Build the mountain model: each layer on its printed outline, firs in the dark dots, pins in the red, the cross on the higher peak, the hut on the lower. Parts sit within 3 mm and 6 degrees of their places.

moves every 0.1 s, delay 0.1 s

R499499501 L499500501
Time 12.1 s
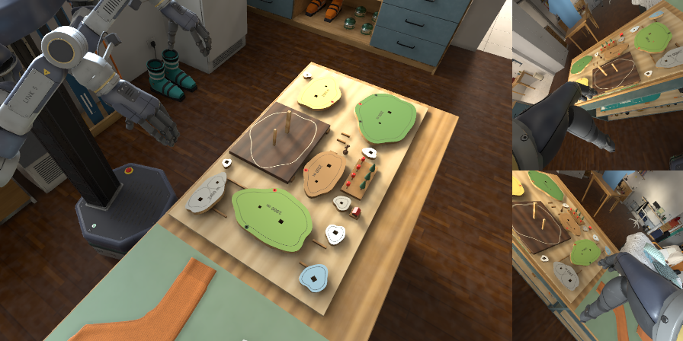C552 R436637391500600500597500475096t515488623i521606624m504606625r487607622l472604602e357631361 L445643485500600500403500526096t515512623i521394624m504394625r487393622l472396602e368633459

L499499502
L501497502499499499500
R499499502 L503493503497498497500e506502501
L505489505494496495500e511505502
L508485506492495493500e514508502
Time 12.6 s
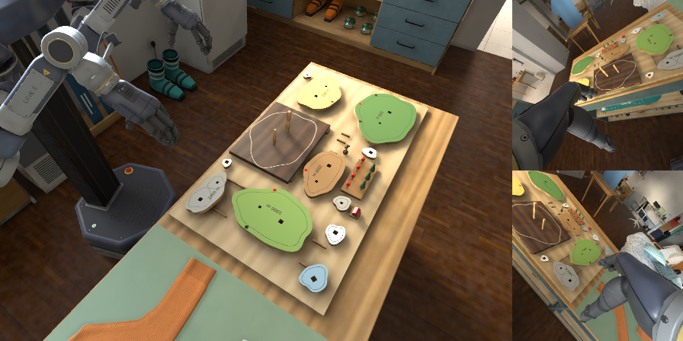C552 R436637390500600500597500475096t515488623i521606624m504606625r487607622l472604602e357631362 L446641485503600497403503523096t515512623i521394624m504394625r487393622l472396602e370634459

L509480507491494491500e517509503
Re500500500 L510475508490493489500e519510505
L509471508489494487500e522512506
L508467508487494485500e524513508
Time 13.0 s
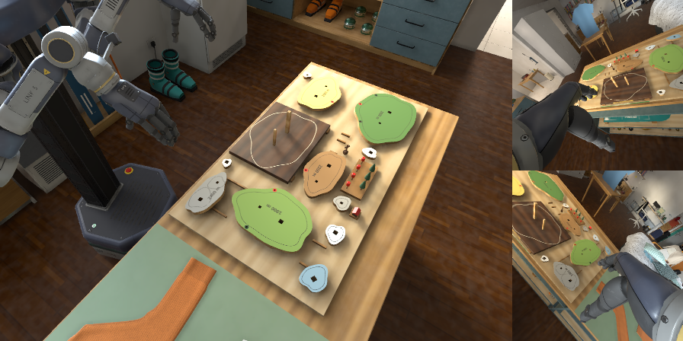C552 R436637391500600500597500475096t515488623i521606624m504606625r487607622l472604602e357631362 L451631487518597484403521512096t515512623i521394624m504394625r487393622l472396602e378638461

L506463508487495483500e527514511
L503460507487497482500e530514514
L499459504489499481500e532517517
L494459499491502481500e533517520
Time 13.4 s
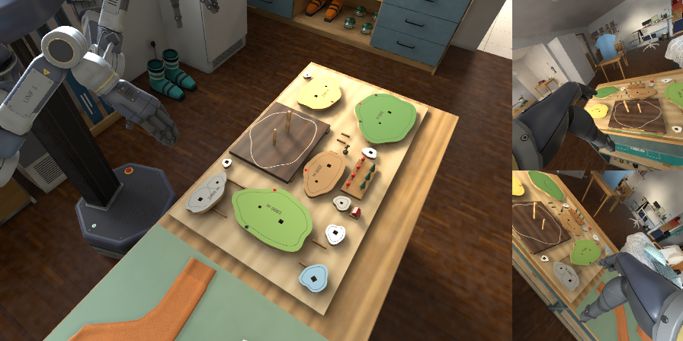C552 R436637391500600500597500475096t515488623i521606624m504606625r487607622l472604602e357631361 L454614489544584469411546500096t515512623i521394624m504394625r487393622l472396602e391644467

L490461494493505481500e534517524
L489466490497507482500e534518527
L490473485502510484500e535517532
L493482480507512487500e535515537
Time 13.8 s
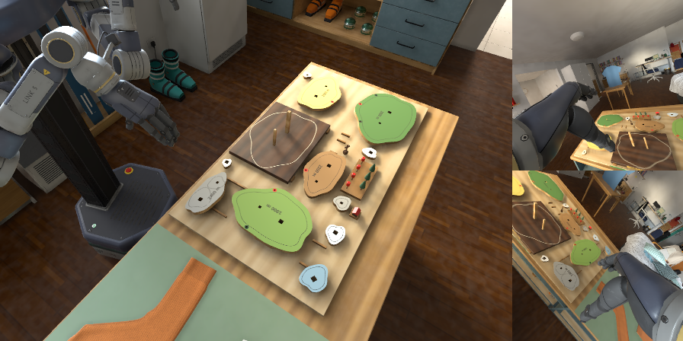C552 R436637391500600500597500475096t515488623i521606624m504606625r487607622l472604602e357631361 L452599486561568460426567501096t515512623i521394624m504394625r487393622l472396602e402650475

L499493478512512490500e533513542
L507502480515511494500e532510547
L513507485516510497500e530504551
L515511492515509500500e527502554
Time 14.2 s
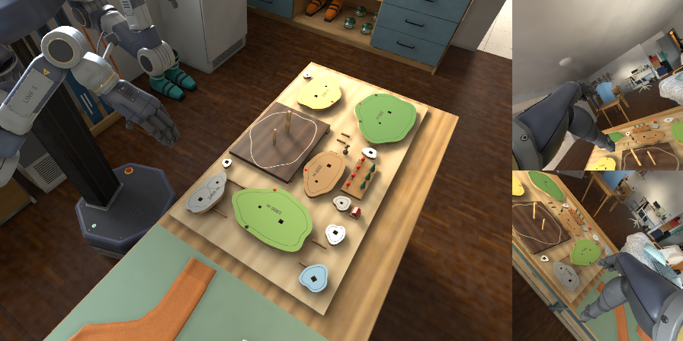C552 R436637391500600500597500475096t515488623i521606624m504606625r487607622l472604602e357631361 L453595475564567462440574529096t515512623i521394624m504394625r487393622l472396602e421655499

L514513499513507502500e522499554
L510515504512505503500e518496555
L507517508510503504500e514495558
L505519511509502505500e509493558
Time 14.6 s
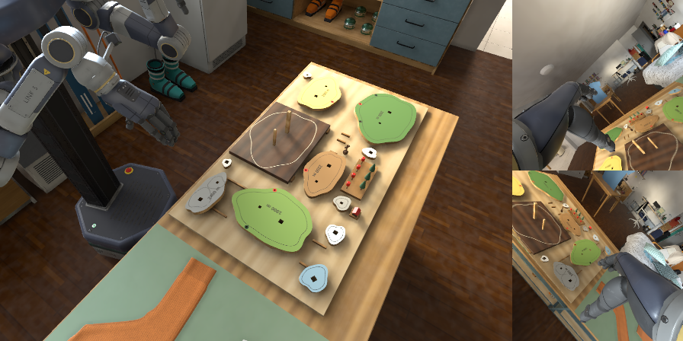C552 R436637391500600500597500475096t515488623i521606624m504606625r487607622l472604602e357631361 L457601474559575470441566547096t515512623i521394624m504394625r487393622l472396602e428653516

L504523514508501507500e503491556
L503528517508499510500e499491554
L503532520508498512500e495490553
L502534522507497513500e492493548
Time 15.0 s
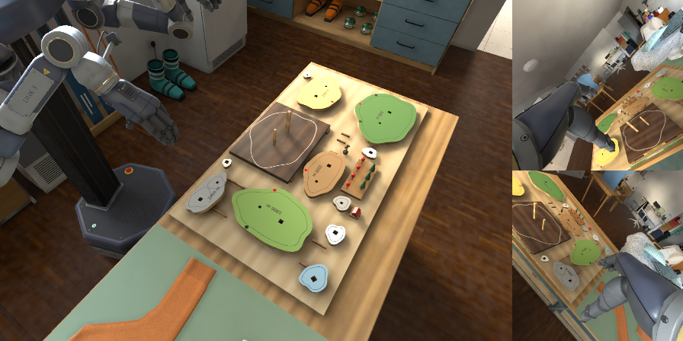C552 R436637391500600500597500475096t515488623i521606624m504606625r487607622l472604602e357631361 L459615481549586483433549556096t515512623i521394624m504394625r487393622l472396602e429648547

L501534524506496514500e489492544
L500534525505495514500e486491542
L498533526504494515500e485492537
L496530525503494515500e485493532
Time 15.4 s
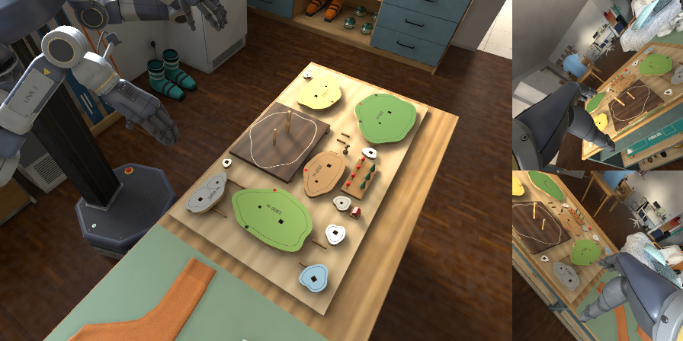C552 R436637391500600500597500475096t515488623i521606624m504606625r487607622l472604602e357630361 L460629490533594492423531555096t515512623i521394624m504394625r487393622l472396602e425646562

L496527524502494513500e484492529
L495524522502494512500e485495526
L494521520501494511500e487494519
L494517517501495509500e489496515
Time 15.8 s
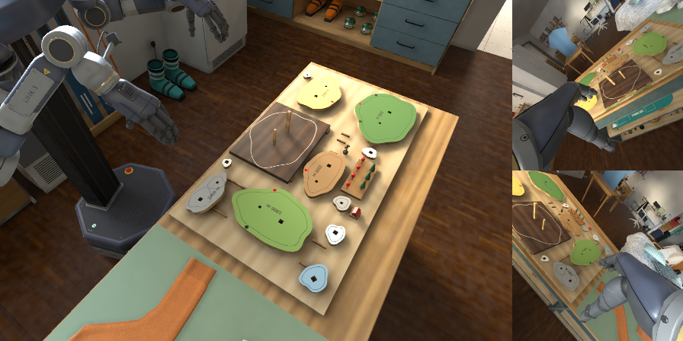C552 R436637391500600500597500474096t515488623i521606624m504606625r487607622l472604602e357631361 L457643502511599499413510547096t515512623i521394624m504394625r487393622l472396602e417642577

L495512513501496507500e491495512
L496509509500497505500e493497509
L497505506500498503500
hold
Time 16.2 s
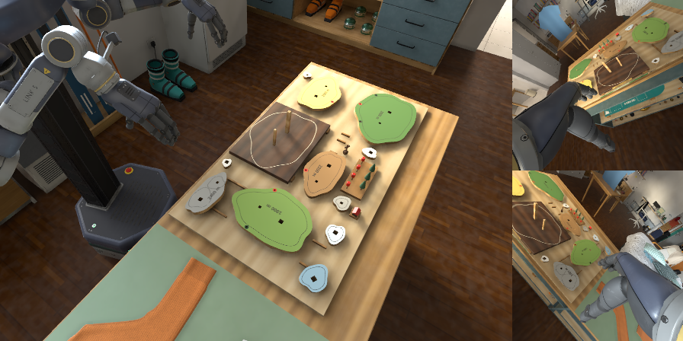C552 R436637391500600500597500475096t515488623i521606624m504606625r487607622l472604602e357630361 L455648507501600500410501543096t515512623i521394624m504394625r487393622l472396602e414641581

L499499501
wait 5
L498499500
hold
hold
hold
R499496500e501497500 L499496501e500496500
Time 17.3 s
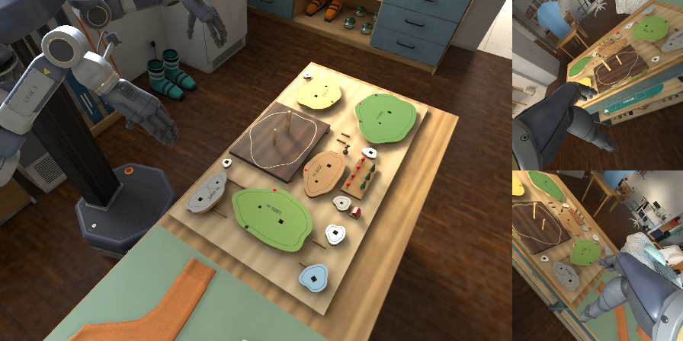C552 R436637391500600500597500475096t515488623i521606624m504606625r487607622l472604602e357631361 L455648508500600500409500542096t515512623i521394624m504394625r487393622l472396602e414641582

R499489500e501490500 L499489501e500488500
R499482501e501483500 L498482501e501482499
R498479501e501480501 L498479500e501480498
R498480501e501481500 L499481500e501481499
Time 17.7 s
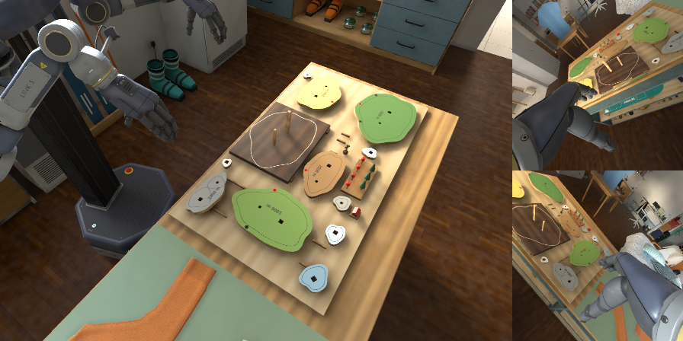C552 R436632391500600500597500475096t515488623i521606624m504606625r487607622l472604602e357624362 L455643508500600500409500542096t515512623i521394624m504394625r487393622l472396602e414634582

R499487500e501487500 L499487500e500486500
Le500495500
hold
hold
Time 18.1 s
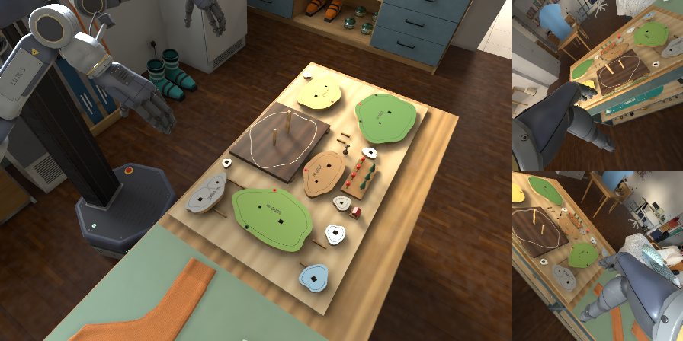C552 R436628391500600500597500475096t515488623i521606624m504606625r487607622l472604602e357621361 L455639508500600500409500542096t515512623i521394624m504394625r487393622l472396602e413631582

hold
hold
B501501500
B504504500
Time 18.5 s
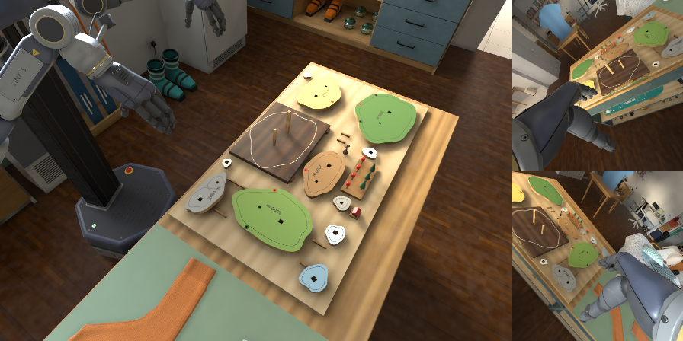C552 R436627391500600500597500475096t515488623i521606624m504606625r487607622l472604602e357621362 L455638508500600500409500542096t515512623i521394624m504394625r487393622l472396602e414631582

B509508499
L501500502500500501500 B514514498
B520519498
B525524498
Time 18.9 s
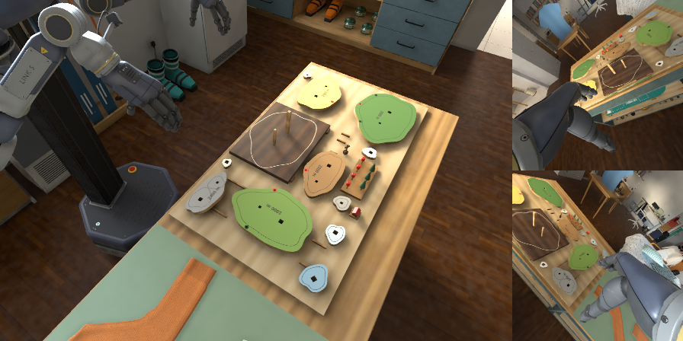C552 R443627394500600501597500474096t515488623i521606624m504606625r487607622l472604602e364621365 L462638511500600500409500542096t515512623i521394624m504394625r487393622l472396602e421631585

B530528498
B534532497
B537535496
L499500501 B541538496
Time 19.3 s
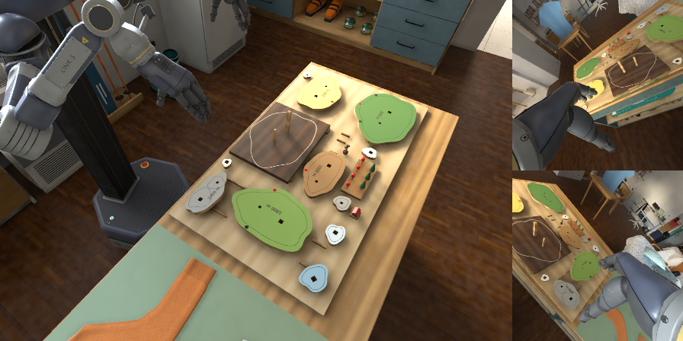C552 R460627403500600500596500473096t515488623i521606624m504606625r487607622l472604602e380621375 L480638519500600500410500543096t515512623i521394624m504394625r487393622l472396602e440631594

B544542496
B547544496
R500499502 B549546495
B550547495
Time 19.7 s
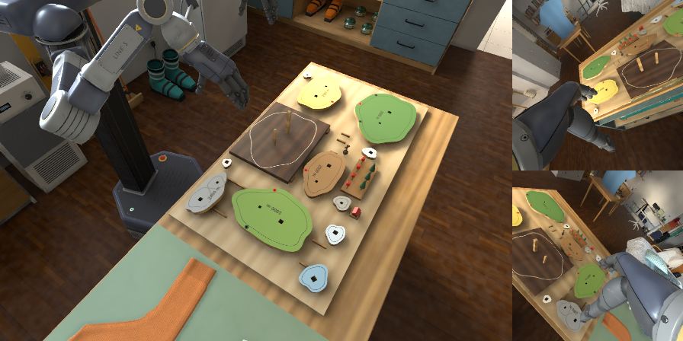C552 R480627413500600500596500472096t515488623i521606624m504606625r487607622l472604602e397621384 L502638529500600500410500544096t515512623i521394624m504394625r487393622l472396602e459631603

B551548495
B551549496
B551549496
B551547495
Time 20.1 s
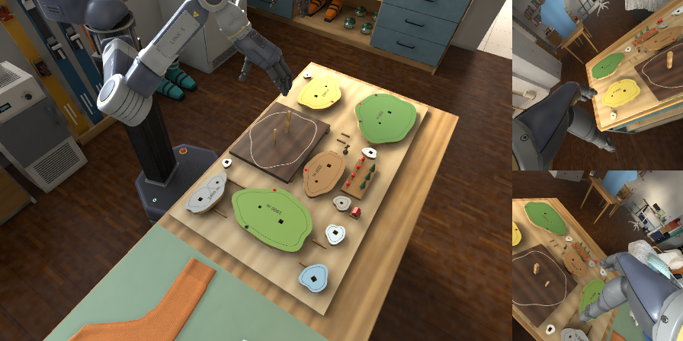C552 R510627427500600500596500471096t515488623i521606624m504606625r487607622l472604602e430621401 L533638543500600500411500546096t515512623i521394624m504394625r487393622l472396602e495631619

B549546495
B547545496
B545542496
B542539496
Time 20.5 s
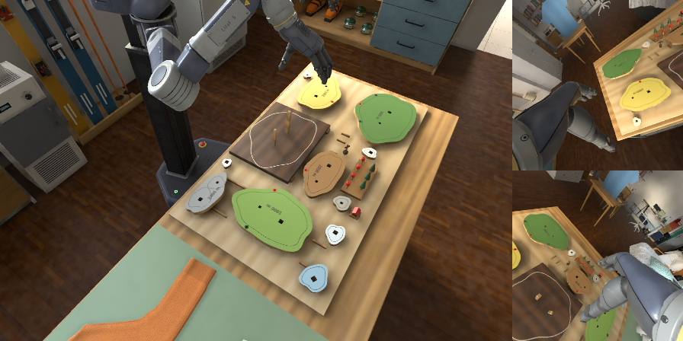C552 R535627438500600500595500469096t515488623i521606624m504606625r487607622l472604602e454621413 L560638554500600500412500547096t515512623i521394624m504394625r487393622l472396602e522631630

B538536496
B534532497
B530528497
B525524498
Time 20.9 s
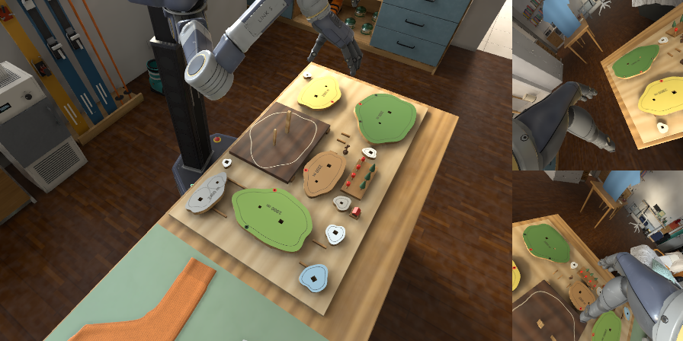C552 R551627446500600500595500468096t515488623i521606624m504606625r487607622l472604602e468621420 L577639561500600500412500548096t515512623i521394624m504394625r487393622l472396602e538631636

B520520498
B515515499
B511510499
hold
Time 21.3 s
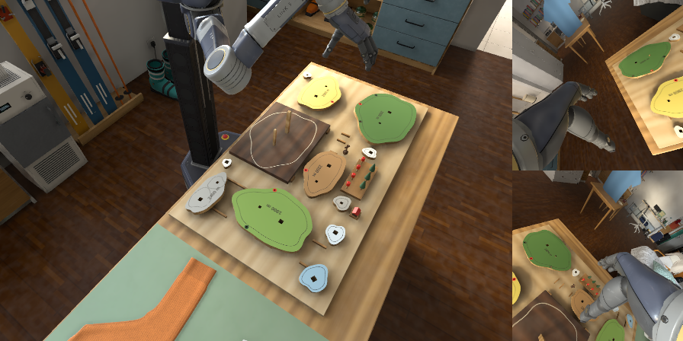C552 R561627450500600500595500468096t515488623i521606624m504606625r487607622l472604602e479621426 L588639566500600500412500548096t515512623i521394624m504394625r487393622l472396602e551631641

hold
hold
hold
hold
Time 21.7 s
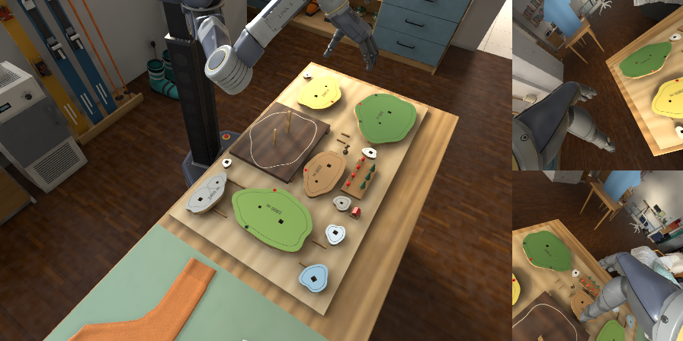C552 R561627450500600500595500468096t515488623i521606624m504606625r487607622l472604602e480621426 L588638565500600500412500548096t515512623i521394624m504394625r487393622l472396602e552631642

hold
L500500501
Li499500500m500510500r500504501
Li497500500m500534493r500524499l501512505
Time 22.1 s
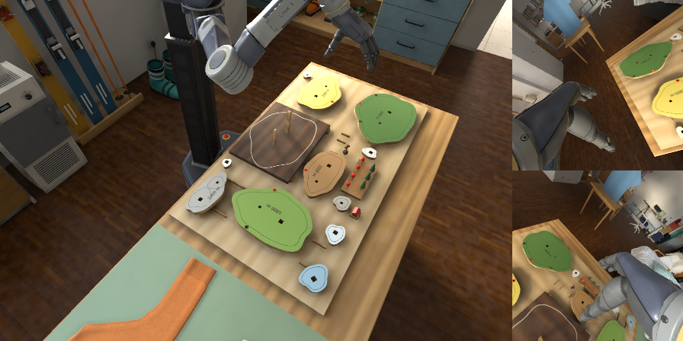C552 R562627450500600500595500468096t515488623i521606624m504606625r487607622l472604602e480621426 L588638565500600500412500548096t515512623i521394624m504394625r487393622l472396602e552631642

Li495500500m501554471r501557481l504543504
Li495500500m502548457r502558455l507562480
Lm502525463r503536450l505548456
Lm501507481r501510469l502520458
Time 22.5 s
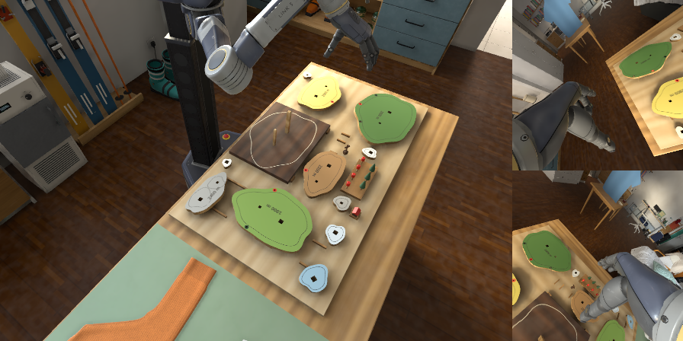C552 R561627450500600500595500468096t515488623i521606624m504606625r487607622l472604602e480621426 L588638565500600500412500548073t515512623i516395624m505453589r489457589l478453595e552631642

Lm500502493l500501477
Lm500500495r500500498l500499493
Lm500500496r500499496l500499497
Ri499500500m500491500r500498500 Ll501500498
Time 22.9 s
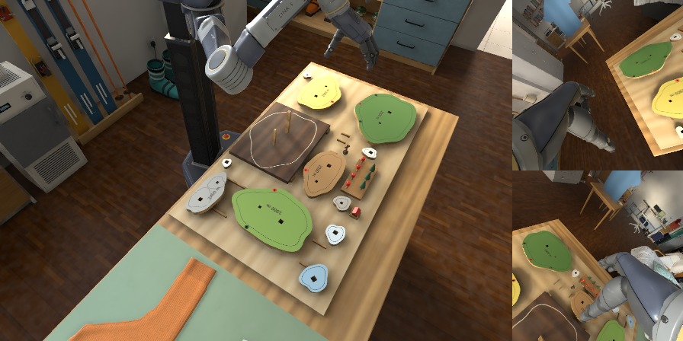C552 R561627450500600500595500468096t515488623i521606624m504606625r487607622l472604602e480621426 L588638565500600500412500548072t515512623i515395624m506456575r490460569l478461561e552631642

Ri497500500m500470494r500475500l501490505 Lr500500498l501500499
Ri495500500m501448474r501445484l504460505 Lr500500499
Ri495500500m502450454r502442458l507438483
Rm502472458r502464448l506450456
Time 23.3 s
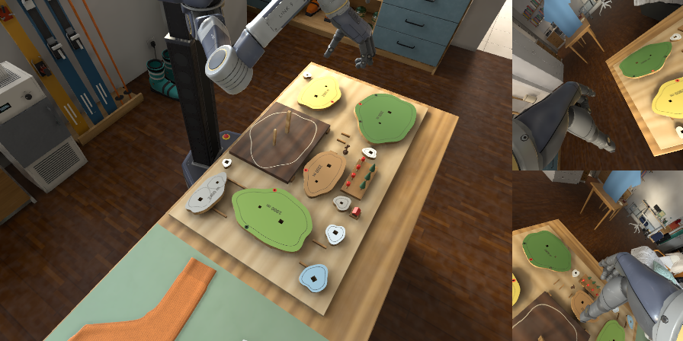C552 R562627450500600500595500468076t515488623i516605624m505552598r488551603l476561606e480621426 L588638565500600500412500548072t515512623i515395624m506456574r490460566l479461560e552631642

Rr501489463l503478457
Rr501499485l500499475
Rr501500496l500500494
R499500500t500504501i500491502l500500496 L500500500t500496501i500509502
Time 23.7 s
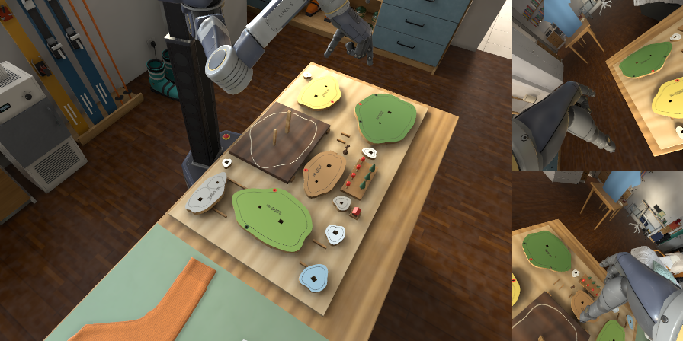C552 R562627450500600500595500468072t515488623i515605624m506544575r490540567l478539562e480621426 L588638565500600500412500548072t515512623i515395624m506456574r490460566l479461560e552631642

R503506500501500500500t500512502i500483502 L503505496499500500500t500488502i500517502
R507515499503499499500t500512501i500484501 L507511490498499501500t500489501i500516501
R514526497505498499500t500512500i500489500 L514518483497499503500t500488500i500511500
R519535495507498499500t500510500i500496500 L520524477496499503500t500490500i500511500
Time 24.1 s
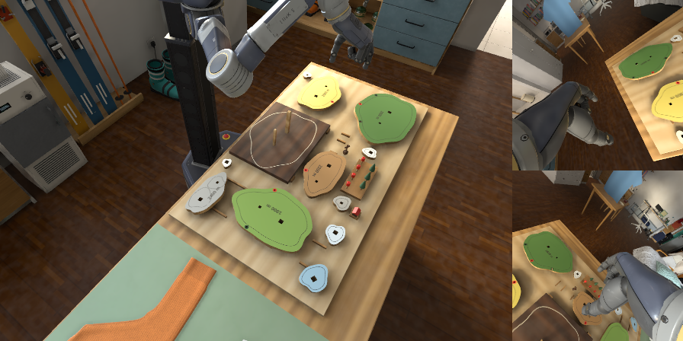C552 R565634449501600505595501469049t515501625i515587625m506544575r491540566l478539559e481626426 L592643561497600497412499548049t515499625i515413625m506456574r490460566l479461560e554634639

R523541495508498499500t500503500i500496500m500500499e504530503 L524530473495498503500t500489500i500505500
R524544495508498498500t500513500i501485499m500500497r500500498l501501499e503529504 L525532471494498504500t500490500i500504500
R524544496508498498500t500501500i500499500m500499500r499500500l501500500 L524532471494498504500t500497500i500504500
R524544496508498498500t500513499i500491499m500500499r500500498l500500499 L524532471494498503500t500487499i501516498m500500497r500500498l500500498e507515479
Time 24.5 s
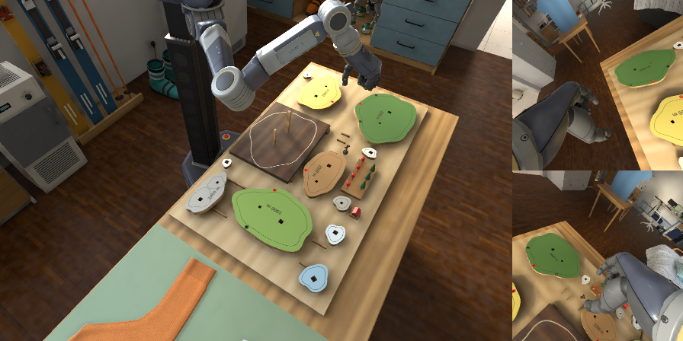C552 R576653447502598517596503473034t515512625i516577625m506544573r490540565l479539559e483639428 L603657548491599490411496545035t515488625i515420626m506456574r490460566l479461560e558642630

R524544495508498498500t500498500i500508500m500500501r500500501l500500501 L525532471493498503500t500501500i500501500m501500500r501500500l501500500
R524544495508498498500t500497500i500506500 L526532471493498503500t500499500m500500501l500500501
R525545496509498499500 L525533471494498503500t500503500r500500501l500500501
R525545496509498499500e514517513 L525532471494497503500
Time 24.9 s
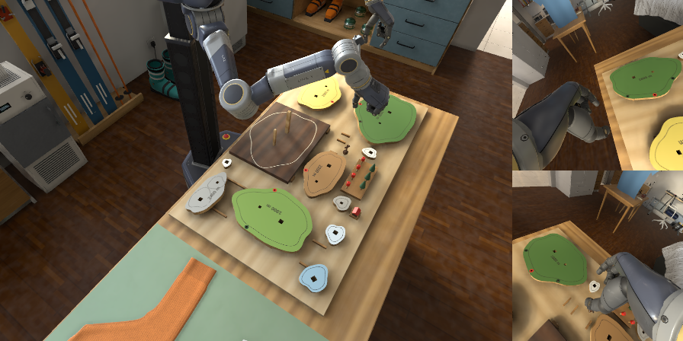C552 R588673445502595530597505476039t515510625i515584625m506544574r490540566l479539560e487651433 L614672534485597481410495544031t515485625i515422626m506456574r491460566l479461560e560649620

R525544495508498499500 L525532471494497503500
R524543495508499498500 L525532471493498503500
R521540496507499498500 L526532471493498503500
R517534497506499499500 L525531472494498503500
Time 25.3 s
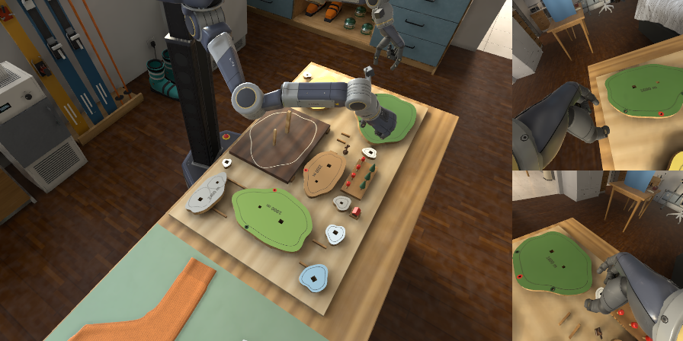C552 R597690444502591541598507479040t515509625i515584625m506544574r490540566l479539560e493656438 L624684522481594473409493542031t515485624i515421626m506456575r490460566l479461560e561652610

R510525499504499499500 L522529475494498502500
R504517500 L518526479495498502500
R500508500 L511520488497498501500
L504514495e499500488
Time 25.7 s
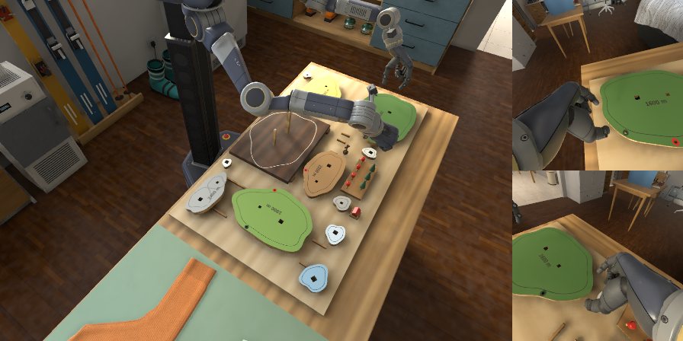C552 R602701443502589545598507481040t515509625i515584625m506544574r490540566l479539560e499658443 L633697511477591466409492540031t515485624i515421626m506456575r490460566l479461560e562654594

L500508499499499499500e500500496
hold
hold
hold
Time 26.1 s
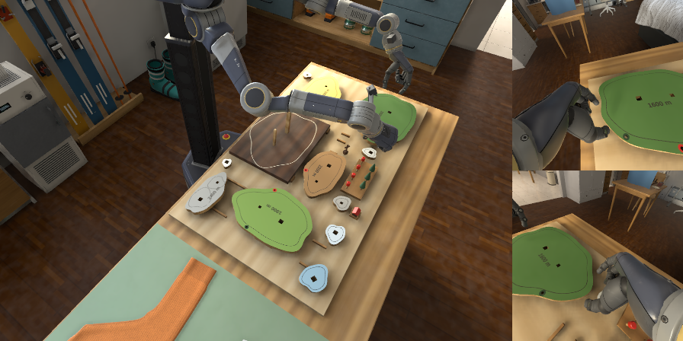C552 R602701443503589545598507481040t515509625i515584625m506544574r490540566l479539560e499659443 L634700511478591465408493539031t515485624i515421626m506456575r490460566l479461560e562654592

L499499501
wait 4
R498499502
R498498502
hold
hold
hold
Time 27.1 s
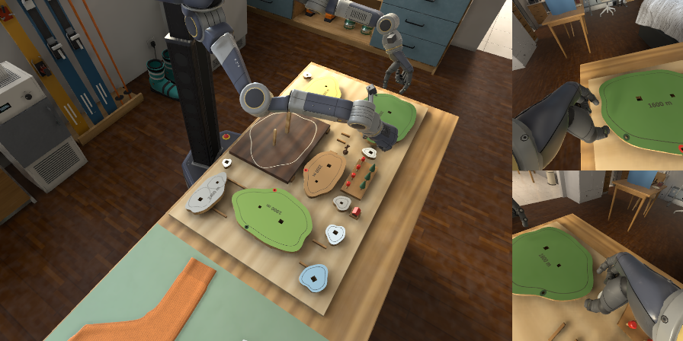C552 R601701443503589545598507481040t515509625i515584625m506544574r490540566l479539560e498659443 L634700511478591465408493539031t515485624i515421626m506456575r490460566l479461560e562654592

R500503502 L499503502
R501508502 L499507504
R501511503 L499510504
R501511503 L500511503
R500510502 L499510500
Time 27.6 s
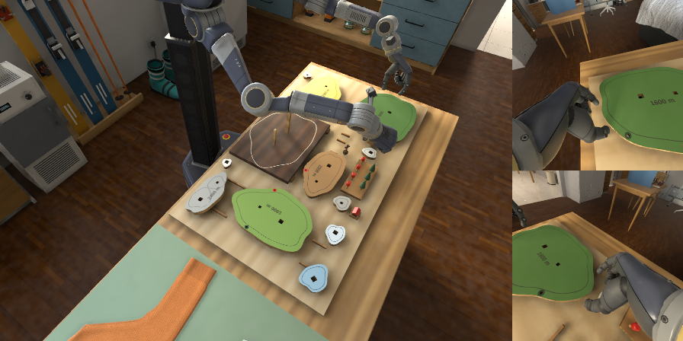C552 R602705444503589545598507481040t515509625i515584625m506544574r490540566l479539560e500660445 L634704512478591465408493539031t515485624i515421626m506456575r490460566l479461560e561656591

R499509502 L498508499
R500506504 L497505498
R501502506 L496502496
R502499508 L495500495
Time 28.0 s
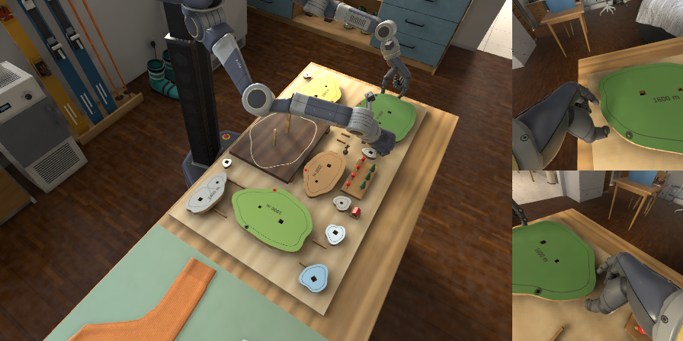C552 R603708445503589545598507481040t515509625i515584625m506544574r490540566l479539560e500661446 L634707510478591465408493539031t515485624i515421626m506456575r490460566l479461560e560657590

R502499509t500501500e504496501 L495499494t500498500i500501500
R502499509t500505500i500496500m500500499r500500498l500500499 L494499493t500495500i501505500m500500498r500500499l500500499
R502498510m500500497r500500497l500500498 L493499491m500500497r500500497l500500498
R502499510l500500497 Lm500500497l501500497
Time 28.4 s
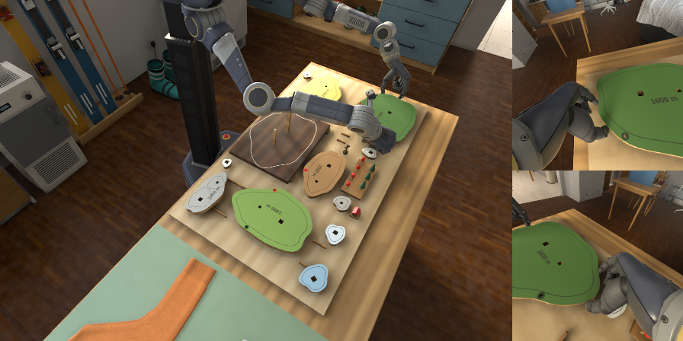C552 R604708447503589545598507480042t512507624i513584625m506544573r490540565l479539559e500660446 L633707509478591465408493538031t514484624i513420625m506456573r490460566l478461559e560656589

Rm500500497r500500497 Lm500500497r500500497
Lr500499498l500499498
hold
R501498508 L493498493
R499493508 L491493492
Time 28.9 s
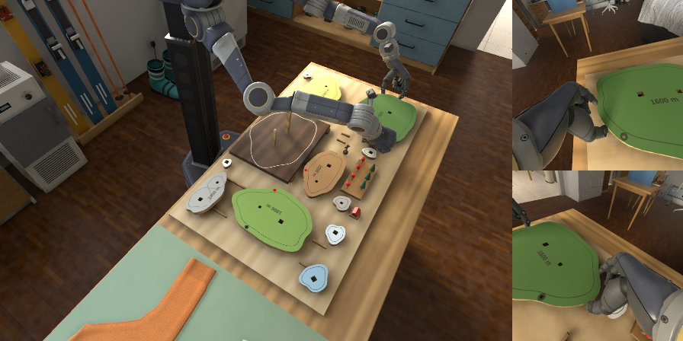C552 R604708447503590544598507480042t511507624i513583625m506544570r490540562l478539556e500660446 L633707509479591465408493538030t513483624i513420625m506456570r490459562l478460556e560656589

R495487507 L487487491
R485483504501498499500 L477483489
R474481502 L466481487498501500500
R465479499500497499500 L456479484498501499500e498505517
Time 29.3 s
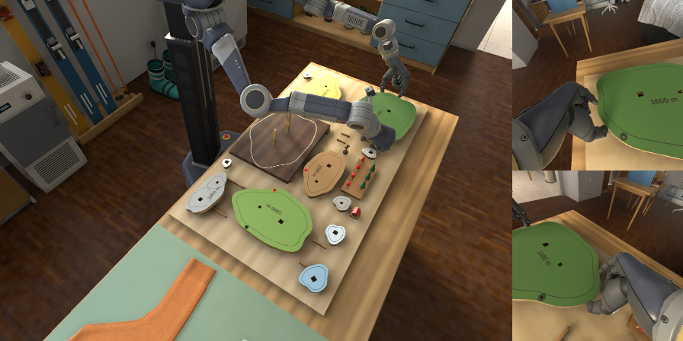C552 R599704445503590544598507480042t511507624i513583625m506544570r490540562l478539556e493662442 L628703507479591465407493537030t513483624i513420626m506456570r490459562l478460556e560658595

R459477497 L450477483
R456477496501497499500 L447477482498502500500
R455478495e464506490 L446478481
R455479495501497499500e465504492 L445479481498502500500
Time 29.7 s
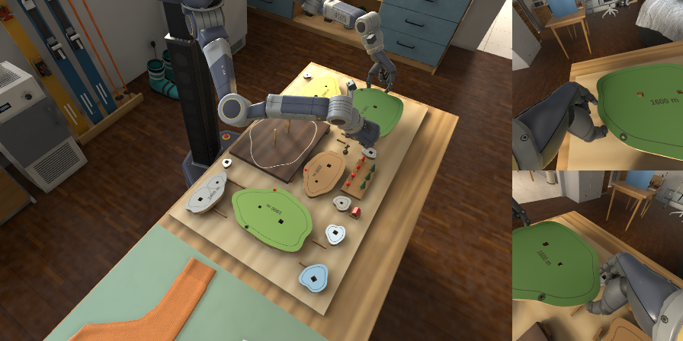C552 R581694440504590543598505481042t510507624i513584625m506544570r490540562l478539556e476666436 L609694503481591464407495536030t512483624i513420626m506456570r490459562l478460556e559660601

R454479495501497499500e466504495 L445479482
R454479495501497499500e468504498 L444479483498501500500
R454480495501497499500e469503499 L444479483
R454480495 L445480482
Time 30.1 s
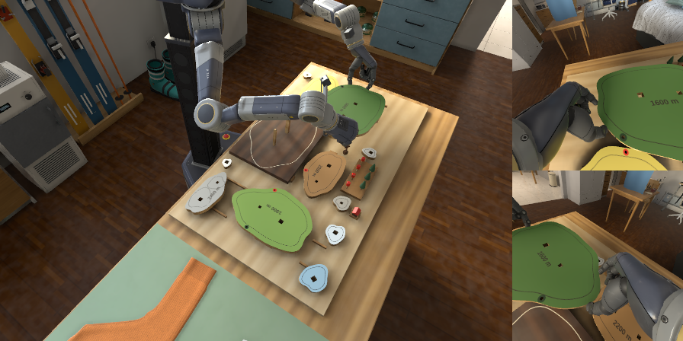C552 R560686435505590542598503482044t509506624i513584625m506544570r490540562l478539556e460668435 L588685497483591463406497534030t512483624i513420626m506456570r490459562l478460556e559661600

R454480495501497500500 L445480482499502500500e503495481
R454480495501497499500 L444479483498502499500e503493478
R454480495501497499500 L444480483e502493475
R453482495501496499500 L444483483498502500500e500494470
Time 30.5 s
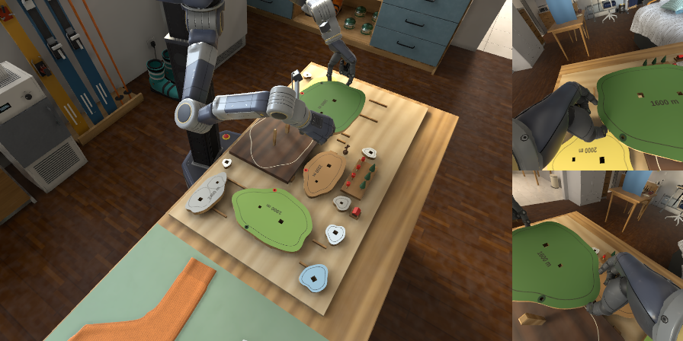C552 R540678429506591542598502483044t509505624i513584625m506544570r490540562l478539556e446668437 L567677491485591462406498533030t512483624i513420626m506456570r490459562l478460556e560658592

R453486495500496499500 L443487483498501500500e499493467
R454494495 L444493484
R455499496 L446499484498502500500
R462503498501496499500 L452503486
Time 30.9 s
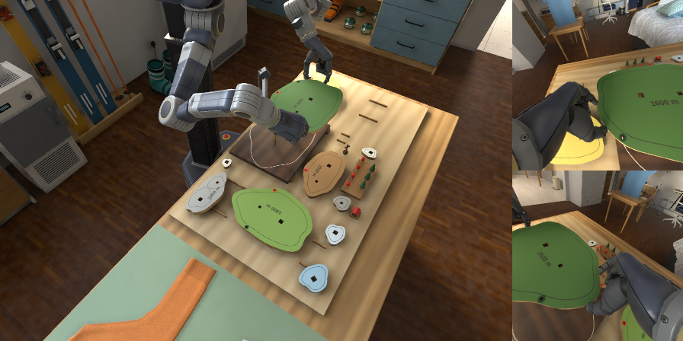C552 R519674423506591541599501484044t509505624i513584625m506544570r490540562l478539556e435670441 L545673486486591461405499532030t511483624i513420626m506456570r490459562l478460556e558657578

R470505499 L461505488498502500500
R482508503 L474508491
R493510506e495504506 L485509494
R499507508 L492506495
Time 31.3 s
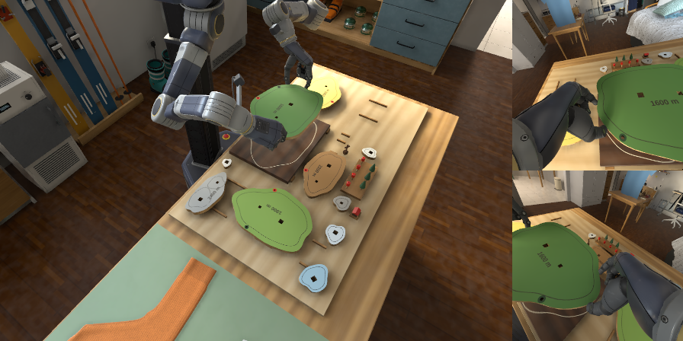C552 R507677420507591541599500485044t509505624i513584625m506544570r490540562l478539556e430672445 L532677483487591461405500531030t511483624i513420626m506456570r490459562l478460556e555659572

L494501496
hold
hold
hold
R503500509501497500500 L495499496
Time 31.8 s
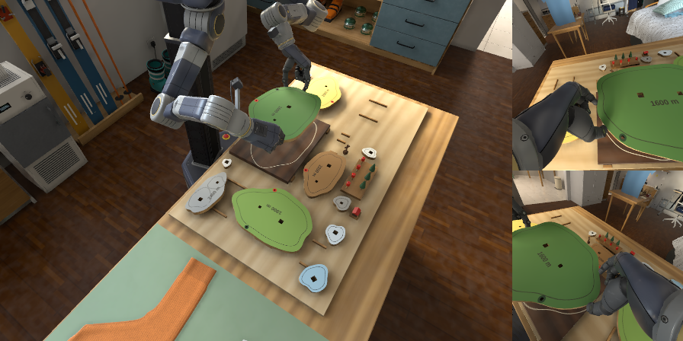C552 R507678420506591541599500485044t509505624i513584625m506544570r490540562l478539556e430672446 L532678483487591461405500531030t511483624i513420626m506456570r490459562l478460556e554659572

R504502509501497501500 L496501497499502501500
R505503509 L496502497499502502500e501499500
R506503509502496501500 L496502497499502502500
R505503509 L496501497
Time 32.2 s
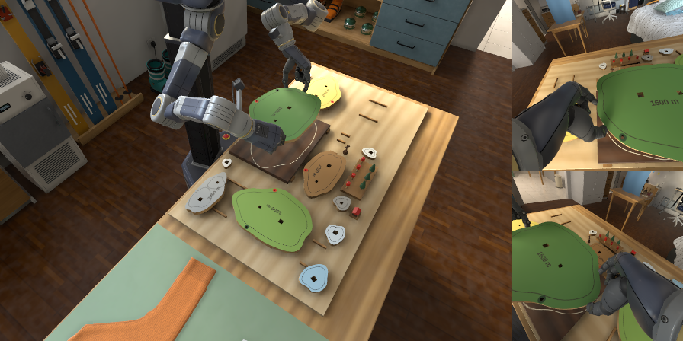C552 R508679420504591542599502486044t509505624i513584625m506544570r490540562l478539556e431672445 L532679483486591462405498530030t511483624i513419626m506456570r490459562l478460556e555659572

R503502509 L495502497498502501500
R502502509 L495501496
L495500496
R502501509 L495500496
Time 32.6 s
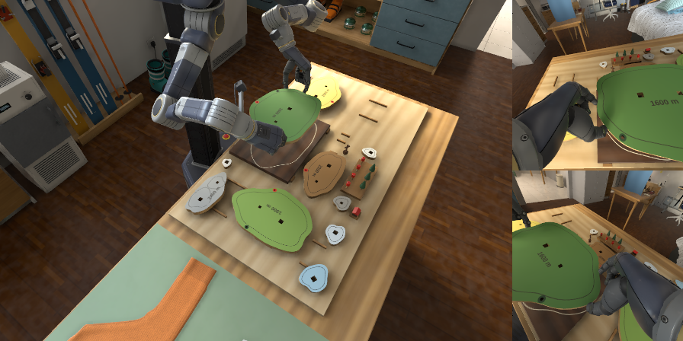C552 R508680420504591542599502486044t509505624i513584625m506544570r490540562l478539556e431672445 L532680483485591461405497530030t511483624i513419626m506456570r490459562l478460556e554660573

R502501509 L495500496
R502501509 L495500496
R502501508
R502502508 L495500496
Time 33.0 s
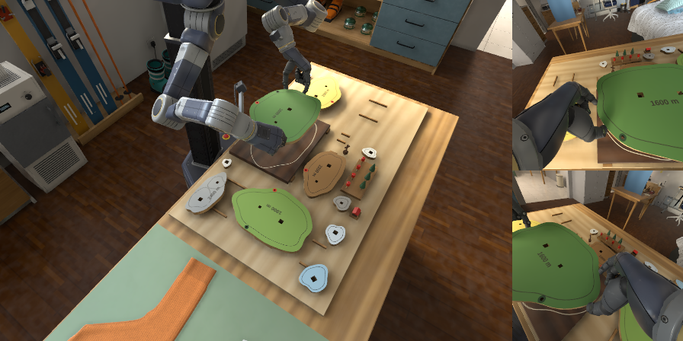C552 R508681420504591542599502486044t509505624i513584625m506544570r490540562l478539556e431672445 L532681483485591461405497530030t511483624i513419626m506456570r490459562l478460556e554661573

L495500496
R502502509 L495501496
R502503509 L495502496
R502504509 L495503496
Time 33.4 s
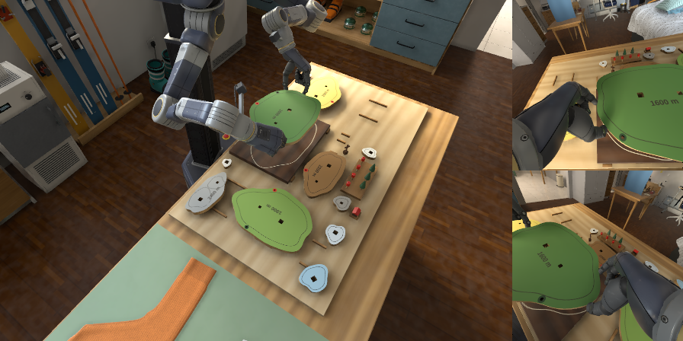C552 R508682420504591542599502486044t509505624i513584625m506544570r490540562l478539556e431673445 L532682483486591461405497530030t511483624i513419626m506456570r490459562l478460556e554661573

R502505509 L495503496
R502505509 L495503496
R502505508501497500500 L495503496
R502505508 L495504496
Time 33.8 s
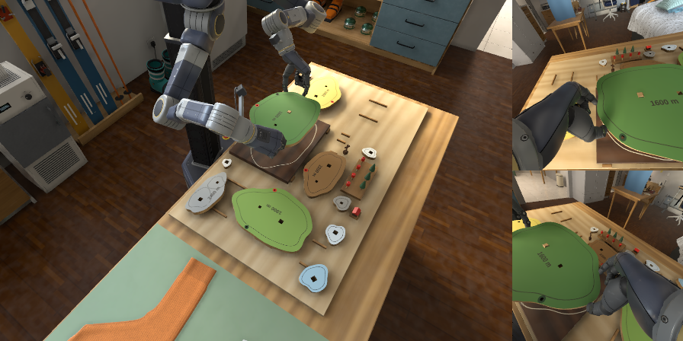C552 R508684420503591542599502487044t509505624i513584625m506544570r490540562l478539556e431674447 L532684483485591461405497530030t511483624i513419626m506456570r490459562l478460556e554662574

R502504509 L495504496
R502504509 L495503496
R502505509 L495503496
R502505509 L495504496
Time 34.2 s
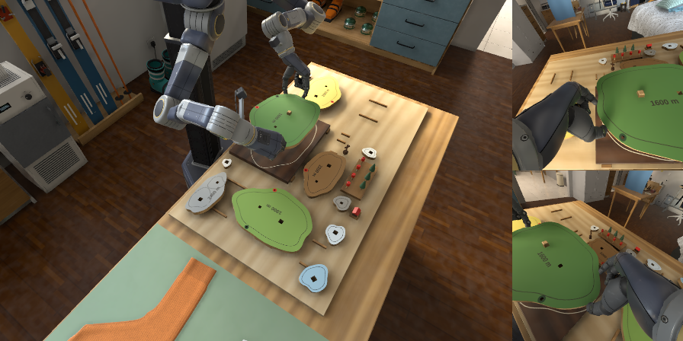C552 R508686420503591542599503487044t509505624i513584625m506544570r490540562l478539556e431675447 L532686483485591461405497530030t511483624i513419626m506456570r490459562l478460556e553663575

R502505509 L495503496
R502503509 L495502496
R502501509
hold
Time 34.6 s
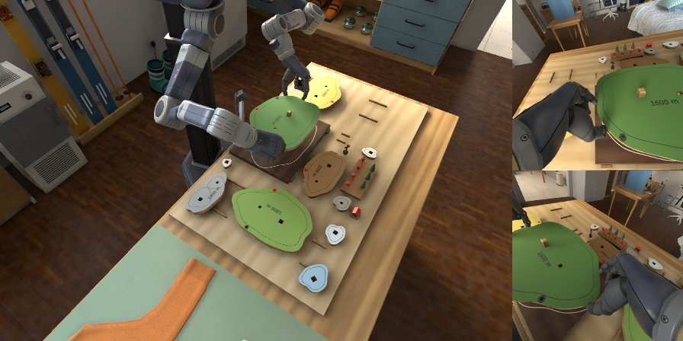C552 R508688420503591542599503486044t509505624i513584625m506544570r490540562l478539556e431676448 L532688483485591461405497530030t511483624i513419626m506456570r490459562l478460556e553665575

hold
R502507509 L495505496e500500500
R502515509 L495513496e499503503
R502522509 L495520496e496508505
R502525509 L495524496e494511506
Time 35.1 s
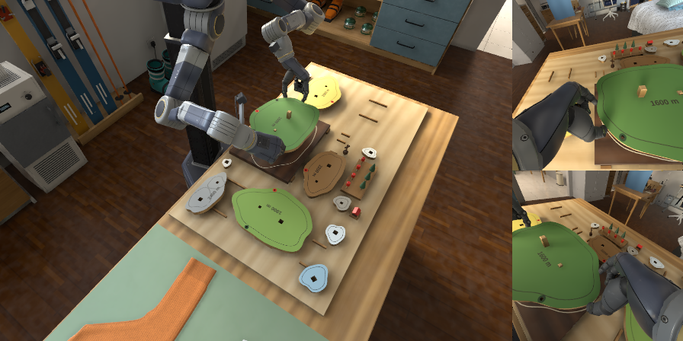C552 R508692420503591542599503487044t509505624i513584625m506544570r490540562l478539556e431678451 L532693483485591461405497530030t511483624i513419626m506456570r490459562l478460556e552666577

R502525509 L495524497e495510505
R502522509 L495520497
R502516508 L495515496
R502511508 L495509496
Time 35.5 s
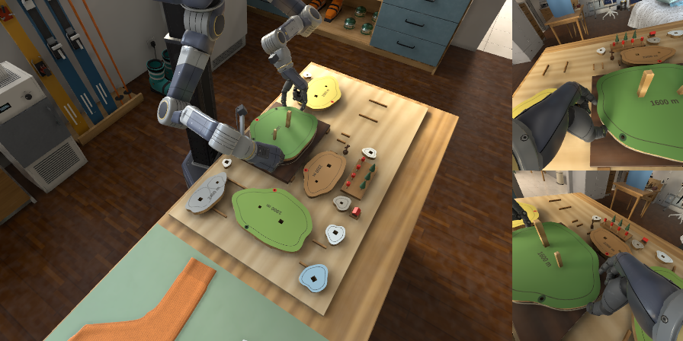C552 R508702420503591542599503487044t509505624i513584625m506544570r490540562l478539556e432682454 L532703483485591461405497530030t511483624i513419626m506456570r490459562l478460556e550670580

L495504496
hold
hold
R501500505t506508500i503497500r500501500 L497499500i502505500
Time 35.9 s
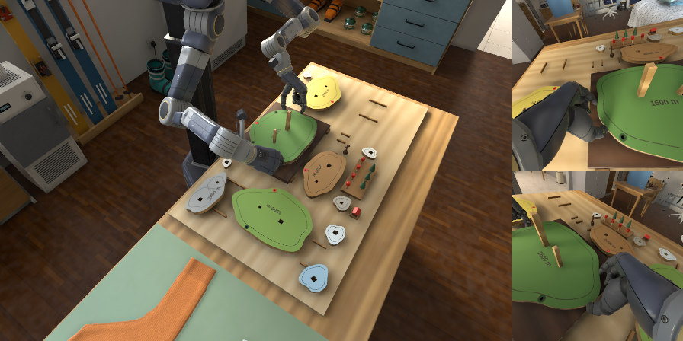C552 R508704420503591542599502487044t509505624i513584625m506544570r490540562l478539556e432682455 L532705483486591461405498530030t512483624i513420625m506456570r490459562l478460556e550671580

R499500500t506505500i503500500m500500502r500500502l500500501e499495496 L498499504t503502500i502502500m500500502r500500502l500500501
R497500496t505501500i502503500m500500504l500500502e498494494 L500499508t503505500i502499500m500500504l500500502
R496499494t503498500i501503500m500500504 L501499510t502507500i502497500m500500504
R496497495t502497500r500500502l500500502 L502498509r500500502l500500502
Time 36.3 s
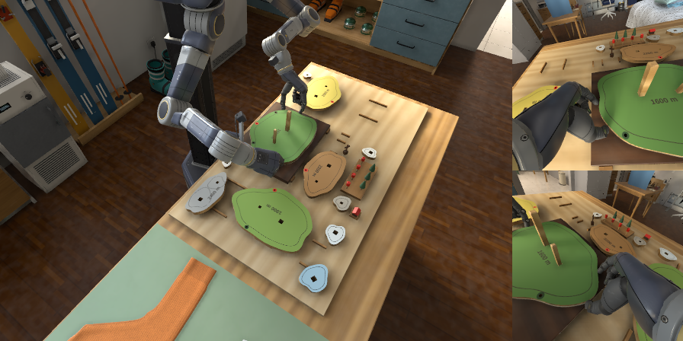C552 R507705418503590543599502489044t514507624i515587625m506544573r490540564l478539558e432680453 L533704486484590460405498532034t515487624i515419626m506456573r490459564l478460557e550672584

R497495496 L502495506
R498494498r500500502l501500501 L502490503t500501500
R499492500 L504486500r500501501l501501501
R500490502 L510483496500504500500e509486499
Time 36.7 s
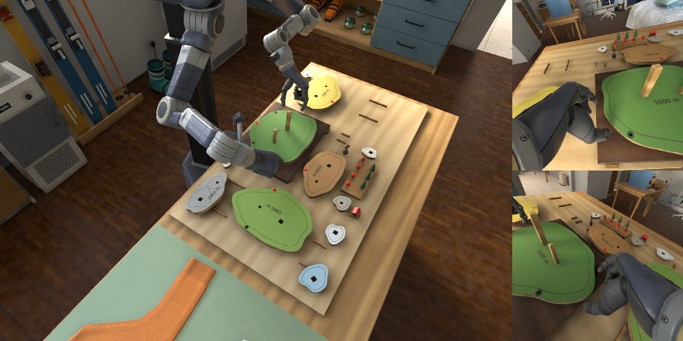C552 R506703417503590543599502489046t515505624i515588625m506544574r490540566l479539559e432679452 L534702487484590460405497532038t515490624i515417626m506456574r490459565l478460559e551671585

R502488503500501500500 L518480491500509500500
R504488504500504500500 L526477486500513499500
R506488505500507500500 L532474482500514499500
R509486506499510499500 L535472481499515500500e514474499
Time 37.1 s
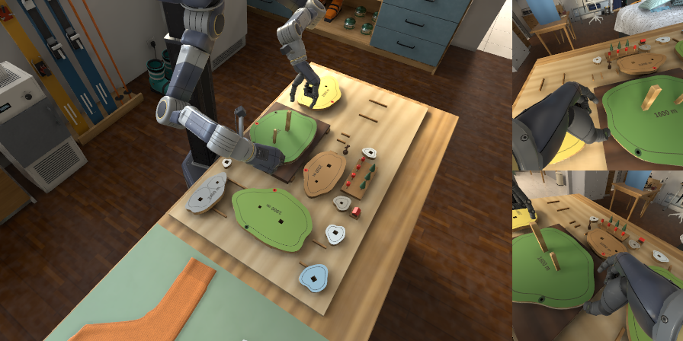C552 R508698418504590543599503485046t515505624i515588625m506544574r490540566l479539560e432678451 L543693482479591464411498546038t515490624i515417626m506456574r490460566l479461559e555664585

R511483507499512499500 L535471481499516500500t500496500i500504500e513473497
R513481509500513500500e505506504 L535471481499515499500i500503500e510474493
R514479509500513500500t500505500i501494500e510508504 L534471480499515499500t500496500i500503500m500500498r500499498l500500498e507476488
R514479509500513499500t500506500i501493500 L534471480499516499500t500499500m500500501r499500500l500500501e504478484
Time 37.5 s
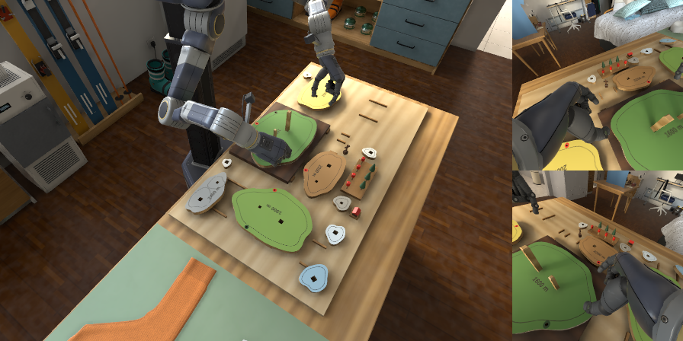C552 R515690421513591540593502465045t515506624i515587625m506544574r490540566l479539560e434682453 L560679471471591470426498567033t515486624i515420626m506456574r490460566l479461559e562650582

R514480510500513499500t500506500i500493500 L534472481499516499500t500497500i500504500m500500499r500500499l500500499e501480480
R514479510500514499500t500505500i500494500 L531474483499514499500t500499500i500501500m500500501r500500501l500500501e499480477
R514479510500514500500t500504500i500495500 L526477485499512500500
R514479510500513500500t500504500i500495500 L519483489499509500500
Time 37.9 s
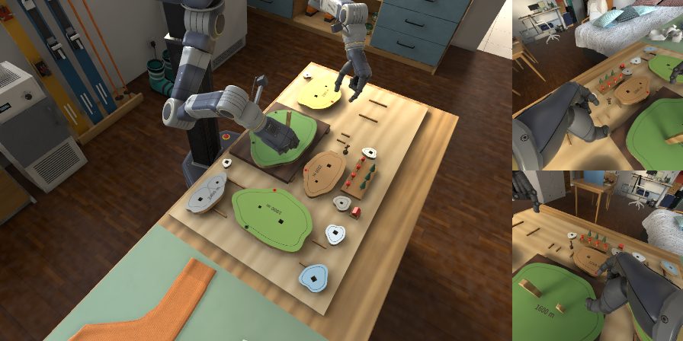C552 R521681424522591536584501446033t515513624i515578625m506544574r490540566l479539560e436682453 L574668463465591476442499582030t515485624i515422626m506456574r490460566l479461559e561641572

R515479509499513499500t500503500i500496500 L512489494499506499500
R514479509499513499500t500504500i500496500
R513480510500513500500t500504500i500496500 L501498501
R512482510500512500500t500504500
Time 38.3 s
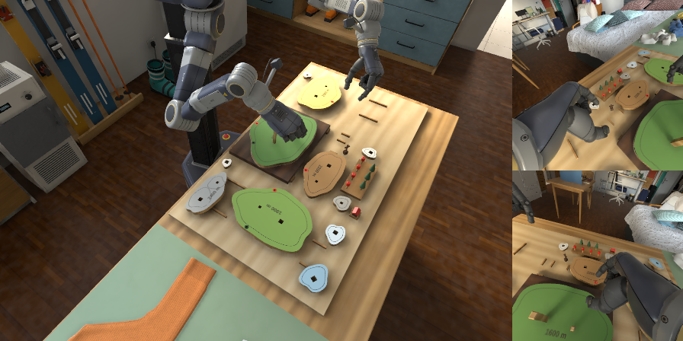C552 R528672428529591531572500430026t515517624i515573625m506544574r490540566l479539560e440679448 L577665461464591478447500585031t515485624i515421626m506456574r490460566l479461559e560639568

R511484508500511500500t500504500i500497500
R509487506500509499500t500504500i500497500
R507489506500507499500t500504500i500497500
R505492505499505500500t500504500i500497500
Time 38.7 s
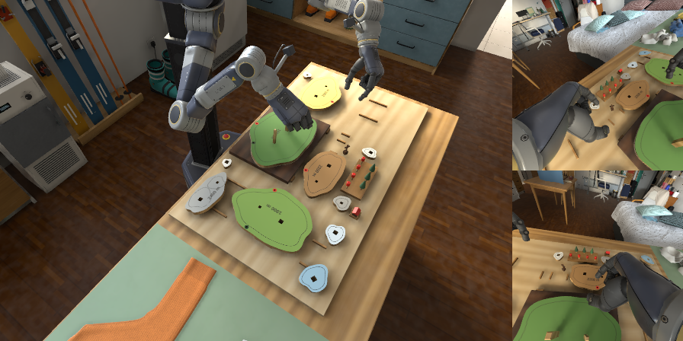C552 R533666430534590526561500421020t515522624i516570625m506544574r490540566l479539560e444676443 L577665461464591478447500585031t515485624i515421626m506456574r490460566l479461559e560639568

R503494503499503500500t499504500i499497500
R501497503500501500500t499504500i499497500
R500498502t500504500i500497500
Rt500504500i500496500
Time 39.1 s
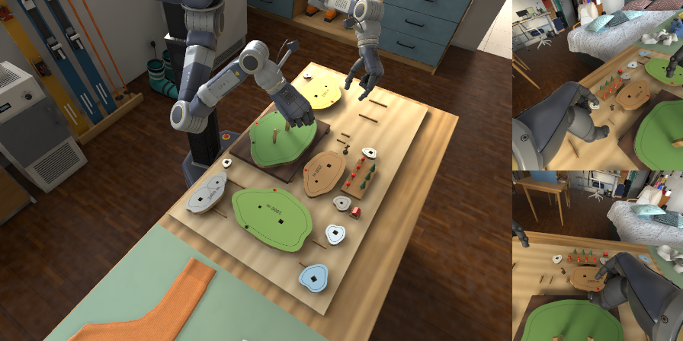C552 R534665431534591525559500419014t515527624i515567625m506544574r490540566l479539560e445675442 L577665461464591478447500585031t515485624i515421626m506456574r490460566l479461559e560639568

Rt500504500i500496500
Rt500504500i500496500
Rt500504500i500496500
Rt500503500i500496500 L499499502
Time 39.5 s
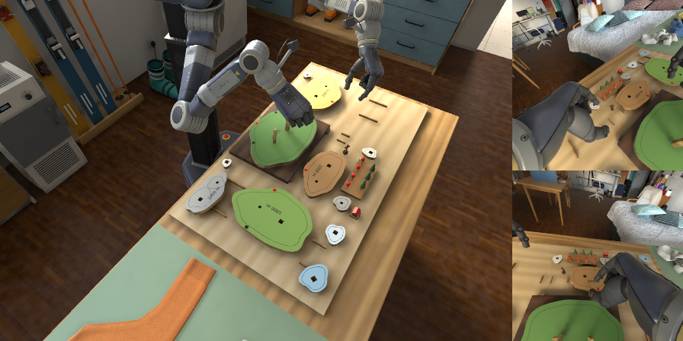C552 R534665430534591525559500419007t515531624i515562625m506544574r490540566l479539560e445675442 L577665461464591478447500585031t515485624i515421626m506456574r490460566l479461559e560639568

Rt500504500i501496500 L500499503
Rt500504500i501496500
Rt500504500i501496500
Rt500504500i500496500
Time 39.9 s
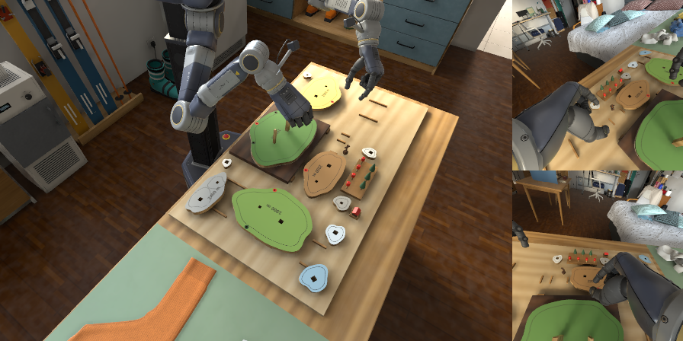C552 R534665430534591525559500419000t515536624i516557625m506544574r490540566l479539560e445675442 L577665462464591478447500585031t515485624i515421626m506456574r490460566l479461559e560639569

Rt500504500i500496500
Rt500504500i500496500 B499498500
Rt500504500i501496500 B497494502
Rt500501500i500498500 B495487505
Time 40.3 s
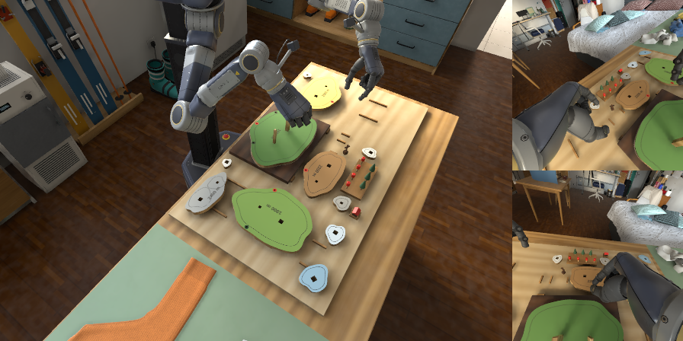C552 R534665430534591525559500419000t515540625i516553626m506544574r490540566l479539560e445675441 L577665461464591477447500585031t515485624i515421626m506456574r490460566l479461559e559639568

Rt500504499i501495499m500500498r500500498l500500499 B492479507
Rt500505498i501494498m500500497r500500497l500500498 B489472509
Rm500500497l500500497 B486465511
Rt500505499m500500497r499501498 B483459513
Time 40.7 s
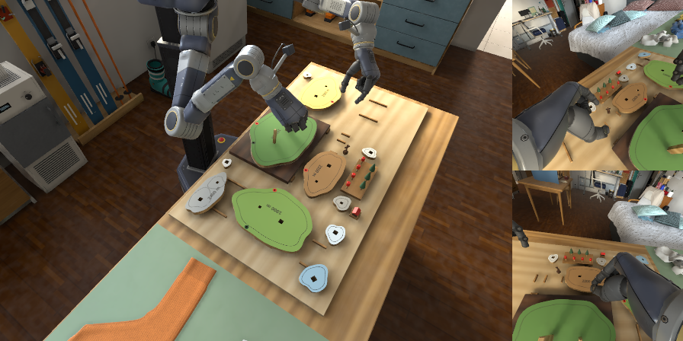C552 R530665424534591525561500421000t515540624i517552626m506544572r491540564l479539558e442675435 L572665456465591477445500583031t515485624i515421626m506456574r490460566l479461559e554639563

Rr499501498l500501498 B481454515
B480449517
Rr500500499 B479445518
Rt500504499i500496499 B477442519
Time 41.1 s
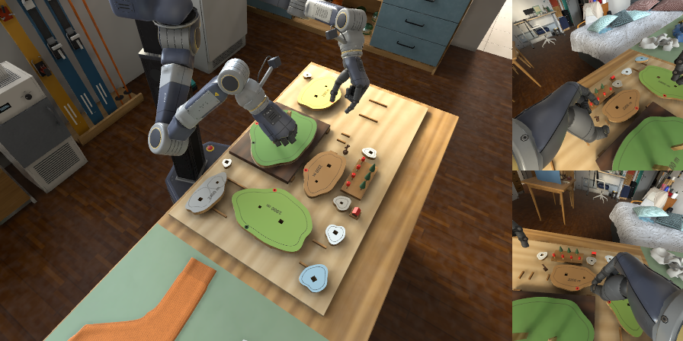C552 R520665408532591527565500424000t515541625i517552626m506544569r490541562l478540556e431675412 L561665442466591475440500580031t515485624i515421626m506456574r490460566l479461559e535639547

R499500500 B476439520
Rt500504498 B476437520
B475437520
Ri501496499 B475437520
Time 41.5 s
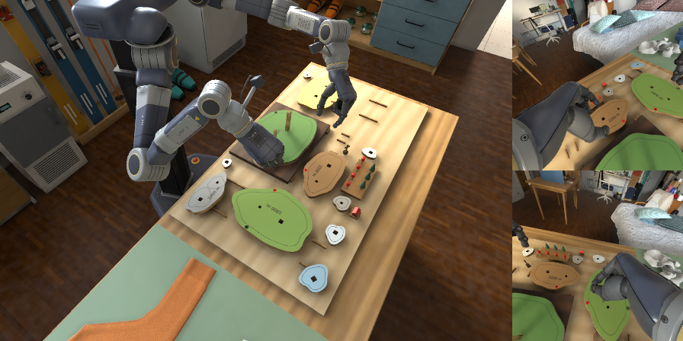C552 R510665389531591529570500428000t515540624i517552626m506544569r490541562l478540556e421675388 L548665426468591473435500576031t515485624i515421626m506456574r490460566l479461559e517639529

B476438520
B477441520
B478444519
Rt500504499 B479448517
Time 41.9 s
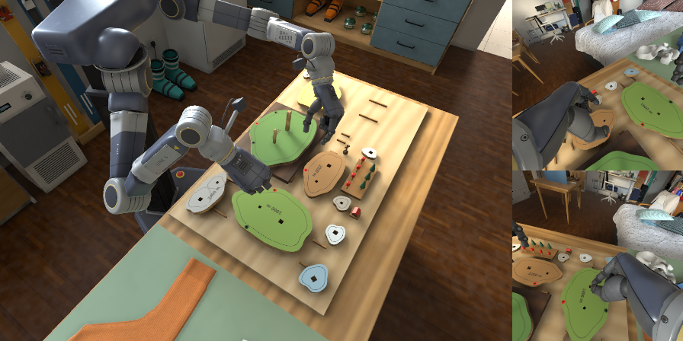C552 R502665371529591531574500433000t515540624i517552626m506544569r490541562l478540556e413675364 L538665410470591471431500572031t515485624i515421626m506456574r490460566l479461559e500639511

L499499502 B481452515
B483457514
B485463512
B488470510
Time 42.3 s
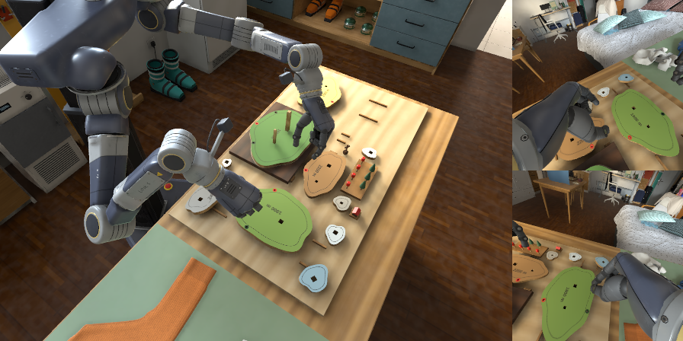C552 R496665357527590533577500436000t515540624i517552626m506544569r490541562l478540556e408675347 L531665397471591470428500569031t515485624i515421626m506456574r490460566l479461559e488639498

B491477508
B493484506
B496491503
hold
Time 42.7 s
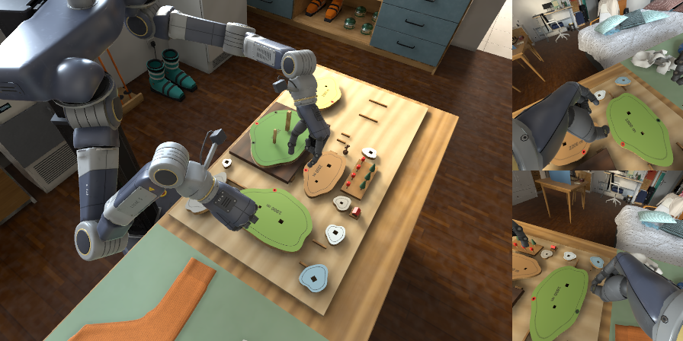C552 R495665352527591533578500437000t515540624i517552626m506544569r490541562l478540556e406675340 L528665393471591469427500568031t515485624i515421626m506456574r490460566l479461559e484639493

Rt500503499
hold
hold
Rt500504498i500497499
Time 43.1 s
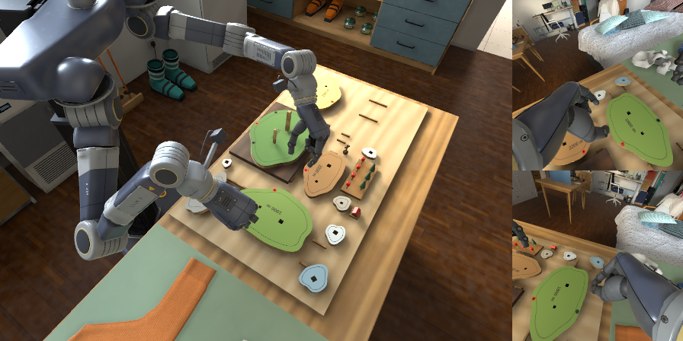C552 R495665352527591533578500437000t515540624i517551626m506544569r490541562l478540556e406675340 L528665393471591469427500568031t515485624i515421626m506456574r490460566l479461559e484639492

hold
Ri501498499
hold
hold
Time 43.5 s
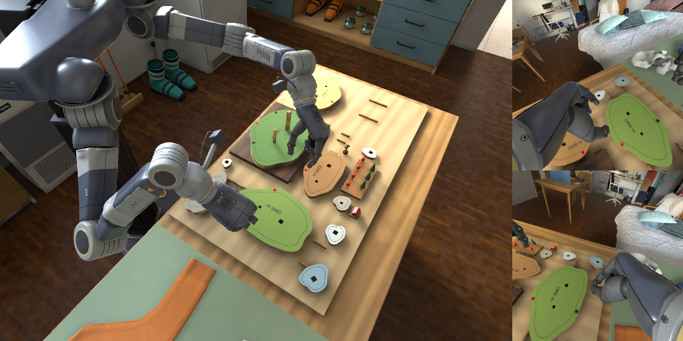C552 R494665352527591533578500437000t515539624i518550625m506544569r490541562l478540556e406675340 L528665393471591469427500568031t515485624i515421626m506456574r490460566l479461559e484639492

Rt500504499i500500499
Rm500500501r500500501l500500501
Rt500504499i500501500
R498504500t500504499 L499504502
R497512500l501499501 L500512504
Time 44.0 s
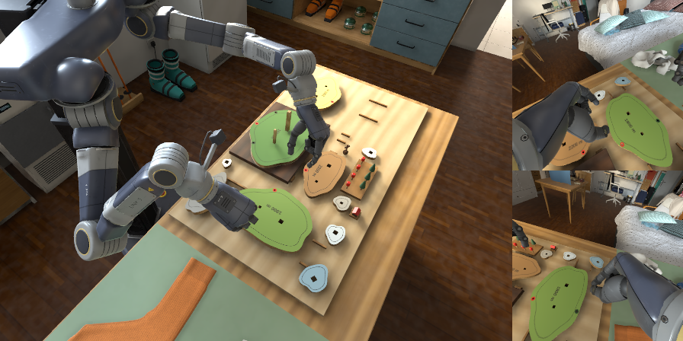C552 R494666351527591533578500437000t514538624i518549625m506544570r490541562l478540556e405676340 L528665393471591469427500568031t515485624i515421626m506456574r490460566l479461559e484639492

R496523499m500500501 L501524506
R496533499r500500501 L502534507
R497541500e482526530 L501541505
R499546503t500503499e483525535 L499546502
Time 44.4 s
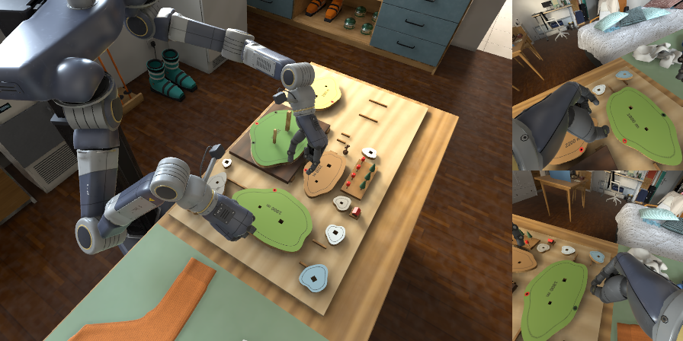C552 R493680351527591533578500437000t514538624i518549625m506544571r490541563l479539557e399685351 L529680395471591469427500568031t515485624i515421626m506456574r490460566l479461559e482647493

R502544505i500502500 L496545500
R503539507 L495539498
R502529506 L496530498e495511496
R500520503 L497520499
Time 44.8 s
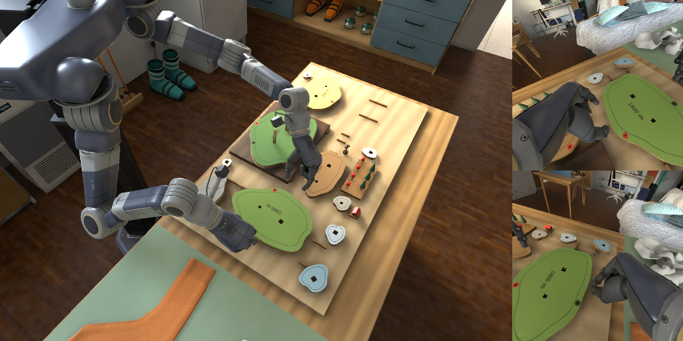C552 R494696353527590533578500437000t514538624i518549625m506544571r490541563l479539557e396693363 L528696394471591469427500568031t515485624i515421626m506456574r490460566l479461559e479654493

R499511501e501506513 L499511501
Re503504506
hold
hold
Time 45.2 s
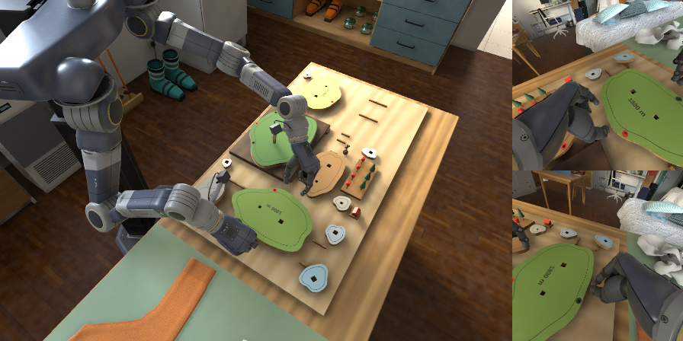C552 R495700353527591533578500437000t514538624i518549625m506544571r490541563l479539557e395696369 L528700394471591469427500568031t515485624i515421626m506456574r490460566l479461559e479656492

hold
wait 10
R499503502 L499503501
R498508502e502504512 L499508501
R498510501e503506517 L498511501
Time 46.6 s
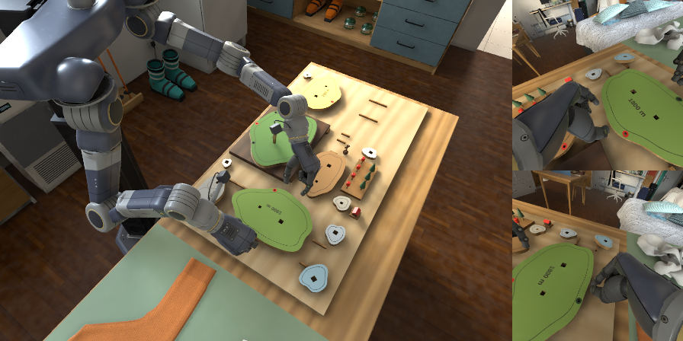C552 R495701353527591533578500437000t514538624i518549625m506544571r490541563l479539557e395696370 L528701394471591469427500568031t515485624i515421626m506456574r490460566l479461559e478657492

R499510501e504505516 L498511501
R499510502e504504514 L498510500
R500509503e504504513 L498509500
R501506504e504502509 L497505499
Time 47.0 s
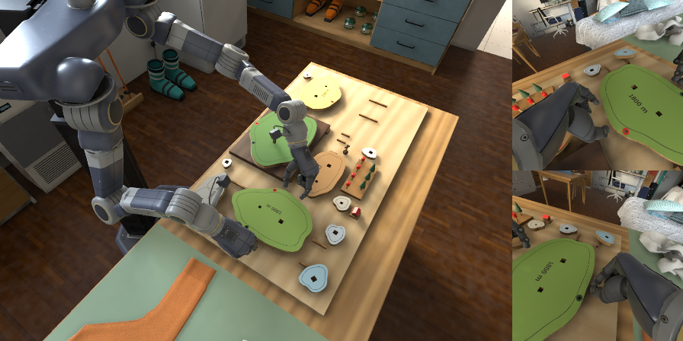C552 R495706353527591533578500437000t514538624i518549625m506544571r490541563l479539557e397699379 L528706394471591469427500568031t515485624i515421626m506456574r490460566l479461559e477659491

R502502505e504501504 L496501497
R503500505e504500500 L494500495
R504499507e503500498 L494499495
R504499509e502499497 L493499494t500496500i500504500m500500499r500500499l500500499
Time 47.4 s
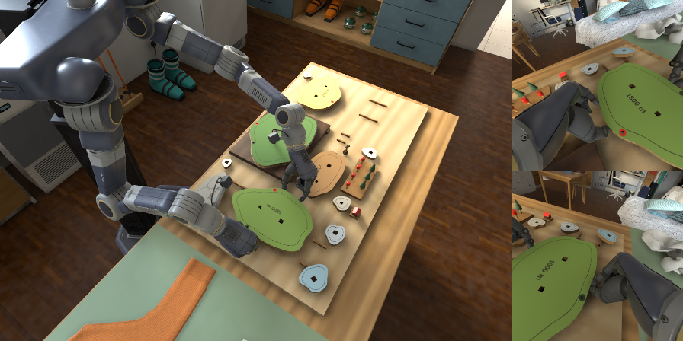C552 R496707354527591533578500437000t514538624i518549625m506544571r490541563l479539557e398699380 L527708392472591469426500568031t515485624i515421625m506456574r490460566l479461559e477659490

R505499510e502499497 L491499493m500500497r500500497l500500498
R505500510t500504498e502499498 L491499493l501500497
Re502500499 Li502505500m500500497r500500497l501499498
Rr500500499
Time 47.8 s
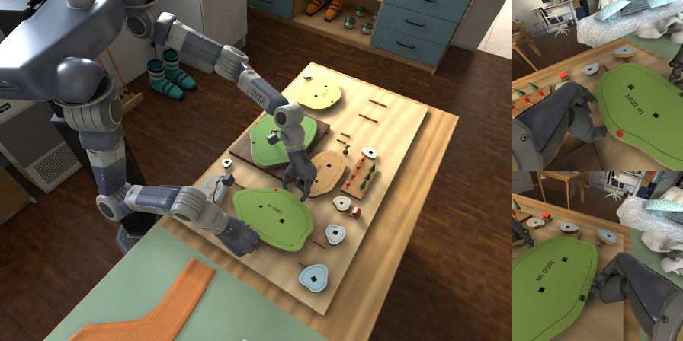C552 R496707355526591531577500436000t514537624i517549625m506544571r490541563l479539557e398699380 L527707392473591469425500566030t511483624i513421625m506456571r490460563l479461557e477659490

Ri501502500m500500499l500501499
R504499510 L490499494
R504494511m500500498r500500499 L490495495499502501500
R505489513502497499500l500500499 L489490498499501501500
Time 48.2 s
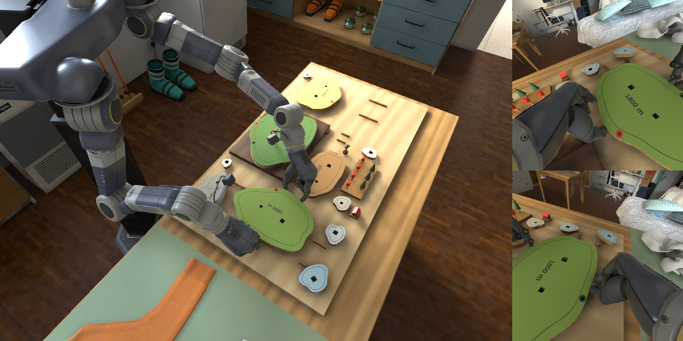C552 R497707355526591531577500436000t514537624i518548625m506544570r490541562l479540556e398699379 L527707392473591469425500566030t511483624i513420625m506456570r490460562l479460556e477659491

R508488518502492499500i500503500 L487487507499497501500
R511490523501487499500 L485488516499492501500
R514490527501485499500 L483488522498489501500
R515489529502484499500i501503500 L482488525498488501500e496505534
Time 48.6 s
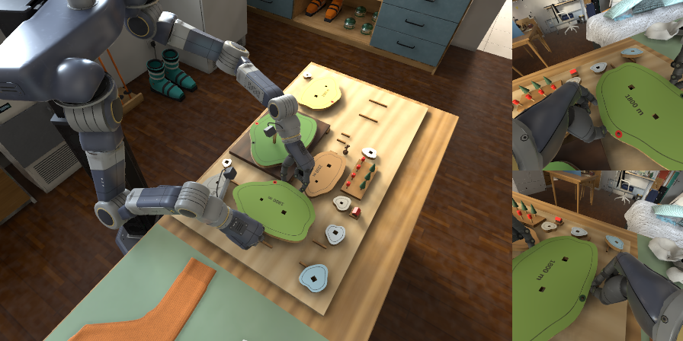C552 R500702360521591535585500448000t514537624i517549625m506544569r490541562l478540556e401696370 L525702401478591466416500555029t510483624i513420625m506456570r490460562l479460556e477661503

R516488531502483499500 L483487525498488501500
R516487532501484499500 L483487524499488501500
R516487532501483499500 L482488523499488502500
R515487532502482499500 L482487521498487501500
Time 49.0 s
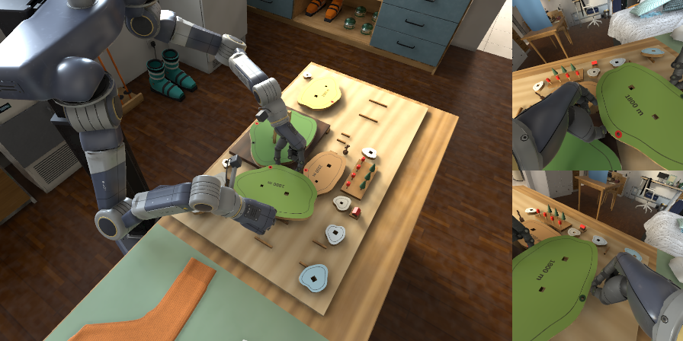C552 R506697370513591538595500468000t514538624i517549625m506544569r490541562l478540556e407691359 L522697415486591462406500535029t510483624i513420625m506456570r490460562l479460556e474663516

R515487533502483499500 L482486520498487501500e492506517
R515486535502483499500 L483485520498488501500e493504516
R515486536502483500500 L484486520499488501500e493504512
R514486536502483500500 L484487518499488501500e494504509
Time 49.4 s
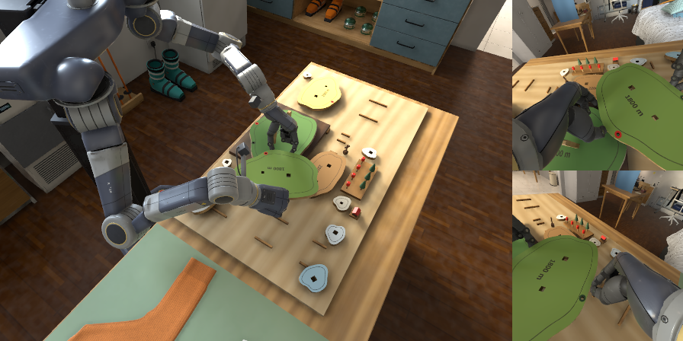C552 R513692380503591540600500491000t514538624i517549625m506544569r490541562l478540556e418684351 L518692427495591459401500512029t509483624i513420625m506456570r490460562l479460556e470666524

R513487537502483499500 L485486518498488500500
R513487538502483499500 L485486517498488500500
R513486539502483500500i501503500e532482496 L485485516498488501500
R512486540503483500500i501503500e533481498 L486486516498488500500
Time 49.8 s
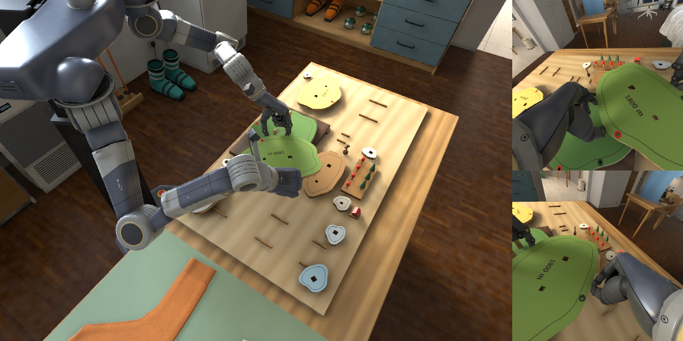C552 R519687389496591540599500511000t514538624i517549625m506544569r490541562l478540556e427679349 L514687437504591459400500492029t509483624i513420625m506456570r490460562l479460556e468667527

R512487541502483500500t500503498i501503500 L487486515499488500500
R511486542502483500500i501503500 L488486515499488500500
R510486542502483500500t500503499 L489485514498489500500e502496500
R509487542502483500500 L490486513498488500500
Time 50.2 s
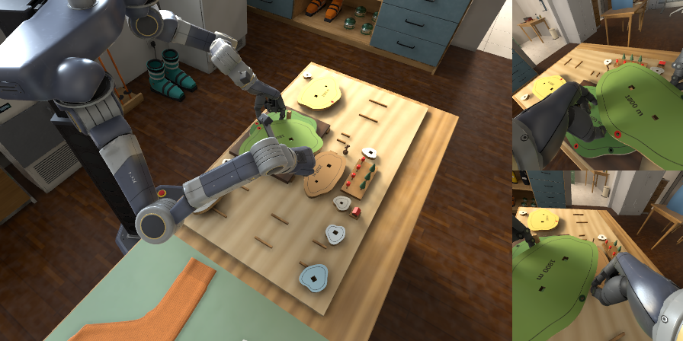C552 R526680403485591538594500535000t514537623i517548625m506544569r490541562l478540556e444668349 L510680448513591461406500467029t509482624i513420625m506456570r490460562l479460556e467668529

R509488543502482501500 L490487513499487499500
R509489544502482501500 L490489512499487499500
R508491546502482500500 L492491513498487499500
R507493547502483500500 L494493513498488499500
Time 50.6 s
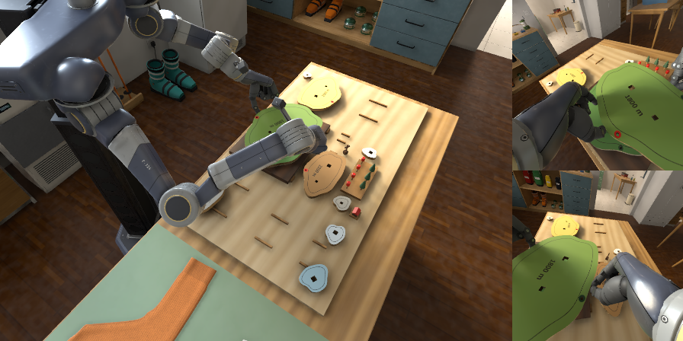C552 R531676416477591534584501554000t514537623i517548625m506544569r490541562l478540556e455662354 L506676456521591465415500448029t509482624i513420625m506456570r490460562l479460556e468667528

R505496547502483501500e528482529 L495495512498488499500e504493501
R504498547502482501500 L495497511498487499500e516465513
R503500543502483501500 L496499508499488499500e521449517
R500501537502486501500 L498501505499490499500e518450512
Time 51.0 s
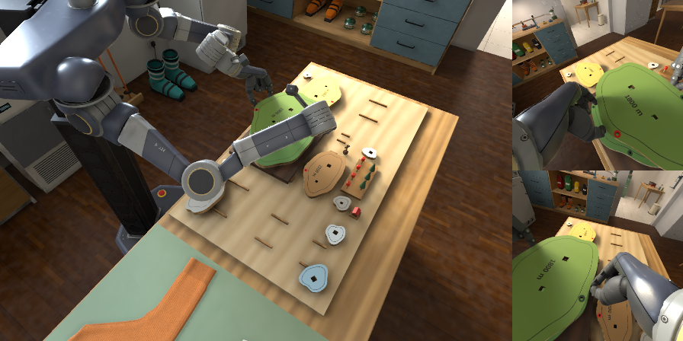C552 R538675432469591527567501574000t514537624i517548624m506544569r490541562l478540556e469651369 L503675465529591472430500428029t509482624i513419625m506456570r490460562l479460556e473656531

R496505527502491501500 L501505502498495499500e508469509
R493508518 L503507499e500487508
R491506512 L503504496
Ri501504501
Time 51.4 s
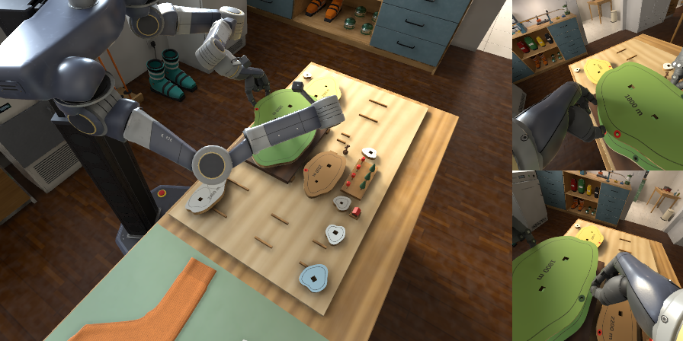C552 R539678437467591526563500578000t514537624i517548625m506544569r490541562l478540556e471650374 L503678468531591474435500424029t508482624i513419625m506456570r490460562l479460556e474648535

hold
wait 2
R492501510 L504499493498502499500
R492502511501496502500 L504500493498501500500e503493498
R493503511501495503500 L504500492498500500500e504492497
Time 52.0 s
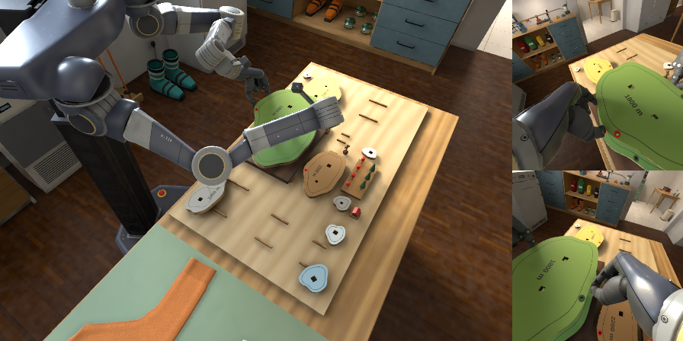C552 R539678437467591526563500578000t514537624i518548625m506544569r490541562l478540556e472650375 L502679467530592474435499424029t509482624i513419625m506456570r490460562l479460556e475647534

R494503511501495503500 L504500492498499500500e505491496
R493503511501496503500 L504501492e504491497
R492503510 L504501493e502493500
R491502509 L504500493e502491501
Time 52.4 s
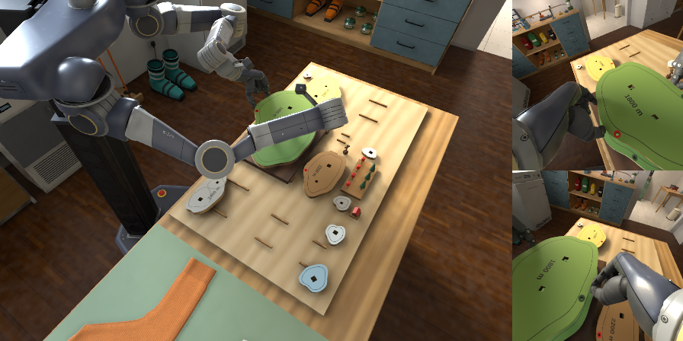C552 R540680438464590524560502580000t514537624i518548625m506544569r490541562l478540556e473648378 L502680467529592475438498422029t508482624i513419625m506456570r490460562l479460556e476644533

Ri501505501 L504500494e502489501
Rt500503499i501505501 Le501492501
R491501509i501505501 L504499494
R491502509i501505501 L504500494
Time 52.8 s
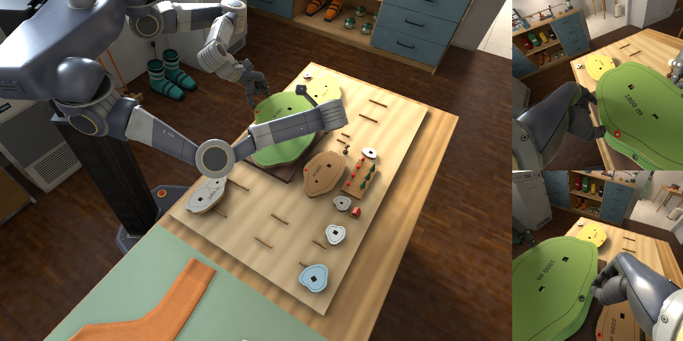C552 R540681438464590524560502580000t514537623i518548625m506544569r490541562l478540556e473649378 L502680467529592475438498422029t509482624i513419625m506456570r490460562l479460556e477641534

Ri501505501
R491501509i501505501 L505499494
Ri501505501 L505499493
R491501509i501505501 L504500493
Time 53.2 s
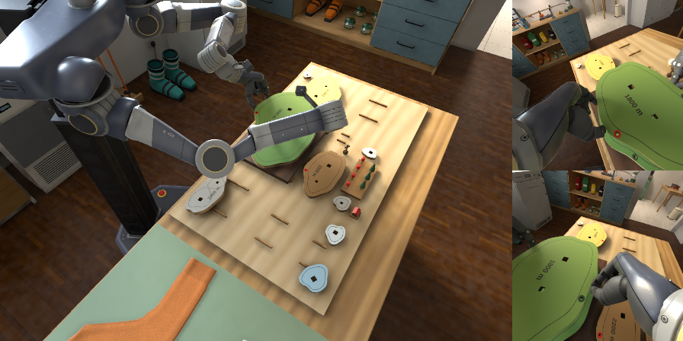C552 R540682438464590524560502580000t514536624i518548624m506544569r490541562l478540556e473649378 L502681467529592475438498422029t508482624i513419625m506456570r490460562l479460556e477641534

R491503509i501505501 L504502494
R491504509 L504503494
R491504509 L505503494
R491504509 L505503494
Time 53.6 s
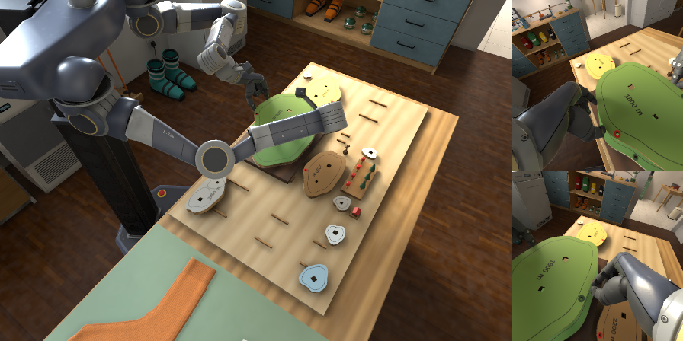C552 R540683438464590524560502580000t514536624i518548624m506544569r490541562l478540556e473650378 L502683467529592475438498422029t509482624i513419625m506456570r490460562l479460556e476642534

R491504509 L504503493
R491505509 L504503493
R491505509 L505503494
R491504509 L505503494
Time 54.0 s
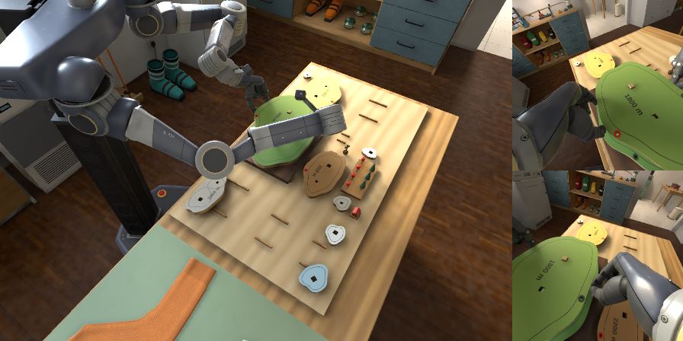C552 R540685438464590524560502580000t514536624i518548624m506544569r490541562l478540556e472650379 L502685467529592475438498422029t509482624i513419625m506456570r490460562l479460556e476643534

R490504509 L504503494
R490504509 L504503494
R491504509 L504503494
R491503509 L504502494e500499500
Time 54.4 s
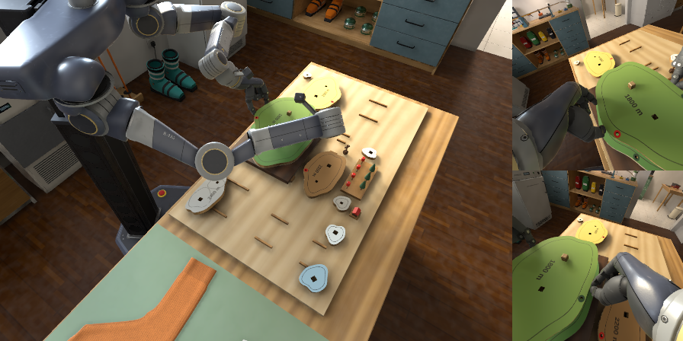C552 R540688438464590524560502580000t514536624i518548624m506544569r490541562l478540556e472652379 L502687467529592475438498422029t509482624i513419625m506456570r490460562l479460556e476645534

Le501496500
R491500509
hold
hold
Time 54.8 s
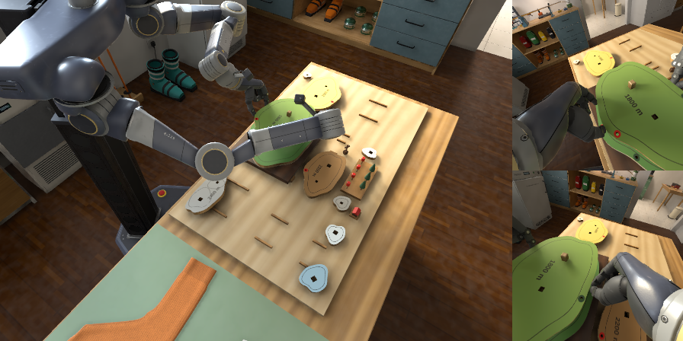C552 R540688438464590524560502580000t514536624i518548624m506544569r490541562l478540556e472652379 L502688467529592475438498422029t509482624i513419625m506456570r490460562l479460556e476644534

R491505509 L505504494
R491512509 L505511494
R491519509 L504517494
R491523509i501506501 L504520494
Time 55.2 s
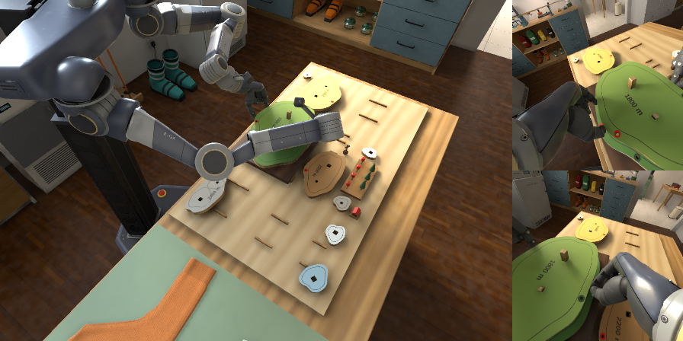C552 R540692438464590524560502580000t514536624i518548624m506544569r490541562l478540556e472653379 L502692467529592475438498422029t509482624i513419625m506456570r490460562l479460556e475645534

R491521509i500506501 L505519494e498507499
R491518509 L505516494e499504499
R491513509i501505501 L504511494e499503499
R491509509i501505501 L504507494
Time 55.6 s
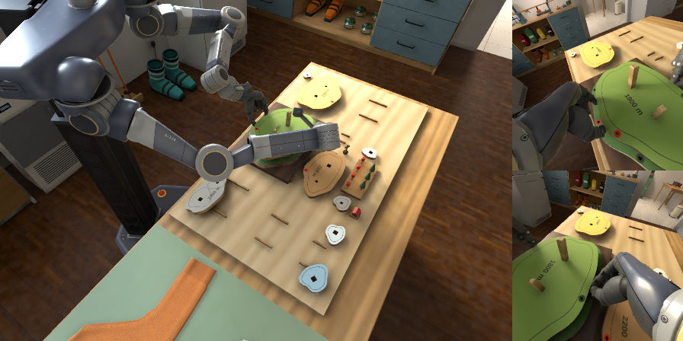C552 R540701438464590524559502580000t514537623i517548625m506544569r490541562l478540556e471656381 L502700467529592475438498422029t509482624i513419625m506456570r490460562l479460556e474649534

R491505509i501505501
Ri501505501 L505500494
Ri501505501 L505500494
R491501509i501505501
Rt500502499i501505501 L504500494t506498500m500500499r500499499l500500499
R494501506t500500499i500508501m500500501r500500501l501500501 L501500497t506500500i502505500m500500501r500500501l500501500
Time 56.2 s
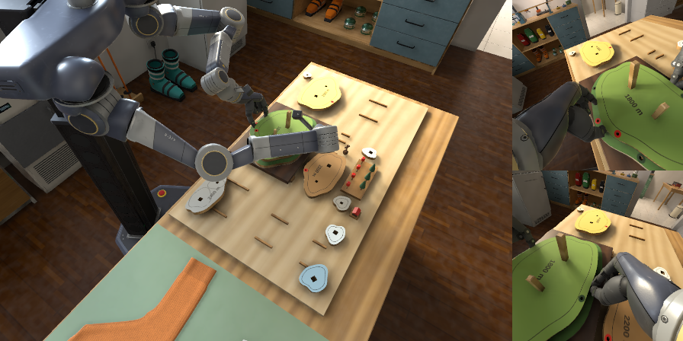C552 R540702438465590524560502580000t514537623i518548625m506544569r490541562l478540556e471656382 L502702467529592475438498422029t509482624i513419625m506456570r490460562l479460556e474650534

R498501504t500495500i500514503m500500503r500500502l501499502 L498500499t506504501i502501500m500500503r500500502l500500502
R501501501t499493500i499517502m500500505r500499503l501499503 L495500502t505507501i502499500m500500504r500501503l500501503
R504500497t500495501i499518503r500500502 L492499505t505507501i502498500m500500503r500500502
R504499495t500498501i499512500r500500502l500500502 L493498505t503505500r500500502
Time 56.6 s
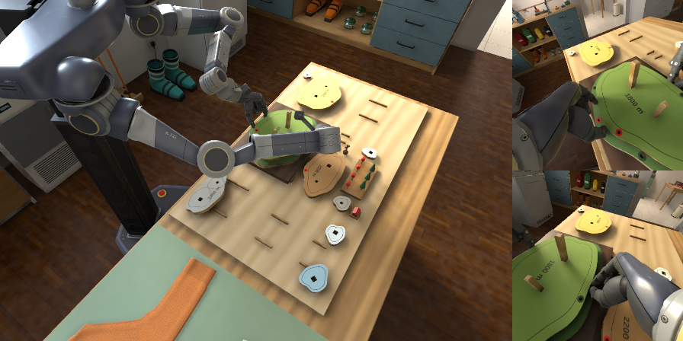C552 R541702438463590524558502581003t514532623i518556626m506544573r490540564l479539558e473654385 L501702467530592473437498423034t514486625i515419625m506456573r490460564l479461558e472650537

R503497496t501501501i499506499 L495495503t501502500l500500501
R501495498t501502500i499501498 L497490501
R499492499t500495500i498505499 L499485497t500501500i500499500e505492498
R498489497t500486500i498513500 L499482488500501500500e510491489
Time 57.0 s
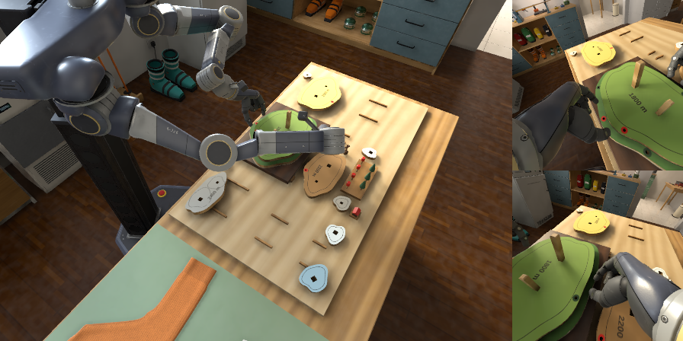C552 R543701437463589524558502581007t515532624i516564625m506544574r490540566l479539560e473652386 L499699469530592473436497423038t515490625i515417625m506456574r490460566l478461559e473649537

R497487495t500479500i499520500 L500479478500502499500
R496487492t500476500i499523500 L501475470500503499500
R496488489i500515500 L502471465500504499500e516490466
R495486486500501499500t500492500 L501469462500504499500e516486462
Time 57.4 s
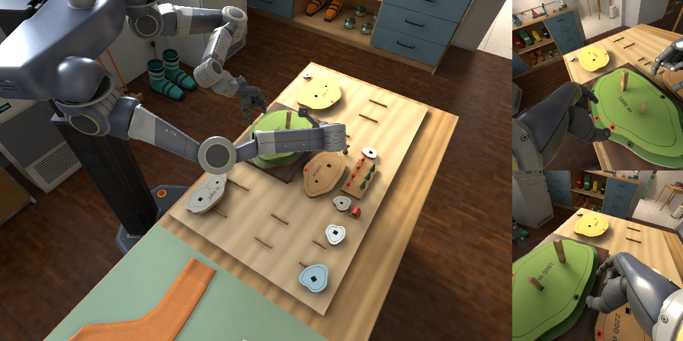C552 R542696435463590524558502581044t515508624i515588626m506544574r490540566l479539560e473652382 L500689458529591471434498425039t515490625i515416625m506456574r490460566l478461559e479645525

R494483483 L501469461500504499500e515481463
R494482481500501500500 L501470462500504499500e513468463
R494481481500502500500i500499500 L501470463500504499500e511455467
R494481480e496495483 L501471466500504499500e506453471
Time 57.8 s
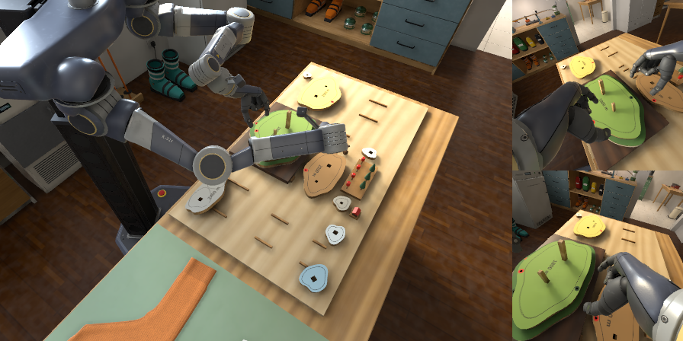C552 R541690428464590525559502580050t515503624i515591625m506544574r490540566l479539560e471652376 L501677443529591470430499429039t515490625i515416625m506456574r490460566l478461559e484637512

R494481480500501500500e497494485 L500475470500504499500e503465475
R494480481500501499500e497494486 L500481478e500475483
R494480481500501499500 L500488486499502500500e498479489
R494481481500501500500 L500494494e499487498
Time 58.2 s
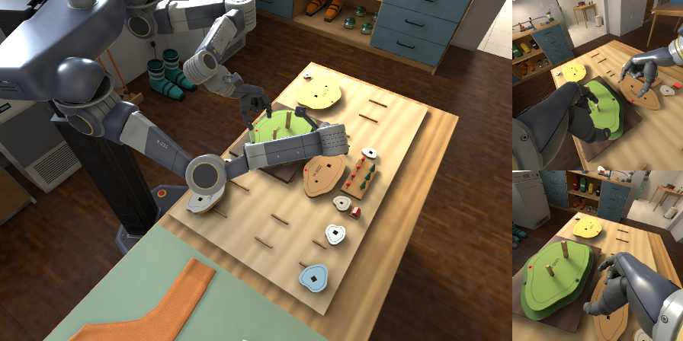C552 R538681418466590526561501579049t515503624i515591625m506544574r490540566l479539560e468650366 L501666429528591469426500432039t516490625i515416625m506456574r490460566l478461559e485618500

R494481482500501500500
R495481482500501500500
R495481482500501500500
R495483484500501499500
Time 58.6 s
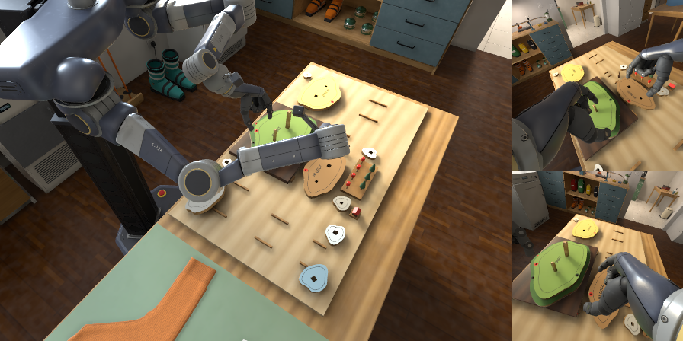C552 R537672409466590526563501578049t515503624i515591625m506544574r490540566l479539560e466648361 L501665428528591468426499433039t516490625i515416625m506456574r490460566l478461559e485617500

R495485485
R495487488500501500500
R496489491
R497493494
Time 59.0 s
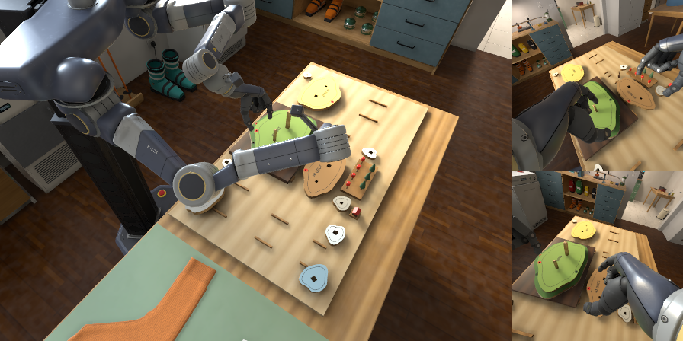C552 R535666403468591527564500577049t515503624i515591625m506544574r490540566l479539560e465646358 L501665428528591468426499433039t516490625i515416625m506456574r490460566l478461559e485617500

R498495496
hold
hold
hold
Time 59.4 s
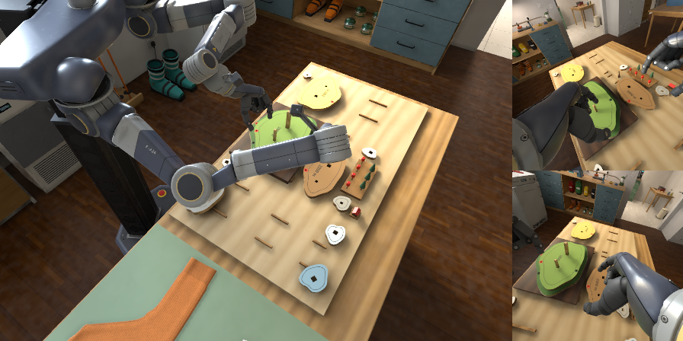C552 R535665401467591527564500577049t515503624i515591625m506544574r490540566l479539560e465645357 L501665428528591468426499433039t516490625i515416625m506456574r490460566l478461559e485617500

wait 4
B502503502
B508513507
R500500503 B516526514
B522538521
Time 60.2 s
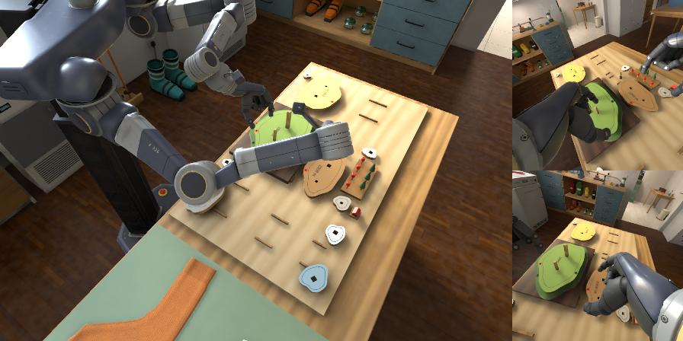C552 R537665405467591527563499578049t515503624i515591625m506544574r490540566l479539560e467645360 L503665431529591469427500432039t516490625i515416625m506456574r490460566l478461559e486617503

B526545526
B528547527
B527544525
B522537521
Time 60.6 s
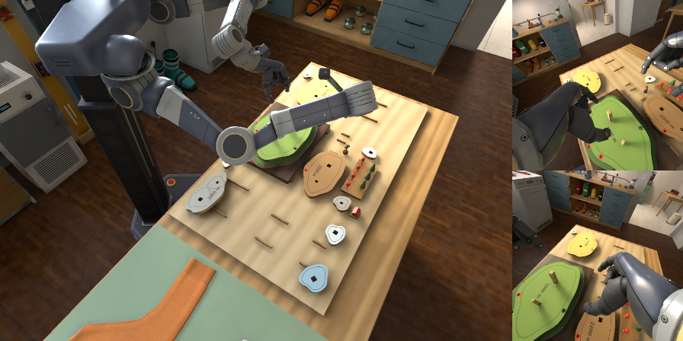C552 R554665439465591523557501582049t515503624i515591625m506544574r490540566l479539560e486645385 L518665462530591471432499427039t515490625i515416625m506456574r490460566l478461559e494617529

B515526515
L496498496 B508513508
B505507505
B511513509
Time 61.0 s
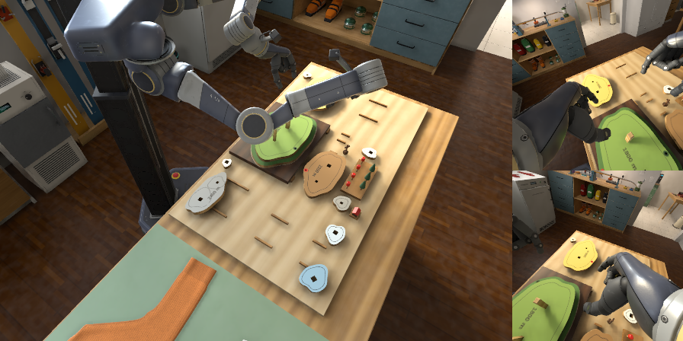C552 R560665455464591522553500585049t515503624i515591625m506544574r490540566l479539560e497645401 L523665477532591472435499424039t515490625i515416625m506456574r490460566l478461559e498617545

B521525516
B529536522
B533542526
B534544528
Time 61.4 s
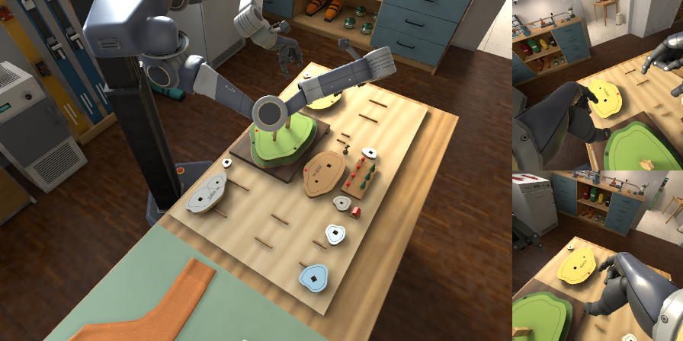C552 R573665479463591520548500588049t515503624i515591625m506544574r490540566l479539560e513645423 L535665499533591474440499420039t515490625i515416625m506456574r490460566l478461559e504617567

B531540525
B525531520
L495497493501500499500 B516520513
B506508506
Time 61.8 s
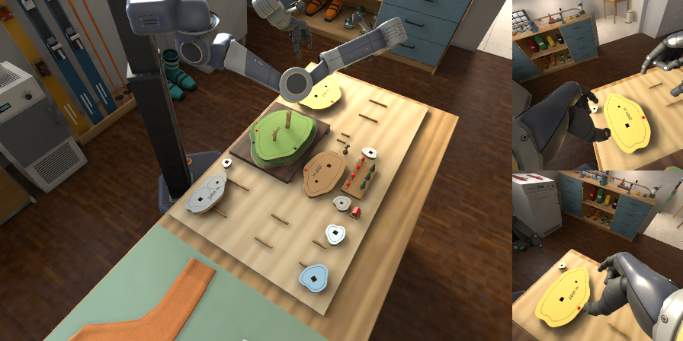C552 R583665506461591517542501591049t515503624i515591625m506544574r490540566l479539560e526645444 L543665523535590476445499416039t515490625i515416625m506456574r490460566l478461559e509617587

hold
hold
hold
hold
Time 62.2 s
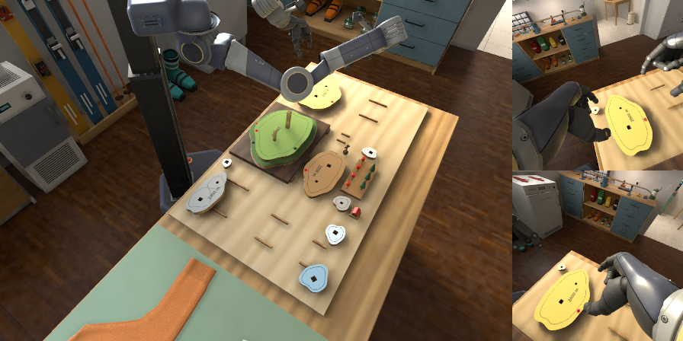C552 R582665504462591518542500591049t515503624i515591625m506544574r490540566l479539560e526645444 L542664521536591477445500416039t515490625i515416625m506456574r490460566l478461559e509617587

hold
hold
hold
hold
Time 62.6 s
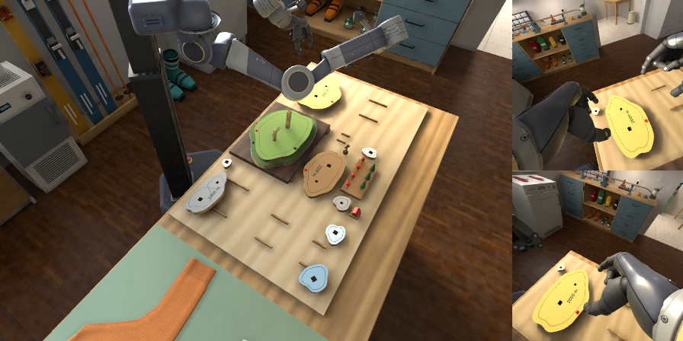C552 R583665505461591517542500591049t515503624i515591625m506544574r490540566l479539560e526645445 L543665522535591477446500416039t515490625i515416625m506456574r490460566l478461559e509617587

hold
R500507500 L498507501
R502516500 L496517503
R504527499 L494528503
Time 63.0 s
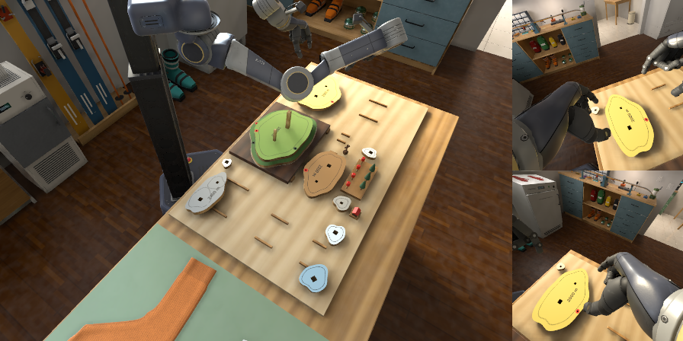C552 R583668504461591518542500591049t515503624i515591625m506544574r490540566l479539560e526647445 L542668522535591477446500416039t515490625i515416625m506456574r490460566l478461559e509619587

R504536498 L494536503e501519501
R501543499 L497543501
R497546500 L500546500e501522497
R494543501e493521500 L502544499e499520496
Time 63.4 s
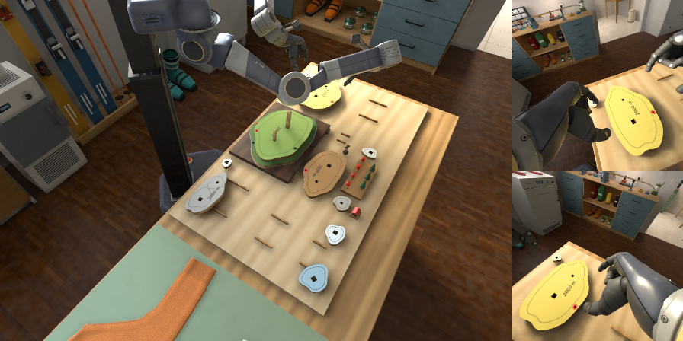C552 R584687504461591518542500591049t515503624i515591625m506544574r490540566l479539560e523655446 L542687522536591477445500416039t515490625i515416625m506456574r490460566l478461559e510629586

R494536502 L505536498e500518496
R495526502500501499500 L503526499e499514498
R496519501 L499518500e499511499
R498507500 L499508501e500503499
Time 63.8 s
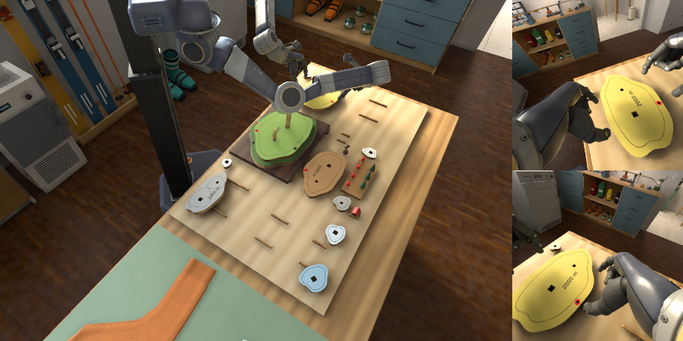C552 R583700504462591518543500590049t515503624i515591625m506544574r490540566l479539560e521660446 L543700522536591477445500416039t515490625i515416625m506456574r490460566l478461559e509635585

L499502501
R499499501
hold
hold
hold
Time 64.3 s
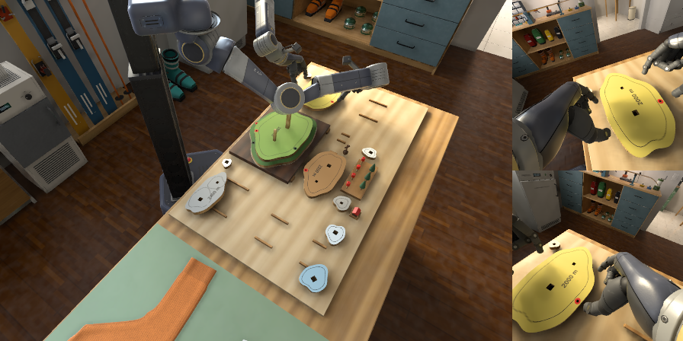C552 R583700504462591518543500590049t515503624i515591625m506544574r490540566l479539560e521660446 L543700522536591477445500416039t515490625i515416625m506456574r490460566l478461559e510635584

R499503501 L499504501
R499507502 L499508501
R499510502 L499510501
R498510502 L500511501
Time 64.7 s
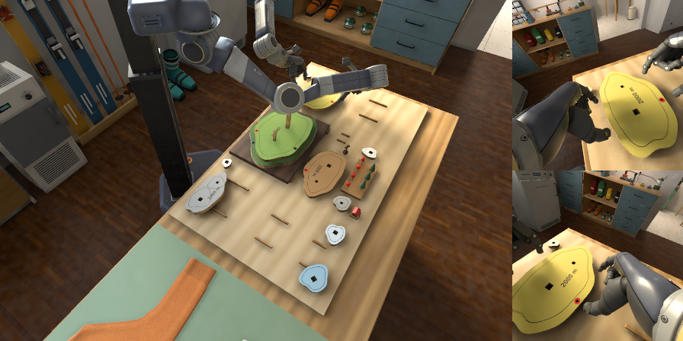C552 R583703505462591518543500590049t515503624i515591625m506544574r490540566l479539560e521661447 L543703522536591477445500416039t515490625i515416625m506456574r490460566l478461559e509636584

R498510502 L500511501
R497508501 L500509501
R495505502 L502505499
R494501502 L504502498
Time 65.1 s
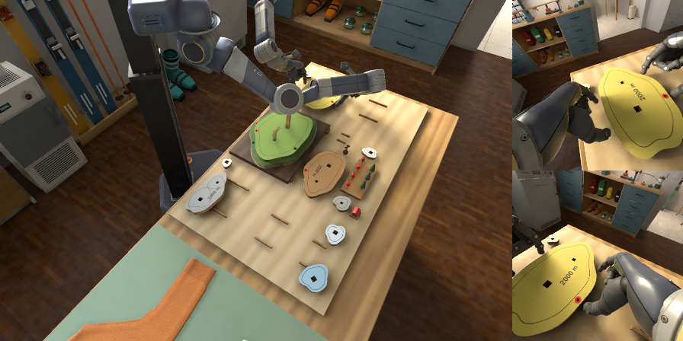C552 R582707505462591518543500590049t515503624i515591625m506544574r490540566l479539560e520663448 L544707522535591477445500416039t515490625i515416625m506456574r490460566l478461559e509639584

R493500503 L505500498
R491499503t500503500i500497500 L505499498t500498500i500502500
R491499504t500504500i500496500m500500499r500500499l500500499 L506499498t500497500i500504500m500500499r500500499l501500499
R491500504500499500500m500500497r500500498l500500498 L507499497m500500498r500500498l501500498
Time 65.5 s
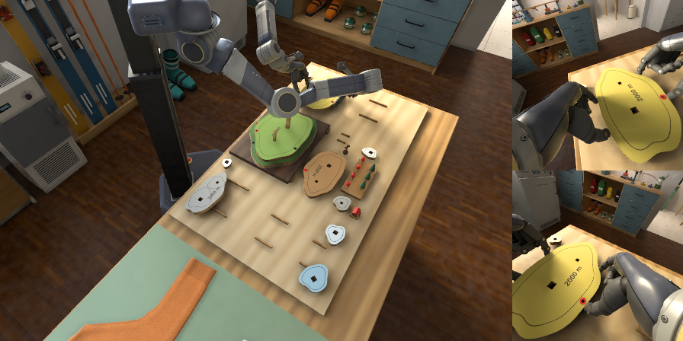C552 R580707506462591518543500590049t512504624i513591625m506544574r490540566l479539560e518665447 L546708521535591477446500416038t513490625i514417625m506456574r490460566l478461559e509640583

R492500504t504504501r500500497l500500497 Lt503496500m500500497r500500497
Rm500500497 Lt504496500m500500497l500500498
Rr500501498l500501498
hold
L504498498t504496500i502504500m500500499r500499499l500499499e501496499
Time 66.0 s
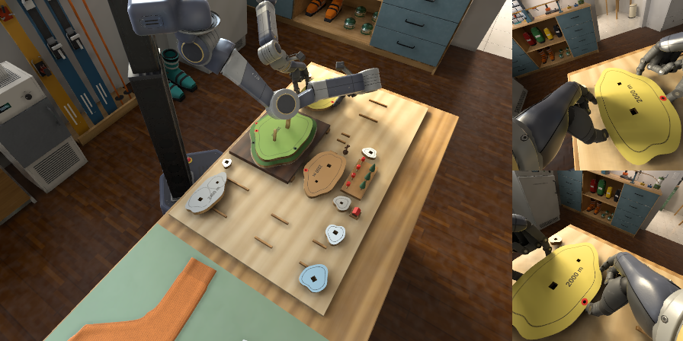C552 R580707506463591518544500590049t510504624i512591625m506544570r490541562l478540556e517665446 L547708521535591478446500416038t511490624i513418625m506456570r490460563l479461557e509640582

R493495505501499501500 L504493499499502499500e501493501
R493489505501500501500 L504488501499503499500e500492507
R492489503501505501500 L505487504499507498500e499489513
R490492502501510501500 L506489507499512498500
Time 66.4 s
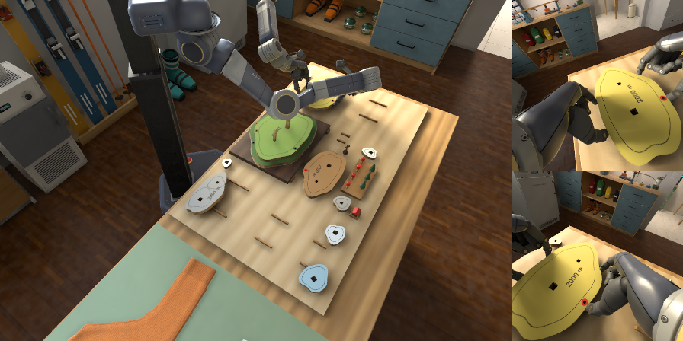C552 R580705506463591519545500589049t509504624i512591625m506544570r490541562l478540556e517665445 L547706521534591477445499417037t511490624i513418625m506456569r491459562l479460556e509638583

R488493501500513501500 L508489511499516499500
R487491501500516501500 L509488513499519499500
R486490503501517501500 L510487514499520498500t504496500i502504500
R485490504501517501500 L510486513499521498500e486479534
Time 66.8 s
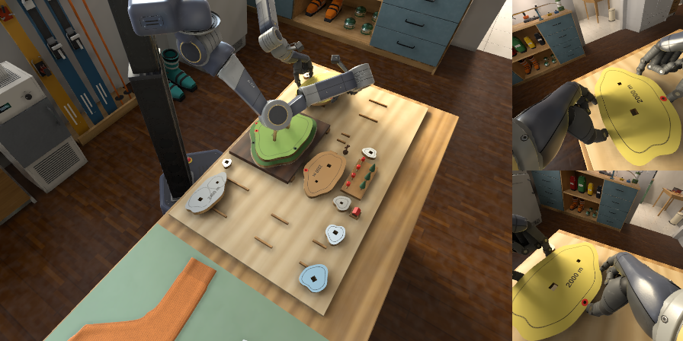C552 R578701504468591526563500578049t509503624i512591625m506544570r490541562l478540556e510671439 L549702526529591470429499430037t511489624i513419625m506456569r491459562l479460556e507632595

R484490504501518501500 L510487512499521499500
R484490504501518501500e482512492 L510487510499521499500i502503500
R484490505501517501500 L510487509499521499500i502502500m500500501
R484490507501517501500 L511487508499521499500t504497501r499500501l500500501
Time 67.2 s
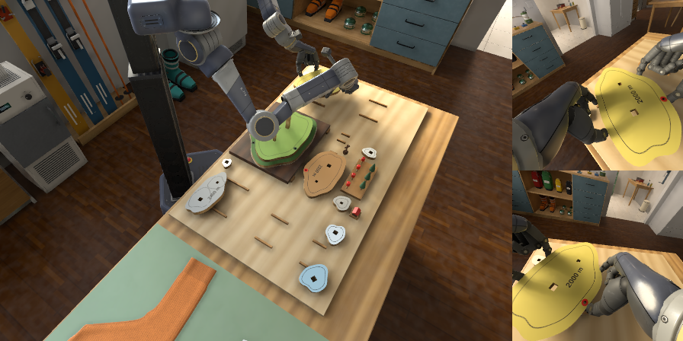C552 R573696504478591535584500554049t509503624i512591625m506544570r490541562l478540556e500678434 L553697534518591463410500456036t511489624i513419625m506456569r491459562l479460556e498622613

R484490508501518501500 L511487508499521499500t504498501i502501501m500500502e486479515
R484489508501518501500 L510487507499521499500r500500502l500501501
R484489509501517500500 L509487505498521500500t504498500l501501501
R484490509500517500500 L509487503498520500500t504497500i502502500
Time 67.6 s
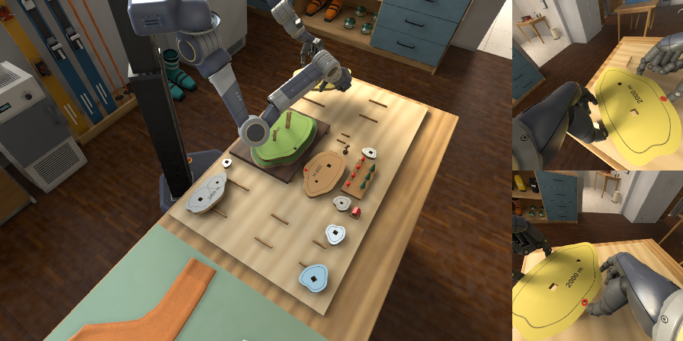C552 R569691505489591541596499528049t509504624i512591625m506544570r490541562l478540556e494683434 L558693539506591460401500484036t511488624i513419625m506456571r490459563l478460557e492612618

R485491509500516501500 L509488501499519499500t504496500i502504500r500500499
R487492510501514500500 L508489500499516499500t504497500i502503500m500500499l500500499e500486495
R488492510501513500500 L508488499498515499500t504498500i502502500e497512508
R487491511501514500500 L508488499498517499500t504499500e495539518
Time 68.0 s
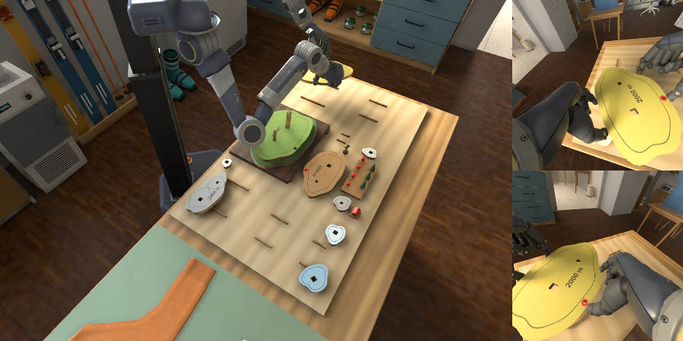C552 R564688506499591542600499503049t509504624i512591625m506544570r490541562l478540556e492686438 L562688543496591460400499508035t511488624i513419625m506456571r490459563l479461557e490607618

R486490513501516500500 L508488500498519499500m500500501r500500501l500500501e496549516
R485490514501517500500 L508488499498520500500i502501500e500545507
R485490513500517500500 L508489497499520500500
R486489513500518500500e518492516 L507489495499521500500m500500501
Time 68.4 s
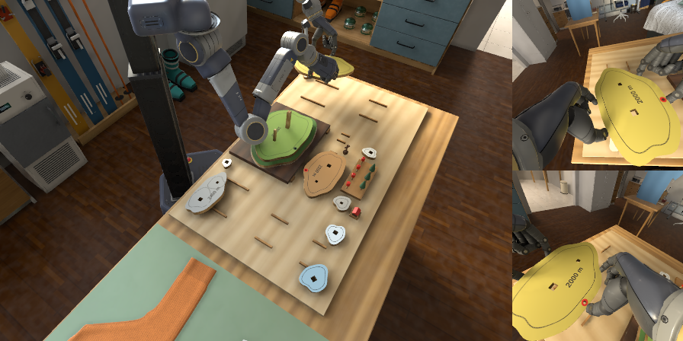C552 R560684509509590542598499481049t509504624i512591625m506544570r490541562l478540556e494687441 L566684545487591461405500530036t511489624i513419625m506456571r490459564l479461558e489621623

R487489514501518500500 L506489495499521500500r500500501
R488490515501517500500 L506488495499520500500m500500501
R489490516500517500500 L505489494498520500500l500500501
R490490514500515500500 L503490494498518500500
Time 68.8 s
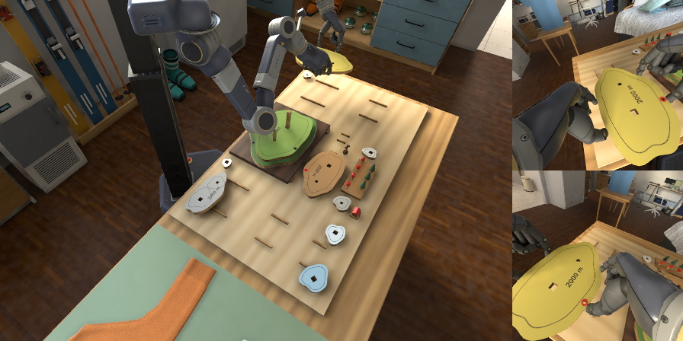C552 R555679514521591537587499452049t509504624i512591625m506544570r490541562l478540556e504683452 L571679546476591467419500558036t511488624i513419625m506456572r490459565l479461558e496631616

R492490515502511499500e520485518 L501493493499515500500
R495488520503505498500e536461497 L498494493499511500500
R497493513502503499500e549431476 L496495492499507501500
R500501500499504501500e538434472 L494496489498506501500
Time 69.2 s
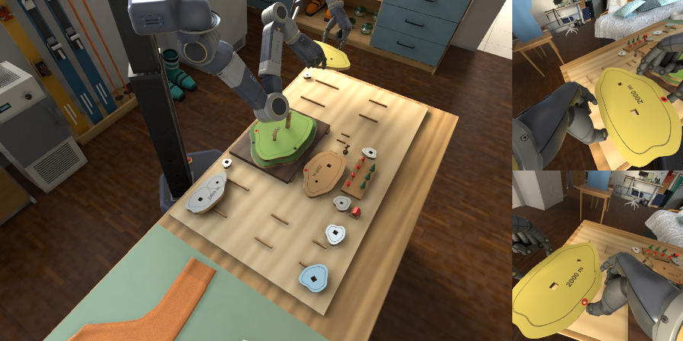C552 R552676519527590534579499439049t509504624i512593624m506544570r490541562l478540556e513675455 L574677547472592471429500571036t510489624i513420625m506456573r490459565l478461559e499631611

R501504496e516465485
hold
hold
hold
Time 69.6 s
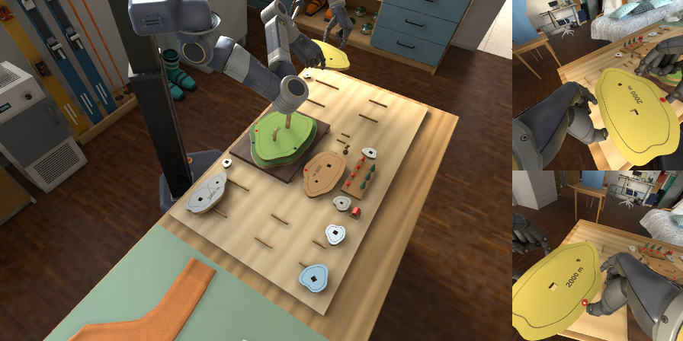C552 R551677518528591532577499436049t509504624i512591625m506544570r490541562l478540556e522658447 L574676546470591471432501573036t511488624i513419625m506456573r490459565l478461559e500631609

B500501498
B501503493
B501506486
B501510478
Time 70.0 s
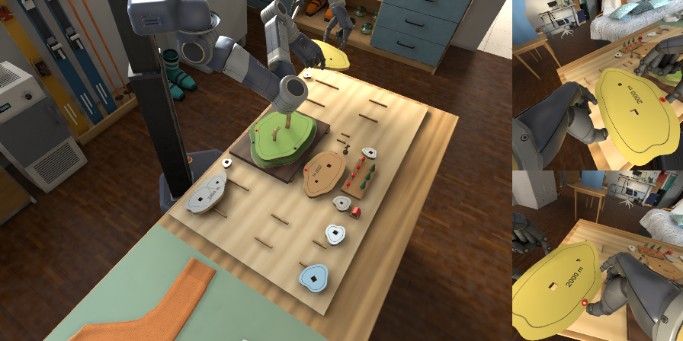C552 R551676517528591532576499435049t509504624i512591625m506544570r490541562l478540556e521658447 L574676545470591472433501574036t511488624i513419625m506456573r490459565l478461559e502631609

B502513470
B503516462
B503518456
B503521450
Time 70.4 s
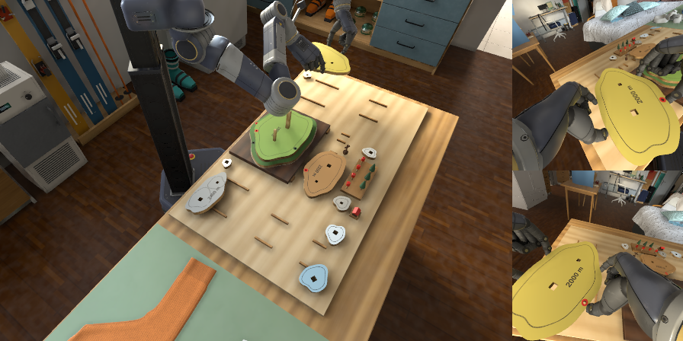C552 R551676512531591529570499429049t509504624i512591625m506544570r490541562l478540556e515657444 L576676538468591475439501579036t511488624i513419625m506456573r490459565l478461559e509631607

B504524443
B505526437
B506528433
B506530429
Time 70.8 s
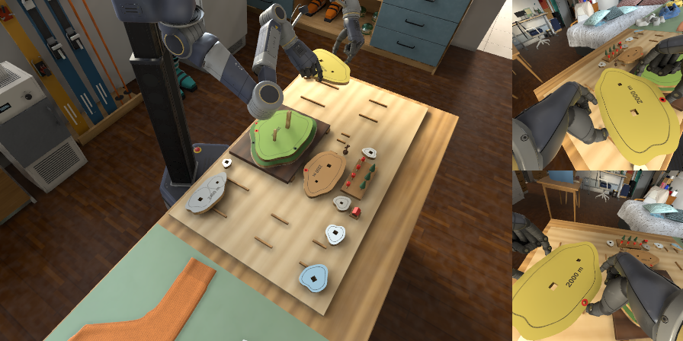C552 R549676501535591523557499418049t509504624i512591625m506544570r490541562l478540556e502658441 L578676522464591480454501589036t511488624i513419625m506456573r490459565l478461559e524631602

R503499502 B506531426
B506532423
B507533420
B507534418
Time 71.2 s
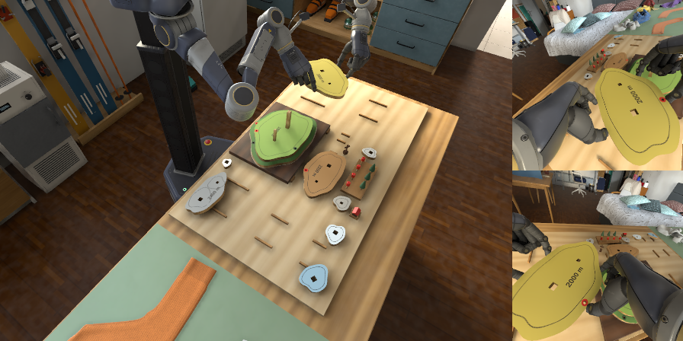C552 R542676486540591514534499406049t509504624i512591625m506544570r490541562l478540556e479658440 L576676499460591490478501597036t511488624i513419625m506456573r490459565l478461559e546631588

B507534418
B507534418
B507534419
B507533421
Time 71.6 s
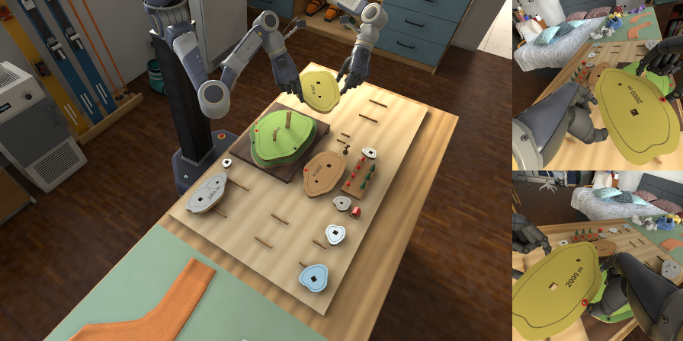C552 R532676473542591503510499400049t509504624i512591625m506544570r490541562l478540556e459658444 L568676478459591501503501600036t511488624i513419625m506456573r490459565l478461559e562631572

B507532423
B506531426
B505529429
R503499501500500499500 L491499501 B505527433
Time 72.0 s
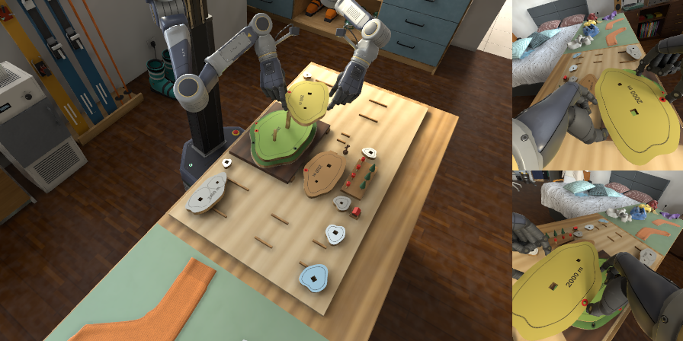C552 R522676465542591495489499401049t509504624i512591625m506544570r490541562l478540556e447658451 L558676462460591509524501597036t511488624i513419625m506456573r490459565l478461559e570631558

B505526439
B504524445
B504521450
B503518456
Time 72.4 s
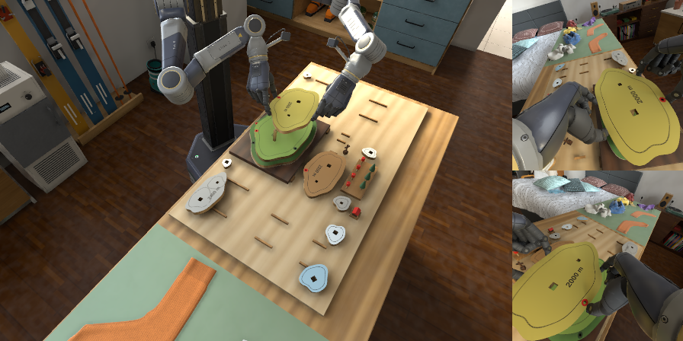C552 R510677459540591486468499405049t509504624i512591625m506544570r490541562l478540556e433658462 L545676448463591517544501590036t511488624i513419625m506456573r490459565l478461559e577631538

B503515464
B502512471
B501509478
B501506486
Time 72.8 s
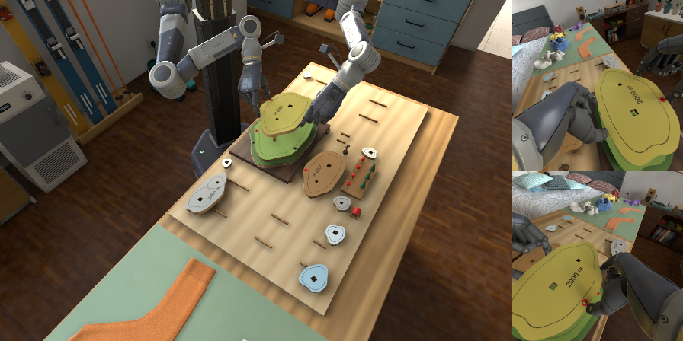C552 R504677457538591482459499409049t509504624i512591625m506544570r490541562l478540556e428658466 L538676443465591521552501585036t511488624i513419625m506456573r490459565l478461559e578631531

R502498500 B501503494
hold
hold
hold
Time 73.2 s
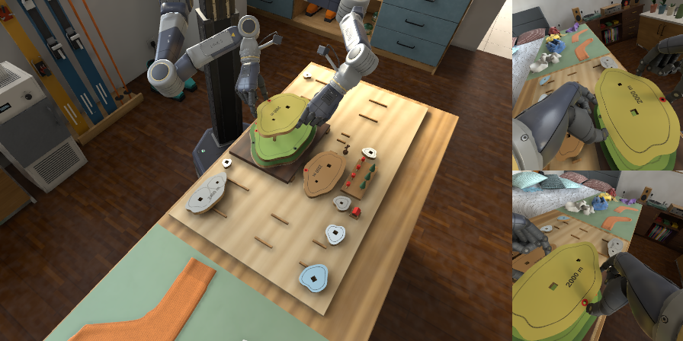C552 R503676457538591481457499410049t509504624i512591625m506544570r490541562l478540556e427658468 L536676442465591522554501584036t511488624i513419625m506456573r490459565l478461559e579631528

R502500504502500500500 L502501504502500500500
R505501506503500500500 L505503507503500501500
R506504505503499501500 L504505507503500501500
R505505503502499500500m500500499 L502507506t503499500
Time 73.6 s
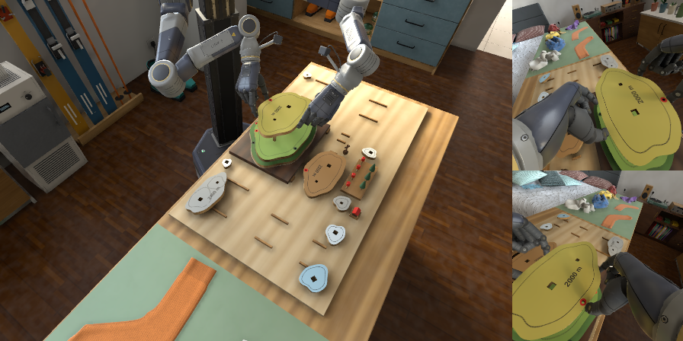C552 R504677458537591484457502410048t511504624i514590625m506544570r490541562l478540556e429658468 L538677443465590524554498584035t512488624i514419625m506456573r490459565l478461559e579632529

hold
R501500501
hold
hold
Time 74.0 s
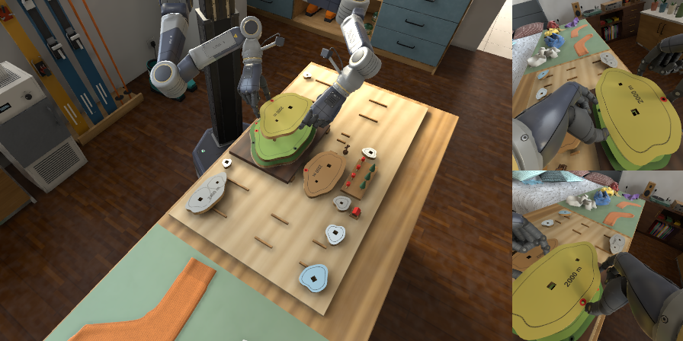C552 R505679459537592485457503410048t512504624i514590625m506544569r490541562l478540556e429659468 L539679444465590525554498584036t512488624i514419625m506456573r490459565l478461559e579633529

hold
R497499502i501497501l501500500e497495498 L501499501i501500500m500500501
R493499504t503502500i501498500m500500502r500499501l501500501e494493497 L505499499t503500500i501499500r500501501
R490499504t502499500i501501500m500500504r500499503l500500502e492494498 L507499497t502502500i501497500m500500501l501500501
R490499505m500500505r500499503e492494498 L508499497m500500501
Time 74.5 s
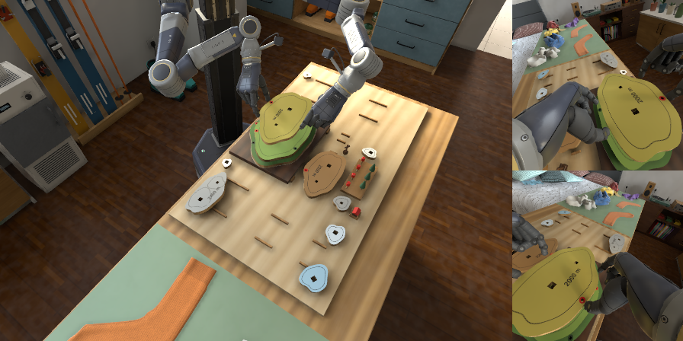C552 R503678460537592485457503410045t514506625i515588625m506544570r490541563l479540556e427657467 L540679443465590525554498584035t515488624i515419625m506456573r490460565l478461559e578633528

R492497505t500498500l500500502e494492497 L507497498
R494495503r500500502e496489496 L505495499
R497490502e498483494 L502490500
R498485502l500499501e500479493 L501484501
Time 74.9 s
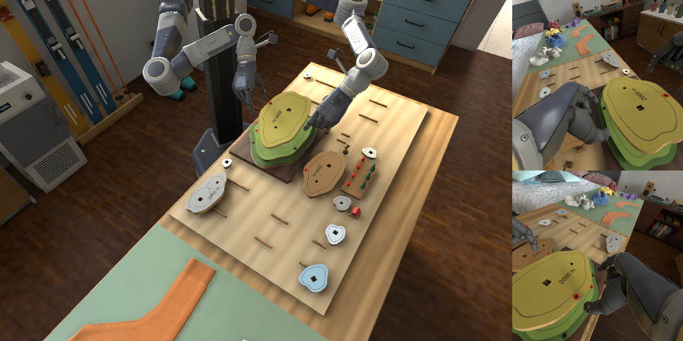C552 R500677461537592485457503410048t515504625i515590625m506544574r490540565l478540559e425654466 L543678442465590525554498584038t515490624i515416625m506457574r490460566l479461560e577632527

R496479503e499474492 L503479500
R494477503e497468492 L505477499
R499480501e499469493 L500480501
R504486499e504475496 L495486504501500500500
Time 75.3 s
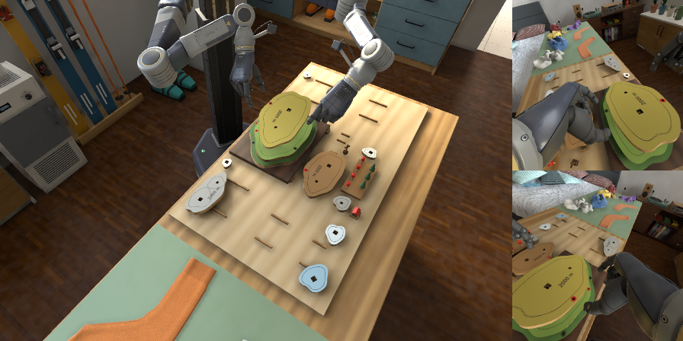C552 R498668462537592485457503410048t515504625i515590625m506544574r490540566l478539560e424639462 L545669441465590525554498584038t515490624i515416625m506457574r490460566l479461560e576627526

R504492499e503485498 L495493503
R502497500 L498497502
hold
hold
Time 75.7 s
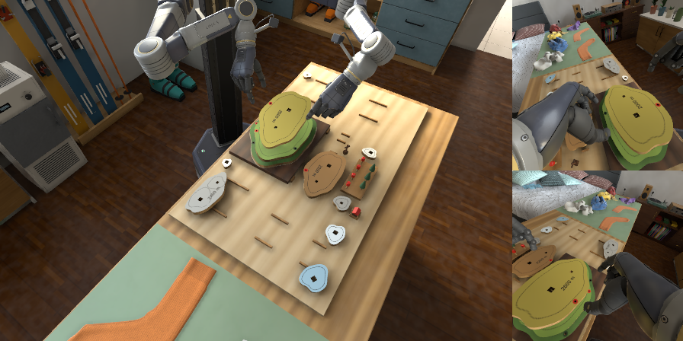C552 R500666461537592485457503410048t515504625i515590625m506544574r490540566l478539560e425635461 L543666442465590526554497584038t515490624i515416625m506457574r490460566l479461560e576626526

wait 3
R499500501 L499500501
L498500501
hold
R499499501
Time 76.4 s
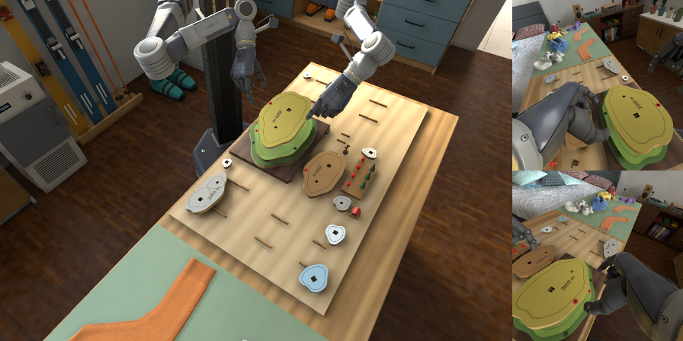C552 R500666461537592485457503410048t515504625i515590625m506544574r490540566l478539560e425636461 L543666441464590526554497584038t515490624i515416625m506457574r490460566l479461560e576626526

hold
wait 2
Le498510498
Le497515498
Le494517496
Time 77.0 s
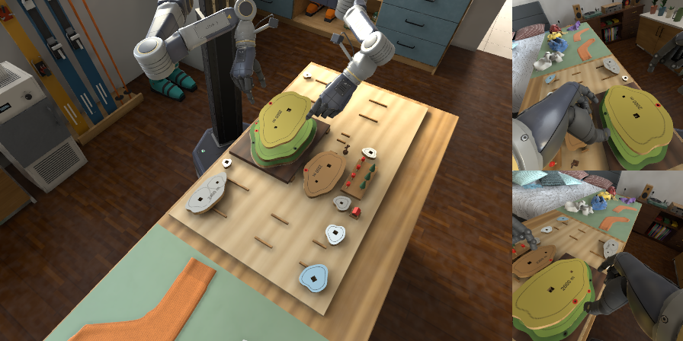C552 R500666461537592485457503410048t515504625i515590625m506544574r490540566l478539560e425635461 L543666441464590526554497584038t515490624i515416625m506457574r490460566l479461560e576627526

R499500499500499500500t501503500i500495500 L500500503500498500500t500505500i500495500e498520499
R497502494500495499500e483496501 L501500507500494499500t500508500i500492500e508515510
R495505488500489497500t500503500i500495500e466498504 L503499512499488497500e519511521
R493508481501482496500t500503500 L505497518499481496500
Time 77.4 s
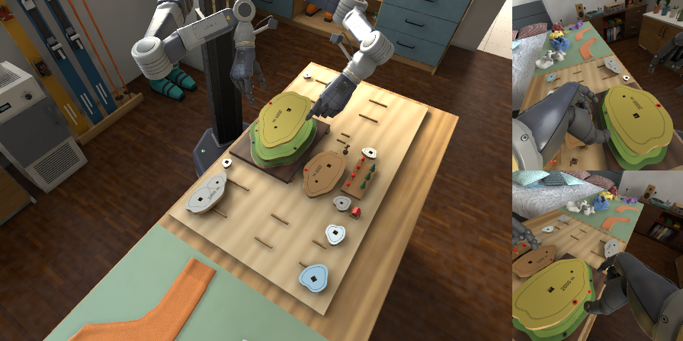C552 R499666460538591487460503408044t515506625i515586625m506544574r490540566l478539560e421635462 L543667442464590525550497586045t515494624i515412625m506457574r490460566l479461560e578633528

R491510475501477494500i500496500m500500499r500500499l501500499 L505498524499476495500
R492511470501474493500t500502500i499500500m499500500l501500500e441520526 L504498527499473495500
R495513469501472492500t500502500i500497500m500500499e450520528 L503498527500471495500
R499513468502471492500t500501500i500501500m500500501 L500498526500470495500
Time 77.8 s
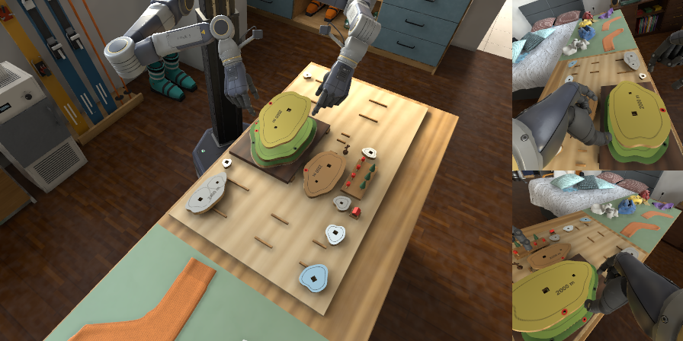C552 R497671448548588505498507400039t515509625i515583625m506544574r490540566l479539559e393642472 L546666452465593508512496599050t515498624i515408625m506457574r490460566l479461560e593633549

R504513468503471493500i500501500 L497498526501469494500
R509513470504471493500i500502500 L494498525503469495500
R512512472504472493500 L492499523504469495500e497469496
R513511476504474493500m500500499 L489499521504469495500e492470486
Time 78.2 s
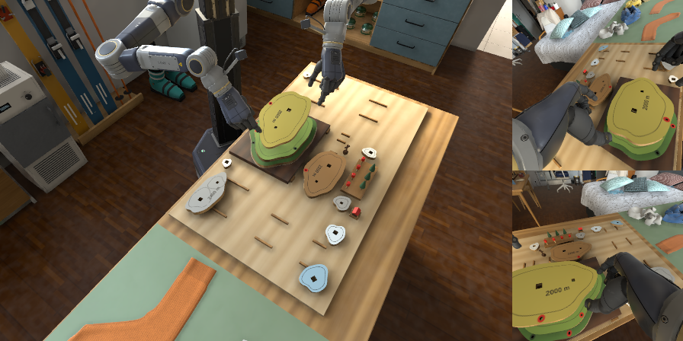C552 R499677435548581532541511409039t515510625i515583625m506544575r490540566l479539559e393648474 L545665463473596495466495594050t515498624i515408625m506457574r490460566l479461560e595621554

R512511482504478495500 L487498519504470496500e487475477
R508512490502487497500 L488499517505472496500e483481471
R504512496 L490501514504475496500e482486471
R501508500 L492506510503485498500e488494481
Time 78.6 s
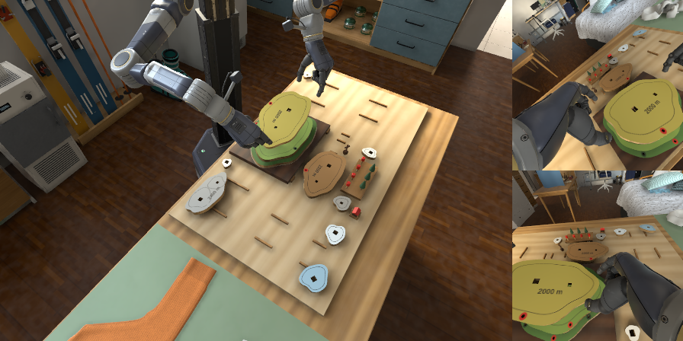C552 R503683429543577548564512424039t515510625i515584625m506544574r490540566l479539559e402652471 L541665470483598491429494570050t515498624i515408625m506457574r490460566l479461560e589612544

L494509507
L498507504501499500500
hold
L500500501
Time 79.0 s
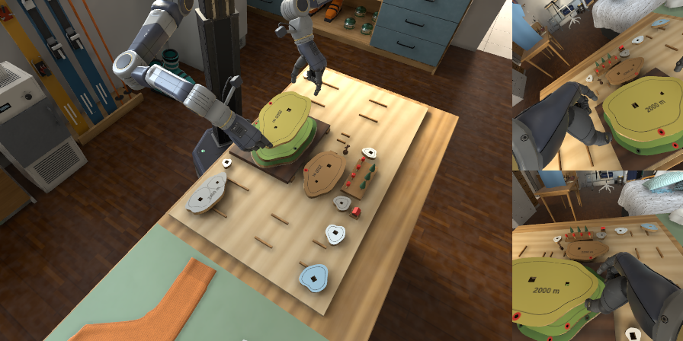C552 R503684429543577547564511424039t515510625i515584625m506544574r490540566l479539559e402653471 L539668472485598491422494563050t515498624i515408625m506457574r490460566l479461560e588612542

hold
hold
R500503501 L499504502
R501508501 L499508502
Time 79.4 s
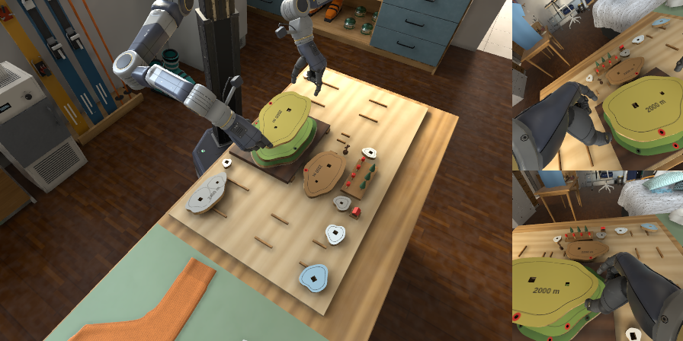C552 R503684428543577547564511424039t515510625i515584625m506544574r490540566l479539559e402653471 L539669472485598491423494563050t515498624i515408625m506457574r490460566l479461560e588612542

R501511501 L499511501
R501511501 L499512501
R501510502 L499511501
R501508503 L499509500
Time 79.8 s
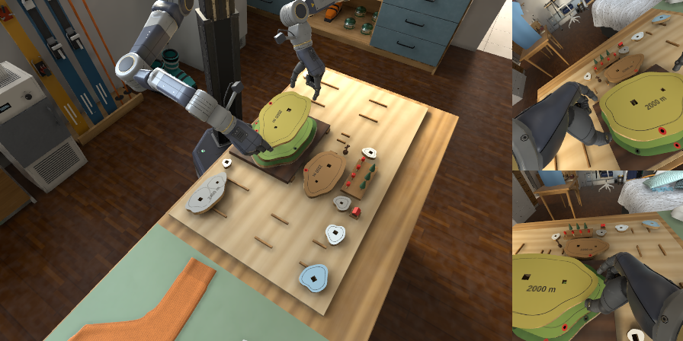C552 R504689429543577547564511424039t515510625i515584625m506544574r490540566l479539559e403656472 L539674472485598491423493563050t515498624i515408625m506457574r490460566l479461560e588615541

R502504504 L498506498
R503501505 L497503497
R504499506 L496502496
R504497507t500502500i500498500 L495502496t500498500i500503500e495498493
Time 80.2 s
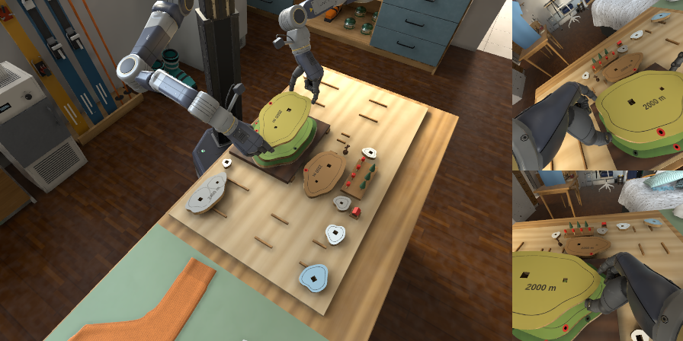C552 R505691430543577547564511424039t515510625i515584625m506544574r490540566l479539559e403657473 L537676470485598491423494563050t515498624i515408625m506457574r490460566l479461560e587617539

R504497507t500503500i500496500m500500499l500500499 L495502496
R504497507t502503500m500500498r500501498l500500498 L495501496t502497501i500505501
R504498506t504503500m500500497r500500497 L495501497t504496501i501506501
Rm500500497l500501498 Lt506495501
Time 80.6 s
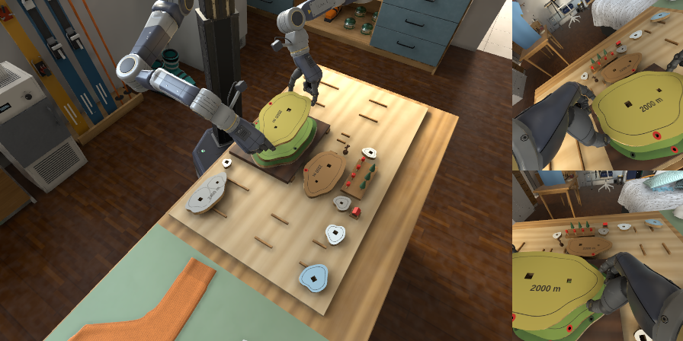C552 R506690431543577547563511423040t511510624i514585625m506544572r490540564l479539558e403656473 L537677469485599491422494563052t510499624i513407625m506457574r490460566l479461560e586616538

Rr500500498 Lt506493501i502507501m500500499
Lm500500497r500499498l500500498
R503498505 L496500499
R503494505 L496496499499500501500t506494501m500500497r500500497l500500498
R502488505499499500500e500492496 L497492500498500502500r500500498l500499498
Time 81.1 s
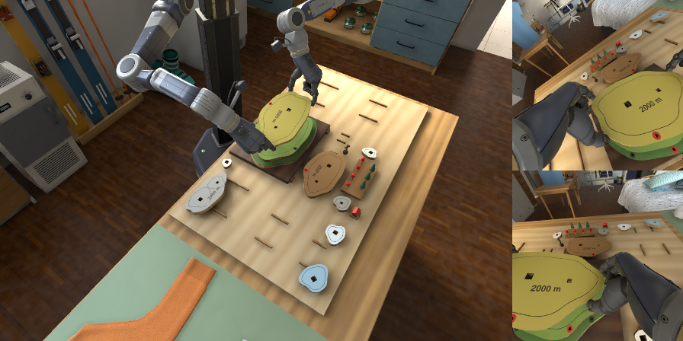C552 R506690431543577547563511423040t511510624i513585625m506544570r490540562l479540556e403656472 L537677469485599492422494563052t509499624i513407625m506456571r490459564l479461558e586616537

R502484506496499502500e498486495 L498493501495501503500
R502481506493500504500e498483494 L500498503492501505500
R503478507490501505500e498479493 L501501503489501506500
R504478508489501506500 L501501503488501507500
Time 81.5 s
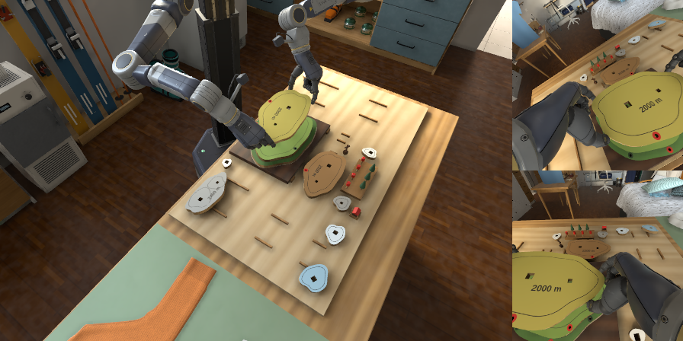C552 R505685431540581542563509423040t511510624i513586625m506544570r490540562l479540556e401651471 L537675469481597486423494563052t509499624i513407625m506456570r490460562l479460556e588617541

R504480507490500506500 L500501503488502507500
R503485507492500505500 L500503502490502506500
R503496506 L498507500494501504500
R503505505 L497508499
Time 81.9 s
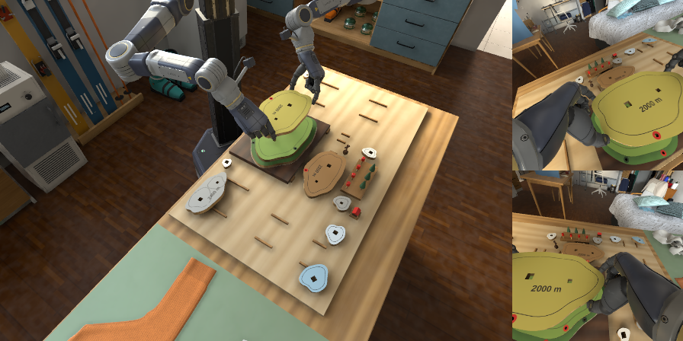C552 R505677432532591527561502421040t511510624i513586625m506544570r490540562l479540556e400642469 L538677470472591471425498566052t510499624i513407625m506456570r490460562l479460556e594624551

R502506505 L497505499
hold
hold
hold
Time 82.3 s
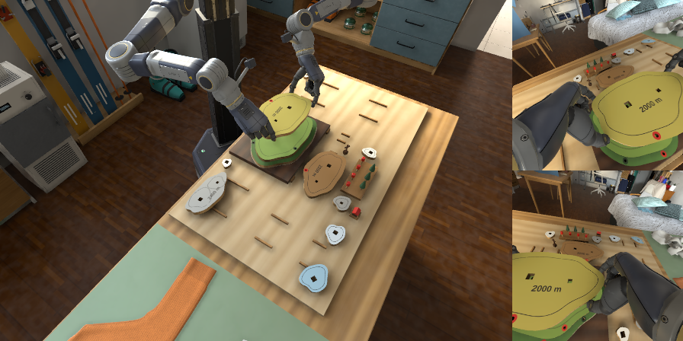C552 R505679432532591527561502421040t511510624i513586625m506544570r490540562l479540556e400643469 L537679470471591470425498566052t510499624i513407625m506456570r490460562l479460556e594625551

hold
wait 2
R504500505500500500500 L498499499
R504501505 L499500499
R504502505 L499501499
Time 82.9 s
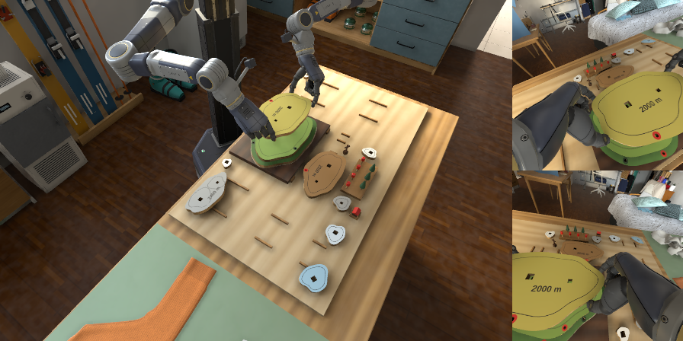C552 R505679432532591527561502421040t511510624i513586625m506544570r490540562l479540556e400643469 L538679470471591470425498566052t510499624i513407625m506456570r490460562l479460556e594625551

R503503505 L498502499
R503502505
R503501505 L497500499
R503501505 L498500499e498498497
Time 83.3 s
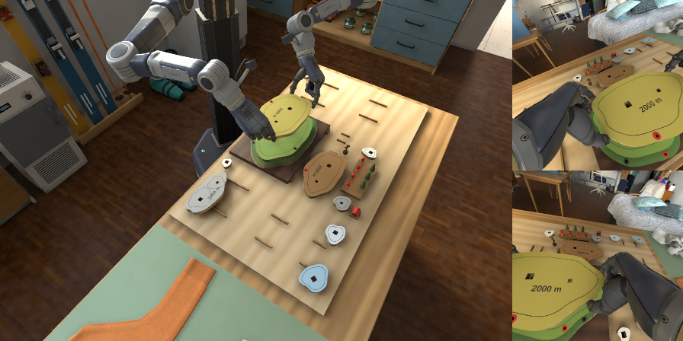C552 R506680432532591527561502421040t511510624i513586625m506544570r490540562l479540556e400644469 L538680470471591470425498566052t510499624i513407625m506456570r490460562l479460556e594626551

L498500499
R503501505
L497500499
R503501505
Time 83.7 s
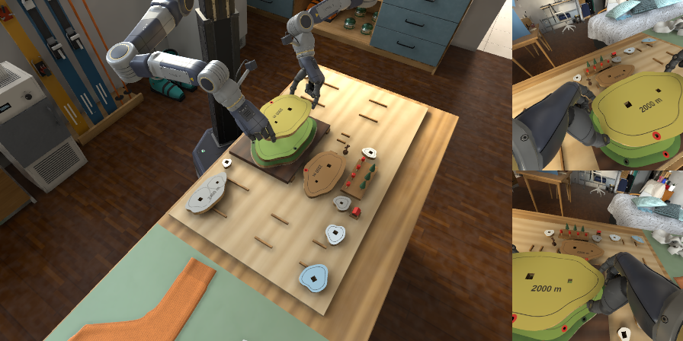C552 R506681432532591527561502421040t511510624i513586625m506544570r490540562l479540556e400644469 L538681470471591470425498566052t510499624i513407625m506456570r490460562l479460556e594626551

R503501505 L497501499
R503502505 L497502500
R503503505 L497503500
R503504505e501500500 L498503499
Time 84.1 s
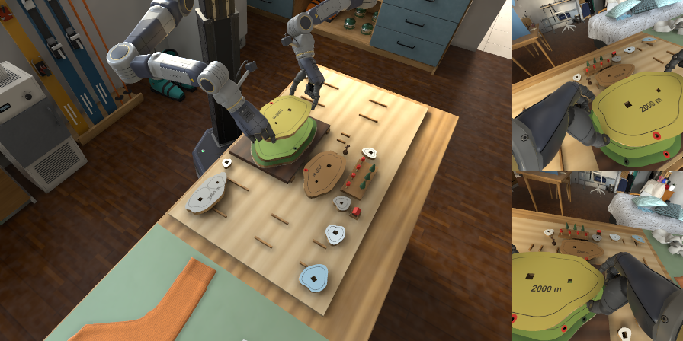C552 R506682432532591527561502421040t511510624i513586625m506544570r490540562l479540556e401645469 L538682470471591470425498566052t510499624i513407625m506456570r490460562l479460556e594627551

R503505505 L498503499
R502505505 L497503499
R503504505 L497504499
R503504505 L497504499
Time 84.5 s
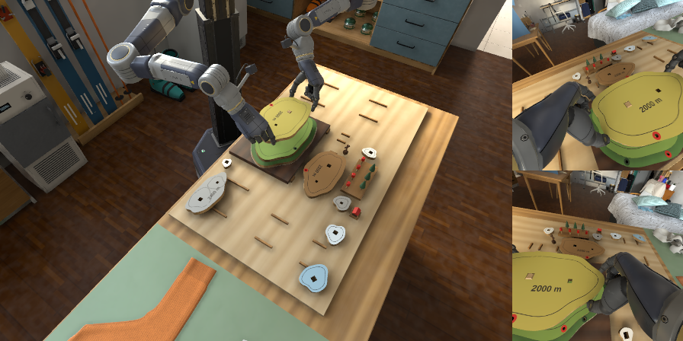C552 R506684432532591527561502421040t511510624i513586625m506544570r490540562l479540556e400645470 L538684470471591470425498566052t510499624i513407625m506456570r490460562l479460556e594627551

R503505505 L498503499
R503505505 L497503499
R503504505 L497503499
R502504505 L497503499
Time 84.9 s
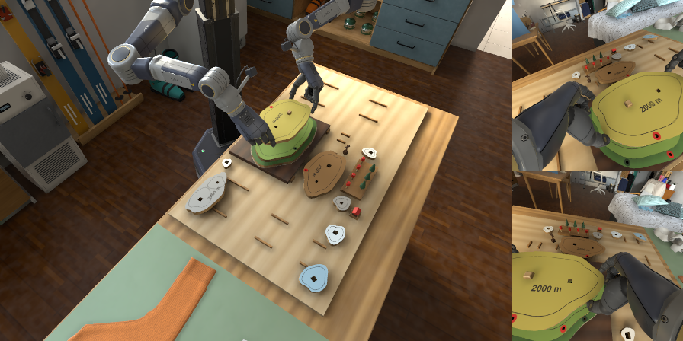C552 R506686432532591527561502421040t511510624i513586625m506544570r490540562l479540556e400646470 L538686470471591470425498566052t510499624i513407625m506456570r490460562l479460556e594629551

R502504505 L497503499
R503503504 L498502499
L498500499
hold
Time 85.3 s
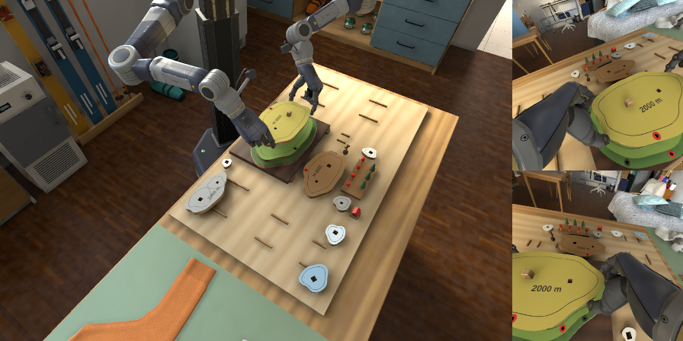C552 R506688432532591527561502421040t511509624i513586625m506544570r490540562l479540556e401647470 L538688470471591470425498566052t510499624i513407625m506456570r490460562l479460556e594630551

hold
R503507505 L497505499
R503514505 L497513499e498506496
R503519505e502509502 L498518499
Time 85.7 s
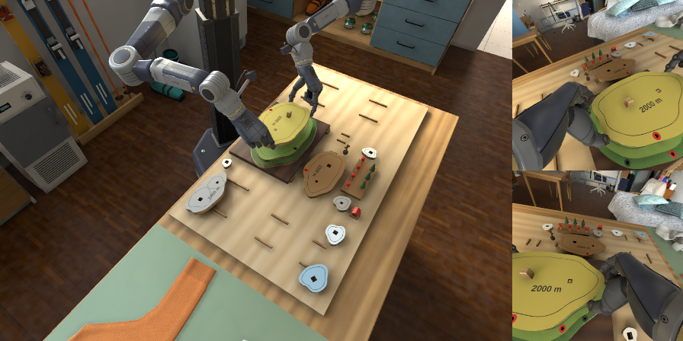C552 R506691432532591527561502421040t510510624i513586625m506544570r490540562l479540556e401649471 L538691470471591470425498566052t509499624i513407625m506456570r490460562l479460556e594632550

R503520505e503509502 L497519499
R503516505e503508502 L497515500
R503511505 L497510500
R503505505 L497504499
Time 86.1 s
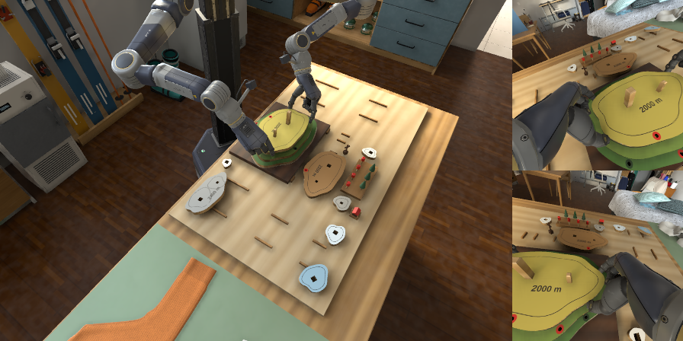C552 R506698432532591527561502421040t511509624i513586625m506544570r490540562l479540556e401652472 L538698470471591470425498566052t510499624i513407625m506456570r490460562l479460556e593636550

hold
hold
R500500501t503502500i500497500 L500499502t503497501i501503501
R497500498t500499500i500499500 L503499506t499500500i500501500
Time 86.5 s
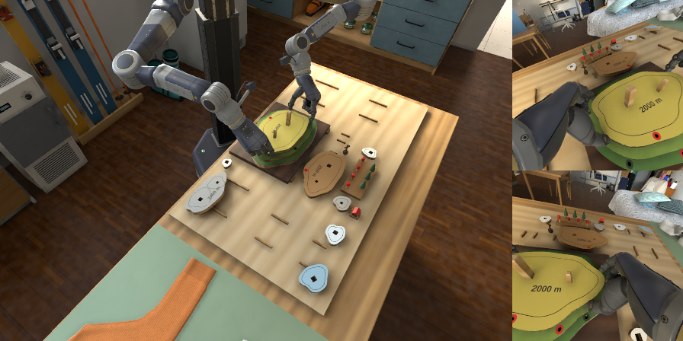C552 R506699432532591527561502421040t511509624i513586625m506544570r490540562l479540556e401653472 L538699470471591470425498566052t510499624i513407625m506456570r490460562l479460556e593636550

R495499495t500498500i500502500 L505499508t500502500i500498500
R493499493t499497500i500503500 L506499509t499504500i500496500
R494498494 L506497508t501504500m500500501r500500501l500500501
R495495496t501498500m500500502r500500502l500500501 L504495506t503502500i501498500m500500503r500500502l500500502
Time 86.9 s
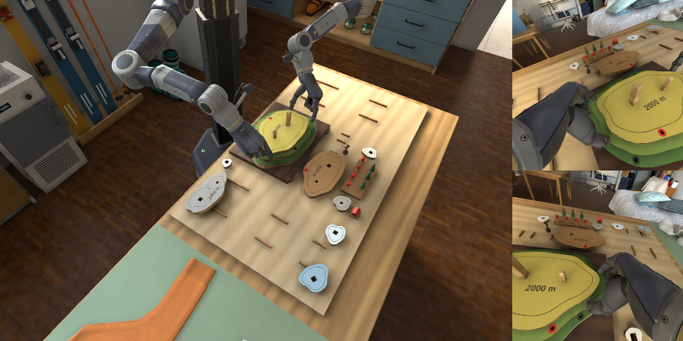C552 R503699429532591527561502421044t511507624i514588625m506544570r490540562l479540556e401653472 L540698473471591470425498566056t510502624i513405625m506456570r490460562l479460556e595636554

R496489497t503499500i501500500m500500503l500500502 L501492503t504500500i501500500m500500503
R494483497t503499500m500500503l500499502 L500490501t503499500r500500502
R485479493500502499500t503500500m500500502r500500502e490490501 L499488497500501499500t503499500m500500501r500500502l500501501e500489496
R474477488500503498500l500500501e484490504 L498486493500503499500i501500500m500500501
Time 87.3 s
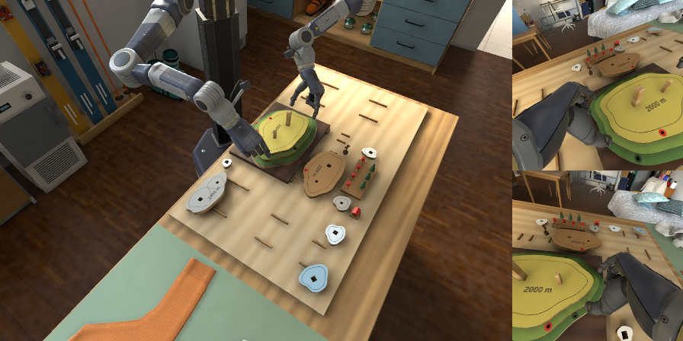C552 R500692426533590527560502420045t514506624i515588625m506544573r491540564l479539559e398650472 L541694473471591470425498566056t514502624i514404625m506457573r491460565l478460558e595633555

R465473483500503498500m500500501l500500501e481491507 L496483487500504500500
R460470480500504498500t501503500i501497500e481490508 L494482483500505500500l500500501
R459468480500504499500t501504500i501495500m500500499l501500500 L493480479500506499500
R461467481499504499500t500503500i500497500m500500501 L492479476500506499500t500493500i500506500
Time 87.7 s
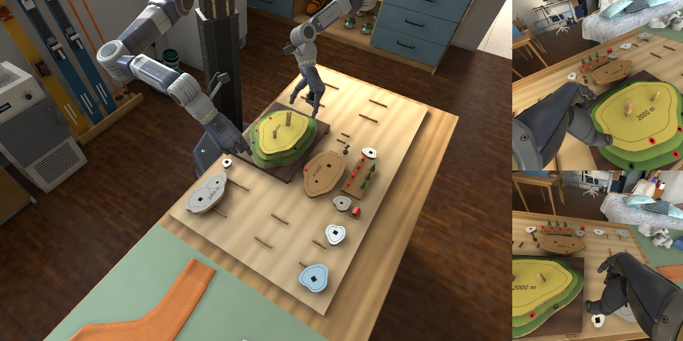C552 R483679418537590524555500417041t515508624i515585625m506544574r491540566l479539559e389645476 L539687466470591473430498572056t515502624i515404625m506457574r491460566l478461559e594627551

R465467482499504498500t500504500i500496500m500500499 L491479474500507500500
R468469484500504498500t500500501i500501500m500500501e490487504 L491481473499508500500t500493500i500506500e490488484
R476476489500503499500t500499500i500501500 L491482472499508499500t500493500i500506500
R485484494 L490482472500508499500t500494500i500506500
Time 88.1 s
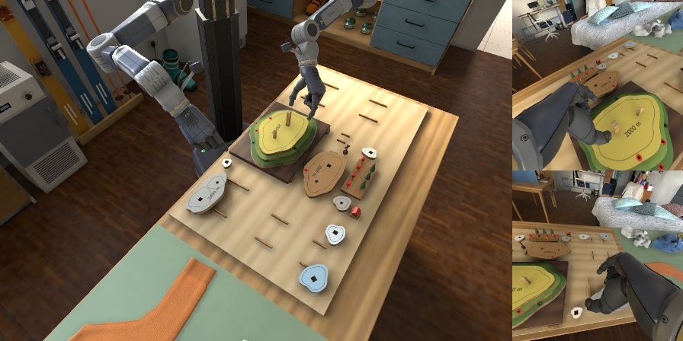C552 R469667411541589521550498414039t515510625i515584625m506544574r491540566l479539559e384641479 L534678453467591476439499579044t515493624i515412625m506457574r490460566l478461560e590622543

R493492498 L490483473500508499500t500494500i500506500
L490483473499507499500t500495500i500506500
L489483473499507499500i500506500
L488483472499507500500t500496500i500505500e484496480
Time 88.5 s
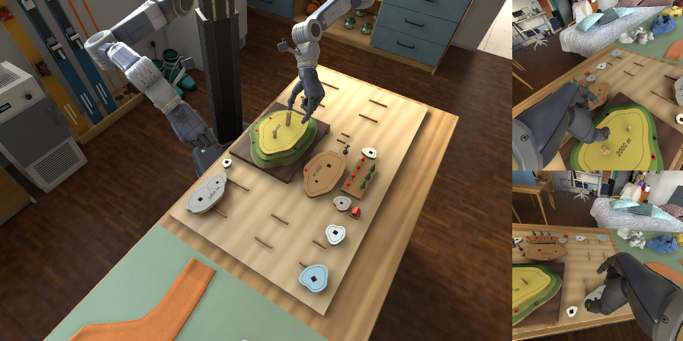C552 R468665410541589521550498414040t515509624i515584625m506544575r491540566l479539559e383640479 L529671441466592480449500586033t515487624i515420625m506457574r491460566l478461560e584620535

L488485472499508500500i500505500e483497480
L488488472499508499500t500496500i500505500e482501480
L488491472499507499500i500504500e479503478
L488494473499506500500t500496500i500504500e479503480
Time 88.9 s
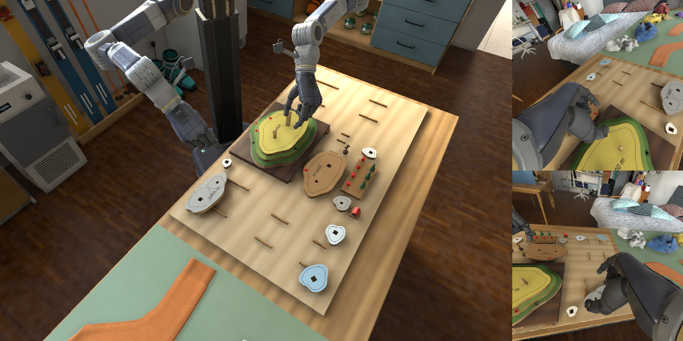C552 R468665410540589521550498414040t515509624i515584625m506544575r491540566l479539559e383640479 L523666428465592484459500591026t515483624i515426625m506457574r490460566l478461560e576619526

L490496478499505500500i500504500e482505484
L492497483499505499500t500496500i500504500
L494498488i500504500
L496499493500502500500t500497500i500504500
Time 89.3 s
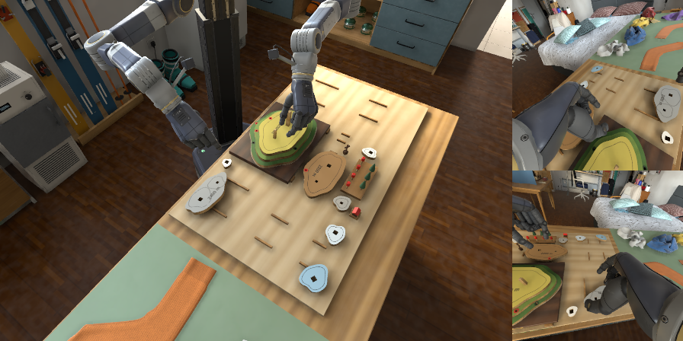C552 R468665410540589521550498414040t515509624i515584625m506544575r491540566l479539559e383640479 L519665419464592486466501594020t515479624i515430625m506457574r490460566l478461560e569621520

L499500497t500497500i500504500
Lt500497500i500504500
Lt500497500i500504500
L500499502t500497500i500504500
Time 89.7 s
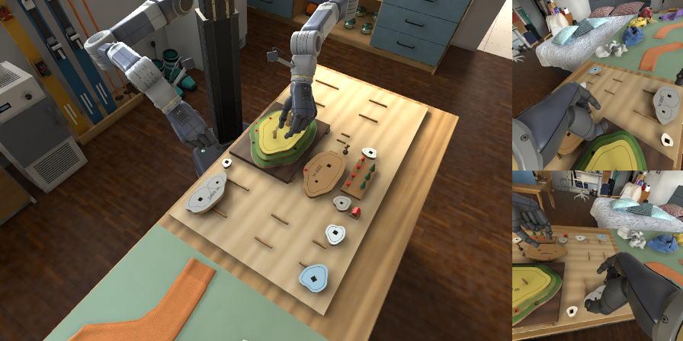C552 R468665410540589521550498414040t515509624i515584625m506544575r491540566l479539559e383640479 L519665418464592487467501594014t515475624i516435625m506457574r490460566l478461560e568621519

Lt500496500i500504500
Li500505500
Lt500496500i500505500
R501499501 Lt499496500i500505500
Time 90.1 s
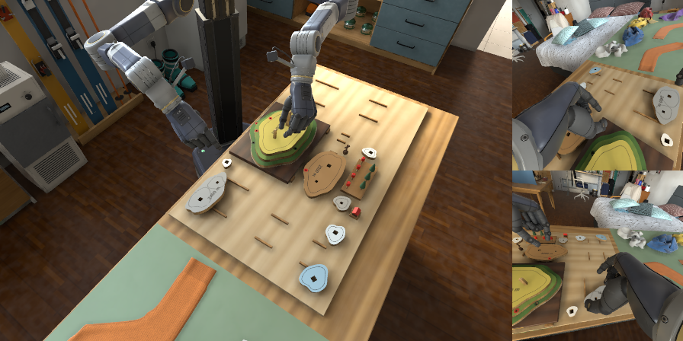C552 R468665410541589521550498414040t515509624i515584625m506544575r491540566l479539559e383640479 L519665418464592487467501594008t515471624i516441625m506457574r490460566l478461560e568621519

Li501505500
Lt500496500i501505500
Lt500496500i500505500
Lt500496501i500504500
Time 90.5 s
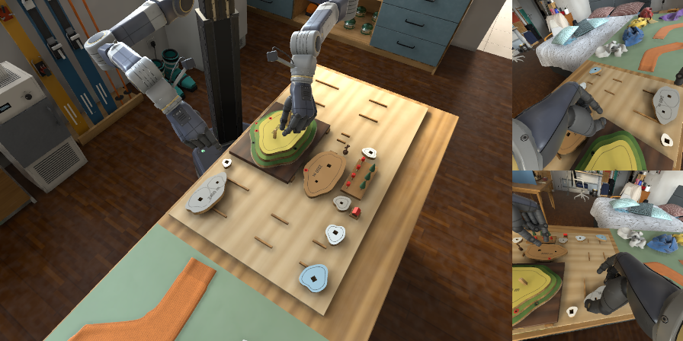C552 R468665410540589521550498414040t515509624i515584625m506544575r491540566l479539559e383640479 L519665418464592487467501594000t515466624i516446626m506457574r490460566l478461560e568621519

Lt500496500 B500499501
Lt500495500 B500495506
Lt500494500 B500488514
Lt500495500i500501500 B501480523
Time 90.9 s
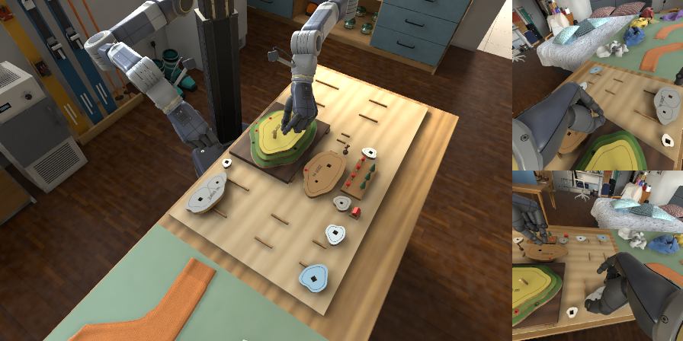C552 R470665409540589522552498415040t515509624i515584625m506544575r491540566l479539559e383640476 L520665418464592486465501594000t515462625i517448626m506457574r490460566l478461560e567621520

Lt500498499i500502499 B501474530
R498500500 Lt501496498i501505498m500500499r500500499l501500499 B501468537
Lm500500497r500500497l501500498 B502462544
Ll500500497 B503456551
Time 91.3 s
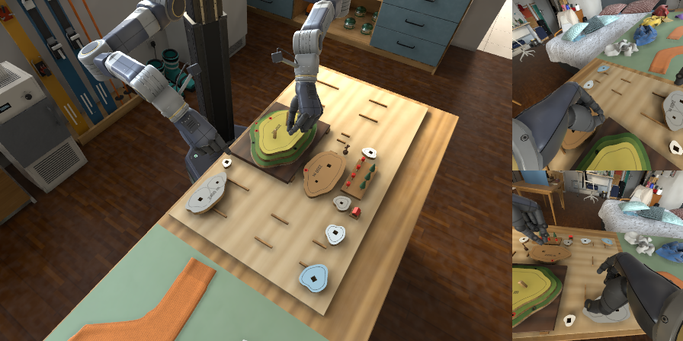C552 R476665403537589526561498421040t515509624i515584625m506544575r491540566l479539559e383640460 L525665418466592482455501589000t515460624i517449625m506456573r491460565l479461559e560621525

Lt500496499m500500497r499500497 B503452556
B503448561
Ll500500499 B504444565
Lm500500499r500499499 B504441569
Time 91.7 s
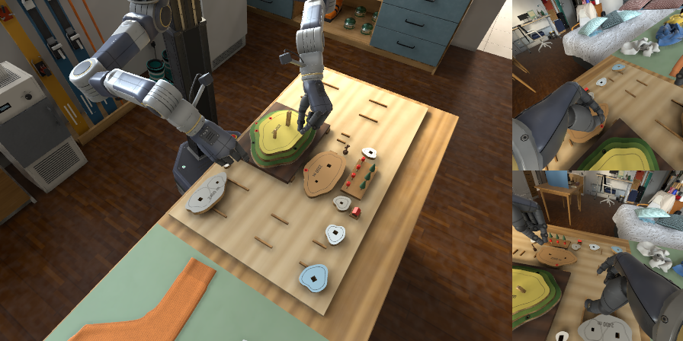C552 R488665395532589533575498434040t515509624i515584625m506544575r491540566l479539559e386640434 L534665419470592476439501579000t515460624i517449625m506456570r490460562l478461556e549621531

B504439572
B505437574
B505436574
Lt500497499 B505436574
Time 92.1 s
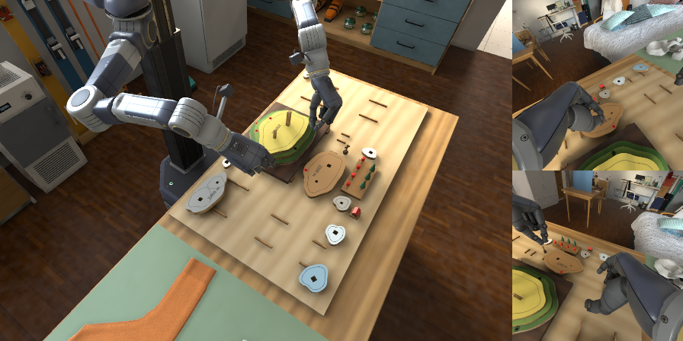C552 R502665390525589539586498450040t515509624i515584625m506544575r491540566l479539559e394640412 L543665422476592471425501566000t515460624i517449625m506456569r490459561l478461556e538621534

B505437574
B505439573
Li501503499 B504441570
B504443566
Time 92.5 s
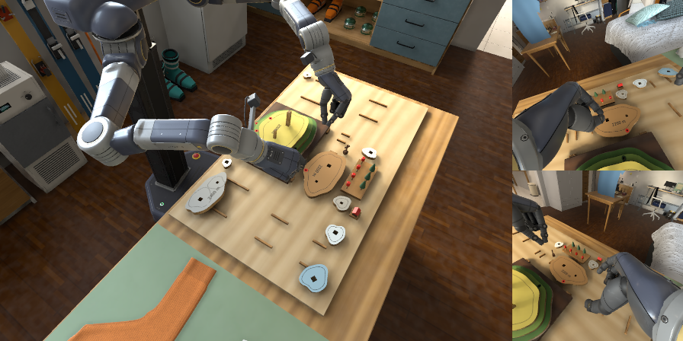C552 R522665387514589544596498473040t515509624i515584625m506544575r491540566l479539559e414640378 L553665429484592466411501545000t515461624i517449625m506456569r490459561l478461556e518621536

B504446562
B503451558
B502456552
B502461546
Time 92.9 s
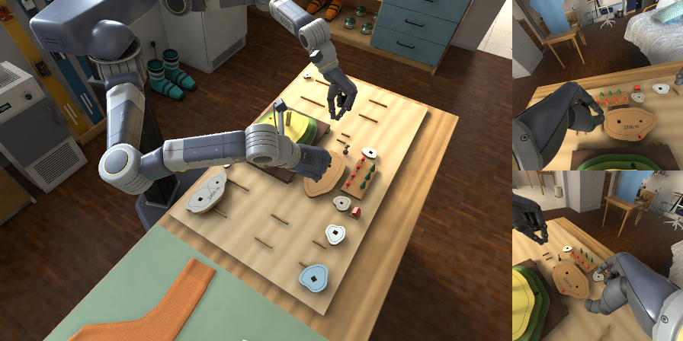C552 R536665388506589546600498491040t515509624i515584625m506544575r491540566l479539559e431640360 L559665434490592463404501528000t515460624i517449625m506456569r490459561l478461556e506621534

B502466539
B501473532
B500479525
B500486517
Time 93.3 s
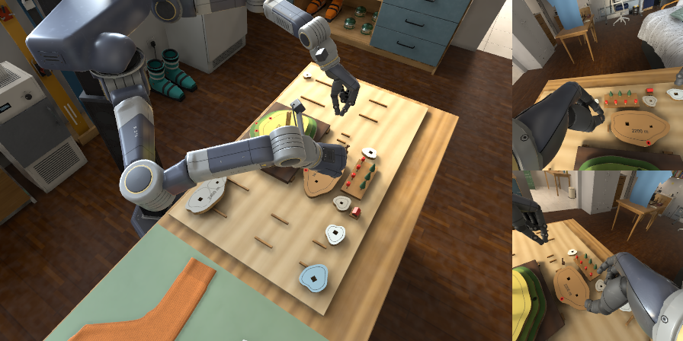C552 R544665390502589546600498500040t515509624i515584625m506544575r491540566l479539559e441640353 L562665438494592462402501519000t515460624i517449625m506456569r490459561l478461556e500621532

B500492509
hold
hold
hold
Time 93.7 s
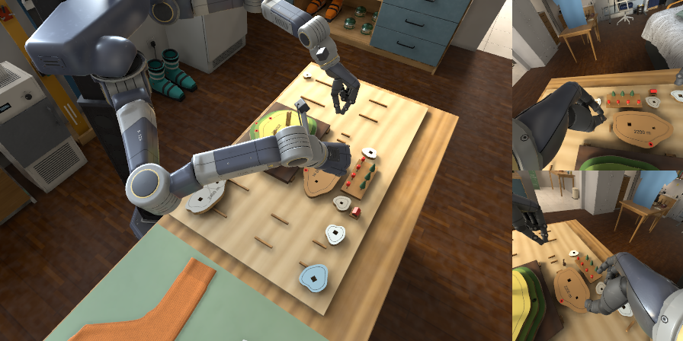C552 R545665391501589546600498502040t515509624i515584625m506544575r491540566l479539559e444640350 L563665440494592462401501516000t515460624i517449625m506456569r490459561l478461556e498621532

hold
hold
R498507499 L499507502
R497517498 L500516504
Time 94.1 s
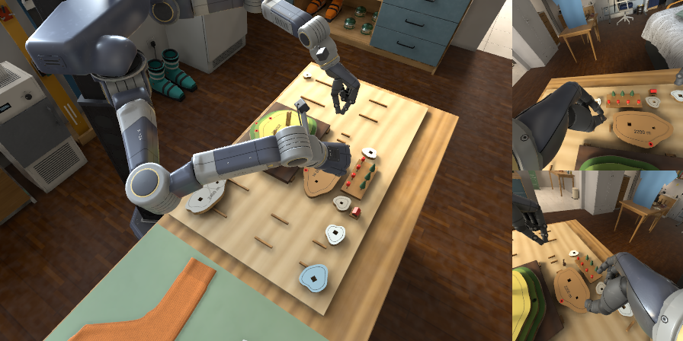C552 R545666390501589546600498502040t515509624i515584625m506544575r491540566l479539559e444641350 L563666439494592462401501517000t515460624i517449625m506456569r490459561l478461556e498622531

R497528496 L501527506
R497538495e496521504 L501535506
R498546497e495523505 L499542503e499520497
R499548500e497524507 L498545498e499521494
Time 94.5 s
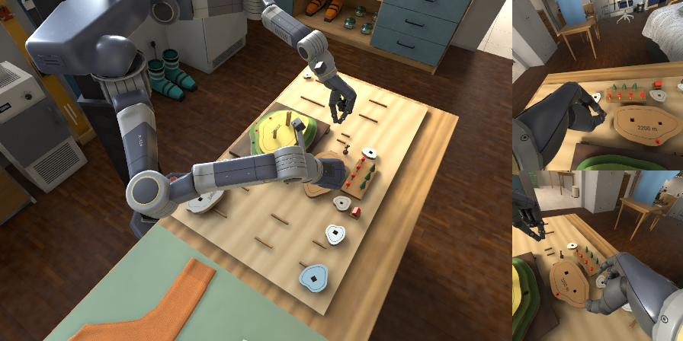C552 R544682388501589546600498502040t515509624i515584625m506544575r491540566l479539559e441649352 L563681441494592462401501517000t515460624i517449625m506456569r490459561l478461556e498630532

R500545503e499523509 L497542495e499522491
R500539505e501520509 L496536495e499519490
R500528505e501514507 L497526497
R499518503 L498518500
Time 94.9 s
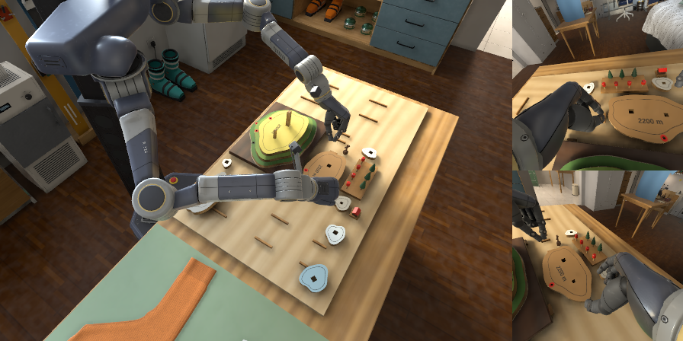C552 R545699389501589546600498502040t515509624i515584625m506544575r491540566l479539559e441657354 L563697439494592462401501517000t515460624i517449625m506456569r490459561l478461556e497636529

R499508501 L498508501
R499502501
hold
L499499501
hold
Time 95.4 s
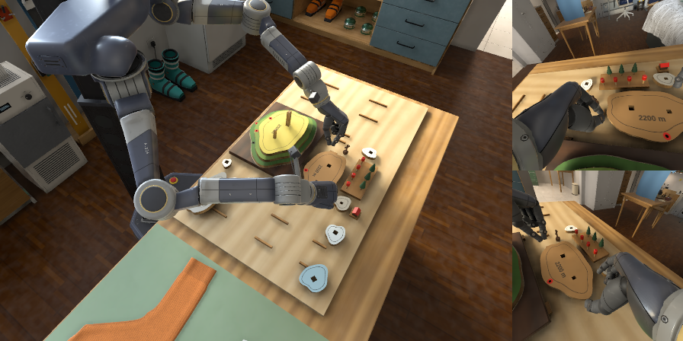C552 R545702390501589546600498502040t515509624i515584625m506544575r491540566l479539559e440659356 L563700439494592462401501517000t515460624i517449625m506456569r490459561l478461556e497639529

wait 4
L499498502
hold
hold
hold
R499503502500501500500 L499504501
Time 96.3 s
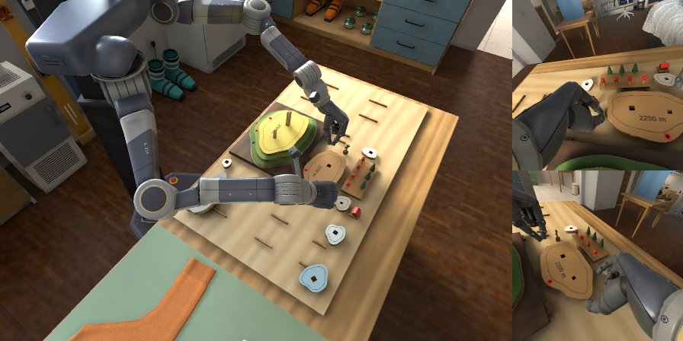C552 R545702390501589546600498502040t515509624i515584625m506544575r491540566l479539559e440659356 L563700439494592462401501517000t515460624i517449625m506456569r490459561l478461556e497639529

R498507502 L499508502500501499500
R498510502 L498511502
R499510502 L498511502
R499510503500500499500 L498510500
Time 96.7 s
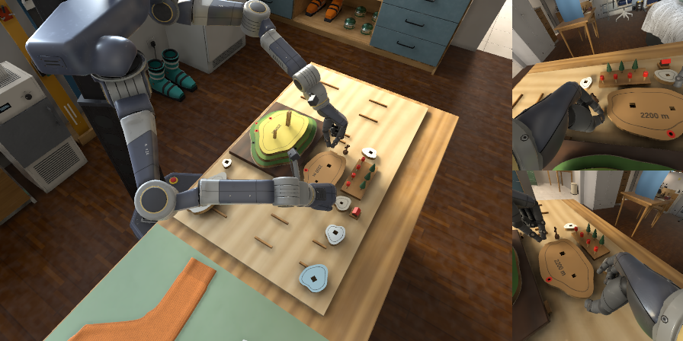C552 R545706390501589546600498501040t515509624i515584625m506544575r491540566l479539559e440662357 L563704439495593462402501517000t515460624i517449625m506456569r490459561l478461556e496641528

R499509503 L498509499
R500505503 L497506498
R501502506 L497502496
R502501508 L497500495
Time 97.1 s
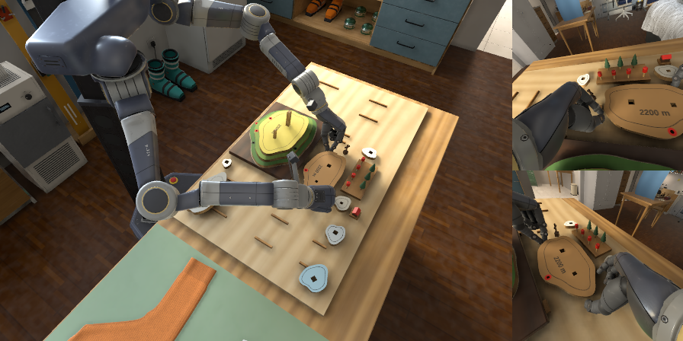C552 R545709391502589546600497501041t515508624i515584625m506544575r491540566l479539559e440663358 L562707438495592462402502517000t515460624i517449625m506456569r490459561l478461556e496643527

R502501510t501502500i500499500 L497500494
R502501510t501506500i500496500m500500498r499500499 L497500494
R501501511m500500497r499500498l500500498 L496500493
Rm500500497r500500497 Le500498494
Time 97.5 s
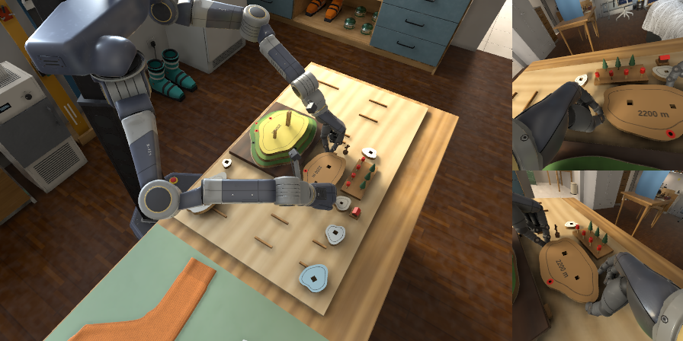C552 R546709392502589545600498501044t511505623i513583625m506544573r490540565l479539559e442663358 L562707436495593463401502517000t515460624i517449625m506456569r490459561l478461556e496643525

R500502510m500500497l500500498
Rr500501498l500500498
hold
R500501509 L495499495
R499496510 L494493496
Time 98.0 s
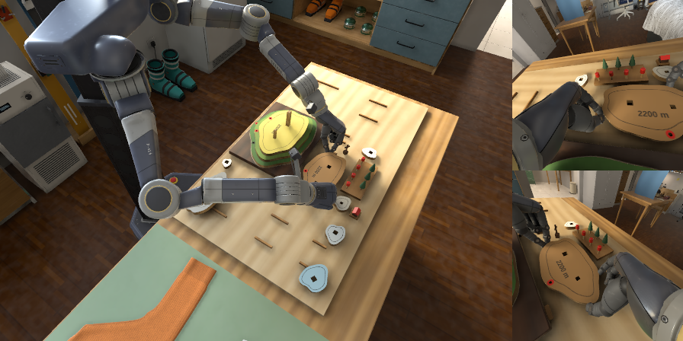C552 R546708393502589545600498500044t510504623i513583625m506544570r490541562l479540556e442662358 L562707436496593463401502516000t515460624i517449625m506456569r490459561l478461556e496642525

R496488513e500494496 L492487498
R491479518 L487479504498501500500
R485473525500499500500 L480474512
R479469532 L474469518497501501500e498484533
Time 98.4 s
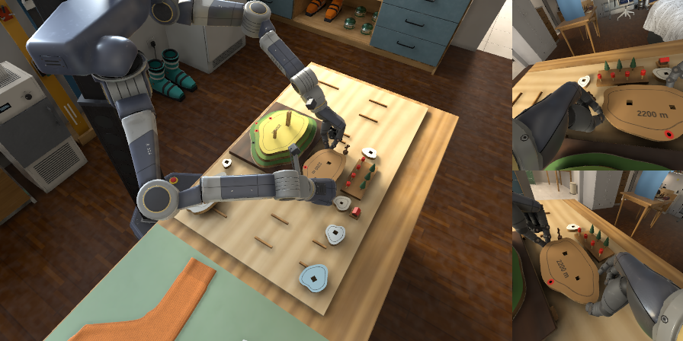C552 R544703396502589545600498500044t511505623i513583625m506544570r490541562l479540556e439659355 L560701439496593463401502516000t515460624i516447626m506456569r490459561l478461556e497639533

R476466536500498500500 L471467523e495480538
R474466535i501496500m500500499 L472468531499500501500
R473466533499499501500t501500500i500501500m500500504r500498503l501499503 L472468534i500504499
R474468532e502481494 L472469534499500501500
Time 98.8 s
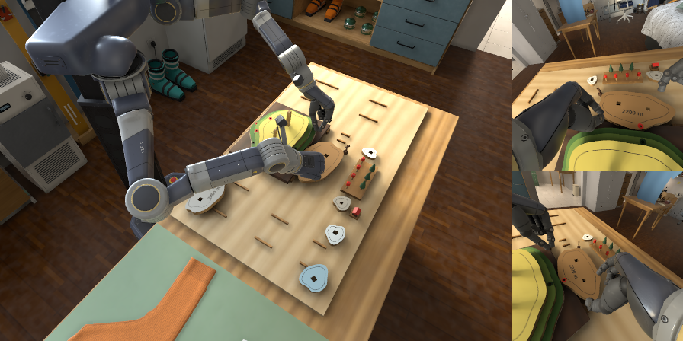C552 R535690409502589545600497502035t514513624i515580625m506544570r490541562l479540556e437655352 L549689448495592461401502516000t515460624i517448625m506456569r490459561l478461556e495632545

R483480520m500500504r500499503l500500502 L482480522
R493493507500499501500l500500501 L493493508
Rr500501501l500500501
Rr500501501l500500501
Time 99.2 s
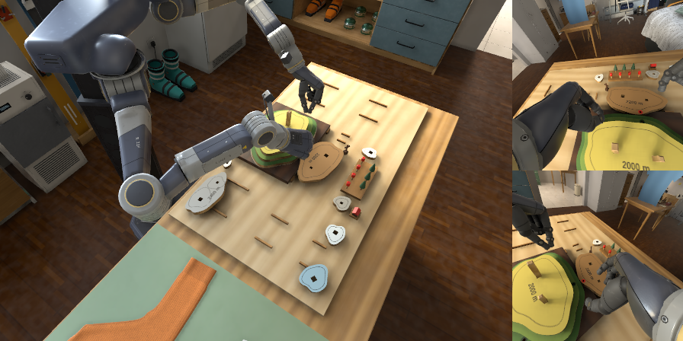C552 R528682418500590544600499503036t515512624i515582625m506544574r490539565l479539559e437650350 L542681458495591460401501516000t515460624i517449626m506456569r490459561l478461556e491628556

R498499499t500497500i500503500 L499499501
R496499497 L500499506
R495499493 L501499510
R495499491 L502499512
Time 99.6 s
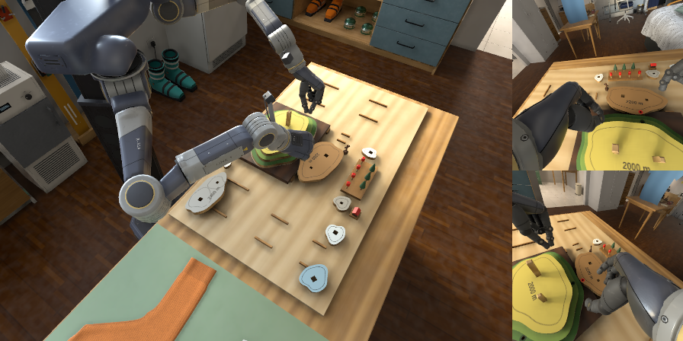C552 R528682416500590544600499503039t515510624i515584625m506544574r490540566l479539560e436650350 L543681458494591460401501516000t515460624i517449626m506456569r490459561l478461556e490628557

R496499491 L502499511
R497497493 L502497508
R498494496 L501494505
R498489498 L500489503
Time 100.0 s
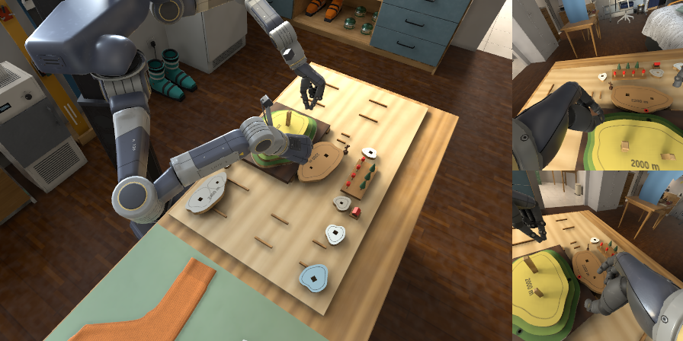C552 R526681412500590544600499503040t515509624i515584625m506544574r490540566l479539560e433650349 L544680463494591460401501516000t515460624i517449626m506456569r490459561l478461556e489628560

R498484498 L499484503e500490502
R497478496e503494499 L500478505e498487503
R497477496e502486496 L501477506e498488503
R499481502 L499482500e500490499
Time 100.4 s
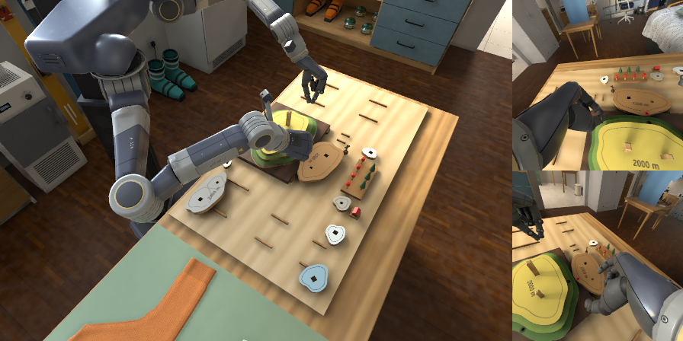C552 R526674411500590544600499503040t515509624i515584625m506544574r490540566l479539560e433646348 L544673464494591460401501516000t515460624i517449626m506456569r490459561l478461556e488623561

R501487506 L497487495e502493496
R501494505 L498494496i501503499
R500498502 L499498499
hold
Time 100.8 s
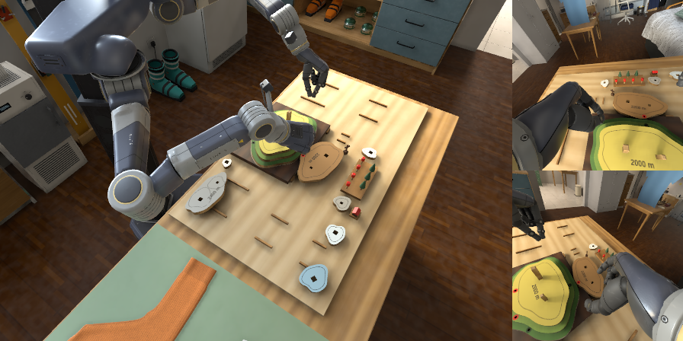C552 R526669412500590544600499503040t515509624i515584625m506544574r490540566l479539560e435643348 L544668463494591460401501516000t515460624i517449626m506456569r490459561l478461556e488621560

hold
hold
R502505498500501500500 L502504499500501500500t500498499i500502499
R505513494500503501500 L507510496500502501500t500505500i499495501m500500502r500500502l501500501
R509523490501504503500 L513517492500503502500t500515500i498483501m500500504r500501503l501500502
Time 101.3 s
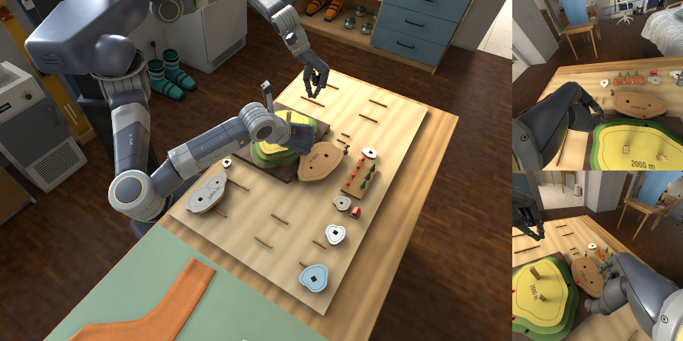C552 R527671411500590544600499502040t515509624i515584625m506544574r490540566l479539560e435643348 L545670462494591460401501517000t515461624i517448625m506456569r490459561l478461556e489621560

R513531486501505504500 L518523489501504502500t501520500i498475501m500500505r500502503
R517537485501506504500e507513506 L521528486501505503500t500515500i499483499r500501503l500500502
R519539487501507504500e510512507 L522531483501505503500i499492499r500500502l500500502
R517536491501507504500e512512508 L521532481501505503500
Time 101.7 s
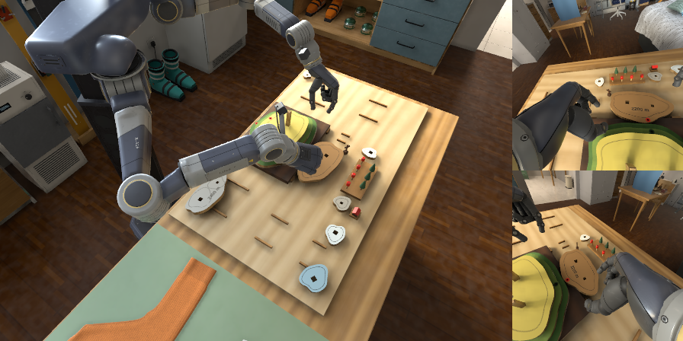C552 R534685405498589546600506494040t515509624i515585625m506544574r490540566l479539560e437649350 L553681457486591462403496524023t515479624i515426626m506456574r490460565l479461558e492628552

R514532494501506503500e511511508 L520531480501505503500
R508524497 L516527482501504502500
R503516499 L512523486501503502500
R500507500 L506518492
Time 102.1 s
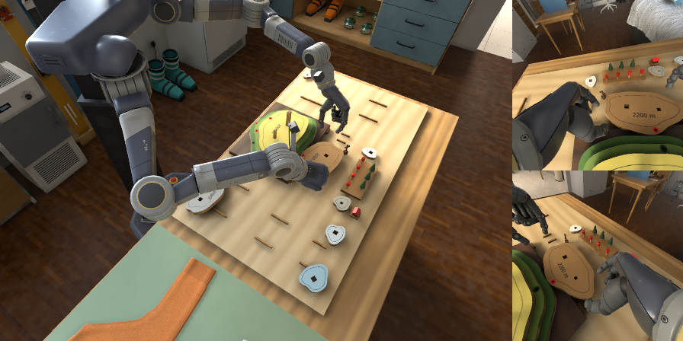C552 R539698402498588547599510487040t515509624i515585625m506544574r490540566l479539560e440654353 L562694448479591465405490531024t515481624i515426626m506456574r490460566l479461559e496637537

L502513498
L500506501t500499500
hold
hold
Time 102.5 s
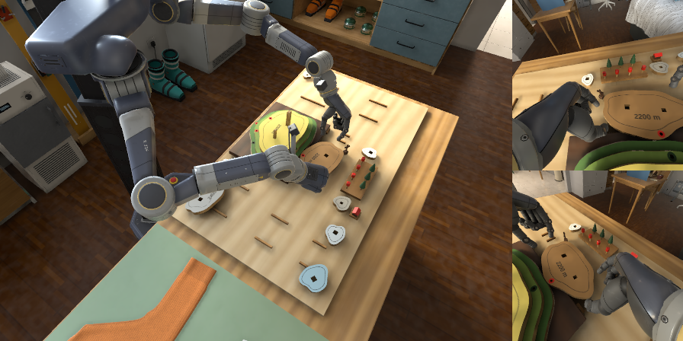C552 R539700402498588547599509487040t515509624i515585625m506544574r490540566l479539560e440655353 L563699447478591465406490531024t515480624i515426626m506456574r490460566l479461559e496641531

hold
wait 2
R498503501 L499503501
R498508501 L499508501
R499511501 L499511501
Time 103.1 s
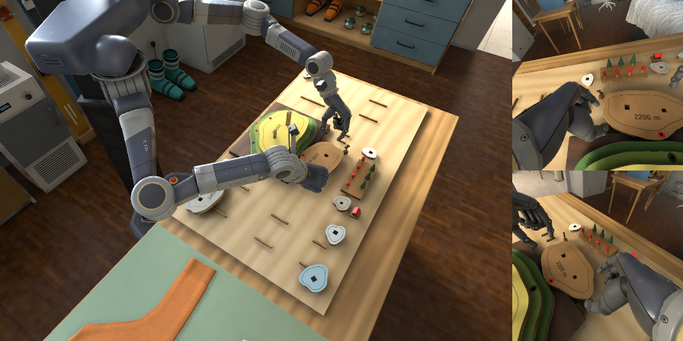C552 R539701402498588547599509487040t515509624i515585625m506544574r490540566l479539560e440656354 L563700446479591465406490531024t515480624i515426626m506456574r490460566l479461559e496642531

R499511501 L499511501e500504495
R499510502 L498510501
R500509503 L498508500
R501505505500500500500 L497506498
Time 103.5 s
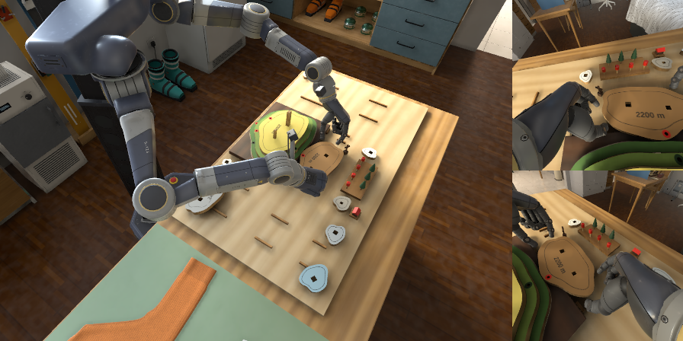C552 R539706402498588547599509487040t515509624i515585625m506544574r490540566l479539560e440659355 L563705446479591465406490531024t515480624i515426626m506456574r490460566l479461559e496644530

R501502506 L496502496
R502500506 L495500495500501500500
R502499507t500502500i500499500 L495500494t500498500i500503500
R503499508t500506500i500496500m500500499r500500499l500500499 L495500494t501497500i501505499m500500499r500500499l500500499
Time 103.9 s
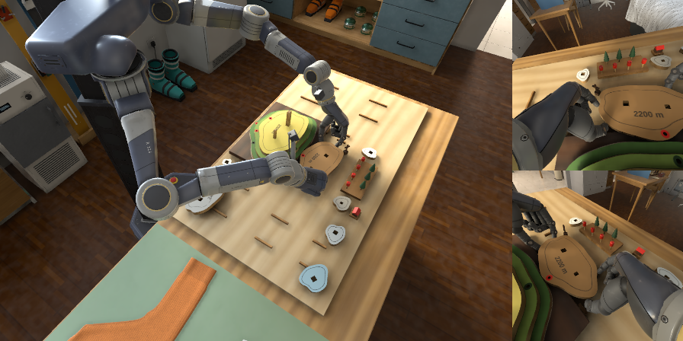C552 R540707404498588547599510487041t515508624i515585625m506544574r490540566l479539560e442659356 L562706444478591466406490532024t515480624i515425626m506456574r490460566l479461559e496644528

R503499508m500500497r500500497l501501498 L494499494t501497500m500500497r500500498l500500498
Rl501500497 L494499494r500500497l500500497
Rm500500497r500500497l500500498 Li501506500m500500497
R500499507m500500498r500501498l500500498 Lm500500498r500499498
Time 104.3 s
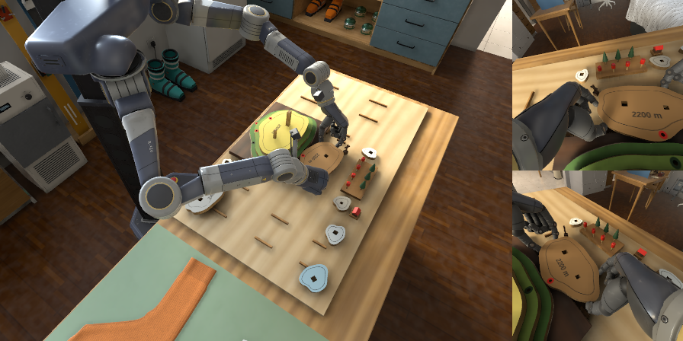C552 R541707405498588547599510486042t512507624i513583625m506544572r490540564l479539558e443659356 L562706444479592466405490531023t513478624i514425625m506456572r490460564l478461558e496644528

Lm500500498
R500498506 L494499495
R500492507e505494499 L494493495499501500500
R500484507 L494485496
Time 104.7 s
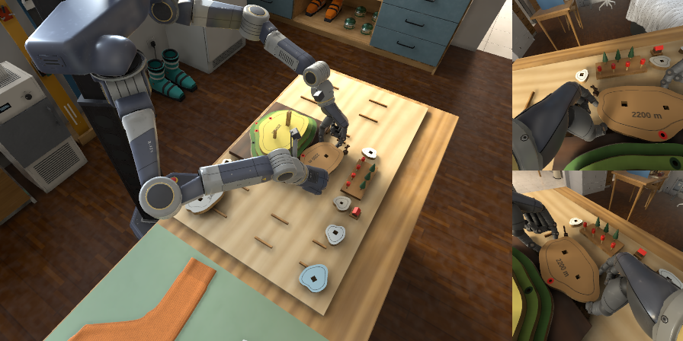C552 R541707405497588547599510486042t511507624i513583625m506544570r490541562l479539556e443658356 L562706444479592466405490531023t513478624i514425626m506456569r490459562l478461556e496644528

R498474508 L493475497
R496465509 L490466498e503482507
R494457512 L487458501499501500500e502476513
R490454516500498499500 L483454505498500500500e501476518
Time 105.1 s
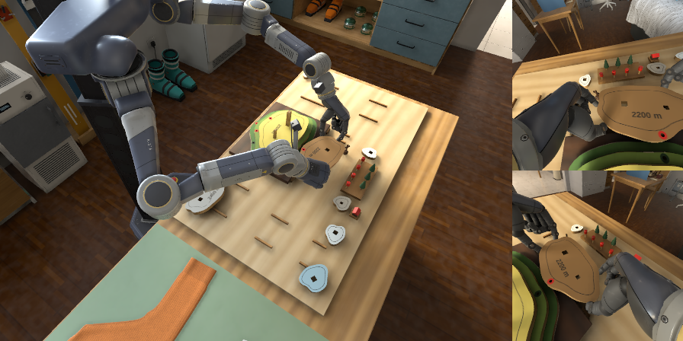C552 R540695406498589546599510486042t511507624i513583625m506544570r490541562l479539556e443651353 L561695445480592466405490530023t513478624i514425626m506456569r490459562l478461556e497636534

R482462524500496498500 L473462514498498499500
R474473531499494497500 L462474523497497498500
R470481536499493496500e495494496 L456483528496496498500
R468486538499493496500e496496497 L454488530497496498500
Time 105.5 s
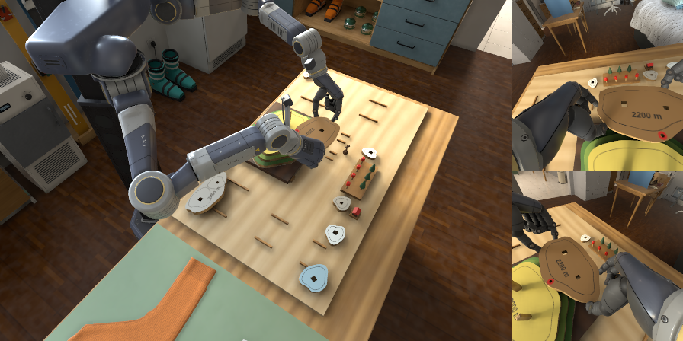C552 R532681415498590544599506491042t511507624i513583625m506544570r490541562l479539556e441646350 L550681454485592463403494525023t513478624i514424626m506456569r490459562l478461556e492628552

R468489537499493497500e500496499 L455490529497496498500
R469490535499493497500 L457491526497497498500
R473492531500494497500 L463494521497498498500
R479495526500495498500 L469497516498498499500e483500523
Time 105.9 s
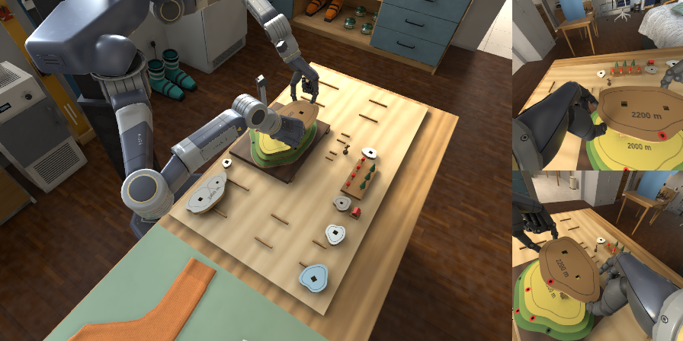C552 R519677428499591541600501499042t511506624i513583625m506544570r490541562l479539556e439645350 L534677468493591459401499517023t513478624i514424626m506456569r490459562l478461556e482625570

R487502518 L479503507498500500500e490501513
R494508511 L489508499
R497507507 L494507495
hold
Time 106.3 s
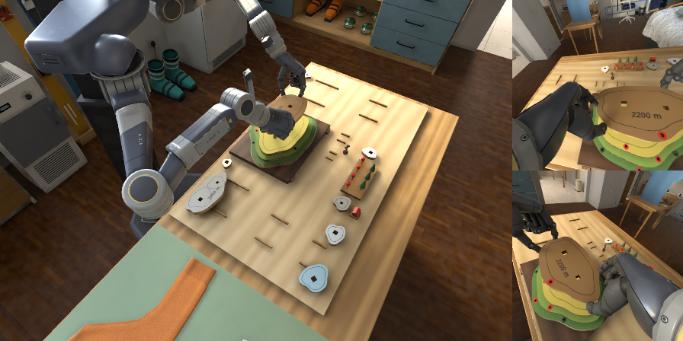C552 R514678432499592540600500502042t510506624i513583625m506544570r490541562l479539556e440646350 L528679473495591458401501514023t513478624i513424626m506456569r490459562l478461556e479626573

L494499494499502500500t503497500i502508499r500500499l501499499
R498498506501498499500
hold
hold
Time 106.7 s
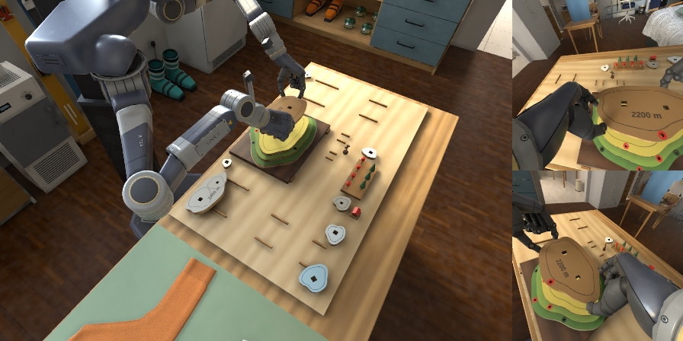C552 R514679432499592540600500502043t510506624i513583625m506544570r490541562l479539556e439647350 L528679473495591458401501514022t513478624i514424626m506456569r490459562l479460556e479626573

hold
R499500506502499500500 L496499494
R499501505 L497499493500502501500
R499502505502499501500 L496500493
R499502505 L496501494
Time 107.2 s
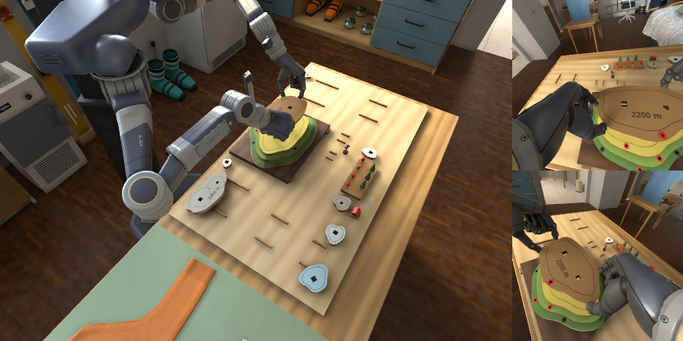C552 R514679432499591541600500502043t511506624i513583625m506544570r490541562l479539556e439647350 L528680473494591459401500514022t513478624i514424626m506456569r490459561l479460555e480626573

R499502506502499500500 L495501494
R499501506 L495500494
R498501506 L495500494
L495501494
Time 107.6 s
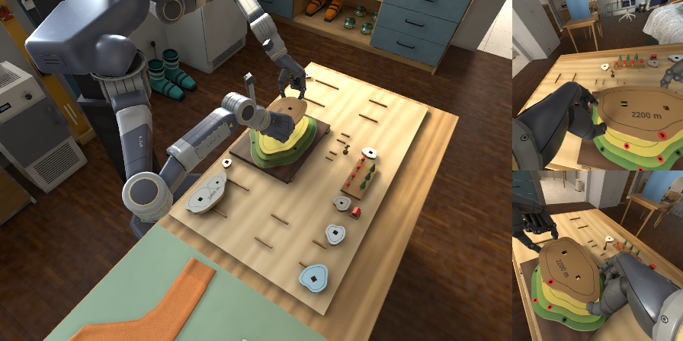C552 R515680432498591542600501502043t510506624i513583625m506544570r490541562l479539556e439648350 L529680473494591459401500514022t513478624i514424626m506456569r490459561l479460555e480626573

R499500506
R499500506 L495500494
R499500505 L495501494
R499500505
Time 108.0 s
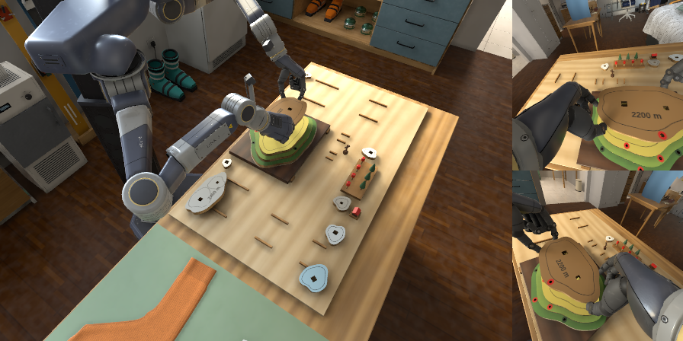C552 R515681432498591542600501502043t510506624i513583625m506544570r490541562l479539556e438649350 L528681473494591459401500514022t513478624i514424626m506456569r490459561l479460555e480627573

R499501506 L495501494
R499503506 L495503494
R498504506 L496504494
R498504505 L495504494
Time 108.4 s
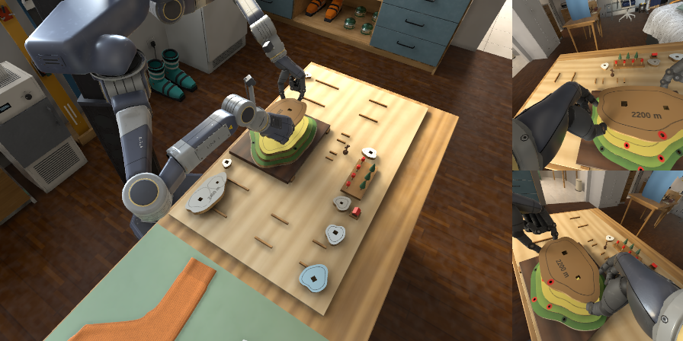C552 R515683432498591542600501502043t510506624i513583625m506544570r490541562l479539556e438650351 L528682473494591459401500515022t513478624i514424626m506456569r490459561l479460555e480628573

R499504505 L495504494
R499504506 L495504494
R499503506 L496504494
R499503506 L495504494
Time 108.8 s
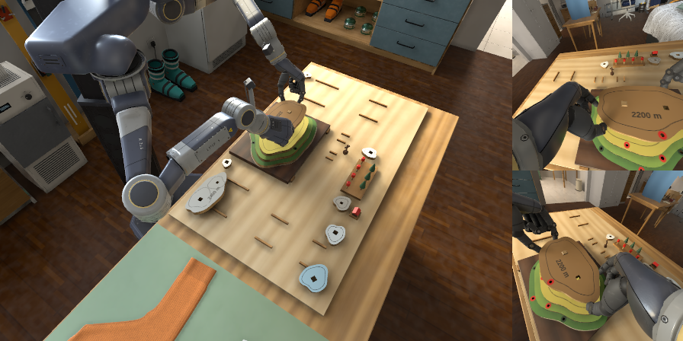C552 R515685432498591542600501502043t510506624i513583625m506544570r490541562l479539556e437651351 L528685473494591459401500515022t513478624i514424626m506456569r490459561l479460555e480630573

R499504505e502500501 L495504494
R498504505 L495504494
R498504506 L496504494
R499504506 L496504494e503499497
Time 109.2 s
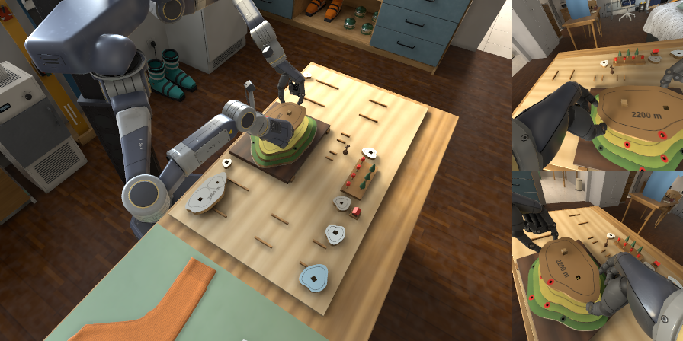C552 R514687432498591542600501502043t510506624i513583625m506544570r490541562l479539556e437651351 L528686473494591459401500515022t513478624i514424626m506456569r490459561l479460555e480631572

R499503505 L495503494e503500496
hold
hold
hold
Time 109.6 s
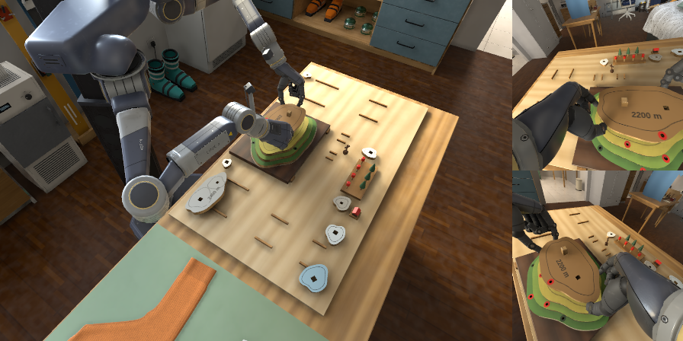C552 R514688432498591542600501502043t511506624i513583625m506544570r490541562l479539556e436652351 L528688473494591459401500515022t513478624i514424626m506456569r490459561l479460555e480631572

R499504505 L495504494
R499510506 L495510494
R499513506 L496513494
R499513505 L496513494
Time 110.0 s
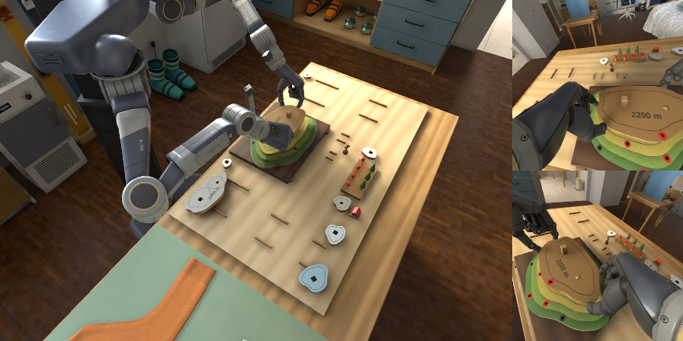C552 R514690432498591542600501502043t511506624i513583625m506544570r490541562l479539556e436654352 L528690473494591459401500515022t513478624i514424626m506456569r490459561l479460555e480633572

R499511505 L495511494
R499507505 L495508494
R499503506
hold
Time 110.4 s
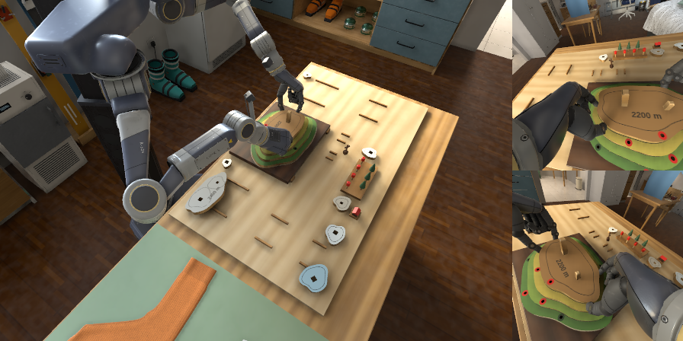C552 R514696432498591542600501502043t511506624i513583625m506544570r490541562l479539556e435657353 L528695473494591459401500515022t513478624i514424626m506456569r490459561l479460555e479637572

hold
R498499501m500500499 L497499498
R496499497t504506501i502499501m500500501r500500501l500500501 L499499502t503500500i502505500m500500501r500500501l500501501
R495499494t504502501i502502501m500500503r500500502l500500502e493495496 L500500506t502503500i501501500m500500502r500500502l500500502e498494504
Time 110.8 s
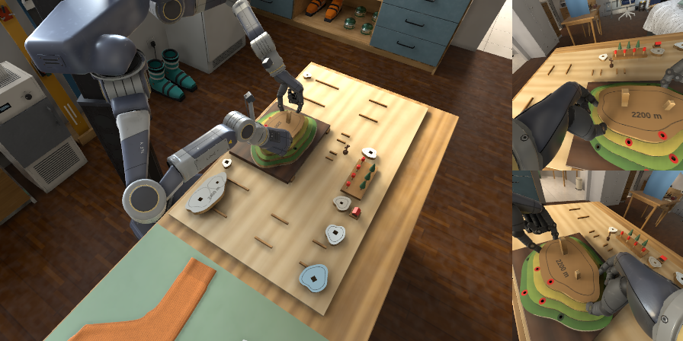C552 R514696432498590543600501502042t512507624i513584625m506544569r490541562l479539556e433657352 L528696473493591459401500515022t513478624i514425626m506456569r490459561l479460555e479637573

R495499492t502498500i501504500m500500504l500499503 L501499509t501506500i501497500l500500503
R496498492t501496500m500500503r500500502l500500502 L502497508i500496500m500500502r500500502l500500502
R497495494t500497500m500500502r500500502l500500502 L501495506m500500503r500500502
R497490497 L501490505r500500502l500501501
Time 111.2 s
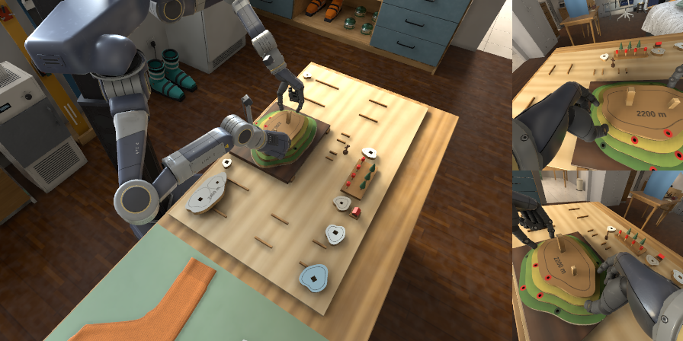C552 R513695429498590543600501503044t515506624i515587625m506544573r490541564l478539559e430655351 L529695476493591458401500516027t515483624i515424626m506457571r490459564l479460558e478635574

R496486498499498500500r500499501 L500485506501500500500
R492486496498491500500r500499501 L501482515504501499500
R489489494496483500500 L503481526507501499500
R485489491495476500500 L505478535509502498500e488467510
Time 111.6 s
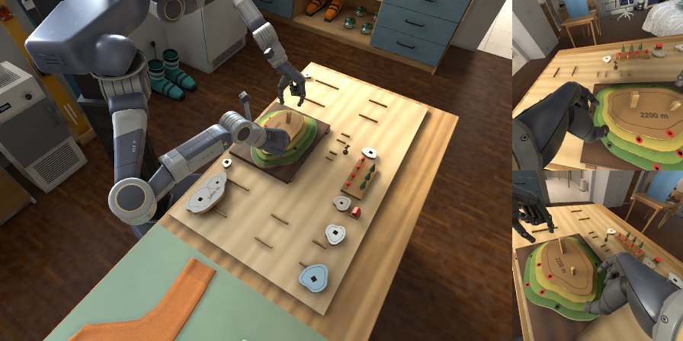C552 R511691427495591541600501509046t515505624i515588625m506544574r490540566l478539560e429651349 L530690480493592461401500517029t515484624i515423626m506457574r490459566l478461559e476630576

R481488489494472500500 L506476540511502498500e485464511
R480487488494471499500 L506475543512502498500e482467511
R479487489494470499500 L506475543511502498500e481481511
R479488489494470498500 L506475543511502498500e480494513
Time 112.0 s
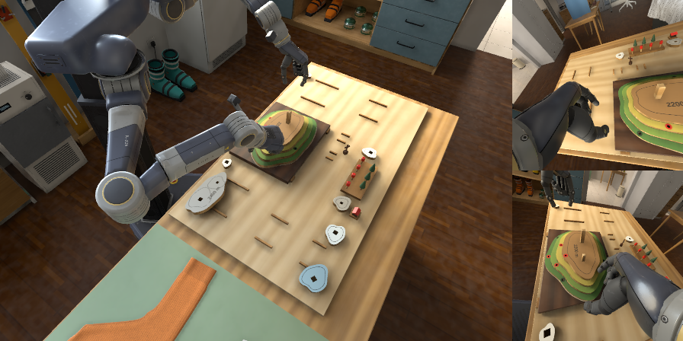C552 R503686422482594528589503546046t515505624i515588625m506544574r490540566l478539560e428643346 L533680497495597476402500519029t515484624i515423626m506457574r490459566l478461559e469615582

R479488489494470497500 L506475542511502498500e482504513
R478488488494470497500 L506477540510502497500e484501510
R477488488495470497500 L505480536509501498500e487500508
R478488489496470496500 L503484526507501498500e493507505
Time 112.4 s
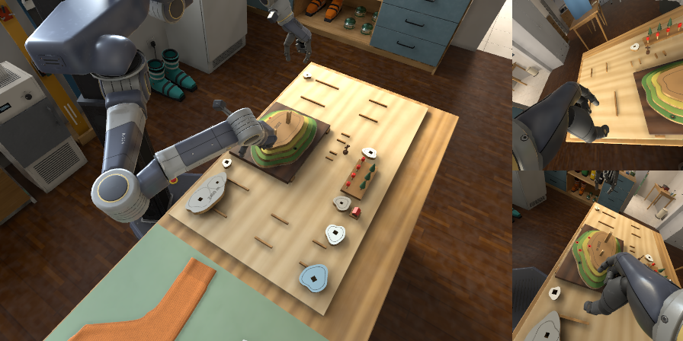C552 R492680415477597508555506583046t515505624i515588625m506544574r490540566l478539560e428639346 L537668519499600494402500522029t515484624i515423626m506457574r490459566l478461559e459614588

R478488489496471495500 L501490516505501499500
R479489489497473495500 L501496508
R481490490497475496500 L500498502
R486493492497481497500
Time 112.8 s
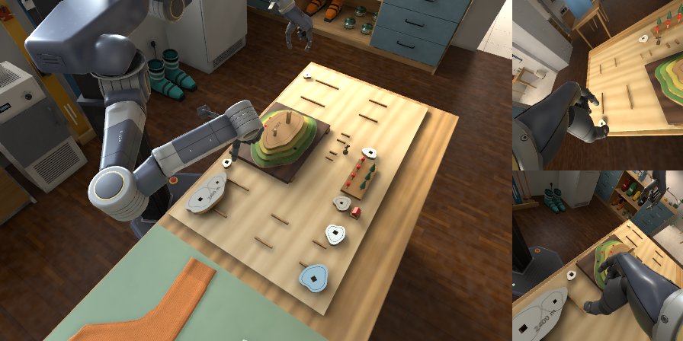C552 R484675410484599495516508598046t515505624i515588625m506544574r490540566l478539560e428638345 L538665525500600500403500523029t515484624i515423626m506457574r490459566l478461559e458615589

R491496495498488498500
R495498498
R497499499500499500500
R498499500
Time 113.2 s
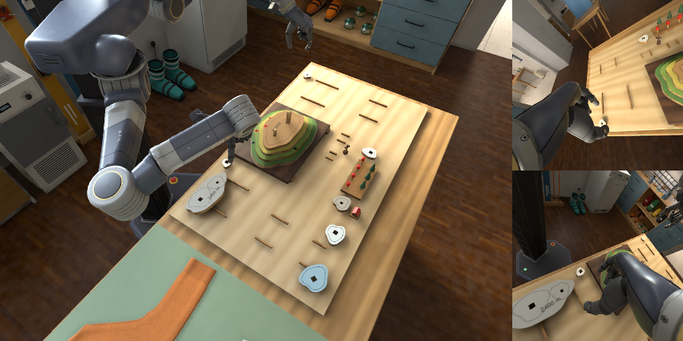C552 R481673408488599490501510599046t515505624i515588625m506544574r490540566l478539560e428637345 L538665525500600500403500523029t515484624i515423626m506457574r490459566l478461559e458615589

hold
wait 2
R500500500 L499500500
hold
R499500500
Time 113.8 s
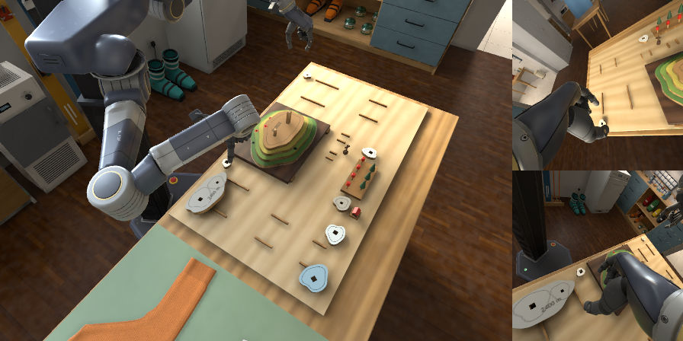C552 R481673408488599490501510599046t515505624i515588625m506544574r490540566l478539560e428637345 L538665525500600500403500523029t515484624i515423626m506457574r490459566l478461559e458615589

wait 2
Rt500499500i500503500m500500501
Rt500489499i501514497m499504512r499500506l501500501
Rt498474494i503525492m498527534r498508526l501500515
Rt499467488i505532486m498564537r496544547l497521540
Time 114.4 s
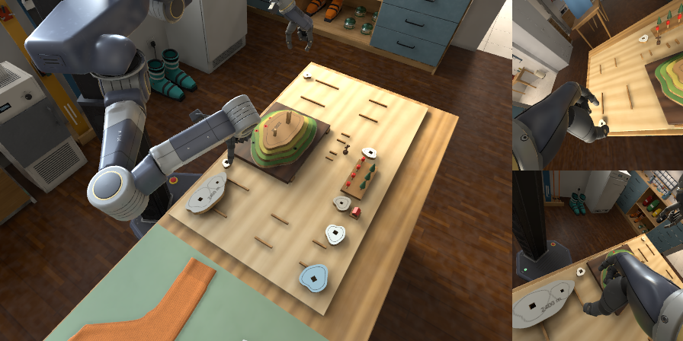C552 R481673408488599490501510599068t514493623i516602622m505549591r489540576l479538564e428637345 L538665525500600500403500523029t515484624i515423626m506457574r490459566l478461559e458615589

Rt500472485i505527485m499577519r497578535l490560539
Rt500484488m500555500r499579508l490582507
Rt501493494i502507495r500548490l493559487
Rt501497496m500510495l500525484
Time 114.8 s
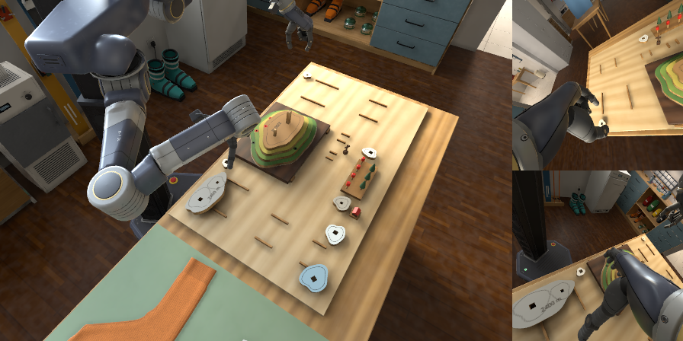C552 R480673408488599490501510599096t514466609i521628608m504624612r487621610l469610598e428637345 L538665525500600500403500523029t515484624i515423626m506457574r490459566l478461559e458615589

Rr500506497l501509491
R498501499500498500500t500507506i500492507m500493507r500492507l503491508e500497499
R495504497500495499500t500512510i500488510m500489510r500488510
R492509495500491498500t500511509i500487510m500488510r500487510l501488510
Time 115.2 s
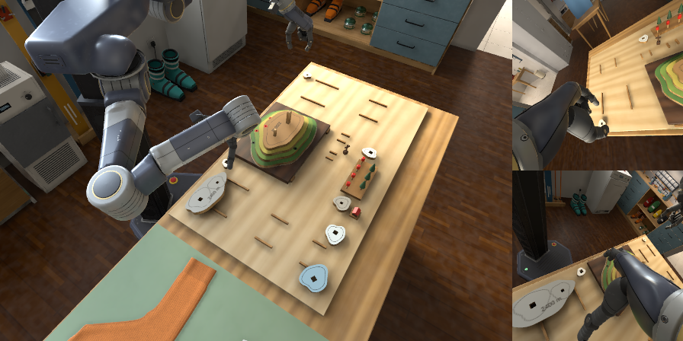C552 R480674407489599490499510600096t515467610i521626611m504625613r487625609l471616594e428637345 L538665525500600500403500523029t515484624i515423626m506457574r490459566l478461559e458615589

R488514493499487497500t500509505i500487509m500487508r500488508l500495504
R485517490499484496500t500505503i500488508m500488507r500489507l500497502
R482520488500480496500t500504502i500493504m500494503r500494503l500499501
R481522487500478495500t500504502i500495502m500496502r500496502e485510501
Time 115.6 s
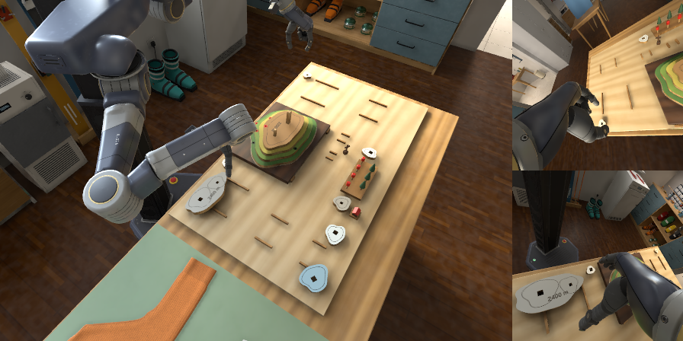C552 R474682403497599488474511596096t515479619i521608623m504609624r487609621l472606601e423642346 L538665525500600500403500523029t515484624i515423626m506457574r490459566l478461559e458615589

R481523486500478495500t500506504e483508501
R481523486501478495500t500500499i500499501e483509502
R481522487501478495500t500502500m500498501e483507502
R484519489501480496500t500504502i500503499m499500500e487495499
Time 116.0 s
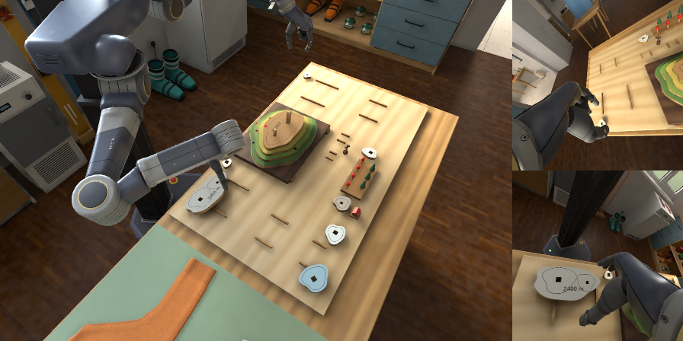C552 R467692397509599490445514582096t515483620i521604625m504607625r487608621l472605602e414646346 L538665525500600500403500523029t515484624i515423626m506457574r490459566l478461559e458615589

R489516491501485497500t500505502i500501500m500499500e492490498
R493514494500492499500e495496499
R496512498500497500500t500501501i500501500m500501500
R498508500
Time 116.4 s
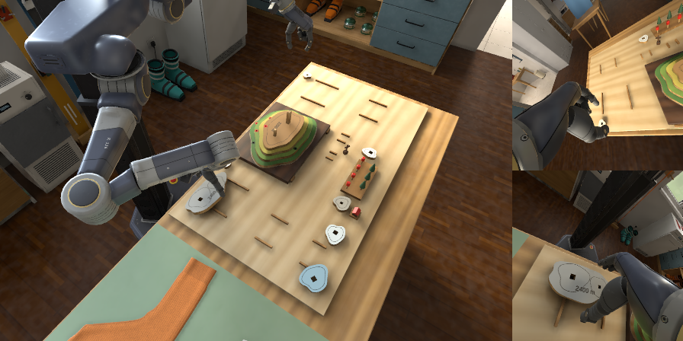C552 R464698394513599492434515573096t515488622i521605624m504606625r487608621l472605602e411644346 L538665525500600500403500523029t515484624i515423626m506457574r490459566l478461559e458615589

R499504500
hold
hold
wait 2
R498503501
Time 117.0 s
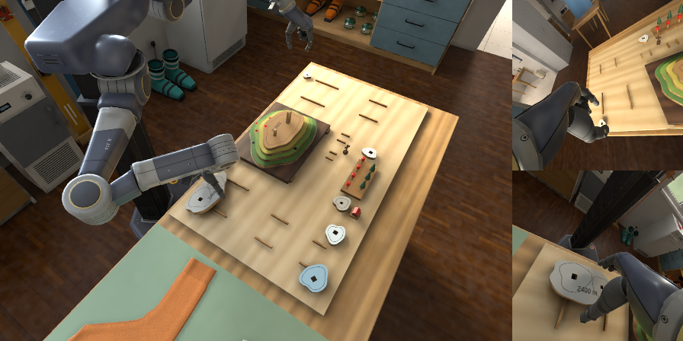C552 R463700394513599492433514573096t515487623i521605624m504607625r487608621l472605602e411645346 L538665525500600500403500523029t515484624i515423626m506457574r490459566l478461559e458615589

R498507502500501499500
R498511502
R499513501
R499511500
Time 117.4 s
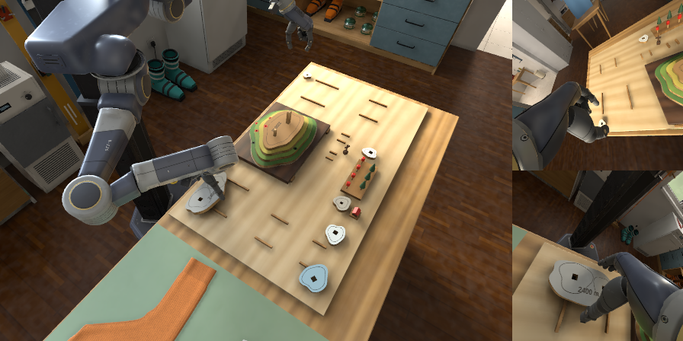C552 R463704395513599492434515574096t515487623i521605624m504607625r487608621l472605602e410648347 L538665525500600500403500523029t515484624i515423626m506457574r490459566l478461559e458615589

R499508499
R499504500
hold
hold
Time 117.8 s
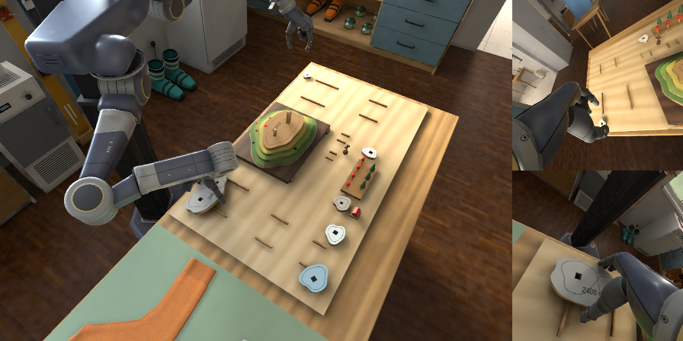C552 R463707395513599492434515574096t515487623i521605624m504607625r487608621l472605602e410649347 L538665525500600500403500523029t515484624i515423626m506457574r490459566l478461559e458615589

Rt500508502i500491501m500491500r500491500l500494503
Rt500511502i500488501m500487500r500488500l500491505
Rt500509501i500494500m500488500r500488500l500495503
Rt500505500i500496500m500495500r500495500l500497502
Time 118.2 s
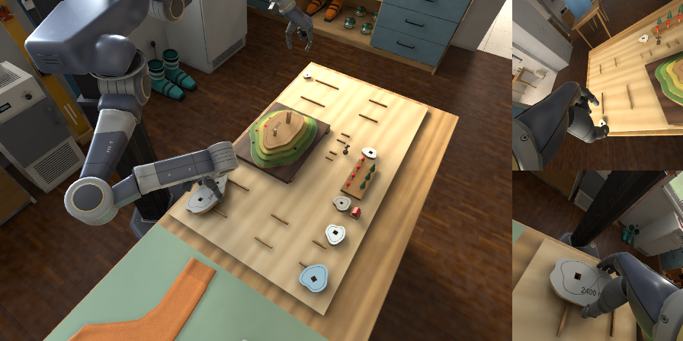C552 R463707395513599492434515574086t515495624i521595625m504597625r487597621l472596606e410649347 L538665525500600500403500523029t515484624i515423626m506457574r490459566l478461559e458615589

Rt500507501m500499500r500499500l500497501
Rt500519502i500492501m500497500r500498500
Rt500530502i500488501m500494500r500496501
Ri500487501m500492500
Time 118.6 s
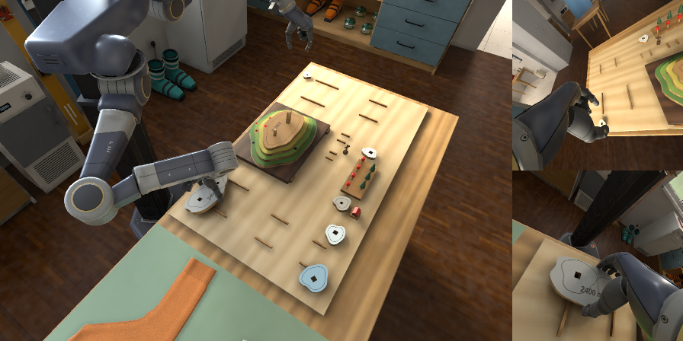C552 R463707395513599492434515574083t516498625i521594626m504597625r487597621l472593607e410649347 L538665525500600500403500523029t515484624i515423626m506457574r490459566l478461559e458615589

Rt500528500i500484501m501490500r501495501l500498501
Rt499530499m501489500
hold
Ri499483500
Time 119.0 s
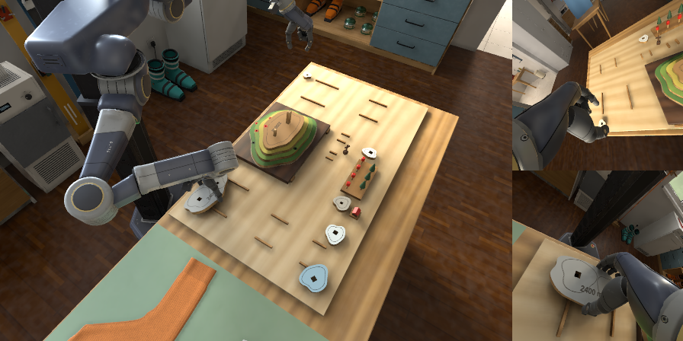C552 R463707395514599492434515574082t516498625i521594626m504597625r487597622l472591608e410649347 L538665525500600500403500523029t515484624i515423626m506457574r490459566l478461559e458615589

hold
R500497501
R501491502500501500500
R503489504500505500500t499529500i499485501m500490500
R505491507500511500500
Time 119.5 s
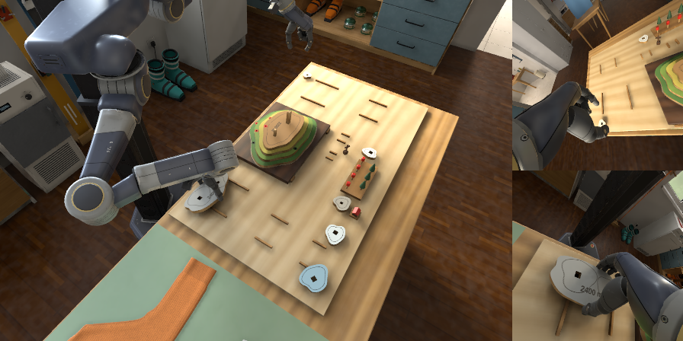C552 R464705395513599492435515574082t516498625i521593625m504597625r487596622l472591608e410648347 L538665525500600500403500523029t515484624i515423626m506457574r490459566l478461559e458615589

R509492510501517501500t499528500r501496500e503501500
R512492513501521501500e504502500
R514491515501523501500e505504501
R515490517501524501500e505505501
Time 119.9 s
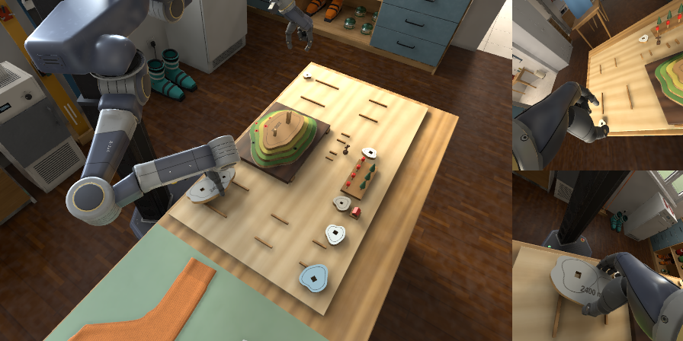C552 R468701400509599490458513590082t515498625i521594626m504597625r488596621l472591608e412649347 L538665525500600500403500523029t515484624i515423626m506457574r490459566l478461559e458615589

R516490517501525500500e505504501
R515490516501525500500e504504501 L499500500
R515490515502524500500e503503501
R514490515502524499500
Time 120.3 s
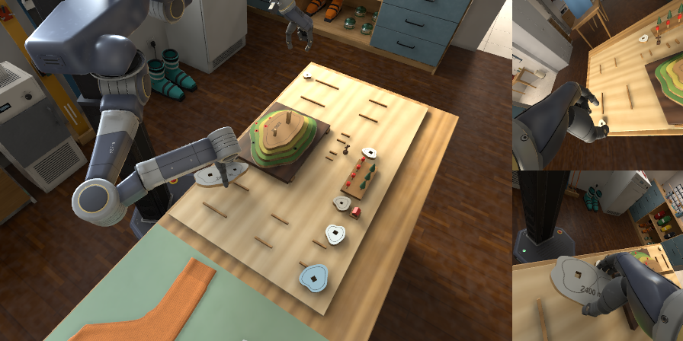C552 R476697407504599489494511599082t515498625i521594626m504597625r488596621l472591608e414651348 L538665525500600500403500523029t515484624i515423626m506457574r490459566l478461559e458615589

R514490515501525499500
R514489515502525500500
R514489515502524500500
R514489515501524499500t499529500m501490500r500495501e512497499
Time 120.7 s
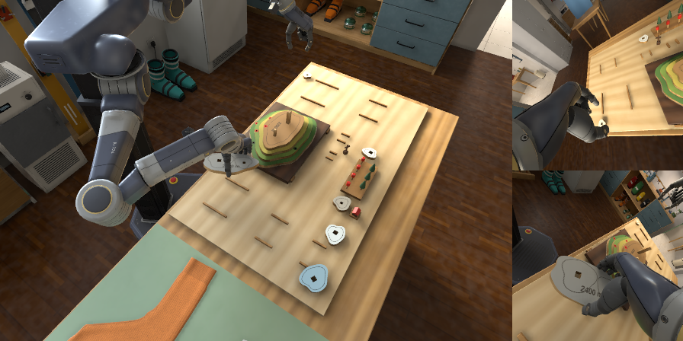C552 R482692414500600490531509595082t515498625i521594626m504597625r488596621l472591608e416651348 L538665525500600500403500523029t515484624i515423626m506457574r490459566l478461559e458615589

R514489515501525499500e514495498
R514488515502525500500e518496499
R514488515502525500500
R515489515502525499500
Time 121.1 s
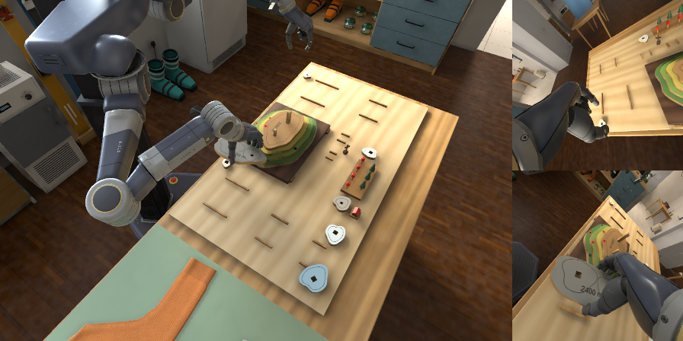C552 R489688420498600493564507577082t515498625i521594626m504597625r487596622l472591608e424649348 L538665525500600500403500523029t515484624i515423626m506457574r490459566l478461559e458615589

R514489516501525498500
R514488516501525498500
R514488515501525499500
R514489515501525499500
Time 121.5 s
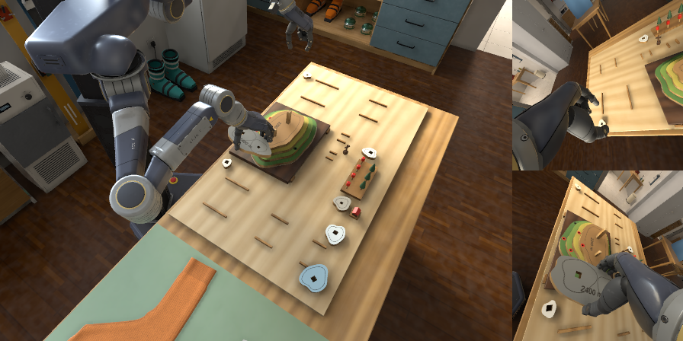C552 R496683427497600495588505548082t515498625i521594626m504597625r487596622l472591608e439649351 L538665525500600500403500523029t515484624i515423626m506457574r490459566l478461559e458615589

R514489515501525498500
R514489515501525498500e545491521
R514490515501524499500e545489526
R513491515501524499500e542491528
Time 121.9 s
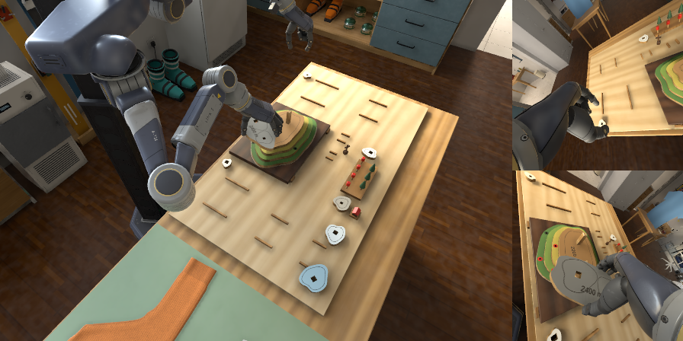C552 R502679433498600497599503516082t515498625i521594626m504597625r487596622l472591608e454646357 L538665525500600500403500523029t515484624i515423626m506457574r490459566l478461559e458615589

R513492515500525499500e541492532
R514494515500525498500e538483533
R514495516500524498500e534473531
R514497516500524499500e531467534
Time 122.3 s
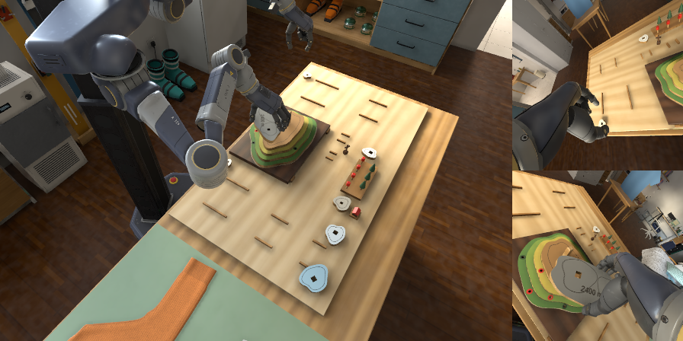C552 R509675441499600499597500474082t515498625i521594626m504597625r487596622l472591608e475638373 L538665525500600500403500523029t515484624i515423626m506457574r490459566l478461559e458615589

R514498515500524499500e526469534
R514498514499524498500e522472534
R511499512499522498500e517476532 Le501500499
R507500509500518499500e511482525
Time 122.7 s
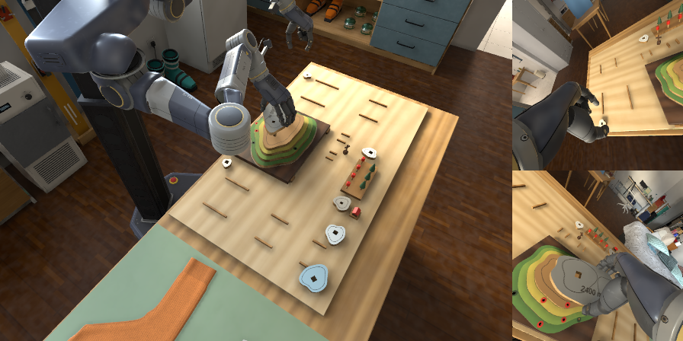C552 R515675447500600498584499445082t515498625i521594626m504597625r487596622l472591608e484628385 L538665525500600500403500523029t515484624i515423626m506457574r490459566l478461559e458615589

R504502505500512499500e506486515
R503508503e503493508
R502508501e501497503
R500504500
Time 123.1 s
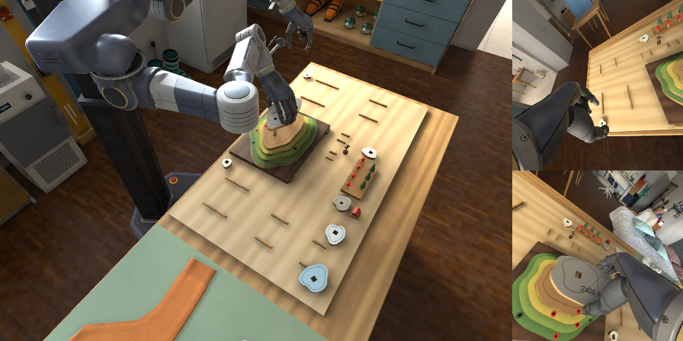C552 R518677450501600497572497430082t515498625i521594626m504597625r487596622l472591608e487621393 L538665525500600500403500523029t515484624i515423626m506457574r490459566l478461559e458615589

hold
R499499500501500500500
R499499499
hold
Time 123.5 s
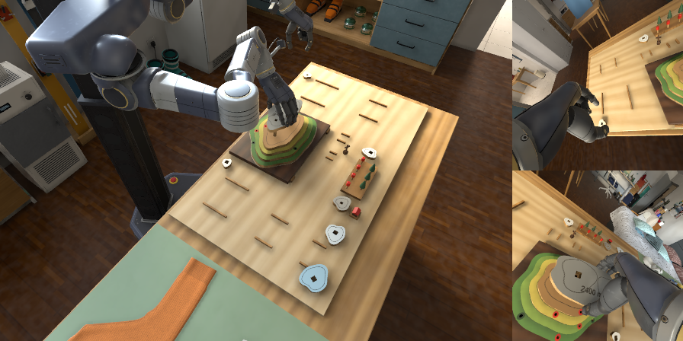C552 R519678450501600498572498430082t515498625i521594626m504597625r487596622l472591608e487622393 L538665525500600500403500523029t515484624i515423626m506457574r490459566l478461559e458615589

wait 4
R499499499
hold
hold
hold
R499501499499501500500e501494505
R499502499498501500500e501490505
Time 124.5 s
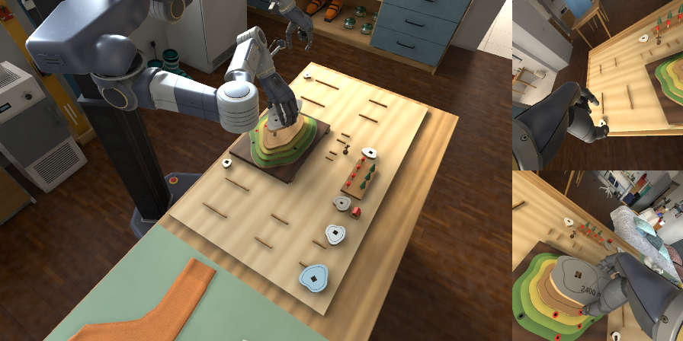C552 R519678450501600498572498430082t515498625i521594626m504597625r487596622l472591608e487621394 L538665525500600500403500523029t515484624i515423626m506457574r490459566l478461559e458615589

R499502500498501501500e501491505
R499502500e501493506
R499502499e500493503
R499501499e500494503
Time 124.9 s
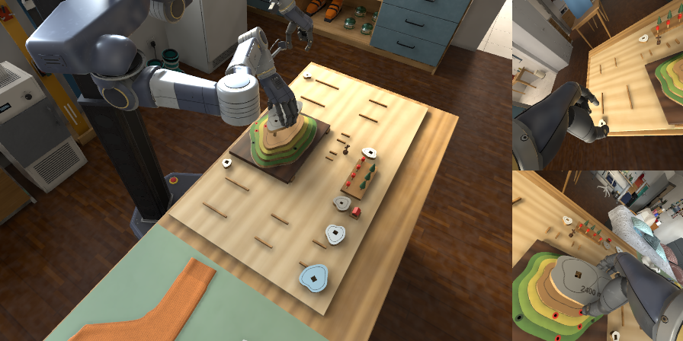C552 R519679450500600496571497429082t515498625i521594626m504597625r487596622l472591608e487617396 L538665525500600500403500523029t515484624i515423626m506457574r490459566l478461559e458614589

R499501499e500494503
R499501499e499491501
R499501499e499491502
R499500499e499491503
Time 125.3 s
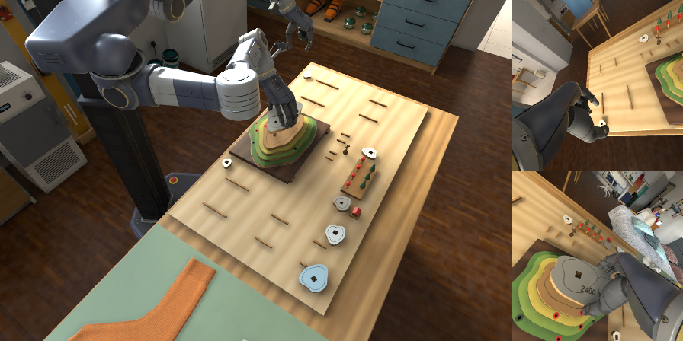C552 R519680450500600495571497429082t515498625i521594626m504597625r487596622l472591608e487613396 L538665525500600500403500523029t515484624i515423626m506457574r490459566l478461559e458615589

R498501499e499492502
Re500497502
R499500499
R499502499
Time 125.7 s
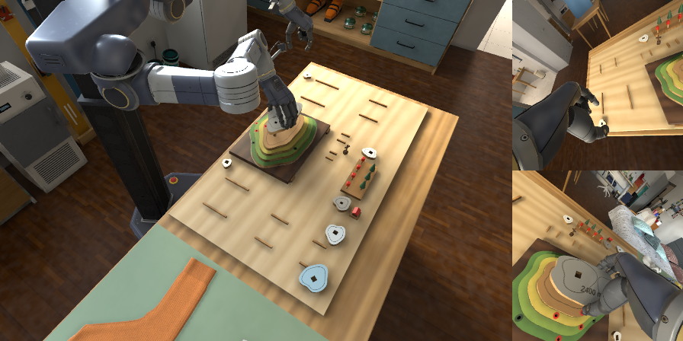C552 R519681450500600496571497429082t515498625i521594626m504597625r487596622l472591608e487611397 L538665525500600500403500523029t515484624i515423626m506457574r490459566l478461559e458614589

R499504499t499529500i500484501r500496500
R499504499
R499504499
R499504499
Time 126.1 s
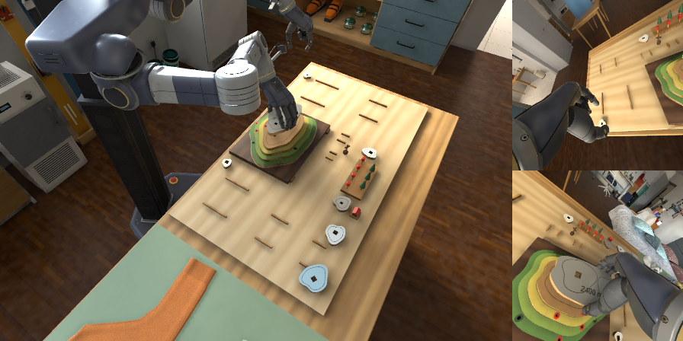C552 R519682450500600496571497430082t515498625i521594626m504597625r487596621l472591608e487612397 L538665525500600500403500523029t515484624i515423626m506457574r490459566l478461559e458614589

R499504499
R499504499
R499504499
R499504499t499530500m500489500r501495501
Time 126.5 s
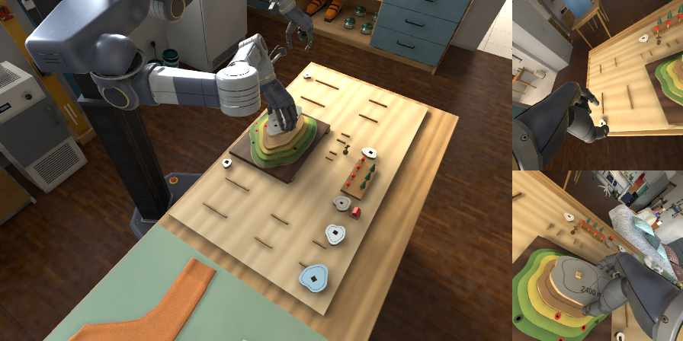C552 R519684450500600496571497430082t515498625i521594626m504597625r487596621l472591608e488614397 L538665525500600500403500523029t515484624i515423626m506457574r490459566l478461559e458614589

R498504499
R498505499
R499505499e501501504
R499503499
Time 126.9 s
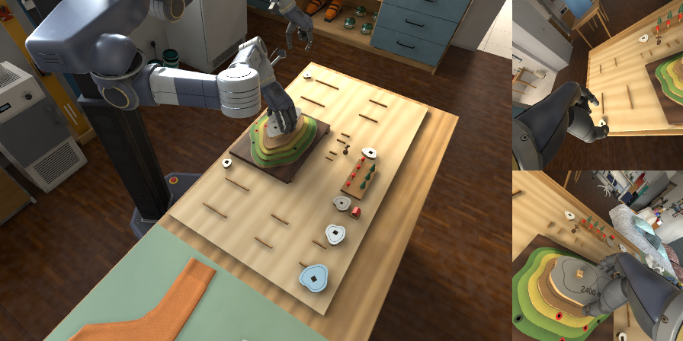C552 R519686450500600496571497429082t515498625i521593626m504597625r488596622l472591608e488615397 L538665525500600500403500523029t515484624i515423626m506457574r490459566l478461559e458614589

hold
R499500499
Rt500530499r500497500
hold
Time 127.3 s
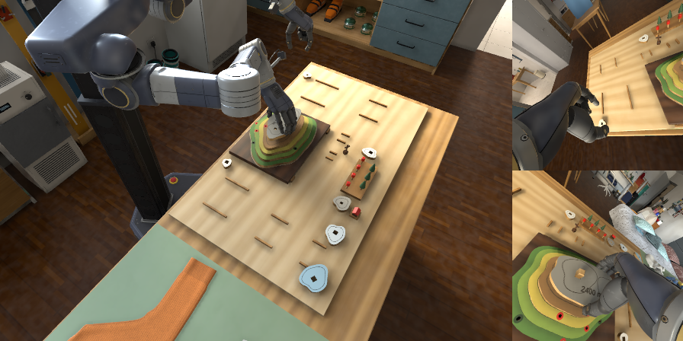C552 R519688450500600496571497429082t515498625i521593626m504596626r488595622l472591608e488615398 L538665525500600500403500523029t515484624i515423626m506457574r490459566l478461559e458614589

R499502499
R499508499
R499512499
R499511499t501529500r500496501
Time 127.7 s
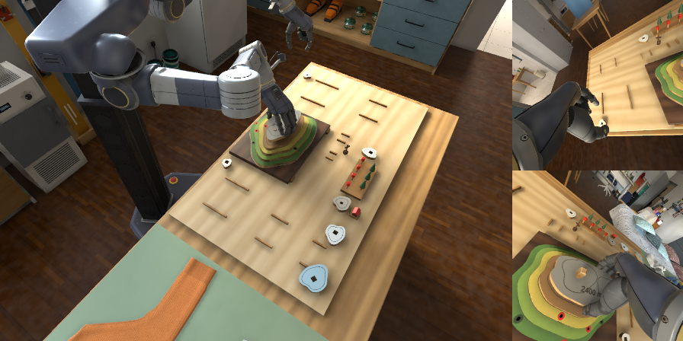C552 R519691450500600496571497429082t515498624i521593626m504597626r488596621l472591608e488617398 L538665525500600500403500523029t515484624i515423626m506457574r490459566l478461559e458614589

R499507499
Rt501528500i500485500m500490499
hold
hold
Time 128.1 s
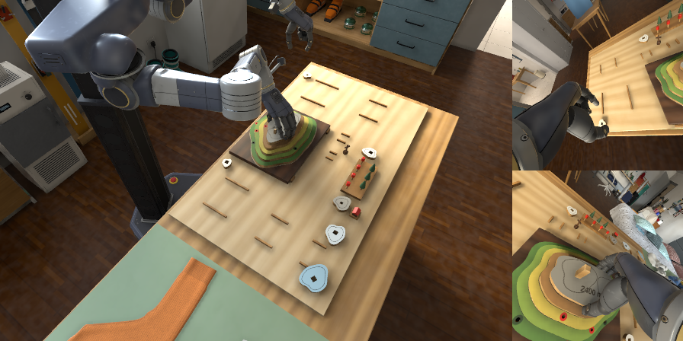C552 R519693450500600495571497429082t515498624i521593626m504596625r487596622l472591608e489618398 L538665525500600500403500523029t515484624i515423626m506457574r490459566l478461559e458614589

R499500499t500514501i500493501m500495500r500498500
Rt499500500i500500501m500500501r500500501 L498498498
Rt500499500i500501500m500502500r500502500l500501499
Rt500498500i500503500m500503500r500503500l500503499
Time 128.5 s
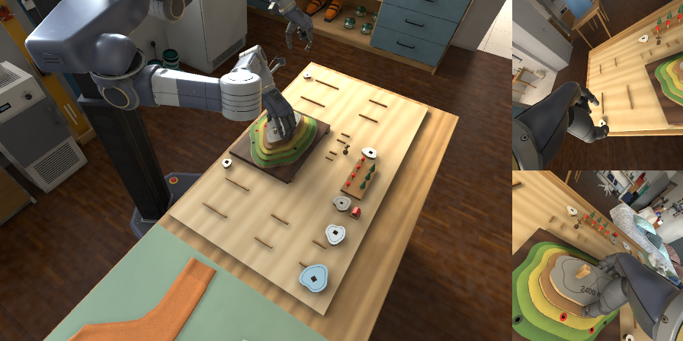C552 R519693450500600495571497429086t515496624i521595626m504598626r487597622l472591608e489618398 L538665525500600500403500523029t515484624i515423626m506457574r490459566l478461559e458614589

Rt500497500i500504500m500504500r500504500l500504498
R499498499t500493499i500507499m500507500r500507500l500509496
R499492498t500493498i500508498m500507499r500508499l500511494
R501485496500501500500i500507498e498491498
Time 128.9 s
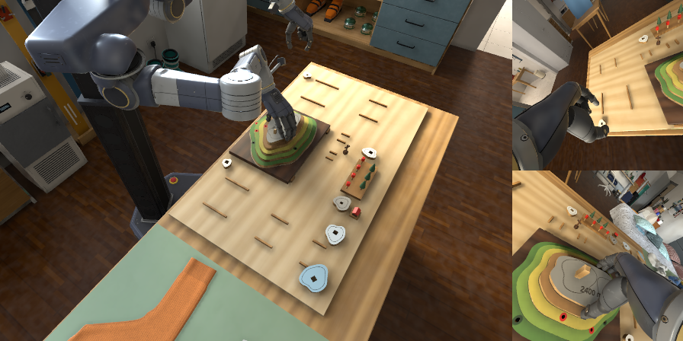C552 R519691450500600496571497429096t515489623i522602625m504605625r487604622l473599605e488617398 L538665525500600500403500523029t515484624i515423626m506457574r490459566l478461559e458614589

R508482487500503500500l499506497e495486490
R515482476500506500500
R521483467501508500500
R525485461501510500500
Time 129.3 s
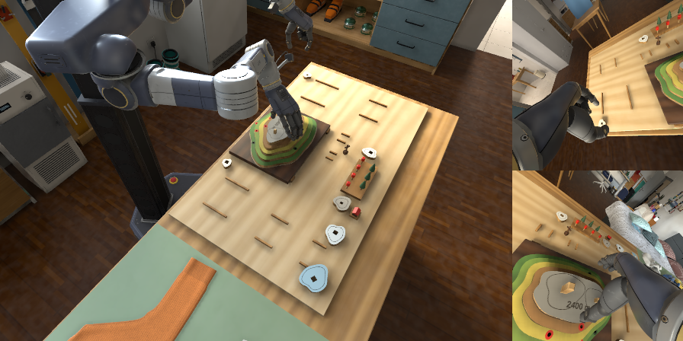C552 R524685443500600496566497425096t515487622i522606624m504607625r487607621l472605602e486613394 L537665525500600499403500523029t515484624i515423626m506457574r490459566l478461559e458614589

R527486458501511500500e490493480
R527486458501510499500e491493484
R527486459500510499500e492495487
R527486460501510499500e494498490
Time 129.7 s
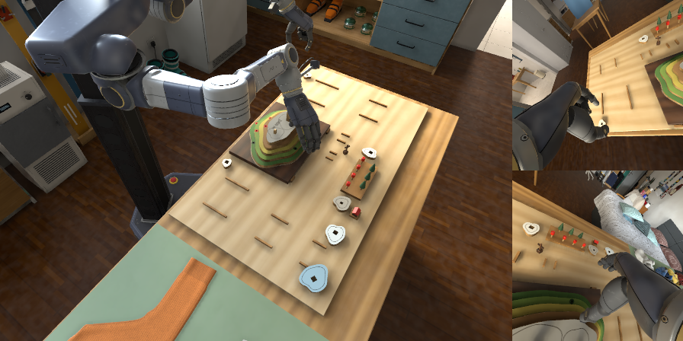C552 R538678422499600497552498415096t515487622i522606624m504607625r487607621l472605602e481610383 L538665525500600500403500523029t515484624i515423626m506457574r490459566l478461559e458614589

R525487462501510499500e496499493
R521489466500509500500e498499497
R516493475500507500500
R510497484500504499500
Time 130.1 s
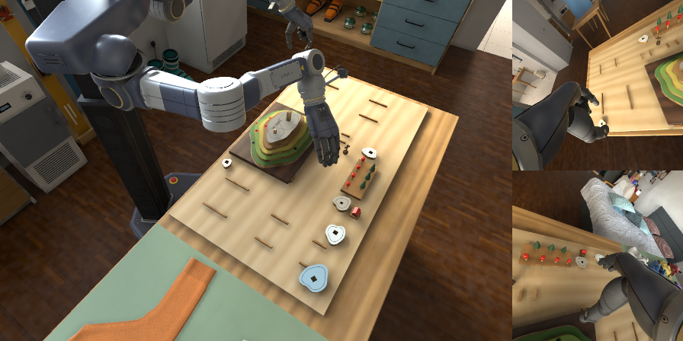C552 R547674409499600498541499409096t515487622i522606624m504607625r487607621l472605602e480609381 L538665525500600500403500523029t515484624i515423626m506457574r490459566l478461559e458614589

R504499492
hold
hold
hold
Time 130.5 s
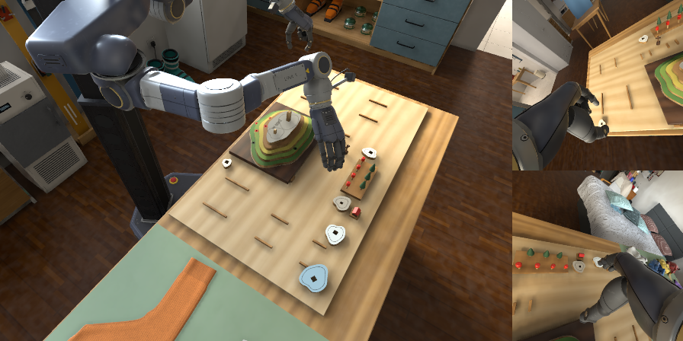C552 R549673406499600498539499408096t515487622i522606624m504607625r487607621l472605602e479610381 L537665525500600500403500523029t515484624i515423626m506457574r490459566l478461559e458614589

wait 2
Ri499500500m500493501r500499501
Ri497500500m500467495r500479501l501492504
Rt500500501i495500500m501444474r501446486l503464506
Ri495499500m502450456r502440461l507439486
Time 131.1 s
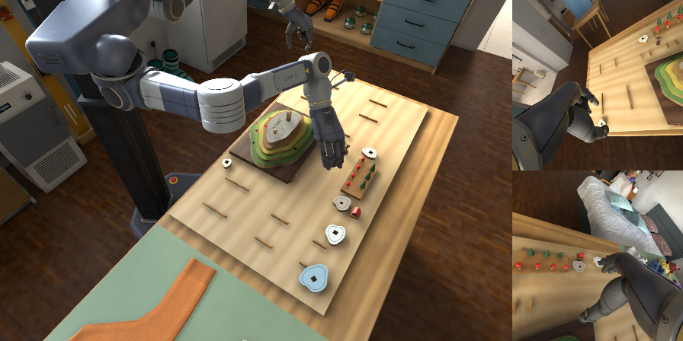C552 R549673406500600498539499408087t515487622i518607624m504570617r487579621l473591608e479610381 L538665525500600500403500523029t515484624i515423626m506457574r490459566l478461559e458614589

Rm502473461r503460448l506447460
Rr502487462l505474457
Rm501498493l501496472
Rm500500495
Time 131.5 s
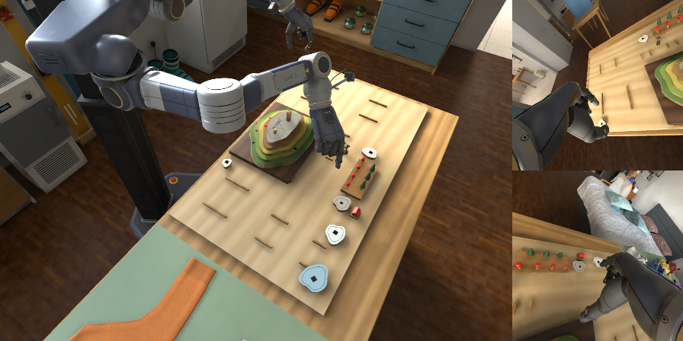C552 R549673406500600498539499408072t515487623i515605624m506543578r490540568l479538564e479610381 L538665525500600500403500523029t515484624i515423626m506457574r490459566l478461559e458614589

Rt500509502i500492502m500500496r500500498l500501496
R501502497500501500500t500517502i500483502 L499500500
R503506494500502500500i500484501
R506512490500502500500t500511500i500489500 L500500500
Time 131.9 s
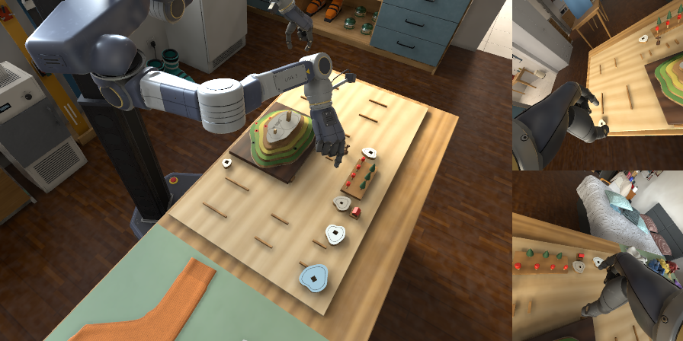C552 R550674405500600498538499407053t516500625i515592626m506543574r490540566l479539560e480610381 L538665525500600500403500523029t515484624i515423626m506457574r490459566l478461559e458614589

R508516486500503500500t500501500i500498500
R511520482501505500500t500511500i500489500m500500498r500500498l500500498
R513523480501505499500t500501500i500499500m501500500r499500500l500500499e506515505
R514525478500505499500t500511499i500490499m500500499r500500499l500500499e505515506
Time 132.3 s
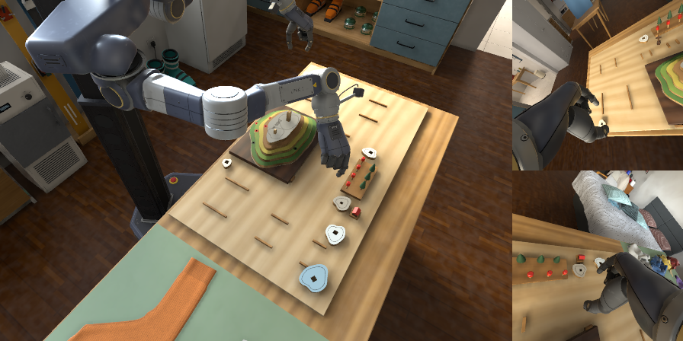C552 R555684398499600499532500405037t516510625i515581626m506543573r490540565l479539559e481616382 L538665525500600500403500523029t515484624i515423626m506457574r490459566l478461559e458615589

R514525477500506499500t500498500i500504500m500500501r500500501l500500501
R514524478500506499500
R513523480500505499500
R510521483500504500500
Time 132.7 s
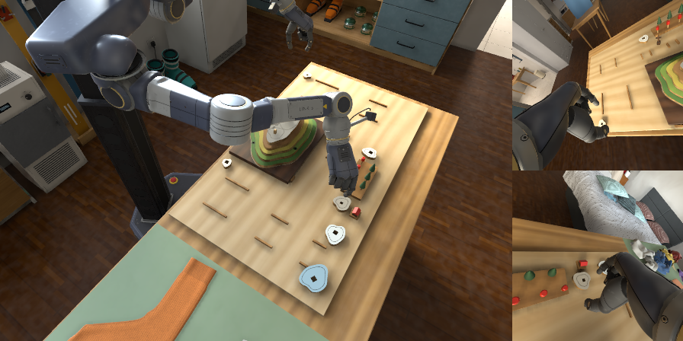C552 R562695388500600500523500403040t516509625i515585626m506543574r490540566l478539560e484625385 L538665525500600500403500523029t515484624i515423626m506457574r490459566l478461559e458615589

R507518488500503500500
R503514493
R500510497
R499505499
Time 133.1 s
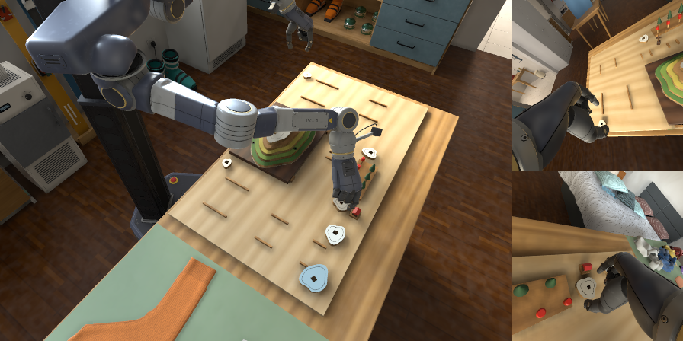C552 R564701384499600500521500402041t516508625i515585626m506543574r490540566l478539560e485630388 L538665525500600500403500523029t515484624i515423626m506457574r490459566l478461559e458615589

hold
hold
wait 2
R498504500500501500500
R497508500
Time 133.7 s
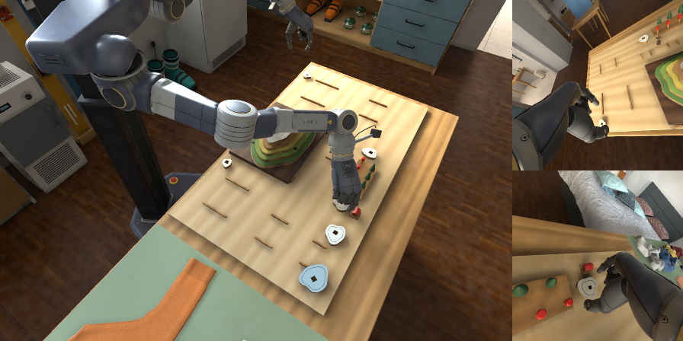C552 R564702384500600500521500402041t516508625i515585626m506543574r490540566l478539560e485631388 L538665525500600500403500523029t515484624i515423626m506457574r490459566l478461559e458615589

R497511500
R498513500
R498512500e503505507
R499508500
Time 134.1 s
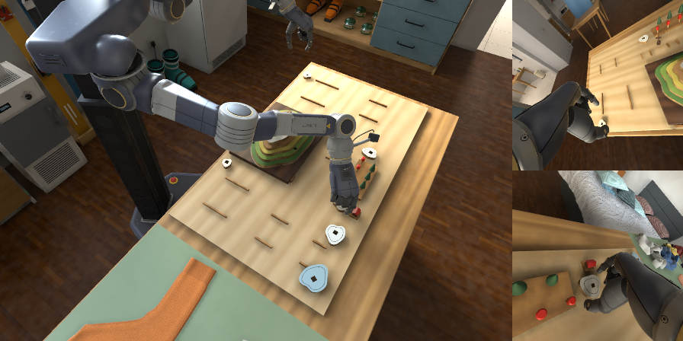C552 R564708385499600500520500402041t516508625i515585626m506543574r490540566l478539560e486633390 L538665525500600500403500523029t515484624i515423626m506457574r490459566l478461559e458615589

hold
hold
Rt500502500i500497500
Rt500509500i500489500
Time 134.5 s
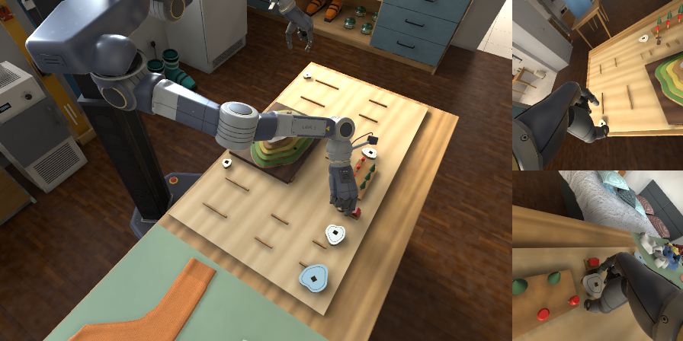C552 R564709385500600500520500402041t516508625i515584626m506543574r490540566l478539560e486633390 L538665525500600500403500523029t515484624i515423626m506457574r490459566l478461559e458615589

hold
R498500499t500509499i500495499
Rt500498499i500497499
Rt500503499i501492499m500500499r500500499l501500499
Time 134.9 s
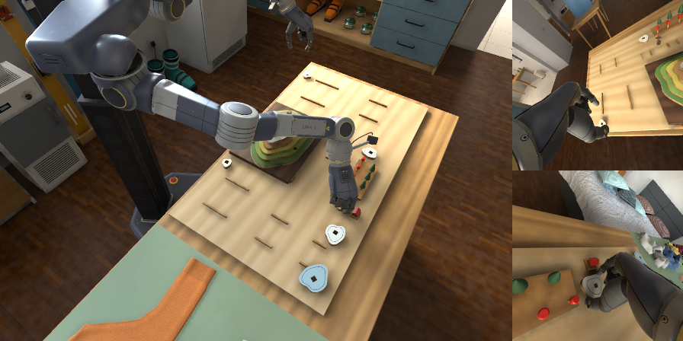C552 R564709385500600500520500402032t516513625i515577625m506543574r490540566l478539560e486633390 L538665525500600500403500523029t515484624i515423626m506457574r490459566l478461559e458615589

Rt500508499i501488498m500500497r500500497l501500497
Rt500512499i501488498
Rt500514499i501487498m500500497r500500497l501500497
Rm500500497r500500497l501500498
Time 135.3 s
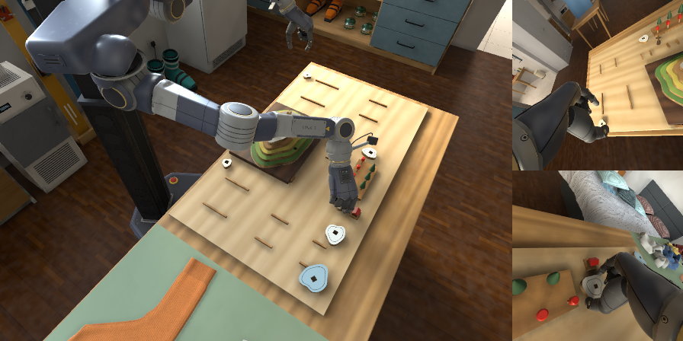C552 R564709385500600500520500402031t516513624i515574625m506544571r490540563l479539557e486633390 L538665525500600500403500523029t515484624i515423626m506457574r490459566l478461559e458615589

Rm500500497r500500497l500500498
Ri501487498m500500497r500500497l500500498
hold
R498499500m500500497r500501497l500501498
R496494502
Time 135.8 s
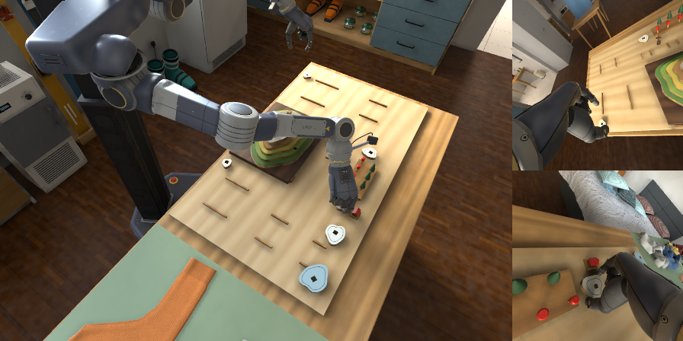C552 R564709385500600500520500402031t515514625i515574625m506544567r490540560l479539554e486633390 L538665525500600500403500523029t515484624i515423626m506457574r490459566l478461559e458615589

R493487506m500500497l500501498
R485483516m500501498r499501499
R477482526501500499500
R471481531
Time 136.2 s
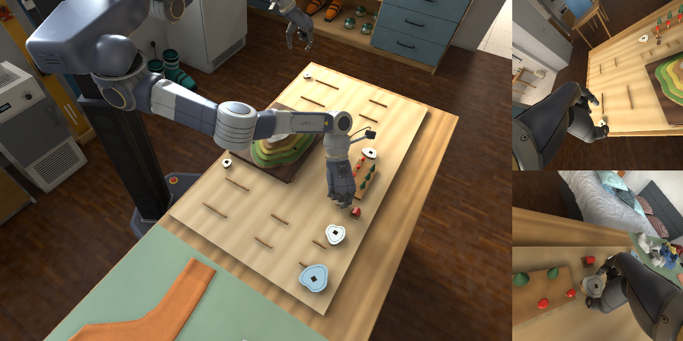C552 R559704390500600500520500402031t515514625i515574625m506544564r490541557l478541552e484628385 L538665525500600500403500523029t515484624i515423626m506457574r490459566l478461559e458615589

R468480534m500501499r500501499l500501499e497484495 Le502500499
R468480537e498484498
R468480537e501486503
R467479537r500502499
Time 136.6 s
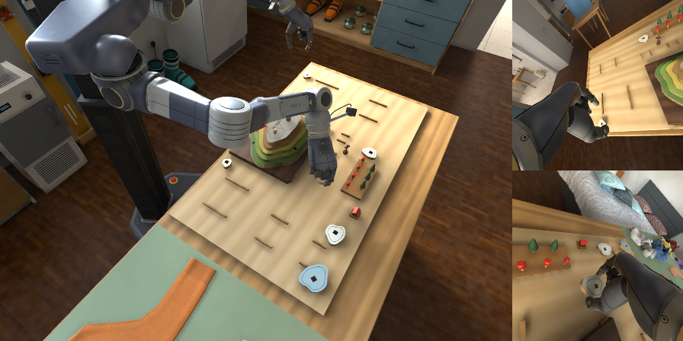C552 R548696403501600500520500402031t515514625i515574625m506545563r490542556l478542551e483623383 L538665525500600500403500523029t515484624i515423626m506457574r490459566l478461559e458614589

R467479537
R468479536
R467480537500499500500e505483515
R467483538e505471522
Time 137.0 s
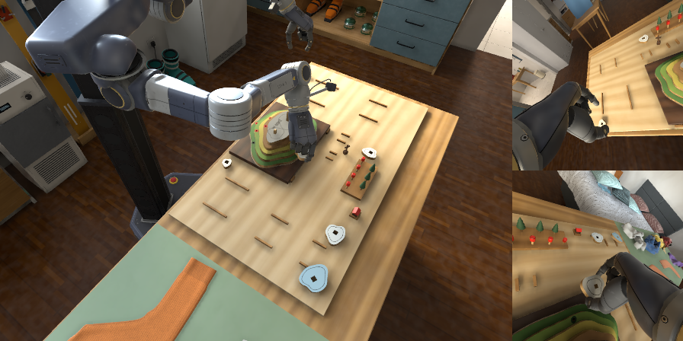C552 R534687419501600500520500402032t515514625i515574625m506545563r490543556l478542551e483618385 L538665525500600500403500523029t515484624i515423626m506457574r490459566l478461559e458614589

R467486538e505471526
R468491536501500501500e504476527
R471497532e505487525
R480505521e505499517
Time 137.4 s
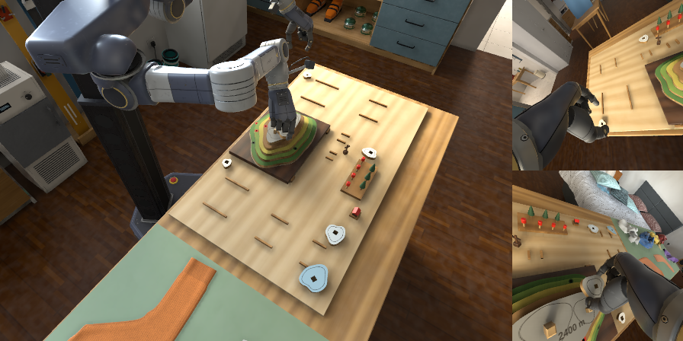C552 R519681438502600500521500402032t515514625i515574625m506545563r490543556l478542551e486605397 L538665525500600500403500523029t515484624i515423626m506457574r490459566l478461559e458614589

R490510510
R495508503
R498502500
hold
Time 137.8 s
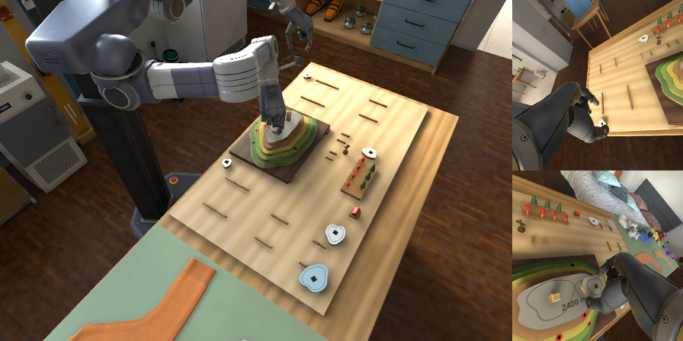C552 R515684442501600500521500402032t515514625i515574625m506545563r490543556l478542551e487607400 L538665525500600500403500523029t515484624i515423626m506457574r490459566l478461559e458614589

hold
hold
hold
hold
R500501499
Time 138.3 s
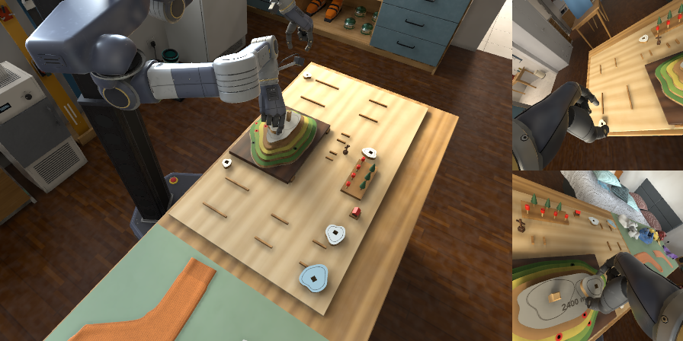C552 R515684442501600501521500402032t515514625i515574625m506545563r490543556l478542551e487607400 L538665525500600500403500523029t515484624i515423626m506457574r490459566l478461559e458614589

R500502499500499500500
R500503499
R499503499
R499504499
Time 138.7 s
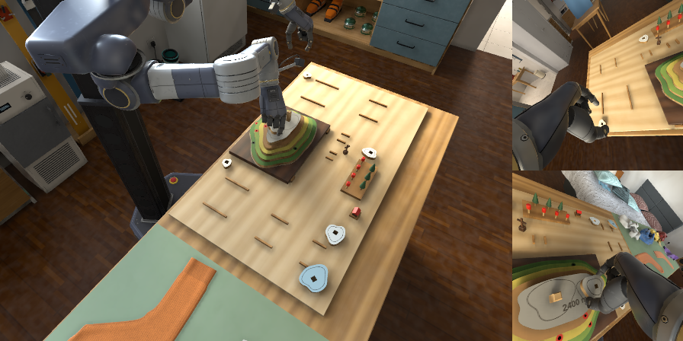C552 R515686442501600501522500402032t515514625i515574625m506545563r490543556l478542551e487607400 L538665525500600500403500523029t515484624i515423626m506457574r490459566l478461559e458614589

R499504499
R499503499
hold
hold
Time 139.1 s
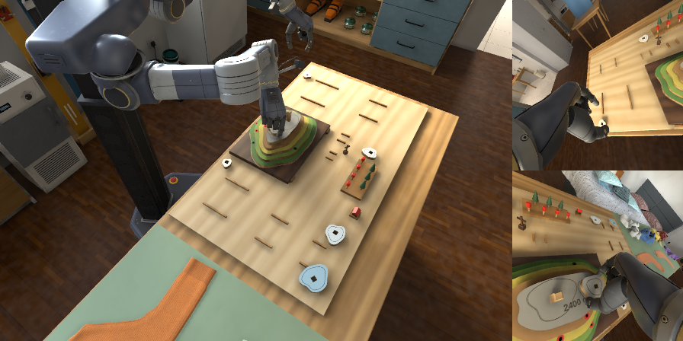C552 R515687442501600501522500402032t515513625i515574625m506545563r490543556l478542551e487609400 L538665525500600500403500523029t515484624i515423626m506457574r490459566l478461559e458614589

hold
R499502499
R499505499
R499507499
R499506499
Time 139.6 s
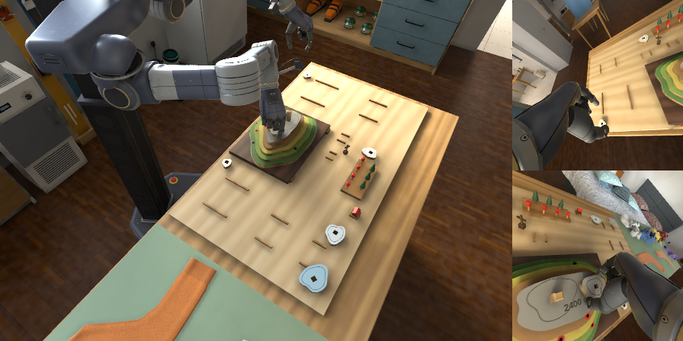C552 R515689442501600501522500402032t515513625i515574625m506545563r490543556l478542551e488610400 L538665525500600500403500523029t515484624i515423626m506457574r490459566l478461559e458614589

hold
hold
hold
R499500500
Re501510496
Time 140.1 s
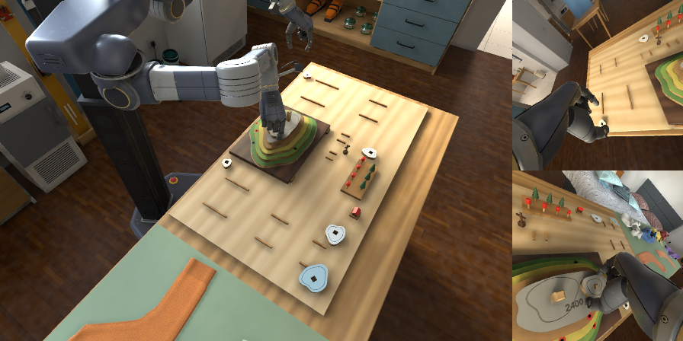C552 R515690442501600501522500402032t515513625i515574625m506545563r490543556l478542551e488611400 L538665525500600500403500523029t515484624i515423626m506457574r490459566l478461559e458614589

Re502520494
Rt500507499i501493499 L500502501
Rt500501500i500499500 L502507504501501500500
Rt500499500i500501500e500496502 L505515509
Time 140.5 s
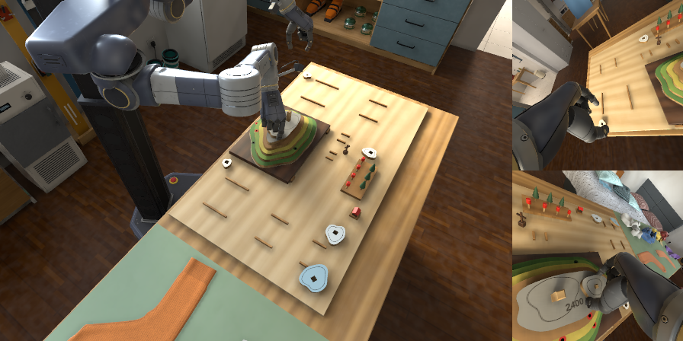C552 R515690442501600501522500402032t515513624i515574625m506545563r490543556l478542551e488615399 L538666525500600500403500523029t515484624i515423626m506457574r490459566l478461559e458615589

Rt500498500i500503500 L510524514500502499500
R499500499t500497500i500504500e499493501 L513531518500503499500
Rt500493500i500509500m500499502r500499502l500499501 L515535520500503500500
R499496498t500495500i500511500m500498506r500498504l500498504 L515537522500503500500
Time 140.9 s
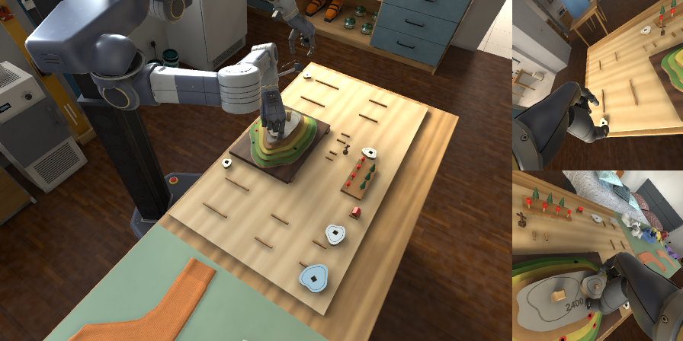C552 R515690442501600500522500402037t515510625i515578625m506545563r490543556l478542551e488613400 L543678532500600500404500527029t515484624i515423626m506457574r490459566l478461559e458625590

R500489497500499500500t500499500i500506500m500498507r500496505l500499503 L515538522500504500500e502526498
R502485493500494500500m500499507r500498506l501499505e496496488 L514535520501503499500e503522497
R504485486500485500500t500502500i500499500m500500505r500500504 L512532517501503499500e503521496
R506486479500477500500m500501504r500501503l500500503 L509526512e503517496
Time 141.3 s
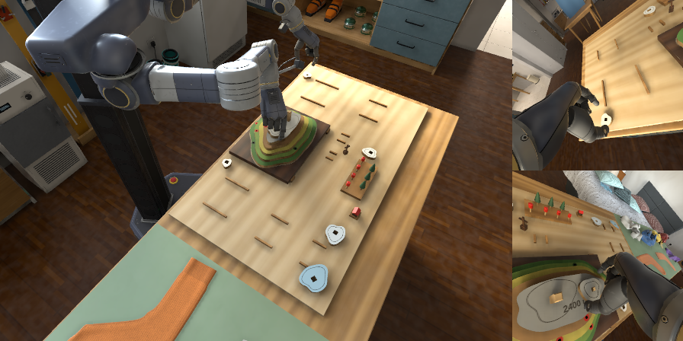C552 R516686440500600501529500404042t515507625i515586625m506543571r490540562l478540556e486610394 L550694542500600500405500532029t515484624i515423626m506457574r490459566l478461559e458635589

R509485475500472500500r500500502l500500502 L504519506e502511497
R510484472500469500500m500500501r500500502 L500512501
R511483471500468500500r500500502e469491454
R511483471500468500500l501500501e466508450
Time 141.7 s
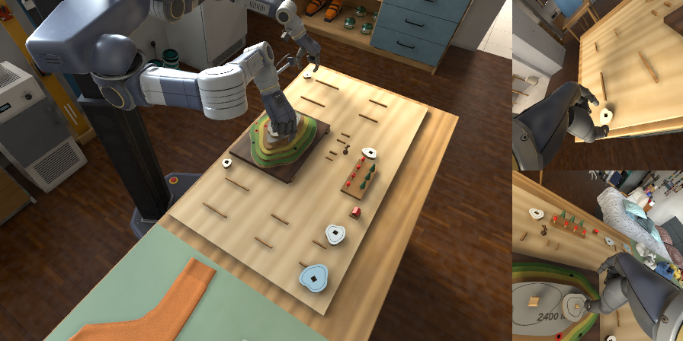C552 R520679429500600500567500426042t515508625i515585625m506544574r490540565l478540558e475603377 L552702544500600500406500533029t515484624i515423626m506457574r490459566l478461559e459639588

R511484471500468500500e463524449
R511484471500468500500e460526454
R511484472500468499500e459524462 L500499500
R510484473500469499500e462524470
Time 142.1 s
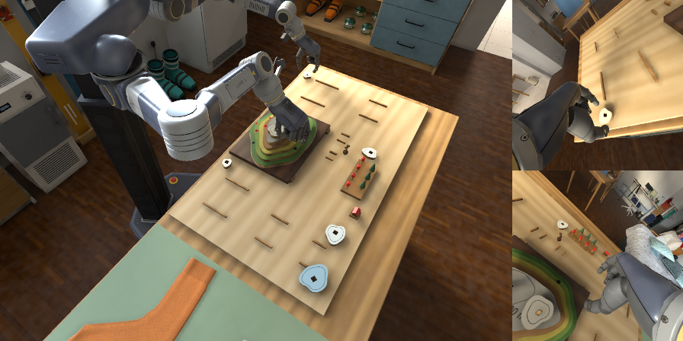C552 R526672417499600500594501466041t515508625i515585625m506543574r490540566l479540559e457613357 L552702544500600501406500533029t515484624i515423626m506457574r490459566l478461559e459639588

R509485474500471500500
R508487478500475500500
R506490484500482499500
R503494491500489499500
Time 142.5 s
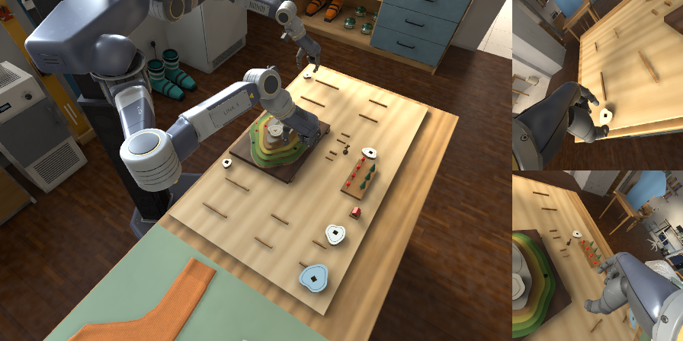C552 R530666406500600500600500505041t515508625i515585625m506543574r490541566l479540559e446619350 L553702544500600501406500533029t515484624i515423626m506457574r490459566l478461559e459639588

R501498496
hold
hold
hold
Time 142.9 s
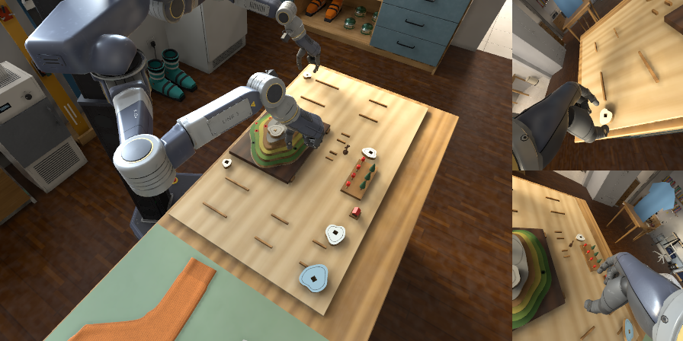C552 R531665405500600500599500511041t515508625i515585625m506543574r490541566l479540559e445619349 L553702545500600501405500533029t515484624i515423626m506457574r490459566l478461559e459639588

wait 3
R498499501
hold
hold
R499500500
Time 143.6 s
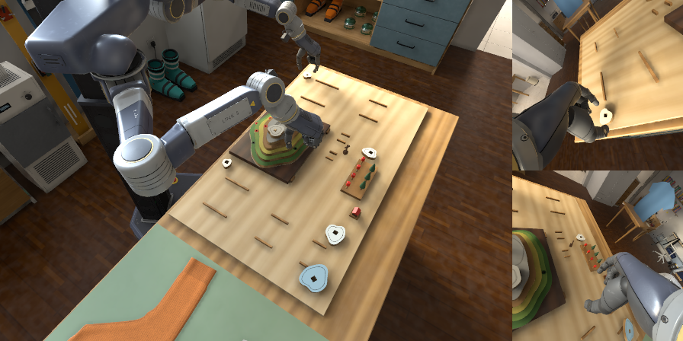C552 R531665405500600500599500511041t515508625i515585625m506543574r490541566l479540559e445619349 L553702545500600501405500533029t515484624i515423626m506457574r490459566l478461559e459639588

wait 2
L499503500500502500500
L500507499499503500500
L501511499
L500513500500501500500
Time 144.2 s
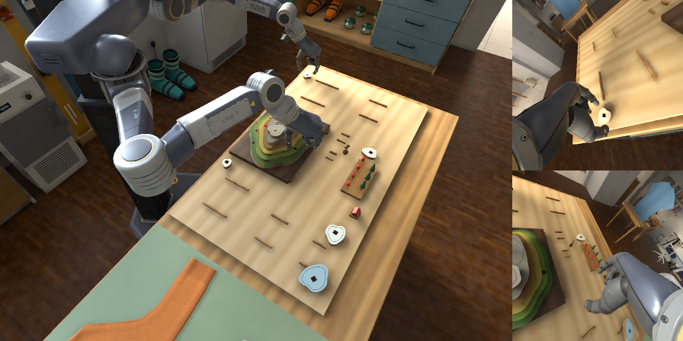C552 R531665405500600500599500511041t515508625i515585625m506543574r490541566l479540559e445619349 L553705544500600500406500535029t515484624i515423626m506457574r490459566l478461559e459641588

L499511500
L498508500
L499504500
L499501500
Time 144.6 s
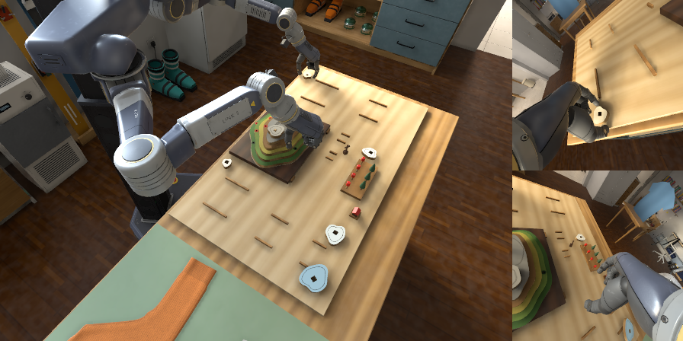C552 R531665405500600500599500511041t515508625i515585625m506543574r490541566l479540559e445619349 L553709544500600500407500536029t515484624i515423626m506457574r490459566l478461559e459643587

Li500499500
Lt500496500i500504500
Lt500489500i500506500
hold
Lt500496500i500507500
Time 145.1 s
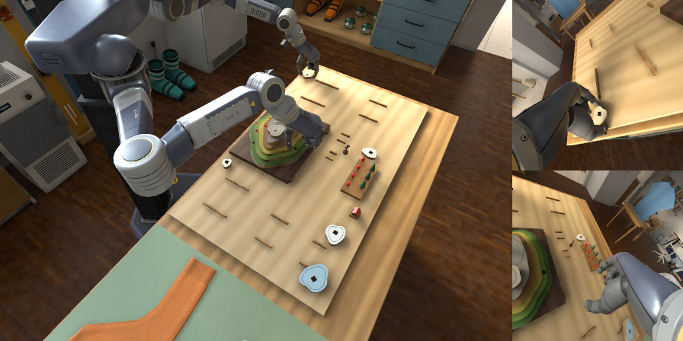C552 R531665405500600500599500511041t515508625i515585625m506543574r490541566l479540559e445619349 L553709544500600500407500536021t515477624i515426626m506457574r490459566l478461559e459643587

Lt500501500i500503500
Lt501497499i501507498
Lt501491498i501510498m500500497r500500497l501499498
Lt501487497i501511497
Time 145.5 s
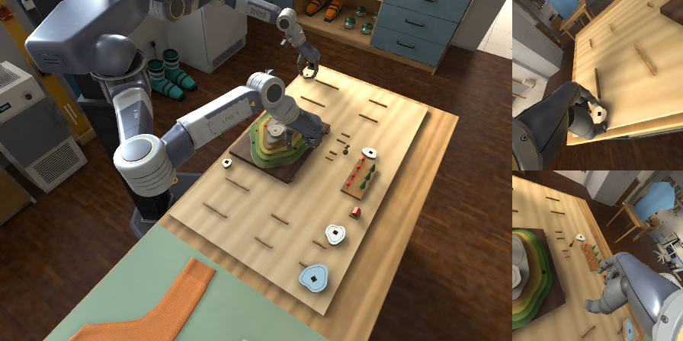C552 R531665405500600500599500511041t515508625i515585625m506543574r490541566l479540559e445619349 L553709544500600500407500536018t515476624i515429625m507457573r490459565l479461559e459643587

Li501510498m500500497r500500497l501499497
Li502511498m500500497r500500497
Lm500500497l500500498
Lm500500497r500500497l500500498
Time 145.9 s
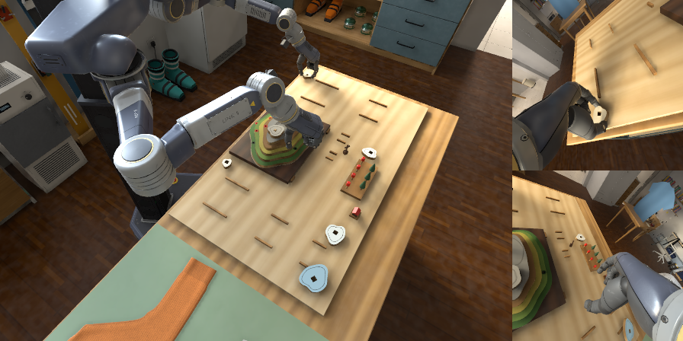C552 R531665405500600500599500511041t515508625i515585625m506543574r490541566l479540559e445619349 L553709544500600500407500536017t515475624i515429625m507456569r490459561l479460555e459643587

hold
L499499499m500500497r500499497l500499498
L498494497500501500500
L496489493500503500500m500500497r500499498l500499498
L491486481500507500500e504492500
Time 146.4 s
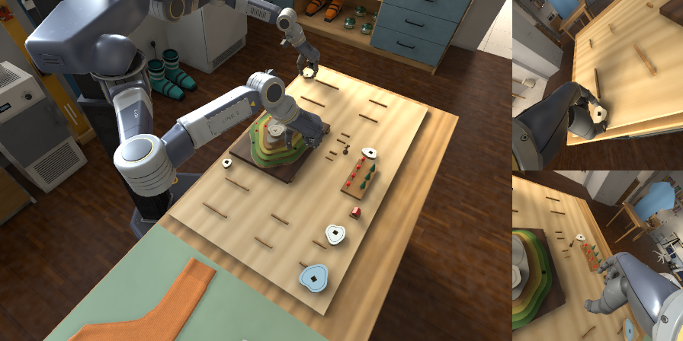C552 R531665405500600500599500511041t515508625i515585625m506543574r490541566l479540559e445619349 L553707544500600500407500537017t515475624i516429625m507456565r490458558l479459553e459643587

L487487468500511500500m500499498r499499498l500499498e505493499
L484486459500515500500e508494497
L482484455501516500500e509494496
L482483454501517500500e512493494
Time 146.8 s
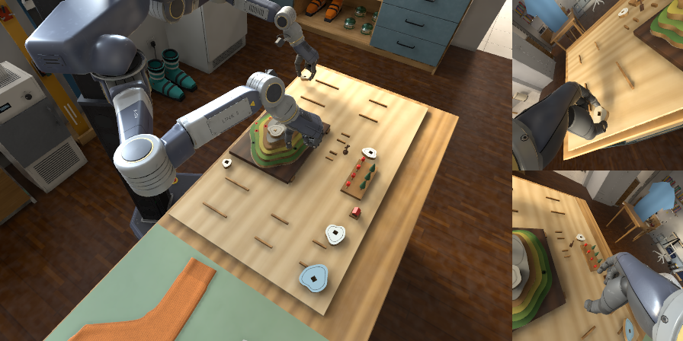C552 R531665405500600500599500511041t515508625i515585625m506543574r490541566l479540559e445620349 L548702531500600500414500550017t515475624i516429625m507456563r490458556l478458551e461640587

L482482453500518500500e514495492
L481482454499518500500e516495490
L482481455499518500500e517494489
L482481455500517500500e520493486
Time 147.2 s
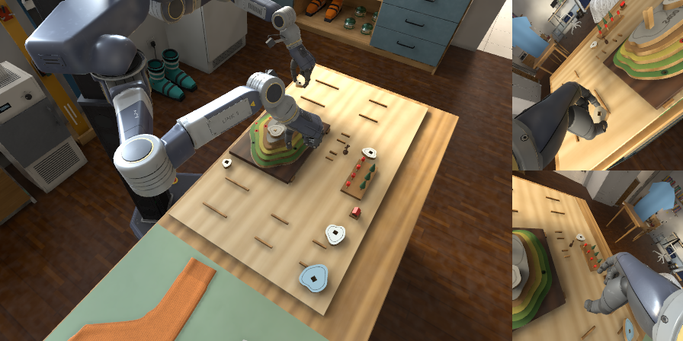C552 R531665405500600500599500511041t515508625i515585625m506543574r490541566l479540559e445620349 L539694509500600501433500574017t515475624i516429625m507455563r490458556l478458551e468636583

L482481454500517500500e521493484
L482481454500517499500
L481480455500517499500
L481480455499517500500e522494477
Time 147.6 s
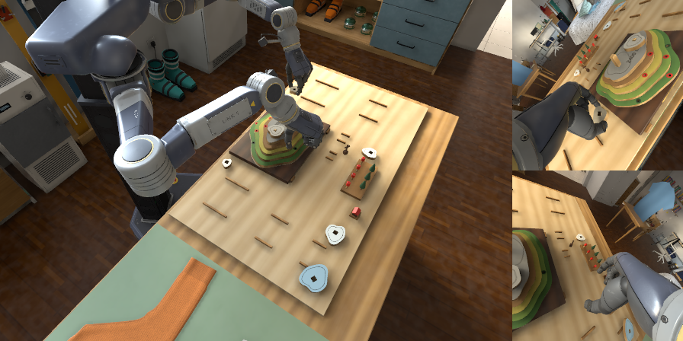C552 R531665405500600500599500511041t515508625i515585625m506543574r490541566l479540559e445620349 L533687491501600501451500587017t515475624i516429625m507455563r490458556l478458551e475634577

L482482455500517500500t502489498r500499500e524494472
L482484454500518500500e524495469
L481488453499519500500e523497466
L481495453499518500500
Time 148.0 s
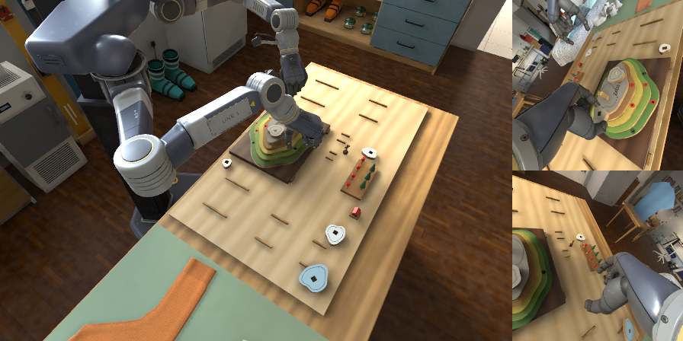C552 R531665405500600500599500511041t515508625i515585625m506543574r490541566l479540559e445620349 L524678468502600500480500598017t516475624i516429625m507455563r490457556l478458551e488631562

L481503453500517500500
L482508457500516500500
L485511463499515499500e512509464
L490513476499510499500e506507478
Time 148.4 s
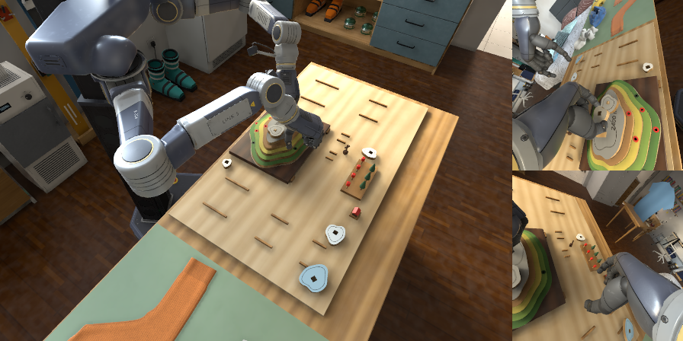C552 R531665405500600500599500511041t515508625i515585625m506543574r490541566l479540559e445620349 L517679450502600500503500600017t516475624i516429625m507455563r490457556l478458551e493633548

L494513489
L497508498
hold
R499499501
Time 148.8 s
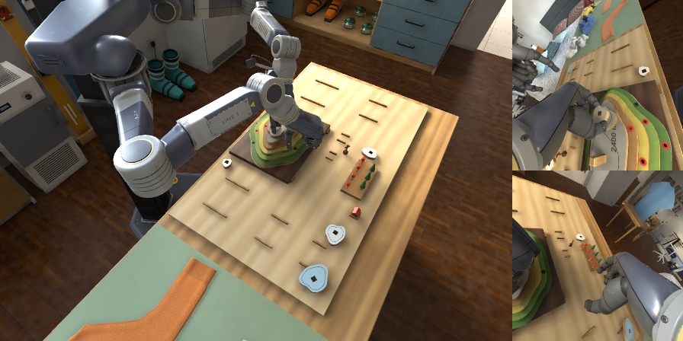C552 R531665405500600500599500511041t515508625i515585625m506543574r490541566l479540559e445619349 L514685443502600500512500599017t516475624i516429625m507455563r490457556l478458551e495636542

hold
hold
hold
L500500501500501500500
L501501502
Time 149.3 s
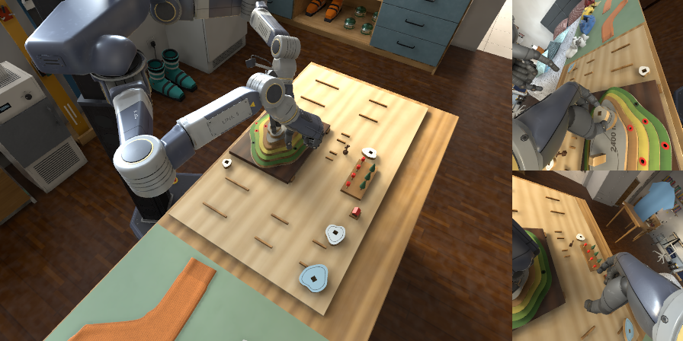C552 R531665405500600500599500511041t515508625i515585625m506543574r490541566l479540559e445619349 L514685443502600499513500599017t516475624i516429625m507455563r490457556l478458551e495636542

L501502502
L500502502
L499502501
L499503501
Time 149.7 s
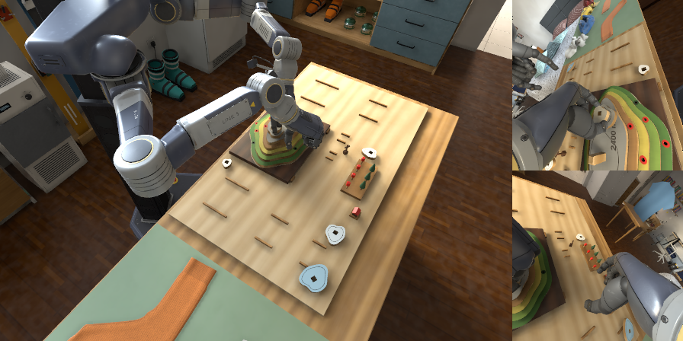C552 R531665405500600500599500511041t515508625i515585625m506543574r490541566l479540559e445619349 L515686443502600499513500599017t516475624i516429625m507455563r490457556l478458551e495637542

L499503501
L499503501
hold
hold
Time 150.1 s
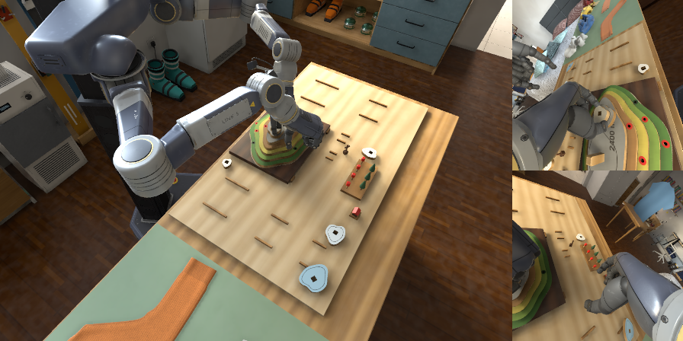C552 R531665405500600500599500511041t515508625i515585625m506543574r490541566l479540559e445619349 L515687443502600499513500599018t516475624i516430625m507455563r490457556l478458551e495637542

hold
L499499501500501499500
L498498501499501498500
L498497500499501497500
L497496501500501497500
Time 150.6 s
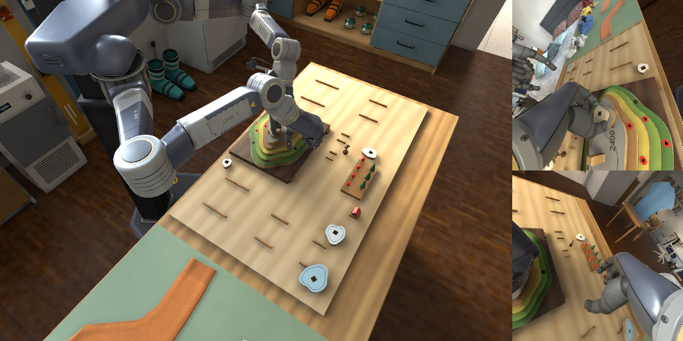C552 R531665405500600500599500511041t515508625i515585625m506543574r490541566l479540559e445619349 L515687443505600499514501599018t516475624i516430625m507455563r490457556l478458551e495637543

L498498501500500498500
L499501501
L499503500
L499503501
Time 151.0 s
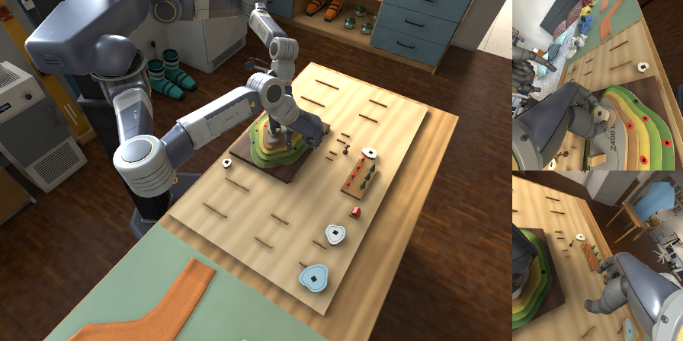C552 R531665405500600500599500511041t515508625i515585625m506543574r490541566l479540559e445619349 L514687443506600499514500599018t516475624i516430625m507455563r490457556l478458551e495637543

L498502501
hold
hold
L499499501
L499498501
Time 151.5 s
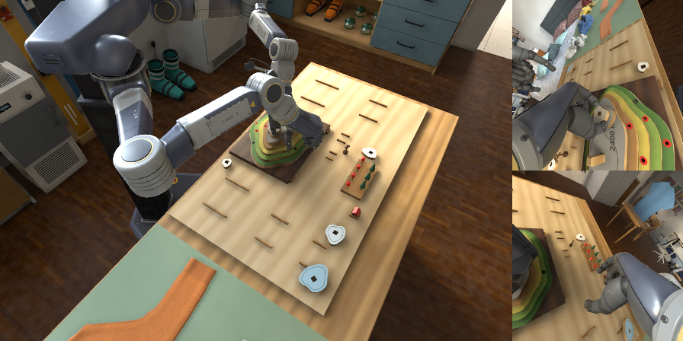C552 R531665405500600500599500511041t515508625i515585625m506543574r490541566l479540559e445619349 L514687443507600499514500599018t516475624i516430625m507455563r490457556l478458551e495637543

L499500500
L498502501
L498502501
hold
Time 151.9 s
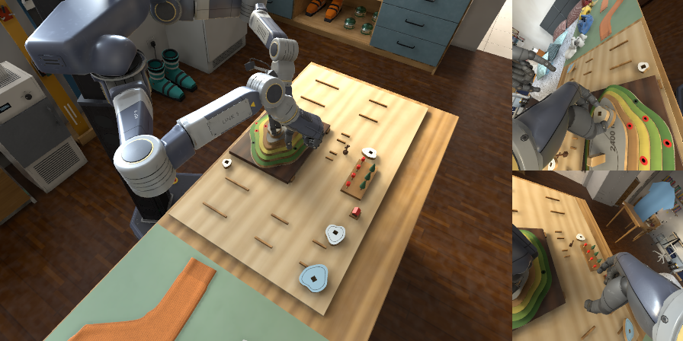C552 R531665405500600500599500511041t515508625i515585625m506543574r490541566l479540559e445619349 L514687443507600498514501599018t515475624i516430625m507455563r490457556l478458551e495638543

hold
L499500501
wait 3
L499499501
hold
hold
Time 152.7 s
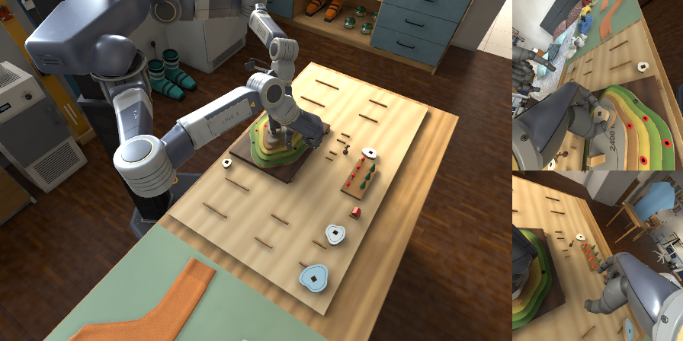C552 R531665405500600500599500511041t515508625i515585625m506543574r490541566l479540559e445619349 L514687443506600499514500599018t516475624i516430626m507455563r490457556l478458551e495638543

hold
L499501501t500492498i500507498
R499498502 L498502501t500498500i500502500
Lt500501500i500499500
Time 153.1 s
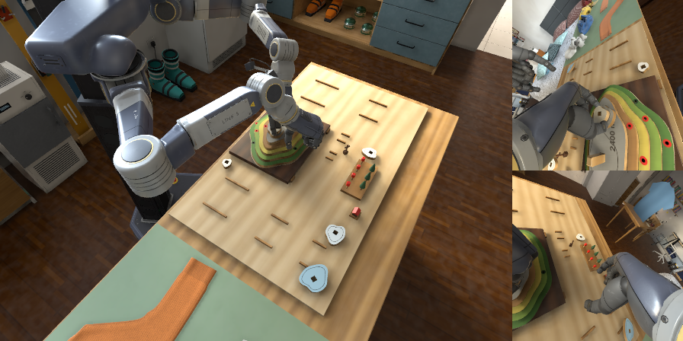C552 R531665405500600500599500511041t515508625i515585625m506543574r490541566l479540559e445619349 L514687443507600499514501599018t515475624i515429625m507455563r490457556l478458551e495638543

L499502501t501502500i501498500
Lt501503500i501497500
L499499501t501500500i500499500
L500492502t500507500i500494500m500500501r500501501l500500501
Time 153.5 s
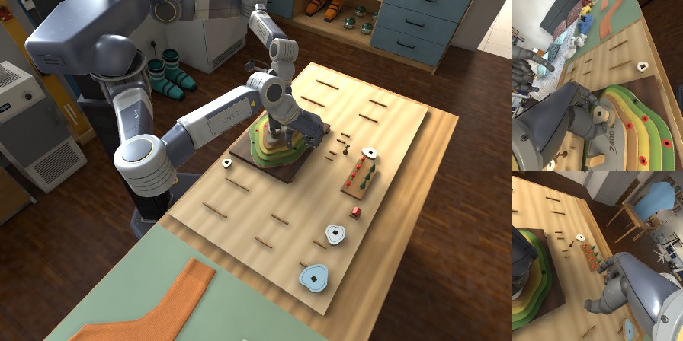C552 R531665405500600500599500511041t515508625i515585625m506543574r490541566l479540559e445619349 L514687443506600499514500599021t516478624i516427625m507455563r490457556l478458551e495638543

L502484504500498500500t499517500i499485500m500501505r500502504l500502504
L509479513500493500500t499522500i499480500m500502507r500501503l500501503
L517477522500487500500m500501507r500501506l500501504
L524482530500479502500t500508500m500500506e494483522
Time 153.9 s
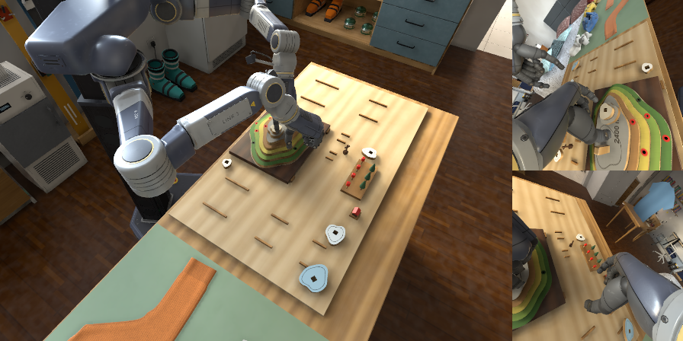C552 R531665405500600500599500511041t515508625i515585625m506543574r490541566l479540559e445619349 L519679448506600499504500600051t515498625i515407626m507457570r490459560l478459554e494634547

L528488535501473503500i500499500r500500504l501502504
L531491539501471503500r500500502
L533492540500470502500m500500501r500500502l501501503
L535493541500470502500e490486519
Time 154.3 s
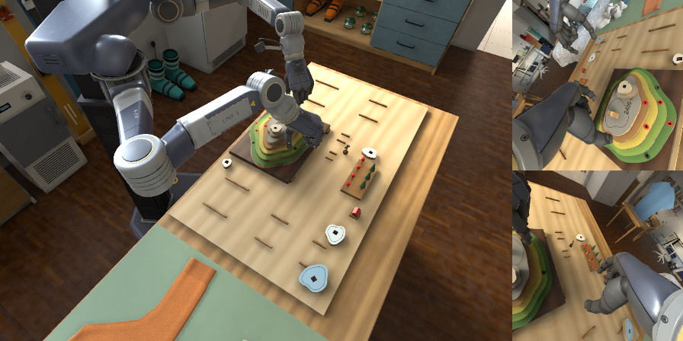C552 R531665405500600500599500511041t515508625i515585625m506543574r490541566l479540559e445619349 L533675464502600502461499592054t515501625i515406626m507457573r490459564l479461558e490627558

L535493542500470503500r500501501e492484514
L535492542500470503500r500501501e493486511
L535492542501470502500e494486508
L534493542500470502500e495487506
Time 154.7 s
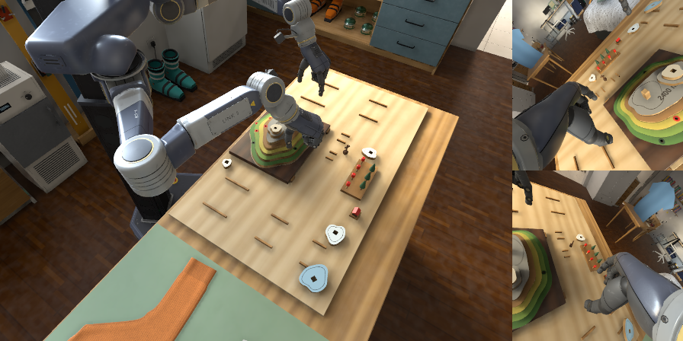C552 R531665405500600500599500511041t515508625i515585625m506543574r490541566l479540559e445619349 L549672482496600501424496565054t515501625i515406626m507457574r490460566l479461559e486621564

L534493542499470502500
L534492542499470502500
L534492542498470501500
L534492542498470501500e502490494
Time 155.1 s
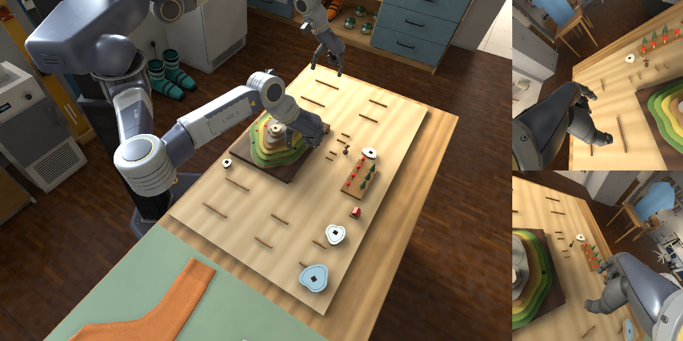C552 R531665405500600500599500511041t515508625i515585625m506543574r490541566l479540559e445619349 L564669501494600496403495524054t515501625i515406626m507457574r490460566l479461559e485617565

L534493542498470501500
L533492541499470501500
L532493540499470502500
L528494535498474501500
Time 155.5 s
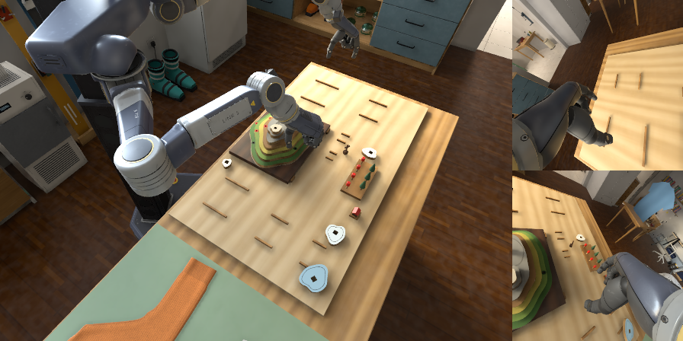C552 R531665405500600500599500511041t515508625i515585625m506543574r490541566l479540559e445619349 L580666519494599490403492479054t515501625i515406626m507457574r490460566l479461559e488615559

L522497529499479500500
L516498522500485500500
L511499515500490500500
L505499508500494500500
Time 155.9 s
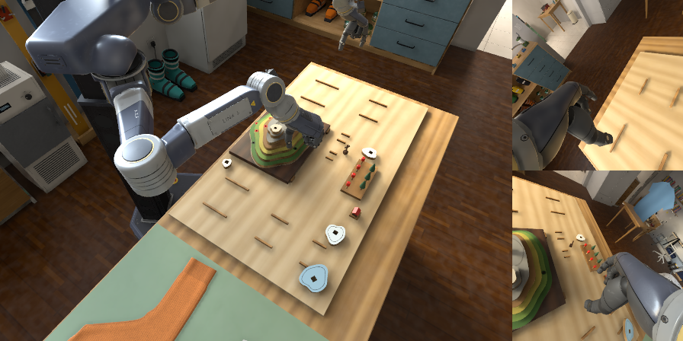C552 R531665405500600500599500511041t515508625i515585625m506543574r490541566l479540559e445619349 L588665529496599487411490455054t515501625i515406626m507457574r490460566l479461559e492615552

L501499503
hold
hold
L498500500
B500500495
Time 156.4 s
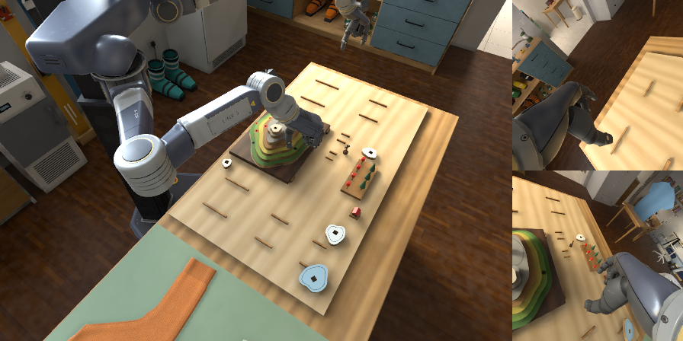C552 R531665405500600500599500511041t515508625i515585625m506543574r490541566l479540559e445619349 L589665529496599487412490454054t515501625i515406626m507457574r490460566l479461559e492616551

B500499487
B500498478
B500497469
B500496460
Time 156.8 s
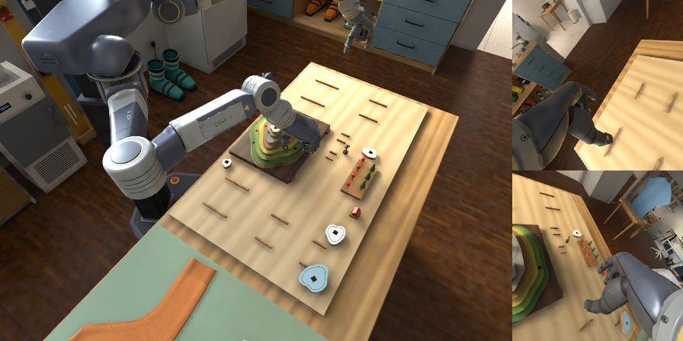C552 R526665396500600500600500505041t515508625i515585625m506543574r490541566l479540559e437619346 L592665517495599487409490459054t515501625i515406626m507457574r490460566l479461559e497616544

B500496452
B500495445
B500495439
B500494433
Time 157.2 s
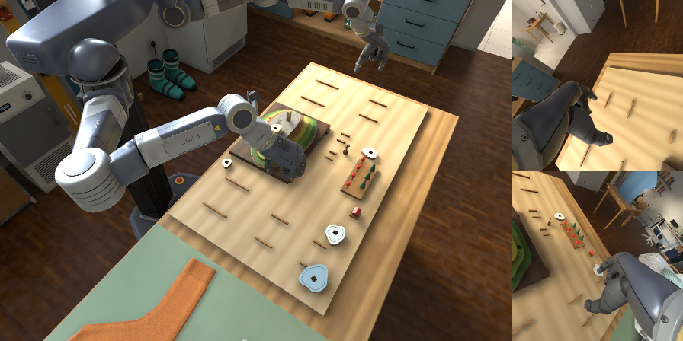C552 R512665374500600500599500488041t515508625i515585625m506543574r490541566l479540559e416619340 L596665482493599489404490475054t515501625i515406626m507457574r490460566l479461559e507616525

B500494428
B500493425
B500493422
B500493420
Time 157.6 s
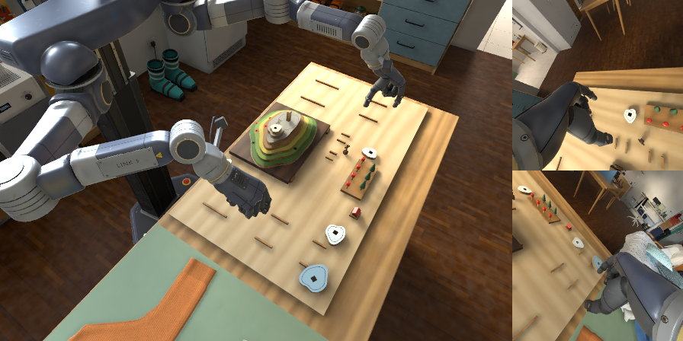C552 R486665348500600500594500466041t515508625i515585625m506543574r490541566l479540559e384619337 L593665434491599491400490498054t515501625i515406626m507457574r490460566l479461559e516616496

B500493420
B500493421
B500493422
B500493424
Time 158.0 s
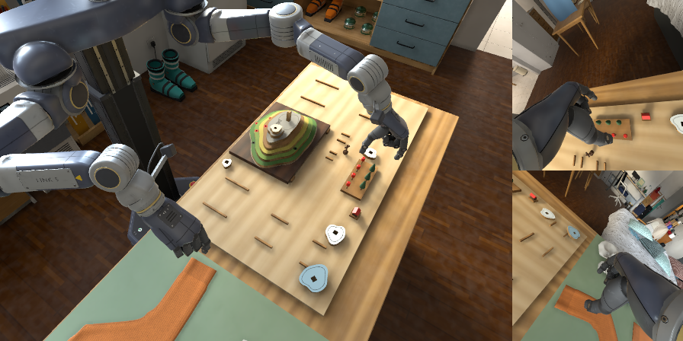C552 R457665330500600500585500447041t515508625i515585625m506543574r490541566l479540559e360619339 L580665391489599493402490519054t515501625i515406626m507457574r490460566l479461559e518616472

B500494428
B500494434
B500495439
B500495445
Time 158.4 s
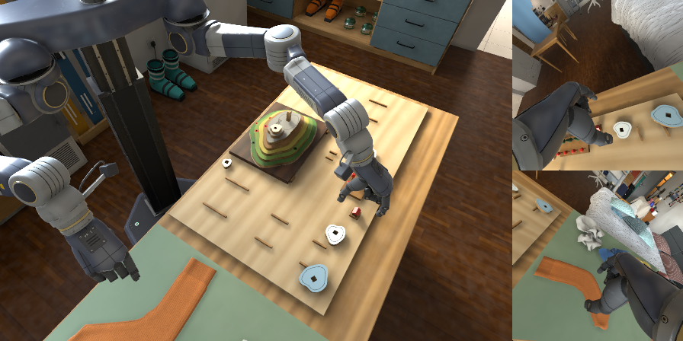C552 R422665317501600500570500428041t515508625i515585625m506543574r490541566l479540559e325619351 L555665348488599496409490541054t515501625i515406626m507457574r490460566l479461559e514616437

R500499502500500501500 B500496453
B500497461
B500497469
B501498478
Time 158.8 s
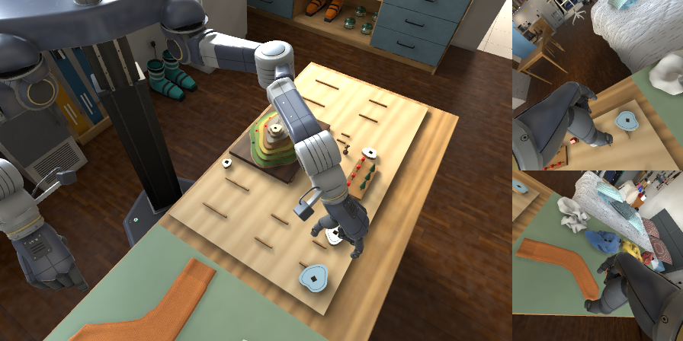C552 R402665314500600500560500420041t515508625i515585625m506543574r490541566l479540559e311619360 L538665327487599497415490552054t515501625i515406626m507457574r490460566l479461559e508616422

B501499487
hold
hold
hold
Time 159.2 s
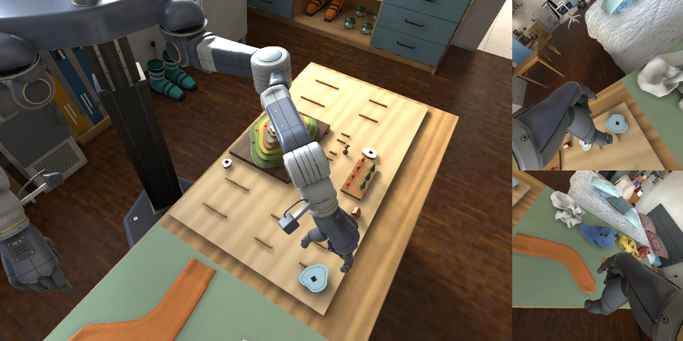C552 R398665314500600500558500419041t515508625i515585625m506543574r490541566l479540559e308619362 L535665324487599498417490554054t515501625i515406626m507457574r490460566l479461559e507616418

hold
hold
hold
L499507501
L498517500
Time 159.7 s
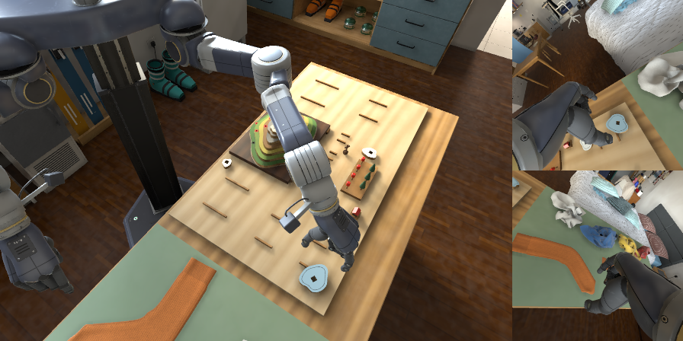C552 R398665314500600500558500419041t515508625i515585625m506543574r490541566l479540559e308619362 L535665324487599497417491554054t515501625i515406626m507457574r490460566l479461559e507616419

L496529499500501500500
L495537498
L495544498
L494546497499501500500e496521493
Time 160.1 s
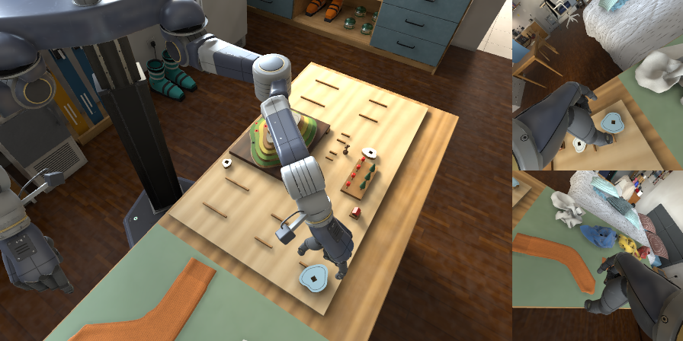C552 R399665314500600500558500419041t515508625i515585625m506543574r490541566l479540559e308619362 L534679323487599498417490555054t515501625i515406626m507457574r490460566l479461559e507625418

L494543498
L495537499
L497527500
L499518501
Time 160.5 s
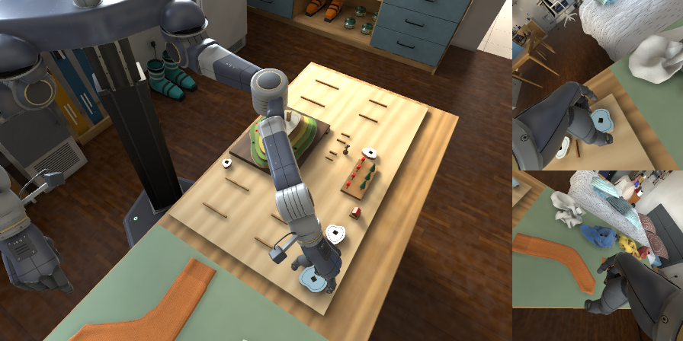C552 R399665314500600500558500419041t515508625i515585625m506543574r490541566l479540559e308619362 L532697321487599497418490556054t515501625i515406626m507457574r490460566l479461559e505632416

L500508501
hold
L499499501500501500500
hold
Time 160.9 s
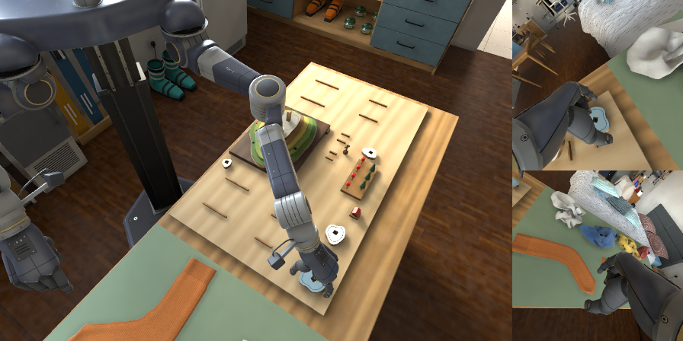C552 R399665314500600500558500419041t515508625i515585625m506543574r490541566l479540559e308619362 L532701321487599497418491556054t515501625i515406626m507457574r490460566l479461559e505634415

L499499502500500500500
L500499502
hold
hold
L502497505500499500500
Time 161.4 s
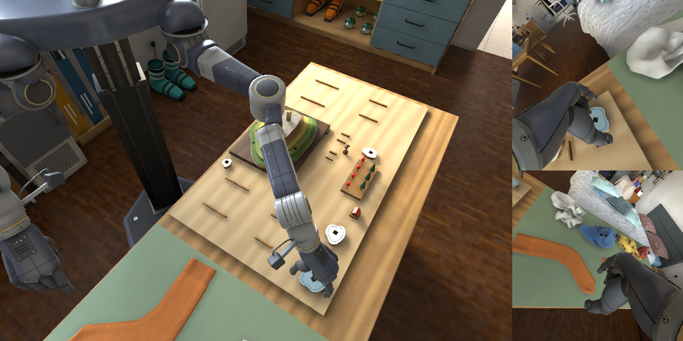C552 R399665314500600500558500419041t515508625i515585625m506543574r490541566l479540559e309619362 L532701321487599497418491556054t515501625i515406626m507457574r490460566l479461559e505634415

L506494509
L509492513499498501500
L510494515499497501500
L507501510
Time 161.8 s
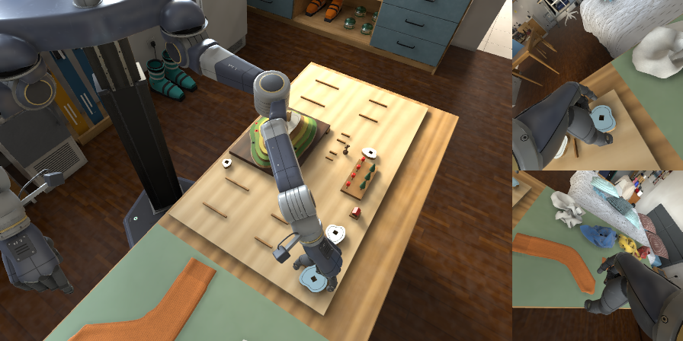C552 R399665314500600500558500419041t515508625i515585625m506543574r490541566l479540559e308619362 L535699326486599496416490554054t515501625i515406626m507457574r490460566l479461559e509632420

L502506504
L499506501
hold
hold
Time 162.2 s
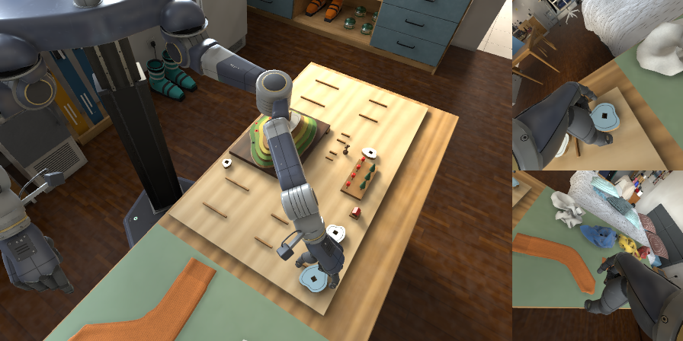C552 R399665314500600500558500419041t515508625i515585625m506543574r490541566l479540559e309619362 L536701326486599496416490554054t515501625i515406626m507457574r490460566l479461559e509634420

hold
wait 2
L500503501
L500507501
L500511501
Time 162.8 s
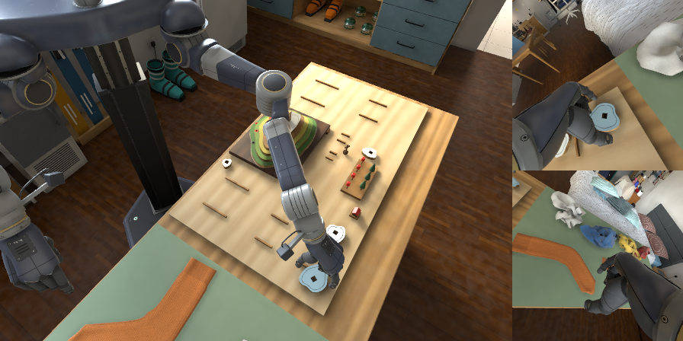C552 R399665314500600500558500419041t515508625i515585625m506543574r490541566l479540559e309619362 L536702326486599496416490554054t515501625i515406626m507457574r490460566l479461559e509635420

L500512502499501500500
L499511502e497504497
L500508502500500500500
L499504501
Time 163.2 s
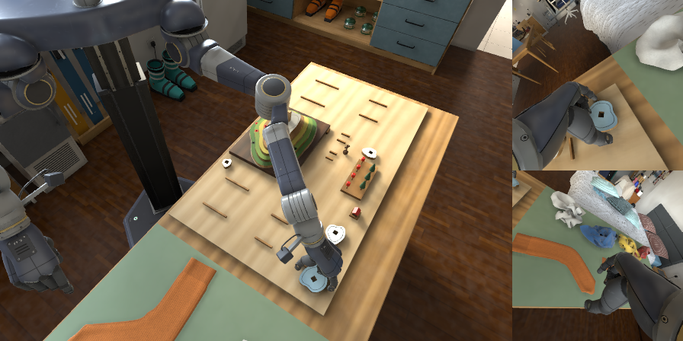C552 R399664314500600500558500419041t515508625i515585625m506543574r490541566l479540559e308619362 L536707326486599496417490554054t515501625i515406626m507457574r490460566l479461559e508636420

hold
hold
Lt500497500i500503500
Lt500489500i500511500
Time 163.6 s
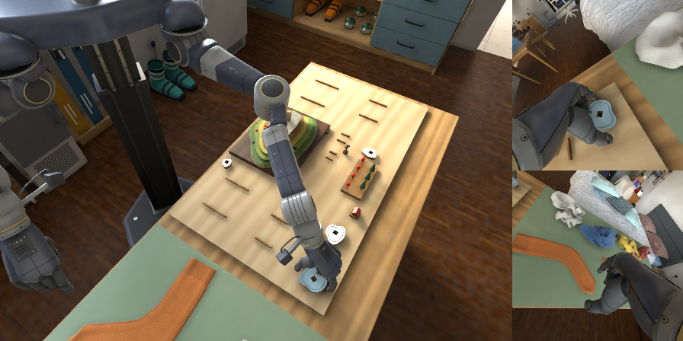C552 R399665314500600500558500419041t515508625i515585625m506543574r490541566l479540559e308619362 L536708326486599496417490554054t515501625i515406626m507457574r490460566l479461559e508637419

Lt500489500
Lt500499500i500501500
Lt500496500i501504500m500500499r500500499l500500499
Lt500490500i501511500m500500497r500500497l501500497
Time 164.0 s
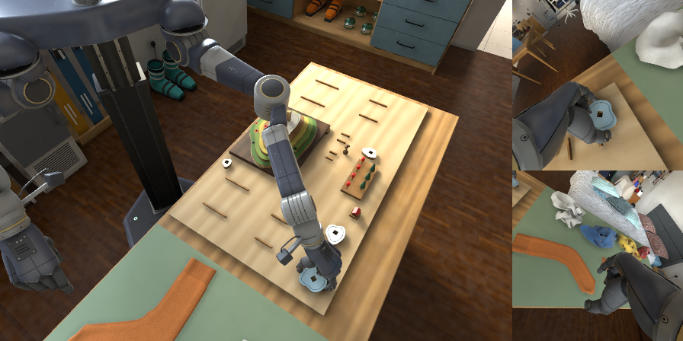C552 R399665314500600500558500419041t515508625i515585625m506543574r490541566l479540559e308619362 L536708326486599496417490554044t515494625i515413626m507457574r490460566l479461559e508637419

Lt501486500i501513500
Lm500500497r500500497l501499497
Lt501485499i501514499m500500497r500500497l501500497
Lm500500497l500500498
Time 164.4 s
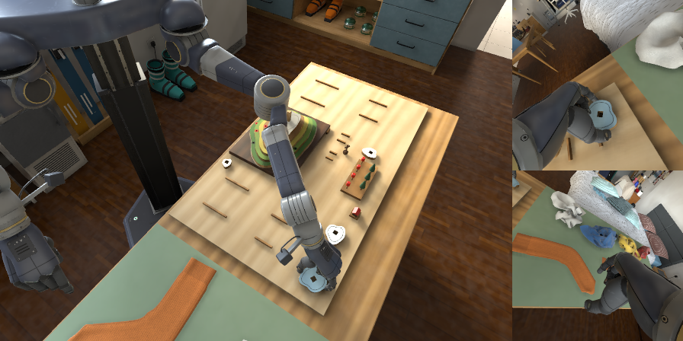C552 R399665314500600500558500419041t515508625i515585625m506543574r490541566l479540559e308619362 L536708326486599496417490554042t515492625i515414626m507457570r490460562l479461555e508637419

Lm500500497r500500497l500500498
L500498502
L500494504500501500500m500500497r500499497l500499498
L499489508500503500500
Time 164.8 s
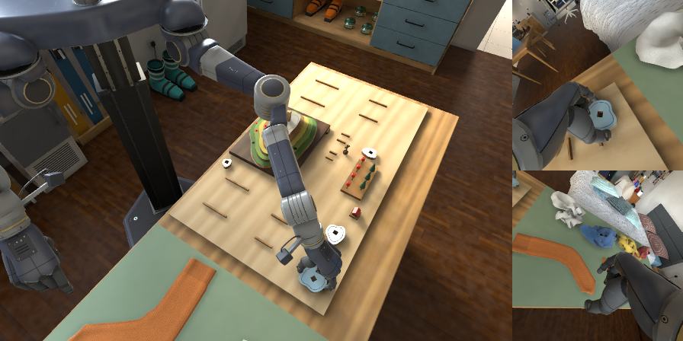C552 R399665314500600500558500419041t515508625i515585625m506543574r490541566l479540559e308619362 L536707327486599496417490555042t515492625i515415626m507457566r490460559l479460553e508636420

L498488521499512500500
L498488535498521501500m500499498r500499499l500499499
L498488546498526501500e528497556
L496487551498529501500
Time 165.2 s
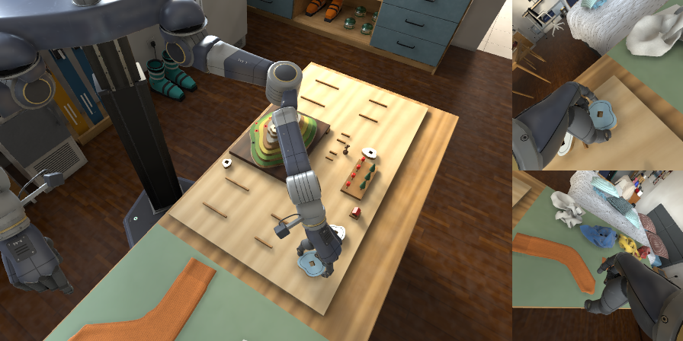C552 R399665314500600500558500419041t515508625i515585625m506543574r490541566l479540559e308619362 L535702340485599499435491575042t515492625i515415626m507456564r490459557l478459552e519634439

L495487552498530501500t501486499m500499499r499499499l500499499
L495487551498531501500
L495489548499531501500
L496489545499530501500e499511537
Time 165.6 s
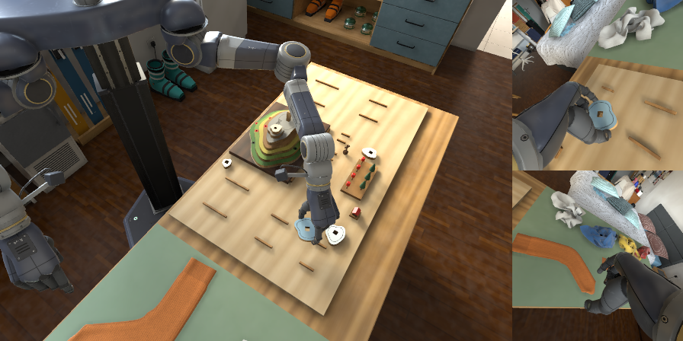C552 R399665314500600500558500419041t515508625i515585625m506543574r490541566l479540559e308619362 L534697360485599502469493595043t515493624i515415626m507455563r490458556l478458551e524637458

L495488547499529502500e498507532
L495487550499528502500e497506530
L495488551499529502500e496506526
L495488551500531502500e496504520
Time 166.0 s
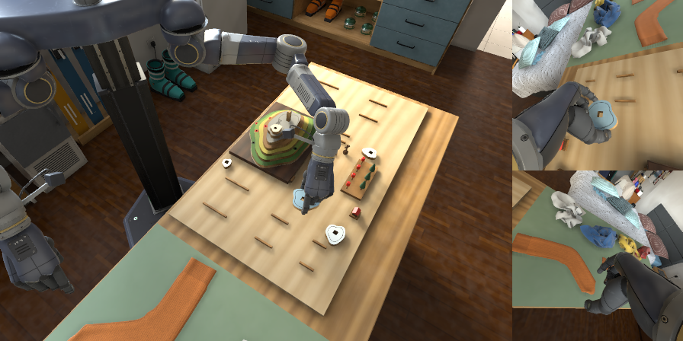C552 R399665314500600500558500419041t515508625i515585625m506543574r490541566l479540559e309619361 L532692383486599508517495598043t515493624i515415626m507455563r490458556l478458551e522641478

L495488550500531503500e497500515
L495488550500531503500e497497514
L495488551500529502500e497495515
L495487551501528502500e497494514
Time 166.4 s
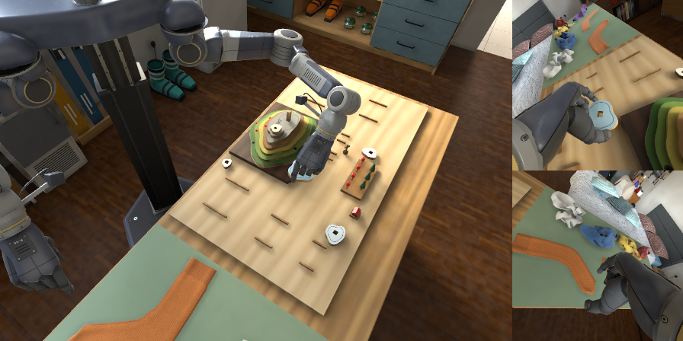C552 R399665314500600500558500419041t515508625i515585625m506543574r490541566l479540559e309619361 L530687402488598513555496583043t515493624i515415626m507455563r490458556l478458551e521641484

L495488548501529502500e499494508
L495489545501530502500e500492505
L495489547502530502500e499482510
L494488550502531502500e498469514
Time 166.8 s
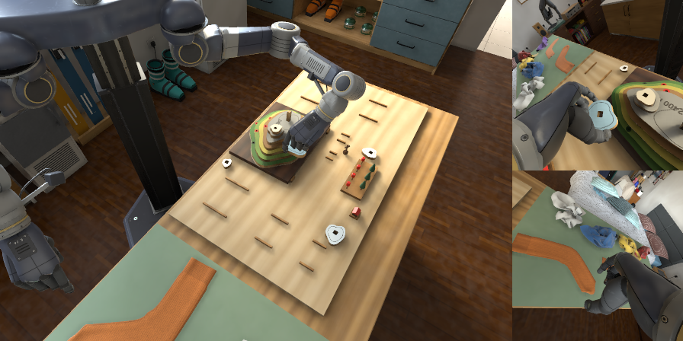C552 R399665314500600500558500419041t515508625i515585625m506543574r490541566l479540559e309619361 L528682426494598518588497547043t515493624i515415626m507455563r490458556l478458551e519635492

L494487552502531502500e497460515
L494487551502530502500e494456514
L495489546502528502500e493460510
L496491538501525502500e492465507
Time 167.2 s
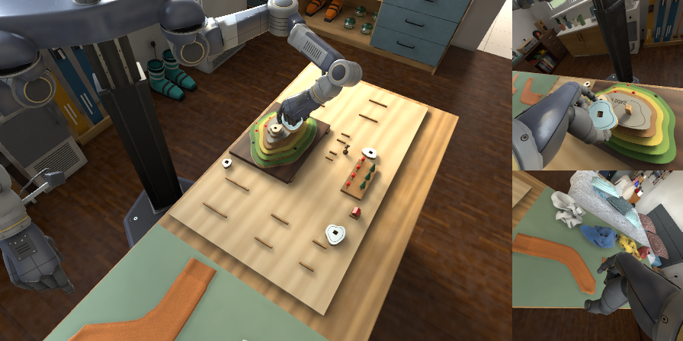C552 R399665314500600500558500419041t515508625i515585625m506543574r490541566l479540559e309619361 L527677447501598522600498504043t515493624i515415626m507455563r490458556l478458551e517618499

L497499525501516502500e494477504
L498506514501506501500e498489500
L499506506
hold
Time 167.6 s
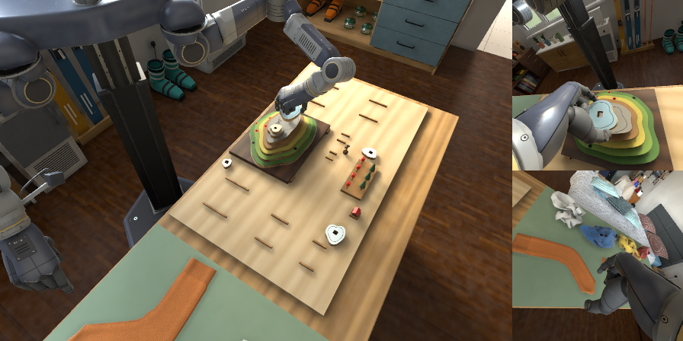C552 R399665314500600500558500419041t515508625i515585625m506543574r490541566l479540559e309619361 L526678455502598522599500490043t515493624i515415626m507455563r490458556l478458551e515612500

hold
hold
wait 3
L499501501
L499502501499500500500e499496500
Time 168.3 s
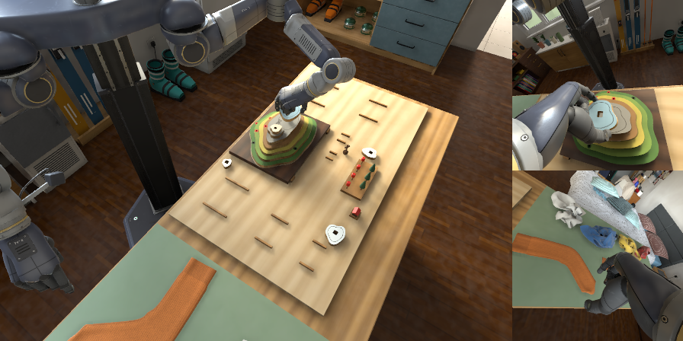C552 R399665314500600500558500419041t515508625i515585625m506543574r490541566l479540559e309619361 L526678455502597522600500490043t515493624i515415626m507455563r490458556l478458551e515612500

L499502501498500499500e499491498
L498502501e499491498
L498503501499500500500e500494497
L499503501e500493496
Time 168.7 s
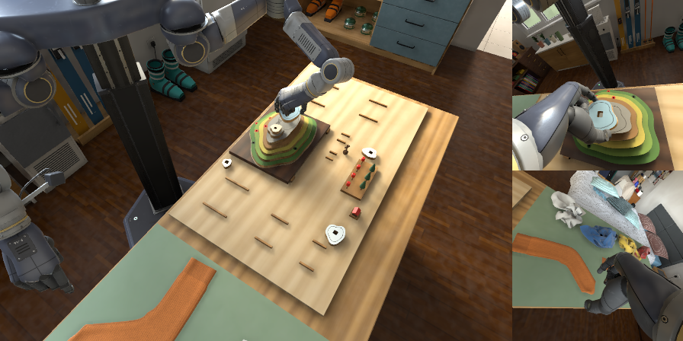C552 R399665314500600500558500419041t515508625i515585625m506543574r490541566l479540559e309619361 L526680455503598521600499490043t515493624i515415626m507455563r490458556l478458551e514609500

L500503500e501494495
L499503500e501496496
L499502501e501498497
hold
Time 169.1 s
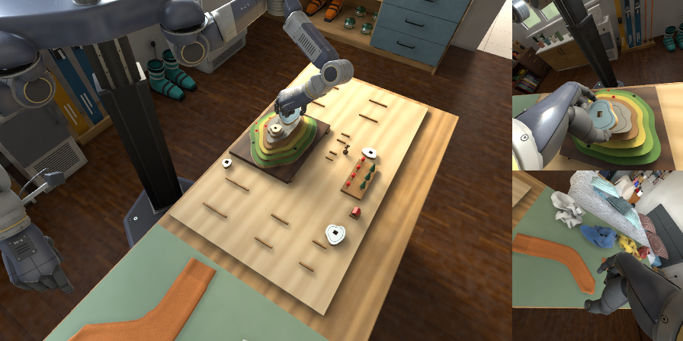C552 R399665314500600500558500419041t515508625i515585625m506543574r490541566l479540559e309619361 L526681455503598520600499490043t516493624i515415626m507455563r490458556l478458551e514606498

hold
L500497502499500500500
L500494502498501500500e498504506
L500494502494501501500
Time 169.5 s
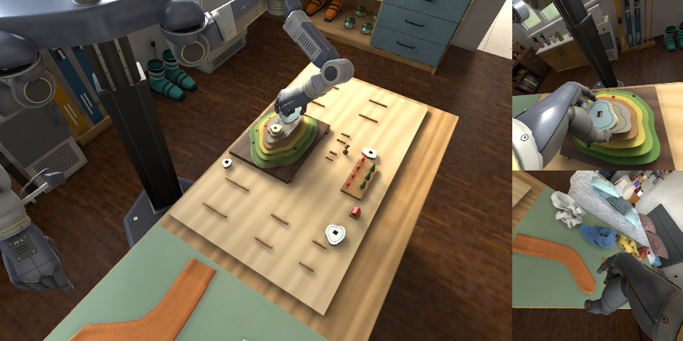C552 R399665314500600500558500419041t515508625i515585625m506543574r490541566l479540559e309619361 L526680455503598519599499489043t516493624i515415626m507455563r490458556l478458551e514606499

L500496503490500501500
L500497504490500501500
L499498503492501501500
L499499501495501500500
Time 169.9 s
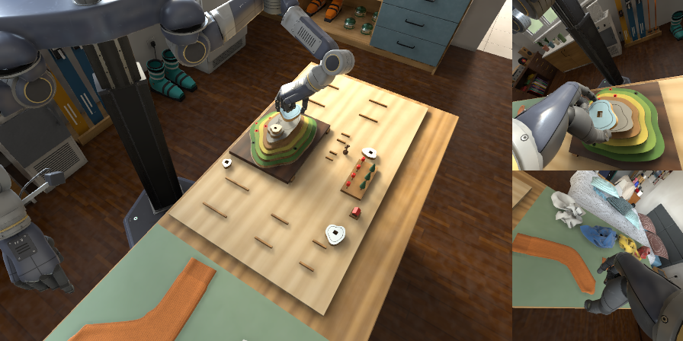C552 R399665314500600500558500419041t515508625i515585625m506543574r490541566l479540559e309619361 L526679455501600505599499489043t516493624i515415626m507455563r490458556l478458551e511609505

hold
hold
hold
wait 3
L498500501
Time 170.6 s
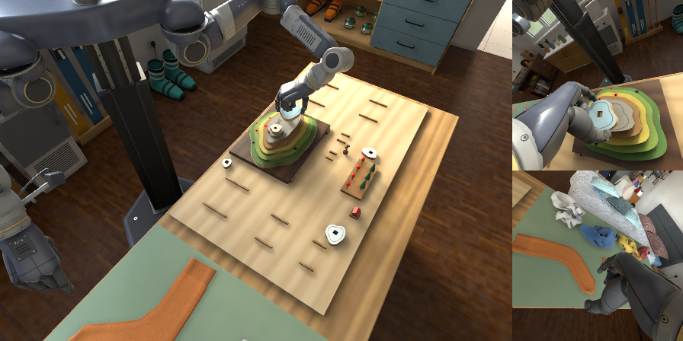C552 R399665314500600500558500419041t515508625i515585625m506543574r490541566l479540559e309619361 L526679455502600504599499489043t516493624i515415626m507455563r490458556l478458551e511609506

hold
hold
hold
L499499502500499500500
L499499503501498500500
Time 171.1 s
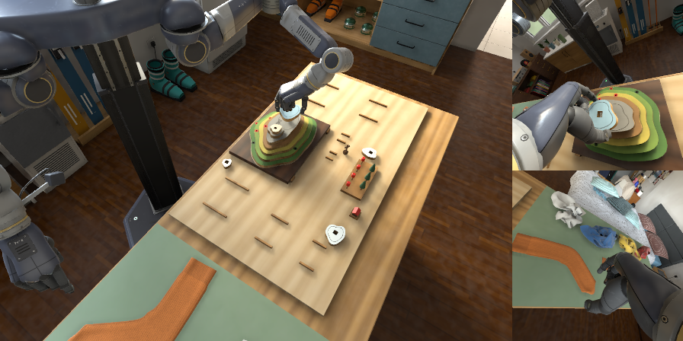C552 R399665314500600500558500419041t515508625i515585625m506543574r490541566l479540559e309619361 L526679455501600504599499489043t516493624i515415626m507455563r490458556l478458551e510609506

L498499504502498500500
L498499505502498500500
L498500504
hold
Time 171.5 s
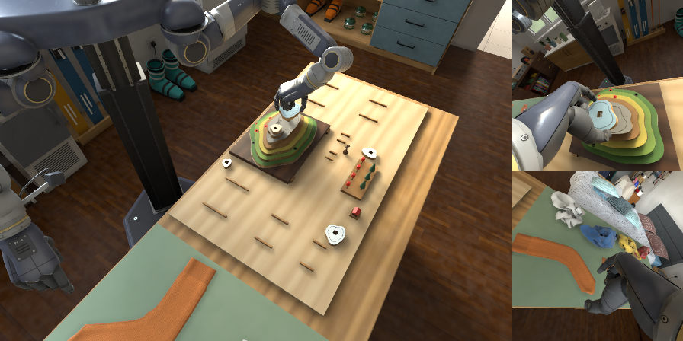C552 R399665314500600500558500419041t515508625i515585625m506543574r490541566l479540559e309619361 L526679457501600506600499492043t516493624i515415626m507455563r490458556l478458551e510609507

L499502501
L500503501
L500503500
L499501500
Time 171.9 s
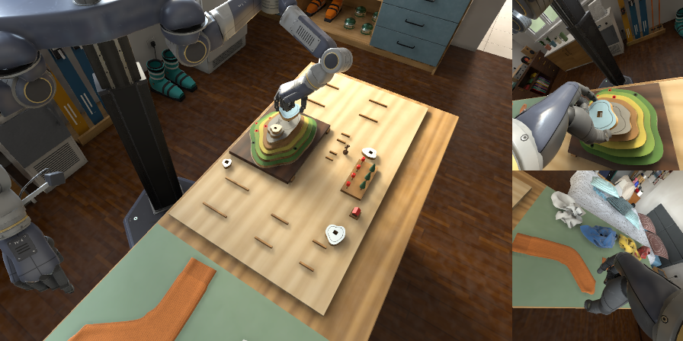C552 R399665314500600500558500419041t515508625i515585625m506543574r490541566l479540559e309619361 L526680457501600506600499492043t516493624i515415626m507455563r490458556l478458551e510609507

hold
hold
hold
L499496501
L499494501e499493498
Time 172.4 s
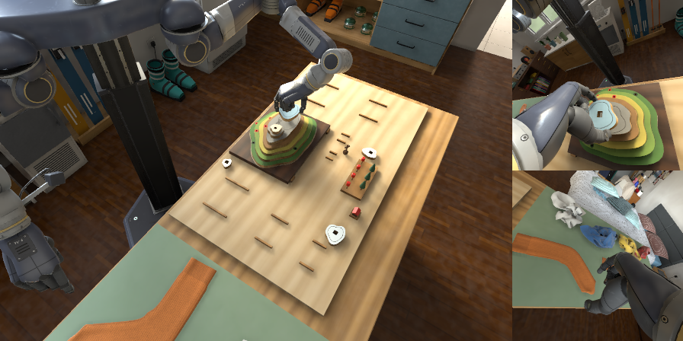C552 R399665314500600500558500419041t515508625i515585625m506543574r490541566l479540559e309619361 L526680457501600506600499492043t516493624i515415626m507455563r490458556l478458551e510609507

L499494501e499493498
L499494500
hold
hold
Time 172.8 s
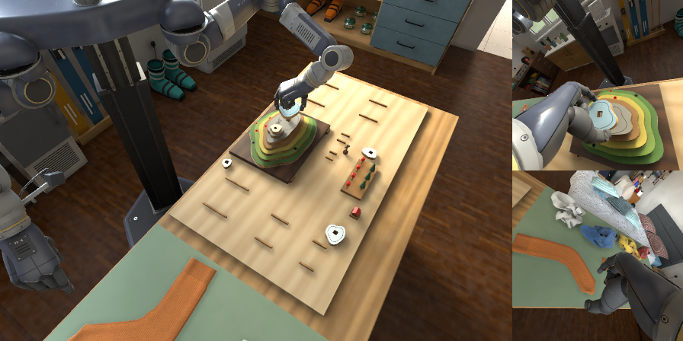C552 R399665314500600500558500419041t515508625i515585625m506543574r490541566l479540559e309619361 L526677457501600506600499492043t516493624i515415626m507455563r490458556l478458551e510607507

hold
L499499501
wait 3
L499501502
L500502503501500499500
L500503503501501499500
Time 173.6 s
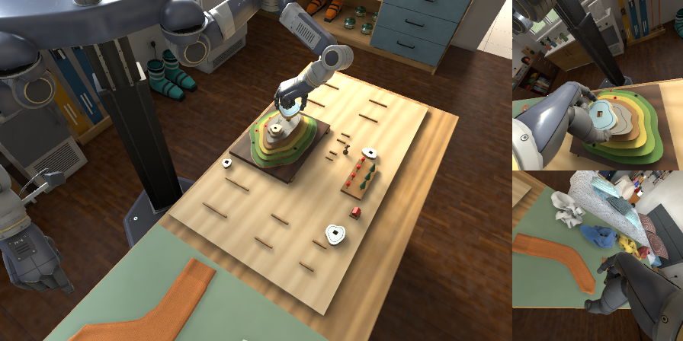C552 R399665314500600500558500419041t515508625i515585625m506543574r490541566l479540559e309619361 L526678457501600507600499492043t516493624i515415626m507455563r490458556l478458551e509607507

L500504503501501500500
L499504503
L499503502e501496497
L499503501e501494496
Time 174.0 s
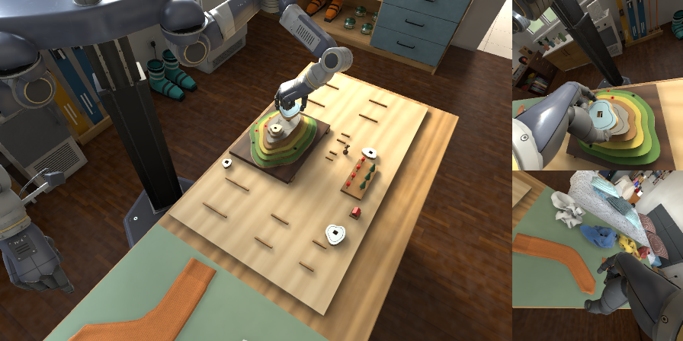C552 R399665314500600500558500419041t515508625i515585625m506543574r490541566l479540559e309619361 L526680458502600508600499491043t516493624i515415626m507455563r490458556l478458551e510607506

L499503500
L499503501
hold
hold
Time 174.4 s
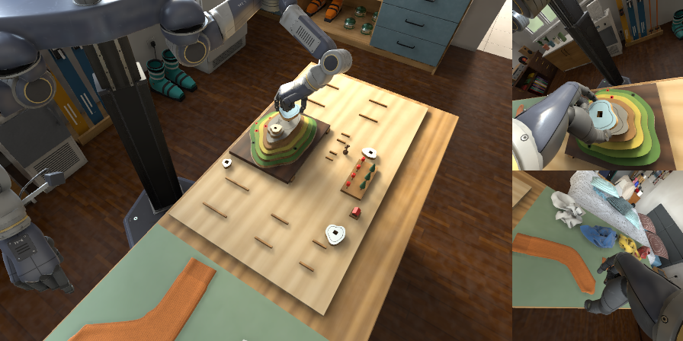C552 R399665314500600500558500419041t515508625i515585625m506543574r490541566l479540559e309619361 L526681458502600508600499491043t515493624i515415626m507455563r490458556l478458551e510607506

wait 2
L499500501
L499501501
hold
L500501501
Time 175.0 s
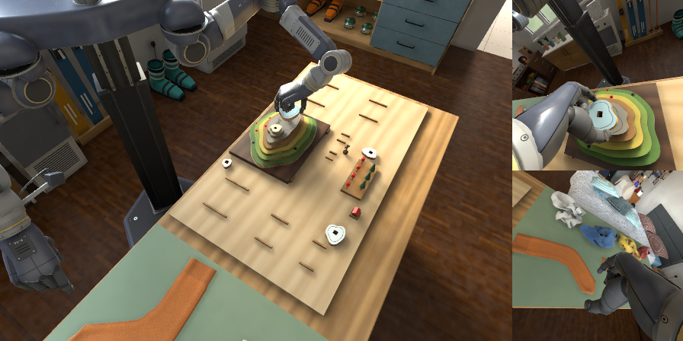C552 R399665314500600500558500419041t515508625i515585625m506543574r490541566l479540559e309619361 L526681458502600508600499491043t515493624i515415625m507455563r490458556l478458551e510607506

L500501501
L499501501
L499501501
L499501501
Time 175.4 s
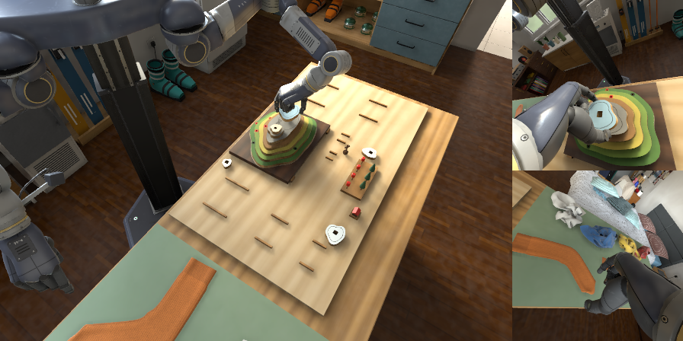C552 R399665314500600500558500419041t515508625i515585625m506543574r490541566l479540559e309619361 L526682458502600508600499491042t515492624i515415625m507455563r490458556l478458551e510608506

L499501501
L499501501
L499501501
hold
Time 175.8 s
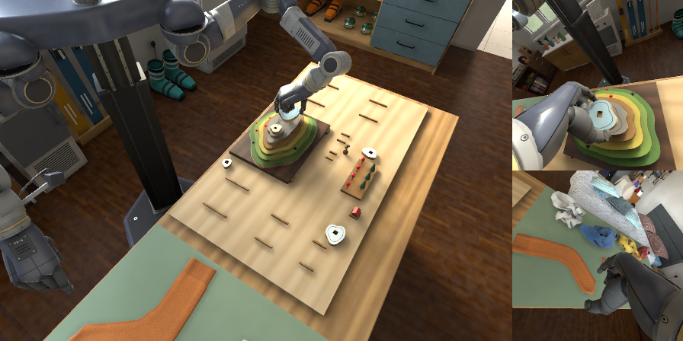C552 R399665314500600500558500419041t515508625i515585625m506543574r490541566l479540559e309619361 L526683458502600508600499491042t515493624i515415625m507455563r490458556l478458551e510608506

hold
L499501501
hold
hold
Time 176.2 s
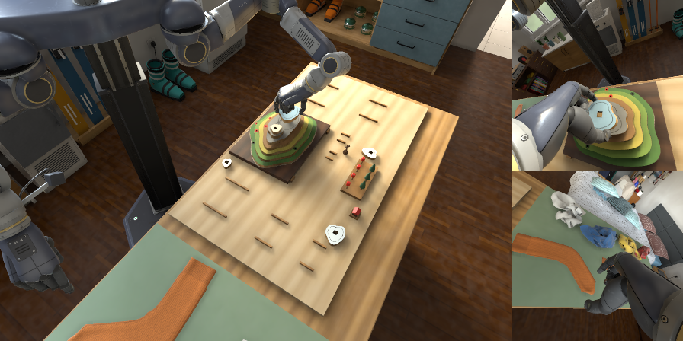C552 R399665314500600500558500419041t515508625i515585625m506543574r490541566l479540559e309619361 L526683458502600508600499491043t515493624i515415625m507455563r490458556l478458551e510608506

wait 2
L499500501
L499501501
hold
L500501501
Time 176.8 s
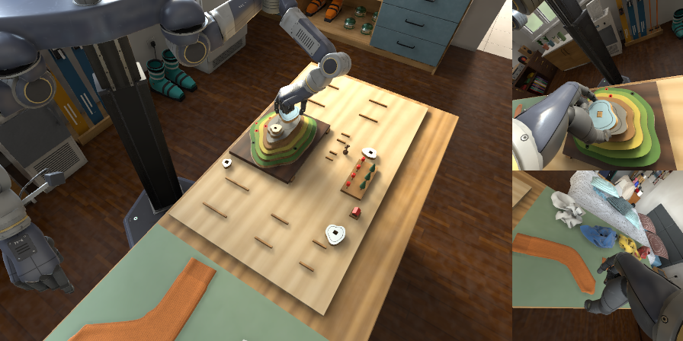C552 R399665314500600500558500419041t515508625i515585625m506543574r490541566l479540559e309619361 L526683458502600508600499491043t515493624i515415625m507455563r490458556l478458551e510608506

L499501501
L499501501
hold
L499501501
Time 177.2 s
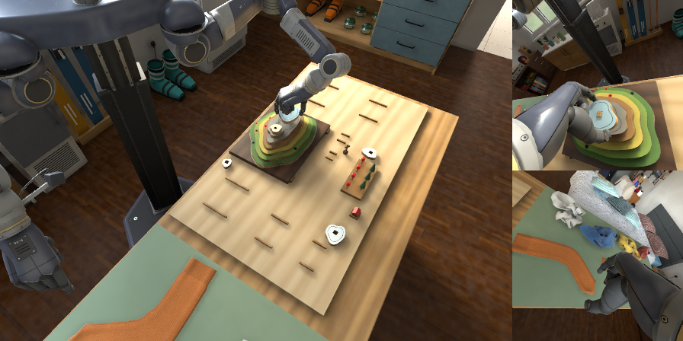C552 R399665314500600500558500419041t515508625i515585625m506543574r490541566l479540559e309619361 L526684458502600508600499491042t515492624i515415625m507455563r490458556l478458551e511609506

L499501501
L499501501
hold
L499501501
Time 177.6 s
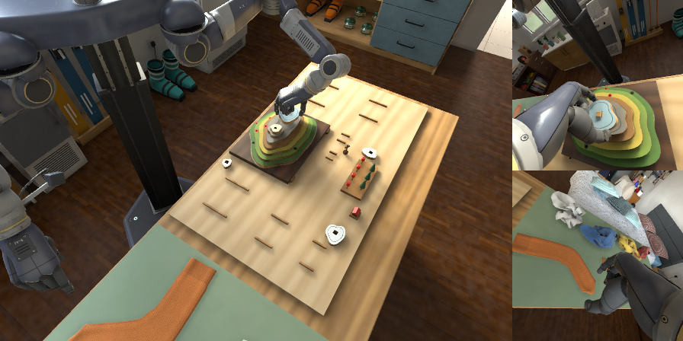C552 R399665314500600500558500419041t515508625i515585625m506543574r490541566l479540559e309619361 L526685458502600508600499491043t515493624i515415625m507455563r490458556l478458551e511609506

hold
L499501501
L499501501
L499501501
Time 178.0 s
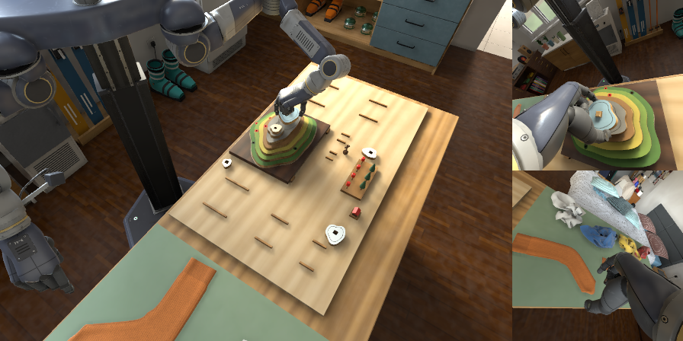C552 R399665314500600500558500419041t515508625i515585625m506543574r490541566l479540559e309619361 L526685458502600508600499491043t515493624i515415625m507455563r490458556l478458551e511610506

L499501501
hold
L499501501
hold
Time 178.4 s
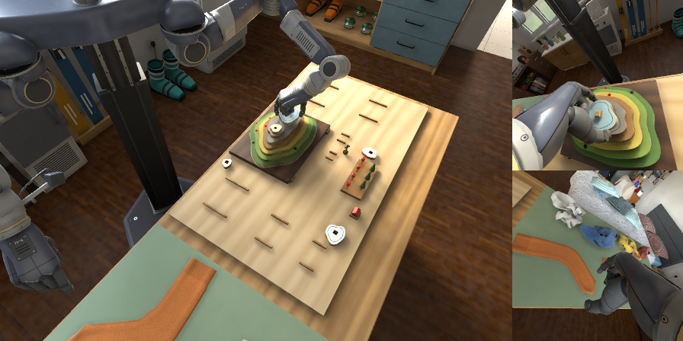C552 R399665314500600500558500419041t515508625i515585625m506543574r490541566l479540559e309619361 L526686458502600508600499491043t515493624i515415625m507455563r490458556l478458551e511610506

L499501501
L499501501
hold
L499501501
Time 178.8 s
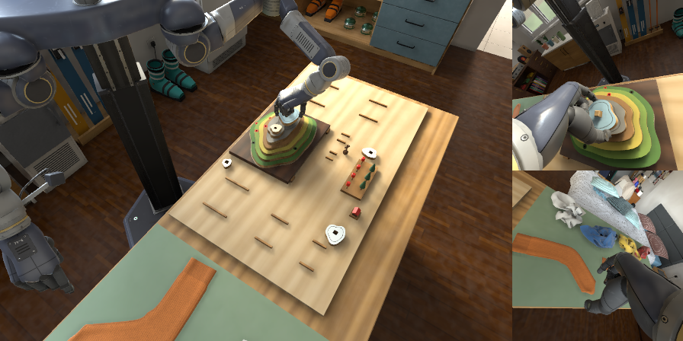C552 R399665314500600500558500419041t515508625i515585625m506543574r490541566l479540559e309619361 L526686458502600508600499491043t515493624i515415625m507455563r490458556l478458551e511610506

hold
hold
L499501501
hold
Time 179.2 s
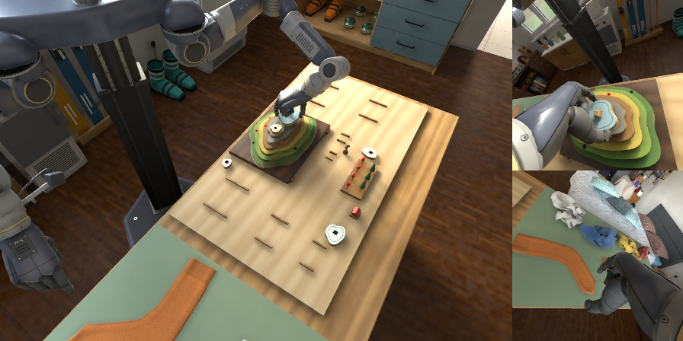C552 R399665314500600500558500419041t515508625i515585625m506543574r490541566l479540559e309619361 L526687458502600508600499491043t515493624i515415625m507455563r490458556l478458551e511611506

L500501501
hold
L499501501
L499501501
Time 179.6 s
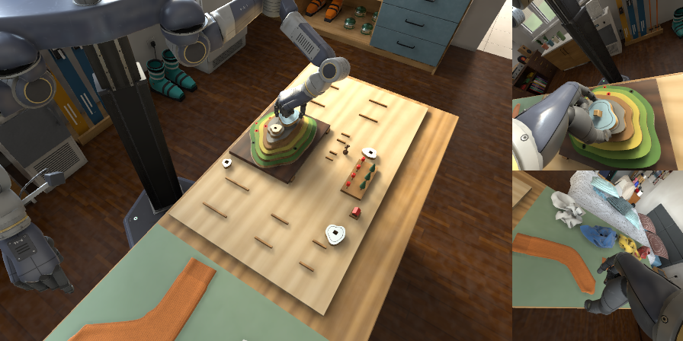C552 R399665314500600500558500419041t515508625i515585625m506543574r490541566l479540559e309619361 L526687458502600508600499491042t515493624i515415625m507455563r490458556l478458551e511611506

L499501501
L499501501
hold
L499501501
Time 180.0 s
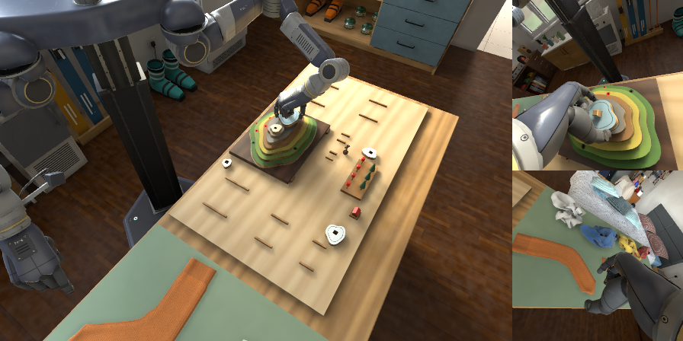C552 R399665314500600500558500419041t515508625i515585625m506543574r490541566l479540559e309619361 L526688458502600508600499491043t515493624i515415625m507455563r490458556l478458551e511611506

hold
L500501501
hold
L499501501
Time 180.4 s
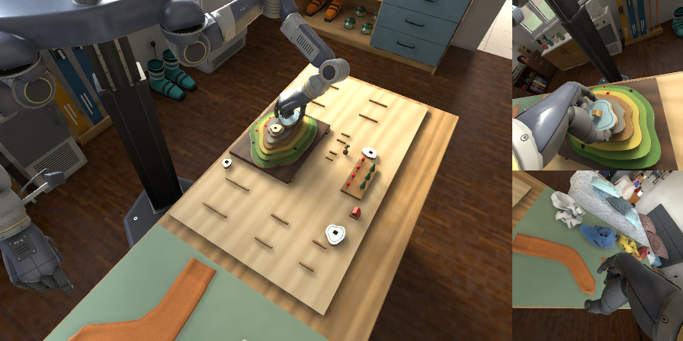C552 R399665314500600500558500419041t515508625i515585625m506543574r490541566l479540559e309619361 L526688458502600508600499491042t515492624i515415625m507455563r490458556l478458551e511612506

L499501501
L499501501
L499501501
L499501501
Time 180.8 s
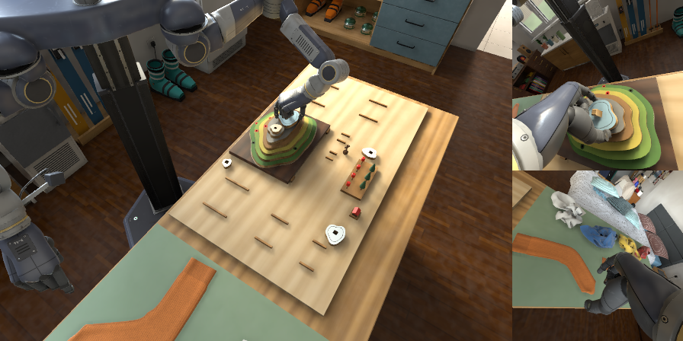C552 R399665314500600500558500419041t515508625i515585625m506543574r490541566l479540559e309619361 L526689458502600508600499491042t515492624i515415625m507455563r490458556l478458551e511612506

L499501501
hold
L499501501
hold
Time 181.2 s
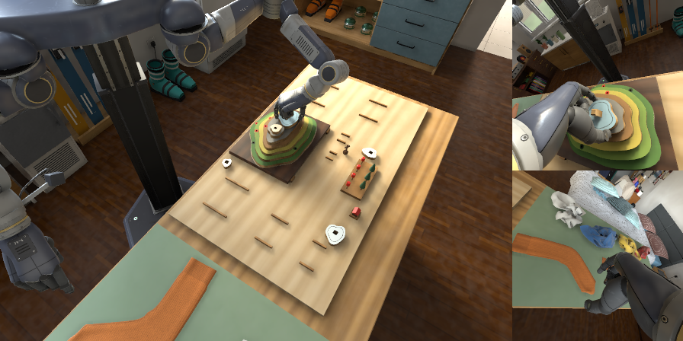C552 R399665314500600500558500419041t515508625i515585625m506543574r490541566l479540559e309619361 L526689458502600508600499491042t515493624i515415625m507455563r490458556l478458551e512613506

L499501501
hold
L499501501
hold
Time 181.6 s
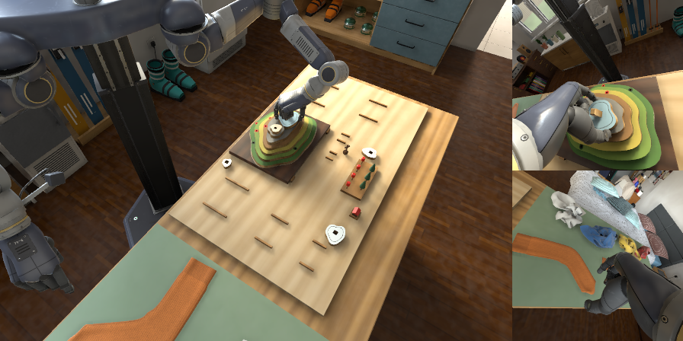C552 R399665314500600500558500419041t515508625i515585625m506543574r490541566l479540559e309619361 L526690458502600508600499491043t515493624i515415625m507455563r490458556l478458551e512613506

L500501501
hold
L499500501
L499499501
L499499502
L500499502t502486499i500513499r500499499
L500498501
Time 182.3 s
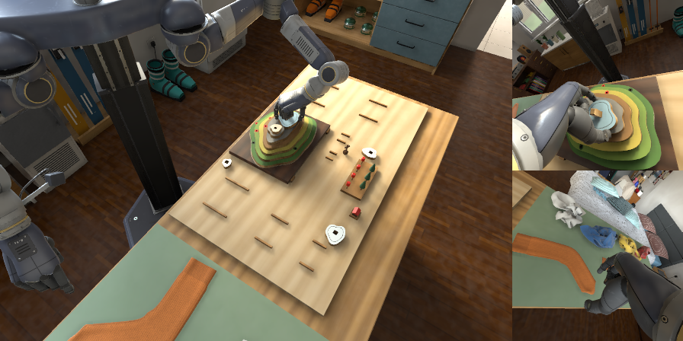C552 R399665314500600500558500419041t515508625i515585625m506543574r490541566l479540559e309619361 L526690458501600508600499491042t515492624i515415625m507455563r490458556l478458551e512613506

hold
L499499501
L499500501
L499501501
hold
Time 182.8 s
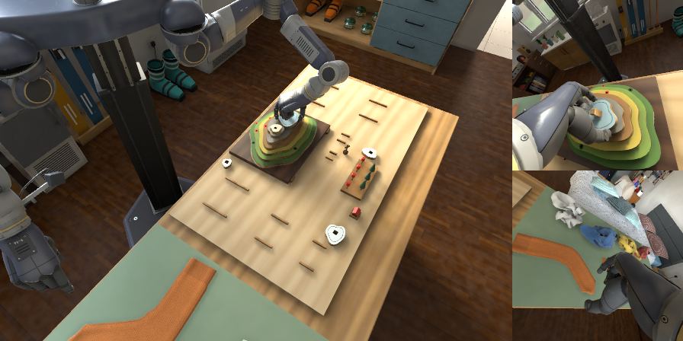C552 R399665314500600500558500419041t515508625i515585625m506543574r490541566l479540559e309619361 L526690458502600508600499491042t516492624i514414625m507455563r490457556l478458551e512613506

L499501501
L499502501
L500501500
hold
L499499500
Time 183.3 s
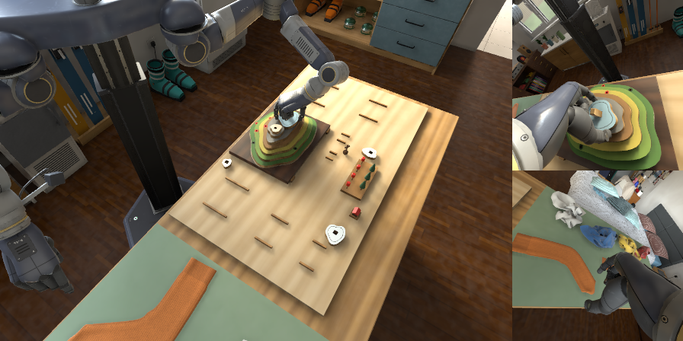C552 R399665314500600500558500419041t515508625i515585625m506543574r490541566l479540559e309619361 L526690458501600508600499491042t516492624i514415625m507455563r490457556l478458551e512614506

Lt500486500i502514500
L500500501
L499501501
hold
L499502501
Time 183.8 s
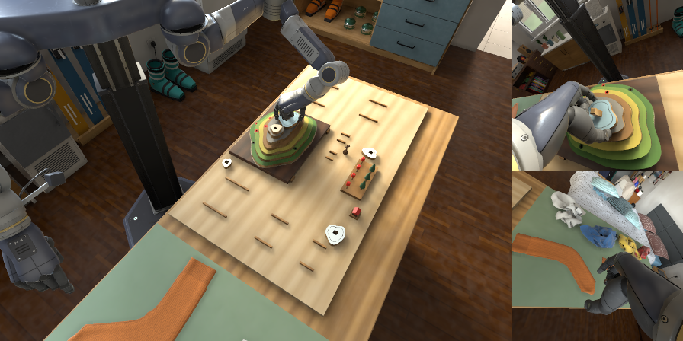C552 R399665314500600500558500419041t515508625i515585625m506543574r490541566l479540559e309619361 L526690458501600508600499491043t516493625i515415625m507455563r490457556l478458551e512614506

hold
L498500501
hold
L498499502
L498498503
L498499502
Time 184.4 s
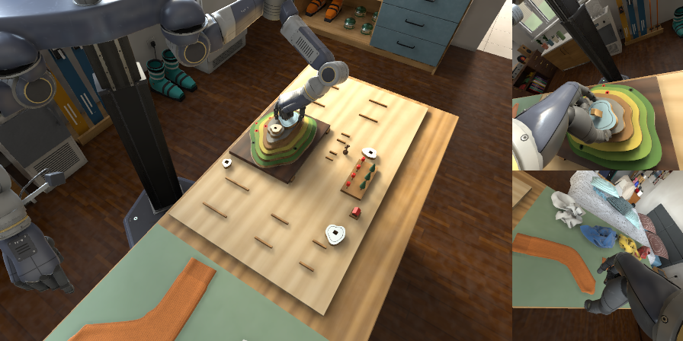C552 R399665314500600500558500419041t515508625i515585625m506543574r490541566l479540559e309619361 L526690458501600508600499491043t515493625i515415626m507455563r490457556l478458551e511613506

L499500500
hold
L499501501
L499502501
hold
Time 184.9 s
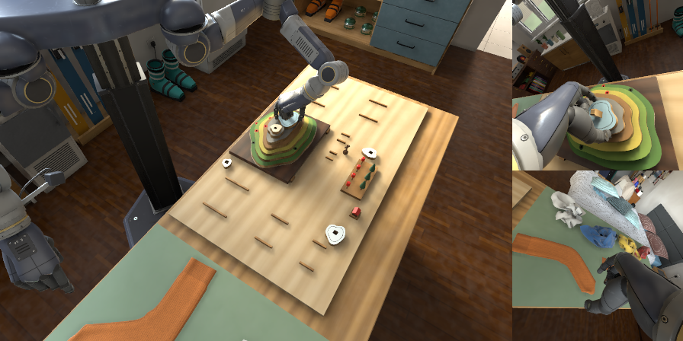C552 R399665314500600500558500419041t515508625i515585625m506543574r490541566l479540559e309619361 L526690458501600508600499491043t515493625i515415626m507455563r490457556l478458551e512614506

hold
hold
L500501500
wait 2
L499500502
L500499503
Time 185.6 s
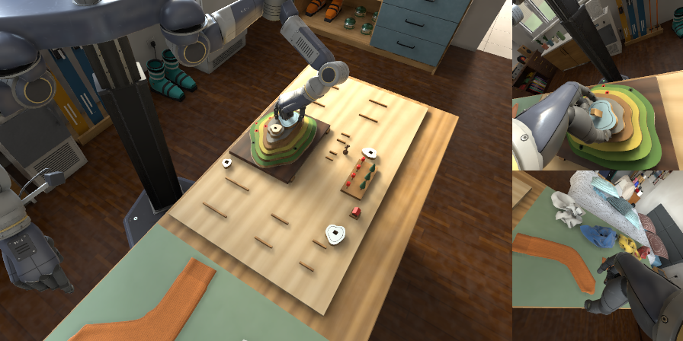C552 R399665314500600500558500419041t515508625i515585625m506543574r490541566l479540559e309619361 L526690458501600508600500491043t515493625i515415626m507455563r490457556l478458551e512614506

hold
L501499502
L500498502
L500498501
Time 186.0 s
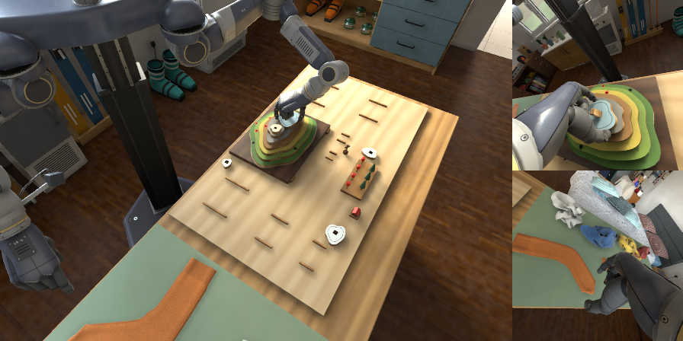C552 R399665314500600500558500419041t515508625i515585625m506543574r490541566l479540559e309619361 L526690459501600508600499491042t514492625i515415626m507455563r490457556l478458551e511614506

L499499501
L499500501
L499501501
L499502501
hold
L500502501
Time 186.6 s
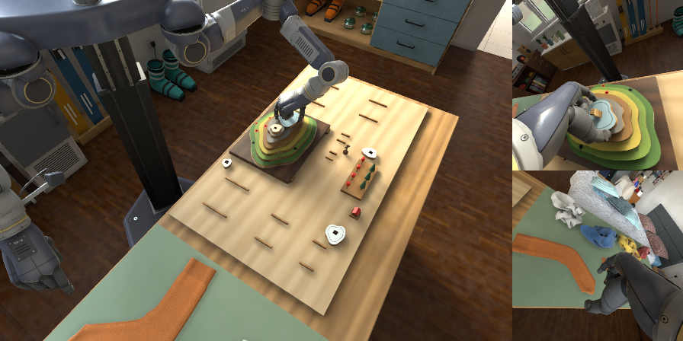C552 R399665314500600500558500419041t515508625i515585625m506543574r490541566l479540559e309619361 L526690458502600508600499491043t514493625i515415626m507455563r490457556l478458551e511614506

L501501502
L501500501
L500500500
hold
L499501500
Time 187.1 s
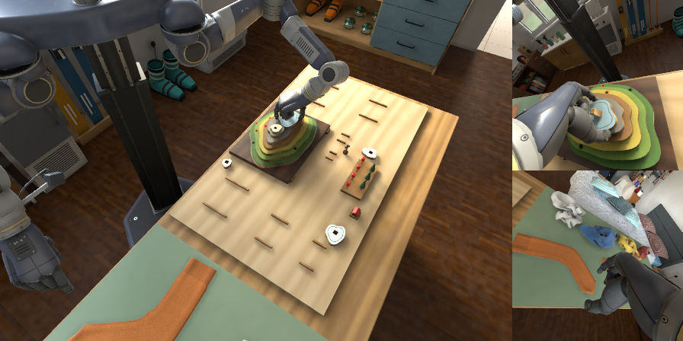C552 R399665314500600500558500419041t515508625i515585625m506543574r490541566l479540559e309619361 L526690458501600508600499491042t515492625i515414626m507455563r490457556l478458551e512614506

hold
L500502501
L500501500
L501500499
hold
L500499500
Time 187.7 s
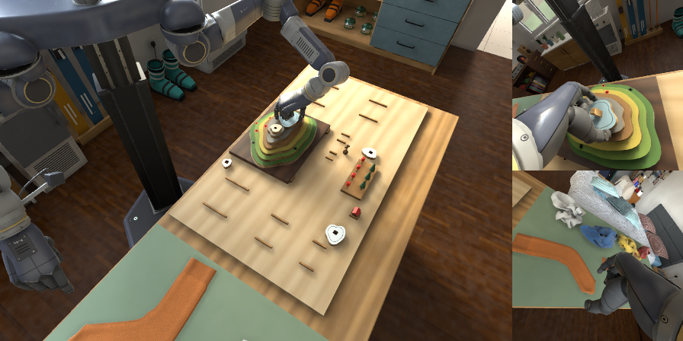C552 R399665314500600500558500419041t515508625i515585625m506543574r490541566l479540559e309619361 L526690458501600508600499491042t515492625i515414626m507455563r490457556l478458551e512614506

L499498499
L499499499
L499500500
L499501500
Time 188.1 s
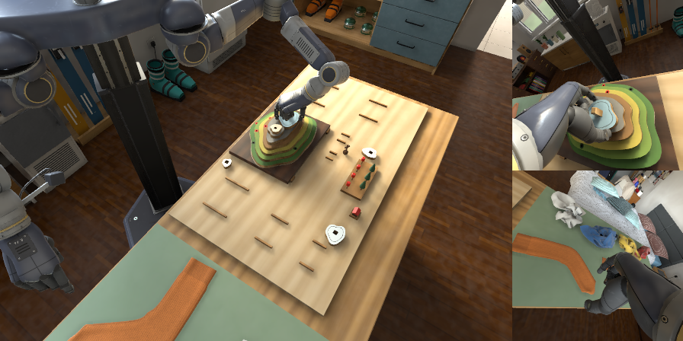C552 R399665314500600500558500419041t515508625i515585625m506543574r490541566l479540559e309619361 L526690458502600508600499491042t516492625i515414626m507455563r490457556l478458551e512614506

L499501500
L499502501
L499501500
L498500500
L497499500
hold
L497498501
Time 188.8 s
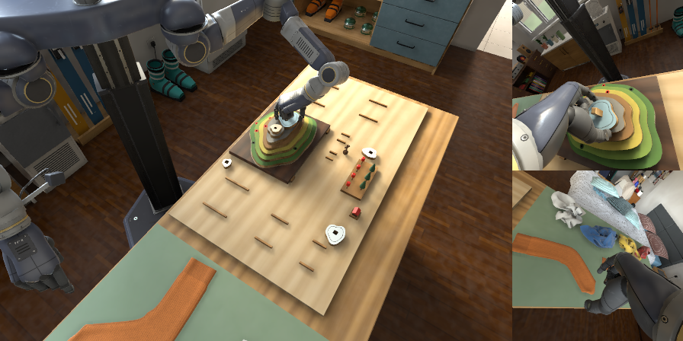C552 R399665314500600500558500419041t515508625i515585625m506543574r490541566l479540559e309619361 L526690458502600508600499491043t516493625i516415626m507455563r490457556l478458551e512614506

hold
L498499500
L499500500
L499501500
L499501500
L499502500
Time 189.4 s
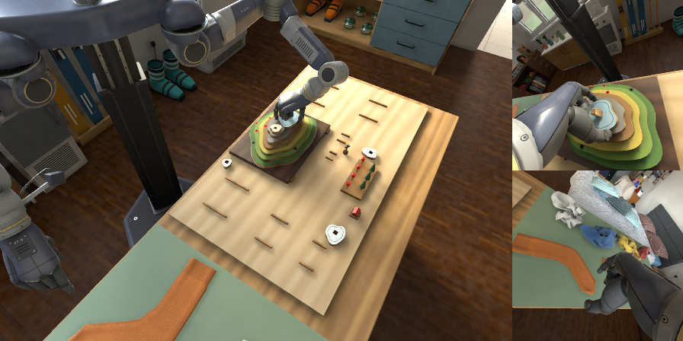C552 R399665314500600500558500419041t515508625i515585625m506543574r490541566l479540559e309619361 L526690458501600508600499491043t516493625i515415626m507455563r490457556l478458551e512615506

hold
L499502501
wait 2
L499501501
L498500501
L498499502
hold
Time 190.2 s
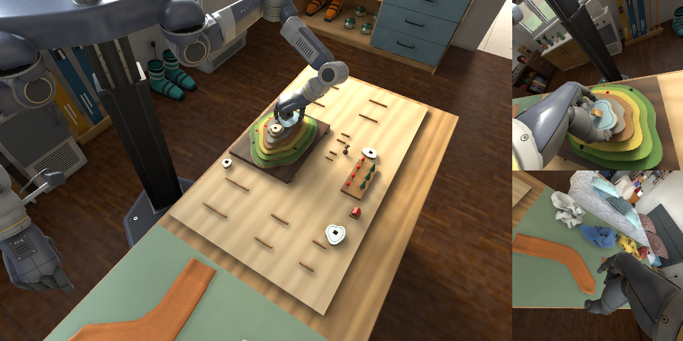C552 R399665314500600500558500419041t515508625i515585625m506543574r490541566l479540559e309619361 L526690458501600508600499491043t516493625i515415626m507455563r490457556l478458551e512615507

L499500502
L499501501
hold
L499502501
L498501502
L498500502
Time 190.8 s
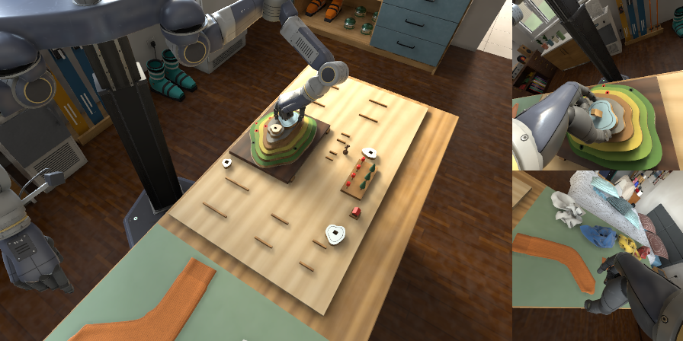C552 R399665314500600500558500419041t515508625i515585625m506543574r490541566l479540559e309619361 L526690458501600508600499491043t515493625i515416626m507455563r490457556l478458551e512615507

L499500502
L500500501
hold
L499501501
L499502501
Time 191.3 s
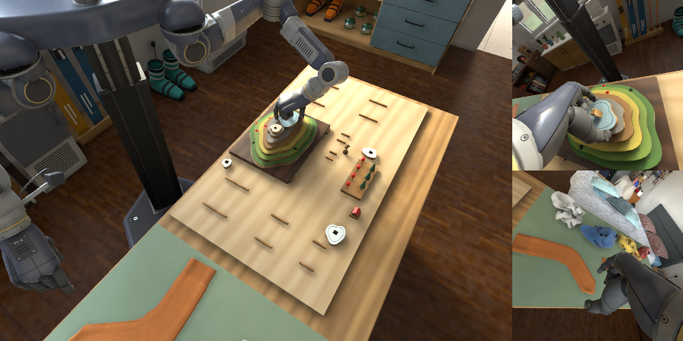C552 R399665314500600500558500419041t515508625i515585625m506543574r490541566l479540559e309619361 L526690458501600508600499491043t515493625i515415626m507455563r490457556l478458551e512615507

L499501502
L498501502
L498499503
L500499502
L500500501t503485499i501512499
L499501501
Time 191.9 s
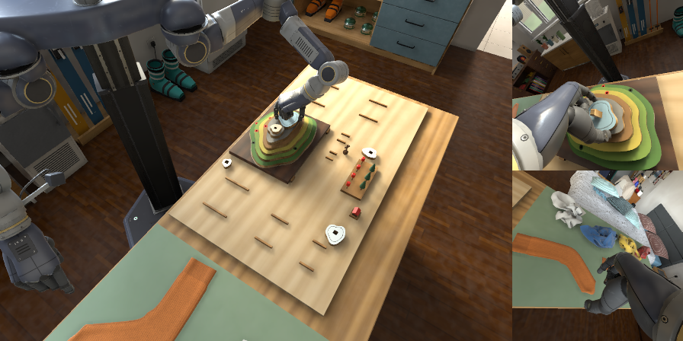C552 R399665314500600500558500419041t515508625i515585625m506543574r490541566l479540559e309619361 L526690458501600508600499491043t515493625i515415626m507455563r490457556l478458551e511615507

hold
L499502501
L499501502
L499500504
L500499502
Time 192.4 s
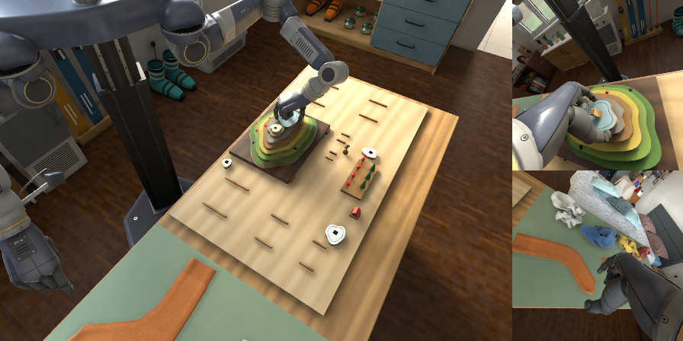C552 R399665314500600500558500419041t515508625i515585625m506543574r490541566l479540559e309619361 L526690459501600508600499491043t515493624i514415625m507455563r490457556l478458551e511615507

L500500500
hold
L499501501
L499502501
L499502502
L500501503
L500500503
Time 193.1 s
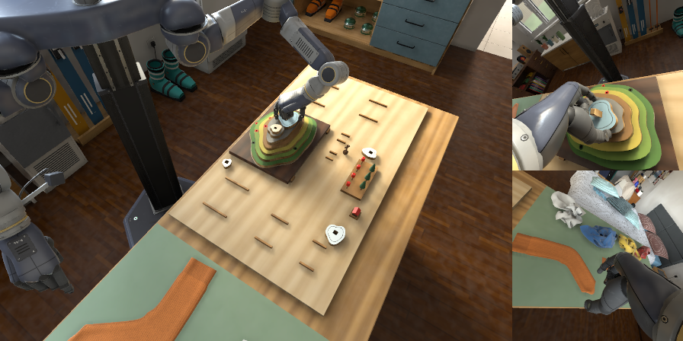C552 R399665314500600500558500419041t515508625i515585625m506543574r490541566l479540559e309619361 L526690458501600508600499491043t515493624i515415625m507455563r490457556l478458551e512616507

L500500502
L500500501
hold
L500501501
L499502501
L500502502
L501501503
L501499503
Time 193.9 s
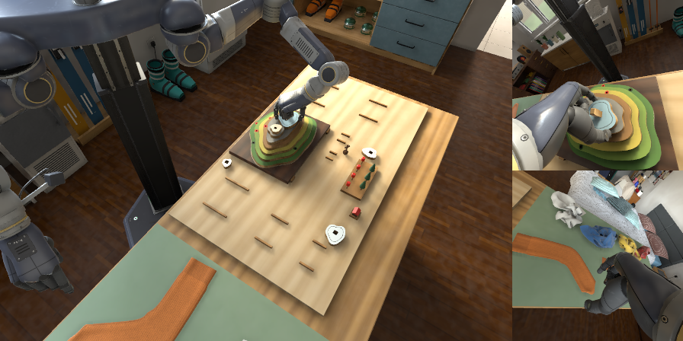C552 R399665314500600500558500419041t515508625i515585625m506543574r490541566l479540559e309619361 L526690458501600508600500491042t515492624i514414625m507455563r490457556l478458551e512616507

L500500501
hold
L500501501
Lt501487500i501514500
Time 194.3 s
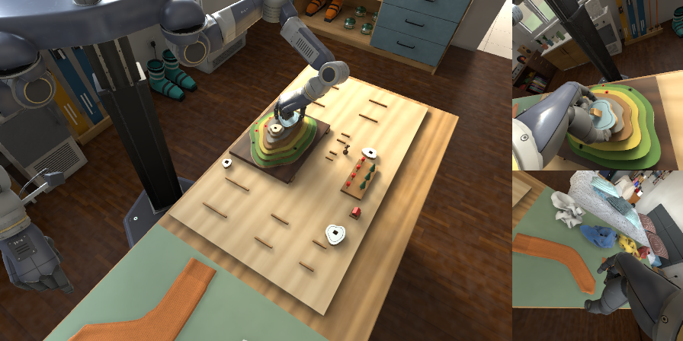C552 R399665314500600500558500419041t515508625i515585625m506543574r490541566l479540559e309619361 L526690458501600508600499491042t515492624i515414625m507455563r490457556l478458551e512616507

L500502501
L500501501
L502500501
L502500502
L501499501
L501498500
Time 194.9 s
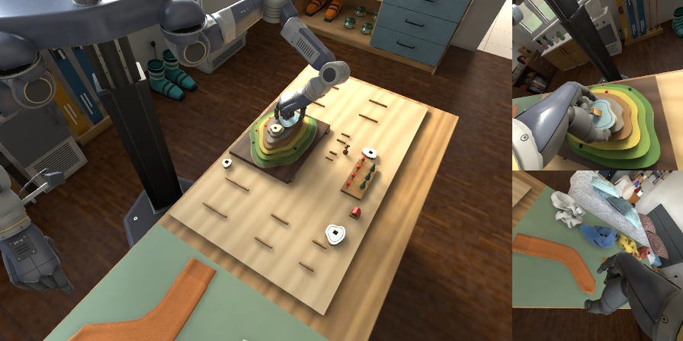C552 R399665314500600500558500419041t515508625i515585625m506543574r490541566l479540559e309619361 L527690458501600508600500491042t514491625i514413626m507455563r490457556l478458551e512616507

L501499500i502516499
L500501501
hold
L500501501
L500502501
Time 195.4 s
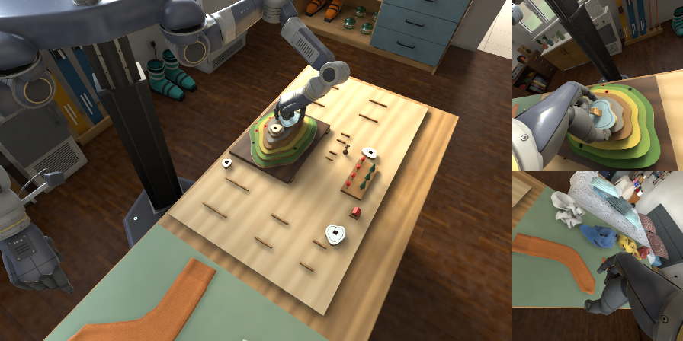C552 R399665314500600500558500419041t515508625i515585625m506543574r490541566l479540559e309619361 L527690458501600508600499491042t515491625i515414625m507455563r490457556l478458551e512616507

L501502501
L501501501
L501500500
L500500500
hold
L500501500
hold
L500502500
L500501500
L499500499
L499500498
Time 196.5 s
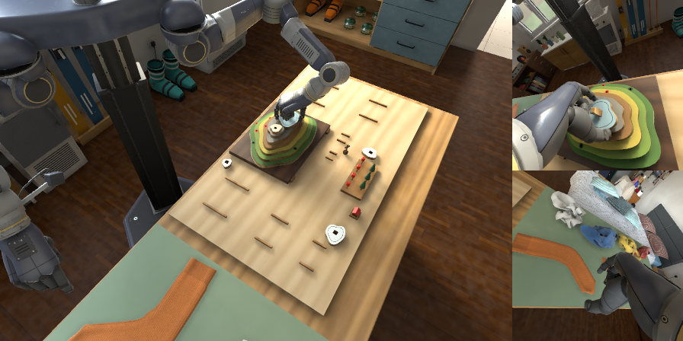C552 R399665314500600500558500419041t515508625i515585625m506543574r490541566l479540559e309619361 L527690458501600508600499491042t516491625i516414625m507455563r490457556l478458551e512617506

L500499499
L498498499
L498499500
L499500500
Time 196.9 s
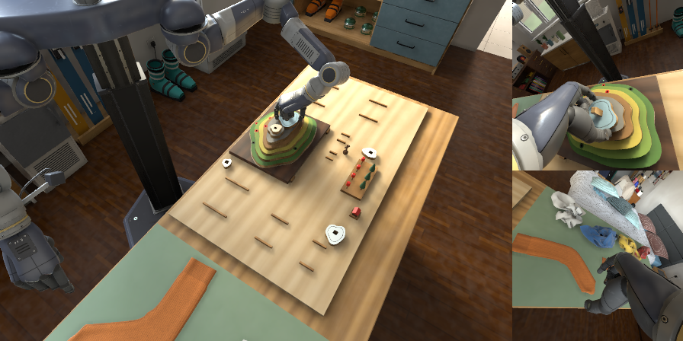C552 R399665314500600500558500419041t515508625i515585625m506543574r490541566l479540559e309619361 L526690458502600508600499491042t516492625i516414625m507455563r490457556l478458551e512616507

L499501500
hold
L499502500
L498501500
L498500500
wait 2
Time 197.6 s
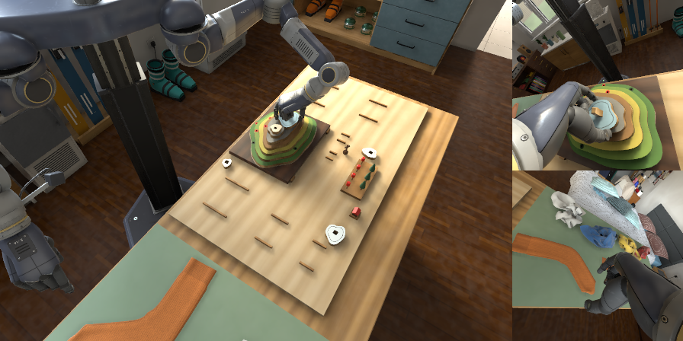C552 R399665314500600500558500419041t515508625i515585625m506543574r490541566l479540559e309619361 L526690458501600508600499491043t516493625i516415625m507455563r490457556l478458551e512617507

L499500501
L499501501
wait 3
L499508500e502496496
L499514500e504496493
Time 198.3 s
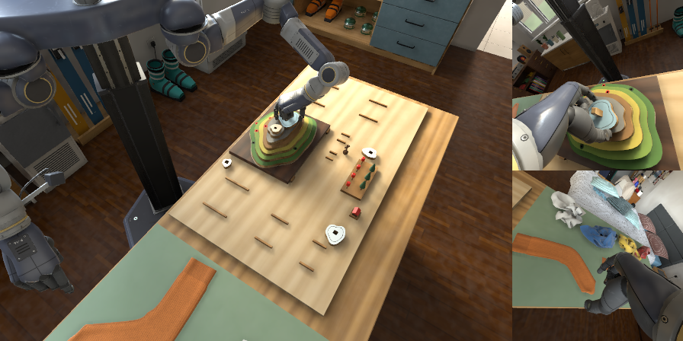C552 R399665314500600500558500419041t515508625i515585625m506543574r490541566l479540559e309619361 L526690458501600508600500491043t517493625i516415625m507455563r490457556l478458551e512616506

L500521501e504502494
L501528501
L502531501
L504502501500500500500i500510501
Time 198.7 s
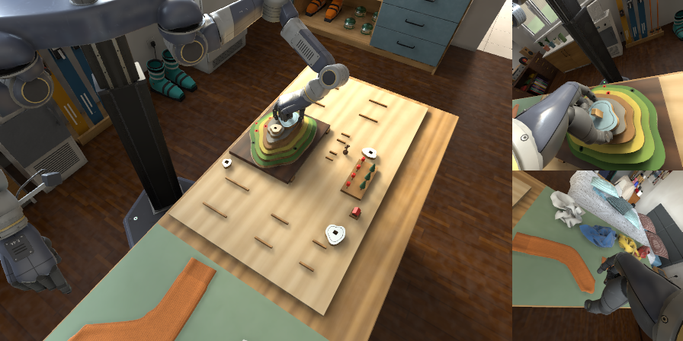C552 R397665314500600500558500419041t515508625i515585625m506543574r490541566l479540559e309619361 L525691458499600509600502491045t517497624i516418624m507455563r490457556l478458551e513615504

R505499502
hold
hold
L498503502
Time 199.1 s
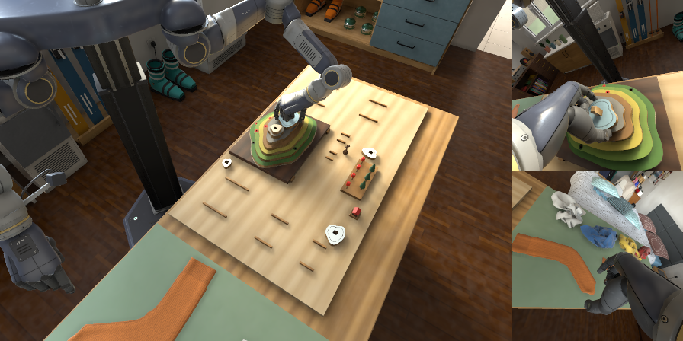C552 R399665314500600500558500419041t515508625i515585625m506543574r490541566l479540559e309619361 L526691458498600509599503490042t516492625i515414625m507455563r490457556l478458551e513615504

hold
L500503501
L500501501
L500501501500500500500
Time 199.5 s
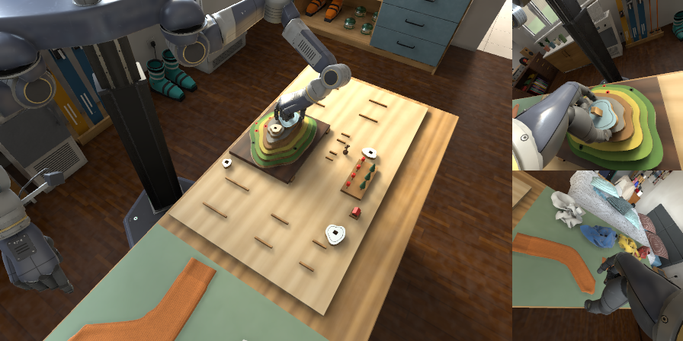C552 R399665314500600500558500419041t515508625i515585625m506543574r490541566l479540559e309619361 L526690458498600509600502490042t516492625i515415625m507455563r490457556l478458551e513615504

L500500501
hold
hold
L499500501
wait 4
Lt501487499
Lt500494500i500506500
Lt500501500i500499500
Lt500502500i500498500
Lt500503500i500497500
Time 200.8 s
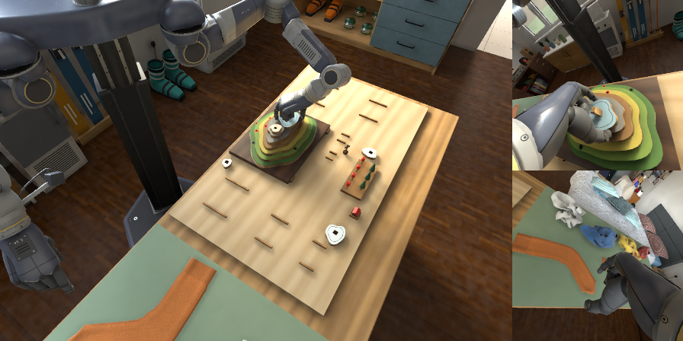C552 R399665314500600500558500419041t515508625i515585625m506543574r490541566l479540559e309619361 L526690458498600509600502490045t516494625i515413625m507455563r490457556l478458551e513615504

Lt500504500i500496500
L500500501t500506500i500494500m500501504r500501502l500501501
Lt500506500m500502507r500502506l501502505
Lt500502500m500502507r500501504l500502504
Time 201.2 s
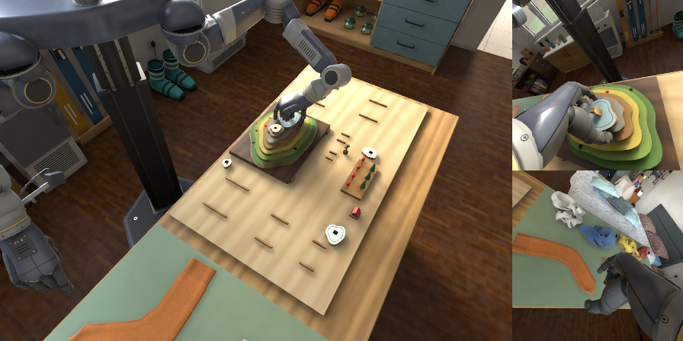C552 R399665314500600500558500419041t515508625i515585625m506543574r490541566l479540559e309619361 L526691458498600509600503490053t515500625i515407625m507456566r490459558l478459552e513615504

Lm500500506r500502504l501502504
Lm500499505r500501505l501502503
Ll501501503
L499500501m499499504r500499503
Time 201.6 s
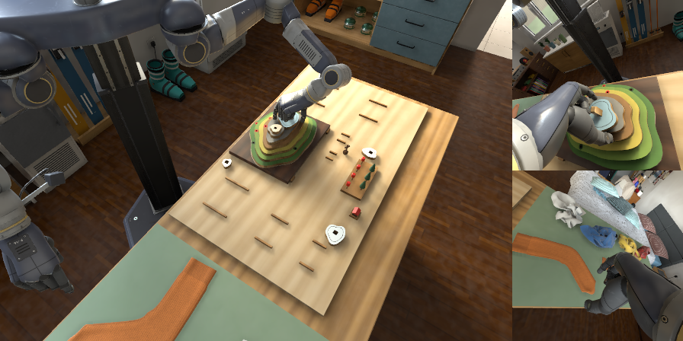C552 R399665314500600500558500419041t515508625i515585625m506543574r490541566l479540559e309619361 L526690458498600509600503490053t515500625i515406625m507456573r490460564l479462557e513615504

Ll500500501
Lm500500501r500500501l500500501
L499494500
L499487499m500501499l500499501e499489498
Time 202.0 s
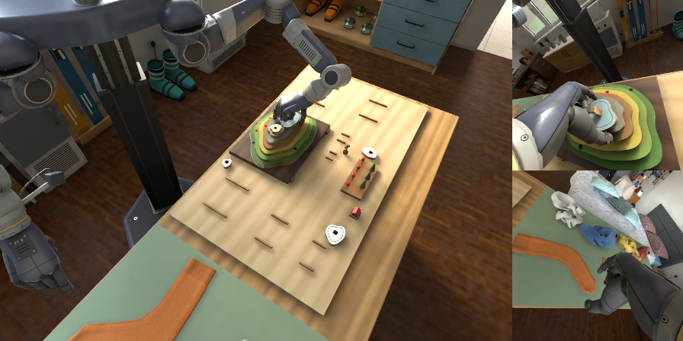C552 R399665314500600500558500419041t515508625i515585625m506543574r490541566l479540559e309619361 L526690458498600509600503491054t515500625i515406625m506456575r490460566l479462559e513615504

L502481491499494500500e501480491
L505478481499487500500e502482489
L507484474499480500500e504495491
L508494470499475499500e505506494
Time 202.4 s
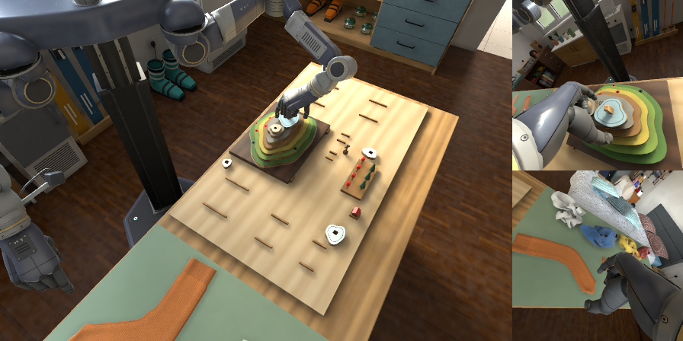C552 R399665314500600500558500419041t515508625i515585625m506543574r490541566l479540559e309619361 L528682450497600508600503509053t515500625i515406625m506457574r490460566l478461559e513609501

L510501466499472499500e506512495
L511503464499471499500
L507503474499479499500e504517499
L502501489e502526504
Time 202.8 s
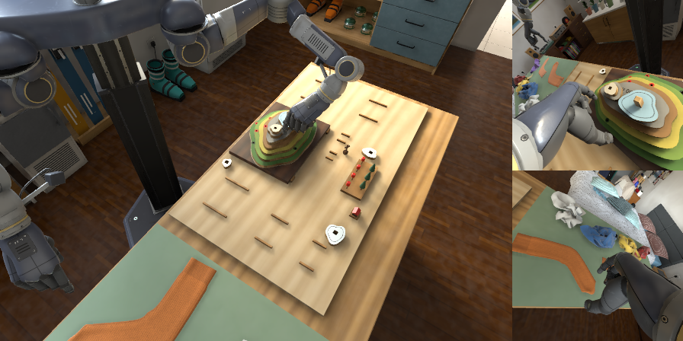C552 R399665314500600500558500419041t515508625i515585625m506543574r490541566l479540559e309619361 L533683436495600506589502546053t515500625i515406625m506457574r490460566l478461559e516614500

L499500499e501533506
Le500535506
L499500502500500500500e499535502
Le499537498
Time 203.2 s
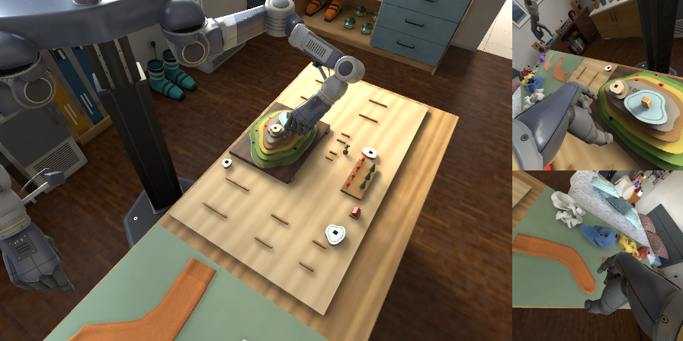C552 R399665314500600500558500419041t515508625i515585625m506543574r490541566l479540559e309619362 L533683435495600505588502547053t515500625i515406625m506457574r490460566l478461559e515629502

Le498536496
L499500500t500501500i500501500e498534493
L502501490500492500500t500497500i500505500e499526491
L507503473500480499500i500505500
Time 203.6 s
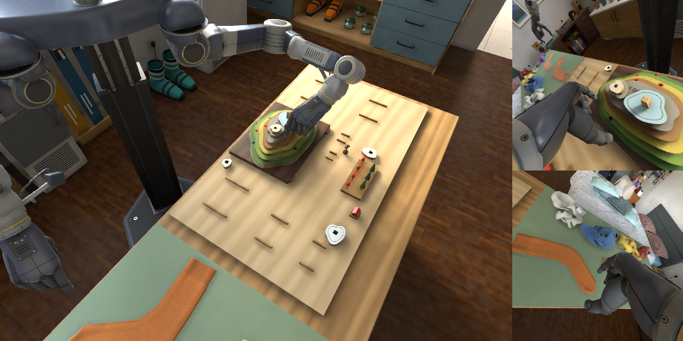C552 R399665314500600500558500419041t515508625i515585625m506543574r490541566l479540559e309619361 L533683435495600505588502548053t515500625i515407625m506457574r490460566l478461559e514641501

L510504463499473499500i500505500
L510504460499470499500t500497500
L510504460499470499500t500497500e501505495
L510505461499470498500t499500500i500501500
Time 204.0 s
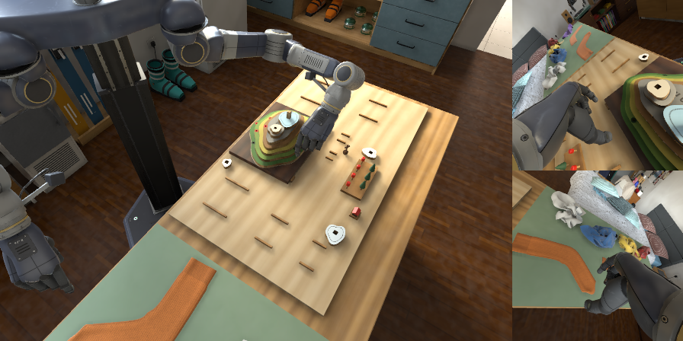C552 R399665314500600500558500419041t515508625i515585625m506543574r490541566l479540559e309619361 L537685418494600503561501579046t516496625i515413625m506457574r490460566l478461559e515647497

L511505461499470498500t500497500i500505500m500500499
L510504460499470498500t500498500i499500500m501500500
L510504460500469498500t500497500i500504500e505498489
L510504460500470498500t500499500i500498500e508492486
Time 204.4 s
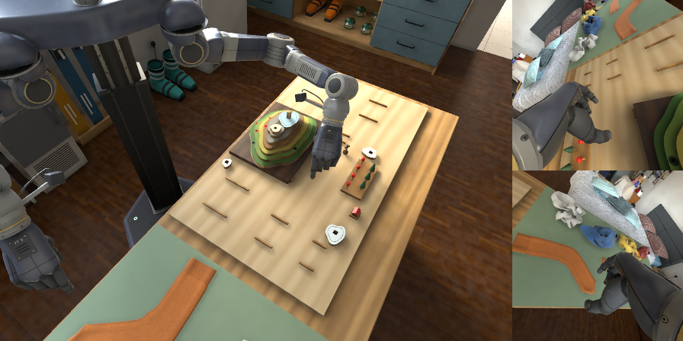C552 R399665314500600500558500419041t515508625i515585625m506543574r490541566l479540559e309619362 L543688399496600500514500599042t515493625i515415625m507457574r490460566l478461559e517648492

L510504460500470498500e509492481
L510505460500470498500i500497500m499500500e510490476
L510505460499470498500e511487471
L510505460500470498500
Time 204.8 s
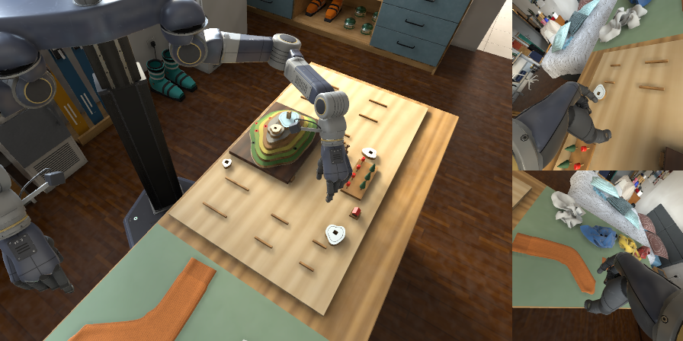C552 R399665314500600500558500419041t515508625i515585625m506543574r490541566l479540559e309619362 L548690381497600499469500595043t515493625i515413625m506457574r490460566l478461560e521643481

L509504462500470498500
L509505465500470498500
L508510469500473498500t500501500
L507518471501478498500
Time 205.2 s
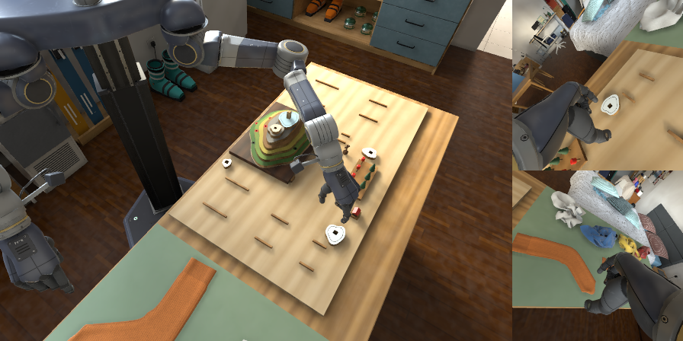C552 R399665314500600500558500419041t515508625i515585625m506543574r490541566l479540559e309619362 L552693367499600499435500576043t515493625i515413625m506457574r490460566l478461560e523641468

L505522479501485499500e496504466
L503519490e497503482
L501512498
L500505501
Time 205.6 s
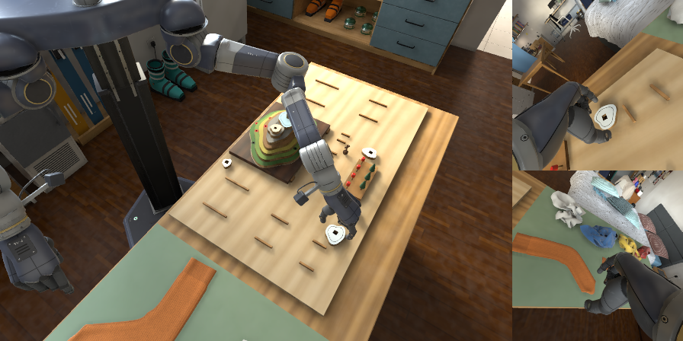C552 R399665314500600500558500419041t515508625i515585625m506543574r490541566l479540559e308619362 L554702359500600500422500563043t515493625i515413625m506457574r490460566l478461560e522643454

hold
hold
hold
L501503502
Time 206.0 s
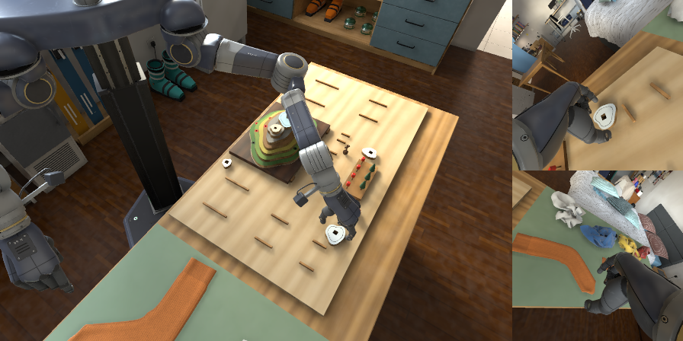C552 R399665314500600500558500419041t515508625i515585625m506543574r490541566l479540559e308619362 L554702359500600500422500563043t515493625i515413625m506457574r490460566l478461560e522643454

L503507503
L503510503
L501512502
L499512501
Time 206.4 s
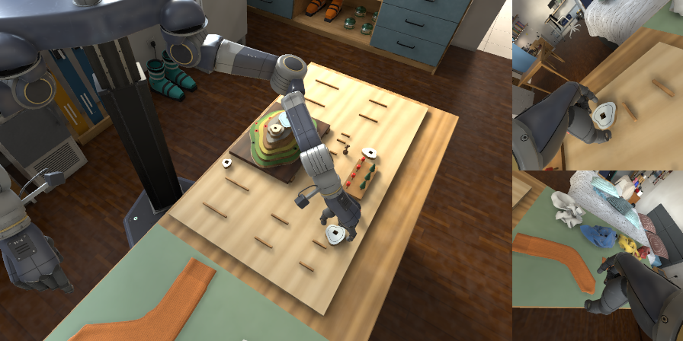C552 R399665314500600500558500419041t515508625i515585625m506543574r490541566l479540559e308619362 L555707360500600500423500563043t515493625i515413625m506457574r490460566l478461560e521645454

L499508500
L499503500
L499501501
hold
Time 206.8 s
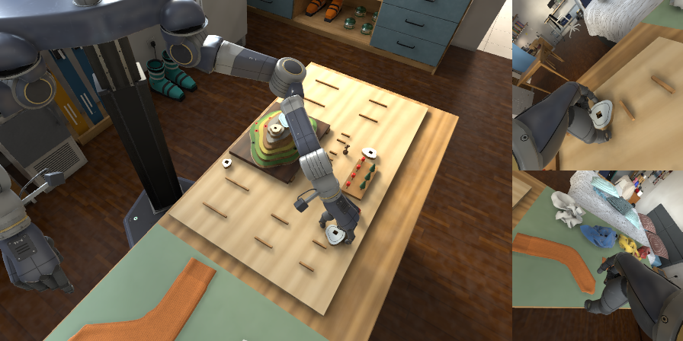C552 R399665314500600500558500419041t515508625i515585625m506543574r490541566l479540559e308619362 L555709359500600500423500563043t515493625i515413625m506457574r490460566l478461560e521647454

L499500501500499500500t500498500i500504500
Lt500490500i500512500
hold
Lt500491500i500505500
Lt500503500
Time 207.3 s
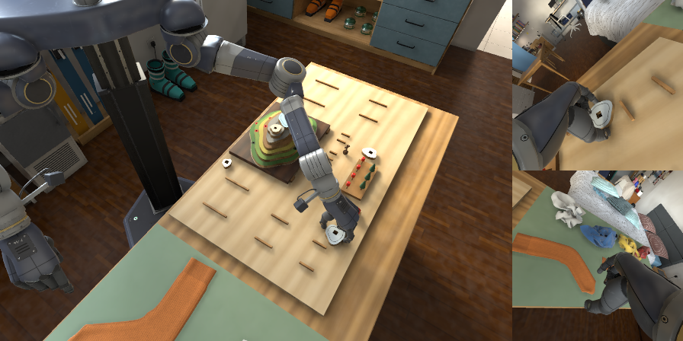C552 R398665314500600500558500419041t515508625i515585625m506543574r490541566l479540559e308619362 L555709359500600500422500563033t515487625i515420625m506457574r490460566l478461560e521647454

L500500501t500498499i501506499m500500499
Lt500493499i501511499m500500497r500500497l501500497
Lt500488499i501513499
Li501512499m501500497r500500497
Lt501487499i502515498m501500497r500500497l501500498
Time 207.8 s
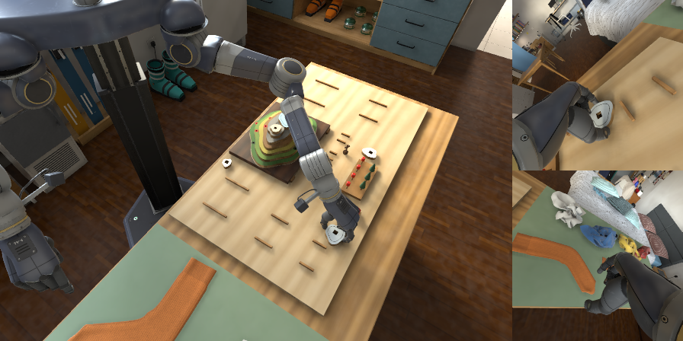C552 R399665314500600500558500419041t515508625i515585625m506543574r490541566l479540559e308619362 L555709359500600500422500563032t515487624i515422625m506457572r490460564l479461557e521647454

Lt501487498m500500497l501499498
Lm500500497r500500497l500500498
Lm500500497r500500497l500500498
L499499501
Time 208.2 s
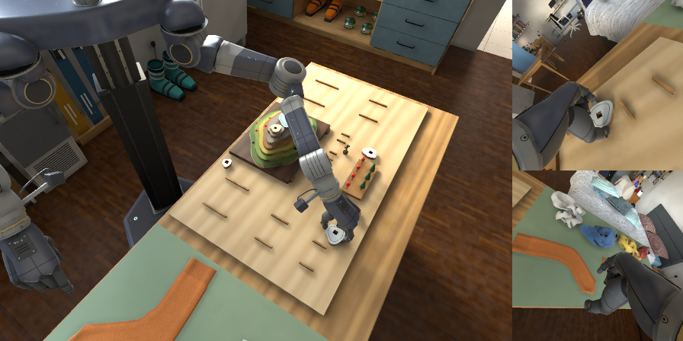C552 R399665314500600500558500419041t515508625i515585625m506543574r490541566l479540559e308619362 L555709359500600500422500563032t515486624i515422626m506457568r490460560l479460554e521647454

L496494503m500500497r500499498l500499498
L492487506500499500500
L484483513499497500500
L474482521499496500500m500499498r500499499l500499499e504493521
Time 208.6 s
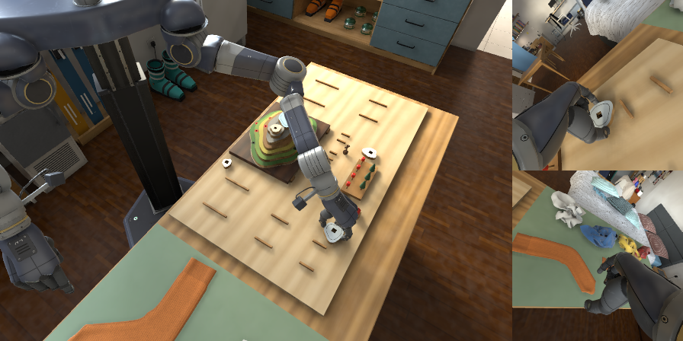C552 R399665314500600500558500419041t515508625i515585625m506543574r490541566l479540559e308619362 L554707360500600500422500562032t515487624i516423626m507457565r490460558l479460552e521646456

L466481527500495500500e503493523
L462480530501494500500e502493522
L460481531500494500500m500499500r499499499l500499499e501494520
L460481531500494501500e501493519
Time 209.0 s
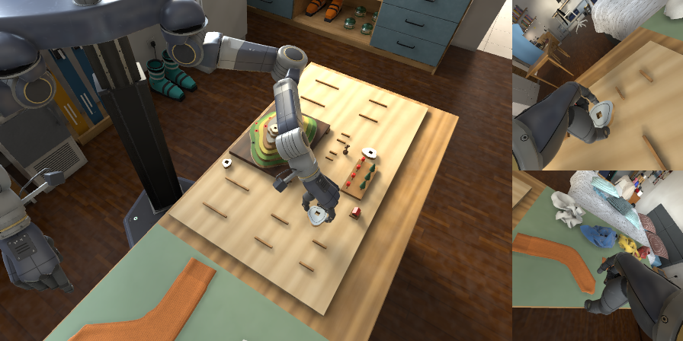C552 R398665314500600500558500419041t515508625i515585625m506543574r490541566l479540559e308619362 L540698371501600499417501556032t515487624i516423626m507456563r490459557l478459552e523643466

L461480530501494501500
L461480530501494501500
L461480531501494500500
L461480531501493500500e501494503
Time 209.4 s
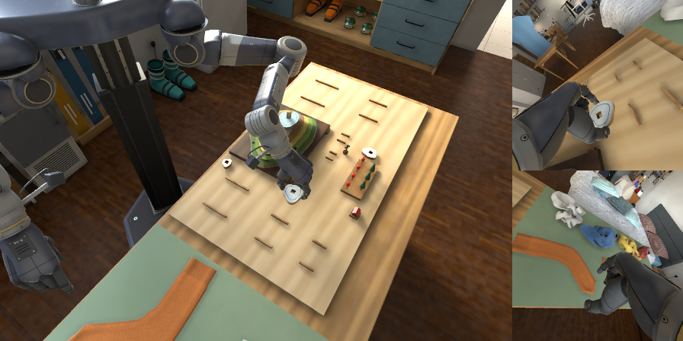C552 R399665314500600500558500419041t515508625i515585625m506543574r490541566l479540559e309619362 L521689386501600499412501547033t515487624i516423626m507455563r490458556l478458551e522641475

L460480530500493501500e502493501
L461480530500494501500e502491497
L464482529501494501500t502486499r500499499e504478492
L467484525501495500500e506464488
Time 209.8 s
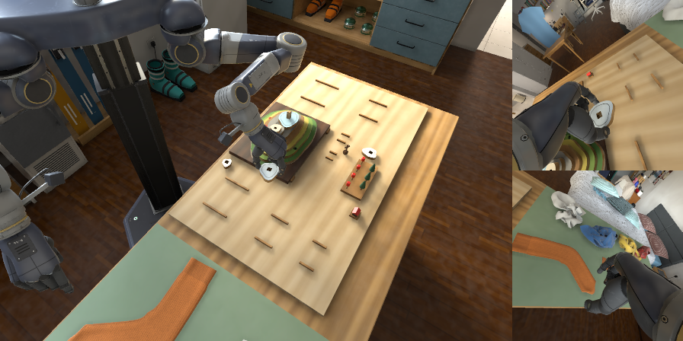C552 R399665314500600500558500419041t515508625i515585625m506543574r490541566l479540559e309619362 L504680399501600498408501538033t515487624i516423626m507455563r490458556l478458551e524636475

L475488519501496500500e504464487
Re502501499 L484492513e502472491
L492496507501499501500e499485494
L497498502
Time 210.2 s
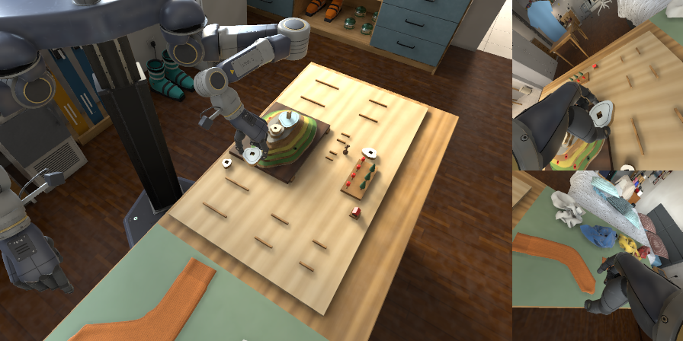C552 R398665314500600500558500419041t515508625i515585625m506543574r490541566l479540559e309619361 L495676406501600498406502534033t516487625i516423626m507455563r490457556l478458551e524624471

hold
hold
hold
B497504498
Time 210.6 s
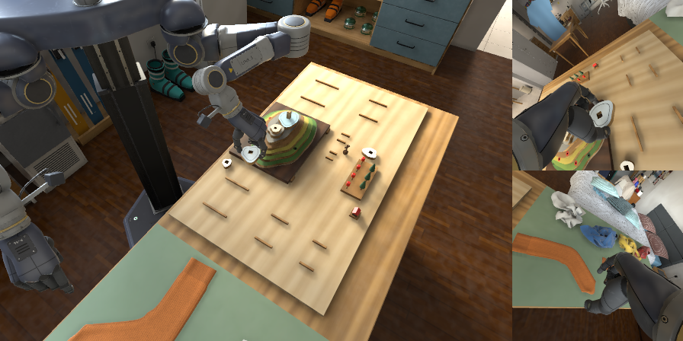C552 R399665314500600500558500419041t515508625i515585625m506543574r490541566l479540559e309619361 L495676406500600499406501533033t516487625i516423626m507455563r490457556l478458551e524624471

B491512494
B484520489
B478528485
B473535481
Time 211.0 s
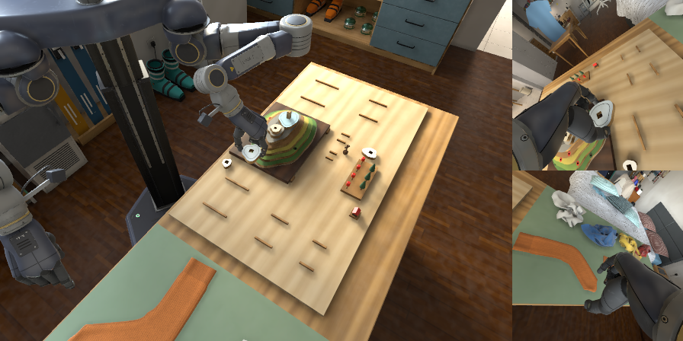C552 R398665320500600501556501417041t515508625i515585625m506543574r490541566l479540559e310619373 L496676410501600499407501536033t516487625i516423626m507455563r490457556l478458551e529624477

B468541478
B464545476
B462549474
B461551472
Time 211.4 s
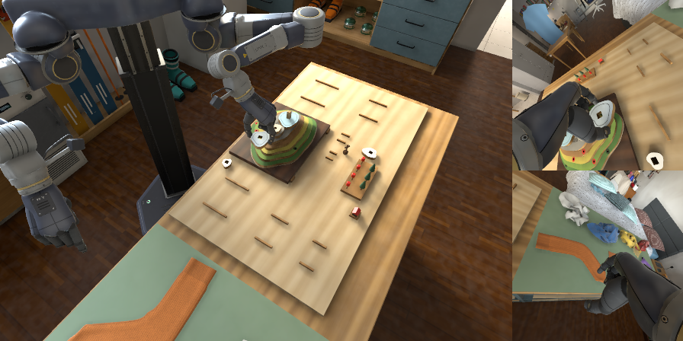C552 R399665342500600500551500414041t515508625i515585625m506543574r490541566l479540559e315619402 L504676425500600499409501542033t516487625i516423626m507455563r490457556l478458551e541624488

B460553472
B460552472
B461551473
B464547475
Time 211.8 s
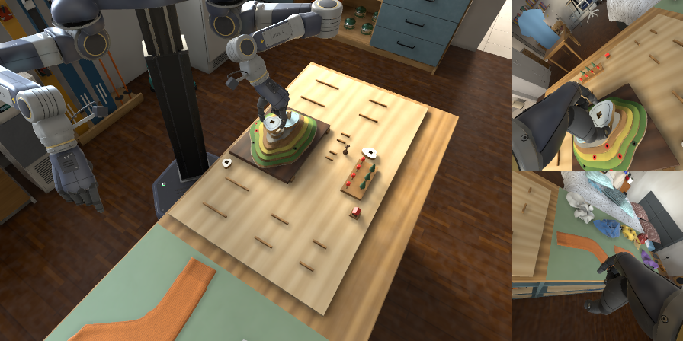C552 R402665365500600500544500410041t515508625i515585625m506543574r490541566l479540559e322619427 L513676440500600499413501549033t516487625i516423626m507455563r490457556l478458551e553624498

B467543477
B471537480
B476531483
B482523487
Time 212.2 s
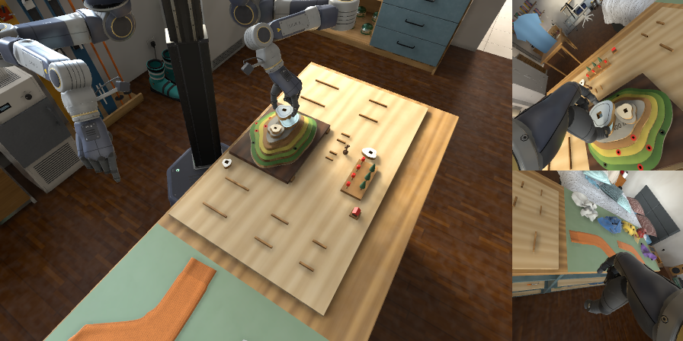C552 R408665388500600500537500407041t515508625i515585625m506543574r490541566l479540559e332619457 L523676454500600499417501555033t516487625i516423626m507455563r490457556l478458551e569624510

B488516492
B494508496
hold
hold
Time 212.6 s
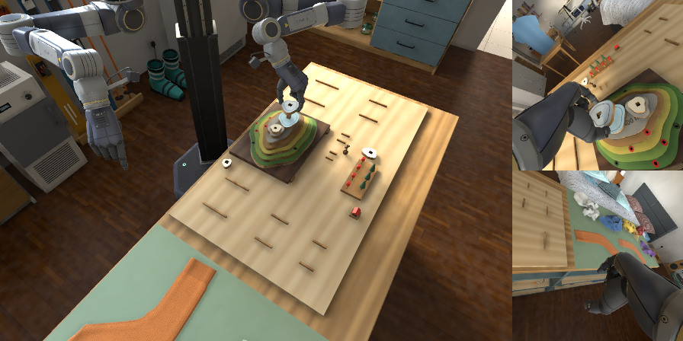C552 R409665394500600500535500406041t515508625i515585625m506543574r490541566l479540559e335620463 L527676458500600499418501557033t516487625i516423626m507455563r490457556l478458551e572624511

L498499501
hold
hold
hold
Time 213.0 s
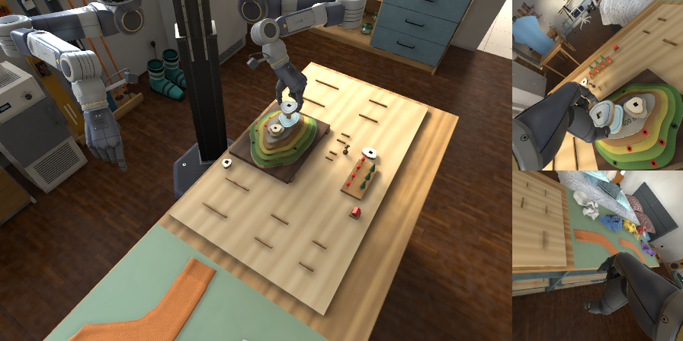C552 R409665394500600500535500406041t515508625i515585625m506543574r490541566l479540559e335619463 L526676457500600499418501557033t516487625i516423626m507455563r490457556l478458551e572624512

hold
hold
L500505502e500498501
L502509503500499499500e499495499
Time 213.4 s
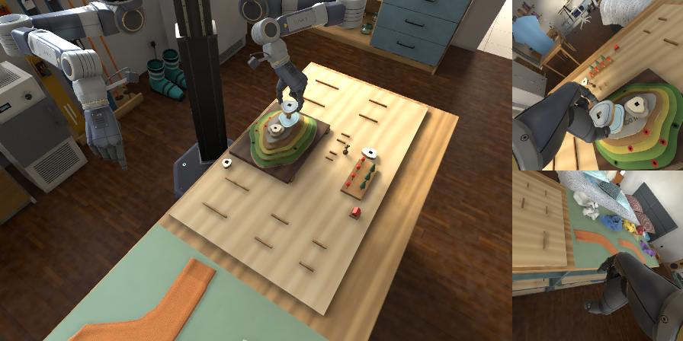C552 R409665394500600500535500406041t515508625i515585625m506543574r490541566l479540559e335619463 L526676457500600499418501557033t516487625i516423626m507455563r490457556l478458551e572623512

L502506503e501496500
hold
hold
hold
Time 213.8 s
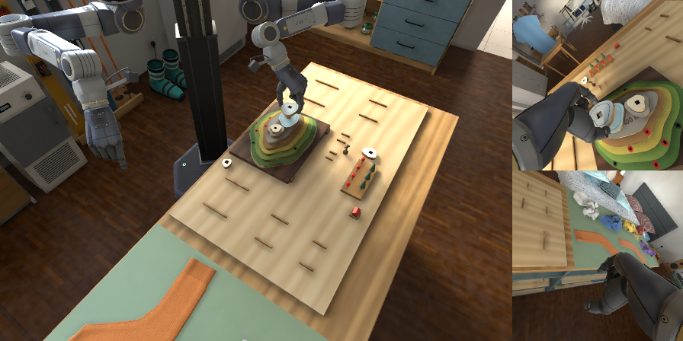C552 R409665394500600500535500406041t515508625i515585625m506543574r490541566l479540559e335619463 L527678458501600499418501557033t516487625i516423626m507455563r490457556l478458551e572622512

hold
hold
hold
L501500500
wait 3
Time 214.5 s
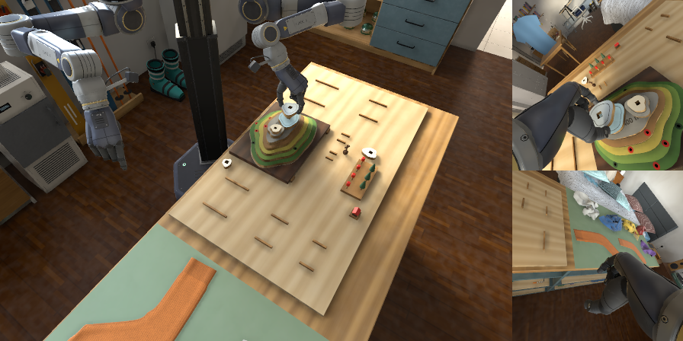C552 R409665394500600500535500406041t515508625i515585625m506543574r490541566l479540559e335619463 L527679458501600499417501556033t516487625i516423626m507455563r490457556l478458551e572622512

hold
L499500501500500501500e499493500
L499502501e499489500
L499503501e499491498
L500503501e499494498
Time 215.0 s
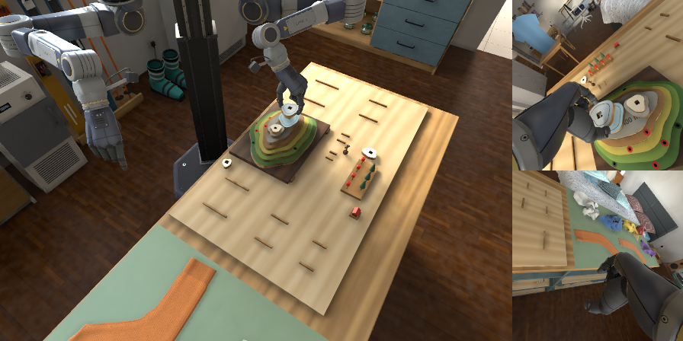C552 R409665394500600500535500406041t515508625i515585625m506543574r490541566l479540559e335619463 L527679458500600499417501556033t516487625i516423626m507455563r490457556l478458551e572619512

L500504501
hold
hold
L500500501
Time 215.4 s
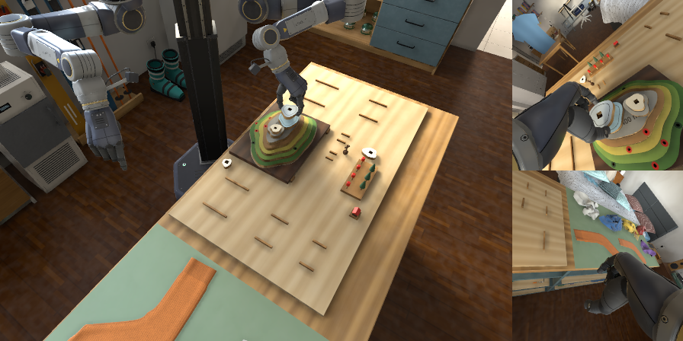C552 R409665394500600500535500406041t515508625i515585625m506543574r490541566l479540559e335619463 L527681458500600499417501556033t516487625i516423626m507455563r490457556l478458551e572619512

hold
hold
L500504501
L499508501
L499510501
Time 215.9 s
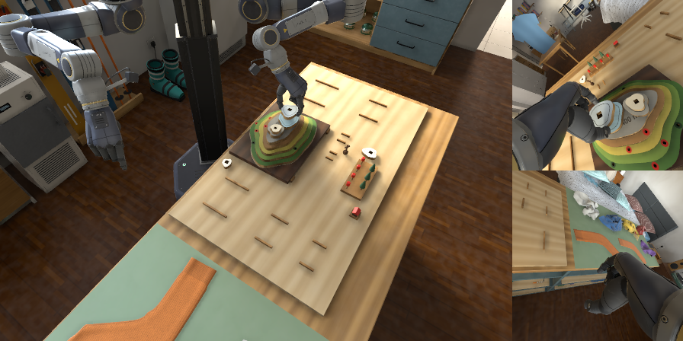C552 R409665394500600500535500406041t515508625i515585625m506543574r490541566l479540559e335619463 L527682458500600499417501556033t516487625i516423626m507455563r490457556l478458551e572620511

L500510501
L500509501
L500506501
hold
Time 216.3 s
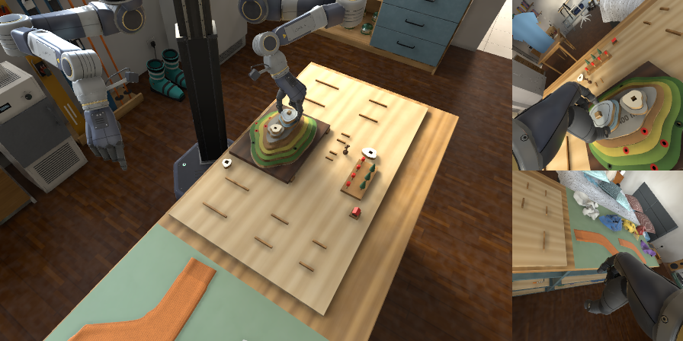C552 R409665394500600500535500406041t515508625i515585625m506543574r490541566l479540559e335619463 L527686458500600499417501557033t516487625i516423626m507455563r490457556l478458551e572622511

hold
L500500501
hold
Lt500490499i500511498
R500499502 Lt500496500i500504500
Lt500501500i500499500
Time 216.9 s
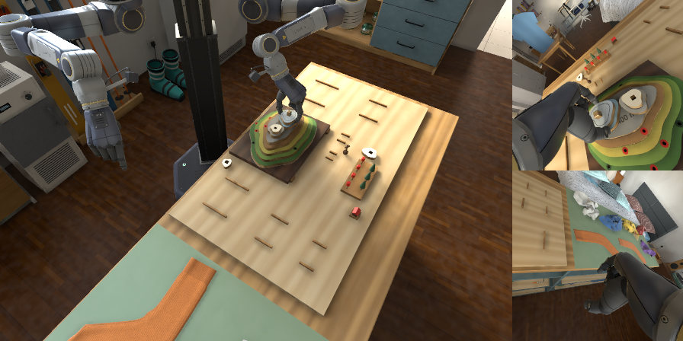C552 R409665394500600500535500406041t515508625i515585625m506543574r490541566l479540559e335619464 L527687458500600499417501556033t516487625i515423625m507455563r490457556l478458551e572622511

Lt500502500i501498500
R500499501 Lt500503500i500497500
Lt500504500i500496500
L500498501t500505500i500492500m500501505r500501504l500502503
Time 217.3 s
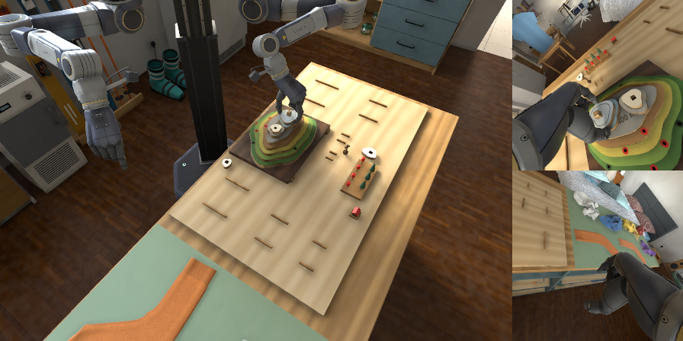C552 R409665394500600500535500406041t515508625i515585625m506543574r490541566l479540559e335619464 L527687458500600499417501556037t516490625i515420626m507455563r490457556l478458551e572622511

L501491501t499503500i500494500m500501506l501503505
L503484500500501500500m500500506r500502506l501503505e502488508
L512480497500506500500m500500506r500501503l501501504
L523481494500512500500m500501505r500500502l500500504
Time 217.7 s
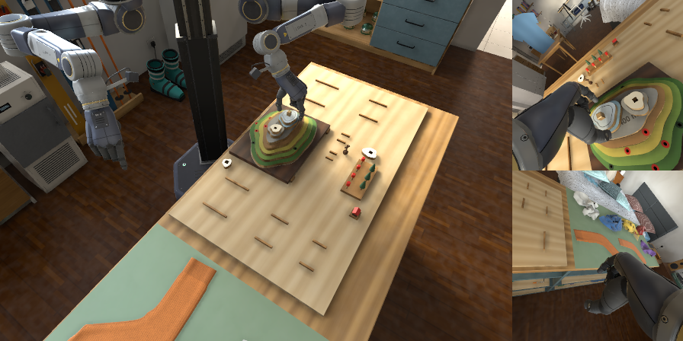C552 R409665394500600500535500406041t515508625i515585625m506543574r490541566l479540559e335619464 L528682457500600499419500558044t515494625i515413626m507456569r490459561l479461556e572618516

L536494490500519500500r500500502
L545509487500524500500r500500502e498503564
L549516486500526500500m500500501r500500502e494505553
L550516485499526500500t500497500i500503500r500501503l501500501e493505538
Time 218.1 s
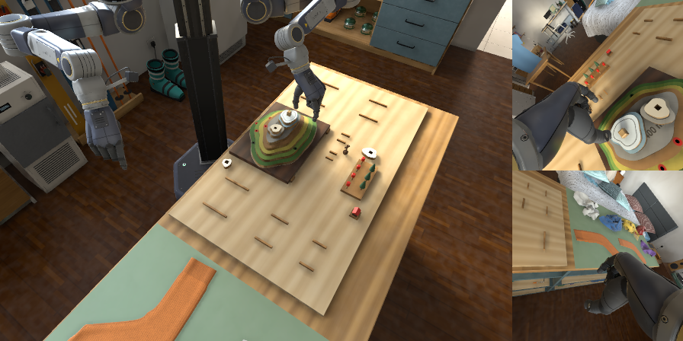C552 R409665394500600500535500406041t515508625i515585625m506543574r490541566l479540559e335620464 L544682452500600501440499580044t515494625i515413626m507457574r490459564l478461559e572618541

L550517484499526500500i500504500e496504524
L549517485499526500500t500497500i500504500r500500501e498499507
L546515486499524500500t500497500i500503500e501503497
L543513487499521499500t500497500e503517494
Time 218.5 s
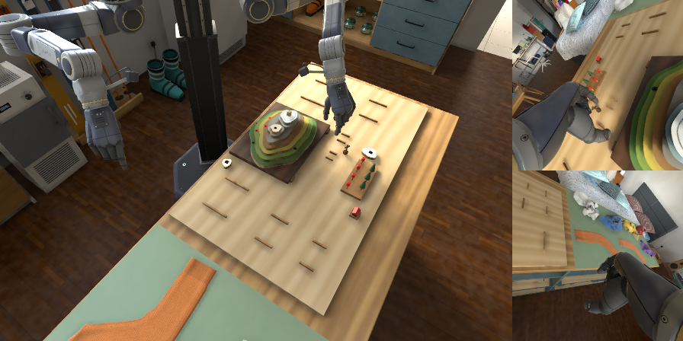C552 R409665394500600500535500406041t515508625i515585625m506543574r490541566l479540559e335620463 L566689445500600501475499597039t515491625i515417626m506457574r490460566l479461560e571618545

L541513487499521499500t500499500i500502500
L543514487499523499500t500495499i500507499m500500498r500500499l500500498
L543515487499524499500t500499500i500502500m499500500r500500501l500500499
L541513488500523499500i500498500l500500501
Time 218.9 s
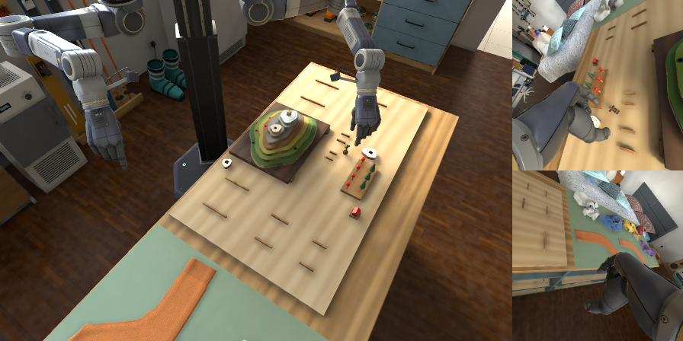C552 R409664394500600500535500406041t515508625i515585625m506543574r490541566l479540559e335620463 L585695439500600500508500600032t515487624i515423625m506457573r490460565l479461559e572635537

L534511490500519499500m500500501r500500501l500500501
L519512494500511499500
L507511499500504499500
L502505501
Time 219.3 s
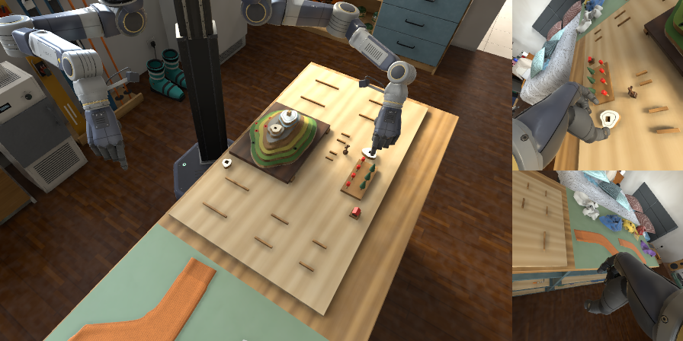C552 R409665394500600500535500406041t515508625i515585625m506543574r490541566l479540559e335620464 L597701434500600500530500595035t515488625i515419625m506457574r490460567l478461560e572642526

hold
L500499501
hold
hold
hold
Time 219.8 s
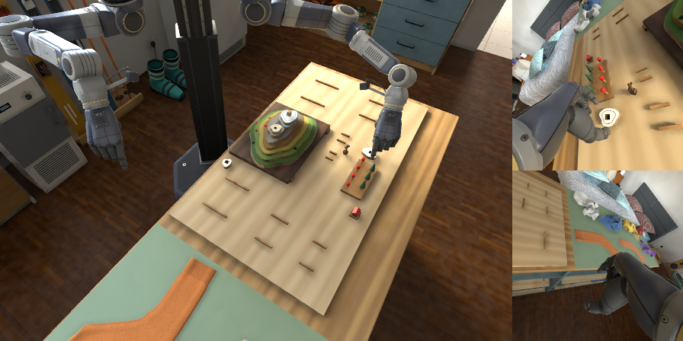C552 R409665394500600500535500406041t515508625i515585625m506543574r490541566l479540559e335620464 L598702435500600500530500595035t515488625i515419625m506457574r490460567l478461560e572642526

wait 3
L499499501
hold
hold
L498502503500501500500
L497507504e499501498
L498511503
L499514502
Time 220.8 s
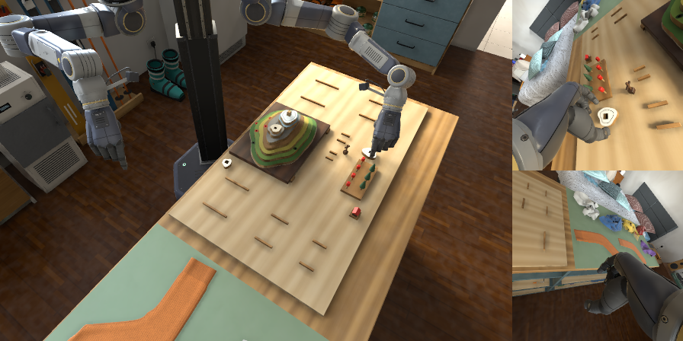C552 R409664394500600500535500406041t515508625i515585625m506543574r490541566l479540559e335619464 L597704435500600500531500595035t515488625i515419625m506457574r490460567l478461560e571643526

L498513501
L499508500
R499499501 L499504501
hold
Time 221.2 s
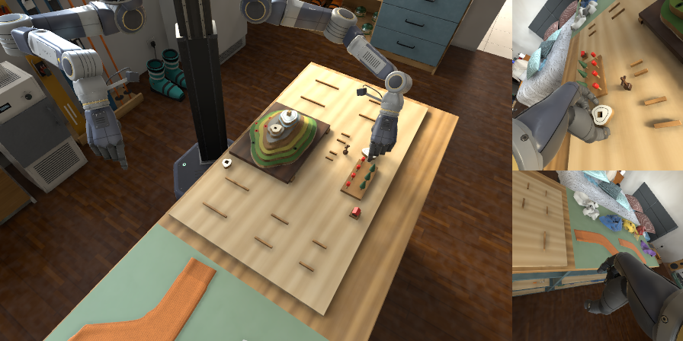C552 R409665394500600500535500406041t515508625i515585625m506543574r490541566l479540559e335619464 L597709435500600500531500595035t515488625i515419625m506457574r490460567l478461560e571646526

hold
Lt501495500i500504500
Lt501488500i500511500
Lt500495500i500504500r500500499
Lt501491499i501508499m500500497r500500497l501500498
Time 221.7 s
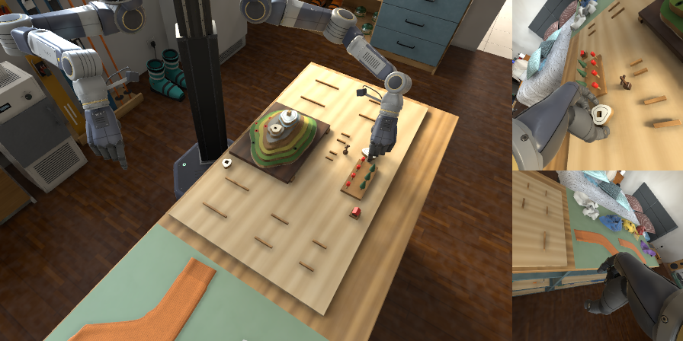C552 R409664394500600500535500406041t515508625i515585625m506543574r490541566l479540559e335619464 L597709436500600500531500595027t515483625i515425626m506457574r490460567l478461560e571645526

Lt501487498i501511498
Lm500500497r500500497l501500497
Lt501487497i501510498m500500497r500500497
Li501510498m500500497r500500497l501500497
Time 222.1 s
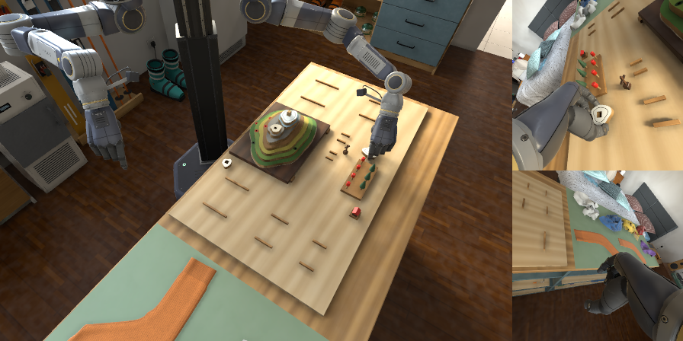C552 R409664394500600500535500406041t515508625i515585625m506543574r490541566l479540559e335619463 L597709436500600500531500595024t515481625i515427625m506457571r490460564l479461557e571645526

Lm500500497r500500497
L499498501t500488498m500500497r500500497l500500498
L498492502500499500500m500500497l500500498
L495485503500497500500i501511498m500500497r500499497l500500498
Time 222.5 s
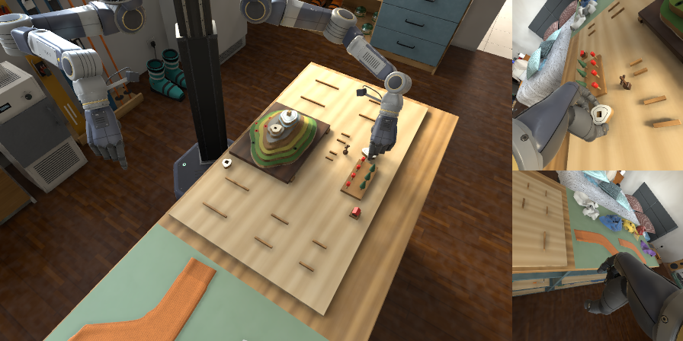C552 R409665394500600500535500406041t515508625i515585625m506543574r490541566l479540559e335619464 L597709436500600500531500595023t515480624i515427625m506456567r490460560l479461554e571645526

L485477505500490500500
L475471509500483500500m500499498l500499499e503475531
L467467512500478500500e502464533
L463468513500476501500r499499499l500499499e500456528
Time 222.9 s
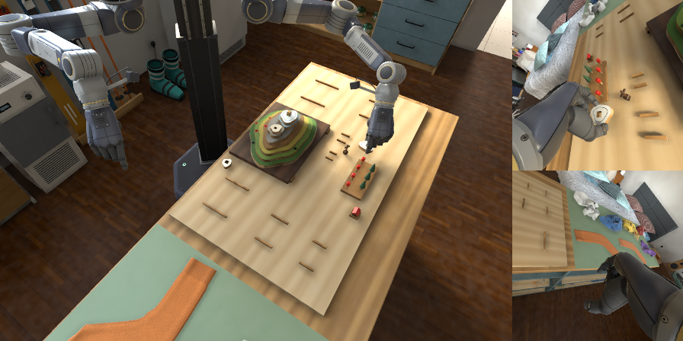C552 R409665394500600500535500406041t515508625i515585625m506543574r490541566l479540559e335619464 L589698438501600501513499599023t515480624i515427625m506456564r490459557l479460552e572634539

L462474511499476501500e498455518
L464482511500476501500e496458511
L464485511500475502500m500499499r500498499l500499499e497478507
L463486512500474502500e498497502
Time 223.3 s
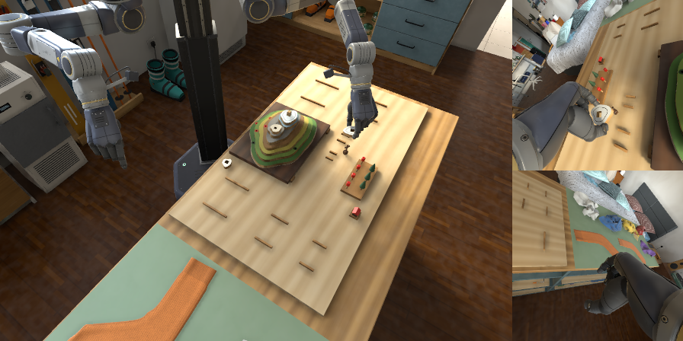C552 R409664394500600500535500406041t515508625i515585625m506543574r490541566l479540559e335619463 L576689443501600500481500598024t515480624i515427625m506455563r490459557l478459551e571619545

L462484511500473501500e501496494
L460484513500471500500
L458483513500469500500
L457484513500469501500
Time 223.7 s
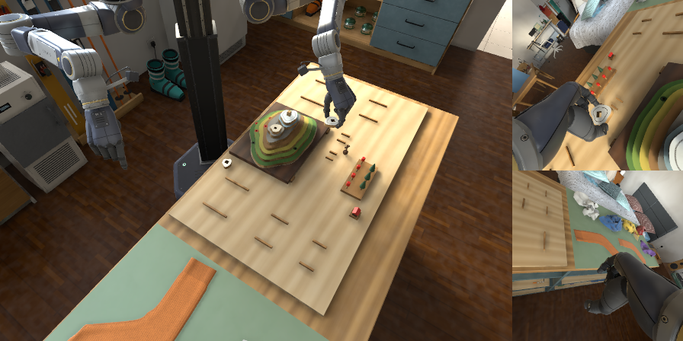C552 R409664394500600500535500406041t515508625i515585625m506543574r490541566l479540559e335619463 L559682448500600500443500582024t515480624i515427625m506454562r490457556l478458551e571617544

L457485513500469501500e503490444
L457489514501469501500e499492433
L459492514501470500500e494496429
L462497513502472500500e489502431
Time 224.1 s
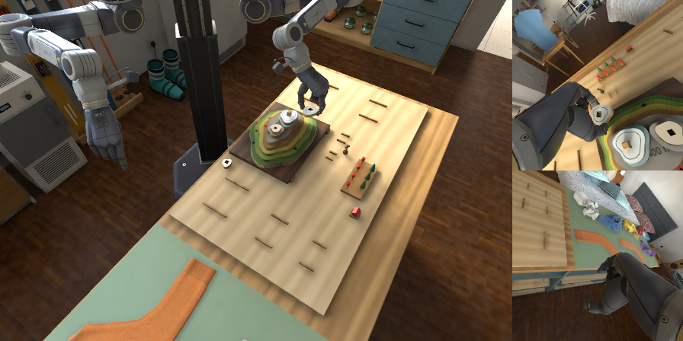C552 R409665394500600500535500406041t515508625i515585625m506543574r490541566l479540559e335619463 L538676454499600498410500543024t515480624i515427625m506454562r490457556l478458551e571613515

L469501511502477500500e485501442
L480506507501486500500e488500463
L490509504501494501500e492496482
L496507503e496496493
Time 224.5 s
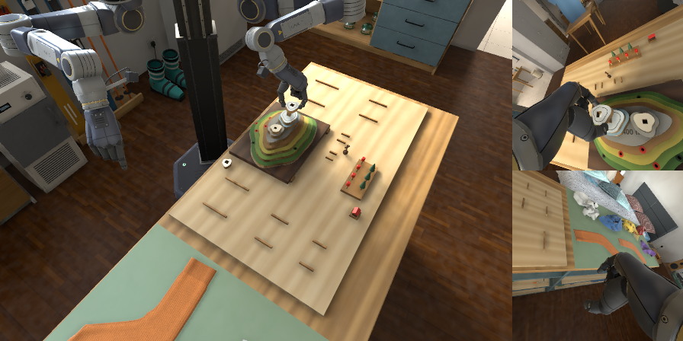C552 R409665394500600500535500406041t515508625i515585625m506543574r490541566l479540559e335619464 L527676458501600498401501517024t515480624i515427625m506454562r490457556l478458551e567613499

hold
hold
hold
hold
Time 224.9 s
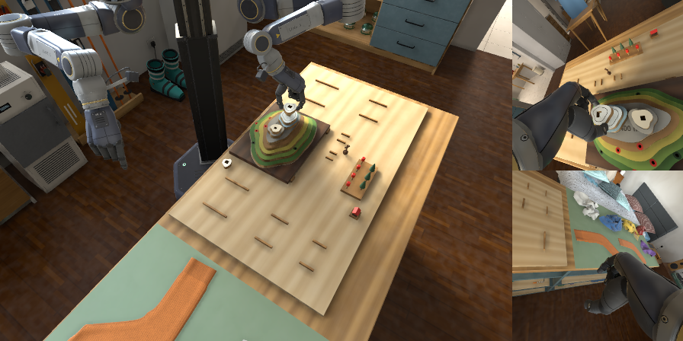C552 R409665394500600500535500406041t515508625i515585625m506543574r490541566l479540559e335619464 L526678458500600499401500516024t515480624i515427625m506454562r490457556l478458551e566612498

L500499501
hold
L500501501500500499500
L500503500
L500503500
L500503501
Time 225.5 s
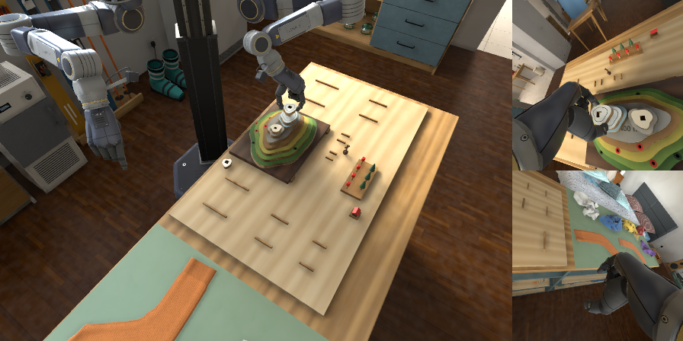C552 R409665394500600500535500406041t515508625i515585625m506543574r490541566l479540559e335619464 L526679458500600499401500516024t515480624i515427625m506454562r490457556l478458551e566612497

L500504501
L499504501
L499503501
L500501501
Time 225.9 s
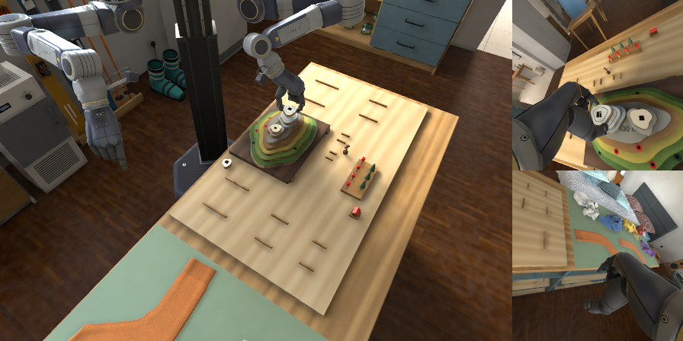C552 R409665394500600500535500406041t515508625i515585625m506543574r490541566l479540559e335619464 L526681458500600499401500516024t515480624i515427625m506454562r490457556l478458551e566614496

hold
hold
hold
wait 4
L501503501e500497500
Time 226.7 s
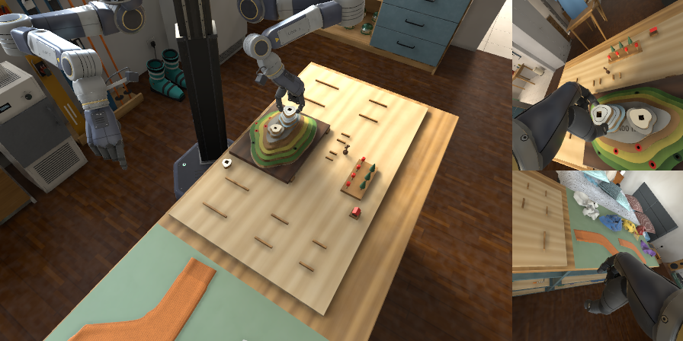C552 R409665394500600500535500406041t515508625i515585625m506543574r490541566l479540559e335619464 L526681458500600499401500516024t515480624i515427625m506454562r490457556l478458551e566614497

L501506501e498495498
L500507501e497498496
L500506501
hold
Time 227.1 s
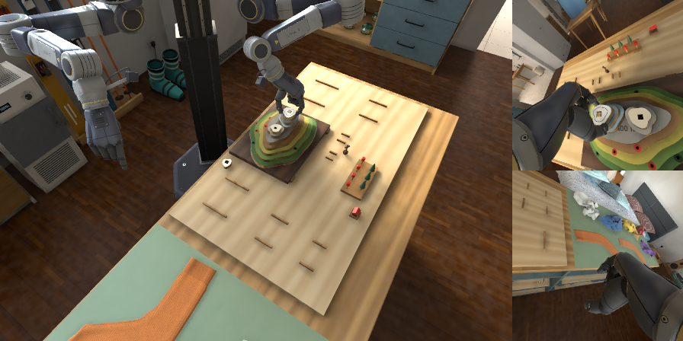C552 R409665394500600500535500406041t515508625i515585625m506543574r490541566l479540559e335619464 L526684458500600499401501516024t515480624i515427625m506454562r490457556l478458551e566613496

L500501501
hold
hold
R507503504500498500500t500503500i500496500 Lt500491499i501508499
R515507508500496500500t500510500i500490500 Lt500497500i500503500
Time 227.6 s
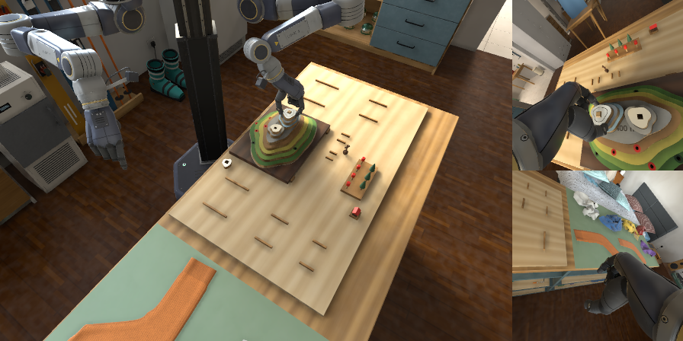C552 R409665394500600500535500406041t515508625i515585625m506543574r490541566l479540559e335619463 L526684458500600499401501516024t515480624i515427625m506454562r490457556l478458551e566613496

R524512512500493500500t500504500i500496500r500500499 Lt500501500i500499500
R532516516500490500500i500498500r500499500e510506487 Lt500502500i500498500
R538519519499489500500t500502500i500497500 Lt500503500i500497500
R541520520499488500500 L501498502t500504500i500496500
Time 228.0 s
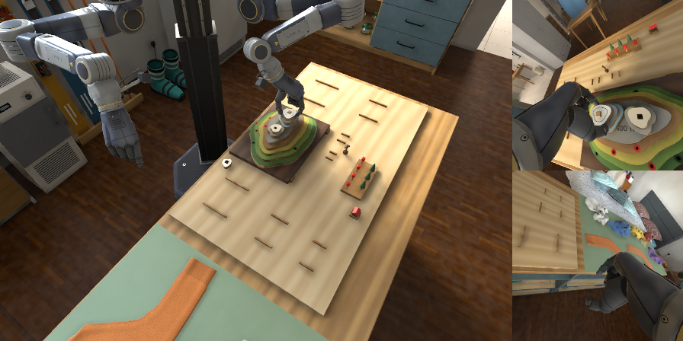C552 R421671400499600500546500411033t515513625i515579625m506543574r490540566l479540559e339622458 L526684458500600499401501516027t515482624i515425625m506454562r490457556l478458551e566613496

R542521521500488500500t500504500 L501492502t500505500i500495500m500501505r500502504l500501504
R541521521500488500500i501496500r500501500e522511480 L504486503500502500500i500496500m500501506r500501503l500501503e505501511
R541521521500488499500t501508499i501491499m500500498r500501498l500500499e523510480 L514484508500506500500m500500506r500502507l501502505e512503530
R542521521500488499500t500502500i500498500m500500501r500501500l500499500e525513481 L525484513500511500500m500500506r500500504l500500503
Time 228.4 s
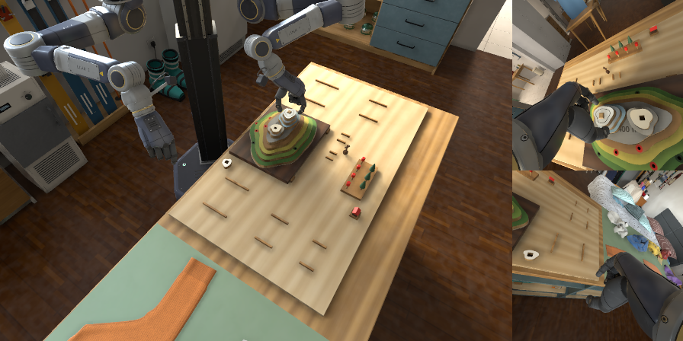C552 R437679407499600500560500420027t515517625i515575625m506543574r490540566l479540559e346626451 L527681458500600499401500517034t514487624i515420625m506456567r490458559l478459553e567613498

R542521521500488500500i500503500m500500501e528514481 L534483518500516500500i500499500m500501505r500500504l500500503
R541521521500488500500t500497500r500500501l500500501e531513482 L541482521500518500500m500501504r500500502l500500502
R541521521500488499500e532513484 L544484522500519500500r500500502
R538520519499489499500t500499500 L541487521500519500500l501500501
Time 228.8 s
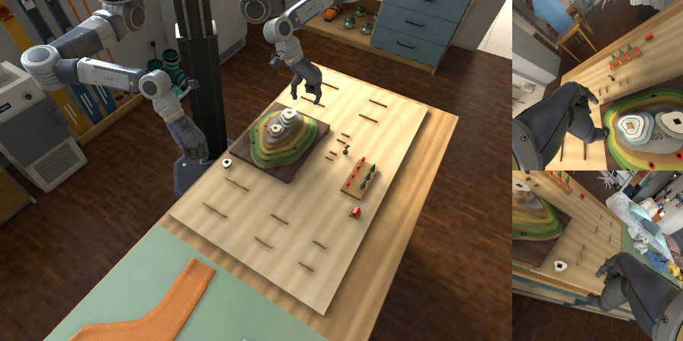C552 R458690417500600500575501434025t515519624i515575625m506543574r490541566l479539559e362633441 L544673466500600500409500541035t514487624i515419625m506456573r490459564l478460558e570608541

R525513513499492499500 L528491514499513499500r500501501l501500501
R510506506500496500500 L514495507499507499500r500501501
R503503501 L507497504500504500500r500501501l500500501
R503503501500499499500 L505498504500503500500l500501501
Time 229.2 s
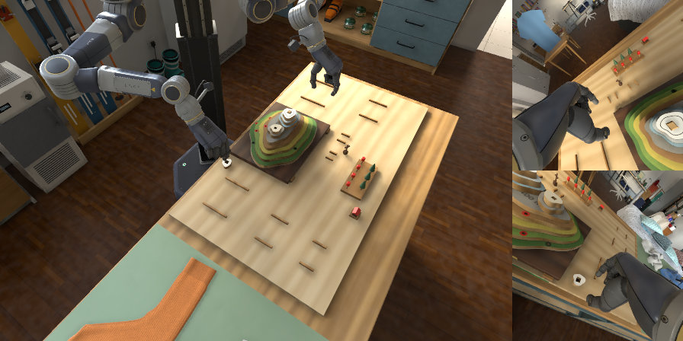C552 R468695422500600500581500442026t515518624i515575625m506543574r490541566l479539560e368636439 L555670471500600499417500556035t514488624i515419625m506456574r490460565l479460559e565610558

R504502503500498499500 L506498505500502500500
R504501504 L507497505500503499500e496508509
R504502504500499500500 L506495501499505498500e503541507
R504502503500498500500 L506494500499505498500e506578498
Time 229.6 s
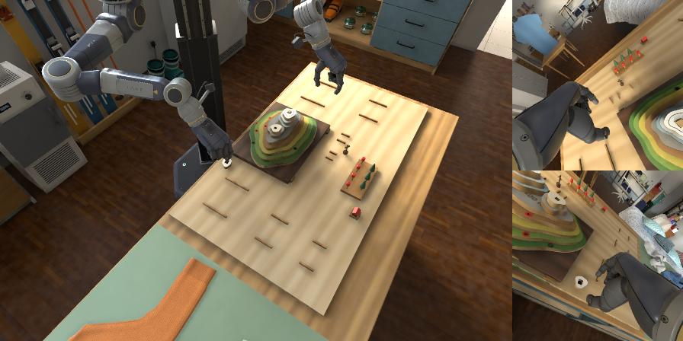C552 R470697422500600500583500444026t515518624i515575625m506543574r490541566l479539560e370637438 L558669472501600500420501560035t514488624i515419625m506456574r490460566l478461560e563619564

R504503503 L507498505500502500500e499595487
R504503503500499500500 L507501508501501502500e493572489
R504502503500498500500 L506500507501502501500e493533496
R503502503 L506498506501503500500e495512502
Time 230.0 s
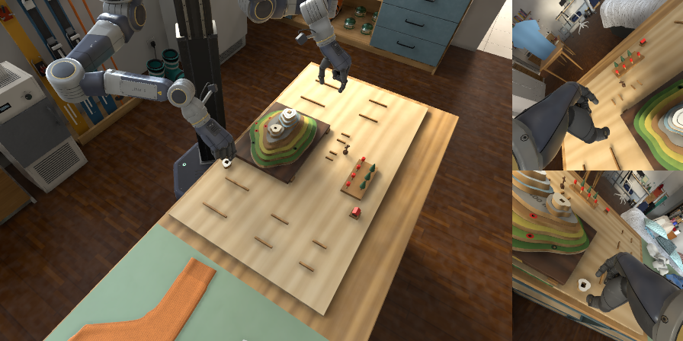C552 R472698423500600500584500446026t515518624i515575625m506543574r490541566l479539560e372638437 L562668474499600499423500564035t514488624i515419625m506456574r490460566l478461560e561648562

R503504503 L513495508500507499500e488529498
R503508503 L525493512500512499500e481550490
R502510502500499500500 L533494516500515500500e481545487
R501507501 L535495518501516500500e487529490
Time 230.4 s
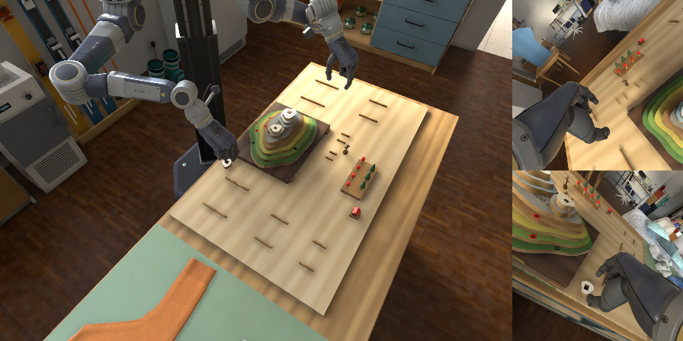C552 R474700424500600500584500446026t515518624i515575625m506543574r490541566l479539560e373639437 L568666477500600499430501572035t514488624i515419625m506456574r490460566l478461560e556660561

L534496519501515499500e492516493
L526497515500512499500e496510493
L517498510500508499500e499507492
L508499504e501504493
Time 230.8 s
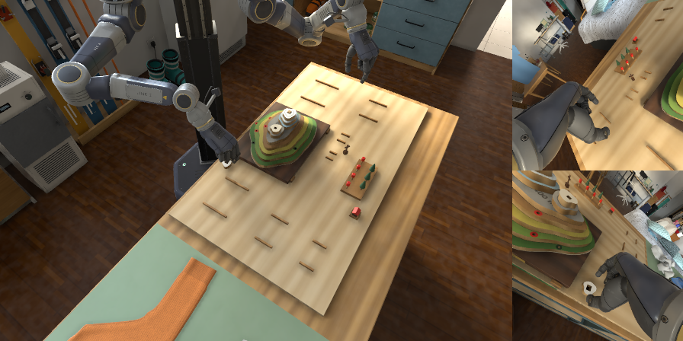C552 R474702424500600500585500447026t515518624i515575625m506543574r490541566l479539560e373640437 L584665484499600499448500586035t514488624i515419625m506456574r490460566l478461560e552670556

hold
hold
hold
hold
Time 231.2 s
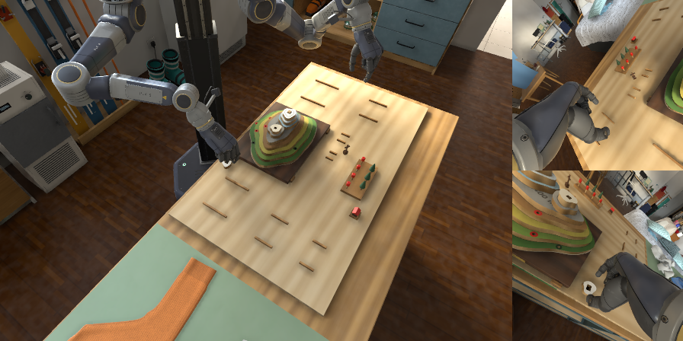C552 R474702424500600500585500447026t515518624i515575625m506543574r490541566l479539560e373640437 L585665485500600500450500586035t514488624i515419625m506456574r490460566l478461560e552670555

hold
hold
L498499501
hold
L498499501
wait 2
R498503501499501500500
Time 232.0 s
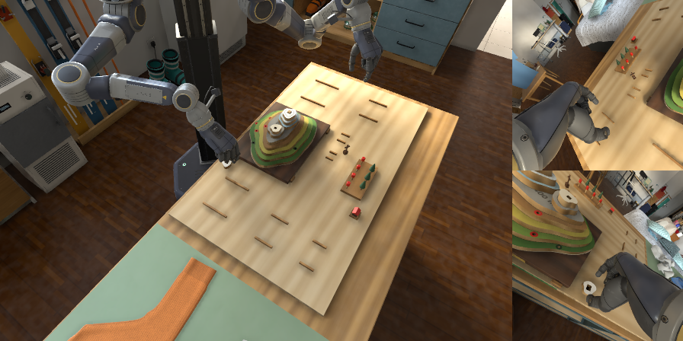C552 R474702424500600500585500447026t515518624i515575625m506543574r490541566l479539560e373640437 L585665485500600500450500586035t514488624i515419625m506456574r490460566l478461560e552670556

R497508501
R497512501500501500500
R498513501
R499511501
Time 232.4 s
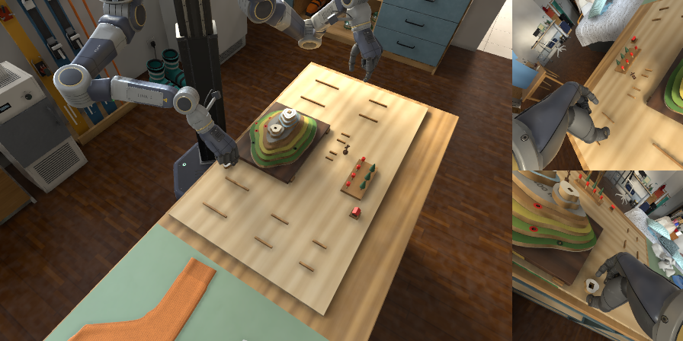C552 R474707424500600500584500446026t515518624i515575625m506543574r490541566l479539560e373643438 L585665485500600500450500586035t514488624i515419625m506456574r490460566l478461560e552670556

R499508502
R499504501
R499501500
Ri499501500
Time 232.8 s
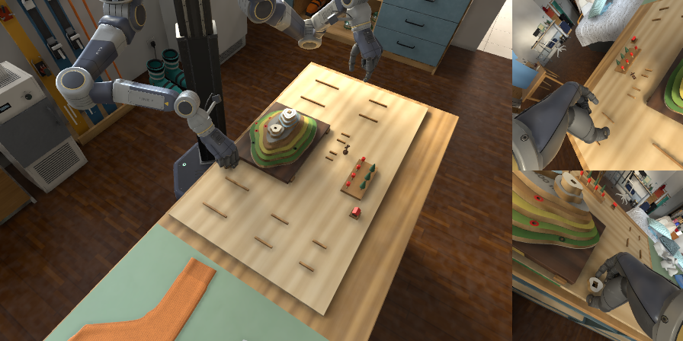C552 R474709424500600500584500446026t515518624i515575625m506543574r490540566l479539560e373645438 L585665485500600500450500586035t514488624i515419625m506456574r490460566l478461560e552670556

Rt500505500i499497500
Rt500512500i500489500
Rt500506500i500494500
Rt500506499i501494499m500500499r500500499l500500499
Rt500510498i501490498m500500497r500500497l500500497
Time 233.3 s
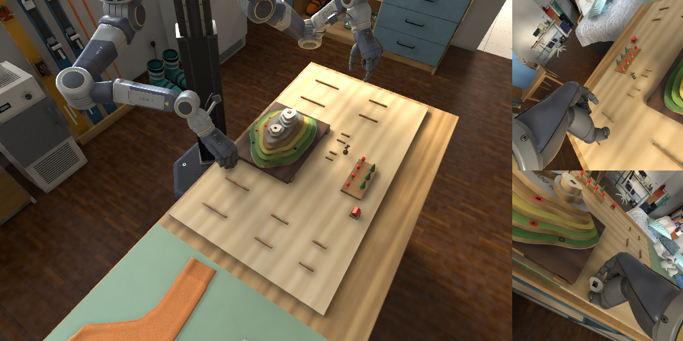C552 R474709424500600500584500446016t515525625i515569625m506543574r490541566l479539559e374645438 L585665485500600500450500586035t514488624i515419625m506456574r490460566l478461560e552670556

Rt501513497i502488497l501500497
Ri501490498m500500497r500500497
Rm500500497r500500497l501501498
Rm500500497l500500498
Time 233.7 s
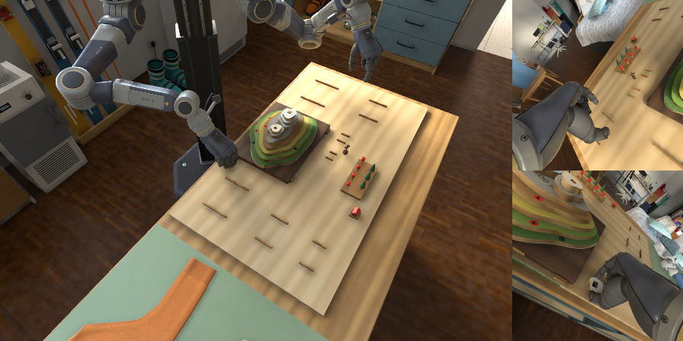C552 R474709424500600500584500446014t515526624i516567625m506543570r490540562l479540556e374645438 L585665485500600500450500586035t514488624i515419625m506456574r490460566l478461560e552670555

Rm500500497r500500497l500500498
Rm500500497r500500497l500500498
R499499501
R501492502m500500497r500501497l500501498e500494498
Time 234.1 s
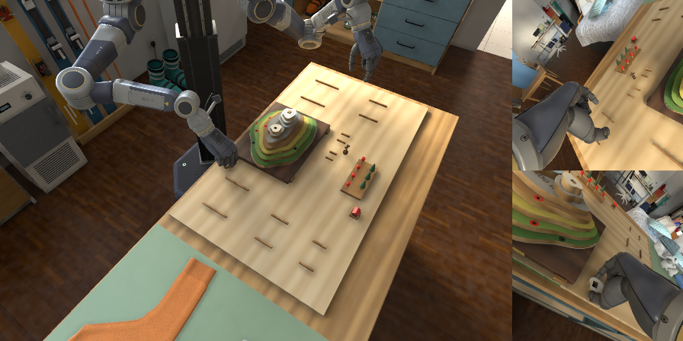C552 R474709424500600500584500446014t515527624i515567625m507543566r491540559l479540553e373645438 L585665485500600500450500586035t514488624i515419625m506456574r490460566l478461560e552670555

R504483504e504489496
R512474509e512487494
R520468515500501500500i501490497m500501498r499501499l500501499e521486492
R528465520500502500500e532485491
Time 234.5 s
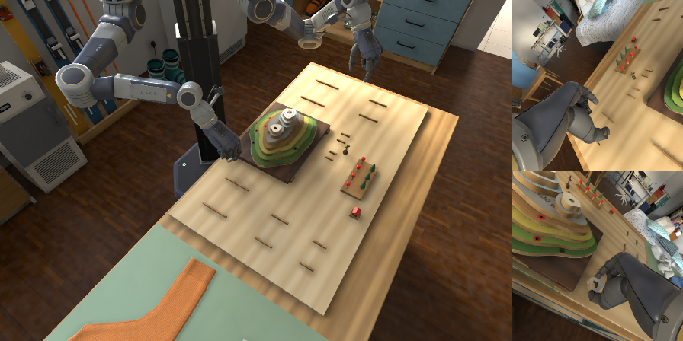C552 R479699428500600500584500445014t515527624i515567625m507544564r490541557l478541552e379640436 L585665485500600500450500586035t514488624i515419625m506456574r490460566l478461560e552670556

R533466523500502500500e537482491
R537470525500502500500e545484494
R539474526500503500500e550488498
R540477527500503500500e552488502
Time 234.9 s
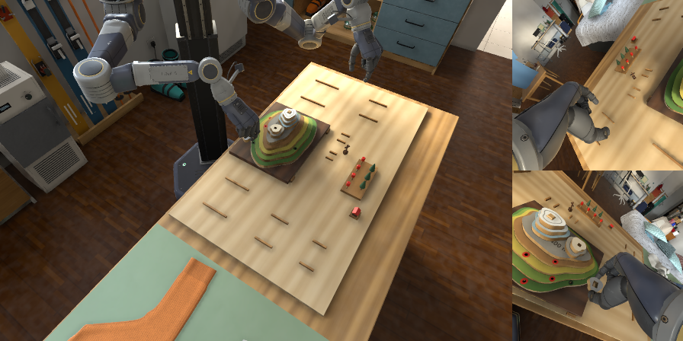C552 R496686438499600500582501442014t515527624i515567625m507544563r490542556l478542551e397633433 L585665485500600500450500586035t514488624i515419625m506456574r490460566l478461560e552670556

R541478528499502500500e550487505
R541479528499502500500e552488510
R541481528500503500500e551489514
R540487527500503499500e547492517
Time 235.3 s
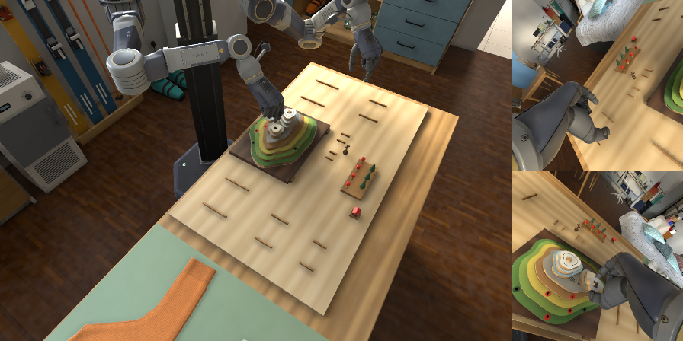C552 R514677450499600500579501439014t515527624i515567625m507544563r490542556l478542551e420627437 L585665485500600500450500586035t514488624i515419625m506456574r490460566l478461560e552670556

R536495525e541496518
R524503517499501500500
R511509509
R503507503
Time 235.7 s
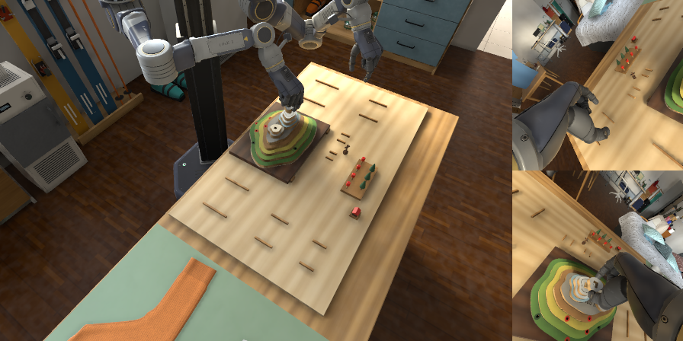C552 R526677458498600499578501438014t515527624i515567625m507544563r490542556l478542551e433627443 L585665485500600500450500586035t514488624i515419625m506456574r490460566l478461560e552670555

R499502501500500499500
hold
hold
hold
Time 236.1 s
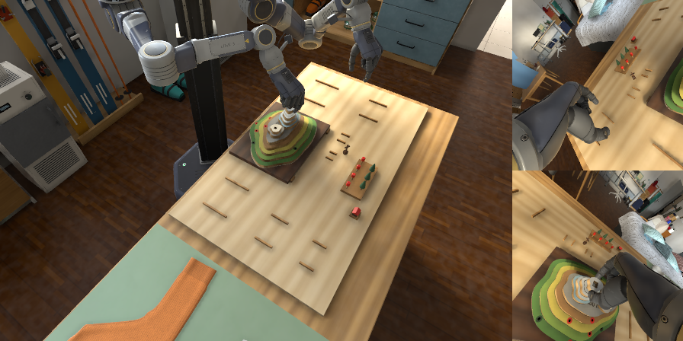C552 R526678458499600499578500437014t515527624i515567625m507544563r490542556l478542551e433627443 L585665485500600500450500586035t514488624i515419625m506456574r490460566l478461560e552670555

R499501501501500500500
R498503502502498500500
R497503502
R498503501
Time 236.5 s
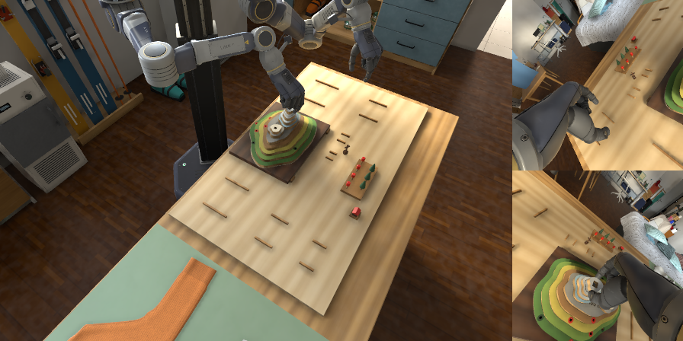C552 R526679458499600501579502439014t515527624i515567625m507544563r490542556l478542551e432628443 L585665485500600500450500586035t514488624i515419625m506456574r490460566l478461560e552670556

R499504501
R499504502
R499502502
R499501501
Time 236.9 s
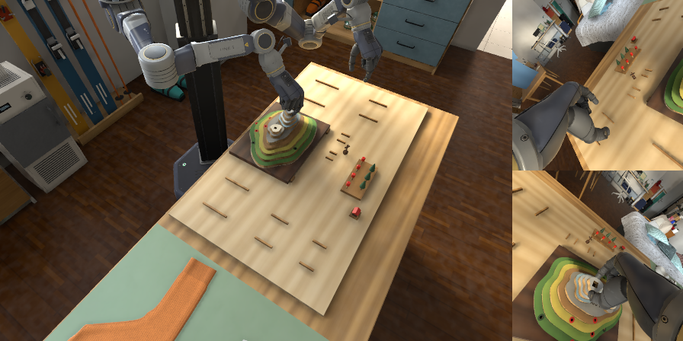C552 R526681458499600501579502439014t515527624i515567625m507544563r490542556l478542551e432629443 L585665485500600500450500586035t514488624i515419625m506456574r490460566l478461560e552670555

hold
hold
Rt500506499i501495499
Rt500499500i500499500
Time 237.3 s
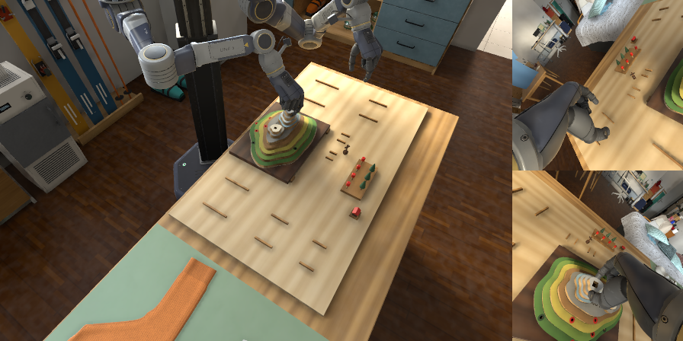C552 R526681458499600501579501439014t515527624i515567625m507544563r490542556l478542551e432630443 L585665485500600500450500586035t514488624i515419625m506456574r490460566l478461560e552670555

Rt500499500i500502500
Rt500498500i500503500
Rt500497500i500504500
Rt500494500i500505500m500499503r500499502l500499501
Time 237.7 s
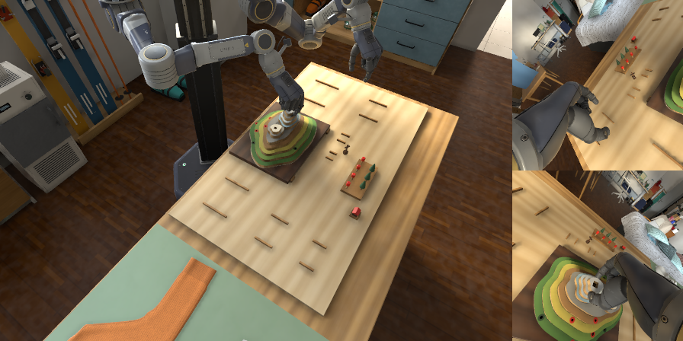C552 R526681458499600501579502439019t515524624i515570625m507544563r490542556l478542551e432630443 L585665485500600500450500586035t514488624i515419625m506456574r490460566l478461560e552670555

Rm500499506l500499504
Ri500503500m500500507r500499506l500499503
Rm500500506r500499504l501498503
Rm500500505l501498503
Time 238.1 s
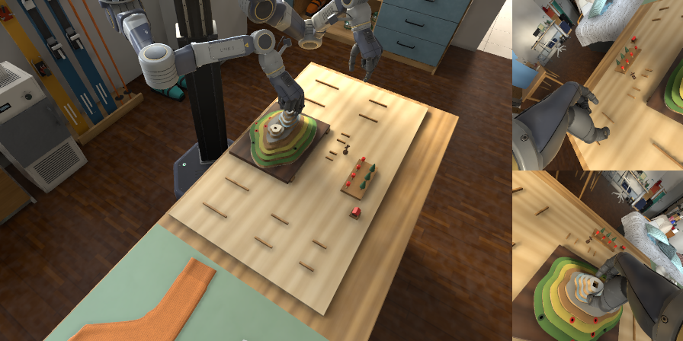C552 R526681458499600501579502439025t515519624i515574625m507544569r490540561l478540555e432630443 L585665485500600500450500586035t514488624i515419625m506456574r490460566l478461560e552670556

Rm500500504r500500502l501499503
Rr500500502
Rr500500502l500500502 L499501496500501500500t500492500i500509500
Rr500500502 L500504488500503500500t500488500i500512500e502507485
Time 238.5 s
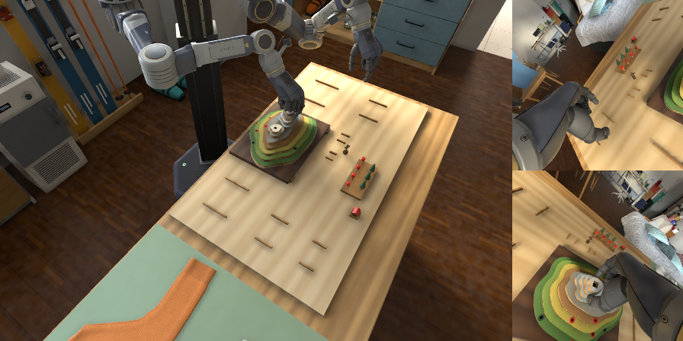C552 R526681458499600501579502439026t515519624i515575625m507544574r490540564l479539558e432630443 L585665484500600500450500587032t515486624i515421625m506456574r490460566l478461560e552670555

R498495500r500500502 L501508476499504500500t500489500i500511500e503509477
R496488499l501501501 L503512464499506500500t501496499i501504499
R487483496500501500500 L504515456500507499500t500499500i500502500
R475483492500503500500 L504516452499508499500i500502500
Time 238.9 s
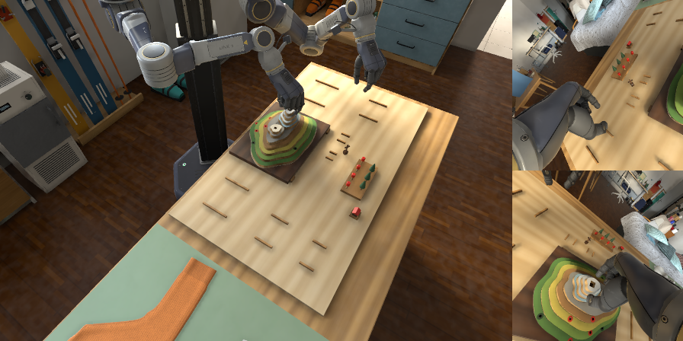C552 R525678458499600501579501439026t515519624i515575625m507544574r490540566l479539559e432628442 L586669472500600499457500590018t515476624i516431625m506456574r490460566l478461560e554672547

R463482487500506500500e470489486 L504516450499509499500t500495499i500506499m500500499r500500499l500499499
R455481483500507500500e463487485 L504517449499509499500t500499500i500501500m500500501r500499500l501500500
R451483482500507500500e458490486 L504517449499508499500t500495499i500504499m500500499r500500499l501500500
R450487481500507500500e457495489 L505517450498508499500t500501501i499498501m500500501r500500501
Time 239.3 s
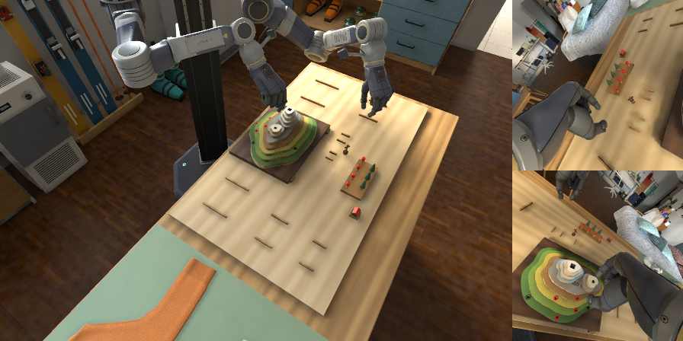C552 R506669450500600501572501431026t515519624i515575625m507544574r490540566l479539560e414623435 L589678446500600499471501596014t515474624i515434625m506457574r490460566l479461559e559670532

R449491481500507500500e453498491 L506516450498508499500t500498500i500502500m499500500r500501500
R448494481500507501500e451499494 L506517450498509499500t500502501i500498501m500500501r500500501
R448496481500508501500e452499498 L505516451498509499500t500501500
R448498481500508501500e448501501 L504515455498508499500
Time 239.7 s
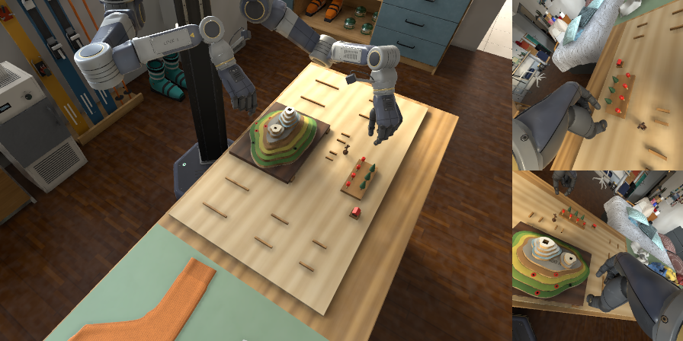C552 R486667442500600501566500424026t515519624i515575625m507544574r490540566l479539560e398622433 L591686427500600498482502598014t515474624i515433625m506457574r490460566l479461559e561667521

R448498481500507500500e448502506 L503514467498506499500
R448497481500507500500e447503510 L502515482
R448497481500507501500e448504514 L501511494499500499500
R448497481500508501500e449506518
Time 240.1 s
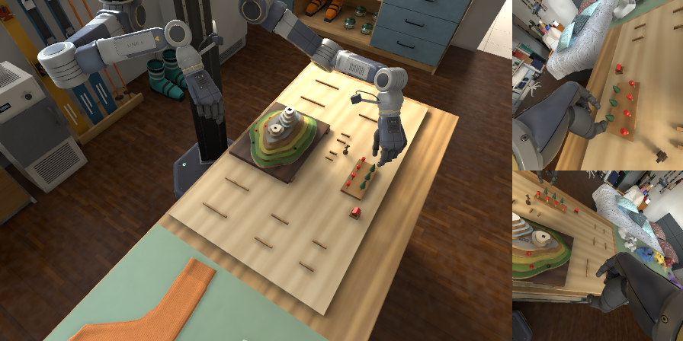C552 R461666432500600500555500417026t515519624i515575625m507544574r490540566l479539560e369624437 L593693414500600497489503599015t515474624i515432626m506457574r490460566l479461559e561664509

R448498481500508500500e452506523
R448498480500508500500e453505526 L499499501
R448498480500508500500e456504530
R448499481500507500500
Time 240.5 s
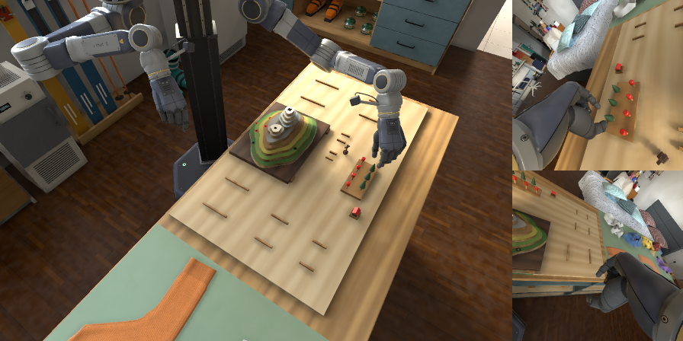C552 R438665424500600501545500410026t515519624i515575625m507544574r490540566l479539560e348626450 L593693414500600496489504599015t515474624i515432626m506457574r490460566l479461559e561664509

R450499482499506501500
R454499483499506501500e472506531
R462499486500506500500e479503526
R472500490500504500500
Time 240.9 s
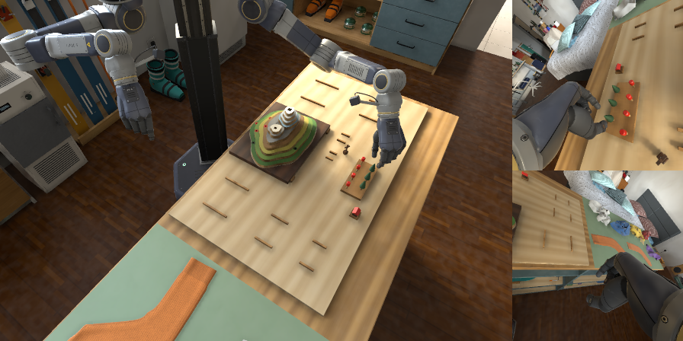C552 R418665416500600500536500407026t515519624i515575625m507544574r490540566l479539560e334629464 L593693414500600496489504599015t515474624i515432626m506457574r490460566l479461559e561664509

R484500494500502500500
hold
hold
hold
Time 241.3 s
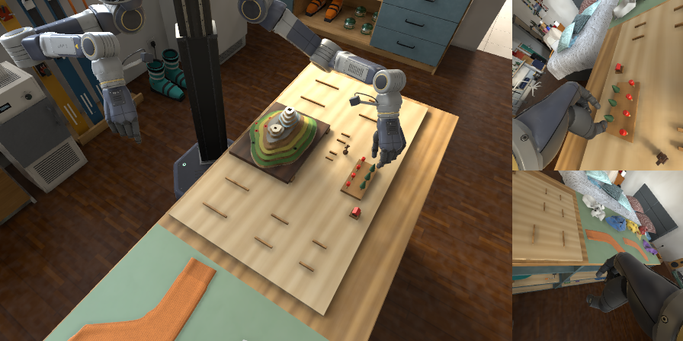C552 R414665414500600500534500406026t515519624i515575625m507544574r490540566l479539560e332630467 L593693414500600496489504599015t515474624i515432626m506457574r490460566l479461559e561664509

hold
hold
L500504501
L500510501
L499516501
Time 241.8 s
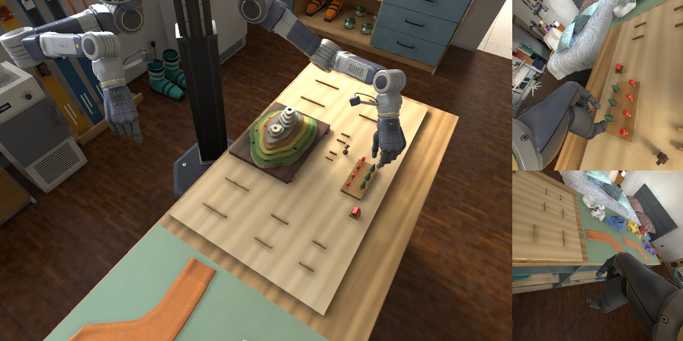C552 R414665414500600500534500406026t515519624i515575625m507544574r490540566l479539560e332630466 L593695414500600496489504599015t515474624i515432626m506457574r490460566l479461559e560665509

L499518500
L499515501
L499511501
L500505501
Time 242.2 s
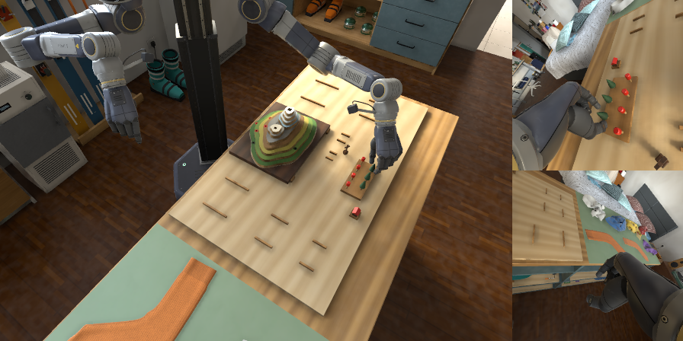C552 R414665414500600500534500406026t515519624i515575625m507544574r490540566l479539560e332630466 L593701414500600497489503599015t515474624i515432626m506457574r490460566l479461559e558668510

hold
hold
Lt500496500i500505500
Lt500495500i500506500
Li500506500
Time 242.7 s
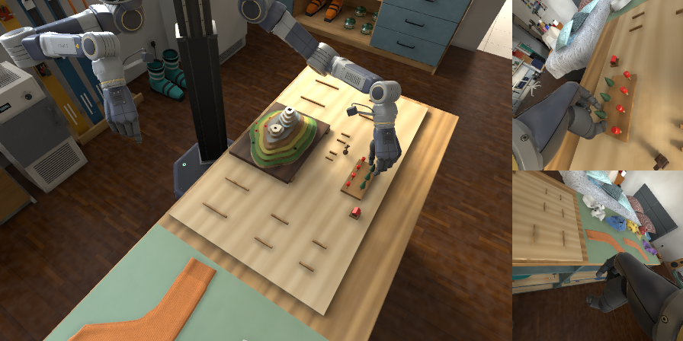C552 R414665414500600500534500406026t515519624i515575625m507544574r490540566l479539560e332630466 L593703414500600496489504599012t515473624i515435626m506457574r490460566l479461559e558668510

Lt500496500i500506500
Lt500496500i500506500
Lt500496500
Lt500501500
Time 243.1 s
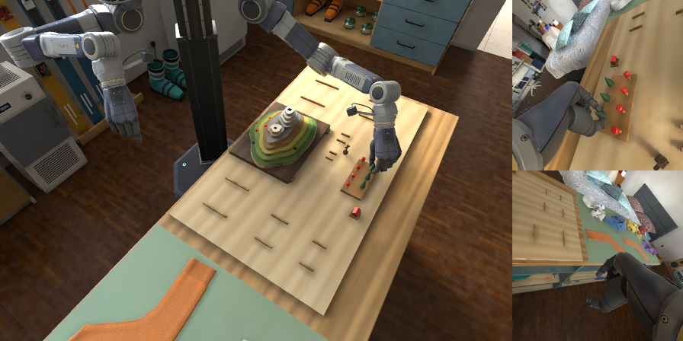C552 R414665414500600500534500406026t515519624i515575625m507544574r490540566l479539560e332630466 L593703414500600496489504599004t515468624i516441626m506457574r490460566l479461559e558668510

Lt500496499i501507498m500500499r500500499
Lt501491497i502511496m500500497r500500497l500500498
Lt501488496i502512495l500500497
Li502511496m500500497r500500497
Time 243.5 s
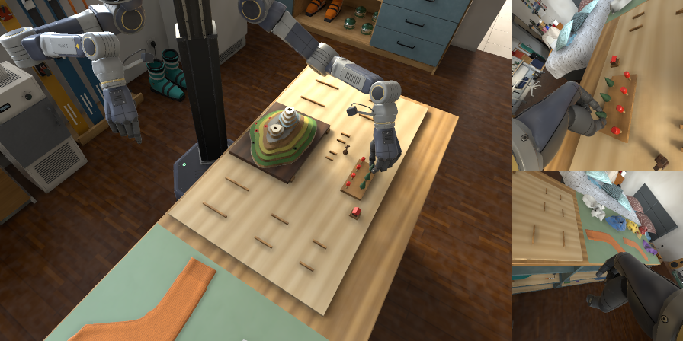C552 R414665414500600500534500406026t515519624i515575625m507544574r490540566l479539560e332630466 L593703414500600496489504599003t515468624i516443626m506457573r490460565l479461559e558668510

Lm500500497r500500497l501499497
Lm500500497r500500497
Lt501490497m500500497r500500497l501499498
Lm500500497r500500497l500500498
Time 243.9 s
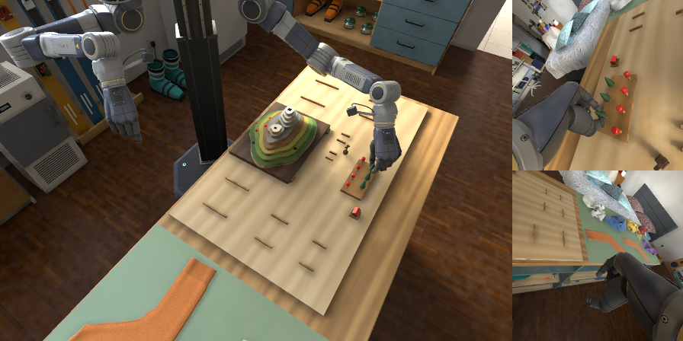C552 R414665414500600500534500406026t515519624i515575625m507544574r490540566l479539560e332630466 L593703414500600496489504599002t515467624i516443626m507456568r490460560l479460554e558668510

hold
Lm500500497r500499497l500500498
hold
L500499502
Lm500499498r499499499l500499499
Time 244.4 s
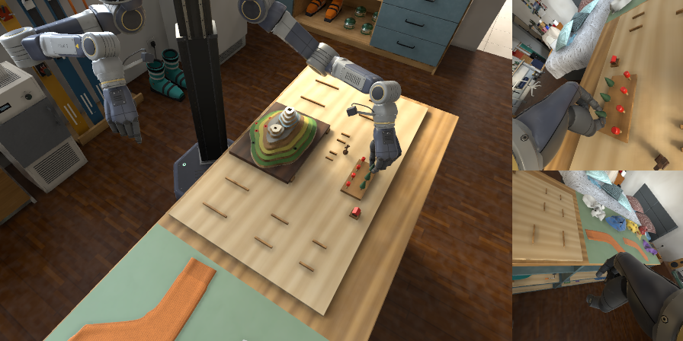C552 R414665414500600500534500406026t515519624i515575625m507544574r490540566l479539560e332630466 L593703414500600496489504599002t515467624i516443626m507456565r491459557l479460552e558668510

hold
hold
L499491501t501492498i501510497r500498499l500499500
L499482502t501493498i501509497
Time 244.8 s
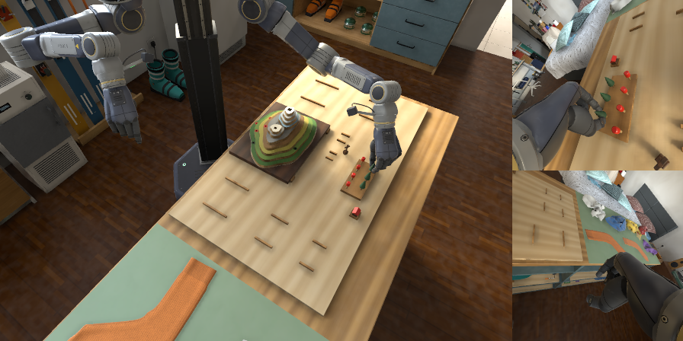C552 R414665414500600500534500406026t515519624i515575625m507544574r490540566l479539560e332630466 L593702414500600496489504599003t515467624i516443626m507455563r490458556l478459551e558668510

L495477506500503500500t501494498i501508497
L488476512500506500500t501494499e506494508
L479474519500511500500t501494499i501506498m500500501r500500501
L471471525500515500500t501494499l500501501
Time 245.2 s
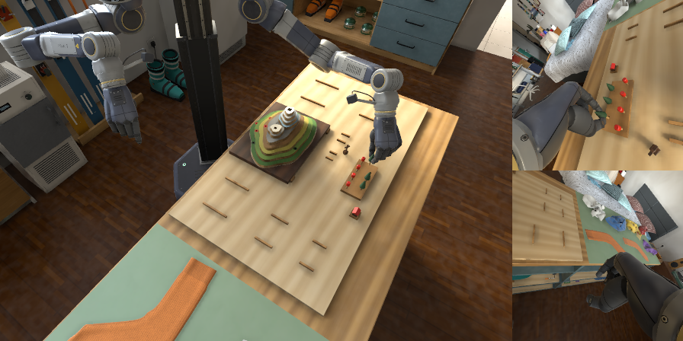C552 R414665414500600500535500406026t515519624i515575625m507544574r490540566l479539560e332630466 L588691419500600496498504600003t515468624i516444625m507455563r490457556l478458551e560666514

L466472530500517500500i501505498r500501501
L463474533501519500500m500500501r500501501
L461479534501521501500l501500501e501502517
L460484535500522501500t501495499m500501501r500500501
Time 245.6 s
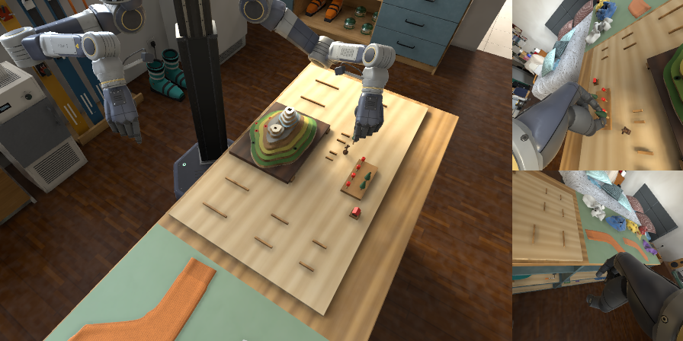C552 R414665414500600500534500406026t515519624i515575625m507544574r490540566l479539560e332630466 L575681431500600496522504597003t515468624i516443625m507455564r490458557l478459552e560668520

L459487537500522501500i501506499
L458488537501522501500m500500501
L458489537501523500500t500495498
L459489536501523500500e500498516
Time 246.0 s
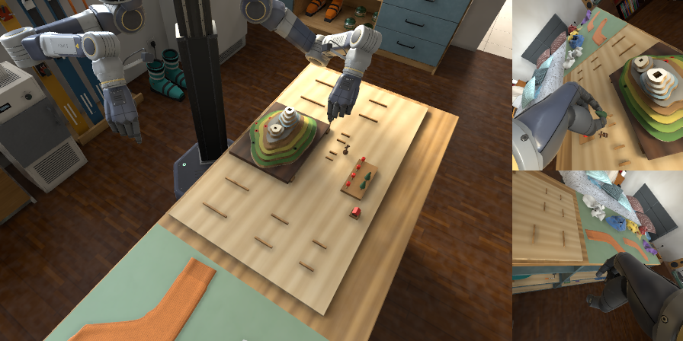C552 R414665414500600500534500406026t515519624i515575625m507544574r490540566l479539560e333630466 L557676446499600496553503585003t516468624i516443626m507456565r490458558l479459553e559671527

L459489536501522501500e507488524
L459492537501522501500e506488524
L459501537500523501500e500495523
L459510536500522501500e494502522
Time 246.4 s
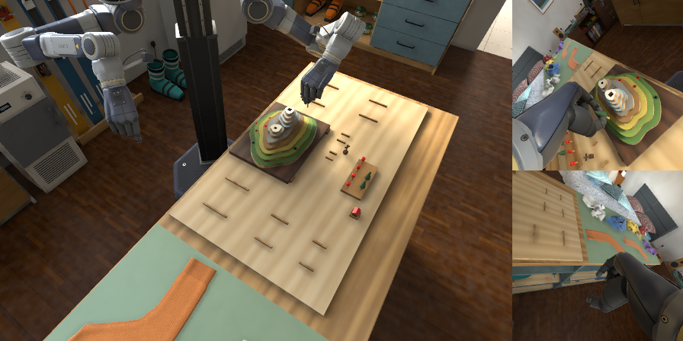C552 R414665414500600500534500406026t515519624i515575625m507544574r490540566l479539560e333630466 L537673464499600497581503559003t516468624i516443626m507456566r490458558l479459553e559668539

L462522533501520501500e485513519
L467531529501517501500e476523516
L471534525500515501500e472525514
L476532521500514501500e479516516
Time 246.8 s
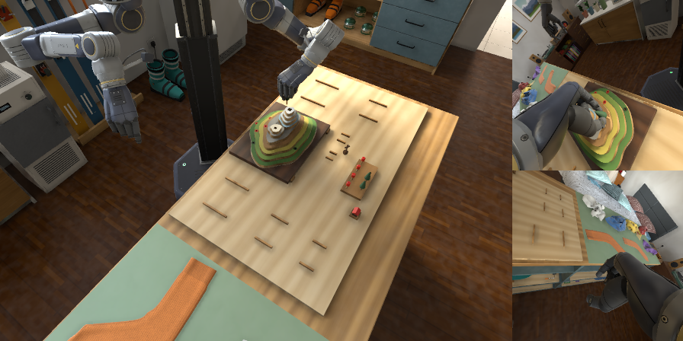C552 R414665414500600500534500406026t515519624i515575625m507544574r490540566l479539560e333630466 L522685477498600498593503536003t516468624i516443626m507455566r490458558l479459553e550676547

L485525514e489503516
L493518507500503500500e493500512
L498510503500501500500
hold
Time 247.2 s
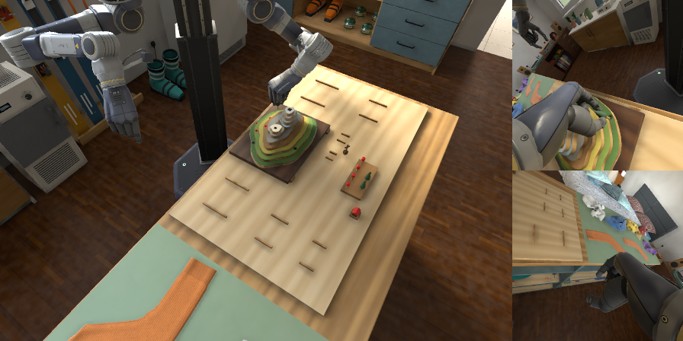C552 R414665414500600500534500406026t515519624i515575625m507544574r490540566l479539560e333630466 L518694481497600499596503528003t516468624i516443626m507455566r490458558l479459553e546678553

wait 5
L500500501
hold
L500500501
hold
L500500501
hold
L499501500500500502500
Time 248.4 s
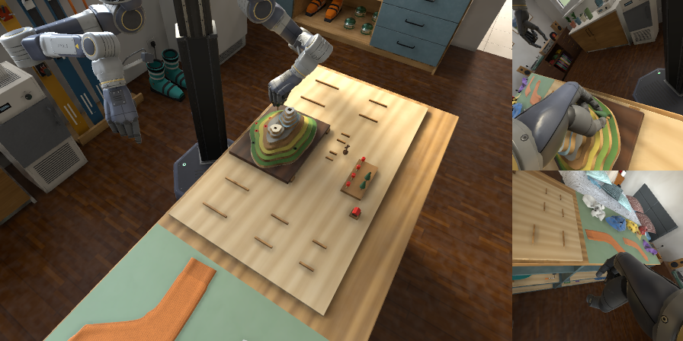C552 R414665414500600500534500406026t515519624i515575625m507544574r490540566l479539560e333630466 L518694481497600499596503528003t516468624i516443626m507455566r490458558l479459553e546678553

L498502500500500503500
L498502500500500503500
L498502500500500503500
L499503501
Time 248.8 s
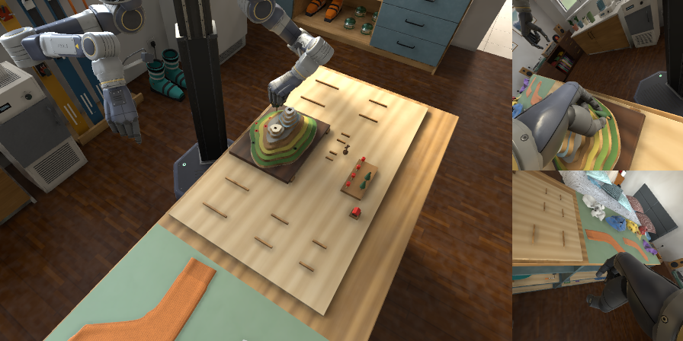C552 R414665414500600500534500406026t515519624i515575625m507544574r490540566l479539560e333630466 L517695480493600499596507528003t516468624i516443626m507455566r490458558l479459553e545679553

L499504501
L500504501
L500504501
L500504501e500498503
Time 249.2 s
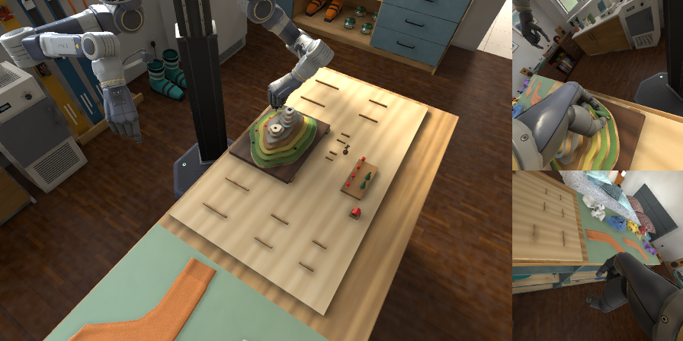C552 R414665414500600500534500406026t515519624i515575625m507544574r490540566l479539560e333630466 L517697481492600499596508528003t516468624i516443626m507455566r490458558l479459553e543680554

L500504501e502496504
L500504501e498501502
L500503501e494507498
hold
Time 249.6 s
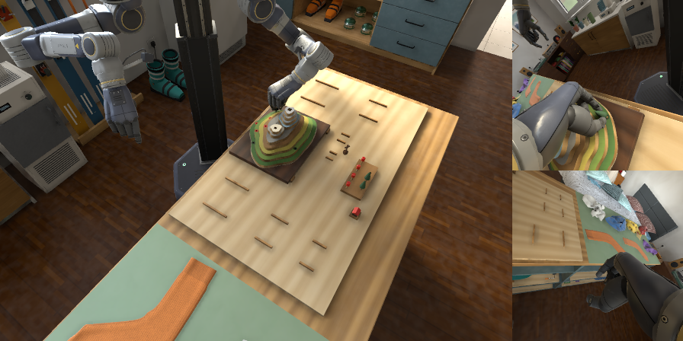C552 R414665414500600500534500406026t515519624i515575625m507544574r490540566l479539560e333630466 L517699480492600499596508529003t516468624i516443626m507455566r490458558l479459553e542680554

L499500501
hold
hold
L500500501t500496499i500504498
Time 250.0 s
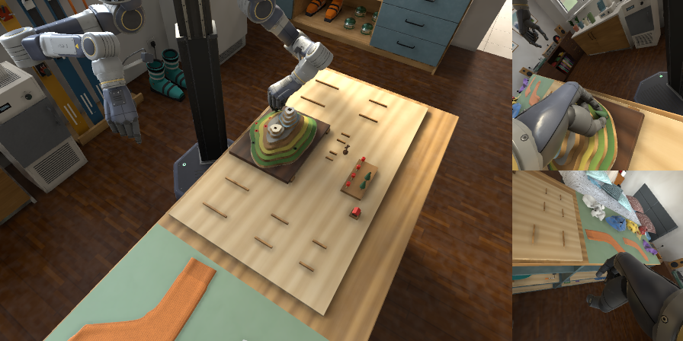C552 R414665414500600500534500406026t515519624i515575625m507544574r490540566l479539560e333630466 L517699481492600499596508528003t516468624i516443626m507455566r490458558l479459553e542681554

Lt500499500i500501500
Lt500501500i500499500
Lt500502500i500498500
Lt500503500i500497500
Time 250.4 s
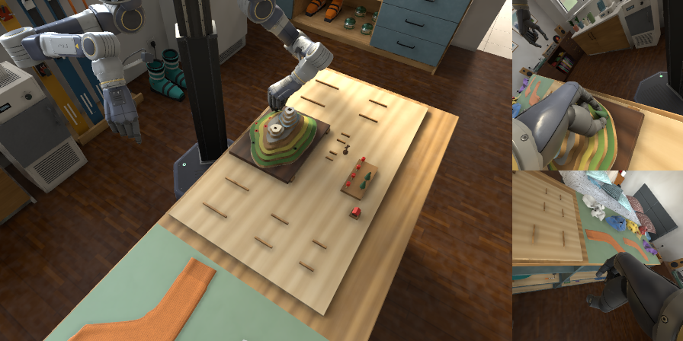C552 R414665414500600500534500406026t515519624i515575625m507544574r490540566l479539560e333630466 L517699480492600499596508528006t515469624i516442626m507455566r490458558l479459553e542681554

Lt500504500i500496500
Lt500506500i499490500m500500502r500500502l500501502
Lt500503500r500500504l500501504
Lm500502505
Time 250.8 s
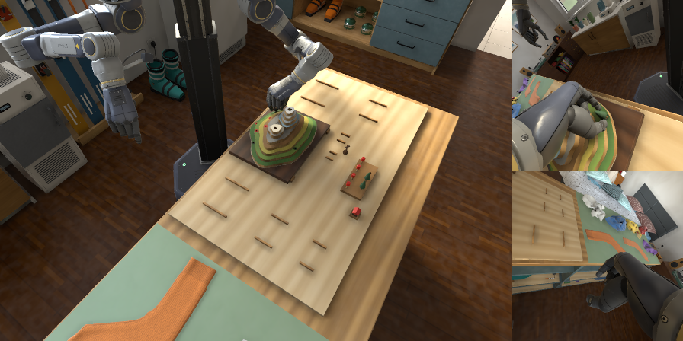C552 R414665414500600500534500406026t515519624i515575625m507544574r490540566l479539560e333630466 L517699481492600499596508528015t515475624i515433626m507455567r490458560l478460555e542681554

Li500499499r500500503l500500503
Lm499500505
Lm499500502r500500502l500500502
Lm500500502
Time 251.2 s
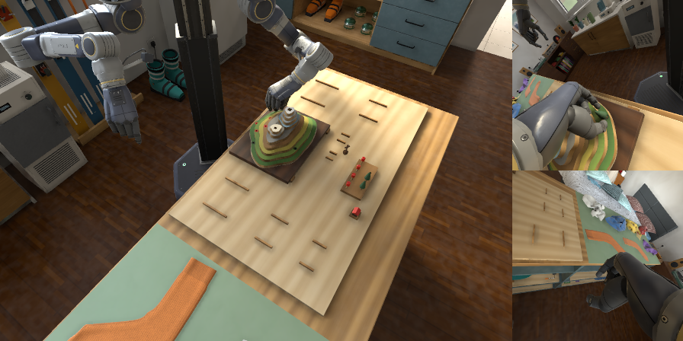C552 R414665414500600500534500406026t515519624i515575625m507544574r490540566l479539560e333630466 L517699481492600499596508528015t515474624i516432625m506457573r490458564l478460558e542681554

L500499501m500500502r500501501
L500498501r500501501l501501501
L500492501m500499501
L500484501r500501501
L501479500r500501501
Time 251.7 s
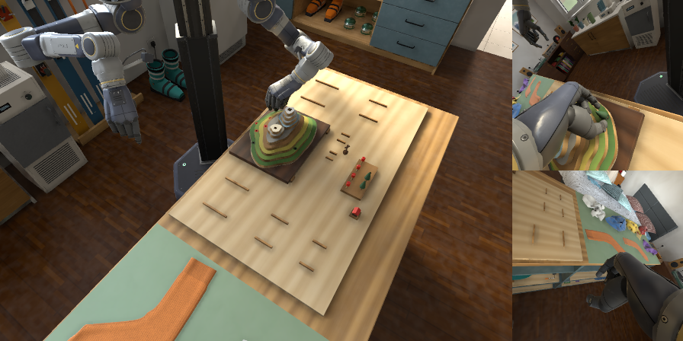C552 R414665414500600500534500406026t515519624i515575625m507544574r490540566l479539560e333630466 L517696481492600499596508528015t515474624i516432625m506457574r490459565l479461559e544680553

L503478497
L508476492500496500500
L513474487500491500500
L519470482500488500500
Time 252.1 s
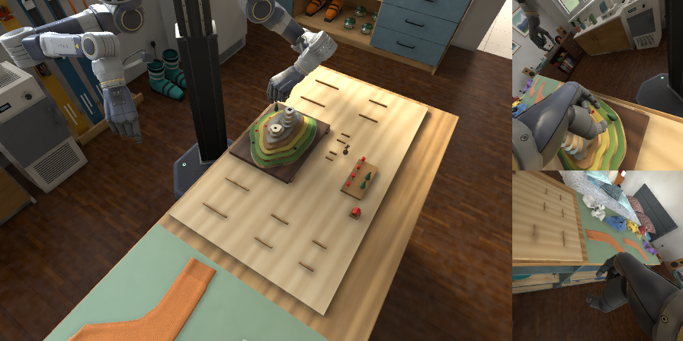C552 R414665414500600500534500406026t515519624i515575625m507544574r490540566l479539560e333630466 L520686478493600499594507533015t515474624i516432625m506456574r490460566l479461560e551675548

L524467476500486500500
L528471471500484500500e524475484
L532479467500483499500e520477485
L534490465499481499500e513485486
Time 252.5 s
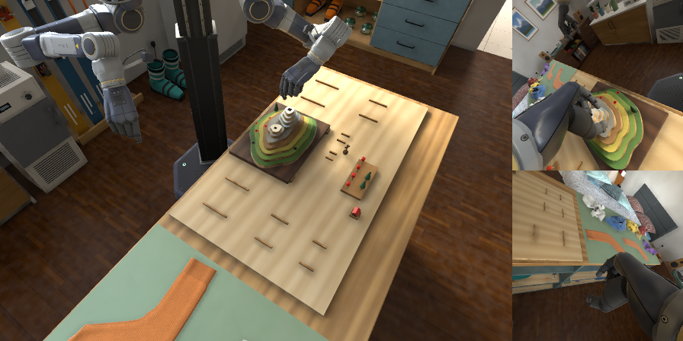C552 R414665414500600500534500406026t515519624i515575625m507544574r490540566l479539560e333630466 L529674468493600498586507550015t515474624i516432625m506456574r490460566l479461560e559667543

L535500464500479499500e508492487
L536507464500478499500e505495487
L536511463500479499500e504496487
L535514464500480499500e503497485
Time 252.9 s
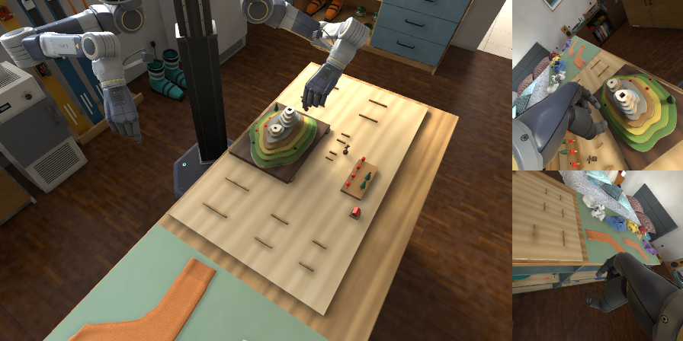C552 R414665414500600500534500406026t515519624i515575625m507544574r490540566l479539560e333630466 L546674449495600496564506576015t515474624i516432625m506456574r490460566l479461560e564661535

R499500501 L535514464500480498500e503497484
L535513464500479498500e503497482
L535513464500479499500e503496480
L536514464500479499500e503495478
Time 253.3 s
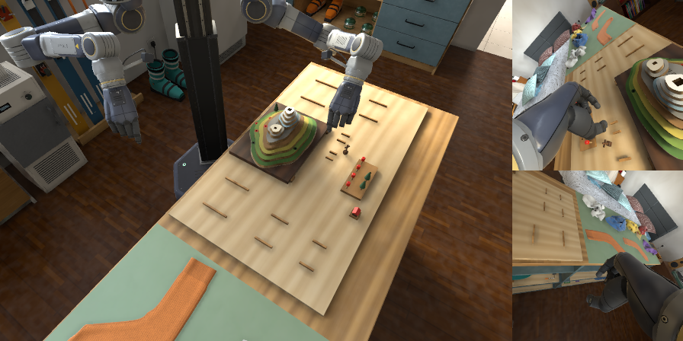C552 R414665414500600500534500406026t515519624i515575625m507544574r490540566l479539560e332630466 L562679433497600496538505592015t515474624i516432625m506456574r490460566l479461560e566659526

L536514464500479498500e502494476
L535515464500479498500e501493474
L534516465500480499500
L531515469500482499500
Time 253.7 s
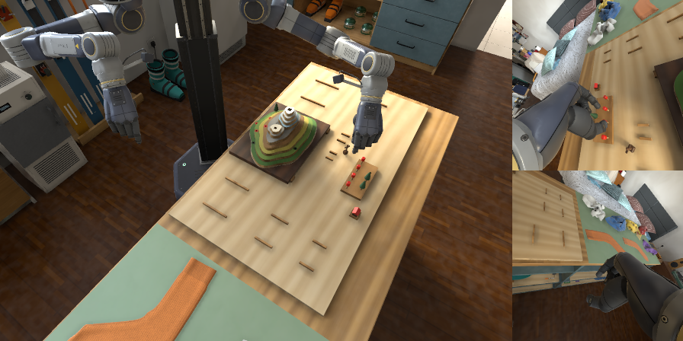C552 R414665414500600500534500406026t515519624i515575625m507544574r490540566l479539560e332630466 L576684418498600496512504599015t515474624i516432625m506456574r490460566l479461560e566657518

L526514474500484498500
L517515484500490498500
L508515494500496499500
L503510500
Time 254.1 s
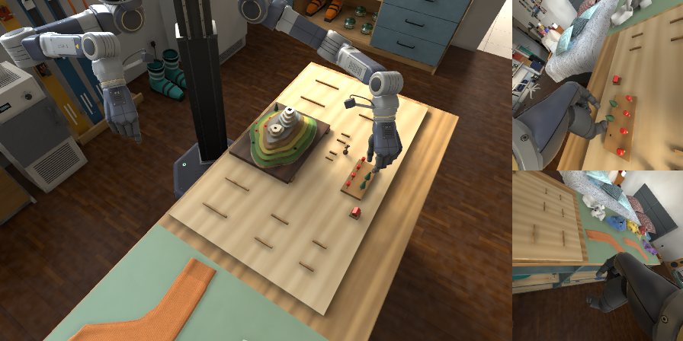C552 R414665414500600500534500406026t515519624i515575625m507544574r490540566l479539560e332630466 L587690406500600496490504599015t515474624i516432625m506456574r490460566l479461560e565655507

L500504501
hold
hold
hold
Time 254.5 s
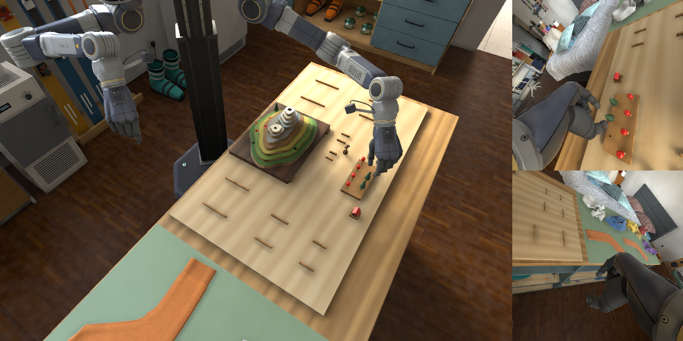C552 R414665414500600500534500406026t515519624i515575625m507544574r490540566l479539560e332630467 L588693406500600496489504599015t515474624i516432625m506456574r490460566l479461560e564656507

L498505501
L496511501
L497515501
L499517501e498505499
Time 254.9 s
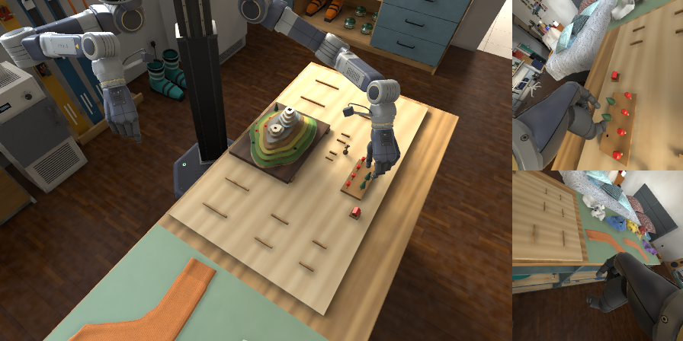C552 R414665414500600500534500406026t515519624i515575625m507544574r490540566l479539560e332630466 L587698406500600496489504599015t515474624i516432625m506456574r490460566l479461560e563658507

L499516501
L500512501
L499506501
L499501501
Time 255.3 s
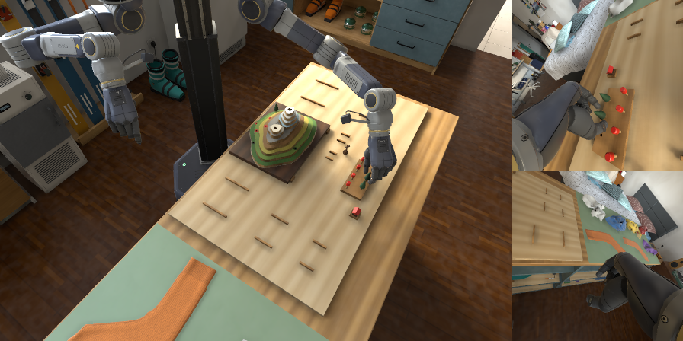C552 R414665414500600500534500406026t515519624i515575625m507544574r490540566l479539560e332630466 L587703406500600497489503599015t515474624i516432625m506456574r490460566l479461560e563660507

hold
Lt500497500i500502500
Lt500496500i500503500
hold
Lt500497500i500503500
Lt500497500i500503500
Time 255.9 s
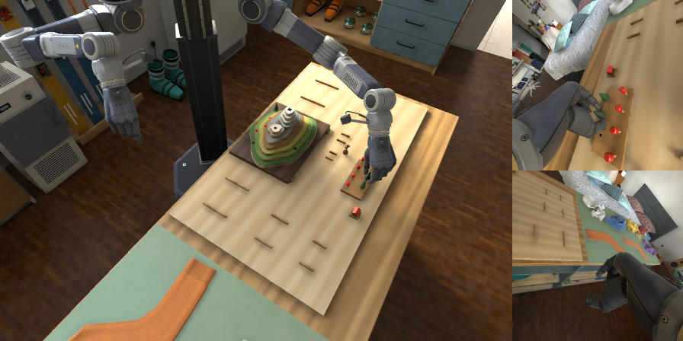C552 R414665414500600500534500406026t515519624i515575625m507544574r490540566l479539560e332630466 L587703406500600496489504599009t515470624i516435625m506456574r490460566l479461560e563660507

Li500503500
Lt500497500i500503500
Lt500497500i500503500
Li500503500
Lt499497500i500504500
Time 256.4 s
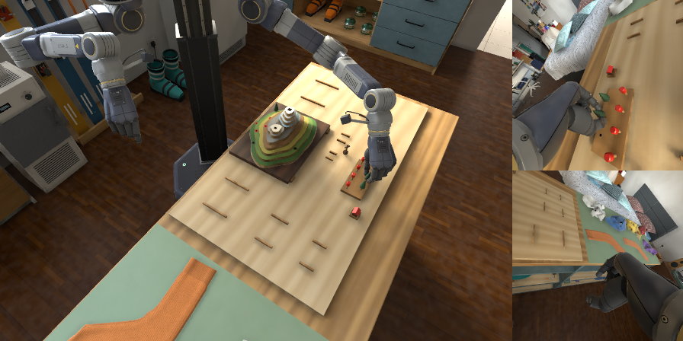C552 R414665414500600500534500406026t515519624i515575625m507544574r490540566l479539560e332630466 L587703406500600496489504599004t516467624i516439625m506456574r490460566l479461560e563660507

Lt500499500i500501500
Lt500495498i500504498m500500498r500500499l500500499
Lt501491497i501508497m500500497r500500497l500500497
Lt501490497i501509497m500500497l501500497
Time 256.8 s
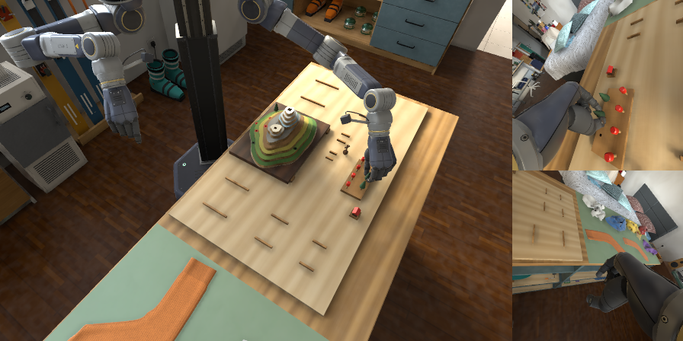C552 R414665414500600500534500406026t515519624i515575625m507544574r490540566l479539560e332630466 L587703406500600496489504599002t515465624i516440625m506456573r490460565l479461558e563660507

Lm500500497r500500497
Li502509497m500500497r500500497l501499497
Lm500500497
Lm500500497r500500497l500500498
Lt501490497i501509497m500500497r500500497l500500498
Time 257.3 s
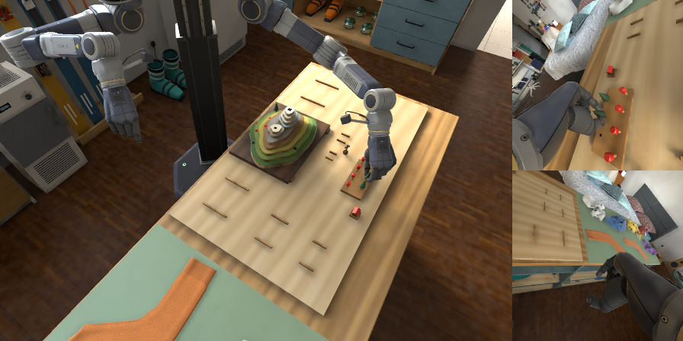C552 R414665414500600500534500406026t515519624i515575625m507544574r490540566l479539560e332630466 L587703406500600496489504599002t515465624i516441625m507456569r491460560l479460554e563660507

L499498501t501491498i501508498m500500497l500500498
L499491501t501493498i500507498m500500497r499499498l500499498
L498483502500501499500t501494498i500506498m500500497
L493479504500503500500t501495498m500499498r500499499l500499499
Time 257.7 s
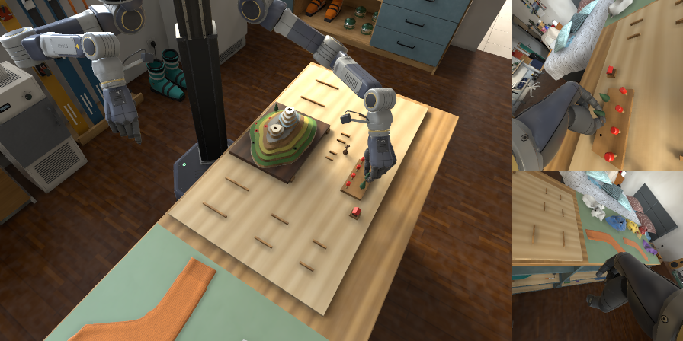C552 R414665414500600500534500406026t515519624i515575625m507544574r490540566l479539560e332630466 L587701406501600496489504599002t515465624i516440625m507456565r490460557l479460552e563659508

L486477508500506500500i501505499r500498499
L475474513500511500500r500498500
L465475518500515500500i501504499m500500501l500500501e505496514
L456483522500519500500t500496499
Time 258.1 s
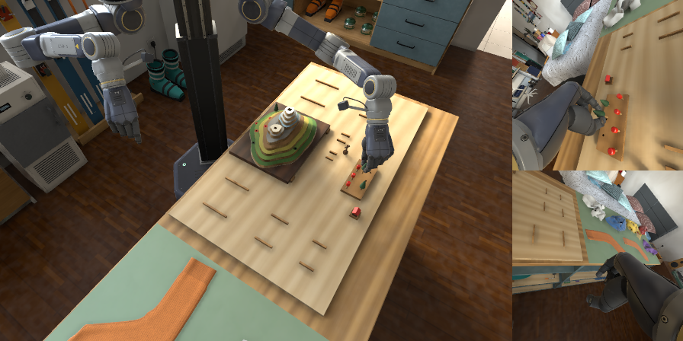C552 R414665414500600500534500406026t515519624i515575625m507544574r490540566l479539560e332630466 L578691410500600496502504600003t516465624i516440625m507455563r490458557l478459551e565657513

L452492525501522500500m500501502r500500501
L450499526501523501500
L450501525501523501500e496510512
L450502525501524501500e496509510
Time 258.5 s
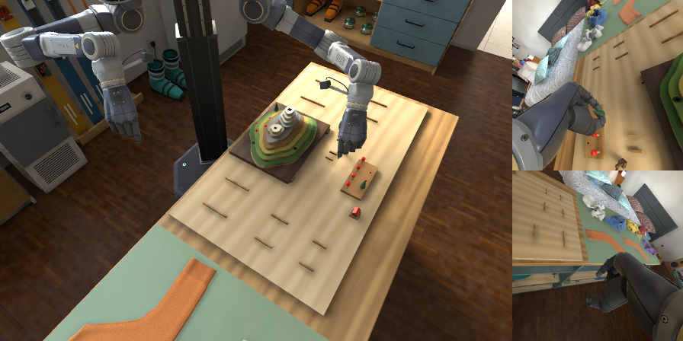C552 R414665414500600500534500406026t515519624i515575625m507544574r490540566l479539560e332630466 L558688420500600497533503594002t515465624i516440625m507456565r490458558l478459552e564662519

L450502525500524501500l501500501e496508507
L452502524500522500500
L458502521501519500500
L472506515501512501500
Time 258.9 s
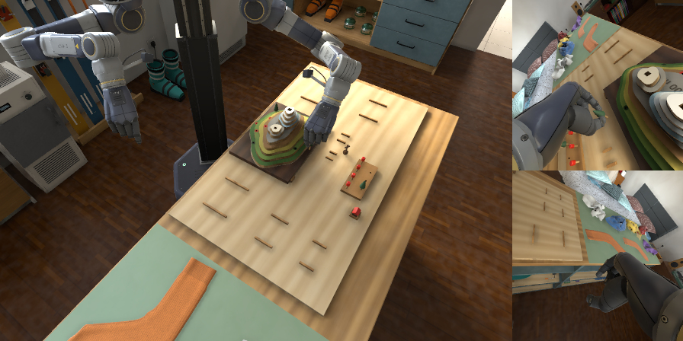C552 R414665414500600500534500406026t515519624i515575625m507544574r490540566l479539560e332630466 L537688431499600497563503578002t515465624i516440625m507456565r490458558l479459553e562665522

L486510508500506501500
L495507503
hold
hold
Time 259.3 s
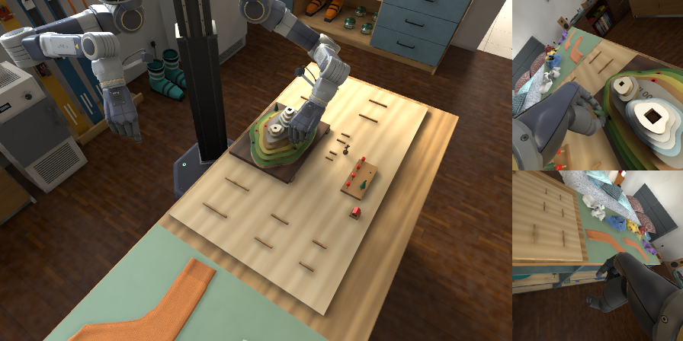C552 R414665414500600500534500406026t515519624i515575625m507544574r490540566l479539560e332630466 L532691433498600497569503572002t515465624i516440625m507456565r490458558l479459553e561668523

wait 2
L500501501500500501500
L500503502499500502500
L500504502499500502500
L500504502
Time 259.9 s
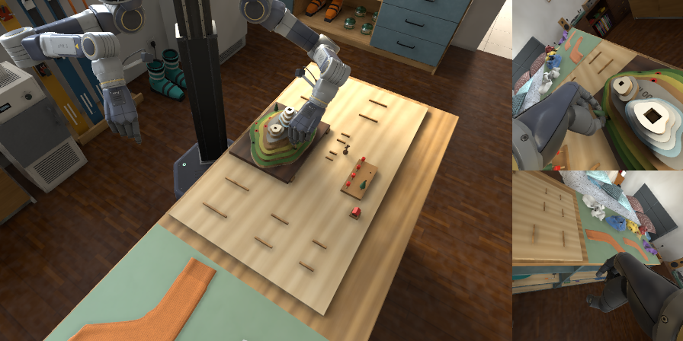C552 R414665414500600500534500406026t515519624i515575625m507544574r490540566l479539560e332630466 L531692433497600497569505572002t515465624i516440625m507456565r490458558l479459553e560668524

L500504502t502496499i500504499m500500501r500501501
L499503501
L499503501
L500504501
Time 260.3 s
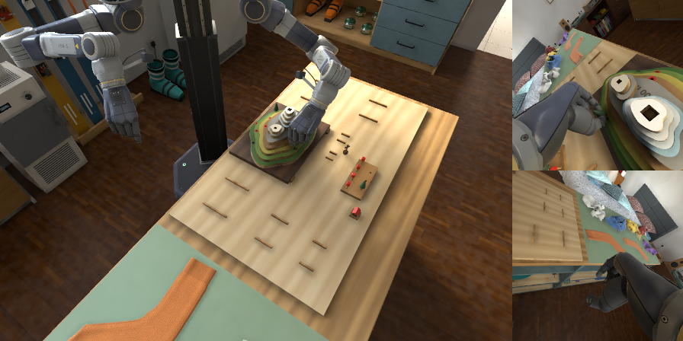C552 R414665414500600500534500406026t515519624i515575625m507544574r490540566l479539560e332630466 L531694434496600497569505572002t517466624i516440625m507456566r490458559l479459553e559670525

L500504501
L500503501
L500502501
Lt499496499
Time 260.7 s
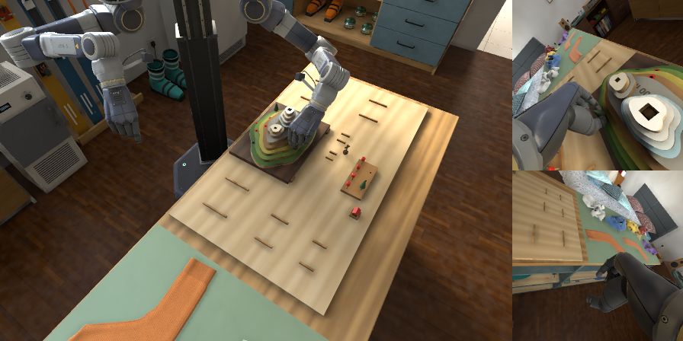C552 R414665414500600500534500406026t515519624i515575625m507544574r490540566l479539560e332630466 L531696434496600497569505572002t517466624i516440625m507456566r490458559l479459553e559671525

hold
hold
Lt500498499i500502499
Lt501500500i500501500
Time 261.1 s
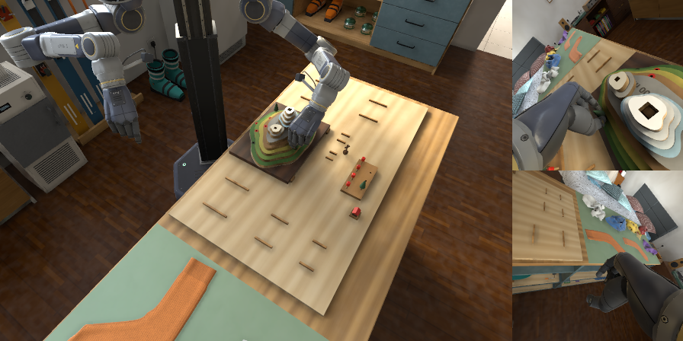C552 R414665414500600500534500406026t515519624i515575625m507544574r490540566l479539560e332630466 L531696434496600497569505572002t516466624i516440625m507456566r490458559l479459553e558671525

Lt501502500i500498500
Lt501503500i500497500
Lt500504500i500496500
Lt499506500i499494500m500500502r500500502l500500502
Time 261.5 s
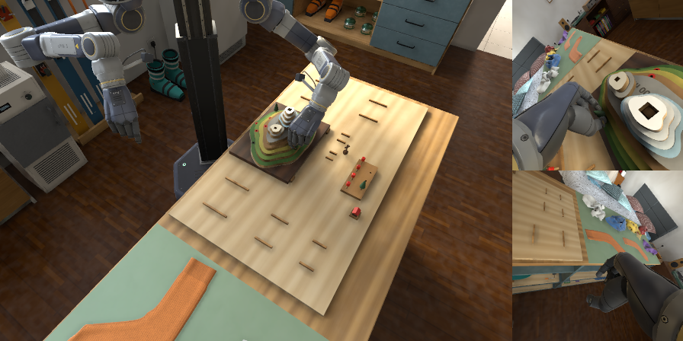C552 R414665414500600500534500406026t515519624i515575625m507544574r490540566l479539560e332630466 L531696434496600497569505572006t517468624i516437625m507456566r490458559l479459553e558671525

Lm500502504l500502503
Lt499504500
Li500499500m500501504r500500502l500502503
Ll500500502
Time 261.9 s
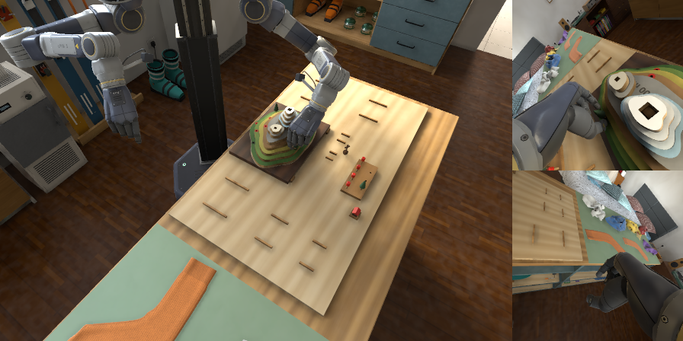C552 R414665414500600500534500406026t515519624i515575625m507544574r490540566l479539560e332630466 L531696434496600497569505572014t515474624i515432625m507458571r490459562l479461557e559671525

Lr500500502
Lm499499502r500500502l501500502
hold
Lr500500502
L500496501m500499501r500501501
L500489501
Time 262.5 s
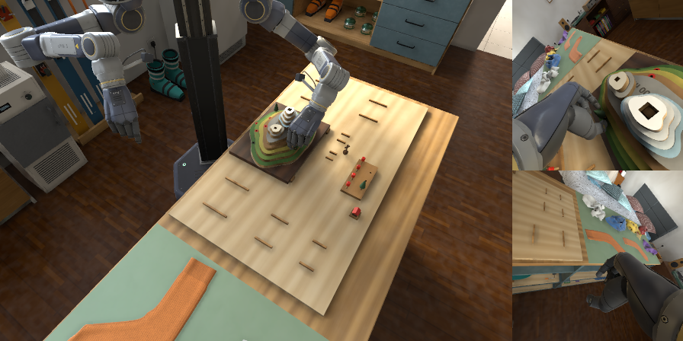C552 R414665414500600500534500406026t515519624i515575625m507544574r490540566l479539560e332630466 L531696434496600497569505572015t515474624i515432625m506457573r490459565l479461560e559671525

L501483500r500501501e507490495
L503480498e509487494
L510484493500497500500e507488492
L519491487500492500500e505491492
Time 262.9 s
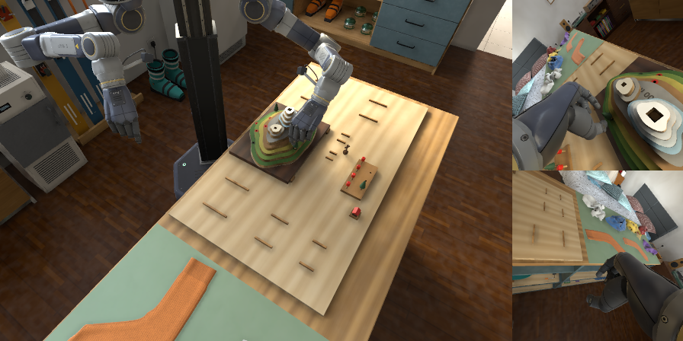C552 R414665414500600500534500406026t515519624i515575625m507544574r490540566l479539560e332630466 L533689433496600496569505573015t515474624i515432625m506456574r491460566l479461560e561667523

L528497481500487500500e504492491
L535501476500484500500e504492488
L539501473500484499500
L540501472500484499500
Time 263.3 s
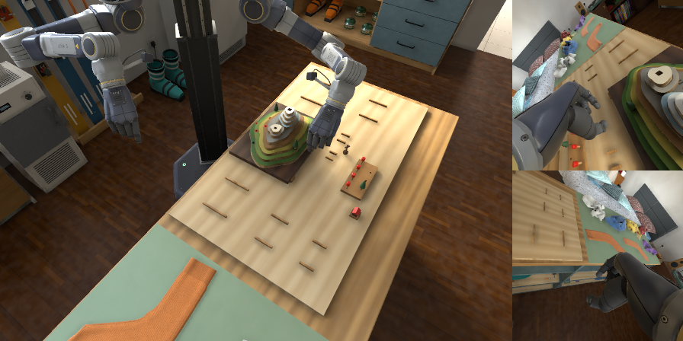C552 R414665414500600500534500406026t515519624i515575625m507544574r490540566l479539560e332630466 L546688423497600496553505585015t515474624i515432625m506456574r491460566l479461560e563663519

L540502472500484499500
L539502472500485499500
L539502472500485499500e502485478
L540502472500483499500
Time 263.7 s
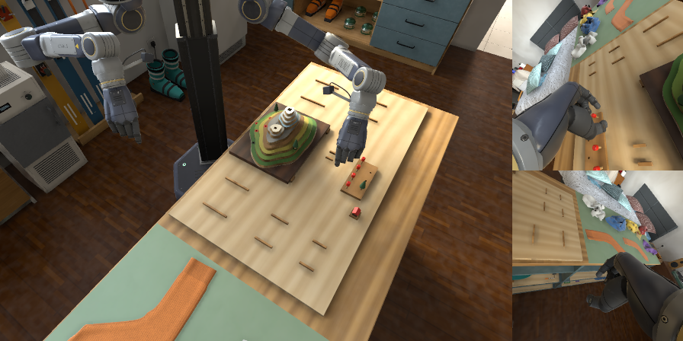C552 R414665414500600500534500406026t515519624i515575625m507544574r490540566l479539560e332630466 L566689408498600497529504596015t515474624i515432625m506456574r491460566l479461560e564657508

L538502474500483499500
L533502477500485499500
L524505484500489499500
L513510492
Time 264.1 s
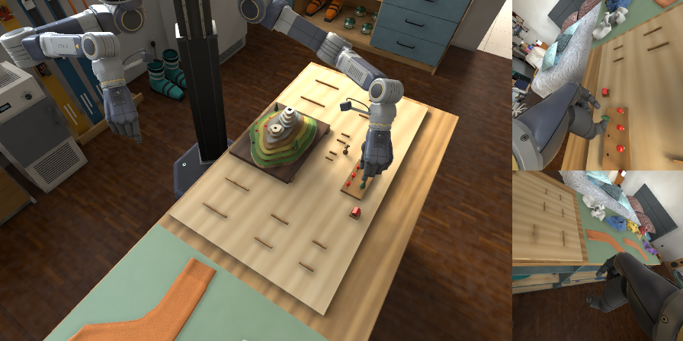C552 R414665414500600500534500406026t515519624i515575625m507544574r490540566l479539560e332630466 L580691398499600498507502600015t515474624i515432625m506456574r491460566l479461560e563652499

L505509497
L500504500499500499500
hold
hold
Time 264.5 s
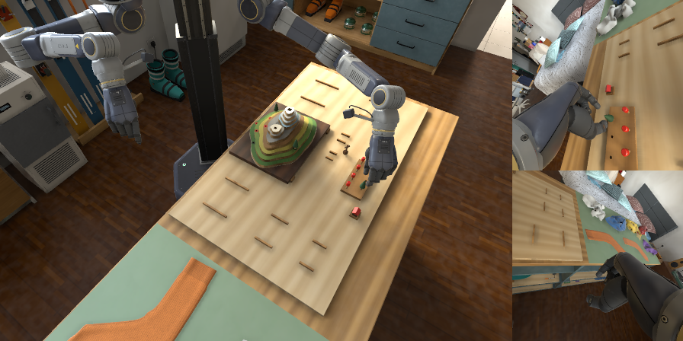C552 R414665414500600500534500406026t515519624i515575625m507544574r490540566l479539560e332630467 L582693397500600497506503600015t515474624i515432625m506456574r491460566l479461560e562653498

hold
L500500501
hold
hold
hold
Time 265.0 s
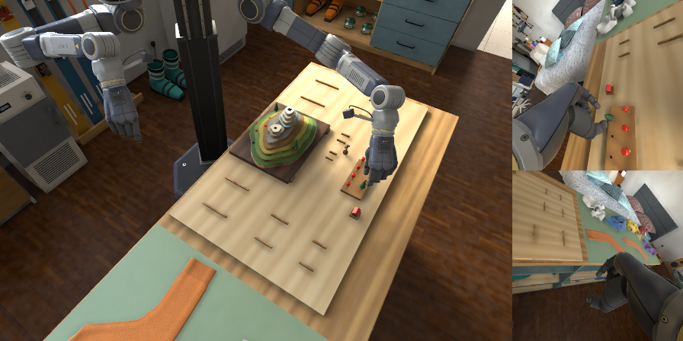C552 R414665414500600500534500406026t515519624i515575625m507544574r490540566l479539560e332630466 L582694397500600497506503600015t515474624i515432625m506456574r491460566l479461560e562653498

hold
L499499501
hold
L499498501
hold
L499499501
hold
L499500501
L499504501
L498510501
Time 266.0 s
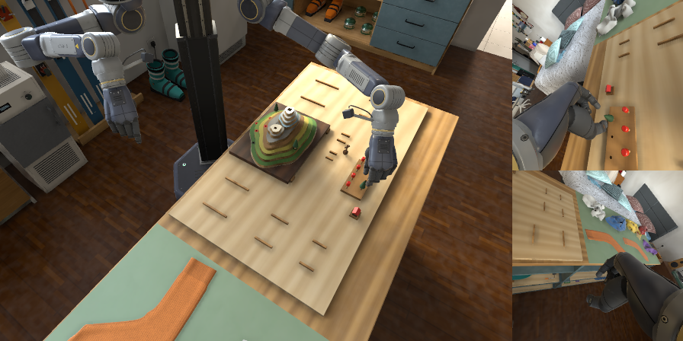C552 R414665414500600500534500406026t515519624i515575625m507544574r490540566l479539560e332630466 L582694397500600497506503600015t515474624i515432625m506456574r491460566l479461560e562653498

L498516501
L499518501
L500515501
L499511501
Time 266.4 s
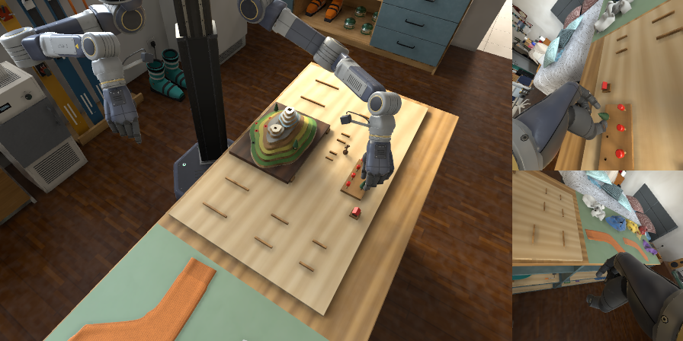C552 R414665414500600500534500406026t515519624i515575625m507544574r490540566l479539560e332630466 L581701397500600497506503600015t515474624i515432625m506456574r491460566l479461560e561657498

L499505501
hold
hold
Lt500497500i500504500
hold
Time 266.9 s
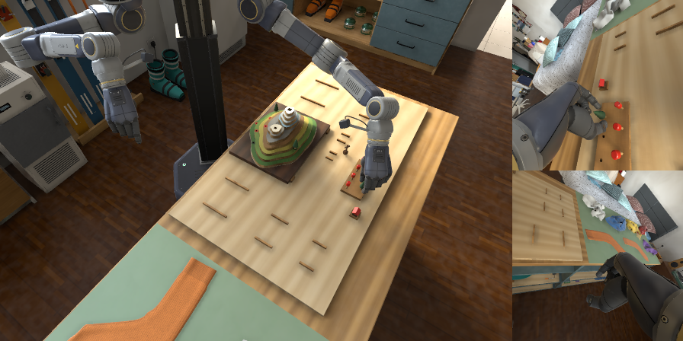C552 R414665414500600500534500406026t515519624i515575625m507544574r490540566l479539560e332630467 L581703397500600497506503600015t515474624i515432625m506456574r491460566l479461560e560657498

Lt500497500i500505500
Lt499497500i500505500
Li500505500
Lt500497500i501505500
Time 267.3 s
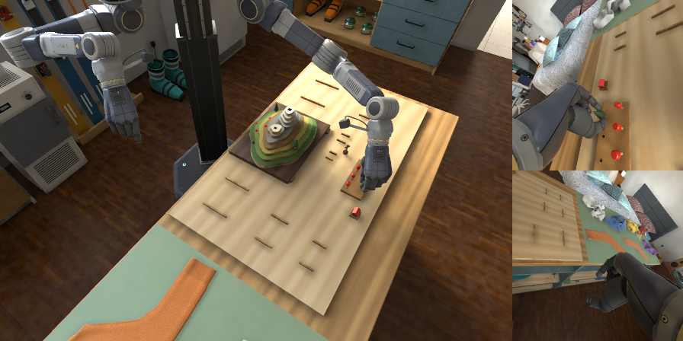C552 R414665414500600500534500406026t515519624i515575625m507544574r490540566l479539560e332630466 L581703397500600497506503600008t515470624i515438625m506456574r491460566l479461560e560657498

Lt500497500i500505500
Lt500497500i500504500
Lt500501500i500502499
Lt501496499i501506498m500500499r500500499l500499499
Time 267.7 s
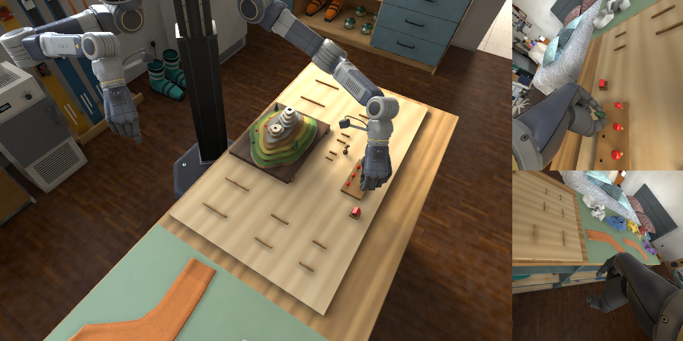C552 R414665414500600500534500406026t515519624i515575625m507544574r490540566l479539560e332630466 L581703397500600497506503600004t515469624i516442626m506456574r491460566l479461560e560657498

Lt501491498i502509497m500500497r500500497l500500498
Lt501488497i502510497l501500497
Lm500500497r500500497l501500497
Lt501489497i501511496m500500497r500500497
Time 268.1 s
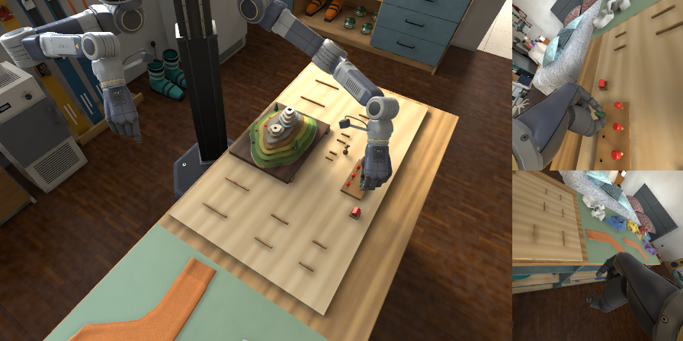C552 R414665414500600500534500406026t515519624i515575625m507544574r490540566l479539560e332630466 L581703397500600497506503600003t515467624i517443625m506456571r491460563l479461557e560657498

Lm500500497l500500497
Lm500500497r499500497
hold
L499495501t501491498i502509497m500500497r500499497l500499498e502495499
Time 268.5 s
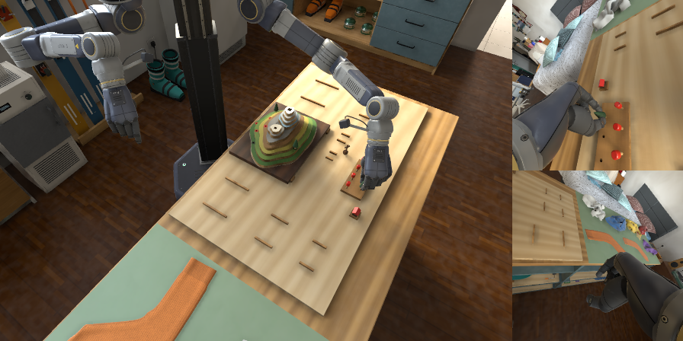C552 R414665414500600500534500406026t515519624i515575625m507544574r490540566l479539560e332630466 L581703397500600497506503600003t515467624i516443625m506456568r490460560l479461554e560657498

L499488501t501492498m500500497e504492500
L497480503t501493498i501507498m500500497r500499498
L492476506t501494498m500499498r499499499l500499499
L482476510r499498499
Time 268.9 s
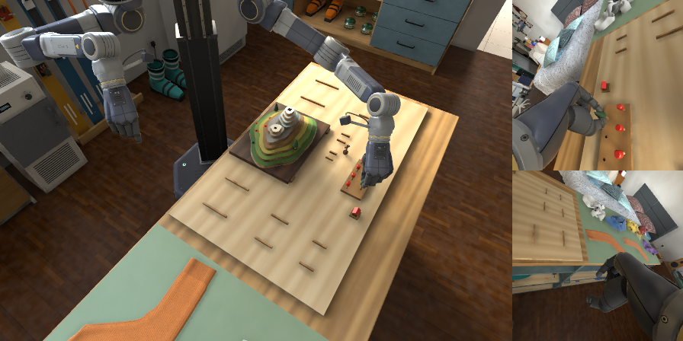C552 R414665414500600500534500406026t515519624i515575625m507544574r490540566l479539560e332630466 L580697398500600497506503600003t515467624i516443626m506456564r490459557l479460552e562655500

L470478516i501507498l500499500
L461482521t501494499i501506498m500501501r500499501
L456487524r500500501l500500501e503507522
L453490526e502506521
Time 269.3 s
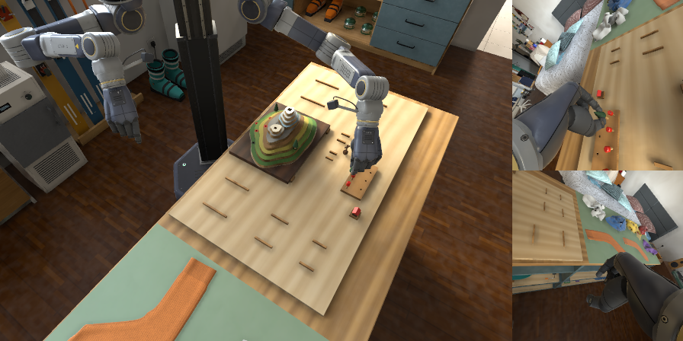C552 R414665414500600500534500406026t515519624i515575625m507544574r490540566l479539560e332630466 L567689405500600496506504600003t515468624i516443626m506456564r490458557l478459552e565657509

L453491526i501505498m500500501e500507517
L453491525r500500501e499507513
L453491525e499506510
L453491526t500495498l501500501e499505507
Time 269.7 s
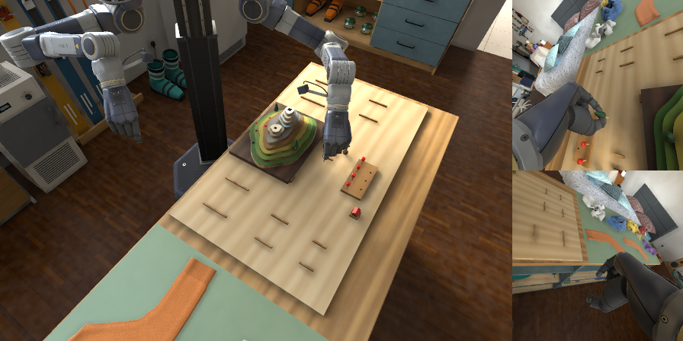C552 R414665414500600500534500406026t515519624i515575625m507544574r490540566l479539560e332630466 L549685415500600496506504600003t515468624i516443625m506456565r490458558l478459553e565660515

L454490525e498504502
L454490525e498503499
L453491525e498502495
L453491525e500500491
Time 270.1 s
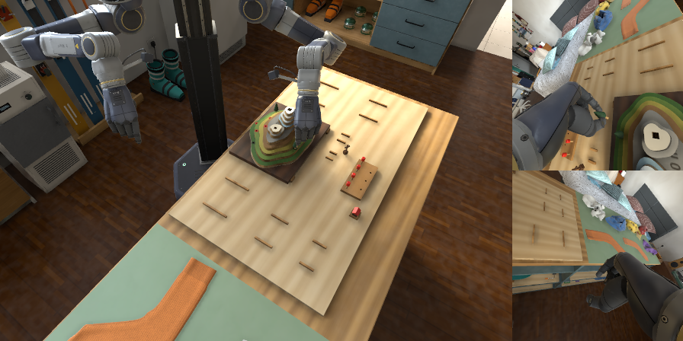C552 R414665414500600500534500406026t515519624i515575625m507544574r490540566l479539560e332630466 L526681427500600496506504600003t515468624i516443625m506456565r490458559l479459553e563662517

L453491526
L455497525
L457507523
L465520519
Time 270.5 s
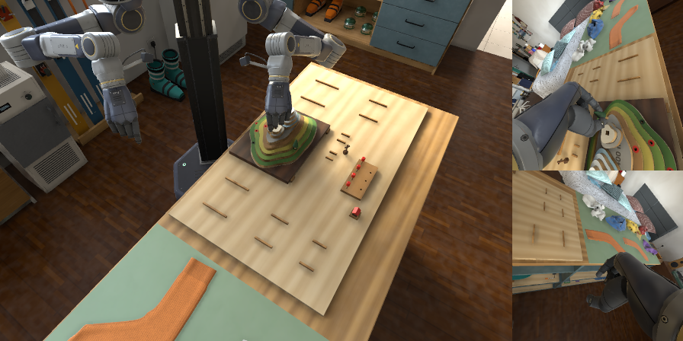C552 R414665414500600500534500406026t515519624i515575625m507544574r490540566l479539560e332630466 L506679438500600496506504600003t515468624i516443625m506456565r490458559l479459553e561663510

L476532514e490517506
L486533509e492516513
L494525505e495512513
L499515502
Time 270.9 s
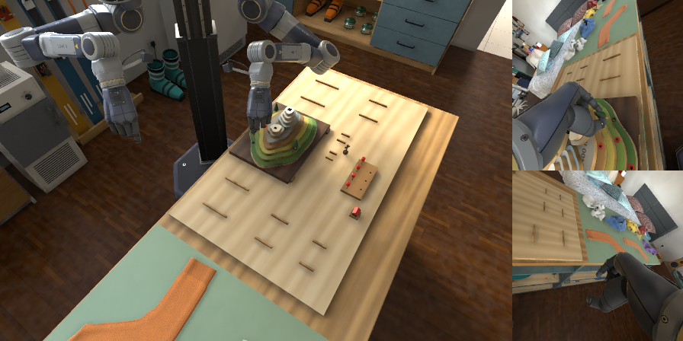C552 R414665414500600500534500406026t515519624i515575625m507544574r490540566l479539560e332630466 L496690443500600496506504600003t515468624i516443625m506456565r490458559l479459553e558669513

hold
hold
hold
hold
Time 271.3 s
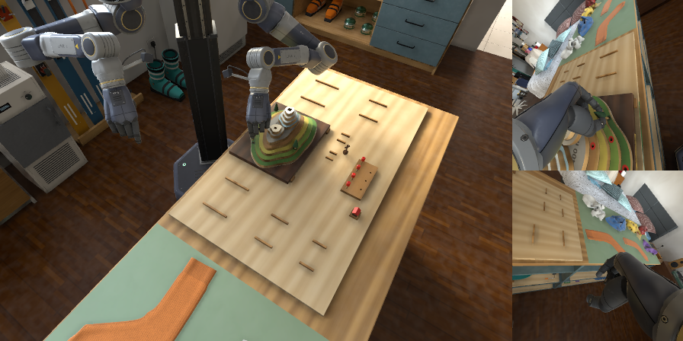C552 R414665414500600500534500406026t515519624i515575625m507544574r490540566l479539560e332630466 L496694443500600497506503600003t515468624i516443625m506456565r490458559l479459553e558671515

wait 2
L500500501
hold
L501500501
hold
L500500501
hold
Lt501494499i500505499m500500501
L500501500499500500500
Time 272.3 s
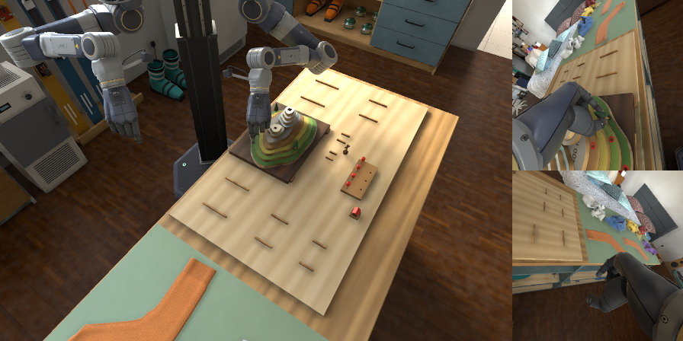C552 R414665414500600500534500406026t515519624i515575625m507544574r490540566l479539560e332630466 L496694443500600497506503600003t515468624i516443625m506456565r490458559l479459553e558671516

L500502500499500501500
L501502500
L501502500499500501500
L500503500
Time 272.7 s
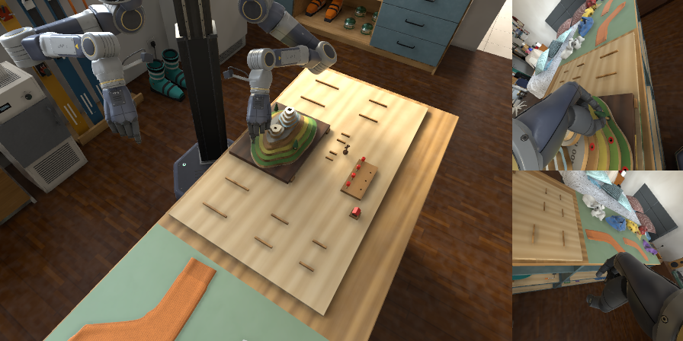C552 R414665414500600500534500406026t515519624i515575625m507544574r490540566l479539560e332630466 L496695443499600496506504600003t515467624i516442626m506456566r490458559l479459553e557671517

L500504500
L500504501
L500503501
L500503501
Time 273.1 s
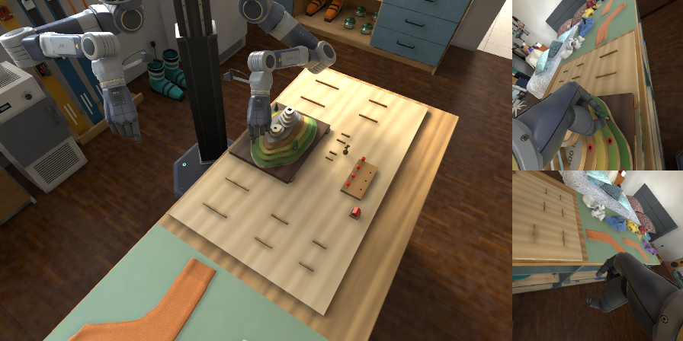C552 R414665414500600500534500406026t515519624i515575625m507544574r490540566l479539560e332630466 L496697442498600495506505600003t515467624i516442626m506456566r490458559l479459553e557672519

L500504501
L501504501
L501503501
L500502501
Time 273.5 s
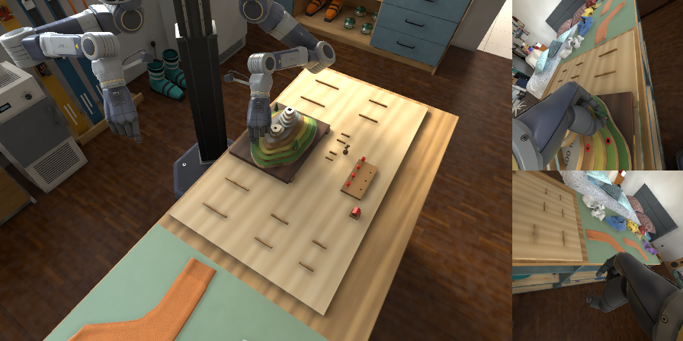C552 R414665414500600500534500406026t515519624i515575625m507544574r490540566l479539560e332630466 L497699442499600495506505600003t515467624i516442626m506456566r490458559l479459553e557673520

hold
hold
Lt501496499i501505499
Lt500499500i500502500
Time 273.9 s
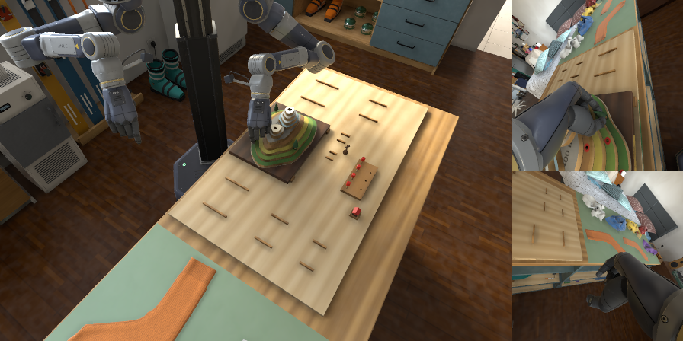C552 R414665414500600500534500406026t515519624i515575625m507544574r490540566l479539560e332630466 L497699442499600495506505600003t515467624i516442626m506456566r490458559l479459553e557673520

Lt500501500i500499500
Lt500502500i500498500
Lt500503500i500496500
Lt500504500i499495500
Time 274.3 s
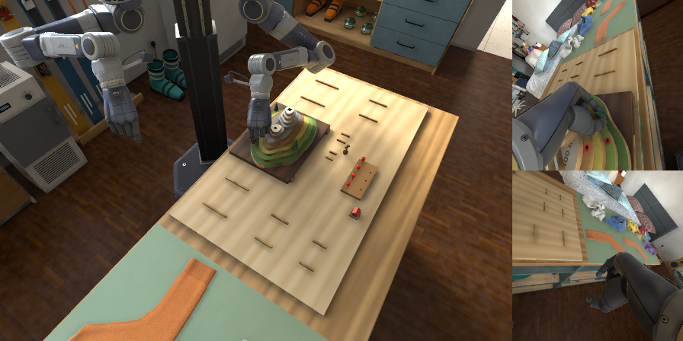C552 R414665414500600500534500406026t515519624i515575625m507544574r490540566l479539560e332630466 L496699442499600495506505600006t515469624i516441626m506456566r490458559l479459553e557673520

Lt500509500i499491499m500501503r500500502l500500502
Lt500510500m500502504r500500503
Lt500509500m500501504r500502505
Lt500506500i500499500m500501503l500500502
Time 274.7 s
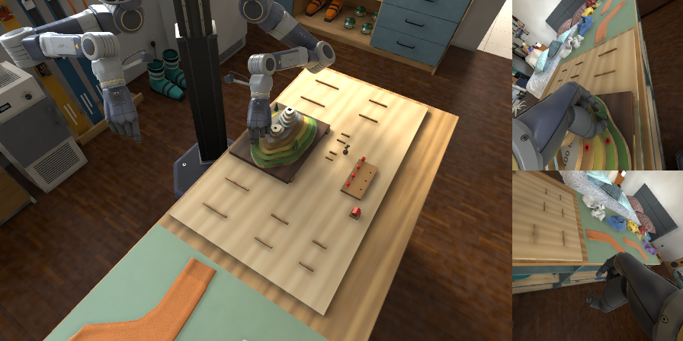C552 R414665414500600500534500406026t515519624i515575625m507544574r490540566l479539560e332630466 L496699442499600495506505600017t515477624i515432625m507457570r490458561l478459555e557673520

Lm500500502r500502503
Lm500500502r500500502l500500502
hold
Lt501501501m500499502
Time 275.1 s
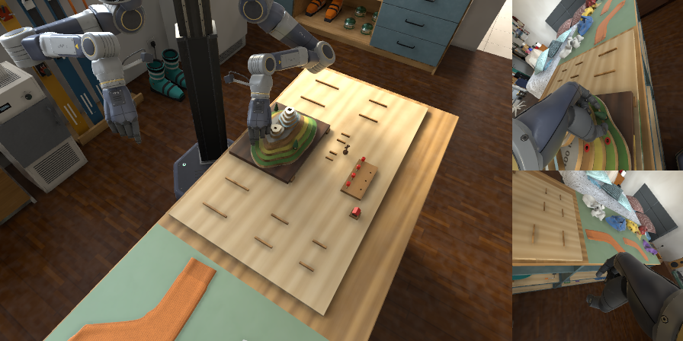C552 R414665414500600500534500406026t515519624i515575625m507544574r490540566l479539560e332630466 L496699442499600495506505600020t515480624i515431625m507458572r490460565l478459557e557673520

L500498501l500501501
L500492501t501500501
L500485501t500497500
L502480501t500495500l501501501
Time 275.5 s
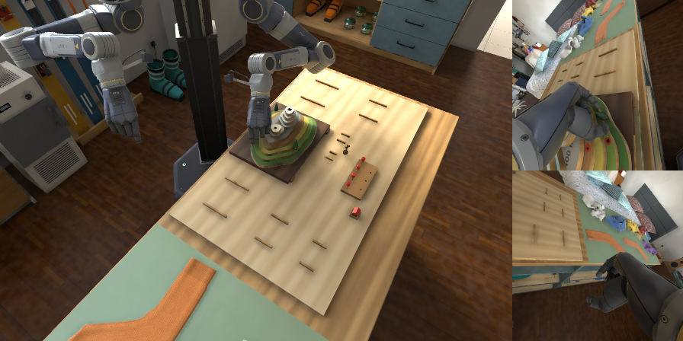C552 R414665414500600500534500406026t515519624i515575625m507544574r490540566l479539560e332630466 L496698442499600495506505600021t516480625i515432625m507457574r490460566l478460558e557672519

L505478500
L513477498500501500500
L521476497t499498500e512483502
L531475495500501500500e514480509
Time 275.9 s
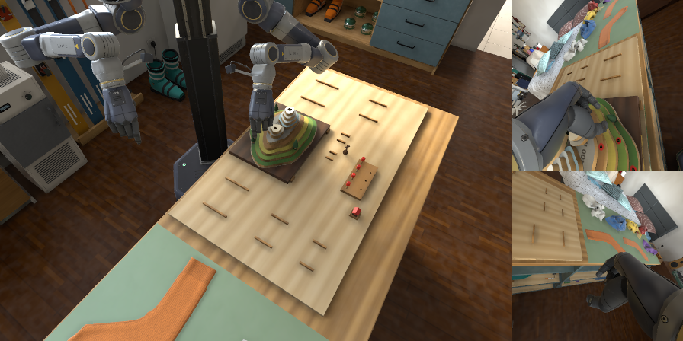C552 R414665414500600500534500406026t515519624i515575625m507544574r490540566l479539560e332630466 L500687441499600495507505600016t516476625i515432625m507457574r490460566l479461559e560667516

L539474493500502500500
L545481492500503500500t500495499i500505499m500500499r500500499l500500499
L548491492500503500500t500499500i500502500m499500500r500500501l500500501
L549501491500503500500t500495499i500503499r500500499l501500500
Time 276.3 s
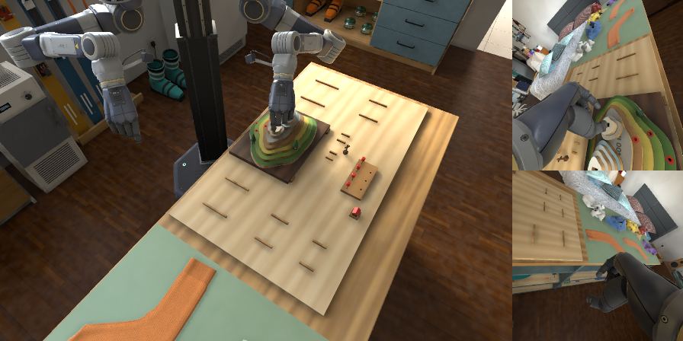C552 R414665414500600500534500406026t515519624i515575625m507544574r490540566l479539560e332630466 L515678438499600496510505599014t515473624i515433625m507457574r490460566l479461559e564661522

L549509491500503500500t500501500i500499500m500500501r500500501l500500501
L549513491500502499500e500500513
L549513491500502499500e501498509
L549512491500503499500e501498503
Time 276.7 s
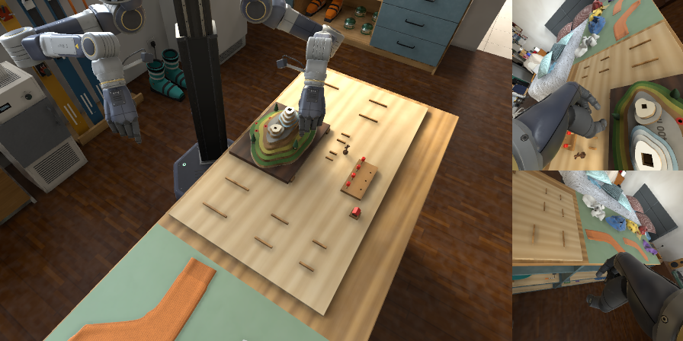C552 R414665414500600500534500406026t515519624i515575625m507544574r490540566l479539560e332630466 L540682433499600496514504599012t515472624i515434625m506457574r490460566l478461560e565661531

L549513491500503500500e501499499
L549513491500503500500e501498495
L548512491500503499500e502496491
L548511491e503494488
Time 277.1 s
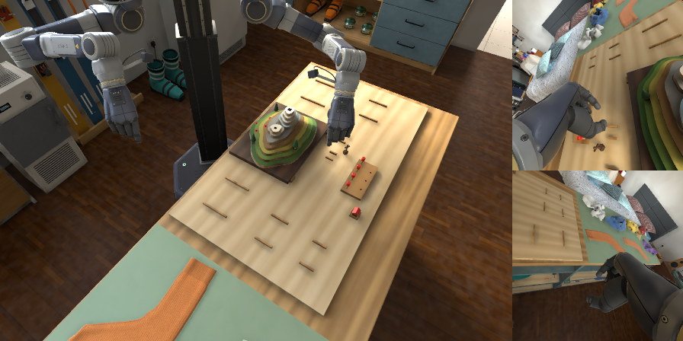C552 R414665414500600500534500406026t515519624i515575625m507544574r490540566l479539560e332630466 L562688429498600497519503598013t515473624i515433625m506457574r490460566l478461560e565660529

L548510491499502499500e504493484
L545508492499503499500
L539508494500503499500
L525510496
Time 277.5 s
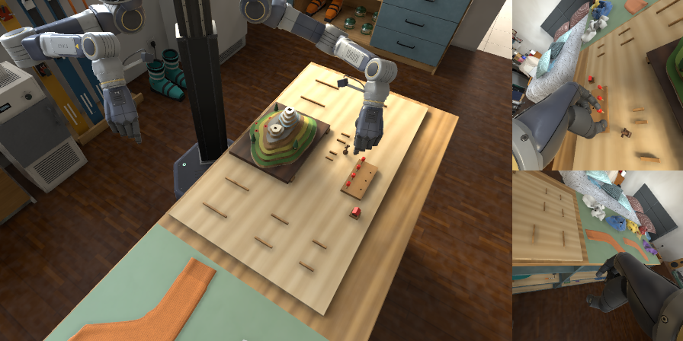C552 R414665414500600500534500406026t515519624i515575625m507544574r490540566l479539560e332630466 L582692424498600497523504597013t515473624i515433625m506457574r490460566l478461560e567657521

L511512499
L502507500
L500502501
hold
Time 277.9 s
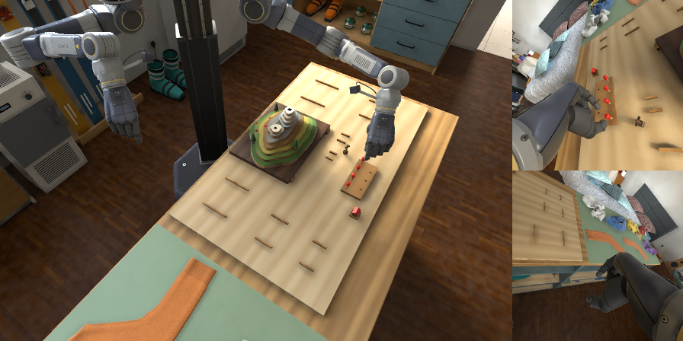C552 R414665414500600500534500406026t515519624i515575625m507544574r490540566l479539560e332630466 L588696423499600497524503597013t515473624i515433625m506457574r490460567l478461560e566657519

hold
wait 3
L498498501
hold
hold
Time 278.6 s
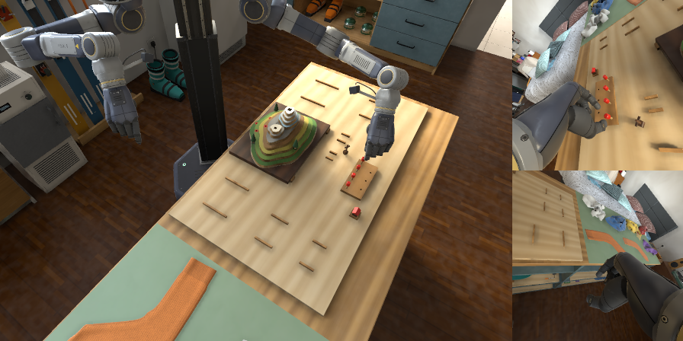C552 R414665414500600500534500406026t515519624i515575625m507544574r490540566l479539560e332630466 L587696423499600497524503597013t515473624i515433625m506457574r490460567l478461560e566657519

hold
L499506501
L498512501
L498514500
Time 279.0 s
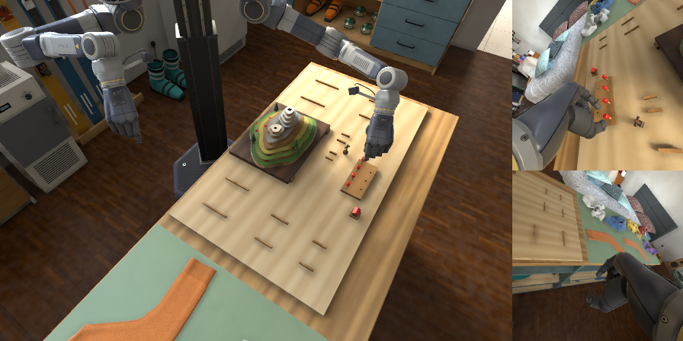C552 R414665414500600500534500406026t515519624i515575625m507544574r490540566l479539560e332630466 L587699424499600497524503597013t515473624i515433625m506457574r490460567l478461560e565659519

L499512501
L499507501
hold
L499499501
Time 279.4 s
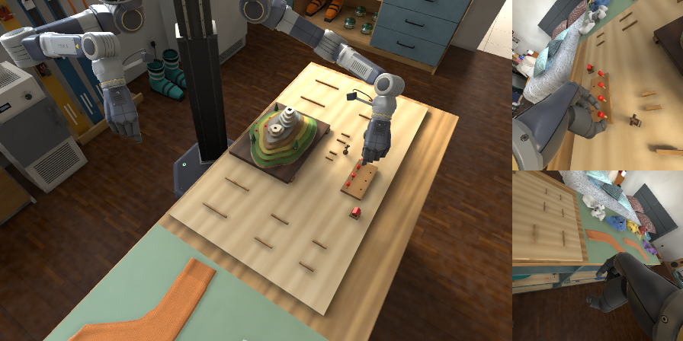C552 R414665414500600500534500406026t515519624i515575625m507544574r490540566l479539560e332630466 L587703423499600497524503597013t515473624i515433625m506457574r490460567l478461560e565661519

Lt500496500i500502500
Lt500495500i500503500
hold
Lt500496500i500503500
Lt500496500i500503500
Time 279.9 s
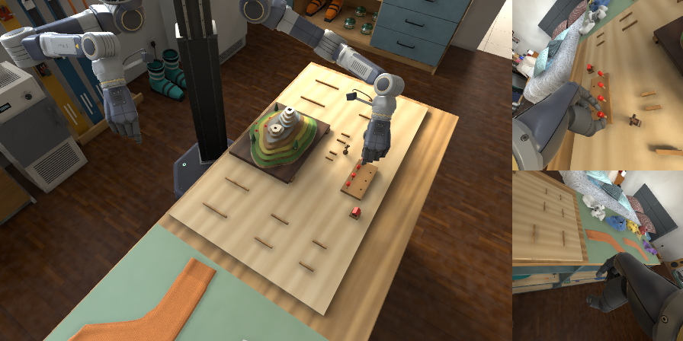C552 R414665414500600500534500406026t515519624i515575625m507544574r490540566l479539560e332630466 L587703423499600497524503597006t515468624i515436625m506457574r490460567l478461560e565661519

Li500503500
Lt500496500i500503500
Lt500496500i500503500
Lt500496500i500504500
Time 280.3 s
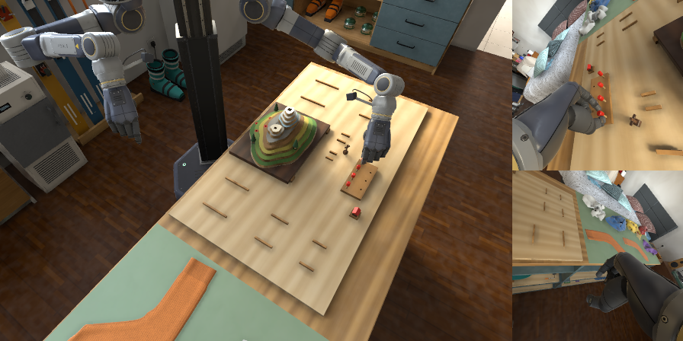C552 R414665414500600500534500406026t515519624i515575625m507544574r490540566l479539560e332630466 L587703423499600497524503597001t515464625i515439625m506457574r490460566l478461560e565661519

Lt500497499i500503499r500500499l501500499
Lt501493497i501507497m500500498r500500497l501500498
Lt501490496i502510496m500500497l501500497
Lm500500497r500500497
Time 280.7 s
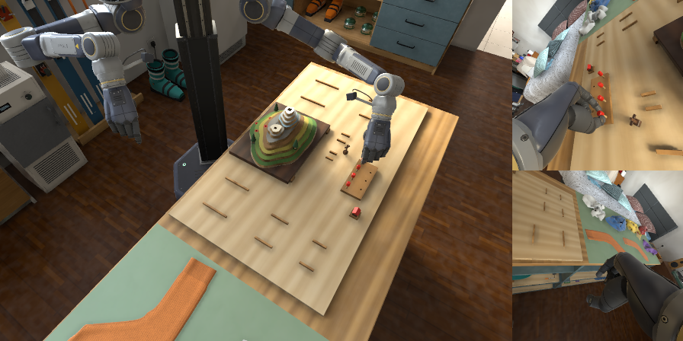C552 R414665414500600500534500406026t515519624i515575625m507544574r490540566l479539560e332630466 L587703423499600497524503597000t515463624i516441625m507457573r490460564l479461558e565661519

Lm500500497r500500497l501500497
Lt501490497m500500497r500500497
Lm500500497r500500497l500500498
Lm500500497r500500497l500500498
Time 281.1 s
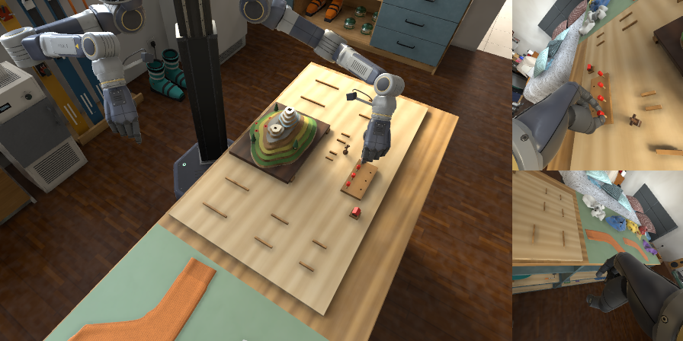C552 R414665414500600500534500406026t515519624i515575625m507544574r490540566l479539560e332630466 L587703424499600497524503597000t515463624i516441625m507456569r490460561l479461555e565661519

hold
Lt501492498i501507498m500500497r500499497l500499498
L500499502t501493498i501506498m500500497
Lt500494498i500505499m500500497
L500499502m500499498r499498499l500499499
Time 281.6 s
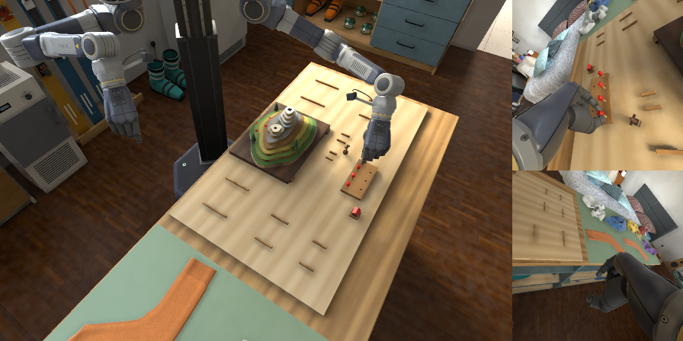C552 R414665414500600500534500406026t515519624i515575625m507544574r490540566l479539560e332630466 L587703424499600497524503597000t515463624i516440625m507456565r490459557l479460552e565661520

Lt500495499m500499500
Lr500499500l500499500
Lr500500501
Lt501495498i501505498m500500501l500500501
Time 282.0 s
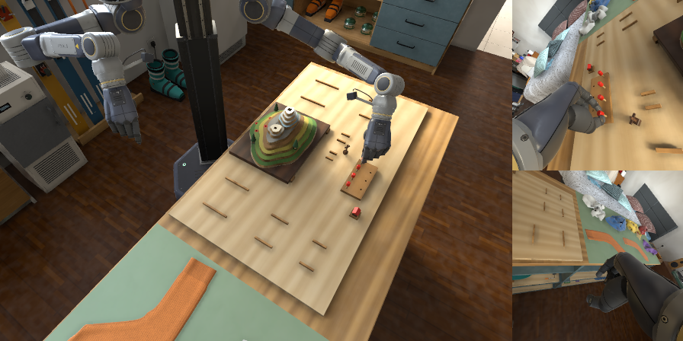C552 R414665414500600500534500406026t515519624i515575625m507544574r490540566l479539560e332630466 L587703424499600497524503597000t515463624i516440625m507455564r490458557l478459552e565661520

Lr500500501
Li501504499
Lm500500501
Lt500496499
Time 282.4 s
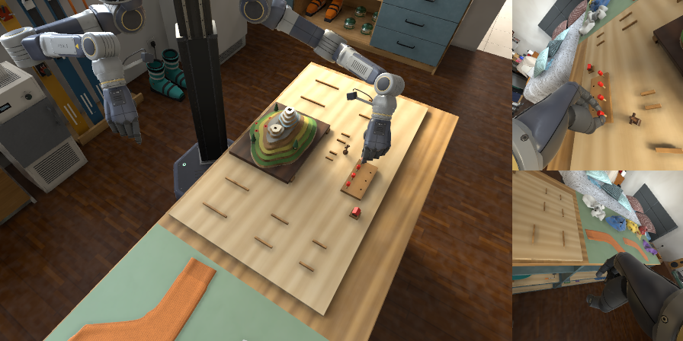C552 R414665414500600500534500406026t515519624i515575625m507544574r490540566l479539560e332630466 L587703424499600497524503597000t516463624i516440625m507456565r490458558l478459553e565661520

L499498501
L499492501e503494501
L498485502
L494481505500502500500
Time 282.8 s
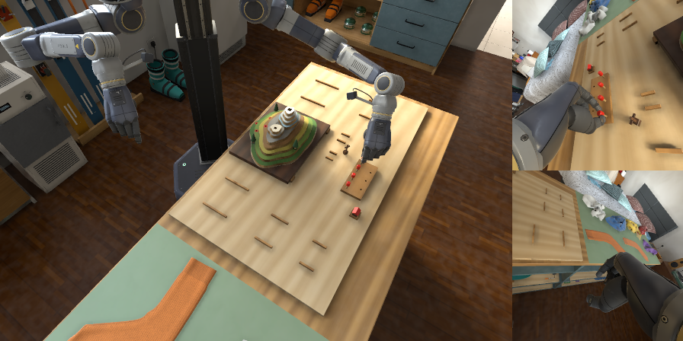C552 R414665414500600500534500406026t515519624i515575625m507544574r490540566l479539560e332630466 L587700424499600497524503597001t515463624i516440625m507456566r490458558l478459553e566659520

L487479508500504500500
L476477513499508500500
L467476519499511500500
L462475522500512500500e501497518
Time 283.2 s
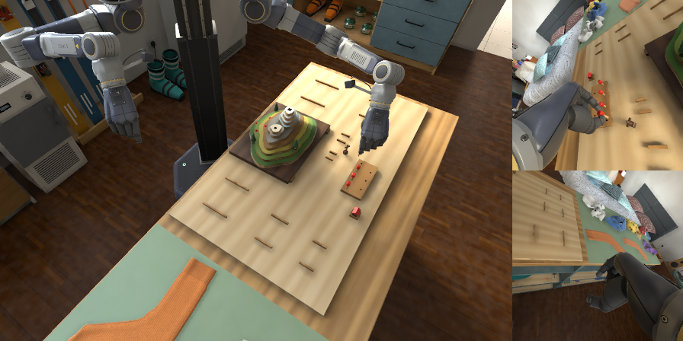C552 R414665414500600500534500406026t515519624i515575625m507544574r490540566l479539560e332630466 L581693427499600496530504595001t515463624i516440625m507456566r490458558l478459553e566658524

L460474523500513500500e502495516
L459473524500514501500
L459474524500514501500
L460474523500514501500
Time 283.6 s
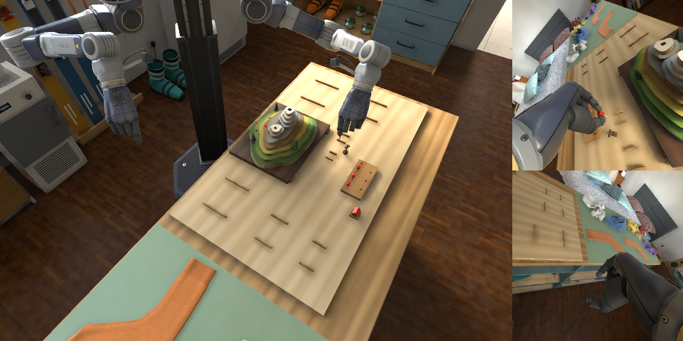C552 R414665414500600500534500406026t515519624i515575625m507544574r490540566l479539560e332630466 L562680438499600495550505586001t515463624i516440625m507456566r490458558l478459553e566657533

L460474523500514501500e502493507
L459473524500514501500
L459474524500513501500
L458477524500514501500
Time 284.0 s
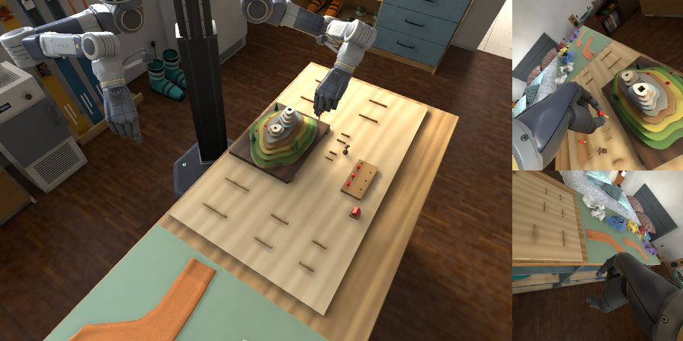C552 R414665414500600500534500406026t515519624i515575625m507544574r490540566l479539560e332630466 L545669448498600495567505574001t515463624i516440625m507456566r490458558l478459553e567655536

L457482524500515501500e502496498
L458497524500515501500e499503502
L460514523500513501500
L465529520500511501500
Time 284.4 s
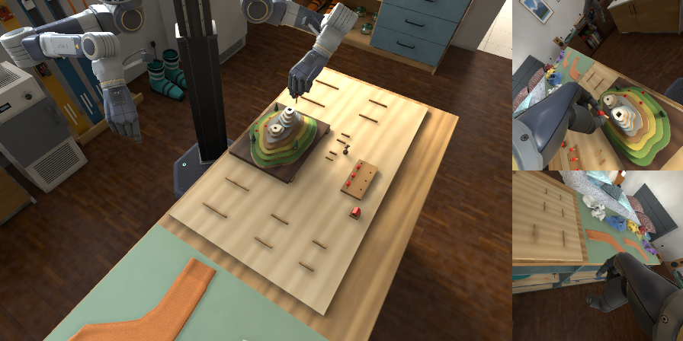C552 R414665414500600500534500406026t515519624i515575625m507544574r490540566l479539560e332630466 L529664457497600496580505560001t515463624i516440625m507456566r490458558l478459553e567655536

L472538517500510501500
L477539514500508501500e481526512
L481535511500507500500e484520512
L488527507
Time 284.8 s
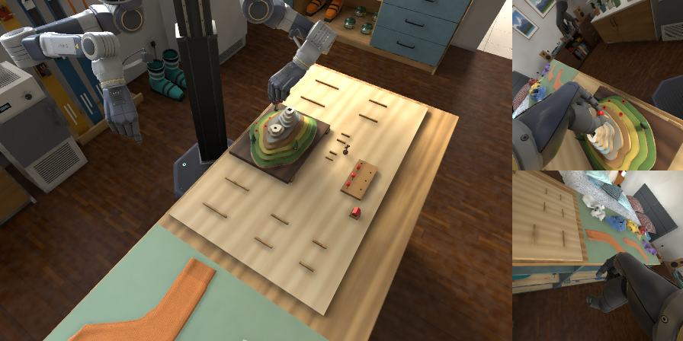C552 R414665414500600500534500406026t515519624i515575625m507544574r490540566l479539560e332630466 L515681465495600496588506546001t515463624i516440625m507456566r490458558l478459553e558669542

L494518504
L498509502
hold
hold
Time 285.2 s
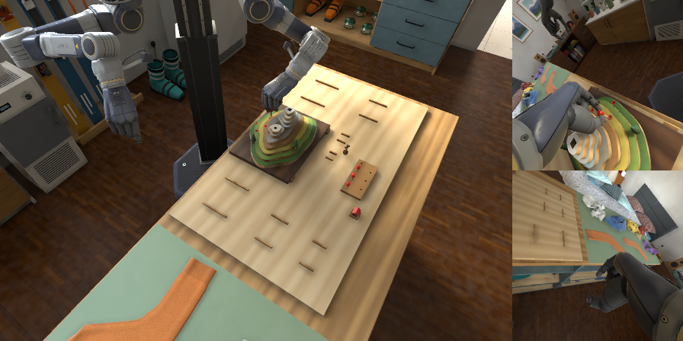C552 R414665414500600500534500406026t515519624i515575625m507544574r490540566l479539560e332630466 L512688467495600496589506544001t515463624i516440625m507456566r490458558l478459553e555672544

hold
hold
L500501501500500501500
L500503502501500503500
L500503502501500504500
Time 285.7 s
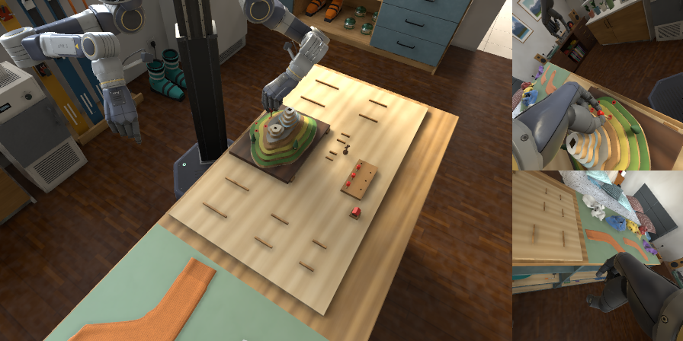C552 R414665414500600500534500406026t515519624i515575625m507544574r490540566l479539560e332630466 L512688467494600497589507544001t515463624i516440625m507456566r490458558l478459553e555672544

L500504501
L499504501
L499504501
L500504501
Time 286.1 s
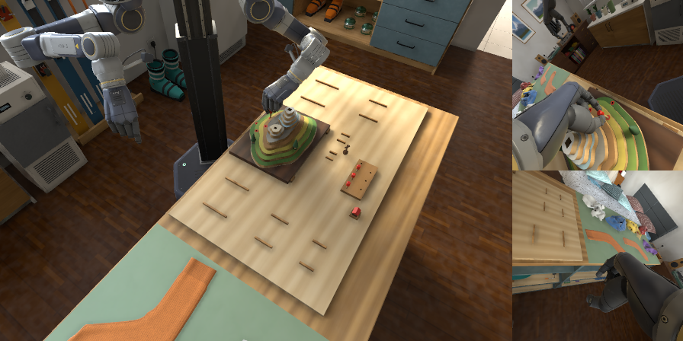C552 R414665414500600500534500406026t515519624i515575625m507544574r490540566l479539560e332630466 L512690467491600497589509544001t515463624i516440625m507456566r490458558l478459553e553674545

L500504501
L500503501
L500503501
L500503501
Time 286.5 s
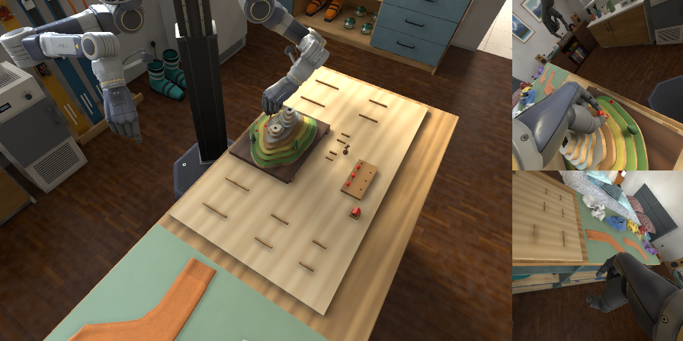C552 R414665414500600500534500406026t515519624i515575625m507544574r490540566l479539560e332630466 L512692467491600497589509544001t515463624i516440625m507456566r490458558l478459553e552675546

hold
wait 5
L500500501
hold
hold
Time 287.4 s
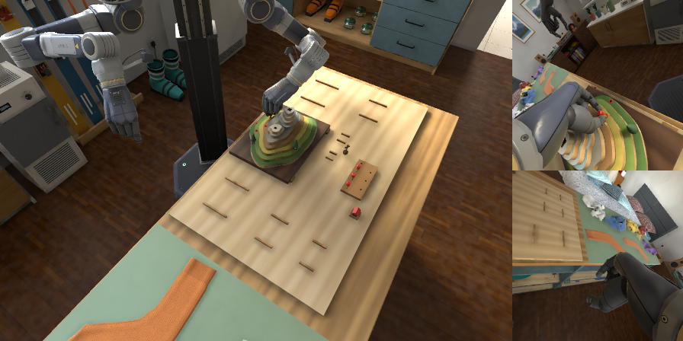C552 R414665414500600500534500406026t515519624i515575625m507544574r490540566l479539560e332630466 L512693467491600497589509544001t515463624i516440625m507456566r490458558l478459553e552675546

Lt501496499i500504499l501500501
Lt500499500i500501500l500500501
Lt500501500i500499500l500500499
Lt500502500i500498500l500500499
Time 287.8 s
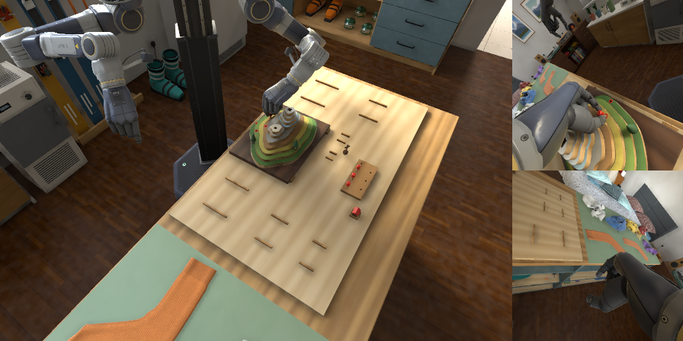C552 R414665414500600500534500406026t515519624i515575625m507544574r490540566l479539560e332630466 L512693467491600497589509544002t515464624i516439625m507456566r490458558l478459553e552675546

Lt500503500i500497500
Lt500504500i500496500
Lt500507500i500496500m500500502r500500502l500500502
Li499497500m499499504l500500503
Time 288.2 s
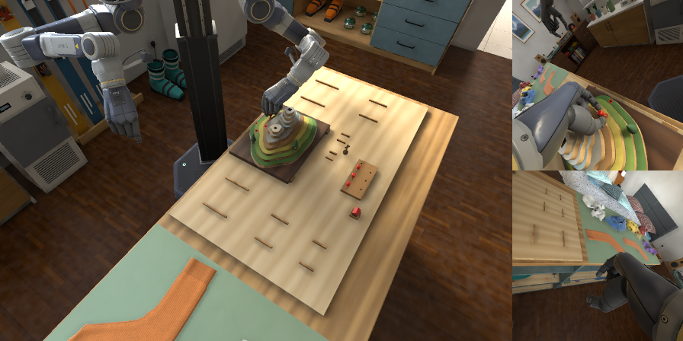C552 R414665414500600500534500406026t515519624i515575625m507544574r490540566l479539560e332630466 L512693467491600497589509544008t515469624i516435625m507456566r490458559l478459553e552675546

Lt500504500m499501506r500503504l501502505
Lr500502504l500501503
Lm500501504
Lt500501500r500500502l500500502
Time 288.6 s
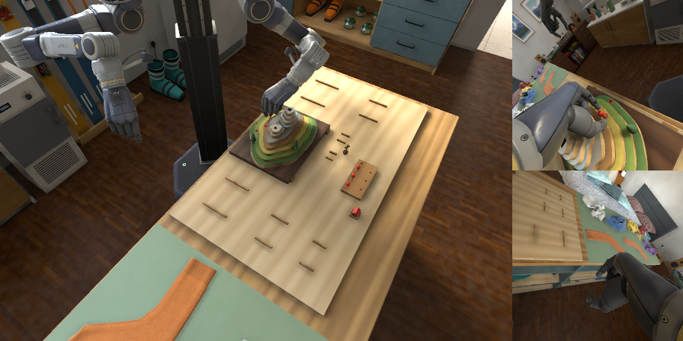C552 R414665414500600500534500406026t515519624i515575625m507544574r490540566l479539560e332630466 L512693467491600497589509544012t515472624i515433625m506457572r490460563l478460557e552675546

Lm500500502r500500502
Lr500500502
L500498501
L500491501t500501500r500500501
L501484500l501501501
L504476498500499500500
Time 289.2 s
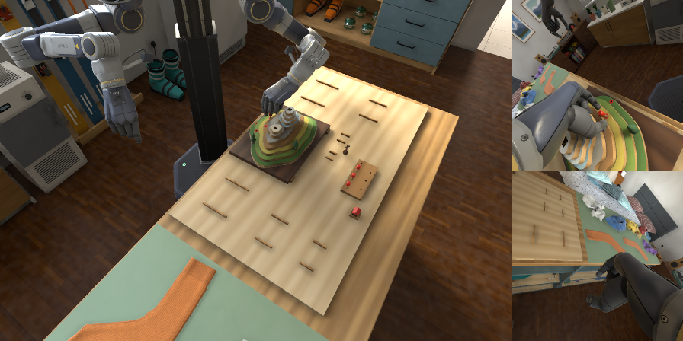C552 R414665414500600500534500406026t515519624i515575625m507544574r490540566l479539560e332630466 L512690467491600497589509545013t515473624i515433625m506457574r490460566l478460559e554673545

L509469495501497500500e519481488
L518468487500494500500e521477486
L528472480500490500500
L535485475500487499500
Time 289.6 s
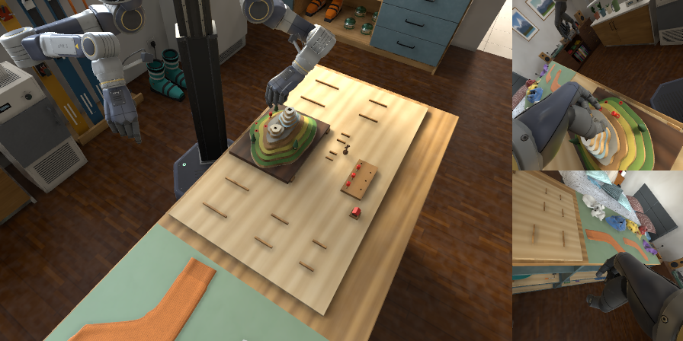C552 R414665414500600500534500406026t515519624i515575625m507544574r490540566l479539560e333631466 L518677462492600497586509551013t515473624i515433625m506457574r490460566l479461560e562665539

L540499471500485499500
L542506469500484499500
L543506469500485499500e506491489
L543506470500485499500e507489488
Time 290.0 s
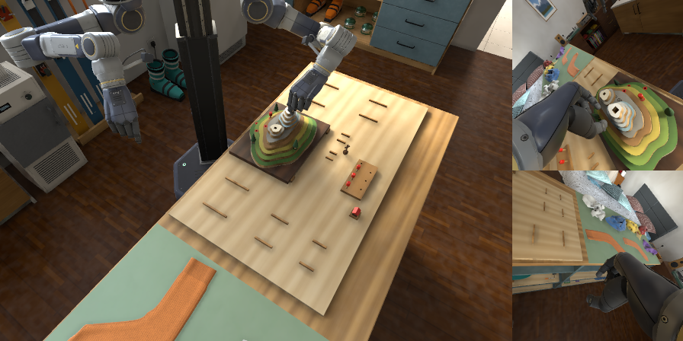C552 R414665414500600500534500406026t515519624i515575625m507544574r490540566l479539560e332630466 L536677449493600496572508569013t515473624i515433625m506457574r490460566l479461560e564661534

L542507470500484498500e506491486
L542507469500484498500e505492483
L542506469500484498500e505491481
L543506470501484498500e504490479
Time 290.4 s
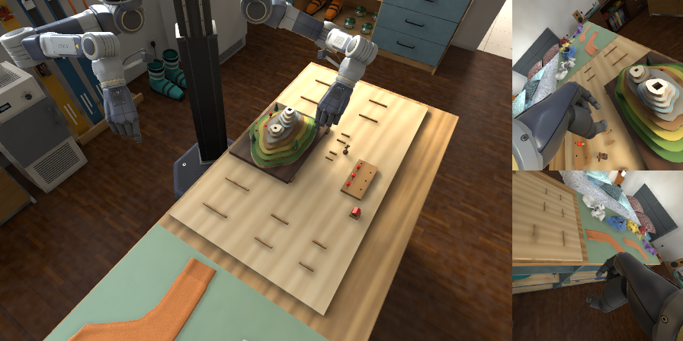C552 R414665414500600500534500406026t515519624i515575625m507544574r490540566l479539560e332630466 L555680435495600496554506584013t515473624i515433625m506457574r490460566l479461560e567657527

L543507470501485499500e503490478
L542510470500484499500e502492477
L539514471500484498500e501493477
L530522478500488498500
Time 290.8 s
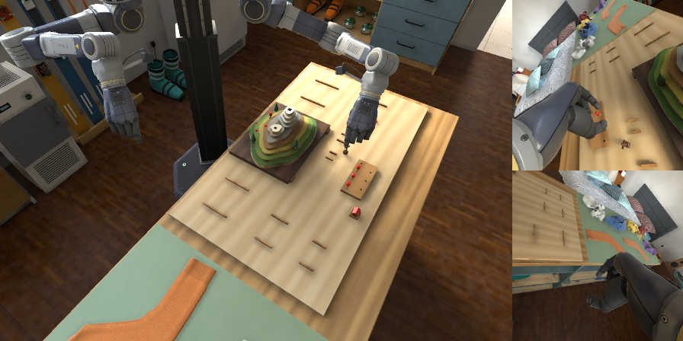C552 R414665414500600500534500406026t515519624i515575625m507544574r490540566l479539560e332630466 L574683421497600497533504594013t515473624i515433625m506457574r490460566l479461560e568653517

L520530486500493498500
L511529493
L504521498499499499500
L500511500
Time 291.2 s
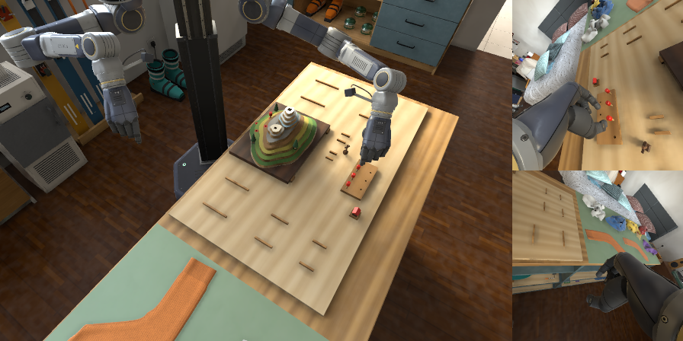C552 R414665414500600500534500406026t515519624i515575625m507544574r490540566l479539560e332630466 L582694415499600497524503597013t515473624i515433625m506457574r490460566l479461560e566655513

hold
hold
hold
hold
L498505502
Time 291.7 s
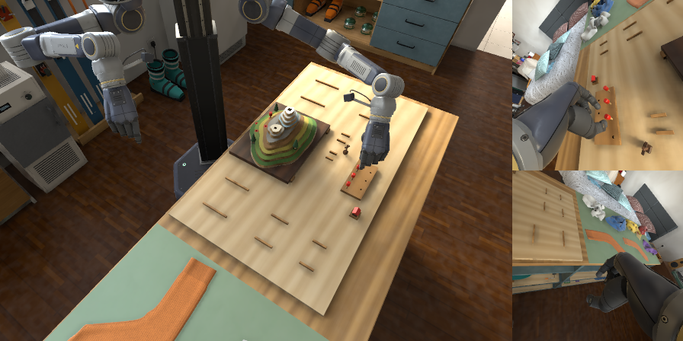C552 R414665414500600500534500406026t515519624i515575625m507544574r490540566l479539560e332630466 L582697415499600496524504597013t515473624i515433625m506457574r490460566l479461560e565657513

L497511503
L498513502
L499511501
L499506501
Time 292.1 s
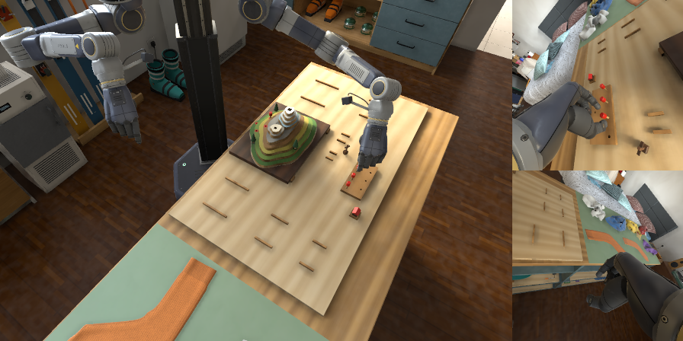C552 R414665414500600500534500406026t515519624i515575625m507544574r490540566l479539560e332630466 L581701415499600496524504597013t515473624i515433625m506457574r490460566l479461560e564660514

hold
L500499501
Lt500495500i500505500
hold
Li500505500
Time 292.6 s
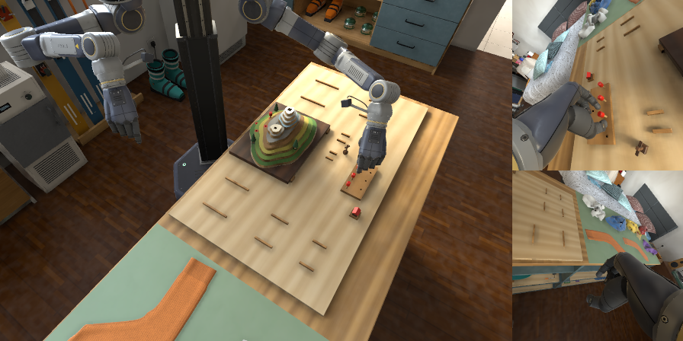C552 R414665414500600500534500406026t515519624i515575625m507544574r490540566l479539560e332630466 L581703415499600496524504597010t515471624i515435626m506457574r490460566l479461560e564660514

Lt500496500i501505500
Lt500496500i501505500
Lt500496500i501506500
Lt500496500i500506500
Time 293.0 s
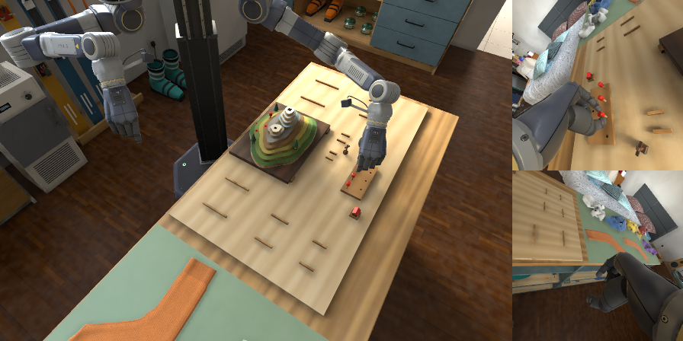C552 R414665414500600500534500406026t515519624i515575625m507544574r490540566l479539560e332630466 L581703415499600496524504597003t515467624i516441626m506457574r490460566l479461560e564660514

Lt500497499i500504499
Lt500493498i501507497m500500498r500499498l500499498
Lt501489496i502511495m500500497r500500497l501500497
Lm500500497r500500497l501500497
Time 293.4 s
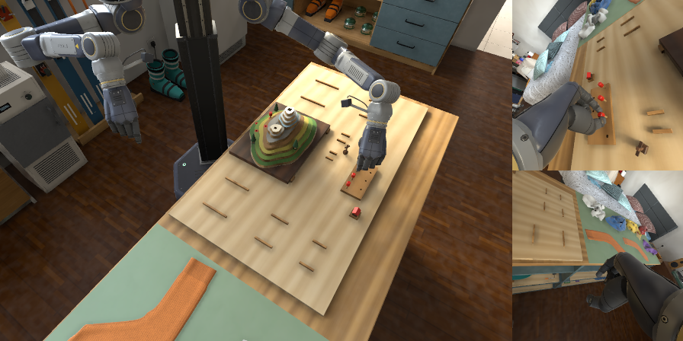C552 R414665414500600500534500406026t515519624i515575625m507544574r490540566l479539560e332630466 L581702415499600496524504597001t515466624i516443626m506457573r490460565l479461559e564660514

Lt501488496i502511496m500500497r500500497l501500497
Lm500500497r500500497
Lm500500497r500500497l500500498
Lm500500497r500500497l500500498
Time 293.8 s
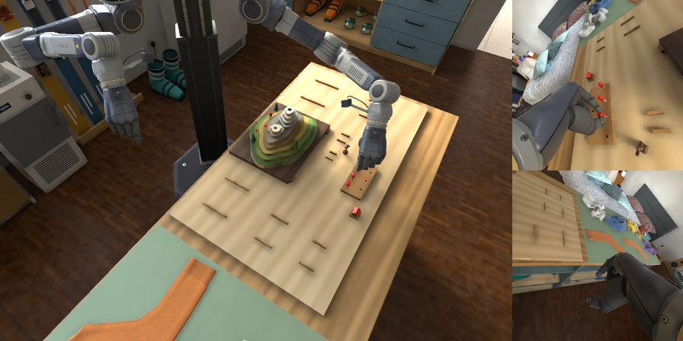C552 R414665414500600500534500406026t515519624i515575625m507544574r490540566l479539560e332630466 L581702415499600496524504597000t515465624i516443625m506456569r490460561l479461555e564660514

L499495501t501490497i502510497m500500497l500500498
L499487502t501491498i501509498m500500497r500499497l500499498e505491500
L495481504t501492498i501508497m500500497
L488479508500502500500t501493498i501508497m500499498l500499499
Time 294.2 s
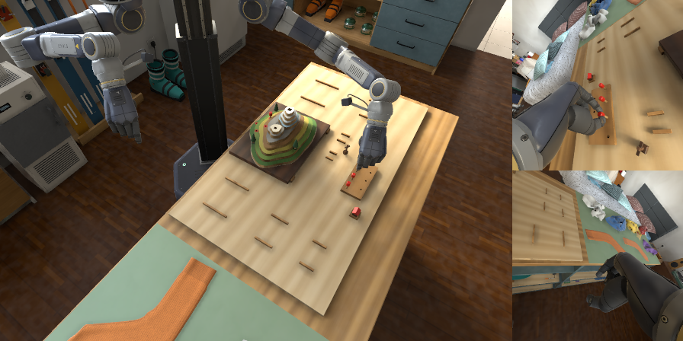C552 R414665414500600500534500406026t515519624i515575625m507544574r490540566l479539560e332630466 L581699416499600496524504597001t515465624i516443626m506456565r491460558l479460553e565658515

L479478514500504500500i501507497r499498500l500499499
L469477520500506500500i501507498l500499500
L461477525501507500500t501493498i501506498m500500501
L458477527501507500500e501500520
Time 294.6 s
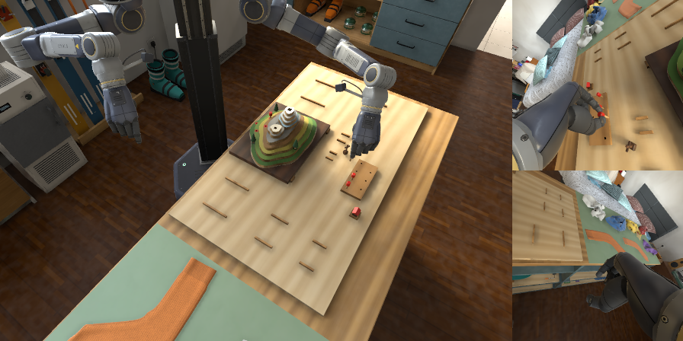C552 R414665414500600500534500406026t515519624i515575625m507544574r490540566l479539560e332630466 L573691421499600496529504595001t515465624i516443626m506455564r490458557l478459552e566658520

L457478527500508501500t500494499r500500501l500500501e501499519
L456478527500508501500e500499516
L456478528501508501500m500500501e500499513
L456479528501509501500e500498511
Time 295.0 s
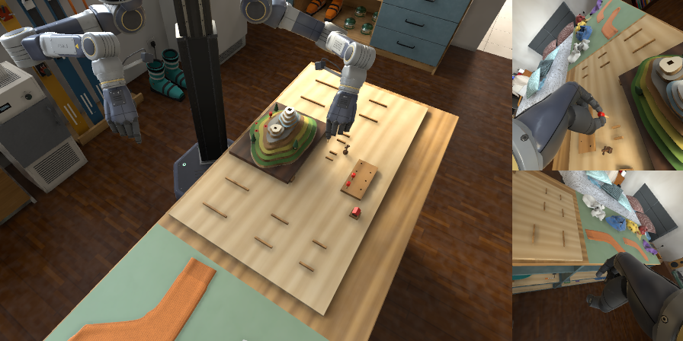C552 R414665414500600500534500406026t515519624i515575625m507544574r490540566l479539560e332630466 L554681433499600496540504592001t515466625i516443626m506455565r490458558l478459553e566658529

L456479528500509501500t501494498e500497509
L456479528500508500500e501496507
L455481528500508500500e502495505
L455483528501509501500
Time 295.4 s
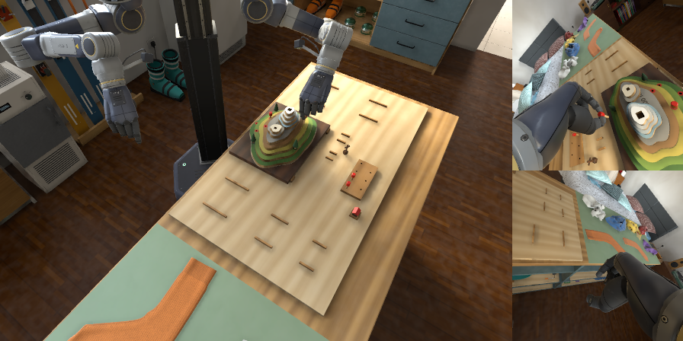C552 R414665414500600500534500406026t515519624i515575625m507544574r490540566l479539560e332630466 L532671446499600496552504585001t515465624i516443626m506455566r490458558l478459553e566656535

L455493528501509501500
L456508527500508501500
L461523525500507501500
L467535522501506500500e484525515
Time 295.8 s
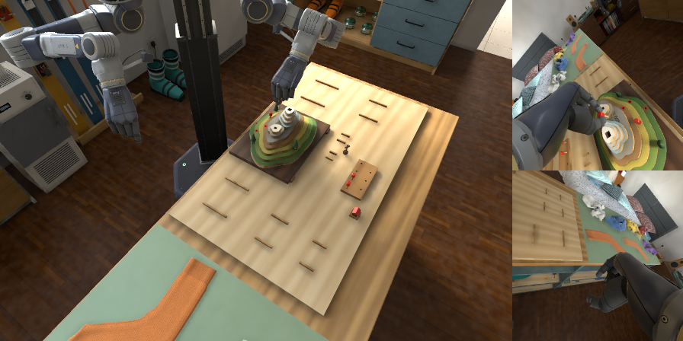C552 R414665414500600500534500406026t515519624i515575625m507544574r490540566l479539560e332630466 L515670457498600497562504579001t515466624i516443626m506455566r490458558l478459553e565659536

L472539518500506500500e480525519
L475538516500505501500e478524520
L481532512500504501500
L490524507
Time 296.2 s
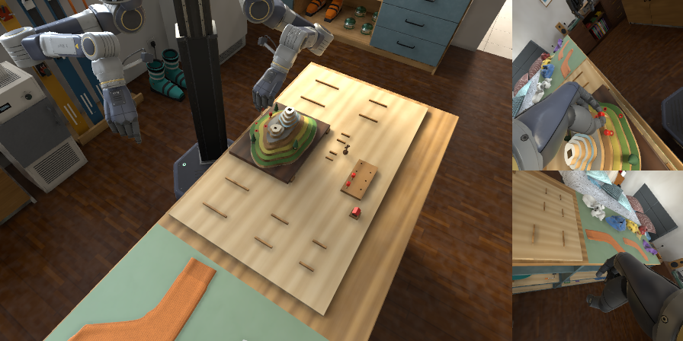C552 R414665414500600500534500406026t515519624i515575625m507544574r490540566l479539560e332630466 L501688466497600498569503573001t515466624i516443626m506455566r490458558l478459553e555672546

L496515503
hold
hold
hold
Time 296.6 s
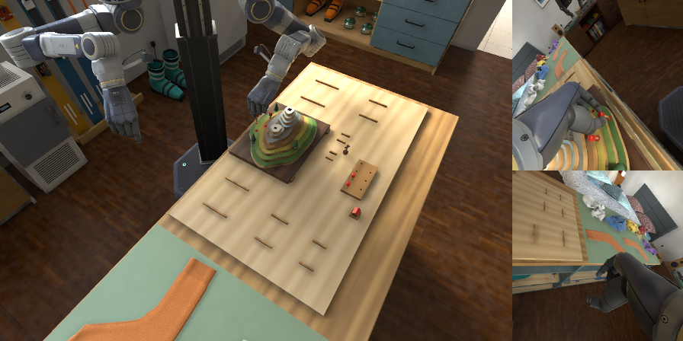C552 R414665414500600500534500406026t515519624i515575625m507544574r490540566l479539560e333630466 L499694467497600498569504572001t515466624i516443626m506455566r490458558l478459553e552673549

hold
hold
L500501501500500499500
L500502500501500498500
L500502500502500497500
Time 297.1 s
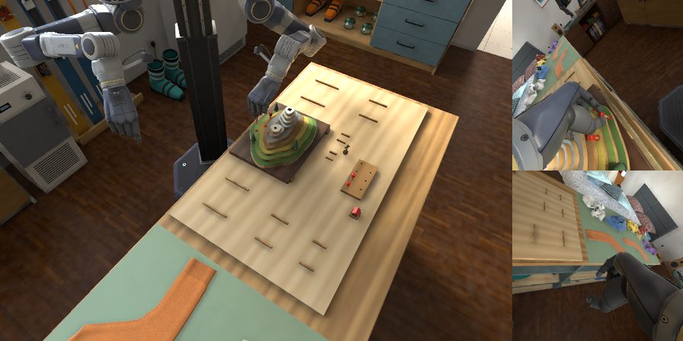C552 R414665414500600500534500406026t515519624i515575625m507544574r490540566l479539560e332630466 L500694467499600498569502572001t515466624i516443626m506455566r490458558l478459553e553673548

L499502499502500497500
L499503499
L500504501
L500504502
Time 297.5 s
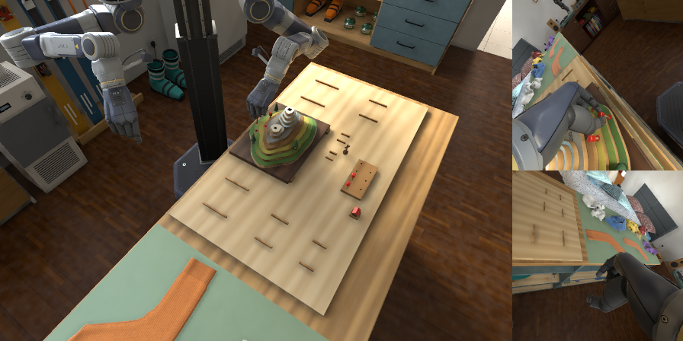C552 R414665414500600500534500406026t515519624i515575625m507544574r490540566l479539560e333630466 L500696466501600500570499572001t515466624i516443626m506455566r490458558l478459553e554673545

L500503501
L500504501
L500504501
L500504501
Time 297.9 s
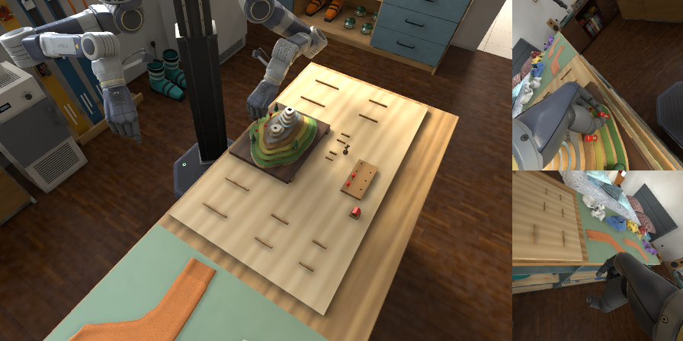C552 R414665414500600500534500406026t515519624i515575625m507544574r490540566l479539560e332630466 L500697466501600500570499572001t515466624i516443626m506455566r490458558l478459553e553673546

L500504501
hold
L500501501
hold
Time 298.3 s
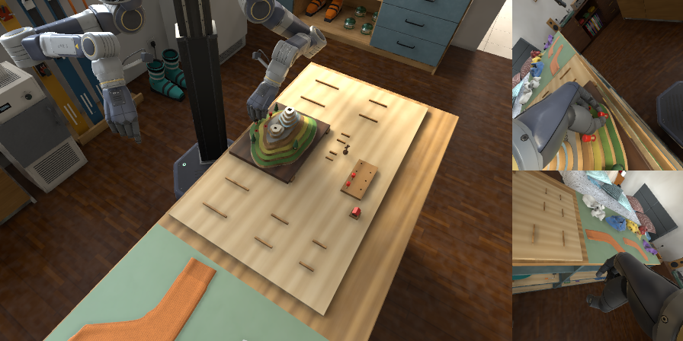C552 R414665414500600500534500406026t515519624i515575625m507544574r490540566l479539560e332630466 L500699466501600500569499572001t515466624i516443626m506455566r490458558l478459553e553674547

hold
hold
Lt501497499i500503499
Lt499500500i500501500
Lt500501500i500499500
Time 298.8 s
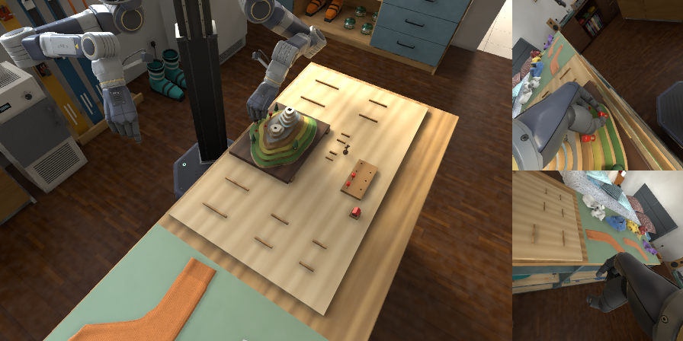C552 R414665414500600500534500406026t515519624i515575625m507544574r490540566l479539560e332630466 L500699466501600500569499572002t516466624i516442626m506455566r490458558l478459553e553674547

Lt500503500i500497500
Lt500504500i500496500
Lt500507500i499492500m500500502r500500502l500500501
Lt500505500m500501505r500502503
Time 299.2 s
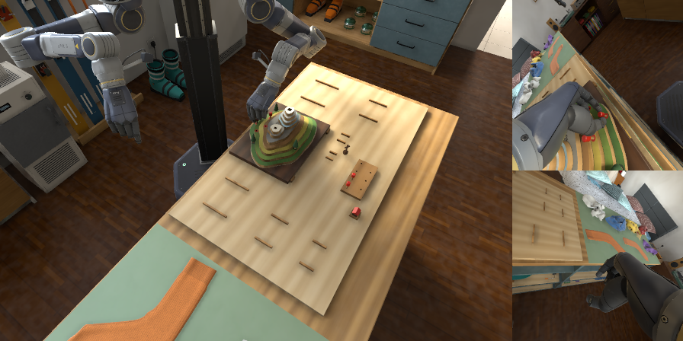C552 R414665414500600500534500406026t515519624i515575625m507544574r490540566l479539560e332630466 L500699466501600500570499572007t515470625i516439626m506455566r490458558l478459553e553674547

Lr500502504l501502503
Lm500501505r500502504l501502503
Ll500500503
L500499501r500500502l500500503
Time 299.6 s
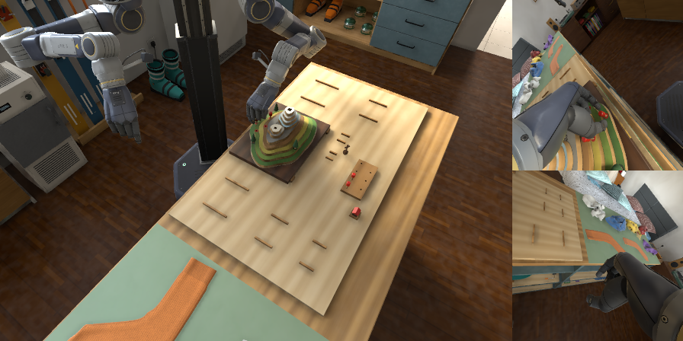C552 R414665414500600500534500406026t515519624i515575625m507544574r490540566l479539560e332630466 L500699466501600500570499572013t515473624i516433626m506457571r490460563l479460556e553674547

Lm500500502r500500502l500500502
hold
Lr500499501l501500501
L500495501
L500488501l500501501
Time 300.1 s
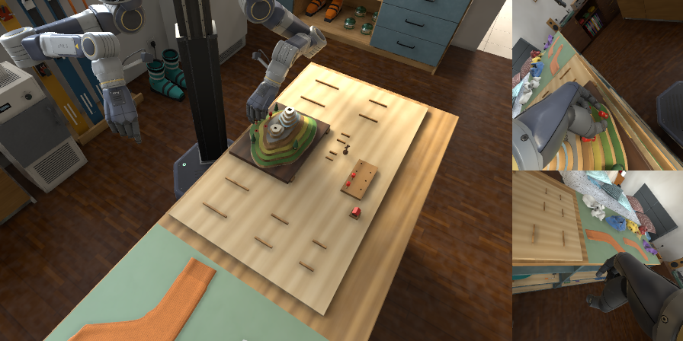C552 R414665414500600500534500406026t515519624i515575625m507544574r490540566l479539560e332630466 L500698466501600500569499572014t515474624i515433626m506457574r490460566l479460559e553673547

L504481498500499500500
L510476493500498500500
L516470489500497500500
L521464485500496500500
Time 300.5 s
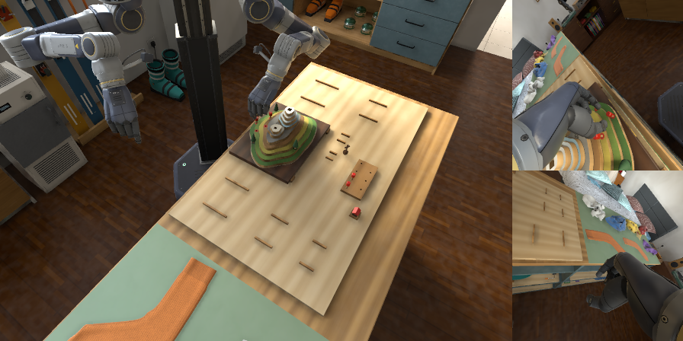C552 R414665414500600500534500406026t515519624i515575625m507544574r490540566l479539560e332630466 L503689464501600500568499573014t515474624i515433626m506457574r490459566l478461560e558670540

L525461482500495500500
L528463479500494500500e520472480
L533473475499494501500e514477485
L538486472499493501500e507487490
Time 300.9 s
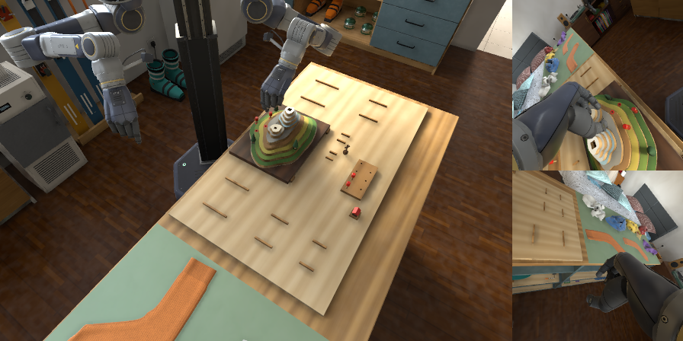C552 R414665414500600500534500406026t515519624i515575625m507544574r490540566l479539560e332630466 L514673455501600500562499578014t515474624i515433626m506457574r490459566l478461560e566659531

L541499470499491500500e503495492
L541510470499491500500e500500493
L540516471499492500500e499503493
L540517471499492500500e499502490
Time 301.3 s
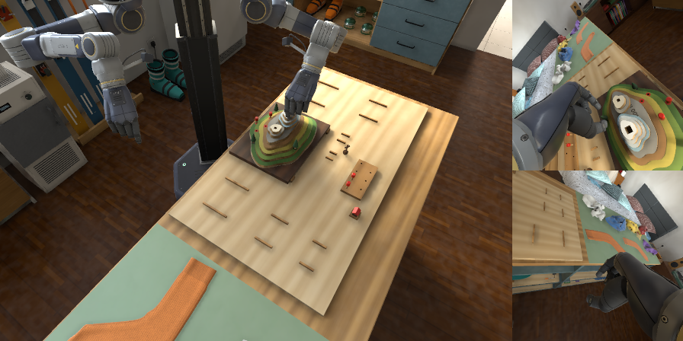C552 R414665414500600500534500406026t515519624i515575625m507544574r490540566l479539560e332630466 L532674441500600499552501586014t515474624i515433626m506457574r490459566l478461560e566658528

L540517471499492500500e499501488
L540517471499492500500e499500486
L540517471499492499500e500499483
L539516470499492499500e500498481
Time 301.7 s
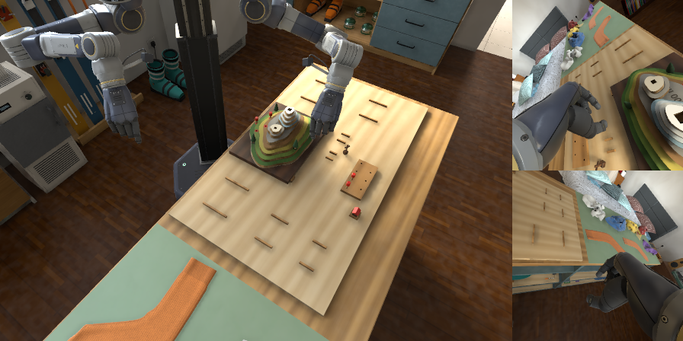C552 R414665414500600500534500406026t515519624i515575625m507544574r490540566l479539560e332630466 L549682428499600499541502591014t515474624i515433626m506457574r490459566l478461560e566658522

L539516470499492500500e499497479
L540516471498492500500e499496477
L538516472498492499500
L534515475499493499500
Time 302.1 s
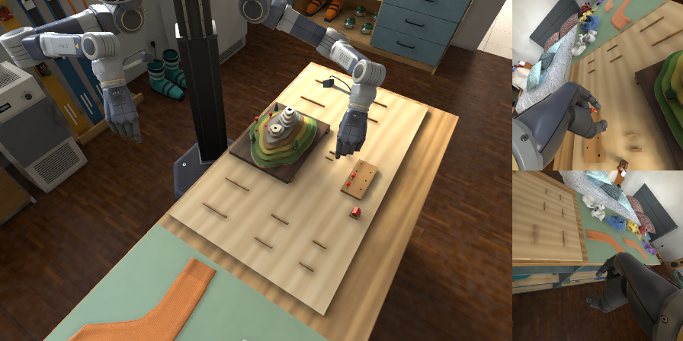C552 R414665414500600500534500406026t515519624i515575625m507544574r490540566l479539560e332630466 L567689414498600498530503595014t515474624i515433626m506457574r490459566l478461560e565656512

L525514481499494499500
L514515490
L505512497
hold
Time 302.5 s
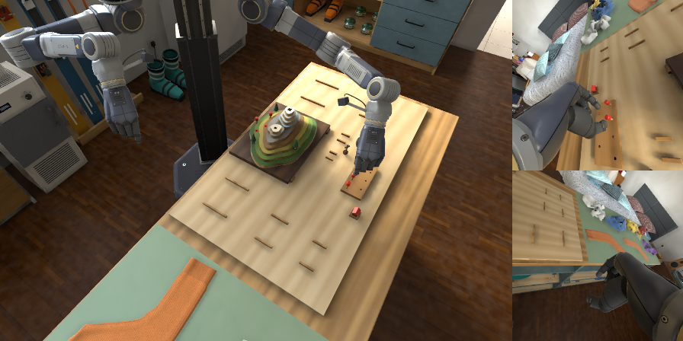C552 R414665414500600500534500406026t515519624i515575625m507544574r490540566l479539560e332630466 L576696407499600497524503597014t515474624i515433626m506457574r490459566l478461560e564657506

L500500501
hold
hold
hold
L499505501
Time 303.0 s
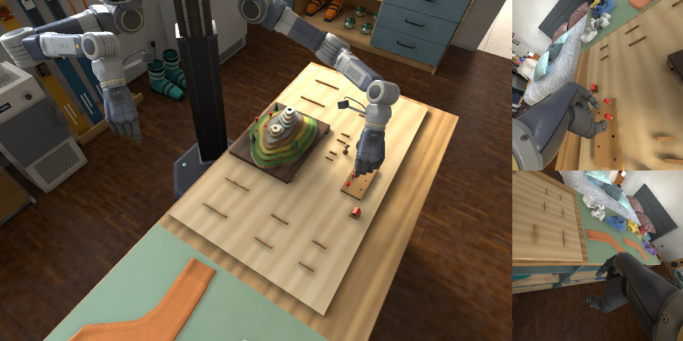C552 R414665414500600500534500406026t515519624i515575625m507544574r490540566l479539560e332630466 L576696407499600497524504597014t515474624i515433626m506457574r490459566l478461560e564657507

L498511501
L498514501
L499512501
L499507501
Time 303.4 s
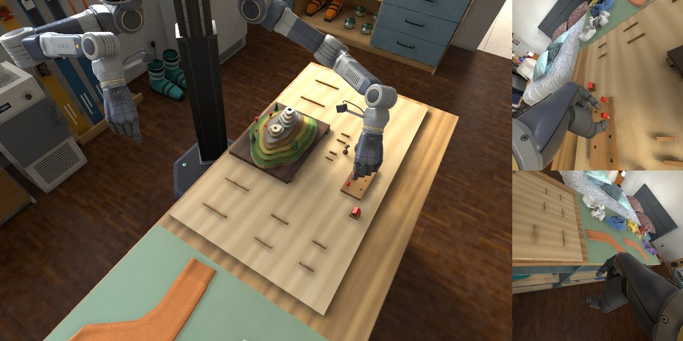C552 R414665414500600500534500406026t515519624i515575625m507544574r490540566l479539560e332630466 L576701407499600497524503597014t515474624i515433626m506457574r490459566l478461560e563660507

hold
hold
Lt500495500i500505500
Li500506500
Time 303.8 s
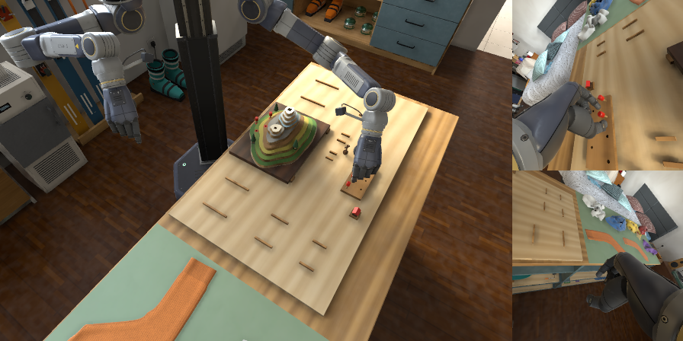C552 R414665414500600500534500406026t515519624i515575625m507544574r490540566l479539560e332630466 L576703407499600497524504597013t515474624i515433626m506457574r490459566l478461560e562660507

Lt500495500i500506500
Lt500495500i501507500
Lt500495500i501506500
Lt500495500i501507500
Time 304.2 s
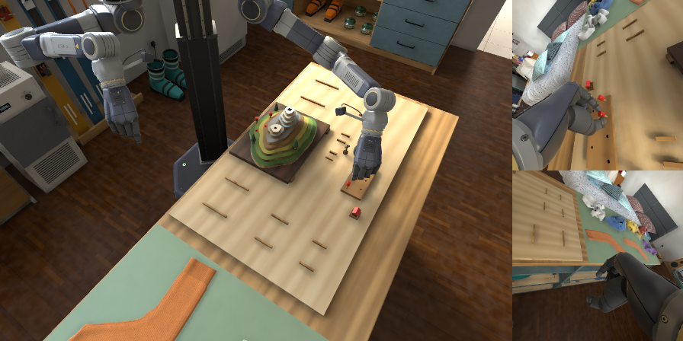C552 R414665414500600500534500406026t515519624i515575625m507544574r490540566l479539560e332630466 L576703407499600497524504597003t515467625i516441626m506457574r490459566l478461560e562660507

Lt500498499i500504499
Lt500494498i501508497m500500499r500500499l501500499
Lt501489496i502511495m500500497r500500497l501500497
Lt501487496i502512495
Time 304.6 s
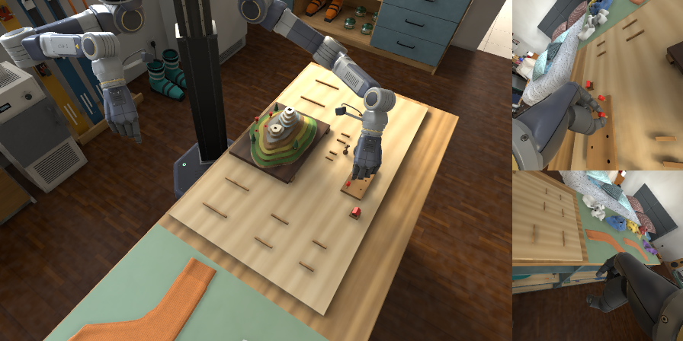C552 R414665414500600500534500406026t515519624i515575625m507544574r490540566l479539560e332630466 L576703407499600497524504597001t515466624i516444626m506457573r490460565l479461559e562660507

Lm500500497r500500497l501499497
Lm500500497r500500497l501499497
Lm500500497
Lm500500497r500500497l500500498
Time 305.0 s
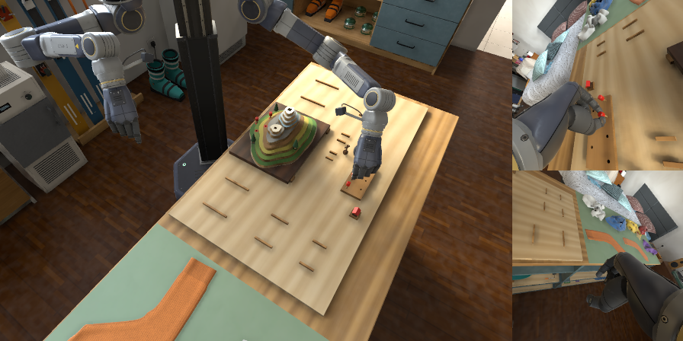C552 R414665414500600500534500406026t515519624i515575625m507544574r490540566l479539560e332630466 L576703407499600497524504597000t515466624i516444625m507457569r490460561l479460555e562660507

hold
L500498501t502489497i502511497m500500497r500499497l500500498
L500491501t501490497i501510497m500500497l500499498
L498485502t501492497i501509497m500500497r500499498e504492500
L493482505500501500500t501492498i501508497m500499498r500499499l500499499e505492504
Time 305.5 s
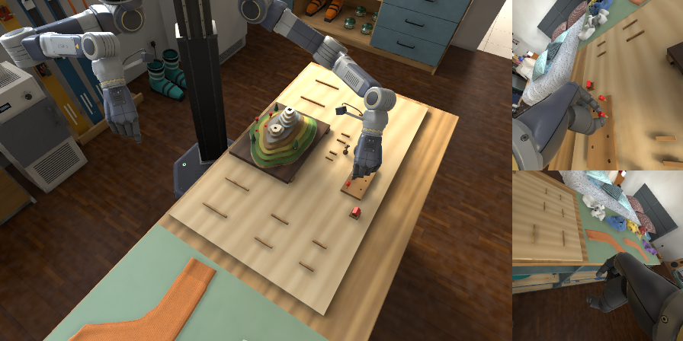C552 R414665414500600500534500406026t515519624i515575625m507544574r490540566l479539560e332630466 L576701407499600497524504597000t515466624i516444626m507457566r490459558l479460553e563659507

L486481510500502500500t501493498e504496508
L475482517500504500500i501507498e503501515
L467483523500505500500e503504520
L463481526500505500500m500500501r499500501l500500501e502504521
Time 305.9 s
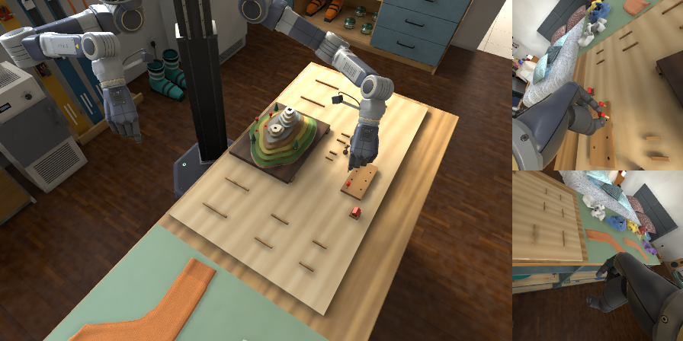C552 R414665414500600500534500406026t515519624i515575625m507544574r490540566l479539560e332630466 L568693412500600496528504596001t515466624i516444626m507456564r490458557l478459552e565659514

L461479527501506501500i501507498e501503519
L460479527501506501500e501501516
L460479527500506501500t501493499m500500501e501500515
L461478527500506501500
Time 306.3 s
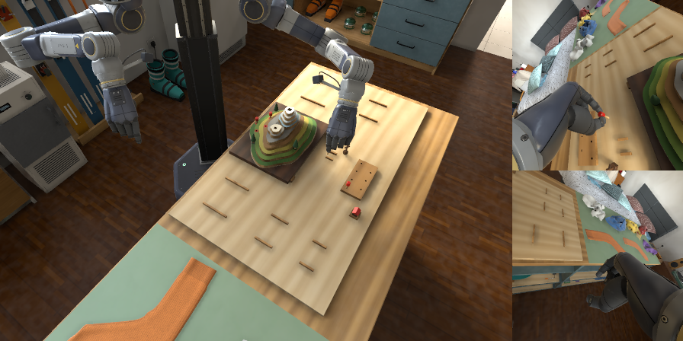C552 R414665414500600500534500406026t515519624i515575625m507544574r490540566l479539560e332630466 L551684424499600496536504593001t515466624i516444626m507456565r490458558l478459553e565659523

L461477528501506500500r500500501
L461477527501506500500
L461478527500506501500
L460482528500506501500e502496505
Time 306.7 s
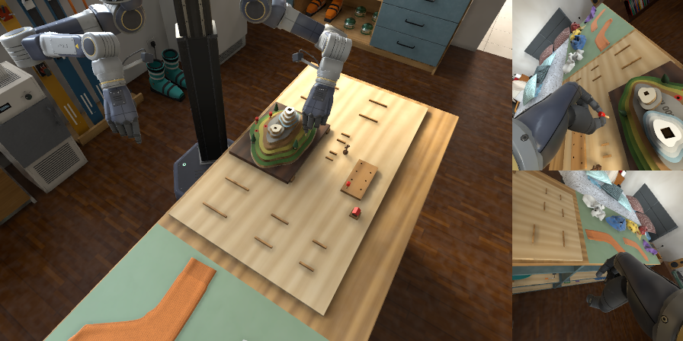C552 R414665414500600500534500406026t515519624i515575625m507544574r490540566l479539560e332630466 L536675434499600497543503590001t515466625i516444626m507456566r490458559l478459553e566659526

L459489528501506500500e502497504
L460503527501506500500e498506506
L463517526500506501500
L469524522500505501500
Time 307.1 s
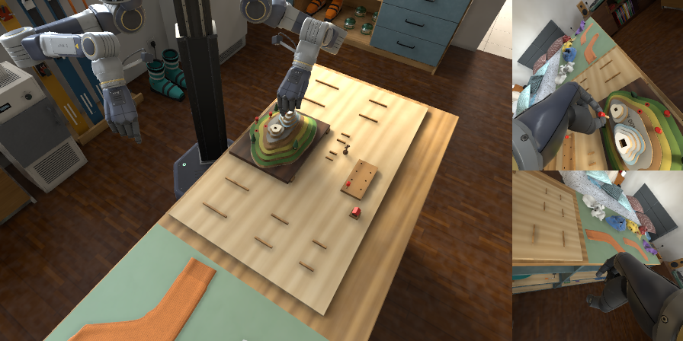C552 R414665414500600500534500406026t515519624i515575625m507544574r490540566l479539560e332630466 L517673447499600497552503586001t515466625i516444626m507456566r490458559l478459553e564662530

L475526518500504500500
L484522512
L492516505
L498509502
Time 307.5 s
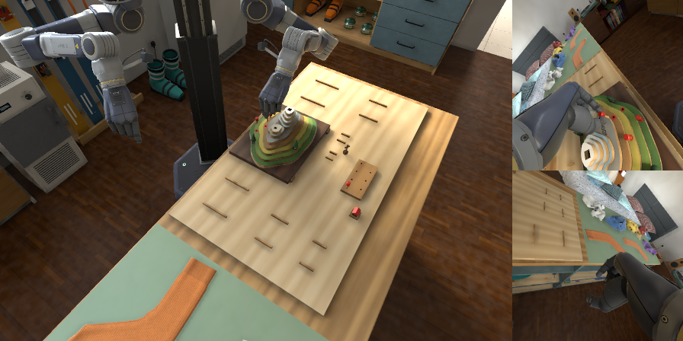C552 R414665414500600500534500406026t515519624i515575625m507544574r490540566l479539560e332630466 L508683454499600497556504583001t515466625i516444626m507456566r490458559l478459553e559669535

hold
hold
hold
hold
L499500500501500500500
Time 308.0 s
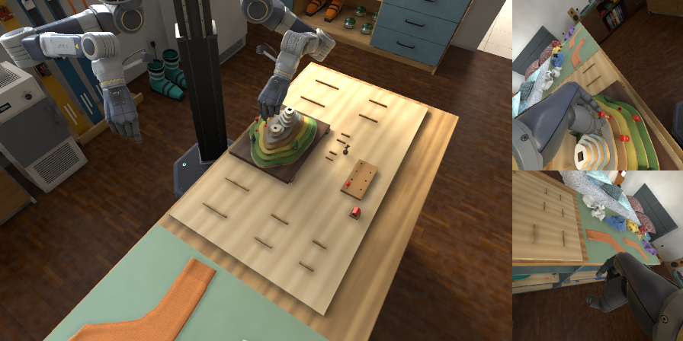C552 R414665414500600500534500406026t515519624i515575625m507544574r490540566l479539560e332630466 L507685454498600497556503583001t515466625i516444626m507456566r490458559l478459553e559670536

L499502498503500500500
L499504498504500500500
L499504499
L500504501
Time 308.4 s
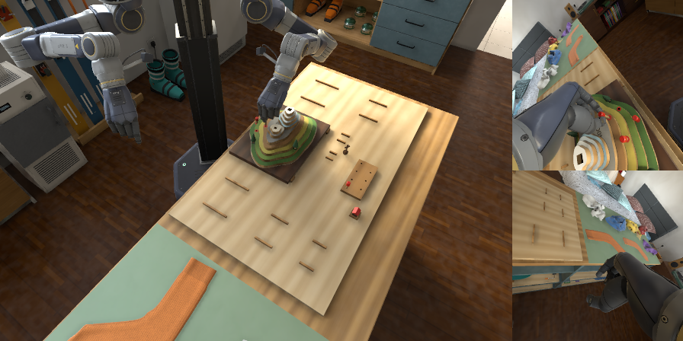C552 R414665414500600500534500406026t515519624i515575625m507544574r490540566l479539560e332630466 L507686453499600501556500583001t515466625i516444626m507456566r490458559l478459553e560669533

L500504501
L500504501
L500503501
L500503501
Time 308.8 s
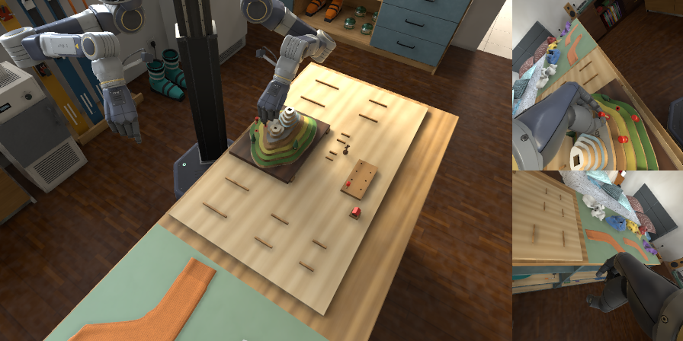C552 R414665414500600500534500406026t515519624i515575625m507544574r490540566l479539560e332630466 L507688453498600501556500583001t515466625i516444626m507456566r490458559l478459553e559670533

L500504501e501498501
L500504501e501498501
Le500499500
hold
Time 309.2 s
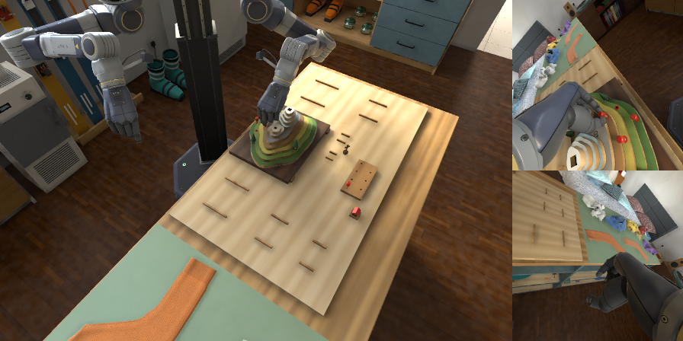C552 R414665414500600500534500406026t515519624i515575625m507544574r490540566l479539560e332630466 L507690453498600501556500583001t515466625i516444626m507456566r490458559l478459553e559670535

hold
Lt501496499i501504499
Lt500499500i500501500
Lt500501500i500499500
Lt500503500i500498500
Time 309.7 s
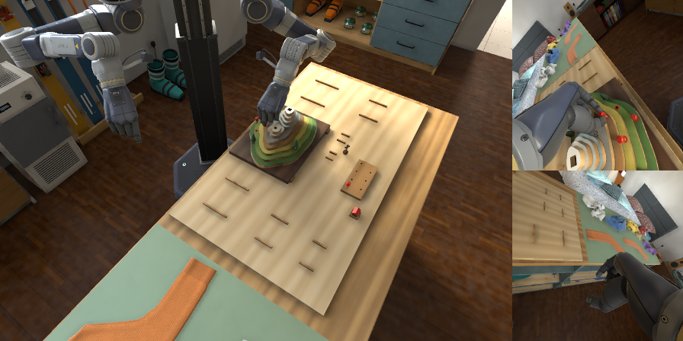C552 R414665414500600500534500406026t515519624i515575625m507544574r490540566l479539560e332630466 L507690453499600501556500583003t515467625i516442627m507456566r490458559l478459553e559670535

Lt500504500i500497500
Lt500506499i499493499m500500501r500500501l500500501
Li499491499m500502504r500500502
Li499493499m500501504l501502503
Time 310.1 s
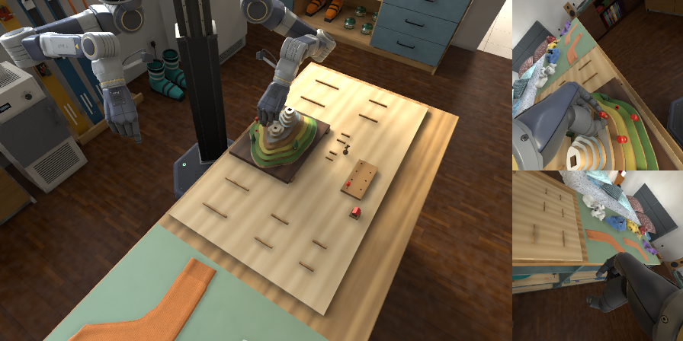C552 R414665414500600500534500406026t515519624i515575625m507544574r490540566l479539560e332630466 L507690453499600501556500583011t515472624i515436626m507456567r490458560l478459553e559670535

Lt500501500i500497500m500501504r500500502l501502503
Lm500501503r500500502l501501503
Lm500500502r500500502l501501503
Lm500500502r500500502l500500502
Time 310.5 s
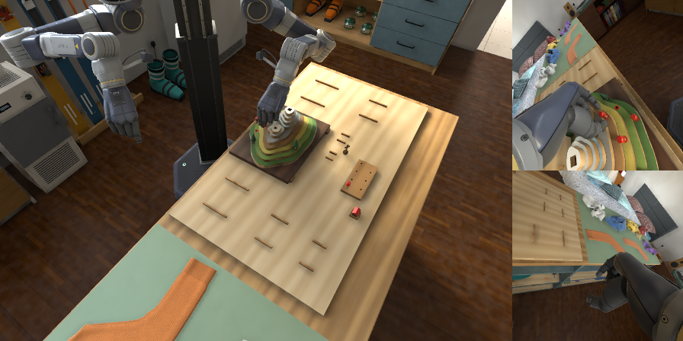C552 R414665414500600500534500406026t515519624i515575625m507544574r490540566l479539560e332630466 L507690453499600501556500583013t515474624i515433626m507458572r490458562l479461557e559670535

Lr500500502l500500502
L500499501m499499502r500500502
L500496501
L501490500r500501501
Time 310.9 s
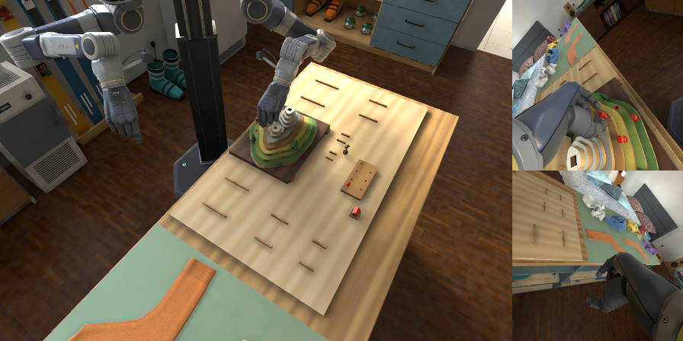C552 R414665414500600500534500406026t515519624i515575625m507544574r490540566l479539560e332630466 L507689453498600501556500583014t515474624i515433626m506457574r490459565l478461559e559669534

L505484497
L512481490r500501501
L521481483500499500500
L529482476500497500500
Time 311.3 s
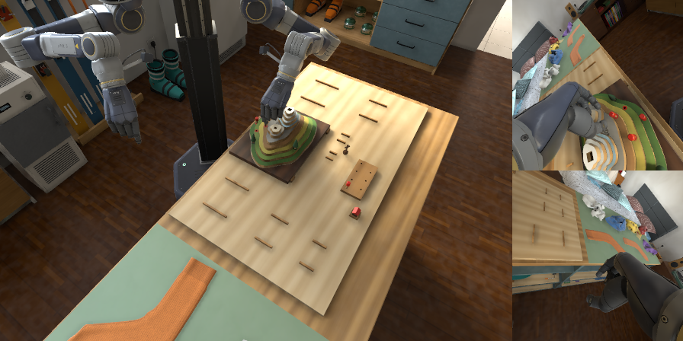C552 R414665414500600500534500406026t515519624i515575625m507544574r490540566l479539560e332630466 L512681449499600501555500584014t515474624i515433626m506457574r490460566l478461559e563664529

L535486471499497500500
L538495469499497500500
L539504468499497500500e503493487
L538511468499497500500e502495487
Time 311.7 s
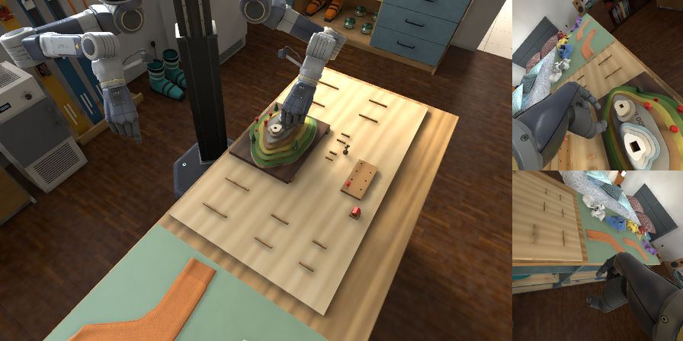C552 R414665414500600500534500406026t515519624i515575625m507544574r490540566l479539560e332630466 L526678436498600501552500586014t515474624i515433626m506457574r490460566l478461559e565661524

L538513468499496500500e500498486
L538514469498496499500e499498483
L538514469498497499500e499496481
L537514469499497499500e499495478
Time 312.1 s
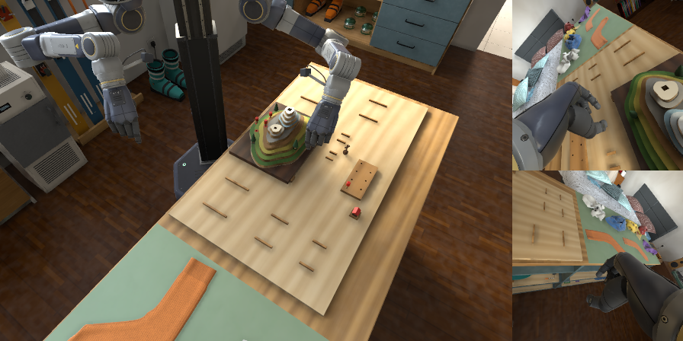C552 R414665414500600500534500406026t515519624i515575625m507544574r490540566l479539560e332630466 L546685420498600499547502588014t515473624i515433626m506457574r490460566l478461559e565658515

L537514468499497499500e498493475
L538513468498497499500e497492472
L537511469498497499500e495491471
L534509472499497499500e494489470
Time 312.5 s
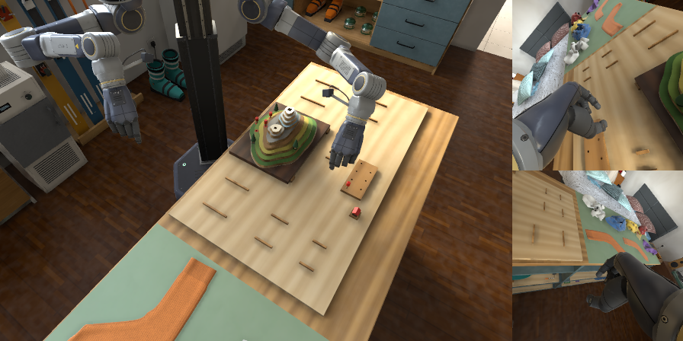C552 R414665414500600500534500406026t515519624i515575625m507544574r490540566l479539560e332630466 L560690407498600498543503590014t515473624i515433626m506457574r490460566l478461559e564656507

L527510477499497499500e493490473
L516512487
L507511495
L502506499
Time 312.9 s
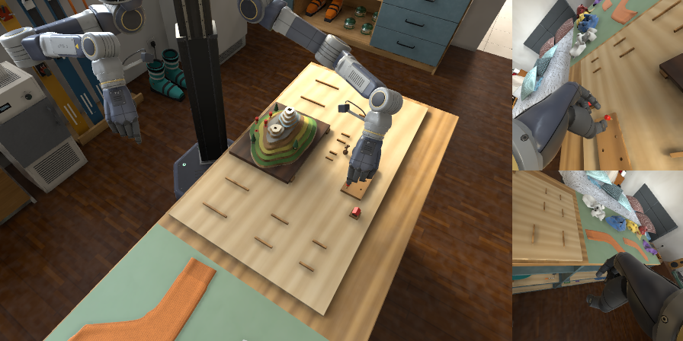C552 R414665414500600500534500406026t515519624i515575625m507544574r490540566l479539560e332630467 L571696398498600497541503591014t515473624i515433626m506457574r490460566l478461559e561652495

hold
hold
hold
hold
L498505502
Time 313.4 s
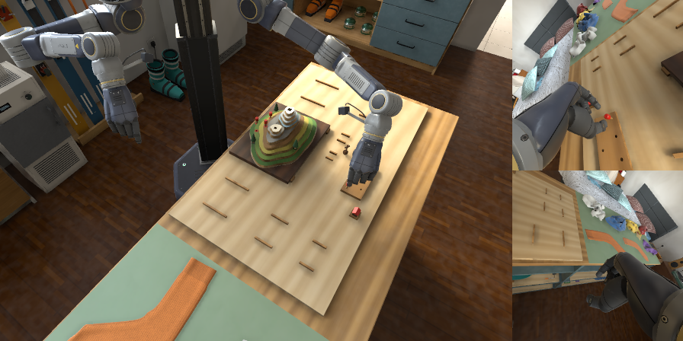C552 R414665414500600500534500406026t515519624i515575625m507544574r490540566l479539560e332630467 L571696398499600497541503591014t515473624i515433626m506457574r490460566l478461559e561653495

L498512503
L499514502
L500511501
L499506501
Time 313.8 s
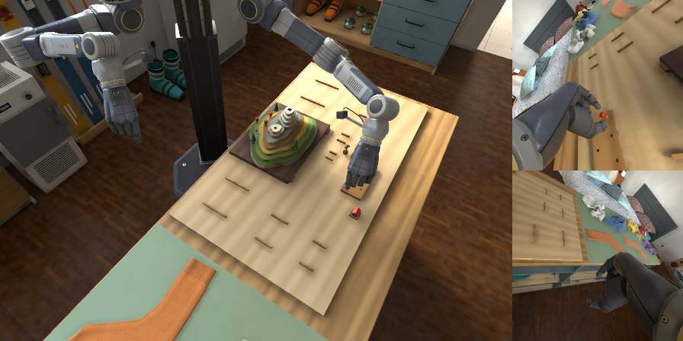C552 R414665414500600500534500406026t515519624i515575625m507544574r490540566l479539560e332630467 L570702399499600497541503591014t515473624i515433626m506457574r490460566l478461559e560655496

hold
hold
Lt500496500i500505500
Lt500495500
Lt500495500i500506500
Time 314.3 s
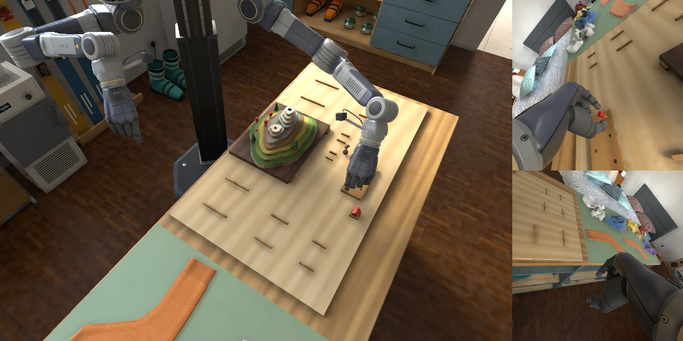C552 R414665414500600500534500406026t515519624i515575625m507544574r490540566l479539560e332630467 L570703399499600497541503591011t515472624i516435626m506457574r490460566l478461559e560656496

Lt500496500i500506500
Lt500496500i500506500
Lt500496500i501506500
Lt500495500i501506500
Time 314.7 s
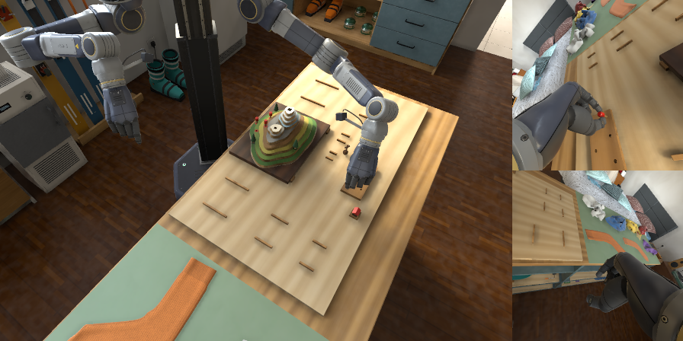C552 R414665414500600500534500406026t515519624i515575625m507544574r490540566l479539560e332630467 L570702399499600497541503591002t515467625i516442626m506456574r490460566l478461559e560656496

Lt501496499i501505498
Lt501492497i501509496m500500498r500500498l500499498
Lt501488496i502512495m500500497r500500497l501500497
Lr500500497l501499497
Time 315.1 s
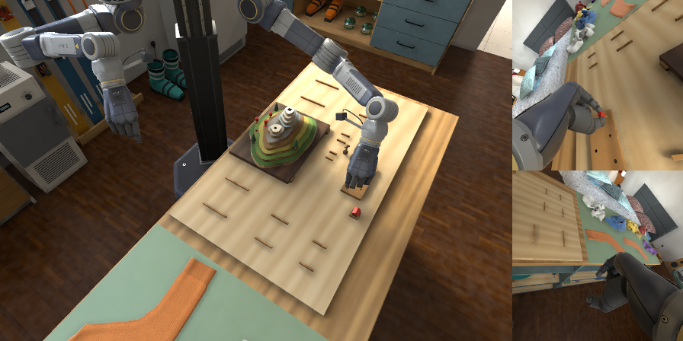C552 R414665414500600500534500406026t515519624i515575625m507544574r490540566l479539560e332630467 L570702399499600497541503591001t515466624i516444626m506456573r490460565l478461558e560656496

Lt501488496i502512496m500500497r500500497l501499498
Lm500500497r500500497l501499498
Lm501500497r500500497l500500498
hold
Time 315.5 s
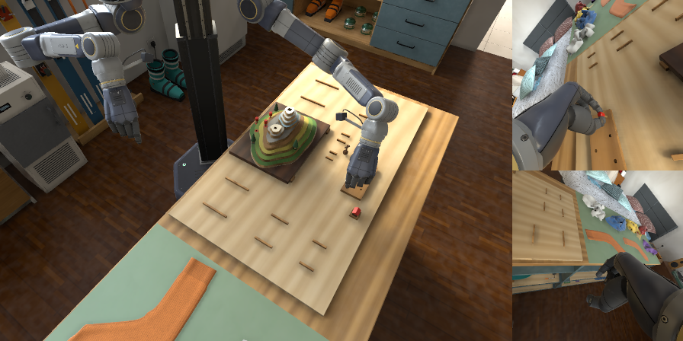C552 R414665414500600500534500406026t515519624i515575625m507544574r490540566l479539560e332630467 L570702399499600497541503591000t515465624i516444626m506456569r490460561l479460554e560656496

L499498501t502489497i502511496m500500497r500499497l500500498
L499491501t502491498i502510497m500500497l500499498
L499483502t501492498i501509497m500500497r500499498l500499498
L498478503t501492498i501508497m500500497r500499498
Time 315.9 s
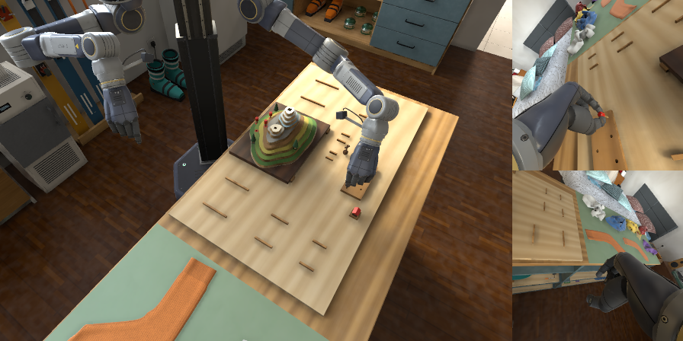C552 R414665414500600500534500406026t515519624i515575625m507544574r490540566l479539560e332630467 L570699399499600497541503591001t515466625i516444626m507456565r490459558l478459552e561655496

L495473505t501493498m500499498
L489466509i501507498r500499500e509489508
L482462514500501501500m500500501l500500501e510489513
L473469522500502501500i501507498e508497519
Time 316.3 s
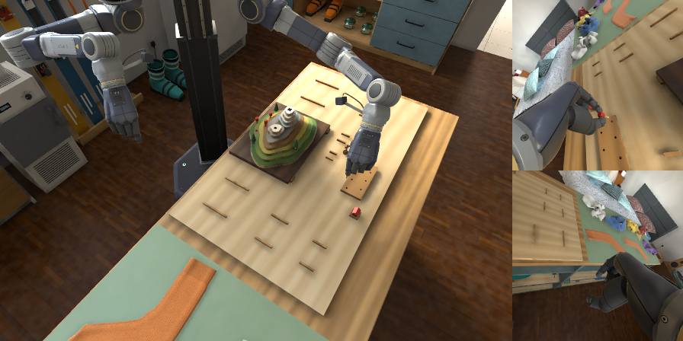C552 R414665414500600500534500406026t515519624i515575625m507544574r490540566l479539560e332630466 L566685402499600497541503591001t515466624i516443626m507455564r490458557l478459552e564651500

L464479528500503500500r500500501e506505524
L459488532500503500500t501494498m500500501e504509525
L458493534500503501500i501507498e502511524
L458494534501503501500e500510522
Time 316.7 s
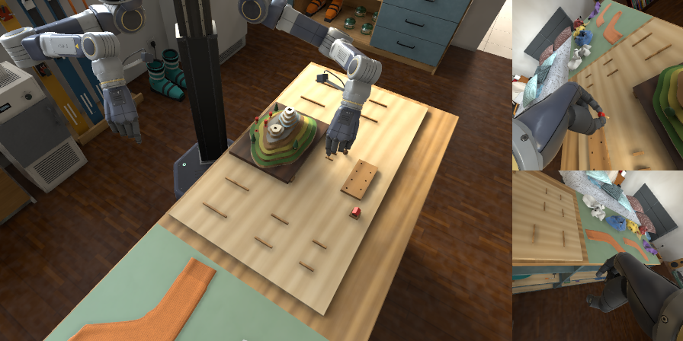C552 R414665414500600500534500406026t515519624i515575625m507544574r490540566l479539560e332630466 L549679416499600496545504589001t515466624i516443626m507456565r490458558l478459553e567654512

L457494533501503501500l501500501e499509519
L457494533500503501500e499507517
L457495533500504501500
L457494533500504501500
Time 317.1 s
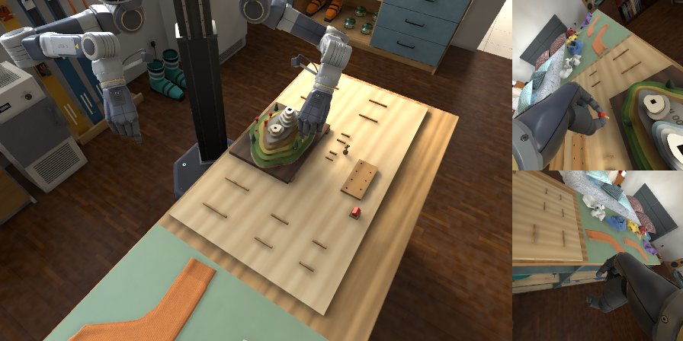C552 R414665414500600500534500406026t515519624i515575625m507544574r490540566l479539560e332630466 L530676430498600496549504587001t515466624i516444626m507456565r490458558l479459553e566658521

L458494533501503500500
L458494533501503500500
L458495533500503501500e499502506
L460504532500503501500
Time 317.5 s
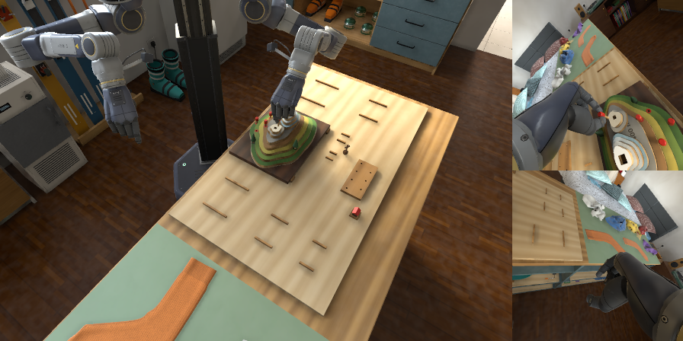C552 R414665414500600500534500406026t515519624i515575625m507544574r490540566l479539560e332630466 L514674443498600497552504585001t515466624i516444626m507456565r490458558l479459553e565660524

L464515529501503500500
L474527521501502500500
L484534513
L492530507500501501500
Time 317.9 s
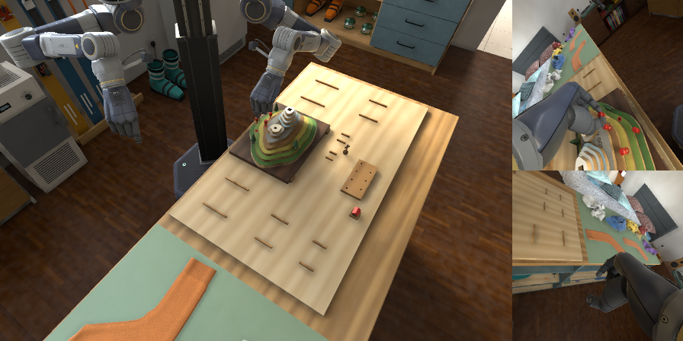C552 R414665414500600500534500406026t515519624i515575625m507544574r490540566l479539560e332630466 L500685454498600497555503583001t515466624i516444626m507456565r490458558l479459553e560668530

L496520504
L499510502
hold
hold
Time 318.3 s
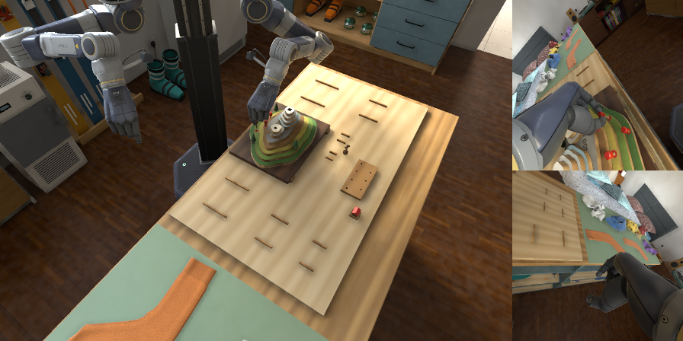C552 R414665414500600500534500406026t515519624i515575625m507544574r490540566l479539560e332630466 L499690455497600497556504583001t515466624i516444626m507456565r490458558l479459553e557672534

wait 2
L500500500
L500502499
L500503499500500499500
L499503499
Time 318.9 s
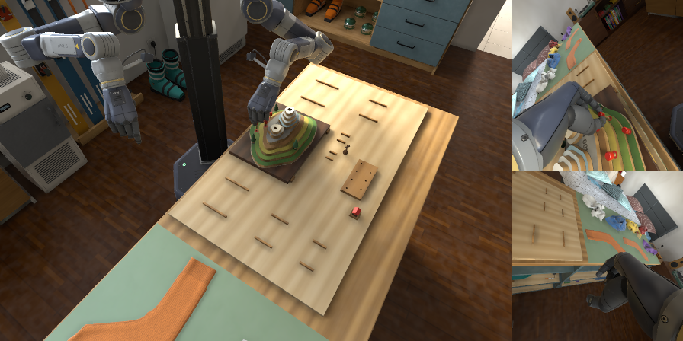C552 R414665414500600500534500406026t515519624i515575625m507544574r490540566l479539560e332630466 L499691454498600497556503583001t515466624i516444626m507456565r490458558l479459553e557672534

L499503500
L500503501
L500503501499500500500
L500504501
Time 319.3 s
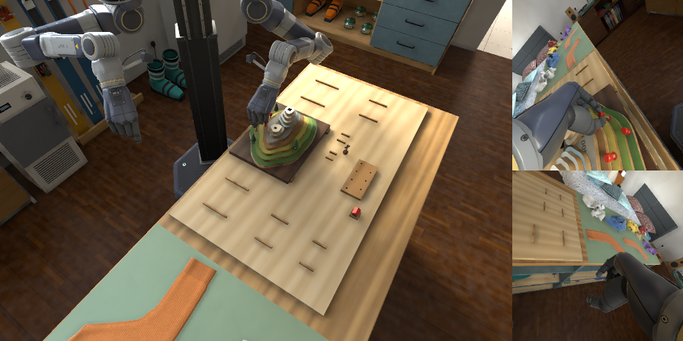C552 R414665414500600500534500406026t515519624i515575625m507544574r490540566l479539560e332630466 L499693454498600497556503583001t515466624i516444626m507456565r490458558l479459553e557672534

L500504501
L500504501
L500503501e501498501
L500503501
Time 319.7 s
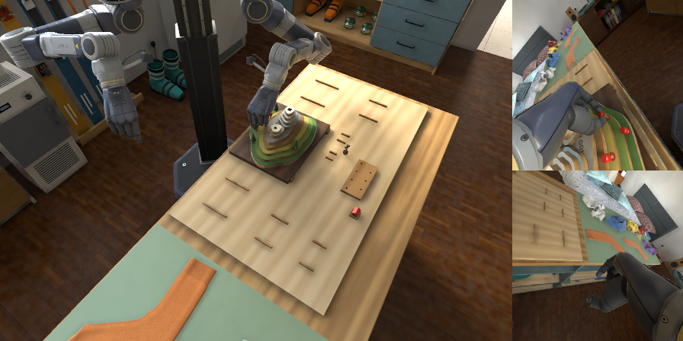C552 R414665414500600500534500406026t515519624i515575625m507544574r490540566l479539560e332630466 L499695454498600497556504583001t515466624i516444626m507456565r490458558l479459553e556673536

L500503501
hold
hold
hold
Lt500497499i500503499
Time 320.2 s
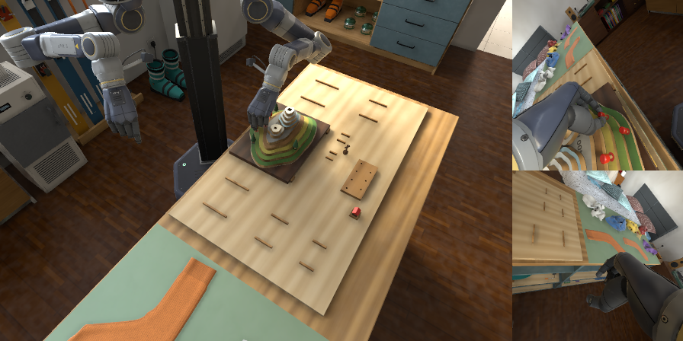C552 R414665414500600500534500406026t515519624i515575625m507544574r490540566l479539560e332630466 L499696454498600497556504583001t515466624i516444626m507456565r490458558l479459553e556673536

Lt500499500i500501500
Lt500501500i500498500
Lt500503500i500497500
Lt500504500i499496500
Lt500508500i499491500m500500502r500500502l500501501
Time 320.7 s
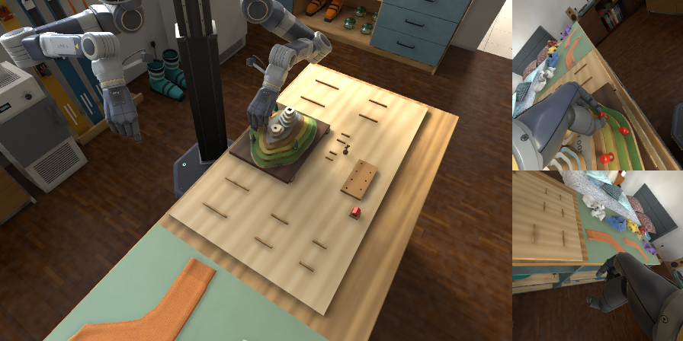C552 R414665414500600500534500406026t515519624i515575625m507544574r490540566l479539560e332630466 L499695453498600497556504583004t515468624i516442626m507456565r490458558l479459553e556673536

Lt500504500i499492499m500499503r500501505l500501504
Li500495499m500499504l500501504
Lm500500502r500501504l500501504
Lm500502505r500501503
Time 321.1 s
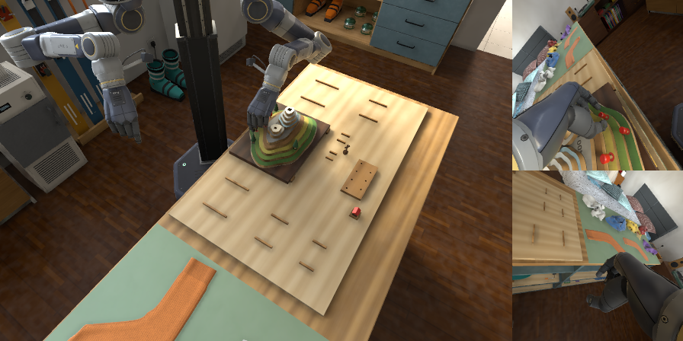C552 R414665414500600500534500406026t515519624i515575625m507544574r490540566l479539560e332630466 L499695453498600497556504583014t515474624i515433625m507455568r490459563l478460557e556673536

Lr500500502
Lr500500501l501500501
Lm499500502r500500501
hold
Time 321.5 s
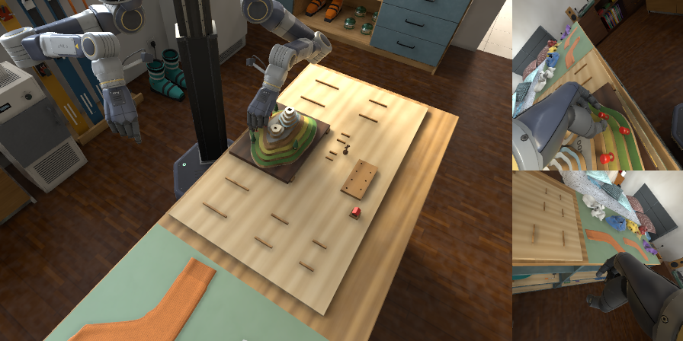C552 R414665414500600500534500406026t515519624i515575625m507544574r490540566l479539560e332630466 L499695453498600497556504583013t515473624i515433625m507457573r490459565l479461559e556673536

L500495501
L500488501
L502480501
L504473500500498500500
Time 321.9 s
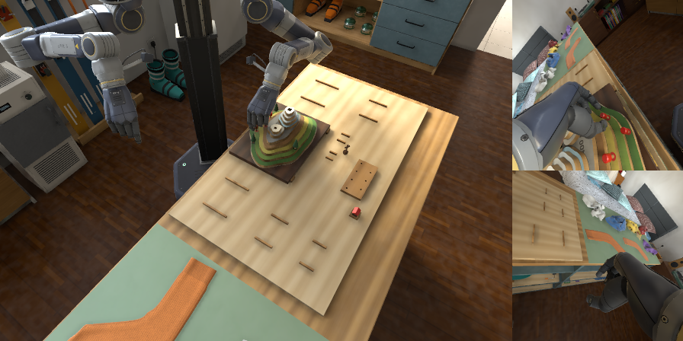C552 R414665414500600500534500406026t515519624i515575625m507544574r490540566l479539560e332630466 L499692454498600497556504583013t515473624i515433625m506457574r490460566l479461559e558671533

L508466499500497500500
L514459498500496500500
L524464496500492500500
L536479493501485500500e509484506
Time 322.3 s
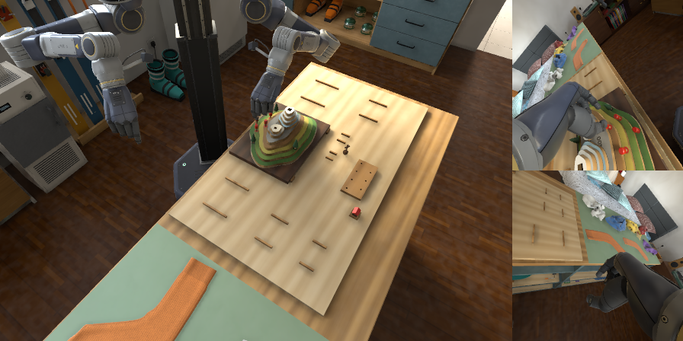C552 R414665414500600500534500406026t515519624i515575625m507544574r490540566l479539560e332630466 L503678453499600496552504585013t515473624i515433625m506457574r490460566l479461559e562665528

L545494491501481500500t500496500i500504500e503493516
L549504490500480500500e498503520
L550510490500480500500t500498500i500501500e495506518
L550511490500481500500t500494499i500505499m500500498r500500498l500500499e495505514
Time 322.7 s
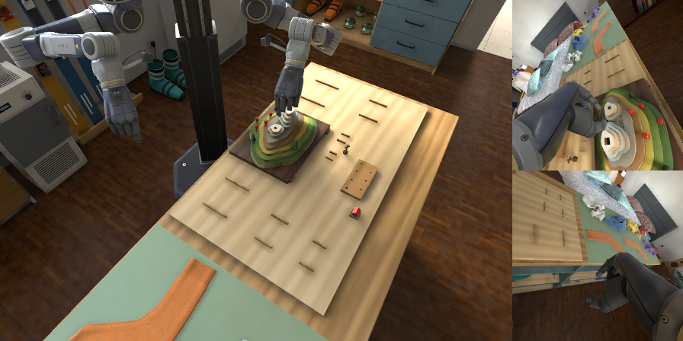C552 R414665414500600500534500406026t515519624i515575625m507544574r490540566l479539560e332630466 L524675448499600497525503597009t515470624i516436625m506457574r490460566l479461559e563663535

L549511490500481499500t500499500i500502500m500499500r499500500l500501500e497504511
L549511490500480499500t500496499i500505499m500500498r500500498l500500499
L549510490499480499500t500502500i500499500m500500501r500500501l500500501
L549510490499481500500
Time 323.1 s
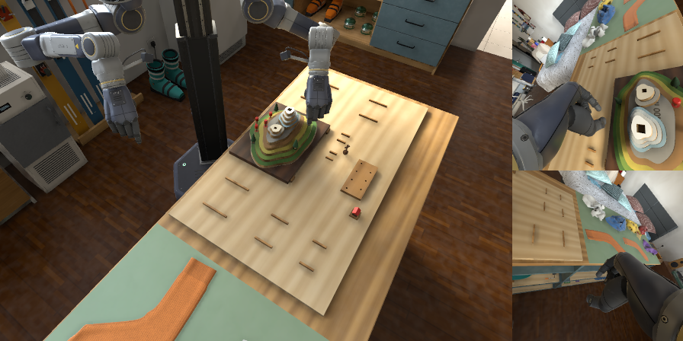C552 R414665414500600500534500406026t515519624i515575625m507544574r490540566l479539560e332630466 L543679443500600497499503600005t515467624i516438625m506456573r490460565l479461559e562664538

L548510490500481500500e501499497
L548511490500480499500e503497494
L543515491500482499500
L534521493500486499500
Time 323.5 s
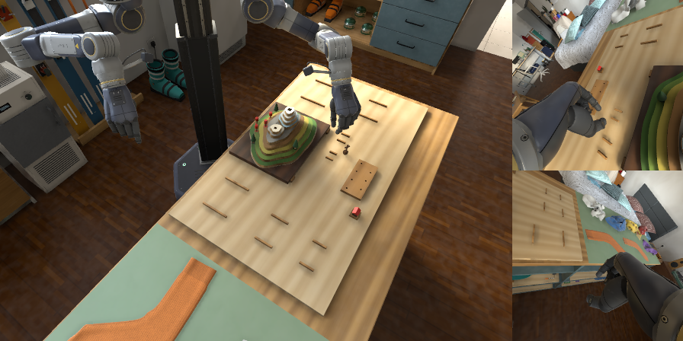C552 R414665414500600500534500406026t515519624i515575625m507544574r490540566l479539560e332630466 L565684439500600497469503595007t515469624i516437625m506457574r490460566l479461560e562664537

L522523496499491499500
L510521498499496499500
L503513500
L500505501
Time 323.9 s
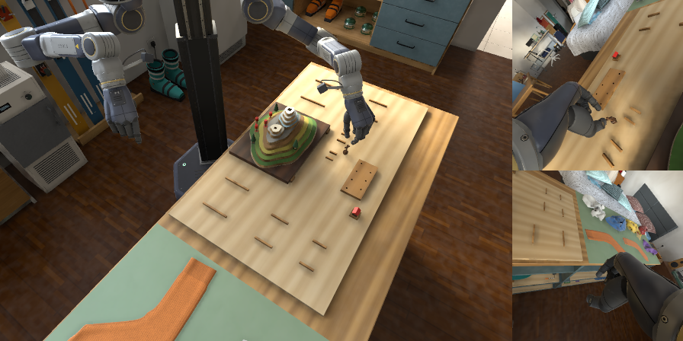C552 R414665414500600500534500406026t515519624i515575625m507544574r490540566l479539560e332630466 L576694436501600497456503590007t515469624i516437625m506457574r490460566l479461560e560668536

hold
hold
hold
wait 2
L499503501500502500500
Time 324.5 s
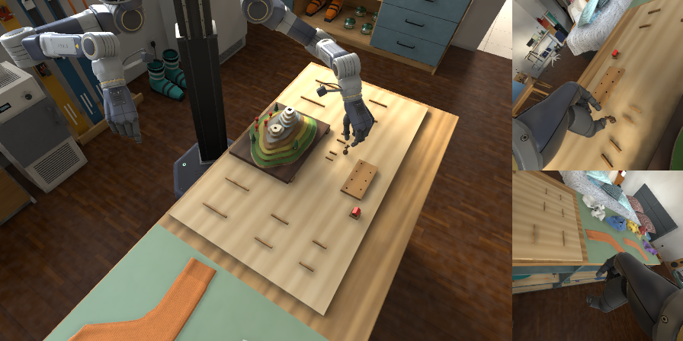C552 R414665414500600500534500406026t515519624i515575625m507544574r490540566l479539560e332630466 L576695436502600497456504590007t515469624i516437625m506457574r490460566l479461560e559669536

L499507502499504500500
L499511502499504500500
L499513502e497503503
L500512501
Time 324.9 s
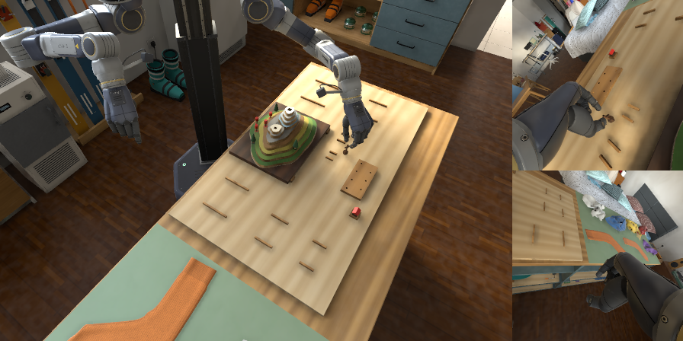C552 R414665414500600500534500406026t515519624i515575625m507544574r490540566l479539560e332630466 L576698436502600496460504591007t515469624i516437625m506457574r490460566l479461560e558671537

L500509501
hold
hold
hold
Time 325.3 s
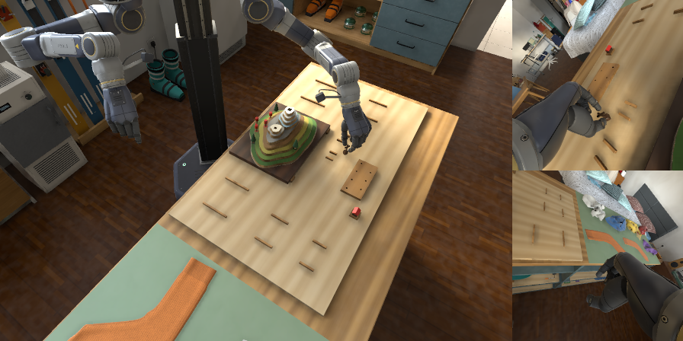C552 R414665414500600500534500406026t515519624i515575625m507544574r490540566l479539560e332630466 L576702436502600496460504592007t515469624i516437625m506457574r490460566l479461560e557672538

Lt500496500i500503500
hold
Li500503500
Lt500497500i500503500
Lt500497500i500503500
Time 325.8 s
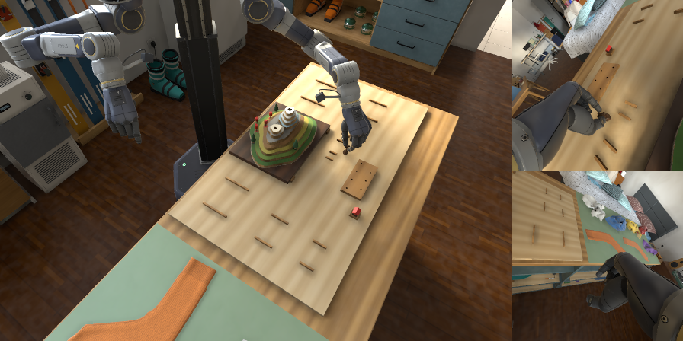C552 R414665414500600500534500406026t515519624i515575625m507544574r490540566l479539560e332630466 L576702436502600496460504592001t515465624i516441625m506457574r490460566l479461560e557672538

Lt500497500i500504500
Lt500497500i500504500
Lt500497500i501504500
Lt500497500i501504500
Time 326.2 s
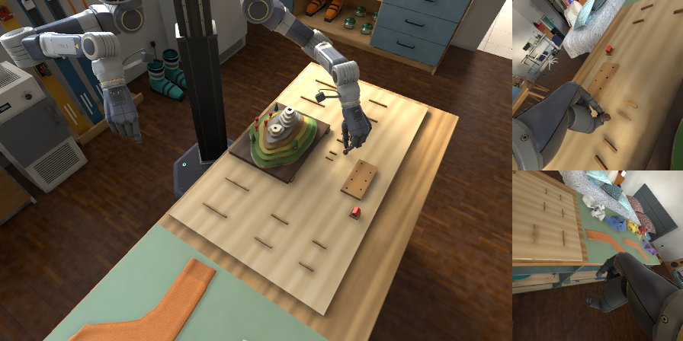C552 R414665414500600500534500406026t515519624i515575625m507544574r490540566l479539560e332630466 L576702436502600496460504592000t515462624i516445625m506457574r490460566l479461560e557672538

Lt500499499i500502499
Lt501495498i501506498m500500498r500500498l500500498
Lt501490496i501509496m500500497r500500497l501500497
Lt501489496i502509496m500500497r500500497
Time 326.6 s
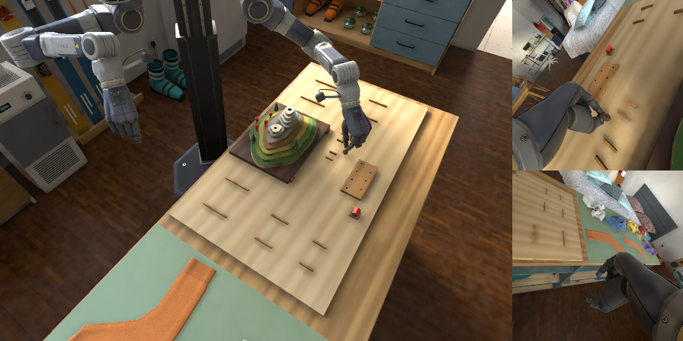C552 R414665414500600500534500406026t515519624i515575625m507544574r490540566l479539560e332630466 L576702436502600496460504592000t515461624i516446625m506457572r490460564l479461558e557672538

Lm500500497r500500497l501499497
Lt501490497m500500497r500500497
Lt501491497i501509497m500500497r500500497l500500498
Lm500500497r500500497l500500498
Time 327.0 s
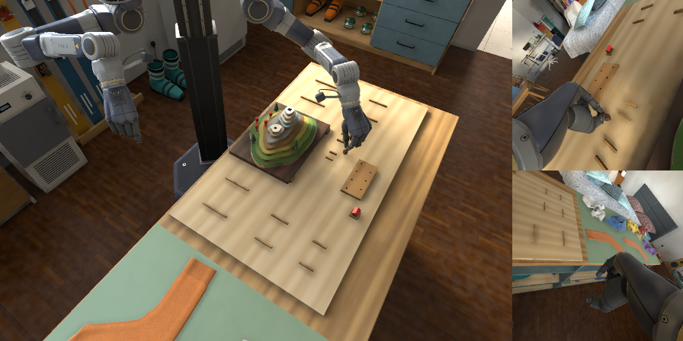C552 R414665414500600500534500406026t515519624i515575625m507544574r490540566l479539560e332630466 L576702436502600496460504592000t515460623i517446625m506456569r490460561l479460555e557672538

L498496501
L496489502500499500500i501510496m500500497r500499497l500499498
L490482505500496500500
L480478510500493500500m500500497l500499498
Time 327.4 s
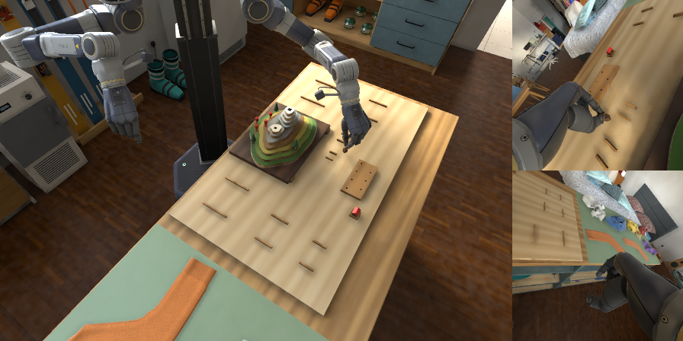C552 R414665414500600500534500406026t515519624i515575625m507544574r490540566l479539560e332630466 L575699437502600496459504591000t515460623i516446625m506456566r490459558l479460553e557671538

L470476514500490500500m500499498r499499499
L464474516501488501500e502498496
L461473516501488501500e506495491
L461473517501488500500m500500499r500499499l500499499e507494485
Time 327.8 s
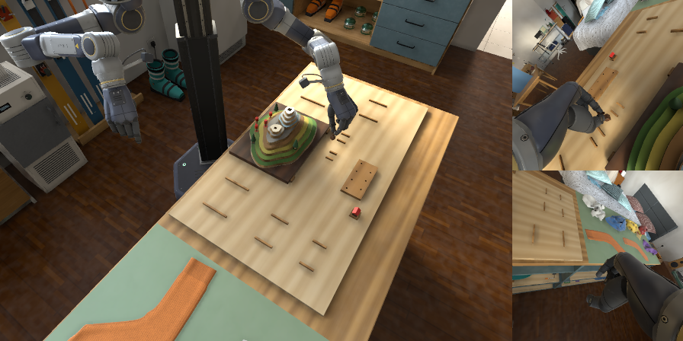C552 R414665414500600500534500406026t515519624i515575625m507544574r490540566l479539560e332630466 L559687444502600496443504582000t515461623i516446625m506455563r490458557l478459551e558671537

L461473517501487500500e509493477
L461473517501487500500e510490468
L464475516501488500500e513484465
L469478514501490501500e516474467
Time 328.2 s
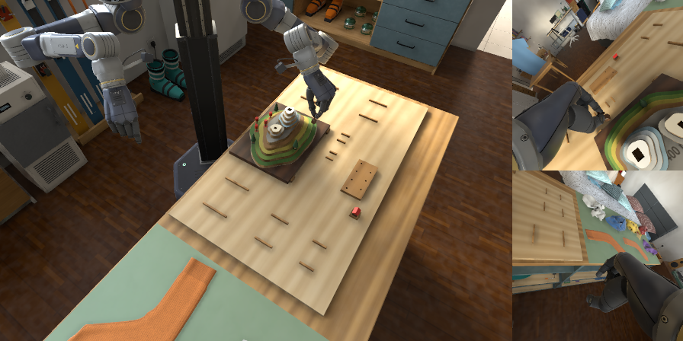C552 R414665414500600500534500406026t515519624i515575625m507544574r490540566l479539560e332630466 L545677450503600497430504571000t515461623i516446625m506455563r490458556l478458551e560668529

L473481511501492501500e521457471
L473482511501492500500e527431473
L471484513501491500500e522412471
L474489513501491501500e509421473
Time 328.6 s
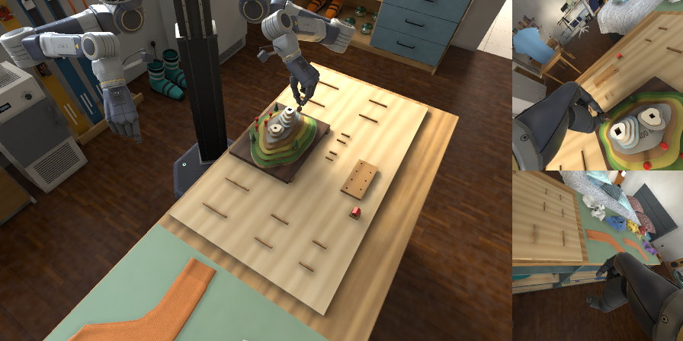C552 R414665414500600500534500406026t515519624i515575625m507544574r490540566l479539560e332630466 L531668456504600497420505560000t515461623i516446625m506455563r490458556l478458551e571639514

L483500508501494501500e502451484
L492507504e499478493
L498505502e500492499
L500501502
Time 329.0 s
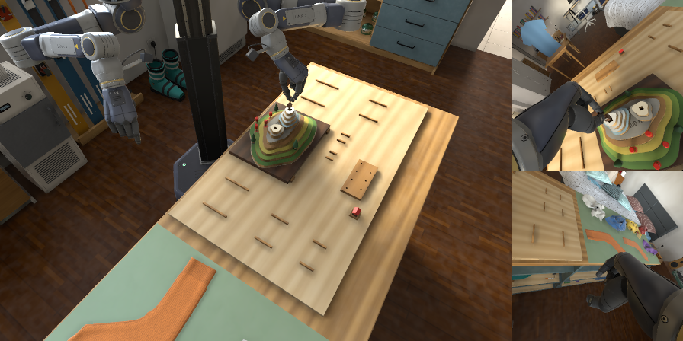C552 R414665414500600500534500406026t515519624i515575625m507544574r490540566l479539560e332630466 L526669458503600498417504556000t515461623i516446625m506455563r490458556l478458551e571626509

hold
hold
Lt502490497r500499500
hold
hold
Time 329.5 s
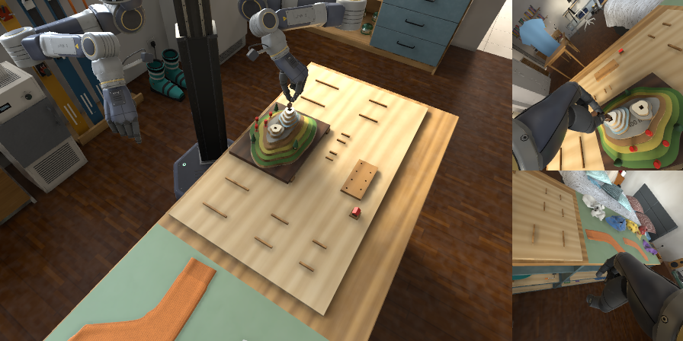C552 R414665414500600500534500406026t515519624i515575625m507544574r490540566l479539560e332630466 L526669458503600498417503556000t515461624i516447625m506455563r490457556l478458551e572626510

L500500501499499500500
L499501501499497499500e499495494
L499502502499496498500e497488491
L500502501499496497500e498488491
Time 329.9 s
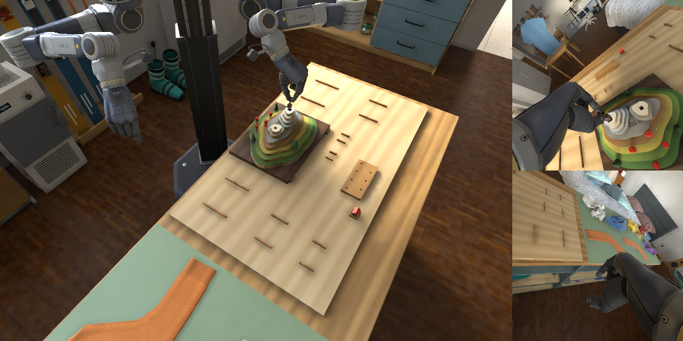C552 R414665414500600500534500406026t515519624i515575625m507544574r490540566l479539560e332630466 L526669458504600497416505553000t515461624i516447625m506455563r490457556l478458550e571623508

L499502501498496497500e496489489
L499502502498496498500e496487491
L499502502499497498500
L500502501e496491494
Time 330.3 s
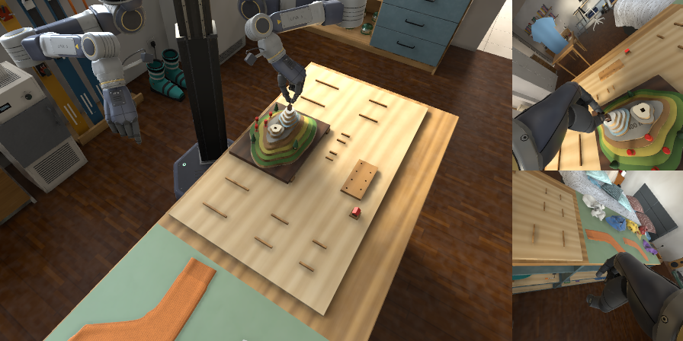C552 R414665414500600500534500406026t515519624i515575625m507544574r490540566l479539560e332630466 L526670458507600495413509549000t515461624i516447625m506455563r490457556l478458550e570619505

L500504501500499500500e498490498
L500504501e499490500
L500504501e499491500
L500504501e499492500
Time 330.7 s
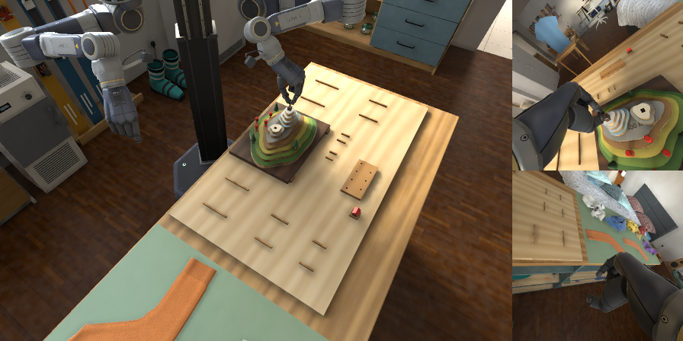C552 R414665414500600500534500406026t515519624i515575625m507544574r490540566l479539560e332630466 L526672458508600495412510547000t515461624i516446625m506455563r490457556l478458550e569614503

L500503501e498493499
hold
hold
Lt502492497i501508497
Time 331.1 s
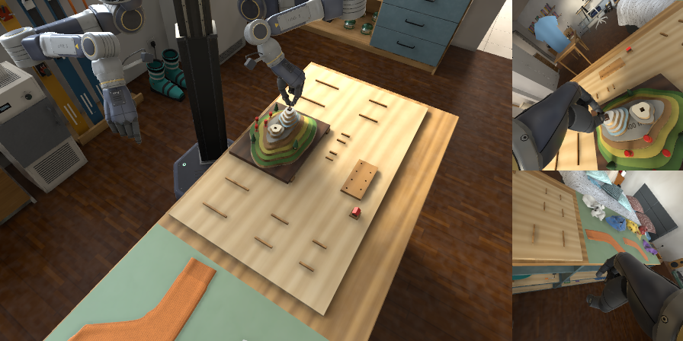C552 R414665414500600500534500406026t515519624i515575625m507544574r490540566l479539560e332630466 L526673458508600495412510547000t515461624i516446625m506455563r490457556l478458550e568612503

Lt501497499i501503499
Lt500501500i500499500
Lt500502500i500498500
Lt500503500i499497500
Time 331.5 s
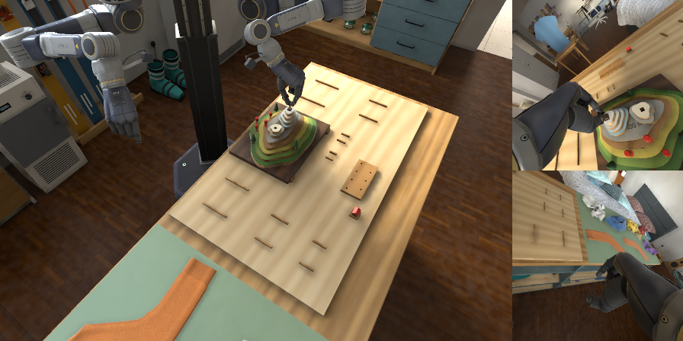C552 R414665414500600500534500406026t515519624i515575625m507544574r490540566l479539560e332630466 L526673458508600495412510547000t515462624i517445625m506455563r490457556l478458550e569612503

Lt500504500i499496500
Lt500505500i499494500m500501504r500502503l500502503
Lt500504500r500503504l500501503
Lt500503500m500502505r500502506l501502506
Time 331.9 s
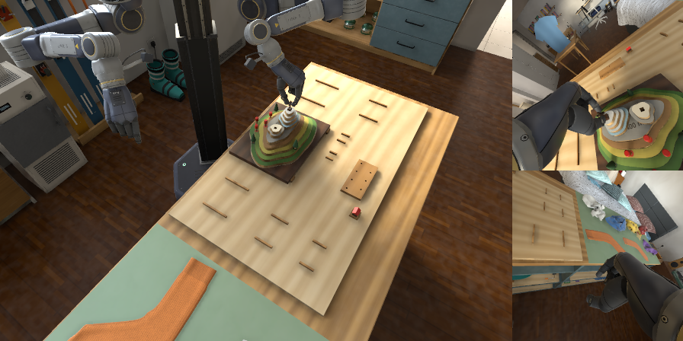C552 R414665414500600500534500406026t515519624i515575625m507544574r490540566l479539560e332630466 L526673458508600495412510547003t515467624i516440625m506456565r490458558l478459552e569612503

Li500498500m500500506r500500504l501501503
Lr500500503
Lm500499504r500500502l500500502
Lr500500502l500500503
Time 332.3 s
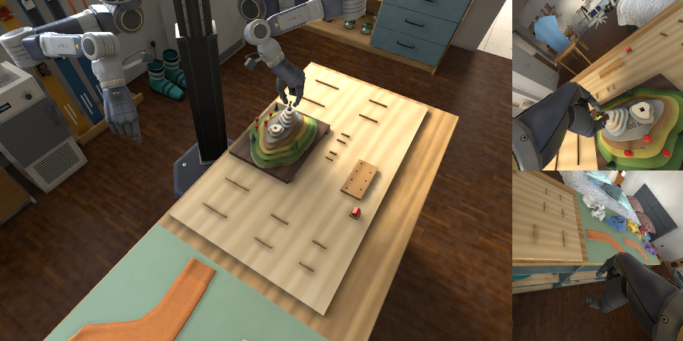C552 R414665414500600500534500406026t515519624i515575625m507544574r490540566l479539560e332630466 L526673458508600495412510547006t515468624i516437625m506457571r490459563l479460556e569612503

Lm500500502r500500502l500500502
L500499502m500500502r500500502l500500502
L500493502e500504501
L500486501t500505501i500496501e501503502
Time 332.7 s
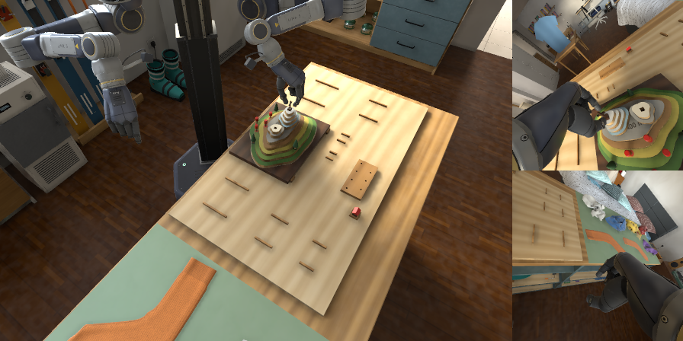C552 R414665414500600500534500406026t515519624i515575625m507544574r490540566l479539560e332630466 L526672458508600495412510547007t515469624i516437625m506457574r490459565l478461559e569613504

L501483498500501500500t500510501i500491501e501502503
L503482495501503499500e503501505
L509493483502511498500i499495500e503501512
L518507469504519497500e504500519
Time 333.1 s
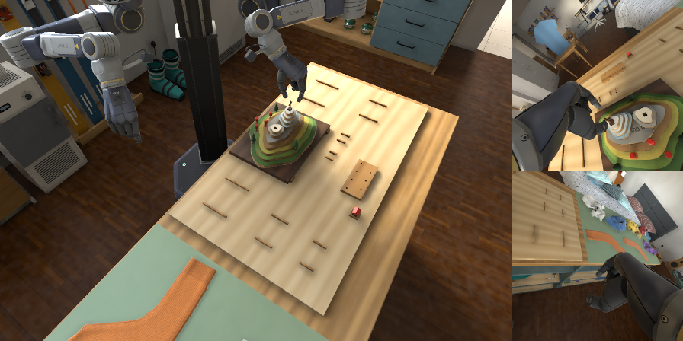C552 R414665414500600500534500406026t515519624i515575625m507544574r490540566l479539560e332630466 L528666454509599496416510554020t515478625i516429626m506456574r490459566l478461560e570614507

L523514461505523496500e505502519
L524516458504524496500e505511514
L523516458504525496500e504516509
L523516458504525495500e503511505
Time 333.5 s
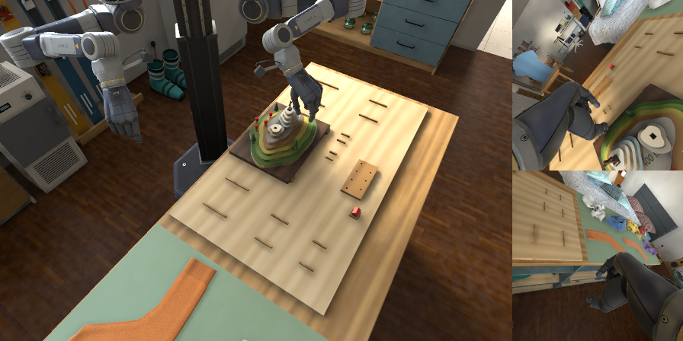C552 R414665414500600500534500406026t515519624i515575625m507544574r490540566l479539560e332630466 L539673436515599501441508580021t515478625i515428626m506456574r490459566l478461560e572617513

L523516459504525495500e501508500
L523516458504525495500e500506495
L523516458503525495500e499507491
L523516459501525495500e498510488
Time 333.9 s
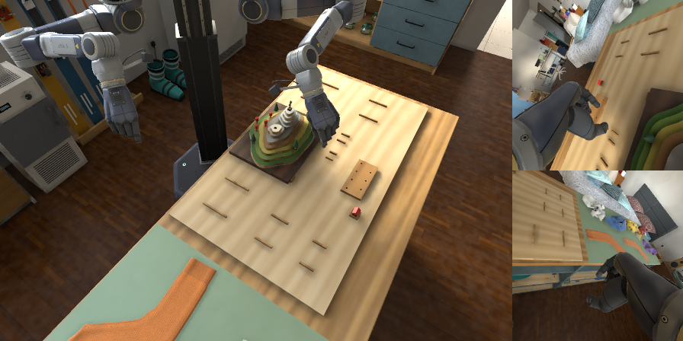C552 R414665414500600500534500406026t515519624i515575625m507544574r490540566l479539560e332630466 L549680417522597501475505597021t515478625i515428626m506456574r490459566l478461560e571620510

L523516460500525494500e497511485
L523517460500525493500e496510483
L522516460499525493500
L521515461499524493500
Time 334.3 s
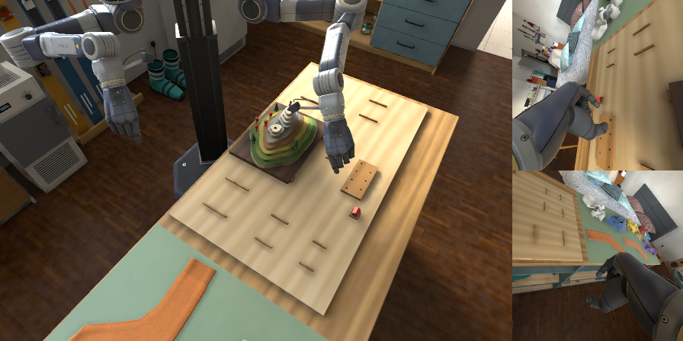C552 R414665414500600500534500406026t515519624i515575625m507544574r490540566l479539560e332630466 L560687399530595493512504599021t515478625i515428626m506456574r490459566l478461560e570624503

L521515462499523493500
L521514463499522494500
L519514467499521494500
L516514472499519494500
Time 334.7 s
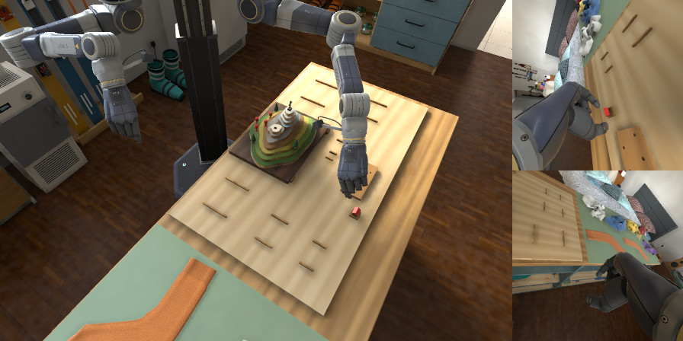C552 R414665414500600500534500406026t515519624i515575625m507544574r490540566l479539560e332630467 L569693382534592482544501590021t515478625i515428626m506456574r490459566l478461560e564635491

L511514479499515496500
L506514489
L502512497500502499500
L500505500
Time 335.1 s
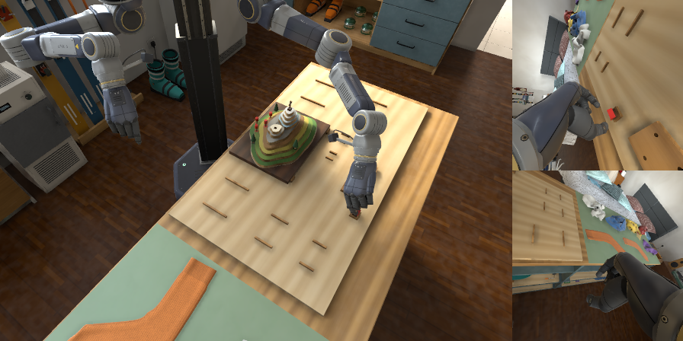C552 R414665414500600500534500406026t515519624i515575625m507544574r490540566l479539560e332630467 L573700376535591477556500583021t515478625i515428626m506456574r490459566l478461560e558642483

hold
L500499501
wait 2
L499505501
L499512502
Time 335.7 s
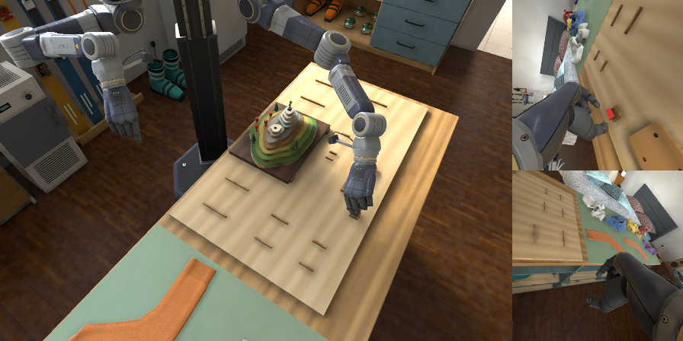C552 R414665414500600500534500406026t515519624i515575625m507544574r490540566l479539560e332630467 L573700376535591477556500583021t515478625i515428626m506456574r490459566l478461560e557643483

L499514502
L500511501500500500500
L500506501
Le498499496
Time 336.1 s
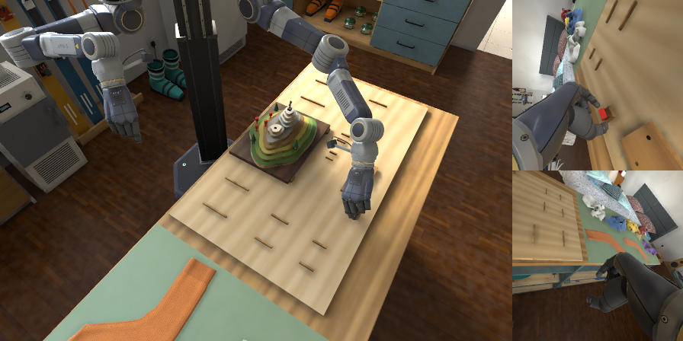C552 R414665414500600500534500406026t515519624i515575625m507544574r490540566l479539560e332630467 L573706376535591477556500583021t515478625i515428626m506456574r490459566l478461560e556646482

L499499501500500500500
Lt500493500i500506500
Lt500492500i501512500
Lt500492500i500507500
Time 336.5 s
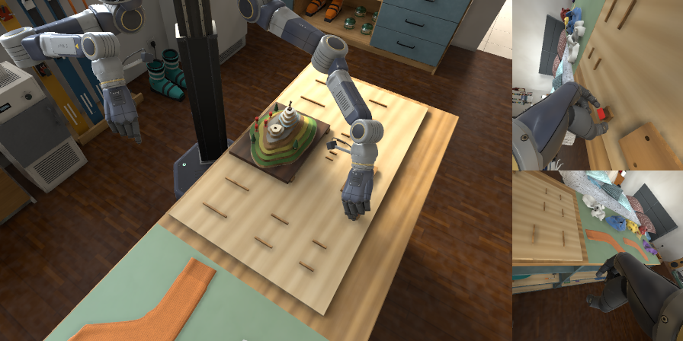C552 R414665414500600500534500406026t515519624i515575625m507544574r490540566l479539560e332630467 L573706376535591477556500583016t515475625i515431626m506456574r490459566l478461560e556645482

Lt500494499i501506499
Lt500497499i500505499
Lt500493498i501509498m500500498r500500499l501500499
Lt501489497i502513496m500500497r500500497l501500497
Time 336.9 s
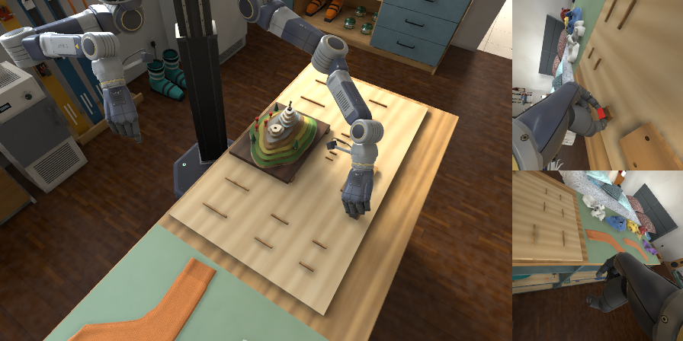C552 R414665414500600500534500406026t515519624i515575625m507544574r490540566l479539560e332630467 L573706376535591477556499583010t515472625i515437626m506456574r490459566l478461560e556645482

Lt501488497i502513496m500500497
Lt501487496i502513496m500500497r500500497l501500497
Lm500500497r500500497l501500498
Lm500500497l500500498
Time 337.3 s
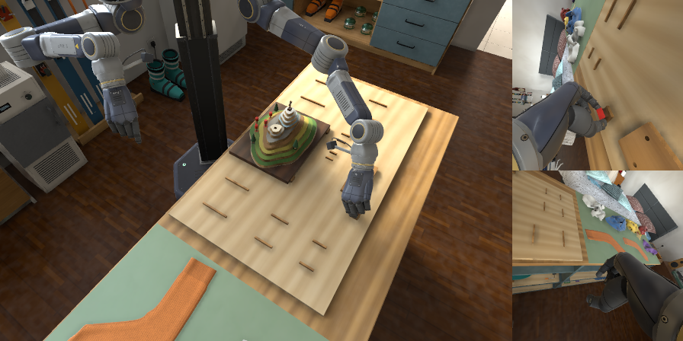C552 R414665414500600500534500406026t515519624i515575625m507544574r490540566l479539560e332630467 L573706376535591477556499583008t515471624i516439625m507456570r490459562l479460556e556645482

Lm500500497r500500497l500500498
hold
Lm500500497r500499497l500499498
hold
L499498501m500500497l500499498
L498498501r499499498
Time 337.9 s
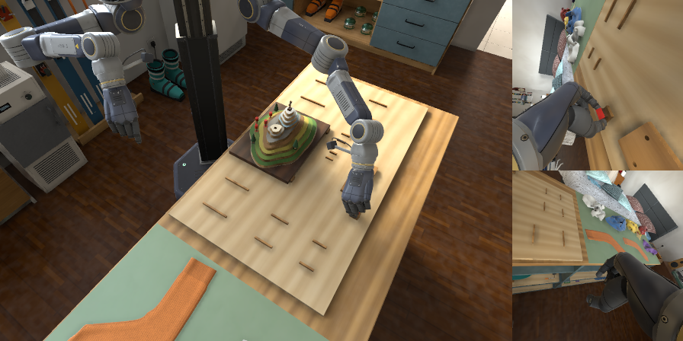C552 R414665414500600500534500406026t515519624i515575625m507544574r490540566l479539560e332630467 L573706376535591477556499583008t515471624i516439625m507456565r490459558l479459553e556645482

hold
Lt502487497m500499499r499499499l500499499
hold
hold
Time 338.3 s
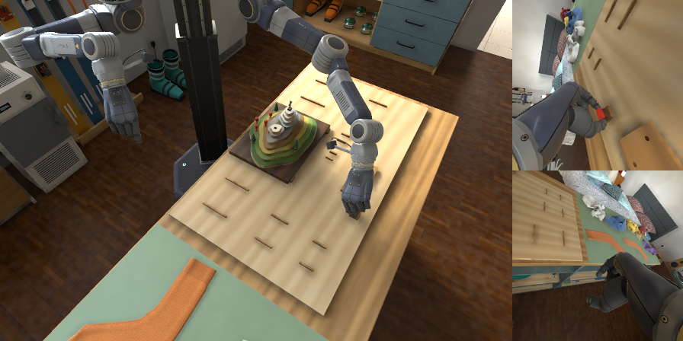C552 R414665414500600500534500406026t515519624i515575625m507544574r490540566l479539560e332630467 L572706376535591477556499583008t515471624i516439625m507456564r490458556l478459551e556645482

L498491502
L495483505
L488482513
L482485523e519488525
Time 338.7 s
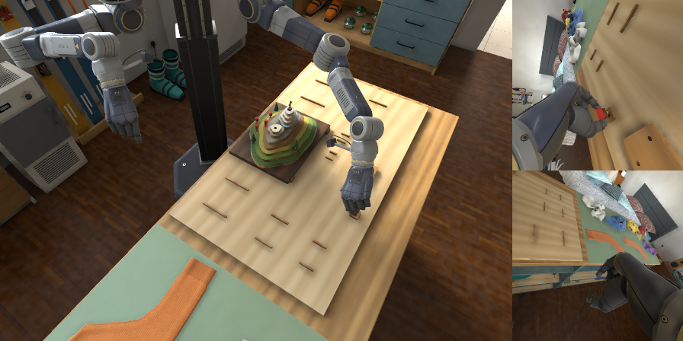C552 R414665414500600500534500406026t515519624i515575625m507544574r490540566l479539560e332630467 L571703376535591477556500583009t515471624i516439625m507455563r489458556l478458551e557643484

L474486532e522481532
L468486538
L465485540
L464485540
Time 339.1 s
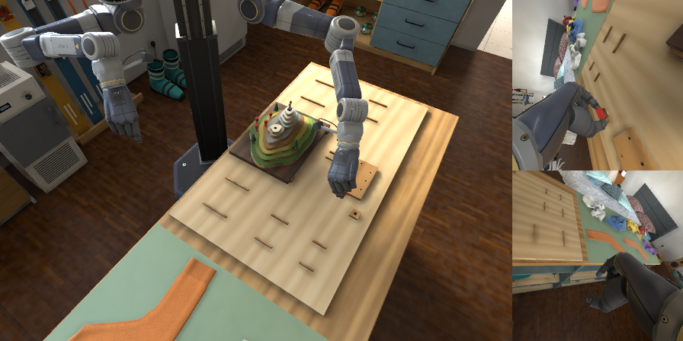C552 R414665414500600500534500406026t515519624i515575625m507544574r490540566l479539560e332630467 L559696391535591477556500583009t515471624i516439625m507455563r489458556l478458551e569633501

L464485540e509480525
L465485540500500500500e507479523
L465484540e505482522
L465484540
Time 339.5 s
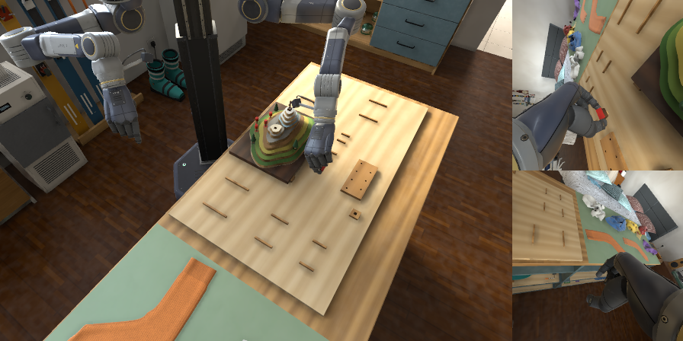C552 R414665414500600500535500406026t515519624i515575625m507544574r490540566l479539560e332630466 L546690406535591476556500583009t515471624i516439625m507455563r489458556l478458551e572626510

L465484539
L465484539
L466484540
L466485539e501493511
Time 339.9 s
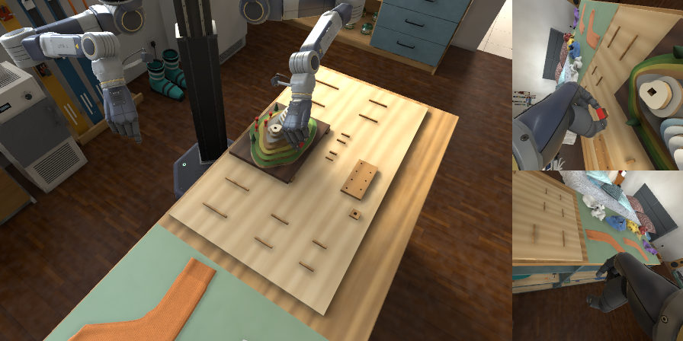C552 R414665414500600500534500406026t515519624i515575625m507544574r490540566l479539560e332631466 L528682426535591476556500583009t515471624i516439625m507455563r489458556l478458551e573622521

L468485536e501493507
L471488533e500495502
L480497523500499500500e500500498
L489505512e501506497
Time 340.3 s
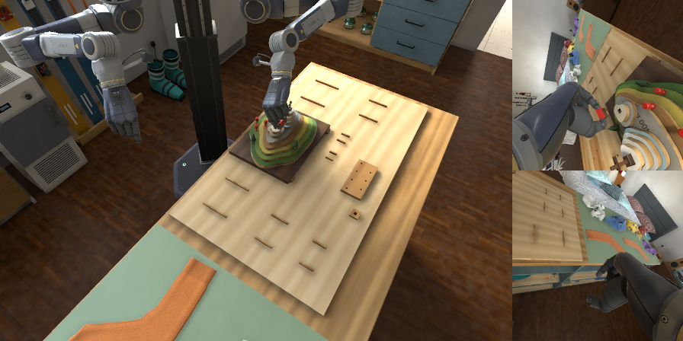C552 R414665414500600500534500406026t515519624i515575625m507544574r490540566l479539560e332630466 L515677441535590476556500583009t516471624i516439625m507455563r489458556l478458551e573621523

L495505505
L499502502
hold
hold
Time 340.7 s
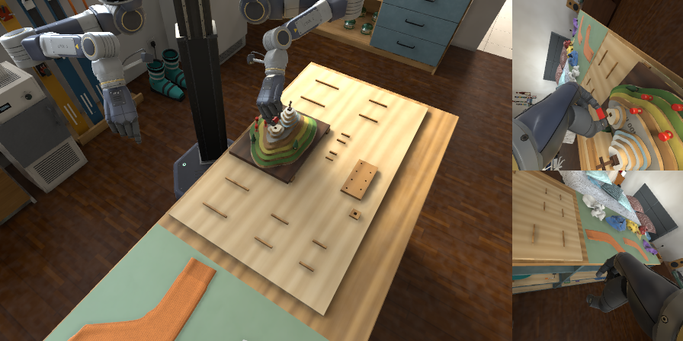C552 R414665414500600500534500406026t515519624i515575625m507544574r490540566l479539560e333631466 L514679443535591476555500583009t516471624i516439625m507455563r489458556l478458551e573622523

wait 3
L501500501
hold
L500500501
hold
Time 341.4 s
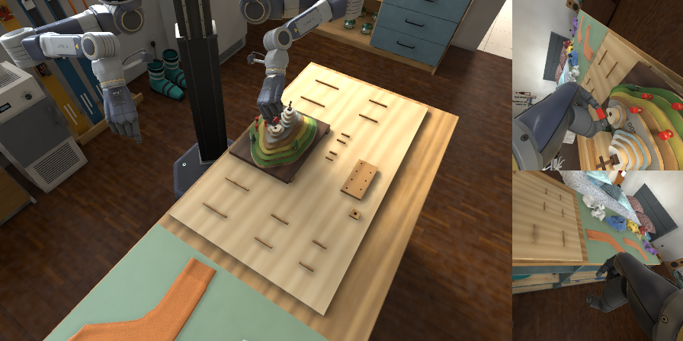C552 R414665414500600500534500406026t515519624i515575625m507544574r490540566l479539560e332631466 L514679443535591476555500583009t516471624i516439625m507455563r489458556l478458551e573622523

hold
L500501500501501499500
L500503499504501498500
L500504499506500497500
L500504498506500497500
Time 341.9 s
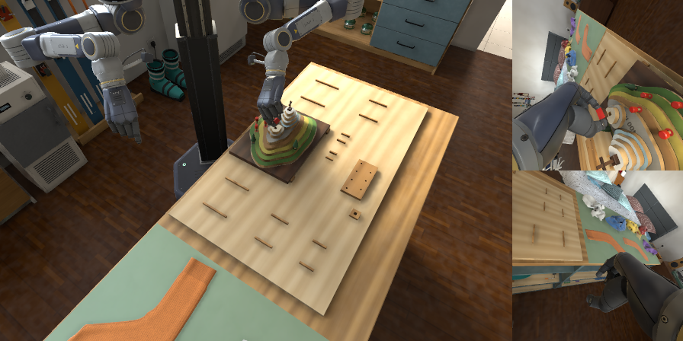C552 R414665414500600500534500406026t515519624i515575625m507544574r490540566l479539560e332631466 L514680443536591479556497583009t516471624i516439625m507455563r489458556l478458551e573621521

L499504499504501498500
L500503500
L500503502501500500500
L500504502
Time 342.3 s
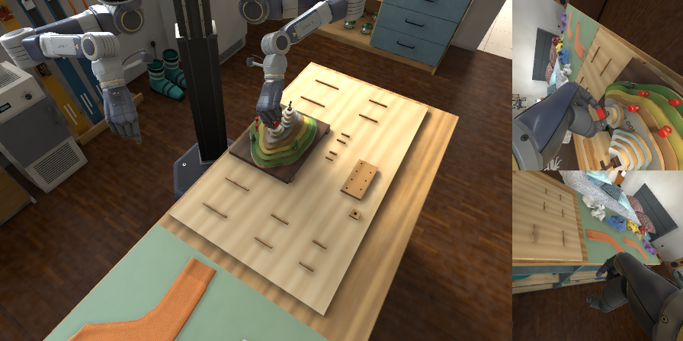C552 R414665414500600500534500406026t515519624i515575625m507544574r490540566l479539560e332631466 L514682442539591484556490582009t516471624i516439625m507455563r489458556l478458551e572619516

L500504501
L499503501
L499502501
hold
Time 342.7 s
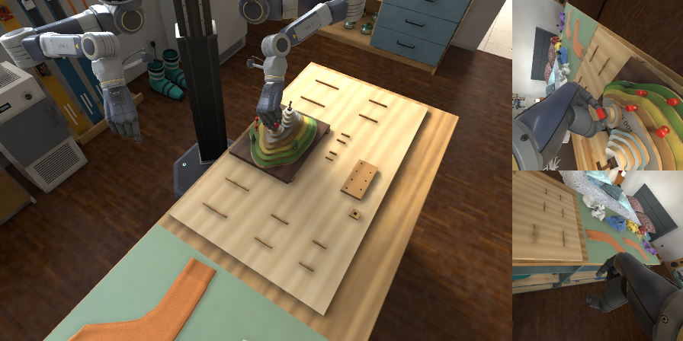C552 R414665414500600500534500406026t515519624i515575625m507544574r490540566l479539560e332630466 L514684442539591485556490582009t516471624i516439625m507455563r489458556l478458551e572621516

L500501501
hold
hold
L500500501
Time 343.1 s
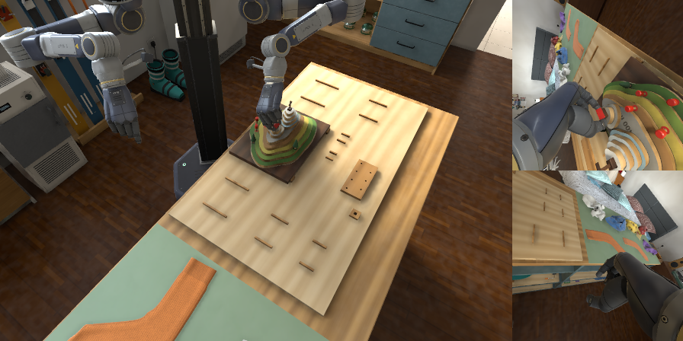C552 R414665414500600500534500406026t515519624i515575625m507544574r490540566l479539560e332631466 L514684442539591485556490582009t516471624i516440625m507455563r489458556l478458551e572621516

hold
hold
hold
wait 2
Lt501493498i501506498
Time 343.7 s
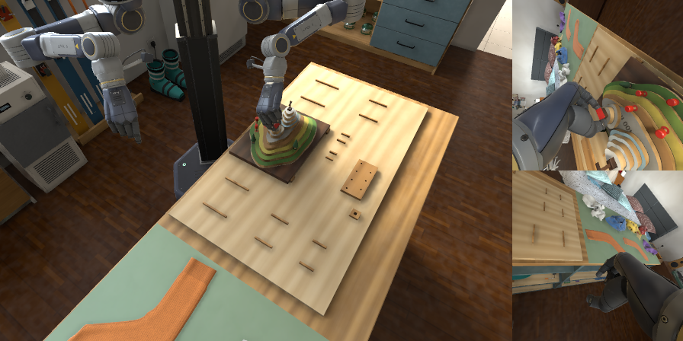C552 R414665414500600500534500406026t515519624i515575625m507544574r490540566l479539560e332631466 L514684442539591485556490582009t516471624i516439625m507455563r489458556l478458551e572621516

Lt500499500i500501500
Lt500501500i500499500
Lt500502500i500497500
Lt500503500i500496500
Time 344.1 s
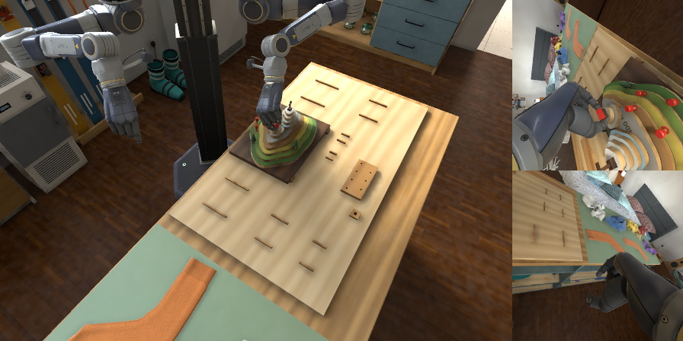C552 R414665414500600500534500406026t515519624i515575625m507544574r490540566l479539560e332631466 L514684442539591485556490582012t515474625i515438625m507455563r489458556l478458551e572621516

Lt500506500i500490500m500500502r500501502l500501501
Lt500506500i500488500m500502504r500501504l500502504
Lt500503500m500503505l501503504
Li500497500m500501507r500501506l501501505
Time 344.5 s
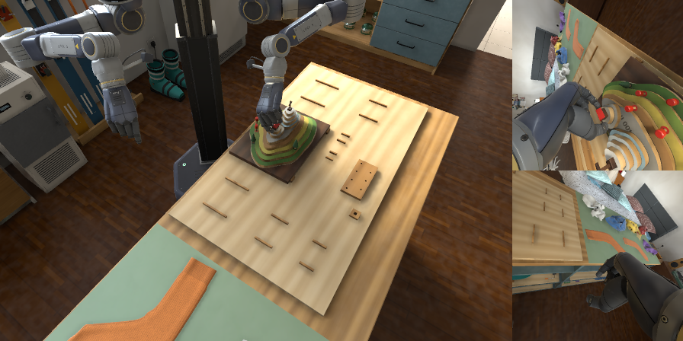C552 R414665414500600500534500406026t515519624i515575625m507544574r490540566l479539560e332631466 L514684442539591485556490582022t515479625i516428625m507456566r490459559l478460553e572621516

L500499501i500501500m499500506
Lm499499505r500500504l501500503
Lr500500502l500500502
Lr500500502l500500502
hold
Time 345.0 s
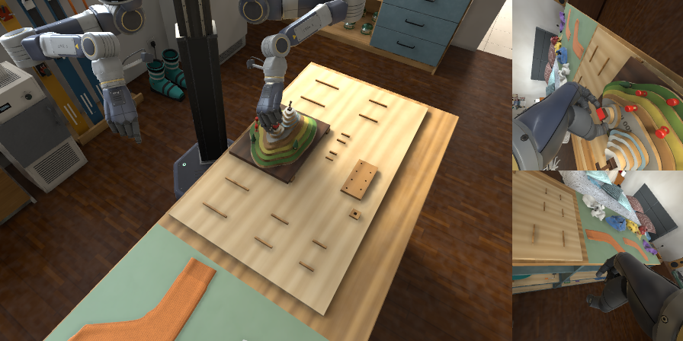C552 R414665414500600500534500406026t515519624i515575625m507544574r490540566l479539560e332631466 L514684442539591485556490582022t515479625i516428625m506457574r490460565l478461559e572621516

L500497501
L500494501
L499491501t500508499i500492500
L498488501t500516499i500484500
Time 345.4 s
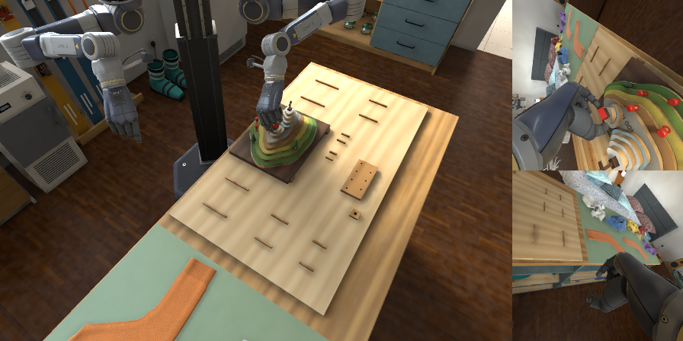C552 R414665414500600500534500406026t515519624i515575625m507544574r490540566l479539560e332631466 L514682442539591485556490582022t515479625i516427625m506457574r490460566l478461559e572620516

L497486501500499502500t500516500i500484500
L496486501501496505500
L495484501502493508500
L493480500503491510500
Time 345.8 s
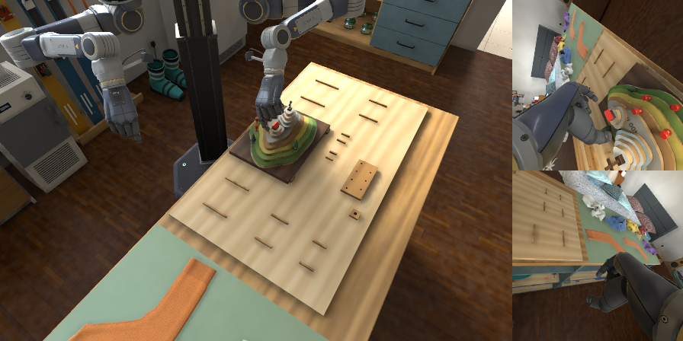C552 R414665414500600500534500406026t515519624i515575625m507544574r490540566l479539560e332631466 L512675442533594488552492585048t515497625i516410625m506457574r490460566l478461559e572617516

L492477500504490511500e499491498
L490475500503489513500
L490475501502489513500
L491477501502490512500
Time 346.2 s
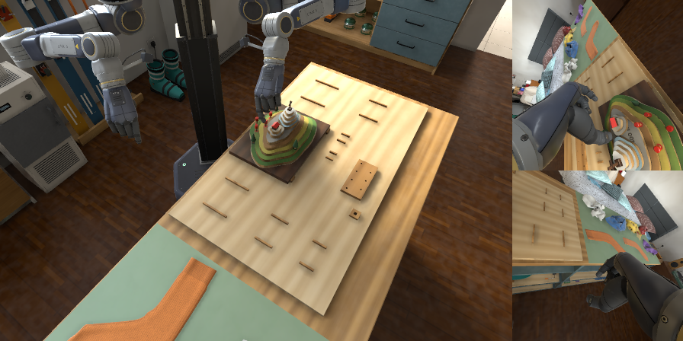C552 R414665414500600500534500406026t515519624i515575625m507544574r490540566l479539560e332631466 L507665442516599497539497592048t515497625i516410625m506457574r490460566l478461559e572615516

L493480501502491511500
L494484501501493509500
L495488501500494507500
L496491501500496505500
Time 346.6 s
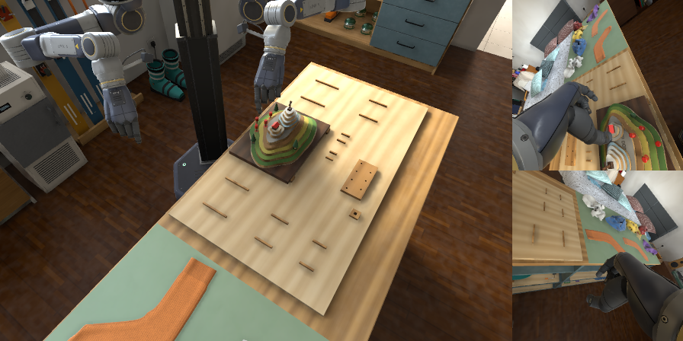C552 R414665414500600500534500406026t515519624i515575625m507544574r490540566l479539560e332631466 L504658442502600499528500596048t515497625i516410625m506457574r490460566l478461559e572615517

L497494501
L499497501500499501500
hold
hold
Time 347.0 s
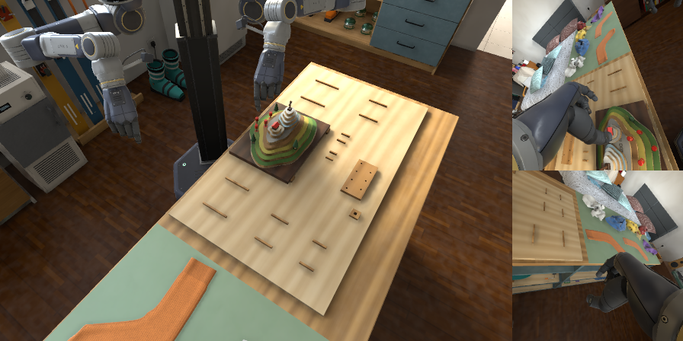C552 R414665414500600500534500406026t515519624i515575625m507544574r490540566l479539560e332631466 L503656442500600500526500597048t515497625i516410625m506457574r490460566l478461559e572615517

hold
hold
hold
hold
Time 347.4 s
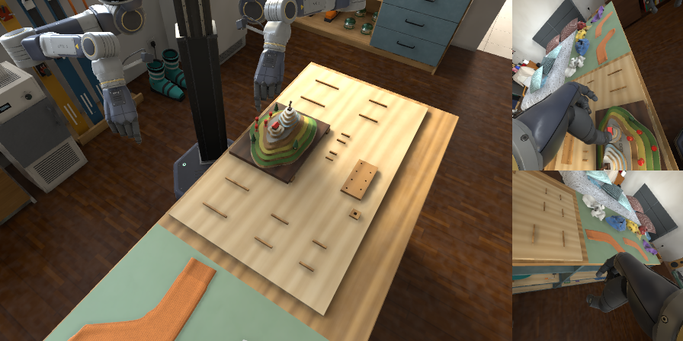C552 R414665414500600500534500406026t515519624i515575625m507544574r490540566l479539560e332631466 L503656443500600500526500597048t515497625i516410625m506457574r490460566l478461559e572615517

hold
hold
hold
hold
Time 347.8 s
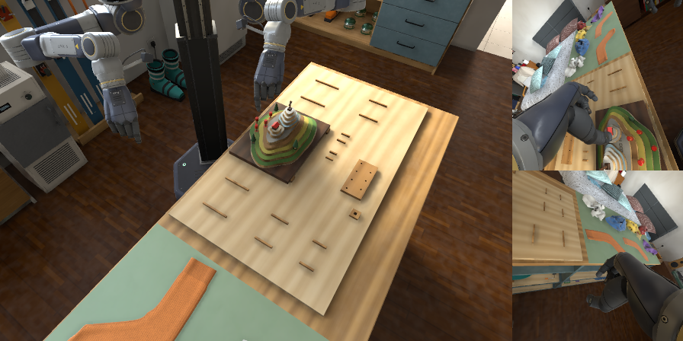C552 R414665414500600500534500406026t515519624i515575625m507544574r490540566l479539560e332631466 L503656443500600500526500597048t515497625i516410625m506457574r490460566l478461559e572615517

done
